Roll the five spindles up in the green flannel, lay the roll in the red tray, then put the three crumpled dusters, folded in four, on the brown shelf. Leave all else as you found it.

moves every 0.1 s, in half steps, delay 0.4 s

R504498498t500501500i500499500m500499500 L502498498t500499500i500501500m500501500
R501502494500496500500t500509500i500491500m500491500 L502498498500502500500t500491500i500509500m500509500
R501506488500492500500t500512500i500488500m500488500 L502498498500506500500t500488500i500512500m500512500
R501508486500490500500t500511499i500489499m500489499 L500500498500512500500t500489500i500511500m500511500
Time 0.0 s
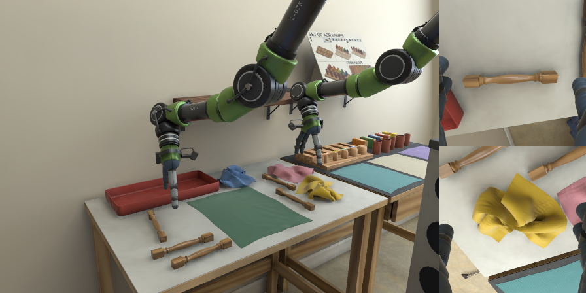C515 R581587539500600500475500597126t500425646i512574647m488574647e630506492 L462598479500600500525500403126t500575645i512426647m488426647e524514446

Rt500510499i500490499m500490499 L498502496500520500500t500489500i500511500m500511500
Rt500511500i500489500m500489500 L498502496500520500500t500489500i500511500m500511500
Rt500512500i500488500m500488500 Lt500489500i500511500m500511500
Rt500512500i500488500m500488500 Lt500489500i500511500m500511500
Rt500512500i500488500m500488500 Lt500489500i500511500m500511500
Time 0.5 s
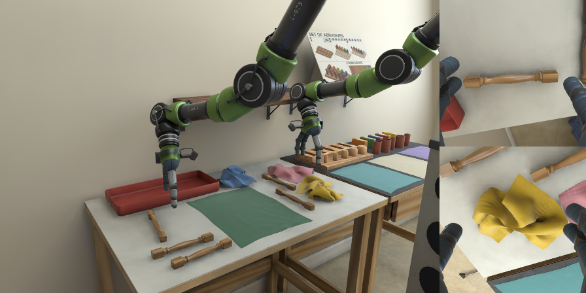C515 R581588538500600500472500596108t500437646i512562647m488562647e630506492 L462598479500600500523500403109t500564646i512438647m488438647e524515447

Rt500512500i500488500m500488500 Lt500489500i500511500m500511500
Rt500512500i500488500m500488500 Lt500489500i500511500m500511500
Rt500501500i500499500m500499500 Lt500489500i500512500m500512500
Rt500508499i500494499m500494499 Lt500496499i500503499m500503499
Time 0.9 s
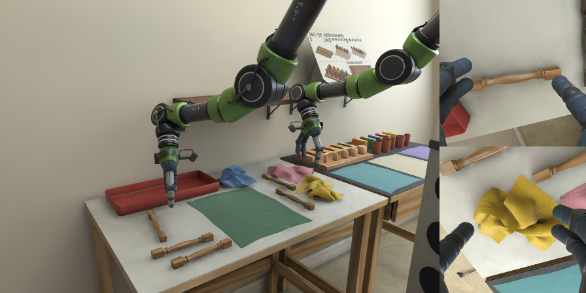C515 R581588538500600500471500596080t500451645i512548647m488548647e630506492 L461599478501600500514500401082t500550646i512451647m488451647e524515446

Rt500504500i500496500m500496500 Lt500487497i500510498m500510498
Rt500505500i500495500m500495500 L504496498t500496499i500503499m500503499
Rt500505499i500496500m500496500 Lt500489498i500509499m500509499
Rt500515496i500489498m500489498 Lt500503501i500499501m500499501
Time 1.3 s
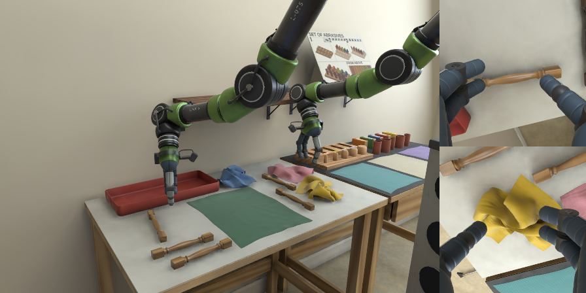C515 R581588538500600500471500596056t500463646i512536647m488536647e630506492 L461599478501600500514500401055t500537646i512464647m488464647e524515446

Rt500504500i500497500m500497500
Rt500496502i500502501m500502501
Rt500492502
hold
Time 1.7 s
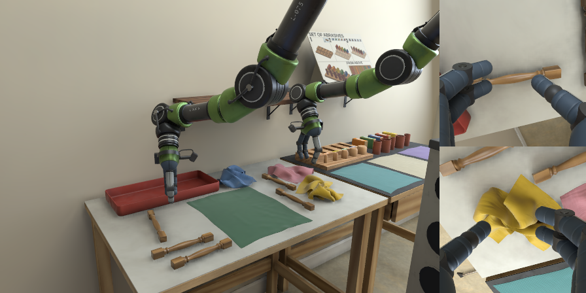C515 R581588538500600500471500596046t500468645i512531646m488531646e630506492 L462599478500600500514500401039t500528644i512471646m488471646e525515446

R502498496t500499500i500499500m500499500
R501500494502496502500t500501500i500499500m500499500 L502498498500504502500
R499502492506490503500 L500498498500508502500
R499508488510480505500 L498500496500516500500
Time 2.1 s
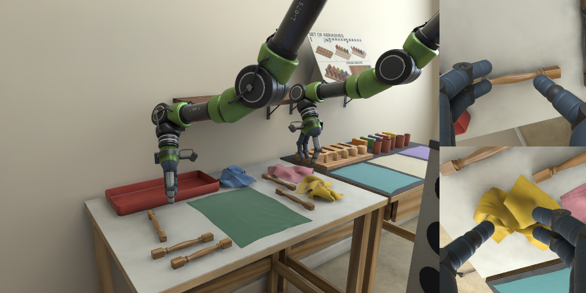C515 R581588538500600500471500596042t500470645i512529647m488529647e630506492 L462599478500600500514500401044t500531645i512470647m488470647e525515446

R497510486513472507500 L496502496500522500500
R495512484515466507500 L496502496500526500500
R493514483517464507500 L496504496500528500500
R493514483517462507500 L494504497500528500500
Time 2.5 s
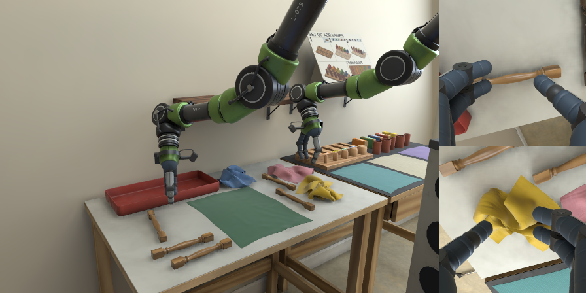C515 R581588537500600500469500595042t500470645i512529647m488529647e630507491 L461599478500600500513500401045t500531645i512470647m488470647e525515446

R493514483515462507500 L494504497500530500500
R491514485510460503500 L494504497500530500500
R491514485504460500500 L494504497502530502500
R491512485502458498500 L494504497502530502500
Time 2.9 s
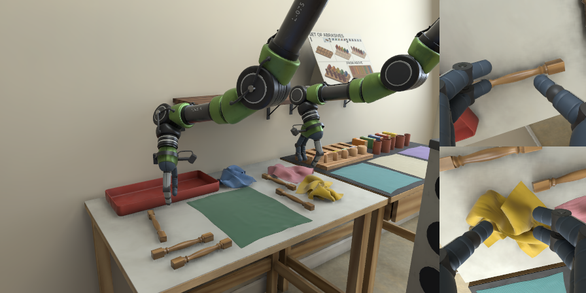C515 R580590536495600507455492589042t500470645i512529647m488529647e631510486 L460599478500600500500500400045t500531645i512470647m488470647e526516446

R491512487500458496500 L494504497500530502500
R491512487500458496500 L494504497500530500500
R491512487500456496500 L494504497500530500500
R491514485500456494500 L494506495500530500500
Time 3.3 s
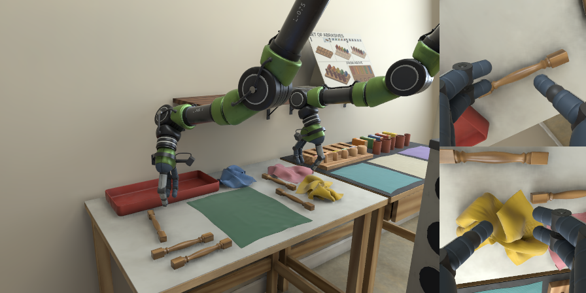C515 R578593533491599512438485577042t500470645i512529647m488529647e632512481 L459600478501600500485500401045t500531645i512470647m488470647e527516445

R491514485500456494500 L494504495500528502500
R489512485500458494500 L494504497500528502500
R489512487498458496500 L494504497500530502500
R491512487498458496500 L494504497500530500500
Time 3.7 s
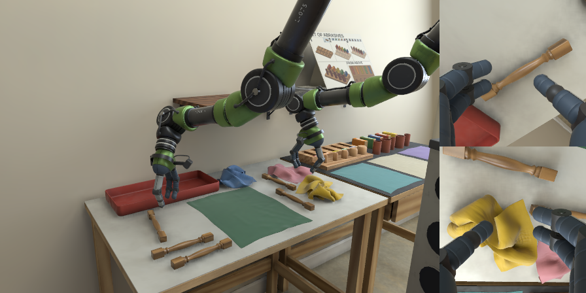C515 R576595531491599510422487561042t500470645i512529647m488529647e629511481 L458601477500600500469500405045t500531645i512470647m488470647e528517444

R491512487498458496500 L494504497500530500500
R491512487500458496500 L494504497500530500500
R489510487500458496500 L494504497500530500500
R489512485500456496500 L494504497502530500500
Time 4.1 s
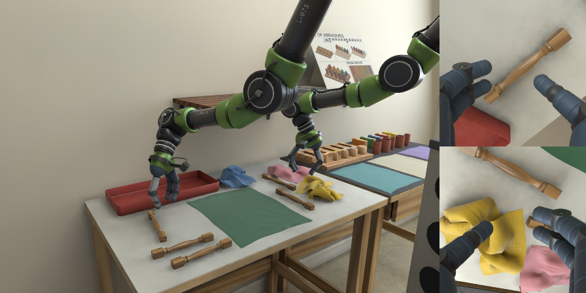C515 R574597529492599507410489542042t500470645i512529647m488529647e626510481 L456602477500600500455500411045t500531645i512470647m488470647e530518443

R489512485500456494500 L494504497502530502500
R491512485500456494500 L494504497502530502500
R489510487500458496500 L494504495500530502500
R489510489500458496500 L494506495500530500500
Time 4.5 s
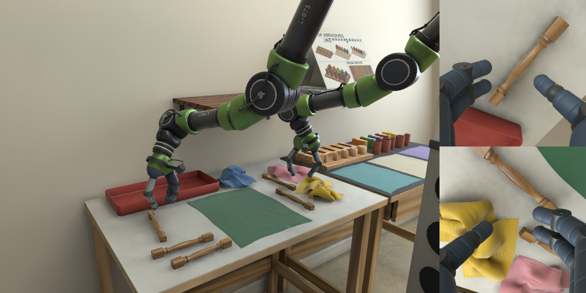C515 R573599528492600504402492520042t500470645i512529647m488529647e623508480 L455603477500600500441500419045t500531645i512470647m488470647e531519442

R489510489500458496500 L494506495500530500500
R489510487500458496500 L494504497500530500500
R489510487500458496500 L494504497500530500500
R489510487500458494500 L494504497500528502500
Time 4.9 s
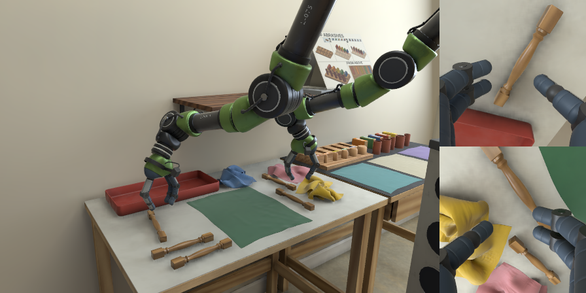C515 R571601526495600502400495497042t500470645i512529647m488529647e621507479 L454604476500600501429501430045t500531645i512470647m488470647e532520440

R489510487500458496500 L494504497500528502500
R489510489500460496500 L494504497500526502500
R491508491500464496500 L496502496500524500500
R493506491500472496500 L498502496502520500500
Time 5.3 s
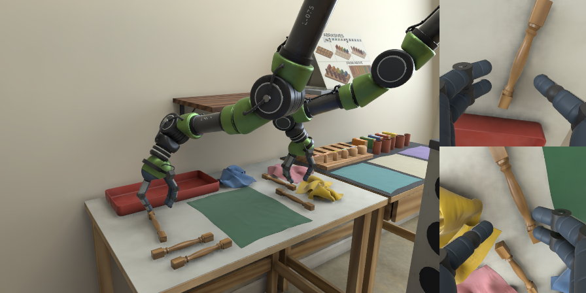C515 R569603524496600501403497475042t500470645i512529647m488529647e618506478 L452606476501600500419501442045t500531645i512470647m488470647e533520439

R495502492500480498500 L498500498502516500500
R500500496500488500500 L500500498
hold
R502498498
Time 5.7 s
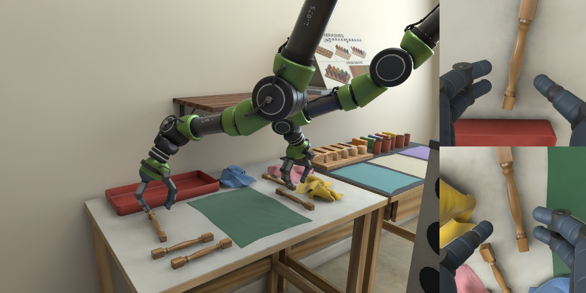C515 R567605522499600500411499455042t500470645i512529647m488529647e616505477 L451606476500600500411500454045t500531645i512470647m488470647e534521437

hold
R502498498500500500500
hold
hold
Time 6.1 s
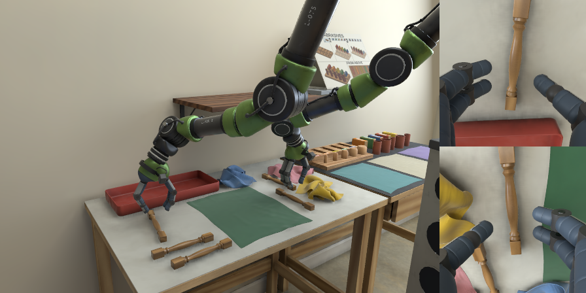C515 R566606522500600500415500447042t500470645i512529647m488529647e616505476 L450607475501600501408501460045t500531645i512470647m488470647e534521437

hold
hold
R508498499 L506496503 B500501501
R514498501500502500500 L511498507500502500500 B501501504
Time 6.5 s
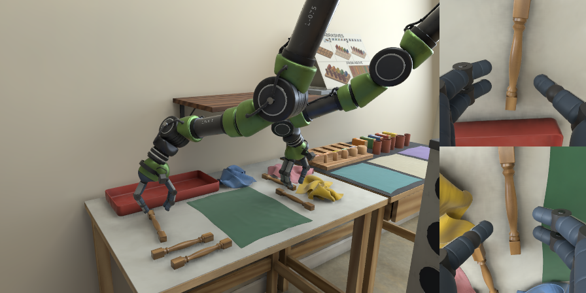C515 R565606522500600500415500447042t500470645i512529647m488529647e616505476 L451607475500600501408501460045t500531645i512470647m488470647e534521437

R522498502 L515498515 B502502507
R528498504500504500500 L522498520500504500500 B502504509
R537498505500506500500 L526498528500506500500 B503505511
R543498505500508500500 L533498533500506500500 B503506514
R551498506500508500500 L537498539500508500500 B504506516
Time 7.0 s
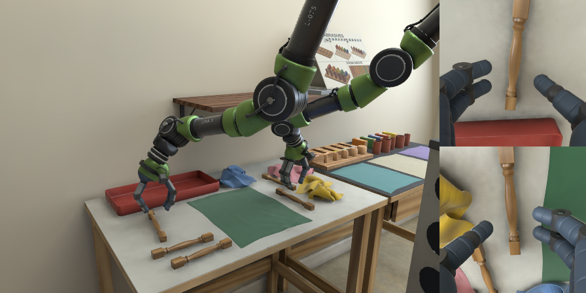C515 R565606522500600500415500447042t500470645i512529647m488529647e616506476 L450607475500600501408501460045t500531645i512470647m488470647e534521436

R557498507500508500500 L544498545500508500500 B504507518
R565498509500510500500 L548498550500510500500 B505508519
R569498510500512500500 L553498554500512500500 B505509521
R573500510500512500500 L555498558500512500500 B505509522
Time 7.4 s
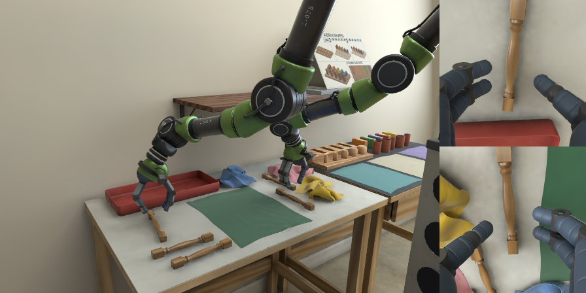C515 R564606521500600499416500446042t500470645i512529647m488529647e617510475 L450607474501600500409501459045t500531645i512470647m488470647e533521435

R575500512500512500500 L555498562500512500500 B505509524
R579500512500512500500 L560498565502512500500 B506510524
R583498513500514500500 L562496565502514500500 B506510525
R583498513500514500500 L562498567502514500500 B506510525
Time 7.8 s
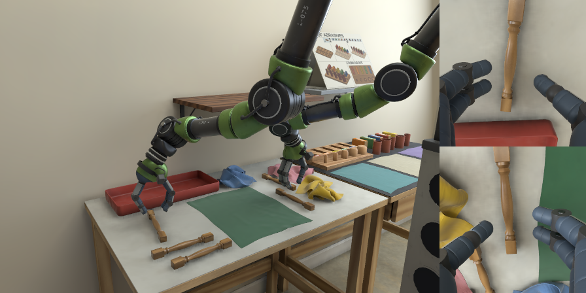C515 R564606521500600499416499446042t500470645i512529647m488529647e619515474 L449607474500600500409500459045t500531645i512470647m488470647e531522432

R583498513500514500500 L562498565500514500500 B505510525
R581498511502512500500 L562498565500514500500 B505510524
R579498512502512500500 L559498563500512500500 B505510523
R577498512502512500500 L557498561500512500500 B506509522
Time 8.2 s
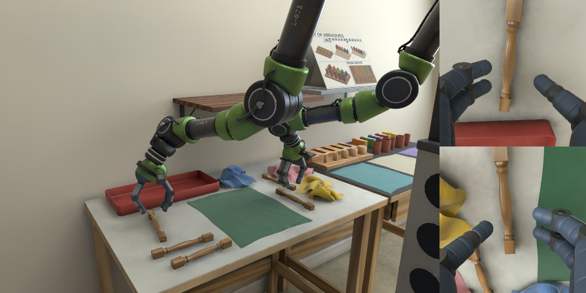C515 R563606521500600499416499446042t500470645i512529647m488529647e620520473 L449607473500600501409500459045t500531645i512470647m488470647e529522429

R573500512500512500500 L553498560500512500500 B505509521
R569500512500512500500 L551498556500510500500 B505508520
R563500511500510500500 L546498552500510500500 B504507518
R557498507500508500500 L544496545502510500500 B504506516
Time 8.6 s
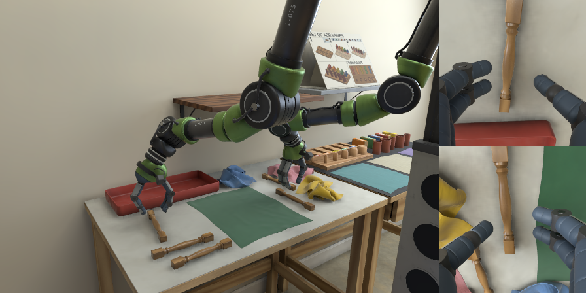C515 R563606521500600499416499446042t500470645i512529647m488529647e621523472 L449607473500600500409500459045t500531645i512470647m488470647e526523426

R551498508500508500500 L540498541 B503506514
R545498506 L535496533502506500500 B503505512
R537500505500506500500 L526498528500506500500 B502504509
R526500504 L520498520 B502502507
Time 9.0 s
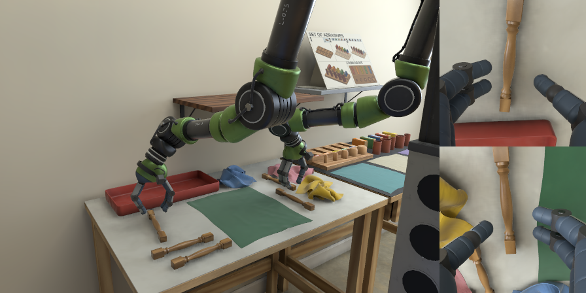C515 R564606521500600499416499446042t500470645i512529647m488529647e621525471 L449607474500600500409500459045t500531645i512470647m488470647e524523423

R518500503 L515498515 B501501504
hold
R508500501
hold
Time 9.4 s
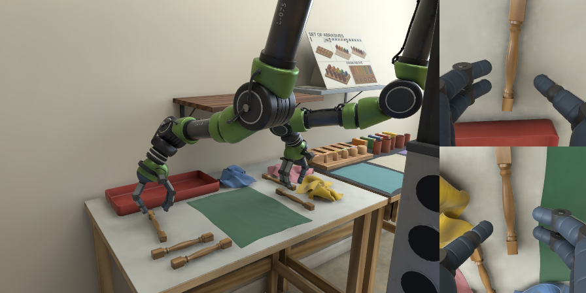C515 R565606521500600499416499446042t500470645i512529647m488529647e622526470 L450607474500600501409500460045t500531645i512470647m488470647e523523422

hold
hold
hold
R502504500 L502504500
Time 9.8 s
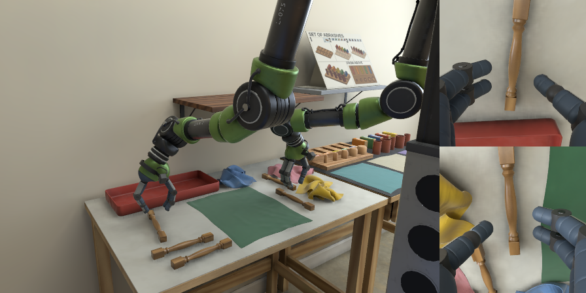C515 R566606522500600499416499446042t500470645i512529647m488529647e622526469 L451607475500600500408500460045t500531645i512470647m488470647e522523422

R502518498e498518502 L502518500e498518502
R502536498e498536500 L502534498e498536502
R502548498e500552500 L502548498e500552500
R502548500e500552500 L502546498e500552500
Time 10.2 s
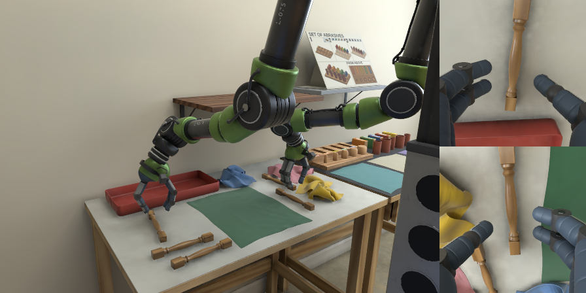C515 R566606522500600499416499446042t500470645i512529647m488529647e622526470 L451607475500600500408500460045t500531645i512470647m488470647e522523422

R502534500e500538500 L502534500e500538500
hold
hold
L502500498
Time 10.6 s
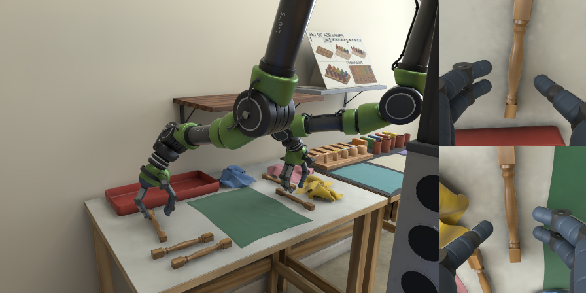C515 R566611521500600499416499446042t500470645i512529647m488529647e622530470 L451612475500600500408500460045t500531645i512470647m488470647e522527422

hold
hold
hold
R502502500498500502500t500501500 L500502500502500498500t500496500i500505500m500505500
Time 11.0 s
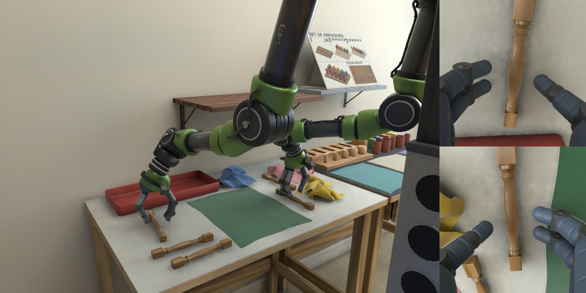C515 R566614522500600499416499446042t500470645i512529647m488529647e622535469 L451615475500600500408500460045t500531645i512470647m488470647e523532422

R502508500497500506500t500506499i500495499m500495499 L500504500503500494500
R504514502493500513500t500503500i500496500m500496500 L498510500505500488500t500496500
R504520502491500517500t500507499i500494499m500494499 L496514498507500483500t500495499i500504499m500504499
R504522502490502519500t500514496i500488497m500488497 L496518498508498481500t500498500i500501500m500501500
R504522504490502519500t500499500i500500501m500500501 L496516498508498481500t500495499i500504499m500504499
R504518502491502515500t500495502i500503501m500503501 L496514500507500483500t500501501i500499501m500499501
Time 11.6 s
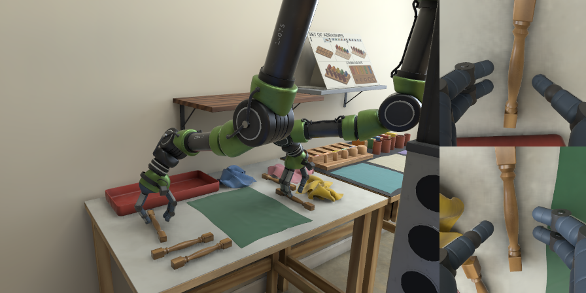C515 R566615522499600499416498446039t500472645i512528647m488528647e622535469 L451616475501600501408501460039t500529645i512473647m488473647e522531422

R504514502493500511500 L498510498505500488500
Rt500497501
R502504500498500504500
Ri500501500m500501500
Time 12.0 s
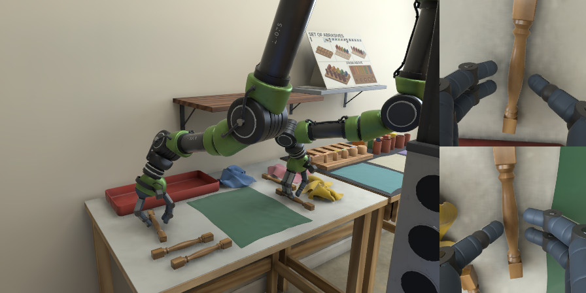C515 R566618522490599493416488447021t500481643i512520645m488520645e624535469 L450618475510599505409511460032t500525645i512476646m488476646e519530423

hold
hold
Rt500499500
hold
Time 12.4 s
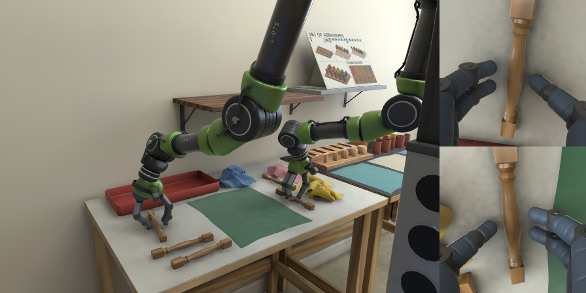C515 R566620522485598490416482448033t500474646i512524647m488524647e625535469 L450620475516599507410517460034t500526646i512475647m488475647e516530424

hold
L500500500
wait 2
Lt500501500
hold
L502500498
hold
Rt500504500i500495500m500495500 Lt500496501i500506500m500506500
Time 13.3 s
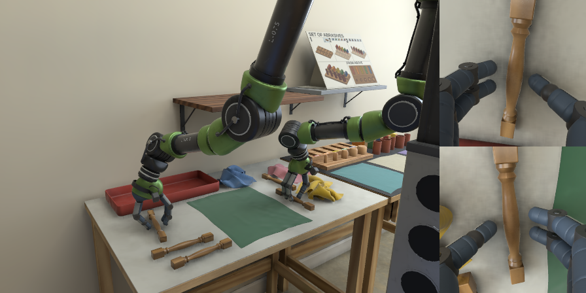C515 R566620522485598491417482448034t500474645i512525647m488525647e625535469 L450620475516599507410517460034t500526645i512475647m488475647e516529424

hold
Rt500505500i500495500m500495500 Lt500495500i500506500m500506500
R502500498t500504500i500495500m500495500 Lt500494500i500506500m500506500
Rt500504500i500495500m500495500 Lt500494500i500506500m500506500
Rt500504500i500495500m500495500 Lt500494500i500506500m500506500
Rt500504500i500495500m500495500 Lt500494500i500506500m500506500
Rt500504500i500495500m500495500 Lt500497499i500503499m500503499
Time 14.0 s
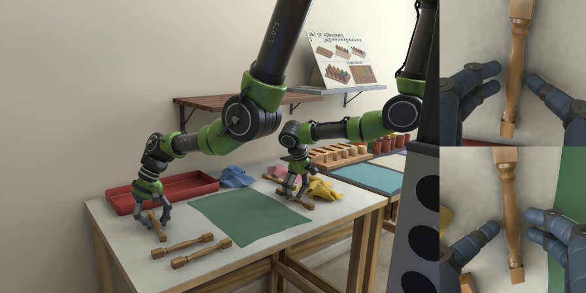C515 R566620522485598490417482448025t500478645i512521647m488521647e625535469 L449620475515599507410517460025t500522646i512480647m488480647e516530424

Rt500501500i500499500m500499500 Lt500493497i500505497m500505497
Rt500504498i500497498m500497498 L502500500t500489495i500508496m500508496
Rt500508496i500494497m500494497 Lt500488495i500509496m500509496
Rt500511496i500492497m500492497
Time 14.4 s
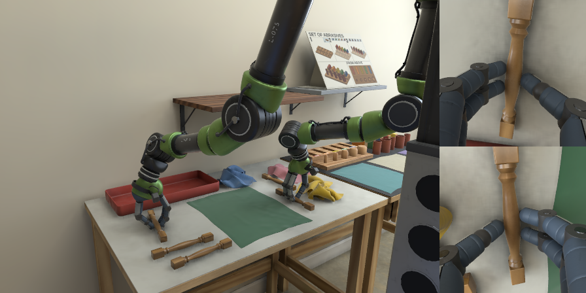C515 R566620522485598490417482448016t500482645i512515647m488515647e625535469 L450620475516599507410517460015t500517646i512485648m488485648e516530424

Lt500490496
hold
Rt500509497i500492497
Rm500492497
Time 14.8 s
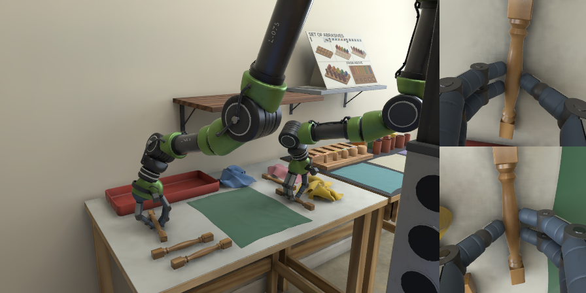C515 R566620522485598490417482448014t500483645i512514646m488514646e625535469 L450620475516599507410517460013t500516645i512486647m488485647e516529424

hold
hold
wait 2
R504498498
hold
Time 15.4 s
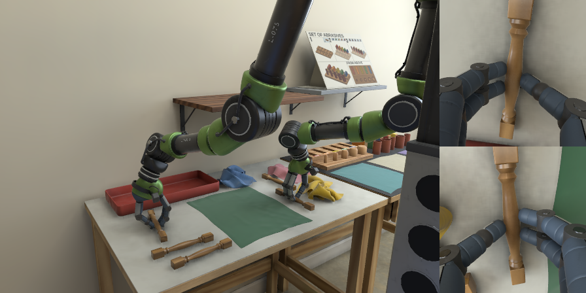C515 R566620522485598490417482448013t500484645i512514646m488514646e625535469 L450620475516599507410517460013t500516645i512486647m488486647e516529424

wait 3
R498486498 L504482498
R492472497 L506468496
R484464495500504500500 L507454491502496500500
R477464494500512500500 L511450489502490500500
R473472490500522500500 L513460487502478500500
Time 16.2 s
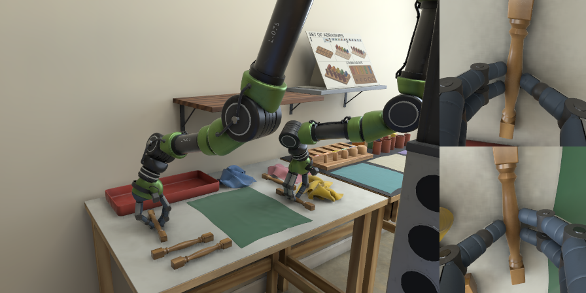C515 R566620522485598490417482448013t500484645i512514646m488514646e626535468 L450620475516599507410517460013t500516645i512486647m488486647e516529424

R469484489500532500500 L515476487500468500500
R469492487498538500500 L515488487500460500500
R469498487498542500500 L517494487500458498500
R467498487498542500500 L517496487500456498500
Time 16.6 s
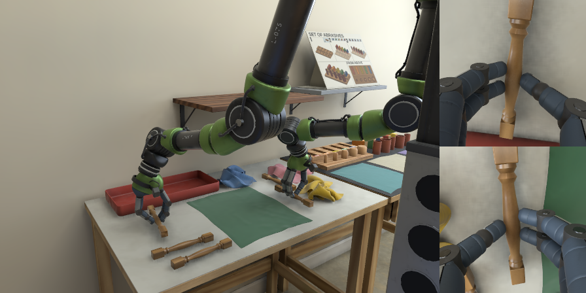C515 R564616522485598491416482449013t500484645i512514646m488514646e625535468 L450615474515598508411517459013t500516645i512486646m488486647e519531422

R469500485500542500500 L519496486502456500500
R468498483500542500500 L519496486500454500500
R470498482500542500500 L521496486500454500500
R470498482500542500500 L521496486500454500500
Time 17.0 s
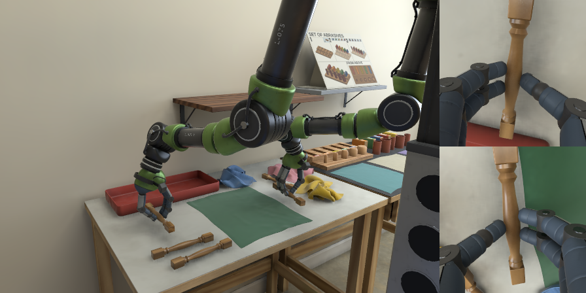C515 R559614520483598493408482465013t500484645i512514646m488514646e622534471 L452612473514598511420518443013t500516645i512486646m488486646e521532420

R468498483500542500500 L521496488502456500500
R468498481500542500500 L521496488502456500500
R468498481500542502500 L521496488502456498500
R468498479498542502500 L521496488500454498500
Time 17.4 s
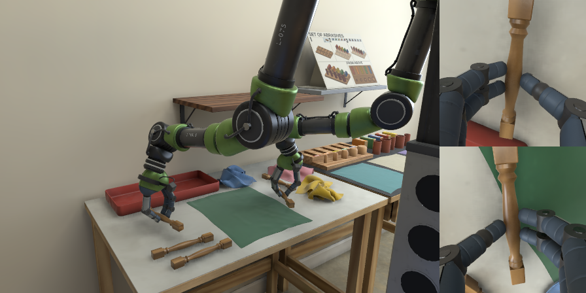C515 R554614518482598497402482487013t500484645i512514646m488514646e618534472 L455612471511598514436518426013t500516645i512486646m488486646e522532419

R468500479498542502500 L521498488500454500500
R468500479498542500500 L523498488500454500500
R466498479500542500500 L523498488500456500500
R468498479500542500500 L525498488502456500500
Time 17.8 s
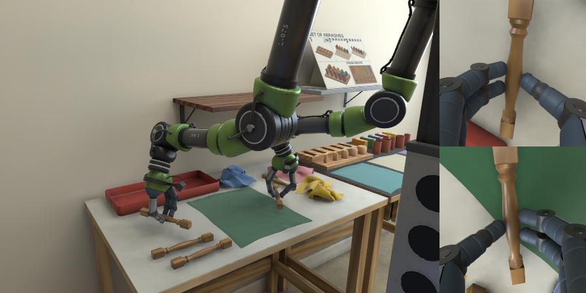C515 R549614515482598502402482509013t500484645i512514646m488514646e614533474 L458611469508598517455519413013t500516645i512486646m488486646e524533418

R466498477500542500500 L525498490502456500500
R466498477500544500500 L525498490502454500500
R466498477500544500500 L525496490500454498500
R464498479500542500500 L525498490500454498500
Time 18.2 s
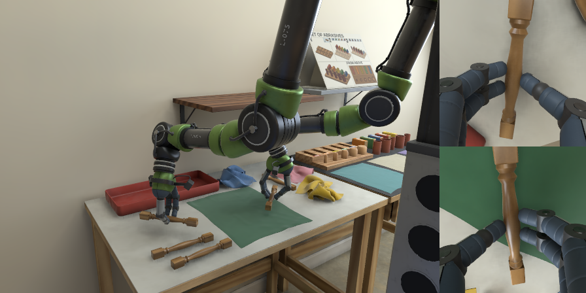C515 R544614512483598505407482531013t500484645i512514646m488514646e610532475 L461611468503598519478519404013t500516645i512486646m488486646e525533417

R462498479498542502500 L527498490500456498500
R462498479498542502500 L527498490502456500500
R460498479500542502500 L527498492502456500500
R460498477500542500500 L527498492502454500500
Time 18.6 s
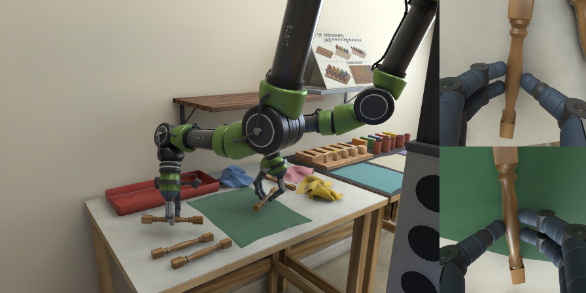C515 R538614509485598509416482551013t500484645i512514646m488514646e607531476 L464611466499598520501520402013t500516645i512486646m488486646e527533415

R460502477500540500500 L529498492500454500500
R460510479500532500500 L528498494500458500500
R462522483500522500500 L526498494502462500500
R469528487 L520498496502470500500
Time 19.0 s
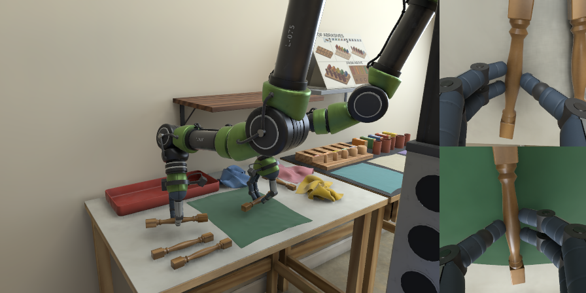C515 R532614506487598512430482569013t500484645i512514646m488514646e602529477 L468611465494598520524520405013t500516645i512486646m488486646e529534413

R477530490500506502500 L518498495502478498500
R485520493 L512498497500486498500
hold
L504498500
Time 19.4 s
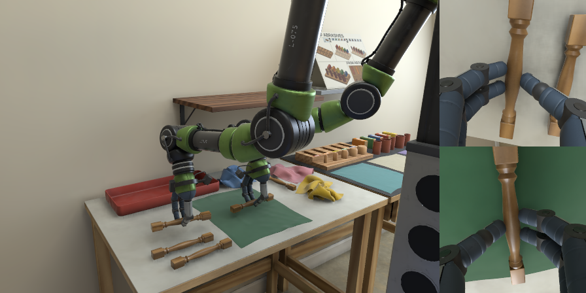C515 R526615503490598515443482580013t500484645i512514646m488514646e597527478 L472611464490598518545521413013t500516645i512486646m488486646e531534411

hold
hold
R504500500t500506498i500494498m500494498 L502498500500500502500
Rt500502499i500498499m500498499
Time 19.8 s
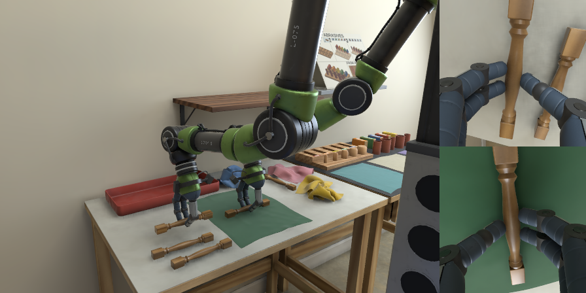C515 R522619501490598515446482582013t500484645i512514646m488514646e592525479 L474611463489598517554520418013t500516645i512486646m488486646e532535410

Rt500499500i500501500m500501500
Rt500498500i500502500m500502500
Rt500497500i500503500m500503500
Rt500496500i500504500m500504500
Rt500493500i500508500m500508500
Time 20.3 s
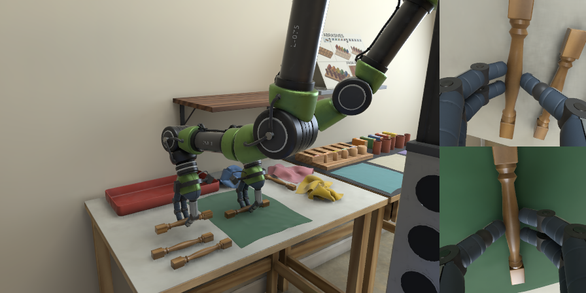C515 R522619501490598515446482582014t500483645i512515646m488514646e592525479 L474611463488598517554521418013t500516645i512486646m488486646e532535410

Rt500494500i500507500m500507500
hold
Ri500503500m500503500
hold
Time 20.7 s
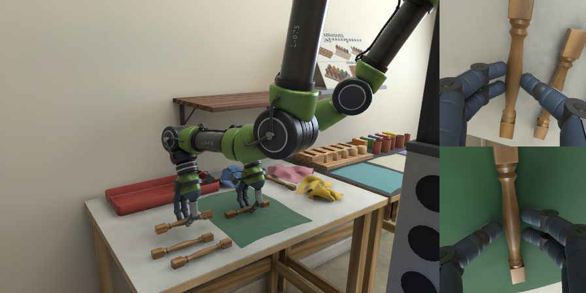C515 R523619501490598515446482582021t500480645i512518646m488518646e592525479 L474611463488598517554521418013t500516645i512486646m488486646e532535410

Rt500499500
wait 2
R504484498 L506498501
R504470498 L512498505
R508460497500496500500 L521498512
R510458501500492500500 L529498516
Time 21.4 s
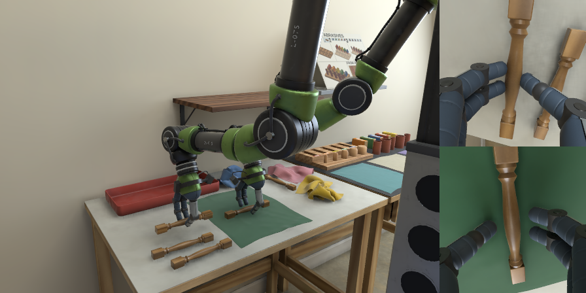C515 R523619501490598515446482582034t500474645i512525646m488525646e592525479 L474611463488598517554521418013t500516645i512486646m488486646e532535410

R516468505502482500500 L536498519
R521480510502472500500 L540500521
R523488516504466500500 L542500525
R530494522504462500500 L542500525
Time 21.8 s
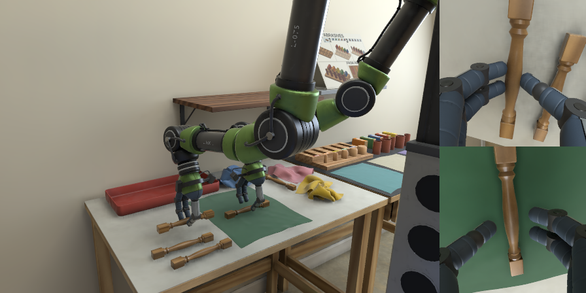C515 R523616501489598515445482581034t500474645i512525646m488525646e594526478 L475611465488598517554521418013t500516645i512486646m488486646e533535410

R534496525504462500500 L542500525
R539496531504460500500 L542500525
R541496537504462500500 L542500525
R545498540504460500500 L540500525
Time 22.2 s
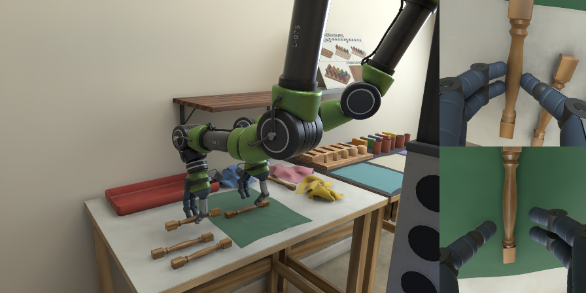C515 R525612503487598515434481573034t500474645i512525646m488525646e597527477 L481611468488598517554521418013t500516645i512486646m488486646e534535410

R548498544504462500500 L540500525
R548498546504460500500 L540500525
R550498548504462500500 L540500525
R548498552504462500500 L540500525
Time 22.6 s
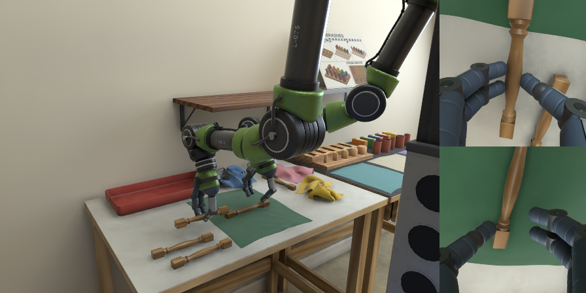C515 R531612508484598513421479557034t500474645i512525646m488525646e601529477 L487611472488598517554521418013t500516645i512486646m488486646e535535409

R550498552504462500500 L540500525
R551498554504460500500 L540500525
R549498554504460500500 L540500523500500498500
R549498554504460500500 L542500523
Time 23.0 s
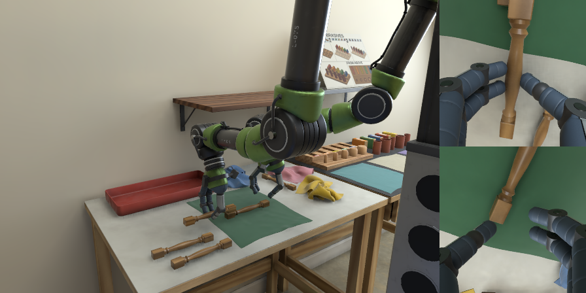C515 R538612515481598511411478539034t500474645i512525646m488525646e606530477 L493612476488598517554521418013t500516645i512486646m488486646e536535410

R545498555504462500500 L542500523
R543498555506462500500 L542500525
R539498553506462500500 L540500525
R536500549506462500500 L540500525500500498500
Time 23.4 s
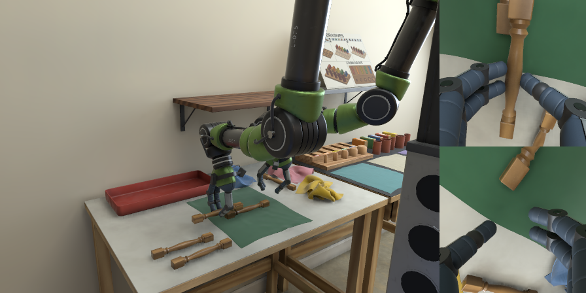C515 R545612523479597509404478519034t500474645i512525646m488525646e610532477 L499612480488598517554520418013t500516645i512486646m488486646e536535410

R534500549506462500500 L540500525
R534500547506460498500 L540500525
R536500549508460497500 L540500525
R536500551508462497500 L540500523498500500500
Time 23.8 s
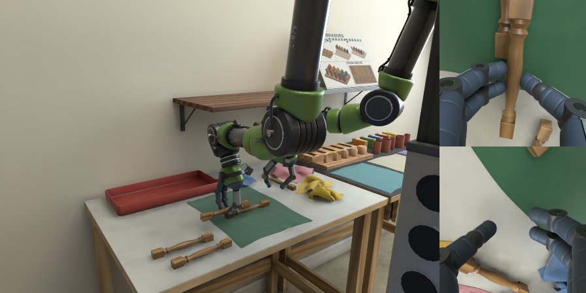C515 R551612532477597506403477499034t500474645i512525646m488525646e613532477 L505612484489598517554520418013t500516645i512486646m488486646e536535412

R535500553508462497500 L540500523
R531500554508462499500 L540500523498500498500
R527502554508462499500 L540500523
R521502556508462499500 L540500525t500489495i500508497m500508497
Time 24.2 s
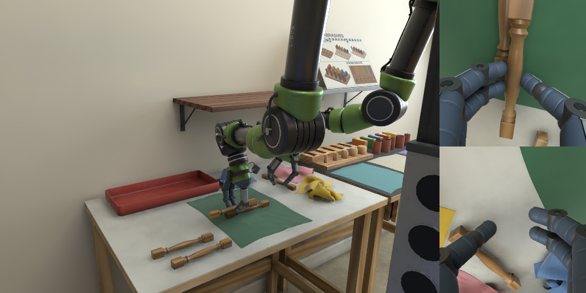C515 R556612540477597504405478478034t500474645i512525646m488525646e615533478 L511612488489598516554520418013t500516645i512486646m488486646e536535414

R513504557508462497500 L540500525
R505504560506464498500 L540500525
R499510560504472498500 L538502521
R493512559500482498500 L534502519
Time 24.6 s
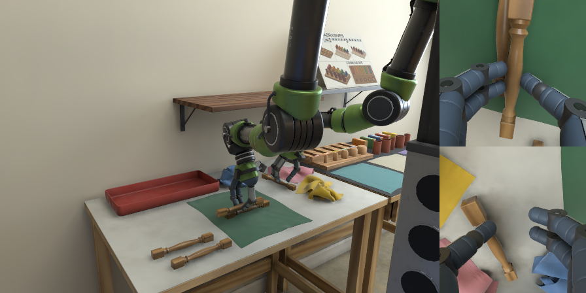C515 R561612548477597503411480459034t500474645i512525646m488525646e617533479 L517613491490598515555518418013t500516645i512486646m488486646e536534416

R490514551498492496500 L527500516500500498500
R491512539 L519500512
R494508523
L506498501
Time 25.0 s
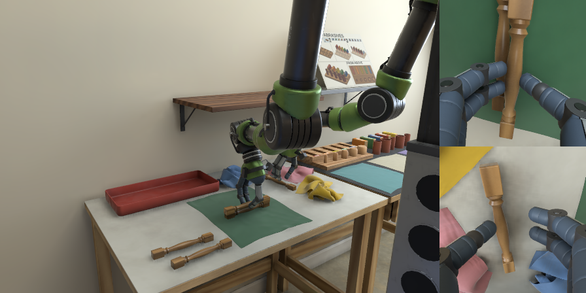C515 R561613557477597501420482443034t500474645i512525646m488525646e615532483 L523613495490598515555518418012t500515645i512486646m488486647e537534419

R500498504500500500500
hold
hold
hold
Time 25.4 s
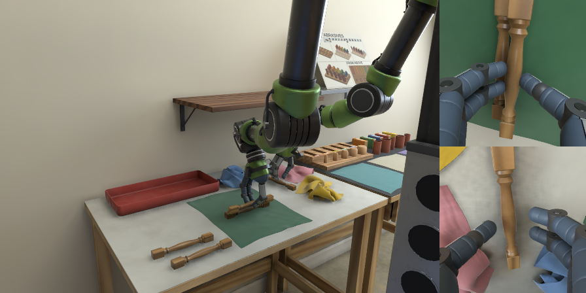C515 R560616563479598499421482441034t500474645i512525646m488525646e610529490 L525613498491598515555517418012t500515645i512486646m488486647e537533421

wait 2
R500500498
L500498498
hold
R498498498
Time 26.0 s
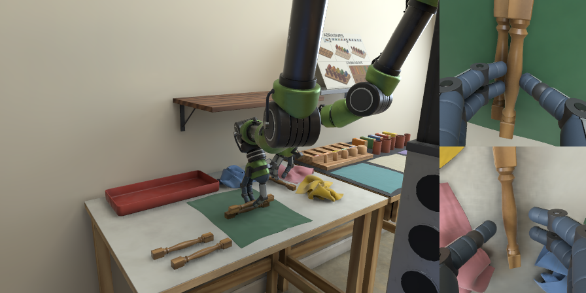C515 R560616564479598499421482441034t500474645i512525646m488525646e610528491 L526613498491598515555517418012t500515645i512486646m488486647e537533421

L500500498
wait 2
L500498498500500502500
R502502498498500498500 L500500498
R500506500494500497500 L500506498
R500512500492500495500 L500510498
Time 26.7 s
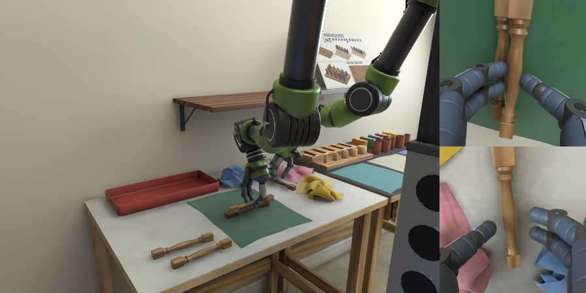C515 R560616564479598499421482441034t500474645i512525646m488525646e610528491 L526613497491598515555517418012t500515645i512486646m488486647e537533421

R498514502489500493500 L500514498
R500518502487500491500 L500514498
R498516502487500491500 L502516498
R500514500489500493500 L502512500
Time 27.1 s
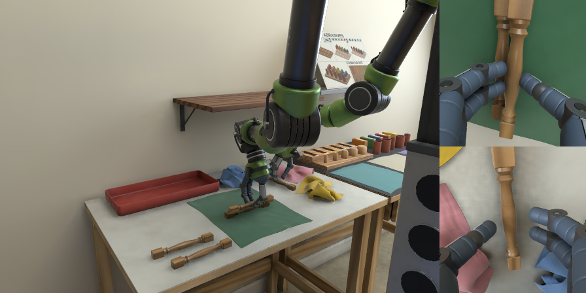C515 R560616564480598498421482442034t500474645i512525646m488525646e609528492 L525614497490598515555518418012t500515645i512486646m488486647e537533421

L502508498
hold
hold
hold
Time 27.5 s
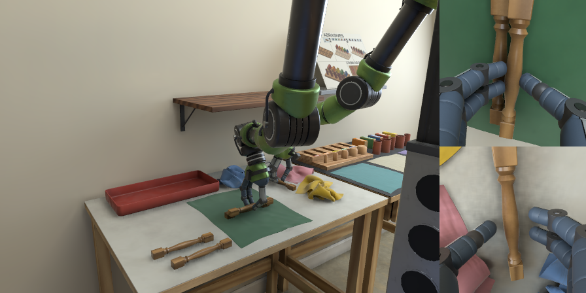C515 R559619564484598491420482443034t500474645i512525646m488525646e605524497 L525616497490598515555518418012t500515645i512486646m488486647e537533422

Rt500500501
hold
Rt500504500i500495500m500495500 Lt500495499i500505499m500505499
Rt500505500 Lt500499500i500501500m500501500
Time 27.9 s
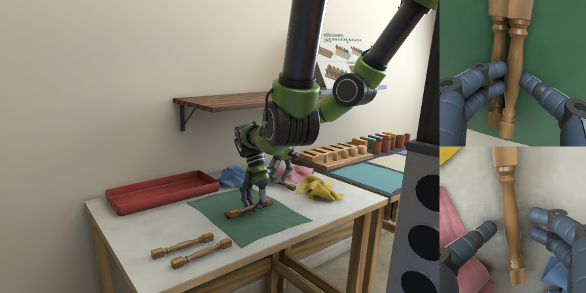C515 R559620564485598490420482443034t500474645i512525646m488525646e602523500 L525617497490598515555518418012t500515645i512486646m488486647e537533422

Rt500505500 Lt500501500i500499500m500499500
Rt500505500i500495500m500495500 Lt500502500i500497500m500497500
Rt500505500 Lt500504499i500496499m500496499
Rt500505500i500495500m500495500 Lt500507500i500492500m500492500
Rt500505500i500495500m500495500 Lt500506500
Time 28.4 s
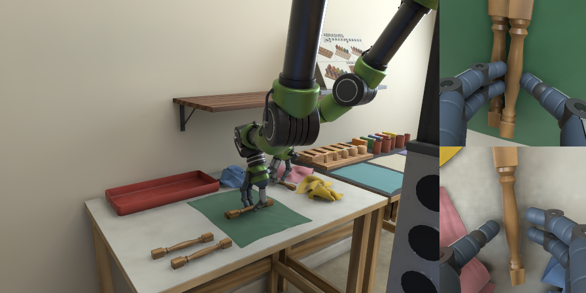C515 R559620564485598490420482443026t500478645i512521646m488521646e602522500 L525617497490598515555518418014t500516645i512485647m488485647e537533422

Rt500505500i500495500m500495500 Lt500504500
Rt500502499i500499499m500499499 Lt500502500
Rt500506497i500496498m500496498
Rt500510495i500493497m500493497
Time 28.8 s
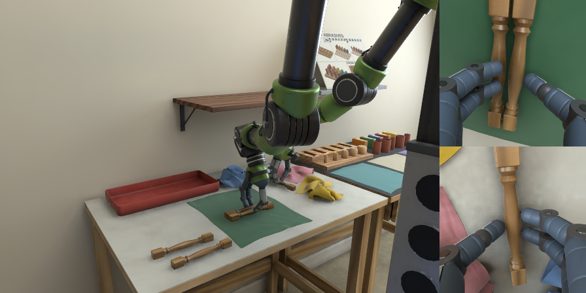C515 R559620564485598490420482443016t500483645i512517647m488517647e602522500 L525617497490598515555518418025t500522645i512479647m488479647e537533422

Ri500492497m500492497
hold
Ri500492497m500492497
hold
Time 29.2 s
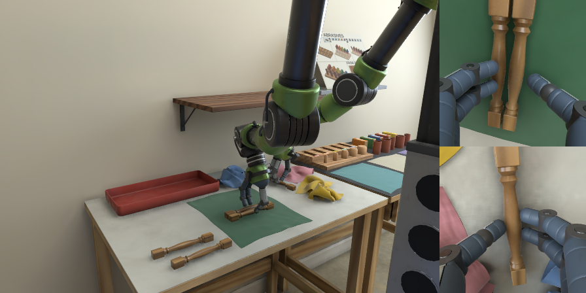C515 R559620564485598489420482443013t500485645i512516646m488516646e602522500 L525617497490598515555518418031t500524645i512477647m488476647e537533422

hold
hold
R502498498
hold
hold
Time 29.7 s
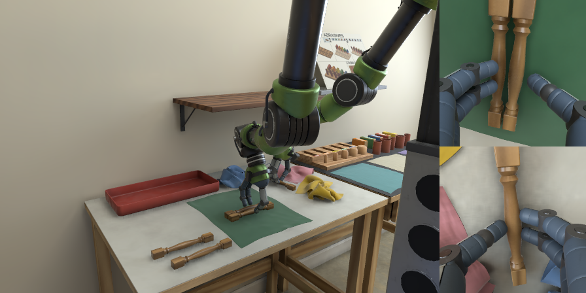C515 R559620564485598490420482443012t500486644i512515646m488515646e602522500 L525617497490598515555518418031t500524645i512477647m488476647e537533422

R503490490502500502500 L500490498t500502501i500498500m500499500
R504482482504500504500 L500482498
R505474469508504505500 L500472496m500499500
R507470457511508507500 L497470492t500501500
R504470450508516505500 L495476488
R499474444504524504500 L491484483
R493478442500530502500 L486492479
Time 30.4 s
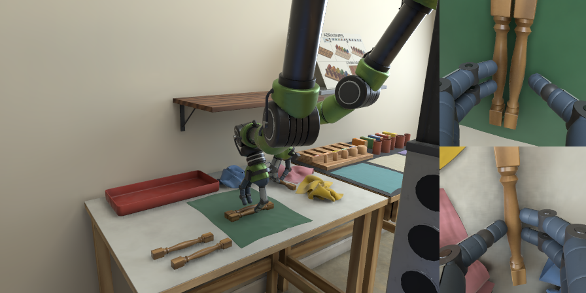C515 R560619563484598491420482443012t500486644i512515646m488515646e604524498 L525616497490598515555518418033t500526646i512475647m488476647e537533422

R489482443498532502500 L480496476
R487486443496534500500 L474498472
R485488445496534500500 L471498466
R485490445496534500500 L467498463
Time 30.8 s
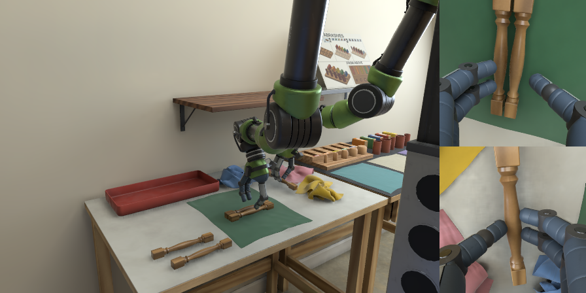C515 R560615556481598496416482449012t500486644i512515646m488515646e610529489 L525612496490598515555518418034t500526646i512475647m488475647e537534420

R485492445496534500500 L465498461
R486494447498534502500 L460498459
R486496449498534500500 L458498455
R488498449498532500500 L454498456
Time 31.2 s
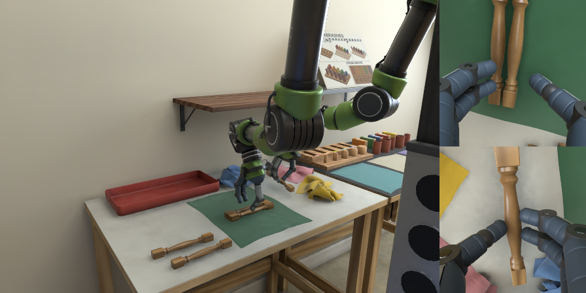C515 R558613548480598498408481465012t500486644i512515646m488515646e612531484 L521612492490598515555518418034t500526646i512475647m488475647e537534417

R490498451498532500500 L454498452
R492498450498532500500 L452500452
R492498452498534500500 L452498452
R492498452498534500500 L452500450
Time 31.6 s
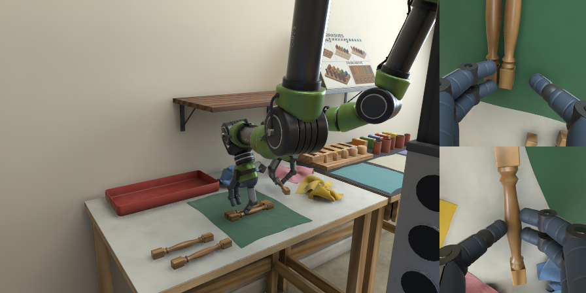C515 R556612540480598501404480483012t500486644i512515646m488515646e613532481 L514612486490598515555518418034t500526646i512475647m488475647e537535412

R492498452496534500500 L452500450
R492498452496534500500 L452498452
R490498453496534500500 L454498454
R490498455498534500500 L456498455
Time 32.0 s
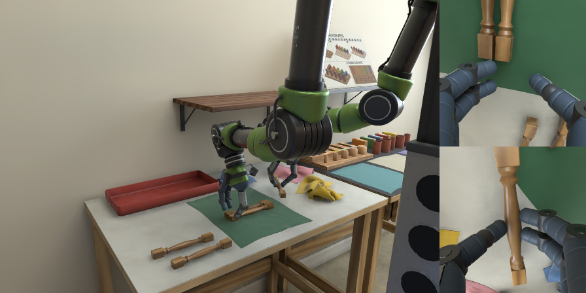C515 R554612533480598504402480500012t500486644i512515646m488515646e613532479 L507612478490598515555518418034t500526646i512475647m488475647e538535408

R490498455498534500500 L458500457
R490498455498532500500 L458498457
R490498455498532500500 L458500457498502500500
R488498455498532500500 L458500455
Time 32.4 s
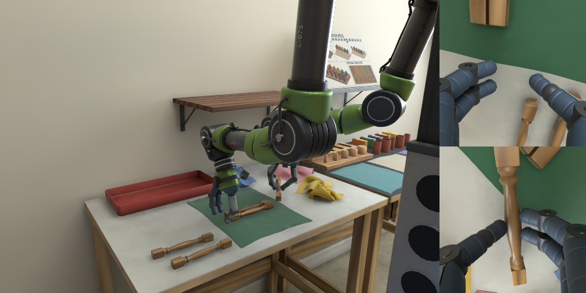C515 R552612525481598506404480518012t500486644i512515646m488515646e614533477 L500612471490598515555518418034t500526646i512475647m488475647e539535405

R486498453498534500500 L456500453
R484498453498534500500 L456500453500502500500
R484498453498534500500 L456500453
R482498453498534500500 L456502453500502502500
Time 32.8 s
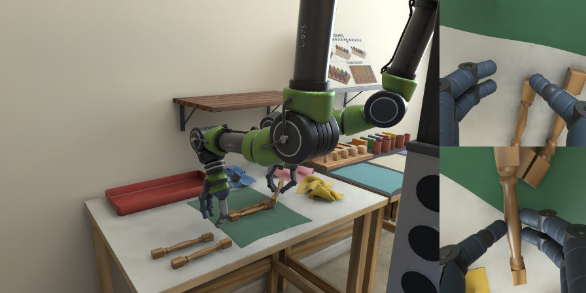C515 R551612519483598508408481535012t500486644i512515646m488515646e615533475 L493612465490598515554518418034t500526646i512475647m488475647e540535404

R480500453496534500500 L456502453500502502500
R476500454496532500500 L458504457
R472500454498532502500 L460504459498504500500
R466500453498530502500 L465504465
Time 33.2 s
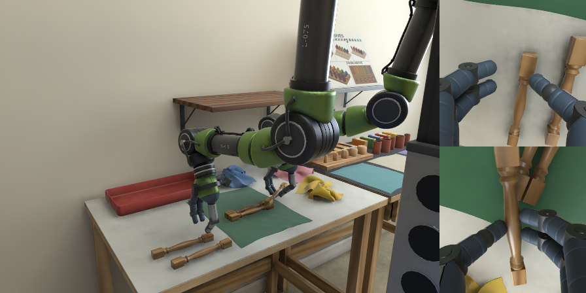C515 R548611512485598511416481551012t500486644i512515646m488515646e615533473 L486612458491598515553517417034t500526646i512475647m488475647e540535403

R460500449500530502500t500508498i500491497m500491497 L469506470
R452500448500528500500 L474508476
R445502446500528500500 L478514482500502502500
R444502450498526500500 L483524487
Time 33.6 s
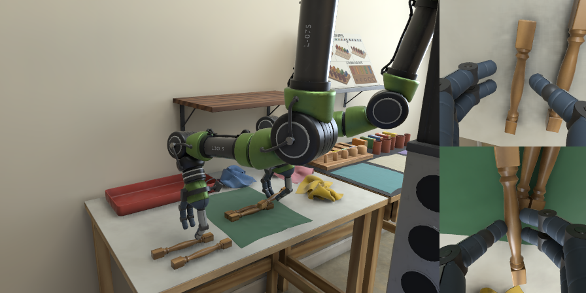C515 R544612505486598512426482565012t500486644i512515646m488515646e614533472 L479613451491598515552517417034t500526646i512475647m488475647e540535403

R444502454498524502500 L487532491
R457502461498518500500 L494532495
R468500473500514500500t500509496i500493497m500493497 L498528496
R482500481
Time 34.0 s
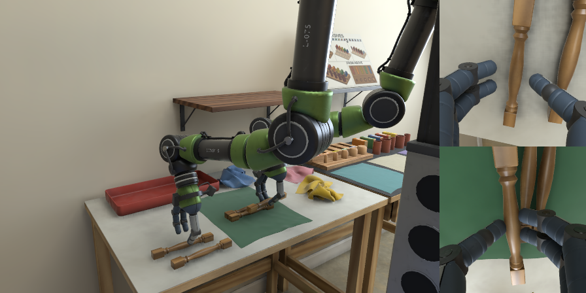C515 R537612497489598514437482575012t500485645i512514646m488514646e611532472 L475614448491599515551517416034t500526646i512475647m488475647e538535404

hold
R498498496500502502500
hold
hold
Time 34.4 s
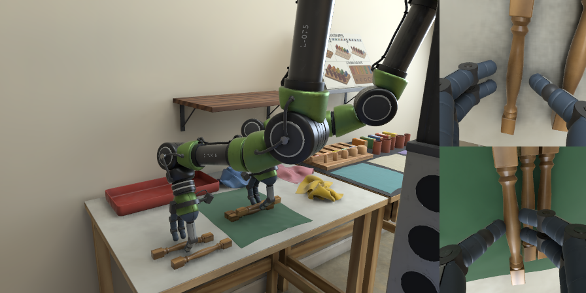C515 R530612492490598515445482581012t500485645i512514646m488514646e605531472 L473619447491598515551517416034t500526646i512475647m488475647e537535405

hold
hold
hold
R502500500
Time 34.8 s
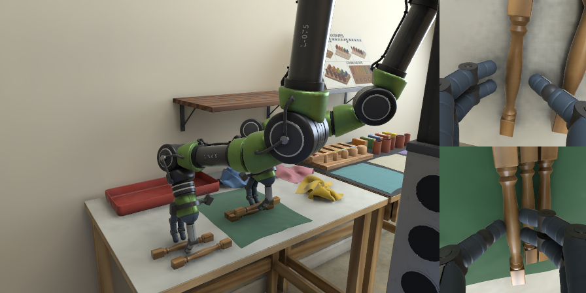C515 R529612491490598515446482582012t500485645i512514646m488514646e605531472 L474620447491598515551517416034t500526646i512475647m488475647e537535405

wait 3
R502504500
R502508502
R502514502
R500518504
R499518506
R497516508
R495510508
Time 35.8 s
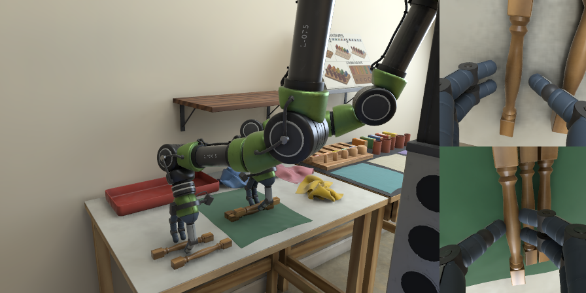C515 R529613491490598515446482582012t500485645i512514646m488514646e604531472 L474620447491599514551517416034t500526646i512475647m488475647e536535405

R497506508
R499502506
hold
hold
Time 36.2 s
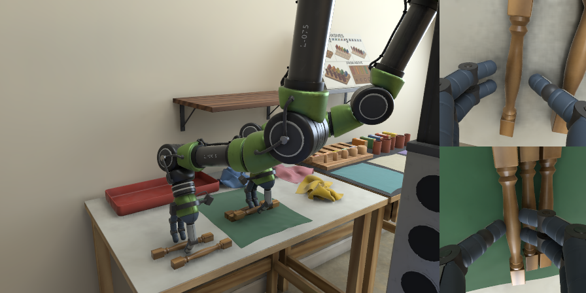C515 R529616492490598515446482582012t500485645i512514646m488514646e603530473 L474620447491599514551517416034t500526646i512475647m488475647e536535405

hold
Rt500507498i500495499m500495499 Lt500496500i500505500m500505500
Rt500502499i500498499m500498499 Lt500495500i500506500m500506500
Rt500499500i500501500m500501500 Lt500495500i500506500m500506500
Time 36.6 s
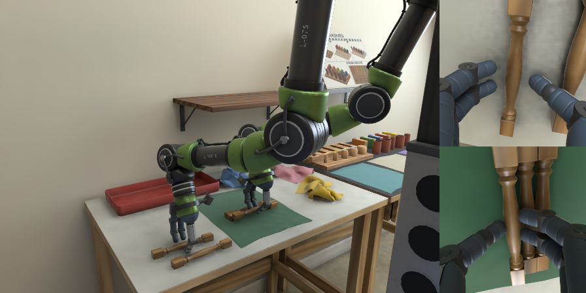C515 R528617493490598515446482582012t500485645i512514646m488514646e601529474 L474620447491599514551517416034t500526646i512475647m488475647e536535405

Rt500498500i500502500m500502500 Lt500495500i500506500m500506500
Rt500497500i500503500m500503500 Lt500495500i500506500m500506500
Rt500495500i500505500m500505500 Lt500495500i500506500m500506500
Rt500493500i500507500m500507500 Lt500495500i500506500m500506500
Lt500499500i500503500m500501500
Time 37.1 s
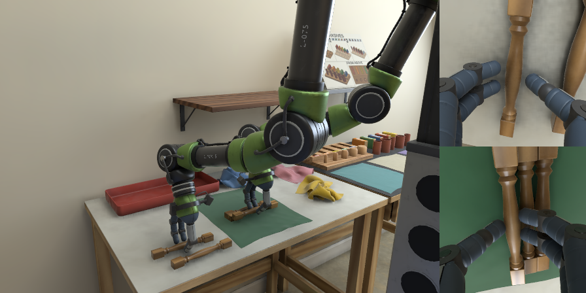C515 R528617493490598515446482582014t500484645i512515646m488515646e601529474 L473620447491598515551517416025t500522646i512480647m488480647e536535405

Lt500496498i500504498m500504498
L502500500t500491496i500506497m500507497
Rt500499500 Lt500488495i500508496m500509496
hold
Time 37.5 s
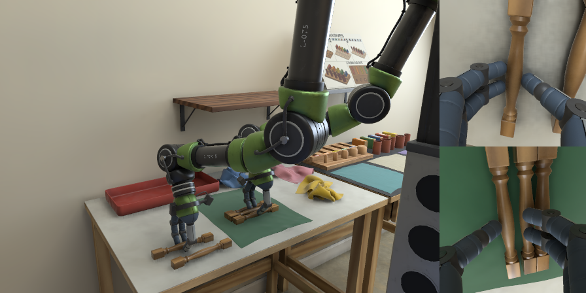C515 R528617493490598515446482582024t500478645i512520646m488520646e601529474 L473620447490598515551517416015t500517646i512485647m488486648e537535405

Li500508497m500509497
hold
hold
hold
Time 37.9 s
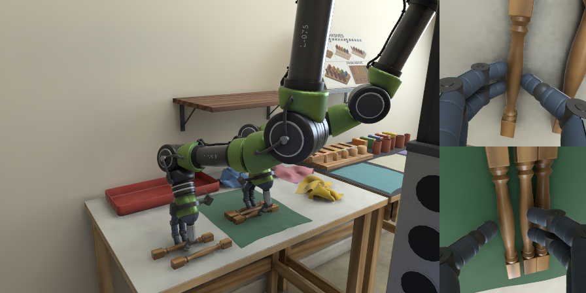C515 R528617493490598515446482582031t500475645i512523646m488523646e602529474 L473620447491598515551517416013t500516645i512486647m488486647e537535405

hold
L504498500
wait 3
R504490500 L502486500
R506480500 L504474502
R512468501 L504460506
R516462501 L509456509
R522466502 L516462519500498500500
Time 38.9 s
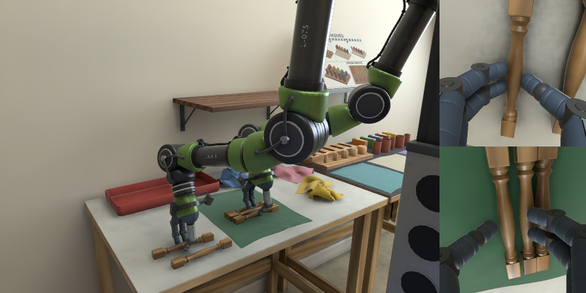C515 R528617493490598515446482582031t500475645i512523646m488523646e602529474 L474620447490598515551517416013t500516645i512486646m488487647e537535405

R526476504 L522472526
R532486503 L529482538
R535490505 L536486547
R539494505 L543490557500498500500
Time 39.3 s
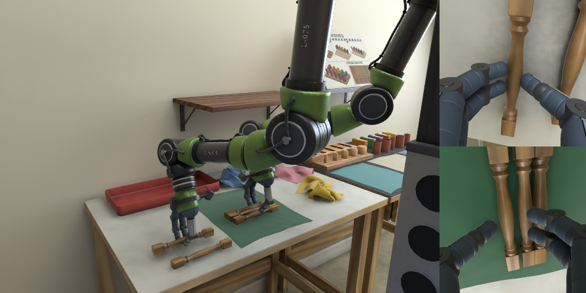C515 R529613493490598515446482582031t500475645i512523646m488523646e604530473 L474615448490598515551518416012t500516645i512486646m488487647e538535405

R539494507 L549492564
R543494507 L556492568
R545494508 L560494571502498500500
R549496508 L562494573
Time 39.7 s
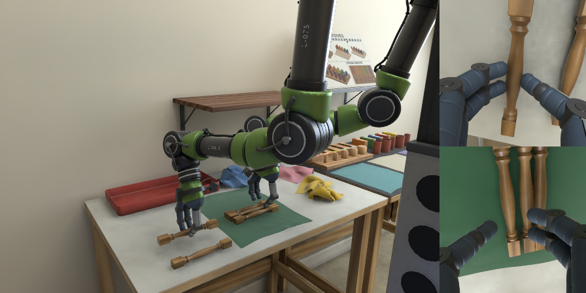C515 R533610494490598515446482582031t500475645i512523646m488523646e609532472 L477612453490598514552517416012t500516645i512486646m488487647e538535404

R551496510 L564496573502498498500
R555496510 L562496569
R557496509 L562496567500498498500
R561496511 L561498561
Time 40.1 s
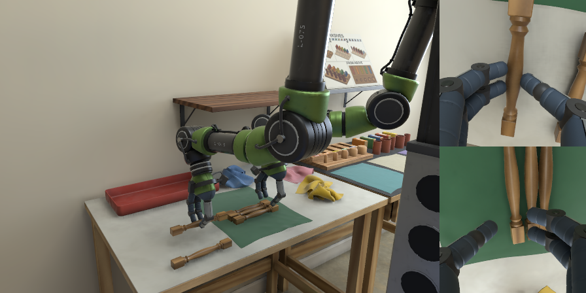C515 R539609495490598515446482582031t500475645i512523646m488523646e614533470 L485611463490598514552517417012t500516645i512486646m488487647e537535406

R561496511 L561498559
R565496513 L563498559
R569498512 L565500559502500500500
R571498514 L567500559
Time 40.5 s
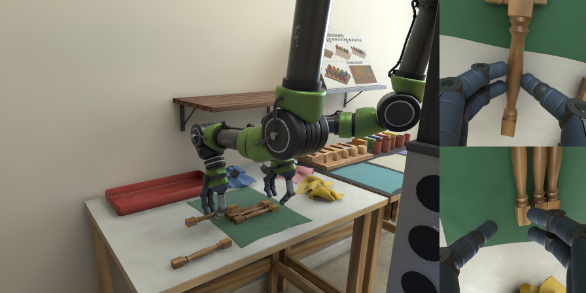C515 R547609497490598515446482582031t500475645i512523646m488523646e621534468 L494611474490598514553517417012t500516645i512486646m488487647e536535409

R573498514 L567500559
R577498514 L567500555
R580498515 L565500555
R584498515 L562502549
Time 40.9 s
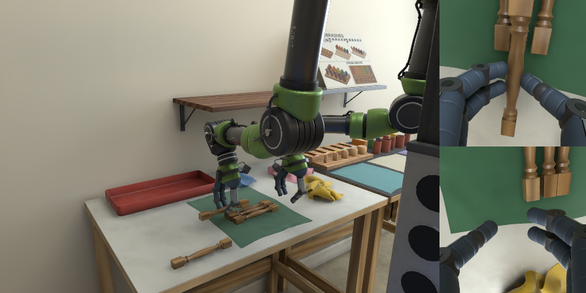C515 R556608499489598515446482582031t500475645i512523646m488523646e628535466 L504611483490599514554517417012t500516645i512486646m488487647e535535413

R586498515 L556502544
R584500515 L547506534
R577500514 L538510527
R563500513 L528516518
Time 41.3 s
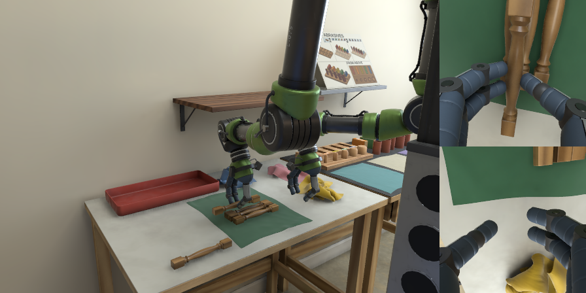C515 R568608501489598515446482582031t500475645i512523646m488523646e636535461 L513611492490598514554518418012t500516645i512486646m488487647e535534418

R547498508 L519520510
R528498504
hold
hold
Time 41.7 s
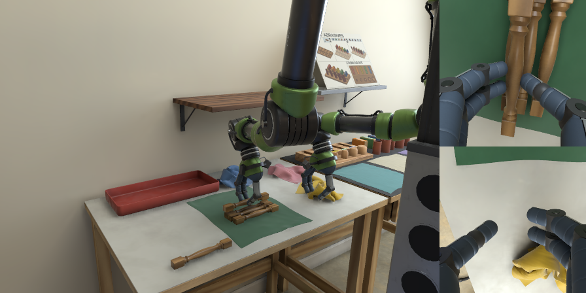C515 R580608504489598515446482582031t500475645i512523646m488523646e642534456 L521612499490598514554518418012t500516645i512486646m488487647e536533423

Lt500490497m500510496
L500500498
hold
hold
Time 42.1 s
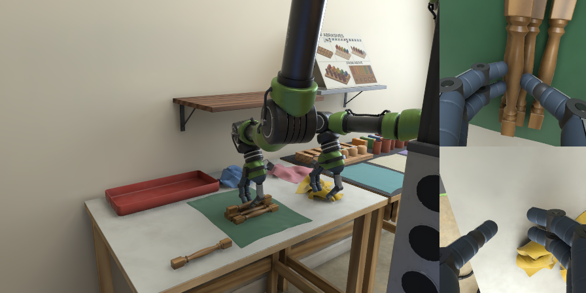C515 R586608505489598515446482582031t500475645i512523646m488523646e644534452 L524614500490598514554518417012t500516645i512486646m488487647e536532425

hold
hold
L500500498
hold
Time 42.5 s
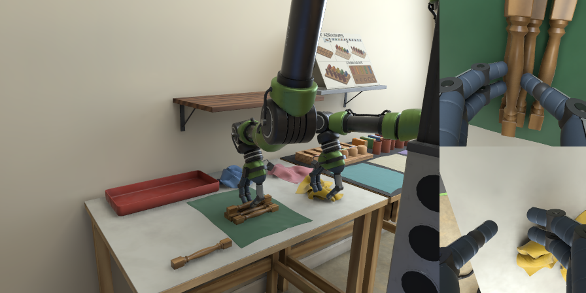C515 R586608505490598515446482582031t500475645i512523646m488523646e644534452 L524615500490598515554518417012t500516645i512486646m488487647e536532425

hold
L500498498
R500500498
hold
hold
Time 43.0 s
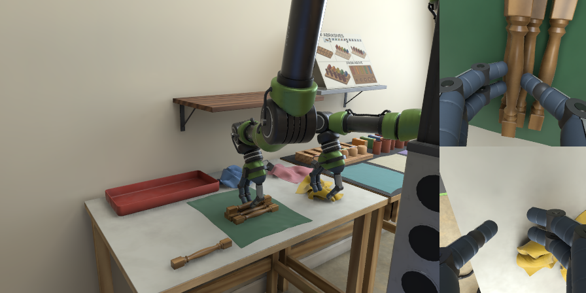C515 R586608505490598515446482582031t500475645i512523646m488523646e644534452 L523615500490598515554518417012t500516645i512486646m488487647e536532425

Lt500495498i500504499m500505498
Lt500499500i500501500m500501500
Lt500502500i500499500m500498500
Lt500503500i500497500m500497500
Lt500504500i500496500m500496500
Lt500507500i500492500m500491500
Lt500505500i500493500
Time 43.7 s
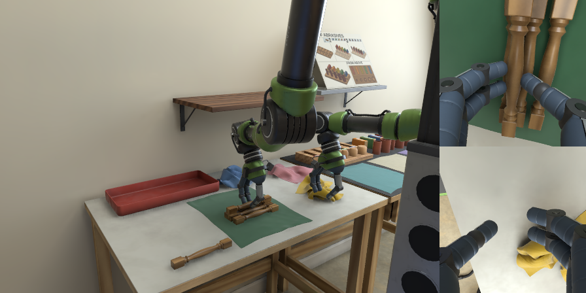C515 R586608505490598515446482582031t500475645i512523646m488523646e644534452 L523615500490598515554518417014t500517646i512486647m488487647e536532425

hold
Li500497500
hold
hold
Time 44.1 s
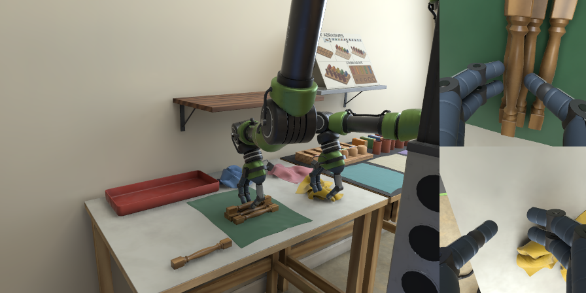C515 R586608505490598515446482582031t500475645i512523646m488523646e644534452 L523615500490598515554518417023t500522646i512481647m488482647e536532425

hold
L500484496
L498470494
L495464484
L490468475
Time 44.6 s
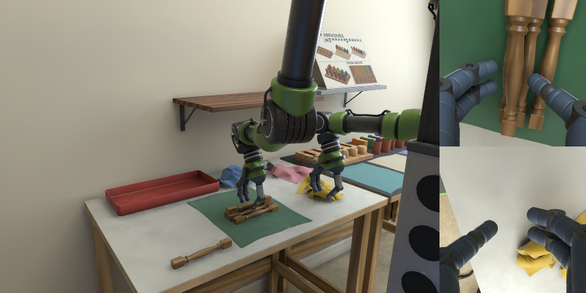C515 R586608505490598515446482582031t500475645i512523646m488523646e644534452 L523615500490598515554518417032t500525646i512476647m488476647e536532425

L480480457
L469490442502498502500
L458496425
L451500412
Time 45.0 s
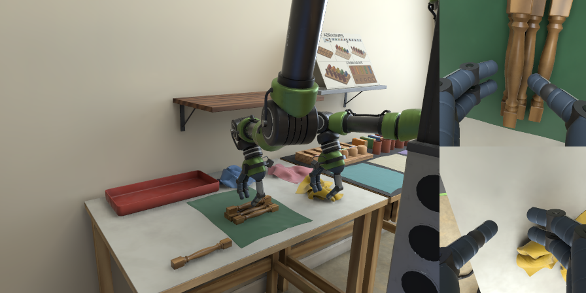C515 R586608505490598515446482582031t500475645i512523646m488523646e644534452 L523611499490598515554518418032t500525646i512476647m488476647e536533424

L444500402502498502500
L441500396502498502500
L439500395
L441502394502498502500
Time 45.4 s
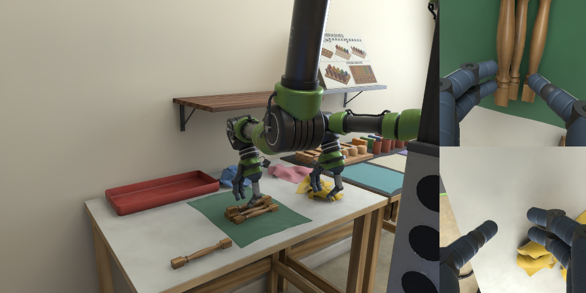C515 R586608505490598515446482582031t500475645i512523646m488523646e644534452 L518609491490598515554519418032t500525646i512476647m488476647e537534416

L441502396
L445504398500498502500
L445504398
L447506394498498502500
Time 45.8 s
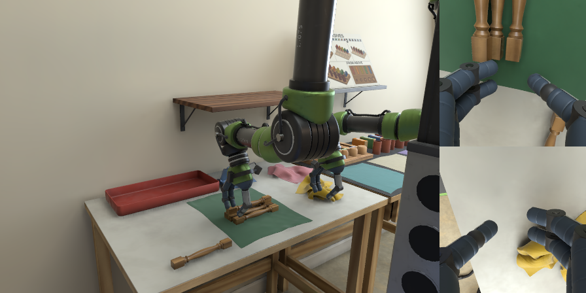C515 R586608505490598515446482582031t500475645i512523646m488523646e644534452 L509609475489598517555520419032t500525646i512476647m488476647e540535404

L445508394
L447510398498498500500
L452514408498498500500
L457518421498498500500
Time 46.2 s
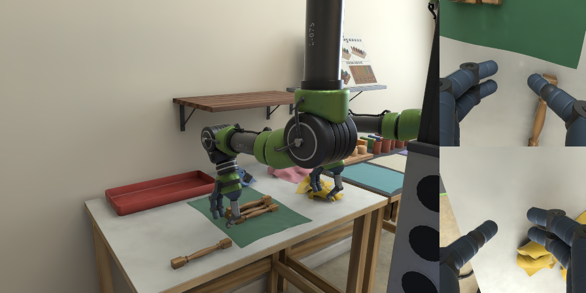C515 R586608505490598515446482582031t500475645i512523646m488523646e644534453 L500610460489598517555520419032t500525646i512476647m488476647e545535396

L465528441496498500500
L473536460
L482540477496498498500
L489538489
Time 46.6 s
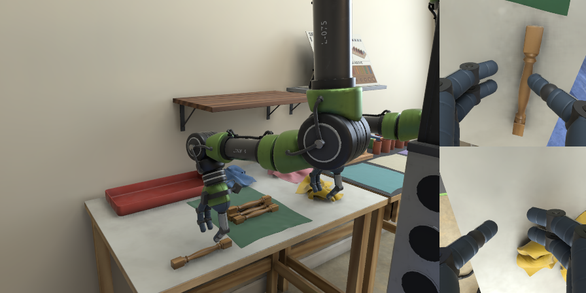C515 R586608505490598515446481582031t500475645i512523646m488523646e644534453 L492612445489598517556520420032t500525646i512476647m488476647e550534393

L496528494
L498516496498500500500
hold
hold
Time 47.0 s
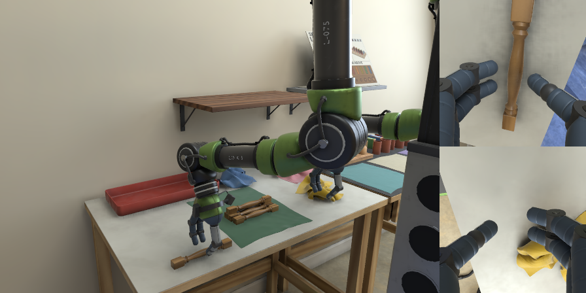C515 R586608505490598515446481582031t500475645i512523646m488523646e644534453 L488617438490598515557518420032t500525646i512476647m488476647e551534395

L502500500t500501500
hold
Lt500496500i500505500m500505500
Li500506500m500506500
Lt500495500i500506500m500506500
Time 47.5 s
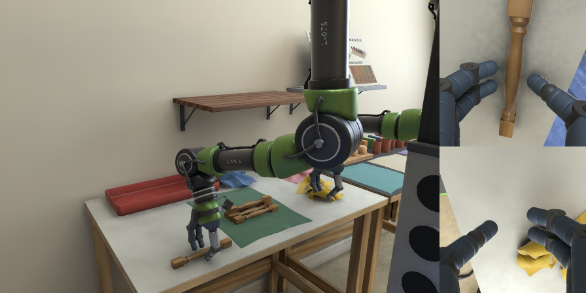C515 R586608505490598515446481582031t500475645i512523646m488523646e644534453 L487620438490598514557517420031t500524645i512476647m488476647e549535396

Lt500495500i500506500m500506500
Lt500495500i500506500m500506500
Lt500495500i500506499m500506499
Lt500501500i500506499m500503499
Lt500496499i500503499m500503499
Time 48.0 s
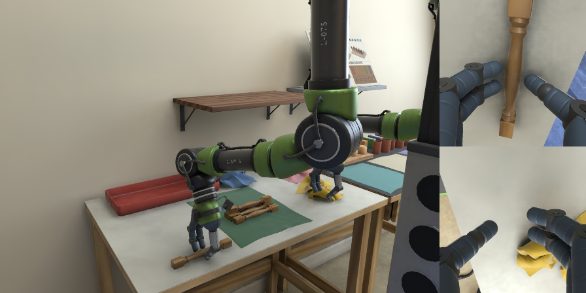C515 R586608505490598515446482582031t500475645i512523646m488523646e644534453 L487620438490598514557517420022t500520645i512481647m488481647e549535396

Lt500492497i500505498m500506498
Lt500488495i500507497m500508497
hold
Li500508497m500509497
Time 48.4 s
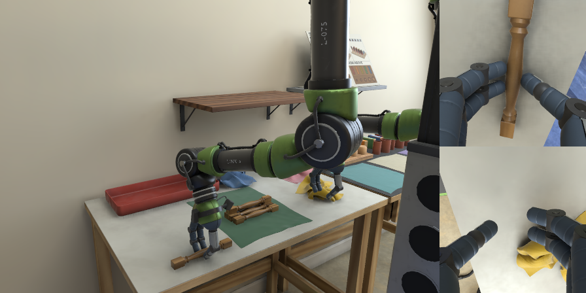C515 R586608505490598515446482582031t500475645i512523646m488523646e644534453 L487620438490598514557517420015t500517646i512486647m488485647e549535396

Li500509497
hold
hold
L500486500
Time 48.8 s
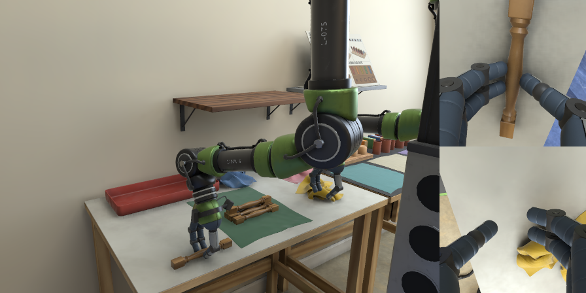C515 R586608505490598515446482582031t500475645i512523646m488523646e644534453 L487620438490598514557517420012t500515645i512486647m488486647e549535396

L500472504502500502500
L503458512
L508454521502502502500
L513458537
L520466552
L528476570502502500500
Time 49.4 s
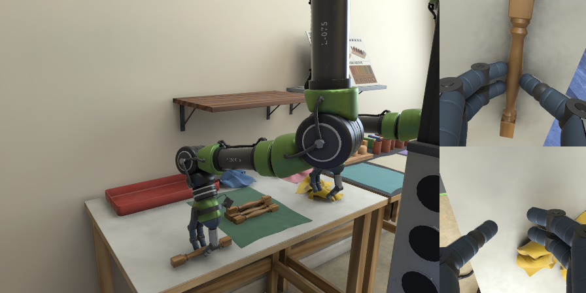C515 R586608505490598515446482582031t500475645i512523646m488523646e644534453 L487618438489598514557518420012t500515645i512486647m488486647e549535396

L535482583502504500500
L542486593
L548488596
L552490600500502500500
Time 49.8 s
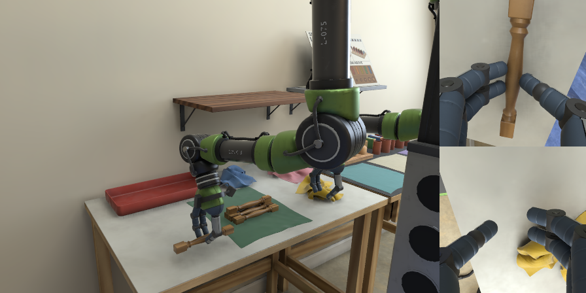C515 R586608505490598515446481582031t500475645i512523646m488523646e644534453 L489612444489598515556519420012t500515645i512486647m488486647e550535395

L558494598
L560496591500504498500
L561496585
L567498579
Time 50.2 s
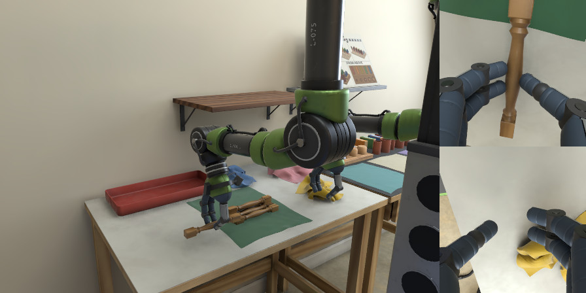C515 R586608505490598515446482582031t500475645i512523646m488523646e644534453 L495610458489598515555519419012t500515645i512486647m488486647e545535397

L572498574
L578498572
L580498570500500498500
L578500568
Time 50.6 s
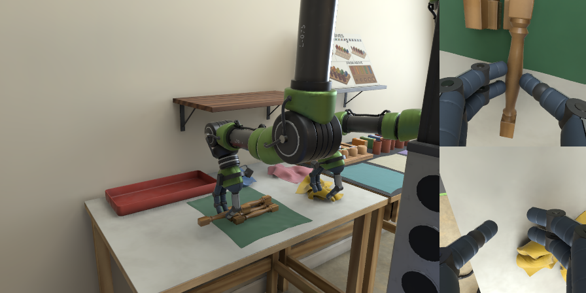C515 R586608505490598515446482582031t500475645i512523646m488523646e644534453 L504609473489598515554519418012t500515645i512486647m488486647e540535403

L574502564
L561502557
L548504550500500498500
L531512538
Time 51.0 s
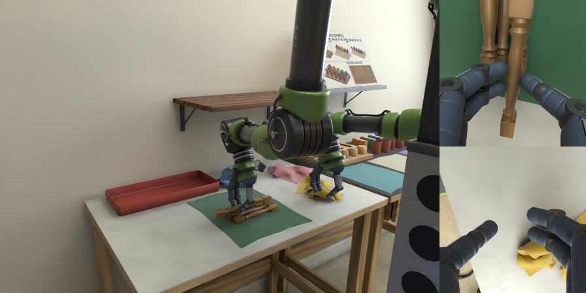C515 R586608505490598515446481582031t500475645i512523646m488523646e644534453 L515609484489598515554518418012t500515645i512486647m488486647e538535409

L518518525
L509516513
hold
hold
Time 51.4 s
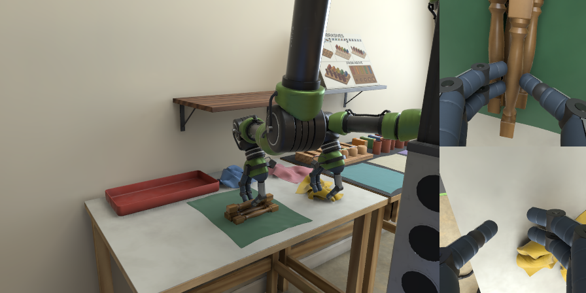C515 R586608505490598515446482582031t500475645i512523646m488523646e644534452 L524610493490598514554518418012t500515645i512486647m488486647e538534416

hold
hold
Lt500495498i500505498m500505498
Lt500499500i500501500m500501500
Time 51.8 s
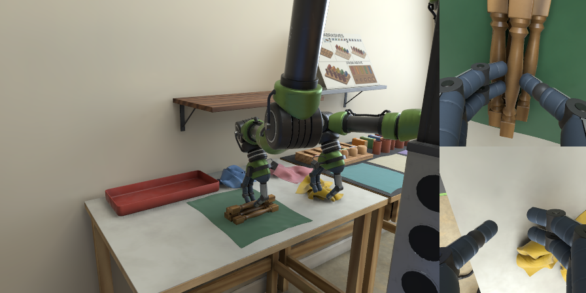C515 R586608505490598515446482582031t500475645i512523646m488523646e644534452 L526612496490599514554517418012t500515645i512486647m488486647e537534420

Lt500501500i500498500m500498500
Lt500502500i500497500m500497500
Lt500504500i500496500m500496500
Lt500508500i500491500m500491500
hold
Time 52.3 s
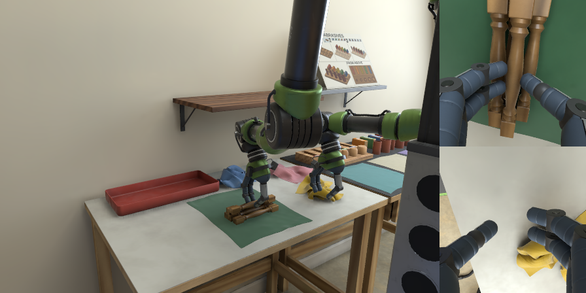C515 R586608505490598515446482582031t500475645i512523646m488523646e644534452 L526612496490598514554517418014t500517645i512486647m488486647e537534420

hold
Li500498500m500498500
hold
Lt500500501
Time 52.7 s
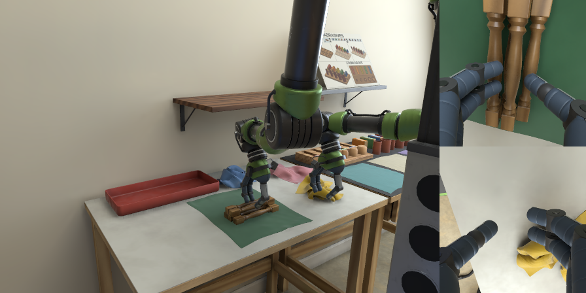C515 R586608505490598515446482582031t500475645i512523646m488523646e644534452 L526612496490598514554517418026t500522645i512479647m488479647e537534420

hold
hold
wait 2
R500488498e498490502 L500490498e500490502
R500472498e498474502 L500472498e500472502
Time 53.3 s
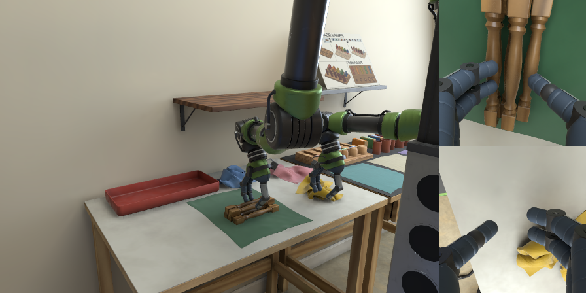C515 R586608505490598515446482582031t500475645i512523646m488523646e644534452 L526612496490598514554517418032t500525646i512476647m488476647e537534420

R500452500e498456502 L500452498e500456500
R502440498e498446500 L500440498e500446500
R502440498e498442500 L502440498e500442502
R502450498e498446502 L502450498e500444502
R502468498 L502468498
hold
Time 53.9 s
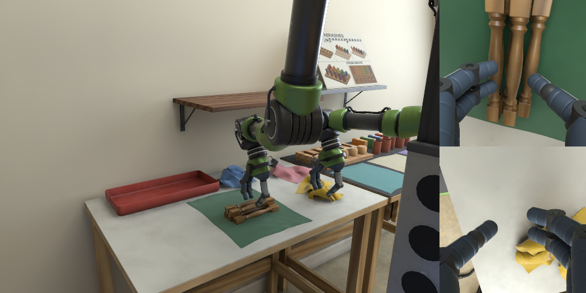C515 R586605505490598515446482582031t500475645i512523646m488523646e644531453 L526609496490598514554517418032t500525646i512476647m488476647e537531419

hold
L500496500
hold
R500498498
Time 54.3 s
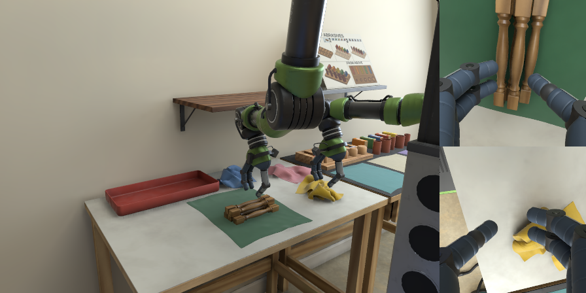C515 R586597505490598515446482582031t500475645i512523646m488523646e644523452 L526601496490598514554517418032t500525646i512476647m488476647e537522420

hold
Ri500501500m500501500 L500498496t500499500i500501500m500501500
R494502495500496500500t500504499i500498500m500498500 L495500488500502500500
R487506489498492498500t500500501i500501500m500501500 L488502477500506500500
R474514480498486498500t500503499i500498500m500498500 L476506458498512500500
R465520471498480498500t500499501i500500501m500500501 L467510441498516500500
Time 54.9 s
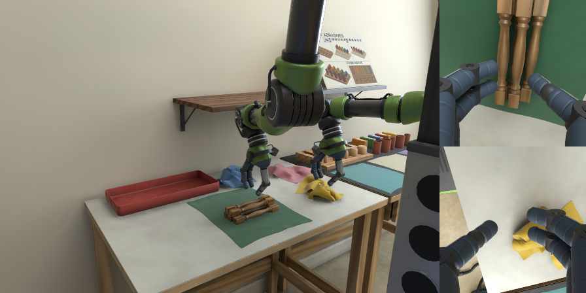C515 R586596505490598515446482582031t500475645i512523646m488523646e644522452 L526600496490598514554517418031t500525646i512476647m488476647e537522420

R457526463498476498500 L464514427498520498500
R455530462498472498500t500499500 L463518421498522498500
R453534462496472496500 L465522417496524498500
R455536462496470496500 L469526416496524498500
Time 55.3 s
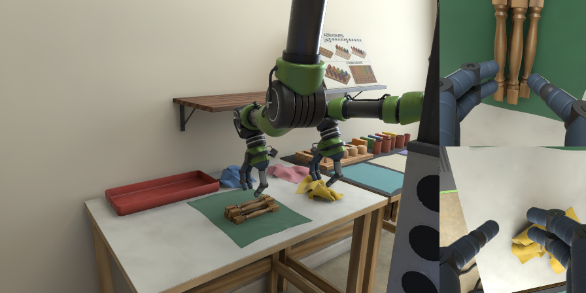C515 R584598504490598514442483580029t500477645i512523646m488523646e643522454 L524601492491599514551517416030t500524646i512477647m488477647e537522418

R455538462494470495500 L473528418494526499500
R455540464493470493500 L479530417492528499500
R457542465491472491500 L483534419490530499500
R459542465491472491500 L487538421486532499500
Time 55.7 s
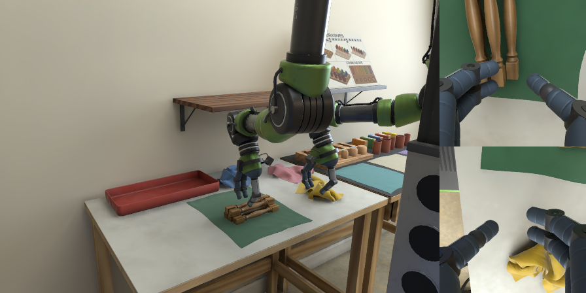C515 R577603498489599511431485571030t500476645i512523647m488523647e641523457 L518604481494599514541515410030t500524646i512477647m488477647e538523410

R461542467491474491500 L492542424486532497500
R465540471493476491500 L496540432486530497500
R474532478495482492500 L499534444488524497500
R481524484496486494500 L501526460492518499500
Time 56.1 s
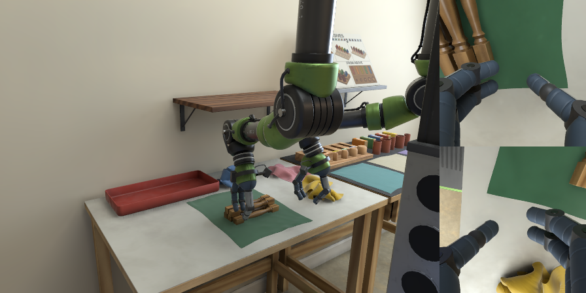C515 R570609493492599506421490560030t500476645i512523647m488523647e635523462 L515609468497599511527511405030t500524646i512477647m488477647e540523403

L502516474
R496506494
L501502494498502500500
hold
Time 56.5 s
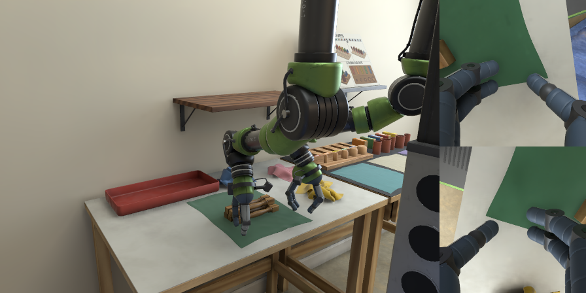C515 R565615488497600502414496550030t500476645i512523647m488523647e625523466 L514615458500600504513504401030t500524646i512477647m488477647e541523400

hold
hold
R500502498 L502502500
R500506498 L500506500
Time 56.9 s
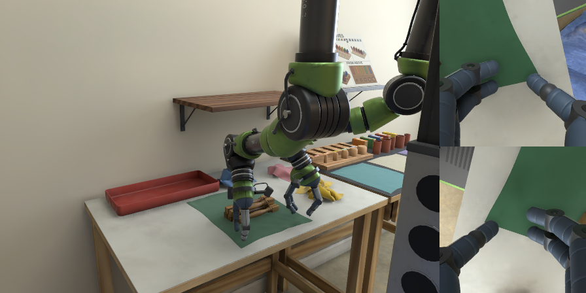C515 R564616487498600501412497548030t500476645i512523647m488523647e623523467 L514616456500600502509502400030t500524646i512477647m488477647e542523399

R502512498500500502500 L500512500
R502518500 L500516500
R502520500502500502500 L500520500
R500520500502500502500 L500520500
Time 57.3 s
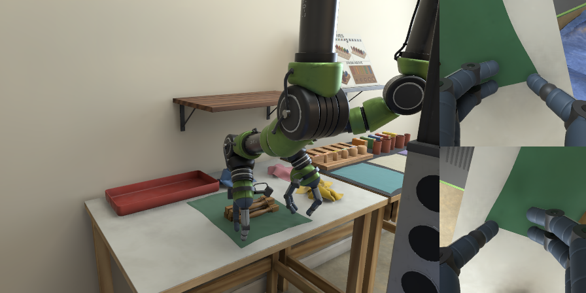C515 R564616487498600501412497548030t500476645i512523647m488523647e622523467 L514617456500600502509502400030t500524646i512477647m488477647e541523400

R500516498 L500516500
R500512498 L500512500
L500506500
hold
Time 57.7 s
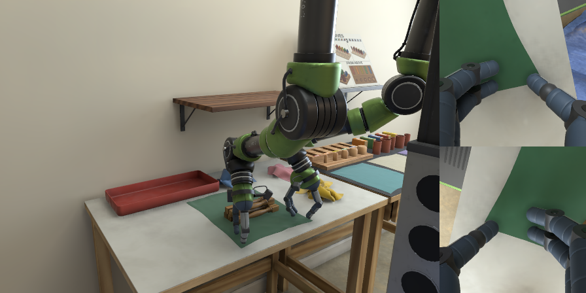C515 R564619488497600501412497548030t500476645i512523647m488523647e622523468 L514619456500600502509502400030t500524646i512477647m488477647e541523401

hold
R502502500t500499501
hold
hold
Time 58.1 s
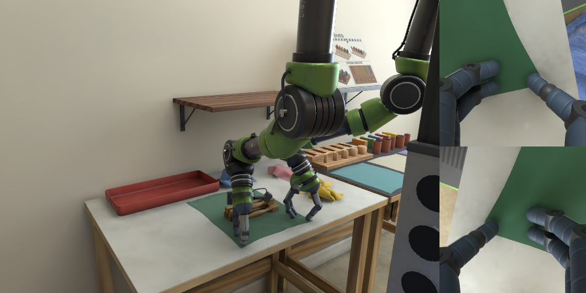C515 R564621487496600502412496548029t500476645i512523647m488523647e621522468 L514621456500600502509502400030t500524646i512477647m488477647e540523402

R498502502t500504501i500494500m500494500 L500504504t500495500i500505500m500505500
R494502504 L501504508
R489504507t500505500i500494500m500494500 L499504512t500495500i500505500m500506500
R487504507t500506500i500494500m500494500 L499504514t500495500i500506500m500506500
R487504507t500505500i500494500m500494500 L499502516t500496500i500505500m500505500
R487502507t500505500i500494499m500494499 L499502516t500496500i500505500m500505500
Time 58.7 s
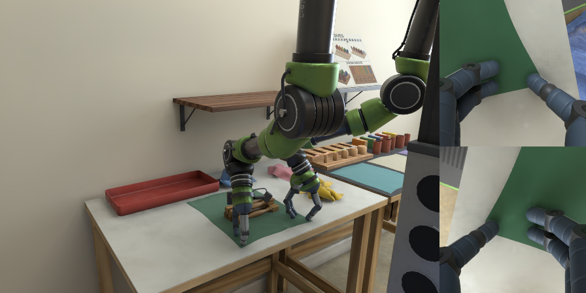C515 R564621487497600502412496548028t500477645i512522647m488522647e621522468 L514621456500600501509501400028t500523645i512478647m488478647e540523403

Rt500504500i500494499m500494499 Lt500496501i500505500m500505500
Rt500504501i500494500m500494500 Lt500496501i500505500m500505500
Rt500504500 Lt500496500i500505500m500505500
R500502500t500504500i500495500m500495500 Lt500495500i500505500m500505500
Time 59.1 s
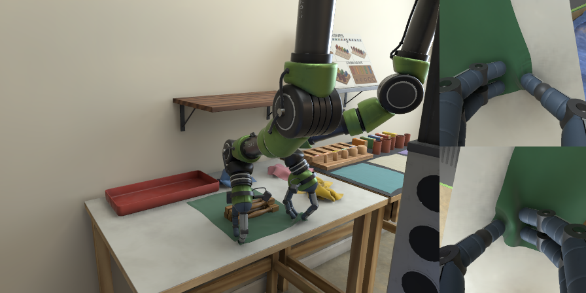C515 R562621488497600502412496548013t500484645i512514647m488514647e618522469 L513621458500600502509502400014t500517645i512485647m488486647e540523404

Rt500505500i500494500m500494500 Lt500495500i500505500m500505500
Ri500494500m500494500 Li500505500m500505500
Rt500504500i500494499m500494499 Lt500496501i500506500m500506500
Rt500506497i500494497m500494497 Lt500495500
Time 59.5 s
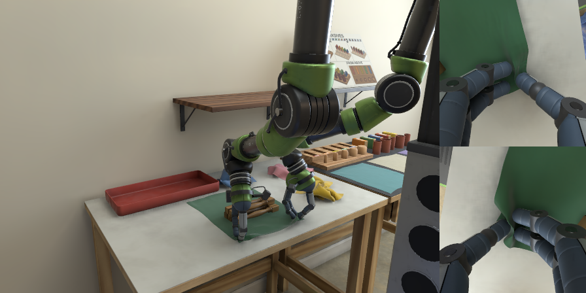C515 R561621489497600502412496548001t500490645i512508647m488508647e617522469 L513621460500600502509502400003t500512645i512491647m488491647e539523406

Rt500515493i500487494m500487494 Lt500494499
Rt500522488i500482490m500482490 Lt500491496i500508496m500508496
Rt500522488i500481490m500481490 Lt500484491i500515493m500515493
Lt500477486i500520489m500520489
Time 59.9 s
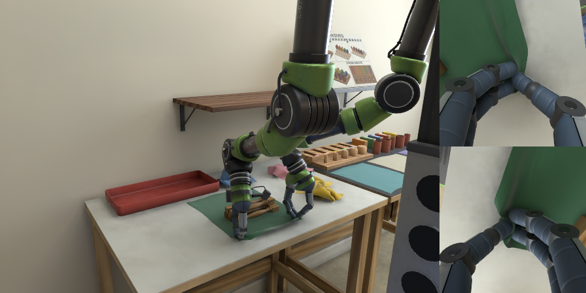C515 R560621489496600502412496548000t500491646i512505648m488505648e617522469 L513621460500600502509502400000t500507646i512496647m488495647e539523406

Lt500479488i500519490
hold
Lm500516491
R504502500
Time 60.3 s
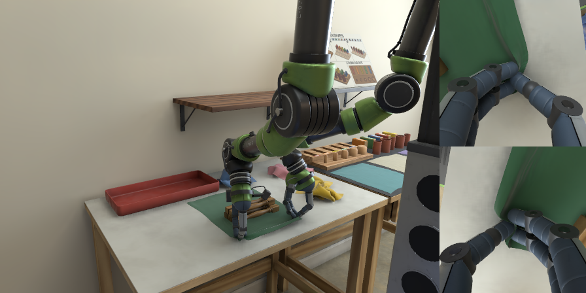C515 R560621489496600502412496548000t500493645i512504647m488504647e617522469 L513621460500600502509502400000t500505646i512497647m488496647e539523406

R502498500 L502498498500500502500
R502492502 L500492500
R500482506500500502500 L498482502502500502500
R499472508 L496472504504500500500
R497466508 L497468506
R497468508502500502500 L497468506504500500500
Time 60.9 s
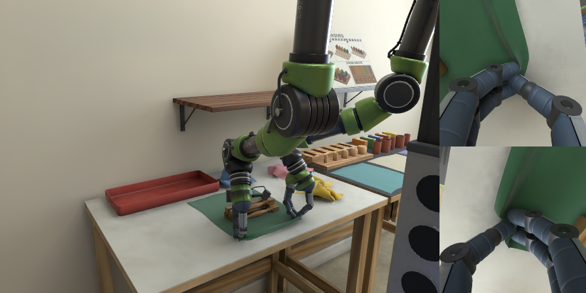C515 R560621489496600502412496548000t500493645i512503647m488504647e617522469 L513621460500600502509502400000t500503644i512498647m488499646e539523405

R497474506 L497474506
R497480506 L496480504502500502500
L498488502
hold
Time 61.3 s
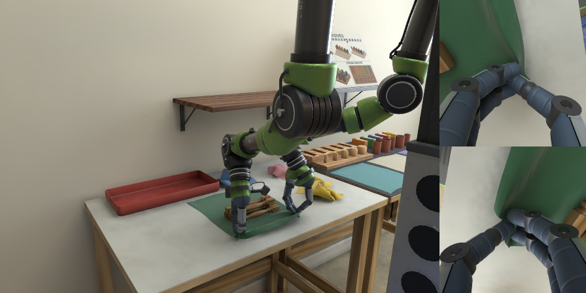C515 R560617490495600502412495548000t500493645i512503647m488504647e619522469 L513617461500600504509504401000t500502644i512500647m488499646e540523404

hold
hold
hold
hold
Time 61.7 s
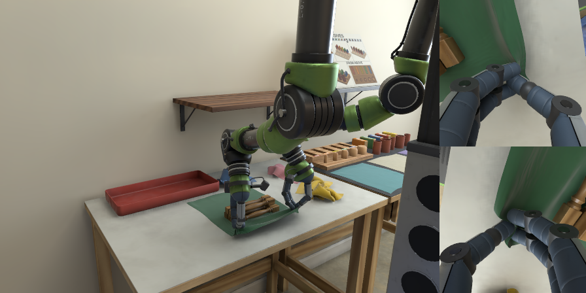C515 R559614492495600503412494548000t500493645i512503647m488504647e620522468 L512614462499600505509505401000t500502644i512500647m488499646e540523403

L502498500
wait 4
R500494500 L502494502
R496486504500500502500 L499488506502500500500
R493478511 L495478512
R487472517 L492472519504500500500
R484468523502500504500 L486468525
R480468528 L484468529504500500500
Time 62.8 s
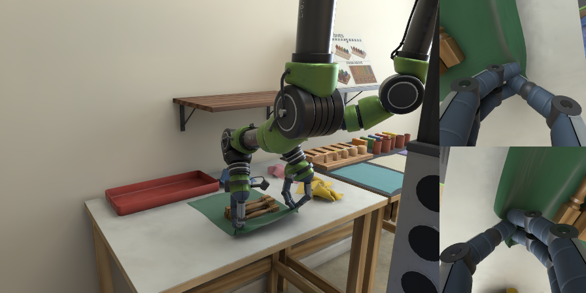C515 R559614492495600503412494548000t500493645i512503647m488504647e620522469 L512614462499600505509505401000t500502644i512500647m488499646e540523403

R480472530502500504500 L482472530
R482478530 L482476530504500502500
R486484525502500502500 L484484525
R490488519502500502500 L488488519
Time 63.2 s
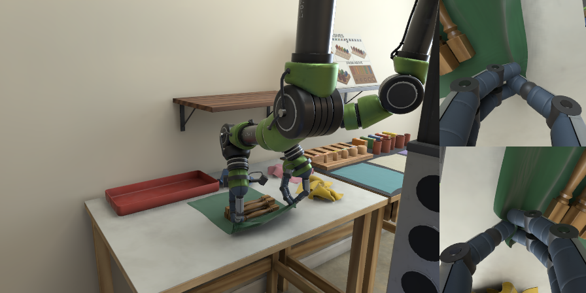C515 R557610494494600503412493548000t500493645i512503647m488504647e620522469 L511610464499600506509506401000t500502644i512500647m488499646e540523403

hold
hold
hold
hold
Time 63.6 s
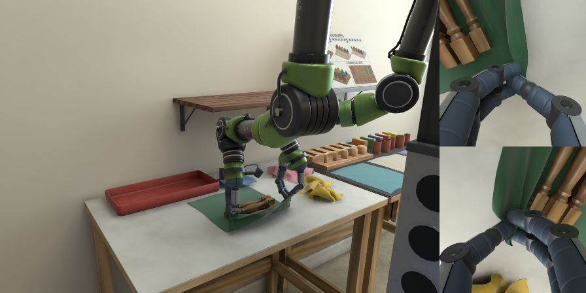C515 R554606498492600504412491548000t500493645i512503647m488504647e618522470 L508606469499600508509508401000t500502644i512500647m488499646e539523406

R498496504 L498496504
R493496511 L493496511
R488494521500500498500 L488494521
R482494530 L482494530498500498500
R479496536498500496500 L477494536496500498500
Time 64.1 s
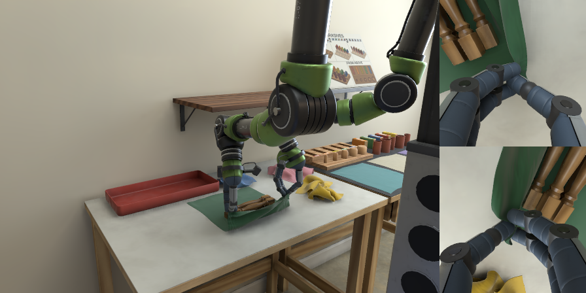C515 R553606500492600504413491548000t500493645i512503647m488504647e617522471 L507606470499600509509509401000t500502644i512500647m488499646e538523407

R475496540498500496500 L475498540494500499500
R475502542496500494500 L473502542492500501500
R476508544495500492500 L473508542492500501500
R475514542495500490500 L475512540490500501500
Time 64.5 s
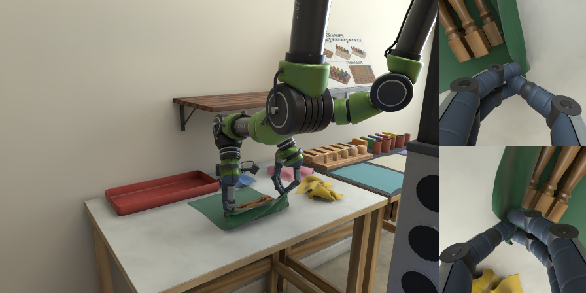C515 R552605502492600504412491548000t500493645i512503647m488504647e615521472 L505605473499600508509509401000t500502644i512500647m488499646e537523410

R477520538495500488500 L479518536488500499500
R481524532495500488500 L483522532488500499500
R484526525495500490500 L486526527488500499500
R490524519495500492500 L492524519490500499500
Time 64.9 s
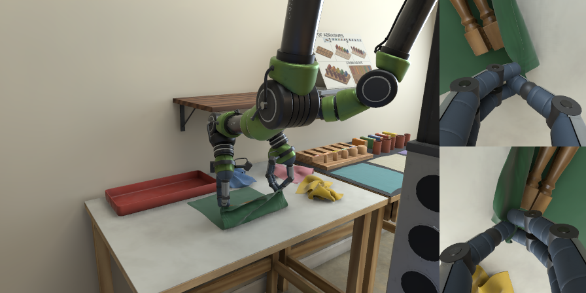C515 R548605509495600502412494548000t500493645i512503647m488504647e607519477 L501605479499600505510505401000t500502644i512500647m488499646e533522419

R493518513496500494500 L495520512
R499510506498500496500 L499512506
R500504502
hold
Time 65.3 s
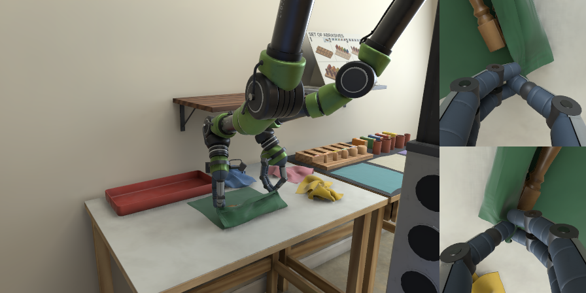C515 R544609514501600499412501548000t500493645i512503647m488504647e595513485 L498609484500600498509498400000t500502644i512500647m488499646e528518430

hold
hold
hold
hold
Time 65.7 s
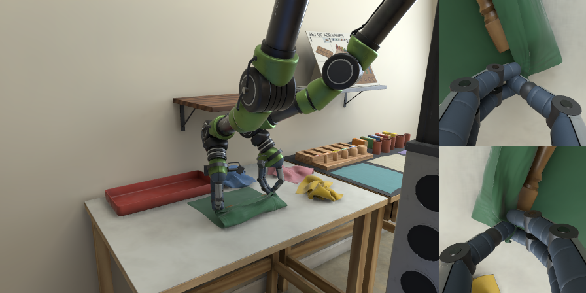C515 R543611516503600497412504548000t500493645i512503647m488504647e588508489 L497612486500600495510495401000t500502644i512500647m488499646e526516436

hold
hold
hold
R504502498
R504500498t500520489i500484492m500482491 L500496500t500483490i500515491m500515492
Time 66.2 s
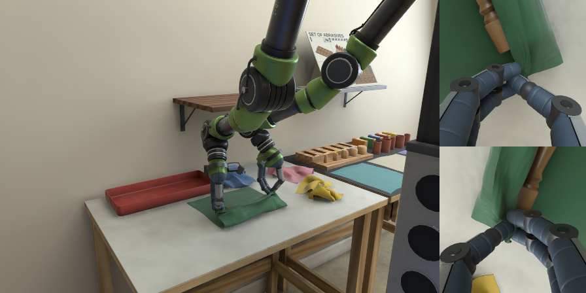C515 R543611516504600497412504548000t500493645i512503647m488504647e588508490 L497612486500600495510495401000t500502644i512500647m488499646e526516436

R502496502t500510494i500494496m500492495 L498494504t500494495i500505496m500505496
R498492504t500494499i500509499m500508499 L497492508t500510500i500488499m500489499
R497492508t500485500i500512499m500516499 L495492510t500516501i500482500m500481500
R493492513t500483501i500519500m500518500 L493494513t500518502i500486500
R491494515t500489501i500513501m500512500 L491496513t500512502i500488501m500488501
R491496515t500496500m500505500 L493498513
L495498508
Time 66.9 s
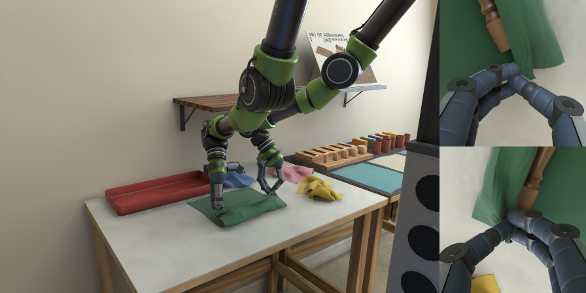C515 R543611516504600497412504548000t500493644i512504646m488505646e588508490 L497611487500600495509495401000t500504643i512497646m488497645e525516437

Rt500501500
hold
hold
hold
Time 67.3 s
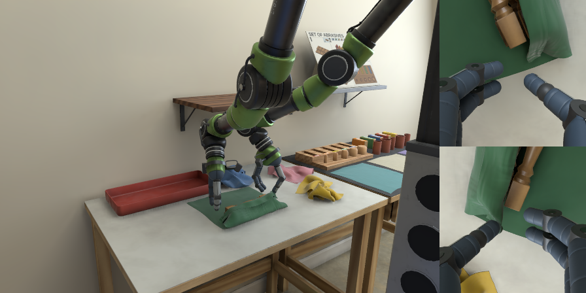C515 R541610519504600497412504548026t500477645i512521646m488521646e585505492 L495611489500600495509495401024t500521645i512481646m488480646e524514439

hold
hold
hold
R504496498
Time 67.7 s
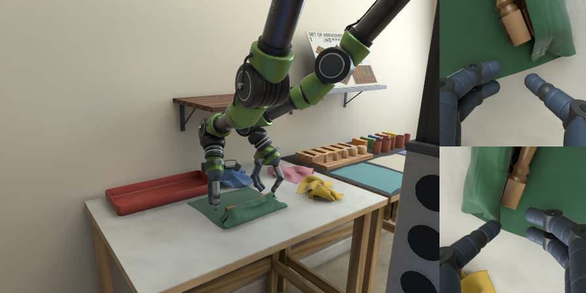C515 R541610519504600497412504548026t500478645i512521646m488521646e584504493 L495611490500600495510495401025t500522646i512479646m488479646e524514440

hold
hold
hold
hold
hold
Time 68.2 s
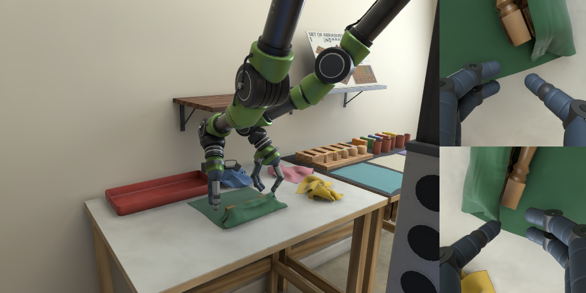C515 R541610519504600497412504548026t500478645i512521646m488521646e584504493 L495611490500600495509495401025t500522646i512479646m488479646e524514440

hold
hold
hold
R504496500e502506500 L502496498
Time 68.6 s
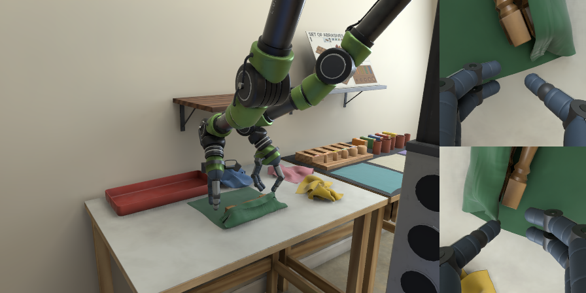C515 R541610519504600498412504548026t500478645i512521646m488521646e584505492 L495611490500600495509495401025t500522646i512479646m488479646e524514440

Re513526493 Le502516496
Re523546486 Le505530490
Re529558484 L502498498e507542487
R502498498e527560484 Le507546485
Re519550488 L502500500e505540490
Le502528496
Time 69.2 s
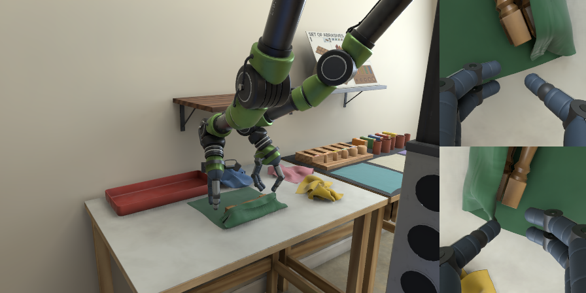C515 R541610519504600497412504548026t500478645i512521646m488521646e585506492 L495610490500600495509495401025t500522646i512479646m488479646e524515440

hold
hold
L502498498
hold
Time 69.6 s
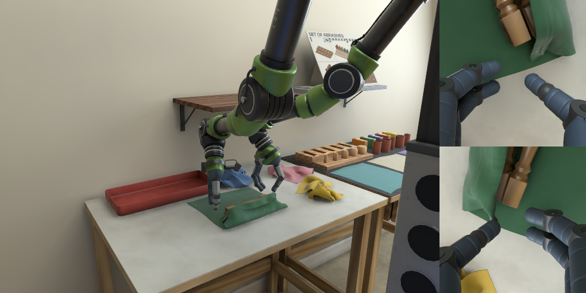C515 R541610519504600498412504548026t500478645i512521646m488521646e590515489 L495611490500600495510495401025t500522646i512479646m488479646e525521437

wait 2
R502502506502500502500 L500502504502500500500
R501506512502500506500 L499506510504500502500
R502512520505500510500 L495514516510500501500
R502520524507500511500 L496520518514500501500
R504528520507500511500 L495528514512500501500
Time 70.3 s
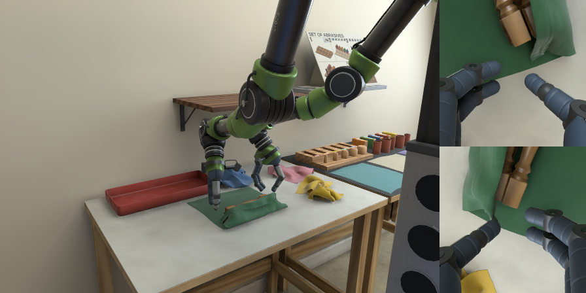C515 R541610519504600497412504548026t500478645i512521646m488521646e591517489 L495611490500600495509495401025t500522646i512479646m488479646e526523436

R505536514 L499534508508500501500
R505538508 L500536502
R502538504 L500536500
R502532502 L500530500
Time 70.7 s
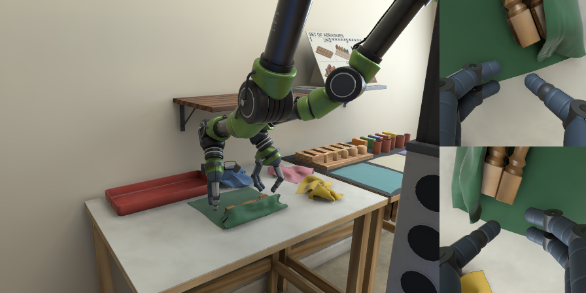C515 R541612522500600499412500548026t500478645i512521646m488521646e592517489 L494612492500600499509499400025t500522646i512479646m488479646e525523437

R502526500 L500524500
R502516500
hold
hold
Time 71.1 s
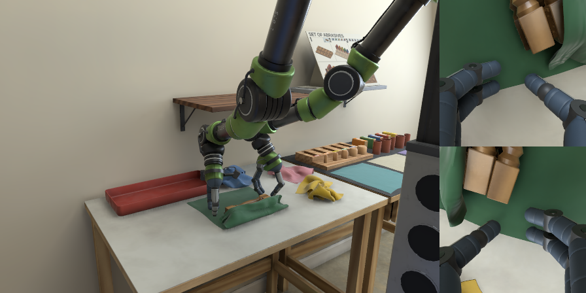C515 R541617524497600501412497548026t500478645i512521646m488521646e590516491 L494618493499600502509502400025t500522646i512479646m488479646e524522439

Rt500499501 Lt500501500
hold
hold
R505500494 L506502496
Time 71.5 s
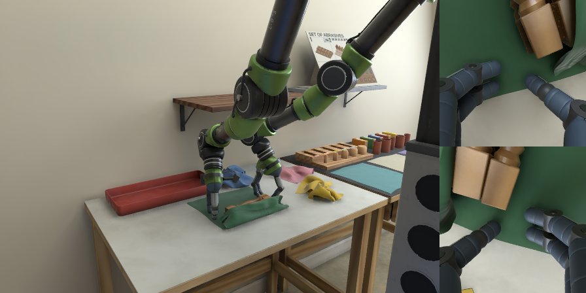C515 R541621524497600501412497548026t500478645i512521646m488521646e586513494 L493621493499600502510502400025t500521645i512479646m488479646e523521441

R507500489 L507502489t500502501
R513500483 L513502483
R516500475t500498501 L518502474
R522502470 L521502468
R523500466t500497501 L523502464
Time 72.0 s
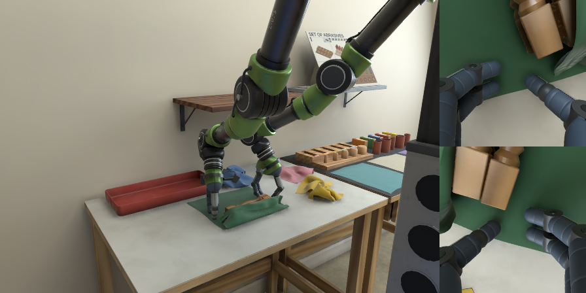C515 R541621524497600501412497548026t500478645i512521646m488521646e586513494 L493621493499600502509502400025t500522645i512479646m488479646e523521441

R525502466 L523502464
R525502464 L523502466t500504501
R523502466t500496501 L523502464t500504502
R523500464 L523502464t500505502
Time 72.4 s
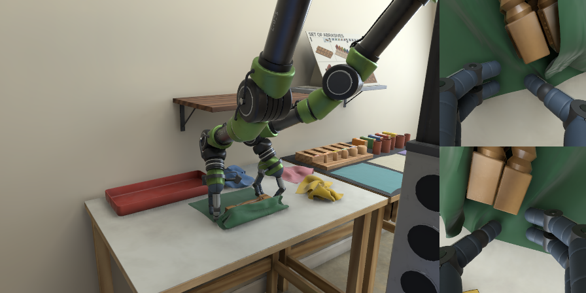C515 R543621522497600502412496548025t500479645i512521646m488521646e590516490 L495621491499600502509502400024t500521645i512479646m488479646e525523437

R525500464 L523502464
R525500464t500496501 L523502464
R525500466 L523502464t500505501
R525500466 L523502464t500506501
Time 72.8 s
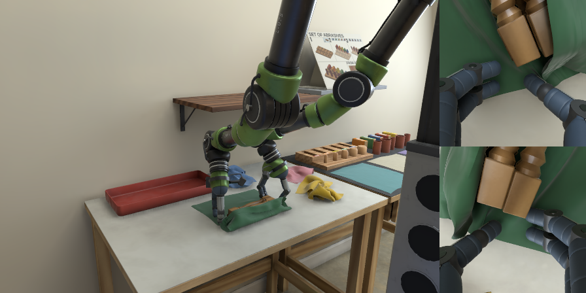C515 R546621517497600502412496548025t500479645i512521646m488521646e596521485 L498621486499600503510503400024t500520645i512479646m488479646e528525431

R523502468 L521502466
R520502470 L519502468
R518502474 L516504473
R512502481 L512504479
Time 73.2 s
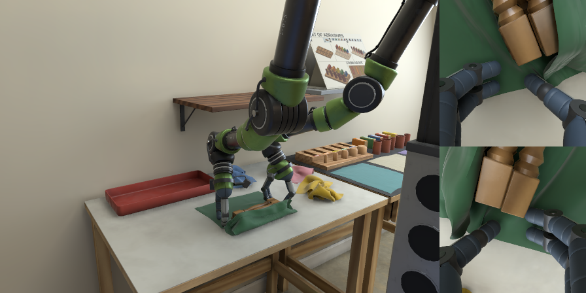C515 R549621512497600502412496548026t500478646i512521646m488521646e602524481 L502621481499600503510503400025t500521645i512479646m488479646e531527425

L509504485t500503501
hold
hold
Rt500497500
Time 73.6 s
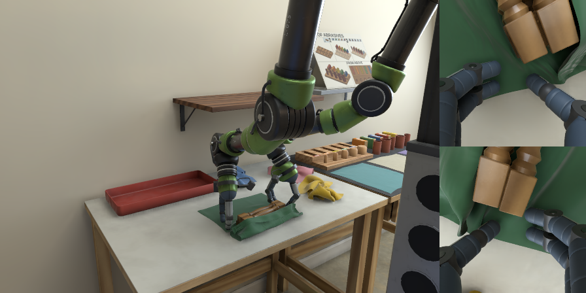C515 R552621508497600502412496548026t500478646i512521646m488521646e606526478 L504621477499600503509503400027t500523646i512479646m488479646e533529420

hold
hold
R506486496500500502500t500495501i500502501m500502501 L501488494502500500500t500506501i500498500m500498500
R506470496502502504500i500502500 L501472494504498500500
R508448495505504508500m500501500 L501450492508496501500
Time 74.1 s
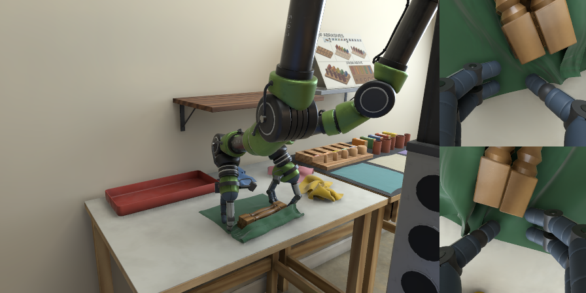C515 R553621507497600502412496548026t500478645i512521646m488521646e607526477 L505621476499600502509502400026t500522645i512479646m488479646e534529419

R509434493507508509500t500501500 L503434490514492503500t500499500
R513434487509512515500 L510436481518488504500t500497499
R518444478514518519500t500502499 L516444475525482506500
R521456466518522523500 L523456468529478506500
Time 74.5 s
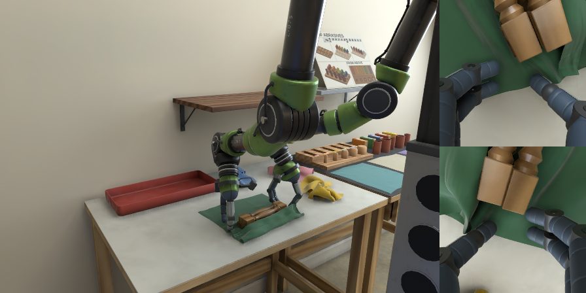C515 R553619506496600502413495548032t500474646i512523647m488523647e609527476 L505619475500600503510503401032t500527646i512478646m488478646e534529418

R522466456520526524500t500501500 L529464461531474507500t500499500
R526472448520526526500 L537472457531474507500
R527478444520526526500 L540478453533474507500
R527486444520526526500 L542486452533474509500
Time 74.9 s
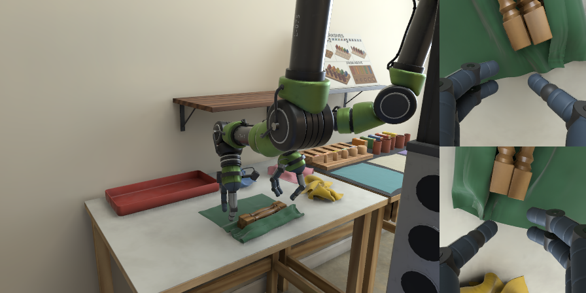C515 R555609505488599508417486553030t500475645i512523646m488522646e619529471 L506610473497599513516513402030t500525645i512477646m488477646e538531408

R528492446522526526500 L540494455533474509500
R526500450524524526500 L539500457533476513500
R526504450526522524500 L537504457533478513500
R524510452528522524500 L535508457533478515500
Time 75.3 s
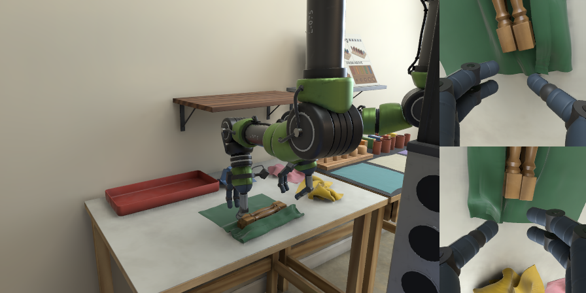C515 R558605497477595521428469562030t500476646i512523646m488522646e634531463 L511605467490595528528530409030t500524645i512477646m488477646e545530392

R524512452526520524500 L535512457533478515500
R522516454526520524500 L533516459531480515500
R521518458522516522500 L529518463527482514500
R517518466517514517500 L524516470523486510500
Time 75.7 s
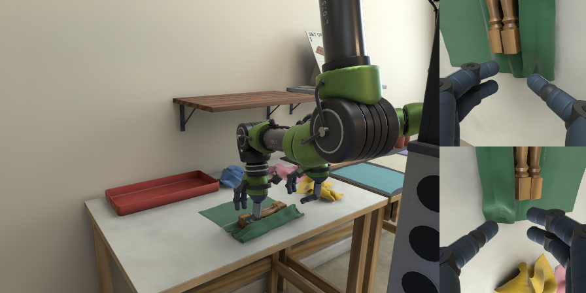C515 R562605490469588537441452565030t500476646i512523646m488522646e648529459 L517605461479588542537547420030t500524645i512477646m488477646e551526375

R514516477513510513500 L516514479517490507500
R507510485 L511510487
hold
hold
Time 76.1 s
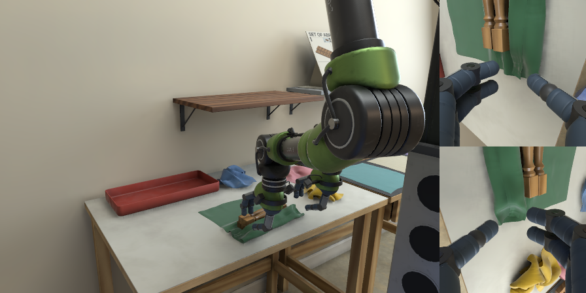C515 R565607483464578552454437563030t500476646i512523646m488522646e658527462 L521607455467578553540562433030t500524645i512477646m488477646e550521361

hold
hold
hold
hold
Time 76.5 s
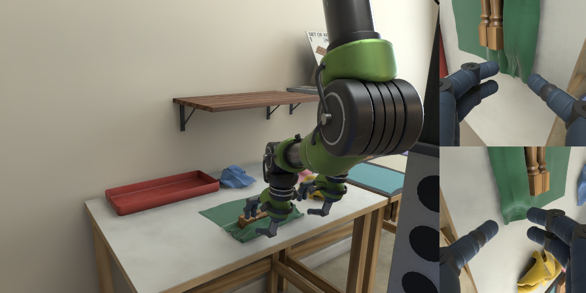C515 R566608481463574556459432562030t500476646i512523646m488522646e661526465 L523609453463575556541567438030t500524645i512477646m488477646e547518356

R500500502 L500500500
R500502502
hold
hold
L500500500
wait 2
R495500514496500496500 L491500509496500498500
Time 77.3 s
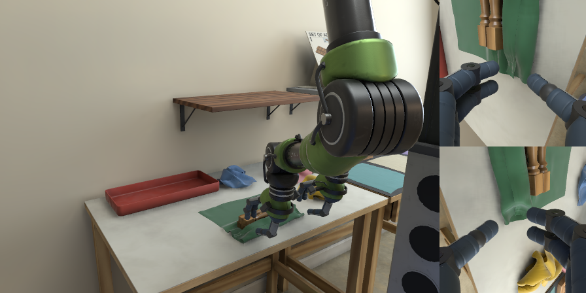C515 R566609481463574556459433562030t500476646i512523646m488522646e661526465 L523609453464575556541567438030t500524645i512477646m488477646e547518356

R488500529491500493500 L479500516492500495500
R480500552483500487500 L462502529483500489500
R474502568475500484500 L451502538475500484500
R470506577468500481500 L445506543468500481500
R470510577466502479500 L445508543464500477500
R473514566464502477500 L451512540464500477500
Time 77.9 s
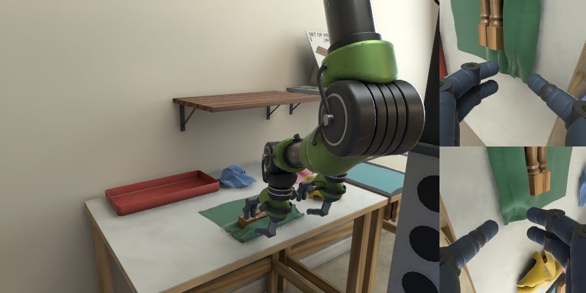C515 R566609483464575555458434563030t500476646i512523646m488522646e660527464 L522609454464576555541565437030t500524645i512477646m488477646e548519358

R476516554466500477500 L461518533466498477500
R483526538475500484500 L472528526475498484500
R488536525 L481536518
R493540513 L489538509
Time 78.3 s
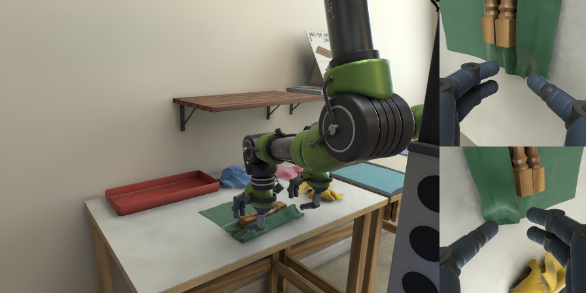C515 R562610493471585543453448571030t500476646i512523646m488522646e649529459 L515610459472586543547552428030t500524645i512477646m488477646e552525372

R497534506 L496534504498500498500
R500522502
L500512500
L500504500
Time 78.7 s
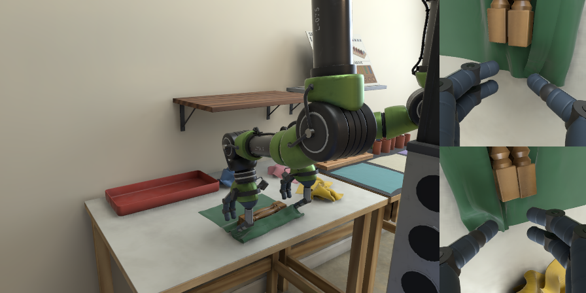C515 R558614500480593530448464578030t500476646i512523646m488522646e636531462 L509614464480594530552535422030t500524645i512477646m488477646e548529387

hold
hold
R504500496 L504500496
R507500489 L507502491
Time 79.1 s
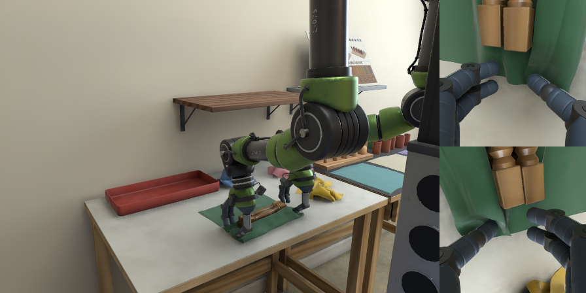C515 R558618501480594529448465578030t500476646i512523646m488522646e633531463 L509618464481594529552534422030t500524645i512477646m488477646e546530390

R511502483 L513502483
R516502477 L516502477
R520500472 L520500470
R521500468t500499500 L519500468t500503501
R521500468 L519500468
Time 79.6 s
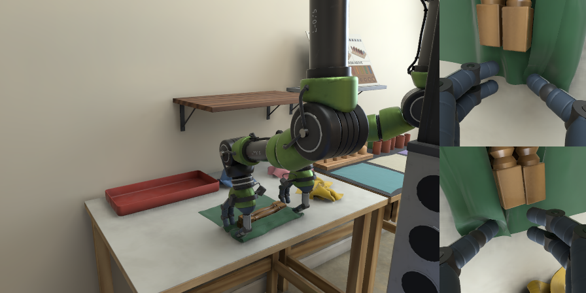C515 R558619500480594529448465578029t500476646i512523646m488522646e633531463 L509619464481594528552534422029t500523645i512477646m488477646e547530390

R518500470t500498500 L520502470t500504501
R516502477 L516502477
R511502483 L512502481t500504501
R507500489 Lt500505501
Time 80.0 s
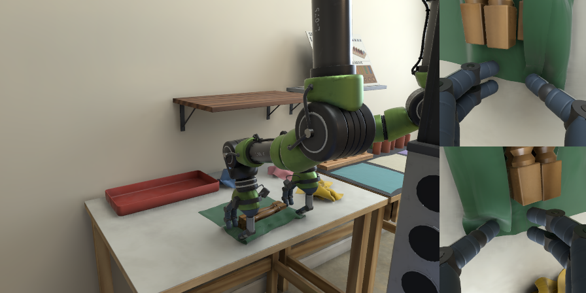C515 R561619497480594529448465578029t500477645i512523646m488522646e637531462 L511619461481594529552534422028t500522645i512477646m488477646e548529387

Rt500497501
L502502496
Lt500505501
Lt500506501
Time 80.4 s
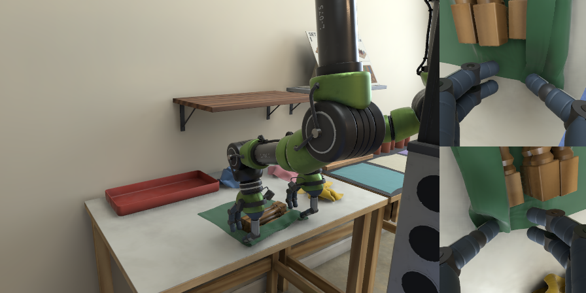C515 R563619493480594529448465578029t500477645i512523646m488522646e640530460 L514619457481594529552534422028t500522645i512477646m488477646e550528383

Rt500497501
hold
Lt500506502
hold
R500498500t500502500i500496500m500497500 L502498498t500499501i500504500m500504500
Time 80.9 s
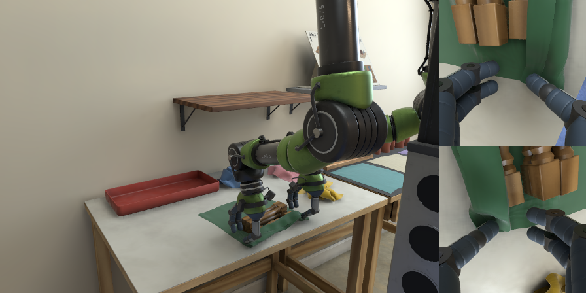C515 R563619492480594529448465578029t500476645i512523646m488522646e641530460 L514619456481594529552534422029t500523645i512477646m488477646e550528382

R500486500t500503499i500498499 L500486498t500498499i500503499m500503499
R498470502t500510497i500493498m500492498 L498472500t500490497i500508498m500508498
R497454506t500502500i500499500m500498500 L495454506t500496499i500502500m500502500
R491446515502500500500t500508498i500494499m500494498 L491448513502500502500t500492498i500506499m500506499
R483454532504500502500t500497502i500501502m500502501 L480452528504500504500t500500501i500500501m500500501
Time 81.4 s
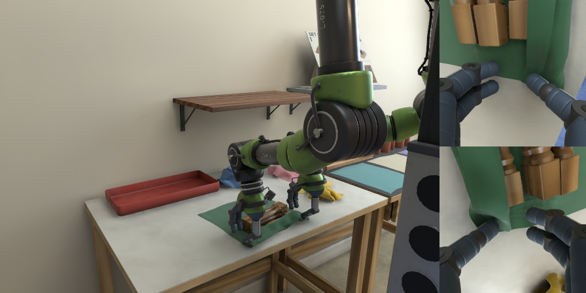C515 R563619492480594529448465578027t500477645i512521646m488521646e641530460 L514619456481594528552534422026t500522645i512479646m488479646e550528382

R470464549506500503500i500501501 L466464545506500505500t500504502i500498501m500498501
R458476570508500505500 L451474564506500505500
R449482585508500505500 L438482579508500505500
R444488595508500505500 L433488588508500505500
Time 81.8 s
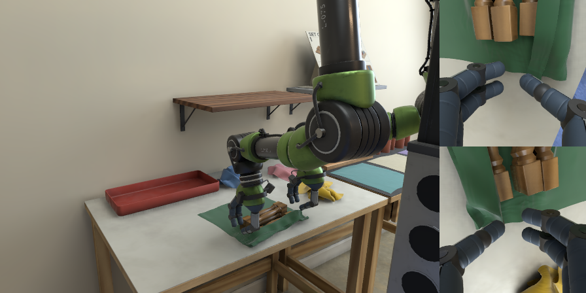C515 R563612494480594529448465578015t500484644i512517645m488516645e642530460 L513612457481594529552535422014t500515643i512484645m488484645e551528381

R442492595508500505500 L431492590508500505500i500499500
R441498593508500505500 L433496588508500505500
R439502589508500505500 L435500586506500505500
R437508587508500503500 L437508585506500505500
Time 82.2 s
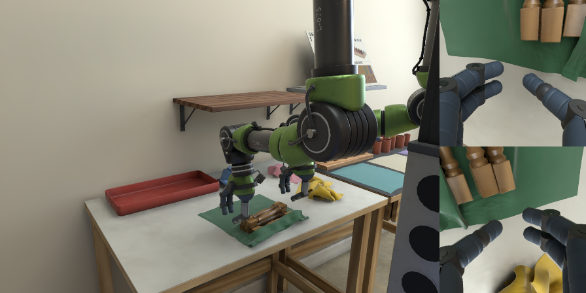C515 R556608504478592533449460577021t500480646i512519646m488519646e636531462 L506608467478592532551539423021t500520645i512482646m488482646e548529387

R437514585508500503500 L439514585506500505500
R440522579506500503500 L442522581508500505500
R446528571506500505500 L448528575
R458536556 L461536557506500503500
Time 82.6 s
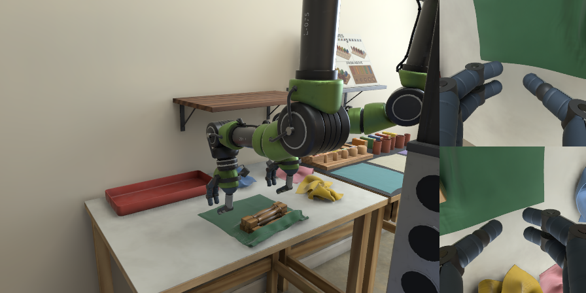C515 R547608519475590536450456575022t500480646i512519646m488519646e625530468 L495608481476590536550543425021t500520646i512481646m488482646e542531399

R471540541504500504500 L473540542
R484540525 L484542525
R493536513 L491536515
L497524506
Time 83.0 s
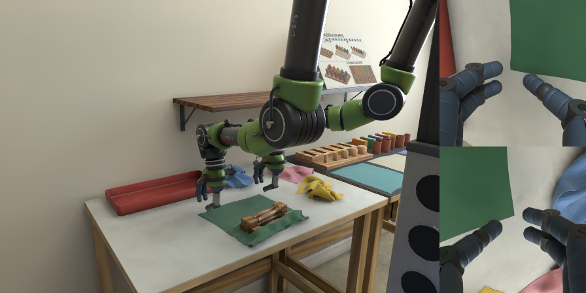C515 R537612531474588540451453573022t500480646i512519646m488519646e613528476 L486612493474588539549547426021t500520646i512481646m488482646e535530411

R500512502
hold
hold
hold
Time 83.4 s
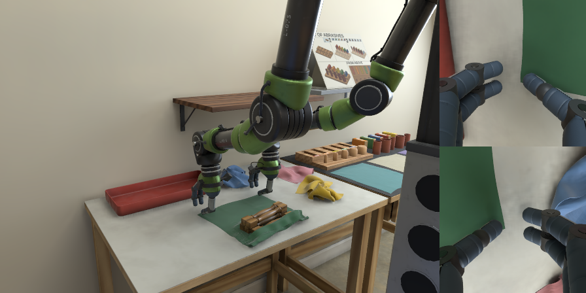C515 R534618535473587541452451573022t500480646i512519646m488519646e607526481 L483618498473588540548548427021t500520646i512481646m488482646e531529419

Lt500502501
R500502502 L498502504t500503501
R496502504t500498500 L497502508
R495500510 L491502515t500504501
R491500515 L488502521
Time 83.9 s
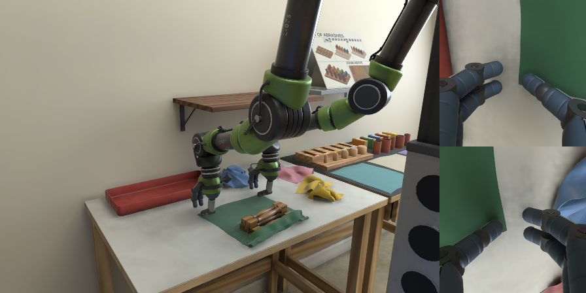C515 R534619536473587541452451573021t500481645i512519646m488519646e606525482 L483619498473588540548548427020t500518645i512481646m488482646e530529420

R490500519t500497501 L486502525t500504501
R488500521 L484502529t500504501
R490500523 L485502531t500505501
R490500523 L485502531
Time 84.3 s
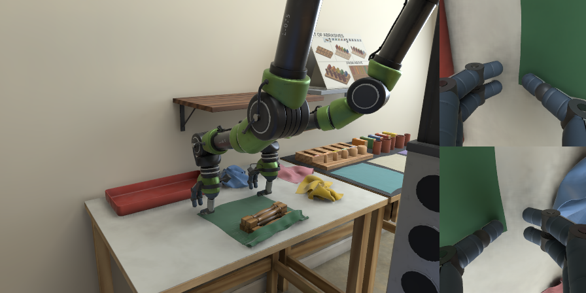C515 R533619536473587541452451573021t500481645i512519646m488519646e605525482 L482619499473588540548548427020t500519645i512481646m488482646e529528421

R490500523t500497501 L485502533t500505502
R490502523 L485502533
R490502523 L485502533
R490502523 L485504533
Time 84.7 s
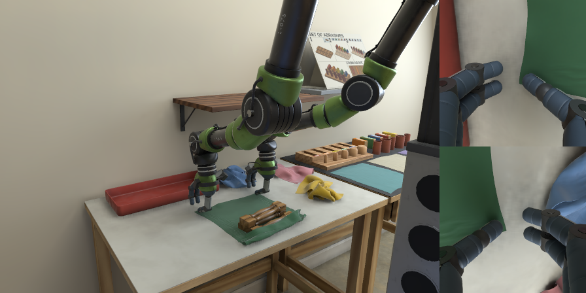C515 R532619540473587541452451573021t500480645i512519646m488519646e602523485 L480619504473588540548548427021t500519645i512481646m488482646e527527425

R492502523 L487504531
R492502521 L488504529
R493502517t500497502 L492504525
R495502512 L494504519t500505502
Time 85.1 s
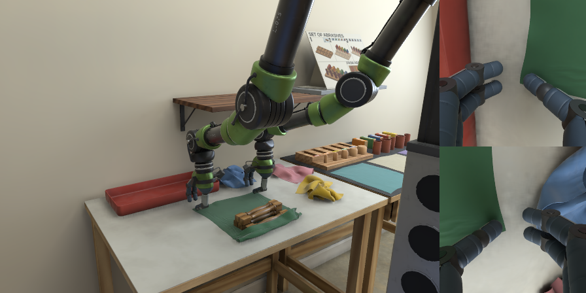C515 R530619543473587541452451573021t500480645i512519646m488519646e599521488 L477619509473588540548548427021t500520645i512481646m488482646e523525431

hold
hold
hold
Rt500496501
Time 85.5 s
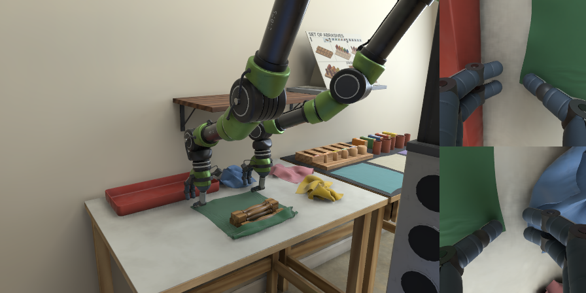C515 R529619546473587541452451573021t500480645i512519646m488519646e596519491 L475619513473588540548548427021t500520645i512481646m488482646e520522437

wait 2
R504492496t500495501 L505494494
R509482487 L509484487
R518468474 L518470474
R525456462t500499500 L527456460
R534452447t500503499 L538452447t500499499
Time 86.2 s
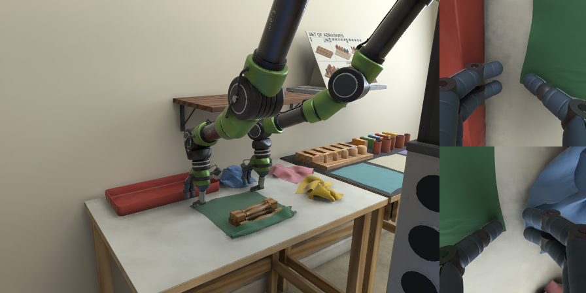C515 R528619547473587541452451573021t500481646i512519646m488519646e595518492 L475619514474588540548548427022t500520646i512481646m488482646e519521439

R539456437500500500500 L547456436t500497498
R542466428 L553466431500500500500t500496498
R544472426 L556472427t500498499
R546478422 L560478425t500499500
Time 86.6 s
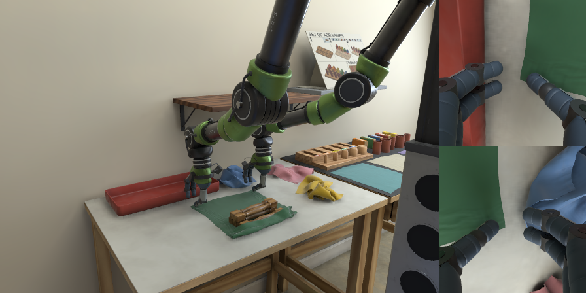C515 R530616544473587541452451573025t500476646i512519646m488519646e600522487 L476616512474588540548548427026t500524647i512481646m488482646e523524433

R545482418498500498500 L564482422498500498500
R545488416 L564486422
R545492416 L564490422
R545496418 L564496422
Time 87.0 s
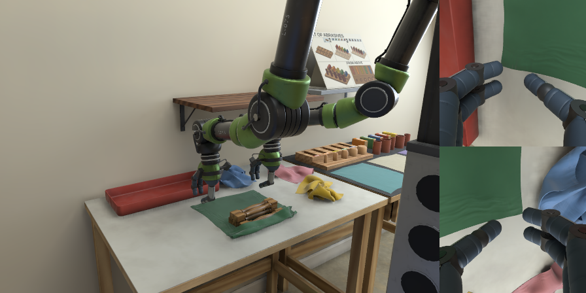C515 R536609534473587541452451573022t500479646i512519646m488519646e611527478 L484610502473588540548548427022t500521645i512481646m488482646e531529420

R545498418 L562498425
R543500418 L562500427
R541502418 L562502427
R541502418 L564504426
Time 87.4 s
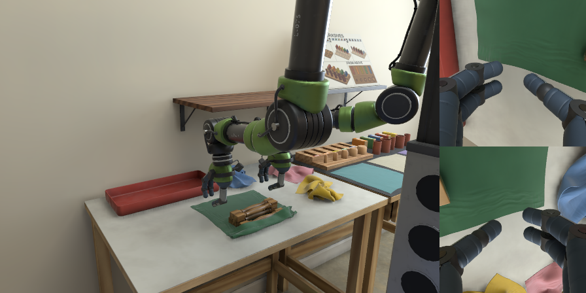C515 R543607522474588540451452573022t500479646i512519646m488519646e622530470 L493607490474588539549547426022t500520645i512481646m488482646e538531406

R541504418 L562506427
R540506422 L560506431
R536508429 L553506437
R527508444 L544506450
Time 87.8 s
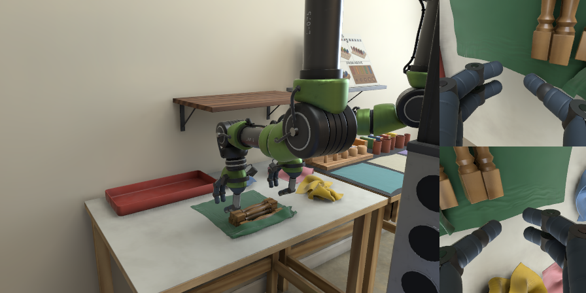C515 R549607509474588540451452573022t500479646i512519646m488519646e632531464 L503607479474588539549547426022t500520645i512481646m488482646e544530394

R521506458 L533506461
R512504475
hold
L504502496
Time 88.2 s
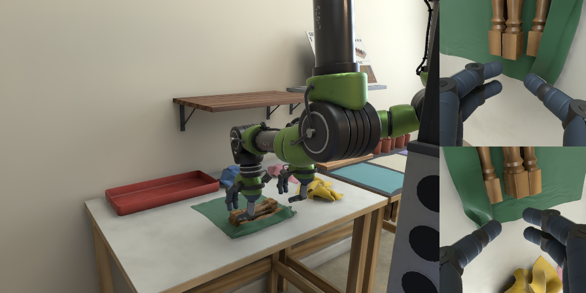C515 R555608497474588540451452573022t500479646i512519646m488519646e641530461 L512608468474588539549547426022t500520645i512481646m488482646e548528382

hold
L502500498
hold
hold
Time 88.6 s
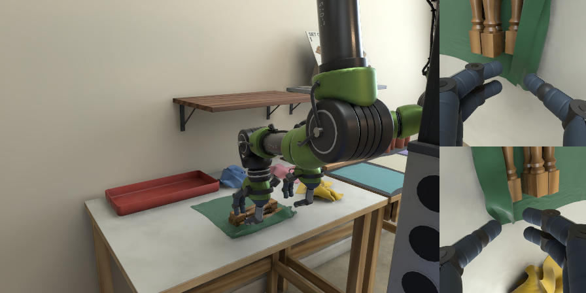C515 R558609492474588540451452573022t500479646i512519646m488519646e644530460 L516609464474588539549547426022t500520645i512481646m488482646e549527377

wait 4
L492500501
L480500502498500500500
L462502505496500498500
L449506508
L443512511494500497500
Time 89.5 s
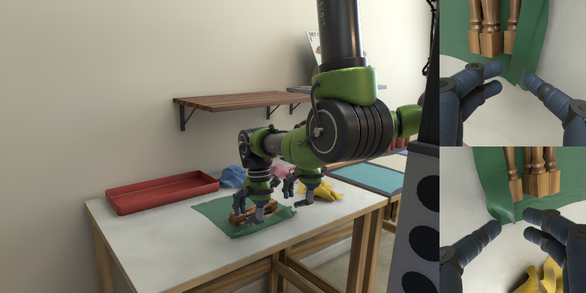C515 R558609492474588540451452573022t500479646i512519646m488519646e644530460 L516609463474588539549547426022t500520645i512481646m488482646e549527377

L445520511494500497500
L452524508494500497500
L462528507494500497500
L474534504
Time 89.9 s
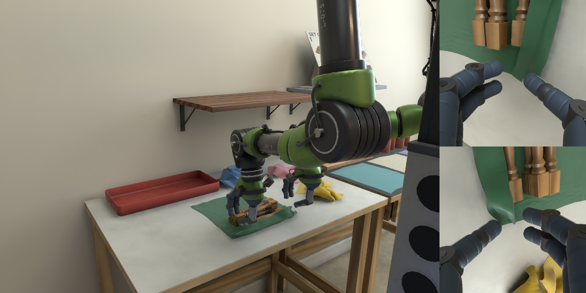C515 R558609492474588540451452573022t500479646i512519646m488519646e644530460 L511610464475589538549546426022t500520645i512481646m488482646e550527380

L484536503
L492534501
L498526500
L500518498
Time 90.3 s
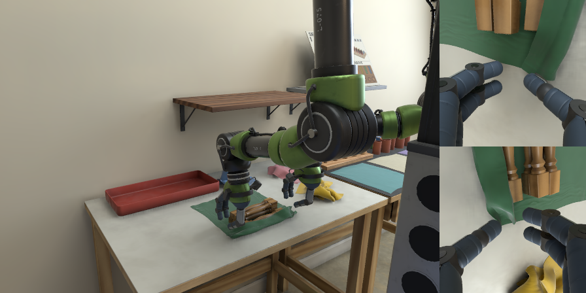C515 R558609492474588540451452573022t500479646i512519646m488519646e644530460 L503614466477591535550542424022t500520645i512481646m488482646e549529388

hold
hold
hold
hold
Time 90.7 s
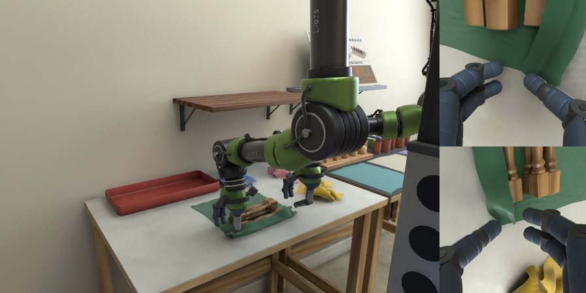C515 R558609492474588540451452573022t500479646i512519646m488519646e644530460 L502619466477591534550541424022t500520645i512481646m488482646e547530391

L502502496t500503501
L503502494
L507502485t500504502
L508502479
L512502473t500505502
L514502471t500506502
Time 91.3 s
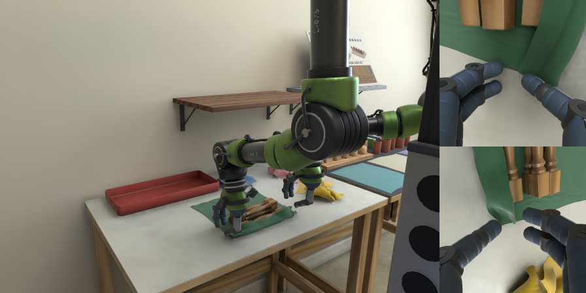C515 R558609492474588540451452573022t500479646i512519646m488519646e644530460 L502619466477591534550541424020t500518645i512481646m488482646e547530391

L514502473
L512502475t500507502
L510502479t500507502
L507502483t500508502
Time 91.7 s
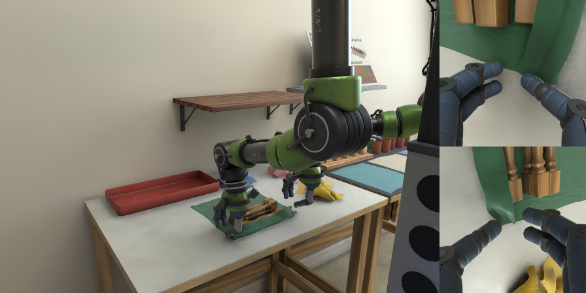C515 R558609492474588540451452573022t500479646i512519646m488519646e644530460 L503619464477591534550541424019t500517645i512481646m488482646e548530390

L505502488
Lt500508502
Lt500508502
Lt500508502
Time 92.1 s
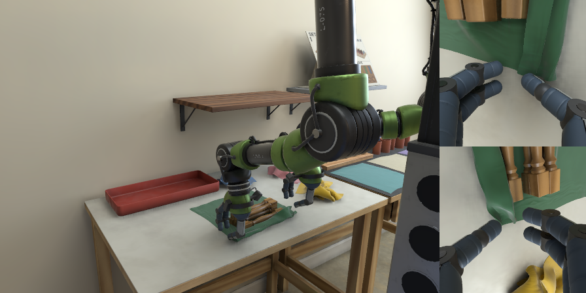C515 R558609492474588540451452573022t500479646i512519646m488519646e644530460 L504619460477591534550541424019t500518645i512481646m488482646e550529387

Lt500508502
hold
Lt500509502
L505504494
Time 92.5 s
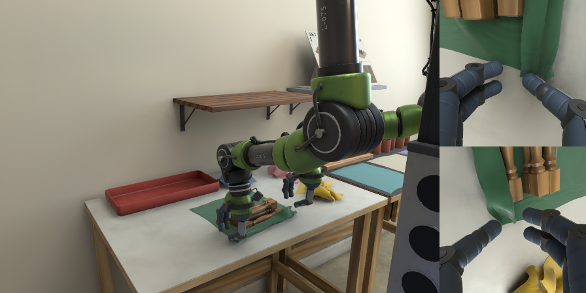C515 R558609492474588540451452573022t500479646i512519646m488519646e644530460 L504619459477591534550541424021t500519645i512481646m488482646e551529386

L507504489
L513504483
L516504477
L520504472
L522504470
L521504468
L521504468
L521504468
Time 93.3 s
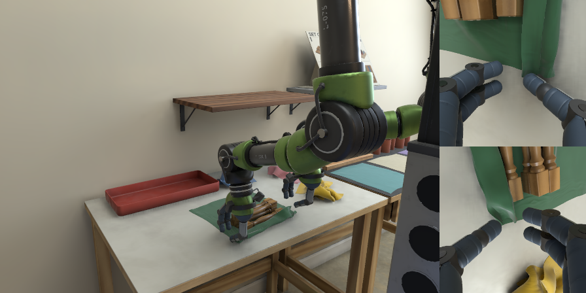C515 R558609492474588540451452573022t500479646i512519646m488519646e644530460 L506619458477591534550541424021t500520645i512481646m488482646e552528384

L523504468
L521504468
L521504468
L520504470t500508502
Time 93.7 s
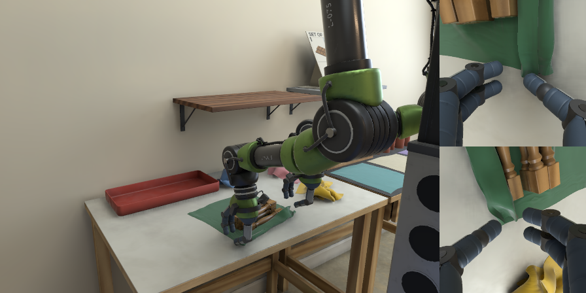C515 R558609492474588540451452573022t500479646i512519646m488519646e644530460 L508619454477591534550541424022t500520645i512481646m488482646e554527381

L520504472
L516504477
L513504483
hold
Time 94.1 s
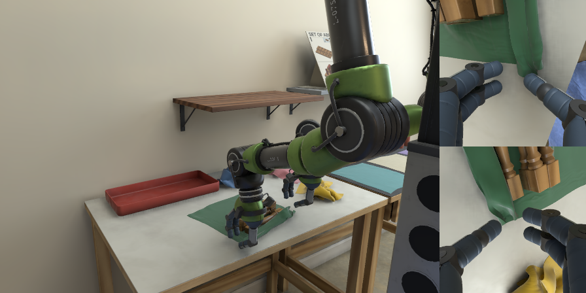C515 R558609492474588540451452573022t500479646i512519646m488519646e644530460 L511619450477591534550541424022t500521645i512481646m488482646e556526377

L505504492t500507502
hold
hold
hold
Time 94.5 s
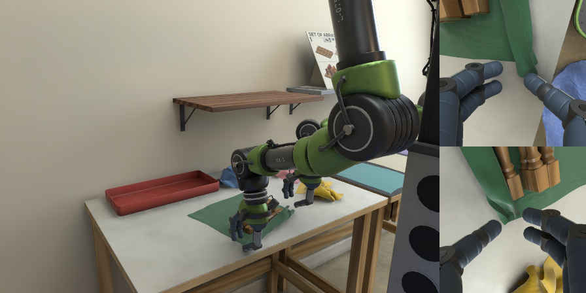C515 R558609492474588540451452573022t500479646i512519646m488519646e644530460 L514619446477591534550541424022t500521645i512481646m488482646e558524374

L502504496498496498500t500503501
L502504496494492495500t500496499i500503499m500503499
L500504498489484491500t500498500i500502500m500501500
L500504498487476489500t500495498i500504499m500504499
L498502500485472487500t500501501i500500501m500500501
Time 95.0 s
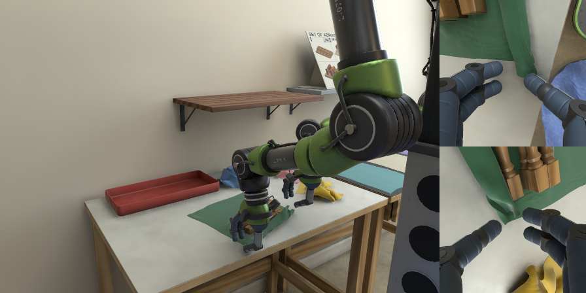C515 R558609492474588540451452573022t500479646i512519646m488519646e644530460 L514619446477591534550541424022t500521646i512481646m488482646e558524373

L496502500483468485500
L496502500481468484500t500502501
L496502500480468482500t500502501
L496504500480470480500t500502501
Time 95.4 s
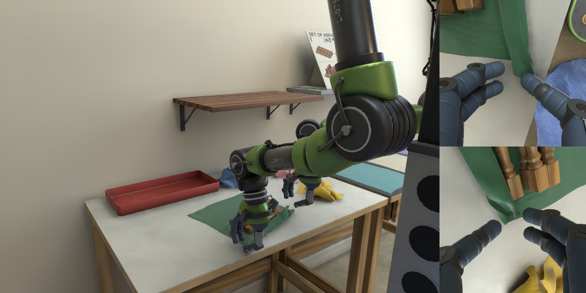C515 R558609492474588540451452573022t500479646i512519646m488519646e644530460 L514620445478593529556536426016t500517645i512483646m488483646e557525375

L496504500482472477500t500503501
L496504500482476477500
L496504498484478479500
L498504498487482483500t500503501
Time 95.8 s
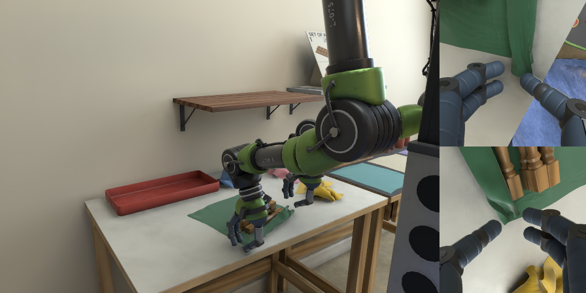C515 R558609492474588540451452573022t500479646i512519646m488519646e644530460 L513620445482597517571524433017t500516645i512483647m488483647e554527381

L498504498489486487500
Lt500503501
Lt500503501
Lt500503501
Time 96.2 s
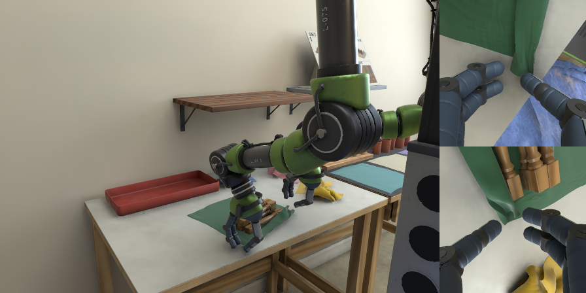C515 R558609492474588540451452573022t500479646i512519646m488519646e644530460 L513620445492600506581509442017t500517645i512483647m488483647e551529389

hold
Lt500503501
hold
Lt500497501i500505500m500505500
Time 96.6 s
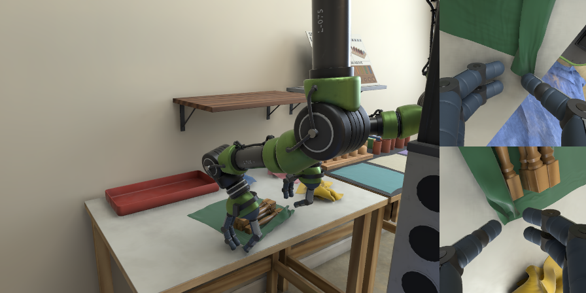C515 R558609492474588540451452573022t500479646i512519646m488519646e644530460 L513621445498600500585502447018t500518645i512483647m488483647e549530392

L506502496t500495500i500506500m500506500
L509502493t500495500i500506500m500506500
L513504491t500494500i500506500m500506500
L513502491t500495500i500506500m500506500
L511502493t500495500i500506499m500506499
Lt500495500i500506499m500506499
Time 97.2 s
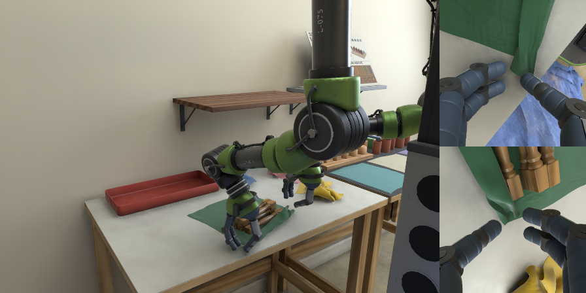C515 R558609492474588540451452573022t500479646i512519646m488519646e644530460 L513621444498600500585501447013t500516646i512486647m488486647e548530392

Lt500496501i500506500m500506500
Lt500496500i500505500m500505500
Lt500495500i500506500
Lt500491495i500508496m500507496
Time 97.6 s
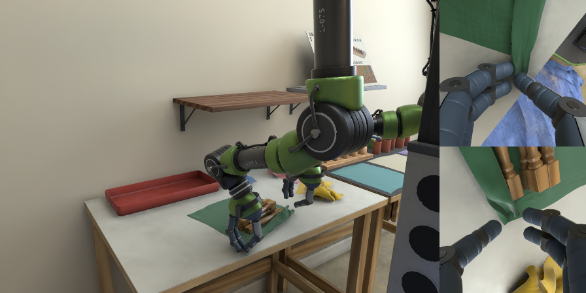C515 R558609492474588540451452573022t500479646i512519646m488519646e644530460 L515621443498600500585502447000t500508645i512493647m488493647e550530391

Lt500483491i500515493m500514493
Lt500477486i500520489m500518490
Lt500479488
hold
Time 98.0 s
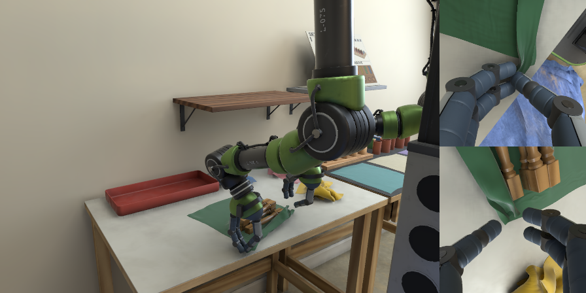C515 R558609492474588540451452573022t500479646i512519646m488519646e644530460 L515621443498600500585502448000t500506646i512495648m488497648e550529391

hold
L502496498502502502500
L504486498504506506500
L504472500509510511500
L506458500511514515500
L506450501513516517500
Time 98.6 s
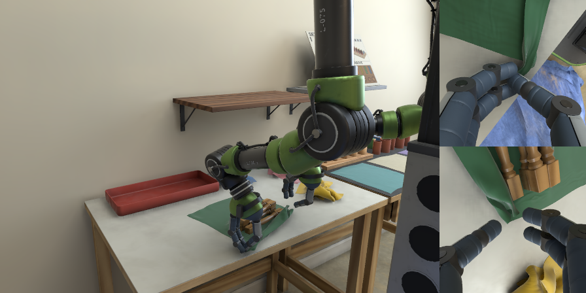C515 R558609492474588540451452573022t500479646i512519646m488519646e644530460 L515621443498600500585502448000t500503644i512496647m488499646e550530391

L504444504516520519500
L501444508516522519500
L499444512516524519500
L497448516516522519500t500503501i500497500m500497500
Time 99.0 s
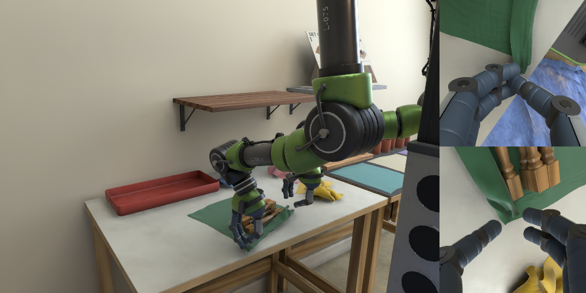C515 R558609492474588540451452573022t500479646i512519646m488519646e644530460 L515617443493600505582509444000t500502644i512499646m488499646e552529387

L497454518513520517500
L497464516511516513500m500498500
L497472514509512509500t500494498i500505498m500505498
Lt500495498i500505498m500504498
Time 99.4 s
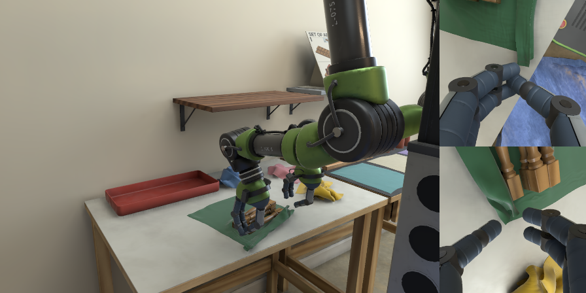C515 R558609492474588540451452573022t500479646i512519646m488519646e644530460 L515608445484598514574521436000t500502644i512499646m488499646e555527379

Lt500500499i500501500m500501500
Lt500501500
hold
Lt500499500i500502499
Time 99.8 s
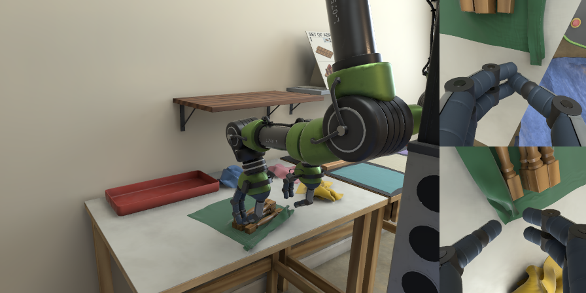C515 R558609492474588540451452573022t500479646i512519646m488519646e644530460 L514603448479595521566530431000t500503645i512496647m488497646e556525375

hold
Lt500499500i500501499
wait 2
Lt500500499
Lm500500499
hold
Lt500498499i500502499m500501499
hold
L504500500t500500501i500501500m500499500
L510506503498498498500t500513502i500488502m500487502
L518512504494494495500t500529502i500475501m500473502
L529524510491488489500t500531501i500471501m500471501
L533532509487482485500t500525499i500479499m500478499
L535540511485478483500i500483499m500485499
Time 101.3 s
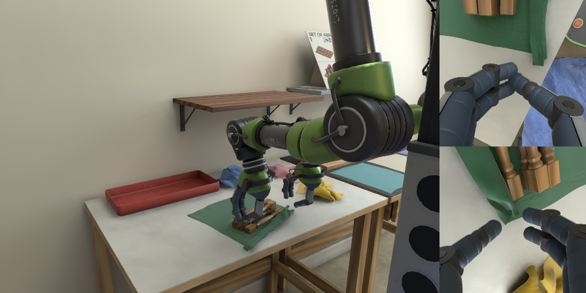C515 R558609492474588540451452573022t500479646i512519646m488519646e644530460 L514602448479595522566531431000t500504644i512496646m488496646e556525375

L531546509482478481500i500490499
L523550506482482479500
L514552503482486477500
L508550499484492477500
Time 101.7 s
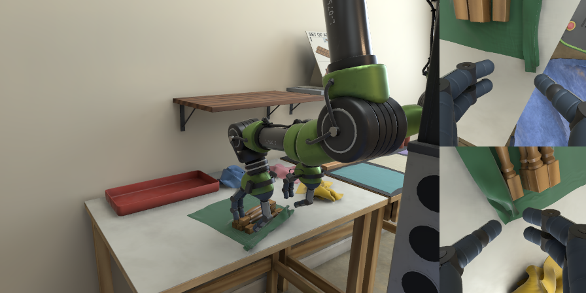C515 R558609492474588540451452573022t500479646i512519646m488519646e644530460 L518605449482597517570525433050t500535646i512469648m488468648e553526376

L506546498486496481500
L504538496489498485500
L504528496491500489500
hold
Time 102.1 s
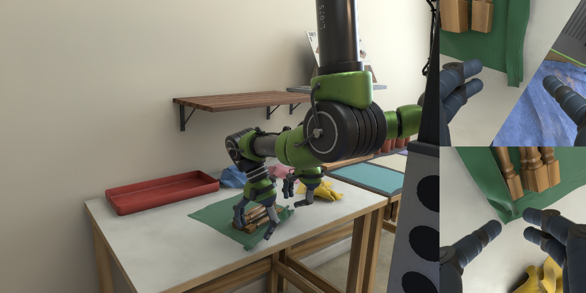C515 R558609492474588540451452573022t500479646i512519646m488519646e644530460 L522612450490599507579512439065t500542645i512460647m488460647e550528384

hold
hold
hold
L504500502
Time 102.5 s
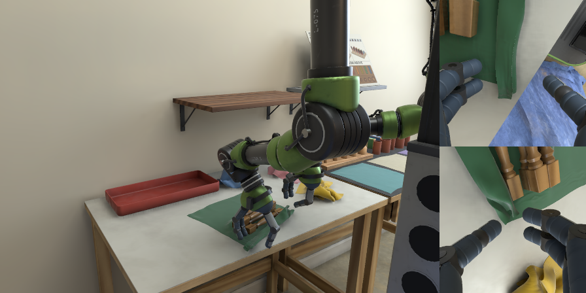C515 R558609492474588540451452573022t500479646i512519646m488519646e644530460 L523619450500600500580500440065t500542645i512460647m488460647e547530391

L508500505
L517500509
L523500508
L525500506
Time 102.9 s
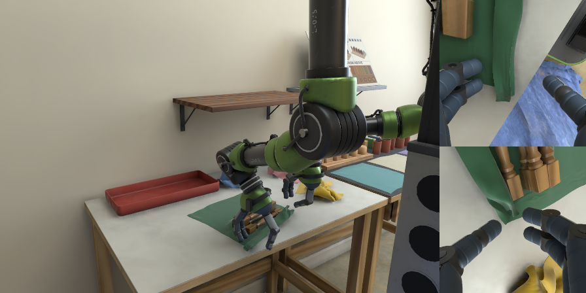C515 R558609492474588540451452573022t500479646i512519646m488519646e644530460 L523620449501600499580498440065t500542645i512460647m488460647e546530392

L526500502
L528500494
L527498486
L526496480
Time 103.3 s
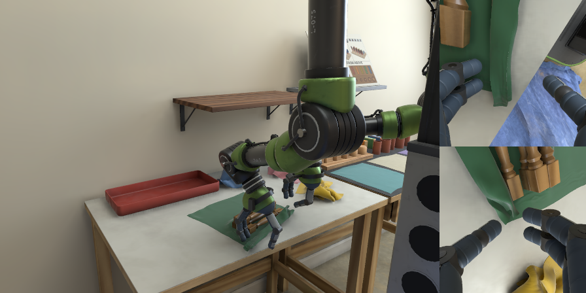C515 R558609492474588540451452573022t500479646i512519646m488519646e644530460 L525620451501600498580498440065t500542645i512460647m488460647e546530392

L522492480
L519486484
L515482487
L511482491
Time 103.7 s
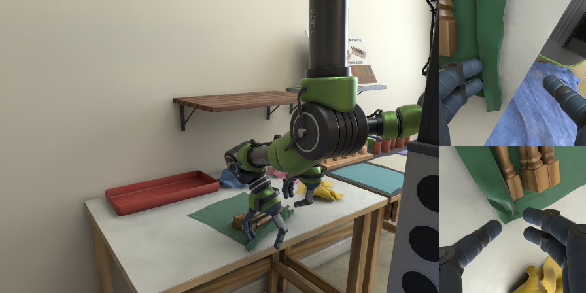C515 R558609492474588540451452573022t500479646i512519646m488519646e644530460 L529620450501600498580498440065t500542645i512460647m488460647e546530390

L507484493
hold
hold
hold
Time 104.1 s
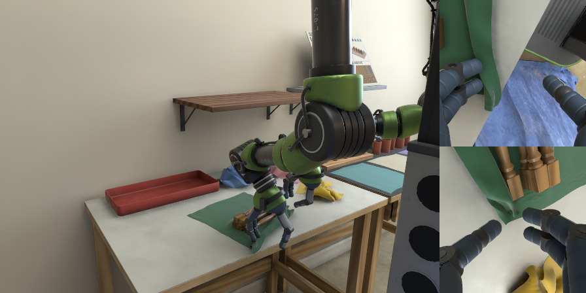C515 R558609492474588540451452573022t500479646i512519646m488519646e644530460 L532618448501600499580498440065t500542645i512460647m488460647e547529386

hold
L504496496
L507496491500500502500
L513494485502500502500
L518494478
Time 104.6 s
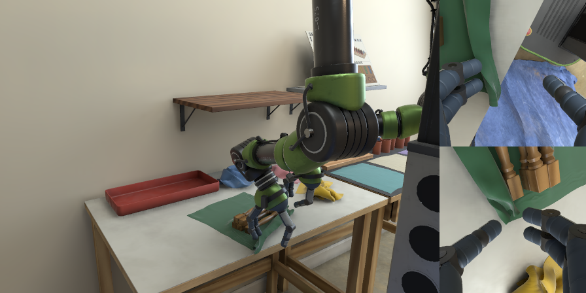C515 R558609492474588540451452573022t500479646i512519646m488519646e644530460 L532617447501600499580498440065t500542645i512460647m488460647e548529384

L522496474502500504500
L524498472502500504500
L522502472
L520506476502500502500
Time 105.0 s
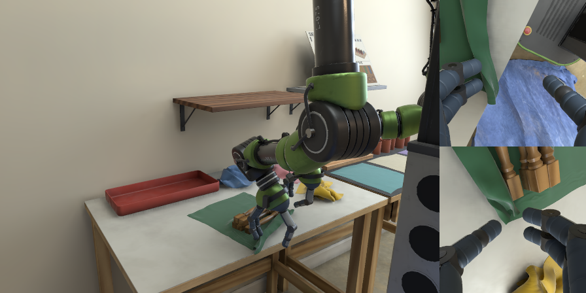C515 R558609492474588540451452573022t500479646i512519646m488519646e644530460 L533616446501600499580499440065t500542645i512460647m488460647e548528383

L516508481
L513506487
L509504491
hold
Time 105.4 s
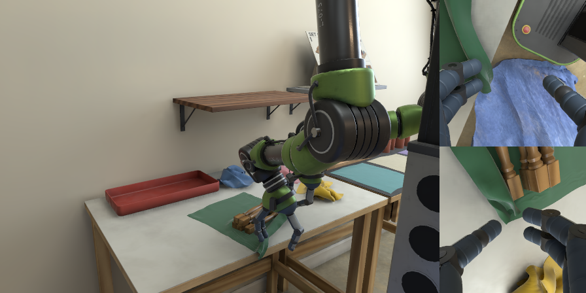C515 R558609492474588540451452573022t500479646i512519646m488519646e644530460 L537616442499600500580501440065t500542645i512460647m488460647e549527378

hold
hold
hold
L498494504502498502500t500495500i500505500m500505500
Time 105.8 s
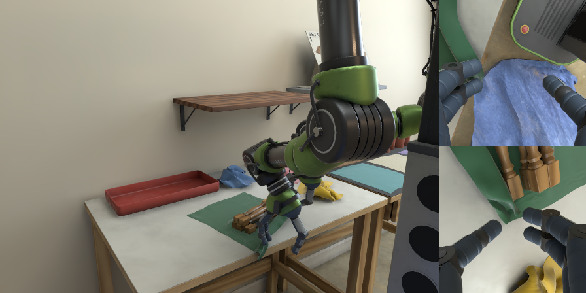C515 R558609492474588540451452573022t500479646i512519646m488519646e644530460 L539617440499600500580501440065t500542645i512460647m488460647e549526375

L497488510
L494482519502496502500t500495500i500505500m500505500
L490478527502494502500t500499500i500501500m500501500
L485482537500494502500t500493499i500505499m500506499
L478488544500496500500t500497500i500503500m500503500
L470496551498498498500t500493499i500506499m500506499
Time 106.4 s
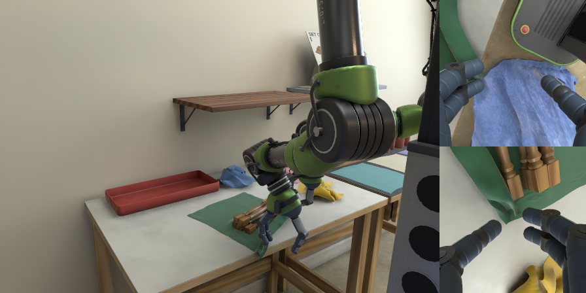C515 R558609492474588540451452573022t500479646i512519646m488519646e644530460 L539616440498600501580502441058t500538645i512463647m488463647e549526375

L464500551t500501500i500500501m500499500
L466502545498500496500i500499500m500499500
L473504534498500496500t500503501
L484514519498500496500m500499500
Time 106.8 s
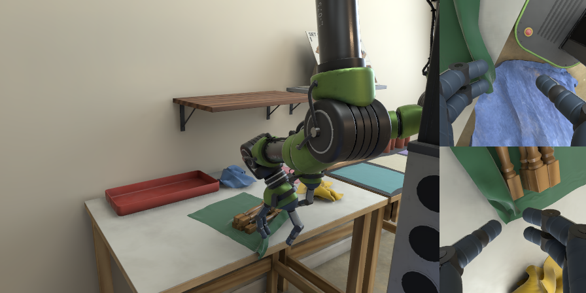C515 R558609492474588540451452573022t500479646i512519646m488519646e644530460 L536614445497600501582503443049t500533645i512467646m488467647e548527378

L493524509498500496500
L498528502498500498500
L502526500
hold
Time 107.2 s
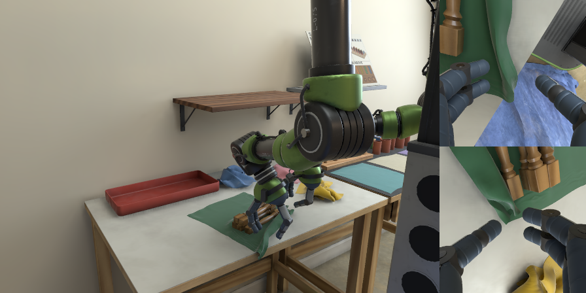C515 R558609492474588540451452573022t500479646i512519646m488519646e644530460 L531614452499600500582501443049t500534645i512467647m488468647e547529386

L502510500
hold
hold
hold
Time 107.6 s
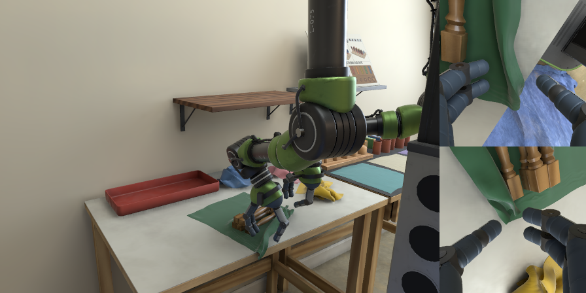C515 R558609492474588540451452573022t500479646i512519646m488519646e644530460 L530618454501600499582499443050t500534646i512467646m488467647e545530390

hold
R508500505498494498500 L500498498500496500500t500495500i500505500m500505500
R515500513496488496500 L498498500500492500500
R520498520494482497500 L498498500500488502500t500495500i500505500m500505500
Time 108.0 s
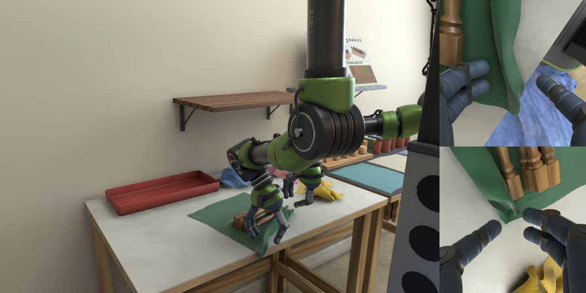C515 R558609492474588540451452573022t500479646i512519646m488519646e644530460 L530619454501600499582499443050t500534646i512467646m488467647e545530391

R522498522494480495500 L496498500502488502500t500494500i500505500m500505500
R524498524494478495500 L496498498502488502500t500494500i500505500m500505500
R524498522494480495500 L496498498502488502500t500494500i500505500m500505500
R517498515496484496500 Lt500494500i500505500m500505500
L500500500500494500500t500494500i500505500m500505500
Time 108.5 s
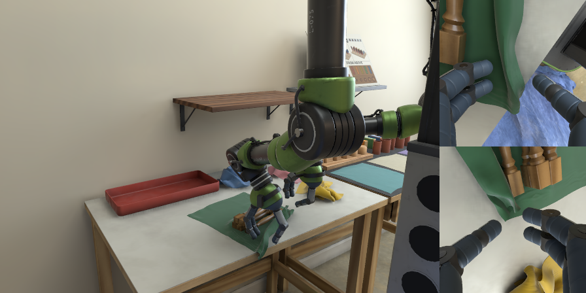C515 R559609494473589537447454572022t500479646i512519646m488519646e644530459 L530619454501600499584499446041t500530646i512471646m488472647e545530391

Lt500494500i500505500m500505500
R502500500 Lt500494500i500505500m500505500
Lt500494500i500505500m500505500
Lt500494500i500505500m500505500
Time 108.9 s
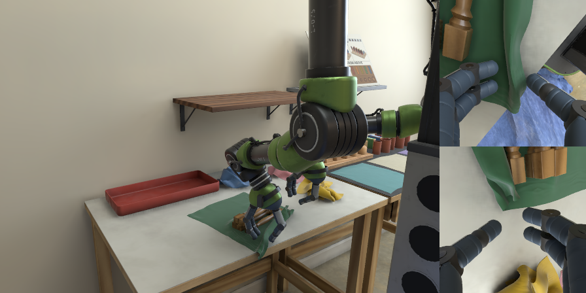C515 R563609497472591530439458567022t500479646i512519646m488519646e644530458 L529619454500600500587500451028t500522646i512477646m488477647e546530390

Lt500494500i500505500m500505500
Lt500494500i500505500m500505500
Lt500494500i500505500m500505500
Lt500494500i500505500m500505500
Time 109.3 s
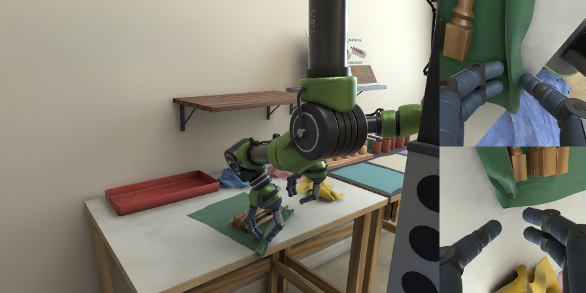C515 R563609497471591530437459566022t500479646i512519646m488519646e644530458 L529619454500600500588500452015t500515646i512483646m488483647e546530390

Lt500494500i500505500m500505500
Lt500495500i500505500m500505500
Li500505500m500506500
Li500506500m500507499
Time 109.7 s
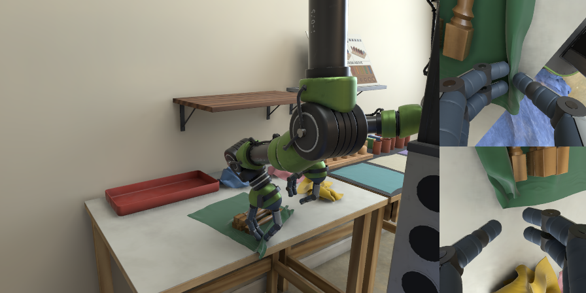C515 R563609497471591530437459566022t500479646i512519646m488519646e644530458 L529619454500600500588500452002t500508646i512489647m488489647e546530390

Li500507499m500508498
Lt500493497i500505498m500506498
Lt500485492i500511494m500512494
Lt500478487i500516491m500518491
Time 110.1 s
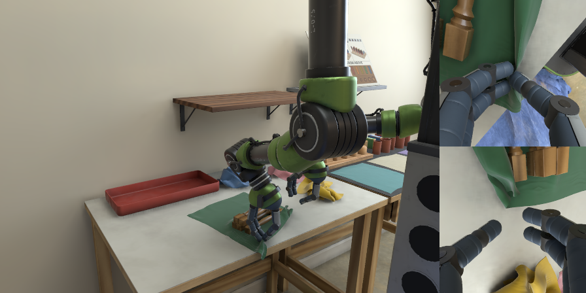C515 R563609497471591530437459566022t500479646i512519646m488519646e644530458 L529619454500600500588500452000t500505647i512492648m488492648e546530390

L502498498t500475485i500519490m500521489
L502492498500500502500
L502484498502502504500i500518491
L502474498502502506500
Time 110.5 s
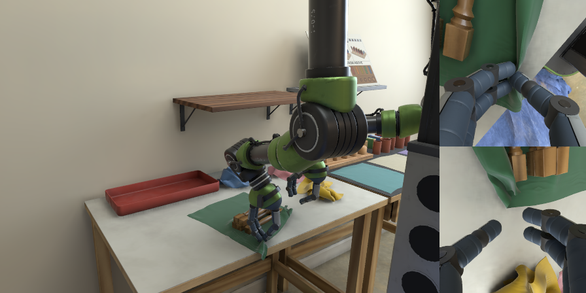C515 R563609497471591530437459566022t500479646i512519646m488519646e644530458 L529619454500600500588500452000t500505647i512494647m488493648e546530390

L502466496504504506500
L502462496505504508500
L504460496505504508500
L504460496505504508500
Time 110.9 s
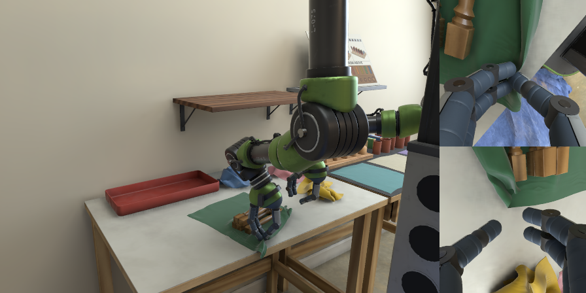C515 R563609497471591530437459566022t500479646i512519646m488519646e644530458 L529618454499600500588501452000t500504647i512495647m488493648e546530389

L502464498505502508500
L502472498
L502480498502502504500
hold
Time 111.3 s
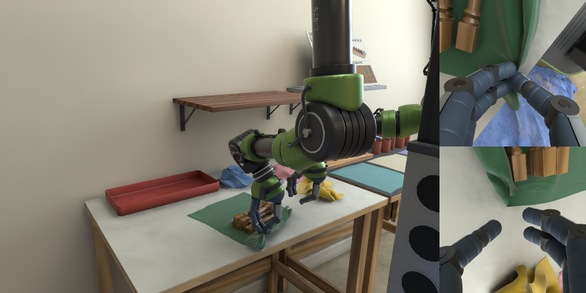C515 R563609497471591530437459566022t500479646i512519646m488519646e644530458 L530612454495600502586505450000t500504647i512495647m488493648e547529385

hold
hold
hold
hold
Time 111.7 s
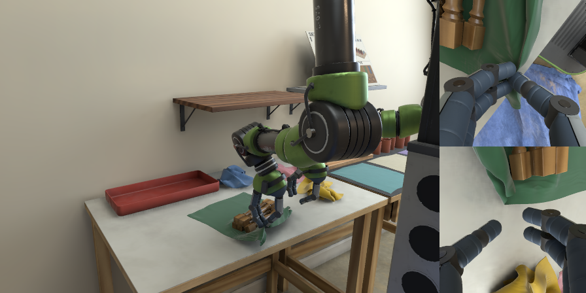C515 R563609497471591530437459566022t500479646i512519646m488519646e644530458 L530608453493600504586509449000t500504647i512495647m488493648e548528382

hold
hold
hold
hold
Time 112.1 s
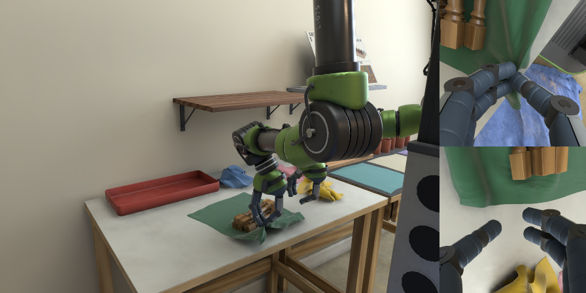C515 R563609497471591530437459566022t500479646i512519646m488519646e644530458 L530608453492600504586509449000t500504647i512495647m488493648e548528382

R502500498t500499500i500501500m500502500
R503498490504500504500t500494500i500507500m500507500
R508498475506500505500
R512496457513502511500i500505500
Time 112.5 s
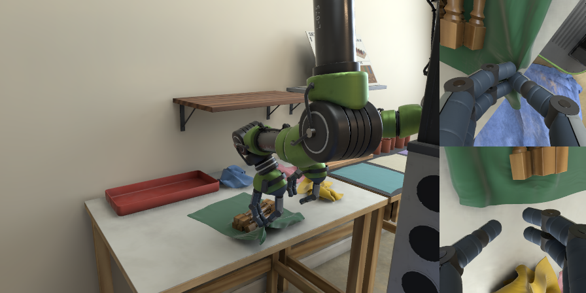C515 R563609497471591530437459566022t500479646i512519646m488519646e644530458 L530608453492600504586509449000t500504647i512495647m488493648e548528382

R517496440517502517500
R520496426522502520500
R521498420524502524500
R517504416526502524500
R513510417526502526500 L500498500
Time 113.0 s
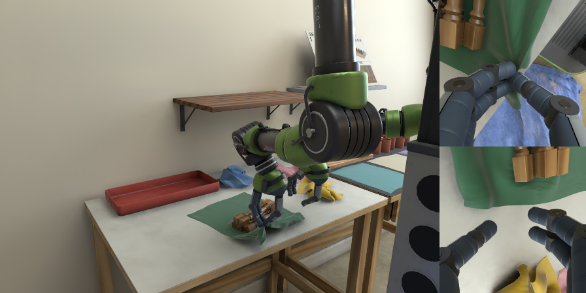C515 R564609495470590532438456565034t500474646i512525646m488525647e647529457 L530608453492600504586509449000t500504647i512495647m488493648e548528382

R506518421524502524500
R502522428522502522500
R497522442515502517500
R498518456511500513500
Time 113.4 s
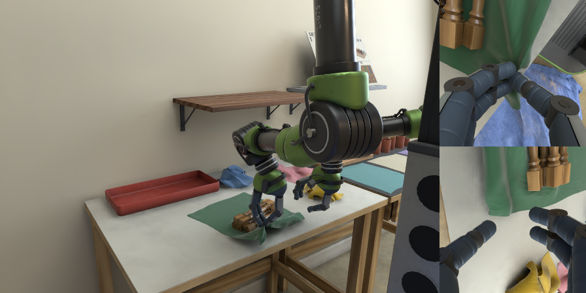C515 R566609484461581544445441559035t500473646i512525646m488526647e660527460 L530608453492600504586509449000t500504647i512495647m488493648e548528382

R498512472
hold
hold
hold
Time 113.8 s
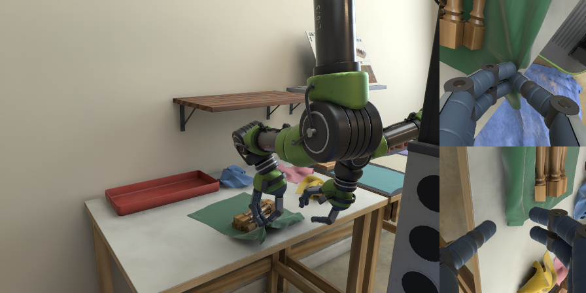C515 R567611473453570554453428552035t500473646i512525647m488526647e662526471 L530607454492600504586509449000t500504647i512495647m488493648e548528382

hold
R499498508498500496500t500503500i500498500m500497500
R497496518493500493500t500505498i500497499m500497499
R493492533485500485500t500502500i500498500m500498500
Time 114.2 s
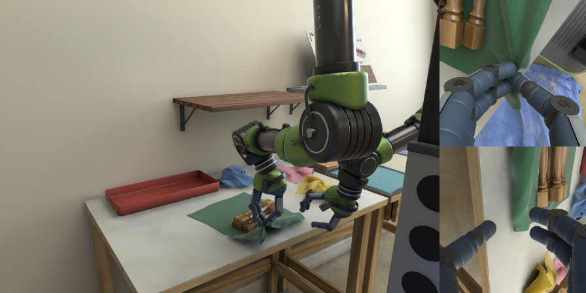C515 R566613470450566556456425550035t500473646i512525647m488526647e660526473 L530607454492600504586509449000t500504647i512495647m488493648e548528382

R490490543478498480500t500505499i500496499m500496499
R486490549474496476500t500499501i500501501m500501501
R486492553470496474500i500500501m500500501
R484494551470496472500
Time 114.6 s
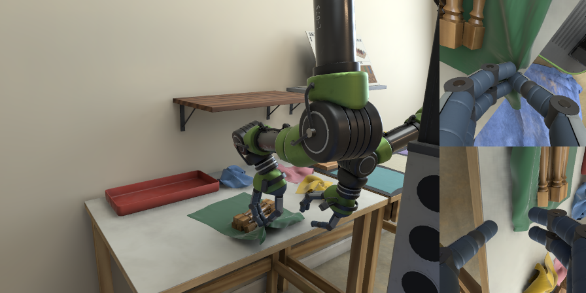C515 R566613470451568555455426550031t500476645i512524646m488524646e660526472 L530607454492600504586509449000t500504647i512495647m488493648e548528382

R484496549468496473500
R484500547467496471500
R484506544469496470500
R483512540469496470500
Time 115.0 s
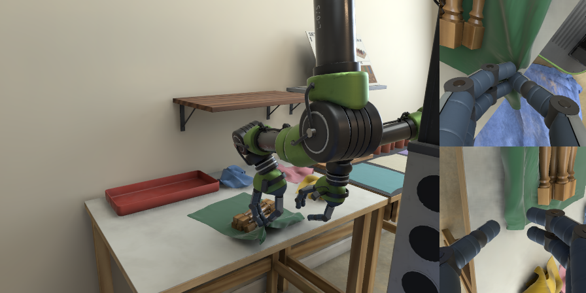C515 R565612477459579545446439558029t500477645i512523647m488523647e659527464 L530607453492600504586509449000t500504647i512495647m488493648e548528382

R485518535471496470500
R488526527476496478500
R492532519485496485500
R497534510491498493500
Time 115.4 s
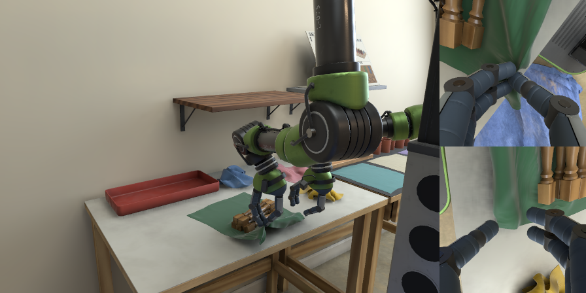C515 R562612484471591530437459566030t500476646i512523647m488523647e648529460 L530607453492600504586509449000t500504647i512495647m488493648e548528382

R498532504
R500522500
hold
hold
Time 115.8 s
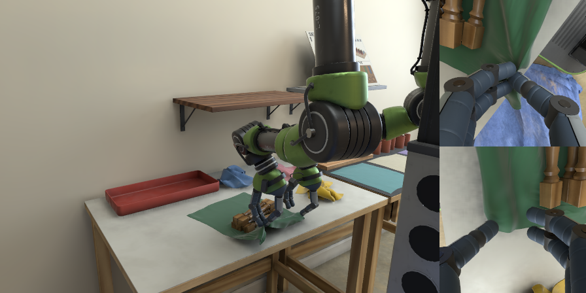C515 R560616489483597516431476568030t500476646i512523647m488523647e635531463 L529607454492600504586509449000t500504647i512495647m488493648e548528382

hold
hold
hold
hold
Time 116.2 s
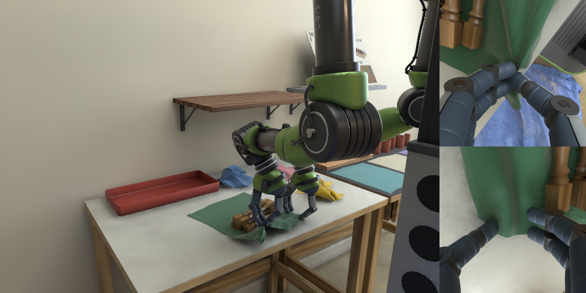C515 R560620489484598515430479569029t500477645i512523647m488523647e632531464 L529607454492600504586509449000t500504647i512495647m488493648e548528382

Rt500498501
R500502500500500500500
R500504500496502496500
R498506502491502491500
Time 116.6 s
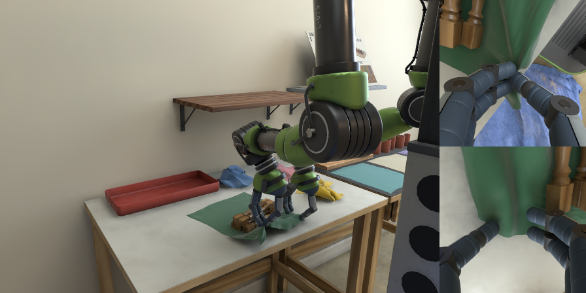C515 R560620489484598514430479569029t500477645i512523647m488523647e631531464 L530607454492600504586509449000t500504647i512495647m488493648e548528382

R496506502487504487500
R496506502485504483500t500497501
R496508502483504483500
R496508500483504483500
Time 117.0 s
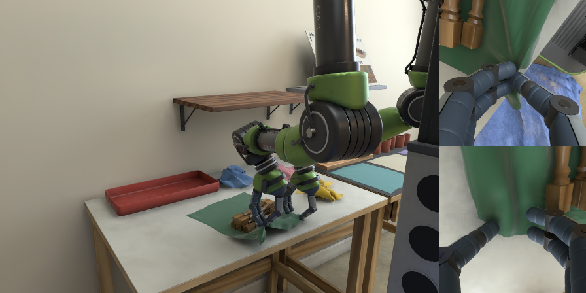C515 R560620489485598514430479569029t500477645i512523647m488523647e631531464 L530607453492600504586509449000t500504647i512495647m488493648e548528382

R498506500487504487500
Rt500497501
hold
hold
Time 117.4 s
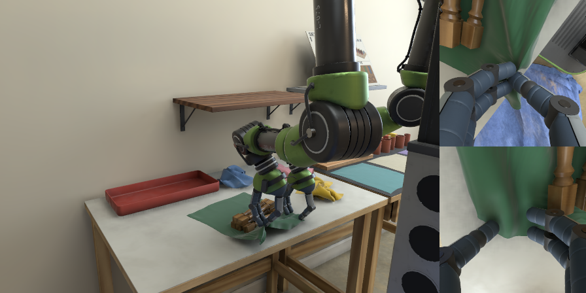C515 R559620490493600507430490571029t500477645i512523647m488523647e625530467 L530607454492600504586509449000t500504647i512495647m488493648e548528382

hold
R504502496t500502501i500496500m500496500
R505502494t500505500i500494500m500494500
R507502491t500505500i500494500m500494500
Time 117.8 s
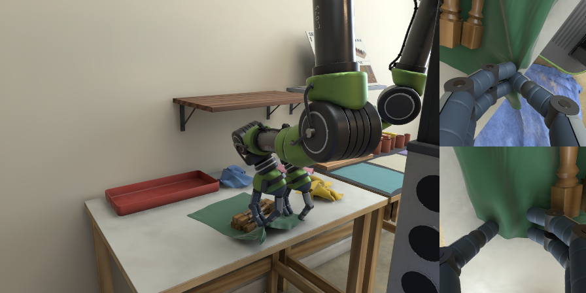C515 R559621490499600501431499573029t500476646i512523647m488523647e620530469 L529607454492600504586509449000t500504647i512495647m488493648e548528382

R509502491t500506500i500494500m500494500
R509502491t500505500i500494500m500494500
R509502491t500505500i500494500m500494500
R509502491t500505500i500494500m500494500
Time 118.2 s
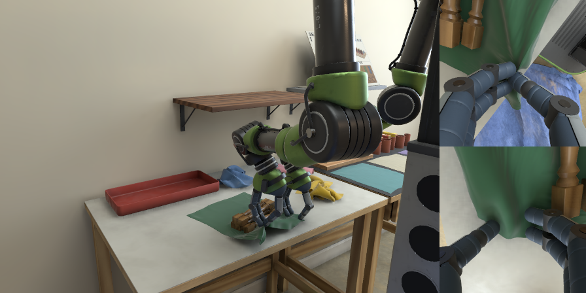C515 R559621490499600501431499573024t500478646i512520647m488520647e620530469 L529607454492600504586509449000t500504647i512495647m488493648e548528382

R509502491t500505500i500494499m500493499
R509502489t500505500i500494499m500493499
R509502489t500505500i500494499m500494499
Rt500504500i500495500m500495500
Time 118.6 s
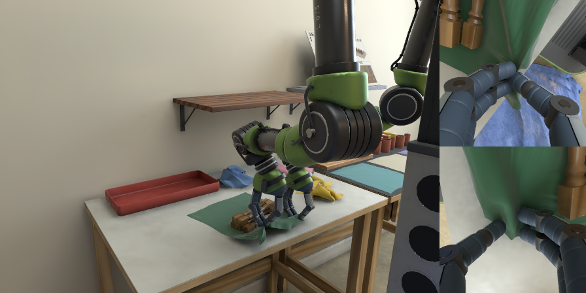C515 R560621488499600501431499573011t500485645i512513647m488513647e621530468 L529607453492600504586509449000t500504647i512495647m488493648e548528382

Rt500504500i500495500m500495500
Rt500504501i500494500m500494500
Rt500501500i500497499m500498499
Rt500509496i500491496m500491496
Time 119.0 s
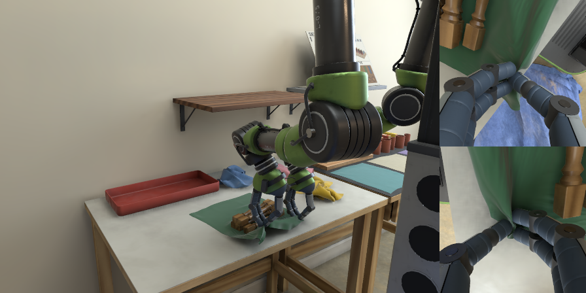C515 R562621487499600501431499573000t500491645i512507647m488506647e623530468 L529607454492600504586509449000t500504647i512495647m488493648e548528382

Rt500518491i500484492m500484492
Rt500523487i500480490m500479490
hold
R504498500502500502500
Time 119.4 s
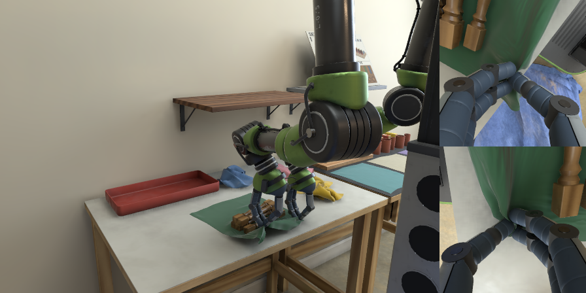C515 R562620487499600501431498573000t500493647i512505648m488506648e623530467 L529607454492600504586509449000t500504647i512495647m488493648e548528382

R502492500502500504500 L500498500500500502500
R502482504506500505500 L500496502
R500474506509500507500 L498494504502502504500
R499468510511500509500 L496494504
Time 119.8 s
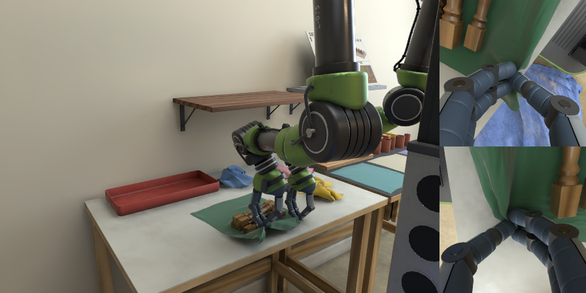C515 R562621487499600501431498573000t500494646i512504648m488505648e623530467 L529607454492600504586509449000t500504647i512495647m488493648e548528382

R495468512511500511500 L496494504502504504500
R493470517511500511500 L496494504502504504500
R492472519511500509500 L497492506502504504500
R490476523509500507500 L496492504502502504500
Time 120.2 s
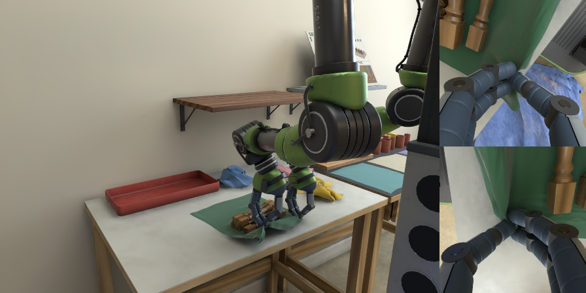C515 R562619487497600503431495573000t500494646i512504648m488504648e625530466 L529607454492600504585509449000t500504647i512495647m488493648e548528382

R490482523509500507500 L496494504502502504500
R490488521 L496496502
R493492515504500504500 L498498502502502502500
R497494510
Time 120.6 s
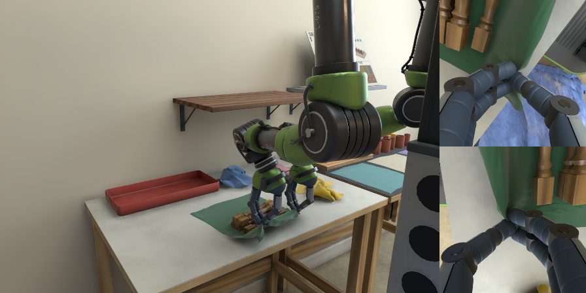C515 R560614490491599509432487572000t500494646i512504648m488504648e629531465 L528606455490599506584512447000t500504647i512495647m488493648e548528382

R498496504502500502500
R500498502
L502498498
hold
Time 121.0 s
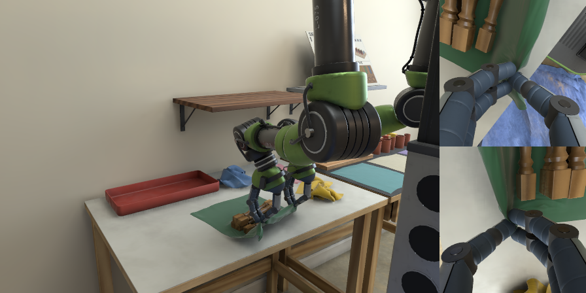C515 R559612493488599512432483572000t500494646i512504648m488504648e629531465 L528606456488599507584513447000t500504647i512495647m488493648e548528382

hold
R504498496 L503500494
R505498494 L505502490
R509498487498500498500 L510506481500502500500
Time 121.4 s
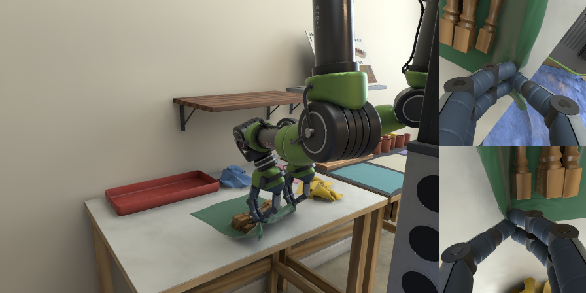C515 R558611494487598513432482571000t500494646i512504648m488504648e629531465 L528606456488599507583514446000t500504647i512495647m488493648e548528382

R511496483 L514510477500504500500
R512496479 L516514473
R514496477498500498500 L516516473500504502500
R516498477 L516518473500504500500
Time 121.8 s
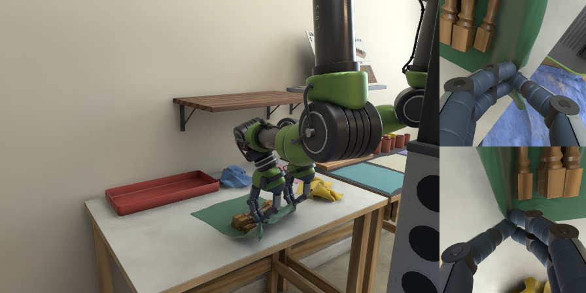C515 R558611494487598513432482571000t500494646i512504648m488504648e630531465 L528606455488599507583514446000t500504647i512495647m488493648e548528382

R516498477498500498500 L514520475498506500500
R516498477498500498500 L512524477498506496500
R514498475498500496500 L510526481496508496500
R514500475496500496500 L511528483496508494500
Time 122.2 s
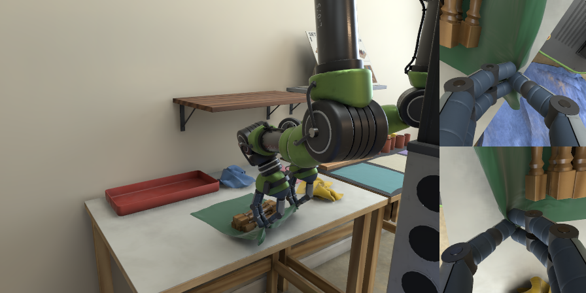C515 R560611491488599512432483572000t500494646i512504648m488504648e631531464 L530608452488599508582514445000t500504647i512495647m488493648e548527379

R512500477496500496500 L509530485496508494500
R512502479 L507532487496506494500
R510502479496500498500 L505530490496506494500
R511502483498500498500 L503526492
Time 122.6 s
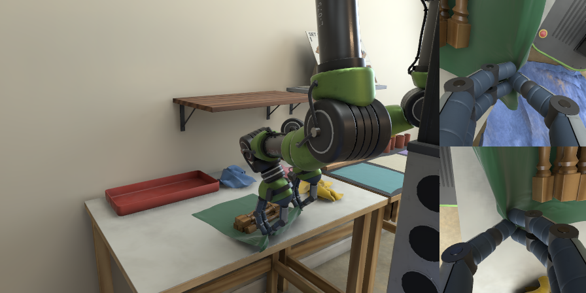C515 R562611487490599511432485572000t500494646i512504648m488504648e634531463 L532612448490599507580512442000t500504647i512495647m488493648e549527377

R507500487498500498500 L503520494498504498500
R505500492
hold
hold
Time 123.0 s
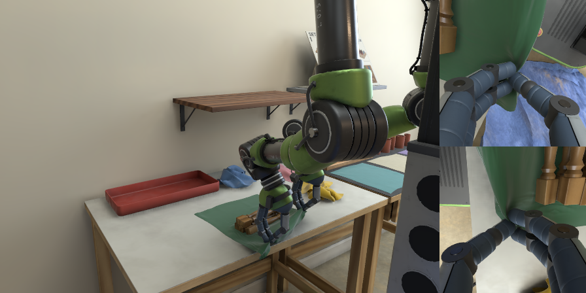C515 R564611484491599509432488572000t500494646i512504648m488504648e635531462 L533616446493600505579508439000t500504647i512495647m488493648e548527378

hold
R502498500
hold
hold
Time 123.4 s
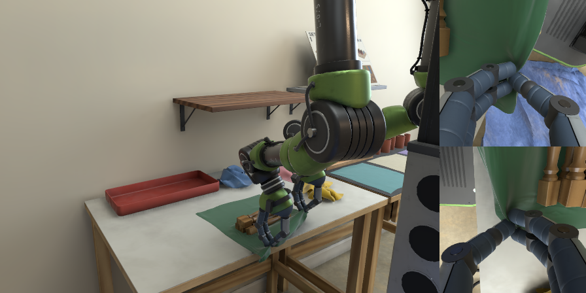C515 R565611482492599508432489572000t500494646i512504648m488504648e635531462 L533618446494600504578507438000t500504647i512495647m488493648e548528379

hold
Lt500480488i500515492m500517491
Lt500497495i500501497m500503496
Lt500516499i500488499m500488499
Lt500521499i500481500m500482499
Lt500522500i500479501m500481500
Lt500511500i500488501m500489500
Lm500496500
Li500499500
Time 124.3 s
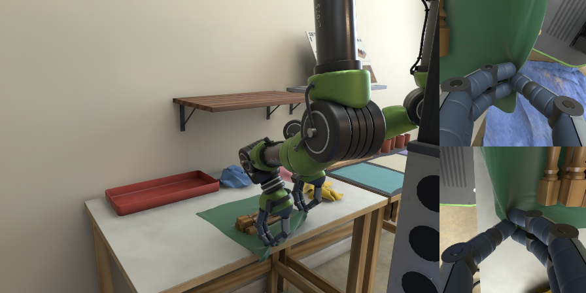C515 R565611482492599508432489572000t500494646i512504648m488504648e635531462 L533618446494600504578507438000t500507645i512493645m488492646e548528379

hold
hold
hold
hold
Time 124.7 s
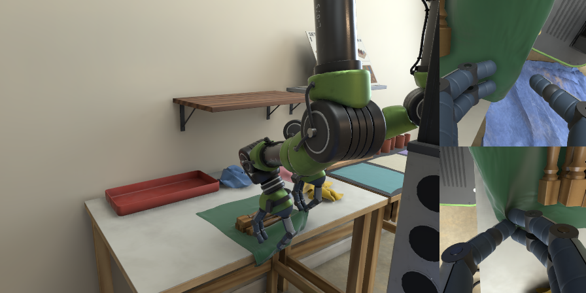C515 R565611482492599508432489572000t500494646i512504648m488504648e635531462 L533618446494600504578507438035t500527645i512474647m488475646e548528379

hold
hold
hold
hold
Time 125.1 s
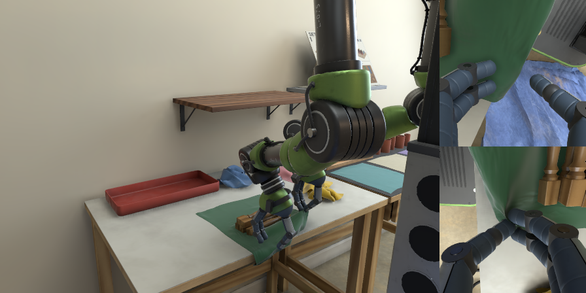C515 R565611482492599508432489572000t500494646i512504648m488504648e635531462 L533618446494600504578507438036t500527645i512474647m488475646e548528379

hold
hold
hold
hold
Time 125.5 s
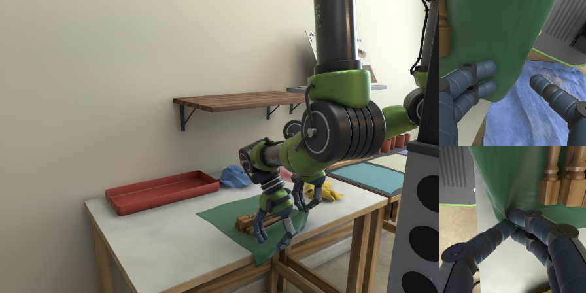C515 R565611482492599508432489572000t500494646i512504648m488504648e635531462 L533618446494600504578507438036t500527645i512474647m488475646e548528379

hold
R500500500 L502496496504502502500
R500502502 L501490494507504507500
R498504504498502498500 L503484488513508513500
R499504506498504498500 L507480483518510521500
R497506508496504496500 L506478479522512524500
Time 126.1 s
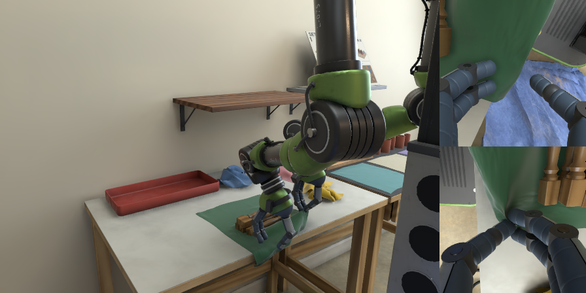C515 R565611482492599508432489572000t500494646i512504648m488504648e635531462 L533618446494600504578507438036t500527645i512474647m488475646e548528379

R497506508496504496500 L506480477526514526500
R495508508496504496500 L506482477526516528500
R495508510496504496500 L506488479528516528500
R495510510 L504492482528516528500
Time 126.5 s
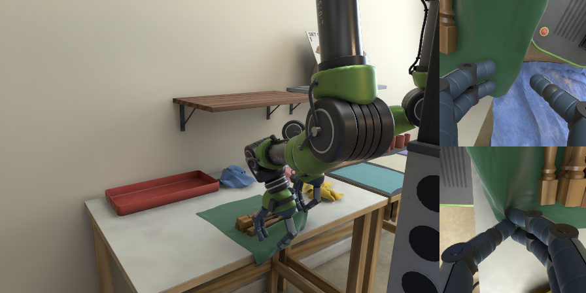C515 R564612483493599507433490573000t500494646i512504648m488504648e634531463 L533616445487599511575517435036t500527645i512474647m488475646e548526374

R495510510496504496500 L504498482530516526500
R497512508 L504500482530516526500
R497512508496504496500 L504504480530516524500
R497512506 L504508482532516523500
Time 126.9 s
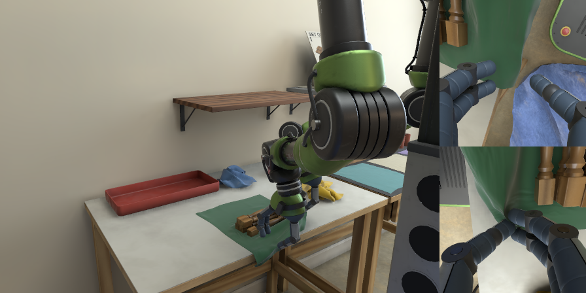C515 R564613485495600505434493575000t500494646i512504648m488504648e631531464 L534614442475593526565536433036t500527645i512474646m488475646e545521362

R497512508496502496500 L504510482532516523500
R497512508496502496500 L505514484530516522500
R497512508 L505514488526514520500
R498510504498502498500 L503514492521512514500
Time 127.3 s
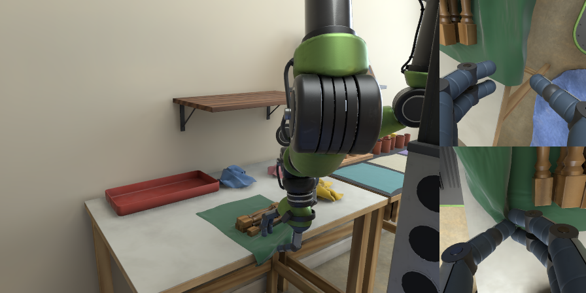C515 R563615486497600503435496576000t500494646i512504648m488504648e629531465 L534614439465584542554555436036t500527645i512474646m488475646e534517353

R498508504498502498500 L504510496517508511500
L504506496
hold
L504500498502502502500
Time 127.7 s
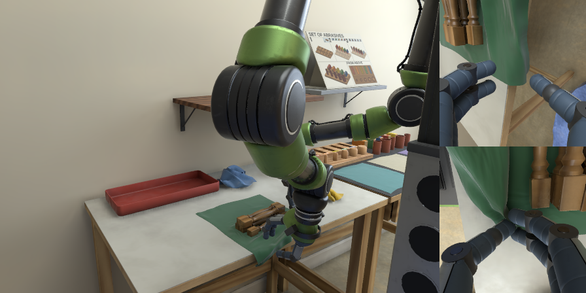C515 R562617487499600501436498577000t500494646i512504648m488504648e625530467 L534616437460572557541570441036t500527645i512474646m488475646e512514357

hold
hold
hold
Rt500521488m500481490
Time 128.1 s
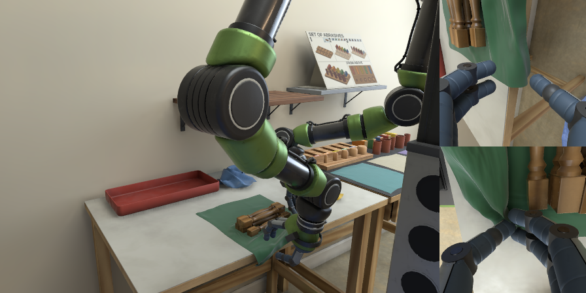C515 R562618488499600500437499577000t500494646i512504648m488504648e624530467 L534617437459567562537574444036t500527645i512474646m488475646e500514367

Rt500513492i500489493m500489493
Rt500498498i500505498m500504498
Rt500487500i500512499m500512499
Rt500484501i500516500m500516500
hold
Rt500495500m500507500
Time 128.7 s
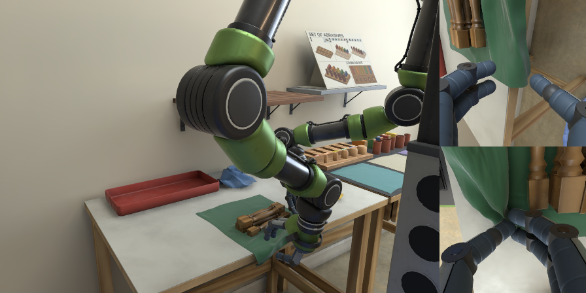C515 R562618488499600500437499577000t500494645i512504647m488504647e624530467 L535617437459567562537575444036t500527645i512474646m488475646e499514367

Rt500499500i500503500m500502500
hold
hold
hold
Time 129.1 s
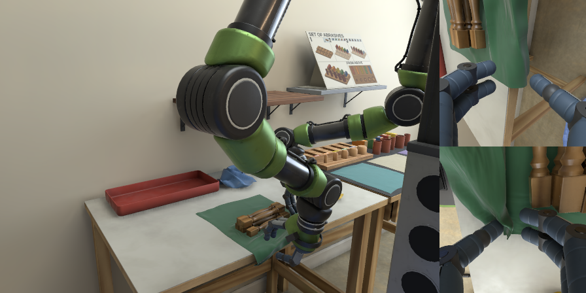C515 R562618488499600500437499577021t500480645i512518646m488518646e624530467 L535617437459567562537575444036t500527645i512474646m488475646e499514367

hold
R502500498504500504500
R504502498509500507500
R506504496515500513500
R506506496522500518500
R505508492526500522500
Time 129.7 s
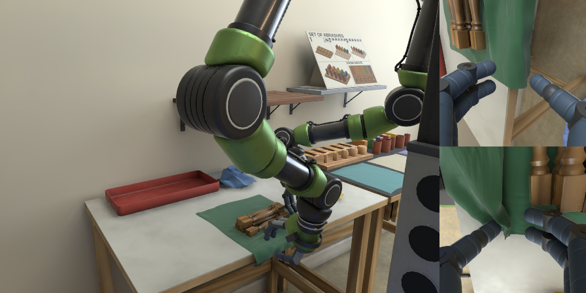C515 R562618488499600500437499577024t500479645i512520646m488520646e624530467 L535617437459567562537575444036t500527645i512474646m488475646e499514367

R505508492528500524500
R507506489528500524500
R509502489526500522500
R511500485521500516500
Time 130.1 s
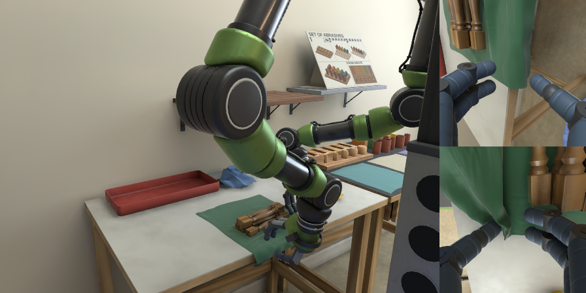C515 R562618487494600507437491577024t500479645i512520646m488520646e628531465 L535617437459567562537574444036t500527645i512474646m488475646e499514367

R514500481515500513500
R518500476511500509500
R524500472509500509500
R526500470509500507500
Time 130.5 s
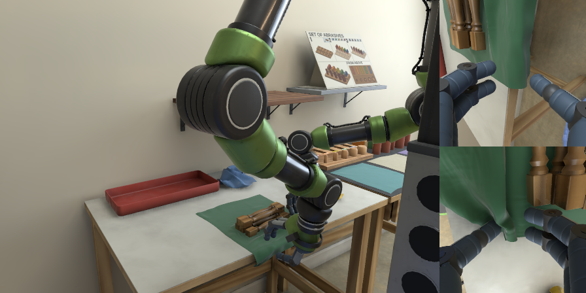C515 R562619486483596521439473574024t500479645i512520646m488520646e638531462 L535617437459567562537575444036t500527645i512474646m488475646e499514367

R526500470509500507500t500498501
R522500474
R516498481504500504500t500497501
R513500487t500497501
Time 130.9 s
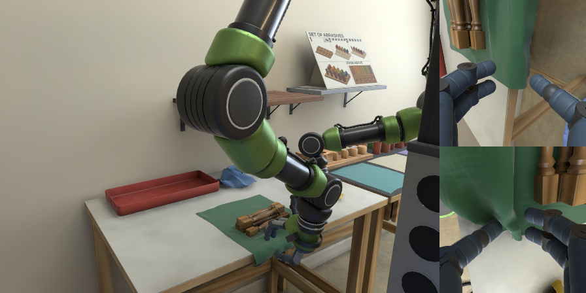C515 R565619483477593528441464572023t500480645i512520646m488520646e645530460 L535617437459567562537575444036t500527645i512474646m488475646e499514367

L500500500
Rt500497501
hold
hold
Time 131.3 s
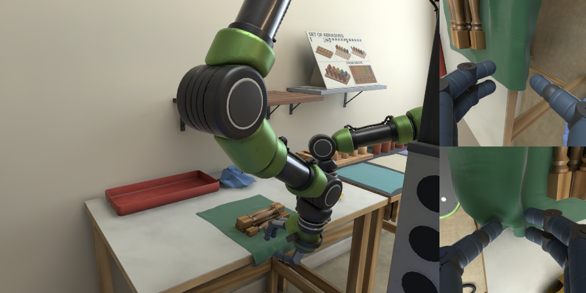C515 R568619479474591532442459571023t500480645i512520646m488520646e651529460 L535617437459567562537575444036t500527645i512474646m488475646e499514367

Rt500497501
R502500500500500502500t500492501i500504500m500504500
R504494496502500504500t500489501i500506500m500506500
R509488491506502505500t500488501i500505500
R514482481513504511500t500490501
R518480472519508514500t500493500
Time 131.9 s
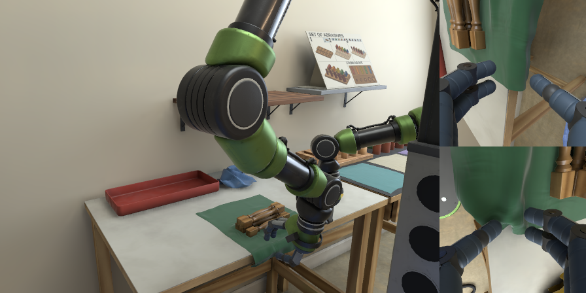C515 R569619478474591532442459570024t500480645i512520646m488520646e652529460 L535617437459567562537575444036t500527645i512474646m488475646e500514367

R519484464526508518500t500500499
R521492458528508520500t500505499
R520500454528508522500
R518502452528508522500
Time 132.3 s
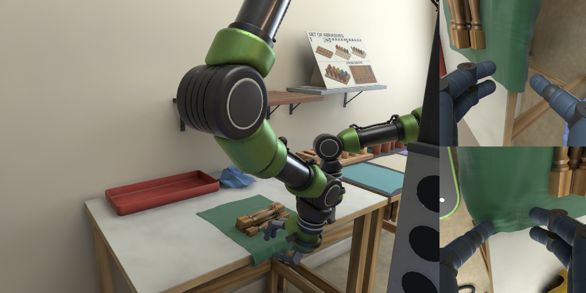C515 R569618477472590535444456570039t500469646i512526646m488526646e655528461 L535617437459567562537575444036t500527645i512474646m488475646e500514367

R516506453526508520500t500502500
R514506455524506518500
R511506461517504517500
R510504471513504513500
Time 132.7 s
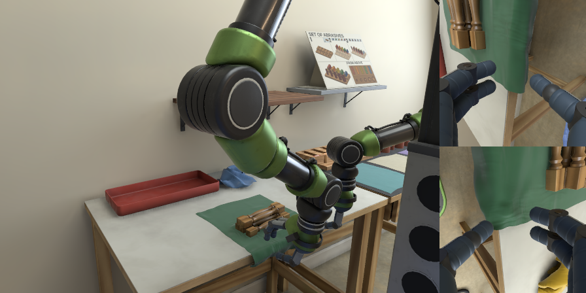C515 R572616472466581548452441565038t500471645i512526646m488526646e661526467 L535617437459567562537575444036t500527645i512474646m488475646e499514367

R507502483
R505502492
hold
hold
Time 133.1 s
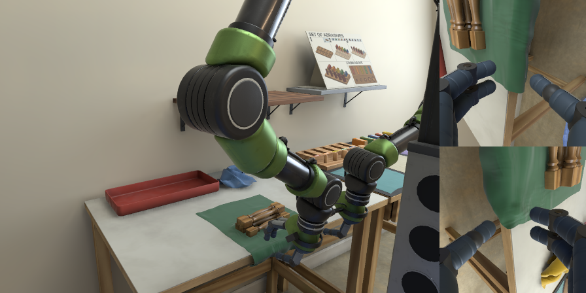C515 R574616465460570560461428557036t500473645i512526646m488526646e659526476 L535617437459567562537575444036t500527645i512474646m488475646e499514367

hold
hold
R500500502
R498500504 L498500504 B498500500
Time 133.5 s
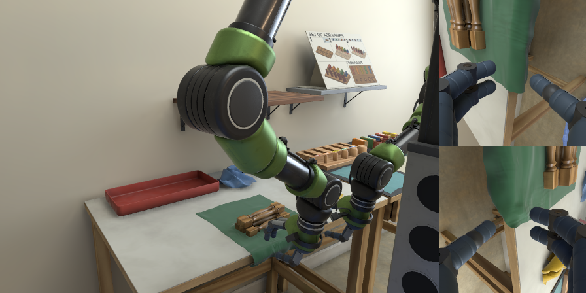C515 R575617463459566562464425556036t500473645i512526646m488526646e657526478 L535617437459567562537575444036t500527645i512474646m488475646e500514367

R495500506 L497500506 B496500500
R493500511 L493500511 B494499500
R489498513502500500500 L491498513 B492499499
R487498517 L487498517 B490499499
R484498519 L486498519 B489499499
R482500522 L482500522 B488499500
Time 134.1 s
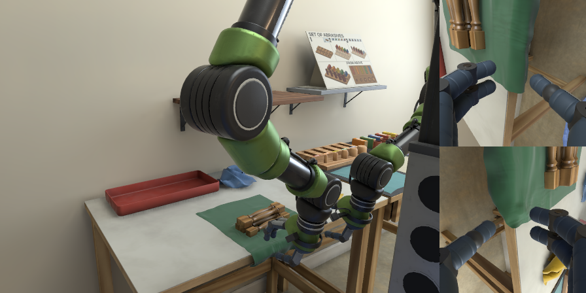C515 R575617463459567562464425556036t500473645i512526646m488526646e657526477 L535617437459567562537574444036t500527645i512474646m488475646e501514365

R480500526 L480500526 B487499500
R478500528 L478500528 B486499500
R478500528 L476498528500498500500 B486498499
R478500528500498500500 L476498528 B487499499
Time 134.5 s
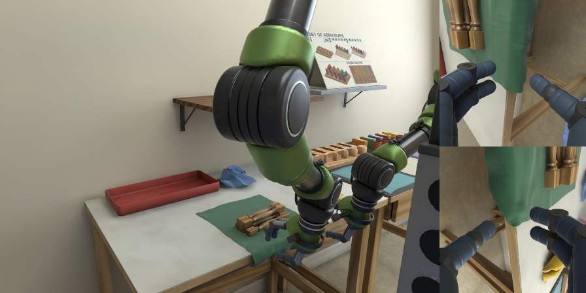C515 R575617463459566563464425555036t500473645i512526646m488526646e660527473 L535617436459567562536574444036t500527645i512474646m488475646e512514355

R480500528 L478498526 B487499499
R480500528 L478500526 B488499499
R480500524 L480500524 B489499500
R482500522 L482500522 B491499500
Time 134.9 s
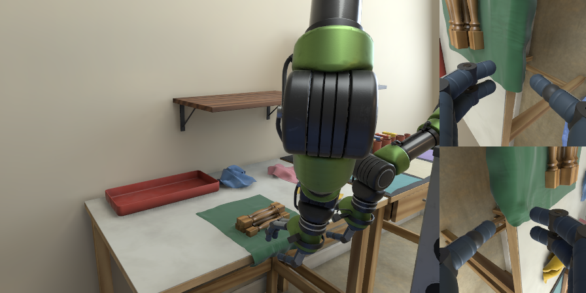C515 R575617462459566563464425555036t500473645i512526646m488526646e663527465 L536617436459567562537574444036t500527645i512474646m488475646e530515345

R485500517 L485500517 B492499500
R487498513 L489500513 B494499499
R493498511 L493500511
hold
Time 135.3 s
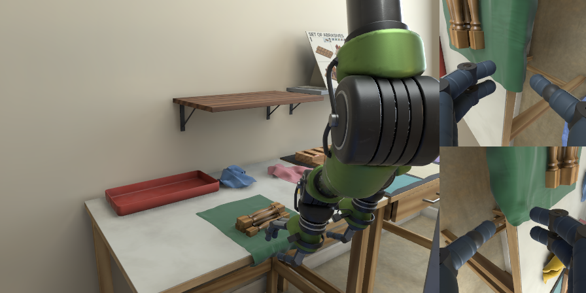C515 R575617462459566562463425555036t500473645i512526646m488526646e666527458 L535616436459567562537574444036t500527645i512474646m488475646e545516341

hold
hold
hold
hold
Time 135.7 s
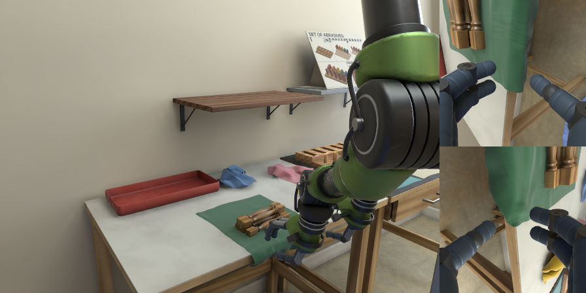C515 R575616463459566563463425555036t500473645i512526646m488526646e667528455 L535616437459567562537575444036t500527645i512474646m488475646e551517341

hold
R498504498502496502500t500491500i500509500m500509500 L498504500502500502500t500509500i500491500m500491500
R494512499506492505500t500490500i500510500m500510500 L496512502506500503500t500510500i500490500m500489500
R486522499511486509500 L490524505513500509500
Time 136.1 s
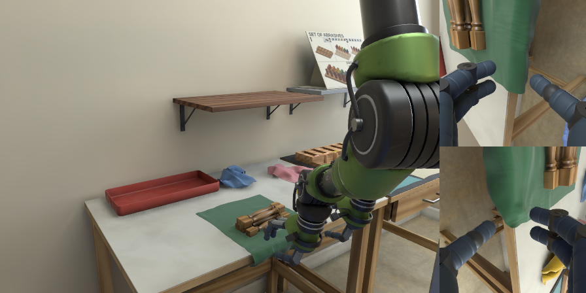C515 R575617463459566562463425555036t500473645i512526646m488526646e667528454 L535617437459567562537574444036t500527645i512474646m488475646e551518341

R482532499517482513500 L487532507519500512500
R478540498519478516500 L483540509521500514500
R476544498522476518500 L483542509523500516500
R476542496522476518500 L483542509523500516500
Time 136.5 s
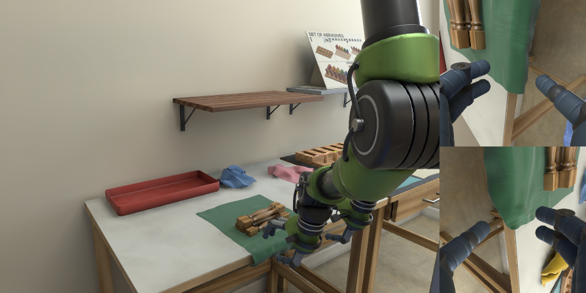C515 R574617463456565563463424553051t500465645i512534646m488533646e667528455 L534618437458565563536576445051t500535645i512467647m488467646e551518341

R478538498519476516500 L487538509523500514500
R484530497515480515500 L489532507519500510500
R488522497511486511500 L492524505513502507500
R494514497 L496514502
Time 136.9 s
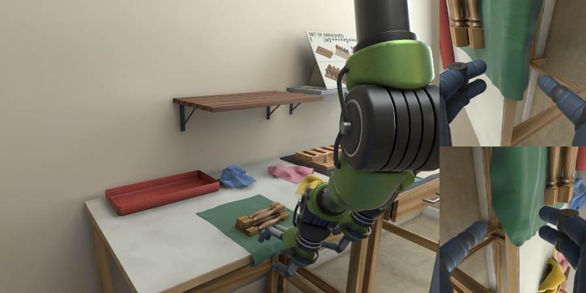C515 R570623463445554563465416541055t500463645i512536646m488536646e663528455 L531623439453554570530584454055t500537645i512464646m488464646e549519344

hold
R500504500500498500500
R500500500500498500500
hold
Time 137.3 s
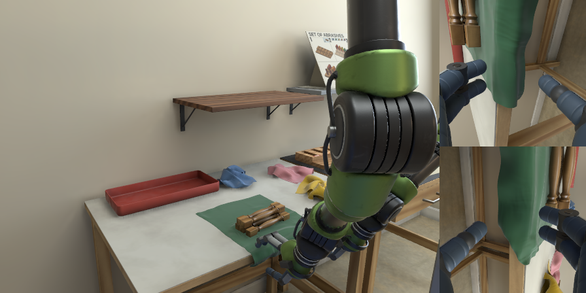C515 R568627463435544562468410530055t500463645i512536646m488536646e659529455 L529628440451545575525590463055t500537645i512464646m488464646e547522349

hold
R494500504 L496500504
R489500509 L493500509
R479502516 L485500517
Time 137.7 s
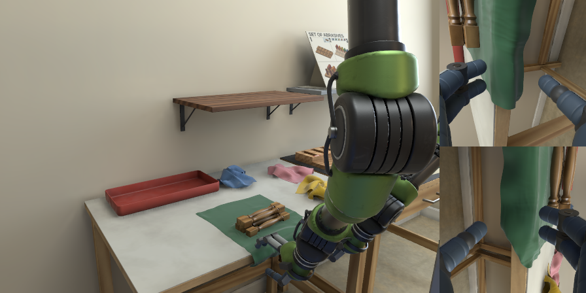C515 R567628463433543561468410529055t500463645i512536646m488536646e658529455 L529628440451544575524590463055t500537645i512464646m488464646e548522350

R473502518 L478500524
R472502522 L476500528
R472500524 L474498528
R474496522 L478496526
R478494520 L482492522
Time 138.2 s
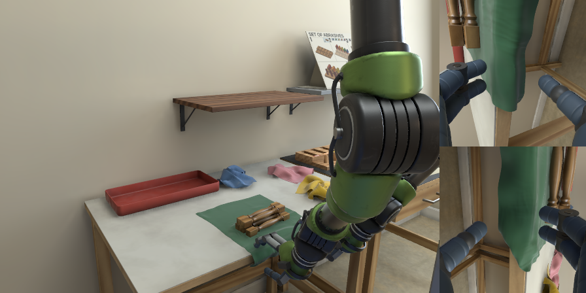C515 R566628464433543561468410529055t500463645i512536646m488536646e658530454 L528628441451544575524590463055t500537645i512464646m488464646e550522350

R485490515 L487488517
R491488511 L493488513
R495490506 L497490506
hold
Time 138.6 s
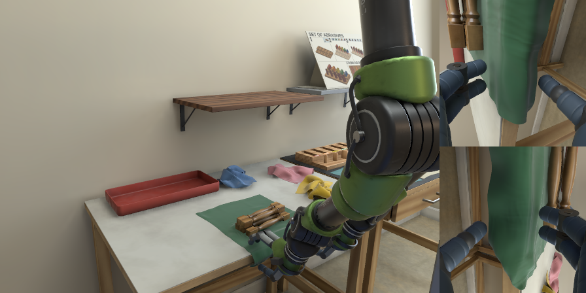C515 R561628467433543561468410529055t500463645i512536646m488536646e655530452 L525628445451544575524590463055t500537645i512464646m488464646e557524353

hold
hold
hold
hold
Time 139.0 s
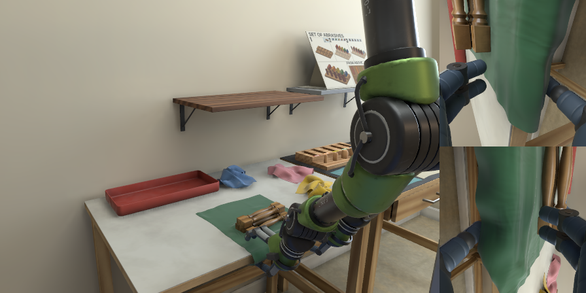C515 R559627469433543561468410529055t500463645i512536646m488536646e655530451 L523627448451544575524590463055t500537645i512464646m488464646e559524354

R504500498 L502500498
R506500496 L505500494
R509498491 L509500487
R511496489 L513498483
R513494487 L514498479
R513492485500500498500 L514498477
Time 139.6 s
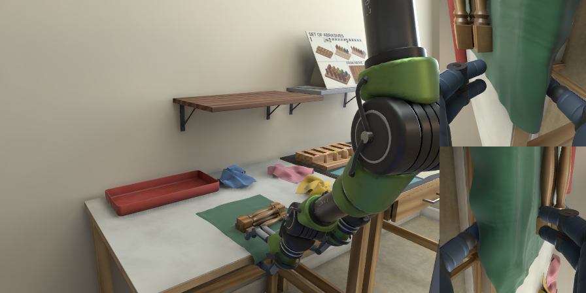C515 R559627469433543561468410529055t500463645i512536646m488536646e655530451 L523626448451544575524590463055t500537645i512464646m488464646e559524354

R513488485498500498500 L516496477
R511484485498500496500 L516490477498500498500
R511482487496500496500 L516486479
R511480489494500495500 L512480481494500497500
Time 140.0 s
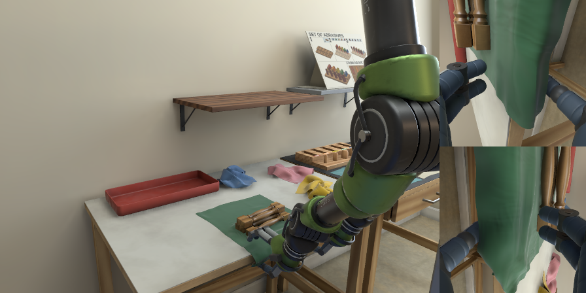C515 R561626468433543561468410529055t500463645i512536646m488536646e656530452 L525626445451544575524590463055t500537645i512464646m488464646e558523352

R509480493493500493500 L509476485492500495500
R506478496493500493500 L507474489491500493500
R504478498493500491500 L505474494489500493500
R502480500491500493500 L504474498489500493500
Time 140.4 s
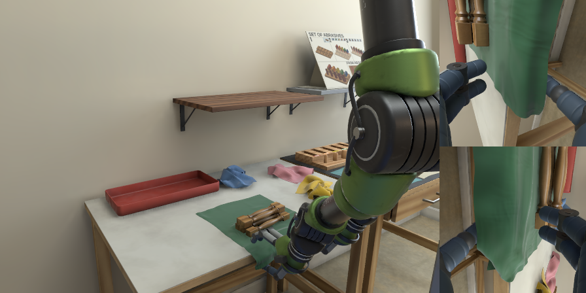C515 R562624465434545560466411530055t500463645i512536646m488536646e658530453 L527625442451545575525589462055t500537645i512464646m488464646e555521348

R500482500493500493500 L502478500
R498488500 L500484500494500497500
R498492500
L500494502498500498500
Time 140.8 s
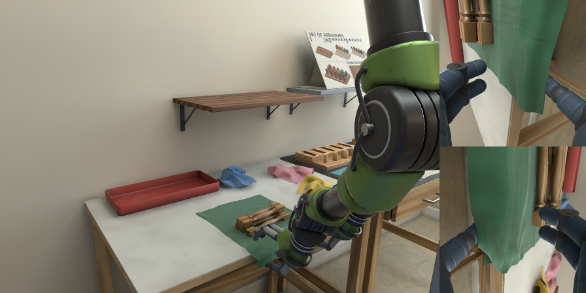C515 R563621464436550558463414534055t500463645i512536646m488536646e661529454 L528621440453550572528586458055t500537645i512464646m488464646e555519345

L500498500
hold
hold
hold
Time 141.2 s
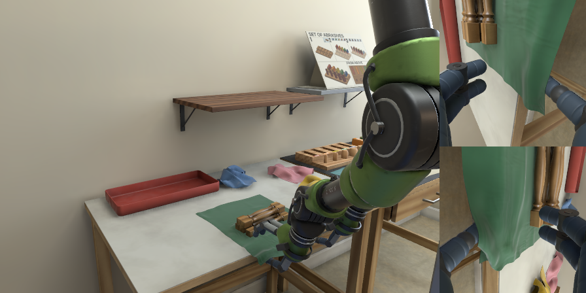C515 R563619464438553557460415536055t500463645i512536646m488536646e663529453 L528619440454554571529584455055t500537645i512464646m488464646e557519343

R502502500t500504500i500496500m500496500 L502502500t500496500i500504500m500504500
R502504500t500505500i500495500m500495500 L502504498t500495500i500505500m500505500
R504506498t500505500m500495500 L502506498i500505500
R504508498t500505500i500495500m500495500 L502506498t500495500i500505500m500504500
R504508498t500505500i500495500m500495500 L502508498t500495500i500505500m500504500
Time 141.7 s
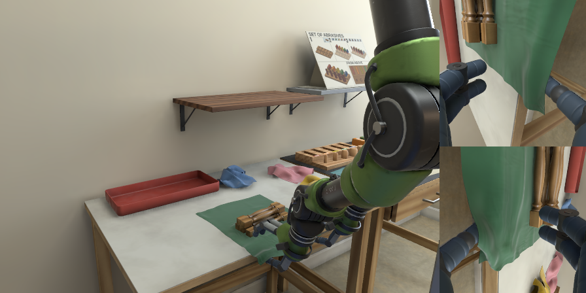C515 R563619464438553557460415536055t500463645i512536646m488536646e663529453 L528619440454554570530584455055t500537645i512464646m488464646e558519343

R502508498t500505500i500495500m500495500 L502508498i500505500m500504500
R502506498t500505500i500495500m500495500 L502508496t500496500i500505500m500504500
R502506498t500505500i500495500m500495500 L502506496t500496500i500505500m500504500
R504508498t500505500i500495500m500495500 L504506496t500496500i500505500m500504500
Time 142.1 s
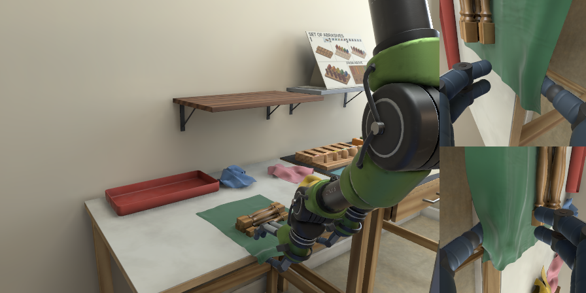C515 R564620464438553557460415536043t500470645i512530646m488530647e662529453 L528620440454554570530584455044t500531645i512470647m488469646e557519343

R504508498t500505500i500495500m500495500 L504506498t500496500i500505500m500504500
R504508498t500505500i500495500m500495500 L504508498t500496500i500505500m500504500
R504506498t500505500i500495500m500495500 L502508498t500496500i500505500m500504500
R504506498t500505500i500495500m500495500 L502508498t500496500i500505500m500504500
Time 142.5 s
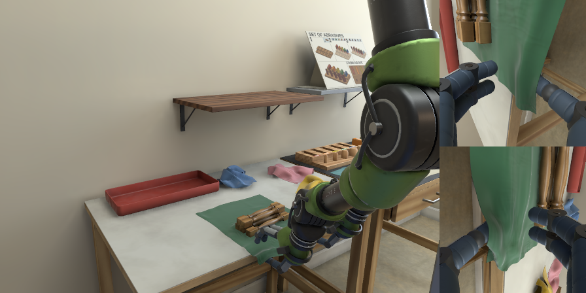C515 R564621464438553557460415536031t500476645i512524646m488524646e662529453 L528621439454554570530584455033t500526645i512476647m488474646e557519344

R504508498t500505500i500495500m500495500 L502506498t500496500i500505500m500504500
R504508498t500505500i500495500m500495500 L504508496t500496500i500505500m500504500
R504508498t500505500i500495500m500495500 L504508496t500496500i500505500m500504500
R502508496t500505500i500495500m500495500 L504508496t500496500i500505500m500504500
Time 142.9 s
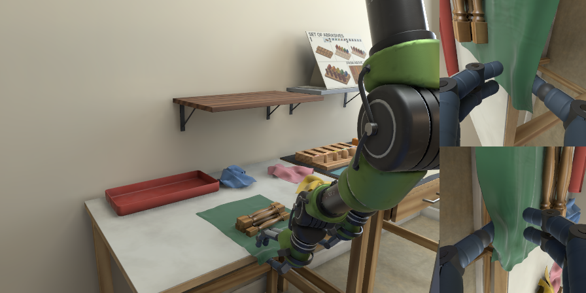C515 R564622464438553557460415536019t500482645i512518646m488518646e662529453 L529622439454554570530584455023t500521645i512482647m488479646e556519344

R502506496t500505500i500495500m500495500 L502506496t500496500i500505500m500504500
R502506498t500505500i500495500m500495500 L502506498t500496500i500505500m500504500
R504506498t500505500i500495500m500495500 L502506498t500496500i500505500m500504500
Rt500505500i500495500m500495500 Lt500496500i500505500m500504500
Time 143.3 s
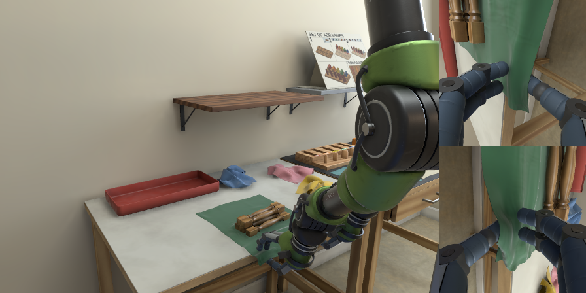C515 R565624463438553557460415536007t500488645i512512647m488512647e661529454 L529624438454554570530584455013t500516645i512488647m488483646e555519344

Rt500505500i500495500m500494500 L502504498t500496500i500505500m500504500
Rt500506499i500494499m500493499 Lt500496500i500506499m500504500
Rt500505498i500495498m500494498 Lt500495500i500505499m500504500
Rt500514493i500488495m500487494 Lt500495500m500504500
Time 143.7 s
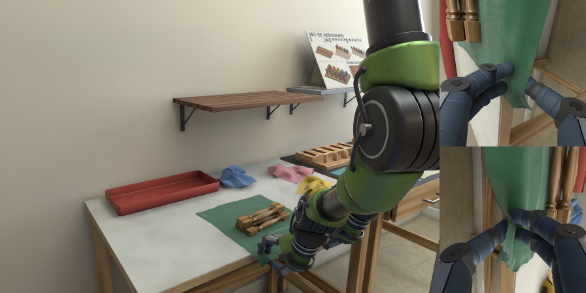C515 R565624463438553557460415536000t500493646i512507647m488508647e661529454 L529625438454554570530584455003t500511645i512493647m488488646e555520345

Rt500521488i500483491m500482491 Lt500494499i500504499m500505500
R500502502t500523486i500481490m500480490 Lt500493499i500503499m500505500
Lt500498499m500505500
Lt500496498i500505498m500502499
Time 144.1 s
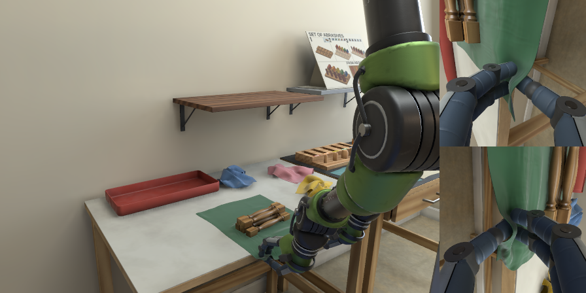C515 R565625462438553557460415535000t500494647i512506648m488507648e661529454 L529625437454554570530584455000t500508646i512496648m488492646e555520345

Lt500488494i500512495m500508496
Lt500480490i500517492m500513493
Lt500476486i500521489m500517491
hold
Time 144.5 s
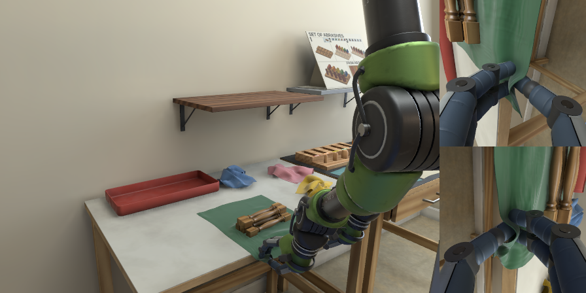C515 R565625463438553557460415536000t500496645i512504647m488504647e660529454 L529625438454554570530584455000t500507647i512495648m488495647e555520345

hold
hold
R500492500498500498500 L500492500498498500500
R500484502496500496500 L500484502496498498500
R498470504494500495500 L498472504494498497500
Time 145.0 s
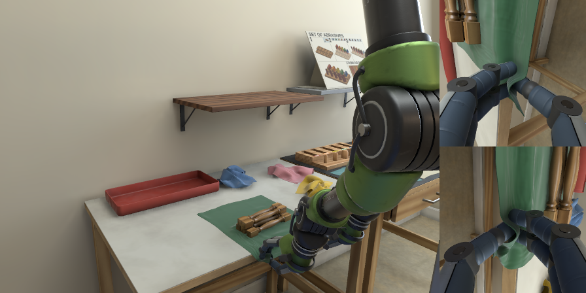C515 R565625463438553557460415536000t500496645i512504647m488504647e660529454 L529625438454554570530584455000t500505646i512496648m488497646e555520345

R497460508493500493500 L497464508492498495500
R493450513491500493500 L495458510491496493500
R491448515491500491500 L493454515489496493500
R489446517491500491500 L491454515489496493500
R488448519489500489500t500521488 L489454517487496491500
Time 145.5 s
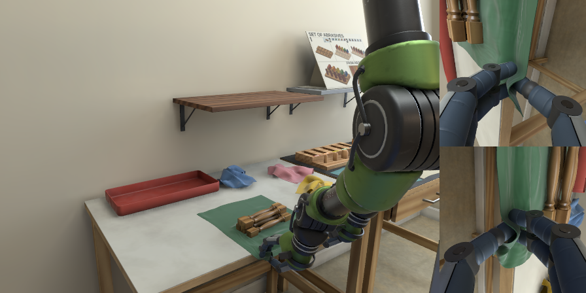C515 R565623463438555556459417537000t500496645i512504647m488504647e662529453 L529623438454556569531583454000t500505646i512496648m488497646e555519344

R486448523487500485500 L488456519485494489500
R482450528485500483500 L484456523481494486500
R479452532482502479500 L482456528479494484500
R477454534480502480500 L479458532477494484500
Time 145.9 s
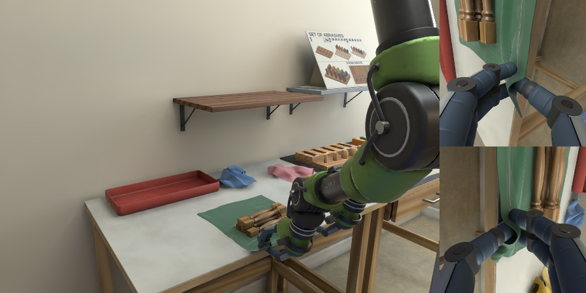C515 R564616465441561553455420541000t500496645i512504647m488504647e665528452 L528617439455561565535579450000t500505646i512496648m488497646e559518343

R475460538480500478500 L479462534477494484500
R473464540480500480500 L477468536477494484500
R471470543480500480500 L475472536476492482500
R469472543480500480500 L473476538476492482500
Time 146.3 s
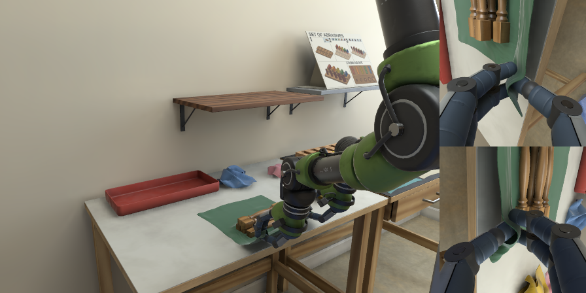C515 R561608468446569548449428547000t500497645i512504647m488504647e664529449 L526610442458569558541572444000t500505646i512496648m488497646e563519346

R468478545480500478500 L471480541478490482500
R466480547482500477500 L471484541478490482500
R466486549482502477500 L471488543478490482500
R466490549482502479500 L469490541476492482500
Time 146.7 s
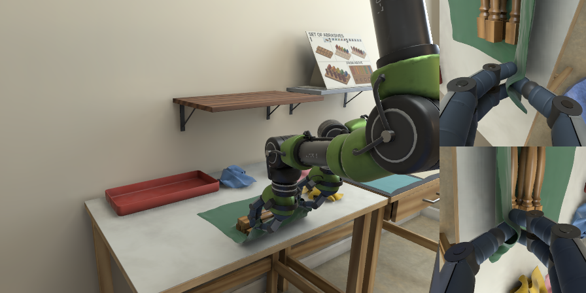C515 R557603474455580540441439554000t500497645i512504647m488504647e656530448 L523605447463580548549561437000t500505646i512496648m488497646e564523355

R466498547480502480500 L469494543478492482500
R466502547480500480500 L469498541478492482500
R468508547480500480500 L469504541478492480500
R468512547480500480500 L471508541478492480500
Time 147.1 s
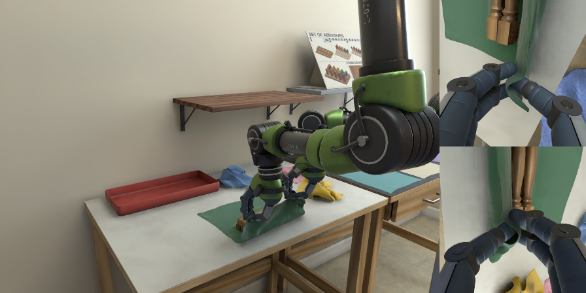C515 R552600481464588532435452559000t500497645i512505647m488504647e643531450 L519603453469588536558548434000t500505645i512496648m488497646e561528368

R470518545480500480500 L471514539478492480500
R471522543482500477500 L473518536478494482500
R473528538482500479500 L475522534480494482500
R477534534482500479500 L477526532480496482500
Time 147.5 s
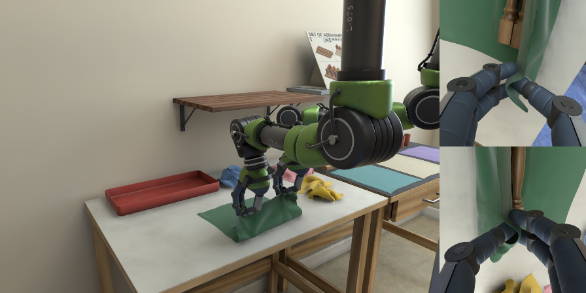C515 R547600488475594522431466564000t500497645i512505647m488504647e629529455 L514603460477594525565534432000t500505645i512496648m488497646e555530382

R480536528483500483500 L480530526482498481500
R484534523485500485500 L482528522485498485500
R489530517489500489500 L487524515489500489500
R495522510493500491500 L493516511491500491500
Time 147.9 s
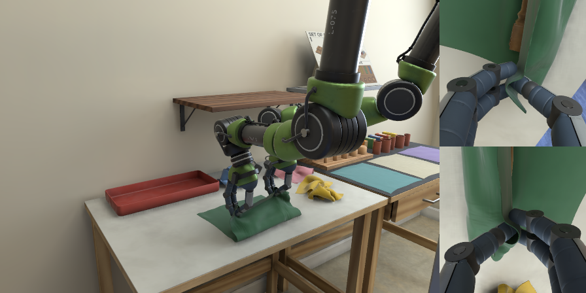C515 R542604494486598513428481566000t500497645i512505647m488504647e614525463 L510606465486598513570519431000t500505645i512496648m488497646e547530396

L496510504496500494500
hold
hold
R504500500
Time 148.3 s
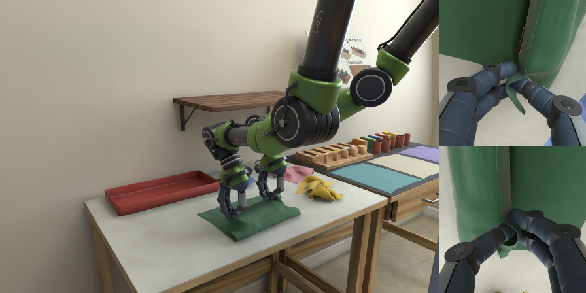C515 R539610498494600504427493568000t500497645i512505647m488504647e600517472 L507610469495600504572507431000t500504645i512496648m488497646e540528408

R502500500
hold
hold
hold
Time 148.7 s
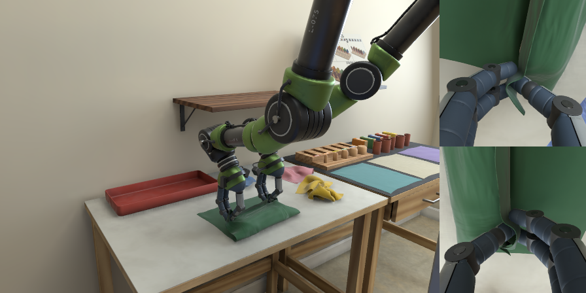C515 R539611499497600503427496568000t500497645i512505647m488505647e596514474 L506612470498600502572503431000t500504645i512496648m488497646e538527411

hold
hold
R500498502502500502500 L498498502502500502500
R497498506502500504500t500515491i500487493m500487493 L495498506502500504500t500484491i500515492m500511494
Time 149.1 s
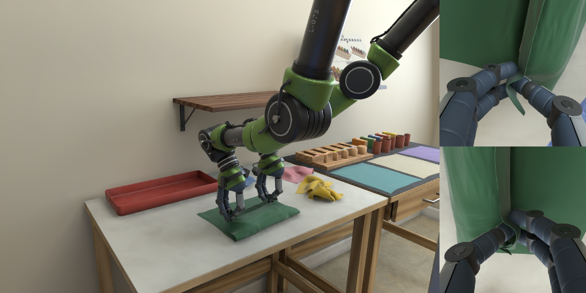C515 R539612499497600503427496568000t500497645i512505647m488505647e595513474 L506612470498600502572503431000t500504645i512496648m488497646e538527411

R493498509504500506500t500500497i500500497m500500497 L491498509504500506500t500499496i500501496m500498498
R493496511504500506500t500485500i500512499m500512499 L491498511t500513500i500488499m500487500
R491496511507500507500t500483501i500514500m500513500 L491498511504500506500t500517501i500484500m500486501
R491496509507500507500t500482502i500515501m500515501 L491498511504500506500t500517502i500485501m500484502
R491498509507500507500t500492501i500508501m500508501 L491498511504500506500t500508501i500492500m500491501
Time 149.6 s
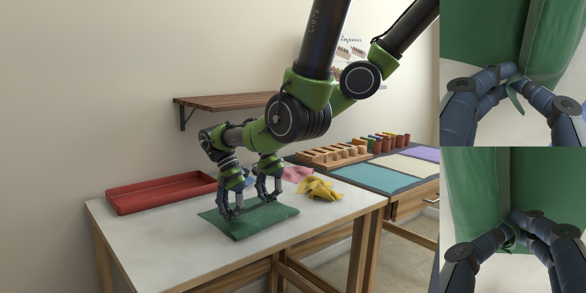C515 R538612499496600503427495568000t500497645i512505647m488505647e595513474 L506612470497600503572505431000t500505645i512496648m488497646e538527411

R491498509506500505500i500503500 L491498511504500506500t500502500m500496500
R493502511507500507500 L489500513506500505500t500499500
R493504513507500507500 L487502513509500507500
R493506515509500509500t500501500 L485504515509500509500
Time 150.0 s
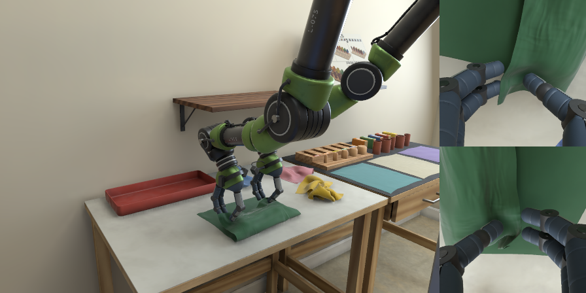C515 R536611501492599507427490567022t500479645i512519646m488518646e596514474 L504612472494600505572508431023t500521646i512481647m488482647e538527411

R495506514509500509500 L485506515509500509500i500501500
R495510514509500509500 L489508513509500507500
R497512510507500507500 L491510511507500507500
R497514510504500506500 L493514509506500505500
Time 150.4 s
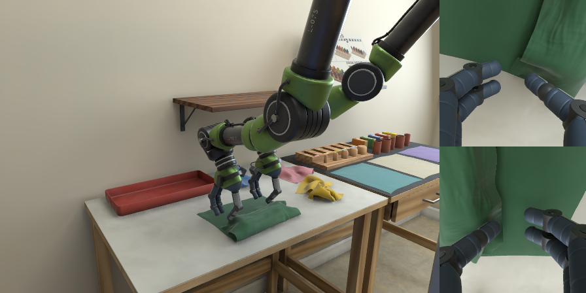C515 R535612503489599510427485567025t500478645i512520646m488520647e597515474 L502612474491599508572513432025t500521646i512479646m488480646e537527412

R499514508504500506500 L493514509504500506500
hold
L498506502
hold
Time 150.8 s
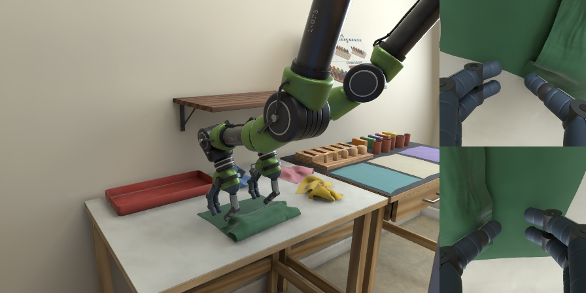C515 R534614505484598514428479566024t500479645i512520646m488520647e598515474 L500613476487598512571518432024t500521646i512480646m488480646e537527412

hold
hold
hold
hold
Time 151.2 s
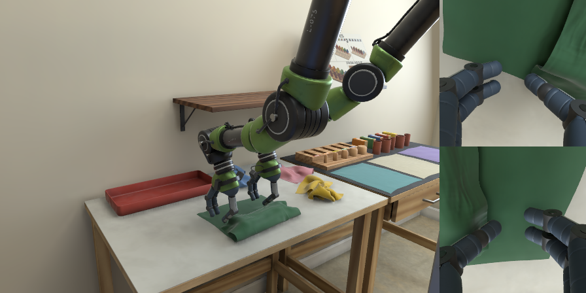C515 R533615507483597515429477566024t500479645i512520646m488520647e598515474 L498615478485598514571521433024t500521646i512480646m488480646e537527412

hold
R504496498
hold
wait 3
R500490500500504500500t500496500i500504500m500504500 L500486502500498500500t500504500i500496500m500496500
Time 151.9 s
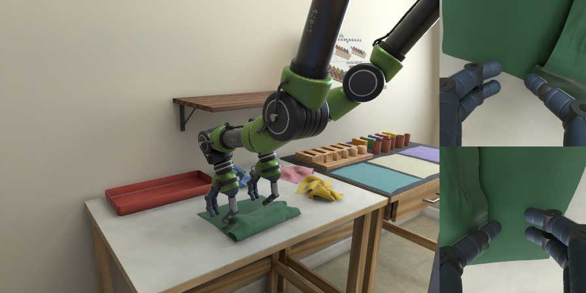C515 R533615507482597515429477566024t500479645i512520646m488520647e598515474 L498615478485598514571521433024t500521646i512480646m488480646e537527412

R498478502500510500500 L498476504500492500500
R497464506500520500500 L497462510502486500500
R495456510500530500500 L495456512502478500500
R495458514498536502500 L493458515504472498500
R495464516496540504500 L491464515504468496500
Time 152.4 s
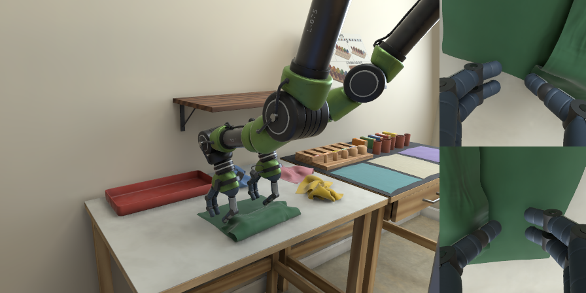C515 R533615506482597515429477566026t500478645i512521646m488521647e598515474 L498615478485598514571521433026t500522646i512480646m488479646e537527412

R497472516497540508500 L491470517505468494500
R497476516495542508500 L492476519505466494500
R497478518495542508500 L493478517507466493500
R497480516495542508500 L493480517508466495500
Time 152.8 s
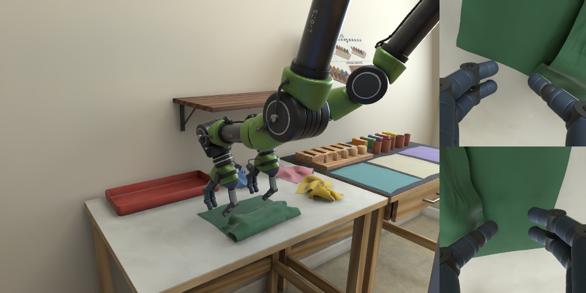C515 R532609508485597517438477575032t500475645i512524646m488524647e600517473 L497609479484598513577521440032t500525646i512476646m488476646e537527412

R499480516497542508500 L493480517508466495500
R499482516497542508500 L493480517508466495500
R499482516497542508500 L493482517507466493500
R499484516495542508500 L493482517507466493500
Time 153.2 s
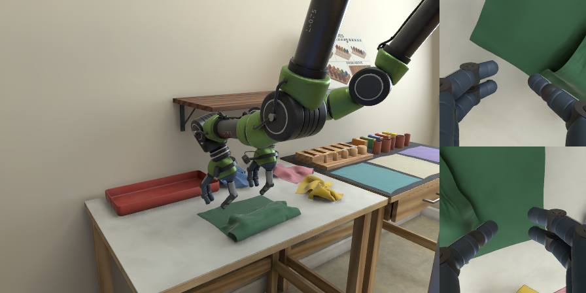C515 R532605511485597518456477587032t500475645i512524646m488524647e603518474 L496606482485598513587520455032t500525646i512476646m488476646e536527412

R499484518495542508500 L493484517507466493500
R499486518495542508500 L495486514507466493500
R499486516495542508500 L495486514507466493500
R499486516495542508500 L495488514507466493500
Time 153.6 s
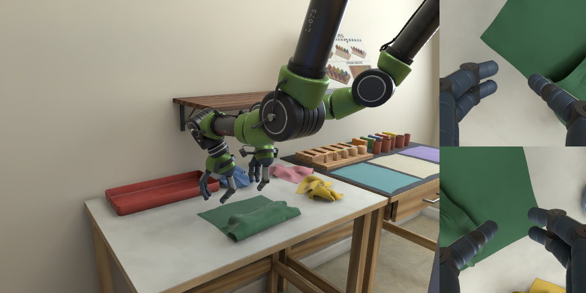C515 R531603513485597520478477595032t500475645i512524646m488524647e605519474 L495603485485598514594519472032t500525646i512476646m488476646e535526412

R499488516497542508500 L495488514508466495500
R501488516497542508500 L495488514506466496500
R501490516497542508500 L495490514506466496500
R501490516495542508500 L497490514507466493500
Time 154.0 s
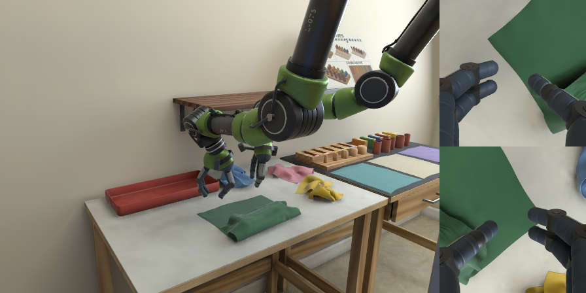C515 R531601516486597520500480598032t500475645i512524646m488524647e607520475 L493601487486598515598516490032t500525646i512476646m488476646e535526412

R501490516495542508500 L497492512507466493500
R503492516495542508500 L497492512507466493500
R503492516497542508500 L497492510507466493500
R503494516497542508500 L497492510508466495500
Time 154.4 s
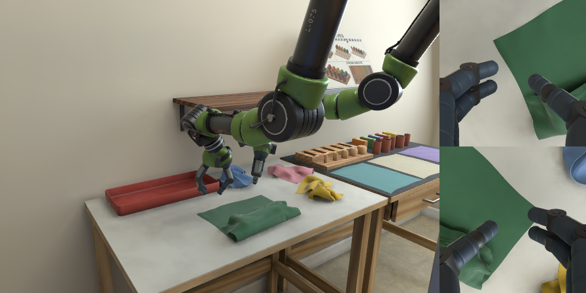C515 R530599519487597521523482596032t500475645i512524646m488524647e610521474 L492599490486598516599513509032t500525646i512476646m488476646e535527411

R503494516497540508500 L497494510508464495500
R503494516495542510500 L497494512508464495500
R505494516495542508500 L497496512507466493500
R507496515495542508500 L497496512507466493500
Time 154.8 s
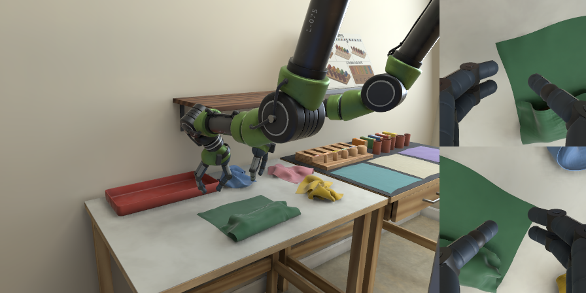C515 R530598522487597521545486588032t500475645i512524646m488524647e612522474 L492598492486598517596509527032t500525646i512476646m488476646e535527410

R505496514497538508500 L499498508508468495500
R505498512497534508500 L499498508506470496500
R505498510499528506500 L500498504506476496500
R506498505498522504500 L500496504504484498500
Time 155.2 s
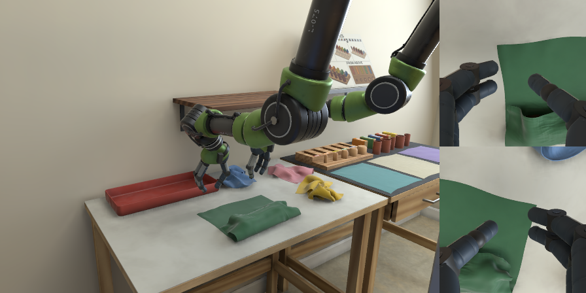C515 R531597524488597522564491577032t500475645i512524646m488524647e615523473 L491597494486597518589505545032t500525646i512476646m488476646e536527409

R504498504 L500498502502490498500
hold
L502498500
hold
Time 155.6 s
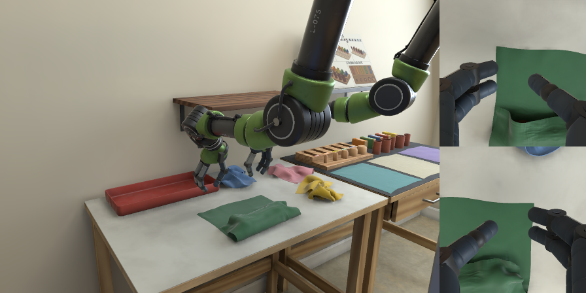C515 R531597526488597522577495563032t500475645i512524646m488524647e617524471 L490597495486597518581501559032t500525646i512476646m488476646e537528408

hold
hold
hold
L502500498
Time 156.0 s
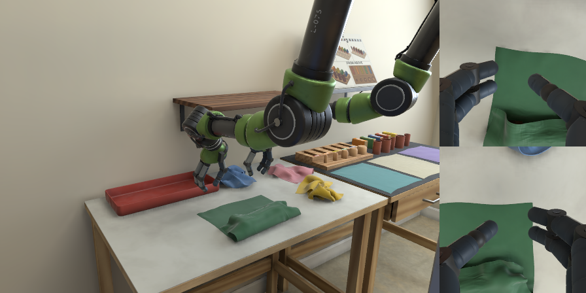C515 R531597527489597522581496559032t500475645i512524646m488524647e618524471 L490597496486597519578500562032t500525646i512476646m488476646e537528407

R502508500e498508502 L502508498e498510502
R502524500e498524502 L502524500e498526502
R502544500e498542502 L502544500e498542502
R502560498e496552502 L502562500e498554504
R502568498e496556504 L500568500e496558504
R502566498e496558502 L500566498e498558502
R500560500e498558502 L502560498e498558502
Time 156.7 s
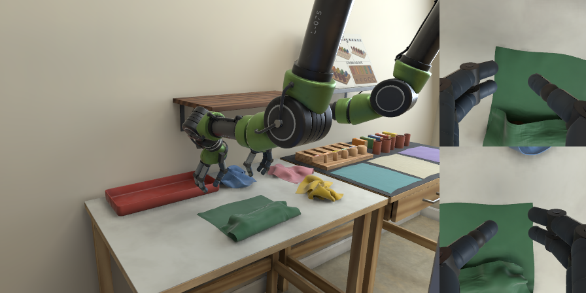C515 R532598527489597522581496559032t500475645i512524646m488524647e618526471 L490598496486597519578500562032t500525646i512476646m488476646e537529407

R502548500e500558500 L502548498e500560500
R502530500e500546500 L502530498e500546500
L502514500
hold
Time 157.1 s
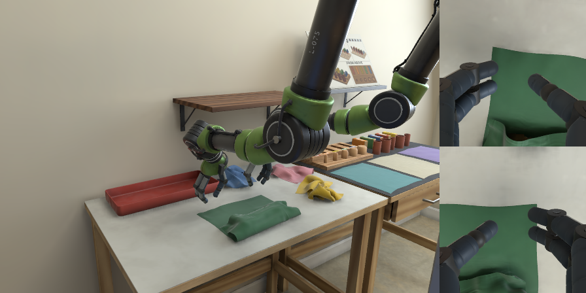C515 R532608527489597522581496559032t500475645i512524646m488524647e617534471 L490608496486597518578500562032t500525646i512476646m488476646e537537408

hold
hold
R502504500496502498500 L500502504496502498500
R502506500492502495500 L497506508492504495500
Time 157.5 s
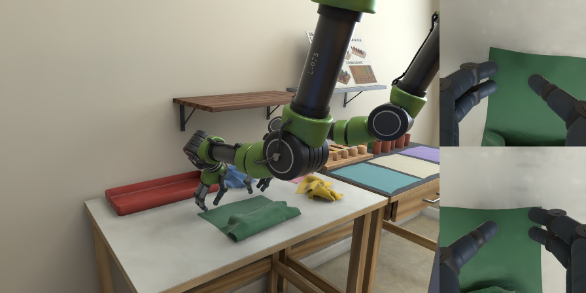C515 R531614527489597522581496559032t500475645i512524646m488524647e618542471 L490614496486597519578500562032t500525646i512476646m488476646e537545407

R502514502483504489500 L493512517483508491500
R502520504477504486500 L492520519477510486500
R504526506473506484500 L494524519473512484500
R502528504475506484500 L495526512475510484500
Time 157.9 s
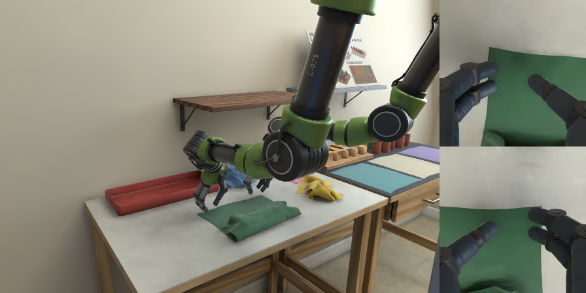C515 R532615527489597521581496558032t500475645i512524646m488524647e618542471 L490615496486597518579500562032t500525646i512476646m488476646e537545407

R502524502479506488500 L499524506479508488500
R502518498485504491500 L502518500485506491500
R504510498
L504504498
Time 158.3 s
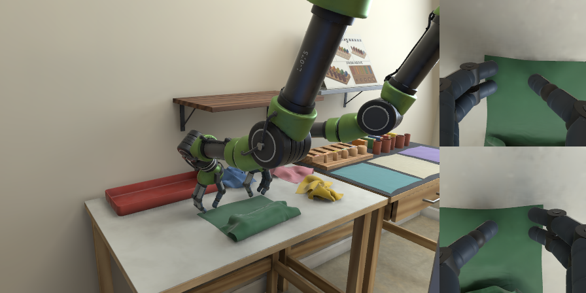C515 R532618528497599510582497557032t500475645i512524646m488524647e613539476 L489618499494600507582501558032t500525646i512476646m488476646e530542416

hold
hold
Rt500499500
hold
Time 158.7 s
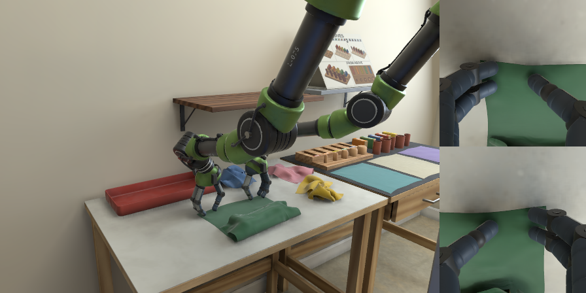C515 R532621528501600502583498555031t500476645i512524646m488524647e607535482 L489621499499600499584501555032t500525645i512476646m488476646e525538424

Rt500503500i500496500m500495499 Lt500497500i500504500m500504500
R500502498m500494500 L504502500t500496500m500505500
R498502496t500504500i500496500 L506502501t500496500i500505500
R496502494t500504500i500496500m500495500 L506502501t500495500i500505500m500505500
R496502494t500504500i500496500m500495500 L508502503i500505500m500505500
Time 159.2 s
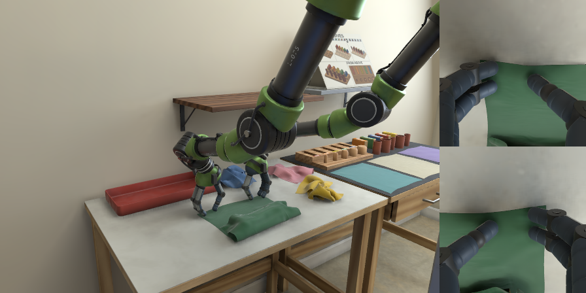C515 R532621527501600502583498555031t500475645i512524646m488524647e607534482 L489621499499600499584501555031t500524645i512476646m488476646e524537424

R494502495t500504500i500496500m500495500 L508502503t500495500i500505500m500505500
R494502495t500504500i500496500m500495500 L508502503t500495500i500505500m500505500
R494502495t500504501i500496501m500495500 L508502503t500496500i500505500m500505500
R493502493t500503501i500496500m500495500 L508502503t500496500i500505500m500505500
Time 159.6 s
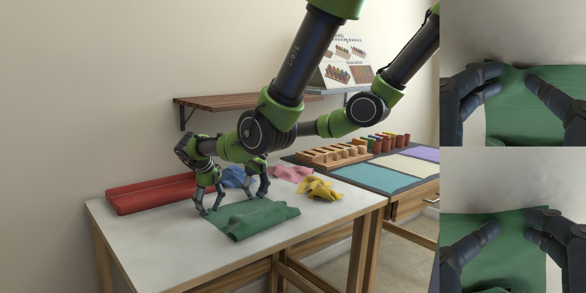C515 R531621527501600502583498555022t500479645i512519646m488517647e606534482 L490621500499600499584501555022t500521645i512482646m488482646e525537425

R493502493t500504501i500495500m500495500 L508502503t500496500i500505500m500505500
R493502493t500504500i500494500m500494500 L508502503t500496500i500505500m500505500
R496502494t500504500i500495500m500494500 L508502503t500496500i500505500m500505500
R496502494t500504501i500494500m500494500 L510502503t500496500i500505500m500505500
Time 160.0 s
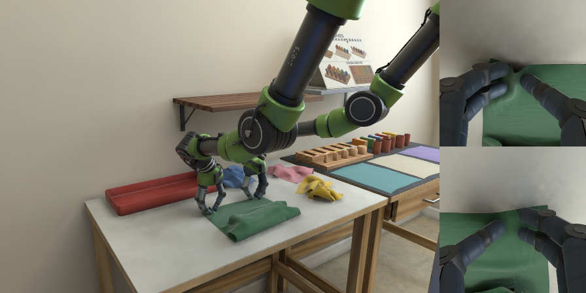C515 R530621526502600502583498555012t500484645i512515647m488512647e606534482 L491621500499600499584501555011t500516645i512488647m488488647e525537425

Rt500504501i500494500m500494500 Lt500496500i500505500m500505500
Rt500505500i500494500 Lt500496500i500505500m500505500
Rt500506499i500494499 Lt500496500m500505500
Rt500502499i500497499 Lt500497500
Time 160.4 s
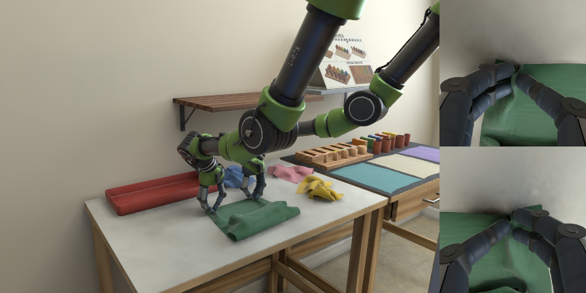C515 R529621526502600502583498555000t500489645i512509647m488505647e605533482 L492621501499600499584502555000t500511645i512494646m488493647e525537425

R502504498t500510495i500491496m500490495 Lt500492496i500508496m500508496
Rt500518491i500485493m500484492 Lt500483492i500514493m500514493
Rt500523487i500482490m500480489 Lt500478488i500519490m500519490
Lt500478488
Rm500481490
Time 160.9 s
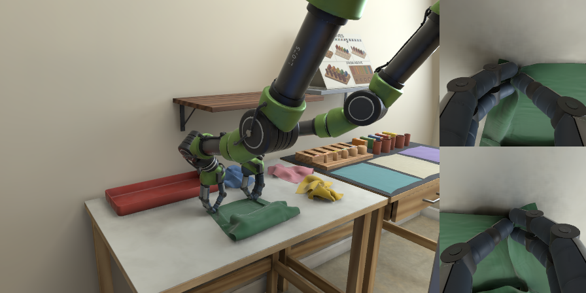C515 R528620525502600502583498555000t500492646i512505648m488504648e604533482 L493621501499600499584502555000t500509646i512496648m488496648e526537425

Ri500486493 Li500517491
hold
hold
R504498496502500502500 L502498496502500502500
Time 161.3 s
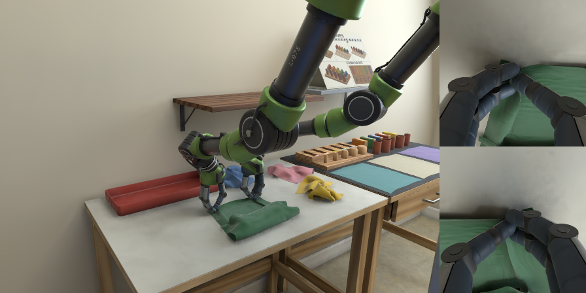C515 R528621525502600502583498555000t500495645i512500645m488503647e604533482 L493621502499600499584502555000t500508645i512498647m488497647e526537425

R504492496504500504500 L504492496504500504500
R505482494510500505500 L503482494509500507500
R507472491515500509500t500519489 L507472491515500509500
R509464487519500512500 L509464487521500512500
R511462483523500516500 L511460483525500516500
R511462483525500516500 L511462483526500518500
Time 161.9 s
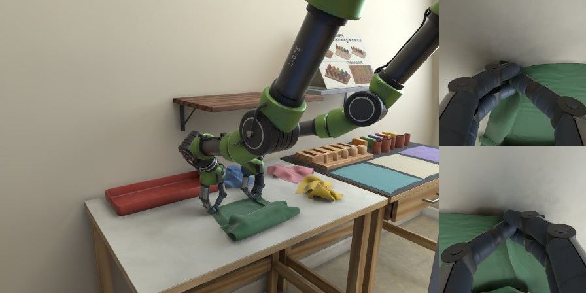C515 R528621525501600502583498555000t500495644i512499645m488502647e605534481 L493621501498600499584502555000t500508645i512498647m488497647e526538425

R513466483525500516500 L511464485523500516500
R511474487521500514500t500518490 L509472487519500512500
R509482489515500511500 L507480491515500511500
R505488494511500507500 L505488494
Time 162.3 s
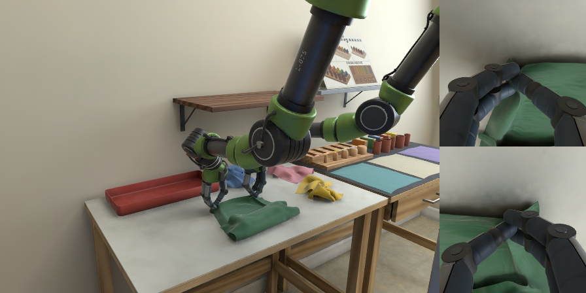C515 R529616524496599511583497555000t500496644i512499645m488502647e612539475 L493616500493599508584501555000t500508645i512498647m488497647e532542417

hold
hold
L502498498502500500500
hold
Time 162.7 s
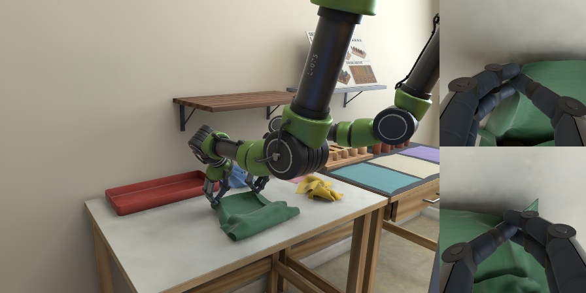C515 R531612522488597523584497555000t500496644i512499645m488501647e620544467 L494611498485597519583502555000t500508645i512498647m488497647e538545408

hold
hold
hold
R504496496500500504500 L504494496504500504500
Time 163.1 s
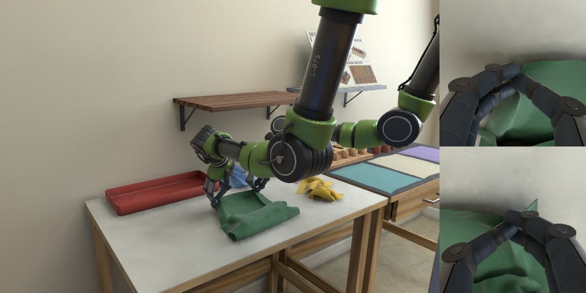C515 R531611522487596525584497555000t500496644i512499645m488501647e622544466 L495611498483596521583502555000t500508645i512498647m488497647e539546406

R506492496503498510500 L505488492508500505500
R509486491508494519500 L511478485517500511500
R513482487510492527500 L514468479523500516500
R515478483513490533500 L520462472530500520500
R516476481513490535500 L522460470532500521500
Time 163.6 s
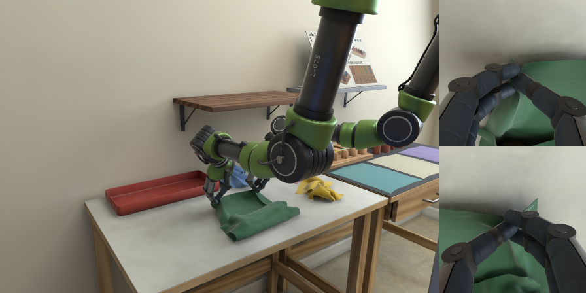C515 R531611522486596525584497555000t500496644i512499645m488501647e622544466 L495611498484596522583502555000t500508645i512498647m488497647e539546406

R518474480515490537500 L521460468534500521500
R518474480515490537500 L521462466534500523500
R520476478517488537500 L523466464536500523500
R520476476519486537500 L525468460536500523500
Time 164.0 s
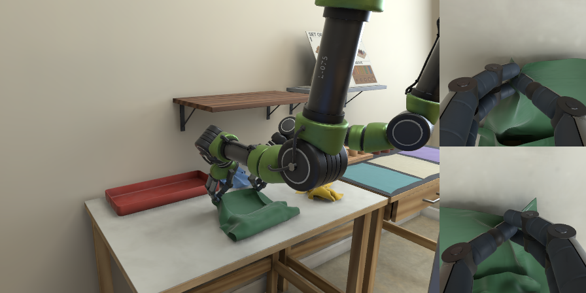C515 R532609520474592528582505557000t500496644i512499645m488501647e628546462 L496607496477592532583502555000t500508645i512498647m488497647e545548398

R522476474521486534500 L527470458536500523500
R524476470521486534500 L528472456534500523500
R525478468523486534500 L530476453534500521500
R527480466523488534500 L532478453532500521500
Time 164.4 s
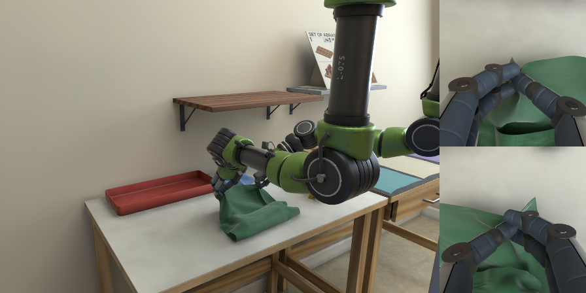C515 R534605517456583533576516563000t500496644i512500645m488501647e637548455 L499601491467582547583501555000t500508645i512499646m488497647e554548386

R529480461527488532500 L532482451532498519500
R530482455529490530500 L534486449532498519500
R532486451532492527500 L534492447530500520500
R534490447532494525500 L534498445528500520500
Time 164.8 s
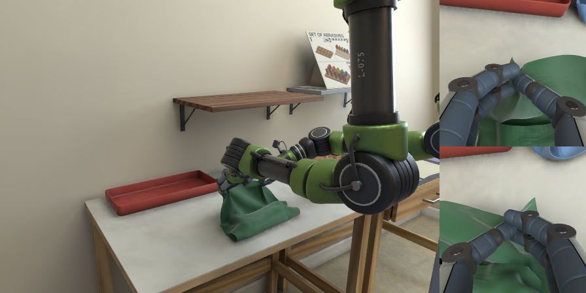C515 R537601513439570537568522570000t500496644i512500645m488501647e645548448 L503596485458567561583501555000t500508645i512499646m488497647e563546373

R536494447532496523500 L534502445528500518500
R536498447532498521500 L534504447525500516500
R536504447530500520500 L532506447523498516500
R534508449528500518500 L532510449521498514500
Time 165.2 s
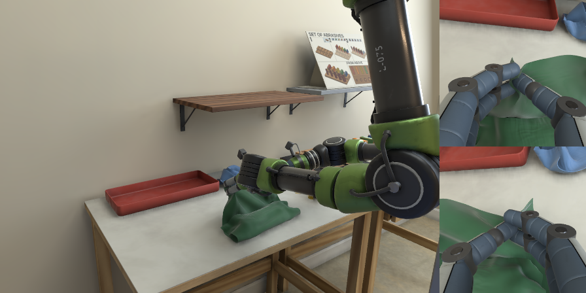C515 R541598508427553542560522577000t500496644i512500645m488501647e653547441 L508594478452552571583500556000t500508645i512499646m488497647e571542363

R532514453523500516500 L528516454517498513500
R529518459519500512500 L527520460515500511500
R521518468515500511500 L519518468511500507500
R516514477511500507500 L514516477508500505500
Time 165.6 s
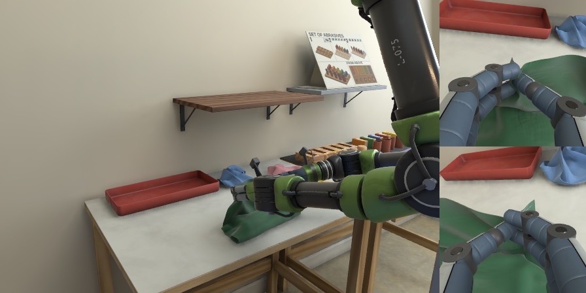C515 R546597500421537549557515581000t500496644i512500645m488501647e661546435 L513594470448537577583500556000t500508645i512499646m488497647e578539357

R509510485 L509510485506500503500
hold
L502502498
hold
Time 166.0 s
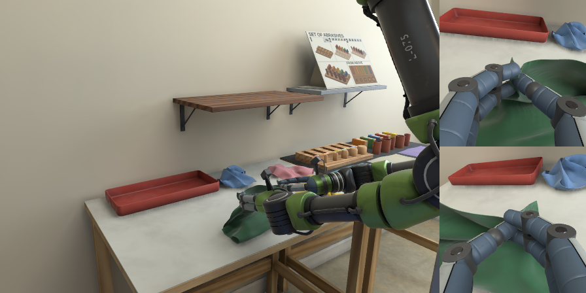C515 R550599493418525552556510582000t500496644i512500645m488501647e665544433 L517596464446527579583500556000t500508645i512499646m488497647e582536355

hold
hold
hold
hold
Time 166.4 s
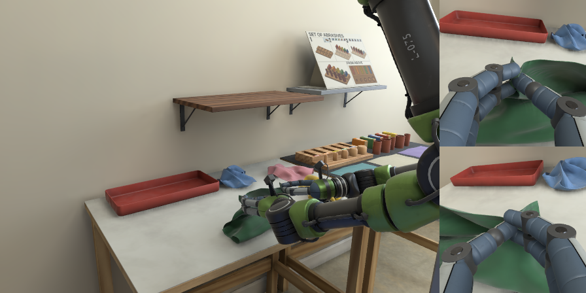C515 R552600491418522553556509583000t500496644i512500645m488501647e666544433 L518597462445524580583500556000t500508645i512499646m488497647e583536355

R498500500 L500500500
hold
hold
hold
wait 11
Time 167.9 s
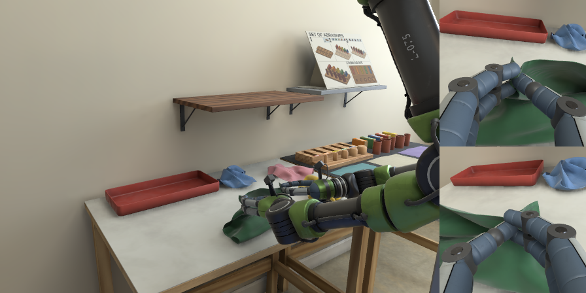C515 R551600491418522553556509583000t500496644i512500645m488501647e666544433 L518597462445524580583500556000t500508645i512499646m488497647e583536355

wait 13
R502504496504500502500 L504504496502498502500
R507508489508498505500 L507508491506496505500
R513516483515496511500 L515516483513494509500
R516522477521496514500 L520522476519490512500
R518528474526496518500 L524530472523488516500
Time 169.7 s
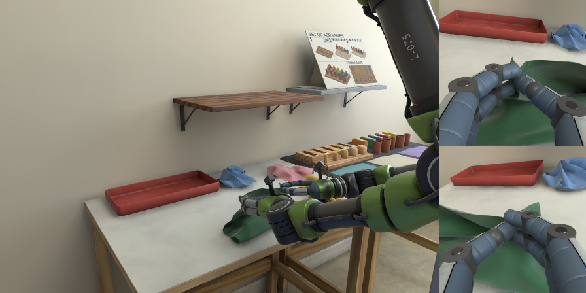C515 R551600491418522553556509583000t500496644i512500645m488501647e666544433 L518597462445524580583500556000t500508645i512499646m488497647e583536355

R518532474530494520500 L524536470526486518500
R516534479532494521500 L522542472528488522500
R515534483532494521500 L516544475532490521500
R511530487532496519500 L512544477532490523500
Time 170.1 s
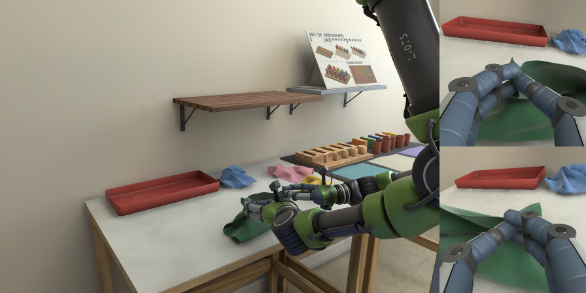C515 R553603489416513553554506584000t500496644i512500645m488501647e665544434 L520599460442516580581500559000t500508645i512499646m488497647e581536353

R509526489530496518500 L506540481530492522500
R507520493523496514500 L505532486526492518500
R506516496517496511500 L501524490519494512500
R504508498511498507500 L501514494
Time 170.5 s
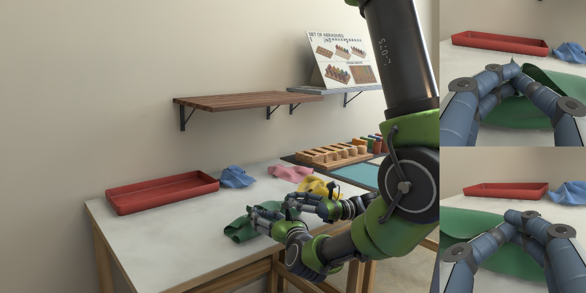C515 R555607485414495551551498586000t500497644i512500646m488499646e661546437 L524605456437498578578498563000t500508645i512499646m488497647e569539352

hold
L502502498502500502500
hold
hold
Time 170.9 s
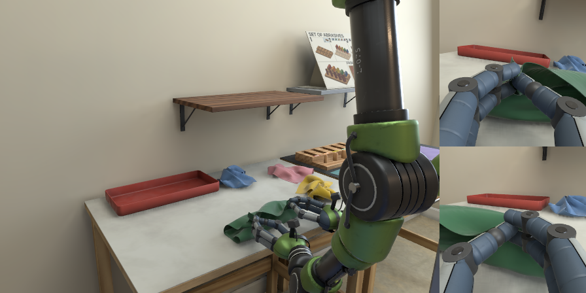C515 R556610484414483548550491586000t500497644i512500646m488499646e653548442 L525610454435482574576497565000t500508645i512499646m488497647e560544362

hold
hold
hold
hold
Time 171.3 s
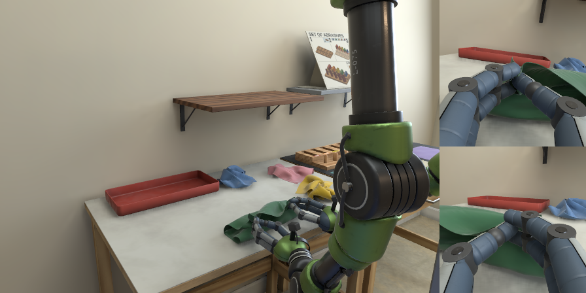C515 R556611484414481547550490586000t500497644i512500646m488499646e651548444 L525611454435480574576497565000t500508645i512499646m488498647e558545365

hold
hold
hold
hold
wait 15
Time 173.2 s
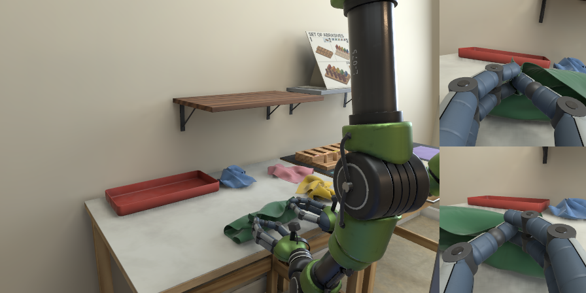C515 R556611484414481547550490586000t500497644i512500646m488499646e651548444 L525611454435480574576497565000t500508645i512499646m488498647e558545365

hold
hold
hold
hold
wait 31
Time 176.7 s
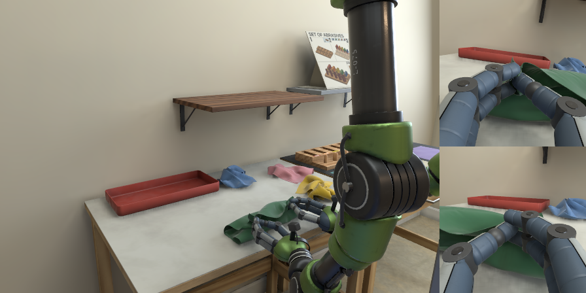C515 R556611484414481547550490586000t500497644i512500646m488499646e651548444 L525611454435480574576497565000t500508645i512499646m488498647e558545365

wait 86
Rt500515491i500489493m500487492 Lt500481489i500514492m500516491
Rt500503497i500501498m500500497 Lt500493495i500502497m500503496
Rt500485501i500512500m500516501 Lt500510499i500484500m500484500
Rt500480502i500517501m500521501 Lt500517501i500478501m500478500
Rt500481503i500522502m500517501 Lt500520502i500476501m500478500
Rt500487501m500514500 Lt500512501i500486501m500488500
Lt500504500i500494500
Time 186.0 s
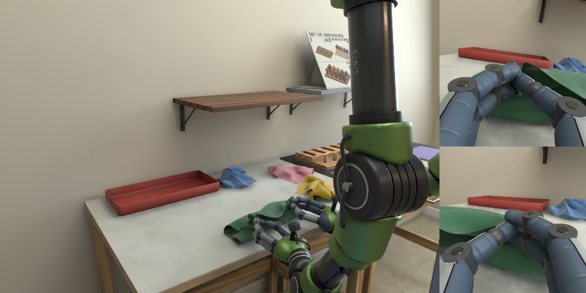C515 R556611484414481547550490586000t500497643i512501645m488500646e651548444 L525611454435480574576497565000t500508645i512499646m488497647e558545365

Rt500497500 Li500499500
Rm500503500
hold
hold
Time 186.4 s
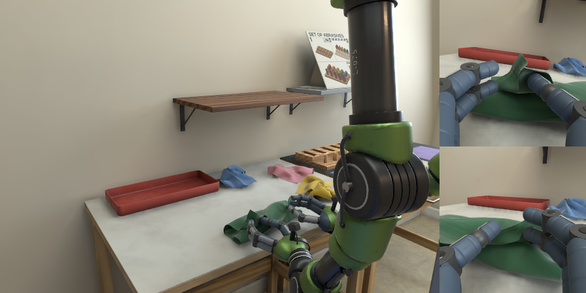C515 R556611484414481547550490586027t500477645i512522647m488520646e651548444 L525611454435480574576497565034t500526645i512475646m488476646e558545365

hold
R504500496498500498500 L502498498498500498500
R513498487496500496500 L505496490494502497500
R520496478492500495500 L508494481487504493500
R526494470489500493500 L512492477483506489500
R527492468485500491500 L514488475479506488500
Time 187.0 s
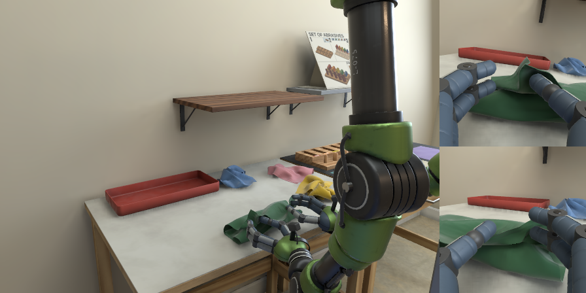C515 R556611484414481547550490586035t500474645i512525647m488526646e651548444 L525611454435480574576497565035t500527645i512474646m488475647e558545365

R528488470481500488500 L512486477477504486500
R526484474477500486500 L510484477475502484500
R526480476475500484500 L510482479475502484500
R522478480477500486500 L508482481477500486500
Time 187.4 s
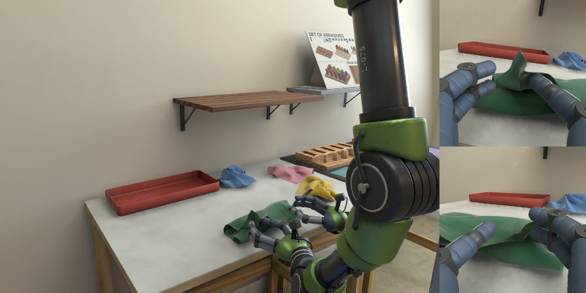C515 R559610481414486548549492587035t500474645i512525647m488526646e656547441 L526610452436487576577498564035t500527645i512474646m488475647e562543360

R515484485483500489500 L505488488483500489500
hold
hold
hold
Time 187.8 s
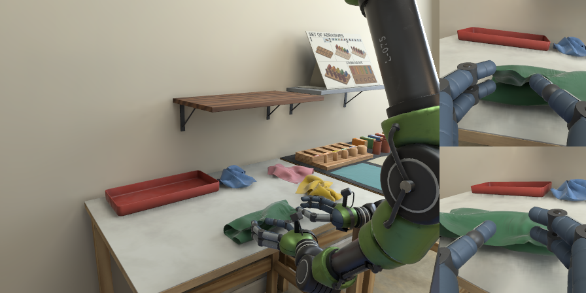C515 R563608477413498549549499587035t500474645i512525647m488526646e666544435 L528608448437502578578500563035t500527645i512474646m488475647e569538349

L500500500
hold
hold
R500496500 L500496500
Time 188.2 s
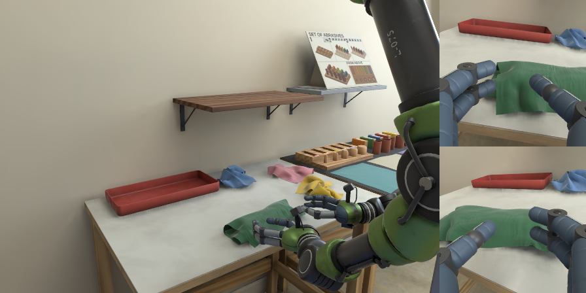C515 R565607475413504549549502587035t500474645i512525647m488526646e671542432 L528607447437509577578500563035t500527645i512474646m488475647e571534344

R500484500e500484500 L500484500e500484500
R500466500e500466500 L500466500e500466500
R500450500e502450500 L500450500e498450498
R500440500e504442498 L500440500e500442498
R500440500e502442500 L500440500e500442498
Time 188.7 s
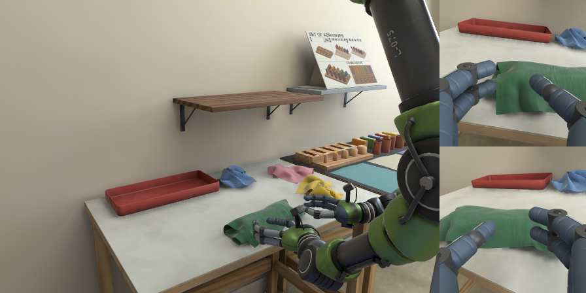C515 R564607476413504549549502587035t500474645i512525647m488526646e671542432 L528607447437509577578500563035t500527645i512474646m488475647e571534344

R500452500e498448502 L500450500e500448504
R502470500 Le498466504
hold
hold
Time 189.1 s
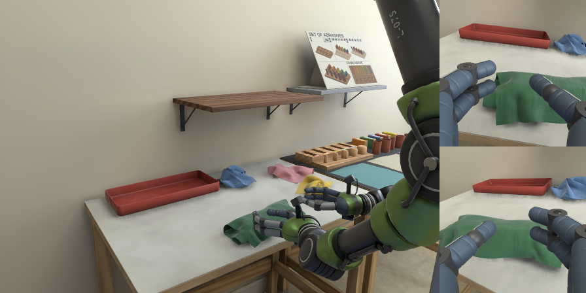C515 R564599476413504549549502587035t500474645i512525647m488526646e672536431 L528600447437509577578500563035t500527645i512474646m488475647e571528344

hold
R500498502t500499500i500501500m500501500 Lt500501500i500499500m500499500
R502496504498502498500t500492500i500508500m500507500 L500496502496500498500t500509500i500491500m500490500
R506492505494502495500m500507500 L500494506490502497500t500518500i500482500m500482500
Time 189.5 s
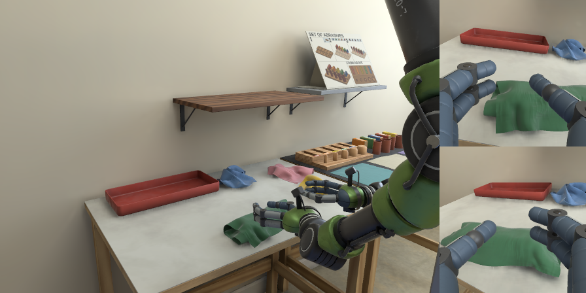C515 R565595475413504549549502587035t500474645i512525647m488526646e671530432 L528595447437509577578500563035t500527645i512474646m488475647e571522344

R513486509489502491500 L499490512481502492500t500524500i500476500m500476500
R521482512485502487500t500498500 L497486516473502488500t500526500i500473500m500474500
R525480516483502483500 L497484518467502487500t500524500i500473500m500473500
R528478520481502484500 L498482520463502485500t500518500i500483500m500482500
R530476522478502482500 L498482520461502485500t500513499i500488499m500488499
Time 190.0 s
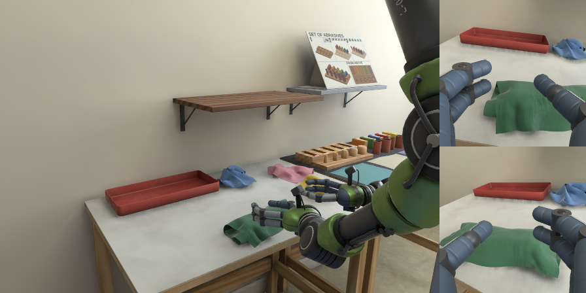C515 R565594476413505549550502587046t500468645i512531647m488530647e672529431 L528594447437511577578501563052t500535646i512466647m488466647e571521343

R530476522478502482500 L496482520461502485500
R530478522476502482500 L496486520461504487500t500503500
R530480522478502480500 L496490520461506491500
R530480524482504477500 L496494520462510497500
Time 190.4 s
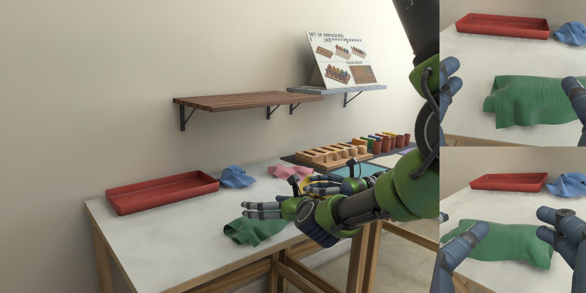C515 R568591478414516549550506586050t500466645i512533647m488533647e674527423 L528593450440527575579506561114t500566646i512435647m488435648e572518339

R532482521488504475500 L496498518462516501500
R532482521492504475500 L497500518462520503500
R532482523494504472500 L499502516462522505500
R532482523494502472500 L501502516462522505500
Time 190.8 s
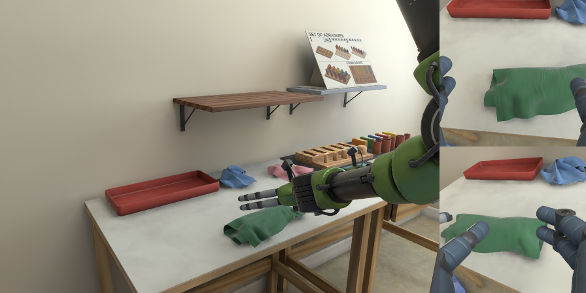C515 R573588481417530547552511585050t500466645i512533647m488533647e671524414 L528591453445546570581512557126t500572645i512429647m488430647e572517337

R532482523494502470500 L503500518462522507500
R532482523494502470500 L503500518462522507500
R532482523496504470500 L506500520462522507500
R534484523496504472500 L506500520464522505500
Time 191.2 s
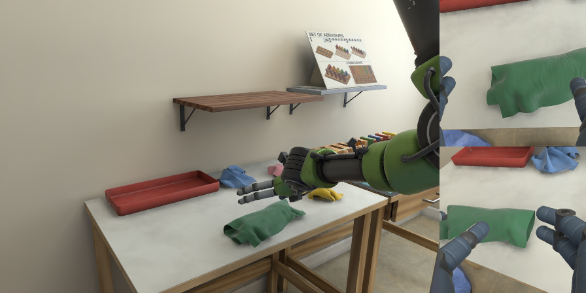C515 R578586484423543546555509583050t500466645i512533647m488533647e667522407 L529591456450558565586523546126t500572646i512429647m488430647e573519340

R534484523496504472500 L508500521464522505500
R534484521494502472500 L508502521464524505500
R532486523494502470500 L508502521464524505500
R532486523494502470500 L508500521464524507500
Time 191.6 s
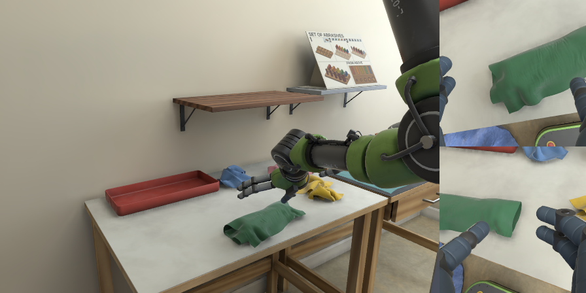C515 R583583488431556546556503583050t500466645i512533647m488533647e664521404 L529591459456568558590533530126t500572646i512429647m488430647e569523345

R530488524496504470500 L508500523464524507500
R530488522498502472500 L508500523466524505500
R530490520502500474500 L508502523468528505500
R530490520506496475500 L508504521472530502500
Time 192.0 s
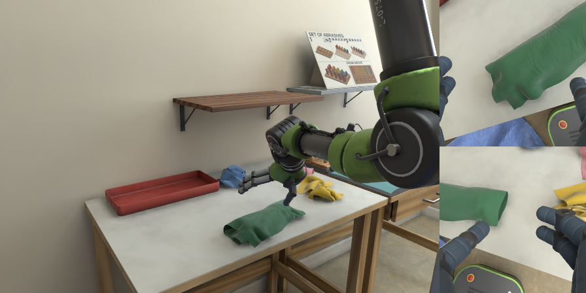C515 R588581491440567545557497582050t500466645i512533647m488533647e662521403 L531592462460577550591540512126t500572646i512429647m488430647e564527352

R530492518508492475500 L508508521474534502500
R530492520512490475500 L508510521476536500500
R530492520512490475500 L508514521478536500500
R530492520514490475500 L508516521478536500500
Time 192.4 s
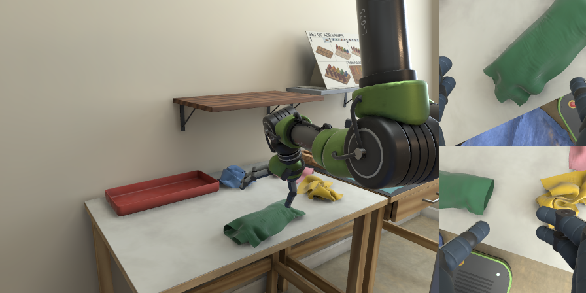C515 R593580495451575544557489581050t500466645i512533647m488533647e661523405 L532592465464584540590543492126t500572646i512429647m488430647e559531361

R528492518512490477500 L508520523478536500500
R527494516512488477500 L508522523478538500500
R527494516512488477500 L508524523478538500500
R527496516512488477500 L510524523478538500500
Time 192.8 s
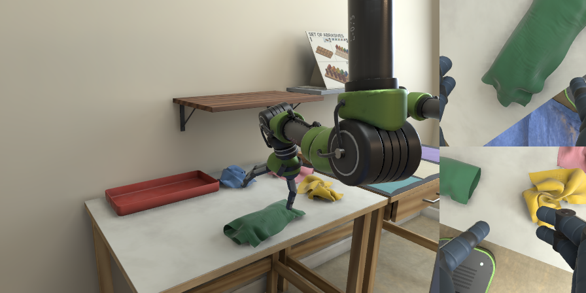C515 R597579498459579546551478583050t500466645i512533647m488533647e661524406 L533594468470589535586541470126t500572646i512429647m488430647e556534371

R527496516514490477500 L508526523478536500500
R525496516512490477500 L510526521480534500500
R523496514512492479500 L508524519482530499500
R519496512509494483500 L507518515484524499500
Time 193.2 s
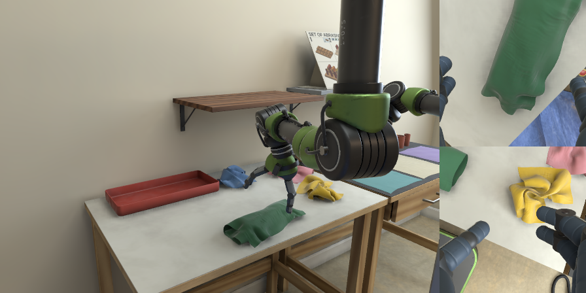C515 R602578500466580549543466584050t500466645i512533647m488533647e661524408 L534597472476592530578536449126t500572646i512429647m488430647e553535380

R515498507507494487500 L505514512488518499500
R508498503
hold
hold
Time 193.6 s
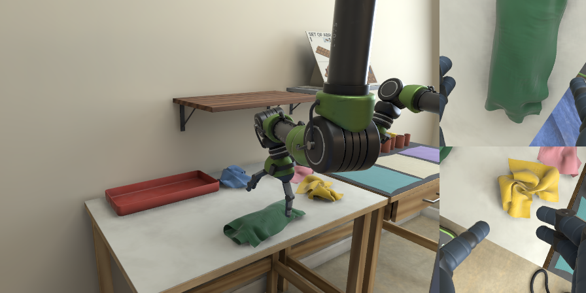C515 R606577503473580553534456583050t500466645i512533647m488533647e661525409 L536601475481595523567530432126t500572646i512429647m488430647e551536390

hold
hold
hold
L500506502498500498500
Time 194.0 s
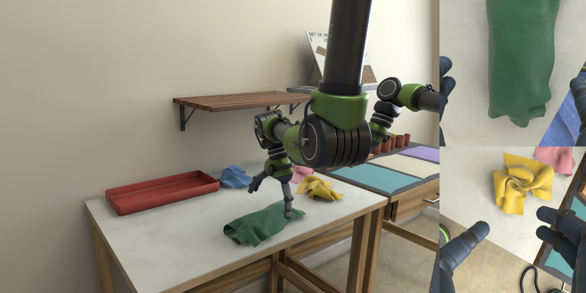C515 R608577504476580555529452583050t500466645i512533647m488533647e662525410 L536603477483597520562526426126t500572646i512429647m488430647e550536394

L498516502496500496500
L497530506489500493500
L495544506487500489500
L495554506483500485500
L495560506481500486500
L496558504481500486500
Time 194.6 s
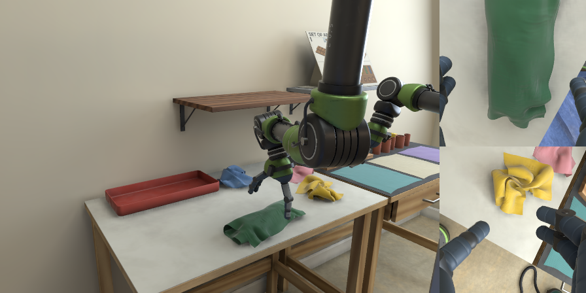C515 R608577504476580555529452583050t500466645i512533647m488533647e662525410 L536604477484597519562525425126t500572646i512429647m488430647e550536395

L498554502483500487500
L498542500487500489500
L500532500491500491500
hold
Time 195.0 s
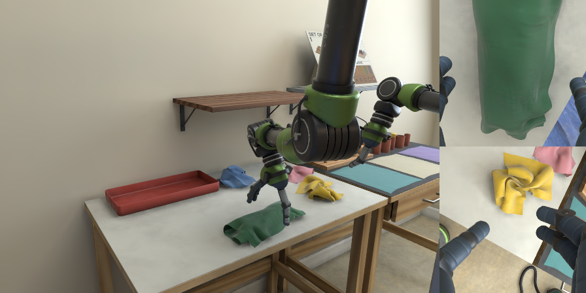C515 R608577504476580555529452583050t500466645i512533647m488533647e662525410 L536612478490599511563515424126t500572646i512429647m488430647e548535403

hold
L500502498
hold
hold
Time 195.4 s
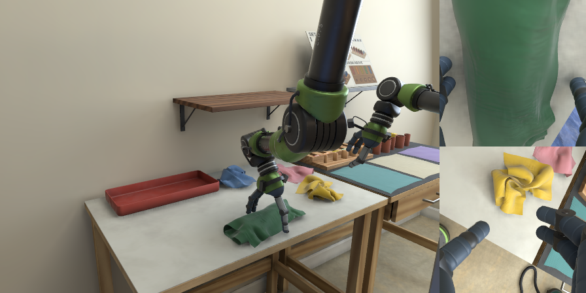C515 R608577504476580555529452583050t500466645i512533647m488533647e662525410 L535619478497600503564504423126t500572646i512429647m488430647e546533412

hold
hold
hold
hold
hold
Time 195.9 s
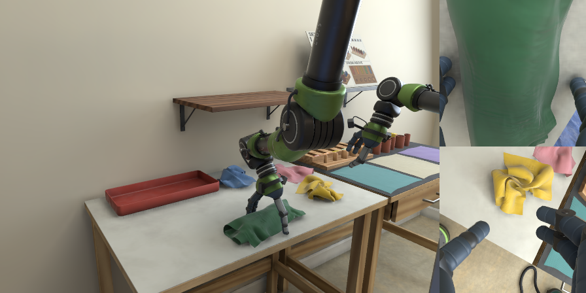C515 R608577504476580555529452583050t500466645i512533647m488533647e662525410 L535620478498600502564503423126t500572646i512429647m488430647e545532413

Lt500492500i500509500m500508500
Lt500488500i500512500m500512500
Lt500489500i500512500m500511500
Lt500489500i500511500m500511500
Lt500489500i500512500m500511500
Lt500489500i500511500m500511500
Lt500499500i500502500m500501500
Lt500492500i500507500m500506500
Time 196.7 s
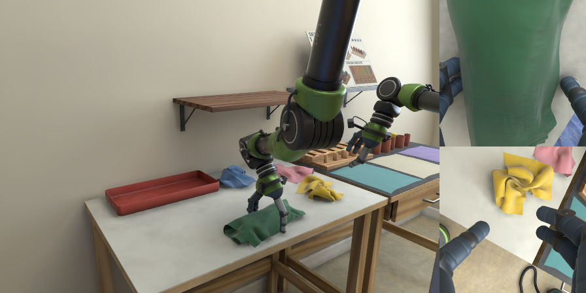C515 R608577504476580555529452583050t500466645i512533647m488533647e662525410 L535620478498600502564503423101t500560646i512442647m488442647e545532413

Lt500485499i500512500m500511500
Lt500483498i500513499m500513499
Lt500486498i500513499m500513499
L502500496t500491499i500511499m500511499
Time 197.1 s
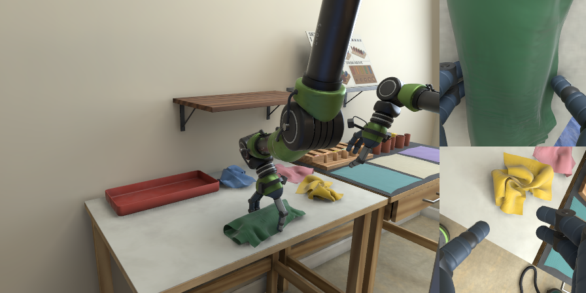C515 R608577504476580555529452583050t500466645i512533647m488533647e662525410 L535620478498600502564503423083t500551646i512452647m488451647e545532413

Lt500494499i500508499m500508499
Lt500496500i500507500m500506500
Lt500498500i500505500m500505500
Lt500498500i500504500m500504500
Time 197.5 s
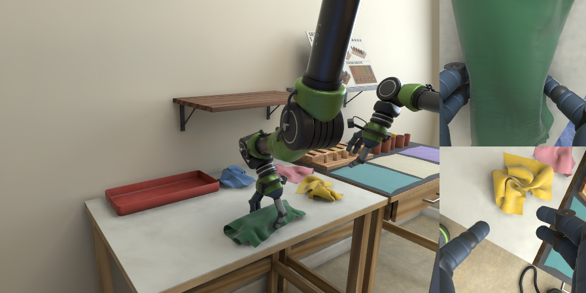C515 R608577504476580555529452583050t500466645i512533647m488533647e662525410 L535620478498600502564503423057t500536645i512462646m488462646e545532413

Lt500499500m500503500
Li500503500m500502500
Lt500499500
L500500498i500502500
Lt500499500
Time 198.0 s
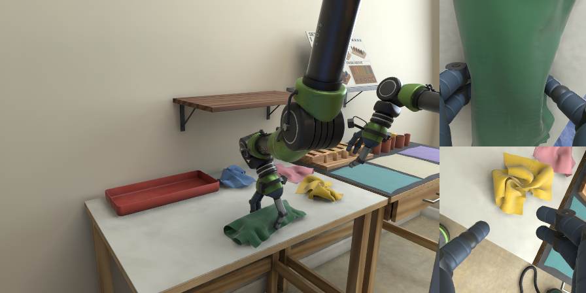C515 R608577504476580555529452583050t500466645i512533647m488533647e662525410 L535620478498600502564503423057t500538645i512463647m488463647e545533413

hold
Lt500497500i500504500m500504500
Lt500492499i500508499m500507499
Lt500487498i500511499m500511499
Lt500486497i500512498m500512498
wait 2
L502496498
L500490500502500502500t500486498
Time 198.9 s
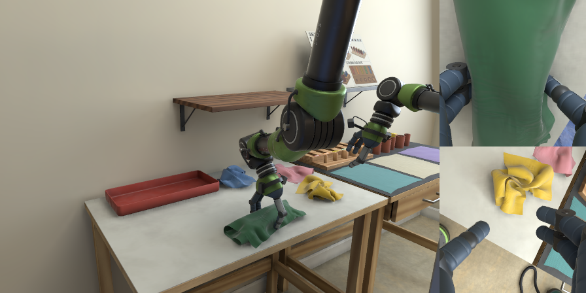C515 R608577504476580555529452583050t500466645i512533647m488533647e662525410 L535620478498600502564503423056t500537645i512464647m488464647e545532413

L500484502504500504500i500511498
L498478502506500505500t500490499i500509499m500509499
L498474502509500507500t500491498i500509499m500508499
L494468502511500509500t500491498i500508499m500508499
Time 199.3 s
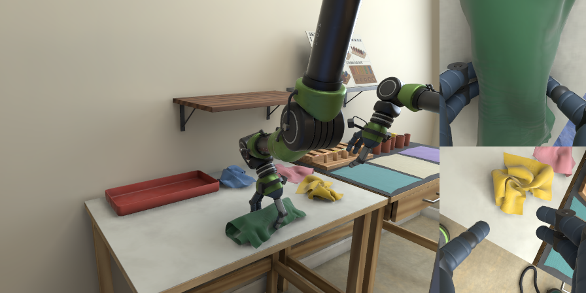C515 R608577504476580555529452583050t500466645i512533647m488533647e662525410 L535620478498600502564503423049t500534644i512468646m488467646e545532413

L492464505511500509500t500492498i500508499m500507499
L490462505513500511500t500494499i500506499m500506499
L490462505513502511500t500494499i500506499m500506499
L490462505513500511500i500506499
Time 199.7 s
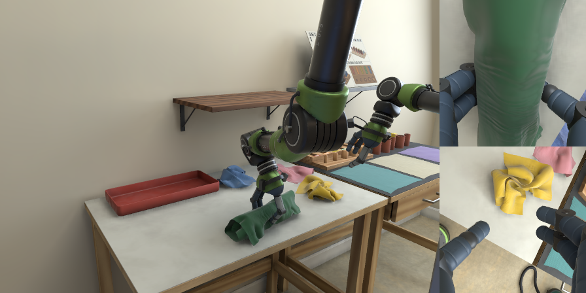C515 R608577504476580555529452583050t500466645i512533647m488533647e662525410 L535617479495600505564507423026t500522643i512479645m488478645e546533410

L492464503511500509500t500494499m500506499
L494474502509500507500t500493499i500506499
Li500507499m500507499
L500494500t500492498i500507498
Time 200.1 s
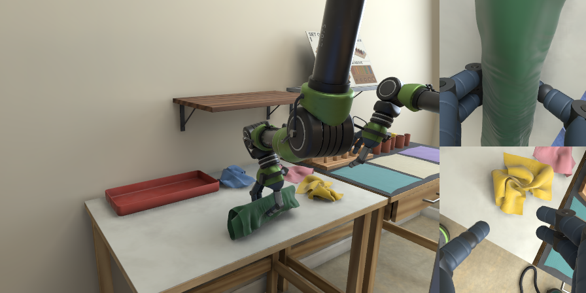C515 R608577504476580555529452583050t500466645i512533647m488533647e662525410 L533612480490599511563515424018t500518642i512483645m488482645e547534406

Li500508498m500508498
Lt500491497i500509497
Lm500508497
hold
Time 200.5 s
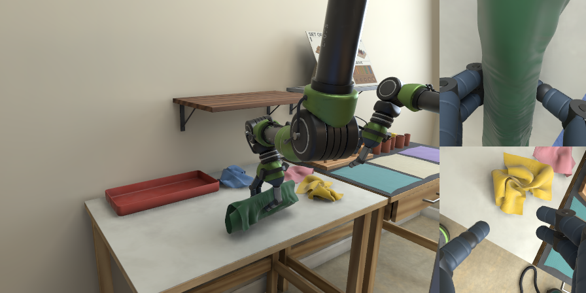C515 R608577504476580555529452583050t500466645i512533647m488533647e662525410 L532608480486598516562521424018t500518644i512483646m488482646e548535402

hold
hold
hold
hold
hold
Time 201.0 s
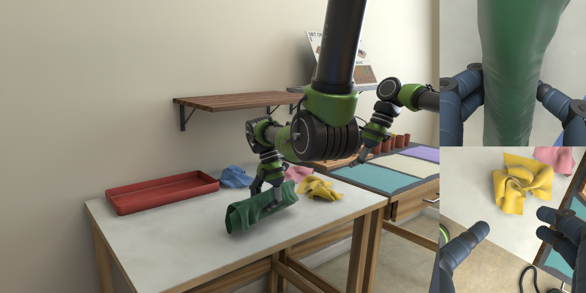C515 R608577504476580555529452583050t500466645i512533647m488533647e662525410 L532608481486598516562521424018t500518644i512483646m488483646e548535402

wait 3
R500496498502500498500 L492492495
R500492500502498496500 L481486492502502502500
R500484500503496494500 L465476487506504503500
R498478500505494492500 L452470482508506505500
R498472500507494489500 L438466479511506507500
R498470500509494487500 L432466476511506509500
R498468500509494487500 L426470476509506509500
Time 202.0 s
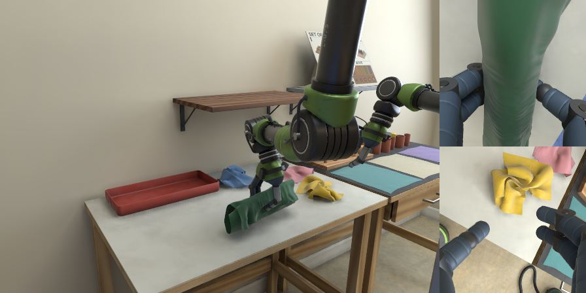C515 R608577504477580555528451583050t500466645i512533647m488533647e662525410 L531608480486598516562521424018t500518644i512483646m488483646e548535402

R498468502509492487500 L426474476509506509500
R498468502509492487500 L422478478509504507500
R498468502509492487500 L422480478509504507500m500508498
R498468502509492485500 L420484481506504505500t500493498m500506499
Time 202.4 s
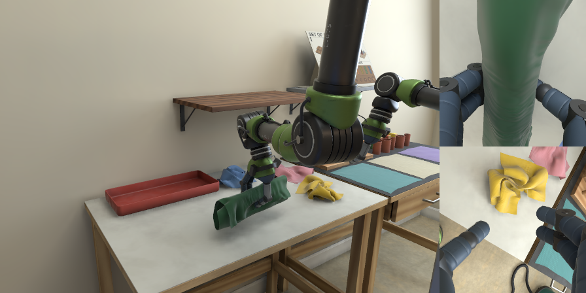C515 R607573505479580557523448582050t500466645i512533647m488533647e664525412 L523603478484596521559527424018t500518644i512484646m488483646e548535398

R498468500509492485500 L420484481506504505500i500505499
R498468502509492487500 L418486483506504505500t500493498i500506499m500506499
R498468502507492487500 L418488483506504505500
R498470502507492487500 L422490484506504505500m500506498
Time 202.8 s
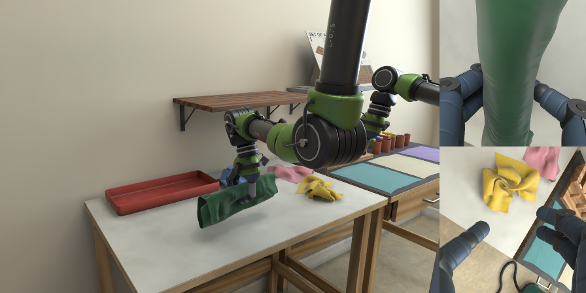C515 R607569505482578560516442580050t500466645i512533647m488533647e667526414 L511600475481595526556533423010t500514643i512487644m488487644e548535395

R498474500507494487500 L429492486506504505500t500492497i500507498
R498480500 L443494489m500506498
R500484500505496494500 L457496490504502504500
L475496492m500506498
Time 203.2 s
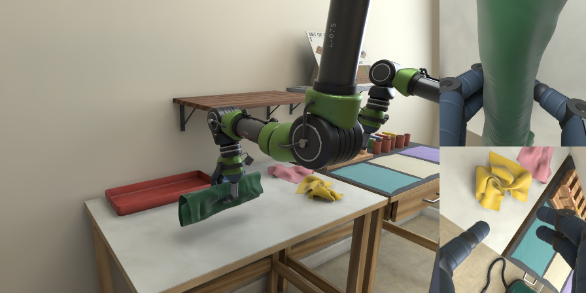C515 R607564506485576563508438578050t500466645i512533647m488533647e668527418 L498598472479593530553537423010t500514643i512488645m488487645e547535396

hold
L496496498500500502500
hold
hold
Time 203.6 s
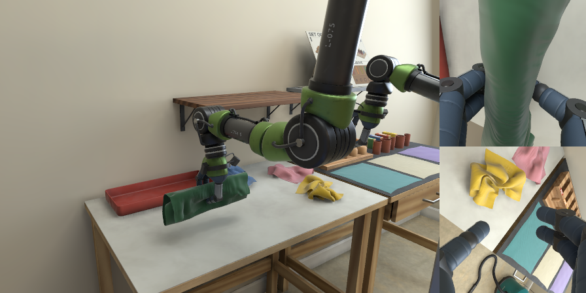C515 R606560506487575565503435576050t500466645i512533647m488533647e669528421 L488597470478592533551540424008t500513643i512489645m488488645e545535397

hold
L502498498
hold
L504498498
R504498496
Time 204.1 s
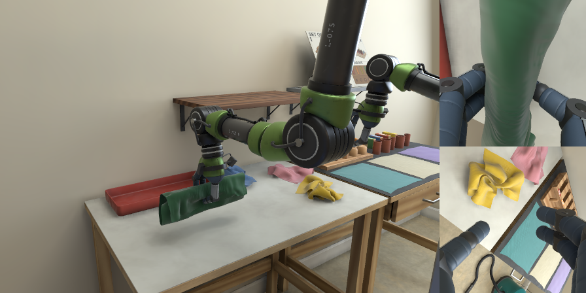C515 R606560507487575565501435576050t500466645i512533647m488533647e669528421 L487597470477591534550541424008t500514643i512489645m488488645e544535398

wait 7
B501500500
B503500500
B505500500
R500500500 B506500500
B507500500
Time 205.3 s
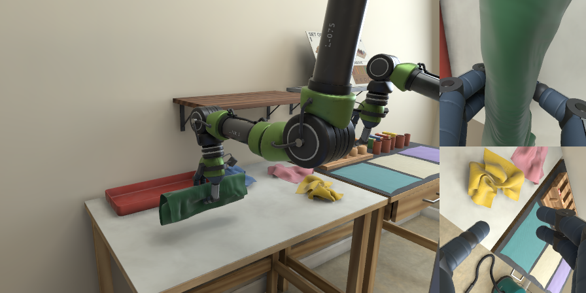C515 R606560506487575565501435576050t500466645i512533647m488533647e669527421 L487597470477591534550541424008t500513643i512489645m488488645e545535397

B509500500
B510500500
B510500500
B510500500
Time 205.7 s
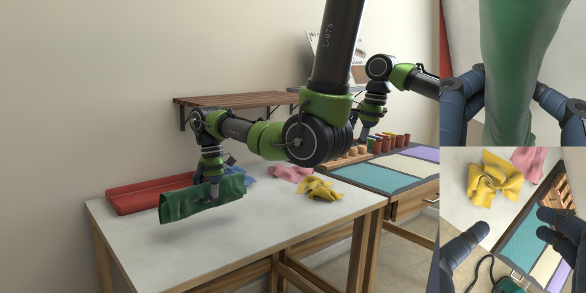C515 R606560507487575565501434576050t500466645i512533647m488533647e669527422 L486597471477591534550541424008t500513643i512489645m488488645e544535399

B511500500
B511500500
B510500500
B509500500
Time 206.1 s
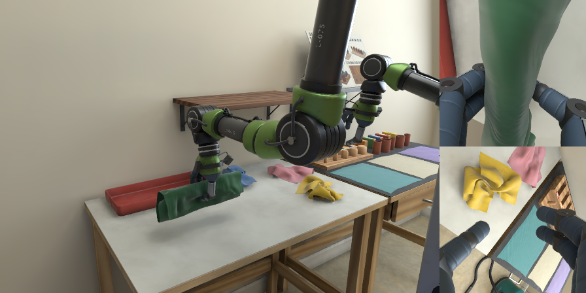C515 R603560511487575565501435576050t500466645i512533647m488533647e666527425 L484597475477591534550541424008t500513643i512489645m488488645e542535402

B509500500
B508500500
B506500500
B504500500
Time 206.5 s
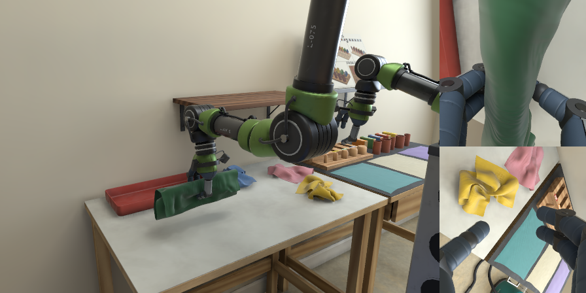C515 R601560515487575565501435576050t500466645i512533647m488533647e664527429 L481597478477591534550541424008t500513643i512489645m488488645e539535406

B503501500
hold
hold
B502499500
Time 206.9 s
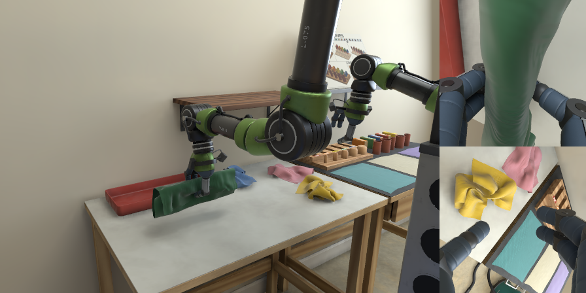C515 R599560517487575565501435576050t500466645i512533647m488533647e662527432 L480597481477591534550541424008t500513643i512489645m488488645e538535408

B504499500
B506500500
B507501500
B509500500
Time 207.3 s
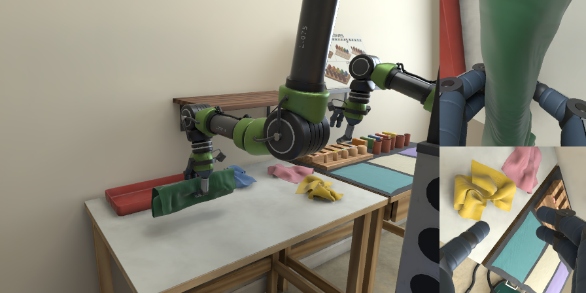C515 R598560518487575565501435576050t500466645i512533647m488533647e662527432 L479597481477591534550541424008t500513643i512489645m488488645e537535409

B510500500
B510500500
B510500500
B510500500
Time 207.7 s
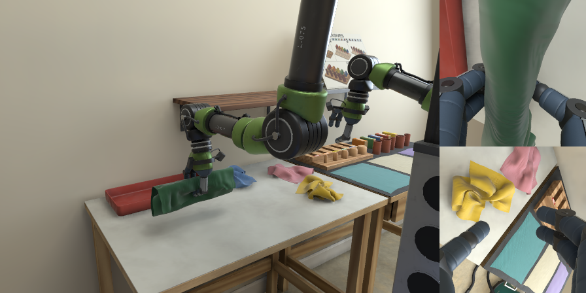C515 R598560520487575565501435576050t500466645i512533647m488533647e660527434 L478597483477591534550541424008t500513643i512489645m488488645e536535411

B511500500
B510500500
B510500500
B509500500
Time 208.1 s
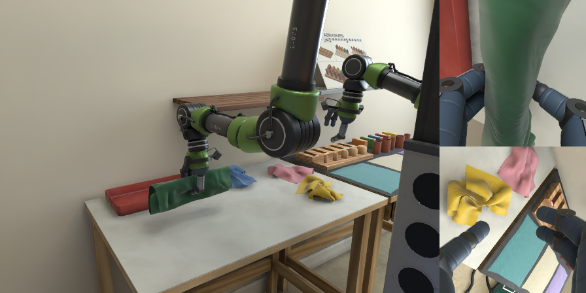C515 R595560523487575565501435576050t500466645i512533647m488533647e658528437 L476597487477591534550541424008t500513643i512489645m488488645e534535414

B508500500
B506500500
B504500500
hold
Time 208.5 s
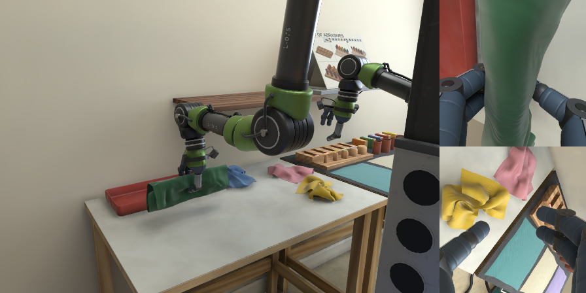C515 R593560527487575565501435576050t500466645i512533647m488533647e656528441 L473597490477591534550541424008t500513643i512489645m488488645e531535418

B501500500
B501500500
B503500500
B505500500
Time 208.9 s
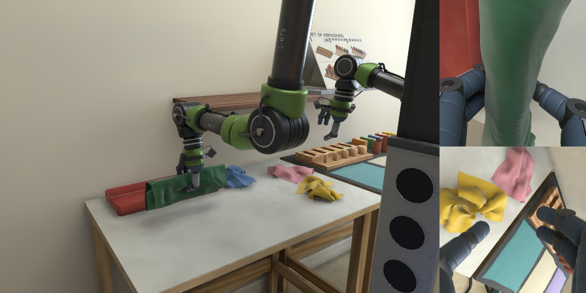C515 R591560529487575565501435576050t500466645i512533647m488533647e655527443 L472597493477591534550541424008t500513643i512489645m488488645e530535420

B507500500
B508500500
B509500500
B510500500
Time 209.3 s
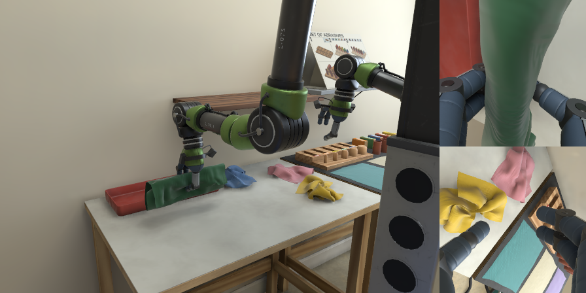C515 R591560529487575565501434576050t500466645i512533647m488533647e654527444 L472597493477591534550541424008t500513643i512489645m488488645e529535420

B510500500
B510501500
B510501500
B510500500
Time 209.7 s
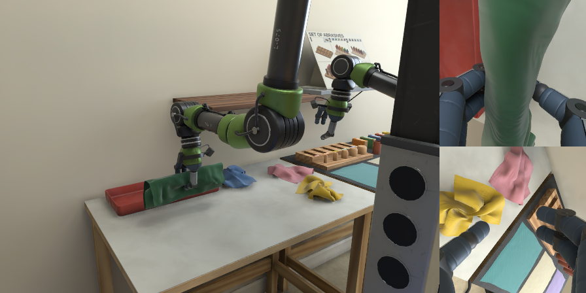C515 R589560532487575565501435576050t500466645i512533647m488533647e652527446 L470597496477591534550541424008t500513643i512489645m488488645e528535423

B509500500
B507500500
B505500500
B504500500
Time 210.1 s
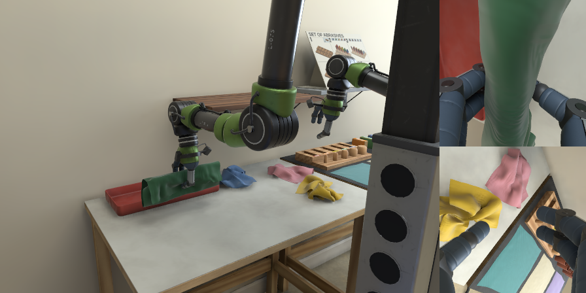C515 R587560535487575565501435576050t500466645i512533647m488533647e650528450 L467597499477591534550541424008t500513643i512489645m488488645e525535427

hold
hold
hold
hold
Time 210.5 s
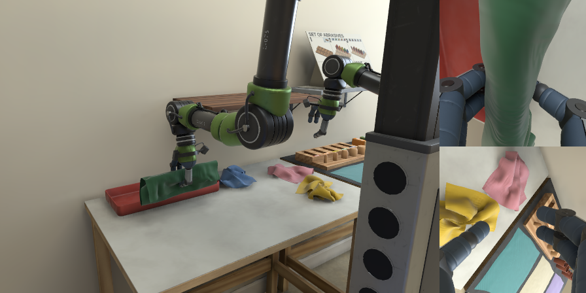C515 R585560538487575565501435576050t500466645i512533647m488533647e648527452 L466597502477591534550541424008t500513643i512489645m488488645e524535429

L497496506
L489496517
L479494532
L468494545
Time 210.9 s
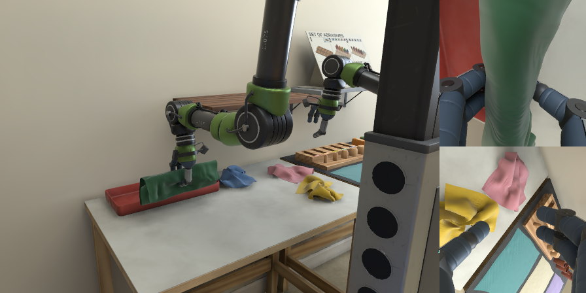C515 R585560538487575565501435576050t500466645i512533647m488533647e648527453 L465597502477591534550541424008t500513643i512489645m488488645e523535429

L460492555498500498500
L457492562
L455492566
L455494566498500498500
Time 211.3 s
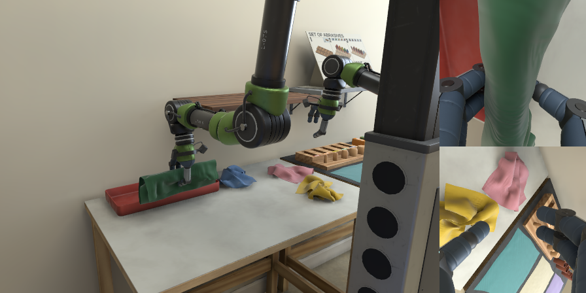C515 R585560538487575565501435576050t500466645i512533647m488533647e648528453 L464597504477591534550541424008t500513643i512489645m488488645e522535431

L455494566496500496500
L455494566492500495500
L455494568489500493500
L455494568487500493500
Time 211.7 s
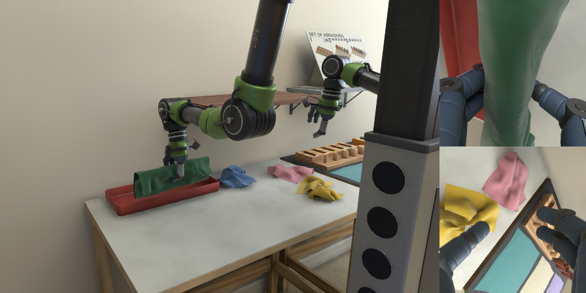C515 R585560538487575565501435576050t500466645i512533647m488533647e648527453 L458596513478592533551540423008t500513643i512489645m488488645e514532441

L459496566487500493500
L463496559487500493500
L472496546489500493500
L481494534
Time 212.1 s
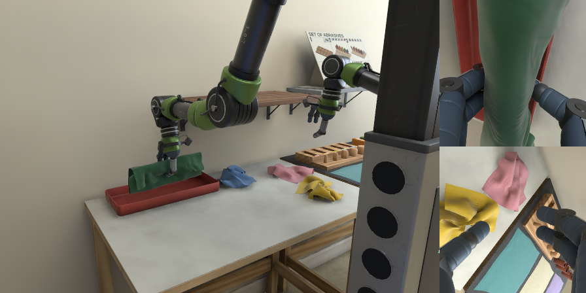C515 R585560538487575565501435576050t500466645i512533647m488533647e648527453 L450596524480593530551536422008t500513643i512489645m488488645e505527453

L490494519
hold
hold
hold
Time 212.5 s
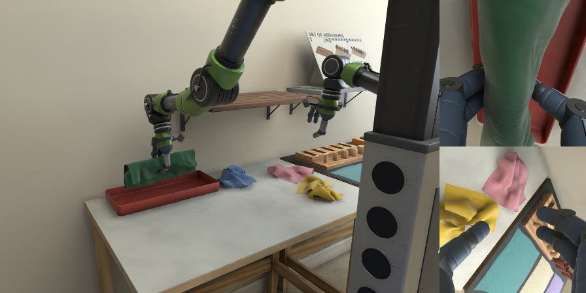C515 R585560539487575565501435576050t500466645i512533647m488533647e648527453 L444596533484596523553528420008t500513643i512489645m488488645e495516468

hold
hold
hold
hold
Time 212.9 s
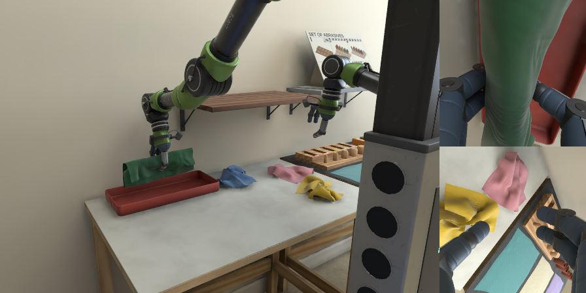C515 R585560538487575565501435576050t500466645i512533647m488533647e648527453 L443596536485596522553526419008t500513643i512489645m488488645e491511472

hold
L502496498
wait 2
R502504498 L502500498
R502516498e498518502 L502512498e497510506
R502534498e498534502 L500530498e497526506
R502552498e500548500 L500550498e495540508
R502562498e500554500 L500560500e495546508
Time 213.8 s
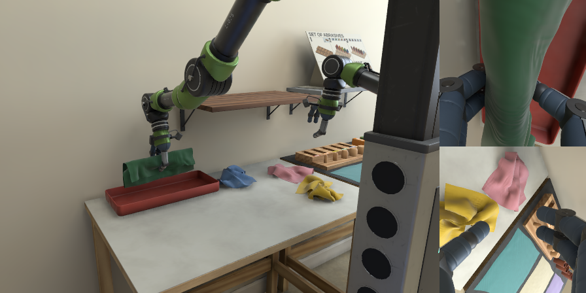C515 R585560538487575565501435576050t500466645i512533647m488533647e648527453 L443596536485596522553526419008t500513643i512489645m488488645e491511472

R502562498e500556500 L502562500e495548506
R502560498e498558500 L502558500e497550506
R502556498e498558502 L502554498e498554504
R502554498e498560502 L502552498e498556502
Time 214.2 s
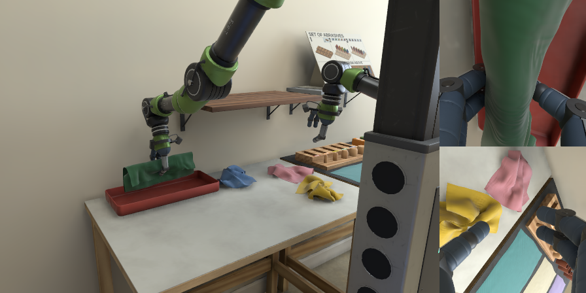C515 R585565538487575565501435576050t500466645i512533647m488533647e648531453 L443601536485597522553526419008t500513643i512489645m488488645e491514472

R502546498e496562504 L502544498e502560498
R502532498e494550504 L502530498e502550498
Lt500496500i500505499m500504499
R500506500 Lt500501501i500503499m500502499
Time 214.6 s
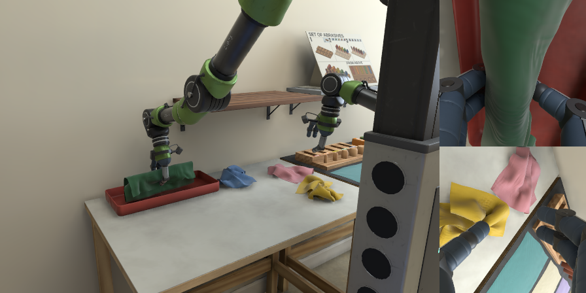C515 R585575538487575565501435576050t500466645i512533647m488533647e649539452 L442611536485596522553526419008t500513643i512489645m488488645e491522473

Lt500502502m500503499
Lt500501502m500504499
Lt500501501i500506498m500505498
Lt500500501i500508498m500506498
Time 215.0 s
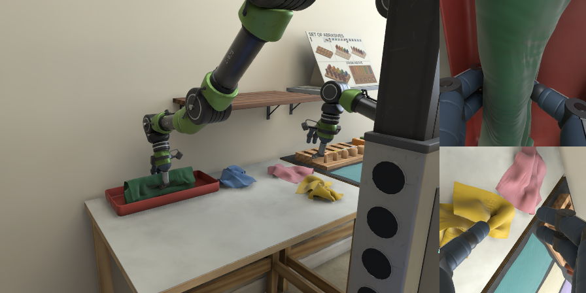C515 R585579538487575565501435576050t500466645i512533647m488533647e648547453 L442614536485596522553527420009t500511642i512485647m488485646e491530472

Lt500499500i500509497m500507497
Lm500508497
Lt500498500i500510497
L503506494t500497499i500511496m500509497
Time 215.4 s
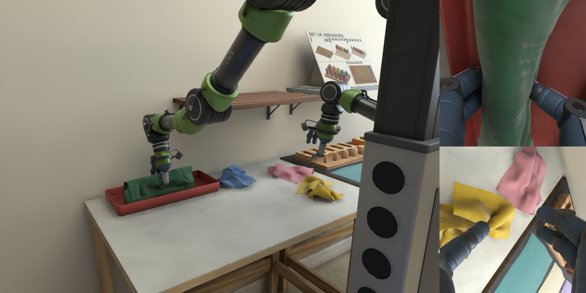C515 R585580538487575565501435576050t500466645i512533647m488533647e648547453 L442615536485596522553527420009t500510642i512484647m488484647e491531472

Lt500496499m500510497
Lt500495499i500512496
L505506494t500500501i500508497m500507498
L507504489t500503502i500506498m500505499
L509504487t500502502
L509504485t500501501i500507498m500506498
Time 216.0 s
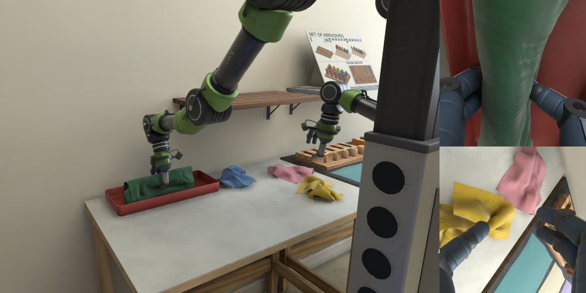C515 R585580538487575565501435576050t500466645i512533647m488533647e648547453 L442615536485596522553527420009t500510642i512484647m488484646e491531472

L509506485502500502500t500499500i500508497m500507497
L509506485i500509497m500508497
L509504487t500498500
Lt500497499i500510496m500508497
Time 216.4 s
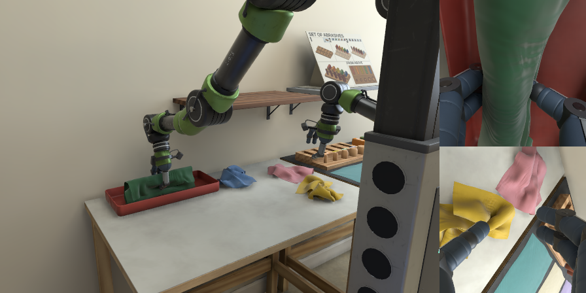C515 R585580538487575565501435576050t500466645i512533647m488533647e648547453 L443614536485596522553527420009t500510642i512484647m488484647e492532471

Lt500496499m500509497
Li500510496
Lt500500501i500507498m500506499
Lt500501501i500505498m500504499
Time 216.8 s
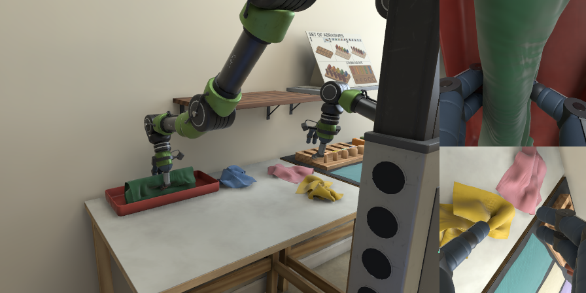C515 R585580538487575565501435576050t500466645i512533647m488533647e648547453 L444614534484596523553528420009t500511642i512484647m488485646e494534469

hold
L502508496i500506498m500505498
Lt500506502i500500499m500499500
L502506496t500523505i500483502m500482502
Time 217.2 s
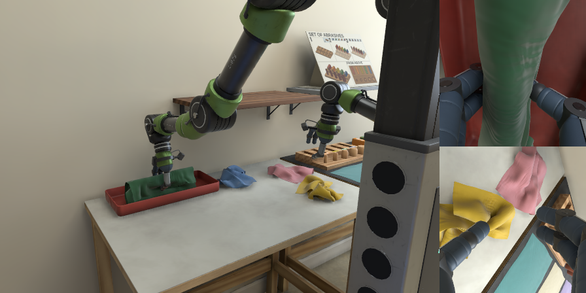C515 R585580538487575565501435576050t500466645i512533647m488533647e648547453 L444614534484596523553528420009t500511643i512485647m488485647e494535468

Lt500538504i500468501m500468501
L502504498t500536503i500471500
Lt500534499i500477498m500476498
L502504498t500530496m500488498
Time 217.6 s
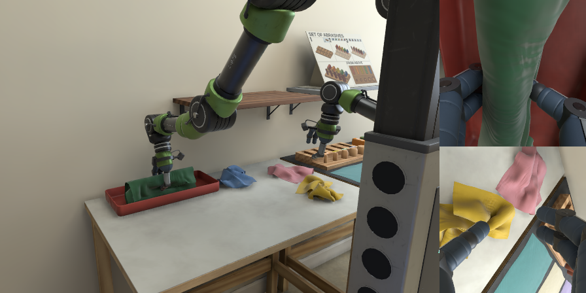C515 R585580538487575565501435576050t500466645i512533647m488533647e648547453 L444614534484596523553528420011t500511642i512483647m488483647e494535468

L502506498t500526496
L500506498500500500500t500518496
L500504498
L500502498500500500500t500504499
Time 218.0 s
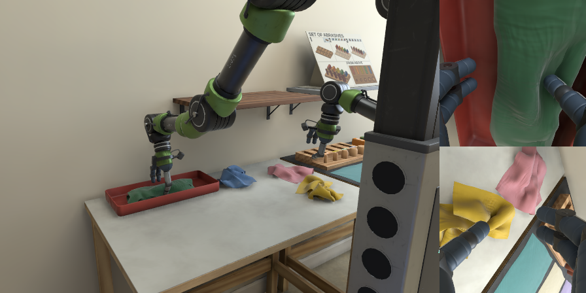C515 R585580538487575565501435576050t500466645i512533647m488533647e648547453 L444614534484596523553527420079t500547646i512451647m488451648e494534469

Lt500500501
L502500498t500497501
L500500500t500495502
Lt500493502
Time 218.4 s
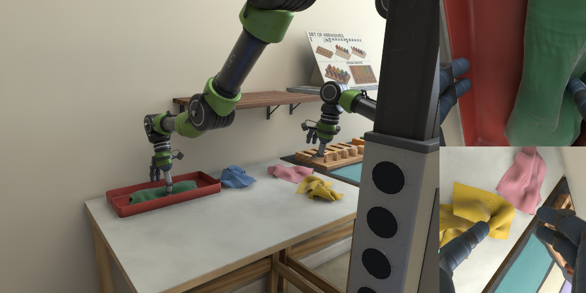C515 R585580538487575565501435576050t500466645i512533647m488533647e648547453 L444614534485596522553527420102t500566643i512447647m488447647e493534470

L500498502500500500500t500492502
L500498502t500492501
Lt500493501
L500496500t500494501
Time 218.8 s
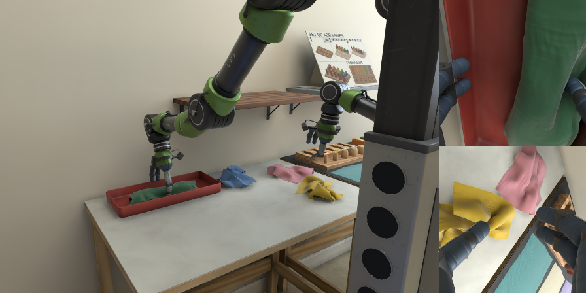C515 R585580538487575565501435576050t500466645i512533647m488533647e648547453 L444614534485596522553526419099t500563644i512447647m488447647e493533470

L498496500
L498496500t500497500
L500498500500500500500
L500498500
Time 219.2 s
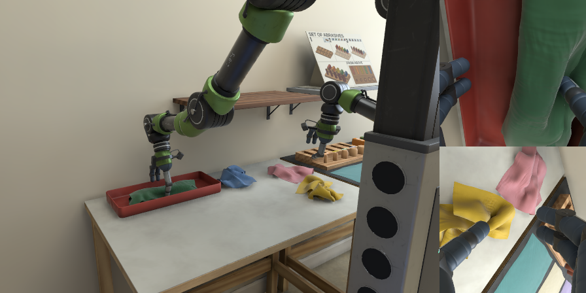C515 R585580538487575565501435576050t500466645i512533647m488533647e648547453 L443614535485597521553526419091t500555645i512447647m488447647e493533470

hold
hold
Lt500501500
hold
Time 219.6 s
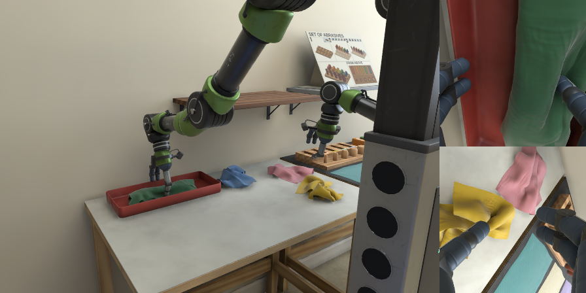C515 R585580538487575565501435576050t500466645i512533647m488533647e648547453 L443614535485597522553526419088t500552646i512447647m488447647e492532471

hold
L504498496
L507498491t500501500
L509498487
L511498485
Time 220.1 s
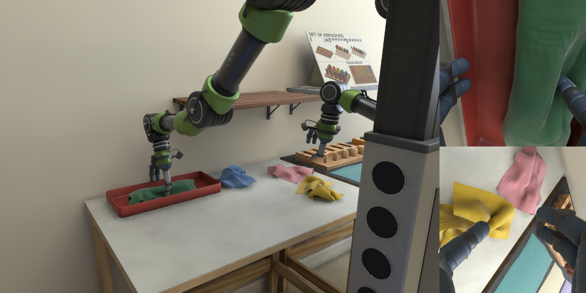C515 R585580538487575565501435576050t500466645i512533647m488533647e648547453 L443614535485597521553526419089t500553646i512447647m488447647e492532471

L511490485502500502500
L509480485504500504500
L505476490506500503500
hold
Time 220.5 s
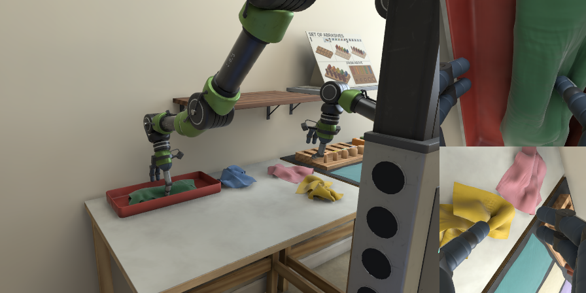C515 R585580538487575565501435576050t500466645i512533647m488533647e648547453 L444614534485597521553526419089t500554646i512447647m488447647e493533470

hold
hold
L502498500
hold
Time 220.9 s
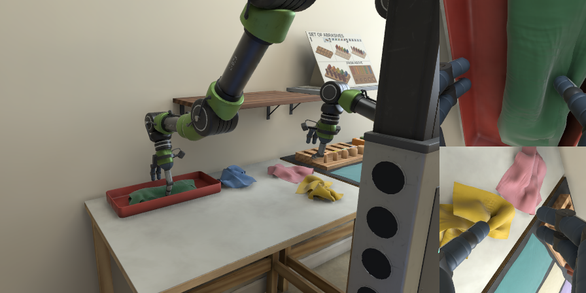C515 R585580538487575565501435576050t500466645i512533647m488533647e648547453 L445612533484596523553528420090t500554646i512447647m488447647e496537466

hold
hold
R502496498 L502496498
R502486498e498490502 L500486498e500488502
R502470498e498472502 L500470498e500470502
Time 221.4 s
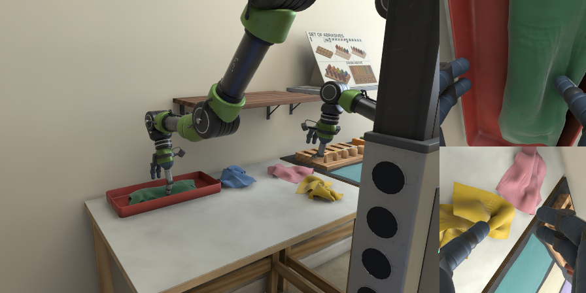C515 R585580538487575565501435576050t500466645i512533647m488533647e648547453 L445611532484596524553529420090t500554646i512447647m488447647e496538465

R500452498e498456502 L500450500e500454502
R500436498e496448504 L502434500e500446500
R502432498e496446504 L502432498e500442500
R502434498e496444502 L502434498e500442500
R502440500e498444502 L502440498e500440502
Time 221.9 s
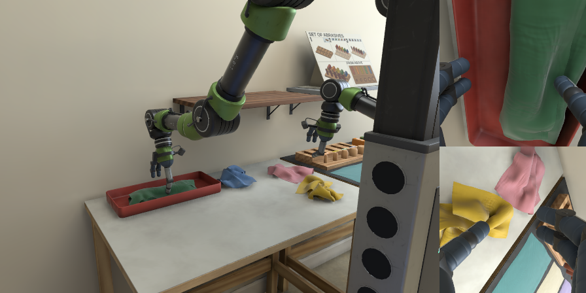C515 R585577538487575565501435576050t500466645i512533647m488533647e648546453 L445608532484596524553529420090t500554646i512447647m488447647e496537465

R502442500e498442502 L502442498e500440502
R502450500e500440500 L502448498e498438502
R502464498e502450498 L502464498e498448504
hold
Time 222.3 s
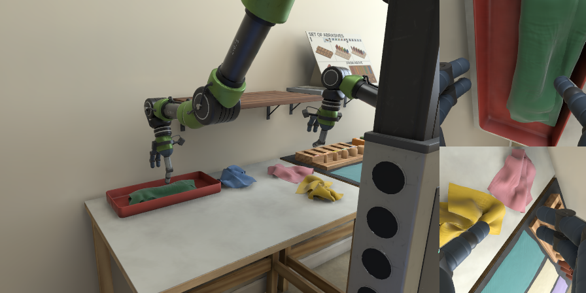C515 R585567538487575565501435576050t500466645i512533647m488533647e648538453 L445598532484596524553529420090t500554646i512447647m488447647e497529465

hold
L500496500
L500496500
hold
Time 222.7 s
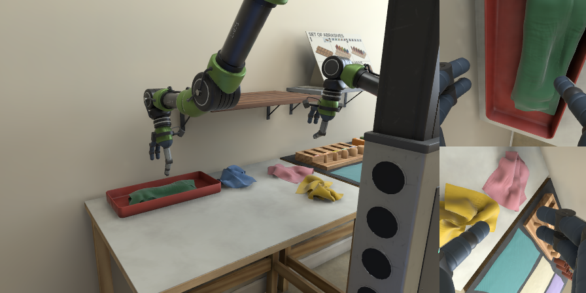C515 R585560538487575565501435576050t500466645i512533647m488533647e648529453 L445591532484596524553529420090t500554646i512447647m488447647e497520465

hold
L509498489502496502500t500499500i500502500m500502500
L516500479504488502500t500490500i500510500m500510500
L529502461506480501500t500488500i500512500m500512500
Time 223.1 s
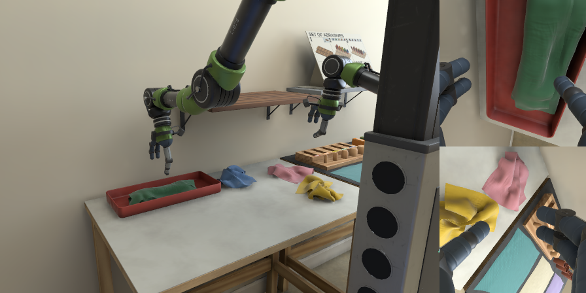C515 R585560538487575565501435576050t500466645i512533647m488533647e648527453 L445591533484596524553529420090t500554646i512447647m488447647e496518465

L540502449510470501500t500488500i500512500m500512500
L549502440512464501500t500488500i500512500m500512500
L555502437512460501500t500488500i500512500m500512500
L555502439514458501500t500488500i500512500m500512500
L556502443514458499500t500489500i500512500m500512500
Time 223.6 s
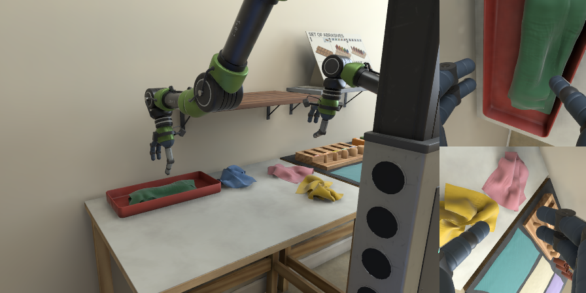C515 R585560538487575565501435576050t500466645i512533647m488533647e648527453 L446591530482595525556531423074t500546646i512455647m488455647e499521462

R500500500 L554504451514458497500t500496499i500503499m500503499
L553504458514458495500t500497500i500503500m500502500
L551504464511458491500t500497500i500502500m500502500
L549504466513460487500t500492498i500506499m500506499
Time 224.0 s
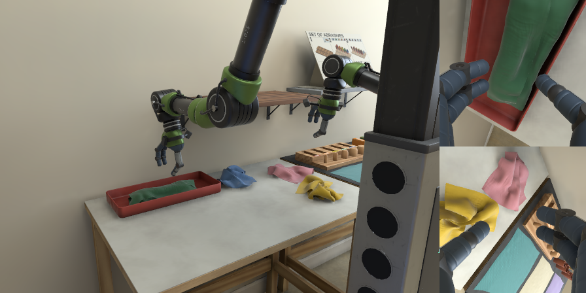C515 R585560538487575565501435576050t500466645i512533647m488533647e648527453 L454591521476593527570536438046t500532646i512469647m488469647e508529449

L548502468513460485500t500499500i500501500m500501500
L548504470513460485500t500495499i500504499m500504499
L548504472513460485500t500502501i500500501m500500501
L550504474513460485500
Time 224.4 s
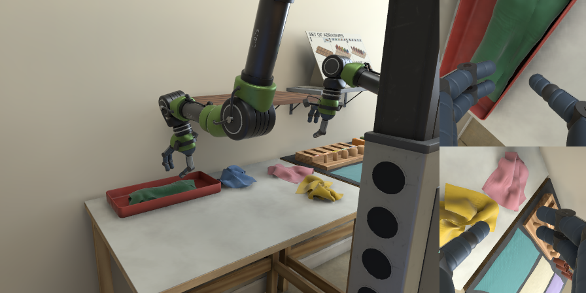C515 R585560538487575565501435576050t500466645i512533647m488533647e648527453 L462592515472592527582538458034t500526645i512475647m488474646e516533439

L548502478515460485500
L549502480515460485500
L547504484515460485500
L545504488513460483500
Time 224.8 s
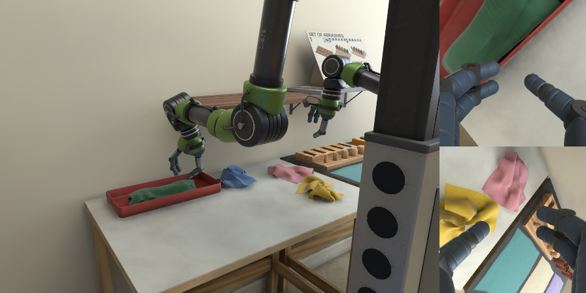C515 R585560538487575565501435576050t500466645i512533647m488533647e648527453 L469593510473592527592533479026t500521645i512478646m488478646e522535431

L544504492513462485500
L538502497511466487500
L530504498509474489500
L522502500507480491500
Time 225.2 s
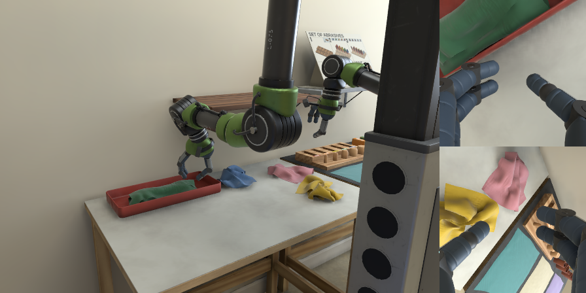C515 R585560538487575565501435576050t500466645i512533647m488533647e648527453 L476593507474592529596527501029t500524645i512477647m488477647e528536424

hold
hold
hold
hold
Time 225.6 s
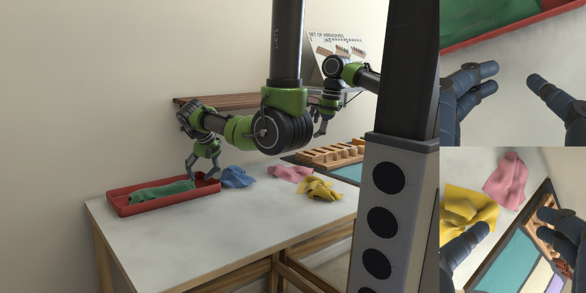C515 R585560538487575565501435576050t500466645i512533647m488533647e648527453 L482594507476592529596519521029t500524645i512477647m488477647e532536419

hold
hold
hold
hold
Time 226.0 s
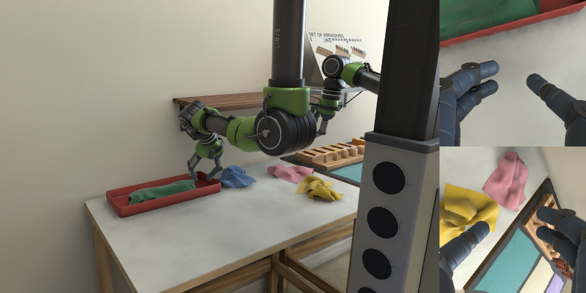C515 R585560538487575565501435576050t500466645i512533647m488533647e648527453 L484594507476592530595516526029t500524645i512477647m488477647e533536417

hold
L500500498 B497498500
B488493500
B475485500
L508496495 B463477500
B454471499
B449468499
B448468499
B452471500
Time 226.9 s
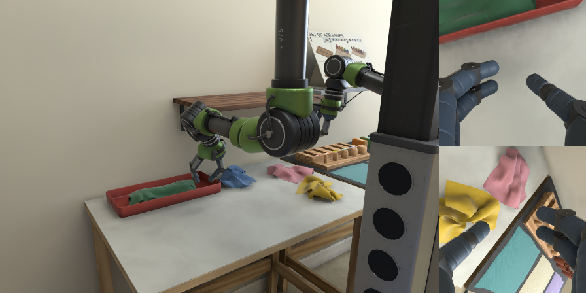C515 R588560537488575565501435576050t500466645i512533647m488533647e653527450 L487595505477593530595515526029t500524645i512477647m488477647e538535415

B460476500
B471482500
B484490500
hold
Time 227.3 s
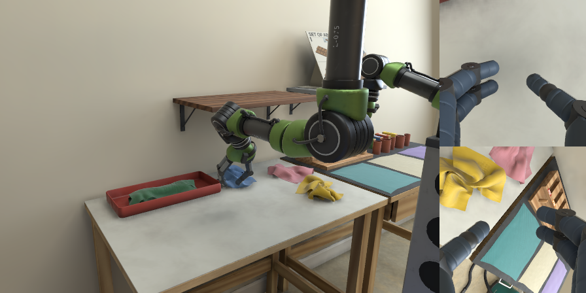C515 R612559525487575565502434575050t500466645i512533647m488533647e675527440 L511594494476592530595516526029t500524645i512477647m488477647e559535405

hold
hold
hold
hold
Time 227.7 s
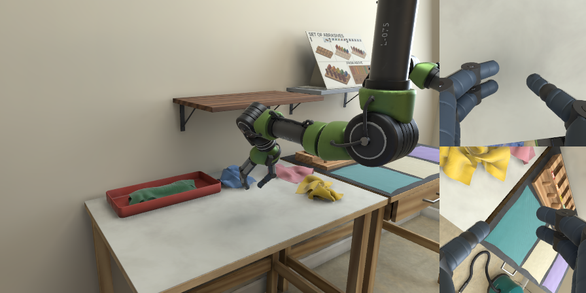C515 R627559519487575565502434575050t500466645i512533647m488533647e688528435 L526594488476592530595517525029t500524645i512477647m488477647e573536399

hold
hold
hold
hold
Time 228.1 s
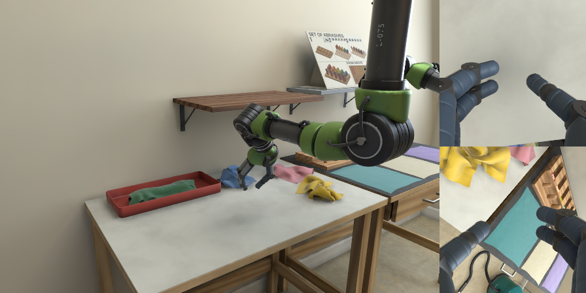C515 R625560520488575565502435576050t500466645i512533647m488533647e688528435 L524595489477593530595516526029t500524645i512477647m488477647e572536400

hold
hold
hold
R496504504498506502500t500508500i500491500m500492500 L502502506500498498500
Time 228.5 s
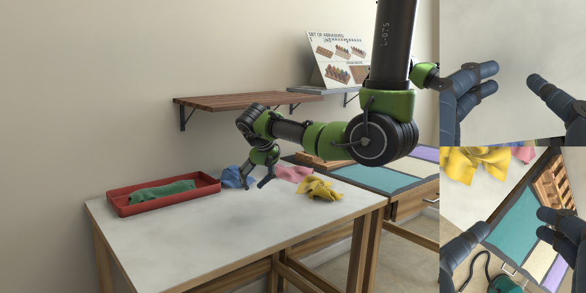C515 R626559519487575565502434575050t500466645i512533647m488533647e688528435 L525594488476592530595516526029t500524645i512477647m488477647e573536399

R495510510494512504500t500503500i500498500m500498500 L509504513500494496500
R494520523491522509500t500509498i500492499m500493499 L518504527500488494500
R493528531487530511500t500505500i500494500m500495500 L529504538497484492500
R491534539483536515500i500495500 L536504547497480490500
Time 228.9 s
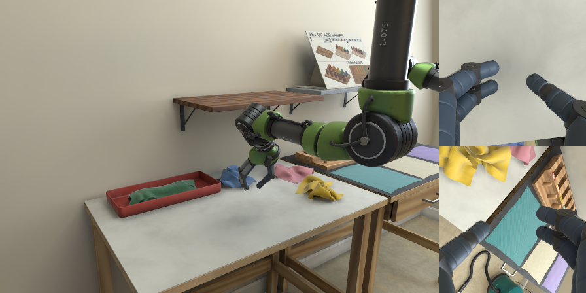C515 R626559519487575565502434576050t500466645i512533647m488533647e688528435 L525594488476592530595516526029t500524645i512477647m488477647e573536399

R489536541481540518500t500503501i500496500m500496500 L540506551497478488500
R490538543481542518500t500507498i500494498m500494498 L540508553499476488500
R490538543481542518500t500501500i500499500m500498500 L542510551499476488500
R488538543481542518500t500505498i500496499m500496499 L542508553499476488500
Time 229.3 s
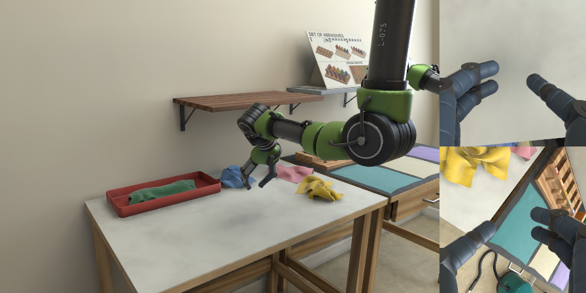C515 R625562522490577563511438577034t500474644i512526646m488526646e685529436 L527595491477593528594514530029t500524645i512477647m488477647e572536400

R488540543481544518500t500498501i500502501m500501501 L544510551497476488500
R488540543481544518500 L544510551497476488500
R488540543481544518500i500502501 L542512551497476488500
R488542543481544518500 L542510551499476488500
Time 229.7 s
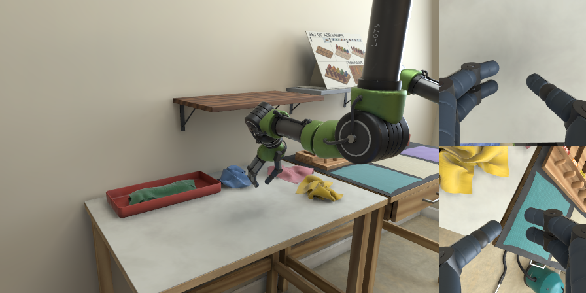C515 R624567528496582557533447578024t500479644i512520646m488521645e678532440 L533595499479595524591509541029t500524645i512477647m488477647e570536403

R487542541479544518500 L542512551499476488500
R487542541480544520500 L544512551499476488500
R487542541482542520500 L544512551499476488500
R487544541481542518500 L544512551497476488500
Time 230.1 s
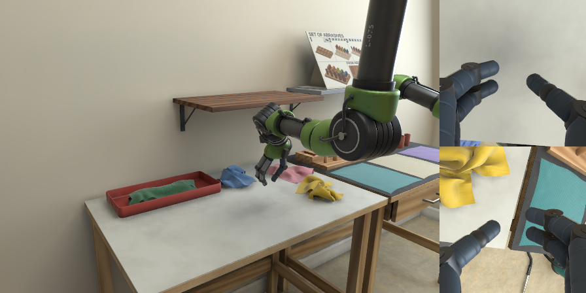C515 R623573534500587549555459573027t500478645i512522647m488521646e672534446 L541597506482596520585505553029t500524645i512477647m488477647e568536407

R488544543483544515500 L542512549497476488500
R485544541483546513500 L544514549495478490500
R483544542485548511500 L544514549495480490500
R481544540487548509500 L544516549493480493500
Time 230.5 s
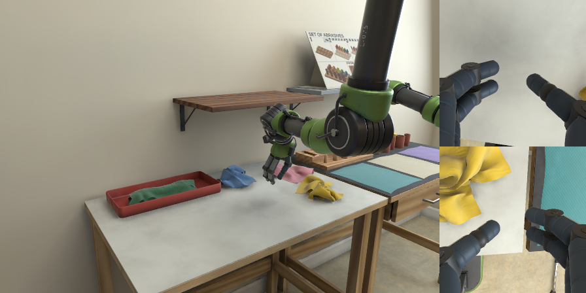C515 R622580540502592539574473561027t500477645i512522647m488521646e667535451 L548598514485597517578501563029t500524645i512477647m488477647e567535411

R481544540487548507500 L544518549493480493500
R479546540487548507500 L544518549493478493500
R477546538487548507500 L544520549493478493500
R475546538487548507500 L544520549493478493500
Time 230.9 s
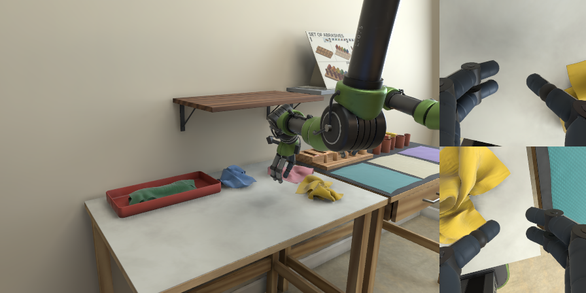C515 R620587547503596529589484543027t500477645i512522647m488521646e664535458 L555600521488598513569498572029t500524645i512477647m488477647e566534418

R475548536487548507500 L544520549493480493500
R473548536487548507500 L544522547493480493500
R473548536487548507500 L544522547493480491500
R471548537487548507500 L544524545493478493500
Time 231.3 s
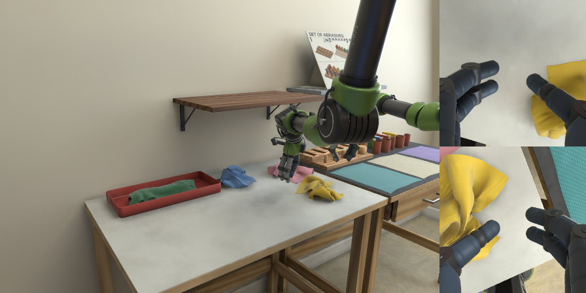C515 R617593552506598521597490520027t500477645i512522647m488521646e662536464 L562603529491599508561499580029t500524645i512477647m488477647e567533426

R471548537487548507500 L544522545493478493500
R473546534487544507500 L542522543493480493500
R474542530488540505500 L537520539493482493500
R478534524490532505500 L529518530496486494500
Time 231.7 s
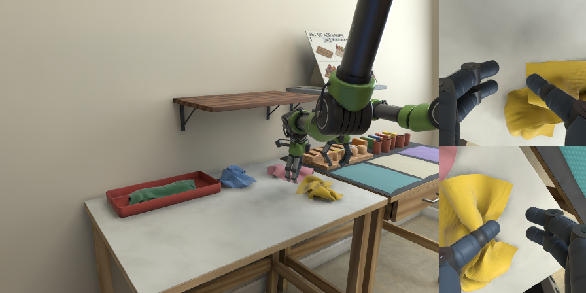C515 R614601558506599512600494495027t500477645i512522647m488521646e659535471 L569606536494600504551500586029t500524645i512477647m488477647e568530435

R483526517494524502500 L520514522498490496500
R489516511496514502500 L511508511
hold
hold
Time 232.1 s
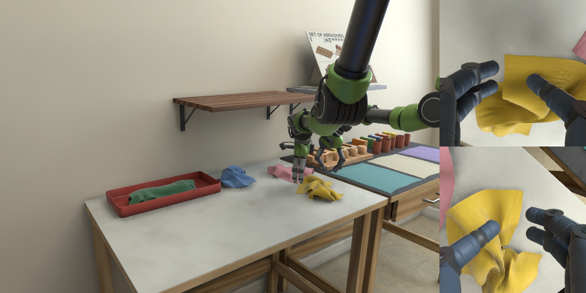C515 R610608563505600503596496472027t500477645i512522647m488521646e656534478 L576609542498600499542502591029t500524645i512477647m488477647e569526445

R498500498500502500500
hold
hold
hold
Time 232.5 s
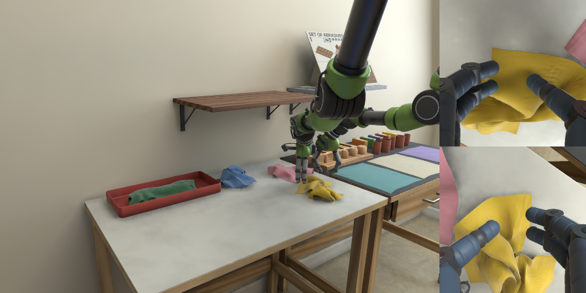C515 R608611565503600499593497462027t500477645i512522647m488521646e654533482 L579611545499600498538502593029t500524645i512477647m488477647e570523449

hold
L498502500
R496502502
R494504502
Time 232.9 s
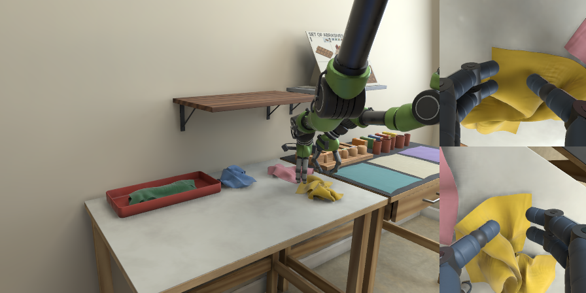C515 R608611565503600499592497461027t500477645i512522647m488521646e654533481 L579611545500600498538502593029t500524645i512477647m488477647e570523449

hold
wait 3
R498506500 L498506500
R498514500 L498514500
R498526500 L498528500
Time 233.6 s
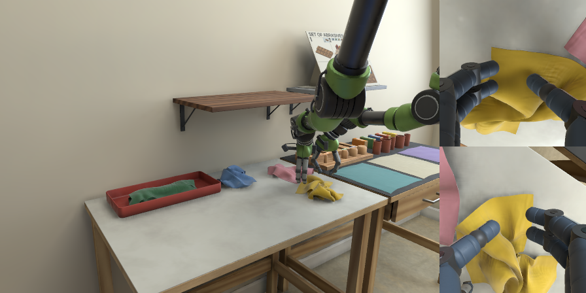C515 R607611565503600499592497461027t500477645i512522647m488521646e654533482 L579611545500600498538502593029t500524645i512477647m488477647e570523449

R498538500 L498538500
R498544500 L498544500
R498544500 L496544498
R498536500 L496536498
R498526498 L496528498
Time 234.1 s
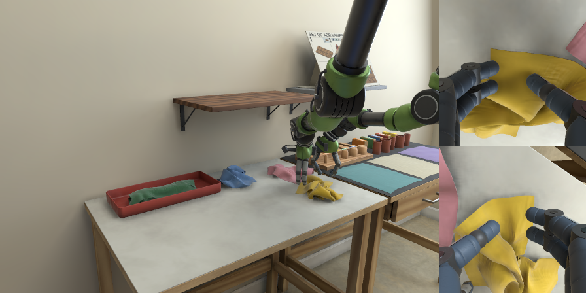C515 R607613565503600499592497461027t500477645i512522647m488521646e654533482 L579613545500600498538502593029t500524645i512477647m488477647e570523450

R498516498
hold
hold
hold
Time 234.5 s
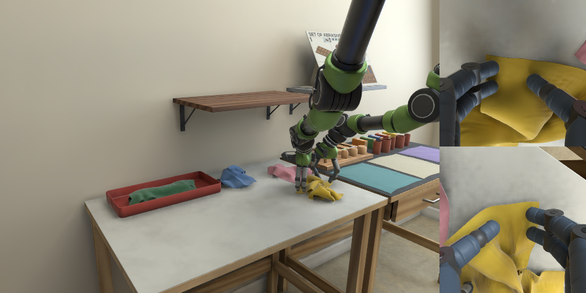C515 R607620565503600499592497461027t500477645i512522647m488521646e653533485 L579619545500600498538502593029t500524645i512477647m488477647e570520455

Rt500499501
Rt500498501
hold
Li500499499
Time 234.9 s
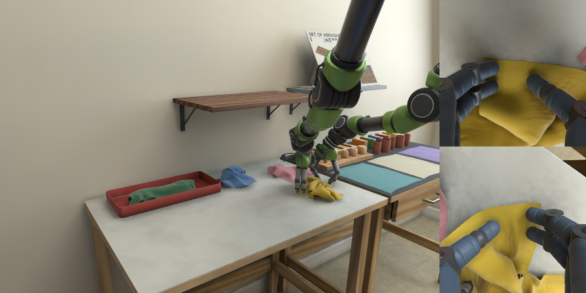C515 R607621565503600500592497461027t500478645i512522647m488521646e653532485 L579621545499600498538502593029t500524645i512477647m488477647e570518457

L498504500
L496504500
Rt500497501 Lm500499499
Lt500501500
Li500500501
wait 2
Rt500504500i500495500m500496500 Lt500494499i500504499m500504500
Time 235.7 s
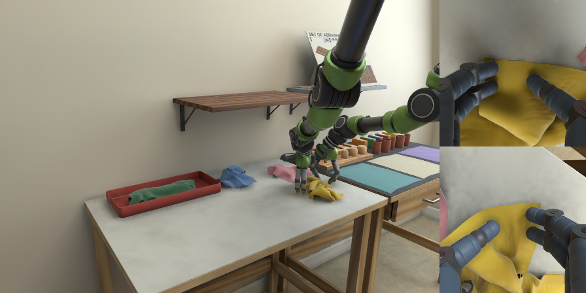C515 R607621565503600500592497461027t500478645i512522647m488521646e653532485 L579621545500600498538502593030t500523645i512477646m488477646e570518458

Rt500505500 Lt500486496i500509497m500510498
Ri500494500m500495500 Lt500479492i500515495m500515496
Rt500505500i500494500m500495500 L498502500t500482492i500514495m500515495
Rt500504500i500494500m500495500 Lt500488495i500511497m500511497
Rt500504500i500494500m500495500 Lt500493498i500508498m500508498
Rt500504500i500494499m500495500
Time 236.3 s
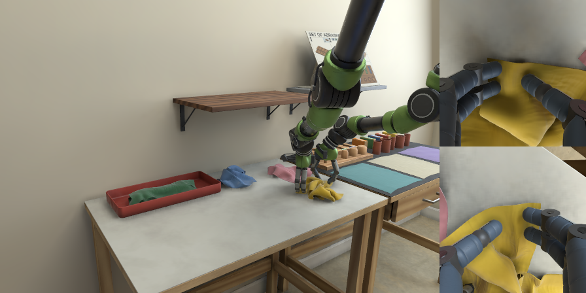C515 R607621565503600500592497461020t500481645i512518647m488518646e653532485 L578621545499600498538502593015t500514643i512483645m488483645e570518458

Rt500504500i500494500m500495500 Lt500492497i500509497m500508497
Rt500505500i500495500m500495500 Lt500491496i500509497m500509497
Rt500505500i500495500m500495500
Rt500505500i500495500m500495500 Li500510497
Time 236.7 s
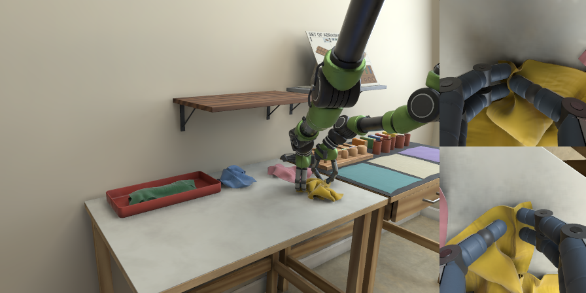C515 R607621565503600500592497461010t500485645i512512647m488513646e653532485 L579621545499600498538502593000t500505640i512490643m488491643e570518458

Rt500505500i500495500m500495500 Lt500490496m500510497
Rt500506500i500494500m500495500 Lm500510496
Rt500501499i500498499m500494499 Lt500489495i500510496
Rt500508496i500493497m500494497 Li500511496m500511496
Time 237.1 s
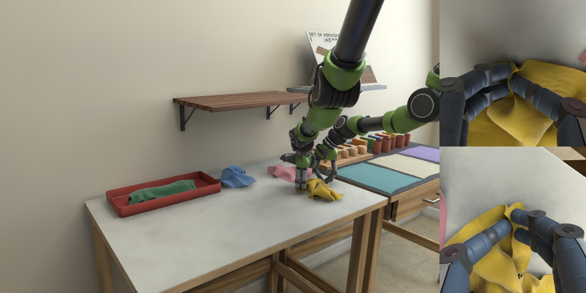C515 R607621565503600499592497461000t500490646i512506647m488507647e653532485 L579621545499600498538502593000t500505640i512491644m488491644e570518458

Rt500516492i500487494m500488494 Lt500488495
Rt500524488i500481491m500483491 Li500511495
Rt500525487i500480490m500482491 Li500511495m500511495
Lt500488494i500512495m500512495
hold
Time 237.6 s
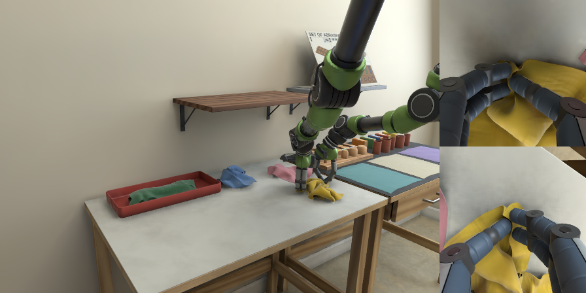C515 R607621565503600500592497461000t500490647i512505647m488505647e653532485 L579621545499600498538502593000t500505641i512491645m488491644e570518458

hold
R498498496502494500500 L496494496502504500500
R498488494504488502500 L493482493504508502500
R497474488506480503500 L491466483506514505500
R497460482510472505500 L488452473511520507500t500488494i500512495
R496448476513466507500 L483442463513524509500
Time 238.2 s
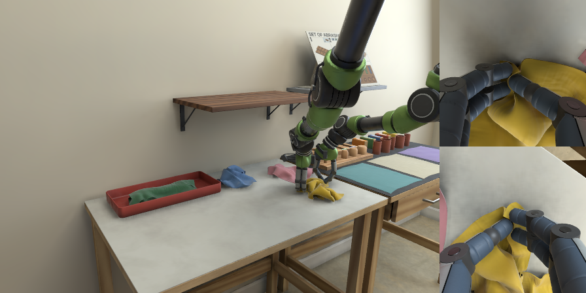C515 R607621565503600500592497461000t500491646i512505647m488504647e653532485 L579621545499600498538502593000t500505641i512491645m488491645e570518458

R496444472515462507500 L480438457513528511500
R494442470515460507500 L478438452513528511500
R491444467516458505500 L476440450513528513500
R489446465516458505500 L474442448513528513500
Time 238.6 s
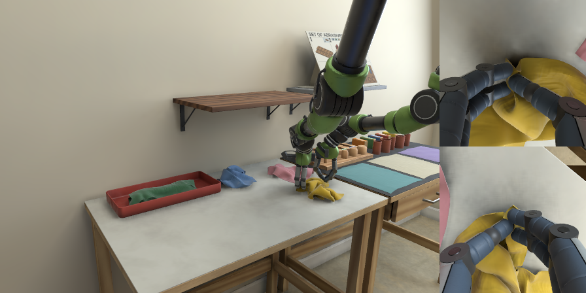C515 R607618564502600503595499469000t500492646i512503647m488505647e654533482 L578617544497600501543500590000t500504641i512492645m488492645e570523449

R487446461516458503500 L472444448513528513500
R486448457516460503500 L471446446511528511500
R486448455516460503500 L469446444511528511500
R484446455516462505500 L471446444511524511500
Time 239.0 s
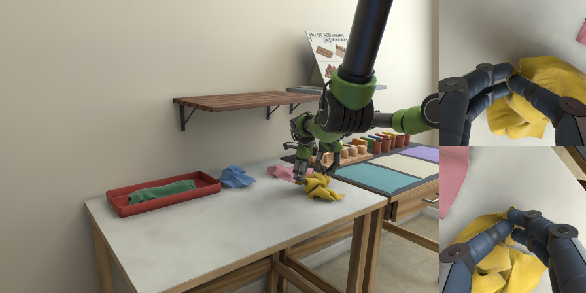C515 R607609560497599511599504489000t500492646i512503647m488504647e657535474 L575607537492599509556497583000t500504641i512492645m488492645e569530434

R484446453516464505500i500483491 L471446446511520511500
R484446451514468503500 L473446446509516511500
R484444449514474503500 L473446446509512511500
R482444447514478501500 L473446446509512511500
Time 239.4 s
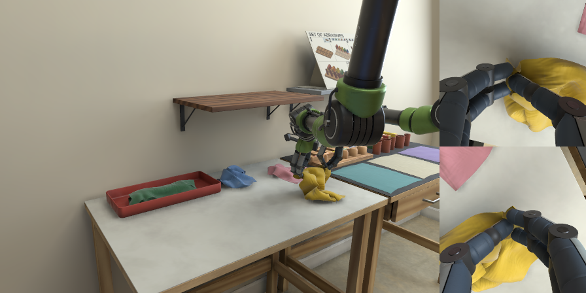C515 R605600554492598519599506512000t500492646i512502647m488504647e660536467 L571599529488598517568495573000t500504641i512492645m488492645e569534421

R479444446516480501500 L473446446509510509500
R479442446516482501500 L473446446509510509500
R479442444516482501500 L475446446509510509500
R479442442514482501500 L475446446507510511500
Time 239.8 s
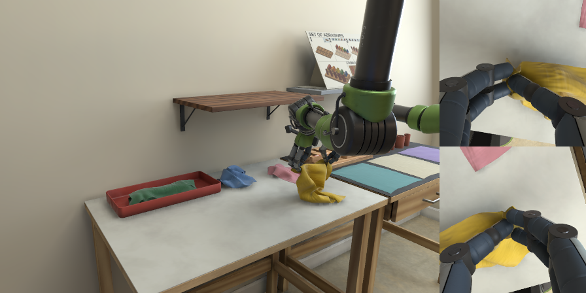C515 R603592547486596525595506530000t500492646i512502647m488504647e664536460 L567590521484596524575496566000t500504641i512492645m488492645e569535410

R479442442514482501500 L475446446507508511500
R479442440514482503500 L475446446507508511500
R479442440514482503500 L475448444509508509500
R479444440514482503500 L475448444509508509500
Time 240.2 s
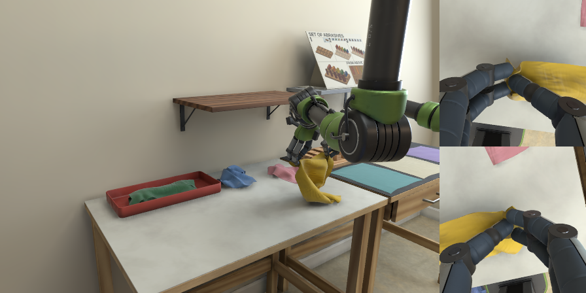C515 R600583538482593532592504540000t500492646i512502647m488504647e668535453 L563581512480593530579497562000t500504641i512492645m488492645e570536399

R479444442514484503500 L477448442509508509500
R481444439512490503500 L477448442509506509500
R481446441512494503500 L479450442509504507500
R483450443510498505500 L481452445508500505500
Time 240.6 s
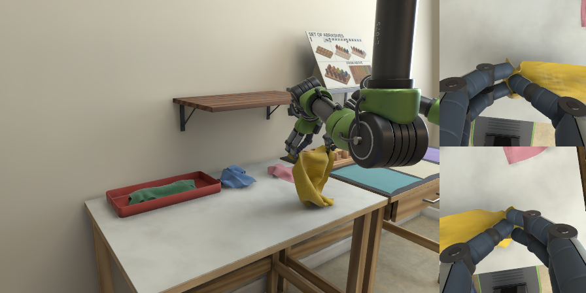C515 R597573529478590537587501548000t500492646i512502647m488504647e673534447 L560573504476591535582499558000t500504641i512492645m488492645e572535390

R484454449 L482456451506500505500
R487464459506500505500 L485466461506500503500
R488474471 L488476471
R493484483 L491488483502500502500
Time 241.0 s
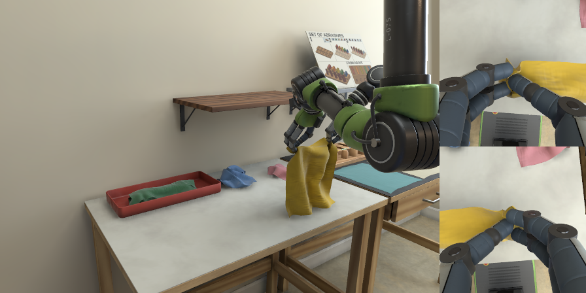C515 R595565520474587542584499554000t500492646i512502647m488504647e680532444 L557564495474588540584500555000t500504641i512492645m488492645e575533381

L493494493
R496498496
hold
hold
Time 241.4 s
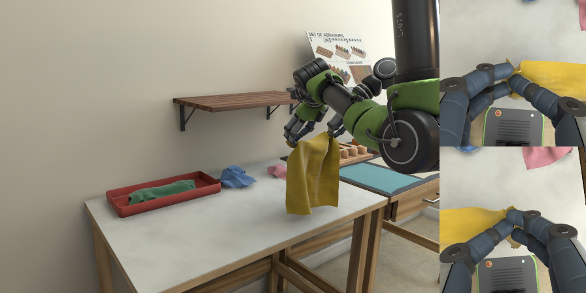C515 R593558513472585545584498554000t500492646i512502647m488504647e686531443 L555558488472585544584500555000t500504641i512492645m488492645e578531374

hold
hold
hold
R496502500 L494502500
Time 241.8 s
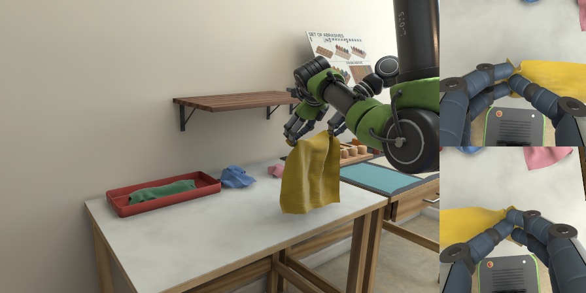C515 R593557512472584546584499554000t500492646i512502647m488504647e687530443 L555557487471585544584500555000t500504641i512492645m488492645e579530373

hold
hold
hold
hold
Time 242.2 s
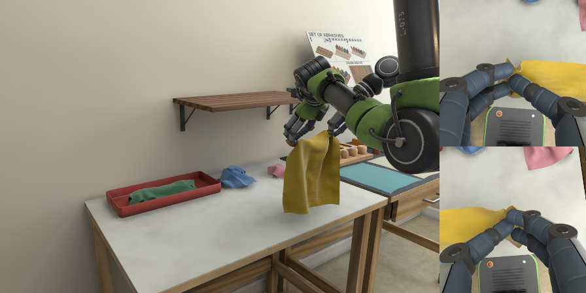C515 R593557512472584546584499554000t500492646i512502647m488504647e687530443 L555557487471585544584500555000t500504641i512492645m488492645e579530373

hold
hold
R496502502
hold
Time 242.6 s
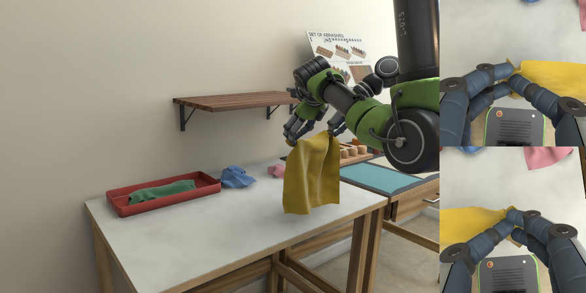C515 R592557512472584546584499554000t500492646i512502647m488504647e687530443 L555557487471585544584500555000t500504641i512492645m488492645e579531373

hold
hold
hold
hold
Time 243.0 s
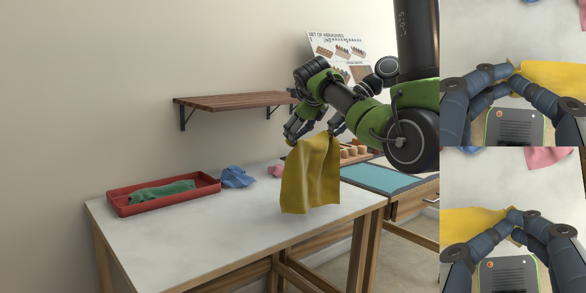C515 R592557512472584546584499554000t500492646i512502647m488504647e687530443 L555557487471585544584500555000t500504641i512492645m488492645e579531373

hold
hold
hold
hold
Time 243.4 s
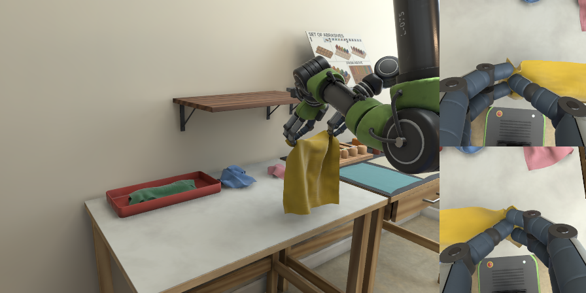C515 R592557512472584546584499554000t500492646i512502647m488504647e686530443 L555557487471585544584500555000t500504641i512492645m488492645e579531373

hold
hold
hold
hold
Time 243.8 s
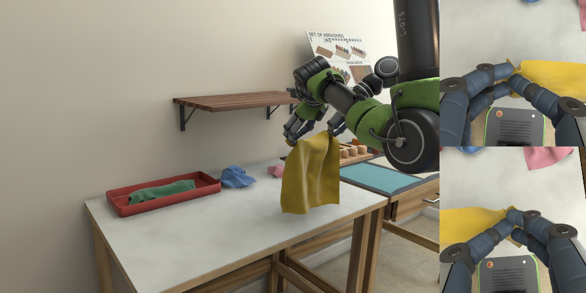C515 R592557512472584546584499554000t500492646i512502647m488504647e686530443 L555557487471585544584500555000t500504641i512492645m488492645e579531373

hold
hold
hold
hold
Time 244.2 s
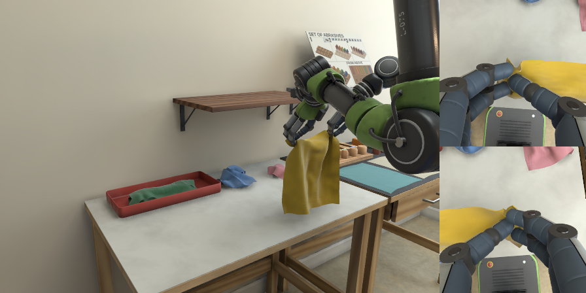C515 R592557512472584546584499554000t500492646i512502647m488504647e686530443 L555557487471585544584500555000t500504641i512492645m488492645e579531373

hold
hold
hold
R501502490 L499502492
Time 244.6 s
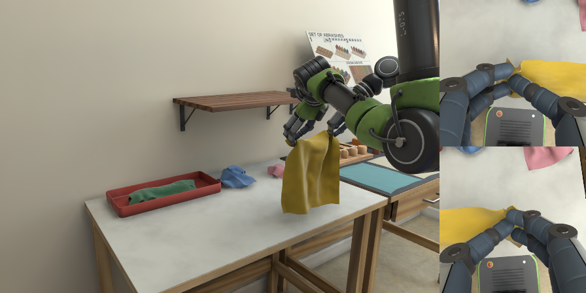C515 R592557512472584546584499554000t500492646i512502647m488504647e686530443 L555557487471585544584500555000t500504641i512492645m488492645e579531373

R504502482 L502502480
R511504465 L505504463
R516506455 L508508449
R520512446 L507512443
R517516444 L507516439
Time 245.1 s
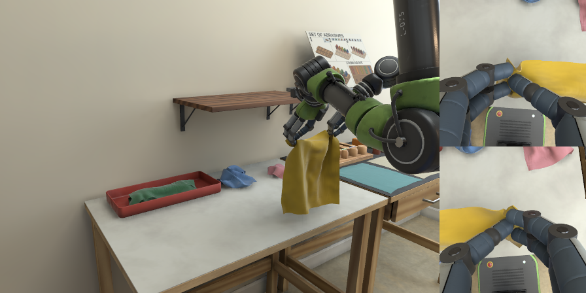C515 R592557512472584546584499554000t500492646i512502647m488504647e687530443 L555557487471585544584500555000t500504641i512492645m488492645e579530373

R515524445 L505522441498500498500
R512534449496500498500 L504530446
R507546457496500496500 L500542452496500496500
R503554468494500497500 L497552460494500497500
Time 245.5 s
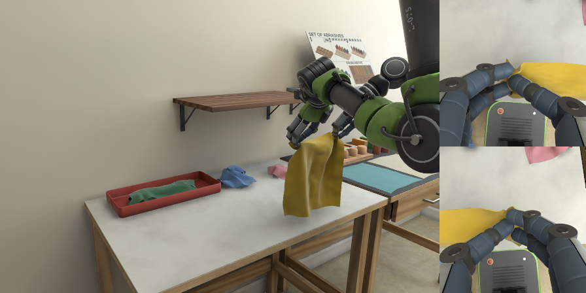C515 R595558506472584546584499554000t500492646i512502647m488504647e693528441 L556558481471585544584500555000t500504641i512492645m488492645e581527366

R493556487494500495500 L488558477494500497500
R484554505494500495500 L480556498494500497500
R472552524494500495500 L469554519494500495500t500487494
R465550537492500495500 L465550533492500495500
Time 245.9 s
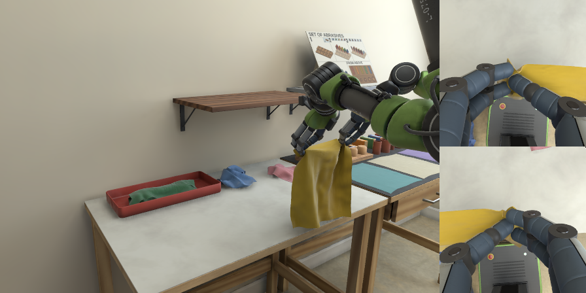C515 R598562498472585545584499554000t500492646i512502647m488504647e701524441 L558562472472586543584500554000t500504641i512492645m488492645e586523358

R461548543 L461548541492500495500m500513494
R462548545492500497500 L462548545i500512494
R464546545494500497500 L462548545494498497500
R468546545494500495500 L464546545494498497500
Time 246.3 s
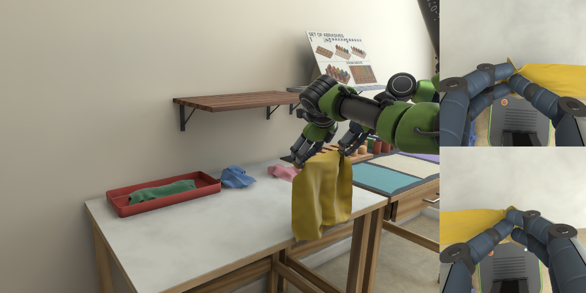C515 R596570496474587542584498554000t500492646i512502647m488504647e700525443 L556570470474588541584500554000t500505642i512492645m488492645e589523359

R468544545494500495500 L466546545494500495500
R468544547494500495500 L468546545494500495500
R468544547494500497500 L468546545494500495500
R468544547494500497500 L468546547492500497500
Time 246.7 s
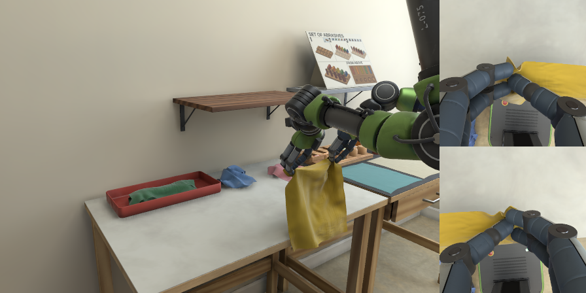C515 R591578503476589539584499554000t500492646i512502646m488505647e691530445 L551577476476590537584500555000t500504642i512492645m488492645e587528369

R470544547494500497500 L470544547492500497500
R470544545494500495500 L470544547494500497500
R470544545494500495500 L470544547494500495500
R468544545494500495500 L468544547494500495500
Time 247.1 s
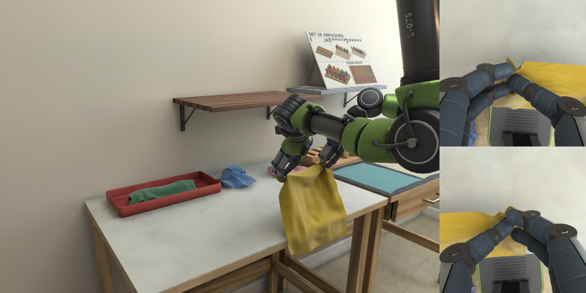C515 R587585510479591536584498554000t500492646i512501646m488505647e682533449 L546584483478591534584500555000t500504642i512492645m488492645e583532378

R468544547492500495500 L468544547494500495500
R468544547492500495500 L468544547492500495500
R468544547492500495500 L468544545492500495500
R468544547492500495500 L468544545489500493500
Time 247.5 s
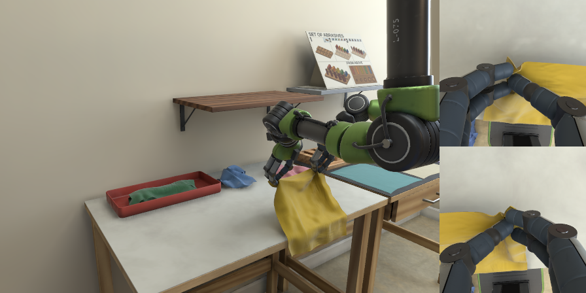C515 R582591516481593532584498554000t500492646i512501646m488505647e674535454 L542591490480593530584500555000t500504642i512492645m488492645e578534388

R468544545490500495500 L468546545489500493500
R470544547489500493500 L468546547489500493500
R470544547489500493500 L468546547489500493500
R468544547489500493500 L466544547491500493500
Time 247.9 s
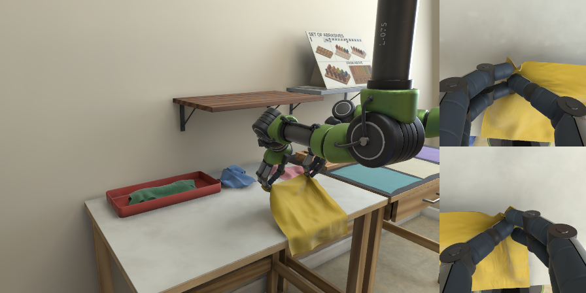C515 R578598523483594528584499554000t500492646i512501646m488505647e665536460 L537598497482595527584500555000t500504642i512492645m488492645e573535397

R468542547489500493500 L466542547491500493500
R468542547489500493500 L466540547489500493500
R466540547489500493500 L466540549489500493500
R466538549489500493500 L466540551487500493500
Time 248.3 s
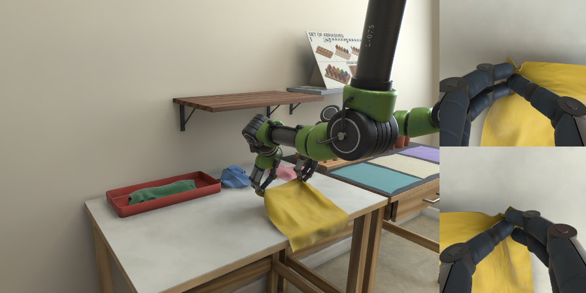C515 R573605530486596523584499555000t500492646i512501646m488505647e656535468 L533605504486597521584500555000t500504642i512492645m488492645e567535408

R464536551489500491500 L466538551487500493500
R464534551487500489500 L466534551485500493500
R466530549487500489500 L466530549485500493500
R470526545487500489500 L468526545485500493500
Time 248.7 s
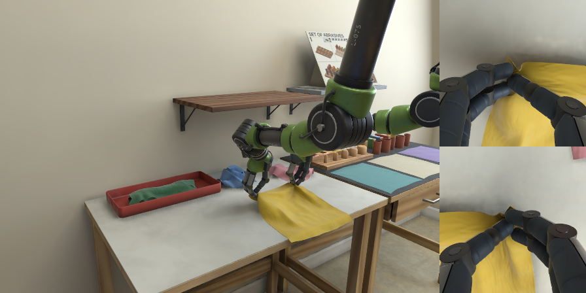C515 R569611537490598518584499555000t500492646i512501646m488505647e647533478 L528611511490598516584500555000t500504642i512492645m488492645e560533420

R475520536 L475520536488500495500
R480514526493500493500 L480514528492500497500
hold
R493504507 L493504507498500498500
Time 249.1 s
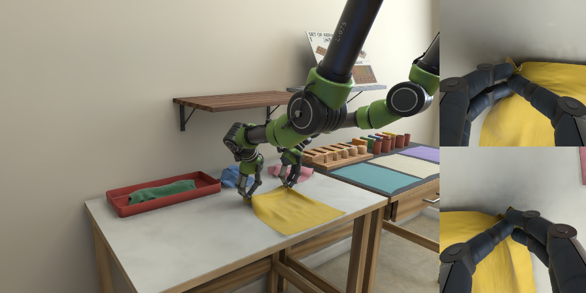C515 R564616545495599511584498555000t500492646i512501646m488505647e636527491 L523616518493599509584501555000t500504642i512492645m488492645e551528435

hold
R498500500 L498502500
hold
hold
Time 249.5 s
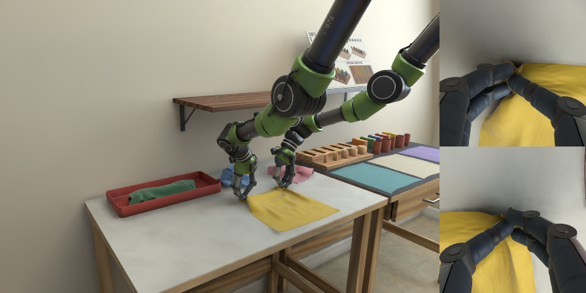C515 R561619550499600507584497555000t500492646i512501646m488505647e627520501 L520619523496600503584502555000t500504642i512492645m488492645e545521446

R498512502496500496500t500522488i500485492 L496510502496500496500
R500516502492500495500t500514492i500493495m500491495 L496516500492500495500t500495497i500506497m500506497
R500514504492500495500t500496498i500510499m500507499 L492516499490500495500t500510502i500494500m500494500
R504510504t500485500i500519501m500518500 L492512495t500520503i500485501m500485501
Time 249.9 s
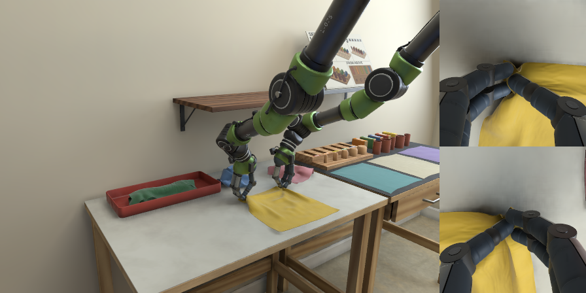C515 R560619550499600507584497555000t500492646i512501646m488505647e626519501 L520619523496600503584502555000t500504642i512492645m488492645e544520447

R506506503t500481501i500517501m500520501 L492506495t500521504i500483502m500484502
R508502503498500498500t500482501i500516501m500517501 L491502493t500513502i500489501m500489501
R508504501t500485501i500511500m500512500 L491502493t500508502i500494501
R508504503t500489501i500506500m500505500 L489504493t500505501i500498500
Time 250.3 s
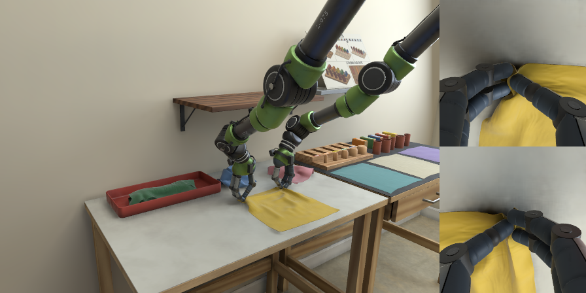C515 R561621550502600504583497555000t500491644i512506645m488507645e622515506 L519621523498600499584502555002t500509643i512490645m488489645e541516452

R506504503i500501500m500499500 L489504493t500504500
R508504505 L489504493t500503500
R508506503t500497501m500497500 L491504493
R508506505t500499501 L489504493t500500501
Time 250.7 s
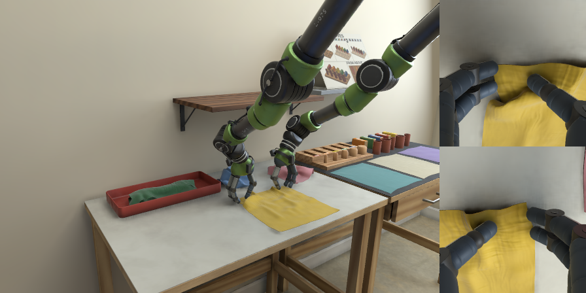C515 R562621551502600502583497555035t500473645i512524647m488527646e621513508 L518621523499600498584502555032t500525645i512476647m488476646e539514454

R508506503t500502501 L490504495t500499500
R508506503t500504501 L490504495t500498500
Rt500506500 Lt500497500
Rt500506500 Lt500497500
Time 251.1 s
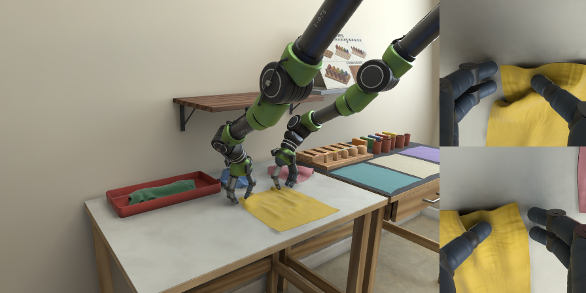C515 R563621552502600502583497555039t500468645i512524647m488525646e622513508 L517621522499600498584502555036t500528646i512476646m488476646e538514454

Rt500506500 Lt500497500
R502506500 Lt500497500
Rt500504500
Lt500498500
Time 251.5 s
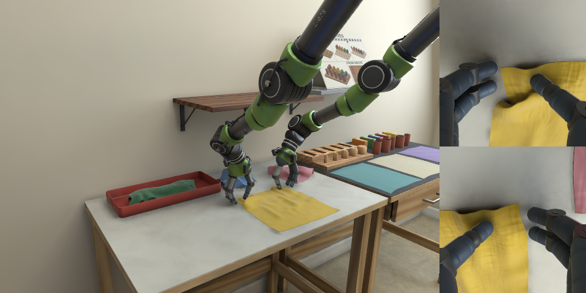C515 R564620552501600502583498555036t500471646i512524647m488524646e623513508 L516621521499600498584502555035t500527646i512476646m488476646e538514453

hold
Rt500501500
L494504500
Rt500499500 L490504503
L486504505
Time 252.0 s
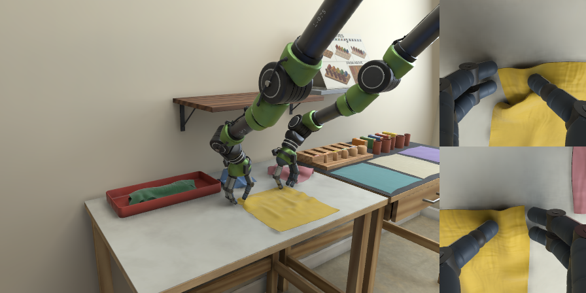C515 R564620553502600502583497555031t500476646i512524647m488524646e623513508 L516621521499600498584502555032t500525646i512476646m488476646e538514453

L485504507
R502500498502498500500 L485500507502500502500
R502492498504496502500t500499500 L486490503504502502500
R502480498506494503500 L490478499506506503500t500500499
R502468496508486503500t500499500 L496468494506514505500t500501499
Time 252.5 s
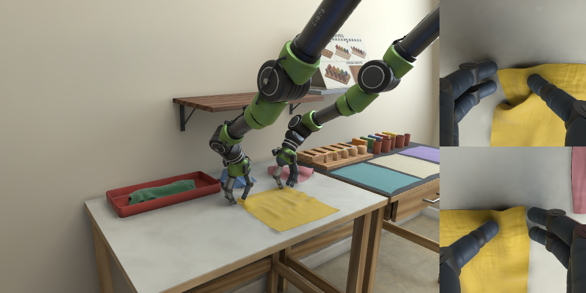C515 R564621553502600502583497555031t500476645i512524647m488524646e623513508 L515621521499600498584502555031t500524646i512476646m488476646e537513455

R501462494510476501500 L501462490507524509500t500501500
R505462490512466499500 L505462484503536510500
R507464485510458495500 L508464481501542510500
R510468481509454493500 L512468475499546510500
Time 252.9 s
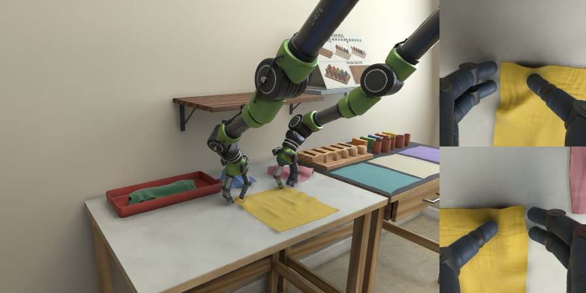C515 R564620553501600504583497556032t500475645i512524647m488524646e625517505 L513620522498600500584502554031t500524645i512476646m488476646e537513454

R512472477509452493500 L516472471499546510500
R516476471509452493500 L519476466497548510500
R517478466509452493500 L521480462497548510500
R519482464509454493500 L523484460497548510500
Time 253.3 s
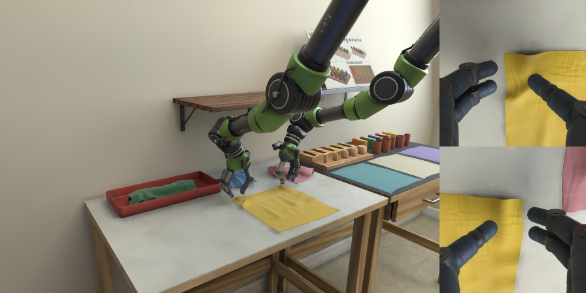C515 R565614551500600509573494568032t500475645i512524647m488524646e630522499 L514614521493600503591505540032t500525645i512476646m488476646e542520446

R519486464509452493500 L523488460497548512500
R519490464507452491500 L523492462497548512500
R517494466507452491500 L521494464497548510500
R515498469505452494500 L519496468497548508500
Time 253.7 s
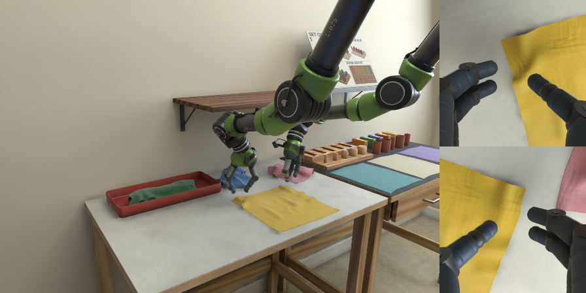C515 R568610548500599514554488584032t500475645i512524647m488524646e632525495 L517609516489599504598510516032t500525645i512476646m488476646e547525440

R514500471504452496500 L518500470496548504500
R514500471502452496500 L518502472496548502500
R512500471502452496500 L520502472496548500500
R512502471500452496500 L518502474496550500500
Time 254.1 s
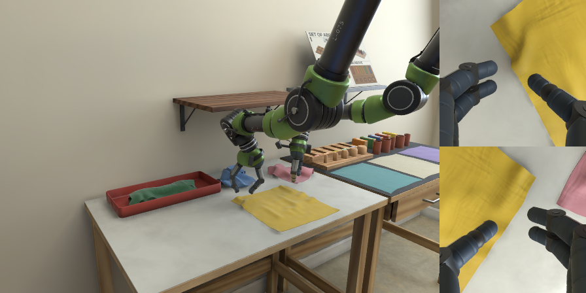C515 R571607543499598519530482594032t500475645i512524647m488524646e635527490 L520607510484598507598517491032t500525645i512476646m488476646e552528435

R512502471500452496500 L520502474496550500500
R512502471500450496500 L518502476498550500500
R512502471500450496500 L520502476498548500500
R512502471500450496500 L518502476496548502500
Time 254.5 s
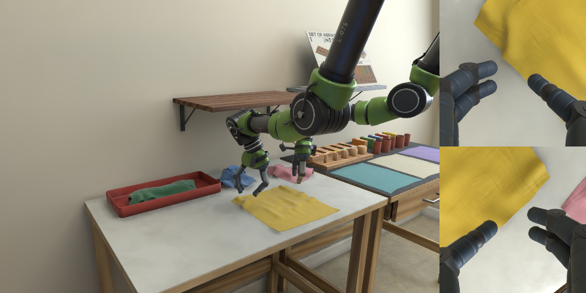C515 R573607538496598520505480598032t500475645i512524647m488524646e637529487 L523607506484598510592519466032t500525645i512476646m488476646e554530432

R510502471500452496500 L520502476496548502500
R510502473500454496500 L518502478496546502500
R508500475500458496500 L517502483496542500500
R506500479500466496500 L513502485496534500500
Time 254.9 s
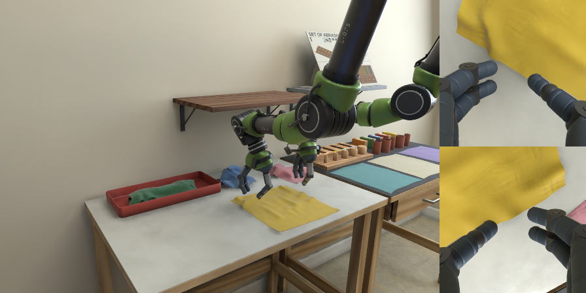C515 R575607534492598519479480596032t500475645i512524647m488524646e638530484 L527607502486598512580519443032t500525645i512476646m488476646e556531430

R503502484500474496500 L509502489498526500500
R501502490
L502502498500508500500
hold
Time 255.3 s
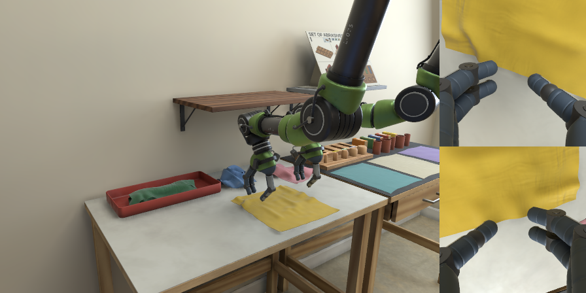C515 R577607529490598517456480588032t500475645i512524647m488524646e639531482 L530607499488598514563518425032t500525645i512476646m488476646e559532427

R498502500
hold
hold
hold
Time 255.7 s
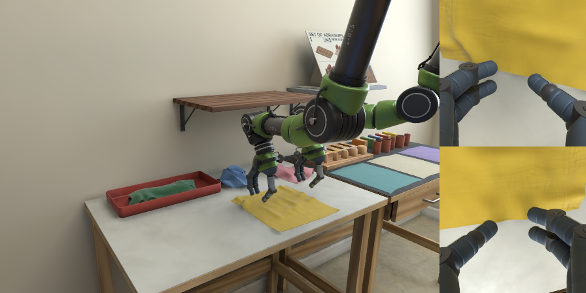C515 R578607527489598515446481582032t500475645i512524647m488524646e639531481 L531607497490598514554518418032t500525645i512476646m488476646e560532426

R498508500498500498500 L494508500498500498500
R498516500496500496500 L492516501496502496500
R498528502492502495500 L488528501492502495500
R498538502487504493500 L486538503487504491500
R498546502485504491500 L486548503485504491500
R498550502483504491500 L488552505485504489500
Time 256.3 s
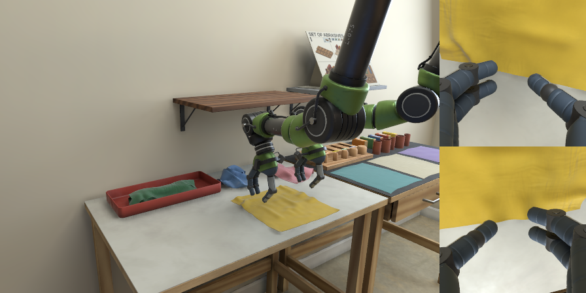C515 R578607527490598515446482582032t500475645i512524647m488524646e639531481 L532607497490599514554517418032t500525645i512476646m488476646e560532426

R496550502485502491500 L492550503487502491500
R498546500489502493500 L494546500489502493500
R498538500494500495500 L496538500
R498528498496500496500 L498528498496500498500
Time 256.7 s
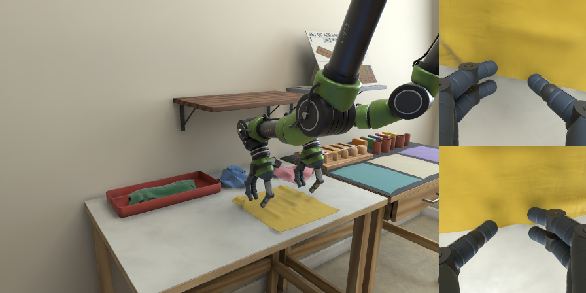C515 R578613527493599509447489584032t500475645i512524647m488524646e636529484 L530613498494600508553510416032t500525645i512476646m488476646e557530432

L498518498
hold
R498506500 L498506500498500498500
hold
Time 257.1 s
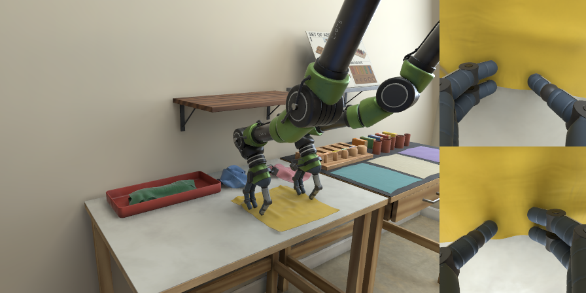C515 R578620527497600503447496585032t500475645i512524647m488524646e629525490 L530620498498600503552503415032t500525645i512476646m488476646e553526440

hold
L498504500500500500500t500501500
R498504500
hold
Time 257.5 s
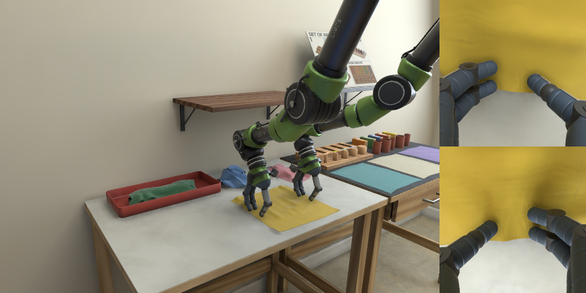C515 R578621527498600502447497585032t500475645i512524647m488524646e627524492 L530621497498600501553502415032t500524645i512476646m488476646e552525442

Rt500500501 Lt500501501
Rt500503500i500496500m500496500 Lt500497500i500504500m500503500
Rt500504500i500495500 Lt500496500m500504500
Rt500505500i500495500m500496500 Lt500495500i500505500m500504500
Rt500505500i500495500m500495500 Lt500496500i500505500m500504500
Rt500505500i500495500 Lt500496500i500505500m500504500
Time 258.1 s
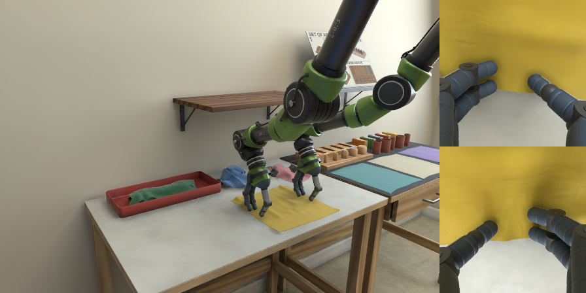C515 R578621527498600502447497585032t500475645i512524647m488524646e627524492 L530621498498600501552502415032t500525645i512476646m488476646e552525442

Rt500505500i500495500m500495500 Lt500496500i500505500m500504500
Rt500505500i500495500m500495500 Lt500496500i500505500m500504500
Rt500505500i500495500m500495500 Lt500496500i500505500m500504500
Rt500505500i500495500m500495500 Lt500496500i500505500m500504500
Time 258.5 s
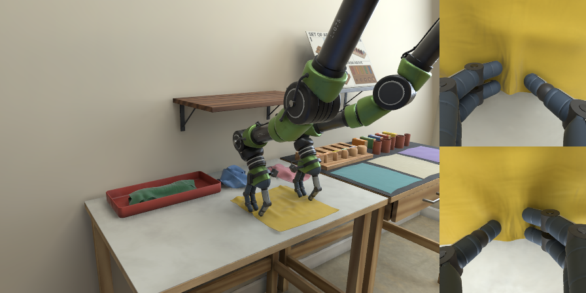C515 R578621527498600502447497585022t500479645i512518647m488519646e627524492 L530621497498600501552502415022t500520645i512481646m488481646e552525442

Rt500505500i500495500m500495500 Lt500496500i500505500m500504500
Rt500505500i500495500m500495500 Lt500496500i500505500m500504500
Rt500505500i500495500m500495500 Lt500495500i500505500m500504500
Rt500505500i500495500m500495500 Lt500495500i500505500m500504500
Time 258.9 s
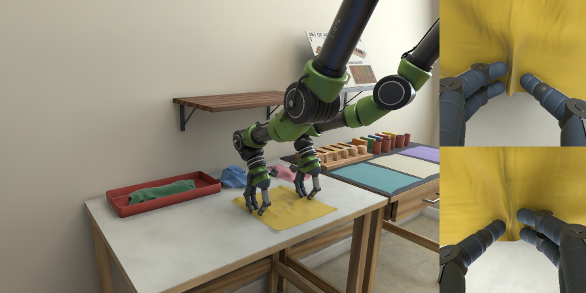C515 R578621527498600502447497585011t500485645i512512647m488514647e627524492 L530621498498600501552502415013t500516645i512487647m488485646e552525442

Rt500505500i500494500m500495500 Lt500495500i500505500m500504500
Rt500506500i500494500m500494500 Lt500495500i500505500m500504500
Rt500502499i500496499m500493499 Lt500494500i500506500m500505500
Rt500504498i500496498m500497499 Lt500498499i500502499m500505500
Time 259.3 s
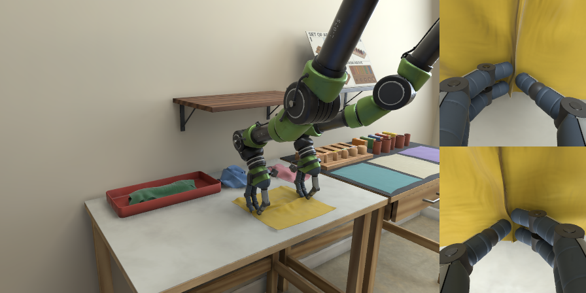C515 R578621527498600503447497585001t500490646i512507647m488509647e627524492 L530621498498600501552502415003t500511645i512492647m488490646e552525442

Rt500512495i500489495m500492496 Lm500506500
Rt500520490i500483492m500487493 Lm500506500
Rt500525487i500479490m500483491 Lt500490496i500508497m500506497
Lt500482492i500514494m500511494
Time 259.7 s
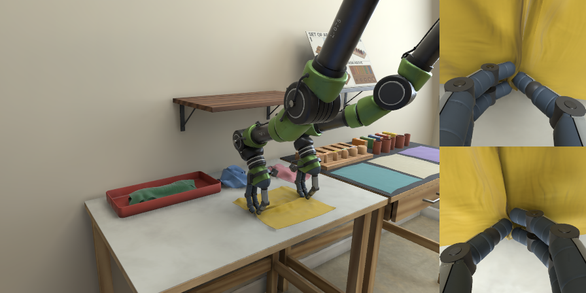C515 R578620527497600503447496585000t500491647i512505648m488505648e627524492 L530620498498600502553502415000t500509647i512494648m488493647e552525442

Lt500476487i500519491m500515491
hold
hold
hold
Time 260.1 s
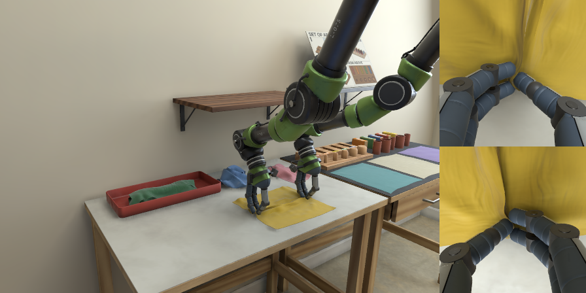C515 R578621527498600502447497585000t500492646i512505648m488503646e627524492 L530621498498600501552502415000t500509646i512494647m488496647e552525442

hold
R498502500502500500500 L498500500500500500500
R498496502502500502500 L498494500502500502500
R496486504506500503500 L496484502504500504500
R495476506508500505500 L496474502508500505500
R495468506508498505500 L494468504510498505500
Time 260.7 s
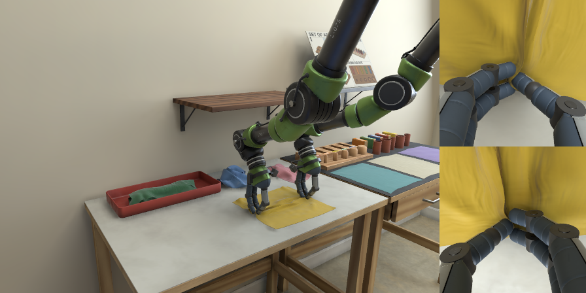C515 R578621527497600502447497585000t500492646i512505648m488503646e627524492 L530621498498600502552502415000t500508646i512495647m488497646e552525442

R494468504508498505500 L496468502508498505500
R494472502 L496474502508498503500
R496480502506500503500 L496482502
R496488502504500502500t500523487 L496490502
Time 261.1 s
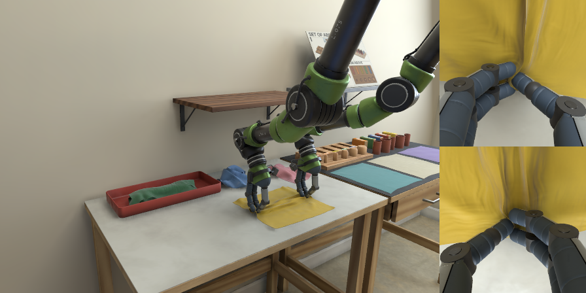C515 R578619528496600505447494585000t500492646i512505648m488503646e630526490 L529619498497600503552505415000t500508645i512495647m488497646e553527439

hold
L498498502500500502500
L498500500
hold
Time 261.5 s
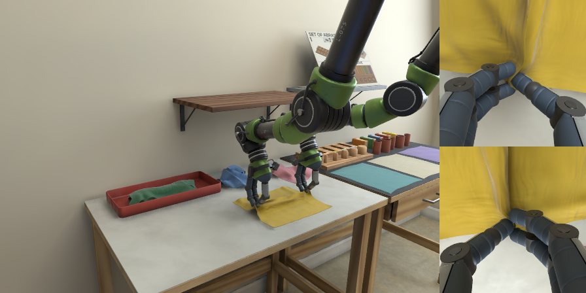C515 R577614528493599509447489584000t500492646i512505648m488503646e633528487 L529614498494600508553510416000t500507645i512495647m488497646e555529435

hold
R496494502502500502500 L498494500504500502500
R496484502506500503500 L496486502506500503500
R495470506511498507500 L494472504513500507500
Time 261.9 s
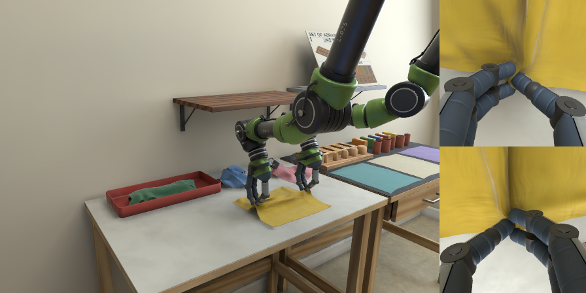C515 R577613529493599510447488584000t500492646i512505648m488503646e634528486 L529613499494599508553510416000t500507645i512495647m488497646e556529434

R493460509517498509500 L493460507517498509500
R491452513519498512500 L493450509519498512500
R487446517523498514500 L489446513521498514500
R486446519523498514500 L487446515523498514500
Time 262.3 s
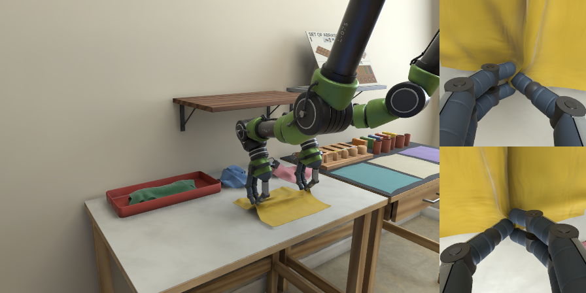C515 R577613529492599511447487584000t500492646i512505648m488503646e634528485 L529612499493599510553512416000t500507645i512495647m488497646e556530433

R484446523523498514500 L486448519521498512500
R482450526519500512500 L484450523521498512500
R480452528517500511500 L482452526517500511500
R479454532515500509500 L478454530517500511500
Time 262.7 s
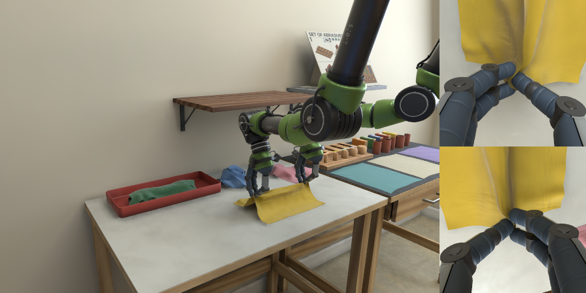C515 R576606531486597519447476581000t500492646i512505648m488503646e639531481 L528605500487597519553523418000t500507645i512495647m488497646e559532427

R477454534515500509500 L477456534515500509500
R477458536515500509500 L475460534513500509500
R477464534513500509500 L477464534513500507500
R480472528511500507500i500479489 L480474528511500507500
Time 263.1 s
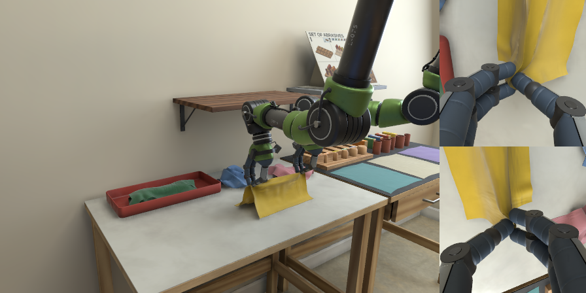C515 R573597534479593530449464578000t500492646i512505648m488503646e642532478 L526597504480594529551535422000t500508645i512495647m488497646e561533422

R486482521508500505500 L484482521
R489490513 L489490515
L493496509
hold
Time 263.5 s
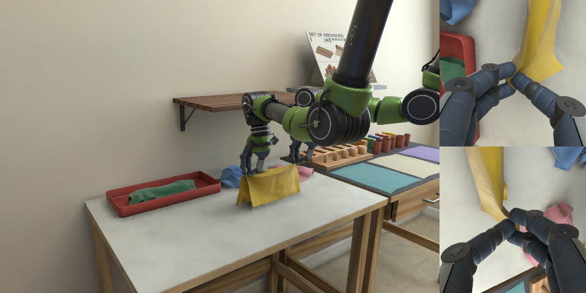C515 R570590540475590537451456575000t500494645i512505648m488499644e642532479 L522590509476590536549543425000t500508645i512495647m488497646e561533423

hold
hold
R498502500
hold
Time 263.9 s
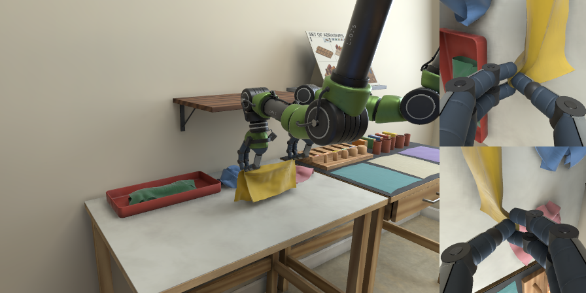C515 R569588543473588540452452573000t500494645i512505648m488499644e642532479 L521588512474588539548547426000t500507645i512496647m488497646e560533424

hold
hold
hold
hold
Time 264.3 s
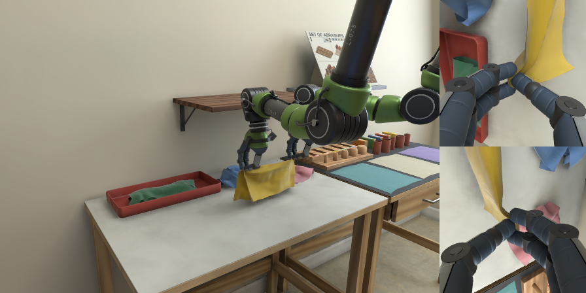C515 R568588543473587540452452573000t500494645i512505648m488499644e641532479 L521588512474588539548547426000t500507645i512496647m488497646e560533424

hold
hold
hold
hold
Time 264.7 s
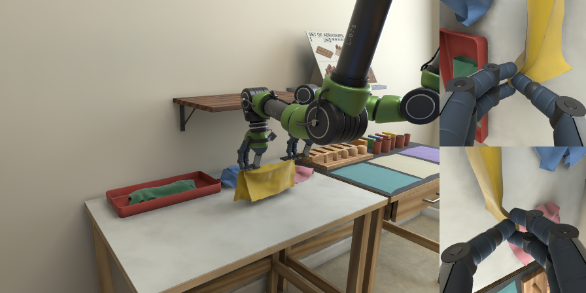C515 R568588543473587540452452573000t500494645i512505648m488499644e642532479 L521588512474588539548547426000t500507645i512496647m488497646e560533424

hold
hold
hold
R501500494 L501500492
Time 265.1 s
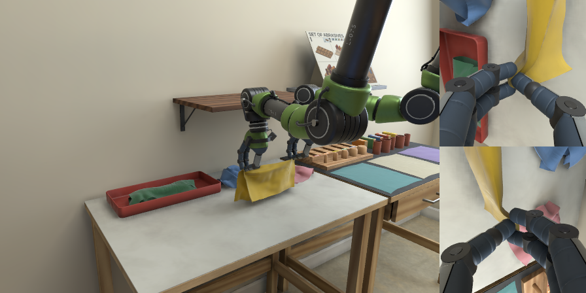C515 R568588543473587540452452573000t500494645i512505648m488499644e642532479 L521588512474588539548547426000t500507645i512496647m488497646e560533424

R507498485 L507500483
R518498470 L516498471
R525496460 L525496460
R530496449498500498500 L530496449
R533496443 L533496443
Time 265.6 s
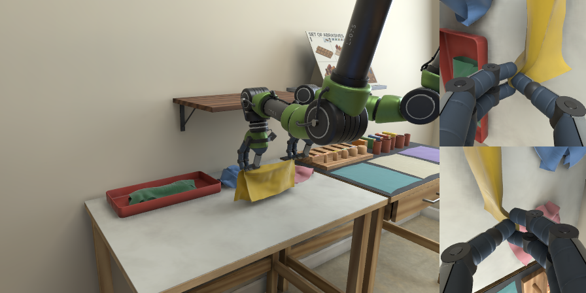C515 R569588542473587540452452573000t500494645i512505648m488499644e642532479 L521588512474588539548547426000t500507645i512496647m488497646e560533424

R535496441 L535498441
R535498441 L535498441498500498500
R535498443 L537498441
R535500441 L535498441
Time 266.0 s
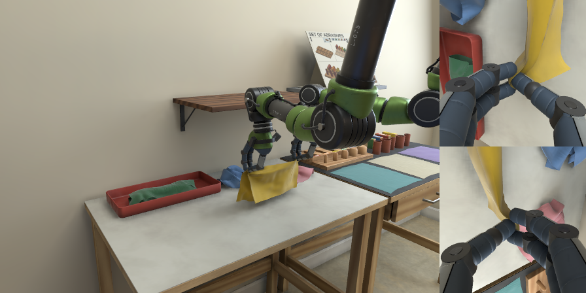C515 R572587537473588540452452573000t500494645i512505648m488499644e646533475 L524587506474588539548547426000t500507645i512496647m488497646e563534418

R535500441 L535500441
R537500441498500498500 L535500441
R537500441 L535502441
R535500441 L535502441
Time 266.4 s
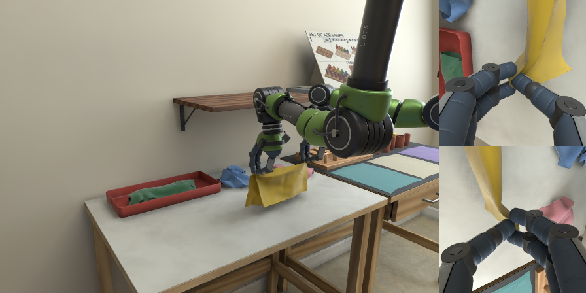C515 R578586528473588539452452573000t500494645i512505648m488499644e653535469 L530586497474589538549546426000t500507645i512496647m488497646e567535409

R537502441 L535504441498500498500
R537504439 L537504439
R537504439 L537504439
R537506439498500498500 L537506439
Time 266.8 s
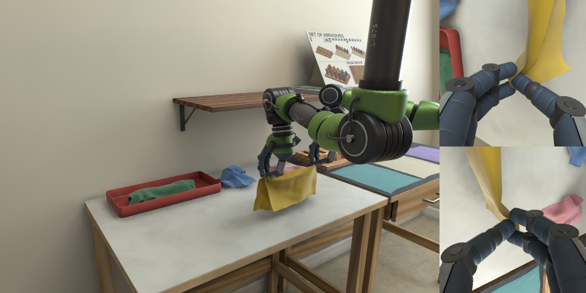C515 R584586519474588539451453574000t500494645i512505648m488499644e661536464 L536586488474589538549546426000t500507645i512496647m488497646e571536400

R537506441 L537506441498500498500
R535508441 L535508441
R535508443 L535508443
R533512443498500498500 L533512443
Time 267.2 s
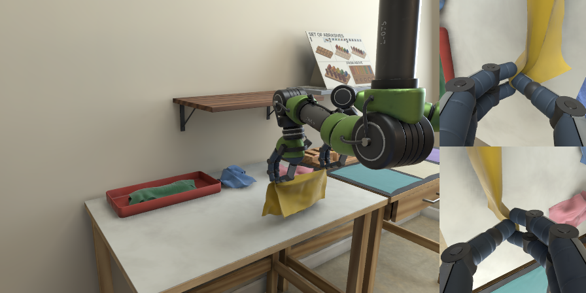C515 R590586510474588539451453574000t500494645i512505648m488499644e669535459 L542586479475589537549545425000t500507645i512496647m488497646e574535390

R534518445496500498500 L533520443498500498500
R532528445494500497500 L532530445496500496500
R526538456494500497500 L526540454494500495500
R517546468494500497500 L517546468494500495500
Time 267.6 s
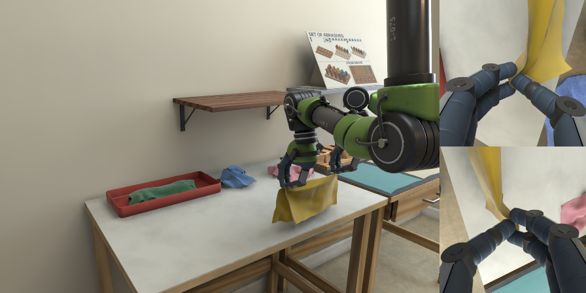C515 R596587500475589538451454574000t500494645i512505648m488499644e678534455 L548587470475590537549544425000t500507645i512496647m488497646e576533380

R502548496492500495500 L500548494492500495500
R486548521490500495500 L484548521492500495500
R471544541489500493500 L471544543489500493500
R464542551489500493500 L464542551489500493500
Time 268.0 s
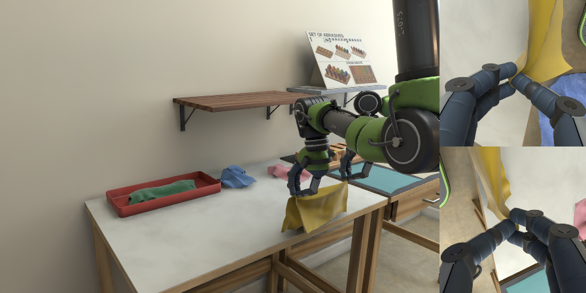C515 R601590492476590536450457575000t500494645i512505648m488499644e685532454 L554590461476590535550543424000t500507645i512496647m488497646e577530371

R462536555489500493500 L460536555489500493500
R463534557489500493500 L460534555489500493500
R463530557489500493500 L460530555489500493500
R461528557489500493500 L461528557489500493500
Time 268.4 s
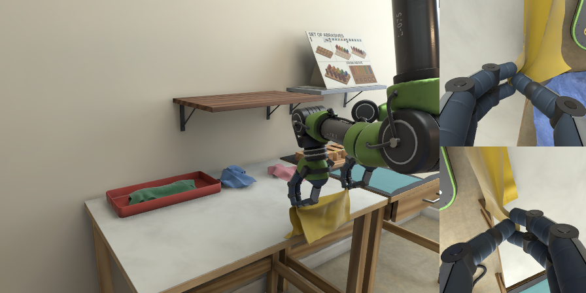C515 R601597493478592532449461577000t500494645i512505648m488499644e682533454 L553597462479593531551538423000t500507645i512496647m488497646e577531375

R461528557489500493500 L461528557489500493500
R461526557489500493500 L461528557489500493500
R461528557489500493500 L461528557489500493500
R461528557489500493500 L461528557487500493500
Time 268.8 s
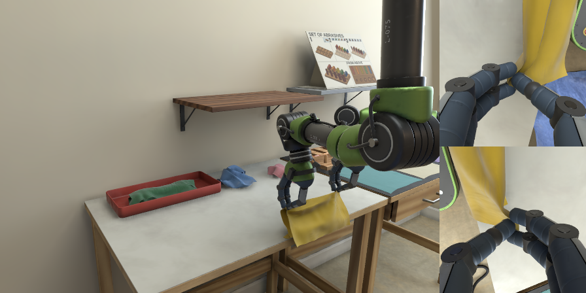C515 R596603501481595527448468579000t500494645i512505648m488499644e670535458 L548603470482595526552531421000t500507645i512496647m488497646e574534389

R460530555489500491500 L463530557487500491500
R460530555487500491500 L460530555487500491500
R460532555487500491500 L460532555487500491500
R460532555487500491500 L460532555487500491500
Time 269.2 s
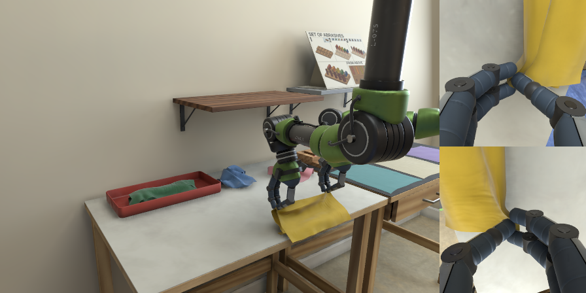C515 R590607510485597521447474581000t500494645i512505648m488499644e659536465 L542607479486597520553525419000t500507645i512496647m488497646e570536402

R462532555487500491500 L463534557487500491500
R462532555487500491500 L462532555487500491500
R464530553487500493500 L464530551487500493500
R468528547489500493500 L468528547489500493500
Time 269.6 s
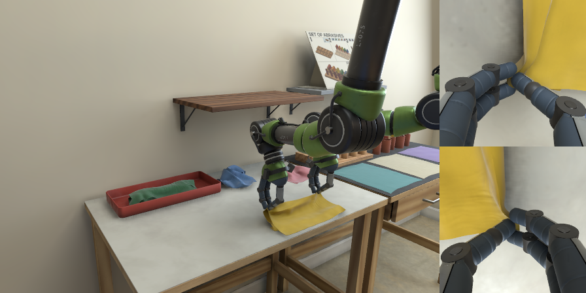C515 R584612518489598515446482582000t500494645i512505648m488499644e647534474 L537612487490599514554517418000t500507645i512496647m488497646e564534416

R475522536492500495500 L475522536492500495500
R482516526494500495500 L480518528494500495500
R489510515
hold
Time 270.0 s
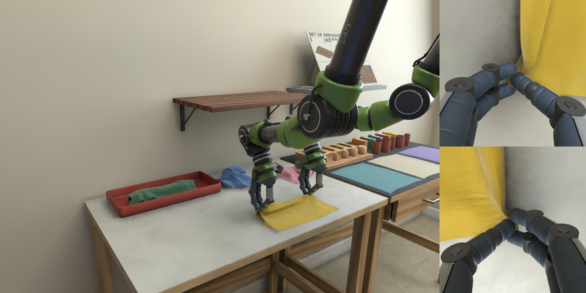C515 R579617526494599508445490583000t500494645i512505648m488499644e634528485 L531616495495600507555509417000t500507645i512496647m488497646e557530432

L496502502500500500500
L498502500
hold
hold
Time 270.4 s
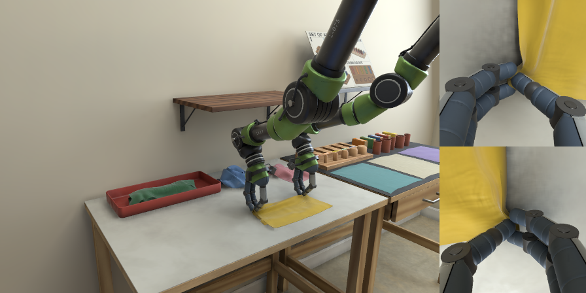C515 R576619531496600504445495583000t500494645i512505648m488499644e625522494 L528619500498600503555504416000t500507645i512496647m488497646e551524443

hold
hold
L500502500
hold
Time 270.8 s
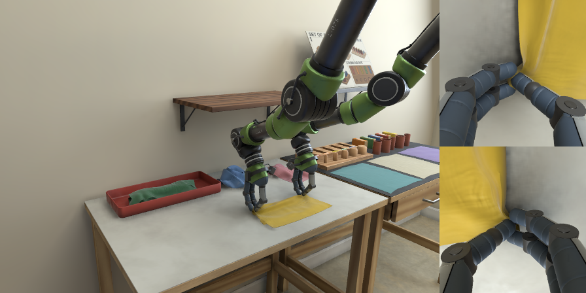C515 R576620531497600504445495583000t500494645i512505648m488499644e624521495 L528620500498600503555504416000t500507645i512496647m488497646e551524444

hold
R496500502t500517490i500483490m500492495 L496500502t500482490i500514492m500511493
R495500506t500503496i500497495m500505499 L494498504t500496496i500501497m500498498
R493498509t500486500i500514498m500520502 L493498507t500513500i500485500m500484501
R493498509t500483501i500517499m500517502 L493498507t500517501i500481500m500485501
R493498509t500480502i500519500m500520502 L493498509t500520502i500480501m500481501
R493496509t500489501i500511501 L493498509t500511500i500489500m500489500
R493496509 L493498509t500504500i500496500
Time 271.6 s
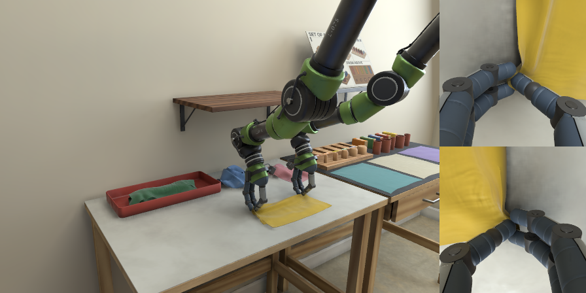C515 R576619532497600504445495583000t500494643i512506647m488502644e624521495 L528619501497600503555504416000t500507644i512494646m488494645e551524444

R493496507 L493498507
L494498504
R496500502
hold
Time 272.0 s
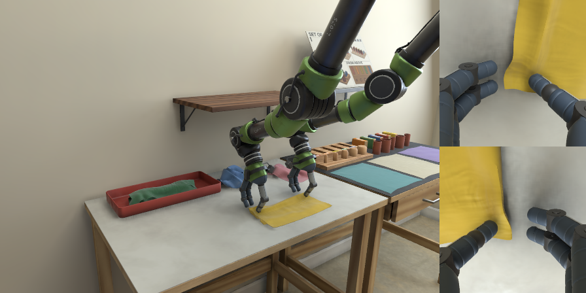C515 R575619533497600504445495583032t500474645i512525646m488523646e623520497 L527619502498600503555504416034t500526645i512475646m488476646e550523446

hold
hold
hold
hold
hold
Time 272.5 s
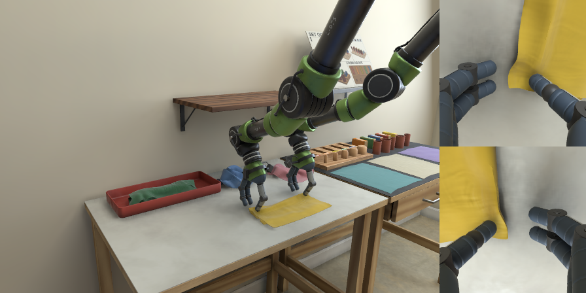C515 R574618534497600504445495583034t500474645i512525647m488525646e622519497 L526618503497600503555504416034t500526645i512475646m488475646e549522447

hold
R498488500504502504500t500497500i500503500m500503500 L498492500502500502500
R498472500508506505500 L496480498506500503500
R500460498515514509500 L494466497513500509500
R500454496515522509500 L491456493517496511500
R497458490511532507500 L487458487517488511500
R491466485504540504500 L483464483517478509500
R488474479500546500500 L478474478515472507500
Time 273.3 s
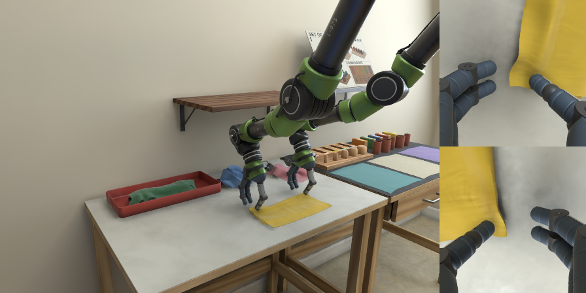C515 R574616534495600506446492584039t500471645i512528647m488527646e624521496 L526617503496600504555506416034t500526645i512475646m488475646e550523445

R484480473498548498500 L474480472513468507500
R481484467496550498500 L471484464512466505500
R481486463496550500500 L468486458512466505500
R479490460496550500500 L468488452512466505500
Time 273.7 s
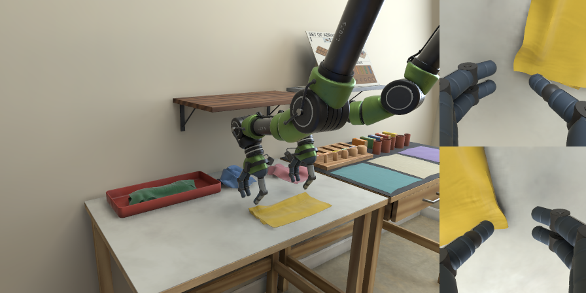C515 R574610533493599513461486591040t500471645i512528647m488528646e632527489 L524610501490599513560516421034t500526645i512475646m488475646e554529435

R478492458496550500500 L468490450512466505500
R478494458496550500500 L468490448512466505500
R479498460496550500500 L468490448512466505500
R479500462496550500500 L470490450512464505500
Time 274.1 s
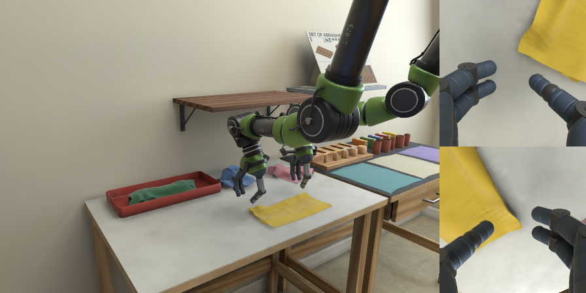C515 R571607528497599512487488598040t500471645i512528647m488528646e634528486 L520607496485597517572523434034t500526645i512475646m488475646e557532426

R481500463496550500500 L472490452512466503500
R481502465496550502500 L474490454514466499500
R481502465496548502500 L474490454514466497500
R481502465496548504500 L476490454514466495500
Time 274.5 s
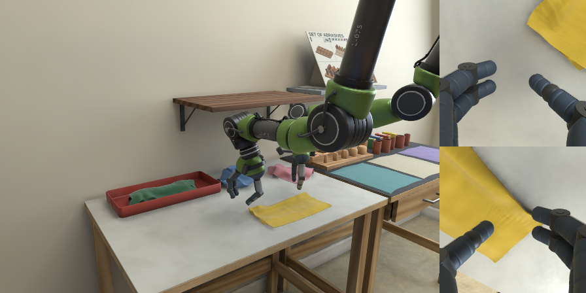C515 R568606522500599511513489599040t500471645i512528647m488528646e636530482 L516605488479596520582529450034t500526645i512475646m488475646e560534417

R481502465496548504500 L476490454513466493500
R481502465496550504500 L478490454513466493500
R483504463496550502500 L478492454513466493500
R481506463496550502500 L480492451513466493500
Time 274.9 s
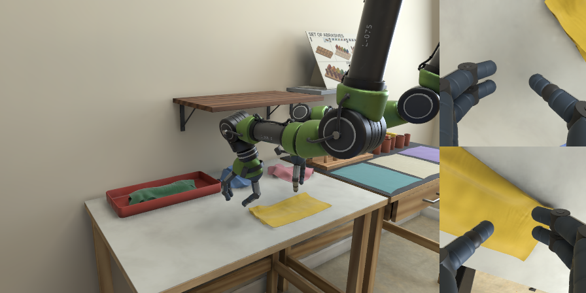C515 R566606516502600508538491592040t500471645i512528647m488528646e639531479 L512603481475594523589532468034t500526645i512475646m488475646e564535410

R483506463494548502500 L480492451513468493500
R483506467496546504500 L482492453511468493500
R483506469496542504500 L483492459511472493500
R488506477498534502500 L487494467508476495500
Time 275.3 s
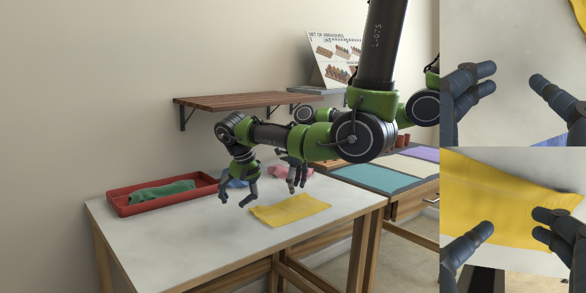C515 R564606510503600506561494579040t500471645i512528647m488528646e643533476 L509602474474593525594530487034t500526645i512475646m488475646e568536405

R489504483498524502500 L490498477506484496500
R493504489498514500500 L493500485504490498500
R496504494
hold
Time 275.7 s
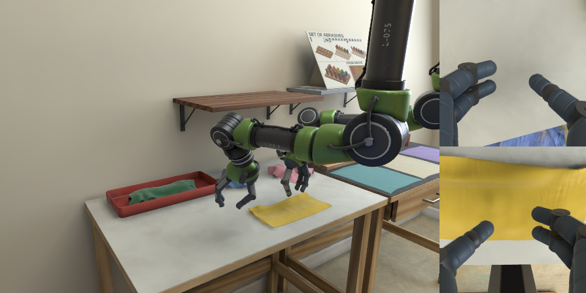C515 R561607505502600503578496562040t500471645i512528647m488528646e646534472 L506600467473593527596527504034t500526645i512475646m488475646e572536401

R498502500500502500500
hold
hold
R494504502t500496500i500504500m500504500
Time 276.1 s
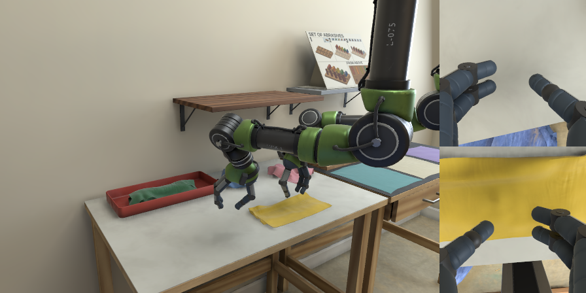C515 R561607503502600502583497555040t500471645i512528647m488528646e647534471 L506600464473592527596525510034t500526645i512475646m488475646e574536400

R493506507t500487500i500512500m500513500
R489508511t500480500i500520500m500520500
R487510513t500475500i500525500m500525500
R483512515t500479500i500522499m500521500
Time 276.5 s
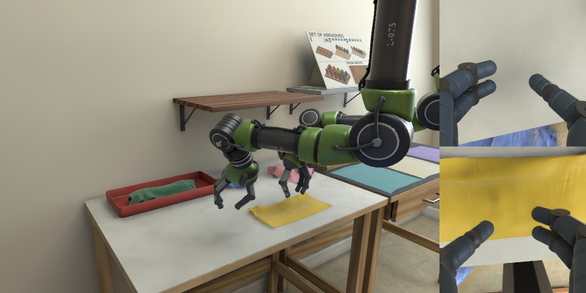C515 R561607503502600502584497555040t500471645i512528647m488528646e647534471 L506599464473592527596525510034t500526645i512475646m488475646e574535400

R483514517
R484514519
R485516517
R485518517
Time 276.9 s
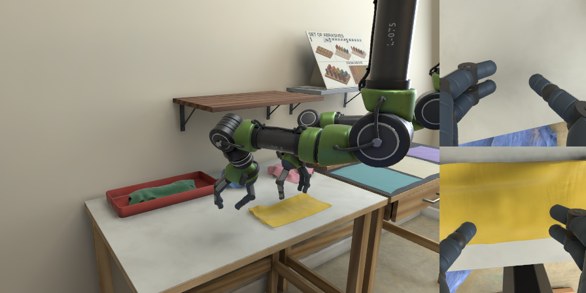C515 R560608505502600502584497555087t500447646i512551648m488551647e646534472 L506600464473592527596525510034t500526645i512475646m488475646e574535400

R485518515500500502500
R485518517
R487520515
R487522517
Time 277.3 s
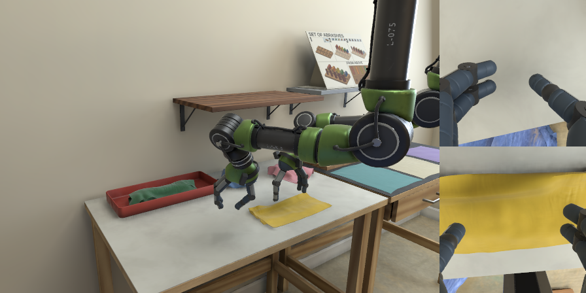C515 R558610507502600502584497555104t500439646i512560646m488560647e643533474 L506600464473592527596525510034t500526645i512475646m488475646e574535400

R487522515
R487524515
R489524511
R493524509
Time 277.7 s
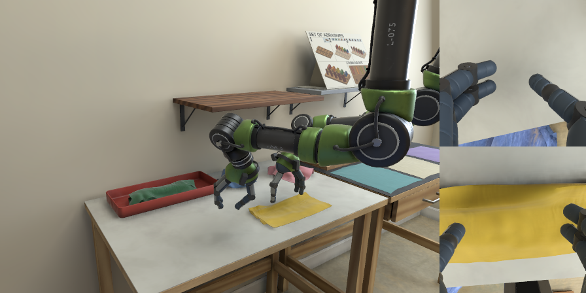C515 R556613510501600502584498555104t500439646i512560646m488560647e640532476 L506599464473592527596525510034t500526645i512475646m488475646e574535400

R496526504
R496524502
R496524502
R496520502
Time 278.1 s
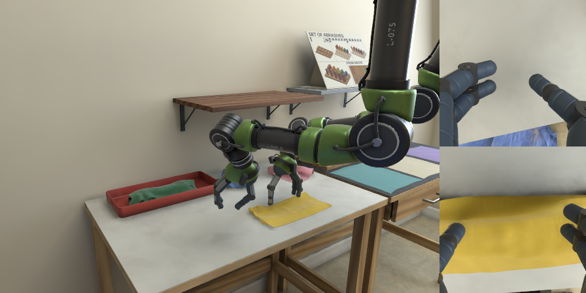C515 R554616512501600502584498555104t500439646i512560646m488560647e637531478 L506600464473592527596525510034t500526645i512475646m488475646e574535400

R498516500
hold
R498506500
hold
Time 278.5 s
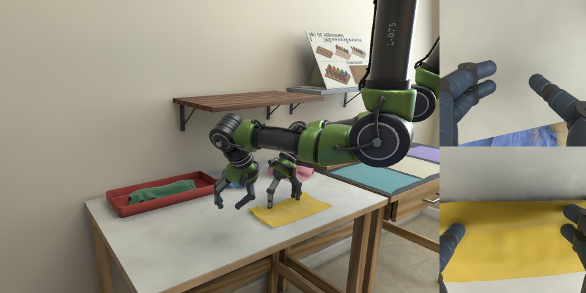C515 R554619512501600502584498555104t500439646i512561646m488560647e635530479 L506599464473592527596525510034t500526645i512475646m488475646e574535400

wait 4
R502504496
R505504490
R512504479
R517504468t500500499
R523502462
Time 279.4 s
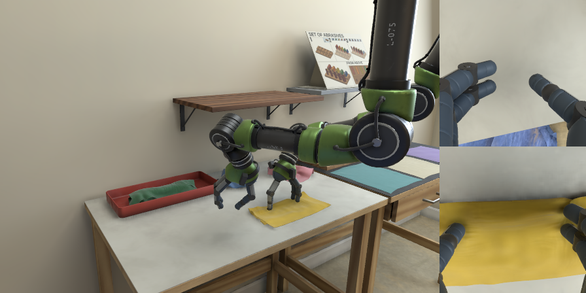C515 R554621512501600502584498555105t500438646i512561646m488560647e635530480 L506600464473592527596525510034t500526645i512475646m488475646e574535400

R525502458
R524502456
R526502456
R526502456t500500501
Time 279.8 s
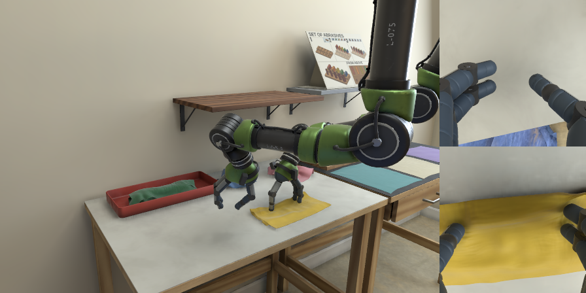C515 R556621510501600502584498555105t500438645i512561646m488560647e637531478 L506600464473592527596525510034t500526645i512475646m488475646e574535400

R526502456
R526502456
R527504458
R527502458t500501500
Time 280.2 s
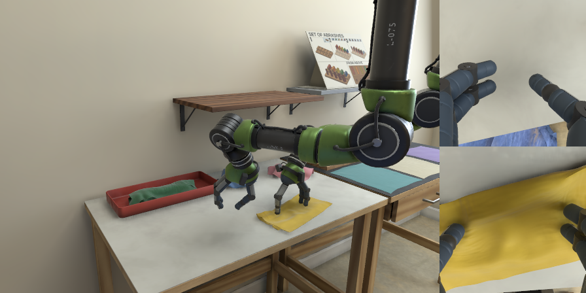C515 R560621503501600502584498555105t500438645i512561646m488560647e643533473 L506599464473592527596525510034t500526645i512475646m488475646e574535400

R526504456
R526502456
R526502456
R526504456
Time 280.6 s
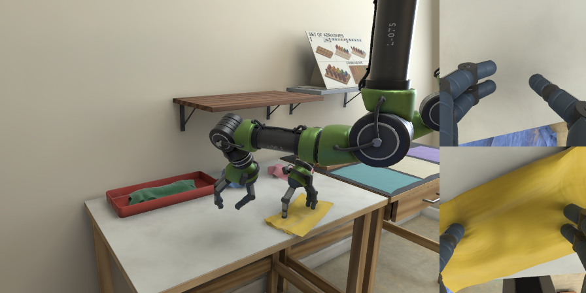C515 R564621496501600502584498555105t500438646i512561646m488560647e650535469 L506599464473592527596525510034t500526645i512475646m488475646e574535400

R527502458
R525502460
R523502464
R516502471
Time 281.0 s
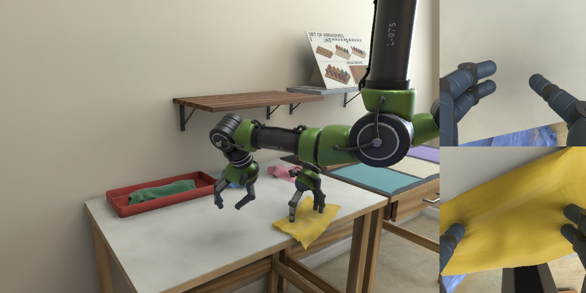C515 R569621490501600502584498555105t500439645i512561646m488560647e656535465 L506600464473592527596525510034t500526645i512475646m488475646e574535400

R512504477
hold
hold
hold
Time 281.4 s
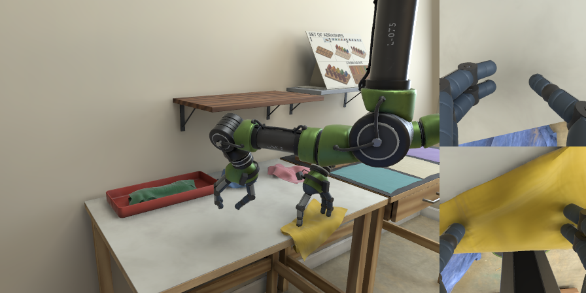C515 R573621483501600502584498555105t500439645i512561646m488560647e662536463 L506599464473592527596525510034t500526645i512475646m488475646e574535400

hold
hold
hold
hold
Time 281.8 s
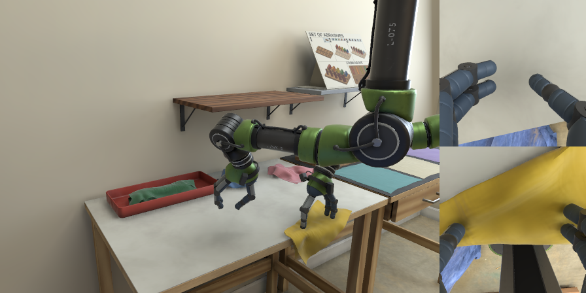C515 R575621481501600502584498555105t500439645i512561646m488560647e664536462 L506599464473592527596525510034t500526645i512475646m488475646e574535400

Rm500501499
hold
Rm500501500
hold
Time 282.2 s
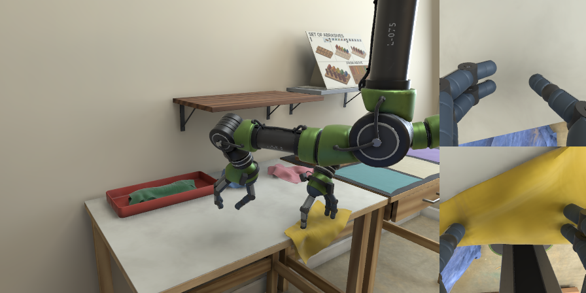C515 R575621480501600502584498555105t500439645i512561646m488560647e664536462 L506599464473592527596525510034t500526645i512475646m488475646e574535400

hold
Rm500499500
hold
R498500500500500496500t500500501
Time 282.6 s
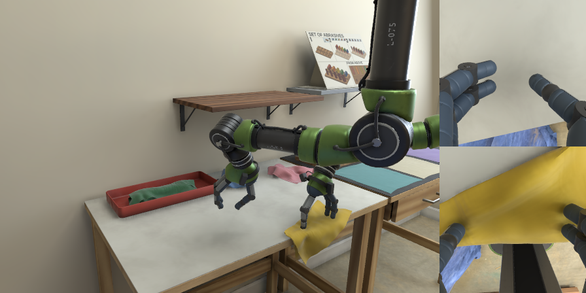C515 R575621480501600502584498555105t500439645i512561646m488561646e664536462 L506599464473592527596525510034t500526645i512475646m488475646e574535400

R496498500503500490500
R494496502507494485500
R489494507510484481500
R487494511510472481500
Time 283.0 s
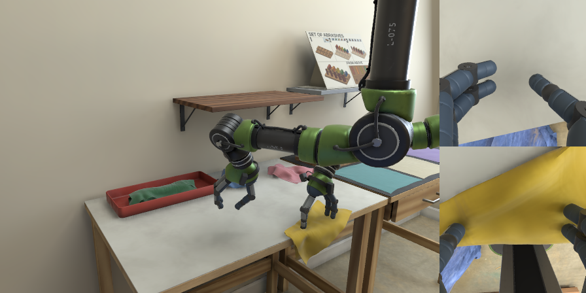C515 R575621480501600502584498555105t500439645i512561646m488561646e664536462 L506600464473592527596525510034t500526645i512475646m488475646e574535400

R483496513511464485500
R483500515507458491500t500501499
R483504515502456496500
R485508515496458502500
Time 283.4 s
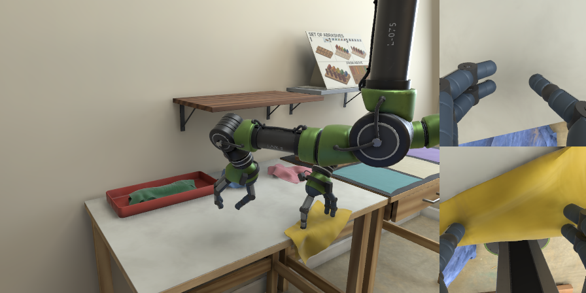C515 R574620481506600505582492557105t500438646i512561646m488560646e662536463 L506599464473592527596525510034t500526645i512475646m488475646e574535400

R487512515489466507500
R491514513485476511500
R495516508483486511500
R497514506485494511500t500501501
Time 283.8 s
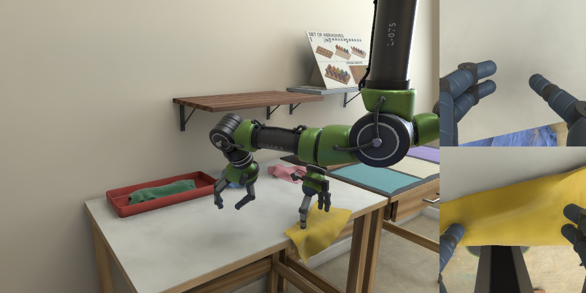C515 R572619483510599510569486571105t500438645i512561646m488560646e656535465 L506600464473592527596525510034t500526645i512475646m488475646e574536400

hold
R498506502
hold
hold
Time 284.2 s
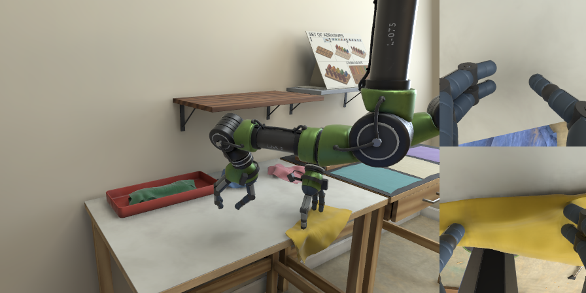C515 R571620485503600505558494582105t500438645i512561646m488560646e653535466 L506600464473592527596525510034t500526645i512475646m488475646e574536400

hold
hold
hold
R502504498500510500500
R505504494500520500500i500500501
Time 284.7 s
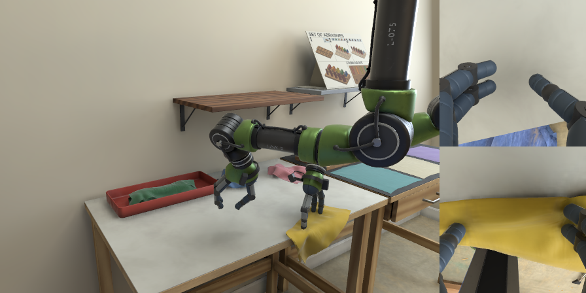C515 R571621485500600500557500582105t500439646i512561646m488560646e653535467 L506600464473592527596525510034t500526645i512475646m488475646e574535400

R509504491500530500500m500500501
R513504489500536500500
R513504487500538500500t500499500
R513504485500540500500i500499500
R511504485500538500500t500501500i500499500
R511504485500536500500t500504500i500497500m500497500
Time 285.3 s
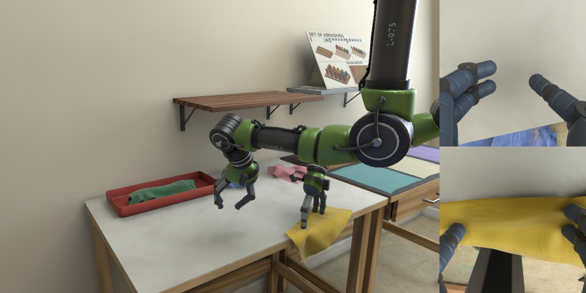C515 R572621484500600500563500578105t500439646i512561647m488561646e656535466 L506600464473592527596525510034t500526645i512475646m488475646e574535400

R507504489500526500500t500508501i500495501m500494501
Rt500509501i500494501m500493501
Rt500506501m500495501
Rt500503500i500498500m500497500
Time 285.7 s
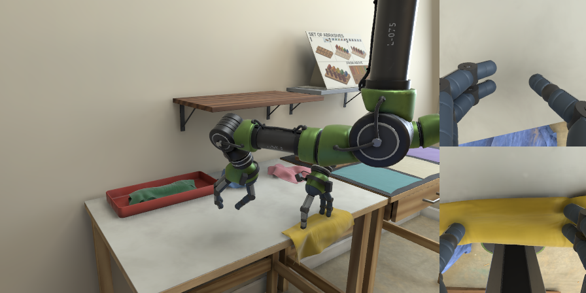C515 R574621482500600500577500564105t500439646i512561647m488561647e661536463 L506599464473592527596525510034t500526645i512475646m488475646e574535400

R498506500t500501500
Rt500500499m500499500
Rm500499500
hold
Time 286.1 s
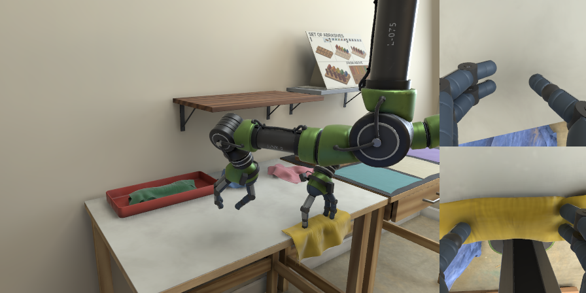C515 R575621481500600500583500555095t500445646i512557647m488557647e664536462 L506599464473592527596525510034t500526645i512475646m488475646e574535400

hold
hold
Ri500499500
hold
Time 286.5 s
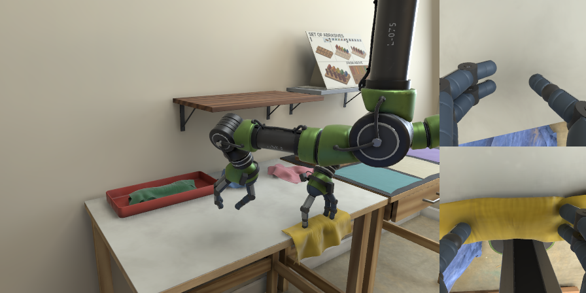C515 R575621481500600501583499555094t500445645i512557647m488557647e664536462 L506599464473592527596525510034t500526645i512475646m488475646e574535400

hold
Rm500499500
hold
hold
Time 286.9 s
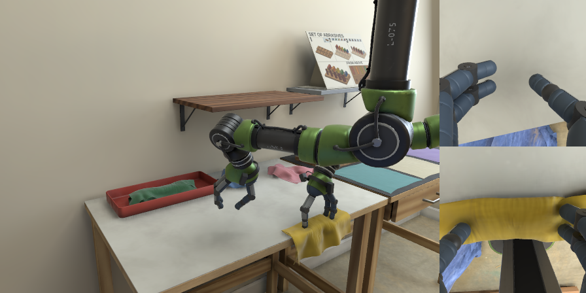C515 R575621481501600501583499555095t500445645i512557647m488557647e664536462 L506599464473592527596525510034t500526645i512475646m488475646e574535400

hold
hold
hold
hold
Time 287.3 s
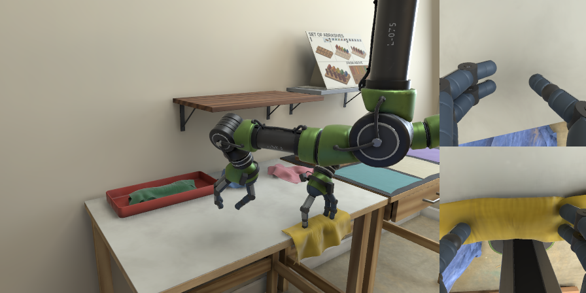C515 R575621481501600501583499555095t500445645i512557647m488557647e664536462 L506599464473592527596525510034t500526645i512475646m488475646e574535400

hold
R494504504
R491504511
R484504521i500499500
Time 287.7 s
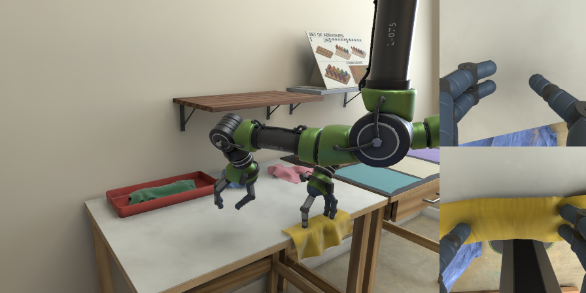C515 R575621481501600501583499555095t500445645i512557647m488557647e664536462 L506599464473592527596525510034t500526645i512475646m488475646e574535400

R477504532
R473504538
R469504543
R468504547
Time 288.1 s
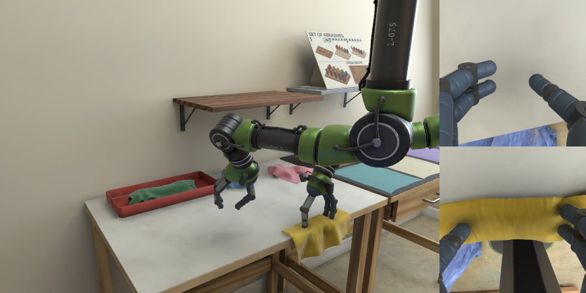C515 R575621481501600500583499555095t500445645i512557647m488557647e664536462 L506599464473592527596525510034t500526645i512475646m488475646e574535400

R468504547
R468504547
R470504547
R468504547
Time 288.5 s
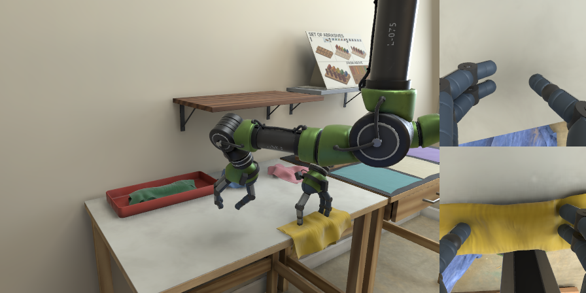C515 R571621486501600500584499555094t500445645i512556647m488557647e659536464 L506599464473592527596525510034t500526645i512475646m488475646e574536400

R468504547
R468504547
R468504547
R470506547
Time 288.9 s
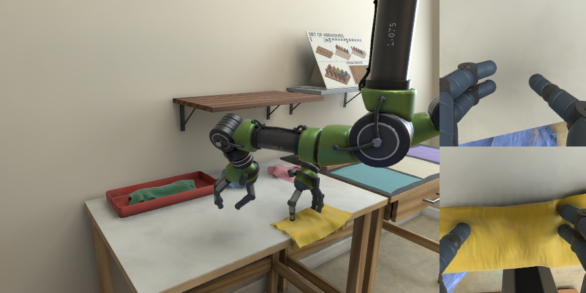C515 R567621493501600500583499555094t500445645i512556647m488557647e653535467 L506599464473592527596525510034t500526645i512475646m488475646e574536400

R468506547
R468504547
R470504547
R472504544
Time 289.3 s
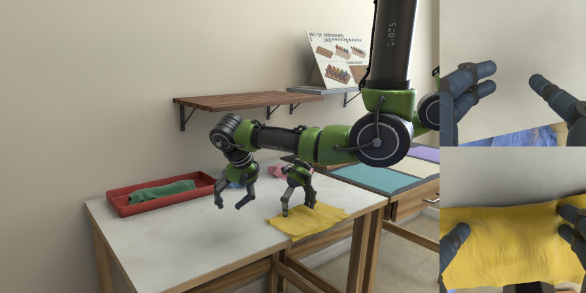C515 R563621499501600500584499555094t500445645i512556647m488557647e647534471 L506599464473592527596525510034t500526645i512475646m488475646e574535400

R473504538
R477506532
R482506524
R487504515
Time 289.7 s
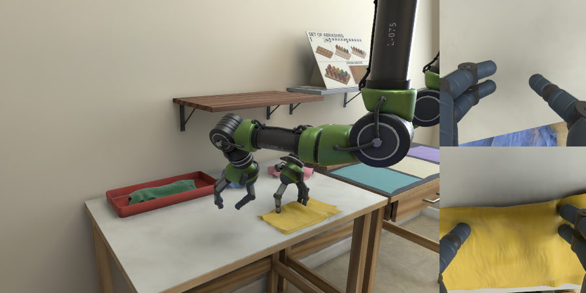C515 R558621506501600500584499555094t500445645i512557647m488557647e640532476 L506599464473592527596525510034t500526645i512475646m488475646e574535400

R493504509
hold
hold
hold
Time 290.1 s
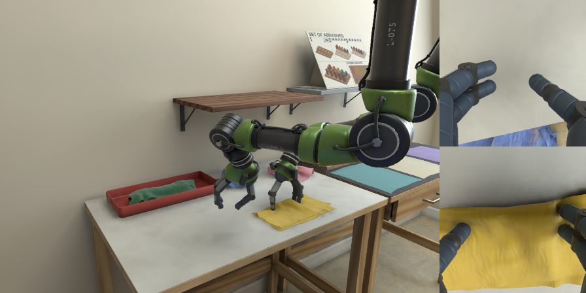C515 R555621511501600500584499555094t500445645i512557647m488557647e635530479 L506599464473592527596525510034t500526645i512475646m488475646e574535400

R498500502
R498494500
R498482500
R498472498500500498500m500499500
R500468496t500495500i500502500m500502500
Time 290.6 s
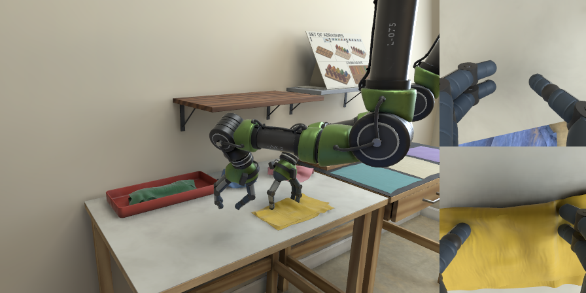C515 R554621512500600500584499555094t500445645i512556647m488557647e635530480 L506599464473592527596525510034t500526645i512475646m488475646e574535400

R501466494t500493500i500505500m500504500
R505468490
R511468483
R514474479
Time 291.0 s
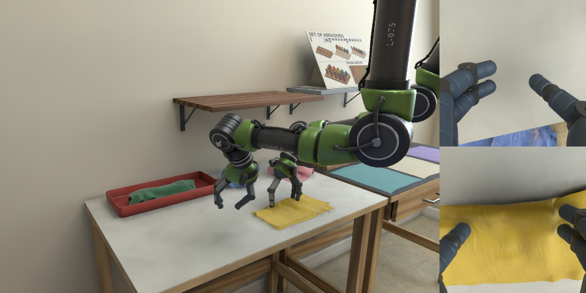C515 R555618512501600500584499555094t500445645i512556647m488556647e636530479 L506599464473592527596525510034t500526645i512475646m488475646e574536400

R516476477
R514484479
R509488483
R505494490500500498500
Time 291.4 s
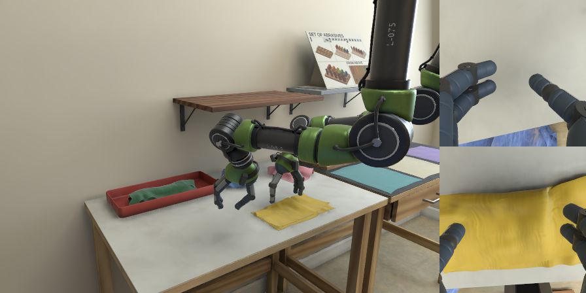C515 R556613510501600500584499555104t500439645i512560647m488560647e639531477 L506599464473592527596525510034t500526645i512475646m488475646e574535400

hold
hold
hold
hold
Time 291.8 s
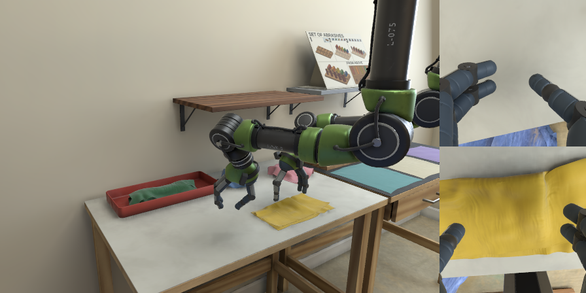C515 R558610507501600500584499555105t500438645i512561647m488560647e643533474 L506599464473592527596525510034t500526645i512475646m488475646e574535400

R498504498t500509500i500493499m500493499
R500504496t500512500i500489499m500489499
R501506494t500512500i500489500m500489500
R503506492t500512500i500487500m500487500
R505506490t500512500i500487500m500487500
R505506488t500512500i500488500m500488500
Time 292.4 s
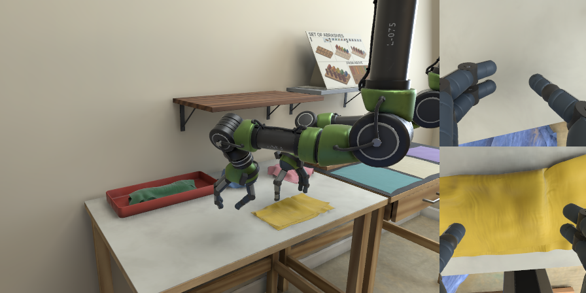C515 R559609506502600500583498555101t500440645i512559647m488558647e644533474 L506599464473592527596525510034t500526645i512475646m488475646e574535400

R505508488t500512500i500488500m500488500
R503508490t500512500i500488500m500488500
R503508492t500502500i500499500m500499500
R501508492t500509498i500493499m500493499
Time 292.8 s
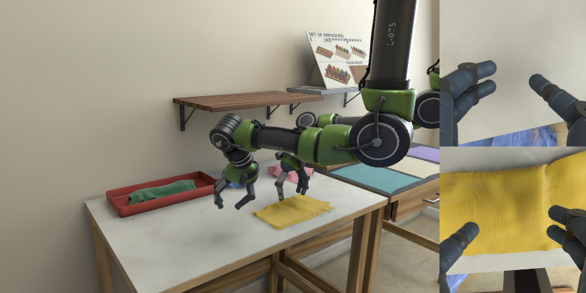C515 R559610505502600500583498555069t500456645i512543646m488542646e645533473 L506599464473592527596525510034t500526645i512475646m488475646e574535400

R501510494t500502500i500498500m500499500
R501510494t500509498i500493499m500493499
R501512494t500500501i500498501m500498501
R500512496t500505499i500496499m500496499
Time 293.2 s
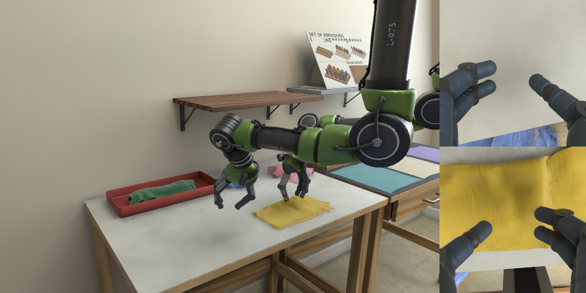C515 R560611503502600501583498555045t500469646i512531646m488530647e646534472 L506599464473592527596525510034t500526645i512475646m488475646e574535400

R500512498t500511497i500491498m500491498
R498512498t500498500i500500501m500500501
R498512500t500494502i500502501m500503501
R498514500i500504501
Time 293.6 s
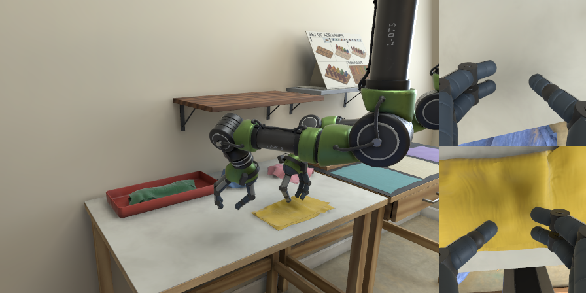C515 R561612502502600501584498555034t500475644i512527646m488526646e647534471 L506600464473592527596525510034t500526645i512475646m488475646e574535400

R498514500
R498512500
R496510500
hold
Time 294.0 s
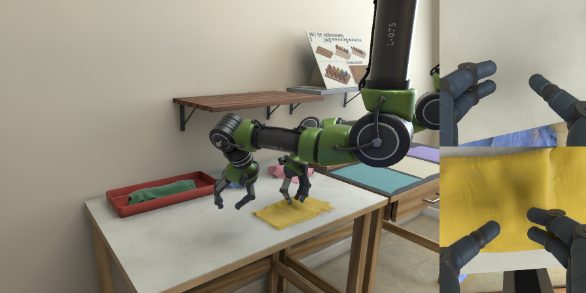C515 R561614502502600500583498555031t500476644i512524646m488524646e646534471 L506599464473592527596525510034t500526645i512475646m488475646e574535400

R498506500
R498504500
hold
hold
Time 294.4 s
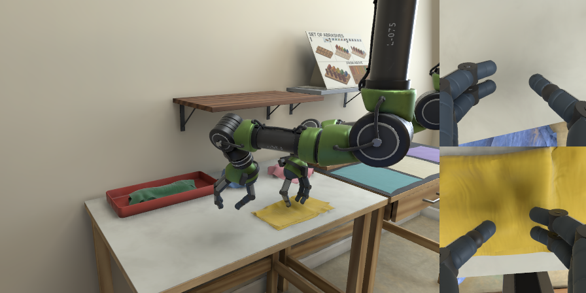C515 R561615502502600501584498555036t500473646i512526646m488526646e646534472 L506599464473592527596525510034t500526645i512475646m488475646e574535400

R498506500
R498510500
R498516500
R496522500
R496524502
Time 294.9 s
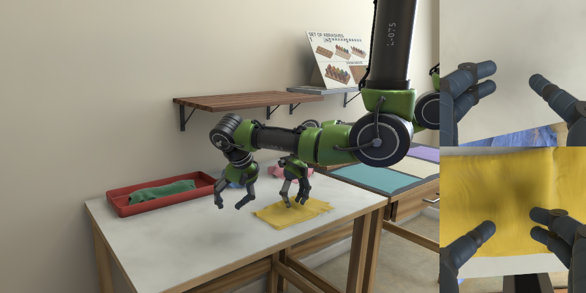C515 R561616502502600500584498555036t500473646i512526646m488526646e646534472 L506599464473592527596525510034t500526645i512475646m488475646e574535400

R496526502
R498520500
R498516500
R498510500
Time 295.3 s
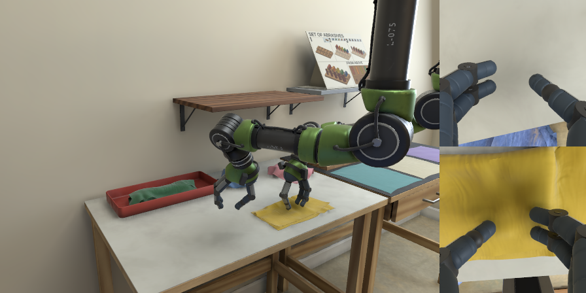C515 R561618502502600500583498555036t500473646i512526646m488526646e645534472 L506599464473592527596525510034t500526645i512475646m488475646e574535400

hold
R498508500500500500500
hold
hold
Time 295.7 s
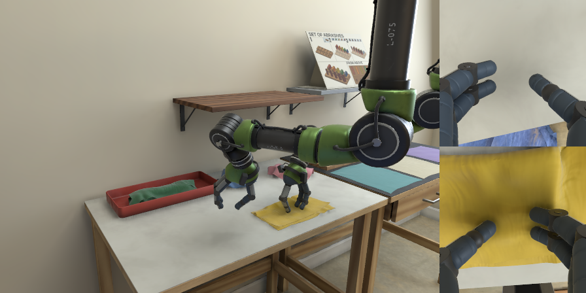C515 R561621502502600500583498555036t500473645i512526646m488526646e644533473 L506599464473592527596525510034t500526645i512475646m488475646e574535400

hold
Rt500504500i500495500m500495500
hold
Rt500504500
Rt500504500i500495500m500495500
Rt500504500m500495500
Rt500504500i500495500m500495500
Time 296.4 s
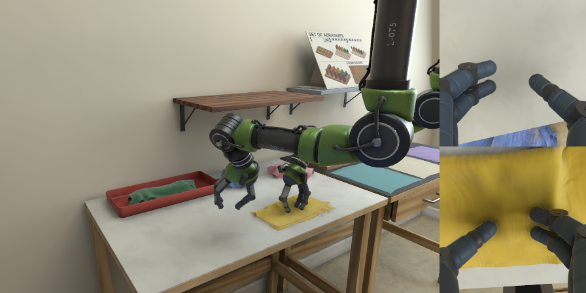C515 R561621502501600500583499555034t500474645i512525646m488525646e644533473 L506599464473592527596525510034t500526645i512475646m488475646e574535400

Rt500504500i500495500m500495500
Rt500504500i500495500m500495500
Ri500495500m500495500
Rt500504501i500495500m500495500
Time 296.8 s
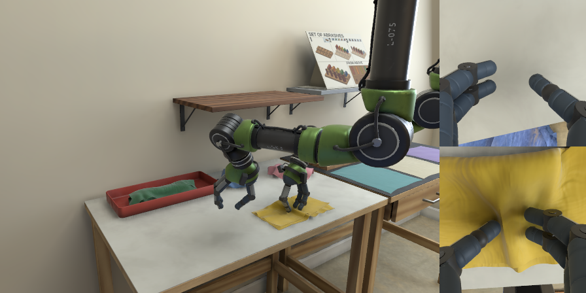C515 R561621502501600500583499555024t500479645i512520646m488520646e644533473 L506599464473592527596525510034t500526645i512475646m488475646e574535400

Ri500495500m500495500
Rt500504500i500495500m500495500
R502508500t500505500i500495500m500495500
Rt500505500i500494500m500495500
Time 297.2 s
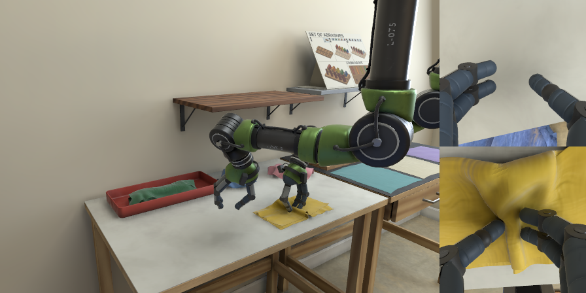C515 R561621502501600501583499555015t500483645i512515647m488514647e644533473 L506599464473592527596525510034t500526645i512475646m488475646e574535400

Rt500500499i500494500m500494500
Rt500500499i500495499m500493499
Ri500498499m500493499
Rt500505499i500495498m500496498
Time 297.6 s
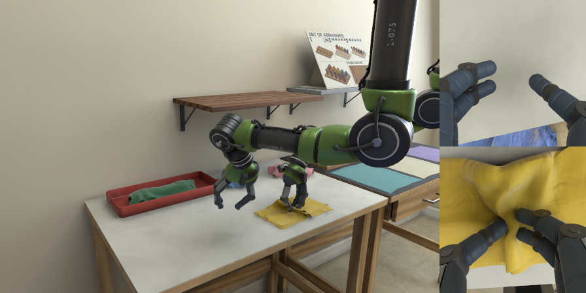C515 R561621502501600501583499555007t500486646i512511647m488510647e644533473 L506599464473592527596525510034t500526645i512475646m488475646e574535400

Rt500513495i500489495m500491495
Rt500520490i500483492m500486492
Rt500521490i500483492m500485492
hold
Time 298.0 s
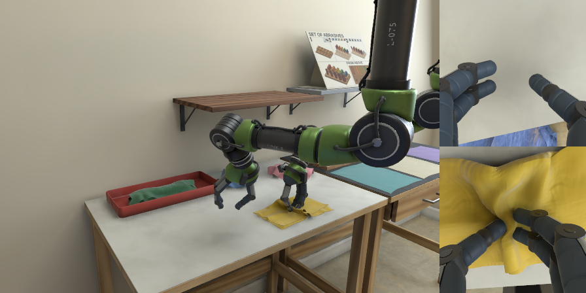C515 R561620502501600501583499555006t500484646i512509647m488506647e644533473 L506599464473592527596525510034t500526645i512475646m488475646e574535400

Rt500517492
hold
hold
R500498498
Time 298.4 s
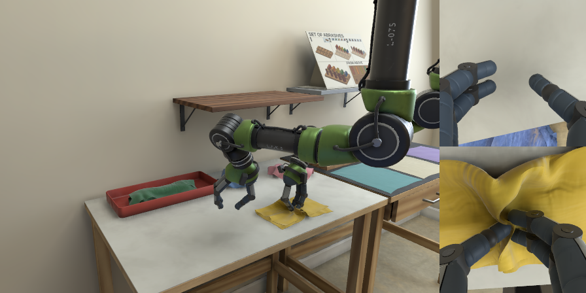C515 R561621502501600501583499555000t500490644i512504645m488503646e644533473 L506599464473592527596525510034t500526645i512475646m488475646e574536400

R500490498
R500478500
R498466500
R496460500
R496460500
R498466500
R498476500
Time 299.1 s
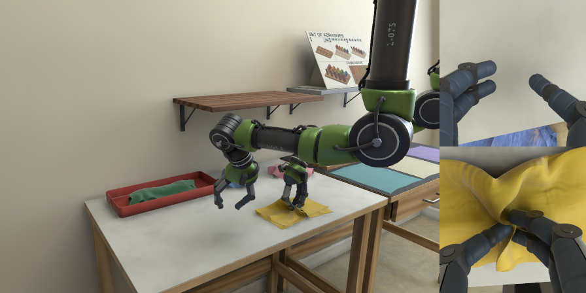C515 R561620502501600500583499555000t500490643i512504645m488503646e645534472 L506600464473592527596525510034t500526645i512475646m488475646e574536400

R498486500
hold
hold
hold
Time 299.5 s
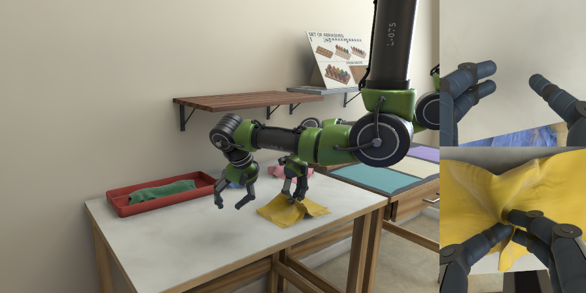C515 R561613502501600501583499555000t500490643i512503645m488503646e647534471 L506599464473592527596525510034t500526645i512475646m488475646e574535400

hold
R498494502
R496486502
R496472502
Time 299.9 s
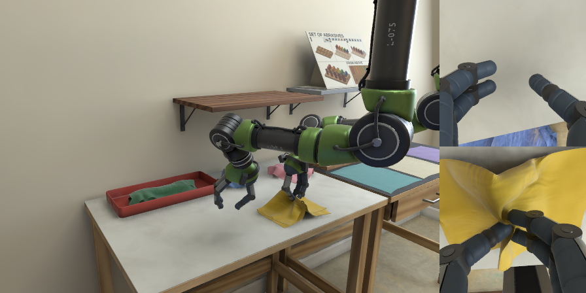C515 R561611502501600500583499555000t500490643i512503645m488503646e647534471 L506599464473592527596525510034t500526645i512475646m488475646e574535400

R496460502
R496452502
R496446504
R496444504
R496442504
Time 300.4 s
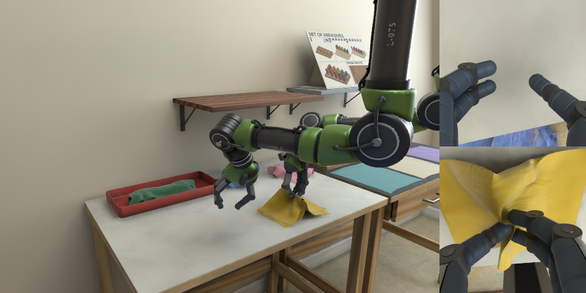C515 R561609502501600500583499555000t500490643i512503645m488503646e648534471 L506599464473592527596525510034t500526645i512475646m488475646e574535400

R496442502498500500500
R496442502
R496444502
R496444502
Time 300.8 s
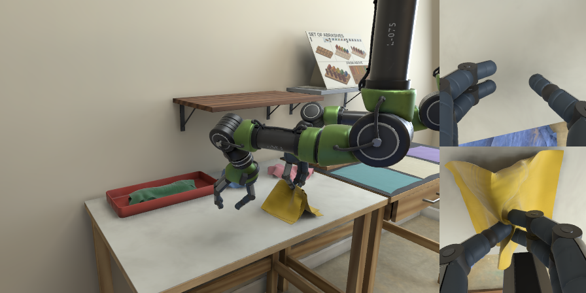C515 R561600502501600501583499555000t500490643i512503645m488503646e649534470 L506599464473592527596525510034t500526645i512475646m488475646e574535400

R496446502500500500500
R496452502
R496462502
R496472502
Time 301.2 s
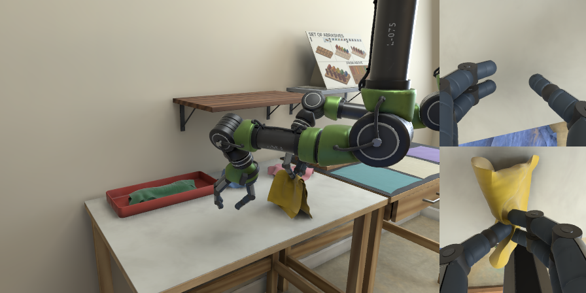C515 R561591503501600500583499555000t500490643i512503645m488503646e649534470 L506599464473592527596525510034t500526645i512475646m488475646e574535400

hold
R496492502
hold
hold
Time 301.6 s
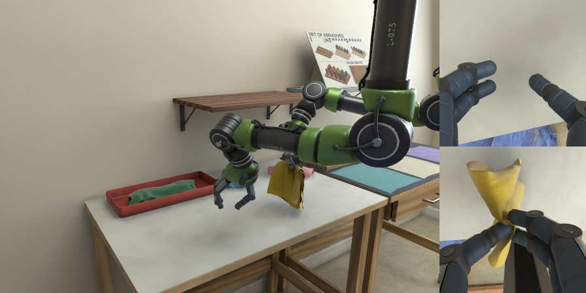C515 R561584503501600500583500555000t500490643i512503645m488503646e649534470 L506599464473592527596525510034t500526645i512475646m488475646e574535400

hold
hold
hold
hold
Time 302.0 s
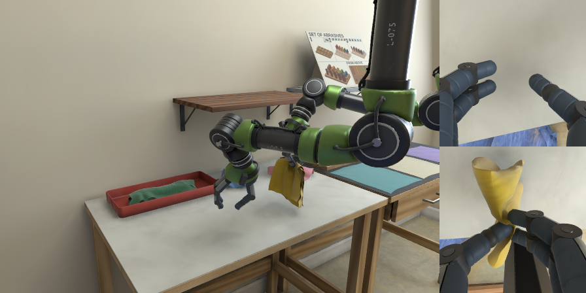C515 R561582503501600500583499555000t500490643i512503645m488503646e648534471 L506599464473592527596525510034t500526645i512475646m488475646e574535400

R496502500
hold
hold
hold
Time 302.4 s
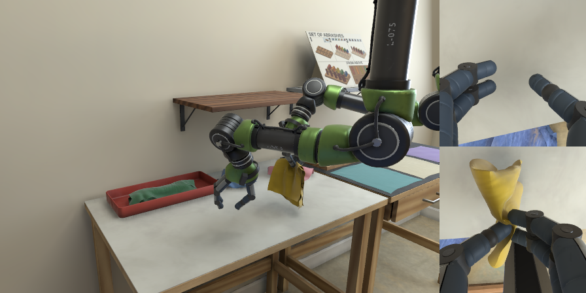C515 R560582503501600500583499555000t500490643i512503645m488503646e648534471 L506599464473592527596525510034t500526645i512475646m488475646e574535400

hold
hold
hold
hold
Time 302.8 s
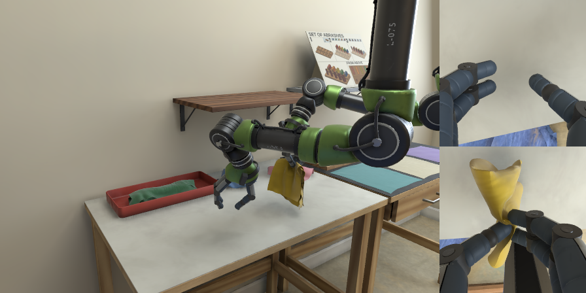C515 R560582503501600500583499555000t500490643i512503645m488503646e648534471 L506600464473592527596525510034t500526645i512475646m488475646e574535400

hold
R496496502 L498496500
R496482502e506482498 L498482500e502482498
R496464502e506464498 L498464500e502464498
R498446500e506448498 L496448500e502448498
R498440500e506442498 L496442500e502442498
R498444500e506442498 L496444500e502440498
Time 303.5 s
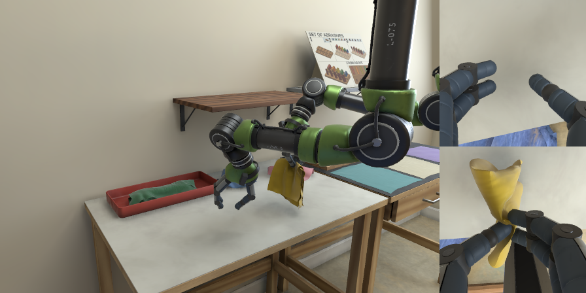C515 R560582503501600500583499555000t500490643i512503645m488503646e648534471 L506599464473592527596525510034t500526645i512475646m488475646e574535400

R496458500500500500500e506448498 L498458502e502448498
R496476500 L498476502
hold
hold
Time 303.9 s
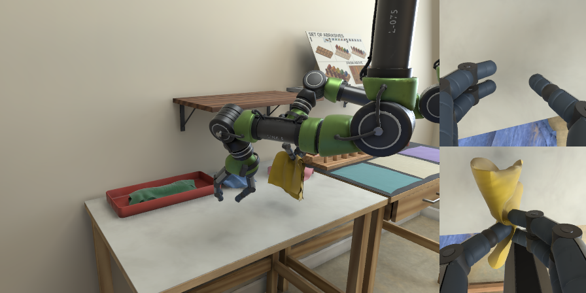C515 R560575503501600500583500555000t500490643i512503645m488503646e648528471 L506592464473592527596525510034t500526645i512475646m488475646e574529400

hold
hold
hold
hold
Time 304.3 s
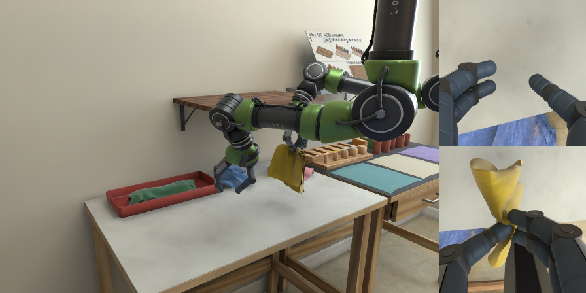C515 R560570503500600500583500555000t500490643i512503645m488503646e648522471 L506587464473592527596525510034t500526645i512475646m488475646e574523400

R502492504500504500500
R507480509500510500500
R515464517500518500500
R522450524500524500500
R528438528500528500500
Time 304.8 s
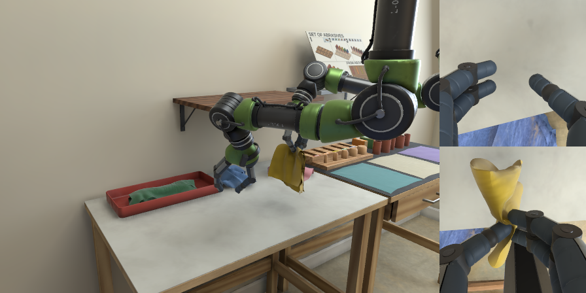C515 R560569503500600500583500555000t500490643i512503645m488503646e648521471 L506587465473592527596525510034t500526645i512475646m488475646e574523400

R533432533500532500500
R535430537500534500500
R535430539500534500500
R535432539500534498500
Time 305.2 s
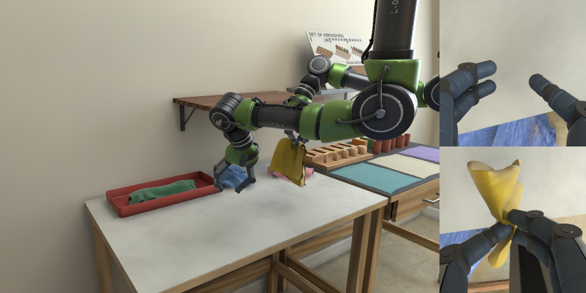C515 R563564506500600500588500547000t500490643i512503645m488503646e650522470 L506587465473592527596525510034t500526645i512475646m488475646e574523400

R536434541500534498500
R536436541500534498500
R536436543500536500500
R538438545500536500500
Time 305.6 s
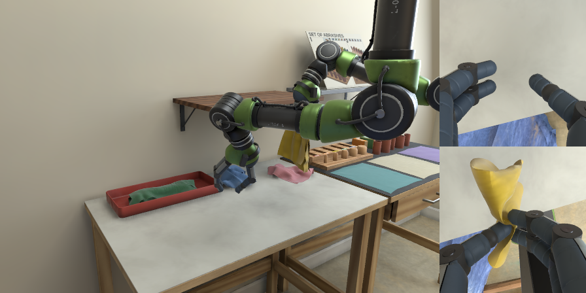C515 R569553511500600500595500531000t500490643i512503645m488503646e652522470 L506587465473592527596525510034t500526645i512475646m488475646e574523400

R538440547500536500500
R540442547500536498500
R542442549500536498500
R546442550500538498500
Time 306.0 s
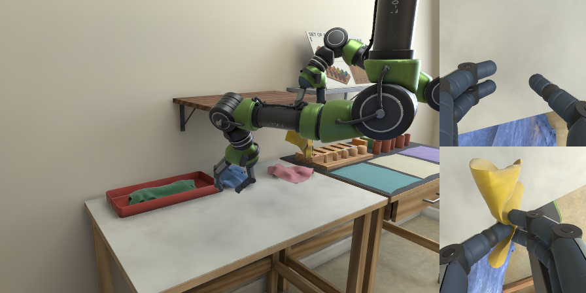C515 R575543518500600500599500513000t500490643i512503645m488503646e652522471 L506587465473592527596525510034t500526645i512475646m488475646e574523400

R551440554500538500500
R557440556500538500500
R559440557500538500500
R559442559500540498500
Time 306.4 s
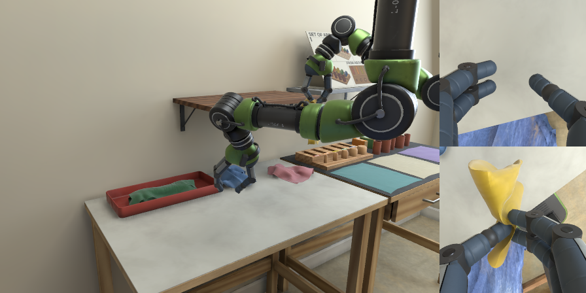C515 R581533525500600500600500494000t500490643i512503645m488503646e652522473 L506587465473592527596525510034t500526645i512475646m488475646e574523400

R557446561500540498500
R549450562500540498500
R543456563502540498500
R529464562502540498500
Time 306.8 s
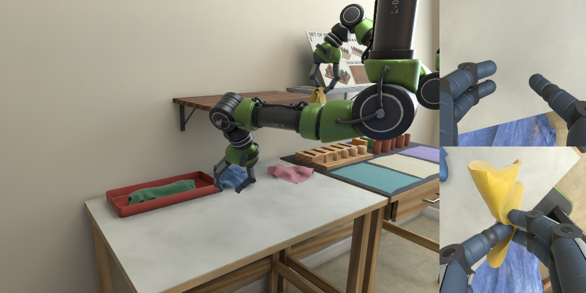C515 R590524533499600499597501474000t500490643i512503645m488503646e650521476 L506587465473592527596525510034t500526645i512475646m488475646e574523400

R519474563502538498500
R501482566500534500500
R492490569500530500500
R482496572500524500500
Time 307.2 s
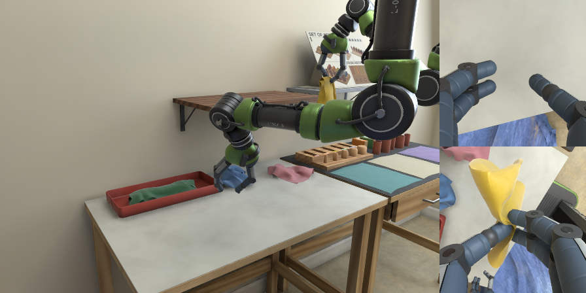C515 R598516543500600499589500454000t500490643i512503645m488503646e649520482 L506587465473592527596525510034t500526645i512475646m488475646e574523400

R480498570500520500500
R479500560502514500500
R482500548502510500500
hold
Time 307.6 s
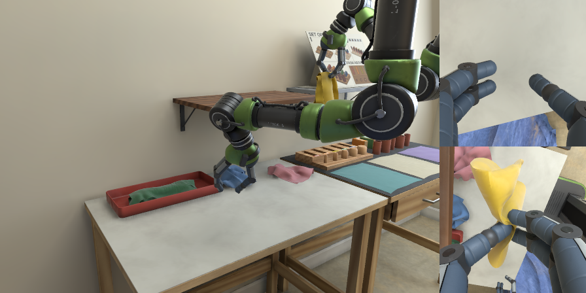C515 R599513553500600499579500439000t500490643i512503645m488503646e646518489 L506587465473592527596525510034t500526645i512475646m488475646e574523400

hold
R495502506
hold
hold
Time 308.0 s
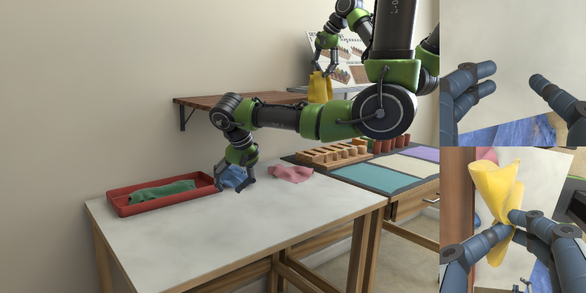C515 R597513562500600500574500433000t500490643i512503645m488503646e643515495 L506587465473592527596525510034t500526645i512475646m488475646e574523400

hold
hold
hold
hold
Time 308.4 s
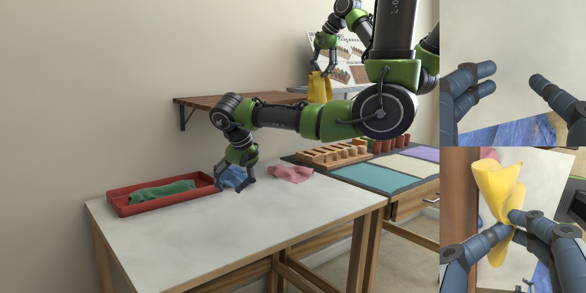C515 R597513563500600500574500432000t500490643i512503645m488503646e642514496 L506587464473592527596525510034t500526645i512475646m488475646e574523400

hold
hold
hold
hold
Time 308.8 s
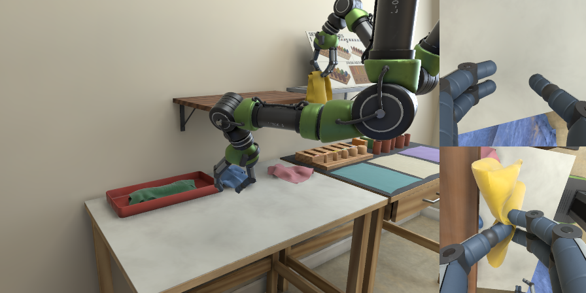C515 R597513563500600500574500432000t500490643i512503645m488503646e642514496 L506587465473592527596525510034t500526645i512475646m488475646e574523400

hold
hold
R495504506
R489506513
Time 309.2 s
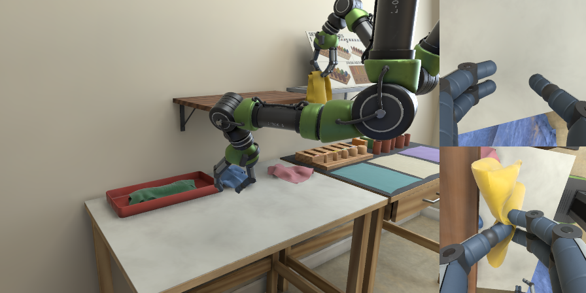C515 R596513563500600500574500433000t500490643i512503645m488503646e642514496 L506587465473592527596525510034t500526645i512475646m488475646e574523400

R482510524
R477514532
R471518539
R467518543
R466518545498500498500
R464516547
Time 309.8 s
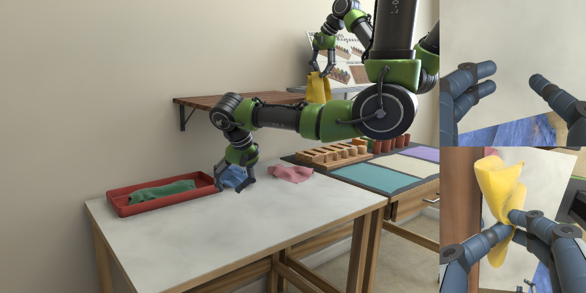C515 R595514565500600500574500433000t500490643i512503645m488503646e642514497 L506587465473592527596525510034t500526645i512475646m488475646e574523400

R464516547498500496500
R464514547
R464514547498502496500
R464514545
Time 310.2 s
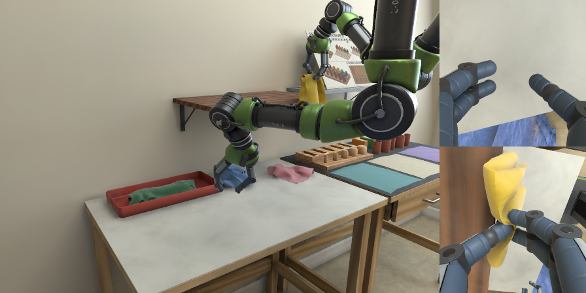C515 R591516571500600499574499433000t500490643i512503645m488503646e639512500 L506587465473592527596525510034t500526645i512475646m488475646e574523400

R464516545498500496500
R464516545498500496500
R462516545498500496500
R462518545498500496500
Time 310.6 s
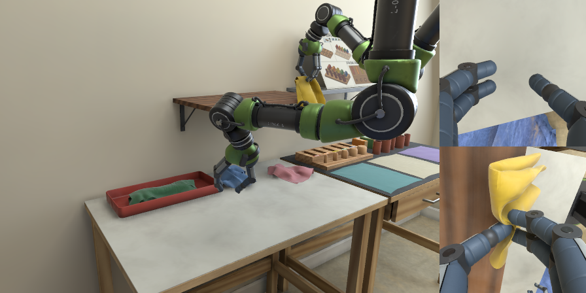C515 R586519578502600498573497432000t500490643i512503645m488503646e636509505 L506587465473592527596525510034t500526645i512475646m488475646e574523400

R462520545
R464520545498500498500
R463522543498500498500
R465522543498500496500
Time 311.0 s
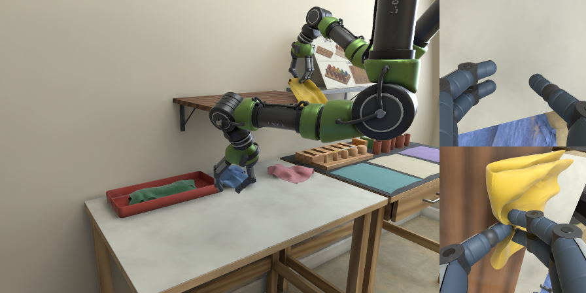C515 R581521585504600496573494432000t500490643i512503645m488503646e632504510 L506587465473592527596525510034t500526645i512475646m488475646e574523400

R463524543498500496500
R463524543498500496500
R463524543
R463522543498500496500
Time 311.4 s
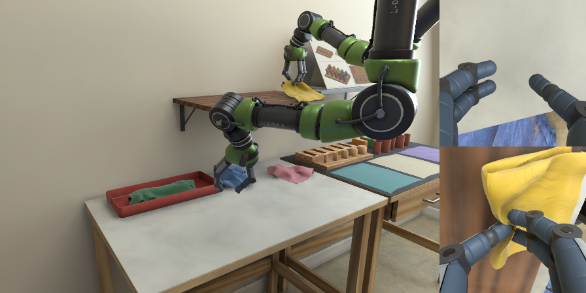C515 R576524592505600495573492432000t500490643i512503645m488503646e628499515 L506587465473592527596525510034t500526645i512475646m488475646e574523400

R463520543498502496500
R463520543
R465520539498502498500
R469518535498502498500
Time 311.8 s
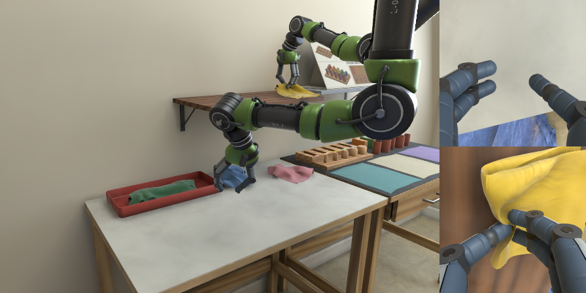C515 R570527599507599493573490433000t500490643i512503645m488503646e624493520 L506587465473592527596525510034t500526645i512475646m488475646e574523400

R474514528498502498500
R482512522
R487508513
hold
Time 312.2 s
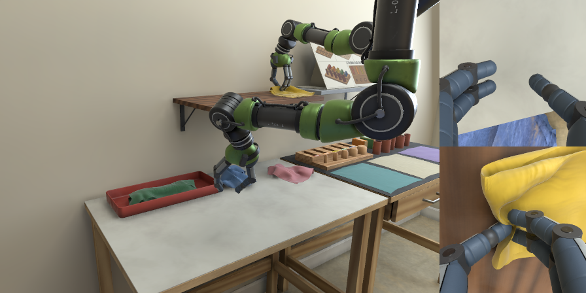C515 R565530605509599491572487432000t500490643i512503645m488503646e620484526 L506587465473592527596525510034t500526645i512475646m488475646e574523400

R496502502500500500500
hold
hold
R496502502t500516492i500487494m500486493
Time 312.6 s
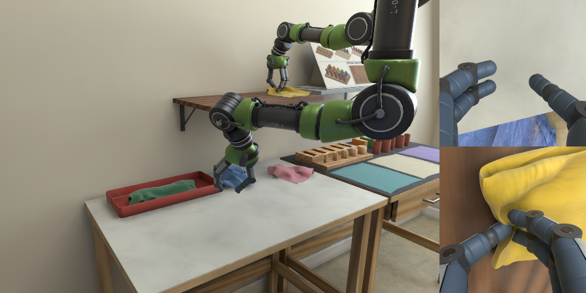C515 R563532608510599490572486432000t500490643i512504645m488503646e617477530 L506587465473592527596525510034t500526645i512475646m488475646e574523400

R494500502502500502500t500507496i500496497m500496497
R492500505t500491501i500514501m500513501
R492500505504500504500t500480502i500520501m500523501
R492498505t500477503i500523502m500523501
R492498505504500504500t500485502i500518501m500518501
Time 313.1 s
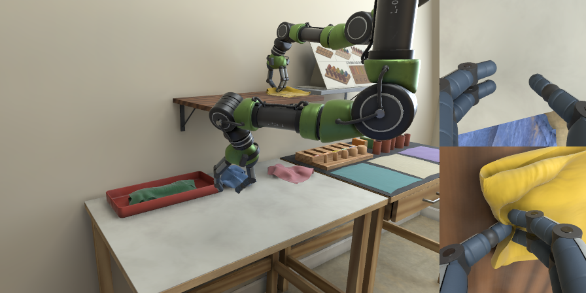C515 R563532608510599490572486432000t500490643i512504645m488503646e617476530 L506587465473592527596525510034t500526645i512475646m488475646e574523400

R492496505504500504500t500494500i500510500m500509500
R492498505
R492494503502500504500
R494492502502500504500
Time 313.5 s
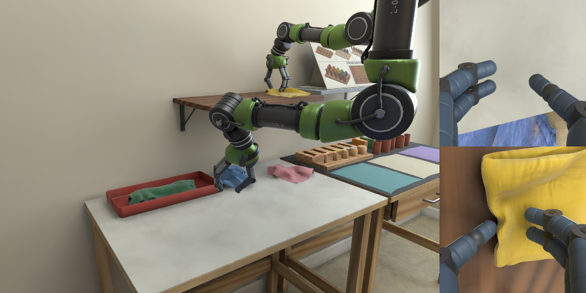C515 R562531609508599492572488431036t500471646i512524647m488524647e617477530 L506587465473592527596525510034t500526645i512475646m488475646e574523400

R496490500
R498490500502500502500
R502480496504498502500
R505470492504496504500
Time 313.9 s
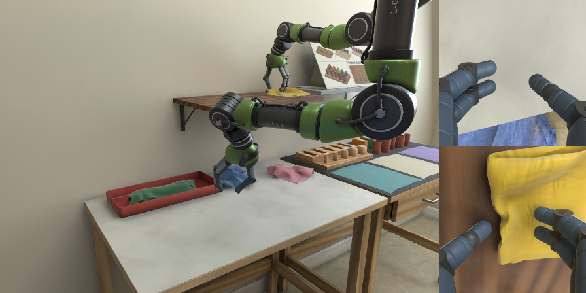C515 R561531610506600494572491431045t500468645i512531646m488530647e617477529 L506587465473592527596525510034t500526645i512475646m488475646e574523400

R507462489504494504500
R509458487504494504500
R516454479504490504500
R523454468504488506500
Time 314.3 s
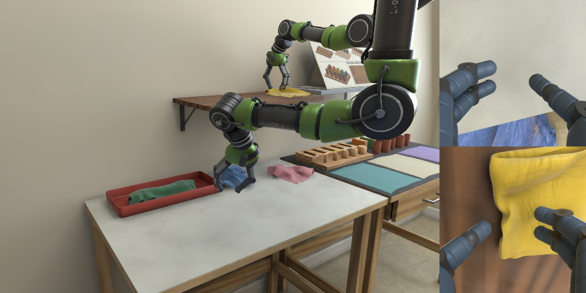C515 R561528610505600495572493431045t500468645i512531646m488530647e618479529 L506587465473592527596525510034t500526645i512475646m488475646e574523400

R531452461504486506500
R533456457502486504500
R523468468502488502500
R512482479
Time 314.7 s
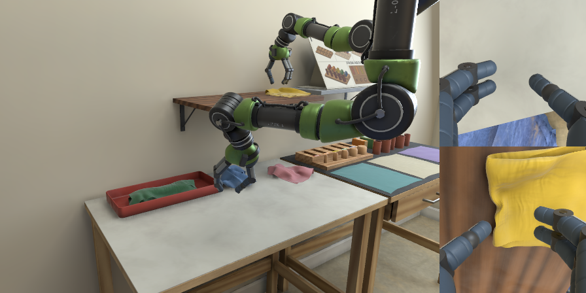C515 R563522608502600498575497434045t500468645i512531646m488530647e620483527 L506587465473592527596525510034t500526645i512475646m488475646e574523400

hold
hold
R498502500498500500500
hold
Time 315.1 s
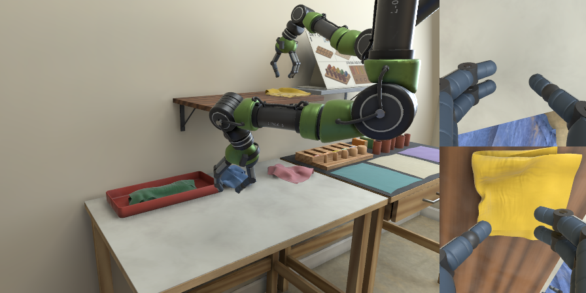C515 R568515602500600500580500440045t500468645i512531646m488530647e624490523 L506587465473592527596525510034t500526645i512475646m488475646e574523400

hold
R503502490502494500500
R510500477504488502500
R523502460508476501500
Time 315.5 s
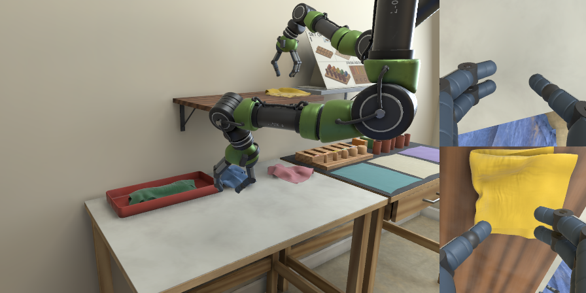C515 R568515601500600500580500440045t500468645i512531646m488530647e624491523 L506587465473592527596525510034t500526645i512475646m488475646e574523400

R534500445512466503500
R543502432514458503500
R546502426514454505500
R546502424514452505500
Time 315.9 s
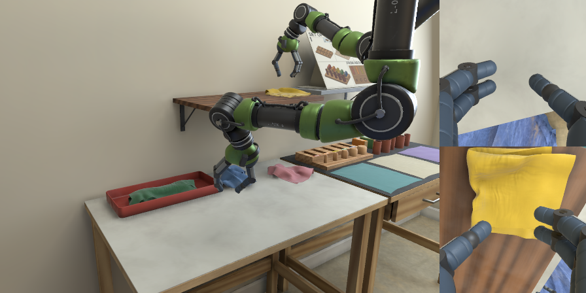C515 R570515600500600501582501443045t500468645i512531646m488530647e625492522 L506587465473592527596525510034t500526645i512475646m488475646e574523400

R544502426514450505500
R542502430516450503500
R539502435516450503500
R535502437518450501500
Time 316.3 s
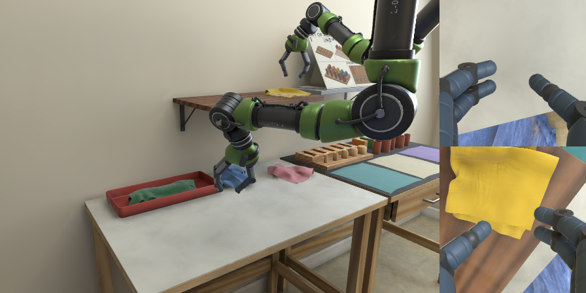C515 R576515590496600508592507462045t500468645i512531646m488530647e631501515 L506587465473592527596525510034t500526645i512475646m488475646e574523400

R531504441520452498500
R527506444524454496500
R528510446526456496500
R526514446528456496500
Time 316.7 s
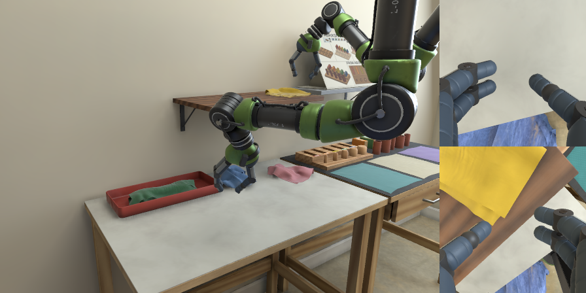C515 R583515579491598516599511488045t500468645i512531646m488530647e638509506 L506587465473592527596525510034t500526645i512475646m488475646e574523400

R526516448528456496500
R524520450528456494500
R522522452528456494500
R520524454528456494500
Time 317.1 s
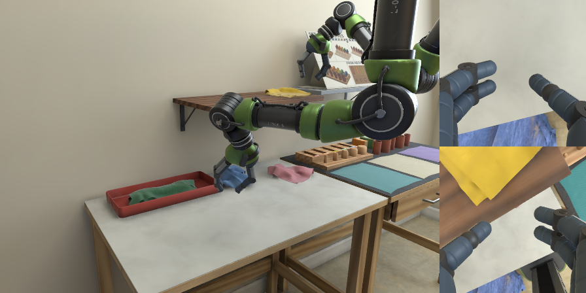C515 R588515571487596526599510514045t500468645i512531646m488530647e643514498 L506587465473592527596525510034t500526645i512475646m488475646e574523400

R518526456528456494500
R517526458528456494500
R515528461528456494500
R513528465528456496500
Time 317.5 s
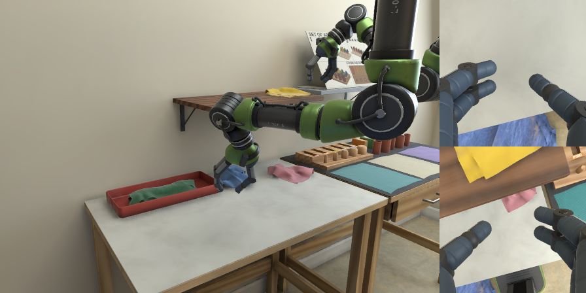C515 R592518563482591536593503538045t500468645i512531646m488530647e649518489 L506587465473592527596525510034t500526645i512475646m488475646e574523400

R509528469528456494500
R508528473527456490500
R506528475527458484500
R504530478526460480500
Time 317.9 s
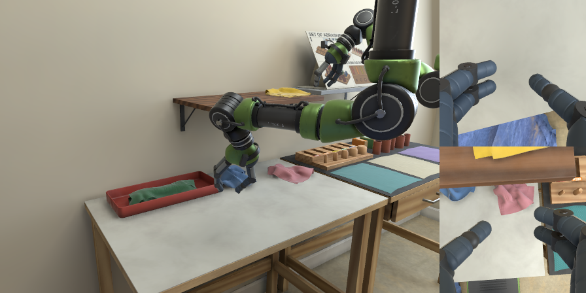C515 R595522557475586545581493558045t500468645i512531646m488530647e654521480 L506587465473592527596525510034t500526645i512475646m488475646e574523400

R502530478526462478500
R500530480526462478500
R500532480526462476500
R503532482526462476500
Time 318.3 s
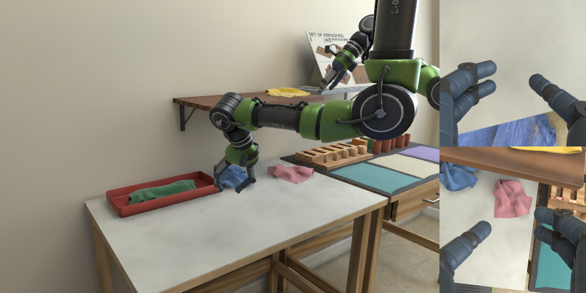C515 R597526553468580551565480573045t500468645i512531646m488530647e658522472 L506587465473592527596525510034t500526645i512475646m488475646e574523400

R503534482526462476500
R501536484526462476500
R501536484528462476500
R499538486528460476500
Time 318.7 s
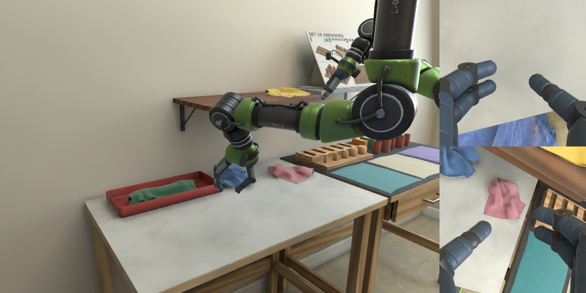C515 R598530550467576556546462580045t500468645i512531646m488530647e660523468 L506587465473592527596525510034t500526645i512475646m488475646e574523400

R501538490528462476500
R499536492524464478500
R500534494522468478500
R498528496519474482500
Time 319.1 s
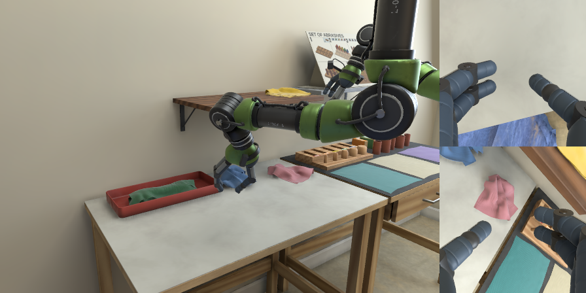C515 R598535547464572560524445580045t500468645i512531646m488530647e662523463 L506587465473592527596525510034t500526645i512475646m488475646e574523400

R498522498513480487500
hold
R498508500504494496500
hold
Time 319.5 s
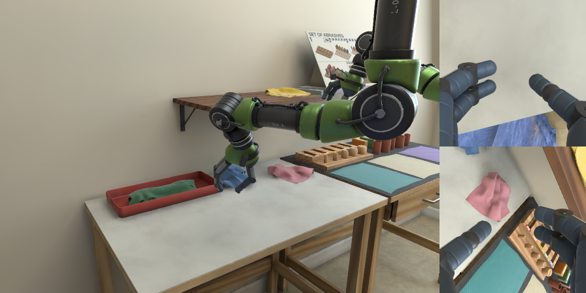C515 R599540546461568562502433575045t500468645i512531646m488530647e665523459 L506587465473592527596525510034t500526645i512475646m488475646e574523400

hold
hold
hold
R496510502e502508498 L496512500e504508498
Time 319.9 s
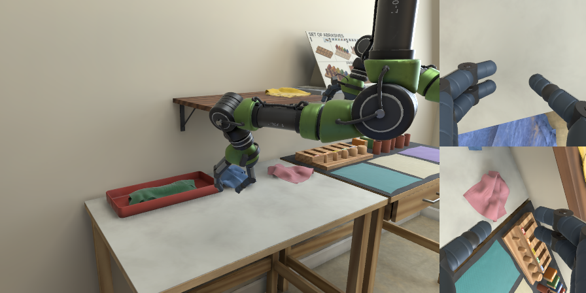C515 R599542546460567562494430571045t500468645i512531646m488530647e666523458 L506587465473592527596525510034t500526645i512475646m488475646e574523400

R496524502e502524498 L496526500e504524498
R496544502e502540498 L498546500e504540498
R496562500e503552494 L498562500e504552498
R496570500e503556494 L498570500e504556498
R496566500e503558494 L498568500e502558498
R496562500e502558496 L496564500e502558498
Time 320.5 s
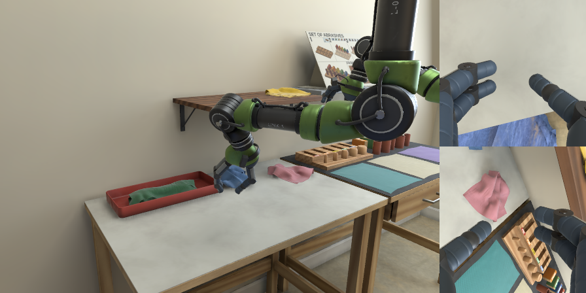C515 R599543546460567562494430571045t500468645i512531646m488530647e666524458 L506588465473592527596525510034t500526645i512475646m488475646e574524400

R496560500e502558496 L496560500e504558498
R498560500e502558496 L496560500e504558498
R498558500e502558498 L498560500e504558498
R498550500e500558500 L498552500e504558498
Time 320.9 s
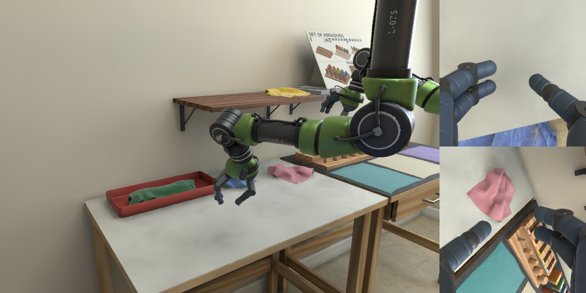C515 R599553546460567562494430571045t500468645i512531646m488530647e666532457 L506597464473592527596525510034t500526645i512475646m488475646e574532400

R496536500e498550502 L498538500e504548496
hold
hold
hold
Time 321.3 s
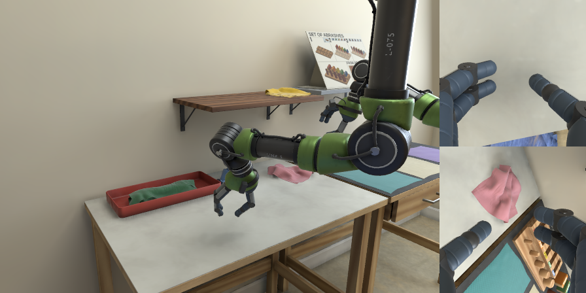C515 R599562546460567562494430571045t500468645i512531646m488530647e666541457 L505606464473592527596525510034t500526645i512475646m488475646e574541400

hold
Ri500499500m500499500
R496506500502496496500t500505500i500495500m500495500
R496510500503490492500
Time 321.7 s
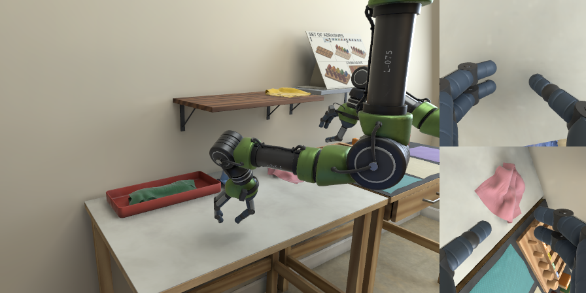C515 R599566546460567562494430571045t500468645i512531646m488530647e666547458 L506611464473592527596525510034t500526645i512475646m488475646e574547400

R494516500505482484500t500505500i500495500m500495500
R494522500508474477500t500502500i500499500m500499500
R492526501510470471500t500505499i500496499m500496499
R492530501511466469500t500503500i500497500m500498500
R490530503511464467500t500506499i500495499m500495499
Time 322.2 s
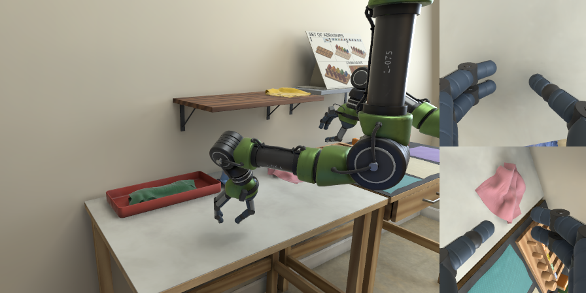C515 R598567546460567562491430570037t500472645i512527646m488526647e666547458 L506611464473592527596525510034t500526645i512475646m488475646e574547400

R490530503511464465500t500500501i500499501m500500501
R490530503511464465500
R490530503511464465500
R490530503511464467500t500499500
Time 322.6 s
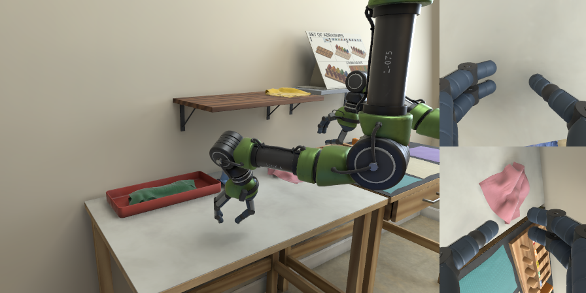C515 R598571546460570559470429563030t500476645i512523646m488523646e665547460 L506611464473592527596525510034t500526645i512475646m488475646e574547400

R490530503511464467500
R490530503511464467500
R490530503511462465500
R488530503511462465500
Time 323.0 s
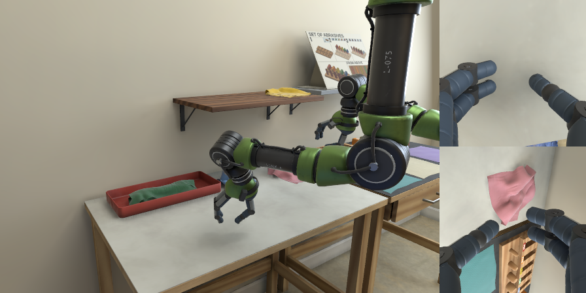C515 R597575546461573556446433551029t500476646i512523647m488523647e663547462 L506611464473592527596525510034t500526645i512475646m488475646e574547400

R488528505509462467500
R488528505505462467500
R491528507504460470500
R491528507500458470500
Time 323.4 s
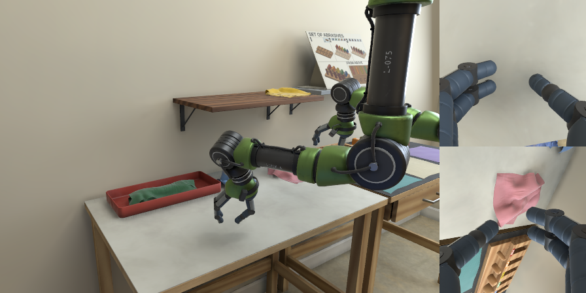C515 R596580546464577553426442534030t500476645i512523647m488523647e661547464 L506611464473592527596525510034t500526645i512475646m488475646e574547400

R489528507500458472500
R489528509498458472500
R489528509498458472500
R489528511498458472500
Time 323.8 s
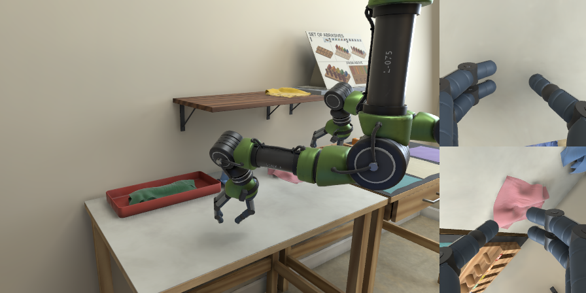C515 R595584547467581549412454516030t500476645i512523647m488523647e659547465 L506611464473592527596525510034t500526645i512475646m488475646e574547400

R487528511500458472500
R487528513500458470500
R487528513500458470500
R485526515498458470500
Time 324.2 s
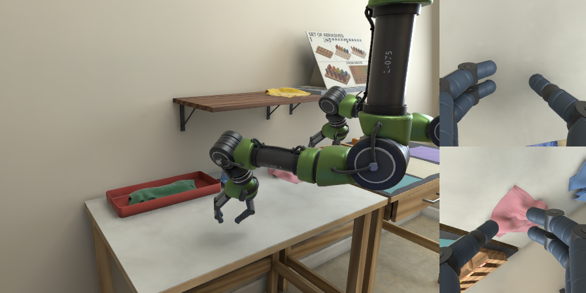C515 R593588548469586540405468495030t500476645i512523647m488523647e657547467 L506611464473592527596525510034t500526645i512475646m488475646e574547400

R485526515498458472500
R485524515498460474500
R487524513498464476500
R489518511498470480500
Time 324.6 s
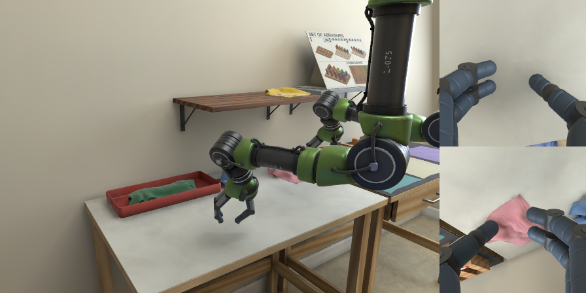C515 R592592550474591533405482474030t500476645i512523647m488523647e654546470 L506611464473592527596525510034t500526645i512475646m488475646e574547400

R493514507499478486500
R494510504
hold
hold
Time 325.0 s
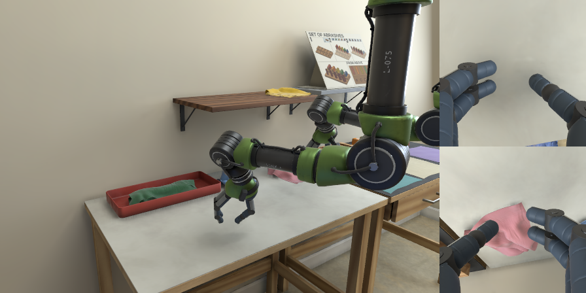C515 R590596552480594528411495455030t500476645i512523647m488523647e651546473 L506611464473592527596525510034t500526645i512475646m488475646e574547400

hold
hold
R495506506500498498500
R493514513498498496500
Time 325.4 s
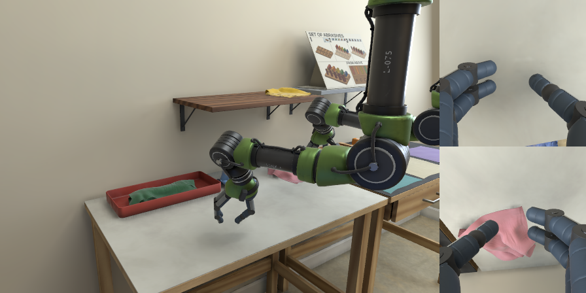C515 R590597552483595526415498448030t500476645i512523647m488523647e649545473 L506611464473592527596525510034t500526645i512475646m488475646e574547400

R490526521494494495500
R488536529491494493500
R485544535489492493500
R483548542487490491500
R482548544487490491500
R480548546487490491500
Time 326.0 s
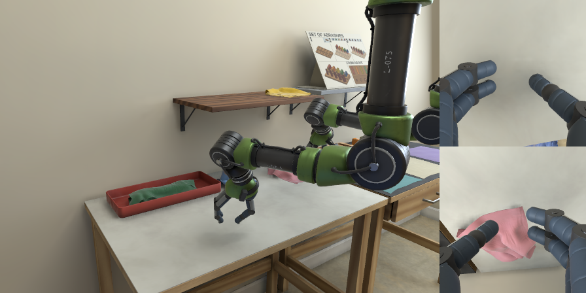C515 R589599554484595525415499447030t500476645i512523647m488523647e648545475 L506611464473592527596525510034t500526645i512475646m488475646e574547400

R476546550483490489500
R474544554479490488500
R475542556477492484500
R476542550477492484500
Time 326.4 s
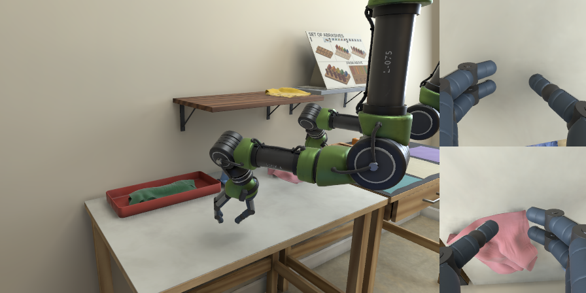C515 R587605559487597518418499443030t500476645i512523647m488523647e642543481 L506611464473592527596525510034t500526645i512475646m488475646e574547400

R481542538481494488500
R488544523
R493540511494498497500
R496532504
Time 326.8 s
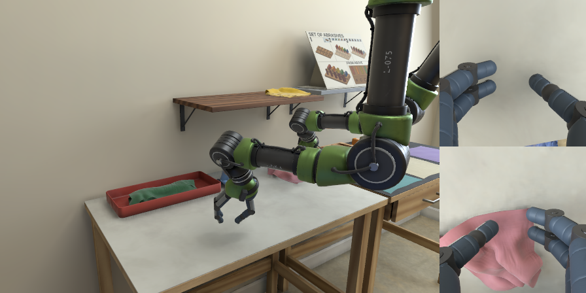C515 R584612567492599508421498439030t500476645i512523647m488523647e633537493 L506611464473592527596525510034t500526645i512475646m488475646e574547400

R496520502
hold
R498506500
hold
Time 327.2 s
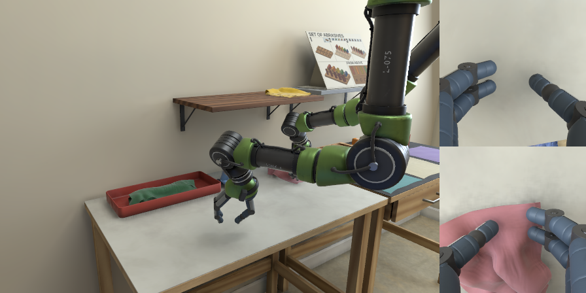C515 R582619572497600499422497437030t500476645i512523647m488523647e623528504 L506611465473592527596525510034t500526645i512475646m488475646e574547400

hold
Rt500504501i500494500m500494500
hold
Rt500505500i500494499m500494499
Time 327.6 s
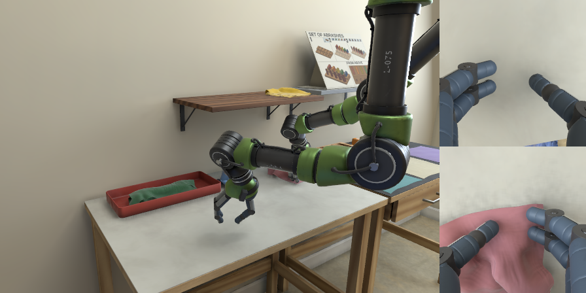C515 R582621572498600499422498437030t500476645i512523647m488523647e621526506 L506611464473592527596525510034t500526645i512475646m488475646e574547400

Rt500506500i500494500m500494500
Rt500506500i500495500m500494500
Rt500505500i500495500m500495500
Rt500505500i500494500m500494500
Rt500505500i500495500m500494500
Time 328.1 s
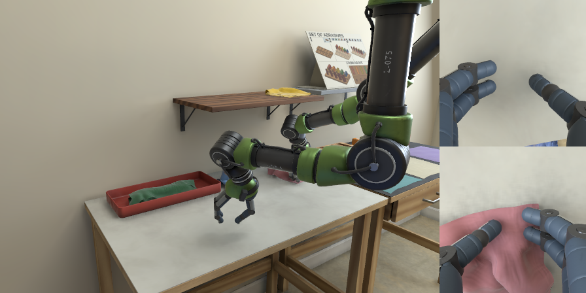C515 R582621572498600499422498437021t500480646i512517647m488518647e621526506 L506611464473592527596525510034t500526645i512475646m488475646e574547400

Rt500505500i500495500m500494500
Rt500504501i500494500m500494500
Rt500504501i500495500m500494500
Rt500505500i500494500m500493499
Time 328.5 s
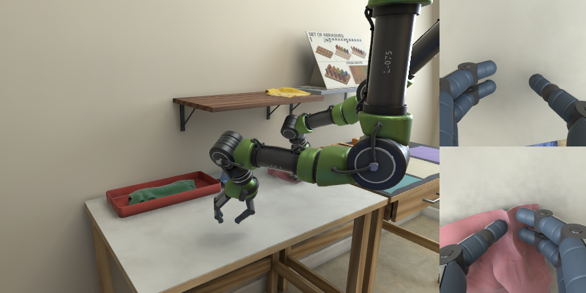C515 R582621572498600499422498437008t500487645i512511647m488512647e621526506 L506611464473592527596525510034t500526645i512475646m488475646e574547400

Rt500503499i500498499m500496498
Rt500511495i500491496m500489495
Rt500519490i500485492m500483492
Rt500524487i500481490m500479490
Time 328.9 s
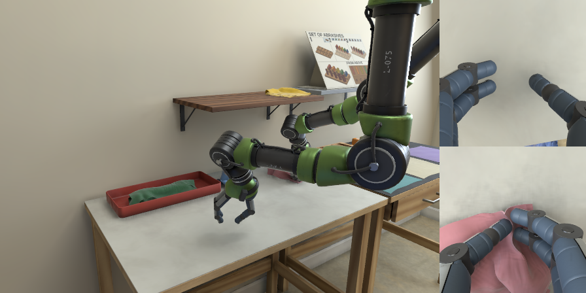C515 R582620572498600499422498437000t500491646i512506647m488507648e622526506 L506611464473592527596525510034t500526645i512475646m488475646e574547400

hold
hold
Rt500522488
hold
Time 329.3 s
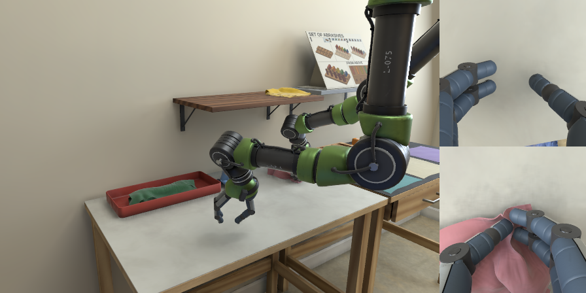C515 R582621572498600499422498437000t500492646i512505647m488506648e622526506 L506611464473592527596525510034t500526645i512475646m488475646e574547400

hold
R500500494502502500500
R501492486504506502500
R502482474508510503500
R503472462509514507500
R506468449509516509500
R507468441507520511500
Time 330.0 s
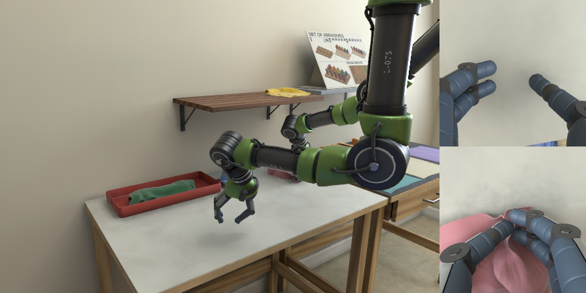C515 R582621572497600499422497437000t500493646i512505647m488505647e622526505 L506611464473592527596525510034t500526645i512475646m488475646e574547400

R507472437507520511500
R505476435507522511500
R505482433505524512500
R502486432503526512500
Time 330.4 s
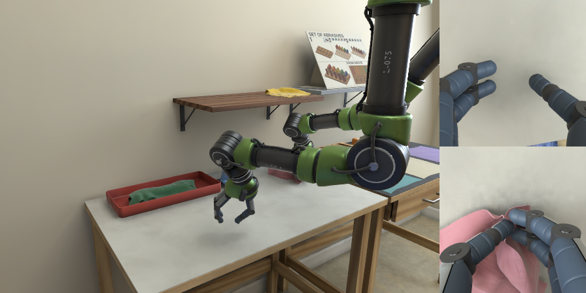C515 R582617567495600504419498442000t500493646i512505647m488504647e628533497 L506611464473592527596525510034t500526645i512475646m488475646e574547400

R502488432501530514500
R502490432499532514500
R500492430499534514500
R500494430499534514500
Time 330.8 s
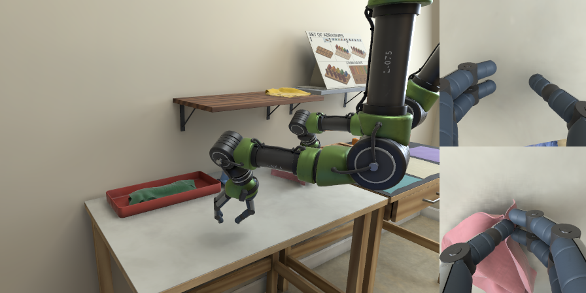C515 R584613558489599509413494451000t500493645i512505647m488504647e636540487 L506611464473592527596525510034t500526645i512475646m488475646e574547400

R498494430499534514500
R496496430499534516500
R494498432497536516500
R492500432497536516500
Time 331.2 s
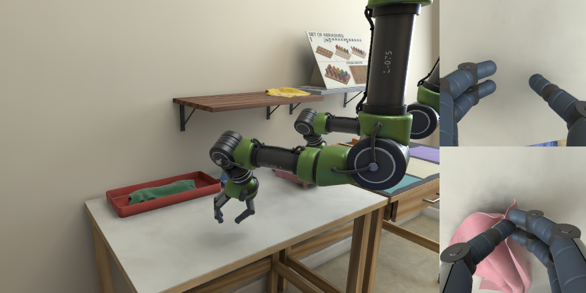C515 R584611547483598512407488466000t500493645i512504647m488504647e642543480 L506611464473592527596525510034t500526645i512475646m488475646e574547400

R489500435497538514500
R487502435495538514500
R483502435493540515500
R481502435493540515500
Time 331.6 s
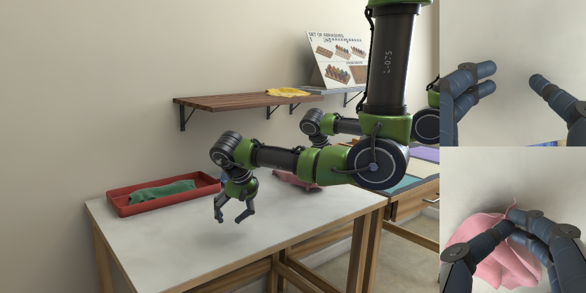C515 R584610536478596515403480483000t500493645i512504647m488504647e647545474 L506611464473592527596525510034t500526645i512475646m488475646e574547400

R479502438493540513500
R477502438493540513500
R473502438493540515500
R469502438493540515500
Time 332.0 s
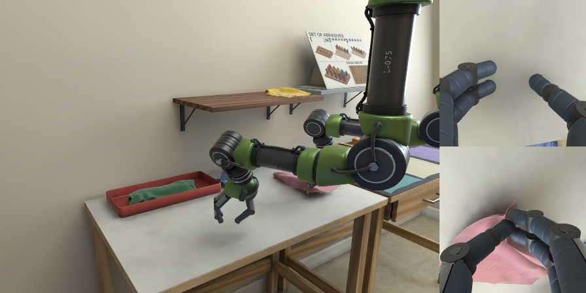C515 R582610526473595519404472504000t500493645i512504647m488504647e651546470 L506611464473592527596525510034t500526645i512475646m488475646e574547400

R469502442493538513500
R472502450493534511500
R477502460493526509500
R482502471495518508500
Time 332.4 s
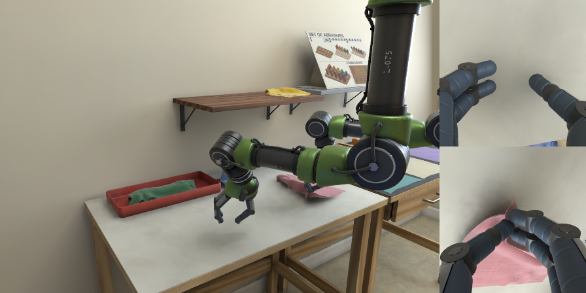C515 R579610516471593522409466525000t500493645i512504647m488504647e654546467 L506611464473592527596525510034t500526645i512475646m488475646e574547400

hold
R491502493498506502500
hold
hold
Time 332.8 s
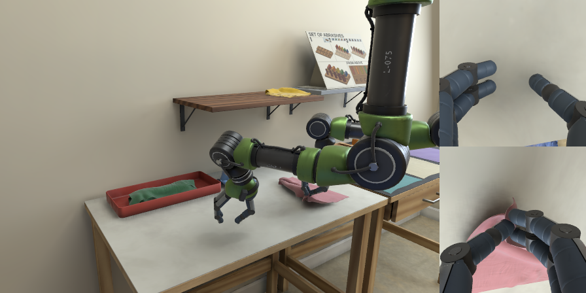C515 R575610508469592524418462542000t500493645i512504647m488503647e655546466 L506611464473592527596525510034t500526645i512475646m488475646e574547400

R496502500500500500500
hold
hold
R492500495500504500500 L496502498
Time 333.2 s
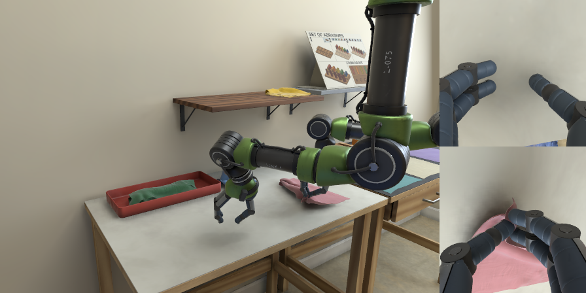C515 R574610506469592525421460547000t500493645i512504647m488503647e655546466 L506611464473592527596525510034t500526645i512475646m488475646e574547400

R483500487500510502500 L494500497500498498500
R472502476500518502500 L490498495
R461502467498524502500 L487498493500496498500
R453502462498530502500 L485496491502496498500
R449502460496532502500 L485496489502494498500
R447502460498534502500 L483496489502494498500
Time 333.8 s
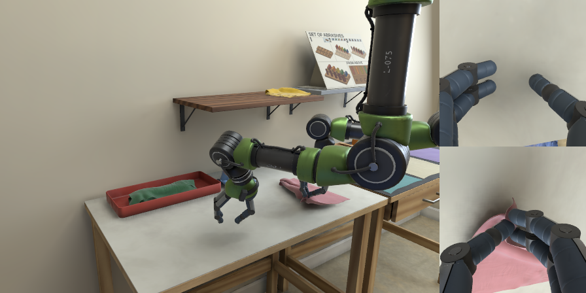C515 R573610506469592525422460548000t500493645i512504647m488503647e655546466 L505611464473592527596525510034t500526645i512475646m488475646e574547400

R445502462496534502500 L483496489502494496500
R443502465498534504500 L483496489
R443502469496534504500 L483494489500494496500
R443502471498534504500m500483491 L483494489
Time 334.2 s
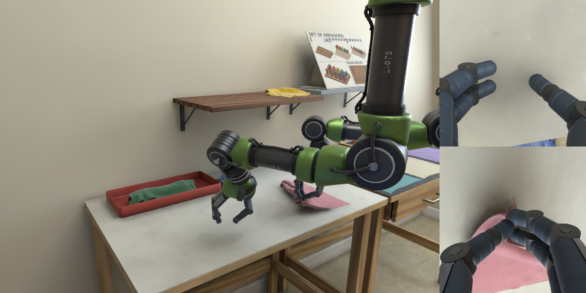C515 R567610500471591529430459559000t500493645i512504647m488503647e651546467 L504610463473592527596524513034t500526645i512475646m488475646e574547400

R444500475496534502500 L483494489500494498500
R440500479496536502500 L485496487502494498500
R438502483492536505500 L485496487
R435502485490538505500 L485496487502496496500
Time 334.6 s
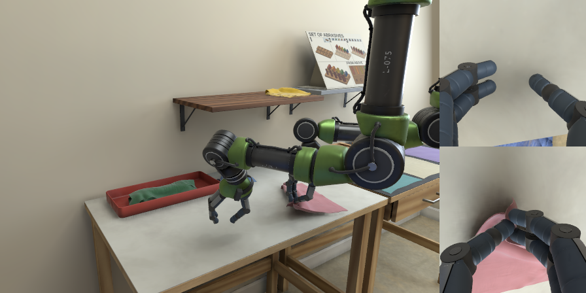C515 R559610495476591533442459571000t500493645i512504647m488503647e644545467 L502609461474593527596522516034t500526645i512475646m488475646e573547401

R433502486490540505500 L485494489502496496500
R431500488488542505500 L485494489502494496500
R431502488488542505500 L485496489
R433502489489542507500 L483496489500494498500
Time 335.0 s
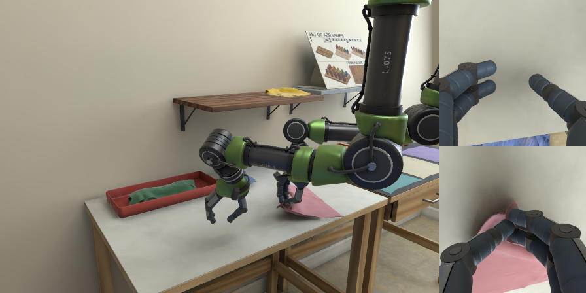C515 R551610491481592535457460581000t500493645i512504647m488503647e637543468 L500608459474593527596521519034t500526645i512475646m488475646e572547401

R435502493489540507500 L483496487500494498500
R439500495489540507500 L485494487502494496500
R444500497489540507500 L485494487
R452502500489542507500 L485494489502496496500
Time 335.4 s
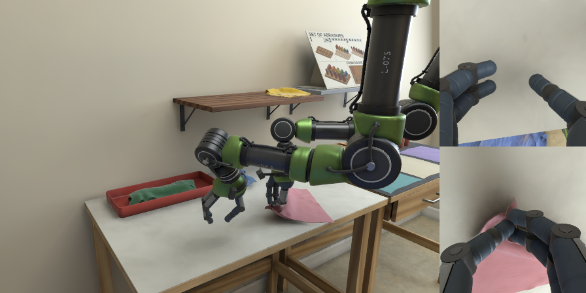C515 R541610489486593534477464590000t500494645i512504647m488503647e627540470 L498606457475593527596519521034t500526645i512475646m488475646e571547402

R458502505489542507500 L483494487502494498500
R465502515489542509500 L485496487502494496500
R468504525489540511500 L485496487502492496500
R469504537491540513500 L483496487502492496500
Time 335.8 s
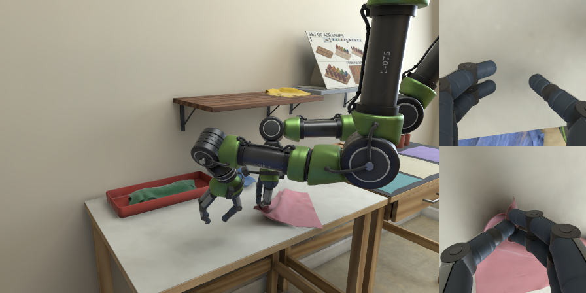C515 R532609488490594531498469595000t500494645i512504647m488503647e619536471 L496605455476593527595518524034t500526645i512475646m488475646e570547402

R468506545491540515500 L483496485502492496500
R468506553491540515500 L481496484502494496500
R471506557491540515500 L481496484501494494500
R473506558493540515500 L481494484501494494500
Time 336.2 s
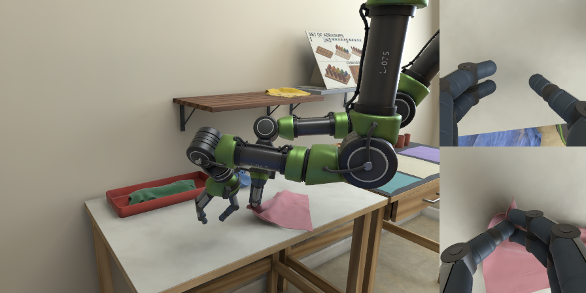C515 R526610489493596527521475594000t500494645i512504647m488503647e615533473 L494604453477593527595516527034t500526645i512475646m488475646e569547403

R479508556493540515500 L483494485501492494500
R484506551493534513500 L483494485502492496500
R490506549495528510500 L485496485502492496500
R498506548495524508500 L485496485502494496500
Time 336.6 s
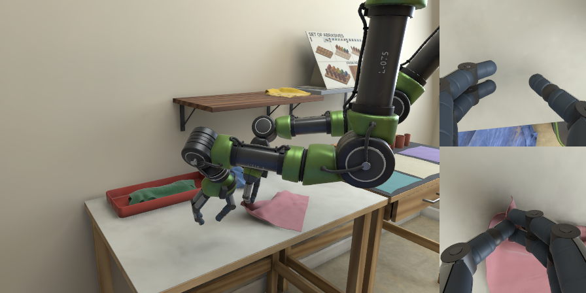C515 R521610496491597524542481589000t500494645i512504647m488503647e613532476 L491603451478594527594513531034t500526645i512475646m488475646e568547403

R506506550497522506500 L487494487501494494500
R516506549497520506500 L487492491501494494500
R524506550497520506500 L489492493501492494500
R532504552497520506500 L492492495504492496500
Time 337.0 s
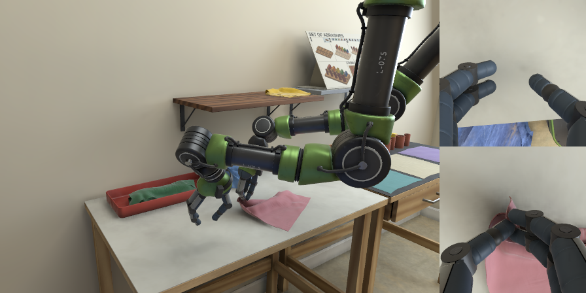C515 R519611504489597523559488580000t500494645i512504647m488503647e613531479 L489602449479594527593511535034t500526645i512475646m488475646e566547404

R540506553496520504500 L496494498504490496500
R546504552496520504500 L500496500502490496500
R552506552496520504500 L502500504502490496500
R554504548496520504500 L504502506502490496500
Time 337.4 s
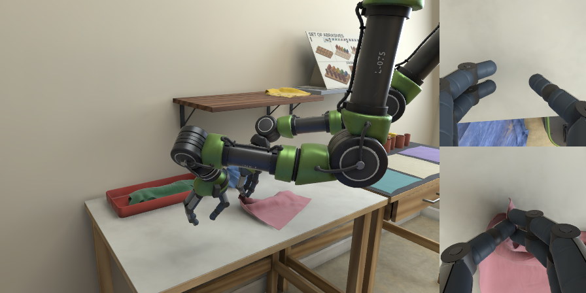C515 R521611512488597522568492573000t500494645i512504647m488503647e615532482 L488601447481594528592507538034t500526645i512475646m488475646e565547404

R552504544496518504500 L507502507502490498500
R541504535496514504500 L507502507502492498500
R530504526498510502500 L506502505502494498500
R517504517
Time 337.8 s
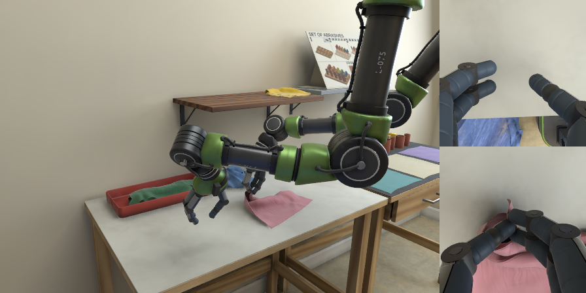C515 R528612520488597521576496565000t500494645i512504647m488503647e622535483 L488599447482594528590505543034t500526645i512475646m488475646e565547404

L500504502
hold
hold
R498502500
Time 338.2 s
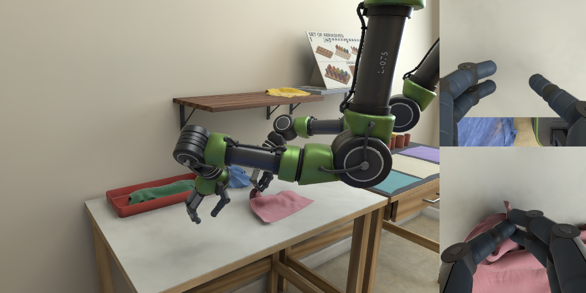C515 R535612526487597520581499559000t500494645i512504647m488502647e628538483 L489599448481594528588503547034t500526645i512475646m488475646e566547403

hold
L500502502500498500500
R498502500 L509502507500494498500t500495499i500504499m500503499
L521502516498488494500t500498500i500502500m500502500
L539504529495478490500t500494498i500505499m500505499
L553504540495468486500t500501501i500499501m500499501
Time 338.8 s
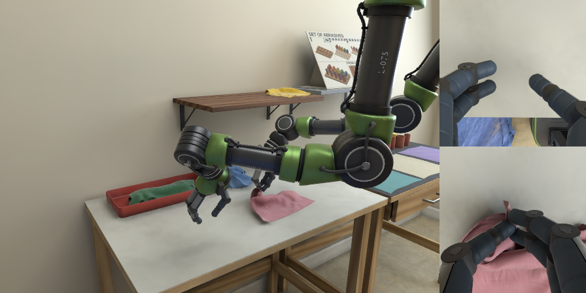C515 R536612527487597520582499558000t500494645i512504647m488502647e629538482 L489600448482594528588503547034t500526645i512475646m488475646e567547403

L564504549495462484500t500495499i500503500m500503500
L571506552495458484500t500502501i500499501m500499501
L571508554495456482500
L571508556495456482500
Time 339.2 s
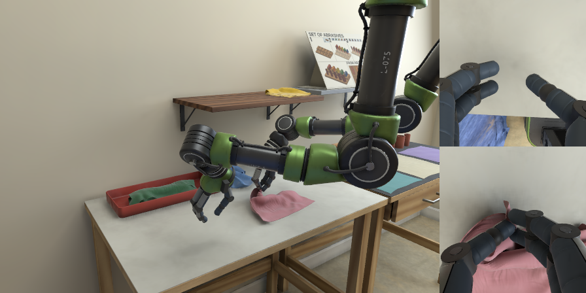C515 R536612527487597520582499558000t500494645i512504647m488502647e629539482 L493600450482595526584501554027t500522644i512478646m488478646e569547403

L567510557495456482500
L567510557495456482500
L563512557495454482500
L563512557495454484500
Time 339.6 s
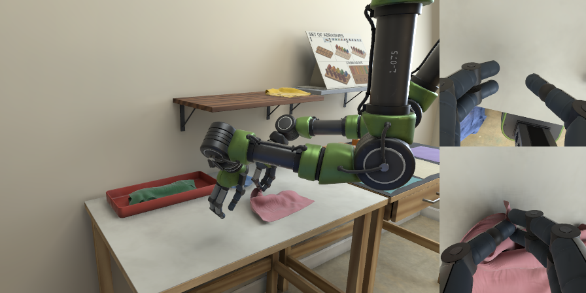C515 R536612527487597520582499558000t500494645i512504647m488502647e629539482 L504600458485597518570497571028t500523645i512478647m488477647e576547400

L559514559495454486500
L557518559493454489500
L555522560493454489500
L553526560491452491500
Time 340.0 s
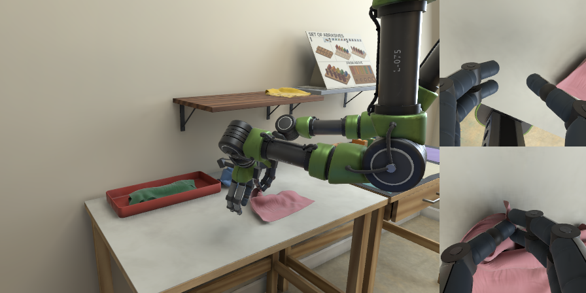C515 R536612527487597520582499558000t500494645i512504647m488502647e629539482 L514602467491599512551494586029t500524645i512477647m488477647e580546396

L551528562493452491500
L549530562491452491500
L543530559493456491500
L537528553493460493500
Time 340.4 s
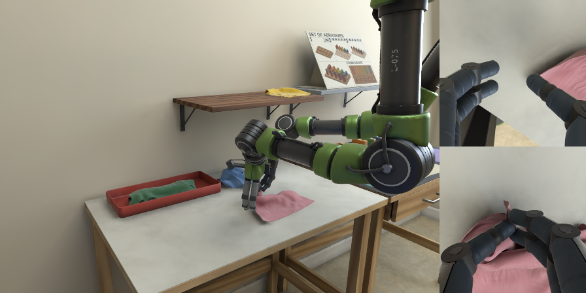C515 R536612527487597520582499558000t500494645i512504647m488502647e629539482 L524604476495600506528496596029t500524645i512477647m488477647e580546393

L528524542496468494500
L521518530498476496500
L512512519
hold
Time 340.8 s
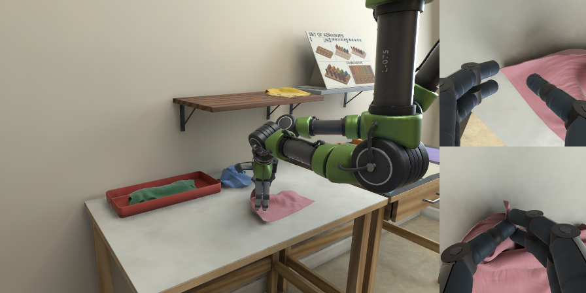C515 R536612527487597520582499558000t500494645i512504647m488502647e629538482 L531608485498600500504500600029t500524645i512477647m488477647e576546393

hold
hold
hold
L498506502
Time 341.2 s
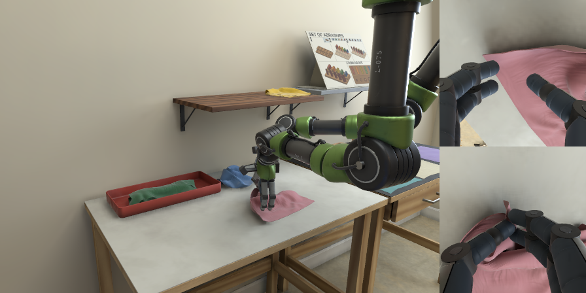C515 R536612527487597520582499558000t500494645i512504647m488502647e629539482 L535611489500600498491502600029t500524645i512477647m488477647e573547396

L500512504
L502522504498498500500
L502530504
L498534502500496498500
L494538500
L492536499
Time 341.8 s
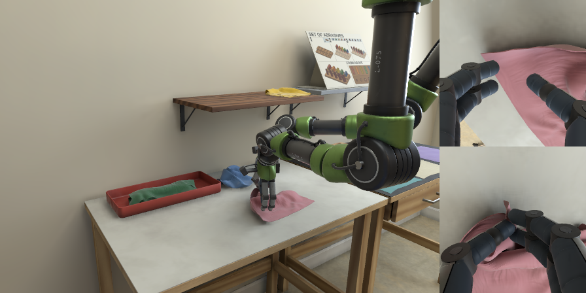C515 R536612527487597520582499558000t500494645i512504647m488502647e629539482 L535612490500600498491502600029t500524645i512477647m488477647e573547396

L492534497500500500500
L492528497
L492522497
hold
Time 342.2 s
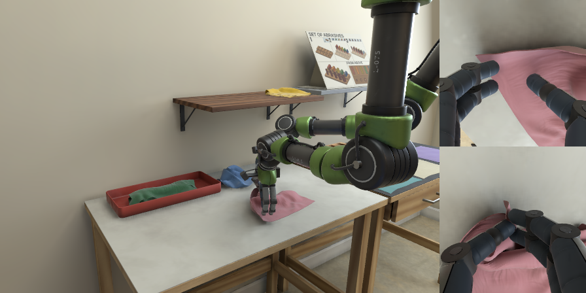C515 R536612527487597520582499558000t500494645i512504647m488502647e629539482 L535616490501600498489502599029t500524645i512477647m488477647e573547397

hold
hold
hold
Lt500496500i500506500m500505500
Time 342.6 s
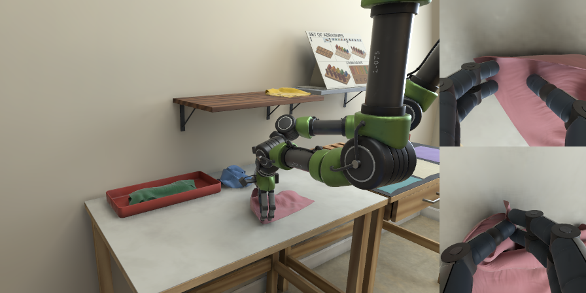C515 R536612527487597520582499558000t500494645i512504647m488502647e629539482 L534620490501600498489502599029t500524645i512477647m488477647e572547398

hold
Lt500496500i500506500m500505500
L498506498t500496500i500506500m500505500
Lt500496500i500506500m500505500
Lt500496500i500506500m500505500
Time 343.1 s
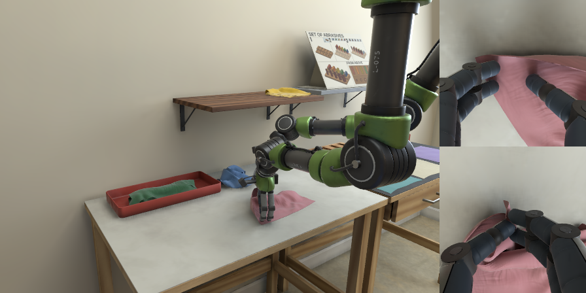C515 R536612527487597520582499558000t500494645i512504647m488502647e629538482 L534621490501600498489502599025t500522645i512480647m488479647e572547398

Lt500496500i500505500m500506500
Lt500496500i500505500m500506500
Lt500496500i500505500m500506500
Lt500496501i500505500m500506500
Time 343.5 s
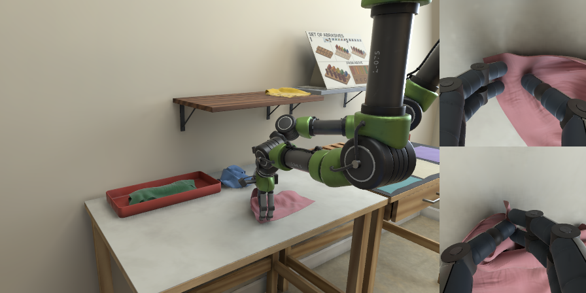C515 R536612527487597520582499558000t500494645i512504647m488502647e629538482 L534621490501600498489502599014t500517645i512487647m488485647e572547398

Lt500496501i500505500m500506500
Lt500495500i500505500m500506500
Lt500494500i500506500m500506500
Lt500494499m500505499
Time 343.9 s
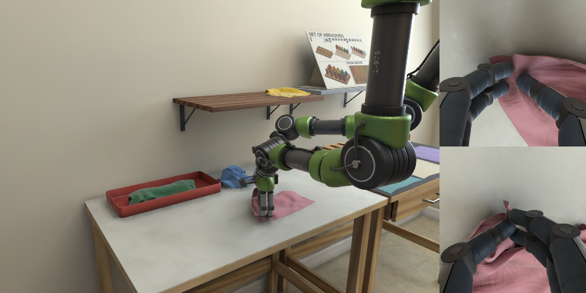C515 R536612527487597520582499558000t500494645i512504647m488502647e629538482 L534621490501600498489502599004t500512645i512493647m488491647e572547398

Lt500495498i500505498m500504498
Lt500486493i500512494m500510495
Lt500479489i500518491m500516492
Lt500478487i500519490m500517491
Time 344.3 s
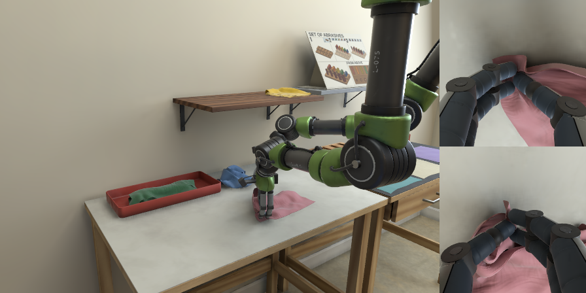C515 R536612527487597520582499558000t500494645i512504647m488502647e629538482 L534620490501600498489502599000t500509647i512496648m488497647e572547398

Lt500479488
hold
hold
hold
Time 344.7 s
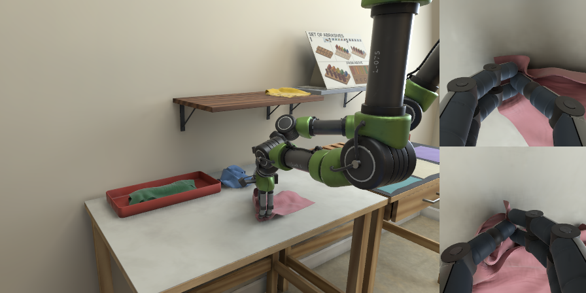C515 R536612527487597520582499558000t500494645i512504647m488502647e629538482 L534621490500600498489502599000t500506645i512497647m488501646e572547398

R498500500 L498506498
R498490500e504490500 L498496498e500488500
R498474500e504474500 L498478498e500472500
R496456500e504456500 L498460498e500456498
R496446500e504448500 L498446500e500446498
R498446500e504444500 L498446500t500482490e500442500
R498458500e504452500 L498458500e500452500
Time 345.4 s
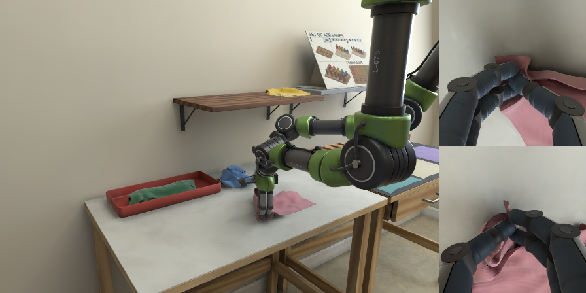C515 R537612527487597520582499558000t500494645i512504647m488502647e629538482 L534620490501600498489502599000t500505644i512497647m488501646e572547398

L498476500
hold
hold
hold
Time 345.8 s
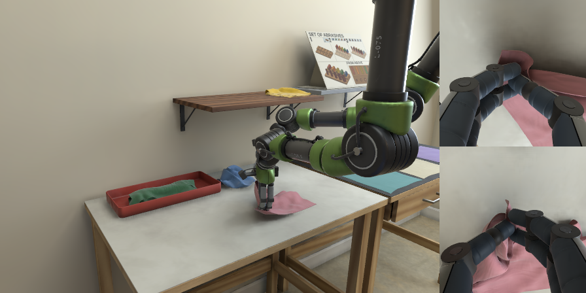C515 R536604527487597520582499558000t500494645i512504647m488502647e629531482 L534613489501600498489502599000t500504644i512500646m488501646e572539398

hold
hold
hold
hold
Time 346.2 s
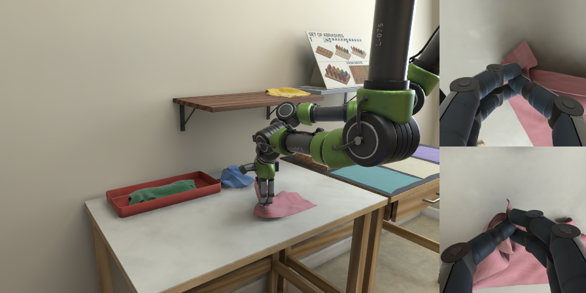C515 R536601527487597520582499558000t500494645i512504647m488502647e629527482 L534610489501600498489502599000t500504644i512500646m488501646e572536398

R506498501 L498496502502504500500
R514496503 L500488502502508502500
R530490504502498502500 L504476504506518503500
R544484502 L506466505508524505500
R554478500 L509458507511530507500
R558474499502498500500 L509454507511534507500
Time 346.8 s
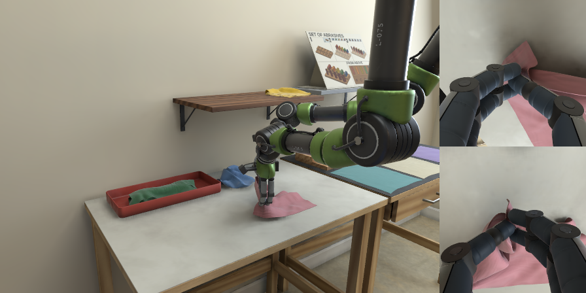C515 R537601527487597520582499558000t500494645i512504647m488502647e629527482 L534610489501600498490502599000t500504644i512500646m488501646e572536398

R560472497504496500500 L510452505511536507500
R560470497 L510452505511536507500
R558468495504498502500 L510450503511536509500
R556466493504498502500 L510450503509534511500
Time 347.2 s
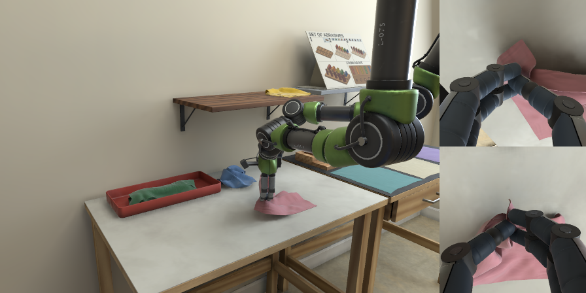C515 R542598527486597521581499559000t500494645i512504647m488502647e635530480 L535605490498600502500498600000t500504644i512500646m488501646e573535396

R553464492506500503500 L512450501509534513500
R553464490506502503500 L512450501509534513500
R551460488508502505500 L512452499509534515500
R551458486506502505500 L512452499509534515500
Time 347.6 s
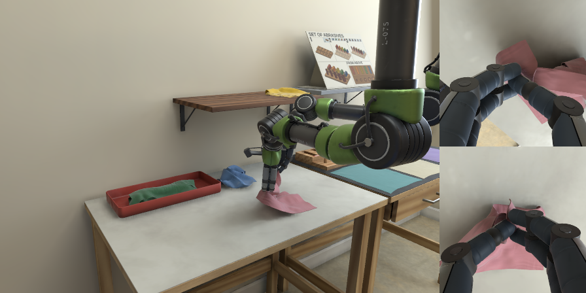C515 R552593526485596523580498560000t500494645i512504647m488503647e644533475 L537598491495599508519493598000t500504644i512500646m488501646e575535393

R551456484508502505500 L512452497509534515500
R549454484506502505500 L512450497509534515500
R547454482508502505500 L514450497507534513500
R545452480506502503500 L514450497507534513500
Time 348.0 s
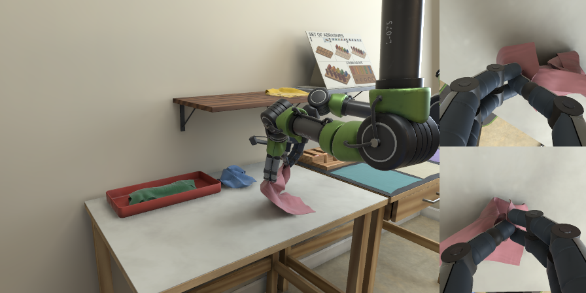C515 R560588525483595526580498560000t500494645i512504646m488503647e652535470 L539590491489598515537490592000t500504644i512500646m488501646e576535390

R544452478508502503500 L514448497507534513500
R543452480506504503500 L514448495509530515500
R541452481508504505500 L514448495509528515500
R538450479506504505500 L513448493507524515500
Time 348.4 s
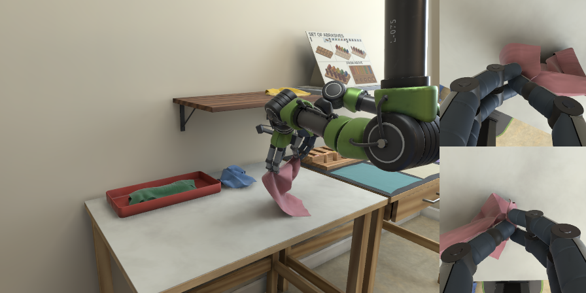C515 R568580523480593530581499559000t500494645i512504646m488503647e661536464 L542582491484596522554490583000t500504644i512500646m488501646e578534387

R538450477506502505500 L513446493507522515500
R536448477506502505500 L515446493507520515500
R534448477508502505500 L517444491507520515500
R532446477508504505500 L517446489505520516500
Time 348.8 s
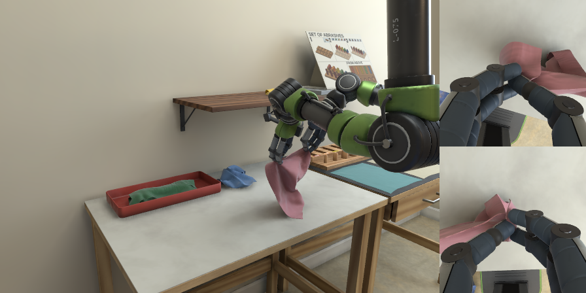C515 R575573520478592534582498558000t500494645i512504646m488503647e668535458 L544573490481594529568491573000t500504644i512500646m488501646e579534384

R528450476506504505500 L515448489505518514500
R524452478506502505500 L513452489505516512500
R519462482504502506500 L509462491505512510500
R513472487 L507472493503510508500
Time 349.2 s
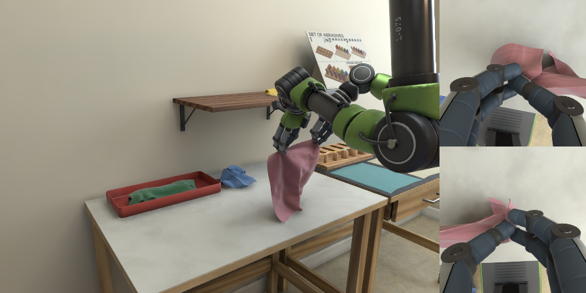C515 R582565516476590537582499557000t500494645i512504646m488503647e674534453 L547565489477591535577495564000t500504644i512500646m488501646e579533381

L504484498502506504500
L500494500
hold
R498500500
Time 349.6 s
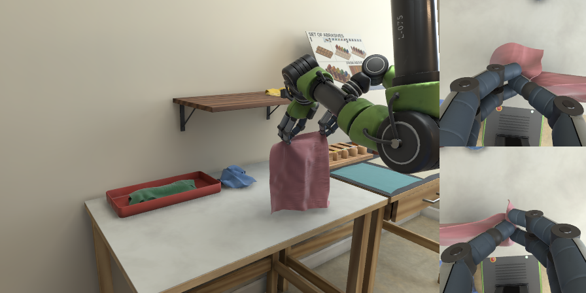C515 R586557513473587541583500555000t500494645i512504646m488503647e680533449 L550557488474588540582499557000t500504644i512500646m488501646e579532379

hold
hold
hold
R496502500
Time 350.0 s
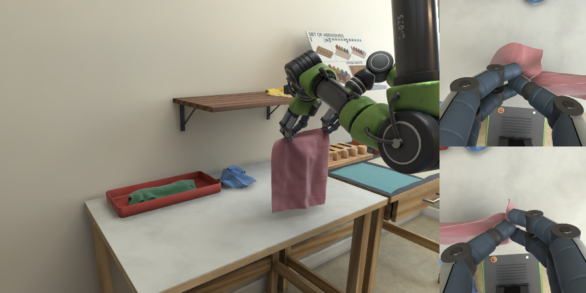C515 R587555512473587541584500555000t500494645i512504646m488503647e681533448 L550555487473587541584500555000t500504644i512500646m488501646e579532378

hold
L494502500
hold
hold
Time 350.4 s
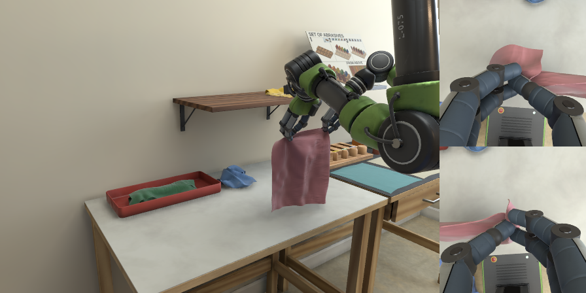C515 R587555512473587541584500555000t500494645i512504646m488503647e681533448 L550555487473587542584500555000t500504644i512500646m488501646e579532378

hold
hold
hold
hold
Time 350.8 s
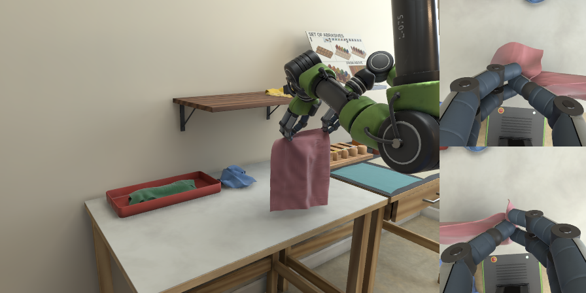C515 R587555512473587541584500555000t500494645i512504646m488503647e681533448 L550555487473587542584500555000t500504644i512500646m488501646e579532378

hold
hold
hold
hold
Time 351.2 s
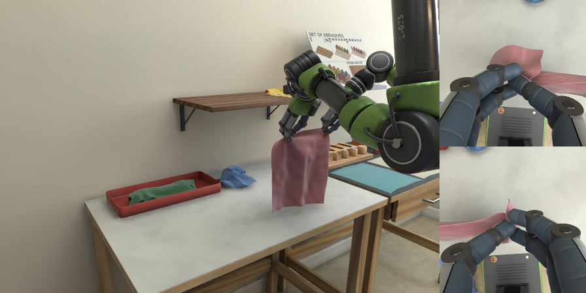C515 R587555512473587541584500555000t500494645i512504646m488503647e681533448 L550555487473587541584500555000t500504644i512500646m488501646e580532378

hold
hold
hold
hold
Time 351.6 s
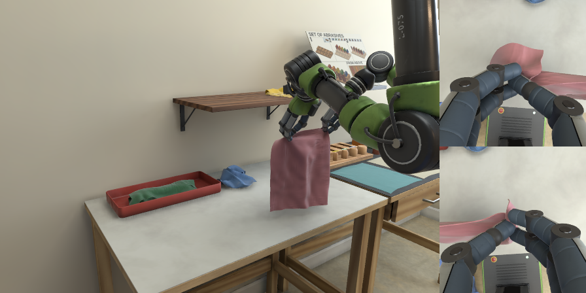C515 R587555512473587541584500555000t500494645i512504646m488503647e681533448 L550555487473587542584500555000t500504644i512500646m488501646e580532378

hold
hold
hold
hold
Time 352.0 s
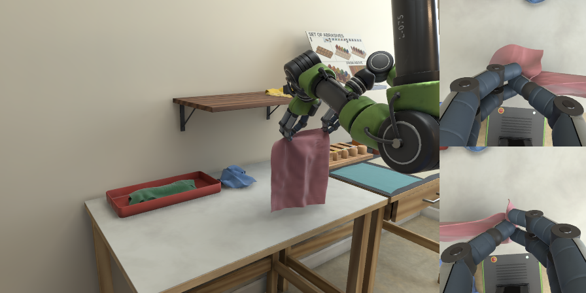C515 R587555512473587541584500555000t500494645i512504646m488503647e681533448 L550555487473587542584500555000t500504644i512500646m488501646e580532378

hold
hold
hold
hold
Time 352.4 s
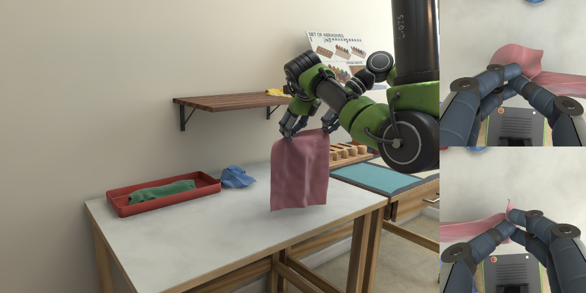C515 R587555512473587541584500555000t500494645i512504646m488503647e681533448 L550555487473587542584500555000t500504644i512500646m488501646e580532378

hold
hold
hold
R498502498498506502500 L498500498500498498500
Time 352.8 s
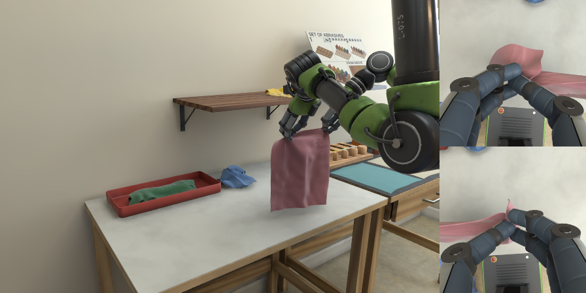C515 R587555512473587541584500555000t500494645i512504646m488503647e681533448 L550555487473587542584500555000t500504644i512500646m488501646e580532378

R501502494496512502500 L500500494500494496500
R503500490493522507500 L501500488500490494500
R507500485487530509500 L505502484497486490500
R508500481483536511500 L506502479497482488500
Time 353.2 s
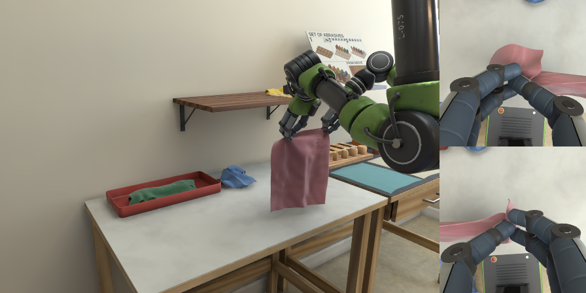C515 R587555512473587541584500555000t500494645i512504646m488503647e681533448 L550555487473587542584500555000t500504644i512500646m488501646e580532378

R510500479483540511500 L506502477497480486500
R510500479481542512500 L506502475497478486500
R510500479481544514500 L506502475499478486500
R510500479481544514500 L506500477499478486500
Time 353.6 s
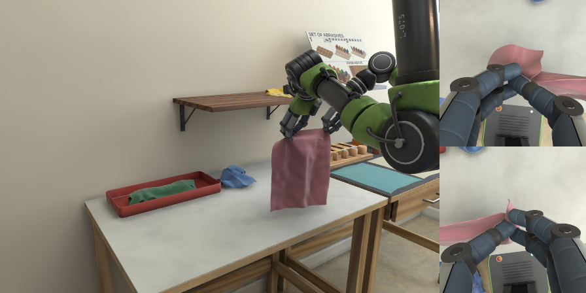C515 R588555510474588541588504547000t500494645i512504646m488502647e683532447 L551554486474588540581498558000t500504644i512500646m488501646e580532377

R510500479481544514500 L506502477499478486500
R510502479483540511500 L506502477497480486500
R508502481485536511500 L506502479497482488500
R507502485487530509500 L505502484497486490500
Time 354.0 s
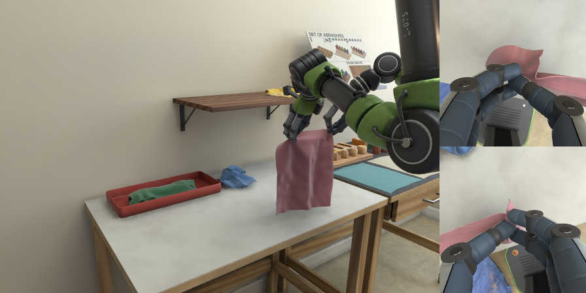C515 R590555507477590537596513526000t500494645i512504646m488502647e688531446 L552554482476590536574493567000t500504644i512500646m488501646e581530374

R503500490491522507500 L501502488499488492500
R500500494494514504500 Lt500499500i500499499m500498500
hold
Lt500496499i500501499m500501499
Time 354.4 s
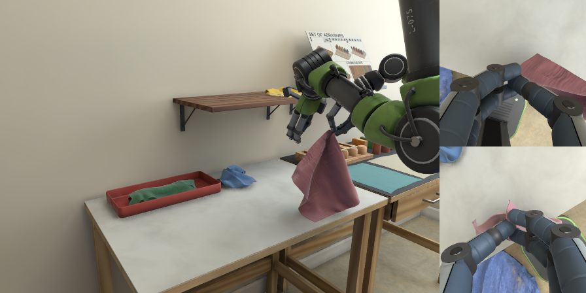C515 R592555504479592533598521503000t500494645i512504646m488502647e693529446 L554555479479592533566489575000t500504644i512500646m488501646e582529370

Lt500491496i500506497m500506497
Lt500495498i500504498m500504498
Lt500499500i500501499m500500499
Lt500502500i500499500m500499500
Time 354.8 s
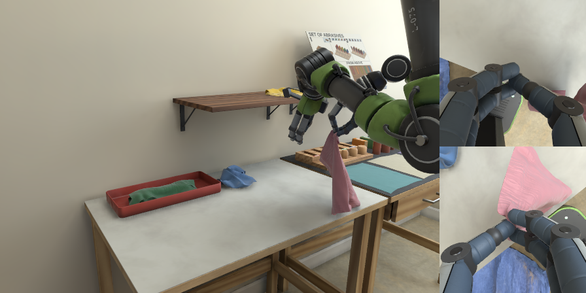C515 R593555502479593531597524493000t500494645i512504646m488502647e695528446 L555555477480593531561487578000t500505645i512498646m488498646e583528368

Lm500499500
Lt500501500i500501500
Lt500499500i500502499m500501500
hold
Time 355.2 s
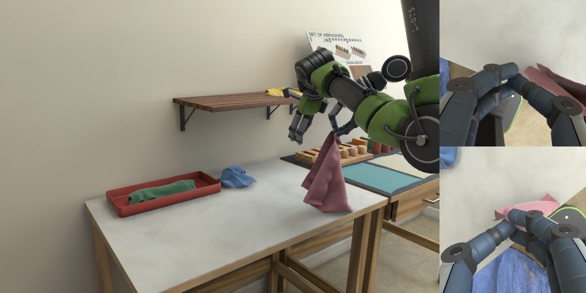C515 R593555502479593531597524492000t500494645i512504646m488502647e695528446 L555555477480593531561487578000t500504645i512497647m488497646e583528368

hold
hold
Li500501500
Lt500500499
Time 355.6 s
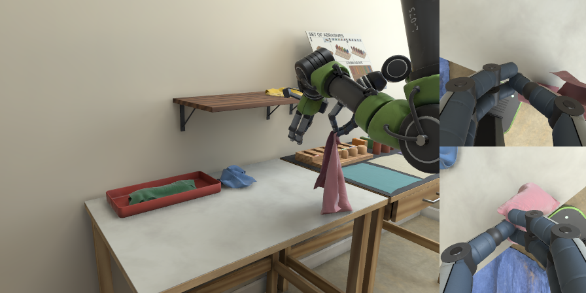C515 R593555502479593531597524492000t500494645i512504646m488502647e695528446 L555555477480593531561487578000t500505645i512497647m488497646e583528368

hold
Li500501499
Lt500499500i500501499
Li500501499
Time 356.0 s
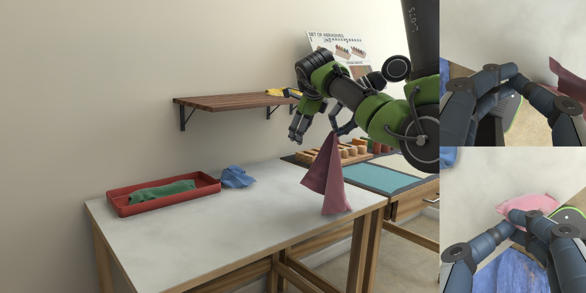C515 R593555502479593531597524492000t500494645i512504646m488502647e695528446 L555555477480593531561487578000t500505645i512497647m488497646e583528368

hold
hold
hold
hold
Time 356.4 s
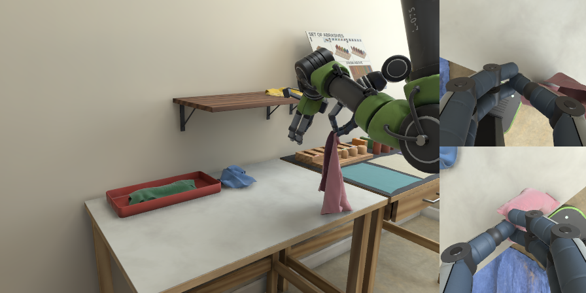C515 R593555502479593531597524492000t500494645i512504646m488502647e695528446 L555555477480593531561487578000t500505644i512497646m488497646e583528368

hold
hold
hold
hold
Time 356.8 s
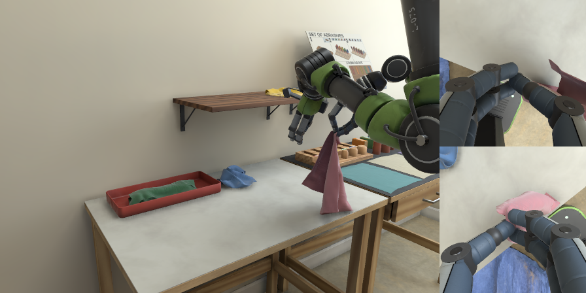C515 R593555502479593531597524492000t500494645i512504646m488502647e695528446 L555555477480593531561487578000t500505645i512497646m488497646e583528368

hold
hold
hold
hold
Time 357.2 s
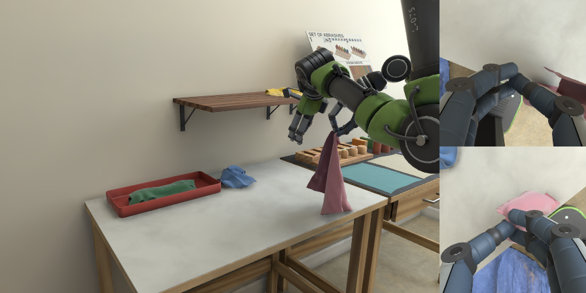C515 R593555502479593531597524492000t500494645i512504646m488502647e695528446 L555555477480593531561487578000t500505645i512497646m488497646e583528368

hold
hold
hold
hold
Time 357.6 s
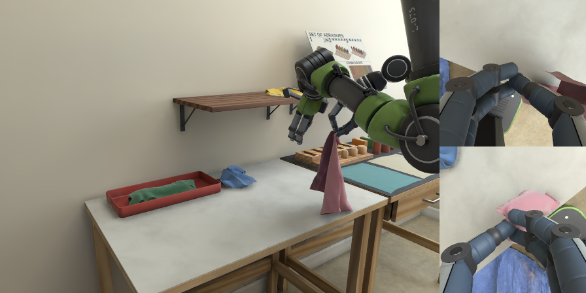C515 R593555502479593531597524492000t500494645i512504646m488502647e695528446 L555555477480593531561487578000t500505645i512497646m488497646e583528368

hold
Li500502499
hold
hold
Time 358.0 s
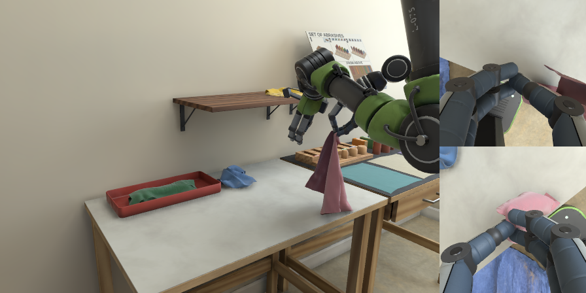C515 R593555502479593531597524492000t500494645i512504646m488502647e695528446 L555555477480593531561487578000t500505645i512497646m488497646e583528368

hold
hold
hold
hold
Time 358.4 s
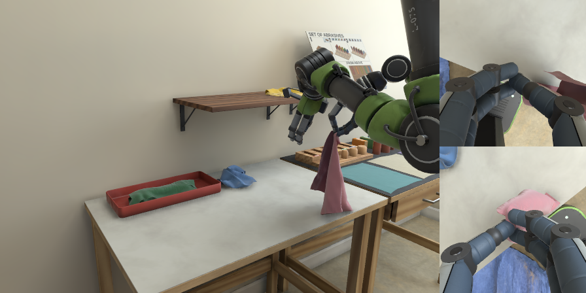C515 R593555502479593531597524492000t500494645i512504646m488502647e695528446 L555555477480593531561487578000t500505645i512497646m488497646e583528368

hold
hold
hold
hold
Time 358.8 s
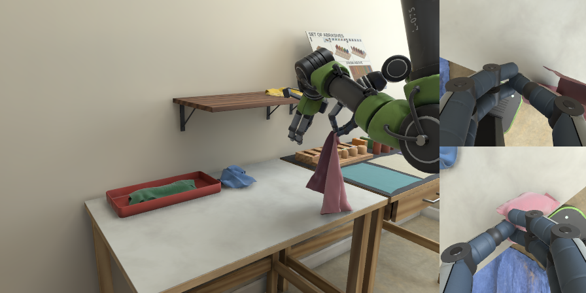C515 R593555502479593531597524492000t500494645i512504646m488502647e695528446 L555555477480593531561487578000t500505645i512497646m488497646e583528368

hold
hold
hold
hold
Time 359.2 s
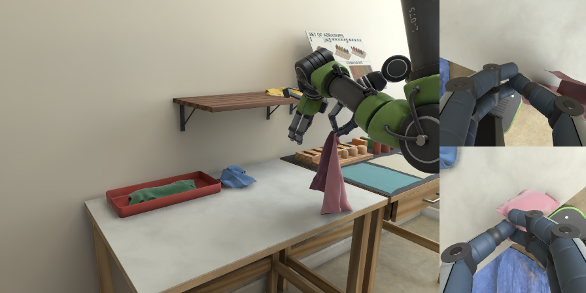C515 R593555502479593531597524492000t500494645i512504646m488502647e695528446 L555555477480593531561487578000t500505645i512497646m488497646e583528368

hold
hold
hold
hold
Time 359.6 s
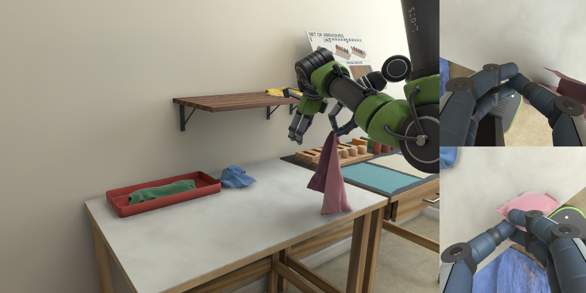C515 R593555502479593531597524492000t500494645i512504646m488502647e695528446 L555555477480593531561487578000t500505645i512497646m488497646e583528368

hold
hold
hold
hold
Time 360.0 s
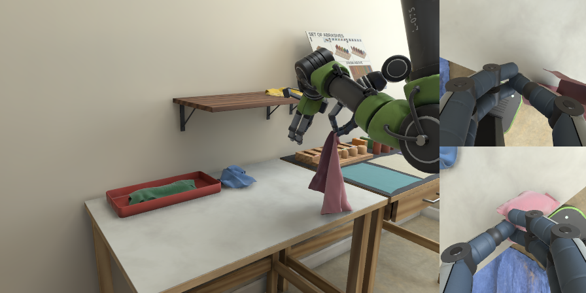C515 R593555502479593531597524492000t500494645i512504646m488502647e695528446 L555555477480593531561487578000t500505645i512497646m488497646e583528368

hold
hold
hold
Lm500500499
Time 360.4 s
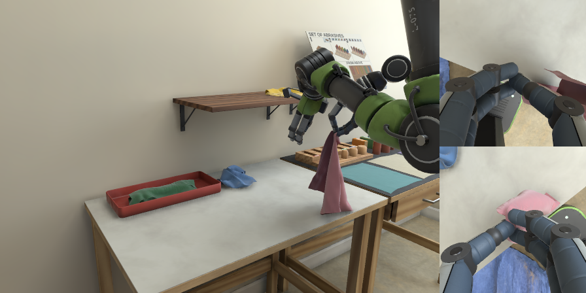C515 R593555502479593531597524492000t500494645i512504646m488502647e695528446 L555555477480593531561487578000t500505645i512497646m488497646e583528368

hold
hold
hold
hold
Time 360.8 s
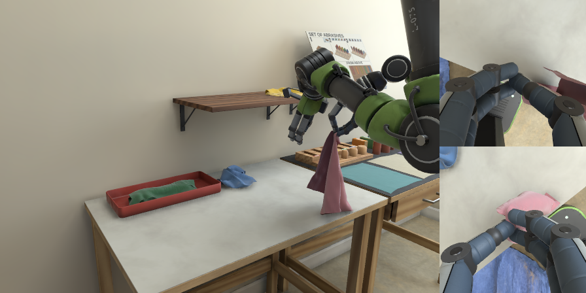C515 R593555502479593531597524492000t500494645i512504646m488502647e695528446 L555555477480593531561487578000t500505645i512497646m488497646e583528368

hold
hold
hold
hold
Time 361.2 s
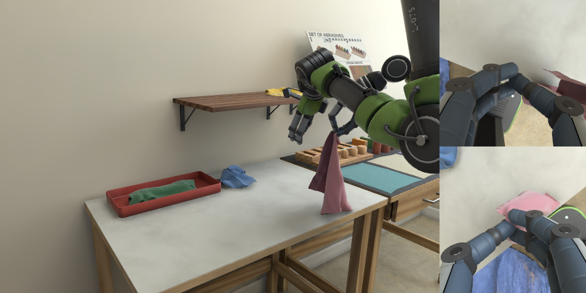C515 R593555502479593531597524492000t500494645i512504646m488502647e695528446 L555555477480593531561487578000t500505644i512497646m488497646e583528368

hold
hold
hold
hold
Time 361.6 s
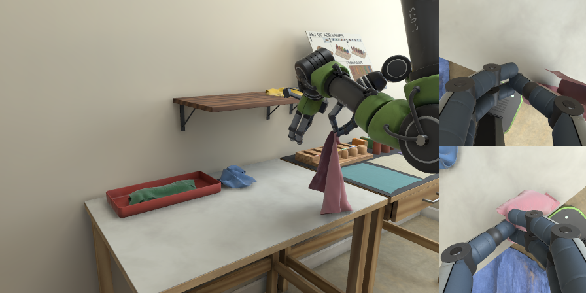C515 R593555502479593531597524492000t500494645i512504646m488502647e695528446 L555555477480593531561487578000t500505644i512497646m488497646e583528368

L496506500502506502500t500500499i500501499
L496510502504512504500t500507500i500495500m500494501
L496520502507522507500t500517501i500486500m500484501
L496528504511530509500t500519501i500481501m500483501
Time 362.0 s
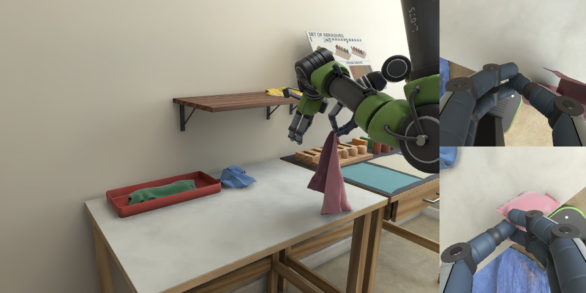C515 R593555502479593531597524492000t500494645i512504646m488502647e695528446 L555555477480593531561487578000t500505644i512497646m488497646e583528368

L494534504513538511500t500517501i500482501m500482501
L494538504515542513500t500509500
L494540504515544513500i500494500
L495540506515546513500t500501500
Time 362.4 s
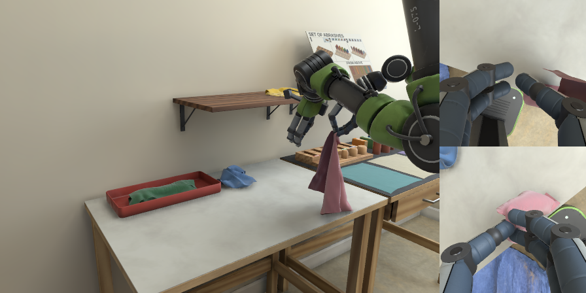C515 R593555502479593531597524492000t500494645i512504646m488502647e695528446 L555556477480592535567487573010t500515645i512489646m488487646e584528368

L495540506515546513500m500500499
L493538509517546515500
L493538509517546515500
L495538508517546513500
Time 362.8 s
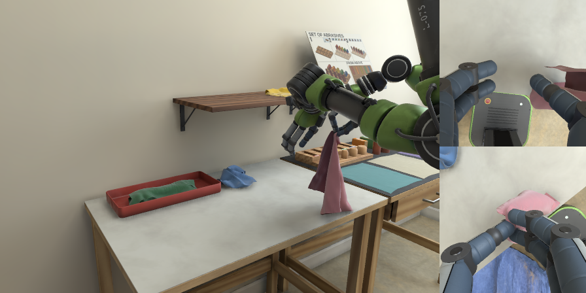C515 R593555502479593531597524492000t500494645i512504646m488502647e695528446 L554561478483587545582487556036t500527645i512475647m488474647e588527368

L495538508517546513500
L495540510517544513500
L495542510517544511500
L497542512519544506500
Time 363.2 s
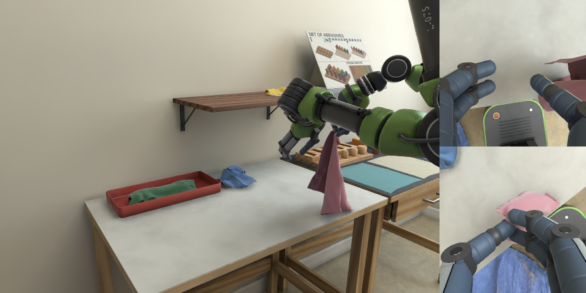C515 R593555502479593531597524492000t500494645i512504646m488502647e695528446 L554567480489582556594490533036t500528645i512474647m488474646e591528371

L501542514520546504500
L505540516522546502500
L509542517522546502500
L511542517520544502500
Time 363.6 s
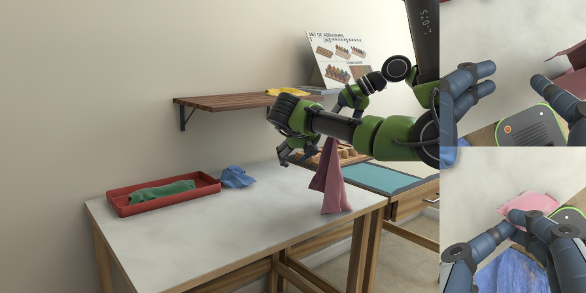C515 R593555502479593531597524492000t500494645i512504646m488502647e695528446 L554573481498576565599494509037t500528645i512474647m488474646e591529376

L514542519520544502500
L516540521520546502500
L516538521520546504500
L518536521522546504500
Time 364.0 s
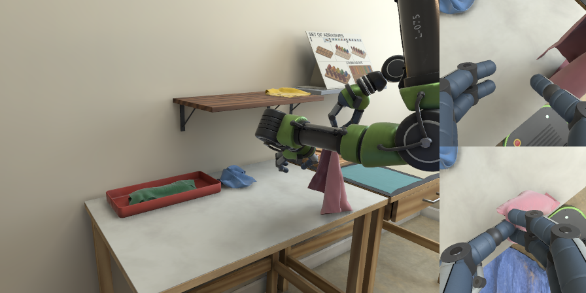C515 R593555502479593531597524492000t500494645i512504646m488502647e695528446 L556579484514568572599497485037t500528645i512474647m488474646e588532383

L518534521523544506500
L518532521525542508500
L520530520525540510500
L520528522525540512500
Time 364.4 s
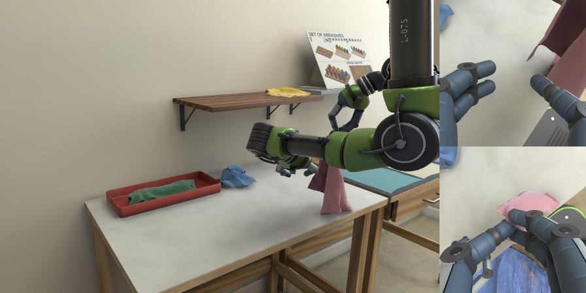C515 R593555502479593531597524492000t500494645i512504646m488502647e695528446 L559585487530560574592502462037t500528645i512474647m488474646e582534389

L522526520525538512500
L518522519523534512500
L515518515519526510500
L511514511513520507500
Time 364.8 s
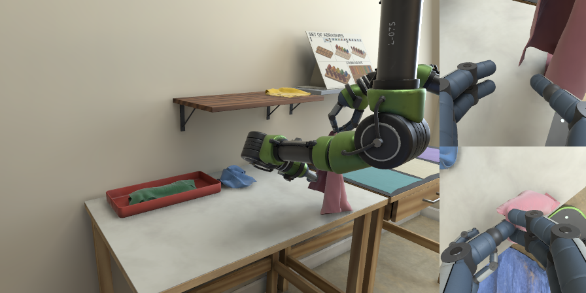C515 R593555502479593531597524492000t500494645i512504646m488502647e695528446 L562589490544552573581512443037t500528645i512474647m488474646e576535395

hold
L500506504504506502500
hold
hold
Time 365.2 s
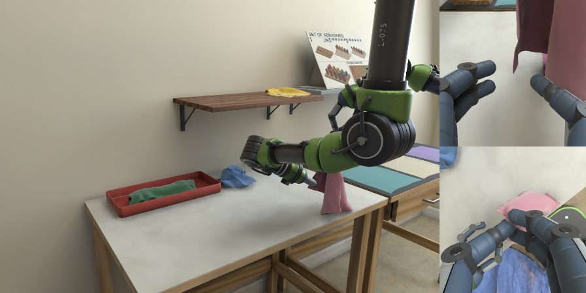C515 R593555502479593531597524492000t500494645i512504646m488502647e696528446 L566592493553546571569524432037t500528645i512474647m488474646e572536400

hold
hold
L505508510
L511514517
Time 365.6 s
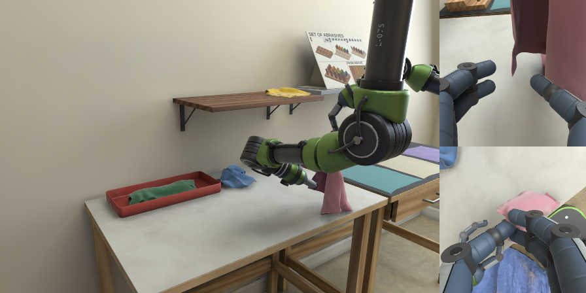C515 R593555502479593531597524492000t500494645i512504646m488502647e696528446 L567593493556545570566527430037t500528645i512474647m488474646e571536401

L518520525
L520522526
L520524528
L520524528
L520524528
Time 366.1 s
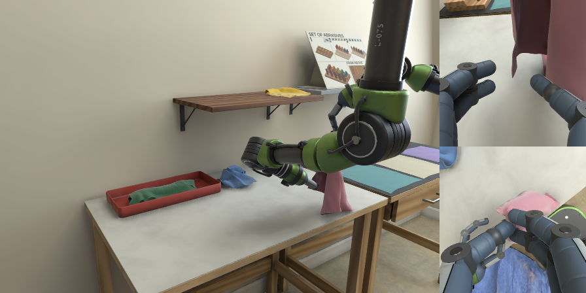C515 R593555502479593531597524492000t500494645i512504646m488502647e696528446 L568594495555545570566527430037t500528645i512474647m488474646e571536401

L520524526
L520524528
L520522526
L514518519
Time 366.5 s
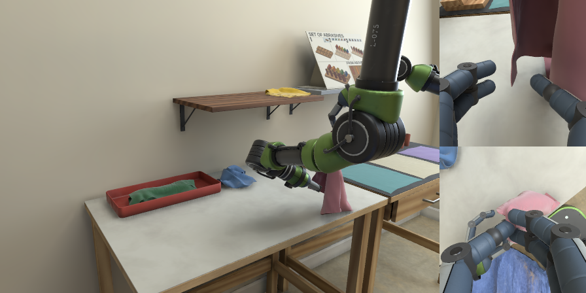C515 R593555502479593531597524492000t500494645i512504646m488502647e696528446 L571597499556545570566527430037t500528645i512474647m488474646e569536404

hold
hold
L498502502
hold
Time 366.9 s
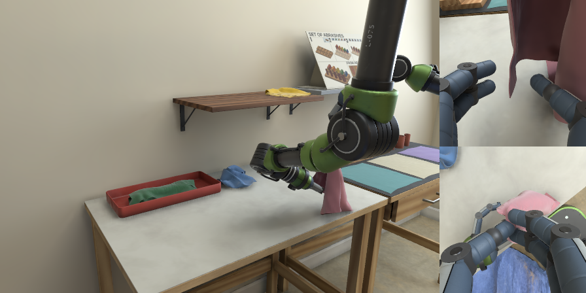C515 R593555502479593531597524492000t500494645i512504646m488502647e696528446 L575601503556545570566527430037t500528645i512474647m488474646e568536407

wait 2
Lt500496500i500505500m500503500
Lt500495500m500504500
Li500505500m500504500
Lt500495500i500505500m500504500
Lt500495500i500505500m500504500
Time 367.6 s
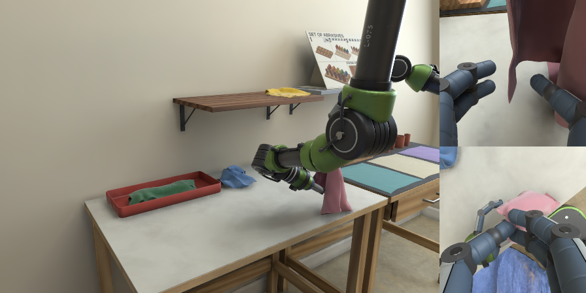C515 R593555502479593531597524492000t500494645i512504646m488502647e696528446 L576601504555545570566527430036t500528645i512474647m488474646e567536408

Li500505500m500504500
Lt500495500i500505500m500504500
Lt500496500i500505500m500504500
Lt500495500i500505500m500504500
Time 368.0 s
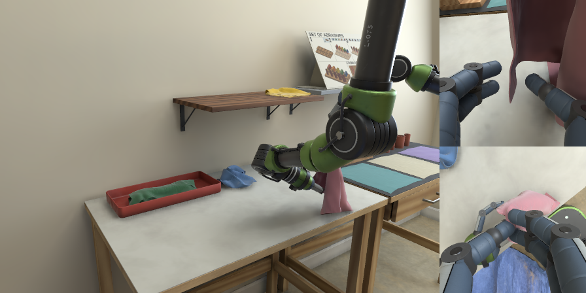C515 R593555502479593531597524492000t500494645i512504646m488502647e696528446 L576601504555545570566527430025t500521645i512481647m488479646e567536408

Lt500495500i500506500m500504500
Lt500495500i500506500m500504500
Lt500495500i500506499m500504500
Lt500495500i500506499m500504500
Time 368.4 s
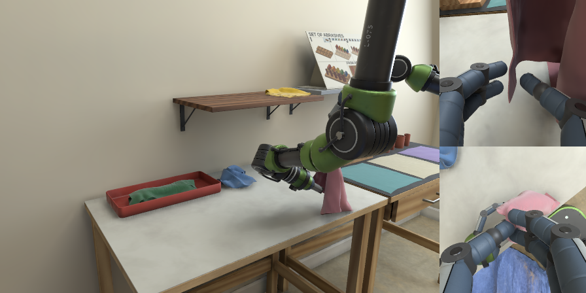C515 R593555502479593531597524492000t500494645i512504646m488502647e696528446 L576601504555545570566527430014t500516645i512486647m488484646e567536408

Lt500495500i500505500m500504500
Lt500495500i500504500m500504500
Lt500495500i500505500m500504500
Lt500494499m500505500
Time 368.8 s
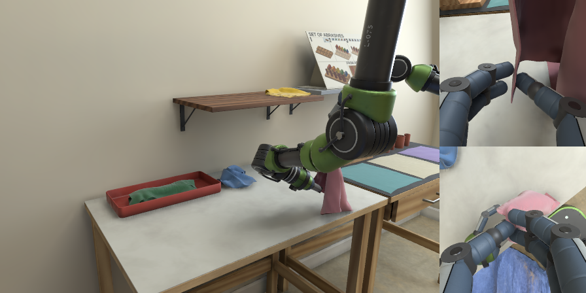C515 R593555502479593531597524492000t500494645i512504646m488502647e696528446 L576601504555545570566527430002t500510645i512493647m488488646e567536408

Lt500495499m500505500
Lt500498499m500505500
Lm500506499
Lt500492497i500507497m500505498
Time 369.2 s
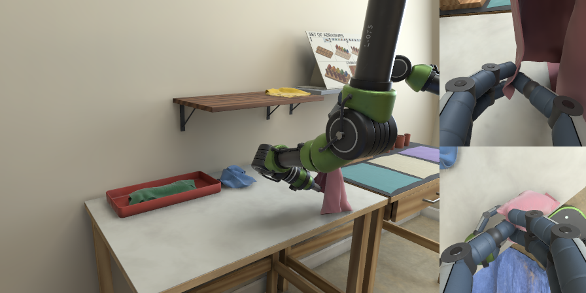C515 R593555502479593531597524492000t500494645i512504646m488502647e696528446 L576601504555545570566527430000t500506646i512495648m488492647e567536408

Lt500484492i500513494m500510495
Lt500477487i500518490m500515491
Lt500476486i500520490m500517491
hold
Li500519490
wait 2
R498502500500498498500 L494498497494498502500
R498502500502496498500 L487492493490494505500
R496504500504492498500 L481482486481488508500
R496504500506490498500 L474474480473484510500
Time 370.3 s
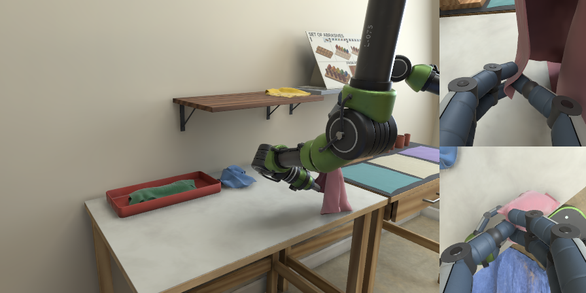C515 R593555502479593531597524492000t500494645i512504646m488502647e696528446 L576601504555545570566527430000t500505646i512497648m488495647e567536408

R496506500506486498500 L470468474467480513500
R496506502506484498500 L468464473465478515500
R496508502508484495500 L465460471468480521500
R496506502508484495500 L465458469474482524500
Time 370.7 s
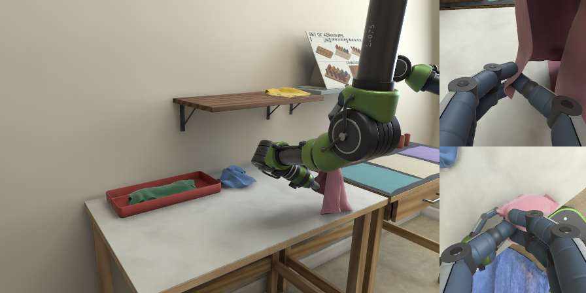C515 R593555502479592532597524495000t500494645i512504646m488502647e695528446 L574600503552551569568524431000t500505646i512497648m488495647e568536406

R496506502508484495500 L465458469480484530500
R496506502510484497500 L465458467485488535500
R496506502510484497500 L467458467487490537500
R496506502510484497500 L467456467489490539500
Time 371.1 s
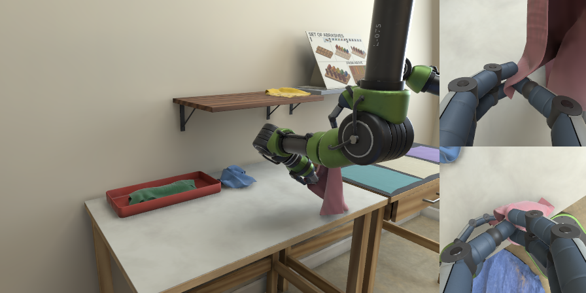C515 R593556503478592533597522504000t500494645i512504646m488502647e695528445 L569594498539567563573519435000t500505646i512497648m488495647e571536400

R496506502510484497500 L469456466489490539500
R496506502510484497500 L471454468491490539500
R496506502510486497500 L474452472493490539500
R496506502510486497500 L476450474495490539500
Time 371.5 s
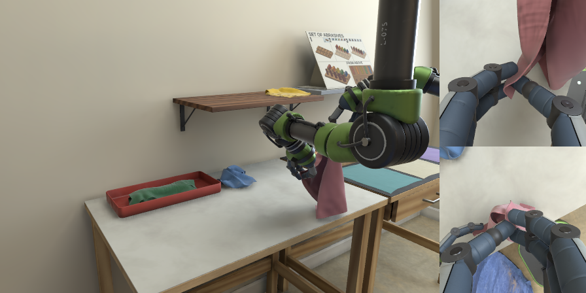C515 R593556503476590536597520513000t500494645i512504646m488502647e696528444 L564588493522578559574526438000t500505646i512497648m488496646e574535394

R496506502510486497500 L480448476497492536500
R496506504512484497500 L482448475497492536500
R496506502512484497500 L484446477499492534500
R496506504512486497500 L484446477499492534500
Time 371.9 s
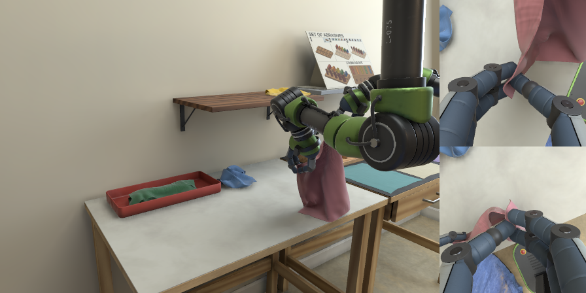C515 R593557503475589539596518522000t500494645i512503646m488502647e696527443 L560581488502583556570539440000t500505646i512497648m488496646e576534388

R496504502512486497500 L486444479501492534500
R496504504512486497500 L486442481501490534500
R496504502510486497500 L489444483501492532500
R496504502510488497500 L491448487500492528500
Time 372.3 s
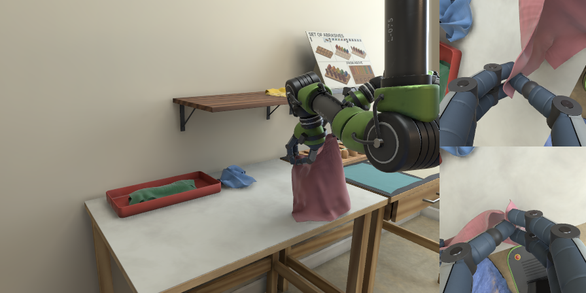C515 R593558504473586542594515531000t500494645i512503646m488503647e696527442 L557573484484582554564551442000t500505646i512497648m488496646e575533383

R496504502508490497500 L493460491500494522500
L496470494499496516500
R496504502504496498500 L496482496499496510500
R496502500
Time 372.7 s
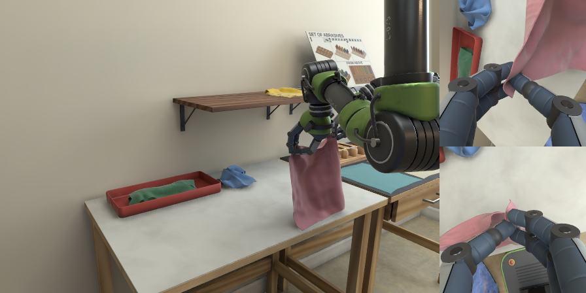C515 R593558505470584545592512538000t500494645i512503646m488503647e697527442 L555564481467578553556561445000t500505646i512497648m488496646e573533379

hold
hold
hold
hold
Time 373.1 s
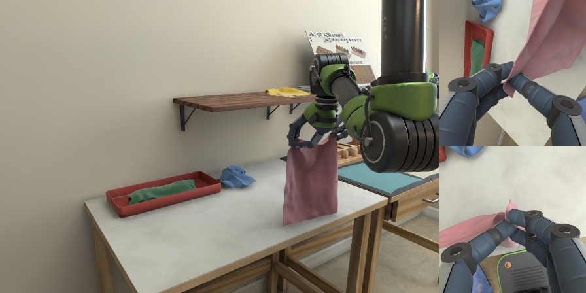C515 R593559505470583547590510542000t500494645i512503646m488503647e697527441 L554559480459575552552566446000t500505646i512497648m488496646e571533379

hold
hold
hold
hold
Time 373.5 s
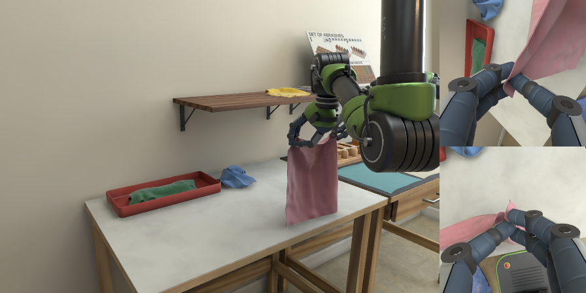C515 R593558505470583547590509542000t500494645i512503646m488503647e697527441 L554558480459575552552566446000t500505646i512497648m488496646e571533379

hold
hold
hold
hold
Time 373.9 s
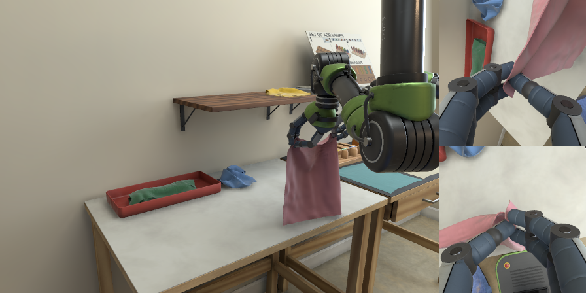C515 R593558505470583547590509542000t500494645i512503646m488503647e697527441 L554558480459575552552566446000t500505646i512497648m488496646e571533379

hold
hold
hold
hold
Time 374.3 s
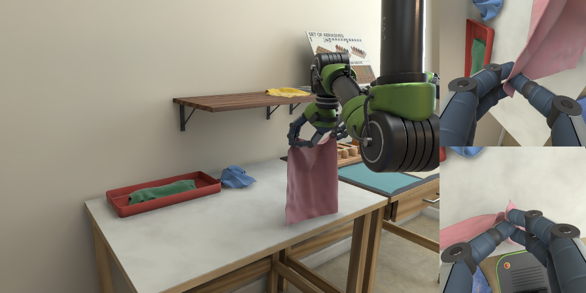C515 R593558505470583547590509542000t500494645i512503646m488503647e697527441 L554558480459575552552566446000t500505646i512497648m488496646e571533379

hold
hold
hold
hold
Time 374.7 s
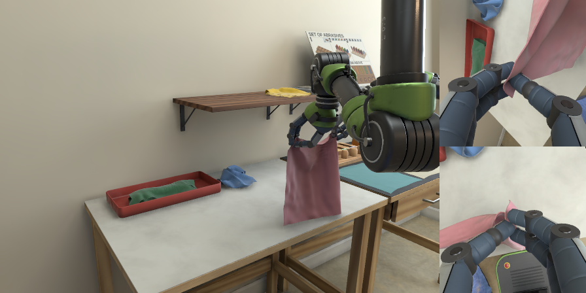C515 R593558505470583547590509542000t500494645i512503646m488503647e697527441 L554558480459575552552566446000t500505646i512497648m488496646e571533379

hold
hold
hold
hold
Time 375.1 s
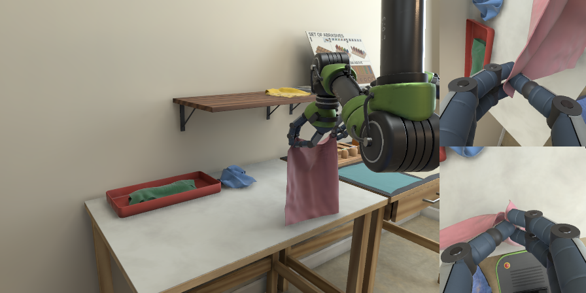C515 R593558505470583547590509542000t500494645i512503646m488503647e697527441 L554558480459575552552566446000t500505646i512497648m488496646e571533379

hold
hold
hold
hold
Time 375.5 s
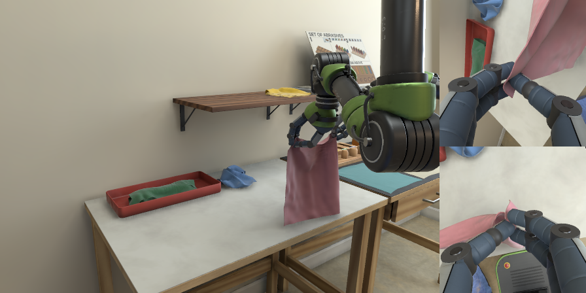C515 R593558505470583547590509542000t500494645i512503646m488503647e697527441 L554558480459575552552566446000t500505646i512497648m488496646e571533379

hold
hold
hold
hold
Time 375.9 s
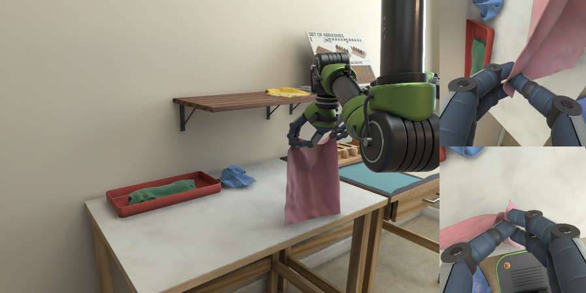C515 R593558505470583547590509542000t500494645i512503646m488503647e697527441 L554558480459575552552566446000t500505646i512497648m488496646e571533379

hold
R498500500 L496500500
R498490500e503484492 L496490500e498488498
R496472500e503468492 L496474500e498470498
R496454500e503450492 L496454500e496454500
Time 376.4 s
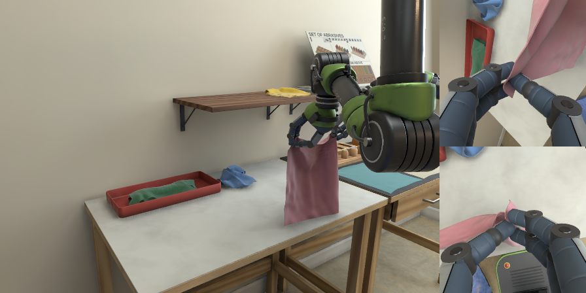C515 R593558505470583547590509542000t500494645i512503646m488503647e697527441 L554558480459575552552566446000t500505646i512497648m488496646e571533379

R496442500e501442492 L498442500e496444500
R496440500e503438492 L496440500e496442500
R496448500e503440492 L496448500e496442498
R496466500e503454492 L496466500e498458498
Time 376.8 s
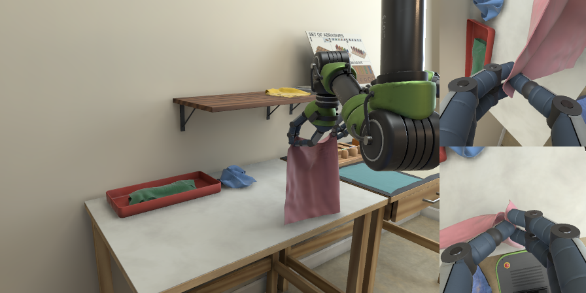C515 R593557505470583547590509542000t500494645i512503646m488503647e697525441 L554557480459575552552566446000t500505646i512497648m488496646e571531379

hold
hold
hold
hold
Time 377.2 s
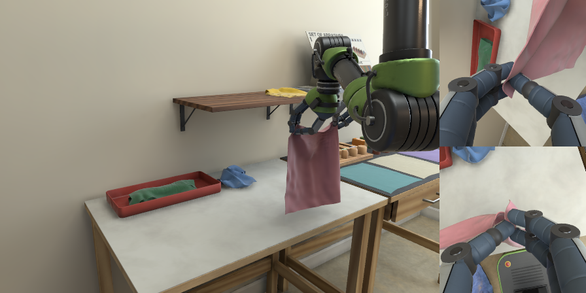C515 R593548505470583547590509542000t500494645i512503646m488503647e697517441 L554548480459575552552566446000t500505646i512497648m488496646e571523379

hold
hold
R492506503500498500500 L496502504
R491516507500496498500 L495502506
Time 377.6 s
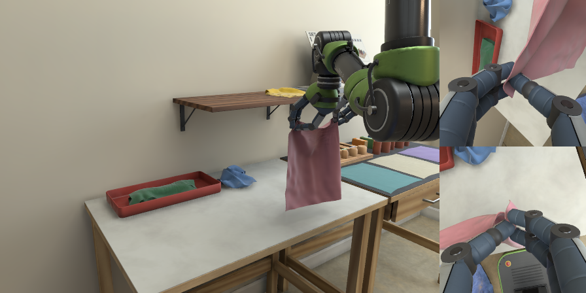C515 R593546505470583547590509542000t500494645i512503646m488503647e697514441 L554546480459575552552566446000t500505646i512497648m488496646e571520379

R483530511500492494500 L491502509
R479542516499488492500 L489502513498500502500
R473552518499486490500 L487502515
R469556519499486488500 L485502517
R469558515499486488500 L485502517498500502500
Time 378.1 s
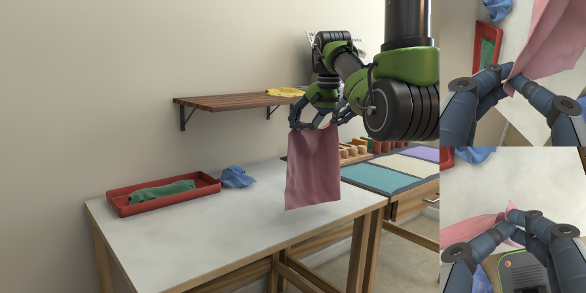C515 R593547505470583546590509543000t500494645i512503646m488503647e696514441 L554546480459575552552566446000t500505646i512497648m488496646e571520379

R469558511499484488500 L485502517
R468558505499480492500 L485502517498500502500
R468558503498476498500 L485502517
R468558499498470504500 L485502517498500502500
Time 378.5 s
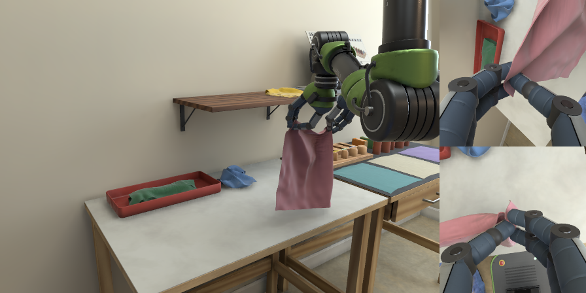C515 R589555508471585544587504549000t500494645i512503646m488503647e691516443 L553546482458575551551566446000t500505646i512497648m488496646e571520382

R468560497499466508500 L487502517
R465558495499464510500 L487502517498500502500
R463558495499462512500 L487502517
R465554493499464512500 L485502517498500502500
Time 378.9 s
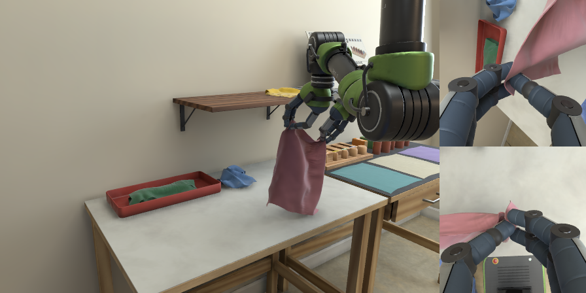C515 R585563509470586541582502558000t500494645i512503646m488503647e686518447 L551546485457575551551566445000t500505646i512497648m488496646e571521385

R465548495499468512500 L487502515
R471538494499474508500 L489502511
R478528496499482506500 L491502509500500502500
R486518497498488504500
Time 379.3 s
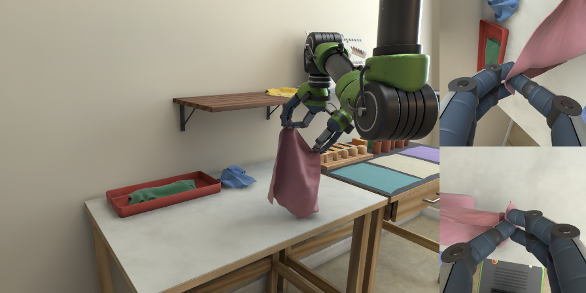C515 R580572508458584533569506572000t500494645i512503646m488503647e681520448 L550546487456575550550567445000t500505646i512497648m488496646e571522388

hold
hold
hold
hold
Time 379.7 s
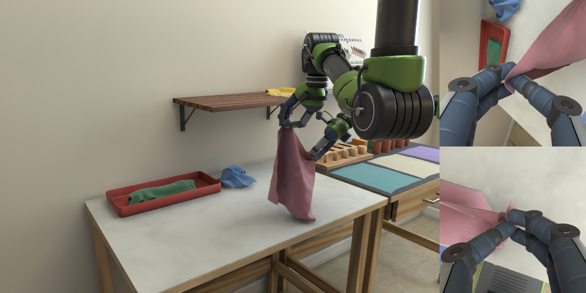C515 R576578507450582527559509581000t500494645i512503646m488503647e677521450 L548546489456574550549567444000t500505646i512497648m488496646e571522390

hold
hold
hold
Rt500520489i500484492m500484491
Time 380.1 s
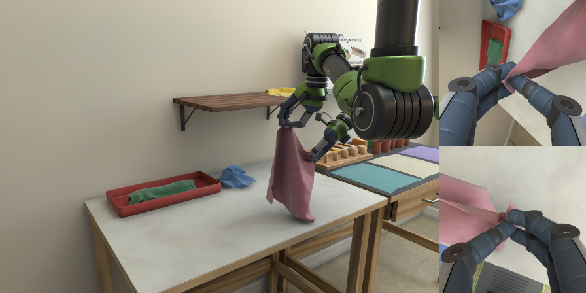C515 R575578507449582526557510582000t500494645i512503646m488503647e676521450 L548546489455574550549567445000t500505646i512497648m488496646e571522390

Rt500509494i500494496m500494495
Rt500491499i500511499m500512499
Rt500481500i500519500m500521500
Rt500478502i500522501m500522501
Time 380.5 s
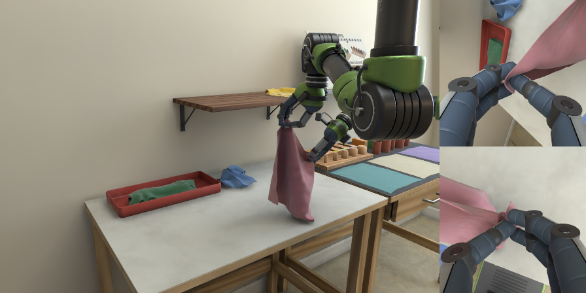C515 R575578507449582526557510582000t500494645i512503646m488503647e676521450 L548546489455574550549567445000t500505646i512497648m488496646e571522390

Rt500485501m500514501
Rt500494500i500507500
Rt500499500i500502500
hold
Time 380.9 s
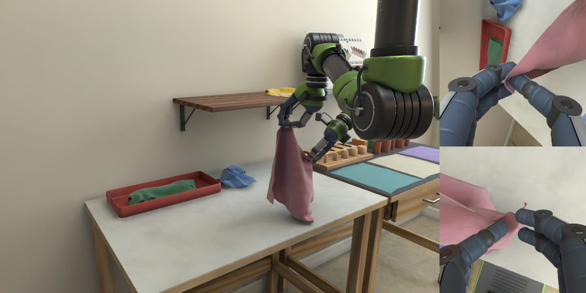C515 R575578507449582526557510582017t500482645i512515646m488517646e676521450 L548546489455574550549567445000t500505646i512497648m488496646e571522390

hold
hold
R500502504502494500500
R506504505504488502500
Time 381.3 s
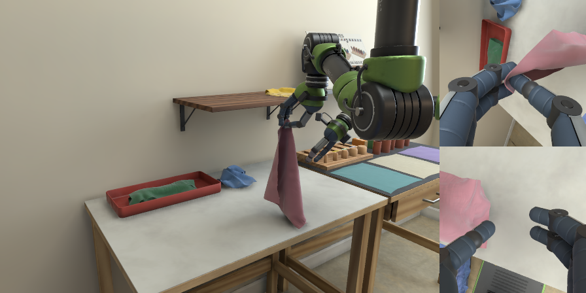C515 R575578507449582526557510582036t500472645i512526646m488526647e676521450 L548546489455574550549567445000t500505646i512497648m488496646e571522390

R515508509506478505500
R521512512509470509500
R525514512511462511500
R525514512511458513500
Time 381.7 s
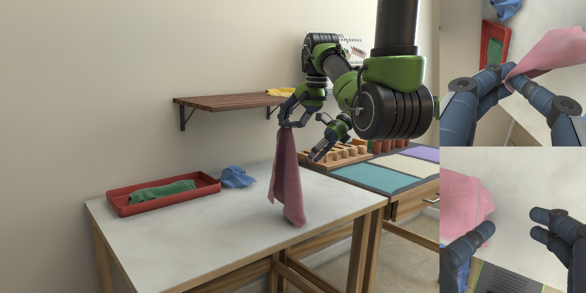C515 R575578507448582525556510582036t500472645i512526646m488526647e676521450 L548546489455574550549567445000t500505646i512497648m488496646e571522390

R521514508513456513500
R519516506513458515500
R514518505515458517500
R512518505516460519500
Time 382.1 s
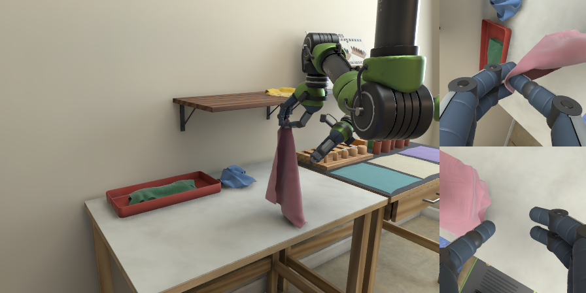C515 R579580508441578520542508591036t500472645i512526646m488526647e674521450 L548546489455574550549567445000t500505646i512497648m488496646e571522390

R512520503518460521500
R510522501518460521500
R510524499518460521500
R510524497518460521500
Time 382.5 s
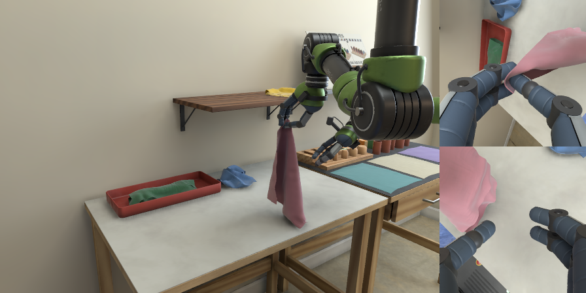C515 R582582509431571511520503598036t500472645i512526646m488526647e671522451 L548546489455574550549567445000t500505646i512497648m488496646e571522390

R508524497518460521500
R508526495516460521500
R508528495518460521500
R505528494516462521500
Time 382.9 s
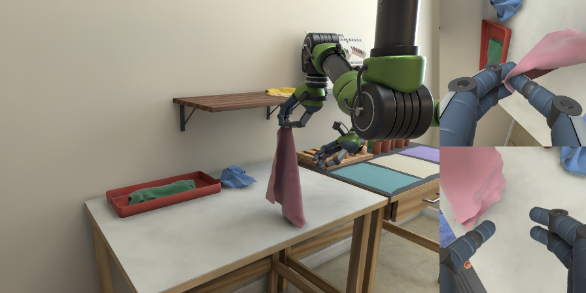C515 R584585509422562502499495600036t500472645i512526646m488526647e667522454 L548546489455574550549567445000t500505646i512497648m488496646e571522390

R503526494516464519500
R503524492513468517500
R501520494511474513500
R501516494509480509500
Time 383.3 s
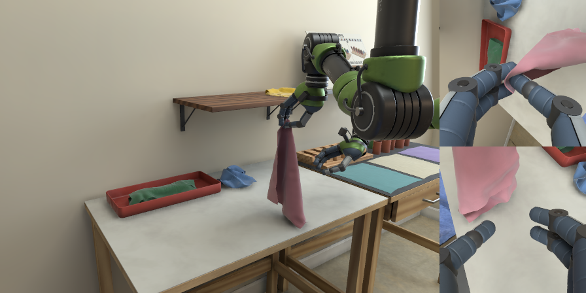C515 R585588508416553490479485597036t500472645i512526646m488526647e664523459 L548546489455574550549567445000t500505646i512497648m488496646e571522390

R498510498
hold
hold
hold
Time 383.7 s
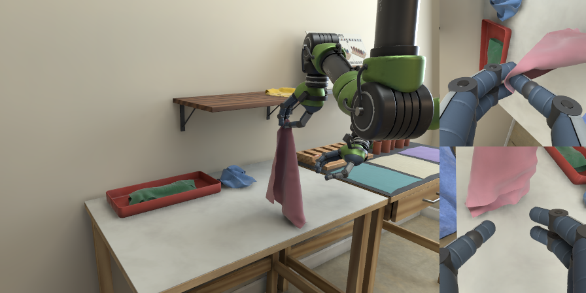C515 R586592507414546480465475591036t500472645i512526646m488526647e661523465 L548546489455574550549567445000t500505646i512497648m488496646e571522390

hold
hold
hold
hold
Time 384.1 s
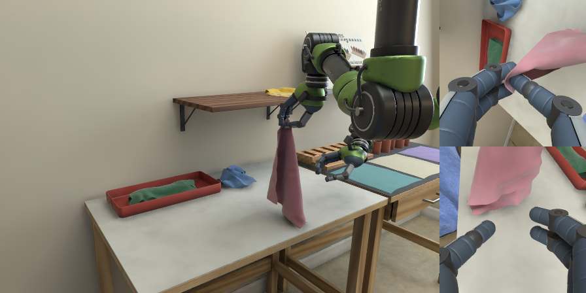C515 R586592506414545477462473589036t500472645i512526646m488526647e660523467 L548546489455574550549567445000t500505646i512497648m488496646e571522390

hold
hold
hold
hold
hold
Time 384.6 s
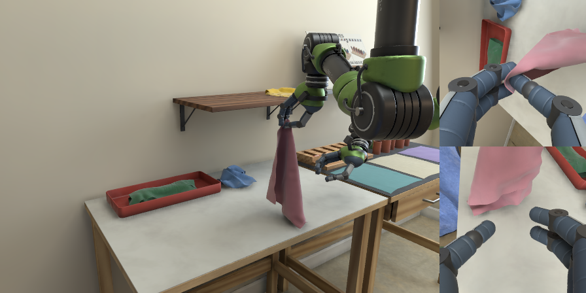C515 R586592506414545477462473589036t500472645i512526646m488526647e660523467 L548546489455574550549567445000t500505646i512497648m488496646e571522390

hold
hold
hold
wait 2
L496500500500496498500
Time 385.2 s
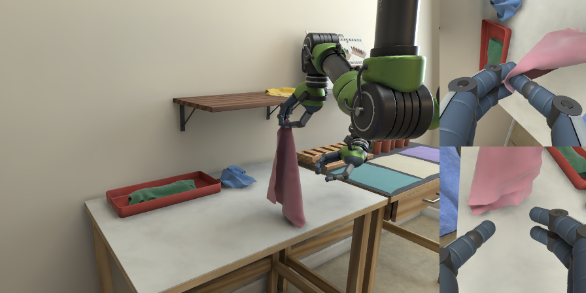C515 R586592506414545477462473589036t500472645i512526646m488526647e660523467 L548546489455574550549567445000t500505646i512497648m488496646e571522390

L496498502501492494500
L496494502505484490500
L494490504507476485500
L494488504509470483500
L493488507510466481500
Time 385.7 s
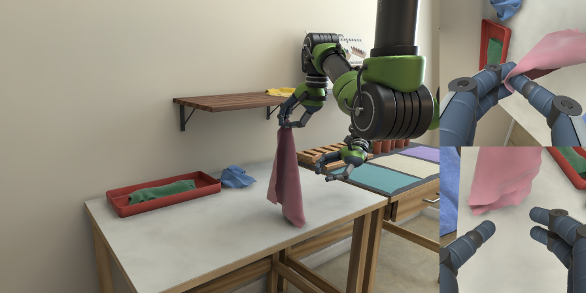C515 R586592506414545477462473589036t500472645i512526646m488526647e660523467 L548546489455574550550567445000t500505646i512497648m488496646e571522390

L495488506510466479500
L495488506512464479500
L495488506512464479500
L494488504512464479500
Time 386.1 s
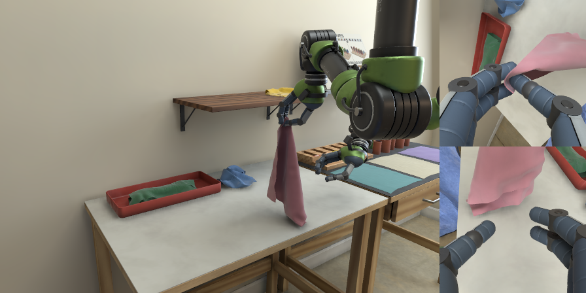C515 R586592506414545477462473589036t500472645i512526646m488526647e660523467 L548544490455576547561565454000t500505646i512497648m488496646e571522392

L492488505510464479500
L492490505510464479500
L495490506510464479500
L494492504510464479500
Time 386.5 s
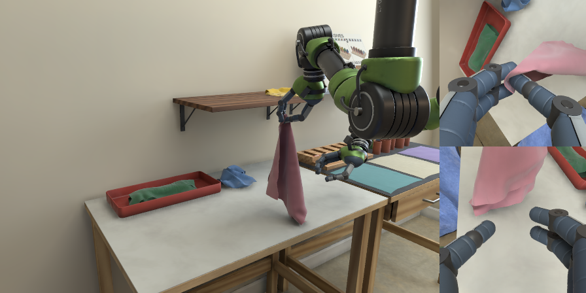C515 R586592507414545477462473589036t500472645i512526646m488526647e660523467 L548542491454578543575560471000t500505646i512497648m488496646e571522393

L494492504510464477500
L494494504508464477500
L495494506504464478500
L495494506502464478500
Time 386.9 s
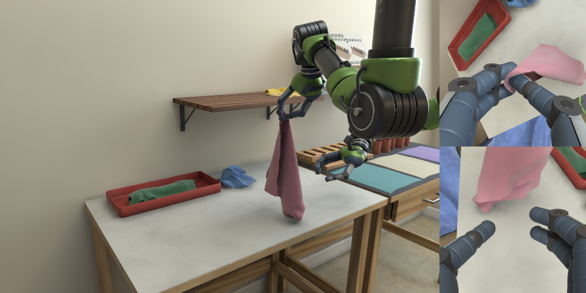C515 R586592506414545477462473589036t500472645i512526646m488526647e660523467 L547540491455581539585552489000t500505646i512497648m488497646e571522394

L495494506500464476500
L495492506500464476500
L492494505500464476500
L492494505500464476500
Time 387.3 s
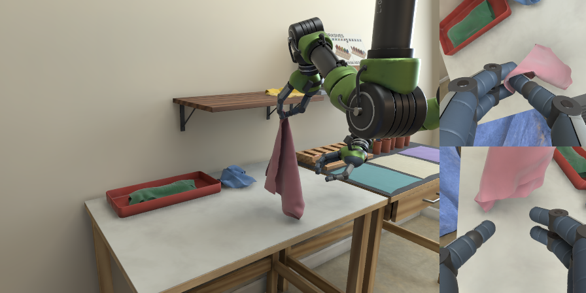C515 R586592506414545477462473589036t500472645i512526646m488526647e660523467 L547539492458584533590542508000t500505646i512497648m488497646e571523396

L494494504502464476500
L494494504500464478500
L494496504500464478500
L495496506500464478500
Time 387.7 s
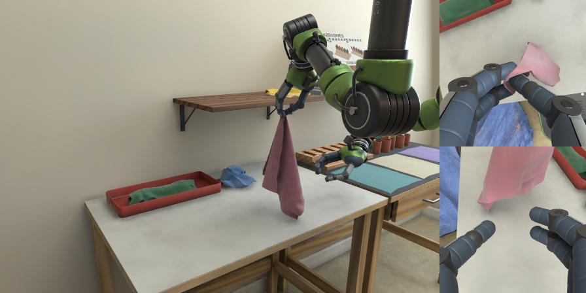C515 R586592507414545477462473589036t500472645i512526646m488526647e660523467 L547538492463589526592531526000t500505646i512497648m488497646e571523399

L493496507500464476500
L493496507502464476500
L494496504502464476500
L494498502500464476500
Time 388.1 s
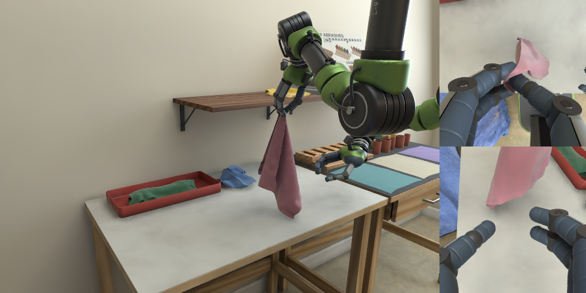C515 R586592506414545477462473589036t500472645i512526646m488526647e660523466 L546537493470593520588520543000t500505646i512497648m488497646e570523402

L494498502500464476500
L494498504500464476500
L492498505500466478500
L494500504500470480500
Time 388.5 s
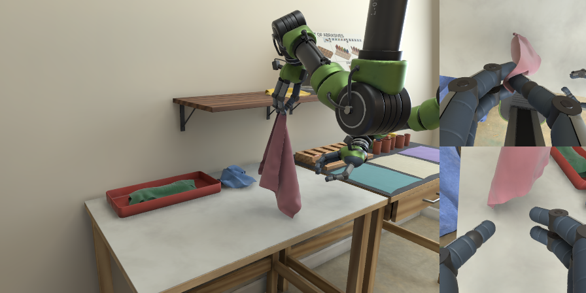C515 R586592507414545477462473589036t500472645i512526646m488526647e660523466 L546536493478596515580509559000t500504646i512497648m488497646e569523404

L494500502501476486500
L494502502501482490500
L496502500501488494500
L496502500500494496500
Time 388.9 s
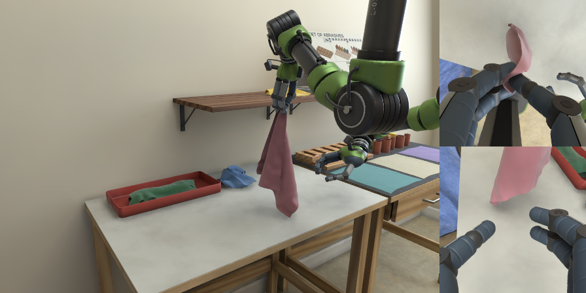C515 R586592506414545477462473589036t500472645i512526646m488526647e661523466 L546536494488599512568500573000t500504646i512497648m488498646e569523404

hold
hold
hold
hold
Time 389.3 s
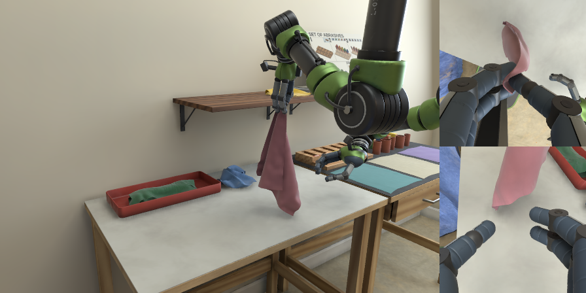C515 R586592506414545477462473589036t500472645i512526646m488526647e661523466 L546536494492599512561495579000t500504645i512497648m488498646e569523404

hold
hold
hold
hold
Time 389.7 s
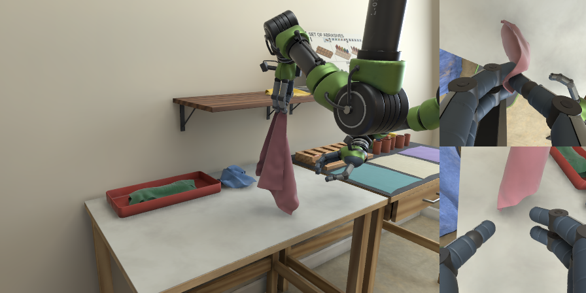C515 R586592506414545477462473589036t500472645i512526646m488526647e661523466 L546536494493599511560495580000t500504645i512497648m488498646e569523404

hold
hold
hold
hold
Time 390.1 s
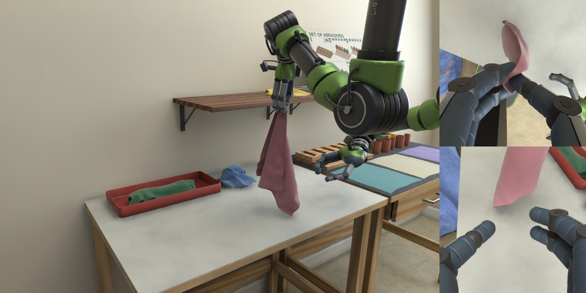C515 R586592506414545477462473589036t500472645i512526646m488526647e661523466 L546536494493599511560495580000t500504645i512497648m488498646e569523404

hold
hold
hold
hold
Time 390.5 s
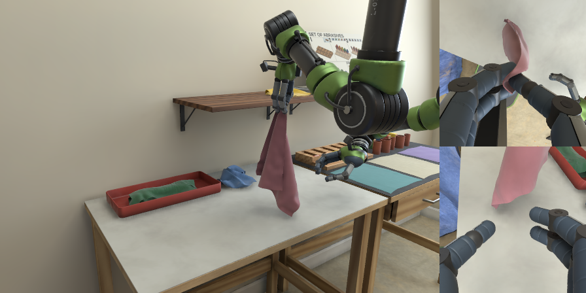C515 R586592506414545477462473589036t500472645i512526646m488526647e661523466 L546536494493599511560495580000t500504645i512497648m488498646e569523404

hold
hold
hold
hold
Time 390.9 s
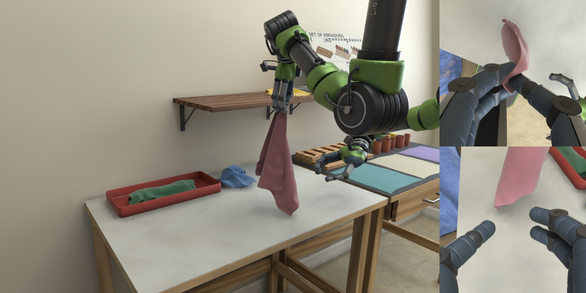C515 R586592506414545477462473589036t500472645i512526646m488526647e661523466 L546536494493599511560495580000t500504645i512497648m488498646e569523404

hold
R500502502 L498502502502504500500
L500504504504510502500
R504502506 L504506506506518503500
R507502507500502500500 L506508505506524505500
R511500509 L511510507509532507500
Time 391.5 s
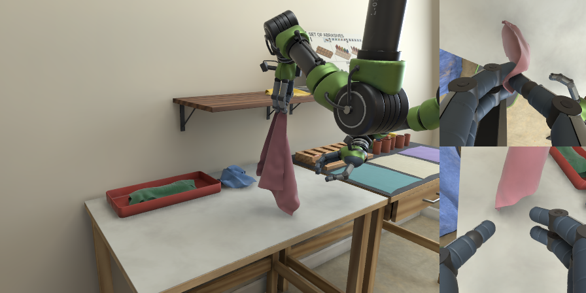C515 R586592506414545477462473589036t500472645i512526646m488526647e661523466 L546536494493599511560495580000t500504645i512497648m488498646e569523404

R513500509 L511510507511534509500
R513500509500502500500 L513512507511536509500
R513502509 L511512509511538509500
R513502509500504500500 L511510509511538507500
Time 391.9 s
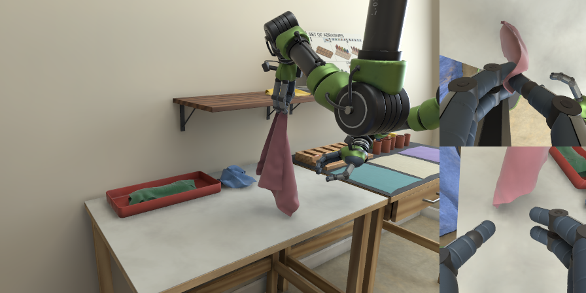C515 R587593507414545477463473589036t500472645i512526646m488526647e661523467 L547536495492599514566495575000t500504645i512497648m488497646e569523404

R513502509 L511510509511538507500
R513502511 L511510509511538507500
R513502511500502498500 L511510507511538509500
R511502511500502498500 L511510509513538509500
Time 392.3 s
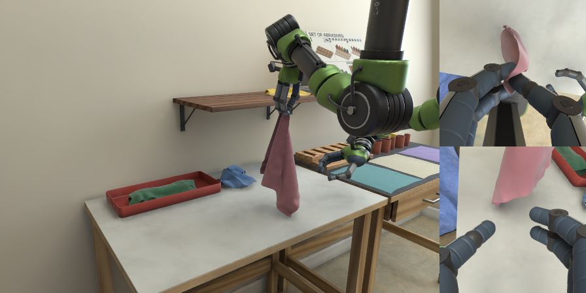C515 R589592508413545478464473589036t500472645i512526646m488526647e661523466 L549538496490597521579495561000t500504645i512497648m488497646e570523402

R511502509500504500500 L511510507511538509500
R511500509 L509510507511538509500
R513500509 L509510507511538509500
R513500509500502500500 L509510507513538507500
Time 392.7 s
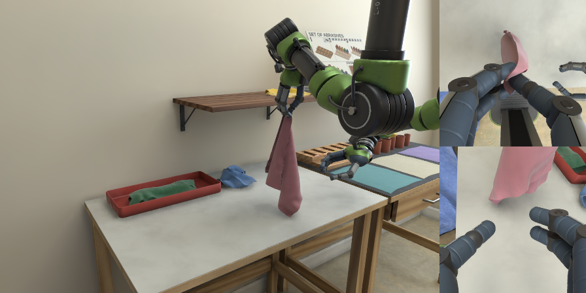C515 R591592510413545480465473590036t500472645i512526646m488526647e661523466 L551539497491595529590495544000t500504645i512497648m488497646e570523402

R513502511 L509510507515536507500
R513502511500504498500 L509512507515536507500
R513502511 L509510507517536507500
R513502509 L509510507516536505500
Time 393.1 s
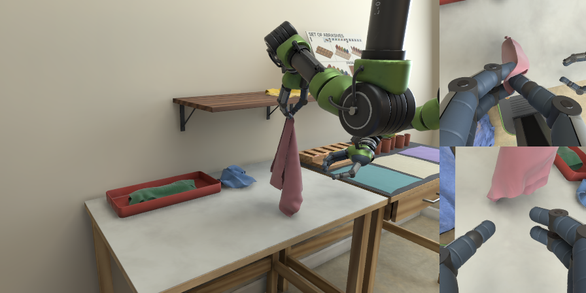C515 R594592511413545481467473590036t500472645i512526646m488526647e661523466 L553540499493593536597498525000t500504645i512497648m488496646e570523401

R513502509500502500500 L509510507518536504500
R511502509500502500500 L509510507518536504500
R511500511500502500500 L509512507516536505500
R511500511500502500500 L507510507516536505500
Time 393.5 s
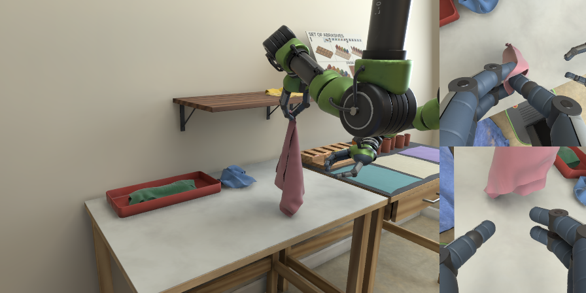C515 R596592513412545482468473591036t500472645i512526646m488526647e661523466 L555541500497590544600501505000t500504645i512497648m488496646e571523401

R513500511500504500500 L507510507516536505500
R513502511 L507510507518536504500
R513502509 L507510507518536504500
R511502509 L506508505516534505500
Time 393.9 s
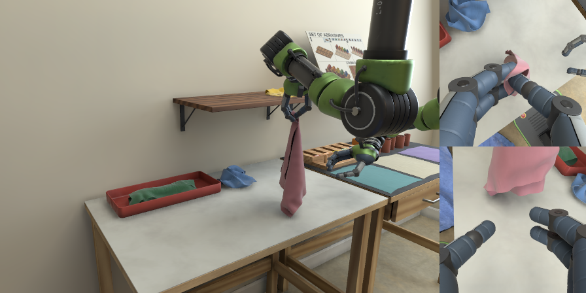C515 R598593514412545483469473591036t500472645i512526646m488526647e661523466 L557543501504585552599504486000t500504645i512497648m488496647e571523400

R511502507500502498500 L504508506514530505500
R507502507 L502506506510524503500
R504500506 L500506504508518503500
L500504502
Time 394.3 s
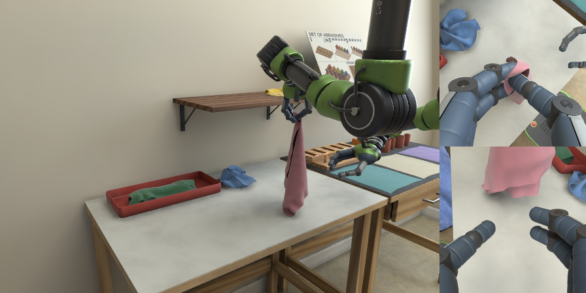C515 R601592516412545485470473592036t500472645i512526646m488526647e661523467 L559544502512580559594509469000t500504645i512497648m488496647e571523401

hold
hold
hold
hold
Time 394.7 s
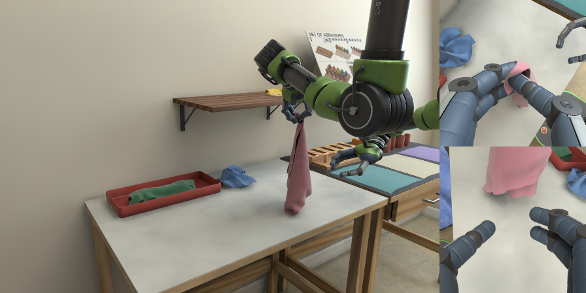C515 R602593517412545485471473592036t500472645i512526646m488526647e662523467 L560544503519576562589514456000t500504645i512497648m488495647e570523402

hold
hold
hold
hold
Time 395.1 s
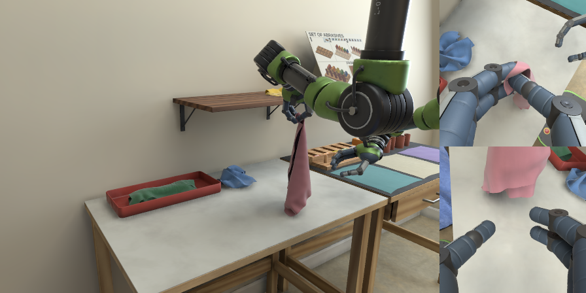C515 R603592517412545485471473592036t500472645i512526646m488526647e662523467 L560545503520576562588515454000t500504645i512497648m488495647e570523402

hold
hold
R498502500
hold
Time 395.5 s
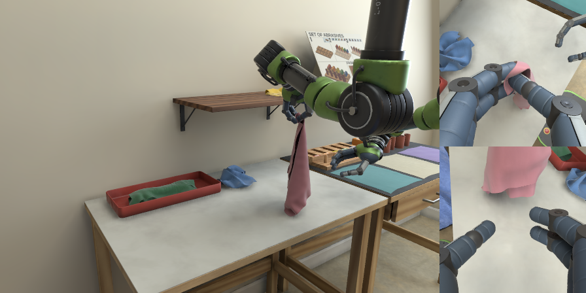C515 R603592517412545485471473592036t500472645i512526646m488526647e662523467 L560545503520576562588515454000t500504645i512497648m488495647e570523402

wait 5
R496500498500502500500 L494502500502502506500
R494500497 L492500501503506512500
R491502493498504502500 L488498499504508524500
R489502491496506502500 L486498499505512532500
R487502489496508502500 L484498499505514540500
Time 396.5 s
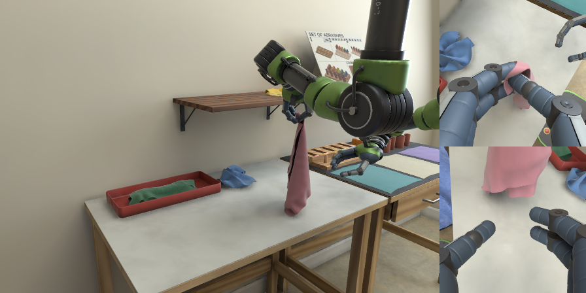C515 R603593517412545485471473592036t500472645i512526646m488526647e662523467 L560545503520576562588515454000t500504645i512497648m488495647e570523402

R487502487496508500500 L482496499506516546500
R485500487496508500500 L482496497506516548500
R485502487496508502500 L480496498506516550500
R485502487494508502500 L480498498506516548500
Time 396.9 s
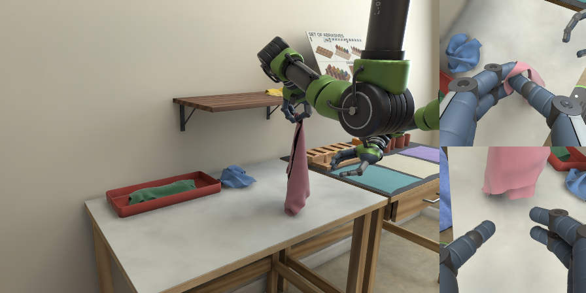C515 R602593516411544487473474593036t500472645i512526646m488526647e662523466 L559544503513576563583526451000t500504645i512497647m488495647e570523402

R485502485494508502500 L480498498508516548500
R485502485496508502500 L480498498508516548500
R485500487496508502500 L480498498508516550500
R487500487496508502500 L482498497506516550500
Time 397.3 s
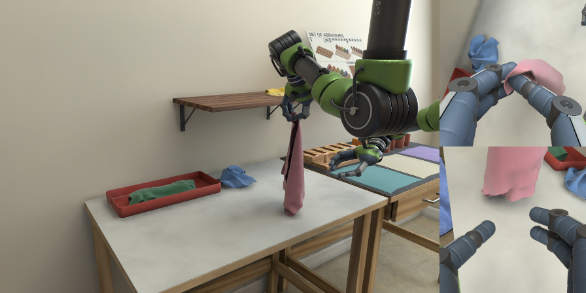C515 R600592514411543490477476594036t500472645i512526646m488526647e662523463 L556543503499576565570547446000t500504645i512497647m488495647e571523400

R487500487496508500500 L482498497506516550500
R487502485496508500500 L480498498506516550500
R485502485496508500500 L480500498506516548500
R485502487496508502500 L480500498502518546500
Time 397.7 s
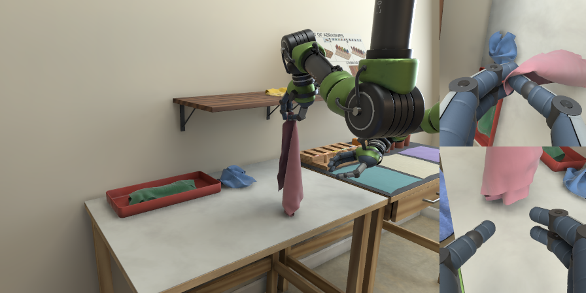C515 R598593512410542492482478596036t500472645i512526646m488526647e663523461 L553543502486572568550565443000t500504645i512498647m488495647e571523397

R485502487496508502500 L480500498496520545500
R485502487494508502500 L478500498488522543500
R485502487494508502500 L478498500481522542500
R485502487496508502500 L478498500477522540500
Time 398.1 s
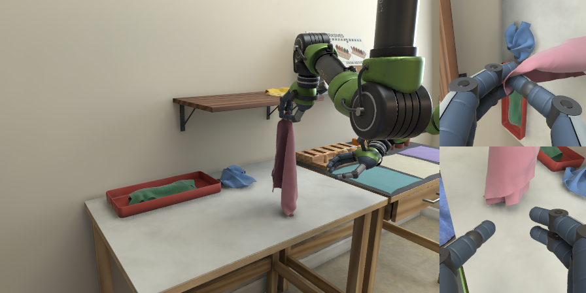C515 R596592510409542495486480597036t500472645i512526646m488526647e664523458 L551542502474564572527577442000t500504645i512498647m488495647e572522392

R485500487496508502500 L478500500477522540500
R487500485496508500500 L478500500475524540500
R487500485496508500500 L478500498475524540500
R485502485496508500500 L478498498475524538500
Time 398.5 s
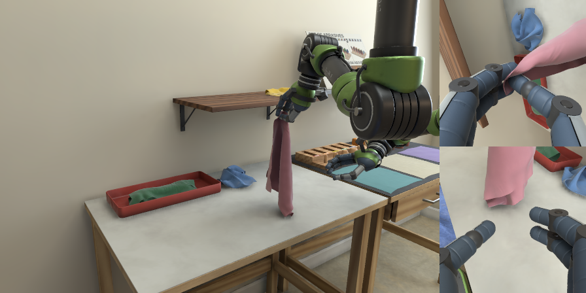C515 R594593508408540498490482598036t500472645i512526646m488526647e664523456 L548542502468562572502576435000t500504645i512498647m488495647e571522391

R485502487496508502500 L478500498475524538500
R485502487496508502500 L478500500477522538500
R487502487494508502500 L478500500477522540500
R485502485494508502500 L480500500477524540500
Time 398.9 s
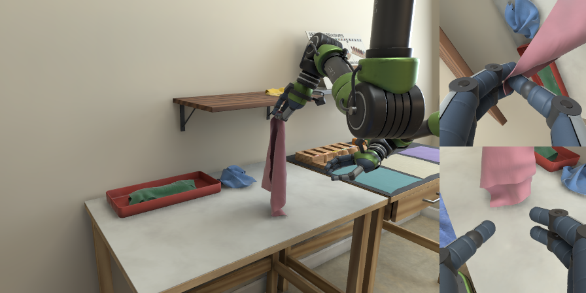C515 R593592506408540501495484599036t500472645i512526646m488526647e666522453 L545542501464564568478565427000t500504645i512498647m488495647e570522394

R485502485496508502500 L480500500475524540500
R485502485496508502500 L482500499475524540500
R485500487496508502500 L482500499475524538500
R485500487496508500500 L484500499472526530500
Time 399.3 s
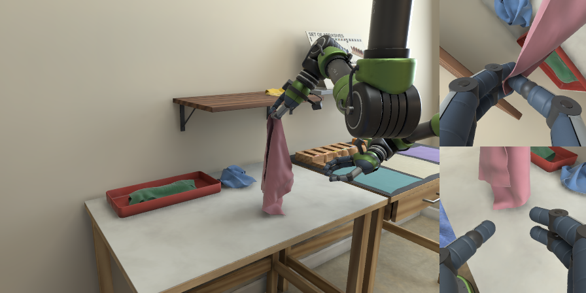C515 R591593504408539504499486599036t500472645i512526646m488526647e667522451 L542541501459564565457549424000t500504645i512498647m488495647e570523396

R485500487496508500500 L484498499470528523500
R485502487496508500500 L484496501467528513500
R485502487496508502500 L484494501462530505500
R485502487496508502500 L484494501460530499500
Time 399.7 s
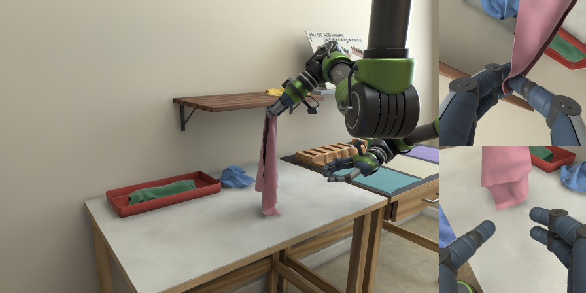C515 R589593502408538508503489599036t500472645i512526646m488526647e668522450 L539541501454564562439528426000t500503645i512498647m488495647e569523396

R487502485496508502500 L484494501460532497500
R487502485496508502500 L484494501460530497500
R487500485494508502500 L484492501458532497500
R485500487494508502500 L484492501458532497500
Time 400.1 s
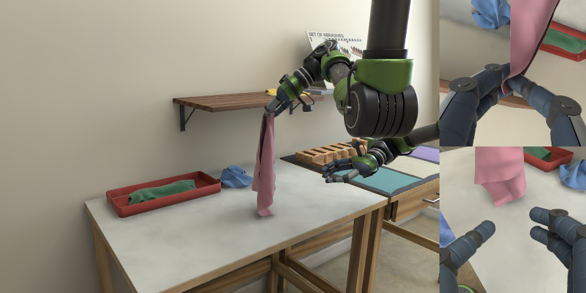C515 R587593500408537511508491599036t500472645i512526646m488526647e670521448 L537540501458571557427511433000t500503645i512498647m488495647e570523398

R485500487494508502500 L486492503458532497500
R485502487496508502500 L486494503458530497500
R485502485496508500500 L486492503458530497500
R485502485496508500500 L486492503458530497500
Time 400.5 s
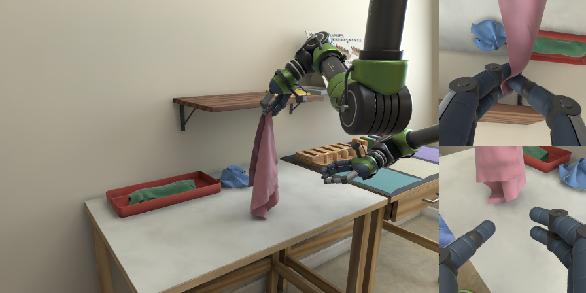C515 R585593498408537514512493599036t500472645i512526646m488526647e671521446 L536539501468583546417499445000t500503645i512498647m488495647e570523403

R485502485496508500500 L488492503458532497500
R485502485496508502500 L490492503460532497500
R485502487496508502500 L490492503460532497500
R487502487496506502500 L490492503462530497500
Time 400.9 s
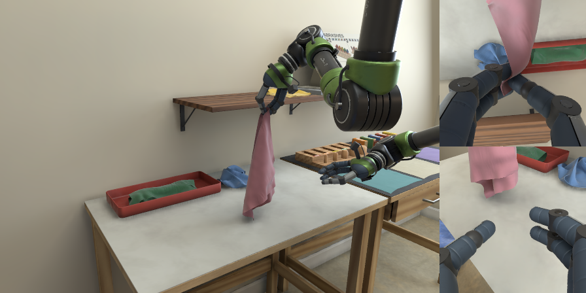C515 R583592496408536517516496599036t500472645i512526646m488526647e673521445 L534538501476592531409489460000t500503645i512498647m488495647e569522410

R487502489496506502500 L492492503466526499500
R489502491 L494494502472520498500
R491500493498504500500 L494496502480516500500
L496498502488510499500
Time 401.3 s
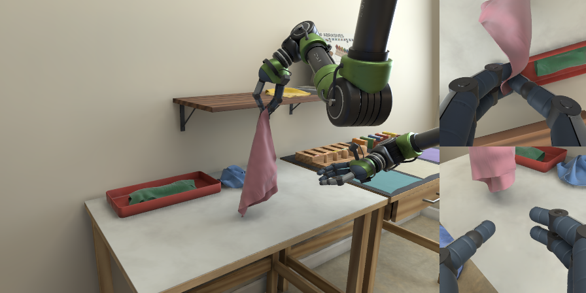C515 R582593494409536520521498598036t500472645i512526646m488526647e676520445 L533537500481597514403484479000t500503645i512498647m488495647e568522417

hold
hold
R496502500 L496502500
hold
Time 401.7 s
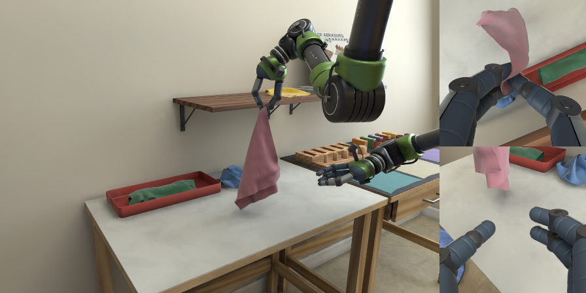C515 R580593492409535522523499597036t500472645i512526646m488526647e677520445 L533536501482598501402482493000t500503645i512498647m488495647e567521423

hold
hold
hold
hold
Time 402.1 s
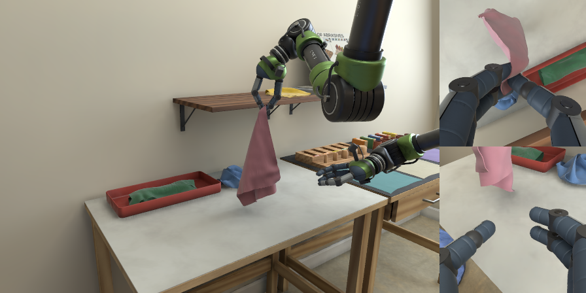C515 R580592492409535522523500597036t500472645i512526646m488526647e678520444 L533536500483598500402483494000t500503645i512498647m488495647e567520424

hold
hold
hold
L496502500498500500500
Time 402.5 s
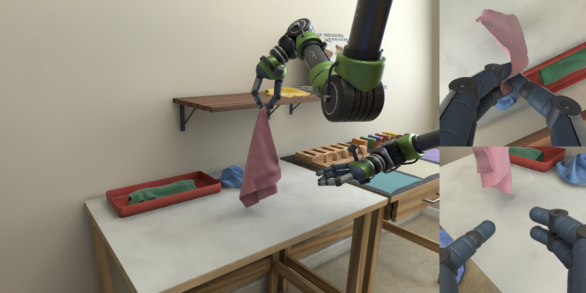C515 R580593492409535522523500597036t500472645i512526646m488526647e677520444 L533536501483598500402483494000t500503645i512498647m488495647e567520424

hold
hold
hold
hold
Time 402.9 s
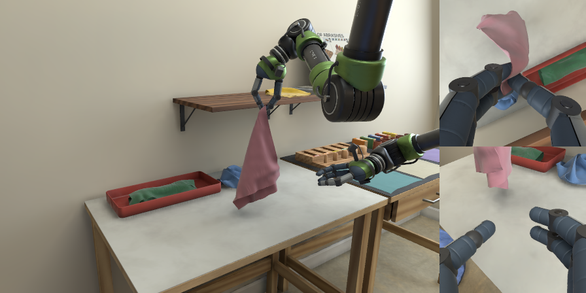C515 R580593492409535522523500597036t500472645i512526646m488526647e677520444 L533536500482598500402483494000t500503645i512498647m488495647e567520424

hold
hold
hold
hold
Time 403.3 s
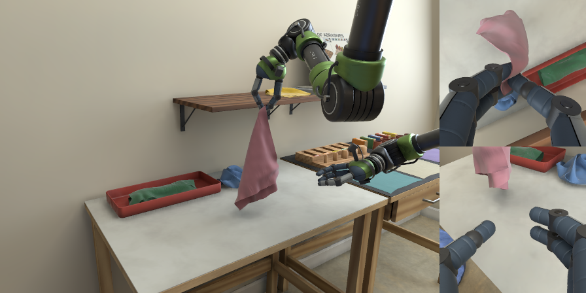C515 R580593492409535522523500597036t500472645i512526646m488526647e677520444 L533536500482598500402482494000t500503645i512498647m488495647e567520424

hold
hold
hold
hold
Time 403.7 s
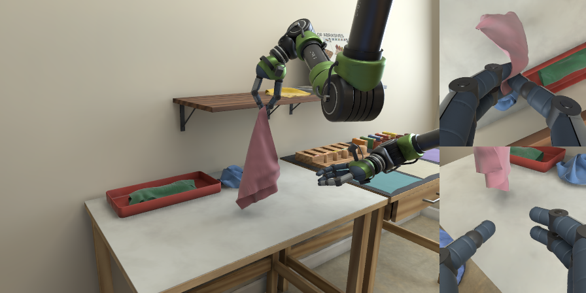C515 R580593492409535522523500597036t500472645i512526646m488526647e677520444 L533536500482598499402482494000t500503645i512498647m488495647e567520424

hold
hold
hold
hold
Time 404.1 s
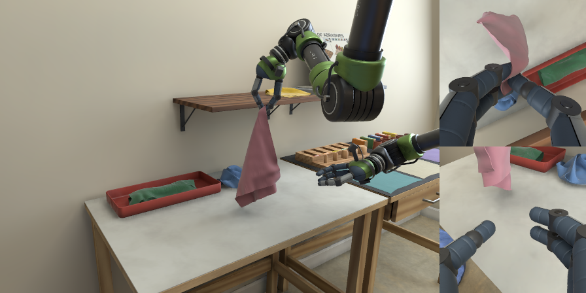C515 R580593492409535522523500597036t500472645i512526646m488526647e677520444 L533536500482598500402482494000t500503645i512498647m488495647e567520424

hold
hold
hold
hold
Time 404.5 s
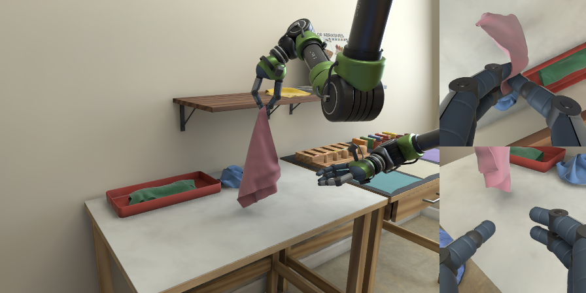C515 R580593492409535522523500597036t500472645i512526646m488526647e677520444 L533536500482598500402482494000t500503645i512498647m488495647e567520424

hold
hold
hold
hold
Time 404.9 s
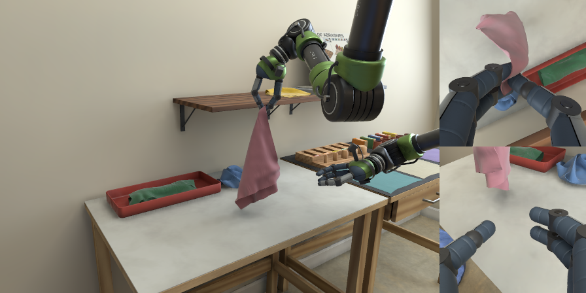C515 R580593492409535522523500597036t500472645i512526646m488526647e677520444 L533536500482598500402482494000t500503645i512498647m488495647e567520424

hold
hold
hold
hold
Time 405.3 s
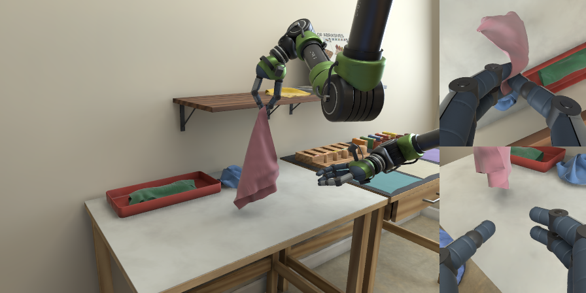C515 R580593492409535522523500597036t500472645i512526646m488526647e677520444 L533536500482598500402482494000t500503645i512498647m488495647e567520424

hold
hold
hold
hold
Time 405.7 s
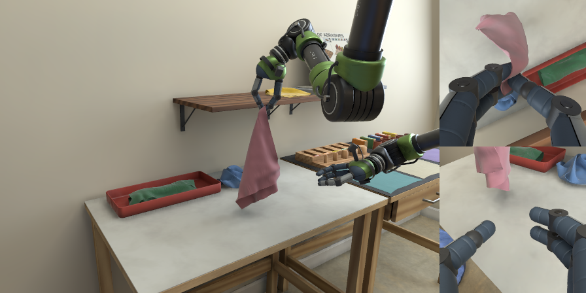C515 R580593492409535522523500597036t500472645i512526646m488526647e677520444 L533536500482598500402482494000t500503645i512498647m488495647e567520424

hold
hold
hold
R494498502500494500500
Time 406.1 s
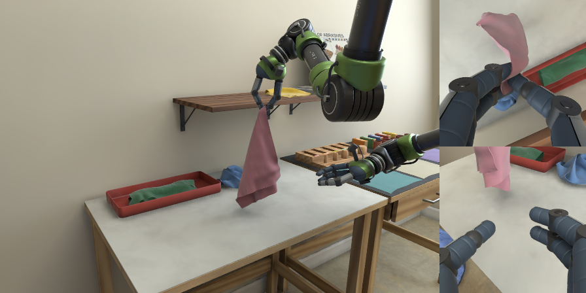C515 R580593492409535522523500597036t500472645i512526646m488526647e677520444 L533536500482598500402482494000t500503645i512498647m488495647e567520424

R489492507500488498500
R483486513500478496500
R478480520500470494500
R472478522500462494500
R468476525499458492500
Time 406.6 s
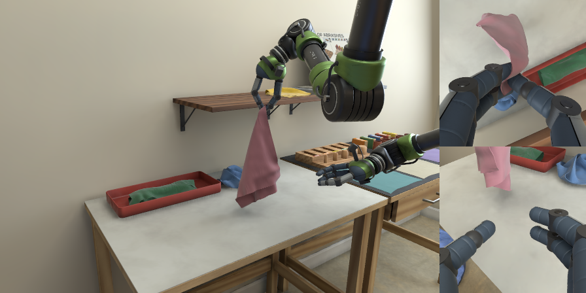C515 R580592492409535522523500597036t500472645i512526646m488526647e677520445 L533536500482598500402482494000t500503645i512498647m488495647e567520424

R464476525501454492500
R464478525501454492500
R462480523501452492500
R460482521499452492500
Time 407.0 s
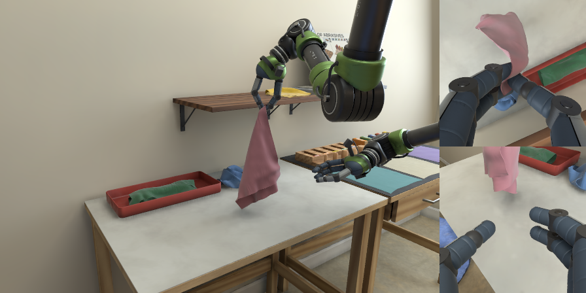C515 R578590494408537509510499600036t500472645i512526646m488526647e673521449 L533536500482598500402482494000t500503645i512498647m488495647e567520424

R457484520500452494500
R455486518501454494500
R453486518502454496500
R453488516502454496500
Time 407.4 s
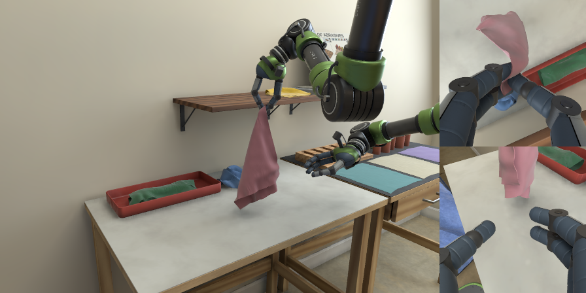C515 R573586497409540487486499599036t500472645i512526646m488526647e664523460 L533536501482598500402482494000t500503645i512498647m488495647e567520424

R451488516500452498500
R449490514500452496500
R449490512502456496500
R453492510502460496500
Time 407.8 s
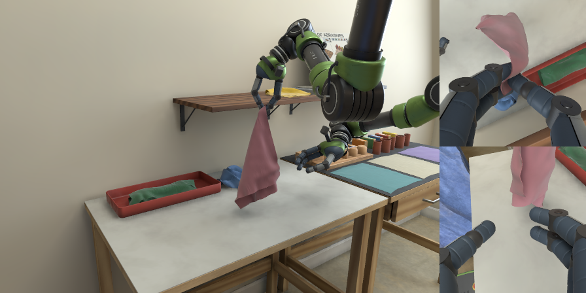C515 R567584499417543466462499592036t500472645i512526646m488526647e653522474 L533536500482598499402482494000t500503645i512498647m488495647e567520424

R460494507502468498500
R470496504500476498500 L498502500
hold
hold
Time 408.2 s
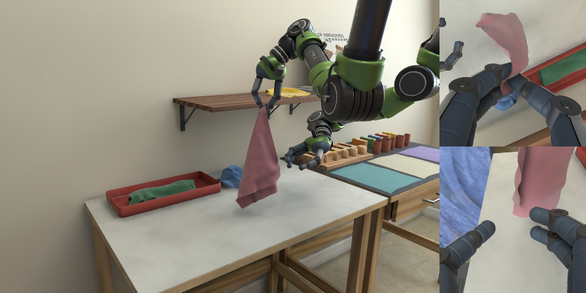C515 R560582501428544446440499580036t500472645i512526646m488526647e639516489 L533536500482598499402482494000t500503645i512498647m488495647e567520424

hold
R496502500
hold
hold
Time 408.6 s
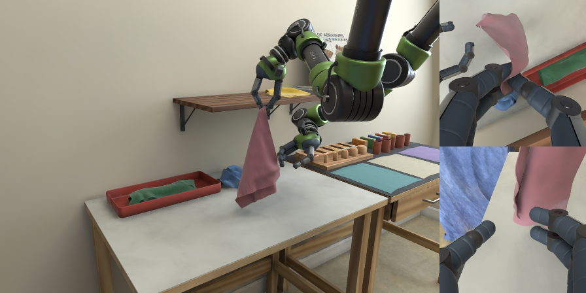C515 R555581502437545437429500570036t500472645i512526646m488526647e627508498 L533536501482598499402482494000t500503645i512498647m488495647e567520424

hold
hold
hold
R489508493502502498500
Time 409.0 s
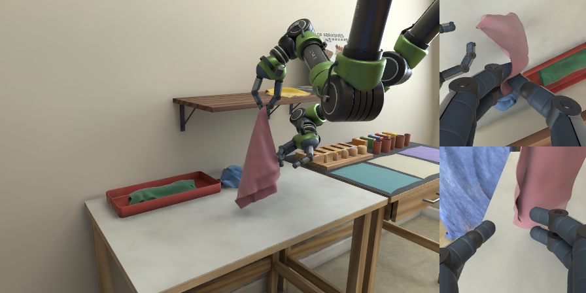C515 R555581502438545436428500570036t500472645i512526646m488526647e626507499 L533536501482598499402482494000t500503645i512498647m488495647e567520424

R483514485504504496500
R476518478506506496500
R472520476506506496500
R472522474505508494500
R470522474505508494500
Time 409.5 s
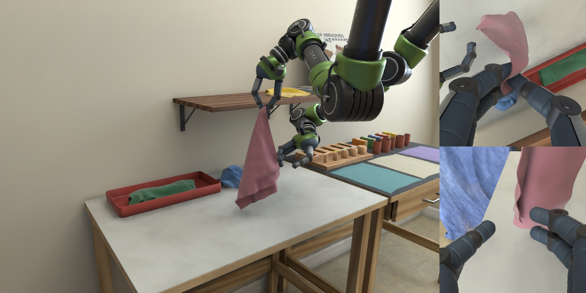C515 R554581501438546436428500570036t500472645i512526646m488526647e626507499 L533536501482598499402482494000t500503645i512498647m488495647e567520424

R472522474505508494500
R470520474507508493500
R470522474507508493500
R472520476505508494500
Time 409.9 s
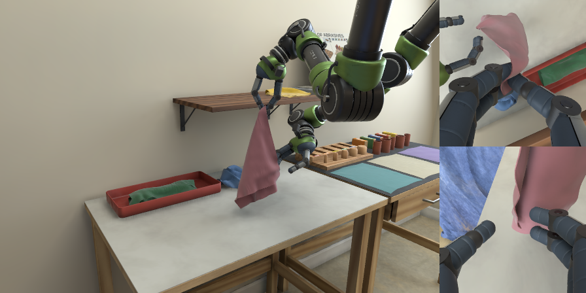C515 R550584498437549440431500572036t500472645i512526646m488526647e625508496 L533536500482598499402482494000t500503645i512498647m488495647e567520424

R478516482504506496500
hold
hold
hold
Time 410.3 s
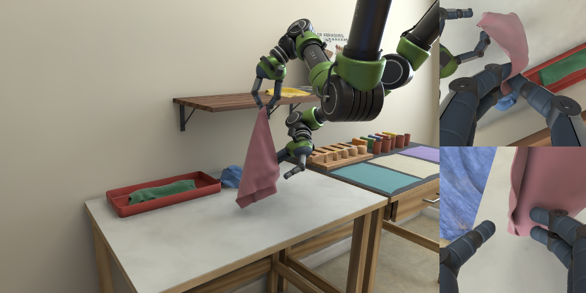C515 R546587494436554444434499575036t500472645i512526646m488526647e625509493 L533536501482598499402482494000t500503645i512498647m488495647e567520424

hold
hold
hold
hold
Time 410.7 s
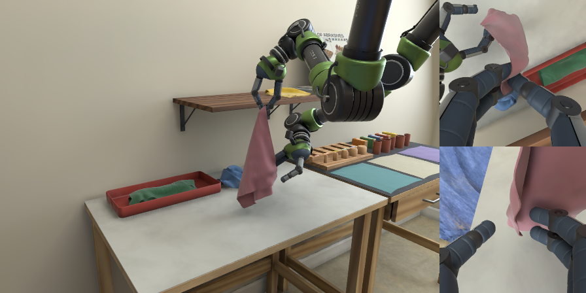C515 R544589492436555446436500576036t500472645i512526646m488526647e624509492 L533536500482598499402482494000t500503645i512498647m488495647e567520424

hold
hold
hold
Rt500505500i500495500m500494500
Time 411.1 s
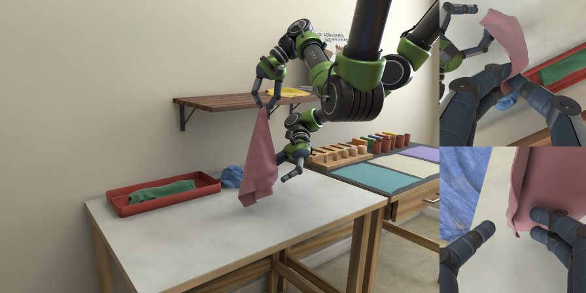C515 R544589492436555446436500576036t500472645i512526646m488526647e624509492 L533536501482598499402482494000t500503645i512498647m488495647e567520424

hold
Rt500505500m500494500
Rt500505500i500495500m500494500
Rt500505500m500494500
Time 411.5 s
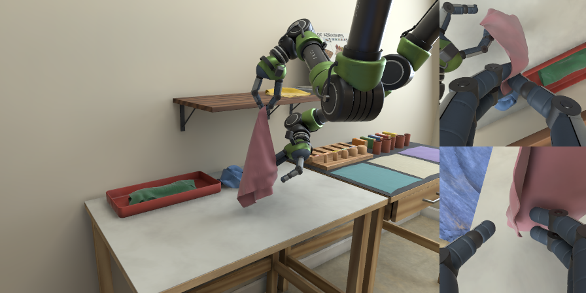C515 R544589492436555446436500576036t500473645i512526646m488526647e624509492 L533536501482598499402482494000t500503645i512498647m488495647e567520424

Rt500505500i500496500m500494500
Rt500505500i500495500m500494500
Rt500505500m500494500
Rt500505500i500495500m500494500
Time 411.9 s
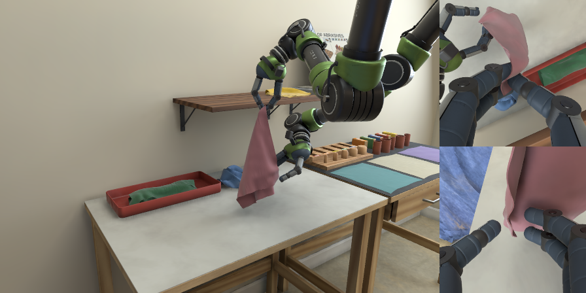C515 R544589492436555446436500576022t500479645i512520646m488518647e624509492 L533536501482598499402482494000t500503645i512498647m488495647e567520424

Rt500505500i500495500m500494500
Rt500505500i500495500m500494500
Rt500505500i500495500m500494499
Rt500505500i500495500m500494499
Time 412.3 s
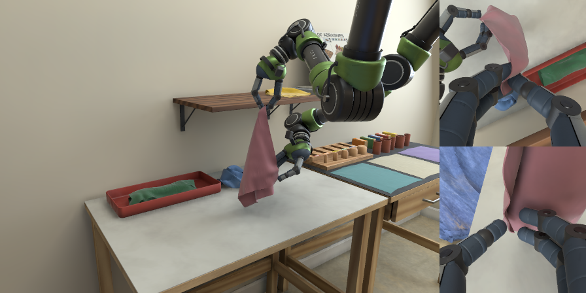C515 R544589492436555446436500576010t500486645i512515646m488511647e624509492 L533536501482598499402482494000t500503645i512498647m488495647e567520424

Rt500505500i500495500m500495500
Rt500506500i500495500
Rt500506499i500495500
Rt500506499i500494500
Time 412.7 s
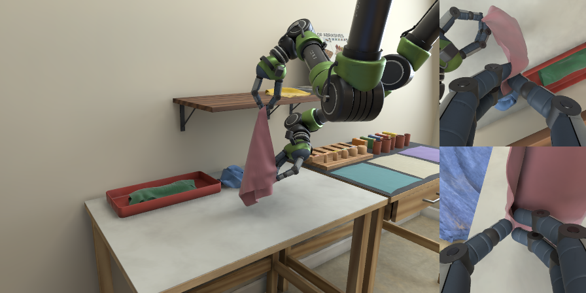C515 R544589492436555446436500576000t500491646i512509647m488505647e624509492 L533536501482598499402482494000t500503645i512498647m488495647e567520424

Rt500508497i500495498m500493497
Rt500516492i500488494m500487494
Rt500524486i500482490m500481490
Rt500524485i500481490m500481489
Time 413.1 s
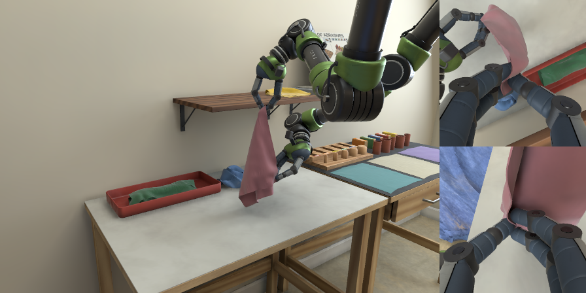C515 R544589492436555446436500576000t500493647i512506648m488504648e624509492 L533536501482598499402482494000t500503645i512498647m488495647e567520424

Rt500523486m500482490
hold
hold
hold
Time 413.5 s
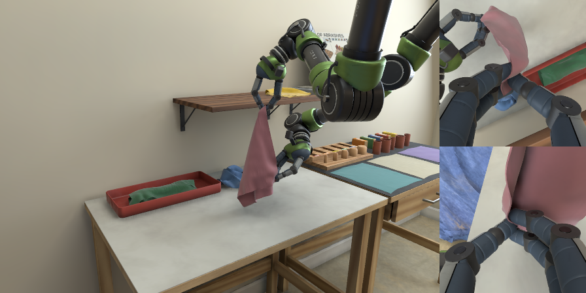C515 R544589492436555446436500576000t500496646i512504647m488501647e624509492 L533536501482598499402482494000t500503645i512498647m488495647e567520424

hold
hold
hold
hold
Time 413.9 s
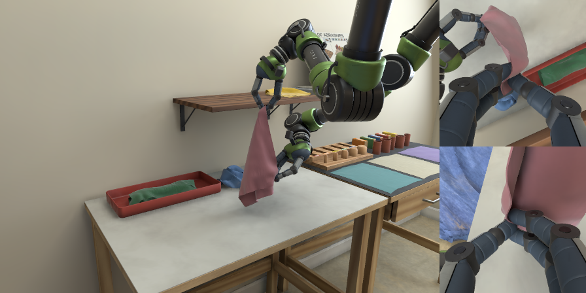C515 R544589492436555446435500576000t500496646i512504647m488501647e624509492 L533536501482598499402482494000t500503645i512498647m488495647e567520424

hold
Ri500483491
Rt500516491i500488494m500488493
Rt500499497i500502498m500504498
Rt500486499i500512499m500512499
Rt500482500i500514500m500518500
Rt500482501i500516501m500517501
Rt500492501i500509501m500510501
Ri500504500m500504500
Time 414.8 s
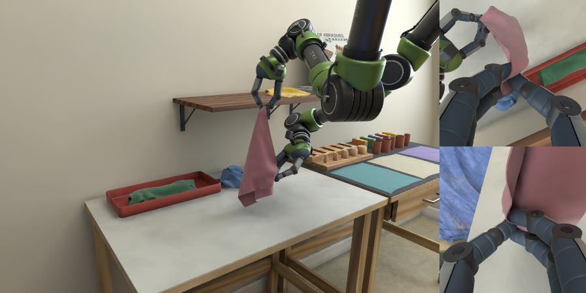C515 R544589492436555446436500576000t500495644i512506646m488504646e624509492 L533536501482598499402482494000t500503645i512498647m488495647e567520424

Rt500501500
hold
hold
R498506502
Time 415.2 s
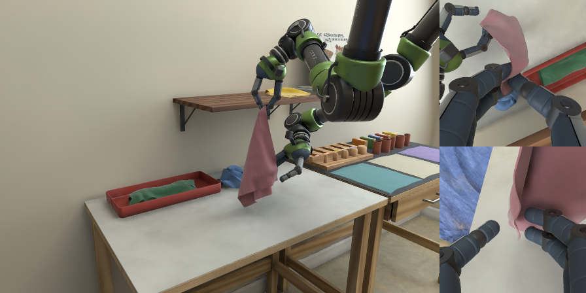C515 R544589492436555446436500576027t500477645i512521647m488520647e624509492 L533536501482598499402482494000t500503645i512498647m488495647e567520424

R500510502
R502514504
R502516504
R502516506
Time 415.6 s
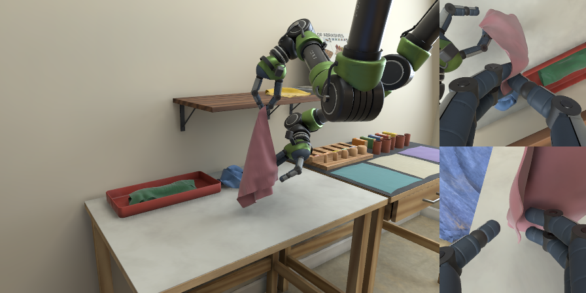C515 R544589492436555446436500576026t500478645i512521646m488521646e624509492 L533536501482598499402482494000t500503645i512498647m488495647e567520424

R502516506
hold
R500510502
hold
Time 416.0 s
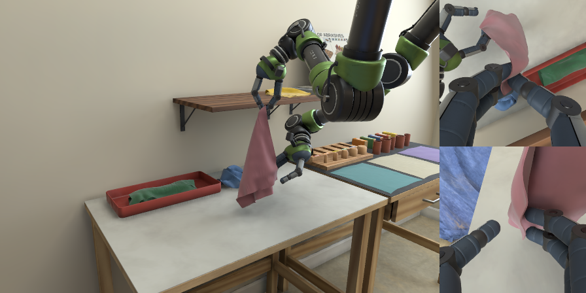C515 R545591492436555446436500576026t500478645i512521646m488521646e623509493 L533536501482598499402482494000t500503645i512498647m488495647e567520424

hold
hold
hold
R494496499
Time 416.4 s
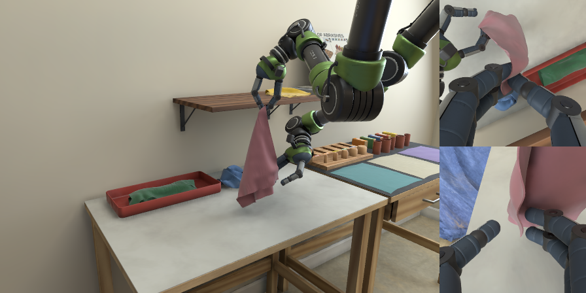C515 R546592493436555446436500576026t500478645i512521646m488521646e622507495 L533536501482598499402482494000t500503645i512498647m488495647e567520424

R490492499
R488488497
R486486497
R486486495
R488486495
R490490497
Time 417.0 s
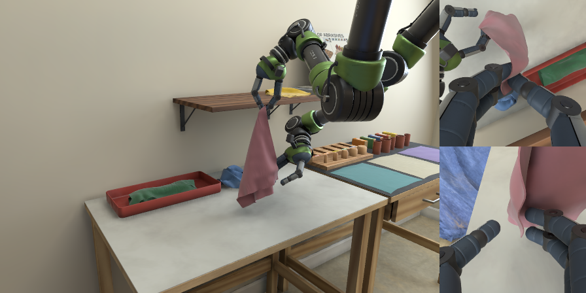C515 R545592493436555446436500576026t500478645i512521646m488521646e622507494 L533536501482598499402482494000t500503645i512498647m488495647e567520424

hold
hold
hold
hold
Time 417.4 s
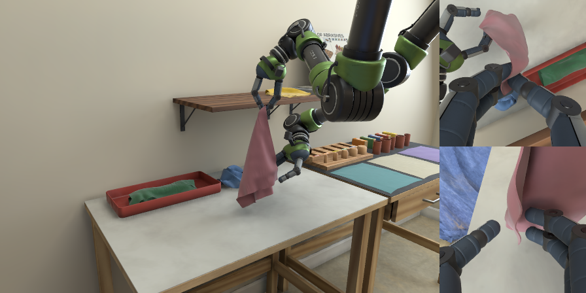C515 R543589492436555446436500576026t500478645i512521646m488521646e622508493 L533536501482598499402482494000t500503645i512498647m488495647e567520424

hold
hold
hold
hold
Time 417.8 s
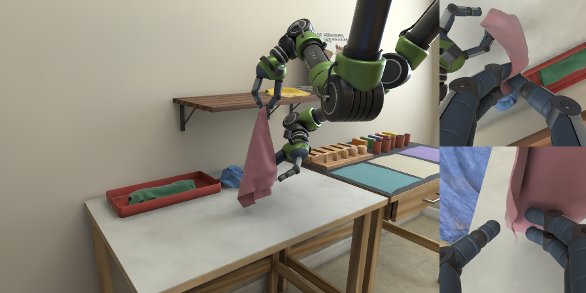C515 R543588492436555446435500576026t500478645i512521646m488521646e623509493 L533536501482598499402482494000t500503645i512498647m488495647e567520424

Rt500505500i500496500m500495500
hold
Rt500505500i500496500m500495500
Rt500505500i500496500m500495500
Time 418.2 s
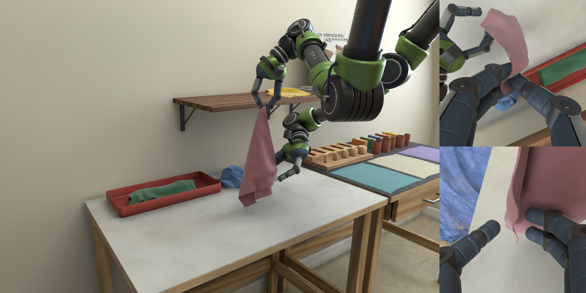C515 R543588492436555446436500576026t500478645i512521646m488521646e623509493 L533536501482598499402482494000t500503645i512498647m488495647e567520424

Rt500505500i500496500m500495500
Rt500505500i500496500m500495500
Rt500505500i500496500m500495500
Rt500505500i500496500m500495500
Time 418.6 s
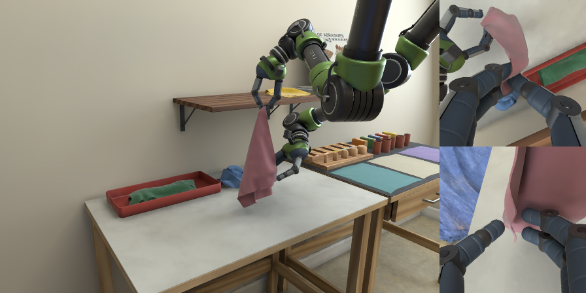C515 R543588492436555446436500576016t500483645i512517646m488516647e623509493 L533536501482598499402482494000t500503645i512498647m488495647e567520424

Rt500505500i500496500m500495500
Rt500505500i500495500m500495500
Rt500505500i500495500m500495500
Rt500505500i500495500m500495500
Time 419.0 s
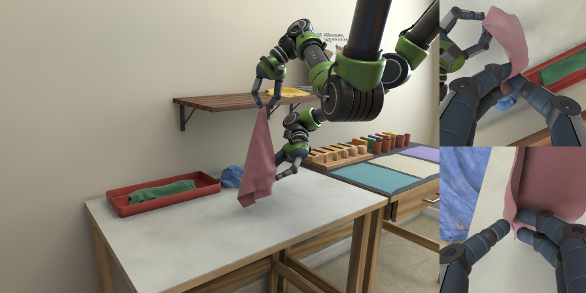C515 R543588492436555446436500576005t500489645i512513646m488510647e623509493 L533536501482598499402482494000t500503645i512498647m488495647e567520424

Rt500505500i500495500m500493499
Rt500502499i500494500
Ri500493499
Rt500509496i500494497m500492496
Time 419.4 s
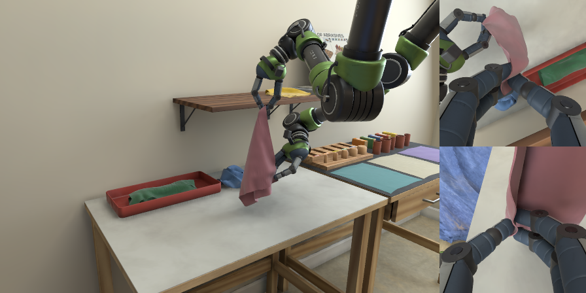C515 R543588492436555446436500576000t500494646i512508647m488507648e623509493 L533536501482598499402482494000t500503645i512498647m488495647e567520424

Rt500518492i500489494m500487494
Rt500525487i500484491m500481490
Rt500525486i500482491m500480490
hold
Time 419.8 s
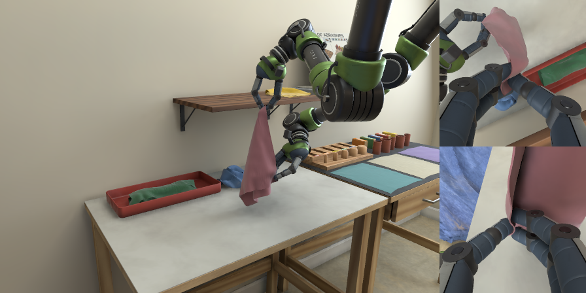C515 R543588492436555446436500576000t500492647i512505648m488505648e623509493 L533536501482598499402482494000t500503645i512498647m488495647e567520424

hold
Rm500481490
hold
hold
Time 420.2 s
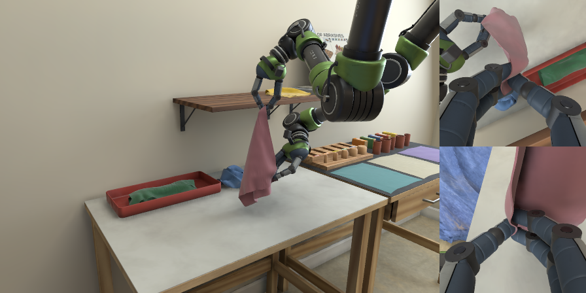C515 R543588492436555446436500576000t500496646i512506647m488504648e623509493 L533536501482598499402482494000t500503645i512498647m488495647e567520424

R502502502502502500500 L496502500504496500500
R508500505504504498500 L496502498510492499500
R519500508508508495500 L498504496520486500500
R527498512512510495500 L498506496528480502500
R535496513513512493500 L500508494534474501500
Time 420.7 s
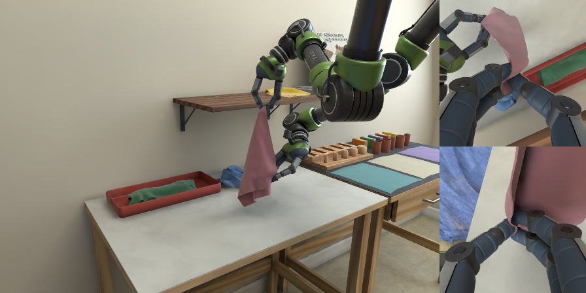C515 R543588492436555446436500576000t500496646i512506647m488504648e623509493 L533536501482598500402482494000t500503645i512498647m488495647e567520424

R537494515515514493500 L500508494538472501500
R539492515515514493500 L499510492538470501500
R539490515515516493500 L499510492540470503500
R539490515515514493500 L499512492540468503500
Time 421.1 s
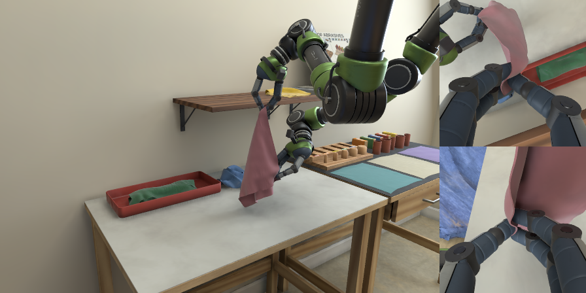C515 R546588494435559451438497579000t500496646i512506647m488504648e628512489 L533536500482598508403483485000t500503645i512498647m488495647e568521421

R539490515515514493500 L499512492540468503500
R537488515515514493500 L499512490540468501500
R537488515515516493500 L499512490540468501500
R535488515515516493500 L501514488540470501500
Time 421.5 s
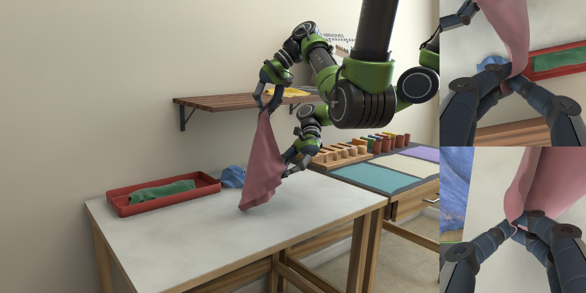C515 R552587496434565461444493583000t500496646i512506647m488504648e639518482 L533537500478594525407487467000t500503645i512497647m488496647e569522414

R535488515515516493500 L501514488540470503500
R535486513515514493500 L501514488540470503500
R535486513515514493500 L501514488540468503500
R535486513515514493500 L501516488540468501500
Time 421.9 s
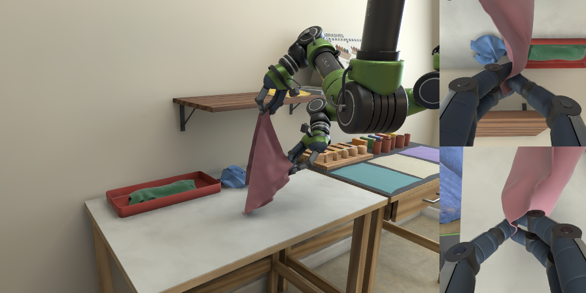C515 R559585499434570472451488586000t500496646i512506647m488503647e647521476 L533539498471587540414495450000t500503645i512497648m488496646e570523406

R535486513517514493500 L503516488540468501500
R535484513519512490500 L501516490538468497500
R533482513521510490500 L503516490535468491500
R533480511523508488500 L501516490531470483500
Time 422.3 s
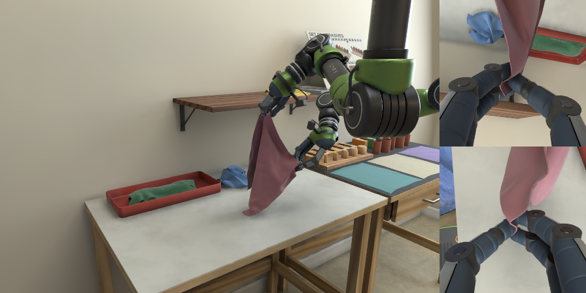C515 R564583501435574483457483588000t500496646i512506647m488503647e654522470 L534540497462576553423506436000t500503645i512497648m488497646e570523397

R533478511523508488500 L503516488528470476500
R533476511525508486500 L503516486526470470500
R533476511525508486500 L505516486523470466500
R531474509525506488500 L507516483523470466500
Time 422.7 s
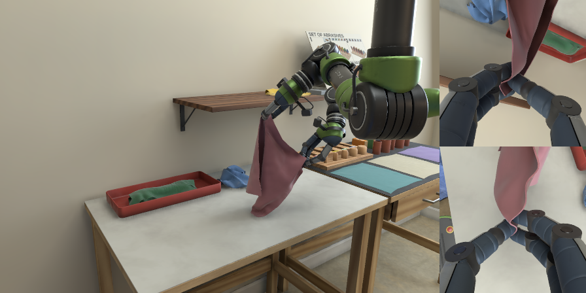C515 R570580503438578495461475589000t500496646i512506647m488503647e660523465 L535542495454566560435521427000t500503645i512497648m488497646e570522391

R531472509523506488500 L509518483523470466500
R529470510523508488500 L508518481523470466500
R527470508523508488500 L508518481523470466500
R525470506525506488500 L510518479523470464500
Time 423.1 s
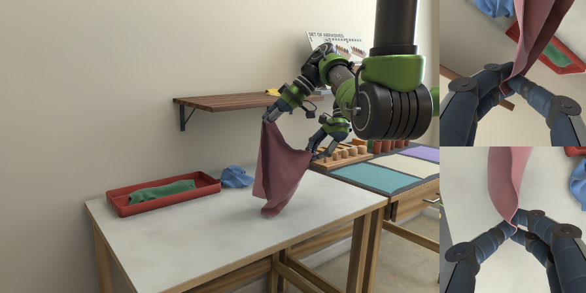C515 R576577505444582508463466587000t500496646i512506647m488503647e665523461 L536544493454564562452540422000t500503645i512497648m488497646e570522389

R525470506525506488500 L512520479523470464500
R522470504527504488500 L512520477521470464500
R520468504527504488500 L512520477519470464500
R520466502527502488500 L512522477513468465500
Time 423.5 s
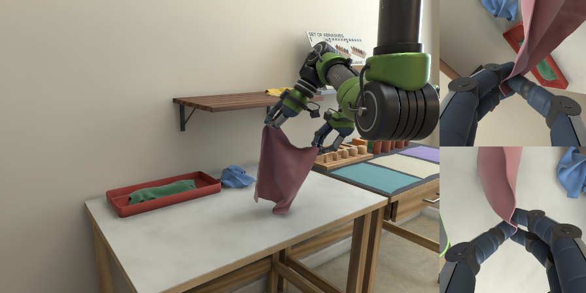C515 R581572507449584520464458583000t500496646i512506647m488503647e669522457 L538547490456564562473557422000t500503645i512497648m488497646e571521386

R518464503527504488500 L514522475509468463500
R518462501527504488500 L516522475505468461500
R516462499527504488500 L516524473503468462500
R514462499525502488500 L516522473503470464500
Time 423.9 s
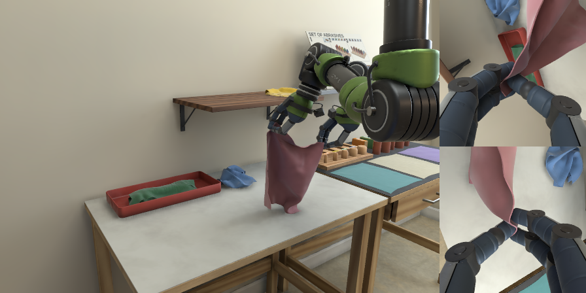C515 R585567508455583533463449577000t500496646i512506648m488503647e673522455 L540550487458565563497568427000t500503645i512496648m488498646e572520382

R512466499523502490500 L514522473501472468500
R510472499517502491500 L512518477502476474500
R506480498513502493500 L509514483500482480500
hold
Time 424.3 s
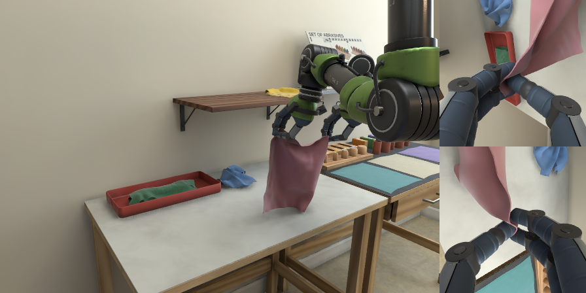C515 R588561508461580545460441570000t500496646i512506648m488503647e676521455 L543553483460571558522569431000t500503645i512496648m488498646e573520380

L500506496
hold
Rt500522487
hold
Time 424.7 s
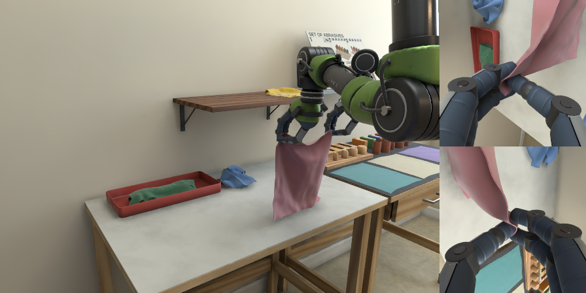C515 R590557508465577553458436565000t500496646i512506647m488503647e678521456 L545555479463576554540565435000t500503645i512496648m488498646e575519378

hold
hold
hold
hold
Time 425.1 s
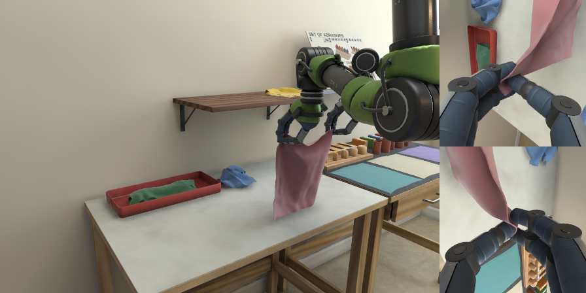C515 R591556508465577554458436564000t500496646i512506647m488502647e678521456 L546556479464577553542564436000t500503645i512496648m488498646e575519378

hold
hold
hold
hold
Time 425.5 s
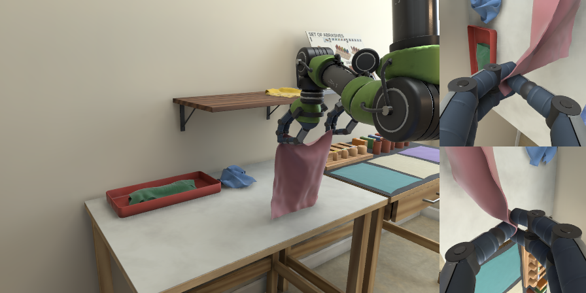C515 R591556508465577554458436564000t500496646i512506647m488502647e678521456 L546556479464577553542564436000t500503645i512496648m488498646e575519378

hold
hold
hold
hold
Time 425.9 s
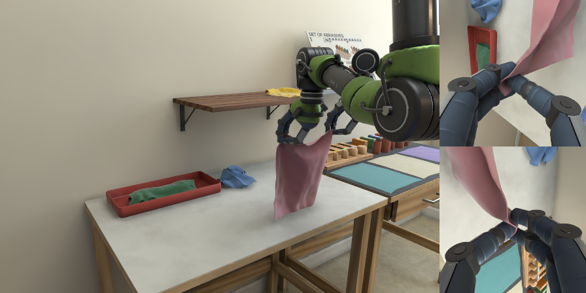C515 R591556508465577554458436564000t500496646i512506647m488502647e678521456 L546556479464577553542564436000t500503645i512496648m488498646e575519378

hold
hold
hold
hold
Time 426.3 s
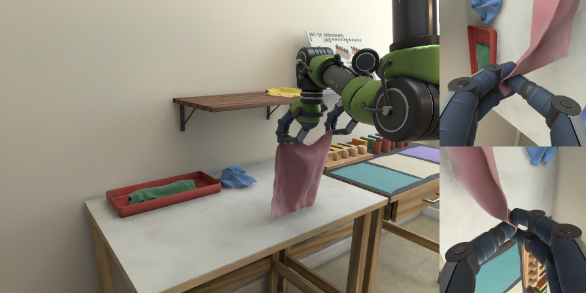C515 R591556508465577554458436564000t500496646i512506647m488502647e678521456 L546556479464577553542564436000t500503645i512496648m488498646e575519378

hold
hold
hold
hold
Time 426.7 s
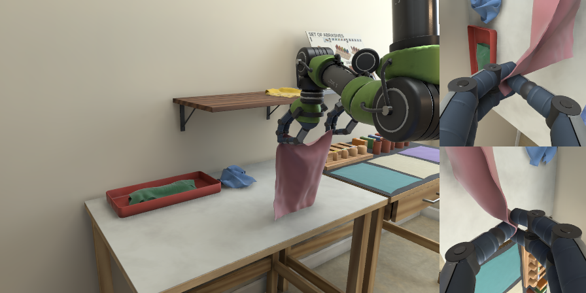C515 R591556508465577554458436564000t500496646i512506647m488502647e678521456 L546556479464577553542564436000t500503645i512496648m488498646e575519378

hold
hold
hold
hold
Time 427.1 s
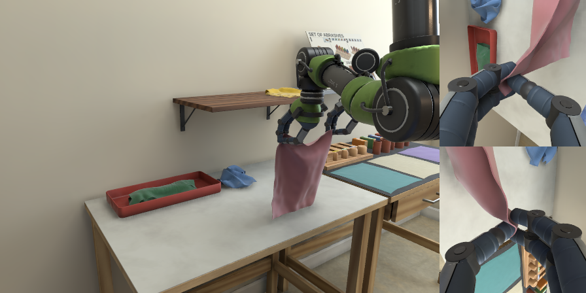C515 R591556508465577554458436564000t500496646i512506647m488502647e678521456 L546556479464577553542564436000t500503645i512496648m488498646e575519378

hold
hold
hold
hold
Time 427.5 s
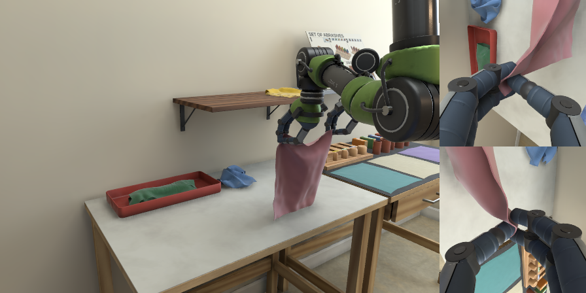C515 R591556508465577554458436564000t500496646i512506647m488502647e678521456 L546556479464577553542564436000t500503645i512496648m488498646e575519378

hold
hold
hold
hold
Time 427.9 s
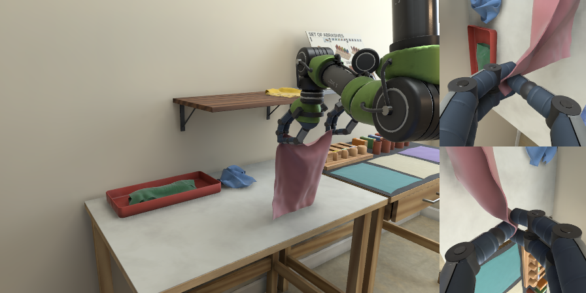C515 R591556508465577554458436564000t500496646i512506647m488502647e678521456 L546556479464577553542564436000t500503645i512496648m488498646e575519378

hold
hold
hold
hold
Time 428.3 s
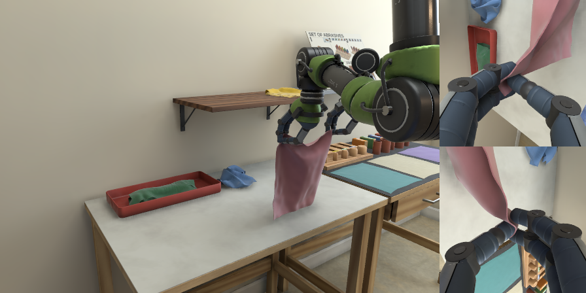C515 R591556508465577554458436564000t500496646i512506647m488501647e678521456 L546556479464577553542564436000t500503645i512496648m488498646e575519378

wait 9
R502500496 L500502494
R505502490502502498500 L505502488500500498500
R512502477504504496500 L510502477
R517502468505506494500 L517504468498500498500
R523502460507508493500 L521504460498500498500
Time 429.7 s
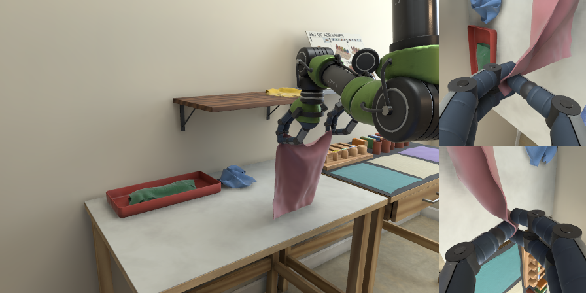C515 R591556508465577554458436564000t500496646i512506647m488501647e678521456 L546556479464577553542564436000t500503645i512496648m488498646e575519378

R524504456507508493500 L522504456496500496500
R526504454507510493500 L524504454
R526504456507510491500 L524504452496500496500
R528504456507510491500 L524504452
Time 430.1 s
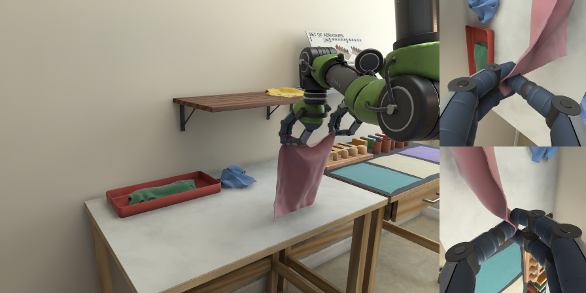C515 R593556504468576556458435564000t500496646i512506647m488501647e681521456 L548556475465577553542564435000t500503645i512496648m488498646e576518375

R526504456507510491500 L524504452496500496500
R526504454507510491500 L524504452
R526504454505510492500 L524504454496500496500
R526504456505508492500 L522504456
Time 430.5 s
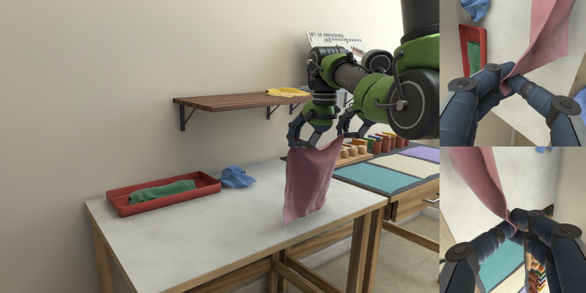C515 R598557497474575561459434563000t500496646i512506647m488501647e686520457 L552556468466578552543562434000t500503645i512496648m488498646e575516368

R523504462505508494500 L521504460
R518504470 L515504469498500498500
R512504479504504496500 L510502477
R507502487 L505502488
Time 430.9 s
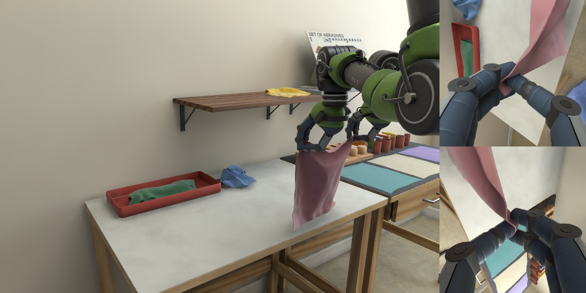C515 R602557490480573565459434563000t500496646i512506647m488501647e689519461 L557557461467580550544560433000t500503645i512496648m488498646e574513360

R501502494
L498502498
hold
hold
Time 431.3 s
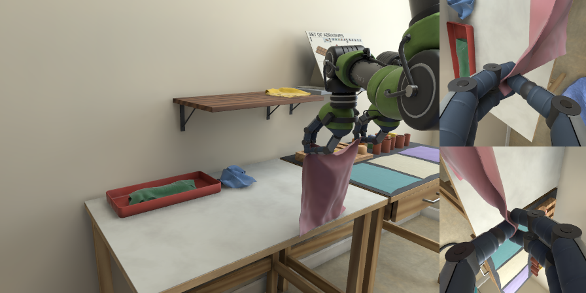C515 R606557486484572567459433562000t500496646i512506647m488501646e691518464 L560557456467581549544559432000t500503645i512496648m488498646e572510355

hold
hold
hold
hold
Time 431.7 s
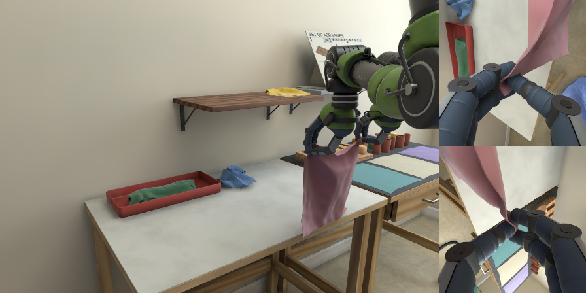C515 R606557485485572568459433562000t500496646i512506647m488501646e691518465 L560557455467581549544559432000t500503645i512496648m488498646e571509354

hold
hold
hold
hold
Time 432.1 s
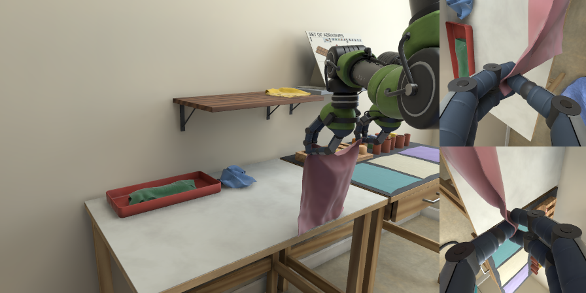C515 R606557485485572568459433562000t500496646i512506647m488501646e691518465 L560557455467581549544559432000t500503645i512496648m488498646e571509354

hold
hold
hold
hold
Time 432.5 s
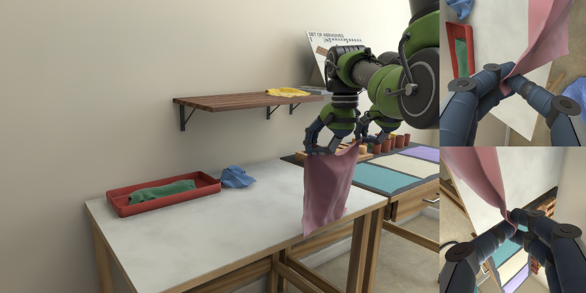C515 R606557485485572567459433562000t500496646i512506647m488501646e691518465 L560557455467581549544559432000t500503645i512496648m488498646e571509354

hold
hold
hold
hold
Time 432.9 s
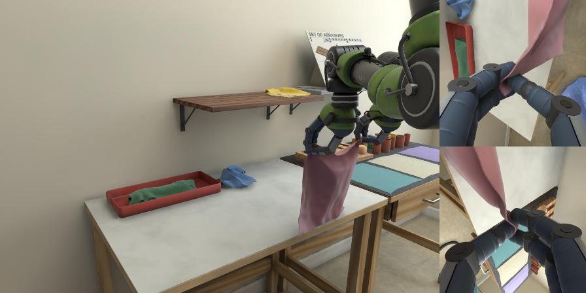C515 R606557485485572567459433562000t500496646i512506647m488501646e691518465 L560557455467581549544559432000t500503645i512496648m488498646e571509354

hold
hold
hold
hold
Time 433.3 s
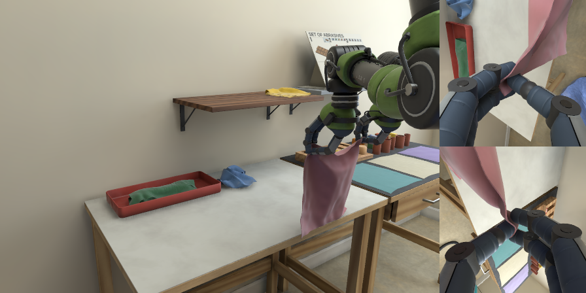C515 R606557485485572567459433562000t500496646i512506647m488501646e691518465 L560557455467581549544559432000t500503645i512496648m488498646e571509354

hold
hold
hold
hold
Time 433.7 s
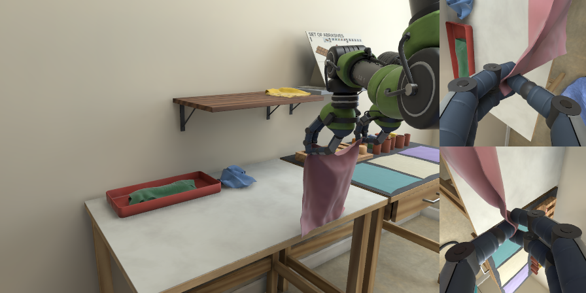C515 R606557485485572567459433562000t500496646i512506647m488501646e691518465 L560557455467581549544559432000t500503645i512496648m488498646e571509354

hold
hold
hold
hold
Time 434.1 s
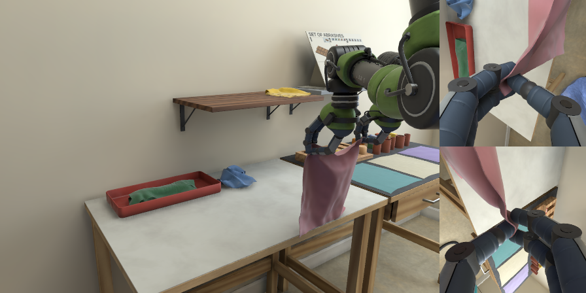C515 R606557485485572567459433562000t500496646i512506647m488501646e691518465 L560557455467581549544559432000t500503645i512496648m488498646e571509354

hold
hold
hold
R503502492 L500504494498500498500
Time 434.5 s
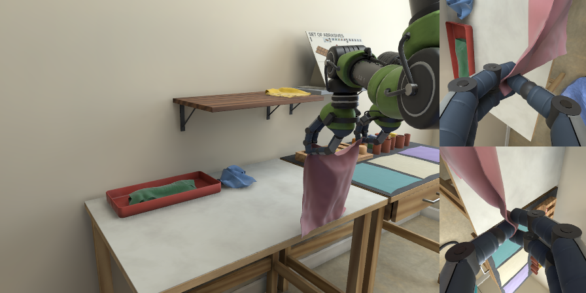C515 R606557485485572567459433562000t500496646i512506647m488501646e691518465 L560557455467581549544559432000t500503645i512496648m488498646e571509354

R508502481 L503508488496500498500
R515506469 L507514483494500497500
R519512462 L508524481494500495500
R515522469498502498500 L507538485492500495500
R510532479496502496500 L501550490492498495500
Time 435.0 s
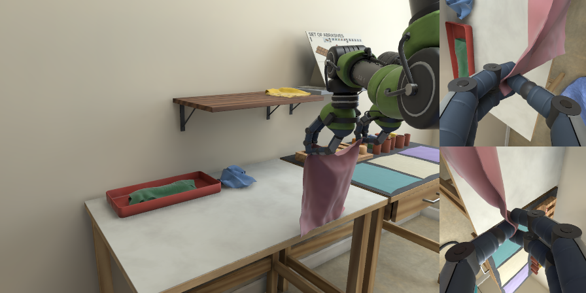C515 R606557485485572568459433562000t500496646i512506647m488501646e691518465 L560557455468581549544559432000t500503645i512496648m488498646e571509354

R505548490492502495500 L500560496492498495500
R502560496489500493500 L496562500492500495500
R500564498489500493500 L494554504494500495500
R496558502489500493500 L489542511494500495500
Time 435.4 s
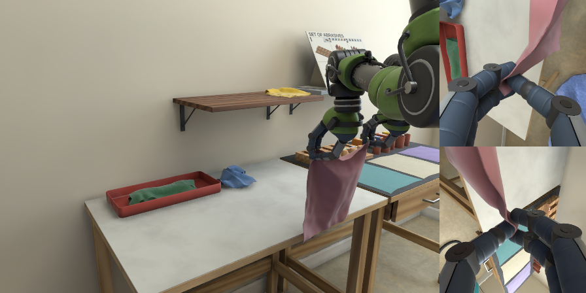C515 R609559479485572567459433562000t500496646i512506647m488501646e693517468 L562561452469583546545555430000t500503645i512496648m488498646e570509353

R489544513 L482530524
R480534526494500497500 L473524536
R469524541 L466520547498500498500
R462518553496500498500 L460518553498500498500
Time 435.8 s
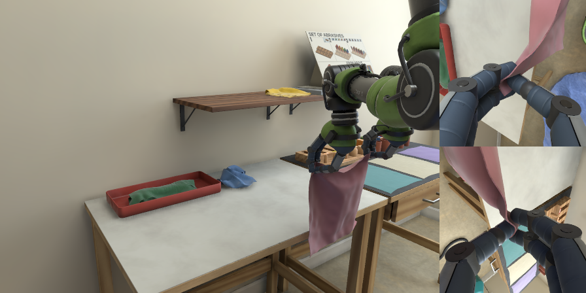C515 R610568478488576564457438566000t500496646i512506648m488501646e693517467 L562570452471586542547551428000t500503645i512496648m488498646e571510355

R461516559496500496500 L460516553
R459516560 L462518553
R461516557 L464518549
R462518553 L466518549498500500500
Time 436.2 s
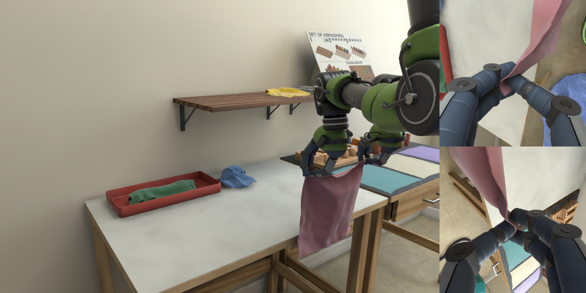C515 R608573482489578561456441567000t500496646i512506648m488501646e691518464 L559573457473587541548549427000t500503645i512496648m488498646e575513361

R464518551 L466518547
R464518551498500500500 L468516547
R464516551 L466516547
R464516553498500498500 L468516547500500498500
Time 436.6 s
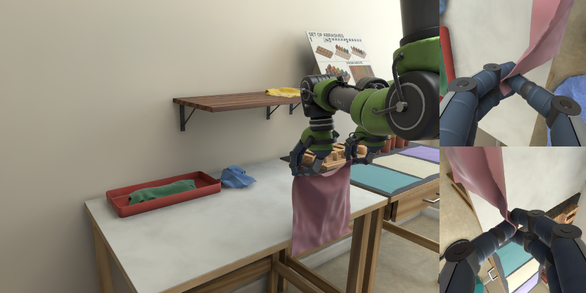C515 R602575491490579560455443569000t500496646i512506648m488501647e684520461 L553576465473587540548549427000t500503645i512496648m488498646e576517370

R464516551 L466518547
R464516551 L466516549
R464518551 L466518549
R466518551 L466518547498500500500
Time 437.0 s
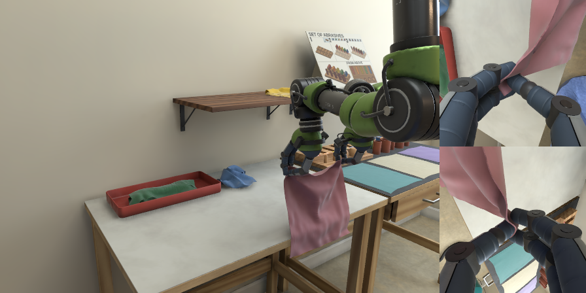C515 R597578499490580559455443569000t500496646i512506648m488501647e678521459 L549578472473588540548548427000t500503645i512496648m488498646e576519379

R464518551 L468518547
R464518551 L468518547498500498500
R464518551498500498500 L468518547
R464520551 L466520547
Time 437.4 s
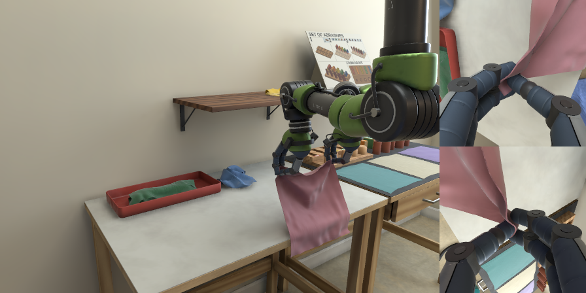C515 R592580507491580559455444569000t500496646i512506648m488501647e671522460 L544581479474588540548548427000t500503645i512496648m488498646e575521387

R464520551 L468520547
R466520551 L468520547498500498500
R466520551498500498500 L468520547
R466520551 L468520547
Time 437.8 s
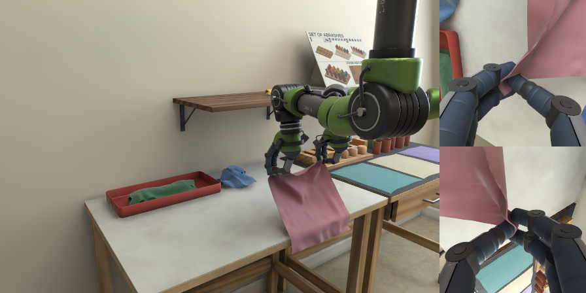C515 R587583514491581559454444569000t500496646i512506648m488501647e663523462 L539583486474588539549547426000t500503645i512496648m488498646e572522395

R464520551 L466520547
R464520551 L466520547
R464522551 L468520547498500498500
R466522549498500498500 L468520545
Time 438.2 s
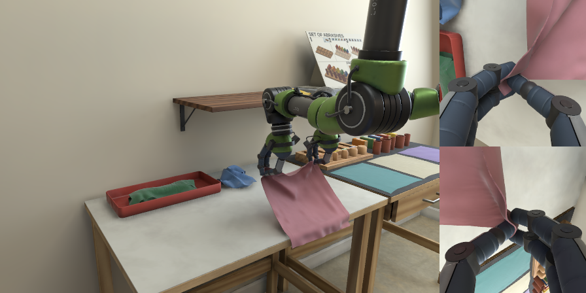C515 R582586522492581558454445570000t500496646i512506648m488501647e656523466 L535586493475589538549546426000t500503645i512496648m488498646e569523404

R468520547 L469518543
R471518543 L471518539
R475516534 L477514532
R482512524 L484512523
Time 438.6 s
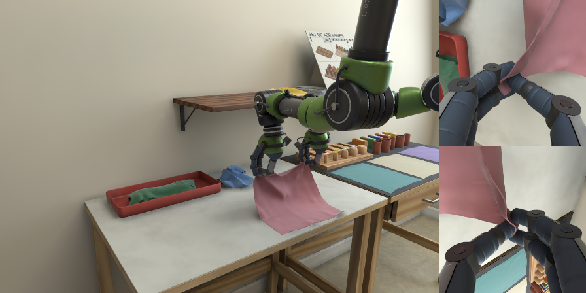C515 R577589530492581557454446570000t500496646i512506648m488501647e648521470 L530589501475589537549545425000t500503645i512496648m488498646e566522412

R489508515
hold
hold
hold
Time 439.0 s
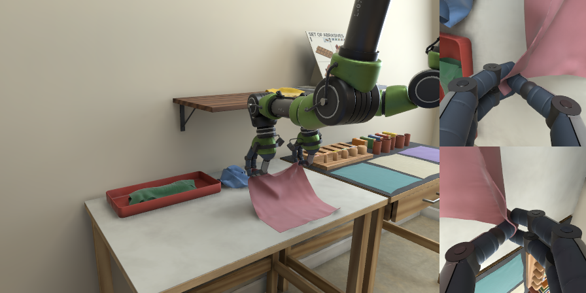C515 R573592536492582557454447571000t500496646i512506648m488501647e641520475 L526591506475590537549544425000t500503645i512496648m488497646e563521419

R496502500
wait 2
R501502494 L500502494
R507502487502500502500 L503502488502500502500
R514504477504500504500 L510504475504500504500
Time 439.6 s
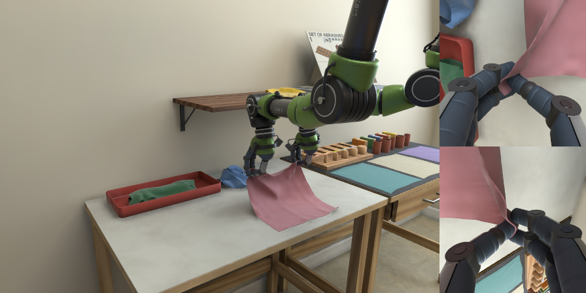C515 R572592537492582557454447571000t500496646i512506648m488501647e640519476 L526592507475590537549544425000t500503645i512496648m488497646e562521421

R519506468508500505500 L517506466508500505500
R525508460510500505500 L523510458510500505500
R527510458513500507500 L524512456513500507500
R526514456513500509500 L524516454515500509500
R527518458513500509500 L524520456517500511500
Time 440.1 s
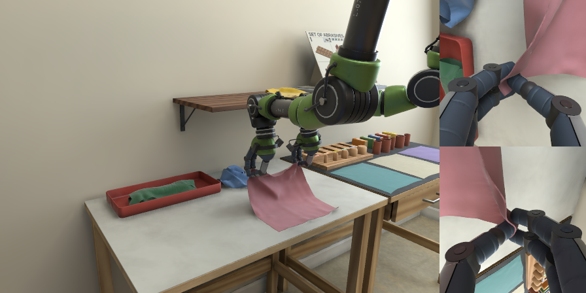C515 R573592536492582557454446570000t500496646i512506648m488501647e642520474 L526592506475589538549545425000t500503645i512496648m488498646e563521419

R527524458515500509500 L523526458517500511500
R525530460515500509500 L523530458519500510500
R525534460517500511500 L523534460519500512500
R523536460515500511500 L523536458519500512500
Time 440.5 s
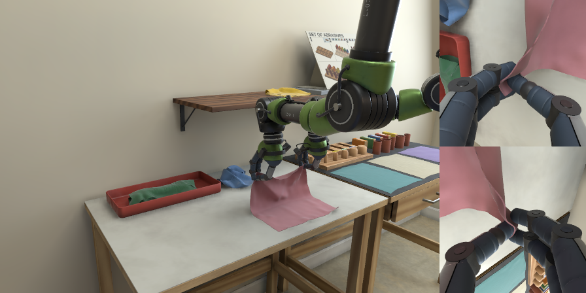C515 R577593530489578562456440567000t500496646i512506648m488501646e649522469 L530593500471586543547552428000t500503645i512496648m488498646e567523409

R523538460515498511500 L523536460519500512500
R523538460515498511500 L521536460519500510500
R521538462515500509500 L521538462519500510500
R521538462513500509500 L521540462517500511500
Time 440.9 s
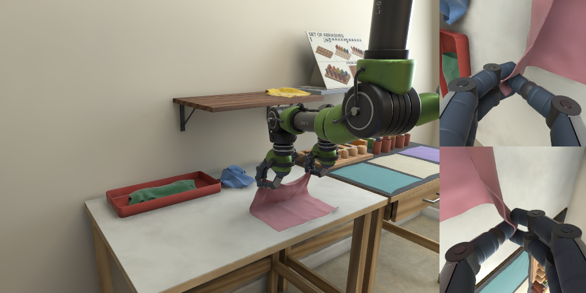C515 R581597524485572568459433562000t500496646i512506648m488501646e658523465 L534597493466579551544561434000t500503645i512496648m488498646e571523398

R519540464513500509500 L521540462517500511500
R521542464513500509500 L519540462517500511500
R519540464513500507500 L519540464515500509500
R519540464511500507500 L519542464515500509500
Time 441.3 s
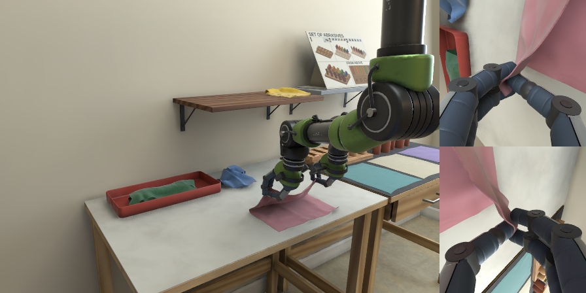C515 R585602518481565573463426556000t500496646i512506648m488501646e665523462 L538602488461572558539570440000t500503645i512496648m488498646e574522388

R517538468508498505500 L517540468513500507500
R516536471506498505500 L516536471510500505500
R512530477 L510528479
R507522483502500502500 L507522483504500502500
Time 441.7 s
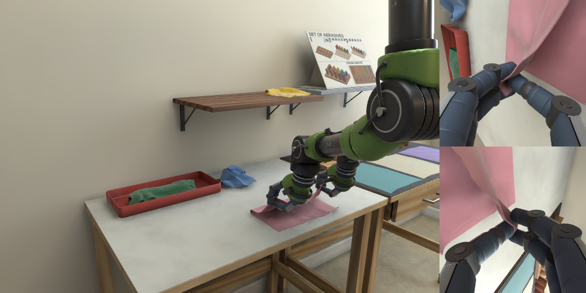C515 R588608512479559578467421551000t500496646i512506648m488501646e668523461 L541608482457564564535577447000t500503645i512496648m488498646e575520381

R503514492 L503514490
hold
hold
hold
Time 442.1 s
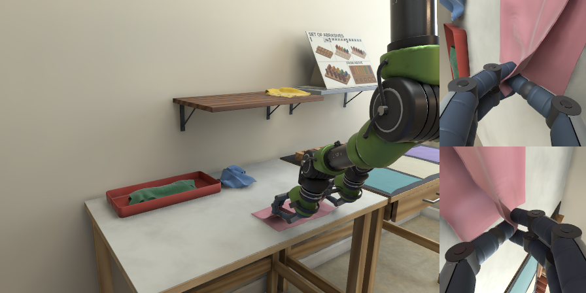C515 R591613507476555580469417547000t500496646i512506648m488501646e670522462 L544613477455558568532581451000t500503645i512496648m488498646e574519377

hold
R500504498 L498506498
R500508496 L498508496
R502512496 L500512496
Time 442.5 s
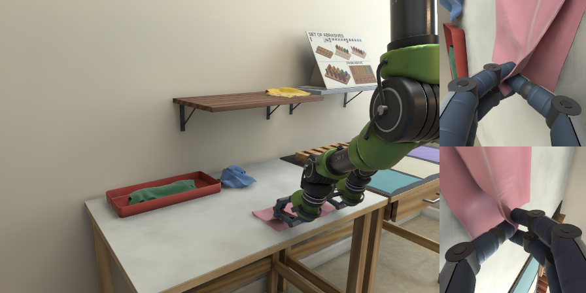C515 R592615506476554581469417547000t500496646i512506648m488501646e670522462 L545615476455558568532582452000t500503645i512496648m488498646e574519377

R502512496 L500512496
hold
R498506498
hold
hold
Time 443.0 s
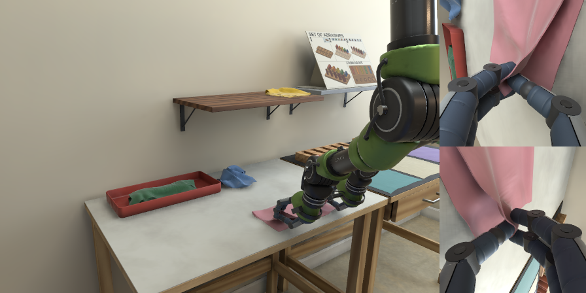C515 R592616506476554581469417547000t500496646i512506648m488501646e670522462 L545616476455558568532582452000t500503645i512496648m488498646e574519377

hold
R498500500i500482491m500485492 Lm500513493
R498498500t500513492i500489494m500493495 L496498500t500488493i500511493m500506496
R498496502t500496498i500503498m500508499 L496496498t500505498i500495498m500493499
R498494502t500486499i500512499m500516500 L496496498t500515500i500486499m500484501
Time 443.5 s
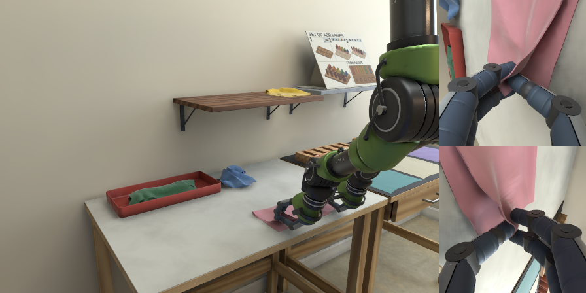C515 R592617505476554581469417547000t500496646i512506648m488501646e669523462 L545616475455558568532582452000t500503645i512496648m488498646e573519377

Rt500483501i500514500 L496496498t500518502i500484500m500483502
R500494500t500484501m500516501 L496496498t500516502i500486500m500487501
R507496491t500493500i500505500m500508500 L501496490t500507501i500494500m500495500
R515496485t500498500m500504500 L506496479t500502500
R522498476t500501500 L510496471
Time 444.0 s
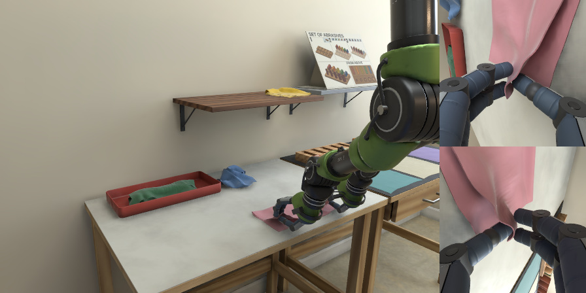C515 R592616505476554581469417547006t500488645i512513646m488510646e670522462 L545616475455558568532582452006t500512644i512489646m488488646e573519377

R524496474 L511498465
R524496472 L511498463
R526496472 L511496465
R522488476498500498500 L507488467498500500500
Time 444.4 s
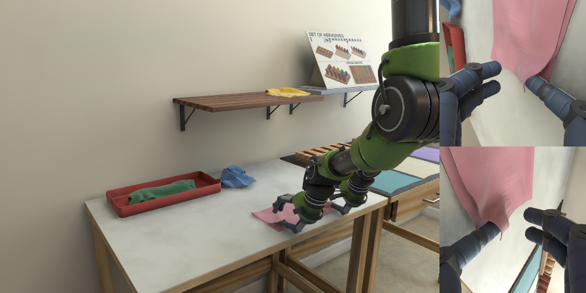C515 R594615504477554581469417547025t500478645i512520646m488520646e671522462 L546615474455558568532582452025t500522645i512480646m488480646e574519375

R519478482496500496500 L502478472496500498500
R517470487494500495500 L496470474494500497500
R515468489494500495500 L494468476494500495500
R511476493 L495478482
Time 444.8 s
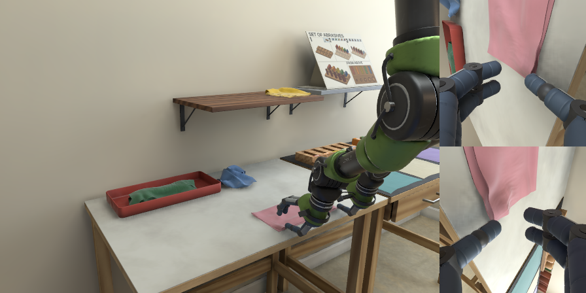C515 R598614500476554581469417547024t500479645i512520646m488520646e676522462 L548614468455558568532582452025t500522645i512480646m488480646e573517370

R504486496496500498500 L495488490
R500496498 L496496496498500498500
R498500500
hold
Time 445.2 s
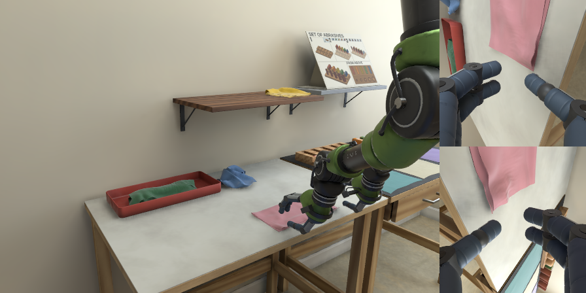C515 R601610497478557579467419549024t500479645i512520646m488520646e681521463 L548610464456560566533580450025t500522645i512480646m488480646e574515365

hold
hold
hold
R500500506 L499498506496506502500t500505500i500494500m500494500
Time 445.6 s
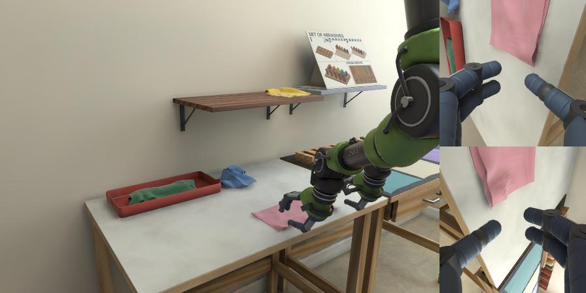C515 R602609497478558578467420550024t500479645i512520646m488520646e683521463 L548608463456561566534579449025t500522645i512480646m488480646e575514364

R507496511498500502500 L499494512490510505500
R514492519494498504500 L502488524483518507500
R522490526491496509500 L505484532477522508500t500502500i500498500
R525488532489496511500 L507482538471528510500
R529486536489496511500 L507480542467532513500
R529486538489496511500 L508482544465532513500
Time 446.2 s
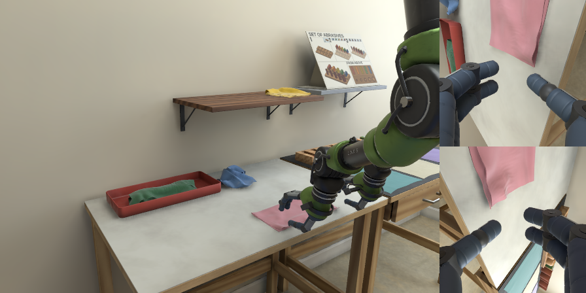C515 R602608498478559578467420550024t500479645i512520646m488520646e683520462 L548608463457562565532578447032t500525645i512476647m488476646e575514364

R529486538489496511500 L508484544465534513500
R529488538489496513500 L510486543465534513500
R525486536489496513500 L510488543465534513500
R525488536489496513500 L512490543465534515500
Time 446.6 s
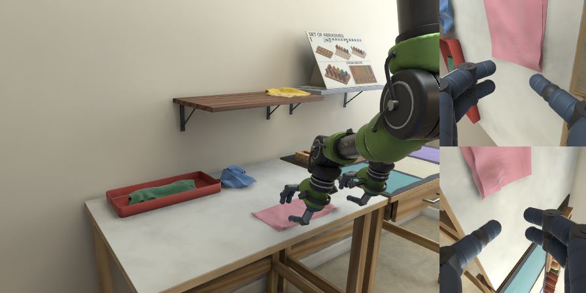C515 R606607502474562574470422554024t500479645i512520646m488520646e690519458 L550605468462569562520571433036t500527645i512474647m488474646e573516369

R523488536489496511500 L512492543465534515500
R523492536489496511500 L512496543467534511500
R521492536489496511500 L511498541468536507500
R519492535487500513500 L511500541470540502500
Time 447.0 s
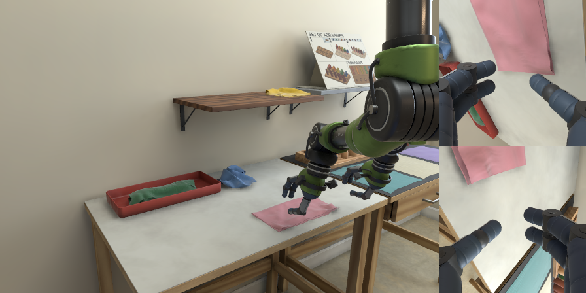C515 R611605507468564570474423559024t500479645i512520646m488520646e694517450 L552603475468577555502558419036t500527645i512474647m488474646e570520378

R517492533487506513500 L509502539472542498500
R515492533487514513500 L509504539474544496500
R515494533485518513500 L509508539473542494500
R515494533485520513500 L511510539475544494500
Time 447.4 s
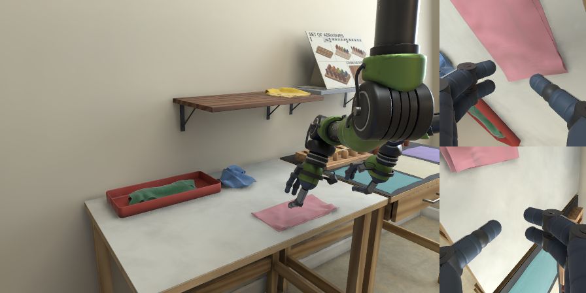C515 R614603513462566565477426563024t500479645i512520646m488520646e691515440 L554602481472584546483543411036t500527645i512474647m488474646e569522389

R513494533485520513500 L513512539475544494500
R513494533485520513500 L513512539475544494500
R511496533485520513500 L513514539476544496500
R511496531485520513500 L513516539473544494500
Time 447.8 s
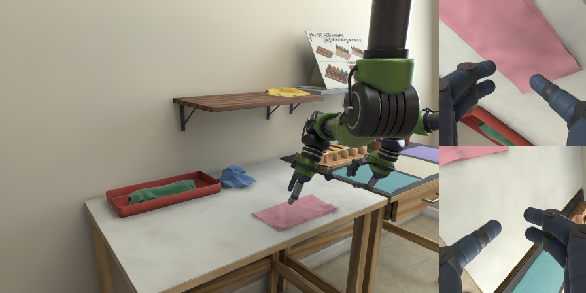C515 R617602518461568562485429569024t500479645i512520646m488520646e685516435 L556603487482591539463530412036t500527645i512474647m488474646e570523398

R511496531485520513500 L513520537473544494500
R509496531485520513500 L513522537473544494500
R509498531483520513500 L513524537475542494500
R506498530485520513500 L513524535478540496500
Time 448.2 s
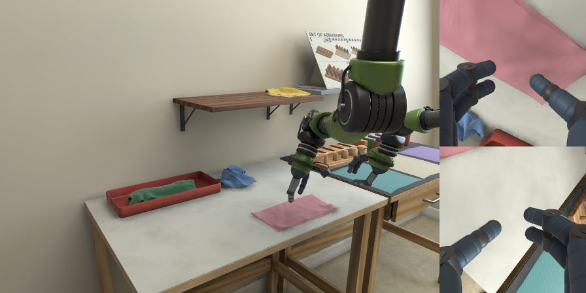C515 R620601523462570560498435576024t500479645i512520646m488520646e679517434 L559604492493595529444520420036t500527645i512474647m488474646e570523408

R504498528487518511500 L513524531480536496500
R504498520489514509500 L510520523484530497500
R501500514493510507500 L507516517488522497500
hold
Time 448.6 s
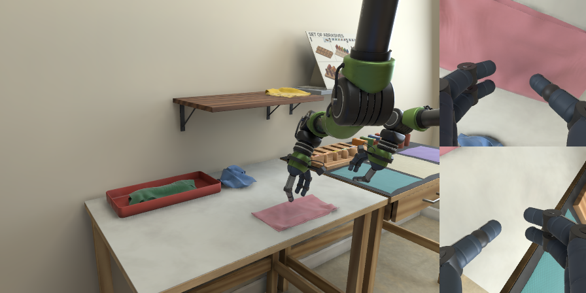C515 R622600528463572558511441580024t500479645i512520646m488520646e674518435 L561607498501599516427512433036t500527645i512474647m488474646e570521420

R498502504 L500506506496506498500
hold
hold
hold
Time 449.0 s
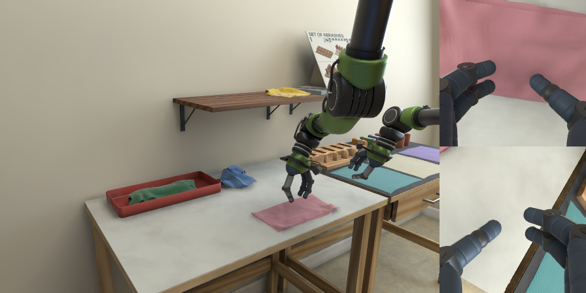C515 R623600531464574556521447582024t500479645i512520646m488520646e671519437 L563611502505600506417507445036t500527645i512474647m488474646e571519429

hold
hold
R496500500 L498506500
L498512500
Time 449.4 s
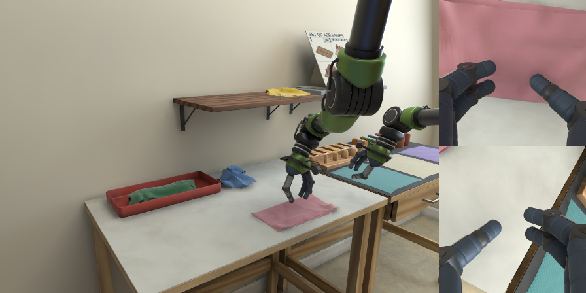C515 R623600532464574556522448583024t500479645i512520646m488520646e670519438 L564611502506600504415507447036t500527645i512474647m488474646e571518431

L498520500498500502500
L498528500498500504500
L498534502496500504500
L498538500496502504500
L498536502496500504500
L498534500498500504500
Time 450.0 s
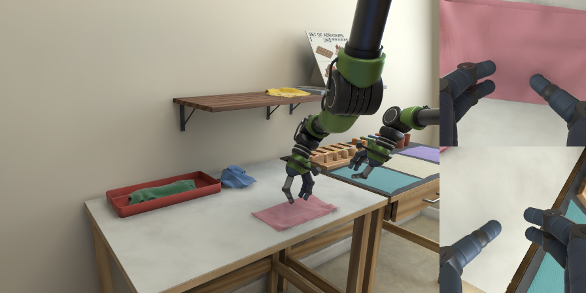C515 R623600532464574556522448583024t500479645i512520646m488520646e670519438 L564612502505600504415507447036t500527645i512474647m488474646e571518432

L498526500498500504500
L498520498
hold
hold
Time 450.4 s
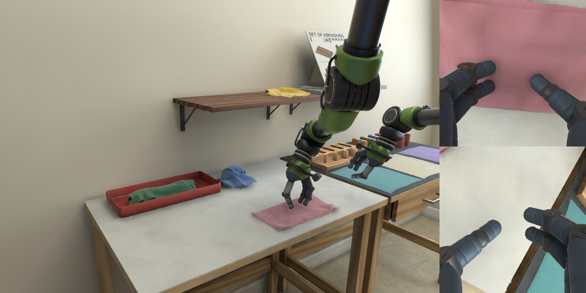C515 R623600532464574556522448583024t500479645i512520646m488520646e670519438 L564618502503600502415503448036t500527645i512474647m488474646e572516437

hold
hold
Lt500497500i500504500m500504500
Lt500496500i500505500
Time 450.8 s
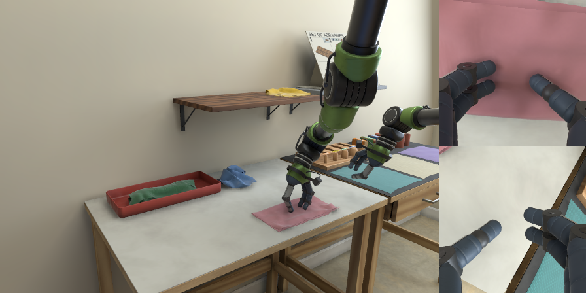C515 R623600532464574556522448583024t500479645i512520646m488520646e670519438 L564621502501600501415501447036t500527645i512474647m488474646e572514441

Lt500496500m500504500
Lt500496500i500505500m500504500
Lt500496500i500505500m500504500
Lt500496500i500505500m500504500
Lt500496500i500505500m500504500
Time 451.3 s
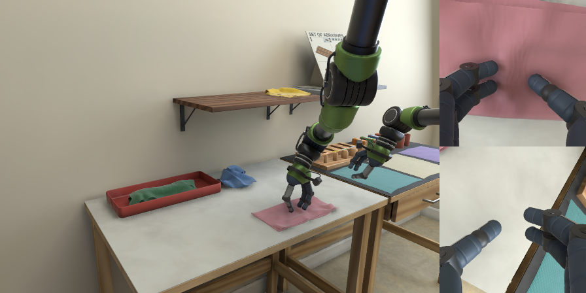C515 R623600532464574556522448583024t500479645i512520646m488520646e670519438 L564621502500600501415501447031t500525645i512477646m488477646e573514442

Lt500496500i500505500m500504500
Li500505500m500504500
Lt500496500i500505500m500504500
Li500505500m500504500
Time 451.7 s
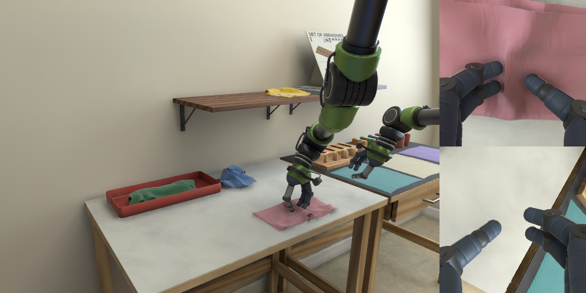C515 R623600532464574556522448583024t500479645i512520646m488520646e670519438 L564621502501600501415501447022t500521645i512482646m488481646e573514442

Lt500497500i500504500m500504500
Lt500497500i500504500m500504500
Lt500497500i500504500m500504500
Lt500496500i500505500m500505500
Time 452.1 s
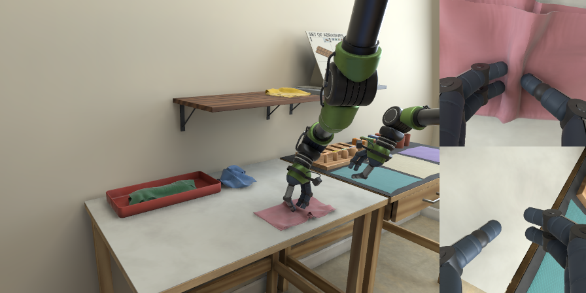C515 R623600532464574556522448583024t500479645i512520646m488520646e670519438 L564621503501600501415501447013t500517645i512487646m488485646e573514442

Li500505500m500505500
Lt500501500i500505500m500506500
Li500506500m500507500
L496508498i500506499m500501499
Lt500498500i500502499m500503499
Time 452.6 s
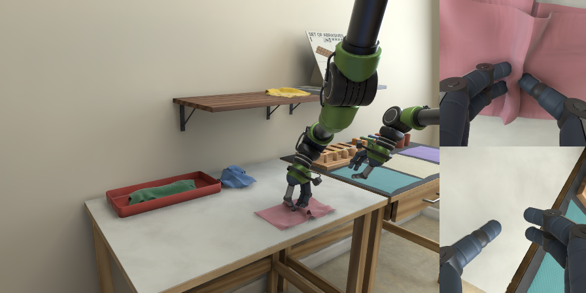C515 R623600532464574556522448583024t500479645i512520646m488520646e670519438 L564621503501600501415501447008t500515645i512491647m488489647e573514441

Lt500490496i500507496m500508496
Lt500482493i500512494m500515494
Lt500478490i500516492m500518492
Li500514493
Lt500482491
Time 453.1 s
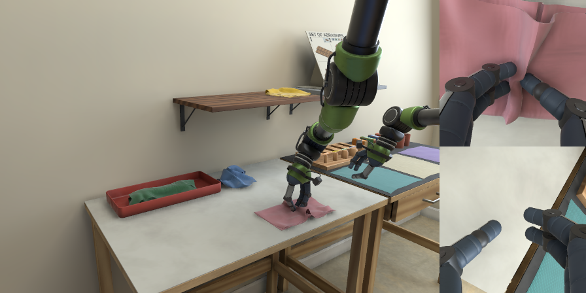C515 R623600532464574556522448583024t500479645i512520646m488520646e670519438 L564621503501600502415502447006t500517646i512495647m488491647e573514442

hold
hold
hold
L496498498
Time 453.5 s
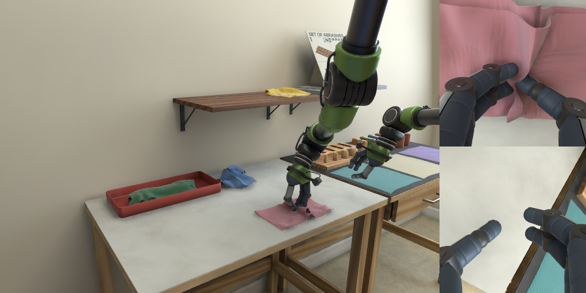C515 R623600532464574556522448583024t500479645i512520646m488520646e670519438 L564621503501600502415501447000t500512644i512497646m488495646e573514442

L498490498
L498478498
L498466498498500502500m500514493
L498460498
L498458500
L498466500
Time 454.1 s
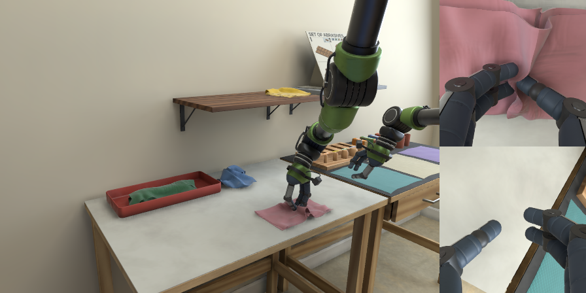C515 R623600532464574556522448583024t500479645i512520646m488520646e670519438 L564620503501600501415501447000t500512644i512497646m488496646e572515441

L498474502
hold
L496494500
hold
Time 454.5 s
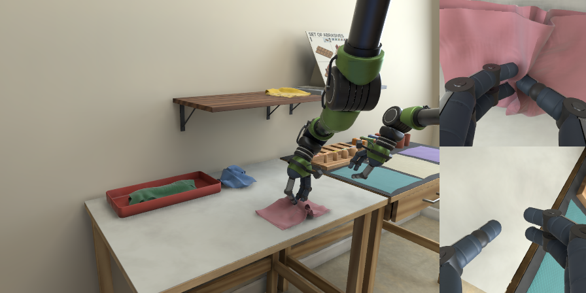C515 R623600532464574556522448583024t500479645i512520646m488520646e670519438 L564614502500600501415500447000t500512644i512497646m488496646e572516437

hold
hold
hold
L498490500
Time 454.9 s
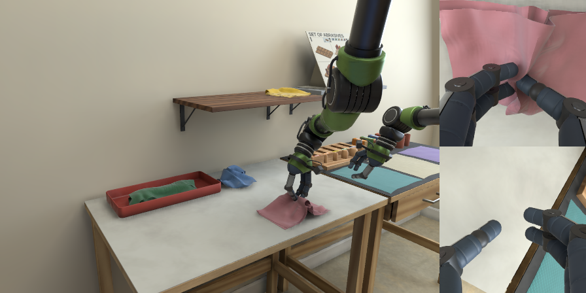C515 R623600532464574556522448583024t500479645i512520646m488520646e670519438 L564611502500600501415500447000t500512644i512497646m488496646e572517435

L498478500
L498458500500502500500
L498442502500504500500
L498430502
L498422502500504500500
L496420502500504500500
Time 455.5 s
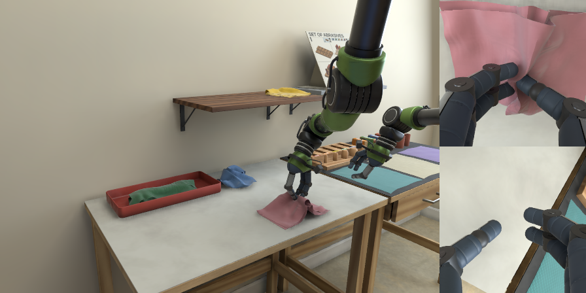C515 R623600532464574556522448583024t500479645i512520646m488520646e670519438 L564610502500600501415500447000t500512644i512497646m488496646e572517434

L496422500500506500500
L496424502500510500500
L496426502498516500500
L496430504498524500500
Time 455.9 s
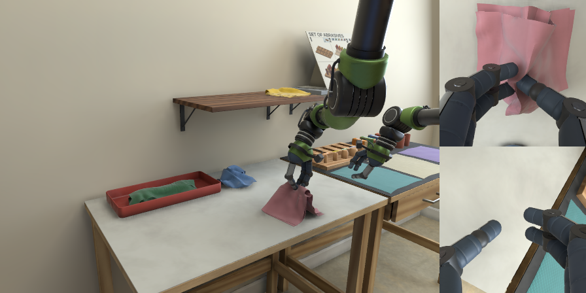C515 R623600532464574556522448583024t500479645i512520646m488520646e670519438 L564600503500600501414500449000t500512644i512497646m488496646e572519429

L497432508498532500500
L497436510500536500500
L497438514500538500500
L497440516500540500500
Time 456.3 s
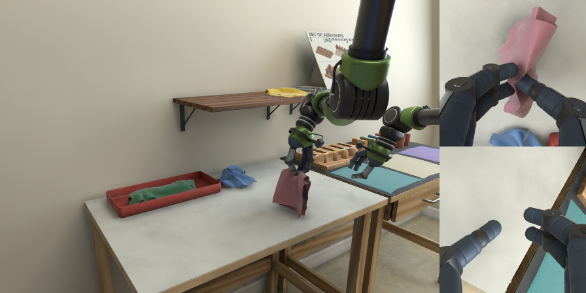C515 R623600532464574556522448583024t500479645i512520646m488520646e670519438 L564588503500600501412500453000t500512644i512497646m488496646e572520426

L497440518500540500500
L498440520500540500500
L498440520500540500500
L498440522500540500500
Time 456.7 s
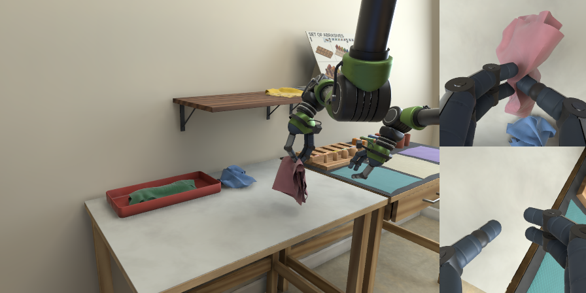C515 R623600532464574556522448583024t500479645i512520646m488520646e670519438 L564578504500600501405500469000t500512644i512497646m488496646e572520423

L498440522500542500500
L498440522500540500500
L496438524500540500500
L496434524500540500500
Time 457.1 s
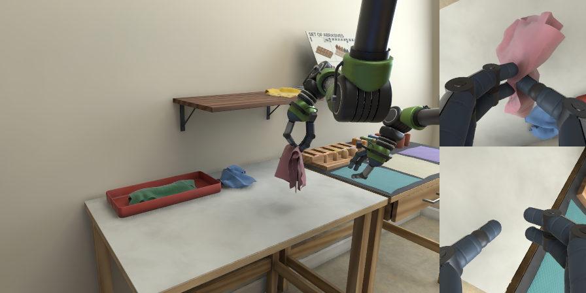C515 R623600532464574556522448583024t500479645i512520646m488520646e670519438 L564568507500600501401500490000t500512644i512497646m488497645e572521423

L496430524500540500500
L496426524500540500500
L496422524500540500500
L496418526500540500500
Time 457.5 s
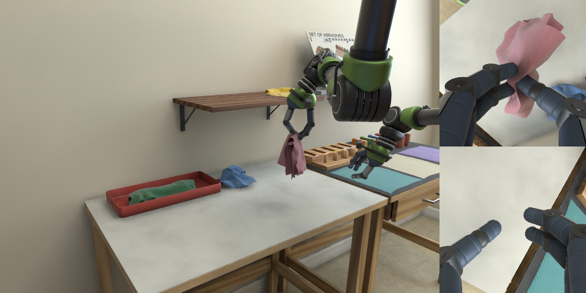C515 R623600532464574556522448583024t500479645i512520646m488520646e670519438 L564559510500600501401500511000t500512644i512497646m488497645e572520424

L496416528500540500500
L495416531500540500500
L495416531500540500500
L493422533500540500500
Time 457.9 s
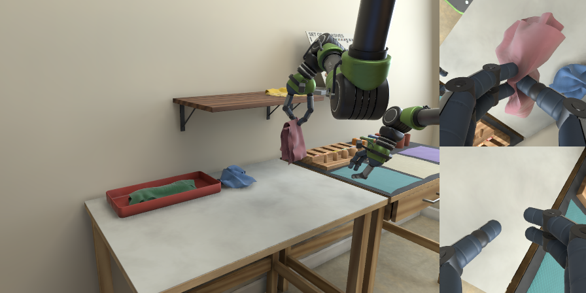C515 R623600532464574556522448583024t500479645i512520646m488520646e670519438 L564547514500600501405500532000t500512644i512497646m488497645e572520427

L491424535500540500500
L489432539500540498500
L485440541500538500500
L482448548500536500500
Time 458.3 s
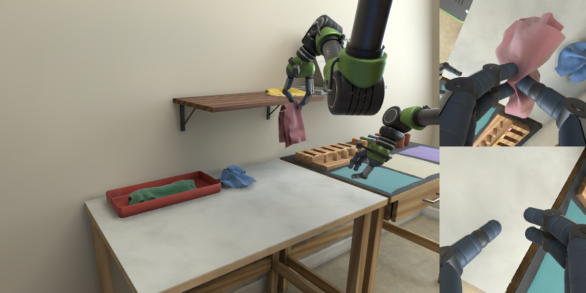C515 R623600532464574556522448583024t500479645i512520646m488520646e670519438 L564534518500600500414500552000t500512644i512497646m488497645e572518432

L478456554500532500500
L473464558500528500500
L471472559502524498500
L474480550502518500500
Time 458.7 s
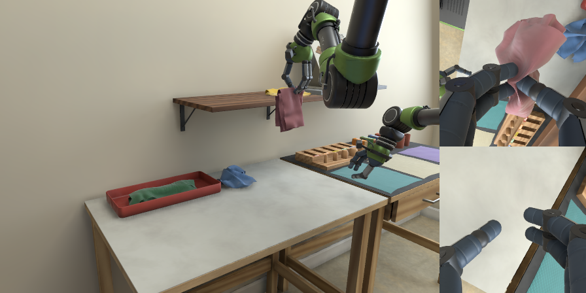C515 R623600532464574556522448583024t500479645i512520646m488520646e670519438 L563523524500600500427500568000t500512644i512497646m488497645e571515440

L477486540502514500500
L486494523500508500500
hold
L494500504
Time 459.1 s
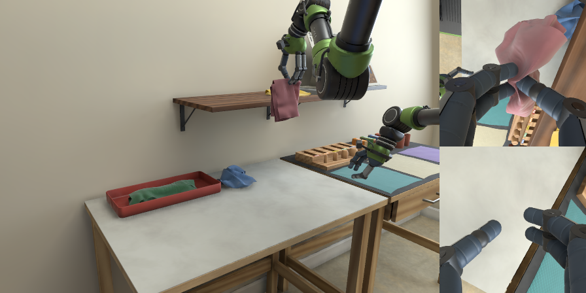C515 R623600532464574556522448583024t500479645i512520646m488520646e670519438 L560517532500600500439500579000t500512644i512497646m488497645e569511448

hold
hold
hold
hold
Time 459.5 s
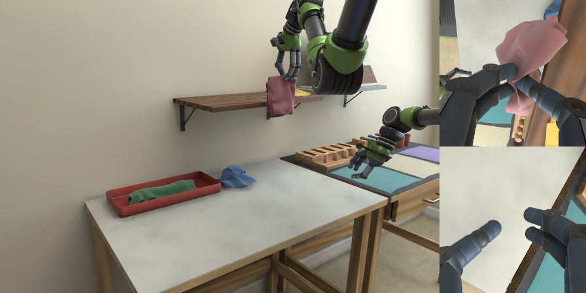C515 R623600532464574556522448583024t500479645i512520646m488520646e671519438 L557515537500600500444500583000t500512644i512497646m488497645e568509452

hold
hold
hold
hold
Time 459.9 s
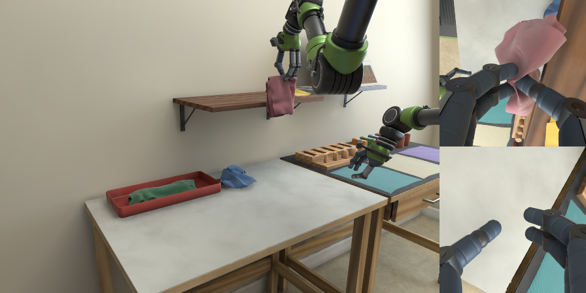C515 R623600532464574556522448583024t500479645i512520646m488520646e671519438 L557515537500600500444500583000t500512644i512497646m488497645e568509452

hold
hold
L493504507
L489506513500502500500
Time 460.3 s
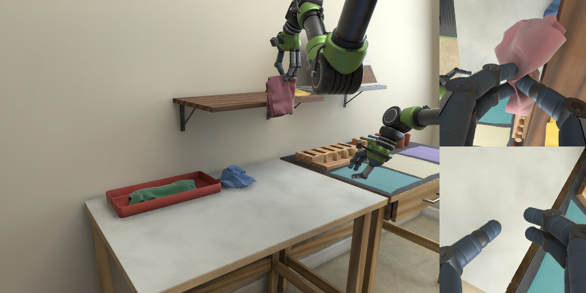C515 R623600532464574556522448583024t500479645i512520646m488520646e671519438 L557515537500600500444500583000t500512644i512497646m488497645e568509452

L482508524500504500500
L479510534
L473512542500506500500
L472514546
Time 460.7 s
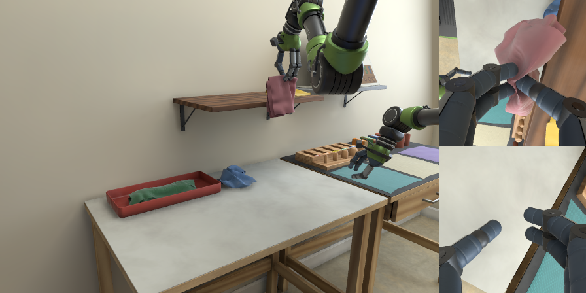C515 R623600532464574556522448583024t500479645i512520646m488520646e671519438 L557515537500600500444500583000t500512644i512497646m488497645e568509452

L470514547500504498500
L468514547500504498500
L468514547498504498500
L468514547
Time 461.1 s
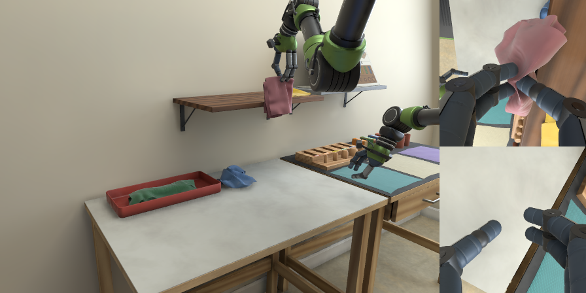C515 R623600532464574556522448583024t500479645i512520646m488520646e671519438 L555516542500600500445500584000t500512644i512497646m488497645e567507454

L468514547498504498500
L468514549
L468514547498502498500
L468514547498502498500
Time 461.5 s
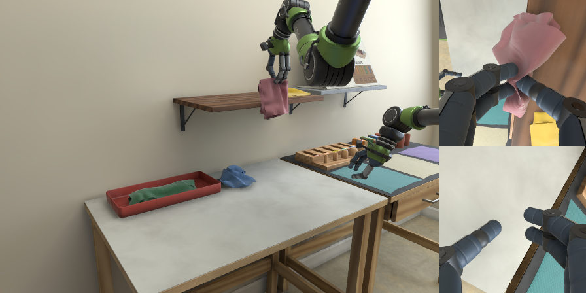C515 R623600532464574556522448583024t500479645i512520646m488520646e671519438 L551518549501600499447501585000t500512644i512497646m488497645e565504459

L468516547498502498500
L468518547498502498500
L468518547
L468520545498500498500
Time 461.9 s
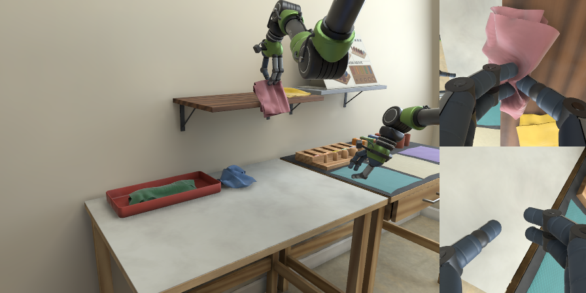C515 R623600532464574556522448583024t500479645i512520646m488520646e671519438 L546520556502600498449502586000t500512644i512497646m488497645e562500464

L470522545
L470522545498500498500
L470524545
L468522545498500498500
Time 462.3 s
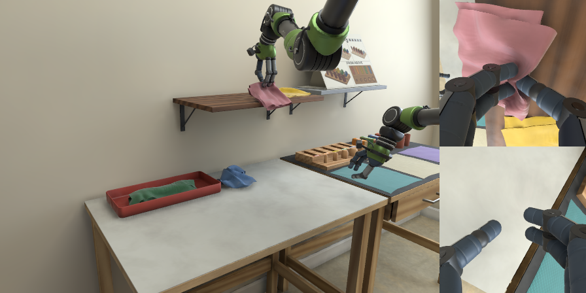C515 R623600532464574556522448583024t500479645i512520646m488520646e671519438 L542522563502600496450504586000t500512644i512497646m488497645e560495469

L470522545
L470522545
L470522545
L470522545
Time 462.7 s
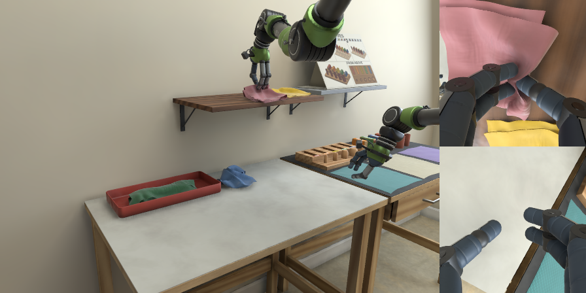C515 R623600532464574556522448583024t500479645i512520646m488520646e671519438 L538525570503600495450506586000t500512644i512497646m488497645e557488474

L469520541
L473518536
L478514530
L484510521
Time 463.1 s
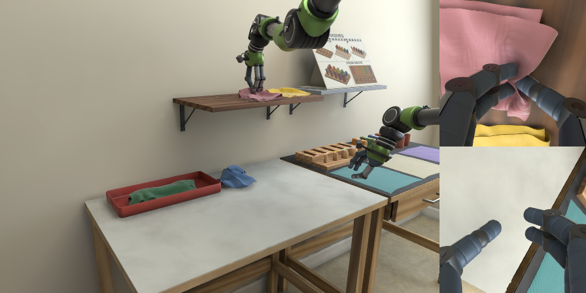C515 R623600532464574556522448583024t500479645i512520646m488520646e671519438 L533529577504600494450507586000t500512644i512497646m488497645e555480480

hold
hold
L496504500
hold
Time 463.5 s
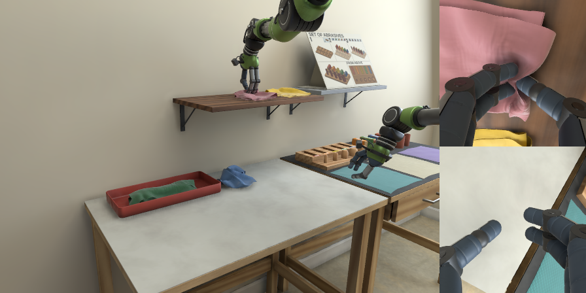C515 R623600532464574556522448583024t500479645i512520646m488520646e671519438 L529531583504600494449507586000t500512644i512497646m488497645e552468486

hold
hold
L496500500t500483492
Lt500491495i500505496m500504497
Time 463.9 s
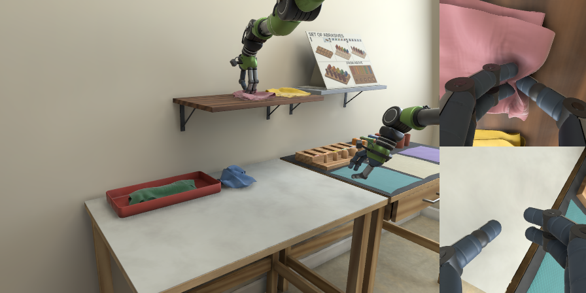C515 R623600532464574556522448583024t500479645i512520646m488520646e671519438 L528532584504600494449507586000t500512644i512497646m488497645e551462489

L494498502t500507500i500487500m500486500
Lt500519502i500477501m500477501
L494496502t500522503i500478502m500474502
Lt500514502i500482501m500483501
L496496500t500505500
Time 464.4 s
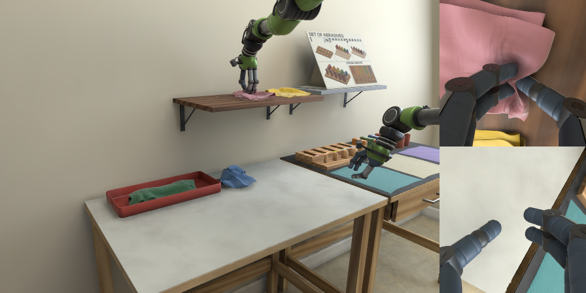C515 R623600532464574556522448583024t500479645i512520646m488520646e671519438 L528532585504600494449507586000t500512644i512497646m488496645e551461489

L496496498i500495500
L496494500
L496496498
L496494498
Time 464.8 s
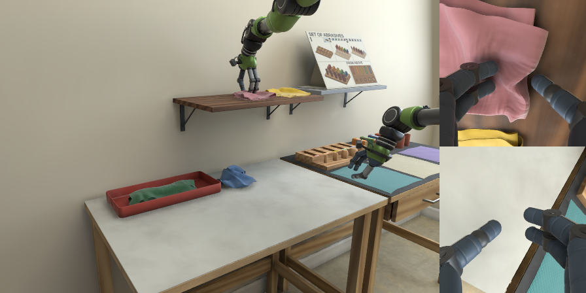C515 R623600532464574556522448583024t500479645i512520646m488520646e671519438 L528531585504600494449507586040t500531646i512474647m488472647e551458490

L496494498
L496492498
L498492498
L498486498
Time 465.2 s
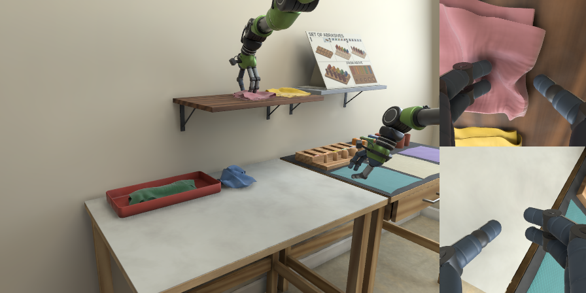C515 R623600532464574556522448583024t500479645i512520646m488520646e671519438 L528531586504600494449507586045t500531645i512470647m488469646e551455491

L500480494
L501474492
L501472490
L501472492
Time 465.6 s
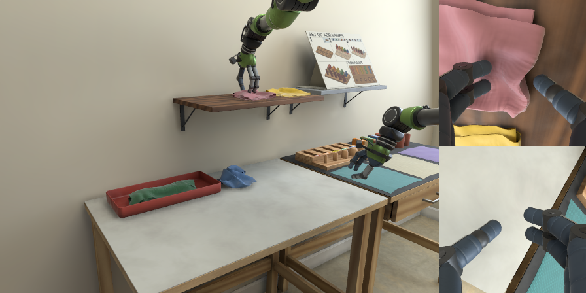C515 R623600532464574556522448583024t500479645i512520646m488520646e671519438 L527529586504600494449507586045t500531645i512470647m488469646e551456491

L503472492
L507472485
L510470479
L512470475
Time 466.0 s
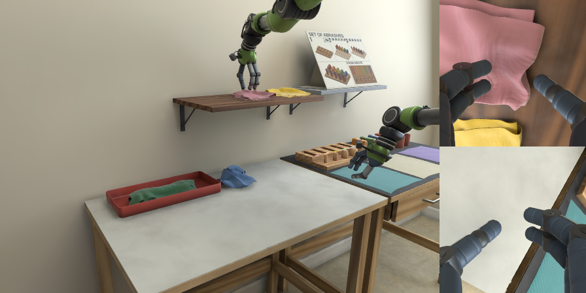C515 R623600532464574556522448583024t500479645i512520646m488520646e671519438 L528526585504600495449507586045t500531645i512470647m488469646e551462489

L514468473
L514468471
L514470473
L510478479
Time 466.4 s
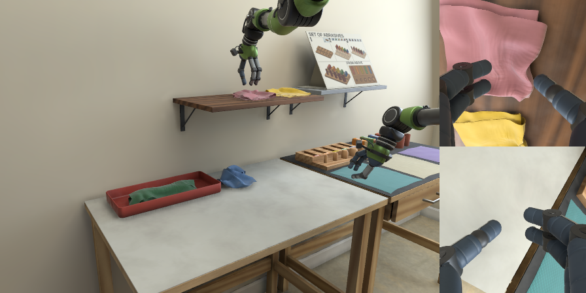C515 R623600532464574556522448583024t500479645i512520646m488520646e671519438 L529521584504600495449507586045t500531645i512470647m488469646e552467487

hold
hold
hold
hold
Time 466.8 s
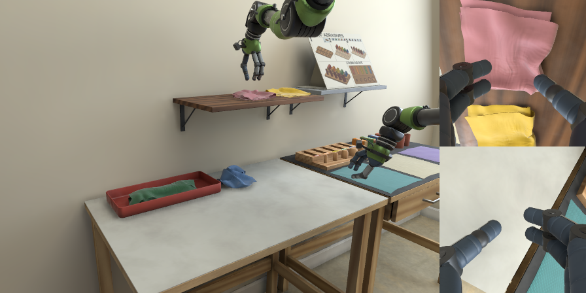C515 R623600532464574556522448583024t500479645i512520646m488520646e671519438 L531516580504600495450506586045t500531645i512470647m488469646e554474484

hold
R494498500500496498500 L497500486502496500500t500495500i500506500m500505500
R490494501500490498500 L498500472504490502500
R482488503502480496500 L500500446506480503500t500495500m500505500
R474482506503472494500 L502498426510472505500t500496500i500504500m500505500
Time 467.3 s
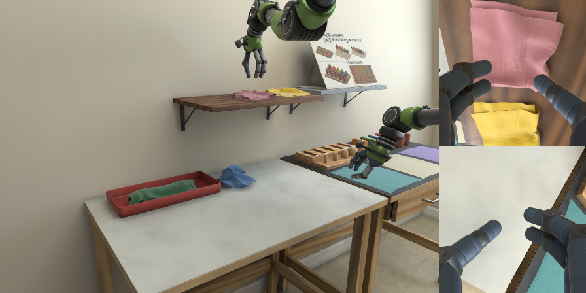C515 R623600532464574556522448583024t500479645i512520646m488520646e671519438 L533514578504600494450507586045t500531645i512470647m488469646e554476483

R468478507503464492500 L503498409512466505500t500495499i500505499m500504499
R466476507503460490500 L504496401514462505500t500498500i500501500m500502500
R464476507503458490500 L502498400514460505500
R464476507505458490500 L502500402515460507500i500499500
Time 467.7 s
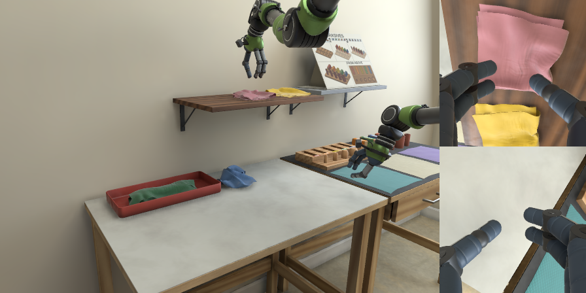C515 R621599532461574554517448584024t500479645i512520646m488520646e670519438 L533514574503600497444504583034t500526645i512475647m488474646e555480480

R463476509505458490500 L500500406513460507500
R465476509505458490500 L501502410513458507500
R462478507503458488500 L499502414513458507500
R464478507503458488500 L497502418514458505500
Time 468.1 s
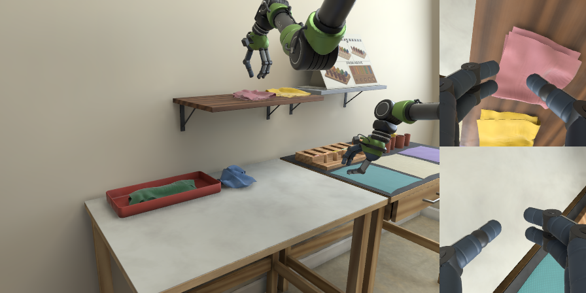C515 R616595533454575547497446584024t500479645i512520646m488520646e670520442 L534513559500600506429496571029t500524645i512477647m488477646e558495469

R462478507503458488500 L494504422514460501500
R462478507505458490500 L492506426516460495500
R462480507505458490500 L490510431515460491500
R462480505505458490500 L488514433515460489500
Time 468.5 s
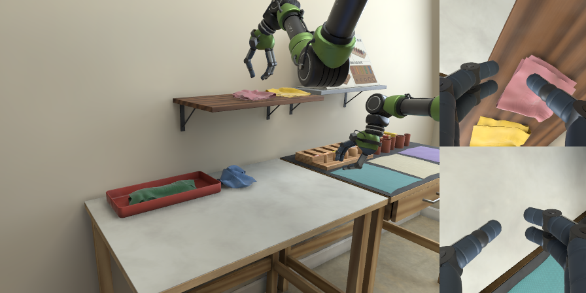C515 R611591534449577538475444579024t500479645i512520646m488520646e669521448 L534513545494599513416488553030t500524645i512477646m488477646e561505457

R462482507503458490500 L488518433515462487500
R462482507505458490500 L487522435517462487500
R460482507507458489500 L487526437517462487500
R462482505511460489500 L487530439517460487500
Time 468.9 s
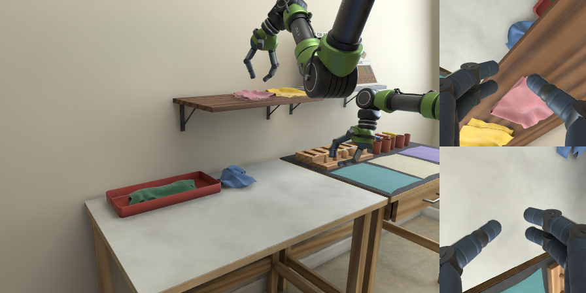C515 R606588534446579529455444570024t500479645i512520646m488520646e667522454 L533514534493598520407486533030t500524645i512477646m488477646e563511448

R460482505517462489500 L487532441515460487500
R462484503519462488500 L485536443515462489500
R460482503521464488500 L485538443517462489500
R460484503521464488500 L485540445517462489500
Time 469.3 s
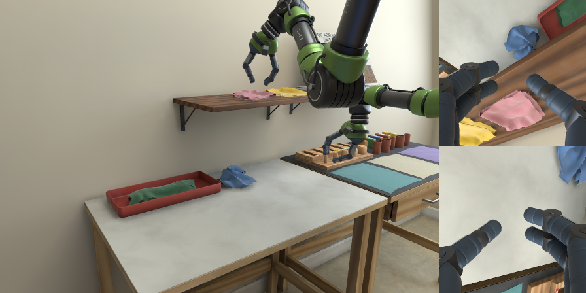C515 R600585535445581519438445556024t500479645i512520646m488520646e664523460 L532517524494596527401491512030t500524645i512477646m488477646e563515439

R460484503521464488500 L486540447517460487500
R460484503523464488500 L486540449517460487500
R460484505523464490500 L486542451517462487500
R460484505523464490500 L486542451517462487500
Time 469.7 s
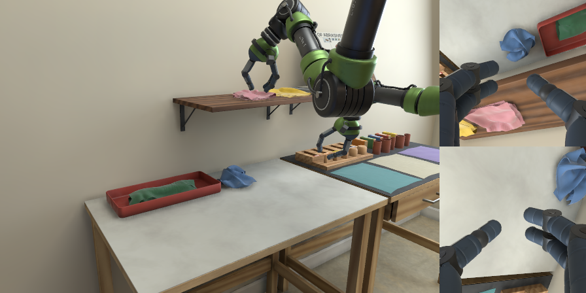C515 R595582535446583516425445537024t500479645i512520646m488520646e662523463 L531522516494594535400497491030t500524645i512477646m488477646e564519429

R460486503521464490500 L486542453517462487500
R460486503521464488500 L488540455517462487500
R460488503521464488500 L486540455515462485500
R460488503523464488500 L488540457512466479500
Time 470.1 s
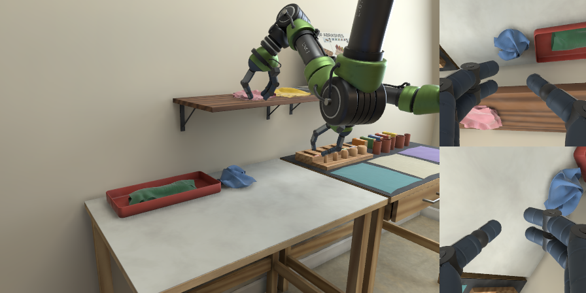C515 R589580536448584516417446515024t500479645i512520646m488520646e660523465 L529528508492590542405506471030t500524645i512477646m488477646e566521419

R462488503523464488500 L487540459510468473500
R462490501523464488500 L487540459509470469500
R462490501521464488500 L487540461509472467500
R460492501521464490500 L487540461509474467500
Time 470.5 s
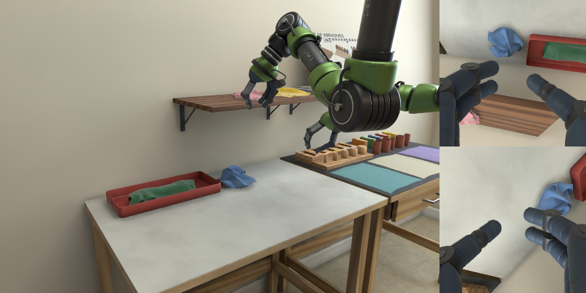C515 R584577536450585516413451493024t500479645i512520646m488520646e658523467 L527533501490587548413516453030t500524645i512477646m488477646e568522410

R460492501521462490500 L489540461509474465500
R462494503521462490500 L489542461507474465500
R462494501521462490500 L489544463507474465500
R462494501521462490500 L487546465507474465500
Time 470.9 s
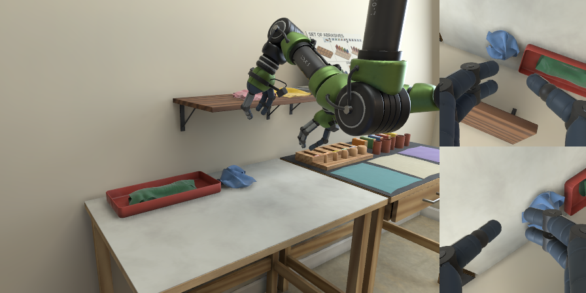C515 R578576536452586517414458470024t500479645i512520646m488520646e656522468 L526539495495585552425532442030t500524645i512477646m488477646e569523404

R462494501521462490500 L487546465509474465500
R462494503521462490500 L487546467509474465500
R462496503519464490500 L489548467509472465500
R462496501519464490500 L489548469509474465500
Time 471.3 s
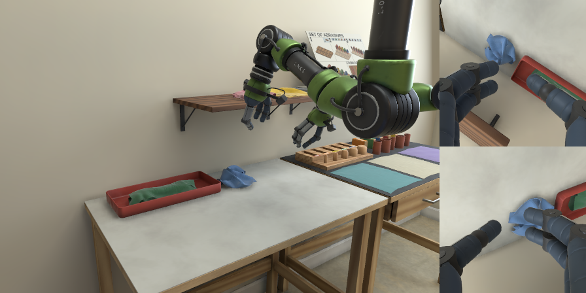C515 R573574537453587517420467449024t500479645i512520646m488520646e654522468 L525545489503583556441547434030t500524645i512477646m488477646e571523400

R462496501519462490500 L489550469509474465500
R462496501519462490500 L489550469509474465500
R462498501519462490500 L490552471507474465500
R462498501519462490500 L490550473507474465500
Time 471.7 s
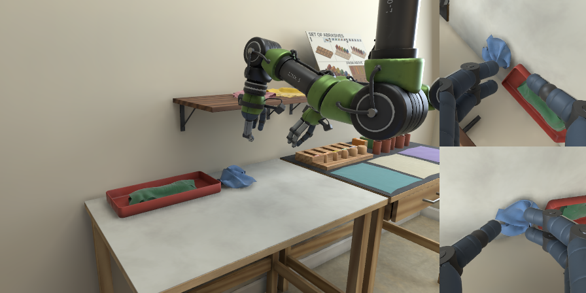C515 R568573537454587517431477431024t500479645i512520646m488520646e653522469 L524552484510579561461559430030t500524645i512477646m488477646e574523397

R464500499519464490500 L490548475507474467500
R468498501517468493500 L490546479508476471500
R474500500514474495500 L493538483506482477500
R480500500510482495500 L495528488505486484500
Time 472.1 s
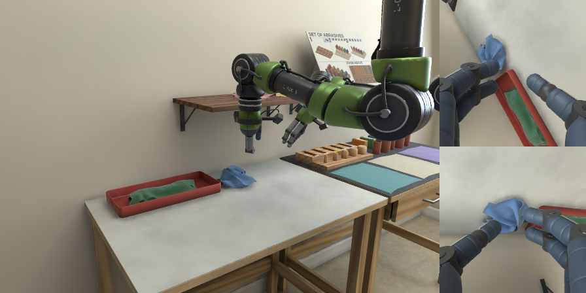C515 R562573537455588517445488417024t500479645i512520646m488520646e651522469 L523559479515573566482568429030t500524645i512477646m488477646e577522396

R486502499506488498500 L496518494
hold
R496502500502498500500
L496502500500500498500
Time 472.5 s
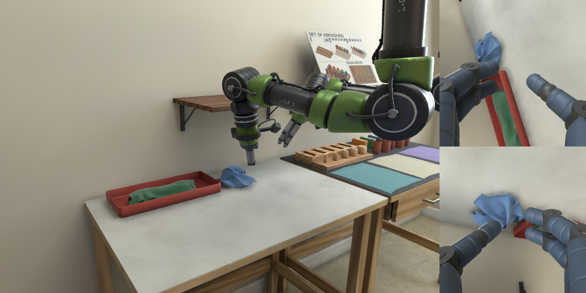C515 R558572537456588517460498408024t500479645i512520646m488520646e650522470 L522566476518568571501572431030t500524645i512477646m488477646e578522396

hold
hold
R496504500 L498504500
R496510500e502508500 L498510500e504508498
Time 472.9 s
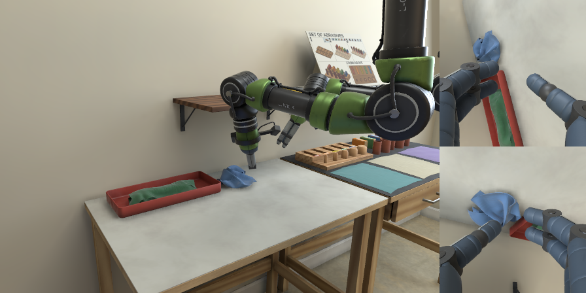C515 R557572537456588517463500407024t500479645i512520646m488520646e650522470 L522567475518567572505573431030t500524645i512477646m488477646e579522396

R496522502e502522500 L498524500e504520496
R496538502e504538500 L498540500e504538498
R496556502e504550500 L496556500e502550498
R498568500e504558498 L496568500e502556498
R498572500e504560498 L496572500e502558498
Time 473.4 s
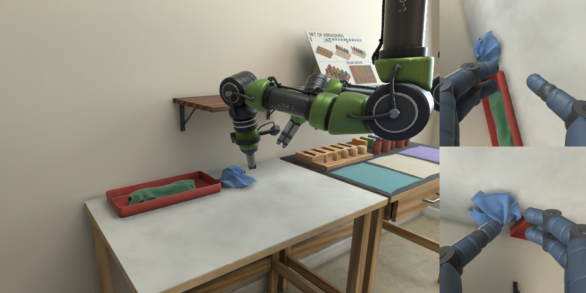C515 R557572537456588518463500407024t500479645i512520646m488520646e650522469 L522567475518567572505573431030t500524645i512477646m488477646e579522396

R498568500e504560498 L496568500e504558498
R498564500e504560498 L498564500e504558498
R498560500e504560500 L498560500e504558498
R498560500e504560500 L498558500e502558498
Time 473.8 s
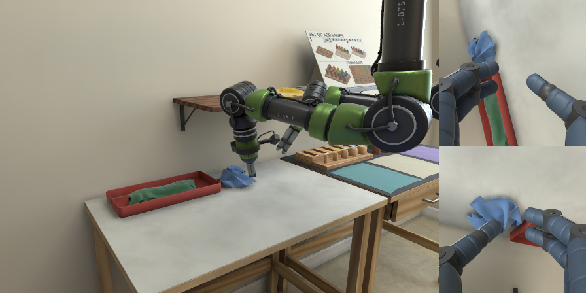C515 R557579537456588518463500407024t500479645i512520646m488520646e650528470 L522574475518567572505572431030t500524645i512477646m488477646e579529396

R496560500e504560500 L496560500e502558498
R496562500e502560500 L496562500e502558498
R496560500e502560500 L496560500e502558498
R498558500e504560500 L498558500e502558498
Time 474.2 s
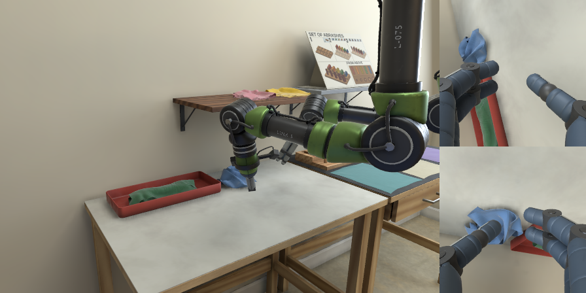C515 R557589537456588518463500407024t500479645i512520646m488520646e650537469 L522584475519567572505572431030t500524645i512477646m488477646e579538396

R498548500e504560498 L498548500e502558498
R498536500e504548498 L498536500e502546498
hold
hold
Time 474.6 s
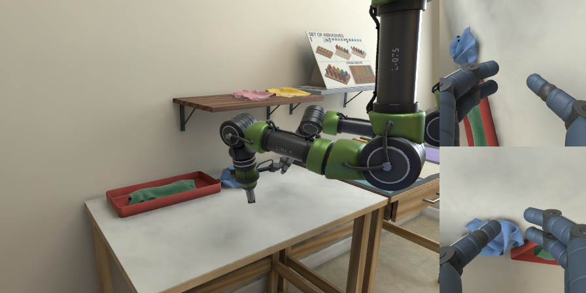C515 R557598537456588518463500407024t500479645i512520646m488520646e650546470 L522593475518567572505572431030t500524645i512477646m488477646e579547396

hold
hold
R484502505
R471502508
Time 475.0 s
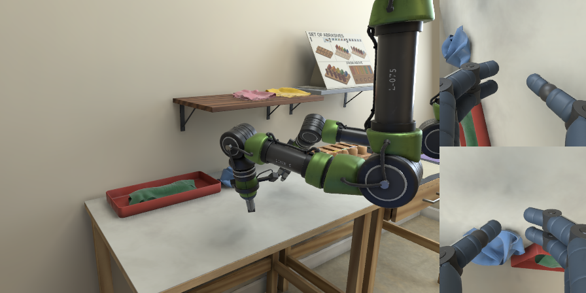C515 R557604537456588518463500407024t500479645i512520646m488520646e650554469 L522599475518567572505572431030t500524645i512477646m488477646e579554396

R447506516
R429510520
R414512527
R408516530
R404520530
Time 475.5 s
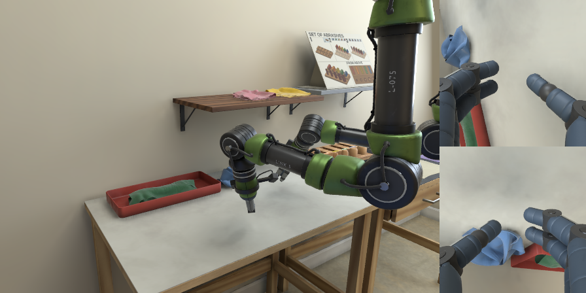C515 R556605537456588518463500407024t500479645i512520646m488520646e648554470 L522599475518567572505572431030t500524645i512477646m488477646e579555396

R404524530
R410528530
R420530527
R438528521
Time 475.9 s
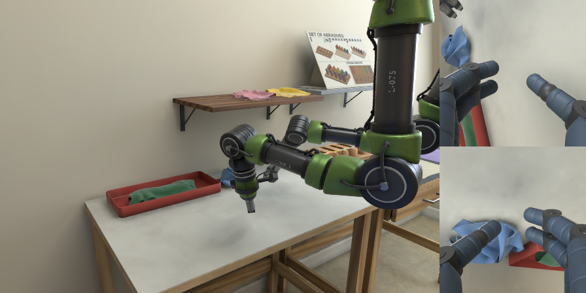C515 R544606541456588518463500407024t500479645i512520646m488520646e638551475 L522600475518567572505572431030t500524645i512477646m488477646e579555396

R453522516
hold
R484508505
hold
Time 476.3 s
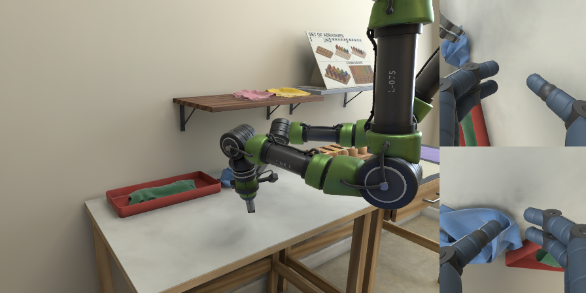C515 R531610545456588518463500407024t500479645i512520646m488520646e624545482 L522600475518567572505572431030t500524645i512477646m488477646e579555396

hold
hold
hold
R494510502
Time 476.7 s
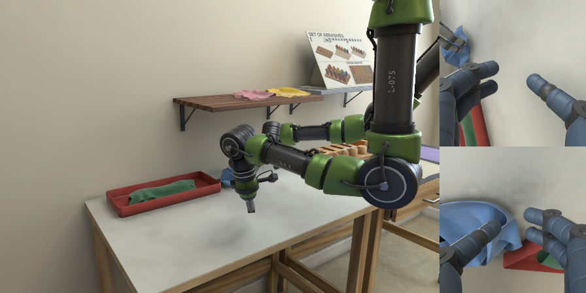C515 R525612547456588518463500407024t500479645i512520646m488520646e617541484 L522600475518567572505572431030t500524645i512477646m488477646e579555396

R490516503
R486522505
R486526505
R484526505
R484526505
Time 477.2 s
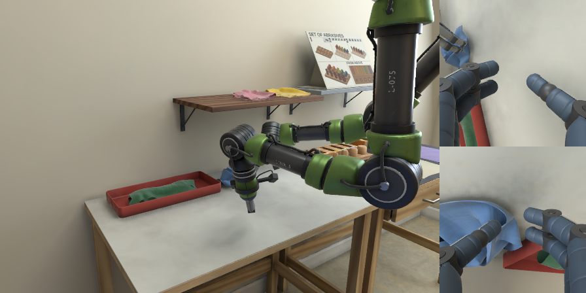C515 R525613547456588518463500407024t500479645i512520646m488520646e617541485 L522600475518567572505572431030t500524645i512477646m488477646e579555396

R485526507
R485524507
R486520505
R486512505
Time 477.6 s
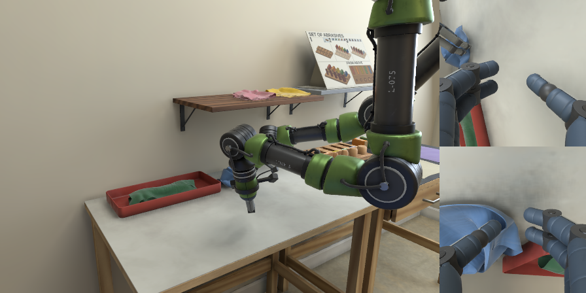C515 R523616548456588518463500407024t500479645i512520646m488520646e614538486 L522600475518567572505572431030t500524645i512477646m488477646e579555396

R486508503
R486506503
hold
hold
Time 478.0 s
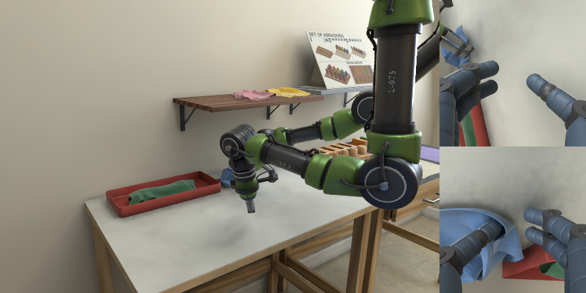C515 R521619549456588518463500407024t500479645i512520646m488520646e609534488 L522600475518567572505572431030t500524645i512477646m488477646e579555396

R494504500
hold
hold
Ri500501501
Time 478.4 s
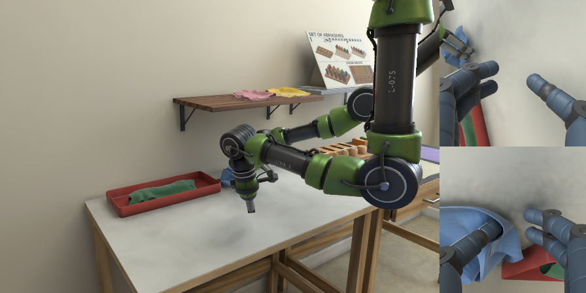C515 R520620549456588518463500407024t500479645i512520646m488520646e606532490 L522600475518567572505572431030t500524645i512477646m488477646e579555396

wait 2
R498504504t500504500i500496500m500496500
R497506506i500495500
R497506508t500505500
R497506510t500505500i500495500m500496500
Rt500505500i500495500m500496500
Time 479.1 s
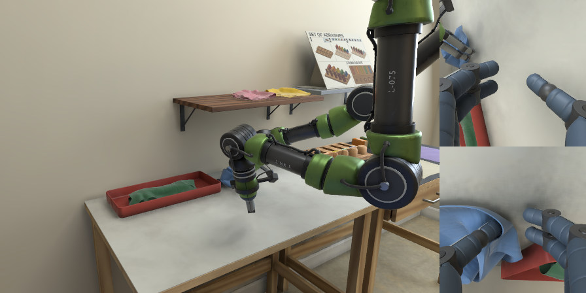C515 R519620549456588518463500407024t500479645i512519646m488520646e605531490 L522600475518567572505572431030t500524645i512477646m488477646e579555396

R499506510t500505500
R499506510t500505500i500495500m500496500
R499506510t500505500i500495500m500496500
Rt500505500m500496500
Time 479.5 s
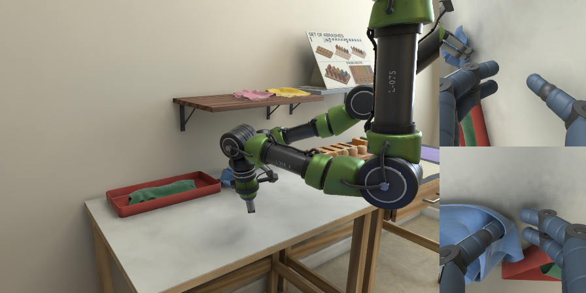C515 R519620550456588518463500407014t500484645i512515646m488516646e605530490 L522600475518567572505572431030t500524645i512477646m488477646e579555396

Rt500505500i500495500m500496500
Rt500505500m500496500
Rt500505500i500495500m500496500
Ri500495500m500495500
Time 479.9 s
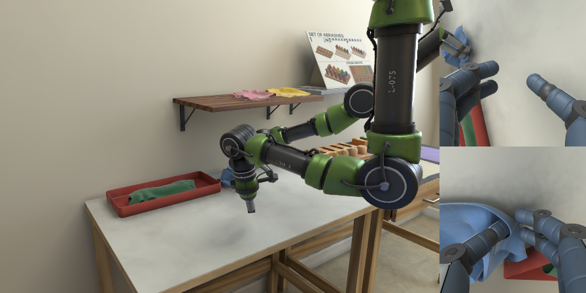C515 R519620551456588518463500407003t500491645i512510646m488512646e604529491 L522600475518567572505572431030t500524645i512477646m488477646e579555396

Ri500494500m500495500
Rt500502499i500493499m500494499
Ri500493499m500493499
Rt500511495i500492497m500492497
Rt500520490i500486493m500487493
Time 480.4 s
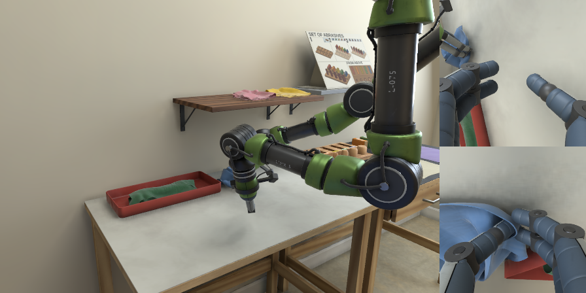C515 R519619551456588518463500407000t500495647i512507647m488508647e604529492 L522600475518567572505573431030t500524645i512477646m488477646e579555396

Rt500526485i500481490m500482490
R498508502
hold
R500506500m500483491
R506498498
R515486489
R528470480t500523487i500482491
R540454471t500517491i500487493m500488494
R551444466500500498500t500513494i500490496m500491496 L498502500
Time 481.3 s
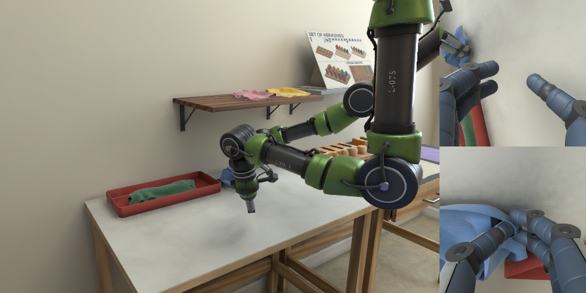C515 R519619551456588518463500407000t500496646i512505647m488505647e604529492 L522600475518567572505572431030t500524645i512477646m488477646e579555396

R557440463500500496500t500515492i500488494m500490495
R561440465499502492500t500517491i500487494m500488494
R565442466501504490500t500519489i500485492m500486493
R568444468501506488500t500521488i500483492m500485492
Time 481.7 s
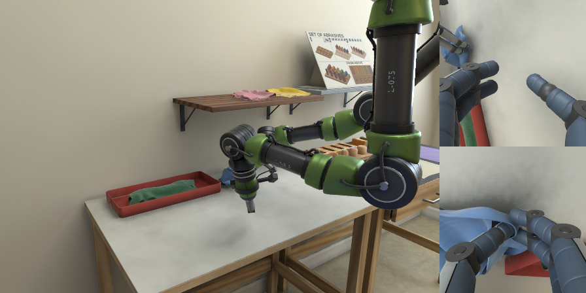C515 R523616549456588518463500407000t500496646i512505647m488505647e613537487 L522600475519567572505572431030t500524645i512477646m488477646e579555396

R570446468501506486500t500523486i500482490m500483491
R572446470499506484500
R572446470499506484500
R570444470499506484500
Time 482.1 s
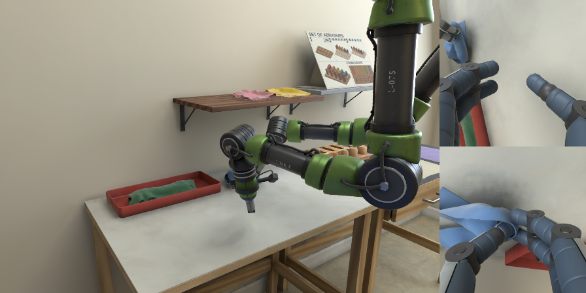C515 R532606544459589518462501407000t500496646i512505647m488505647e625546480 L522600475518567572505573431030t500524645i512477646m488477646e579555396

R568444470501506482500
R564442471500506480500
R564440471498506478500
R560438471498506478500
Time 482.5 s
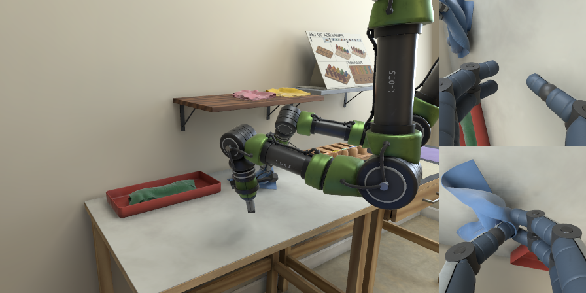C515 R544598539466592520459504409000t500496646i512506647m488505647e633550476 L522600475518567572505572431030t500524645i512477646m488477646e579555396

R560436471498506476500
R560436469498506476500
R558434471498508476500
R552438472498508476500
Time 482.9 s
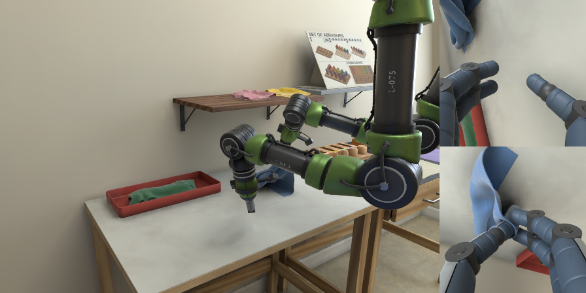C515 R555589534475595521457509410000t500496646i512506647m488505647e638551473 L522600475518567572505572431030t500524645i512477646m488477646e579555396

R544444476498506480500
R535456481499504484500
R523468486499502488500t500522487i500482491
R513482493499502492500t500516492i500487494m500488494
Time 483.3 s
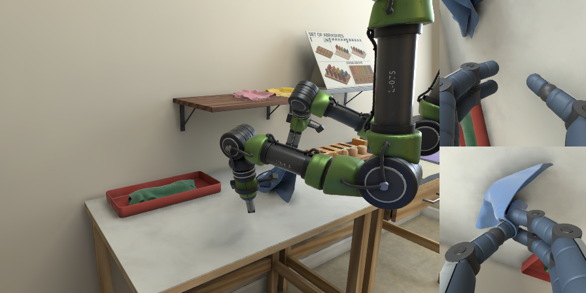C515 R565578530487597521456513411000t500496646i512506647m488505647e639552472 L522600475518567572505572431030t500524645i512477646m488477646e579555396

Rt500512495i500490496m500492496
hold
Rm500491496
hold
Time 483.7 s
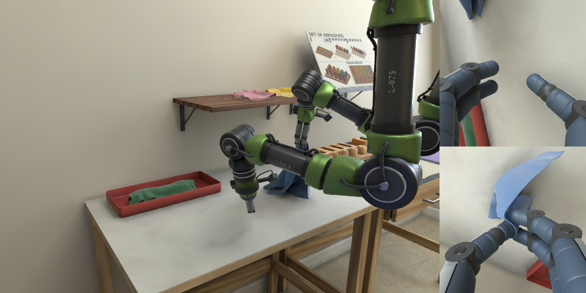C515 R571571527497598520455517412000t500497646i512506647m488505647e639552472 L522600475518567572505572431030t500524645i512477646m488477646e579555396

hold
hold
hold
hold
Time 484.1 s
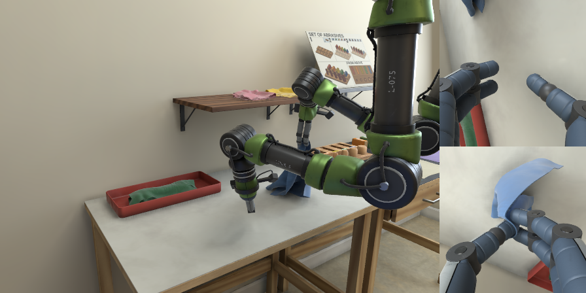C515 R572569526499598520454517413000t500497646i512506647m488506647e638552472 L522600475518567572505572431030t500524645i512477646m488477646e579555396

hold
hold
hold
hold
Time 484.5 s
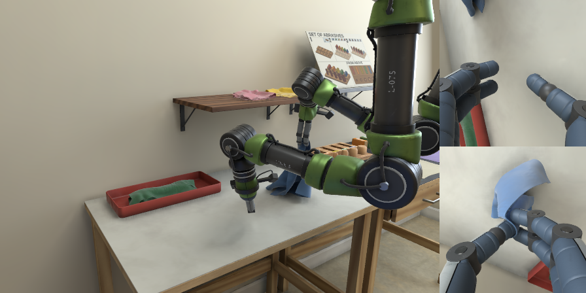C515 R572569526499598520454517413000t500497646i512506647m488506647e638552472 L522600475518567572505572431030t500524645i512477646m488477646e579555396

hold
hold
R496500500 L498498500
R496490500e504488500 L498490500e502488498
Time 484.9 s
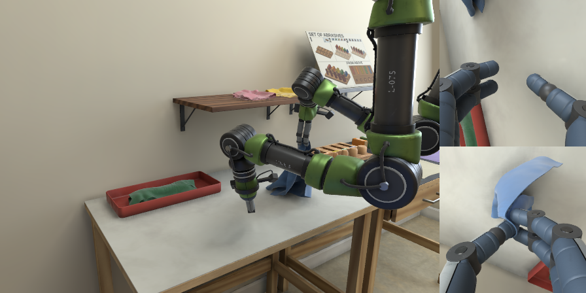C515 R572569526499598520454517413000t500497646i512506647m488506647e638552472 L522600475518567572505572431030t500524645i512477646m488477646e579555396

R496476500e504474500 L498474500e502472498
R498456500e502456500 L496458500e502456498
R498440500e500446500 L496442500e502446498
R498432500e500442502 L496434500e502442498
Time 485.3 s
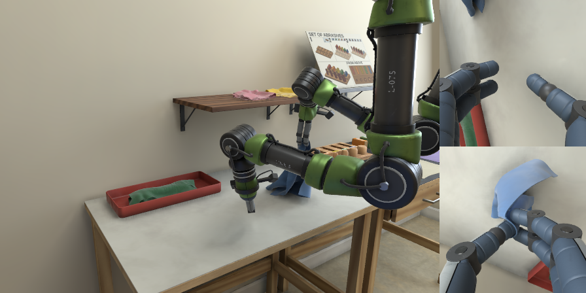C515 R572569526499598520454517413000t500497646i512506647m488506647e638552472 L522600475518567572505572431030t500524645i512477646m488477646e579555396

R496434500e500440502 L498436500e502440498
R496438502e502440500 L498438500e502440498
R496440502e502440500 L498440500e502440498
R498442502e504442500 L498442500e502440498
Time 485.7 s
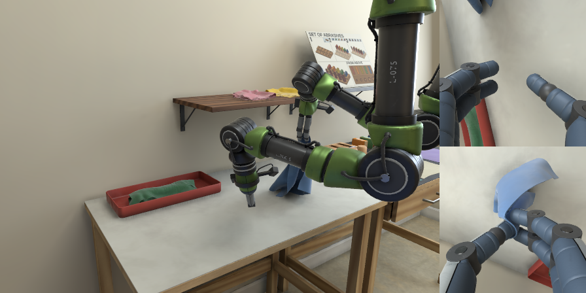C515 R572564526499598520454517413000t500497646i512506647m488506647e638547472 L522594475518567572505572431030t500524645i512477646m488477646e579550396

R498442500e504442500 L496442500e502440498
R498444500e504442500 L496444500e502440498
R496444500e504442500 L496444500e502440498
R496446500e504442500 L498446502e502440498
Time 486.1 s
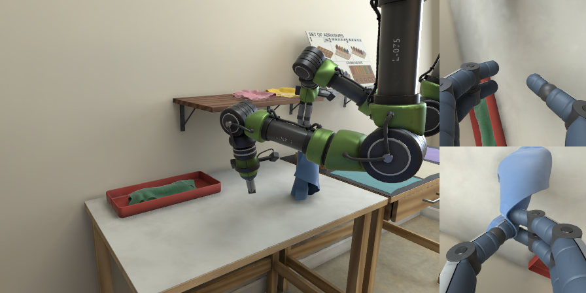C515 R572553526499598520454517413000t500497646i512506647m488506647e638537472 L522584475518567572505572431030t500524645i512477646m488477646e579541396

R496450500e506442500 L498450502e502440498
R496460500e508448497 L498462502e504444498
L496478500
hold
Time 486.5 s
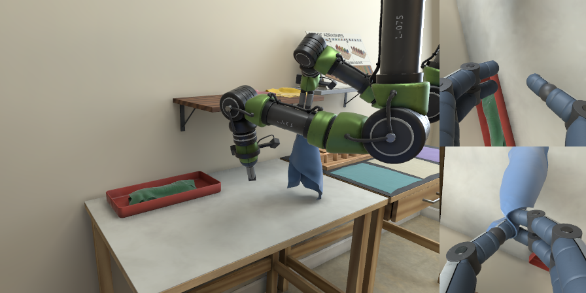C515 R573544526499598520454517413000t500497646i512506647m488506647e638528472 L522574475518567572505572431030t500524645i512477646m488477646e579531396

hold
hold
hold
L498500500
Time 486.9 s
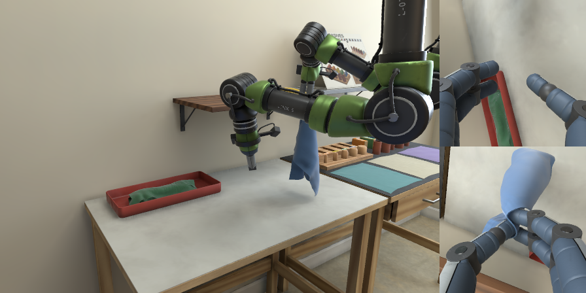C515 R572537526499598520454517413000t500497646i512506647m488506647e638520472 L522568475519567572505572431030t500524645i512477646m488477646e579523396

hold
hold
hold
hold
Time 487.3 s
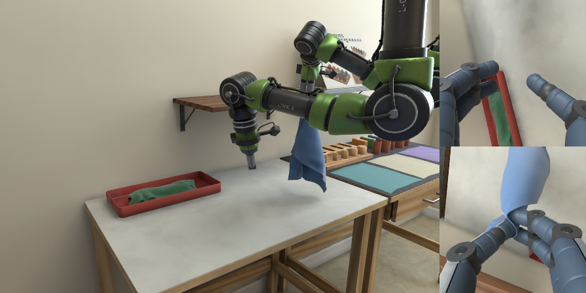C515 R572537526499598520454517413000t500497646i512506647m488506647e638519472 L522567475518567572505572431030t500524645i512477646m488477646e579522396

hold
hold
hold
hold
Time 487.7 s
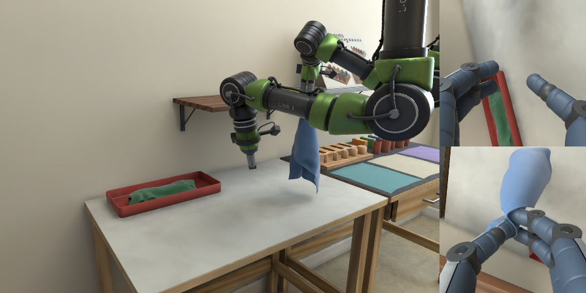C515 R572537526499598520454517413000t500497646i512506647m488506647e638519472 L522567475518567572505572431030t500524645i512477646m488477646e579522396

hold
hold
hold
hold
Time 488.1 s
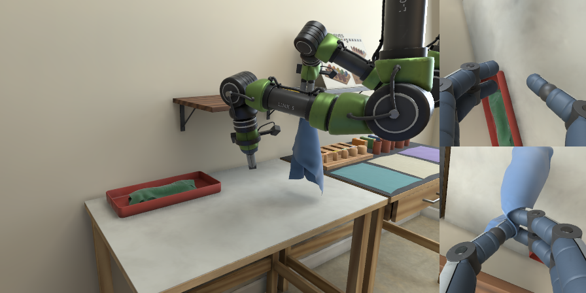C515 R572537526499598520454517413000t500497646i512506647m488506647e638519472 L522567475518567572505572431030t500524645i512477646m488477646e579522396

hold
hold
hold
hold
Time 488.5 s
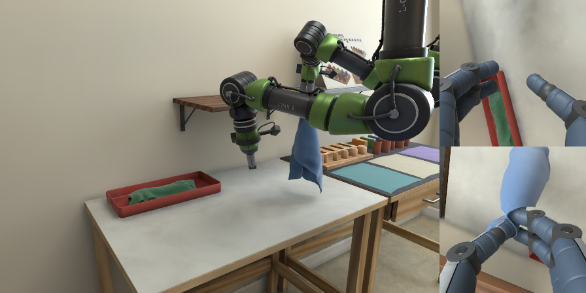C515 R572537526499598520454517413000t500497646i512506647m488506647e638519472 L522567475518567572505572431030t500524645i512477646m488477646e579522396

hold
hold
hold
hold
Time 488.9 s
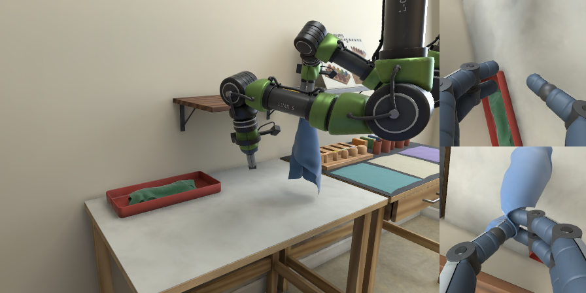C515 R572537526499598520454517413000t500497646i512506647m488506647e638519472 L522567475518567572505572431030t500524645i512477646m488477646e579522396

hold
hold
hold
hold
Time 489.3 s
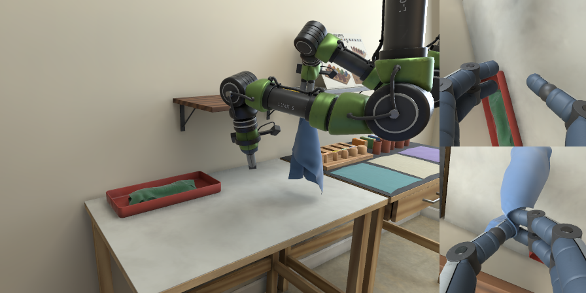C515 R572537526499598520454517413000t500497646i512506647m488506647e638519472 L522567475518567572505572431030t500524645i512477646m488477646e579522396

hold
hold
hold
hold
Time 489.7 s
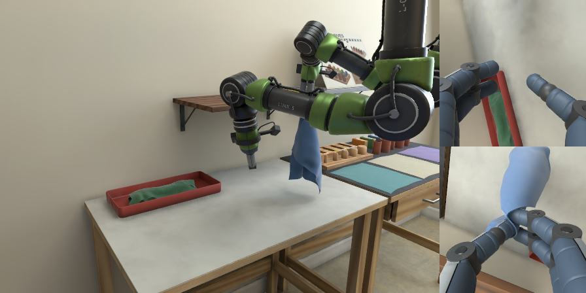C515 R572537526499598520454517413000t500497646i512506647m488506647e638519472 L522567475518567572505572431030t500524645i512477646m488477646e579522396

hold
hold
hold
hold
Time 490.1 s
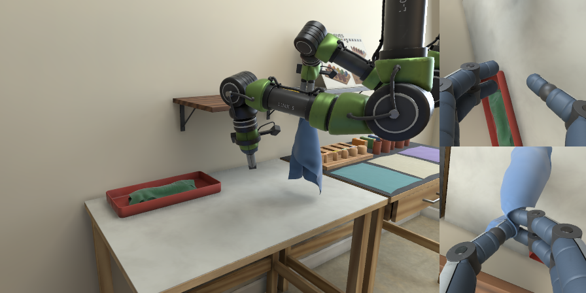C515 R572537526499598520454517413000t500497646i512506647m488506647e638519472 L522567475518567572505572431030t500524645i512477646m488477646e579522396

hold
hold
hold
hold
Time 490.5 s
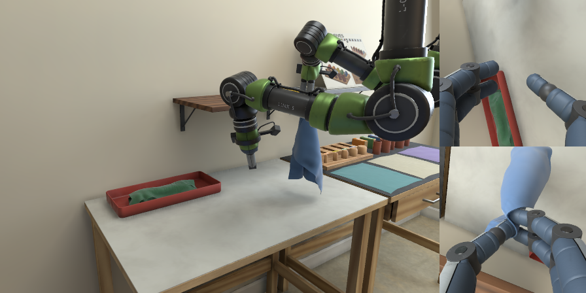C515 R572537526499598520454517413000t500497646i512506647m488506647e638519472 L522567475518567572505572431030t500524645i512477646m488477646e579522396

hold
hold
hold
hold
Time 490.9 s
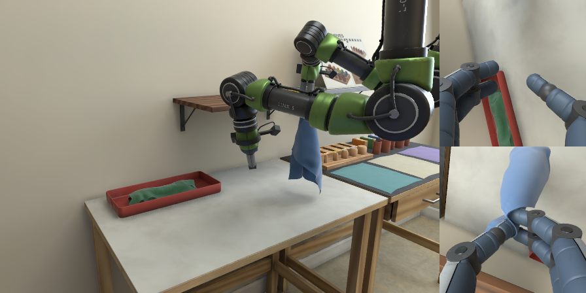C515 R572537526499598520454517413000t500497646i512506647m488506647e638519472 L522567475518567572505572431030t500524645i512477646m488477646e579522396

hold
hold
hold
hold
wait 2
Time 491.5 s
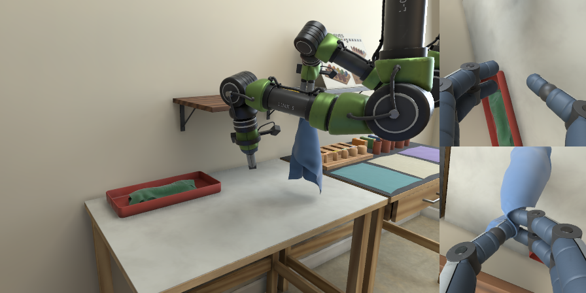C515 R572537526499598520454517413000t500497646i512506647m488506647e638519472 L522567475518567572505572431030t500524645i512477646m488477646e579522396

R498502502498498500500 L500504504500498494500
R498502502498494502500 L504504506499494488500
R500502502496488504500 L513506511498490480500
R502502504497482508500 L521508514498486472500
R502500504497476510500 L527512516497484464500
R504500504497474510500 L530512518497482460500
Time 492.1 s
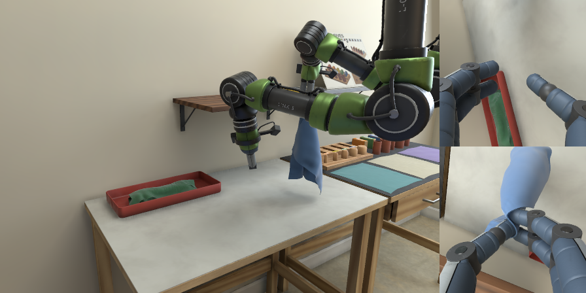C515 R572537526499598520455517412000t500497646i512506647m488506647e638519472 L522567475519567572506572431030t500524645i512477646m488477646e579522396

R504500504495474510500 L530512518496482456500
R504502506495474510500 L530512520496482456500
R502502506495474510500 L532512519496482456500
R502502506495474512500 L532512519496480456500
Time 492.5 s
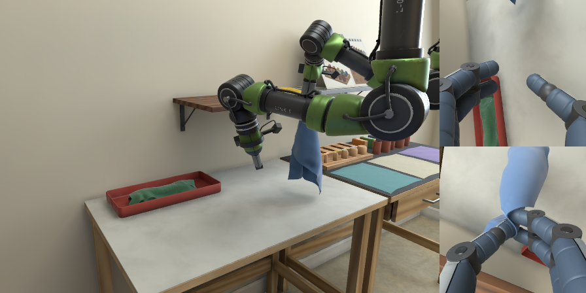C515 R573537527493598518463514408000t500497646i512506647m488506647e641520471 L526568477523565573522570431030t500524645i512477646m488477646e577523397

R504502506495474512500 L532512519496480456500
R504500504495474512500 L532514517496480456500
R504502504497474510500 L532514517496480456500
R502500504497474510500 L532514517496482456500
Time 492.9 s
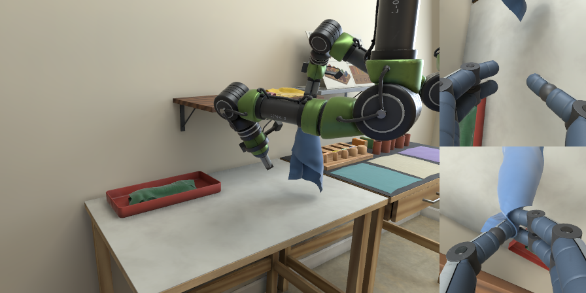C515 R574537527485598513475509404000t500497646i512506647m488506647e646521470 L531570480530560574543561434030t500524645i512477646m488477646e575523399

R502502506495472510500 L532512519498482456500
R502502506495472510500 L532512519498482456500
R502502506495474512500 L532512519496480456500
R504502506495474512500 L532512519497480458500
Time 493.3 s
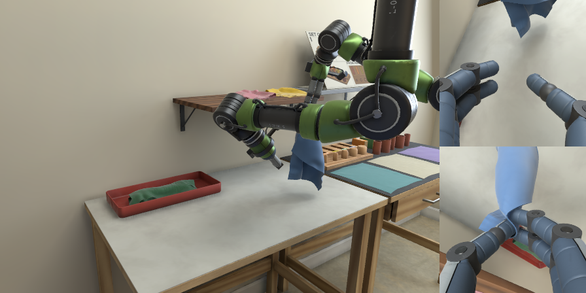C515 R575537528477597508488506401000t500497646i512506647m488506647e651522469 L537571483535554577563547438030t500524645i512477646m488477646e573523400

R504502506495474512500 L532512519497480458500
R502502506495474510500 L532514517497480458500
R502502506497476510500 L529514516497482458500
R502502504497478508500 L527512516497484462500
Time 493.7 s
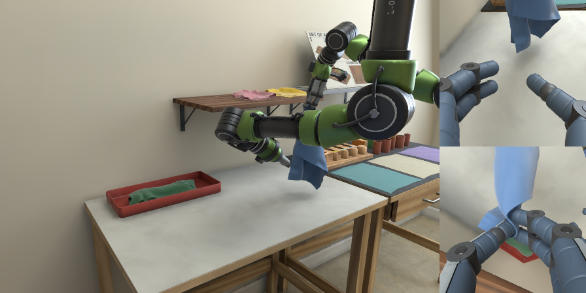C515 R575537528471596502502503400000t500496646i512506647m488506647e655523467 L542573486539546580578530445030t500524645i512477646m488477646e573523400

R500502504497482508500 L521510512498486470500
R500500504497486506500 L515506509498490478500
L508506505
hold
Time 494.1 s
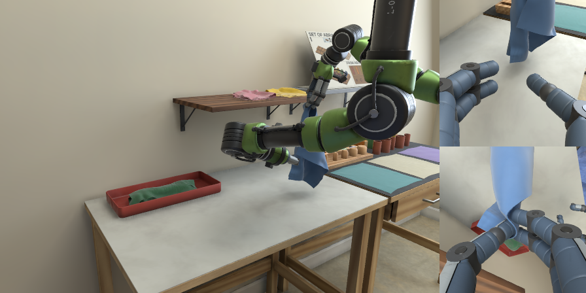C515 R576537529466594495515501401000t500496646i512506647m488506647e658523466 L547574489540539583588511453030t500524645i512477646m488477646e573523400

R496502500500498500500
hold
hold
hold
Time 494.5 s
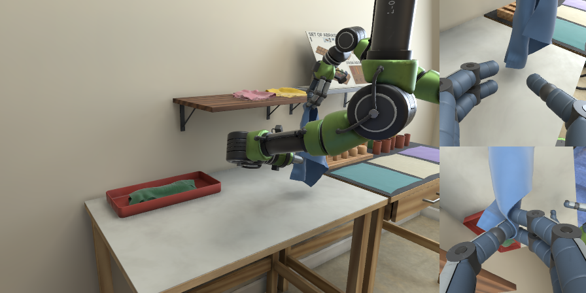C515 R577537529463592491523500403000t500496646i512506647m488506647e659523466 L550575490539535585591500458030t500524645i512477646m488477646e573523400

hold
hold
hold
hold
hold
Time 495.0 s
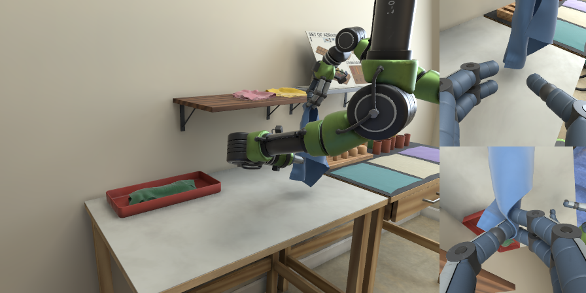C515 R577537529463592491523500403000t500496646i512506647m488506647e659523466 L550575490539535585591500458030t500524645i512477646m488477646e573523400

hold
hold
hold
hold
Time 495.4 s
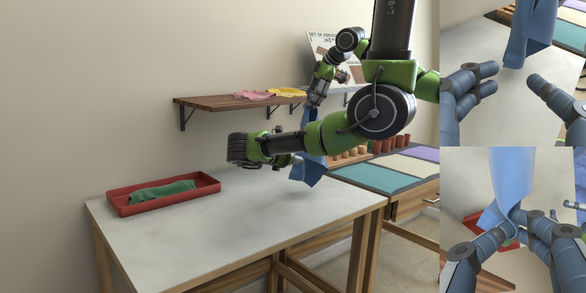C515 R577537529463593491523500403000t500496646i512506647m488506647e659523466 L550575490539535585591500458030t500524645i512477646m488477646e573523400

hold
R498502500498498502500
R498500502494496504500
R500500502489492511500
R502500502483488515500
R504502502480484520500
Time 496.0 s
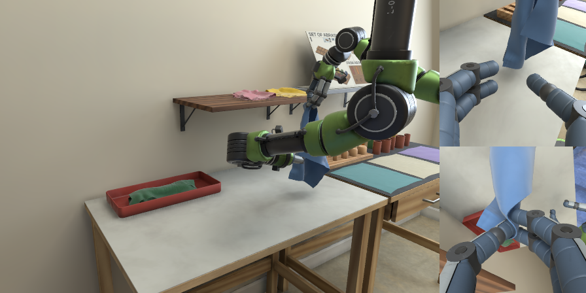C515 R577537529463593491523500403000t500496646i512506647m488506647e659523466 L550575490539535585591500458030t500524645i512477646m488477646e573523400

R504502502476482522500
R504502502476482522500
R504502504476482522500
R504502504476482522500
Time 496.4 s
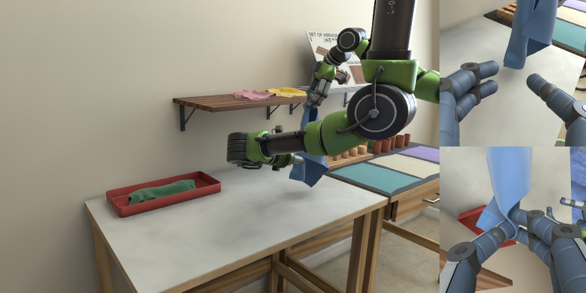C515 R577537529459590486526497404000t500496646i512506647m488506647e659523466 L550575490539535585591500458030t500524645i512477646m488477646e573523400

R504500504476482524500
R504500502474482524500
R504500502474482524500
R504502504476482524500
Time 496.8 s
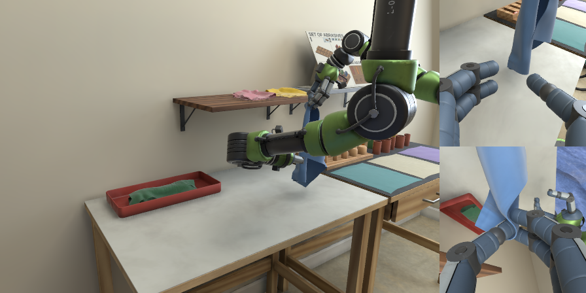C515 R578537529452582471536488407000t500496646i512506647m488506647e659523467 L550575490539535585591500458030t500524645i512477646m488477646e573523400

R504502504476482522500
R504502504478482522500
R502502502480484520500
R500502502483488515500
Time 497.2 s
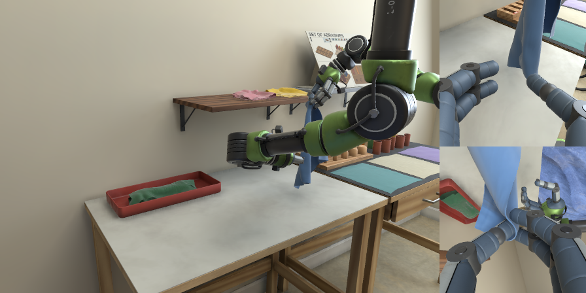C515 R579536529445571455547482414000t500496646i512506647m488506647e659523469 L550575490539535585591500458030t500524645i512477646m488477646e573523400

R500502502487490511500
hold
hold
hold
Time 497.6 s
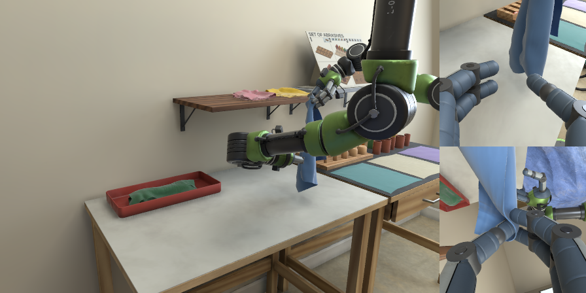C515 R580536529443558442557478421000t500496646i512505647m488506647e658522472 L550575491539535585591500458030t500524645i512477646m488477646e573523400

hold
hold
hold
hold
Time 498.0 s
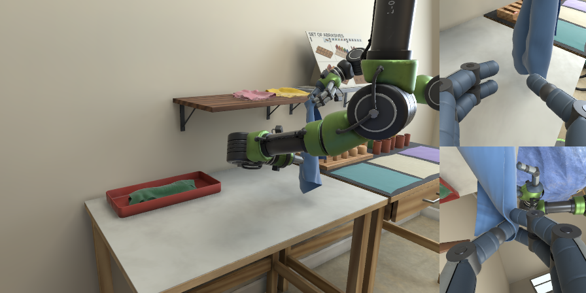C515 R580536529443552437561476425000t500496646i512505647m488506647e657522474 L550575491539535585591500458030t500524645i512477646m488477646e573523400

hold
hold
hold
hold
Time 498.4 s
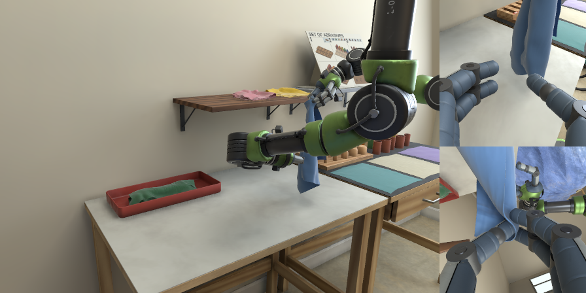C515 R581536529443552437561476425000t500496646i512505647m488506647e657522474 L550575490539535585591500458030t500524645i512477646m488477646e573523400

hold
hold
hold
hold
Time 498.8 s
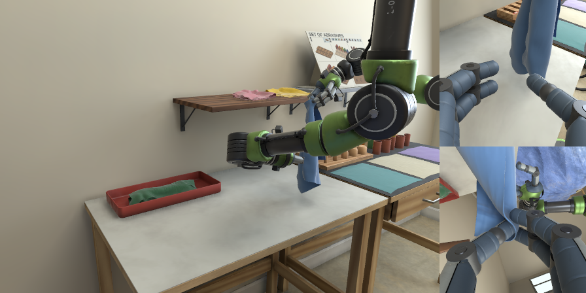C515 R580536529443552437561476425000t500496646i512505647m488506647e657522474 L550575490539535585591500458030t500524645i512477646m488477646e573523400

hold
hold
hold
hold
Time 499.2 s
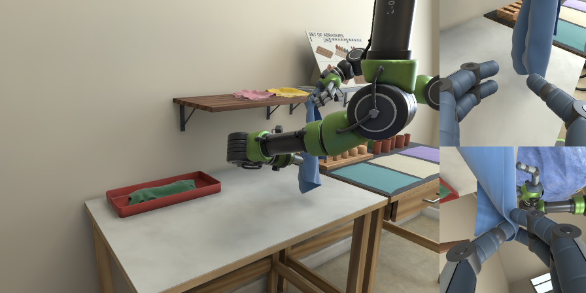C515 R580536529443552437561476425000t500496646i512505647m488506647e657522474 L550575490539535585591500458030t500524645i512477646m488477646e573523400

hold
hold
hold
hold
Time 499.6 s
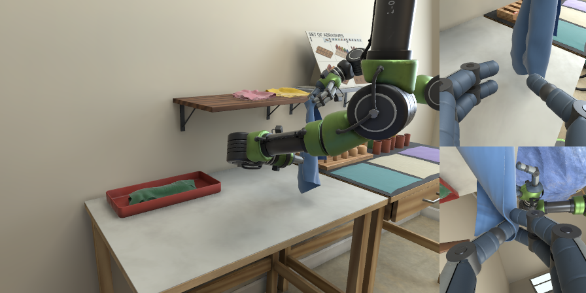C515 R580536529443552437561476425000t500496646i512505647m488506647e657522474 L550575490539535585591500458030t500524645i512477646m488477646e573523400

R494500499 L504502498500496500500
R492500497 L510500495500492500500t500495499i500504499m500504499
R486500495 L521500490500486500500t500497500i500503500m500503500
R483502493 L531502487498480500500t500495498i500504499m500504499
R479502492 L537502487498476500500t500488496i500510498m500509498
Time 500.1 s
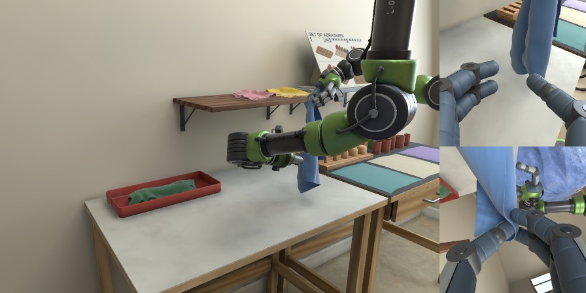C515 R580536529443552437561476425000t500496646i512505647m488506647e657522474 L550575490539535585591500458030t500524645i512477646m488477646e573523400

R477502492 L541502489496474500500t500499500i500501500m500501500
R477502492 L541502491498474500500t500505502i500497501m500498501
R477502492 L540500495498472500500t500507503
R477502492 L538500499498472500500
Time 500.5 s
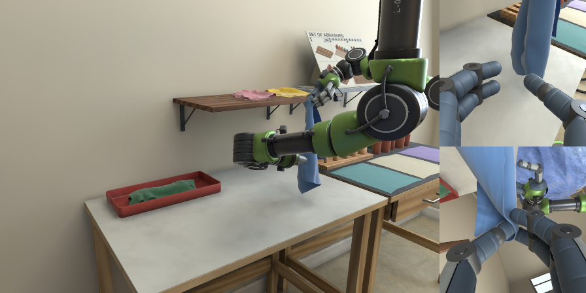C515 R579536528443552437561476425000t500496646i512505647m488506647e657522474 L553575490534536587593500463023t500520645i512480646m488480646e577522396

R475502492 L534500503498472500500
R475500492 L533502505498472500500
R475500492 L531502507498472500500
R477500492 L529502512498472500500
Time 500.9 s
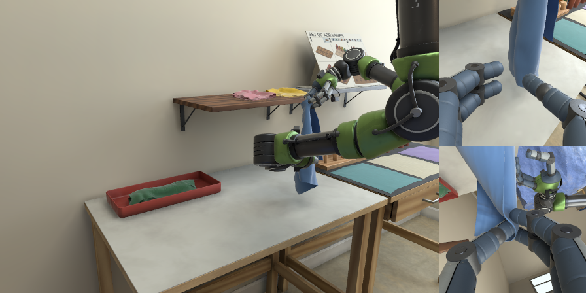C515 R576536527443552437561476425000t500496646i512505647m488506647e657522474 L559575488522537590597500476022t500520645i512481646m488481646e586520387

R477502492 L529502514498472498500
R477502492 L527502516500472498500
R475502492 L527504516500472498500
R475502492 L526504518500472500500
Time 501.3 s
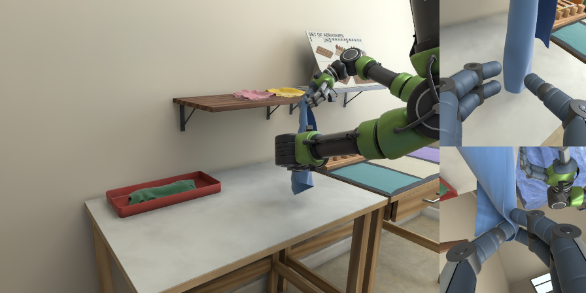C515 R573536525443552436561476425000t500496646i512505647m488506647e656522474 L565575489508538592600500491024t500521646i512480646m488480646e589517377

R477502492 L526504522498472500500
R477502492 L524504528498472502500
R477500492 L523506536496474504500
R477500492 L520506545497476506500
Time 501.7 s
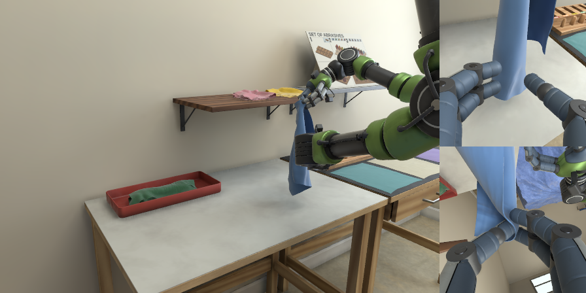C515 R570536524443552437561476425000t500496646i512505647m488506647e655522474 L569575491495539592600500506024t500521646i512480646m488480646e585515369

R479502494 L516506549497478506500
R484502495 L512506545496482504500
R488502495 L509504535498486504500
L504502522
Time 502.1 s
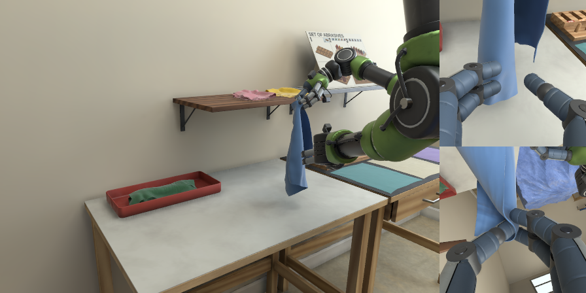C515 R567536522443552436562476425000t500496646i512505647m488506647e655522474 L573576495481540590598501521024t500521646i512480646m488480646e574515365

hold
L498502504
hold
hold
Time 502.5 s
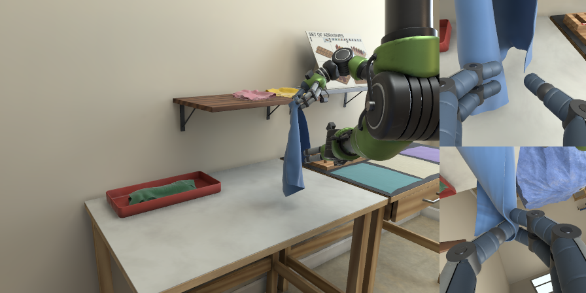C515 R565536522443552437561476425000t500496646i512505647m488506647e654522474 L576576502470541586595504531024t500521646i512480646m488480646e567517370

R496502502
hold
hold
hold
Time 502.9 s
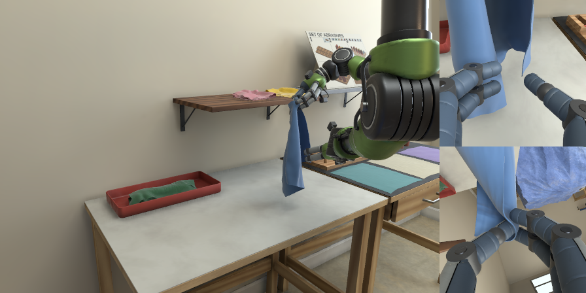C515 R565536521443552437561476425000t500496646i512505647m488506647e654522474 L576576503469541586595505532024t500521646i512480646m488480646e566518372

hold
hold
hold
hold
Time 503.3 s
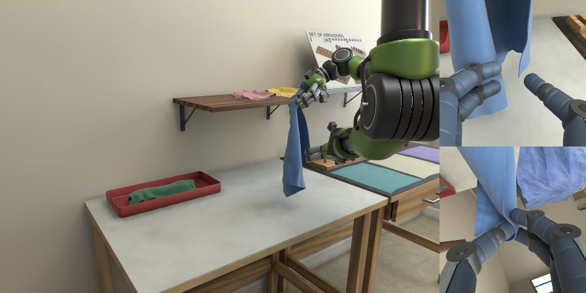C515 R565536521443552437561476425000t500496646i512505647m488506647e654522474 L576576503469541586595505532024t500521646i512480646m488480646e566518372

hold
hold
hold
hold
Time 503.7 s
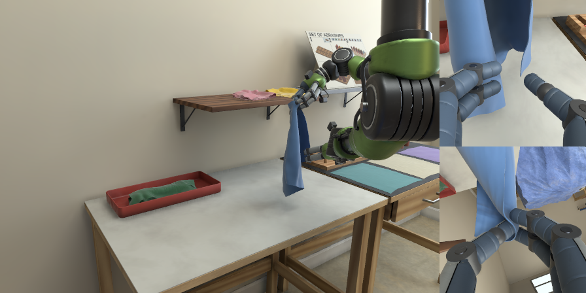C515 R565536521443552437561476425000t500496646i512505647m488506647e654522474 L576576503469541586595505532024t500521646i512480646m488480646e566518372

hold
hold
hold
L496504504
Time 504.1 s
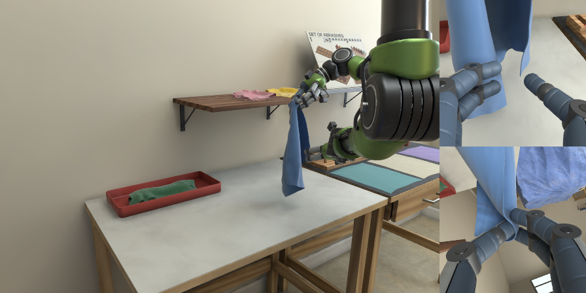C515 R565536521443552437561476425000t500496646i512505647m488506647e654522474 L576576503469541586595505532024t500521646i512480646m488480646e566518372

L499506510
L502510520
L504514528
L503516534
L501518538
L497518538
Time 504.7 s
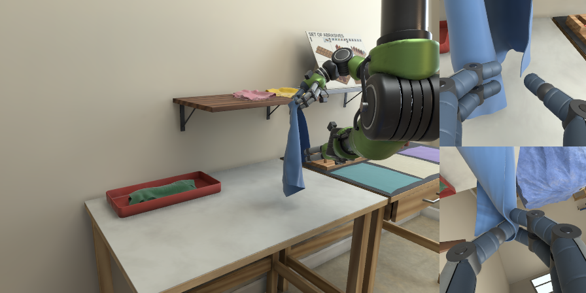C515 R565536521443552437561476425000t500496646i512505647m488506647e654522474 L576576504469541586595505532024t500521646i512480646m488480646e566518372

L495518539
L493516537
L493516533
L492512527
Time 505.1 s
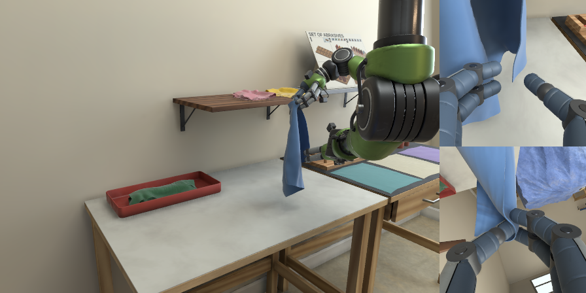C515 R565536521443552437561476425000t500496646i512505647m488506647e654522474 L577578508469541586595505532024t500521646i512480646m488480646e566519377

L494512519
L495508512
hold
hold
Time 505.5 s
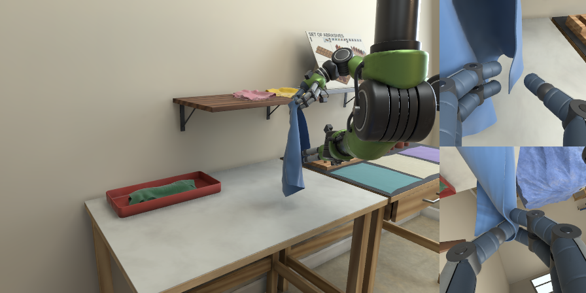C515 R565536521443552437561476425000t500496646i512505647m488506647e654522474 L577580514469541586595505532024t500521646i512480646m488480646e567521383

hold
hold
hold
hold
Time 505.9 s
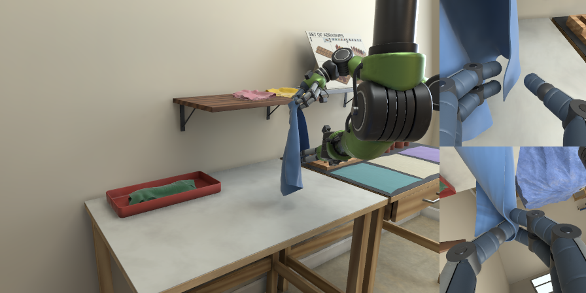C515 R565536521443552437561476425000t500496646i512505647m488506647e654522474 L576581517469541586595505532024t500521646i512480646m488480646e568521385

hold
hold
hold
hold
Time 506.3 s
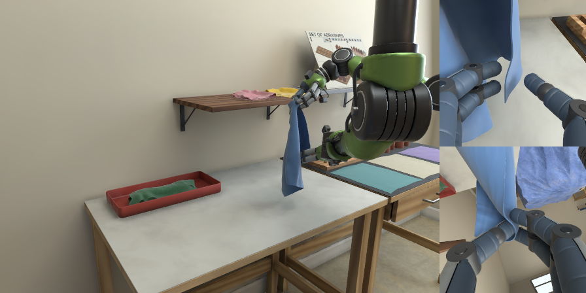C515 R565536521443552437561476425000t500496646i512505647m488506647e654522474 L576582517469541586595505532024t500521646i512480646m488480646e568521386

hold
hold
hold
hold
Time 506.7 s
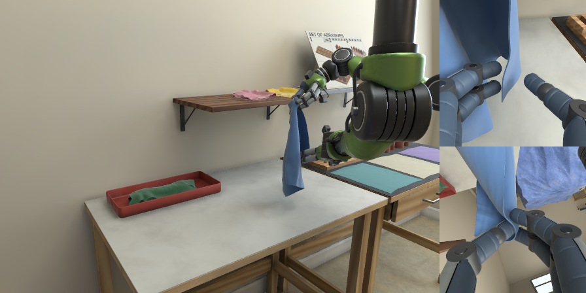C515 R565536521443552437561476425000t500496646i512505647m488506647e654522474 L576582517469541586595505532024t500521646i512480646m488480646e568521386

Lt500498500i500501500m500501500
Lt500495500i500504500m500504500
Lt500495500
Lt500495500i500504500m500504500
Lt500495500i500504500m500504500
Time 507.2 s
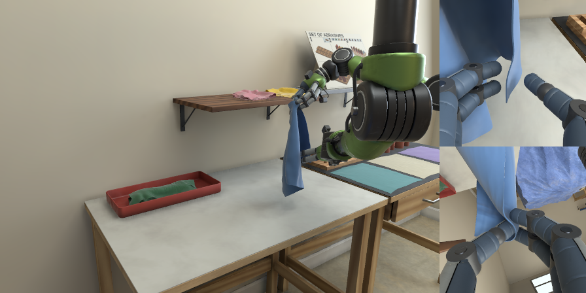C515 R565536521443552437561476425000t500496646i512505647m488506647e654522474 L576582517469541586595505532024t500521646i512480646m488480646e568521386

Lt500495500i500504500m500504500
Lt500495500i500504500m500504500
Lt500495500i500504500m500504500
Lt500494500i500504500m500504500
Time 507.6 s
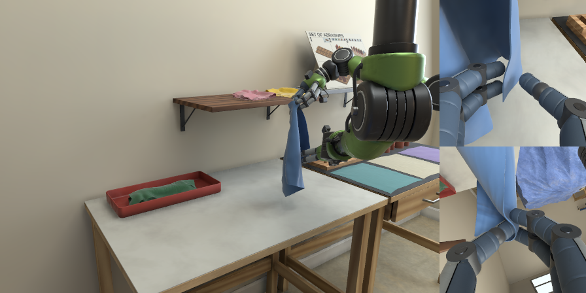C515 R565536521443552437561476425000t500496646i512505647m488506647e654522474 L576582517469541586595505532014t500515646i512484646m488485646e568521385

Li500505500m500504500
Lt500494500i500505500m500505500
Lt500495500i500505500m500505500
Li500505500m500505500
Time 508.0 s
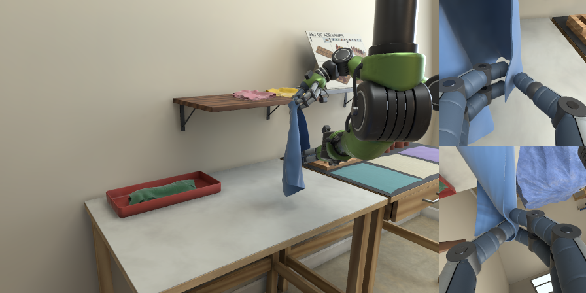C515 R565536521443552437561476425000t500496646i512505647m488506647e654522474 L576582517469541586595505532003t500509646i512489646m488489646e568521385

Lt500498499i500507499m500507499
Li500508499m500508499
Lt500491496i500507497m500507497
Lt500482491i500512494m500512494
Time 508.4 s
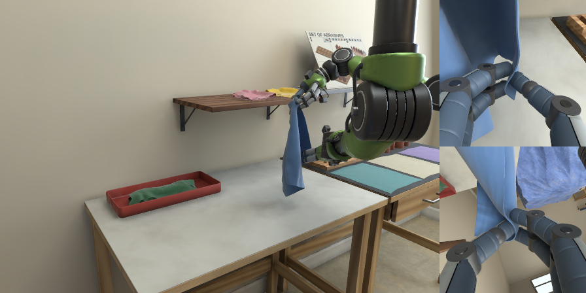C515 R565536521443552437561476425000t500496646i512505647m488506647e654522474 L576582517469541586595505532000t500505647i512492648m488492648e568521385

Lt500475485i500517490m500517490
Lt500475485i500518490m500518490
Lt500476486
hold
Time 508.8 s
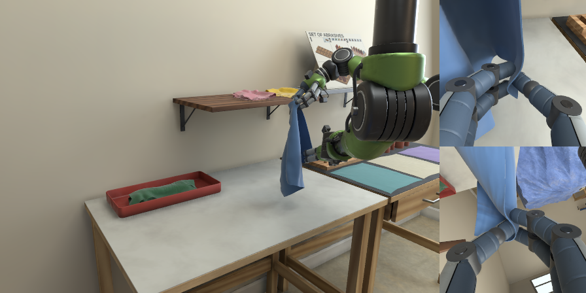C515 R565536521443552437561476425000t500496646i512505647m488506647e654522474 L576582517469541586595505532000t500506647i512494648m488494648e568521386

hold
hold
R498502500500514498500 L501498494494498497500
R500502502500526494500 L507492485490498495500
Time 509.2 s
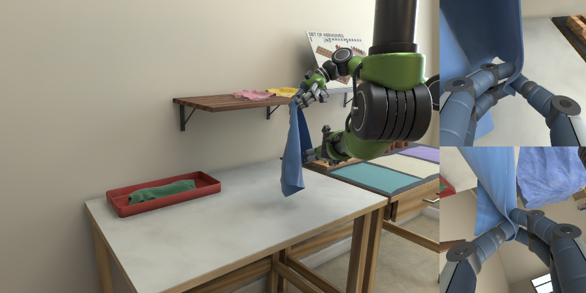C515 R565536521443552437561476425000t500496646i512505647m488506647e654522474 L576582517469541586595505532000t500504646i512494647m488495647e568521385

R500502502499538492500 L512486479487496493500
R502502500499542490500 L512484477487496491500
R500502500499544490500 L512484477485496491500
R500504500497546490500 L512484475485496491500
R500504502497546490500 L512484477485496491500
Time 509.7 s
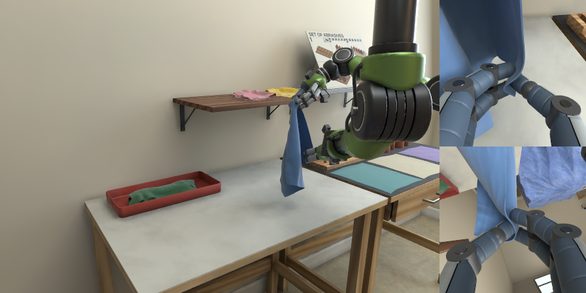C515 R564536521440552439557475422000t500496646i512506647m488506647e655522473 L577581516469543585594505533000t500504646i512494647m488495647e568521385

R500504504497546490500 L510486477485494491500
R500502504499544490500 L510486477485494491500
R500502502499544488500 L510486475485494491500
R500502502499544490500 L510484477485496491500
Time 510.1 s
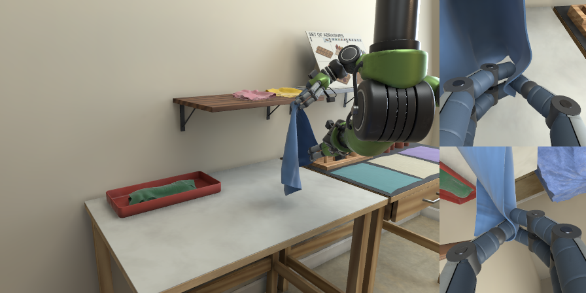C515 R565536522431555454537472411000t500496646i512506647m488506647e660523466 L580578512469550581594503534000t500504646i512494647m488495647e566520381

R500502500499544490500 L510484477485496491500
R500502502499546490500 L510484477485496491500
R500502502497546490500 L510484475485496491500
R502504502493546493500 L502486474488500497500
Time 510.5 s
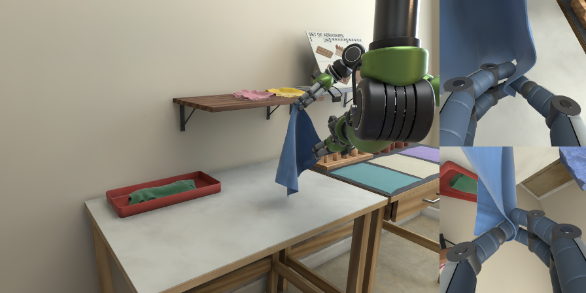C515 R565537522425559470513470406000t500497646i512506648m488506647e664523461 L582576508469558576593502536000t500504646i512494647m488495647e565520379

R504506500490544495500 L492486471488506503500
R506508500488544497500 L481486469491510509500
R506508498486544497500 L479486468493512511500
R506510498484544497500 L477486468493514511500
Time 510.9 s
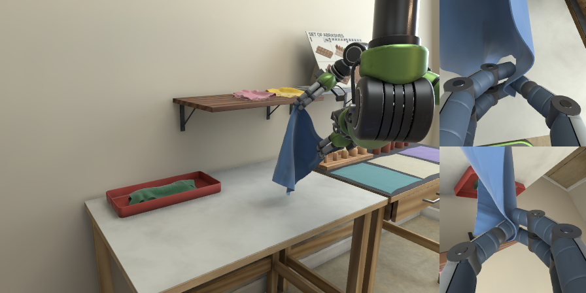C515 R566537523423563488489469406000t500497646i512506648m488506647e667523458 L584573504471565570592501538000t500504646i512494647m488495647e563519377

R506510498484542499500 L477486468493514511500
R506510500484542499500 L477486468493514511500
R506510500484542499500 L477486468493514513500
R506510500484544497500 L477486468493514513500
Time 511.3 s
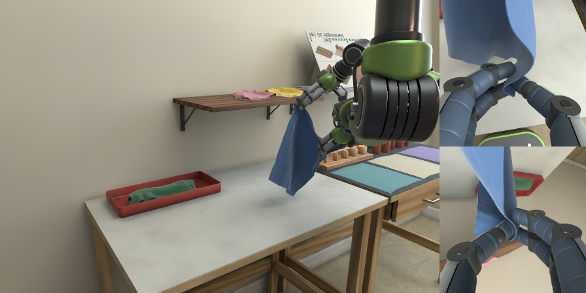C515 R567538523423564503467464413000t500497646i512506648m488506647e669523458 L583571500471568568594505535000t500504646i512494647m488495647e563518373

R506510498484544497500 L477486468493516513500
R506510498484544497500 L477488468493514513500
R506508498484544499500 L477488468493514513500
R506508498484544499500 L477488468493514513500
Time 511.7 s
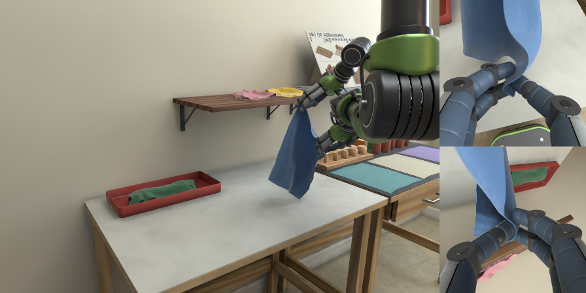C515 R569539523426565514448457426000t500497646i512506648m488506647e669523459 L581569495472568567595512527000t500504646i512494647m488495647e564516368

R506508498484542499500 L477486468493514513500
R504510498482542497500 L477486468493514511500
R504510498482542499500 L475486470493516513500
R508514495482540501500 L470488474491518515500
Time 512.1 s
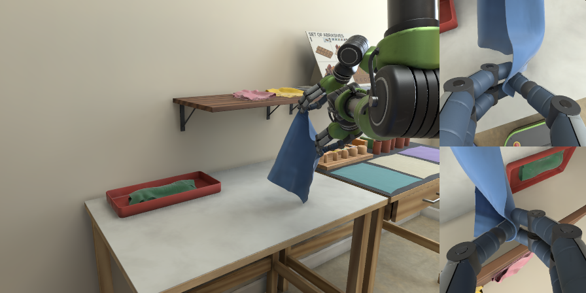C515 R570541523431568525433452444000t500497646i512507648m488505647e667523460 L578566489473569567596519519000t500504646i512494647m488495647e566514364

R511516491483540507500 L464490483489522517500
R513518489481538512500 L459490489488524519500
R515520487481536514500 L455492492488526521500
R515520487481536514500 L453492494486526521500
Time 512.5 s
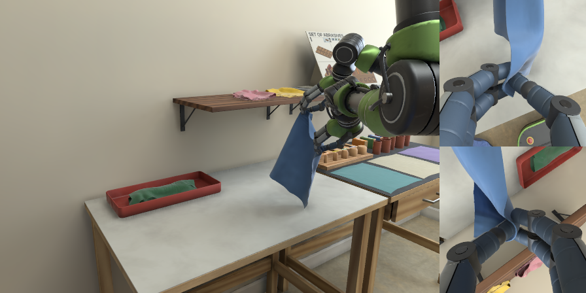C515 R572542523438570534422448465000t500497646i512507648m488505647e664523462 L575564484473570567596526511000t500504646i512494647m488495647e568513360

R515520487481536514500 L453492494486526521500
R515520485481536514500 L453492494486524521500
R515520485479536514500 L453492492486524521500
R515520487481536514500 L453492492488524523500
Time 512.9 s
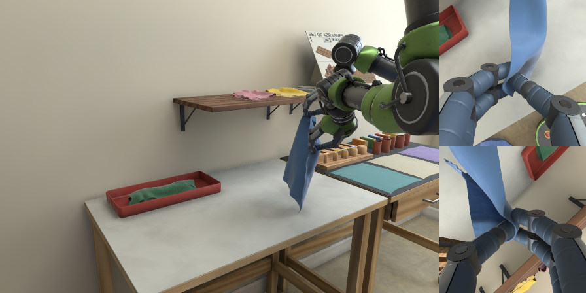C515 R574544521442571540420442487000t500497646i512507648m488505647e664523462 L570562482475571566593536498000t500504646i512495647m488495647e573513360

R515520487481536516500 L453492492486526523500
R515522487481536516500 L453492494486526523500
R515522485481536516500 L455490496486526521500
R515520485481532514500 L460492501486526521500
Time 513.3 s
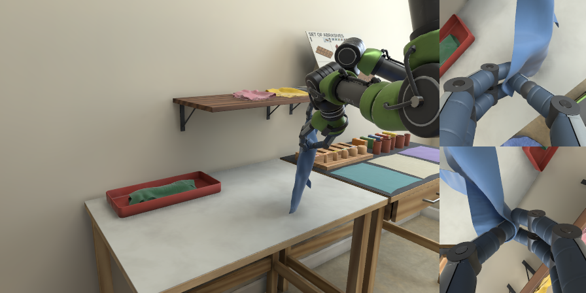C515 R577547519445571544424436508000t500497646i512507648m488505647e667523461 L563561481475573564587545482000t500504646i512495647m488495647e578514364

R515520483481530514500 L463492509488528521500
R515518483483526513500 L467492515488530523500
R513518483483526513500 L467492519486530523500
R513518483485526513500 L470492521486530523500
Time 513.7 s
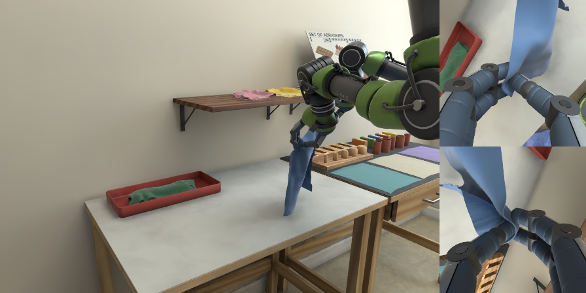C515 R580550517448571547433432528000t500497646i512507648m488505647e670523459 L557559479475574563578553467000t500503646i512495647m488495647e580516368

R513518483485526513500 L470492521486530523500
R513518483485526515500 L470492521488530523500
R513516483485524513500 L471492518488530521500
R509512487489518511500 L477494514491522517500
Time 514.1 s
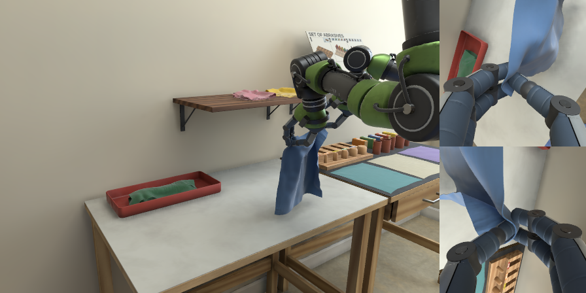C515 R582553514450572548443431544000t500497646i512507648m488505647e673522457 L552558481476575562565559453000t500503646i512495647m488495647e579518374

hold
hold
hold
hold
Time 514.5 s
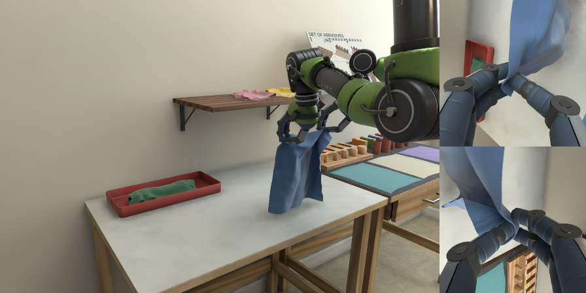C515 R585555512451572549455431557000t500497646i512507648m488505647e677522455 L548556484477576560549563439000t500503646i512495647m488495647e577520381

hold
hold
hold
hold
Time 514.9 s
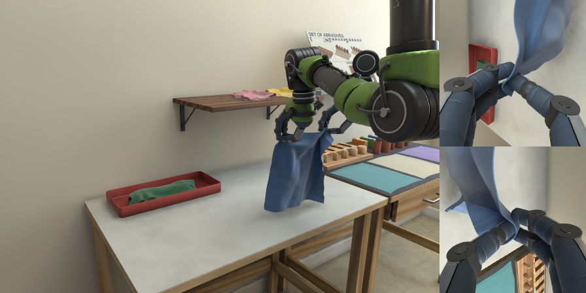C515 R586556511451572549460431561000t500497646i512507648m488505647e679521454 L546556485477577560543563435000t500503646i512495647m488495647e576521383

hold
hold
hold
hold
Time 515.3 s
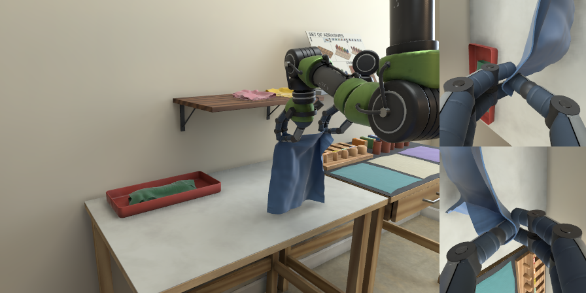C515 R586556511451572549460431561000t500497646i512507648m488505647e679521454 L546556485477577560543563435000t500503646i512495647m488495647e576521383

hold
hold
hold
hold
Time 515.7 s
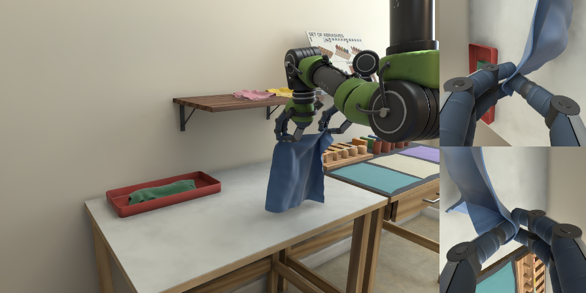C515 R586556511451572549460431561000t500497646i512507648m488505647e679521454 L546556485477577560543563435000t500503646i512495647m488495647e576521383

hold
hold
R502502496500500498500 L502502496
R509502491502500496500 L507502491
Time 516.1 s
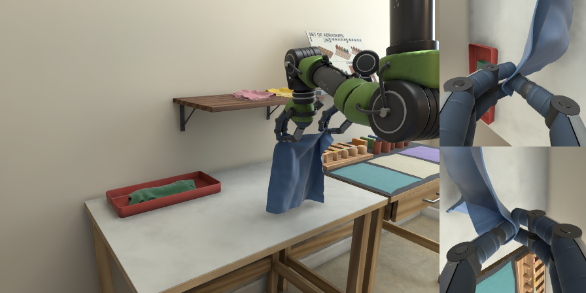C515 R586556511451572549460431561000t500497646i512507648m488505647e679521454 L546556485477577560543563435000t500503646i512495647m488495647e576521383

R519502482505498492500 L517502483498500498500
R528502476507496489500 L526502474
R534502469511496487500 L531502467
R537502465511496485500 L535502465498500498500
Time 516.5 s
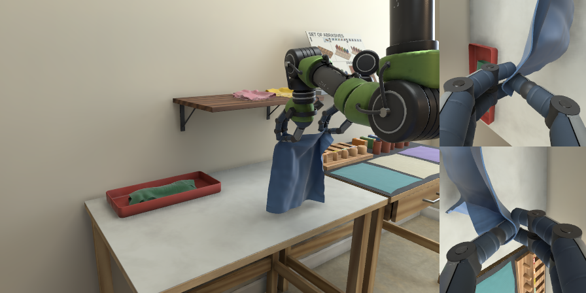C515 R586556511451572549460431561000t500497646i512507648m488505647e679521454 L546556485477577560543563435000t500503646i512495647m488495647e576521383

R539502465511496485500 L537502465
R539502465511496483500 L539504463498500498500
R539502465511496485500 L539504463498502498500
R539504465511496483500 L539504463496502498500
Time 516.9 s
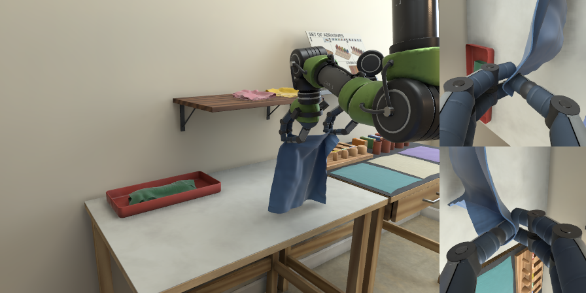C515 R590556507454573551456432558000t500497646i512507648m488505647e683520453 L550556481477577559543562435000t500503646i512495647m488495647e576520379

R539504465511496485500 L537504465
R539504465511496485500 L537504465496500498500
R539504465511496485500 L537504465496500496500
R541504466511496485500 L539504465
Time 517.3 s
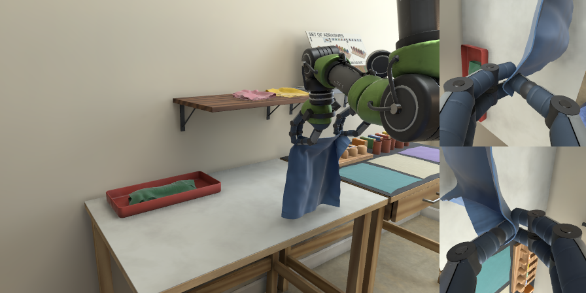C515 R596556502459573554449432553000t500497646i512507648m488505647e689519453 L557556476478578558543562434000t500503646i512495647m488495647e576518372

R541504466511496485500 L539506465496500496500
R541506466511496487500 L539508465
R539506465511496487500 L539508465496500498500
R539508465509496487500 L537506467496500498500
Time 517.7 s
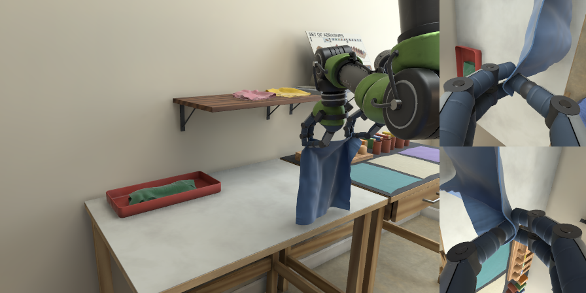C515 R603557496463573558443433548000t500497646i512507648m488505647e696517456 L563557470478579557544560433000t500503646i512495647m488495647e573515366

R535508467509496487500 L535506467496500498500
R534508471507496487500 L532508471496498498500
R526506478507498489500 L526506476
R519506484505498492500 L517506483498500498500
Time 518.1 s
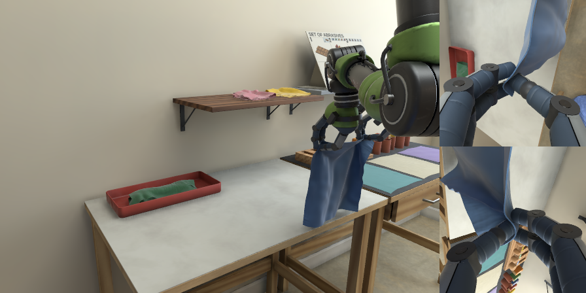C515 R610557491467572561437435542000t500497646i512507648m488506647e701515461 L570557465479581555544558432000t500503646i512495647m488494647e568513361

R509504491 L509504489498500498500
hold
R500502498
hold
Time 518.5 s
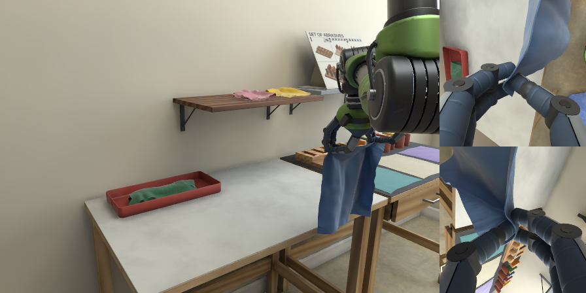C515 R616558486470571564432437538000t500497646i512507648m488506647e704513468 L575558460479582554545557431000t500503646i512495647m488494647e561512358

hold
hold
hold
hold
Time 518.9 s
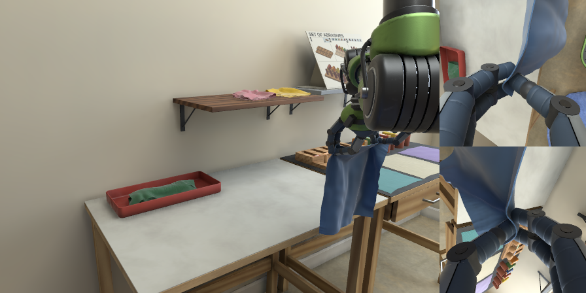C515 R617558485471570565431438537000t500497646i512507648m488506647e705513470 L577558458479582553546556431000t500503646i512495647m488494647e559511358

hold
hold
hold
hold
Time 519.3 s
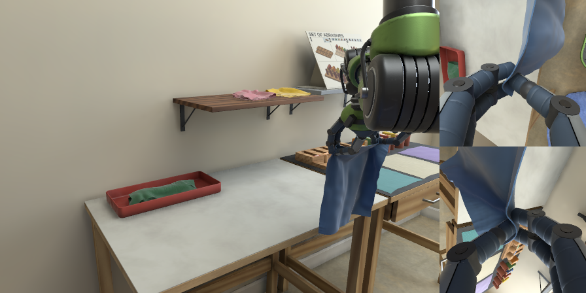C515 R618559485471571565431438537000t500497646i512507648m488506647e705513470 L577558458479582553546556431000t500503646i512495647m488494647e559511358

hold
hold
hold
hold
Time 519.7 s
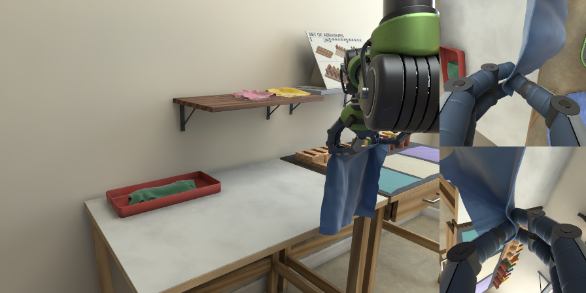C515 R618559485471571565431438537000t500497646i512507648m488506647e705513470 L577558459479582553546556431000t500503646i512495647m488494647e559511358

hold
hold
hold
hold
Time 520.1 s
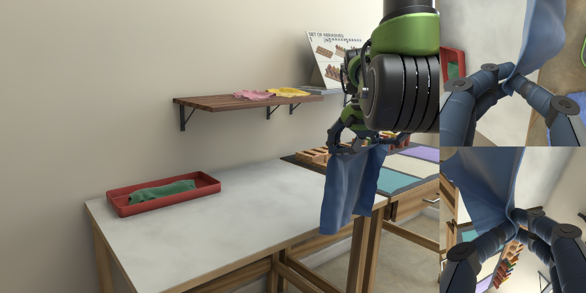C515 R617559485471571565431438537000t500497646i512507648m488506647e705513470 L577558459479582553546556431000t500503646i512495647m488494647e559511358

hold
hold
hold
hold
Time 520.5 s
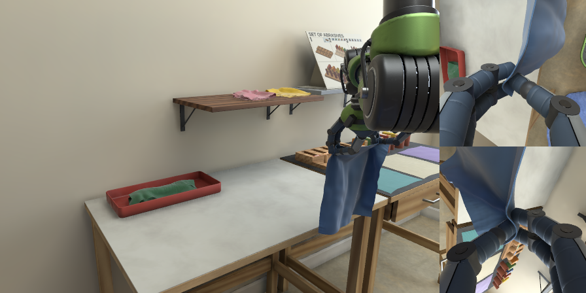C515 R617559485471571565431438537000t500497646i512507648m488506647e705513470 L577558459479582553546556431000t500503646i512495647m488494647e559511358

R498508498 L498510498
R500518496 L498520498
R501534494 L500536494
R501546494 L500546494498500500500
R501554494498500498500 L500552494
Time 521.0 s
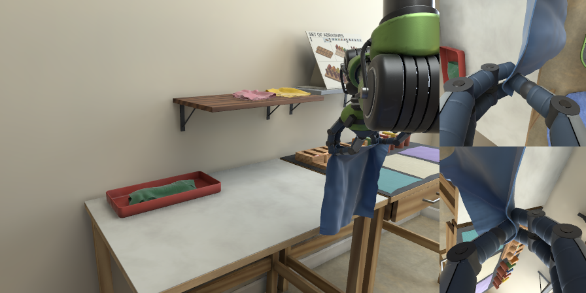C515 R617559485471571565431438537000t500497646i512507648m488506647e705513470 L577558459479582553546556431000t500503646i512495647m488494647e559511358

R500554496 L500554496498500498500
R498548498 L498548498
R496540502 L496540502498500498500
R491530513498500498500 L489530511498500498500
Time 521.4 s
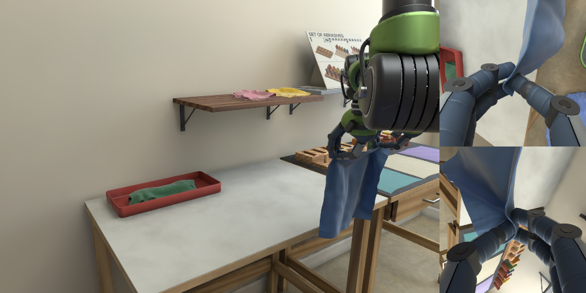C515 R618562484472571565431438537000t500497646i512507648m488506647e705513471 L577562458479582553546556431000t500503646i512495647m488494647e558511357

R482524524496500498500 L482524524
R473518536 L473520536498500498500
R468516547 L466516547
R464514553 L462516553498500498500
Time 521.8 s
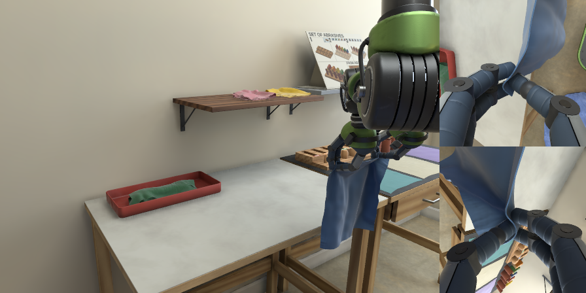C515 R618570484472571564430439537000t500497646i512507648m488506647e704513471 L578570457480583552546555430000t500503646i512495647m488494647e558511357

R464514555498500498500 L462514555
R466514551 L464514551498500498500
R466514549 L466514549
R468516547 L466516547
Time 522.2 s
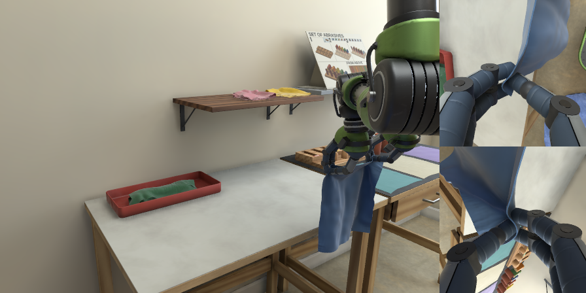C515 R615573488473572563430440539000t500497646i512507648m488506647e703514465 L575573461480584551546554430000t500503646i512495647m488494647e563513361

R468514547 L466516545498500500500
R468516545498500498500 L466516545
R468514545 L468514545498500500500
R468516545 L468514547498500498500
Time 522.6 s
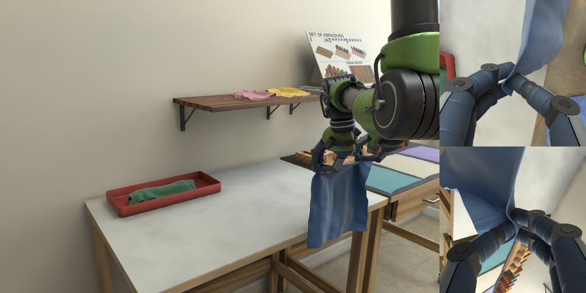C515 R610575496473573562430441539000t500497646i512507648m488506647e697516459 L570575470481584550547553429000t500503646i512495647m488494647e569516368

R468514545 L468516547
R468514545500500498500 L468516545498500498500
R470514545498500498500 L468516545
R468516547 L468516545
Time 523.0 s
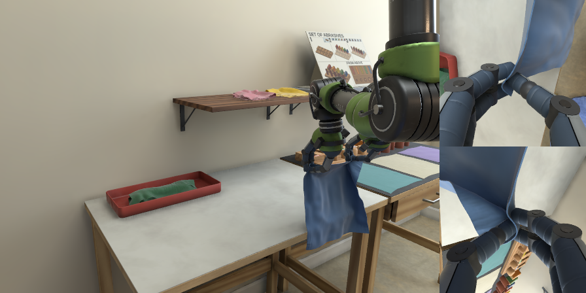C515 R606578503473574562429441540000t500497646i512507648m488506647e691518456 L565577476481585550547552429000t500503646i512495647m488494647e571519375

R470516545 L468516545498500498500
R468516545500500498500 L468516547
R470516545 L468516545498500498500
R470516545498500498500 L468516545
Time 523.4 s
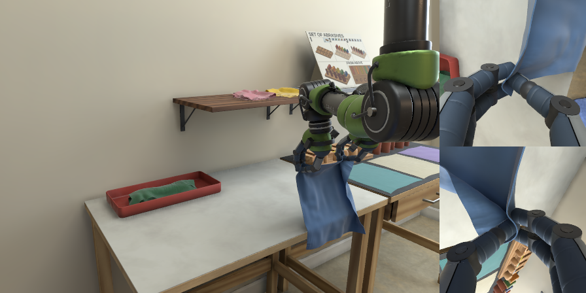C515 R601580510474574561429442540000t500497646i512507648m488506647e684520456 L561580483482585549547551428000t500503646i512495647m488494647e572521383

R468516545498500498500 L468516545496500498500
R468518545496500498500 L468518545
R468518545 L470518545496500498500
R470518545498500498500 L470518545
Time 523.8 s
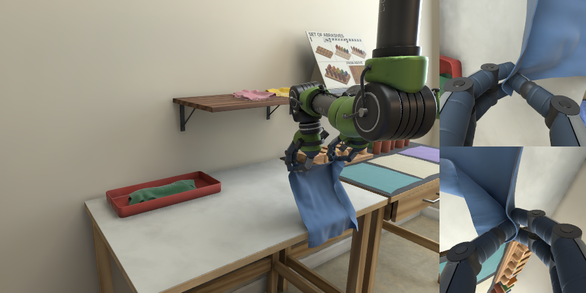C515 R597582516474575561429443540000t500497646i512507648m488506647e677522457 L556582490483586548547550428000t500503646i512495647m488494647e572522391

R470518545498500496500 L470518545498500498500
R470516545 L468518545498500498500
R470518545496500496500 L468518545496500498500
R470518545 L468518545
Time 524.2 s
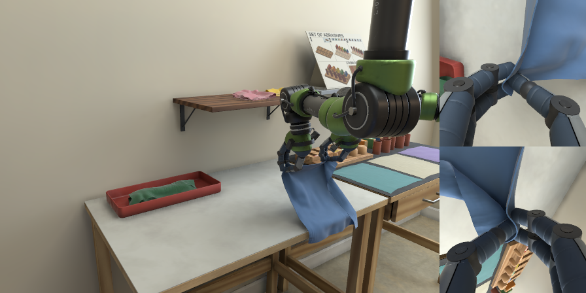C515 R592584523475576560428444541000t500497646i512507648m488506647e669523459 L552584497483587547548549427000t500503646i512495647m488494647e570523400

R468518545 L468518545496500498500
R468518545498500498500 L470520545
R470520545498500498500 L470518545498500498500
R471518543496500498500 L471518541498500498500
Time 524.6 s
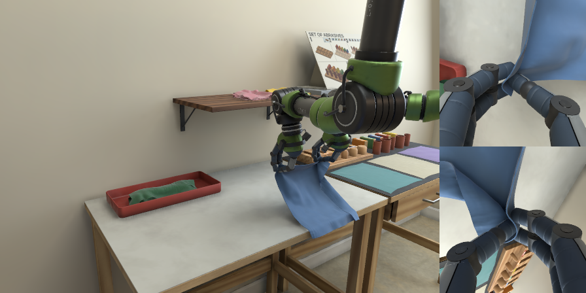C515 R588587530476577559427445542000t500497646i512507648m488506647e662523463 L548587504484588546548547426000t500503646i512495647m488494647e568523408

R473516538 L473516536
R478514530498500498500 L478514530498500498500
R484510521 L484510523498500498500
R489506513 L489506515
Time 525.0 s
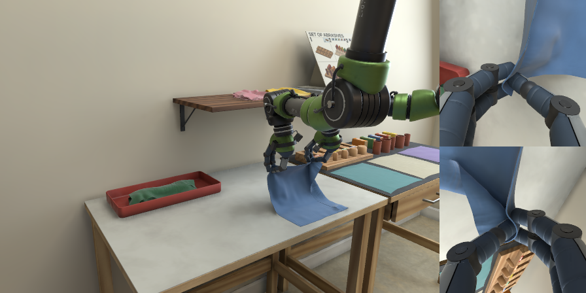C515 R584590537476578557427447543000t500497646i512507648m488506647e655523467 L543590510485588544548546425000t500503646i512495647m488494647e566522417

hold
L496504502
hold
hold
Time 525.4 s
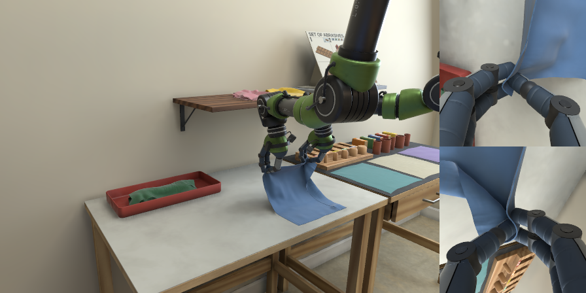C515 R580592542477579556427448543000t500497646i512507648m488506647e650522471 L540592516485589543549544425000t500503646i512495647m488494647e563520423

hold
Rt500509495i500491496m500493497
Rt500507497i500492497m500494498
Rt500506497i500493497m500495498
Ri500494498
R500502502t500505498
R502502504
R504502506m500496498
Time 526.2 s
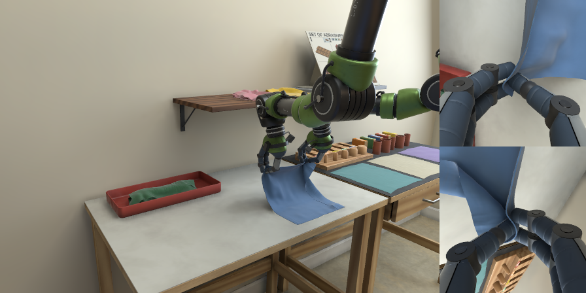C515 R580592543477579556426448543000t500496646i512507648m488506647e649522472 L539592516486589543549544425000t500503646i512495647m488494647e563520424

R507502507
R507502507
R509502507
R509502507
R509502507i500495498m500496499
hold
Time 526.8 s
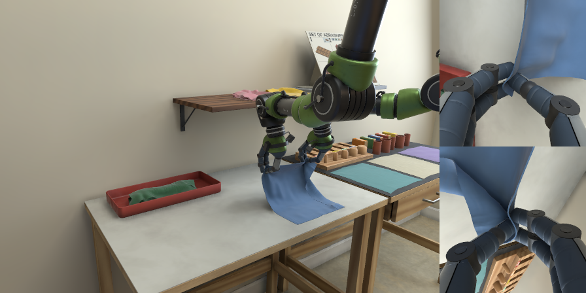C515 R581592543477579556426448543000t500496646i512507648m488506647e649522472 L539592516486589543549544425000t500503646i512495647m488494647e563520424

Rt500505498
hold
hold
hold
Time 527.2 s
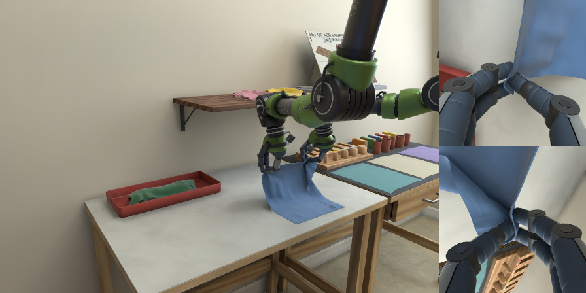C515 R582592544477579556427448543000t500496647i512508648m488506647e650522471 L540592516486589543549544425000t500503646i512495647m488494647e563520424

hold
Rt500505498
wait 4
R502502496500502500500t500509496i500490496m500493497 L498502494
R503504490500502502500t500516491i500485493m500488494 L501502488502500502500
R506504479500504506500t500523487i500479490m500482491 L506504479504500502500
R510506471503506508500t500523486i500479490 L512506473506500503500
R511506465503508510500i500479490m500482491 L515508467506500503500
R511510461503508512500 L517510464508500505500
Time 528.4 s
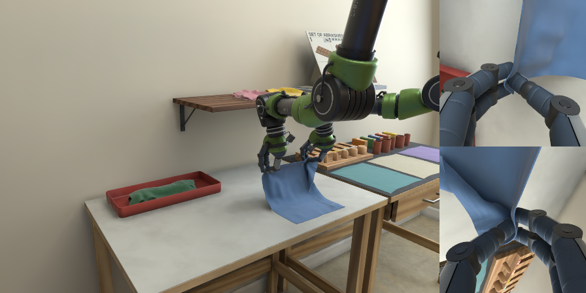C515 R582592544477579556427448543000t500496647i512508649m488506648e650522471 L540592517486589543549544425000t500503646i512495647m488494647e563520424

R511510461503508512500i500480490 L517512464508500505500
R511512461503508512500 L519514464509500507500
R509514465505508514500t500517491i500485493m500486494 L517516468511500507500
R511518467507508515500t500511494i500490495m500491496 L519518468513500509500
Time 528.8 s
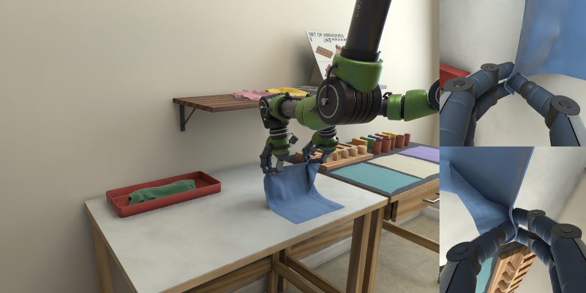C515 R584592541475578557430445545000t500497646i512507648m488506647e654522469 L542592513485588545548547426000t500503646i512495647m488494647e565521419

R511522467507506515500 L517522468515500509500
R513524469507504515500t500512494 L518524470515500509500
R516526471507504515500 L516526471515500509500
R516528473507504517500 L516530473515500509500
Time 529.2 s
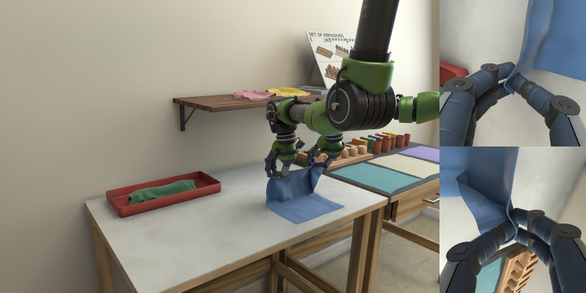C515 R586594535473575560435440547000t500497646i512506648m488505647e659523464 L545594508481585549547552428000t500503646i512495647m488494647e567523411

R516532475507504517500 L516532471515500509500
R518532474507506515500 L516534473515500509500
R516532475507506515500 L516532473515500509500
R516532475507504515500 L514532473515500509500
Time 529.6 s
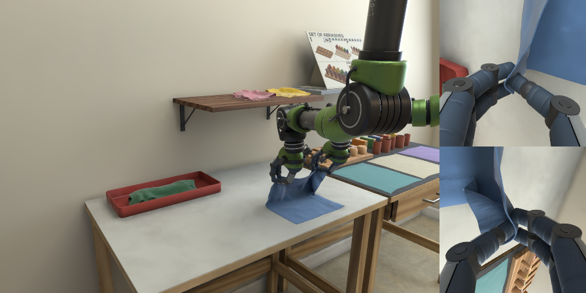C515 R588597530469570564442433546000t500497646i512506648m488505647e666523461 L548597504477580556544559433000t500503646i512495647m488494647e570523402

R514532475507504517500 L514532475515500509500
R516534473507504515500 L514534475515502509500
R514534475507504517500 L514534475515500509500
R514534475507504515500 L514534475515502509500
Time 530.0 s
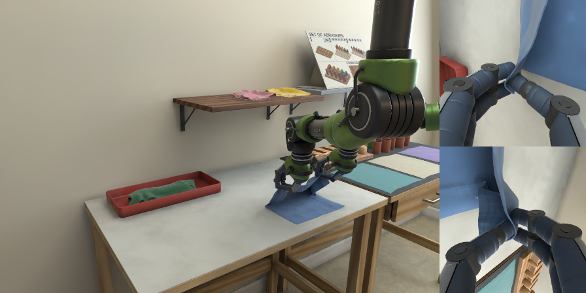C515 R591601526465565568450426545000t500497646i512506648m488505647e671522458 L550602499473574561541566438000t500503646i512495647m488495647e571523395

R514536477507504515500 L512534477515500509500
R512534477507504515500 L512534477515500509500
R512534477505502514500 L510534479513500507500
R510530479503500514500 L510530481511500507500
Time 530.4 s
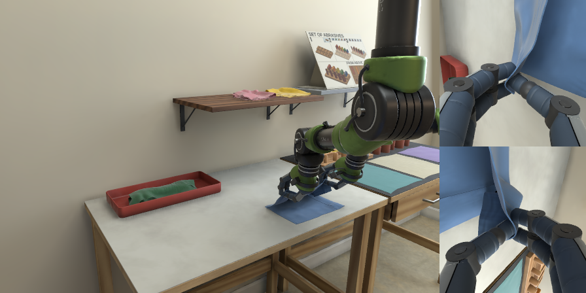C515 R593606522461559571458420543000t500497646i512506648m488505647e676522456 L553606496470568567537573443000t500503646i512495647m488495647e571522390

R509526485 L507526483508500505500
R505520490501500508500 L505520488
R501512494 L501512494504500502500
hold
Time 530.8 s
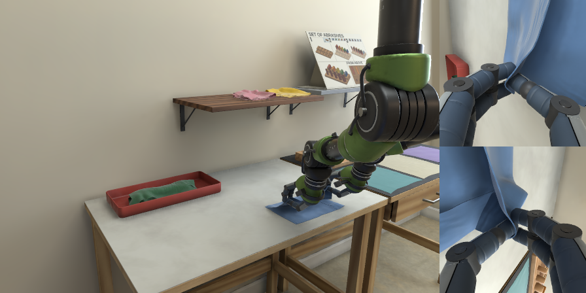C515 R596611519458553574465415540000t500497646i512506648m488505647e679521455 L555611492467561572534579449000t500503646i512495647m488495647e571522386

hold
hold
hold
R496498504t500510495i500491496m500493497
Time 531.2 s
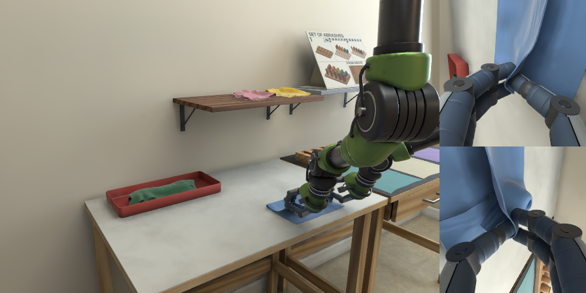C515 R597614517456550574470414540000t500497646i512506648m488505647e680521455 L556614490465557574532582452000t500503646i512495647m488495647e570521385

R495494506t500500498i500498498m500500499
R493492509t500490499i500507499m500508500
R491490509t500487500i500509499m500511500
R491490511t500488500i500510500m500510500
R491490511t500494500i500505500m500505500
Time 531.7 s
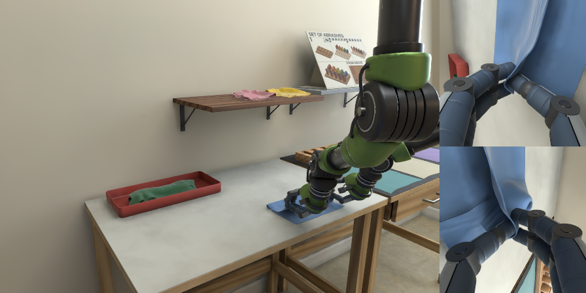C515 R597614517455550574470413540000t500496646i512507648m488505647e680521455 L557614490465557574532582452000t500503646i512495647m488495647e570521385

R491492513
R491496513
R493498515
R493500515
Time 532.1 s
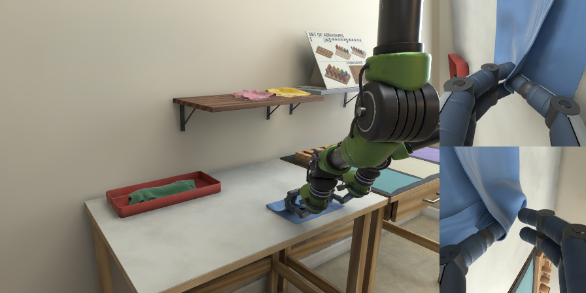C515 R596612518455550574470413540015t500484645i512515647m488515647e680521455 L557614490465557574532582452000t500503646i512495647m488495647e570521385

R499502514
R505502512
R511502511
R513502509
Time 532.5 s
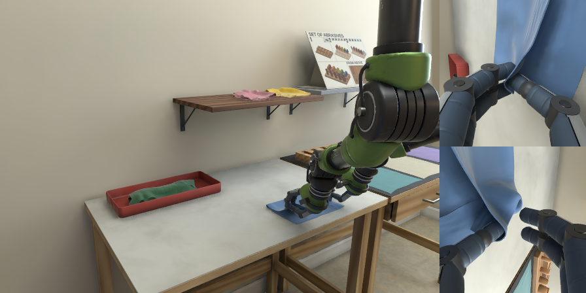C515 R595612520455550574470413540016t500483645i512516646m488516647e679521455 L557614490465557574532582452000t500503646i512495647m488495647e570521385

R513502511
R513502511
hold
hold
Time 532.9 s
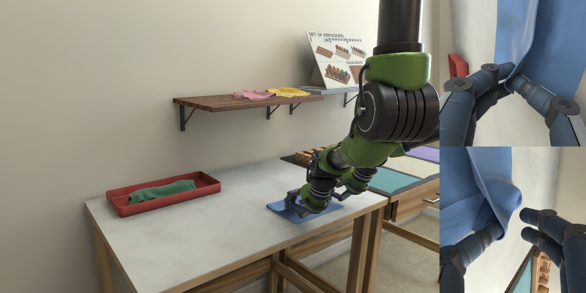C515 R596612522455550574470413540016t500483645i512516646m488516647e679521454 L557614490465557574532582452000t500503646i512495647m488495647e570521385

hold
hold
hold
hold
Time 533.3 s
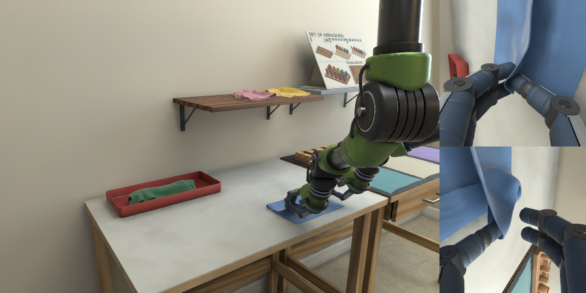C515 R599612523455550574470413540016t500483645i512516646m488516647e679521453 L557614490465557574532582452000t500503646i512495647m488495647e570521385

R498506500498500496500
R498510500496500494500
R498516500492500495500
R498518498492500495500
R496518498490500495500
R496518498489500493500
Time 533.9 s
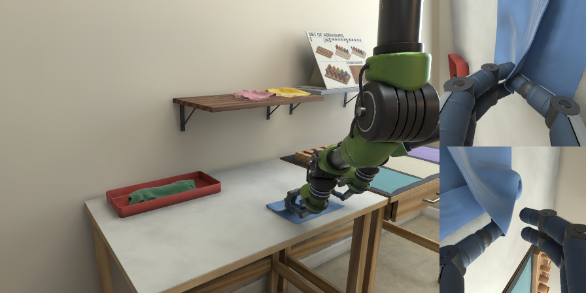C515 R599612523456550574469414540016t500483645i512516646m488516647e679521453 L557614490465557574532582452000t500503646i512495647m488495647e570521385

R498518500489500493500
R498518500491500493500
R496514504494500495500
R493508507
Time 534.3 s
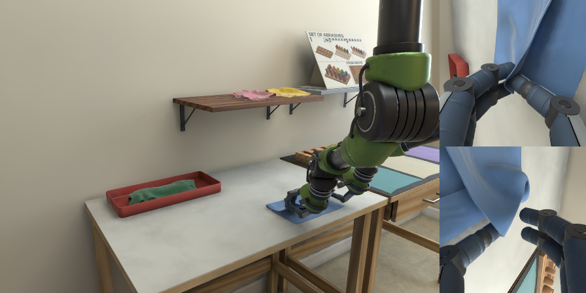C515 R599614523457555572467417544016t500483645i512516646m488516647e677521454 L557614490465557574532582452000t500503646i512495647m488495647e570521385

R491504511
R491502511
R491502513
R491502513
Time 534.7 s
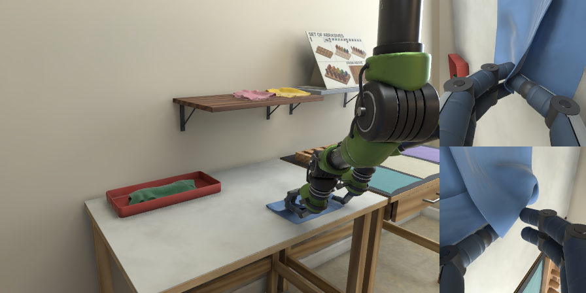C515 R599617523459559569464420548016t500483645i512516646m488516647e675522455 L557614490465557574532582452000t500503646i512495647m488495647e570521385

R491502513
R491500511
R493500509
hold
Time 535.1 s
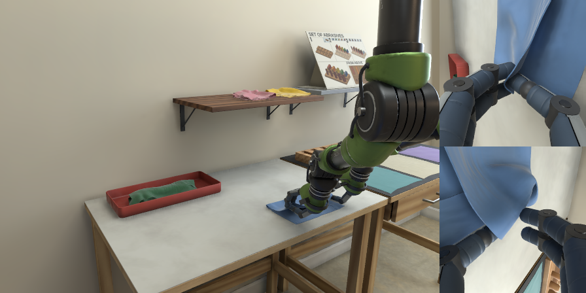C515 R598617525459560569464420548016t500483645i512516646m488516647e673522456 L557614490465557574532582452000t500503646i512495647m488495647e570521385

R496502502
hold
hold
R500502496t500504500i500496500m500496500
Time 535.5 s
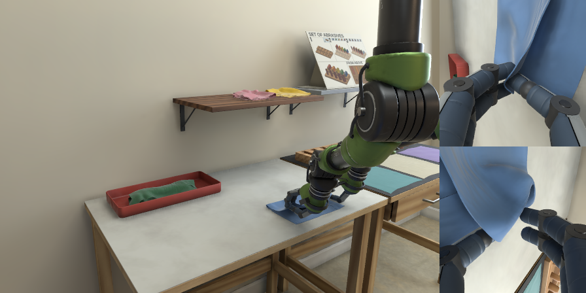C515 R597617527459560569464420548016t500483645i512516646m488516647e672522456 L557614490465557574532582452000t500503646i512495647m488495647e570521385

R501504494i500495500m500495500
R503506492t500505500m500495500
R503506490t500505500i500495500m500495500
R503506490t500505500i500495500m500495500
R503506490t500505500i500495500m500495500
Rt500505500i500495500m500495500
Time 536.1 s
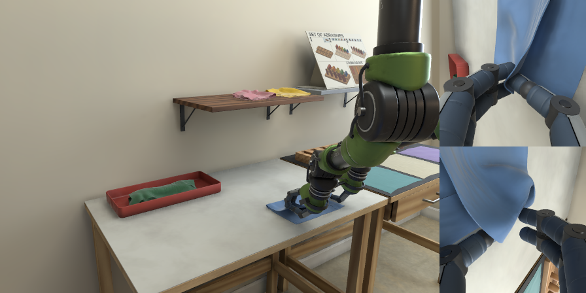C515 R597617526459560569464420548011t500485645i512513647m488513647e672522456 L557614490465557574532582452000t500503646i512495647m488495647e570521385

R500504496t500505500i500495500m500494500
Rt500505500i500494500m500494500
Ri500494499m500494499
Rt500511495i500491496m500491496
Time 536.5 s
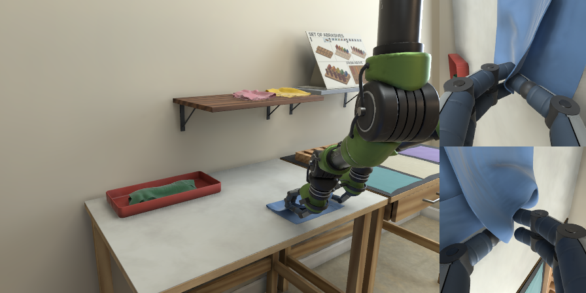C515 R598618525459560569464420548000t500491645i512508647m488508647e673522456 L557614490465557574532582452000t500503646i512495647m488495647e570521385

Rt500519490i500485492m500484492
Rt500525485i500480489m500479489
hold
hold
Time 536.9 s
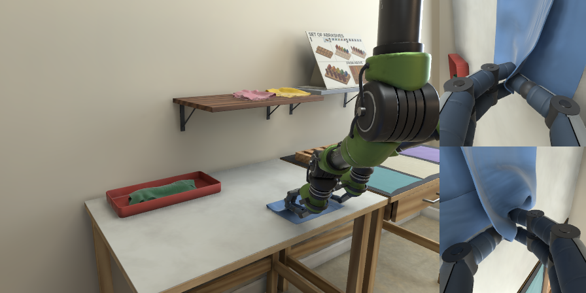C515 R598618524459560569464420548000t500493647i512506648m488505648e673522456 L557614490465557574532582452000t500503646i512495647m488495647e570521385

Rt500524486
R498498500 L496498500
R498490500500500498500 L496490500498500498500
R498478500500502496500 L494480502494500497500
R498464498500502494500 L494466504490500495500
R500454496499502492500 L495456506487500493500
R500446496497500490500 L495448506485498491500
R500442496497500490500 L495444506485498491500
R500440496497500488500 L494442504483498491500
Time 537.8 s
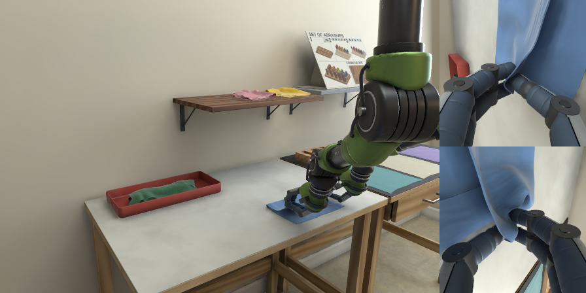C515 R598617524460560569463420548000t500493646i512506648m488505648e674522455 L556613490465558574532581451000t500503646i512495647m488495647e570521384

R501440494499502488500 L496442502485498493500
R501440494501502488500 L496442500488498495500
R501440492501502490500 L498442498490498495500
R503440492501500490500 L500440496490498497500
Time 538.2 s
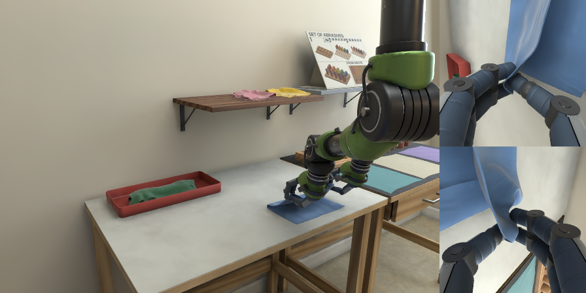C515 R599609524463563568460423549000t500493646i512506648m488505648e677522454 L556606491467564569536576446000t500503646i512495647m488495647e571521383

R503440490501500490500 L502440496490498497500
R505440490501502490500 L501442494490498497500
R505440488501502490500 L503442492490498497500
R505440488501502490500 L503442490492498497500
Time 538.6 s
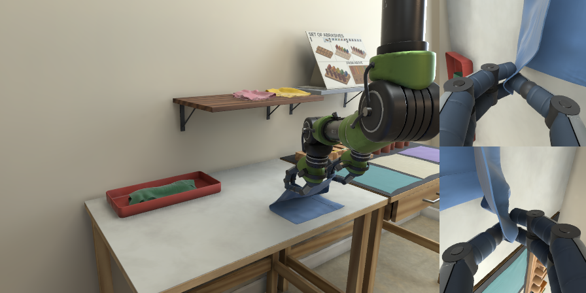C515 R599600523467565568456425550000t500493646i512506648m488505648e679521453 L556597491469570564539571441000t500503646i512495647m488495647e571521383

R505440486501502490500 L505442490492496497500
R507442483501502490500 L505444490492496497500
R509444483501502490500 L505444490492496497500
R509444483501500490500 L505446488492498499500
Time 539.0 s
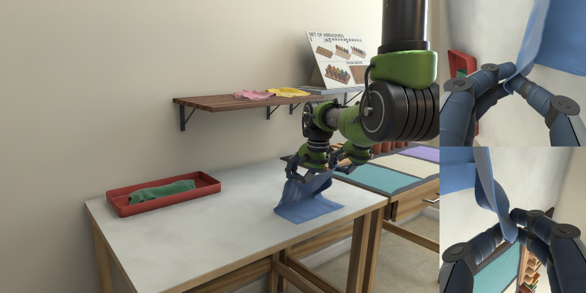C515 R601590521471566569452427550000t500493646i512506648m488505648e682520453 L557587490470574560540567438000t500503646i512495647m488495647e571521382

R508444481499500492500 L507444485494500499500
R510442481500500494500 L509442483494500499500
R510440477498500496500 L510440481
R512436475498500496500 L512438477
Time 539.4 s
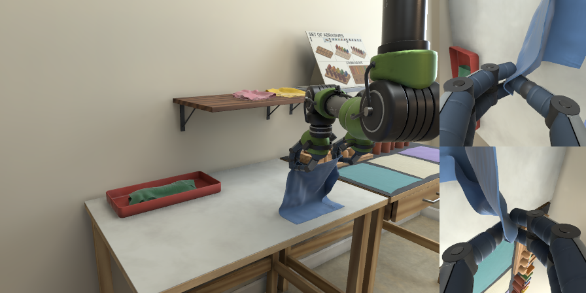C515 R602581518475567569449430550000t500493646i512506648m488505648e684520453 L558578488470577556543564436000t500503646i512495647m488495647e571521382

R514436473 L514440475498500498500
R516440473 L514444473
R518446470498500498500 L516450471498500498500
R518452470 L517458468498500498500
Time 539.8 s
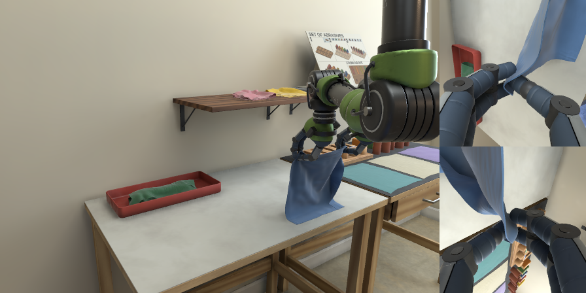C515 R604572515477568569447432550000t500493646i512506648m488505648e686520453 L560569485470579554543561434000t500503646i512495647m488495647e571521381

R519464466498500498500 L517468468496500498500
R519476464498502498500 L519482466
R521486462498500498500 L519492464496500498500
R523494460498500498500 L521498462
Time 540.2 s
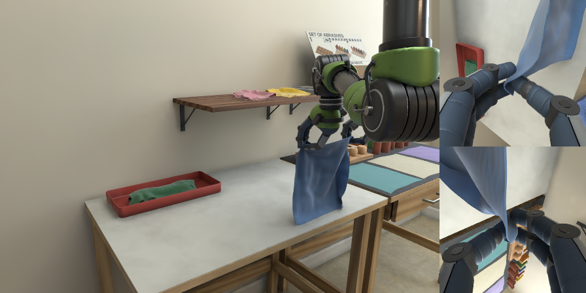C515 R607563511478569568446433550000t500493646i512506648m488505648e689519453 L562560481471580553544560433000t500503646i512495647m488495647e570520378

R525500458498500498500 L523500458498500498500
R526502456498500498500 L526502456498500496500
R530504451496500498500 L528502454
R532504449 L528504450
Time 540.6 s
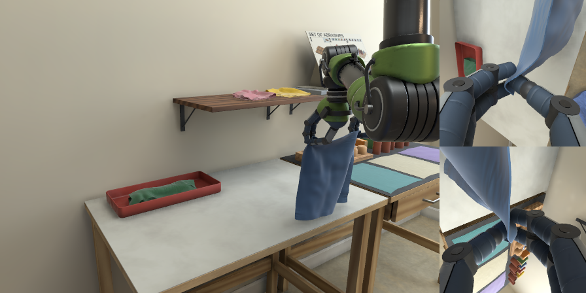C515 R610558506478570568445434551000t500493646i512506648m488505648e694517454 L566556476471581552544559432000t500503646i512495647m488495647e568519375

R532504449496500498500 L528506450498500498500
R530506449 L528508452496500498500
R525506458 L525508458
R519506466498500498500 L519506466
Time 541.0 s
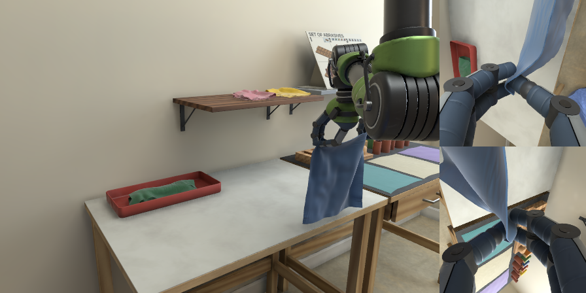C515 R615558499479571567445435552000t500493646i512506648m488505648e700515456 L570556469472582551545558432000t500503646i512495647m488495647e565517369

R512504477 L510504477
hold
L500502494
L498502498
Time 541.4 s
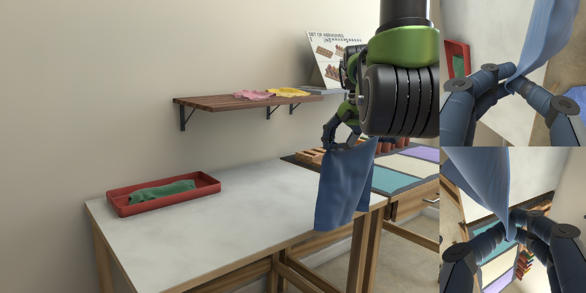C515 R620558491479572566444436553000t500493646i512506648m488505648e706512462 L575557462473582550545557431000t500503646i512495647m488495647e560514364

hold
hold
hold
hold
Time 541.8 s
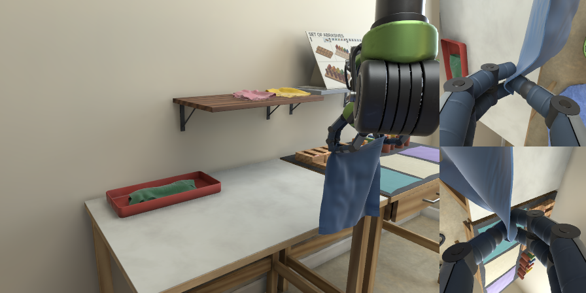C515 R622559488480573565444436553000t500493646i512506648m488505648e708511464 L577557459473583549545556431000t500503646i512495647m488495647e557513362

hold
hold
hold
hold
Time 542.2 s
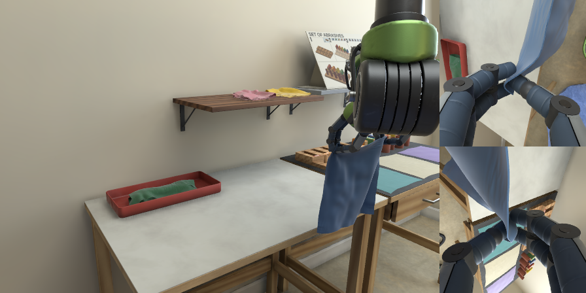C515 R622559488480573565444437553000t500493646i512506648m488505648e708511464 L577557459473583549545556431000t500503646i512495647m488495647e557513362

hold
hold
hold
hold
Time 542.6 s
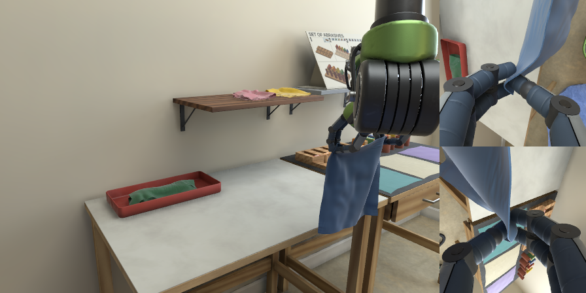C515 R622559488480573565444437553000t500493646i512506648m488505648e708511464 L577557459473583549545556431000t500503646i512495647m488495647e557513362

hold
hold
hold
hold
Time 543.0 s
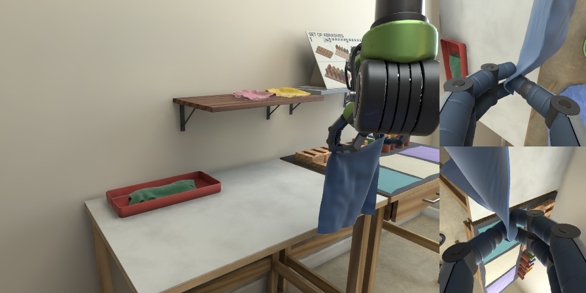C515 R622559488480573565444437553000t500493646i512506648m488505648e708511464 L577557459473583549545556431000t500503646i512495647m488495647e557513362

hold
hold
hold
hold
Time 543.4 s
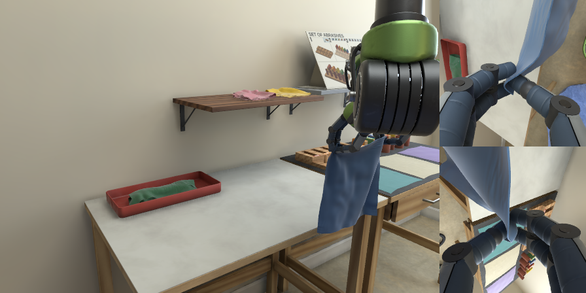C515 R622559488480573565444437553000t500493646i512506648m488505648e708511464 L577557459473583549545556431000t500503646i512495647m488495647e557513362

hold
hold
hold
hold
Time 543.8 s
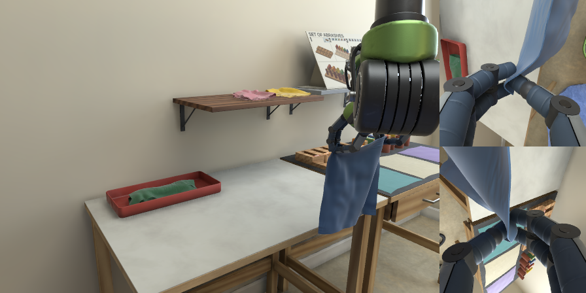C515 R622559488480573565444437553000t500493646i512506648m488505648e708511464 L577557459473583549545556431000t500503646i512495647m488495647e557513362

hold
R498510500500500498500 L498510498
R502520498 L500520496
R504536496500498496500 L500536494
R506548496500496496500 L500548494498500498500
R504554496500496496500 L500554496
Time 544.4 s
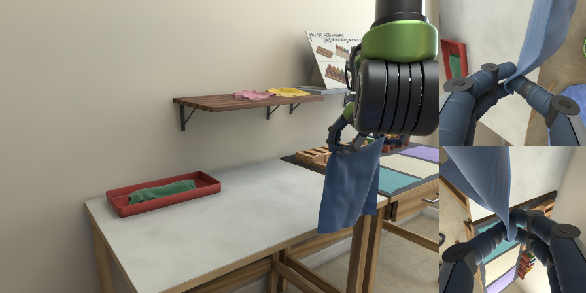C515 R622559488480573565444437553000t500493646i512506648m488505648e708511464 L577557459473583549545556431000t500503646i512495647m488495647e557513362

R502554496500496496500 L500556496
R500548498500496496500 L498550498498500498500
R496542502500496496500 L496542502
R491532513 L489532511498500498500
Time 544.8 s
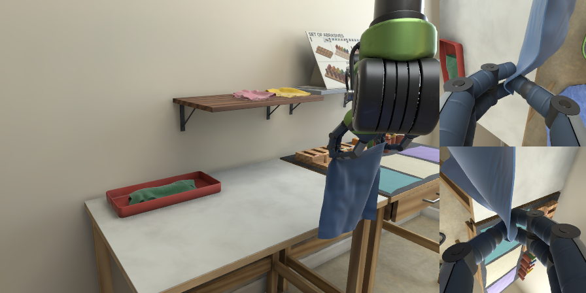C515 R623564487480573565443437553000t500493646i512506648m488505648e708511465 L578562458473583549545556430000t500503646i512495647m488495647e556512361

R484526523 L482526524
R475520536498498498500 L473520536498500498500
R468518547 L468518547
R464516555 L462516551498500498500
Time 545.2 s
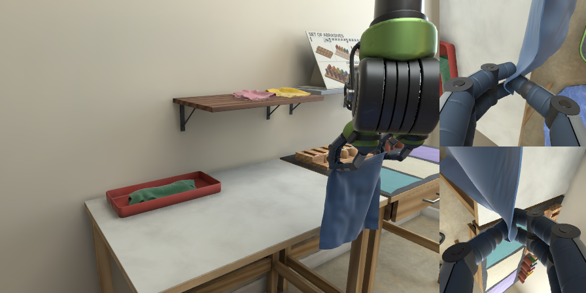C515 R623571487480574565440439552000t500493646i512506648m488505648e708511466 L578570457474584548546555430000t500503646i512495647m488495647e556512361

R462516555498500498500 L462516555498500498500
R464516553 L462516553
R466516551498502498500 L464516549498500498500
R466514549 L466516547
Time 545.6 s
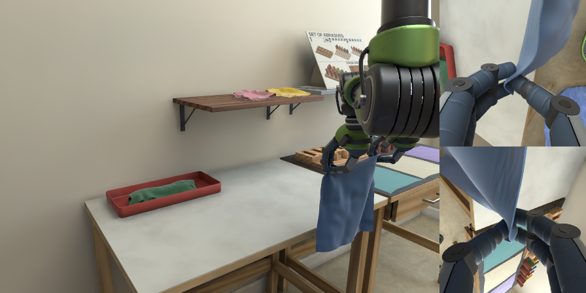C515 R620574492480574564439439552000t500493646i512506648m488505648e705513461 L574573463474584548546554430000t500503646i512495647m488495647e561514364

R468514547498502500500 L466516547
R468514547498502500500 L468516547498500498500
R468516547498502500500 L468514547
R468516547498504500500 L468516547
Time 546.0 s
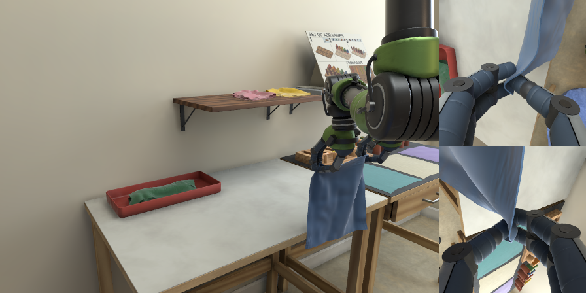C515 R615577500481575563439440552000t500493646i512506648m488505648e698516455 L569575470475585547547553429000t500503646i512495647m488495647e567517370

R466516547 L466516547498500500500
R468516547498504500500 L466516547498500500500
R468516547498502500500 L466516545
R468514547496502500500 L468516545
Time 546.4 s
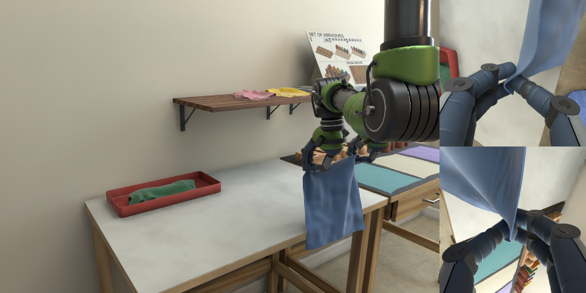C515 R610579508482576563440441554000t500493646i512506648m488505648e690518453 L565577478476585546547552429000t500503646i512495647m488495647e570520378

R468516545 L468516547498500498500
R466516545 L468516547
R466516545498502500500 L468516547
R468516547498502498500 L468516547498500498500
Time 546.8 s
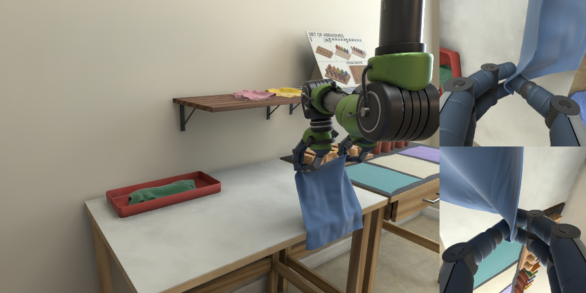C515 R606581515482576562441441555000t500493646i512506648m488505648e683520454 L560580485476586545547551428000t500503645i512495647m488495647e571521385

R468516547 L468516545
R468516547496500498500 L468518545496500498500
R468516547 L468518545
R468516547496500498500 L468518547496500498500
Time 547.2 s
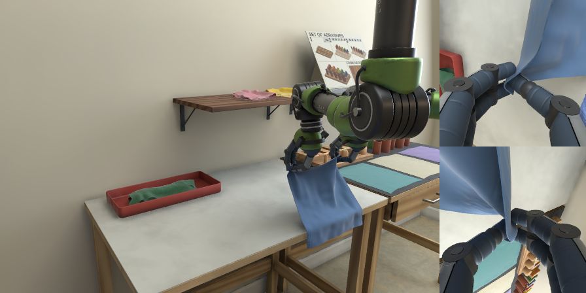C515 R601583522483577561442442557000t500493646i512506648m488505648e675522456 L556582491477586544547550427000t500503645i512495647m488495647e571523393

R468518547 L468518547
R468518545498500496500 L468518547498500498500
R468518545 L468518545498500498500
R468516547498500498500 L468518545498500496500
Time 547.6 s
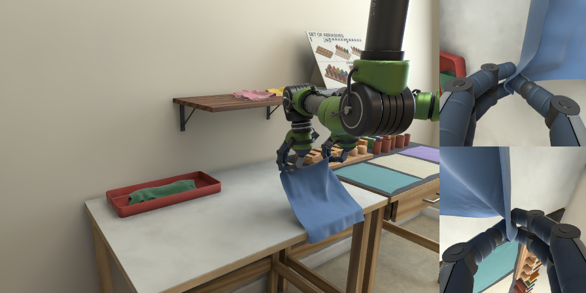C515 R596586529483578560441443558000t500493646i512506648m488505648e668523459 L551584498477587543548549427000t500503645i512495647m488495647e570523402

R468516547496500498500 L468518545
R468518547 L468518545496500498500
R468518545496500498500 L470518545496500498500
R469518543 L469518543
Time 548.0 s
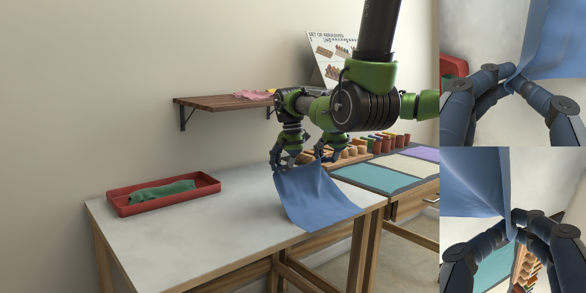C515 R592588536485579559441445559000t500493646i512506648m488505648e660523464 L547587505478588542548547426000t500503645i512495647m488494647e568523410

R473516538498500498500 L473516538
R479512532 L476514530498500498500
R484510523 L484510523
L489508513
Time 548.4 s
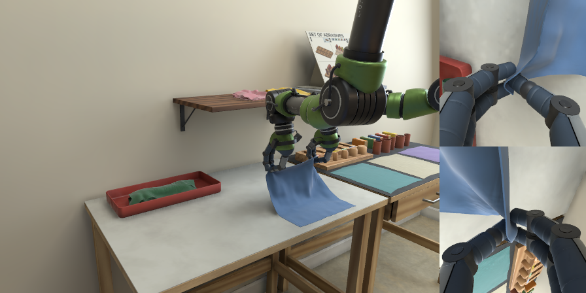C515 R587591542485581557440447560000t500493646i512506648m488505648e653522470 L542590512479589540549545425000t500503645i512495647m488494647e566521419

R493504507
hold
hold
hold
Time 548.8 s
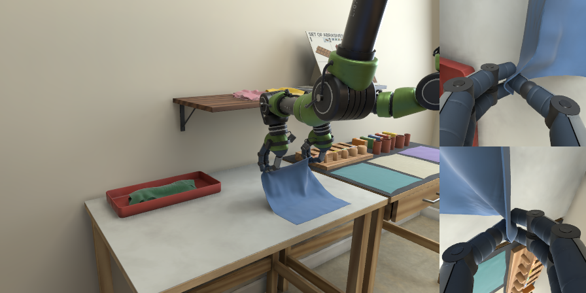C515 R584593547486581557440447560000t500493646i512506648m488505648e648521474 L539591517480590539549544425000t500503645i512495647m488494647e563520425

hold
R500502496 L500502496
R505502490502500500500 L505502490502500502500
R510502481504500502500 L510504481504500502500
R516504473506500503500 L516504473506500503500
R519506466506500503500 L519506466508500503500
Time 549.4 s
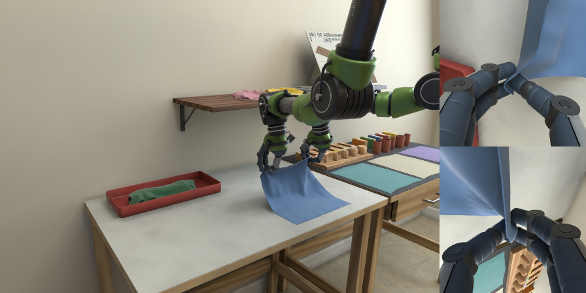C515 R584593548486581557440447560000t500493646i512506648m488505648e647521475 L539592517480590539549544425000t500503645i512495647m488494647e563520427

R521508464506500505500 L521508462508500505500
R523510464508500505500 L523510462508500505500
R521510464508500505500 L521510462508500505500
R521512464509500507500 L521514464511500507500
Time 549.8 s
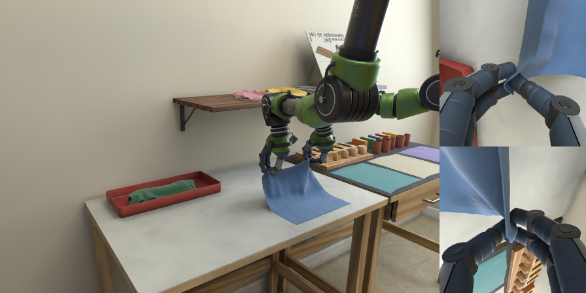C515 R586593545485580558440445559000t500493646i512506648m488505648e649522472 L541592515479589541548546426000t500503645i512495647m488494647e564521423

R521514464509500509500 L521516464513500507500
R521520466509500509500 L521522464515500509500
R519522466511500511500 L521524464515500509500
R519526466511500511500 L519528466515500509500
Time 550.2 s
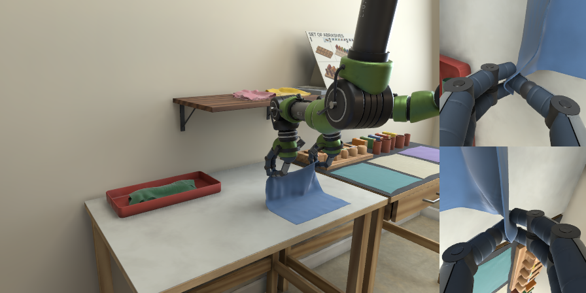C515 R589594539483577562442441557000t500493646i512506648m488505648e656523467 L544593509476586545547551428000t500503645i512495647m488495647e567522414

R519528466511500511500 L519530466515500509500
R519530468509500511500 L519532466515500509500
R517530468509500511500 L519532466517500511500
R518530470509500511500 L517532468515500509500
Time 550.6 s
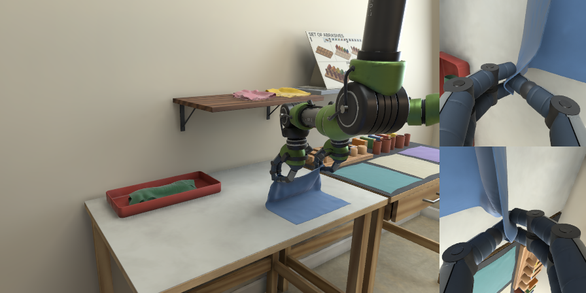C515 R593597534479573565445436554000t500493646i512506648m488505648e663523462 L548596503472581551544558432000t500503646i512495647m488495647e569523405

R518530470507498511500 L517532468515500509500
R518530470507498513500 L517532468515500509500
R520532470505498514500 L517532468515500509500
R520532470505500514500 L517534468513500509500
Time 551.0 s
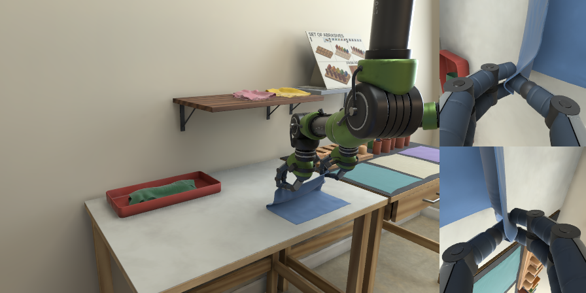C515 R596601529475568569450430550000t500493646i512506648m488505648e669523458 L551600498468575558541566437000t500503646i512495647m488495647e571523396

R520532470505500512500 L516532471513500507500
R518532472507498511500 L518534470513502507500
R516532473507498511500 L516534471513502507500
R516532473505498510500 L516536471511500507500
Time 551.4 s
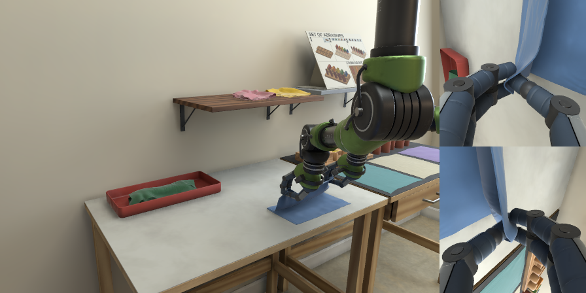C515 R599605525470563572454425547000t500493646i512506648m488505648e675522456 L554605494464569563538573443000t500503646i512495647m488495647e571522389

R516532473503500508500 L516536471508500505500
R516530475500500506500 L514534475506500503500
R514528477499500506500 L512530477
R508522481 L509524483504500502500
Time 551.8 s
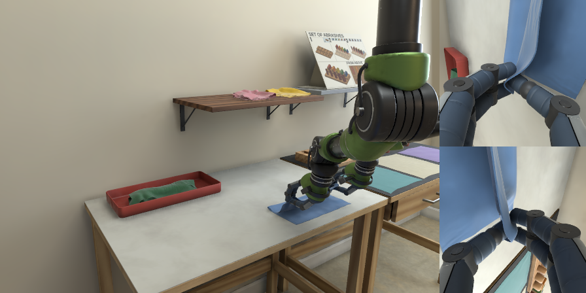C515 R602610521466558573459420544000t500493646i512506648m488505648e680521454 L557609489461563568534578447000t500503646i512495647m488495647e570521385

R507518485 L505520486
hold
hold
hold
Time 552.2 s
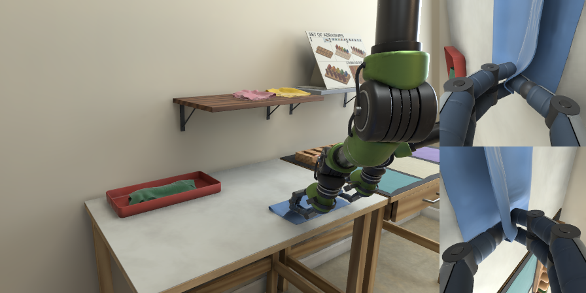C515 R605614517463557574462418544000t500493646i512506648m488505648e682520453 L560614485460560570533580450000t500503646i512495647m488495647e568521383

L498502500
hold
hold
R498502502i500480490m500481490 L496502500t500478487
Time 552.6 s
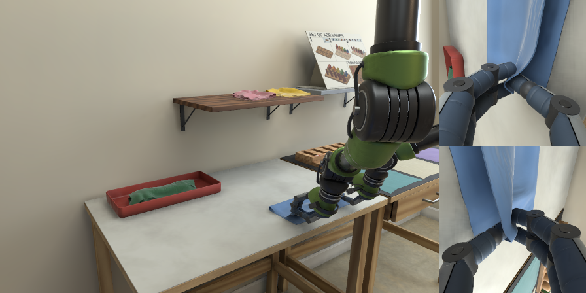C515 R606616515463557574463418544000t500493646i512506648m488505648e683520453 L560616484460559570532581451000t500503646i512495647m488495647e567521383

R498502504t500516491i500488493m500488493 L492500501t500487491i500510494m500511494
Rt500500497i500502497m500502497 Lt500503497i500497498m500497498
R499500506t500489499i500511499m500512499 L490500501t500514500i500488500m500488500
R499500506t500487500i500513500m500514500 L490502501t500516501i500486501m500486501
R499500506t500488501 L490502501m500489501
R499500506t500495500i500505500m500505500 L490502503t500505500i500495500m500495500
R501500508t500499500i500501500 L490500501t500501500i500499500m500499500
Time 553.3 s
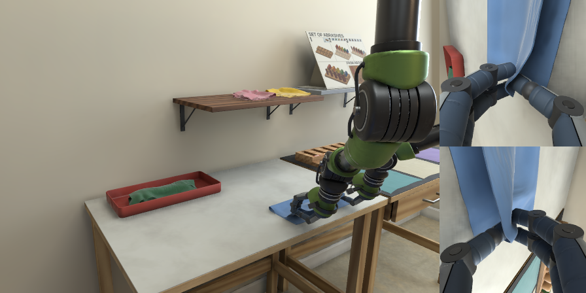C515 R606616516463557573463418544000t500493645i512507646m488506646e683520453 L560616484460559570532581451000t500506644i512493645m488493645e567521383

R509500509 L486500497
R517500513 L479500490
R525502514 L475502486
R527502516 L473502484
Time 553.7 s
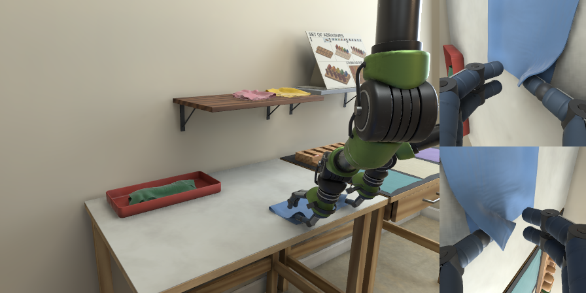C515 R606616517463557573463418544021t500480645i512518647m488518647e683520453 L559616484460559570532581451021t500519645i512482646m488481646e568521382

R529502516 L473502484
R527500516 L472502482
R529500516 L472502482
R527500516 L472500482
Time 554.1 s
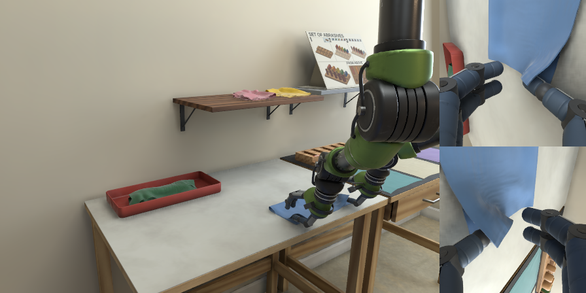C515 R609616518463557573463418544020t500481645i512518647m488518647e683520451 L556616483460559570532581451021t500519645i512482646m488482646e569521381

R527490512 L477490484
R525480506 L481480484
R522470502 L485470483
R520468500 L487468485
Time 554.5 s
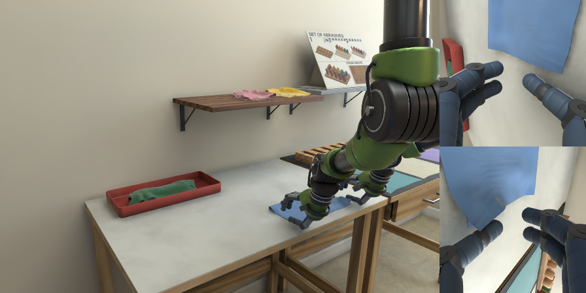C515 R613616521463557573463418544020t500481645i512518647m488518647e684519448 L552616480460559570532581451021t500519645i512482646m488482646e570520379

R514474501 L491476491
L494486495
hold
R498500500
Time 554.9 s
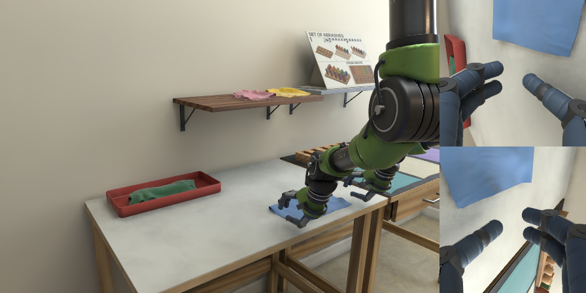C515 R618613522463557573463419544020t500481645i512518647m488518647e685518444 L550612477460559570532581451021t500519645i512482646m488482646e572519376

hold
hold
R498500500 L498500502496504502500t500505500i500495500m500495500
R500498500 L500496506492508503500t500508500i500492500m500492500
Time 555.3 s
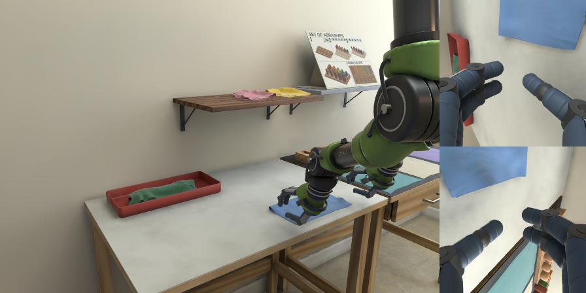C515 R619610522463557573463418544020t500481645i512518647m488518647e687517441 L549610476460559570532581451021t500519645i512482646m488482646e573518373

R504496500498500500500 L505492512484514505500
R506494500496502502500 L507486517477518508500m500496500
R508492501494502502500 L512484523473522510500
R508490501494502502500 L514482525469524511500
R510490501492502503500 L516484527467526511500
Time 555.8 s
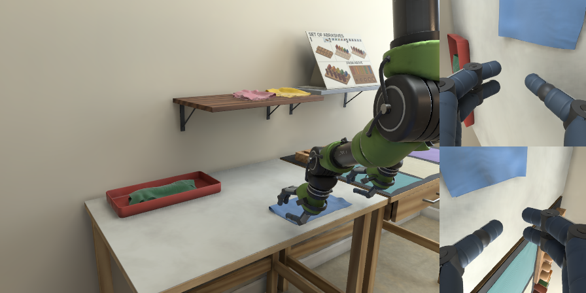C515 R620610522463557573463418544020t500481645i512518647m488518647e687517441 L550610476460559570531580449028t500523645i512478646m488478647e573518373

R510490499492502503500 L516484527467526511500
R510490499492502503500 L516486527467526513500
R510490499494502502500 L516488527467526513500
R510490501494502502500 L518488529467526513500
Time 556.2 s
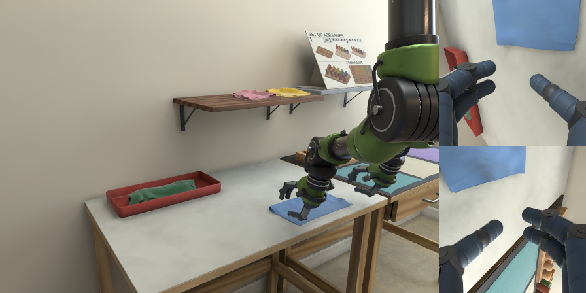C515 R621608522463558572464419546020t500481645i512518647m488518647e687517439 L552607479465566566521574437036t500527645i512474646m488474647e571519377

R510490501494502502500 L518490529467526511500
R512490501494502502500 L521492530467528511500
R510490499494502502500 L521496530467528511500
R510490499492502503500 L521496530467528511500
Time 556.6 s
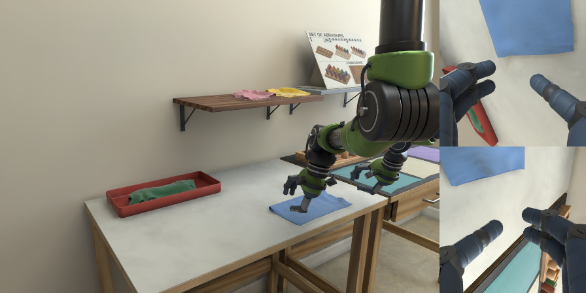C515 R623607522463560570466420550020t500481645i512518647m488518647e686516436 L555605483469575558507563423036t500527645i512474646m488474647e570521384

R510490499492502503500 L521498530469530509500
R510490499492502503500 L523500530472532504500
R510490501494502502500 L523502530474534502500
R510490499494502502500 L523504530474536500500
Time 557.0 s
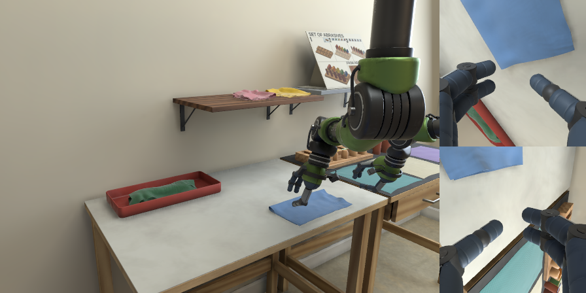C515 R625605522462562569468421553020t500481645i512518647m488518647e685515433 L558604487472583549491548413036t500527645i512474646m488474647e569523394

R510490501494504502500 L523502532474536498500
R510490501494504502500 L523504534476538498500
R510490501492502503500 L525504534476536498500
R510490499492502503500 L525506534476538498500
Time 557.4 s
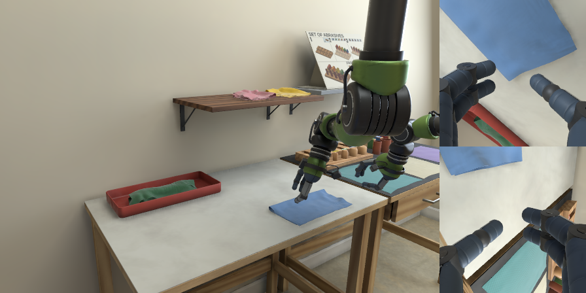C515 R627604522462564567469423556020t500481645i512518647m488518647e683515430 L562604491476588540475534409036t500527645i512474646m488474647e570523404

R510490499492502503500 L525506534476536498500
R510490499 L527508534476538498500
R510490499494502502500 L527510534476536498500
R510490499494502502500 L529510534476538498500
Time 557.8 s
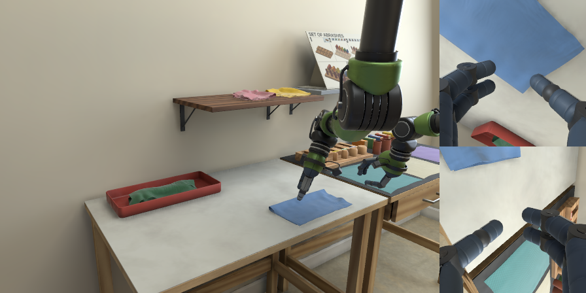C515 R629602522462566565471425559020t500481645i512518647m488518647e681514428 L566604496483593532458522412036t500527645i512474646m488474647e571522413

R510490501492502503500 L527512534476536498500
R510490501492502503500 L527514534476538496500
R508490501492502503500 L527520534478536496500
R508490501 L527528530479534492500
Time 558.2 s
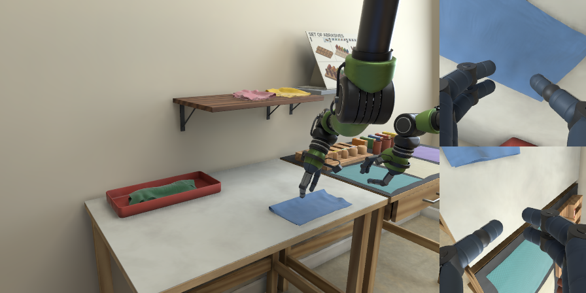C515 R631600522462567563473426562020t500481645i512518647m488518647e679514426 L571605501489597522441512420036t500527645i512474646m488474647e573521423

R508492501494502500500 L524536528481530492500
R506494500 L520536520485524491500
R502496500496502500500 L513530515489518493500
hold
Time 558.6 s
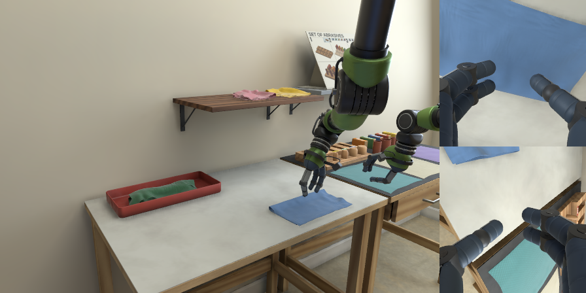C515 R633599522461569561475429565020t500481645i512518647m488518647e676514425 L575607506494599511427503432036t500527645i512474646m488474647e576517434

R498500500 L502510504
hold
hold
hold
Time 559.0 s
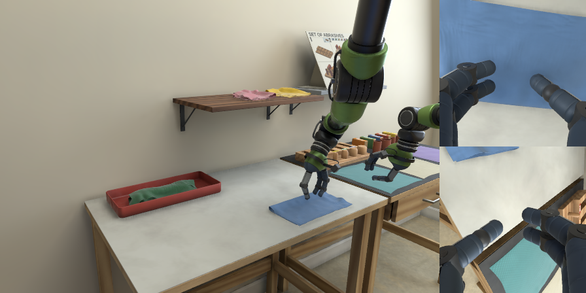C515 R635597522462571560476430567020t500481645i512518647m488518647e675514424 L579612510499600503418501443036t500527645i512474646m488474647e578512446

hold
hold
hold
L498500500
hold
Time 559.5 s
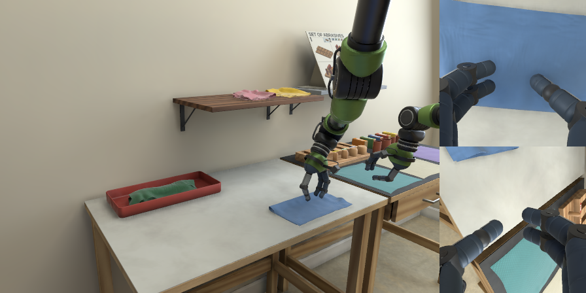C515 R635597522462571559476430568020t500481645i512518647m488518647e674514424 L580613510500600502417501445036t500527645i512474646m488474647e579511448

hold
R496504500 L498506500
R496518500e492516499 L498518500e502512506
R496532500e492530499 L498532500e502528506
R496540500e492540497 L498540500e502540502
R498532500e492534497 L498532500e502534502
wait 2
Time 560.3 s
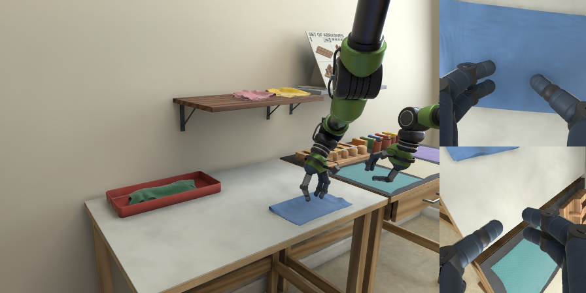C515 R635598522462571559476430568020t500481645i512518647m488518647e674514424 L580615510500600502417501445036t500527645i512474646m488474647e579511448

R496504500
hold
hold
hold
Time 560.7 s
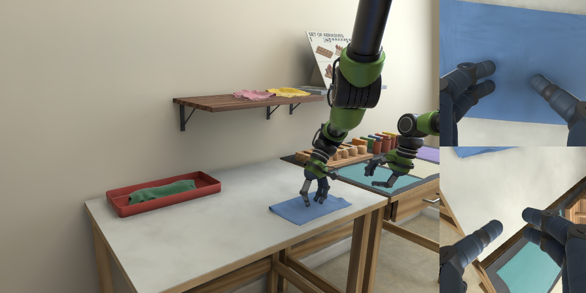C515 R635603522462571559476430568020t500481645i512518647m488518647e674519424 L580619510500600502417501445036t500527645i512474646m488474647e579516448

L498506500
L498510500
L498512502
L496512502
L496508502
L496506500
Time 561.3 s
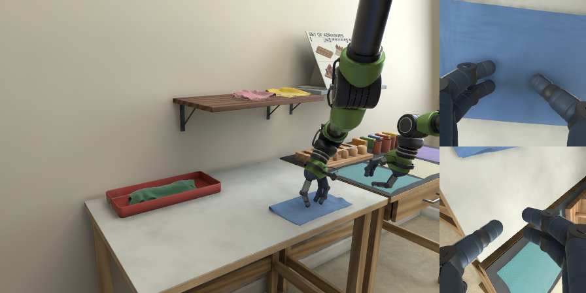C515 R635603522462571559476430568020t500481645i512518647m488518647e674520424 L580619510500600502417501445036t500527645i512474646m488474647e579517448

hold
hold
hold
Lt500497500i500504500m500504500
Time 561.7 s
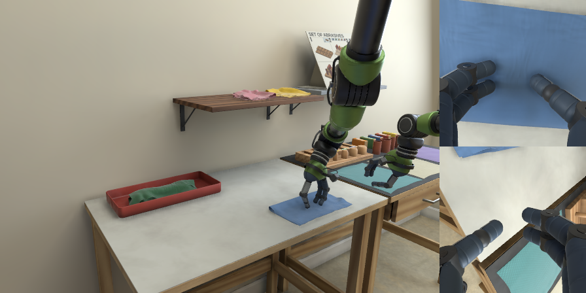C515 R635603522462571559476430568020t500481645i512518647m488518647e674520424 L580621510500600502417501445036t500527645i512474646m488474647e579515450

Lt500496500m500505500
Li500504500
Lt500496500i500504500m500505500
Lt500496500i500504500m500505500
Li500504500m500505500
Lt500496500i500504500m500505500
Li500504500m500505500
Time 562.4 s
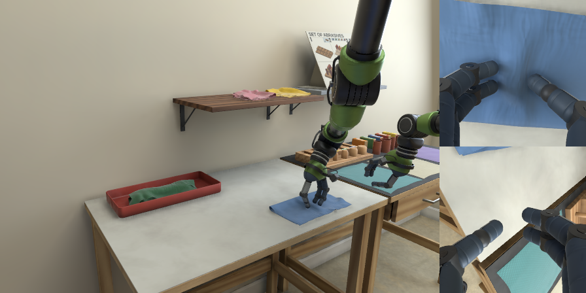C515 R635603522462571559476430568020t500481645i512518647m488518647e674520424 L580621511500600502417501445030t500524645i512477646m488478646e579515450

Lt500496500i500504500m500505500
Li500504501m500505500
Lt500497501i500504501m500505500
Lt500497501i500504500m500505500
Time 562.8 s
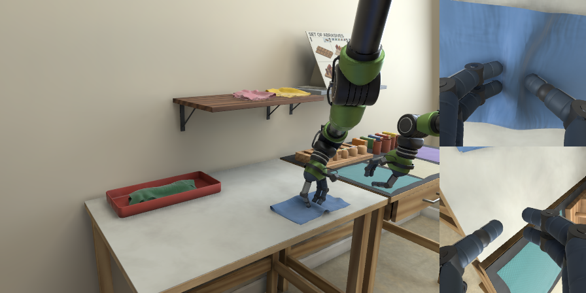C515 R635603522462571559476430568020t500481645i512518647m488518647e674520424 L580621511500600502417501445022t500521645i512481646m488482647e579515450

Lt500496500i500505500m500505500
Lt500495500i500505500m500505500
Lt500495500i500505500m500506500
Lt500500499i500505500m500506500
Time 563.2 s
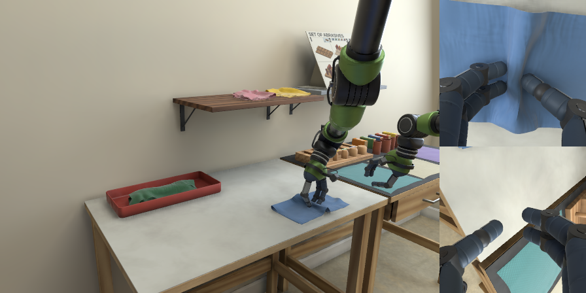C515 R635603522462571559476430568020t500481645i512518647m488518647e674520424 L580621511500600502417501445013t500517645i512486647m488488647e579515450

Lt500501500i500506500m500502499
Li500506500
L496508496498500498500t500499500i500506499
Lt500495498i500504498m500505498
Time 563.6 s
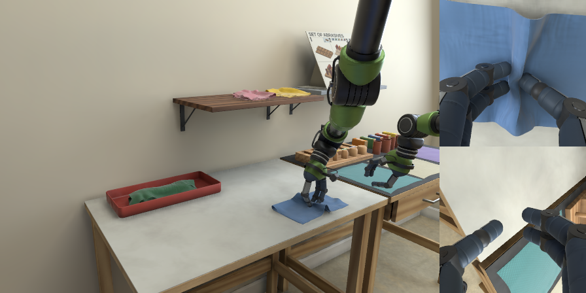C515 R635603522462571559476430568020t500481645i512518647m488518647e674520424 L580620511500600502417501445007t500515646i512491647m488491648e579515450

Lt500487495i500509496m500511496
Lt500481491i500514493m500516493
Lt500480490i500515492m500517492
hold
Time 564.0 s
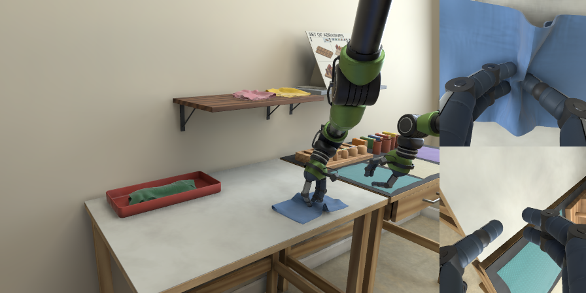C515 R635603522462571559476430568020t500481645i512518647m488518647e674520424 L580620511501600502417501445005t500516646i512496647m488492647e579515450

hold
hold
R496498500 L498502498
R496488500e494488499 L498492498e504488502
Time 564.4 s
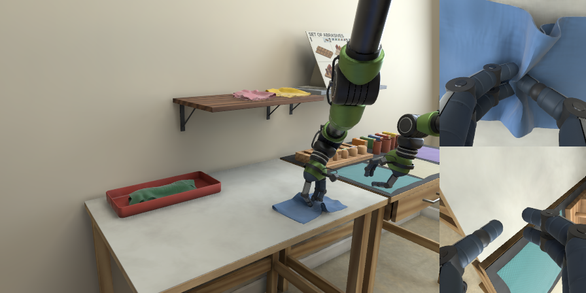C515 R635603522462571559476430568020t500481645i512518647m488518647e674520424 L580621511501600501417501445000t500512644i512497646m488497645e579515451

R496474500e494474499 L498478498e504472502
R496464500e492462499 L498466498e504458504
R496466500e492462499 L498466498e504458504
R496478500
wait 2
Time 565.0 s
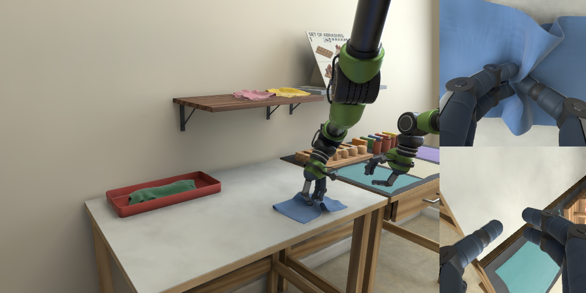C515 R635601522462571559476430568020t500481645i512518647m488518647e674518424 L580619510501600501416501445000t500512644i512498646m488497645e579514451

hold
hold
L496492500
L496484500
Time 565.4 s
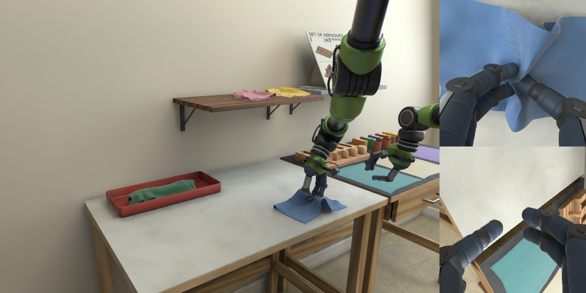C515 R635597522462571559476430568020t500481645i512518647m488518647e674514424 L580615510501600501416501445000t500512644i512498646m488497645e579509451

L496472500
L496460500
L496450500
L496446500
L496444500
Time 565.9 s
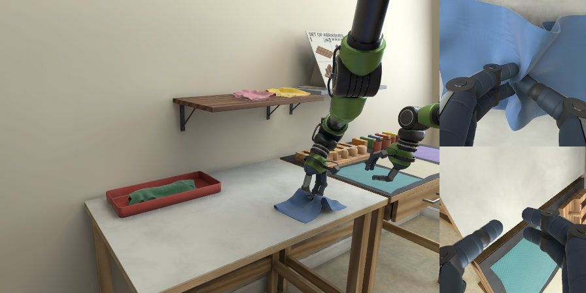C515 R635597522462571559476430568020t500481645i512518647m488518647e674514424 L580614510501600501417501445000t500512644i512498646m488497645e579510450

L496442500500502500500
L494442500500504500500
L494442500500508500500
L490444501500512500500
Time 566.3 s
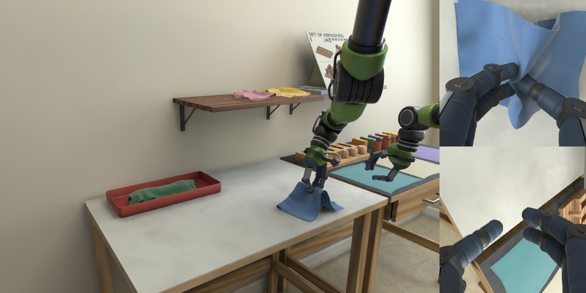C515 R635597522462571559476430568020t500481645i512518647m488518647e674514424 L580607510501600501417501445000t500512644i512498646m488497645e578513444

L488444501500514500500
L486444499500516500500
L484444499500516500500
L482446499500516500500
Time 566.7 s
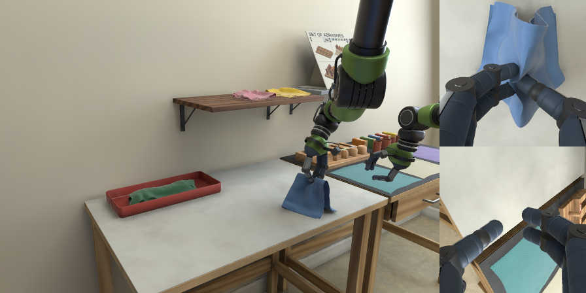C515 R635597522462571559476430568020t500481645i512518647m488518647e674514424 L579597510501600501415502447000t500512644i512498646m488497645e577515439

L482452499500514500500
L484462499500512500500
L488472501
L492484499500506500500
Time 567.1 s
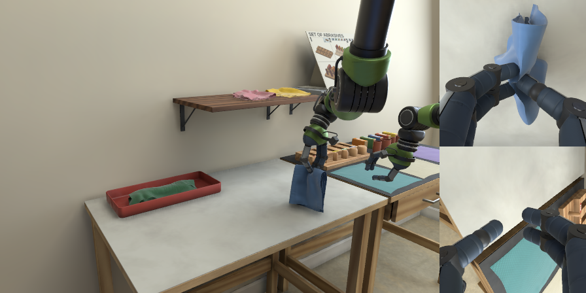C515 R635597522462571559476430568020t500481645i512518647m488518647e674514424 L578589510501600502411502454000t500512644i512498646m488498645e576517435

hold
hold
hold
hold
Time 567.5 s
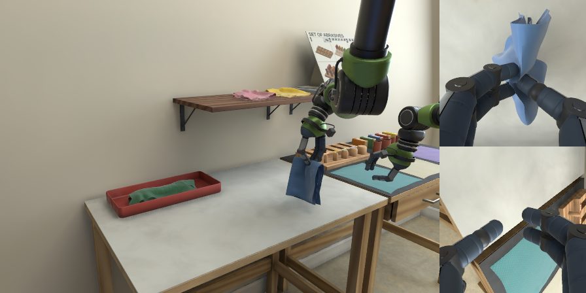C515 R635597522462571559476430568020t500481645i512518647m488518647e674514424 L576583510501600502409502460000t500512644i512498646m488498645e575518432

hold
hold
hold
hold
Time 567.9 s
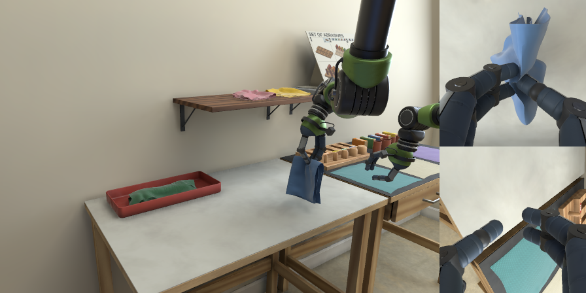C515 R635597522462571559476430568020t500481645i512518647m488518647e674514424 L575582510501600502408502461000t500512644i512498646m488498645e575518432

hold
hold
hold
hold
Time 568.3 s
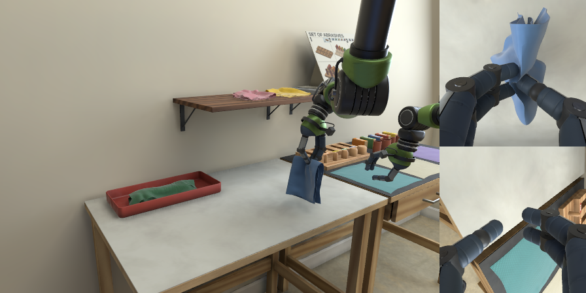C515 R635597522462571559476430568020t500481645i512518647m488518647e674514424 L576582510501600502408502461000t500512644i512498646m488498645e575518432

L494496500500504500500
L490488501500512500500
L482474499500522500500
L476462500500530500500
L470452500500536500500
L466446499498540502500
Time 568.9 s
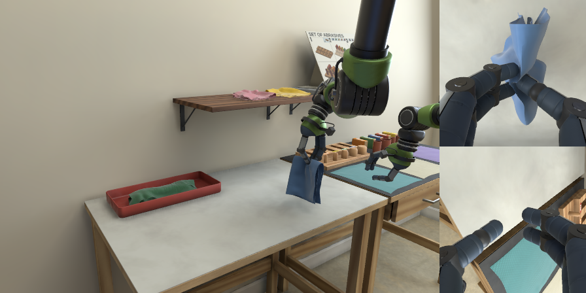C515 R635597522462571559476430568020t500481645i512518647m488518647e674514424 L575582510501600502408502461000t500512644i512498646m488498645e575518431

L462442499498544502500
L460438499500544502500
L458436499500544502500
L458436499500544502500
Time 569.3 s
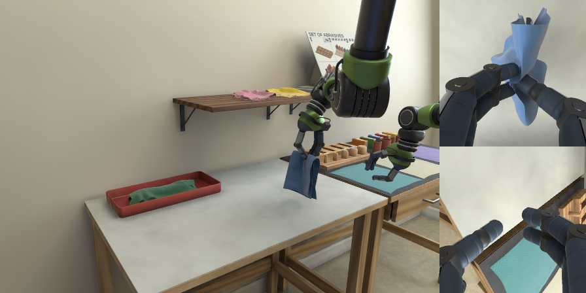C515 R635597522462571559476430568020t500481645i512518647m488518647e674514424 L573577510501600502404502474000t500512644i512498646m488498645e574519429

L456434500500544502500
L454434500500546502500
L452430500500546500500
L450428498500544500500
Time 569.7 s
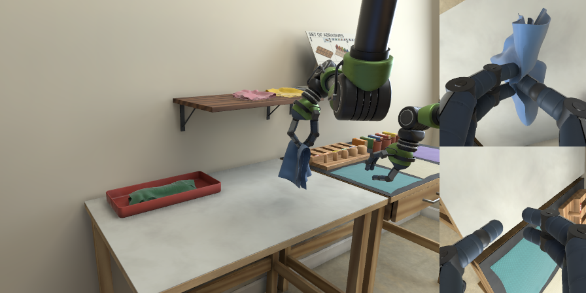C515 R635597522462571559476430568020t500481645i512518647m488518647e674514424 L567567510501600501400501496000t500512644i512498646m488498645e573520425

L448424498500544500500
L446422498500544500500
L444418499500544502500
L440418499500544502500m500512494
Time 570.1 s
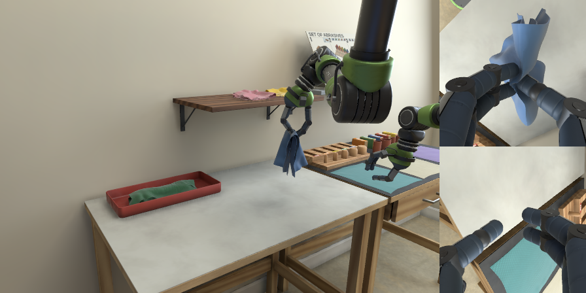C515 R635597522462571559476430568020t500481645i512518647m488518647e674514424 L561557510500600501402500520000t500512644i512498646m488498645e571521422

L438418499500544502500
L436420501500544500500
L434422503500544500500
L432424506500542500500
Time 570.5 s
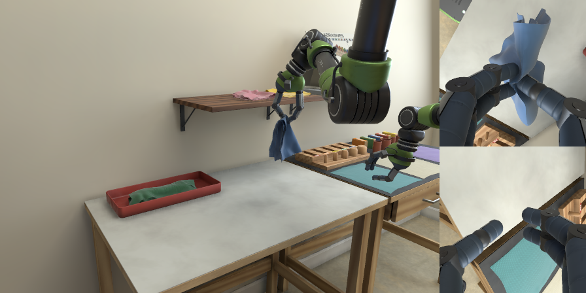C515 R635597522462571559476430568020t500481645i512518647m488518647e674514424 L553545509501600501409500542000t500512644i512498646m488498645e569521421

L431428510500536500500
L427430516500530500500
L429438520500526500500
L432446522500522500500
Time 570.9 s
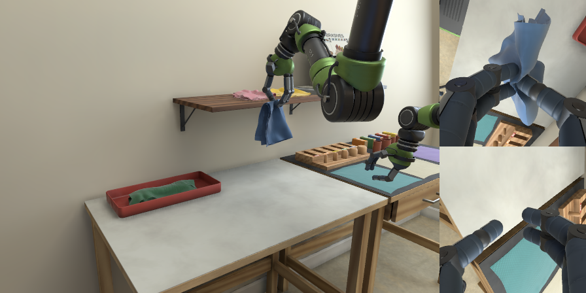C515 R635597522462571559476430568020t500481645i512518647m488518647e674514424 L544532509501600501422500562000t500512644i512498646m488498645e567520424

L444458521500518500500
L455470516500512500500
L473482510
L484492505
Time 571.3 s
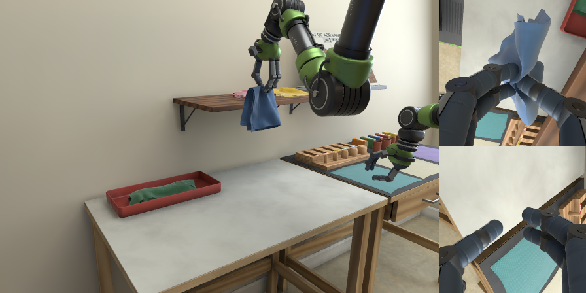C515 R635597522462571559476430568020t500481645i512518647m488518647e674514424 L534521511501600501434500575000t500512644i512498646m488498645e562518432

L492498503500502500500
hold
hold
hold
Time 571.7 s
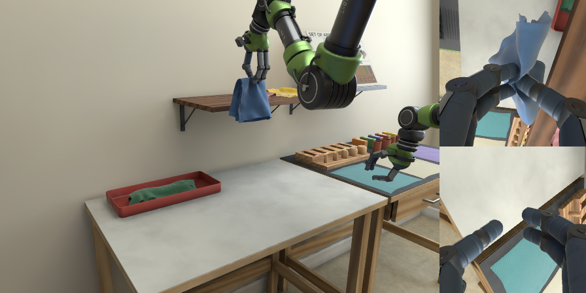C515 R635597522462571559476430568020t500481645i512518647m488518647e674514424 L527515514501600500440500580000t500512644i512498646m488498645e558515437

hold
hold
hold
hold
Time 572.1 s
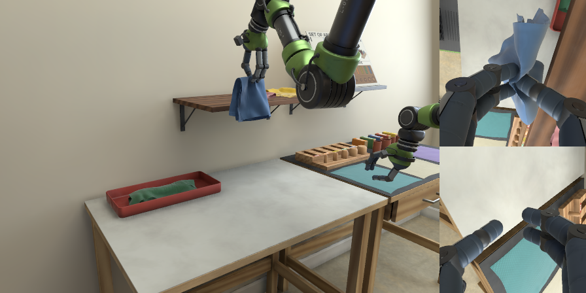C515 R635597522462571559476430568020t500481645i512518647m488518647e674514424 L527515514501600500441500581000t500512644i512498646m488498645e557515438

L496504502
hold
hold
L496502500
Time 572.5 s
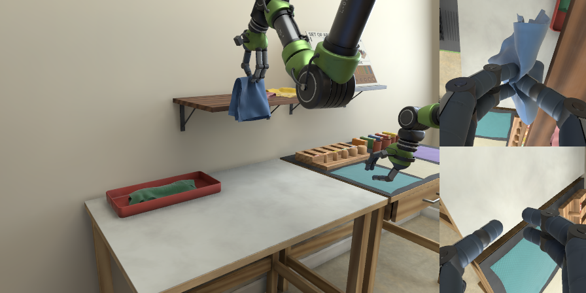C515 R635597522462571559476430568020t500481645i512518647m488518647e674514424 L526515514501600500441500581000t500512644i512498646m488498645e557515438

hold
hold
L494508502
L493516507
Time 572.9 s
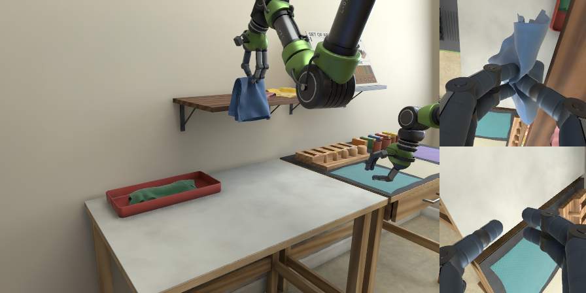C515 R635597522462571559476430568020t500481645i512518647m488518647e674514424 L526515514501600500441500581000t500512644i512498646m488498645e557515438

L489526513
L485532517
L480534522
L478530526
L474524530
L473516534
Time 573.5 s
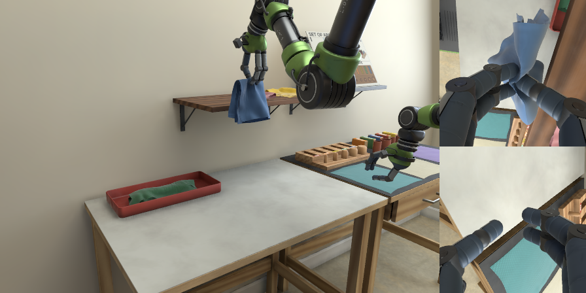C515 R635597522462571559476430568020t500481645i512518647m488518647e674514424 L526517515501600500441500581000t500512644i512498646m488498645e557515437

L471512537
L469510541
L467508543
L467508543
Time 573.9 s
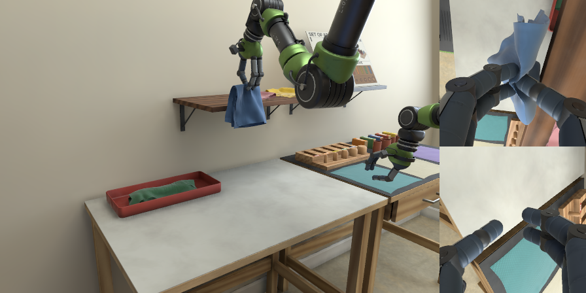C515 R635597522462571559476430568020t500481645i512518647m488518647e674514424 L523521519501600500441500581000t500512644i512498646m488498645e557515438

L465508543
L467508543
L467506543
L467508541
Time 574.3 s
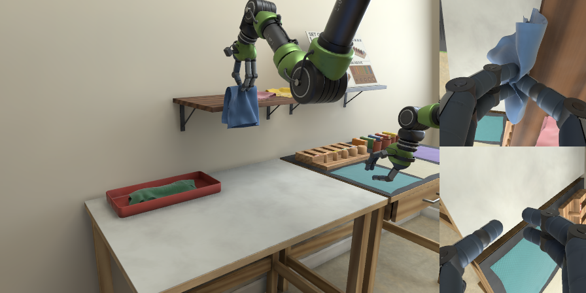C515 R635597522462571559476430568020t500481645i512518647m488518647e674514424 L519523525501600500441500581000t500512644i512498646m488498645e554513442

L467508541
L467508541
L467508541
L467508541
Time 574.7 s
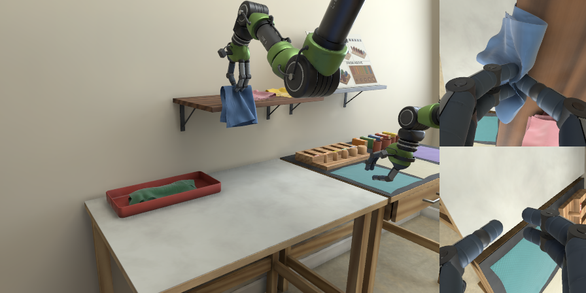C515 R635597522462571559476430568020t500481645i512518647m488518647e674514424 L514524531501600500441501581000t500512644i512498646m488498645e552510447

L469508541
L469510541
L469510541500500500500
L467512541
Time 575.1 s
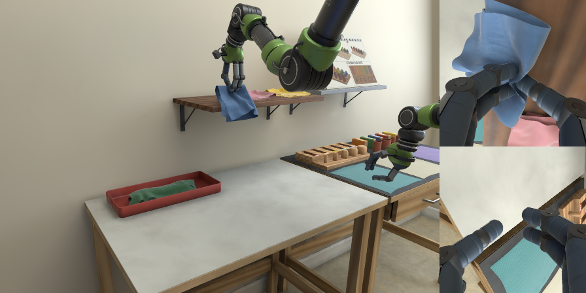C515 R635597522462571559476430568020t500481645i512518647m488518647e674514424 L510524538501600500441501581000t500512644i512498646m488498645e549507451

L467512541498500498500
L467514539
L469516539498500496500
L469516539498500498500
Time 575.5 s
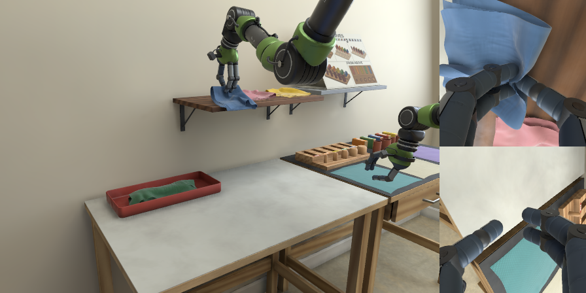C515 R635597522462571559476430568020t500481645i512518647m488518647e674514424 L505526544501600500441501581000t500512644i512498646m488498645e546503456

L469516539496500498500
L469516541496500498500
L469516541
L469518541498500496500
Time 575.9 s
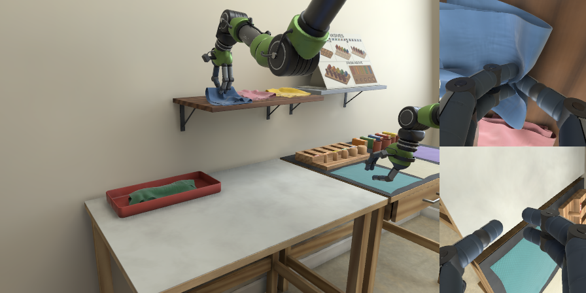C515 R635597522462571559476430568020t500481645i512518647m488518647e674514424 L501527550502600498441502581000t500512644i512498646m488498645e543498461

L471516537
L473516532498500496500
L478514526
L484510519
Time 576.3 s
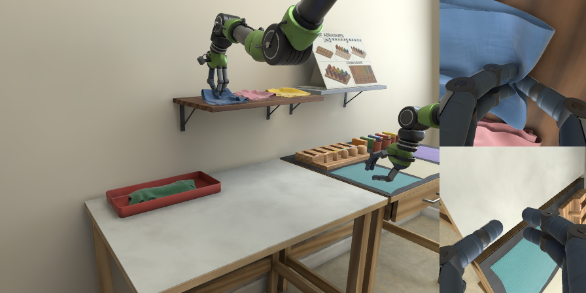C515 R635597522462571559476430568020t500481645i512518647m488518647e674514424 L497530556503600496441505581000t500512644i512498646m488498645e540492466

L489508513
hold
hold
hold
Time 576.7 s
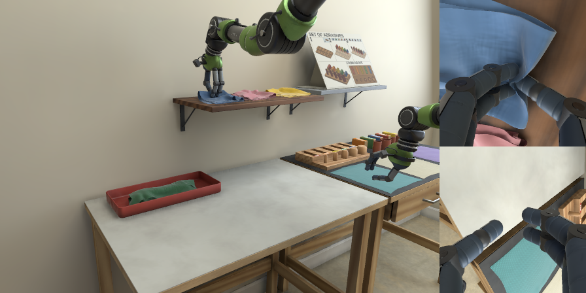C515 R635597522462571559476430568020t500481645i512518647m488518647e674514424 L493532560505600495441507581000t500512644i512498646m488498645e537484471

hold
L496502502t500483492
L494500502t500491496i500504497m500503498
L494500504t500507500i500486500m500485501
L492498505t500518502i500474501m500477502
Lt500521502i500474501m500477501
L494498504t500514502m500482501
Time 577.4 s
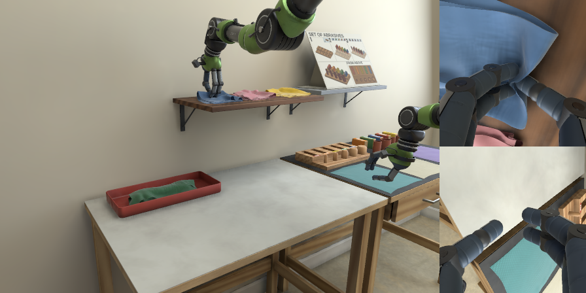C515 R635597522462571559476430568020t500481645i512518647m488518647e674514424 L493532562505600495441507581000t500512644i512498646m488498645e536482472

L494500504i500492500m500491500
L494498504
L494498504
L496496502
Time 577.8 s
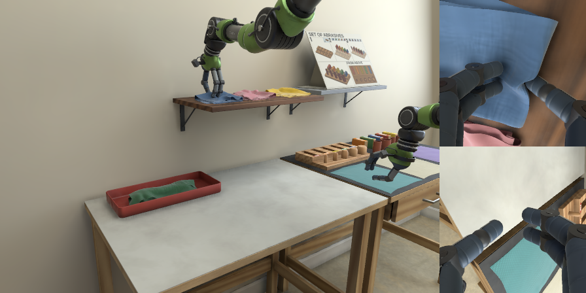C515 R635597522462571559476430568020t500481645i512518647m488518647e674514424 L492531562505600495441507581031t500526645i512477646m488479646e536481473

L496496502
L496494502
L496494502
L496494500
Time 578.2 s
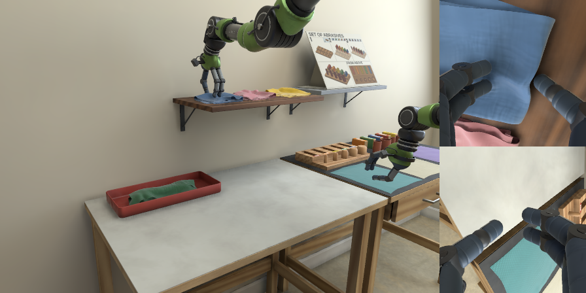C515 R635597522462571559476430568020t500481645i512518647m488518647e674514424 L492531563505600495441507581045t500532646i512469646m488470647e535480474

L498488498
L500482494
L501476492
L503474492
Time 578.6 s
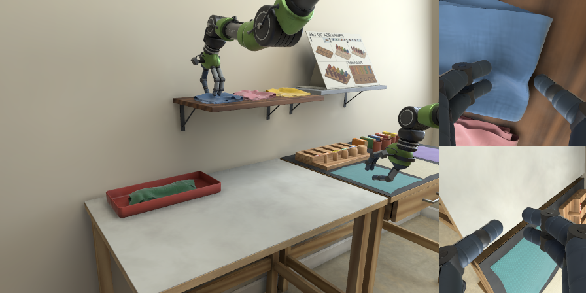C515 R635597522462571559476430568020t500481645i512518647m488518647e674514424 L492530563505600495441507581045t500532646i512469646m488470647e535480474

L503472492
L503474492
L505476486
L508478481
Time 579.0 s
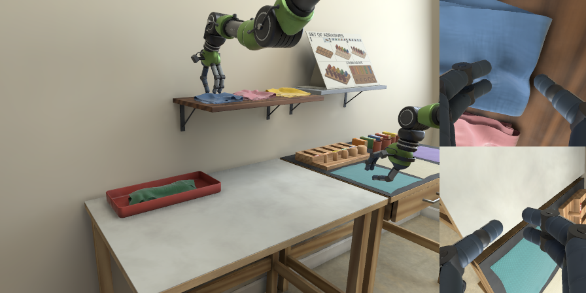C515 R635597522462571559476430568020t500481645i512518647m488518647e674514424 L492527562505600495441507581045t500532646i512469646m488470647e536481473

L512478477
L514480475
L516482473
L514482473
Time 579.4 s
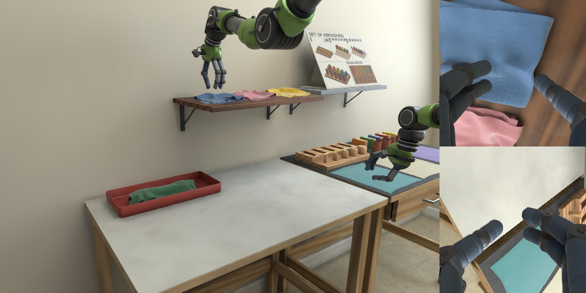C515 R635597522462571559476430568020t500481645i512518647m488518647e674514424 L493523561505600495441507581045t500532646i512469646m488470647e536482473

L508488479
hold
L500498496
hold
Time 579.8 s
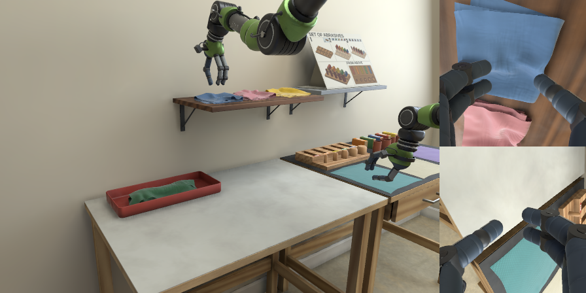C515 R635597522462571559476430568020t500481645i512518647m488518647e674514424 L495519557504600495441506581045t500532646i512469646m488470647e537486470

hold
L503502490500498500500
L510504477
L522504456502494502500
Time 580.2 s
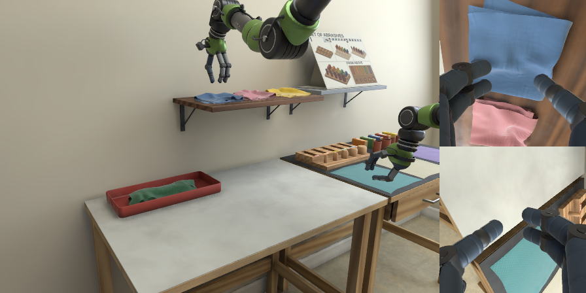C515 R635597522462571559476430568020t500481645i512518647m488518647e674514424 L497517555505600495441507581045t500532646i512469646m488470647e538488469

L533502437502494502500
L540502422502492504500
L543502412502490504500
L543504410504490504500
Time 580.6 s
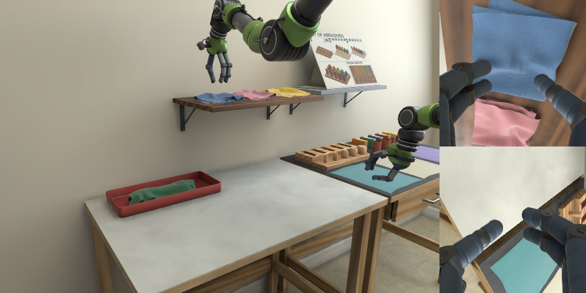C515 R635597522462571559476430568020t500481645i512518647m488518647e674514424 L498517553504600495441506580045t500532646i512469646m488470647e539489468

L541504408504490502500
L539504409504490502500
L532504407502490502500
L528504405502488502500
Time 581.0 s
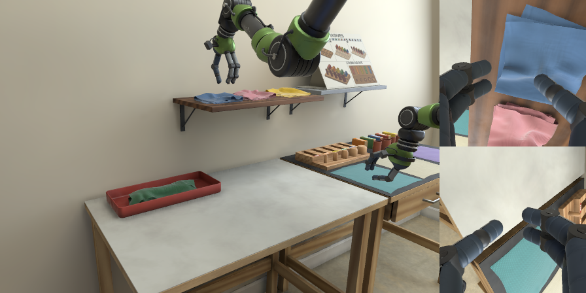C515 R635597522462571559476430568020t500481645i512518647m488518647e674514424 L504517541502600498437503577045t500532646i512469646m488470647e544499460

L524506406500486502500
L522512406500484500500
L520518408498484500500
L518526408498484498500
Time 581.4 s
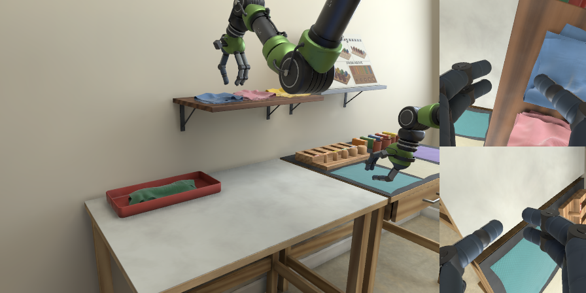C515 R635597522462571559476430568020t500481645i512518647m488518647e674514424 L511517527501600500433500574045t500532646i512469646m488470647e549508449

L518532408498484498500
L518538408498484498500
L518544408500484500500
L516550408500484500500
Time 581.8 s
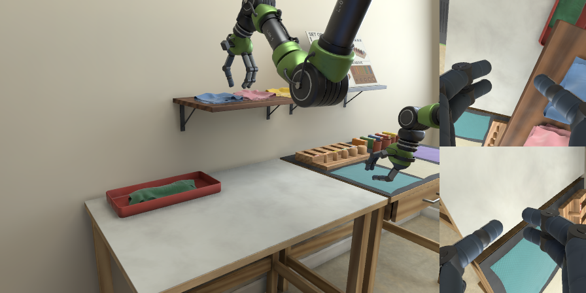C515 R635597522462571559476430568020t500481645i512518647m488518647e674514424 L515519513500600501427499568045t500532646i512469646m488470647e554514438

L515552408500484500500
L513552415498484500500
L510550423498486500500
L507542439498488500500
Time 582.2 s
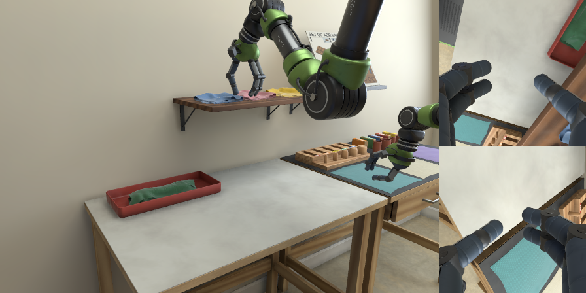C515 R635597522462571559476430568020t500481645i512518647m488518647e674514424 L518524499500600501421500562045t500532646i512469646m488470647e559519426

L504532455
L502520474500494500500
hold
hold
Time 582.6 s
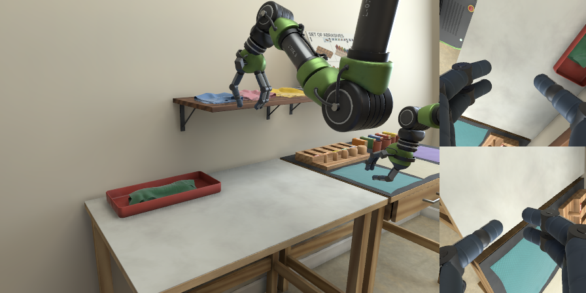C515 R635597522462571559476430568020t500481645i512518647m488518647e674514424 L521531486500600501417500555045t500532646i512469646m488470647e565522412

hold
hold
L496502500
hold
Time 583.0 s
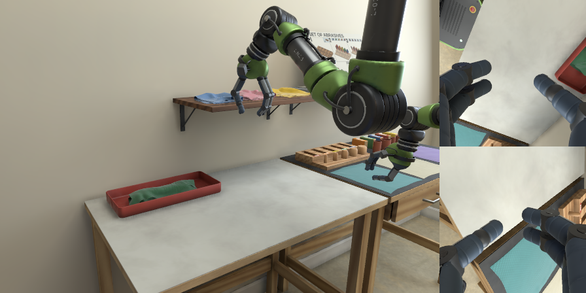C515 R635597522462571559476430568020t500481645i512518647m488518647e674514424 L522534481500600501415499553045t500532646i512469646m488470647e568523405

hold
hold
hold
hold
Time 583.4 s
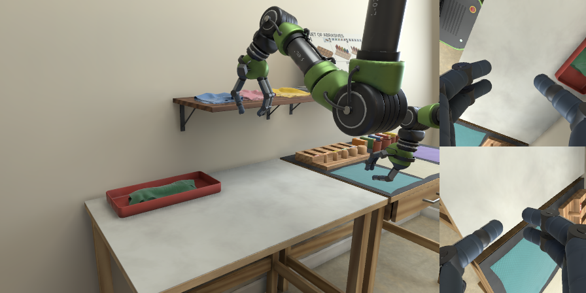C515 R635597522462571559476430568020t500481645i512518647m488518647e674514424 L522535481500600501415499552045t500532646i512469646m488470647e569523405

hold
hold
hold
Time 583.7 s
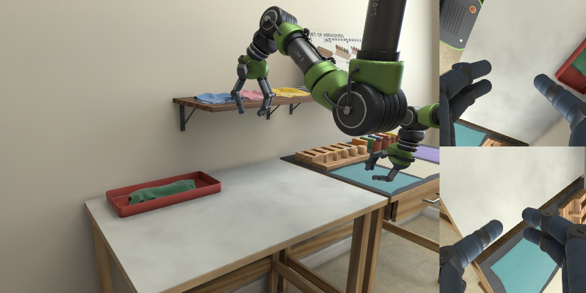C515 R635597522462571559476430568020t500481645i512518647m488518647e674514424 L521535481500600501415499552045t500532646i512469646m488470647e569523405

hold
hold
hold
hold
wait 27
done
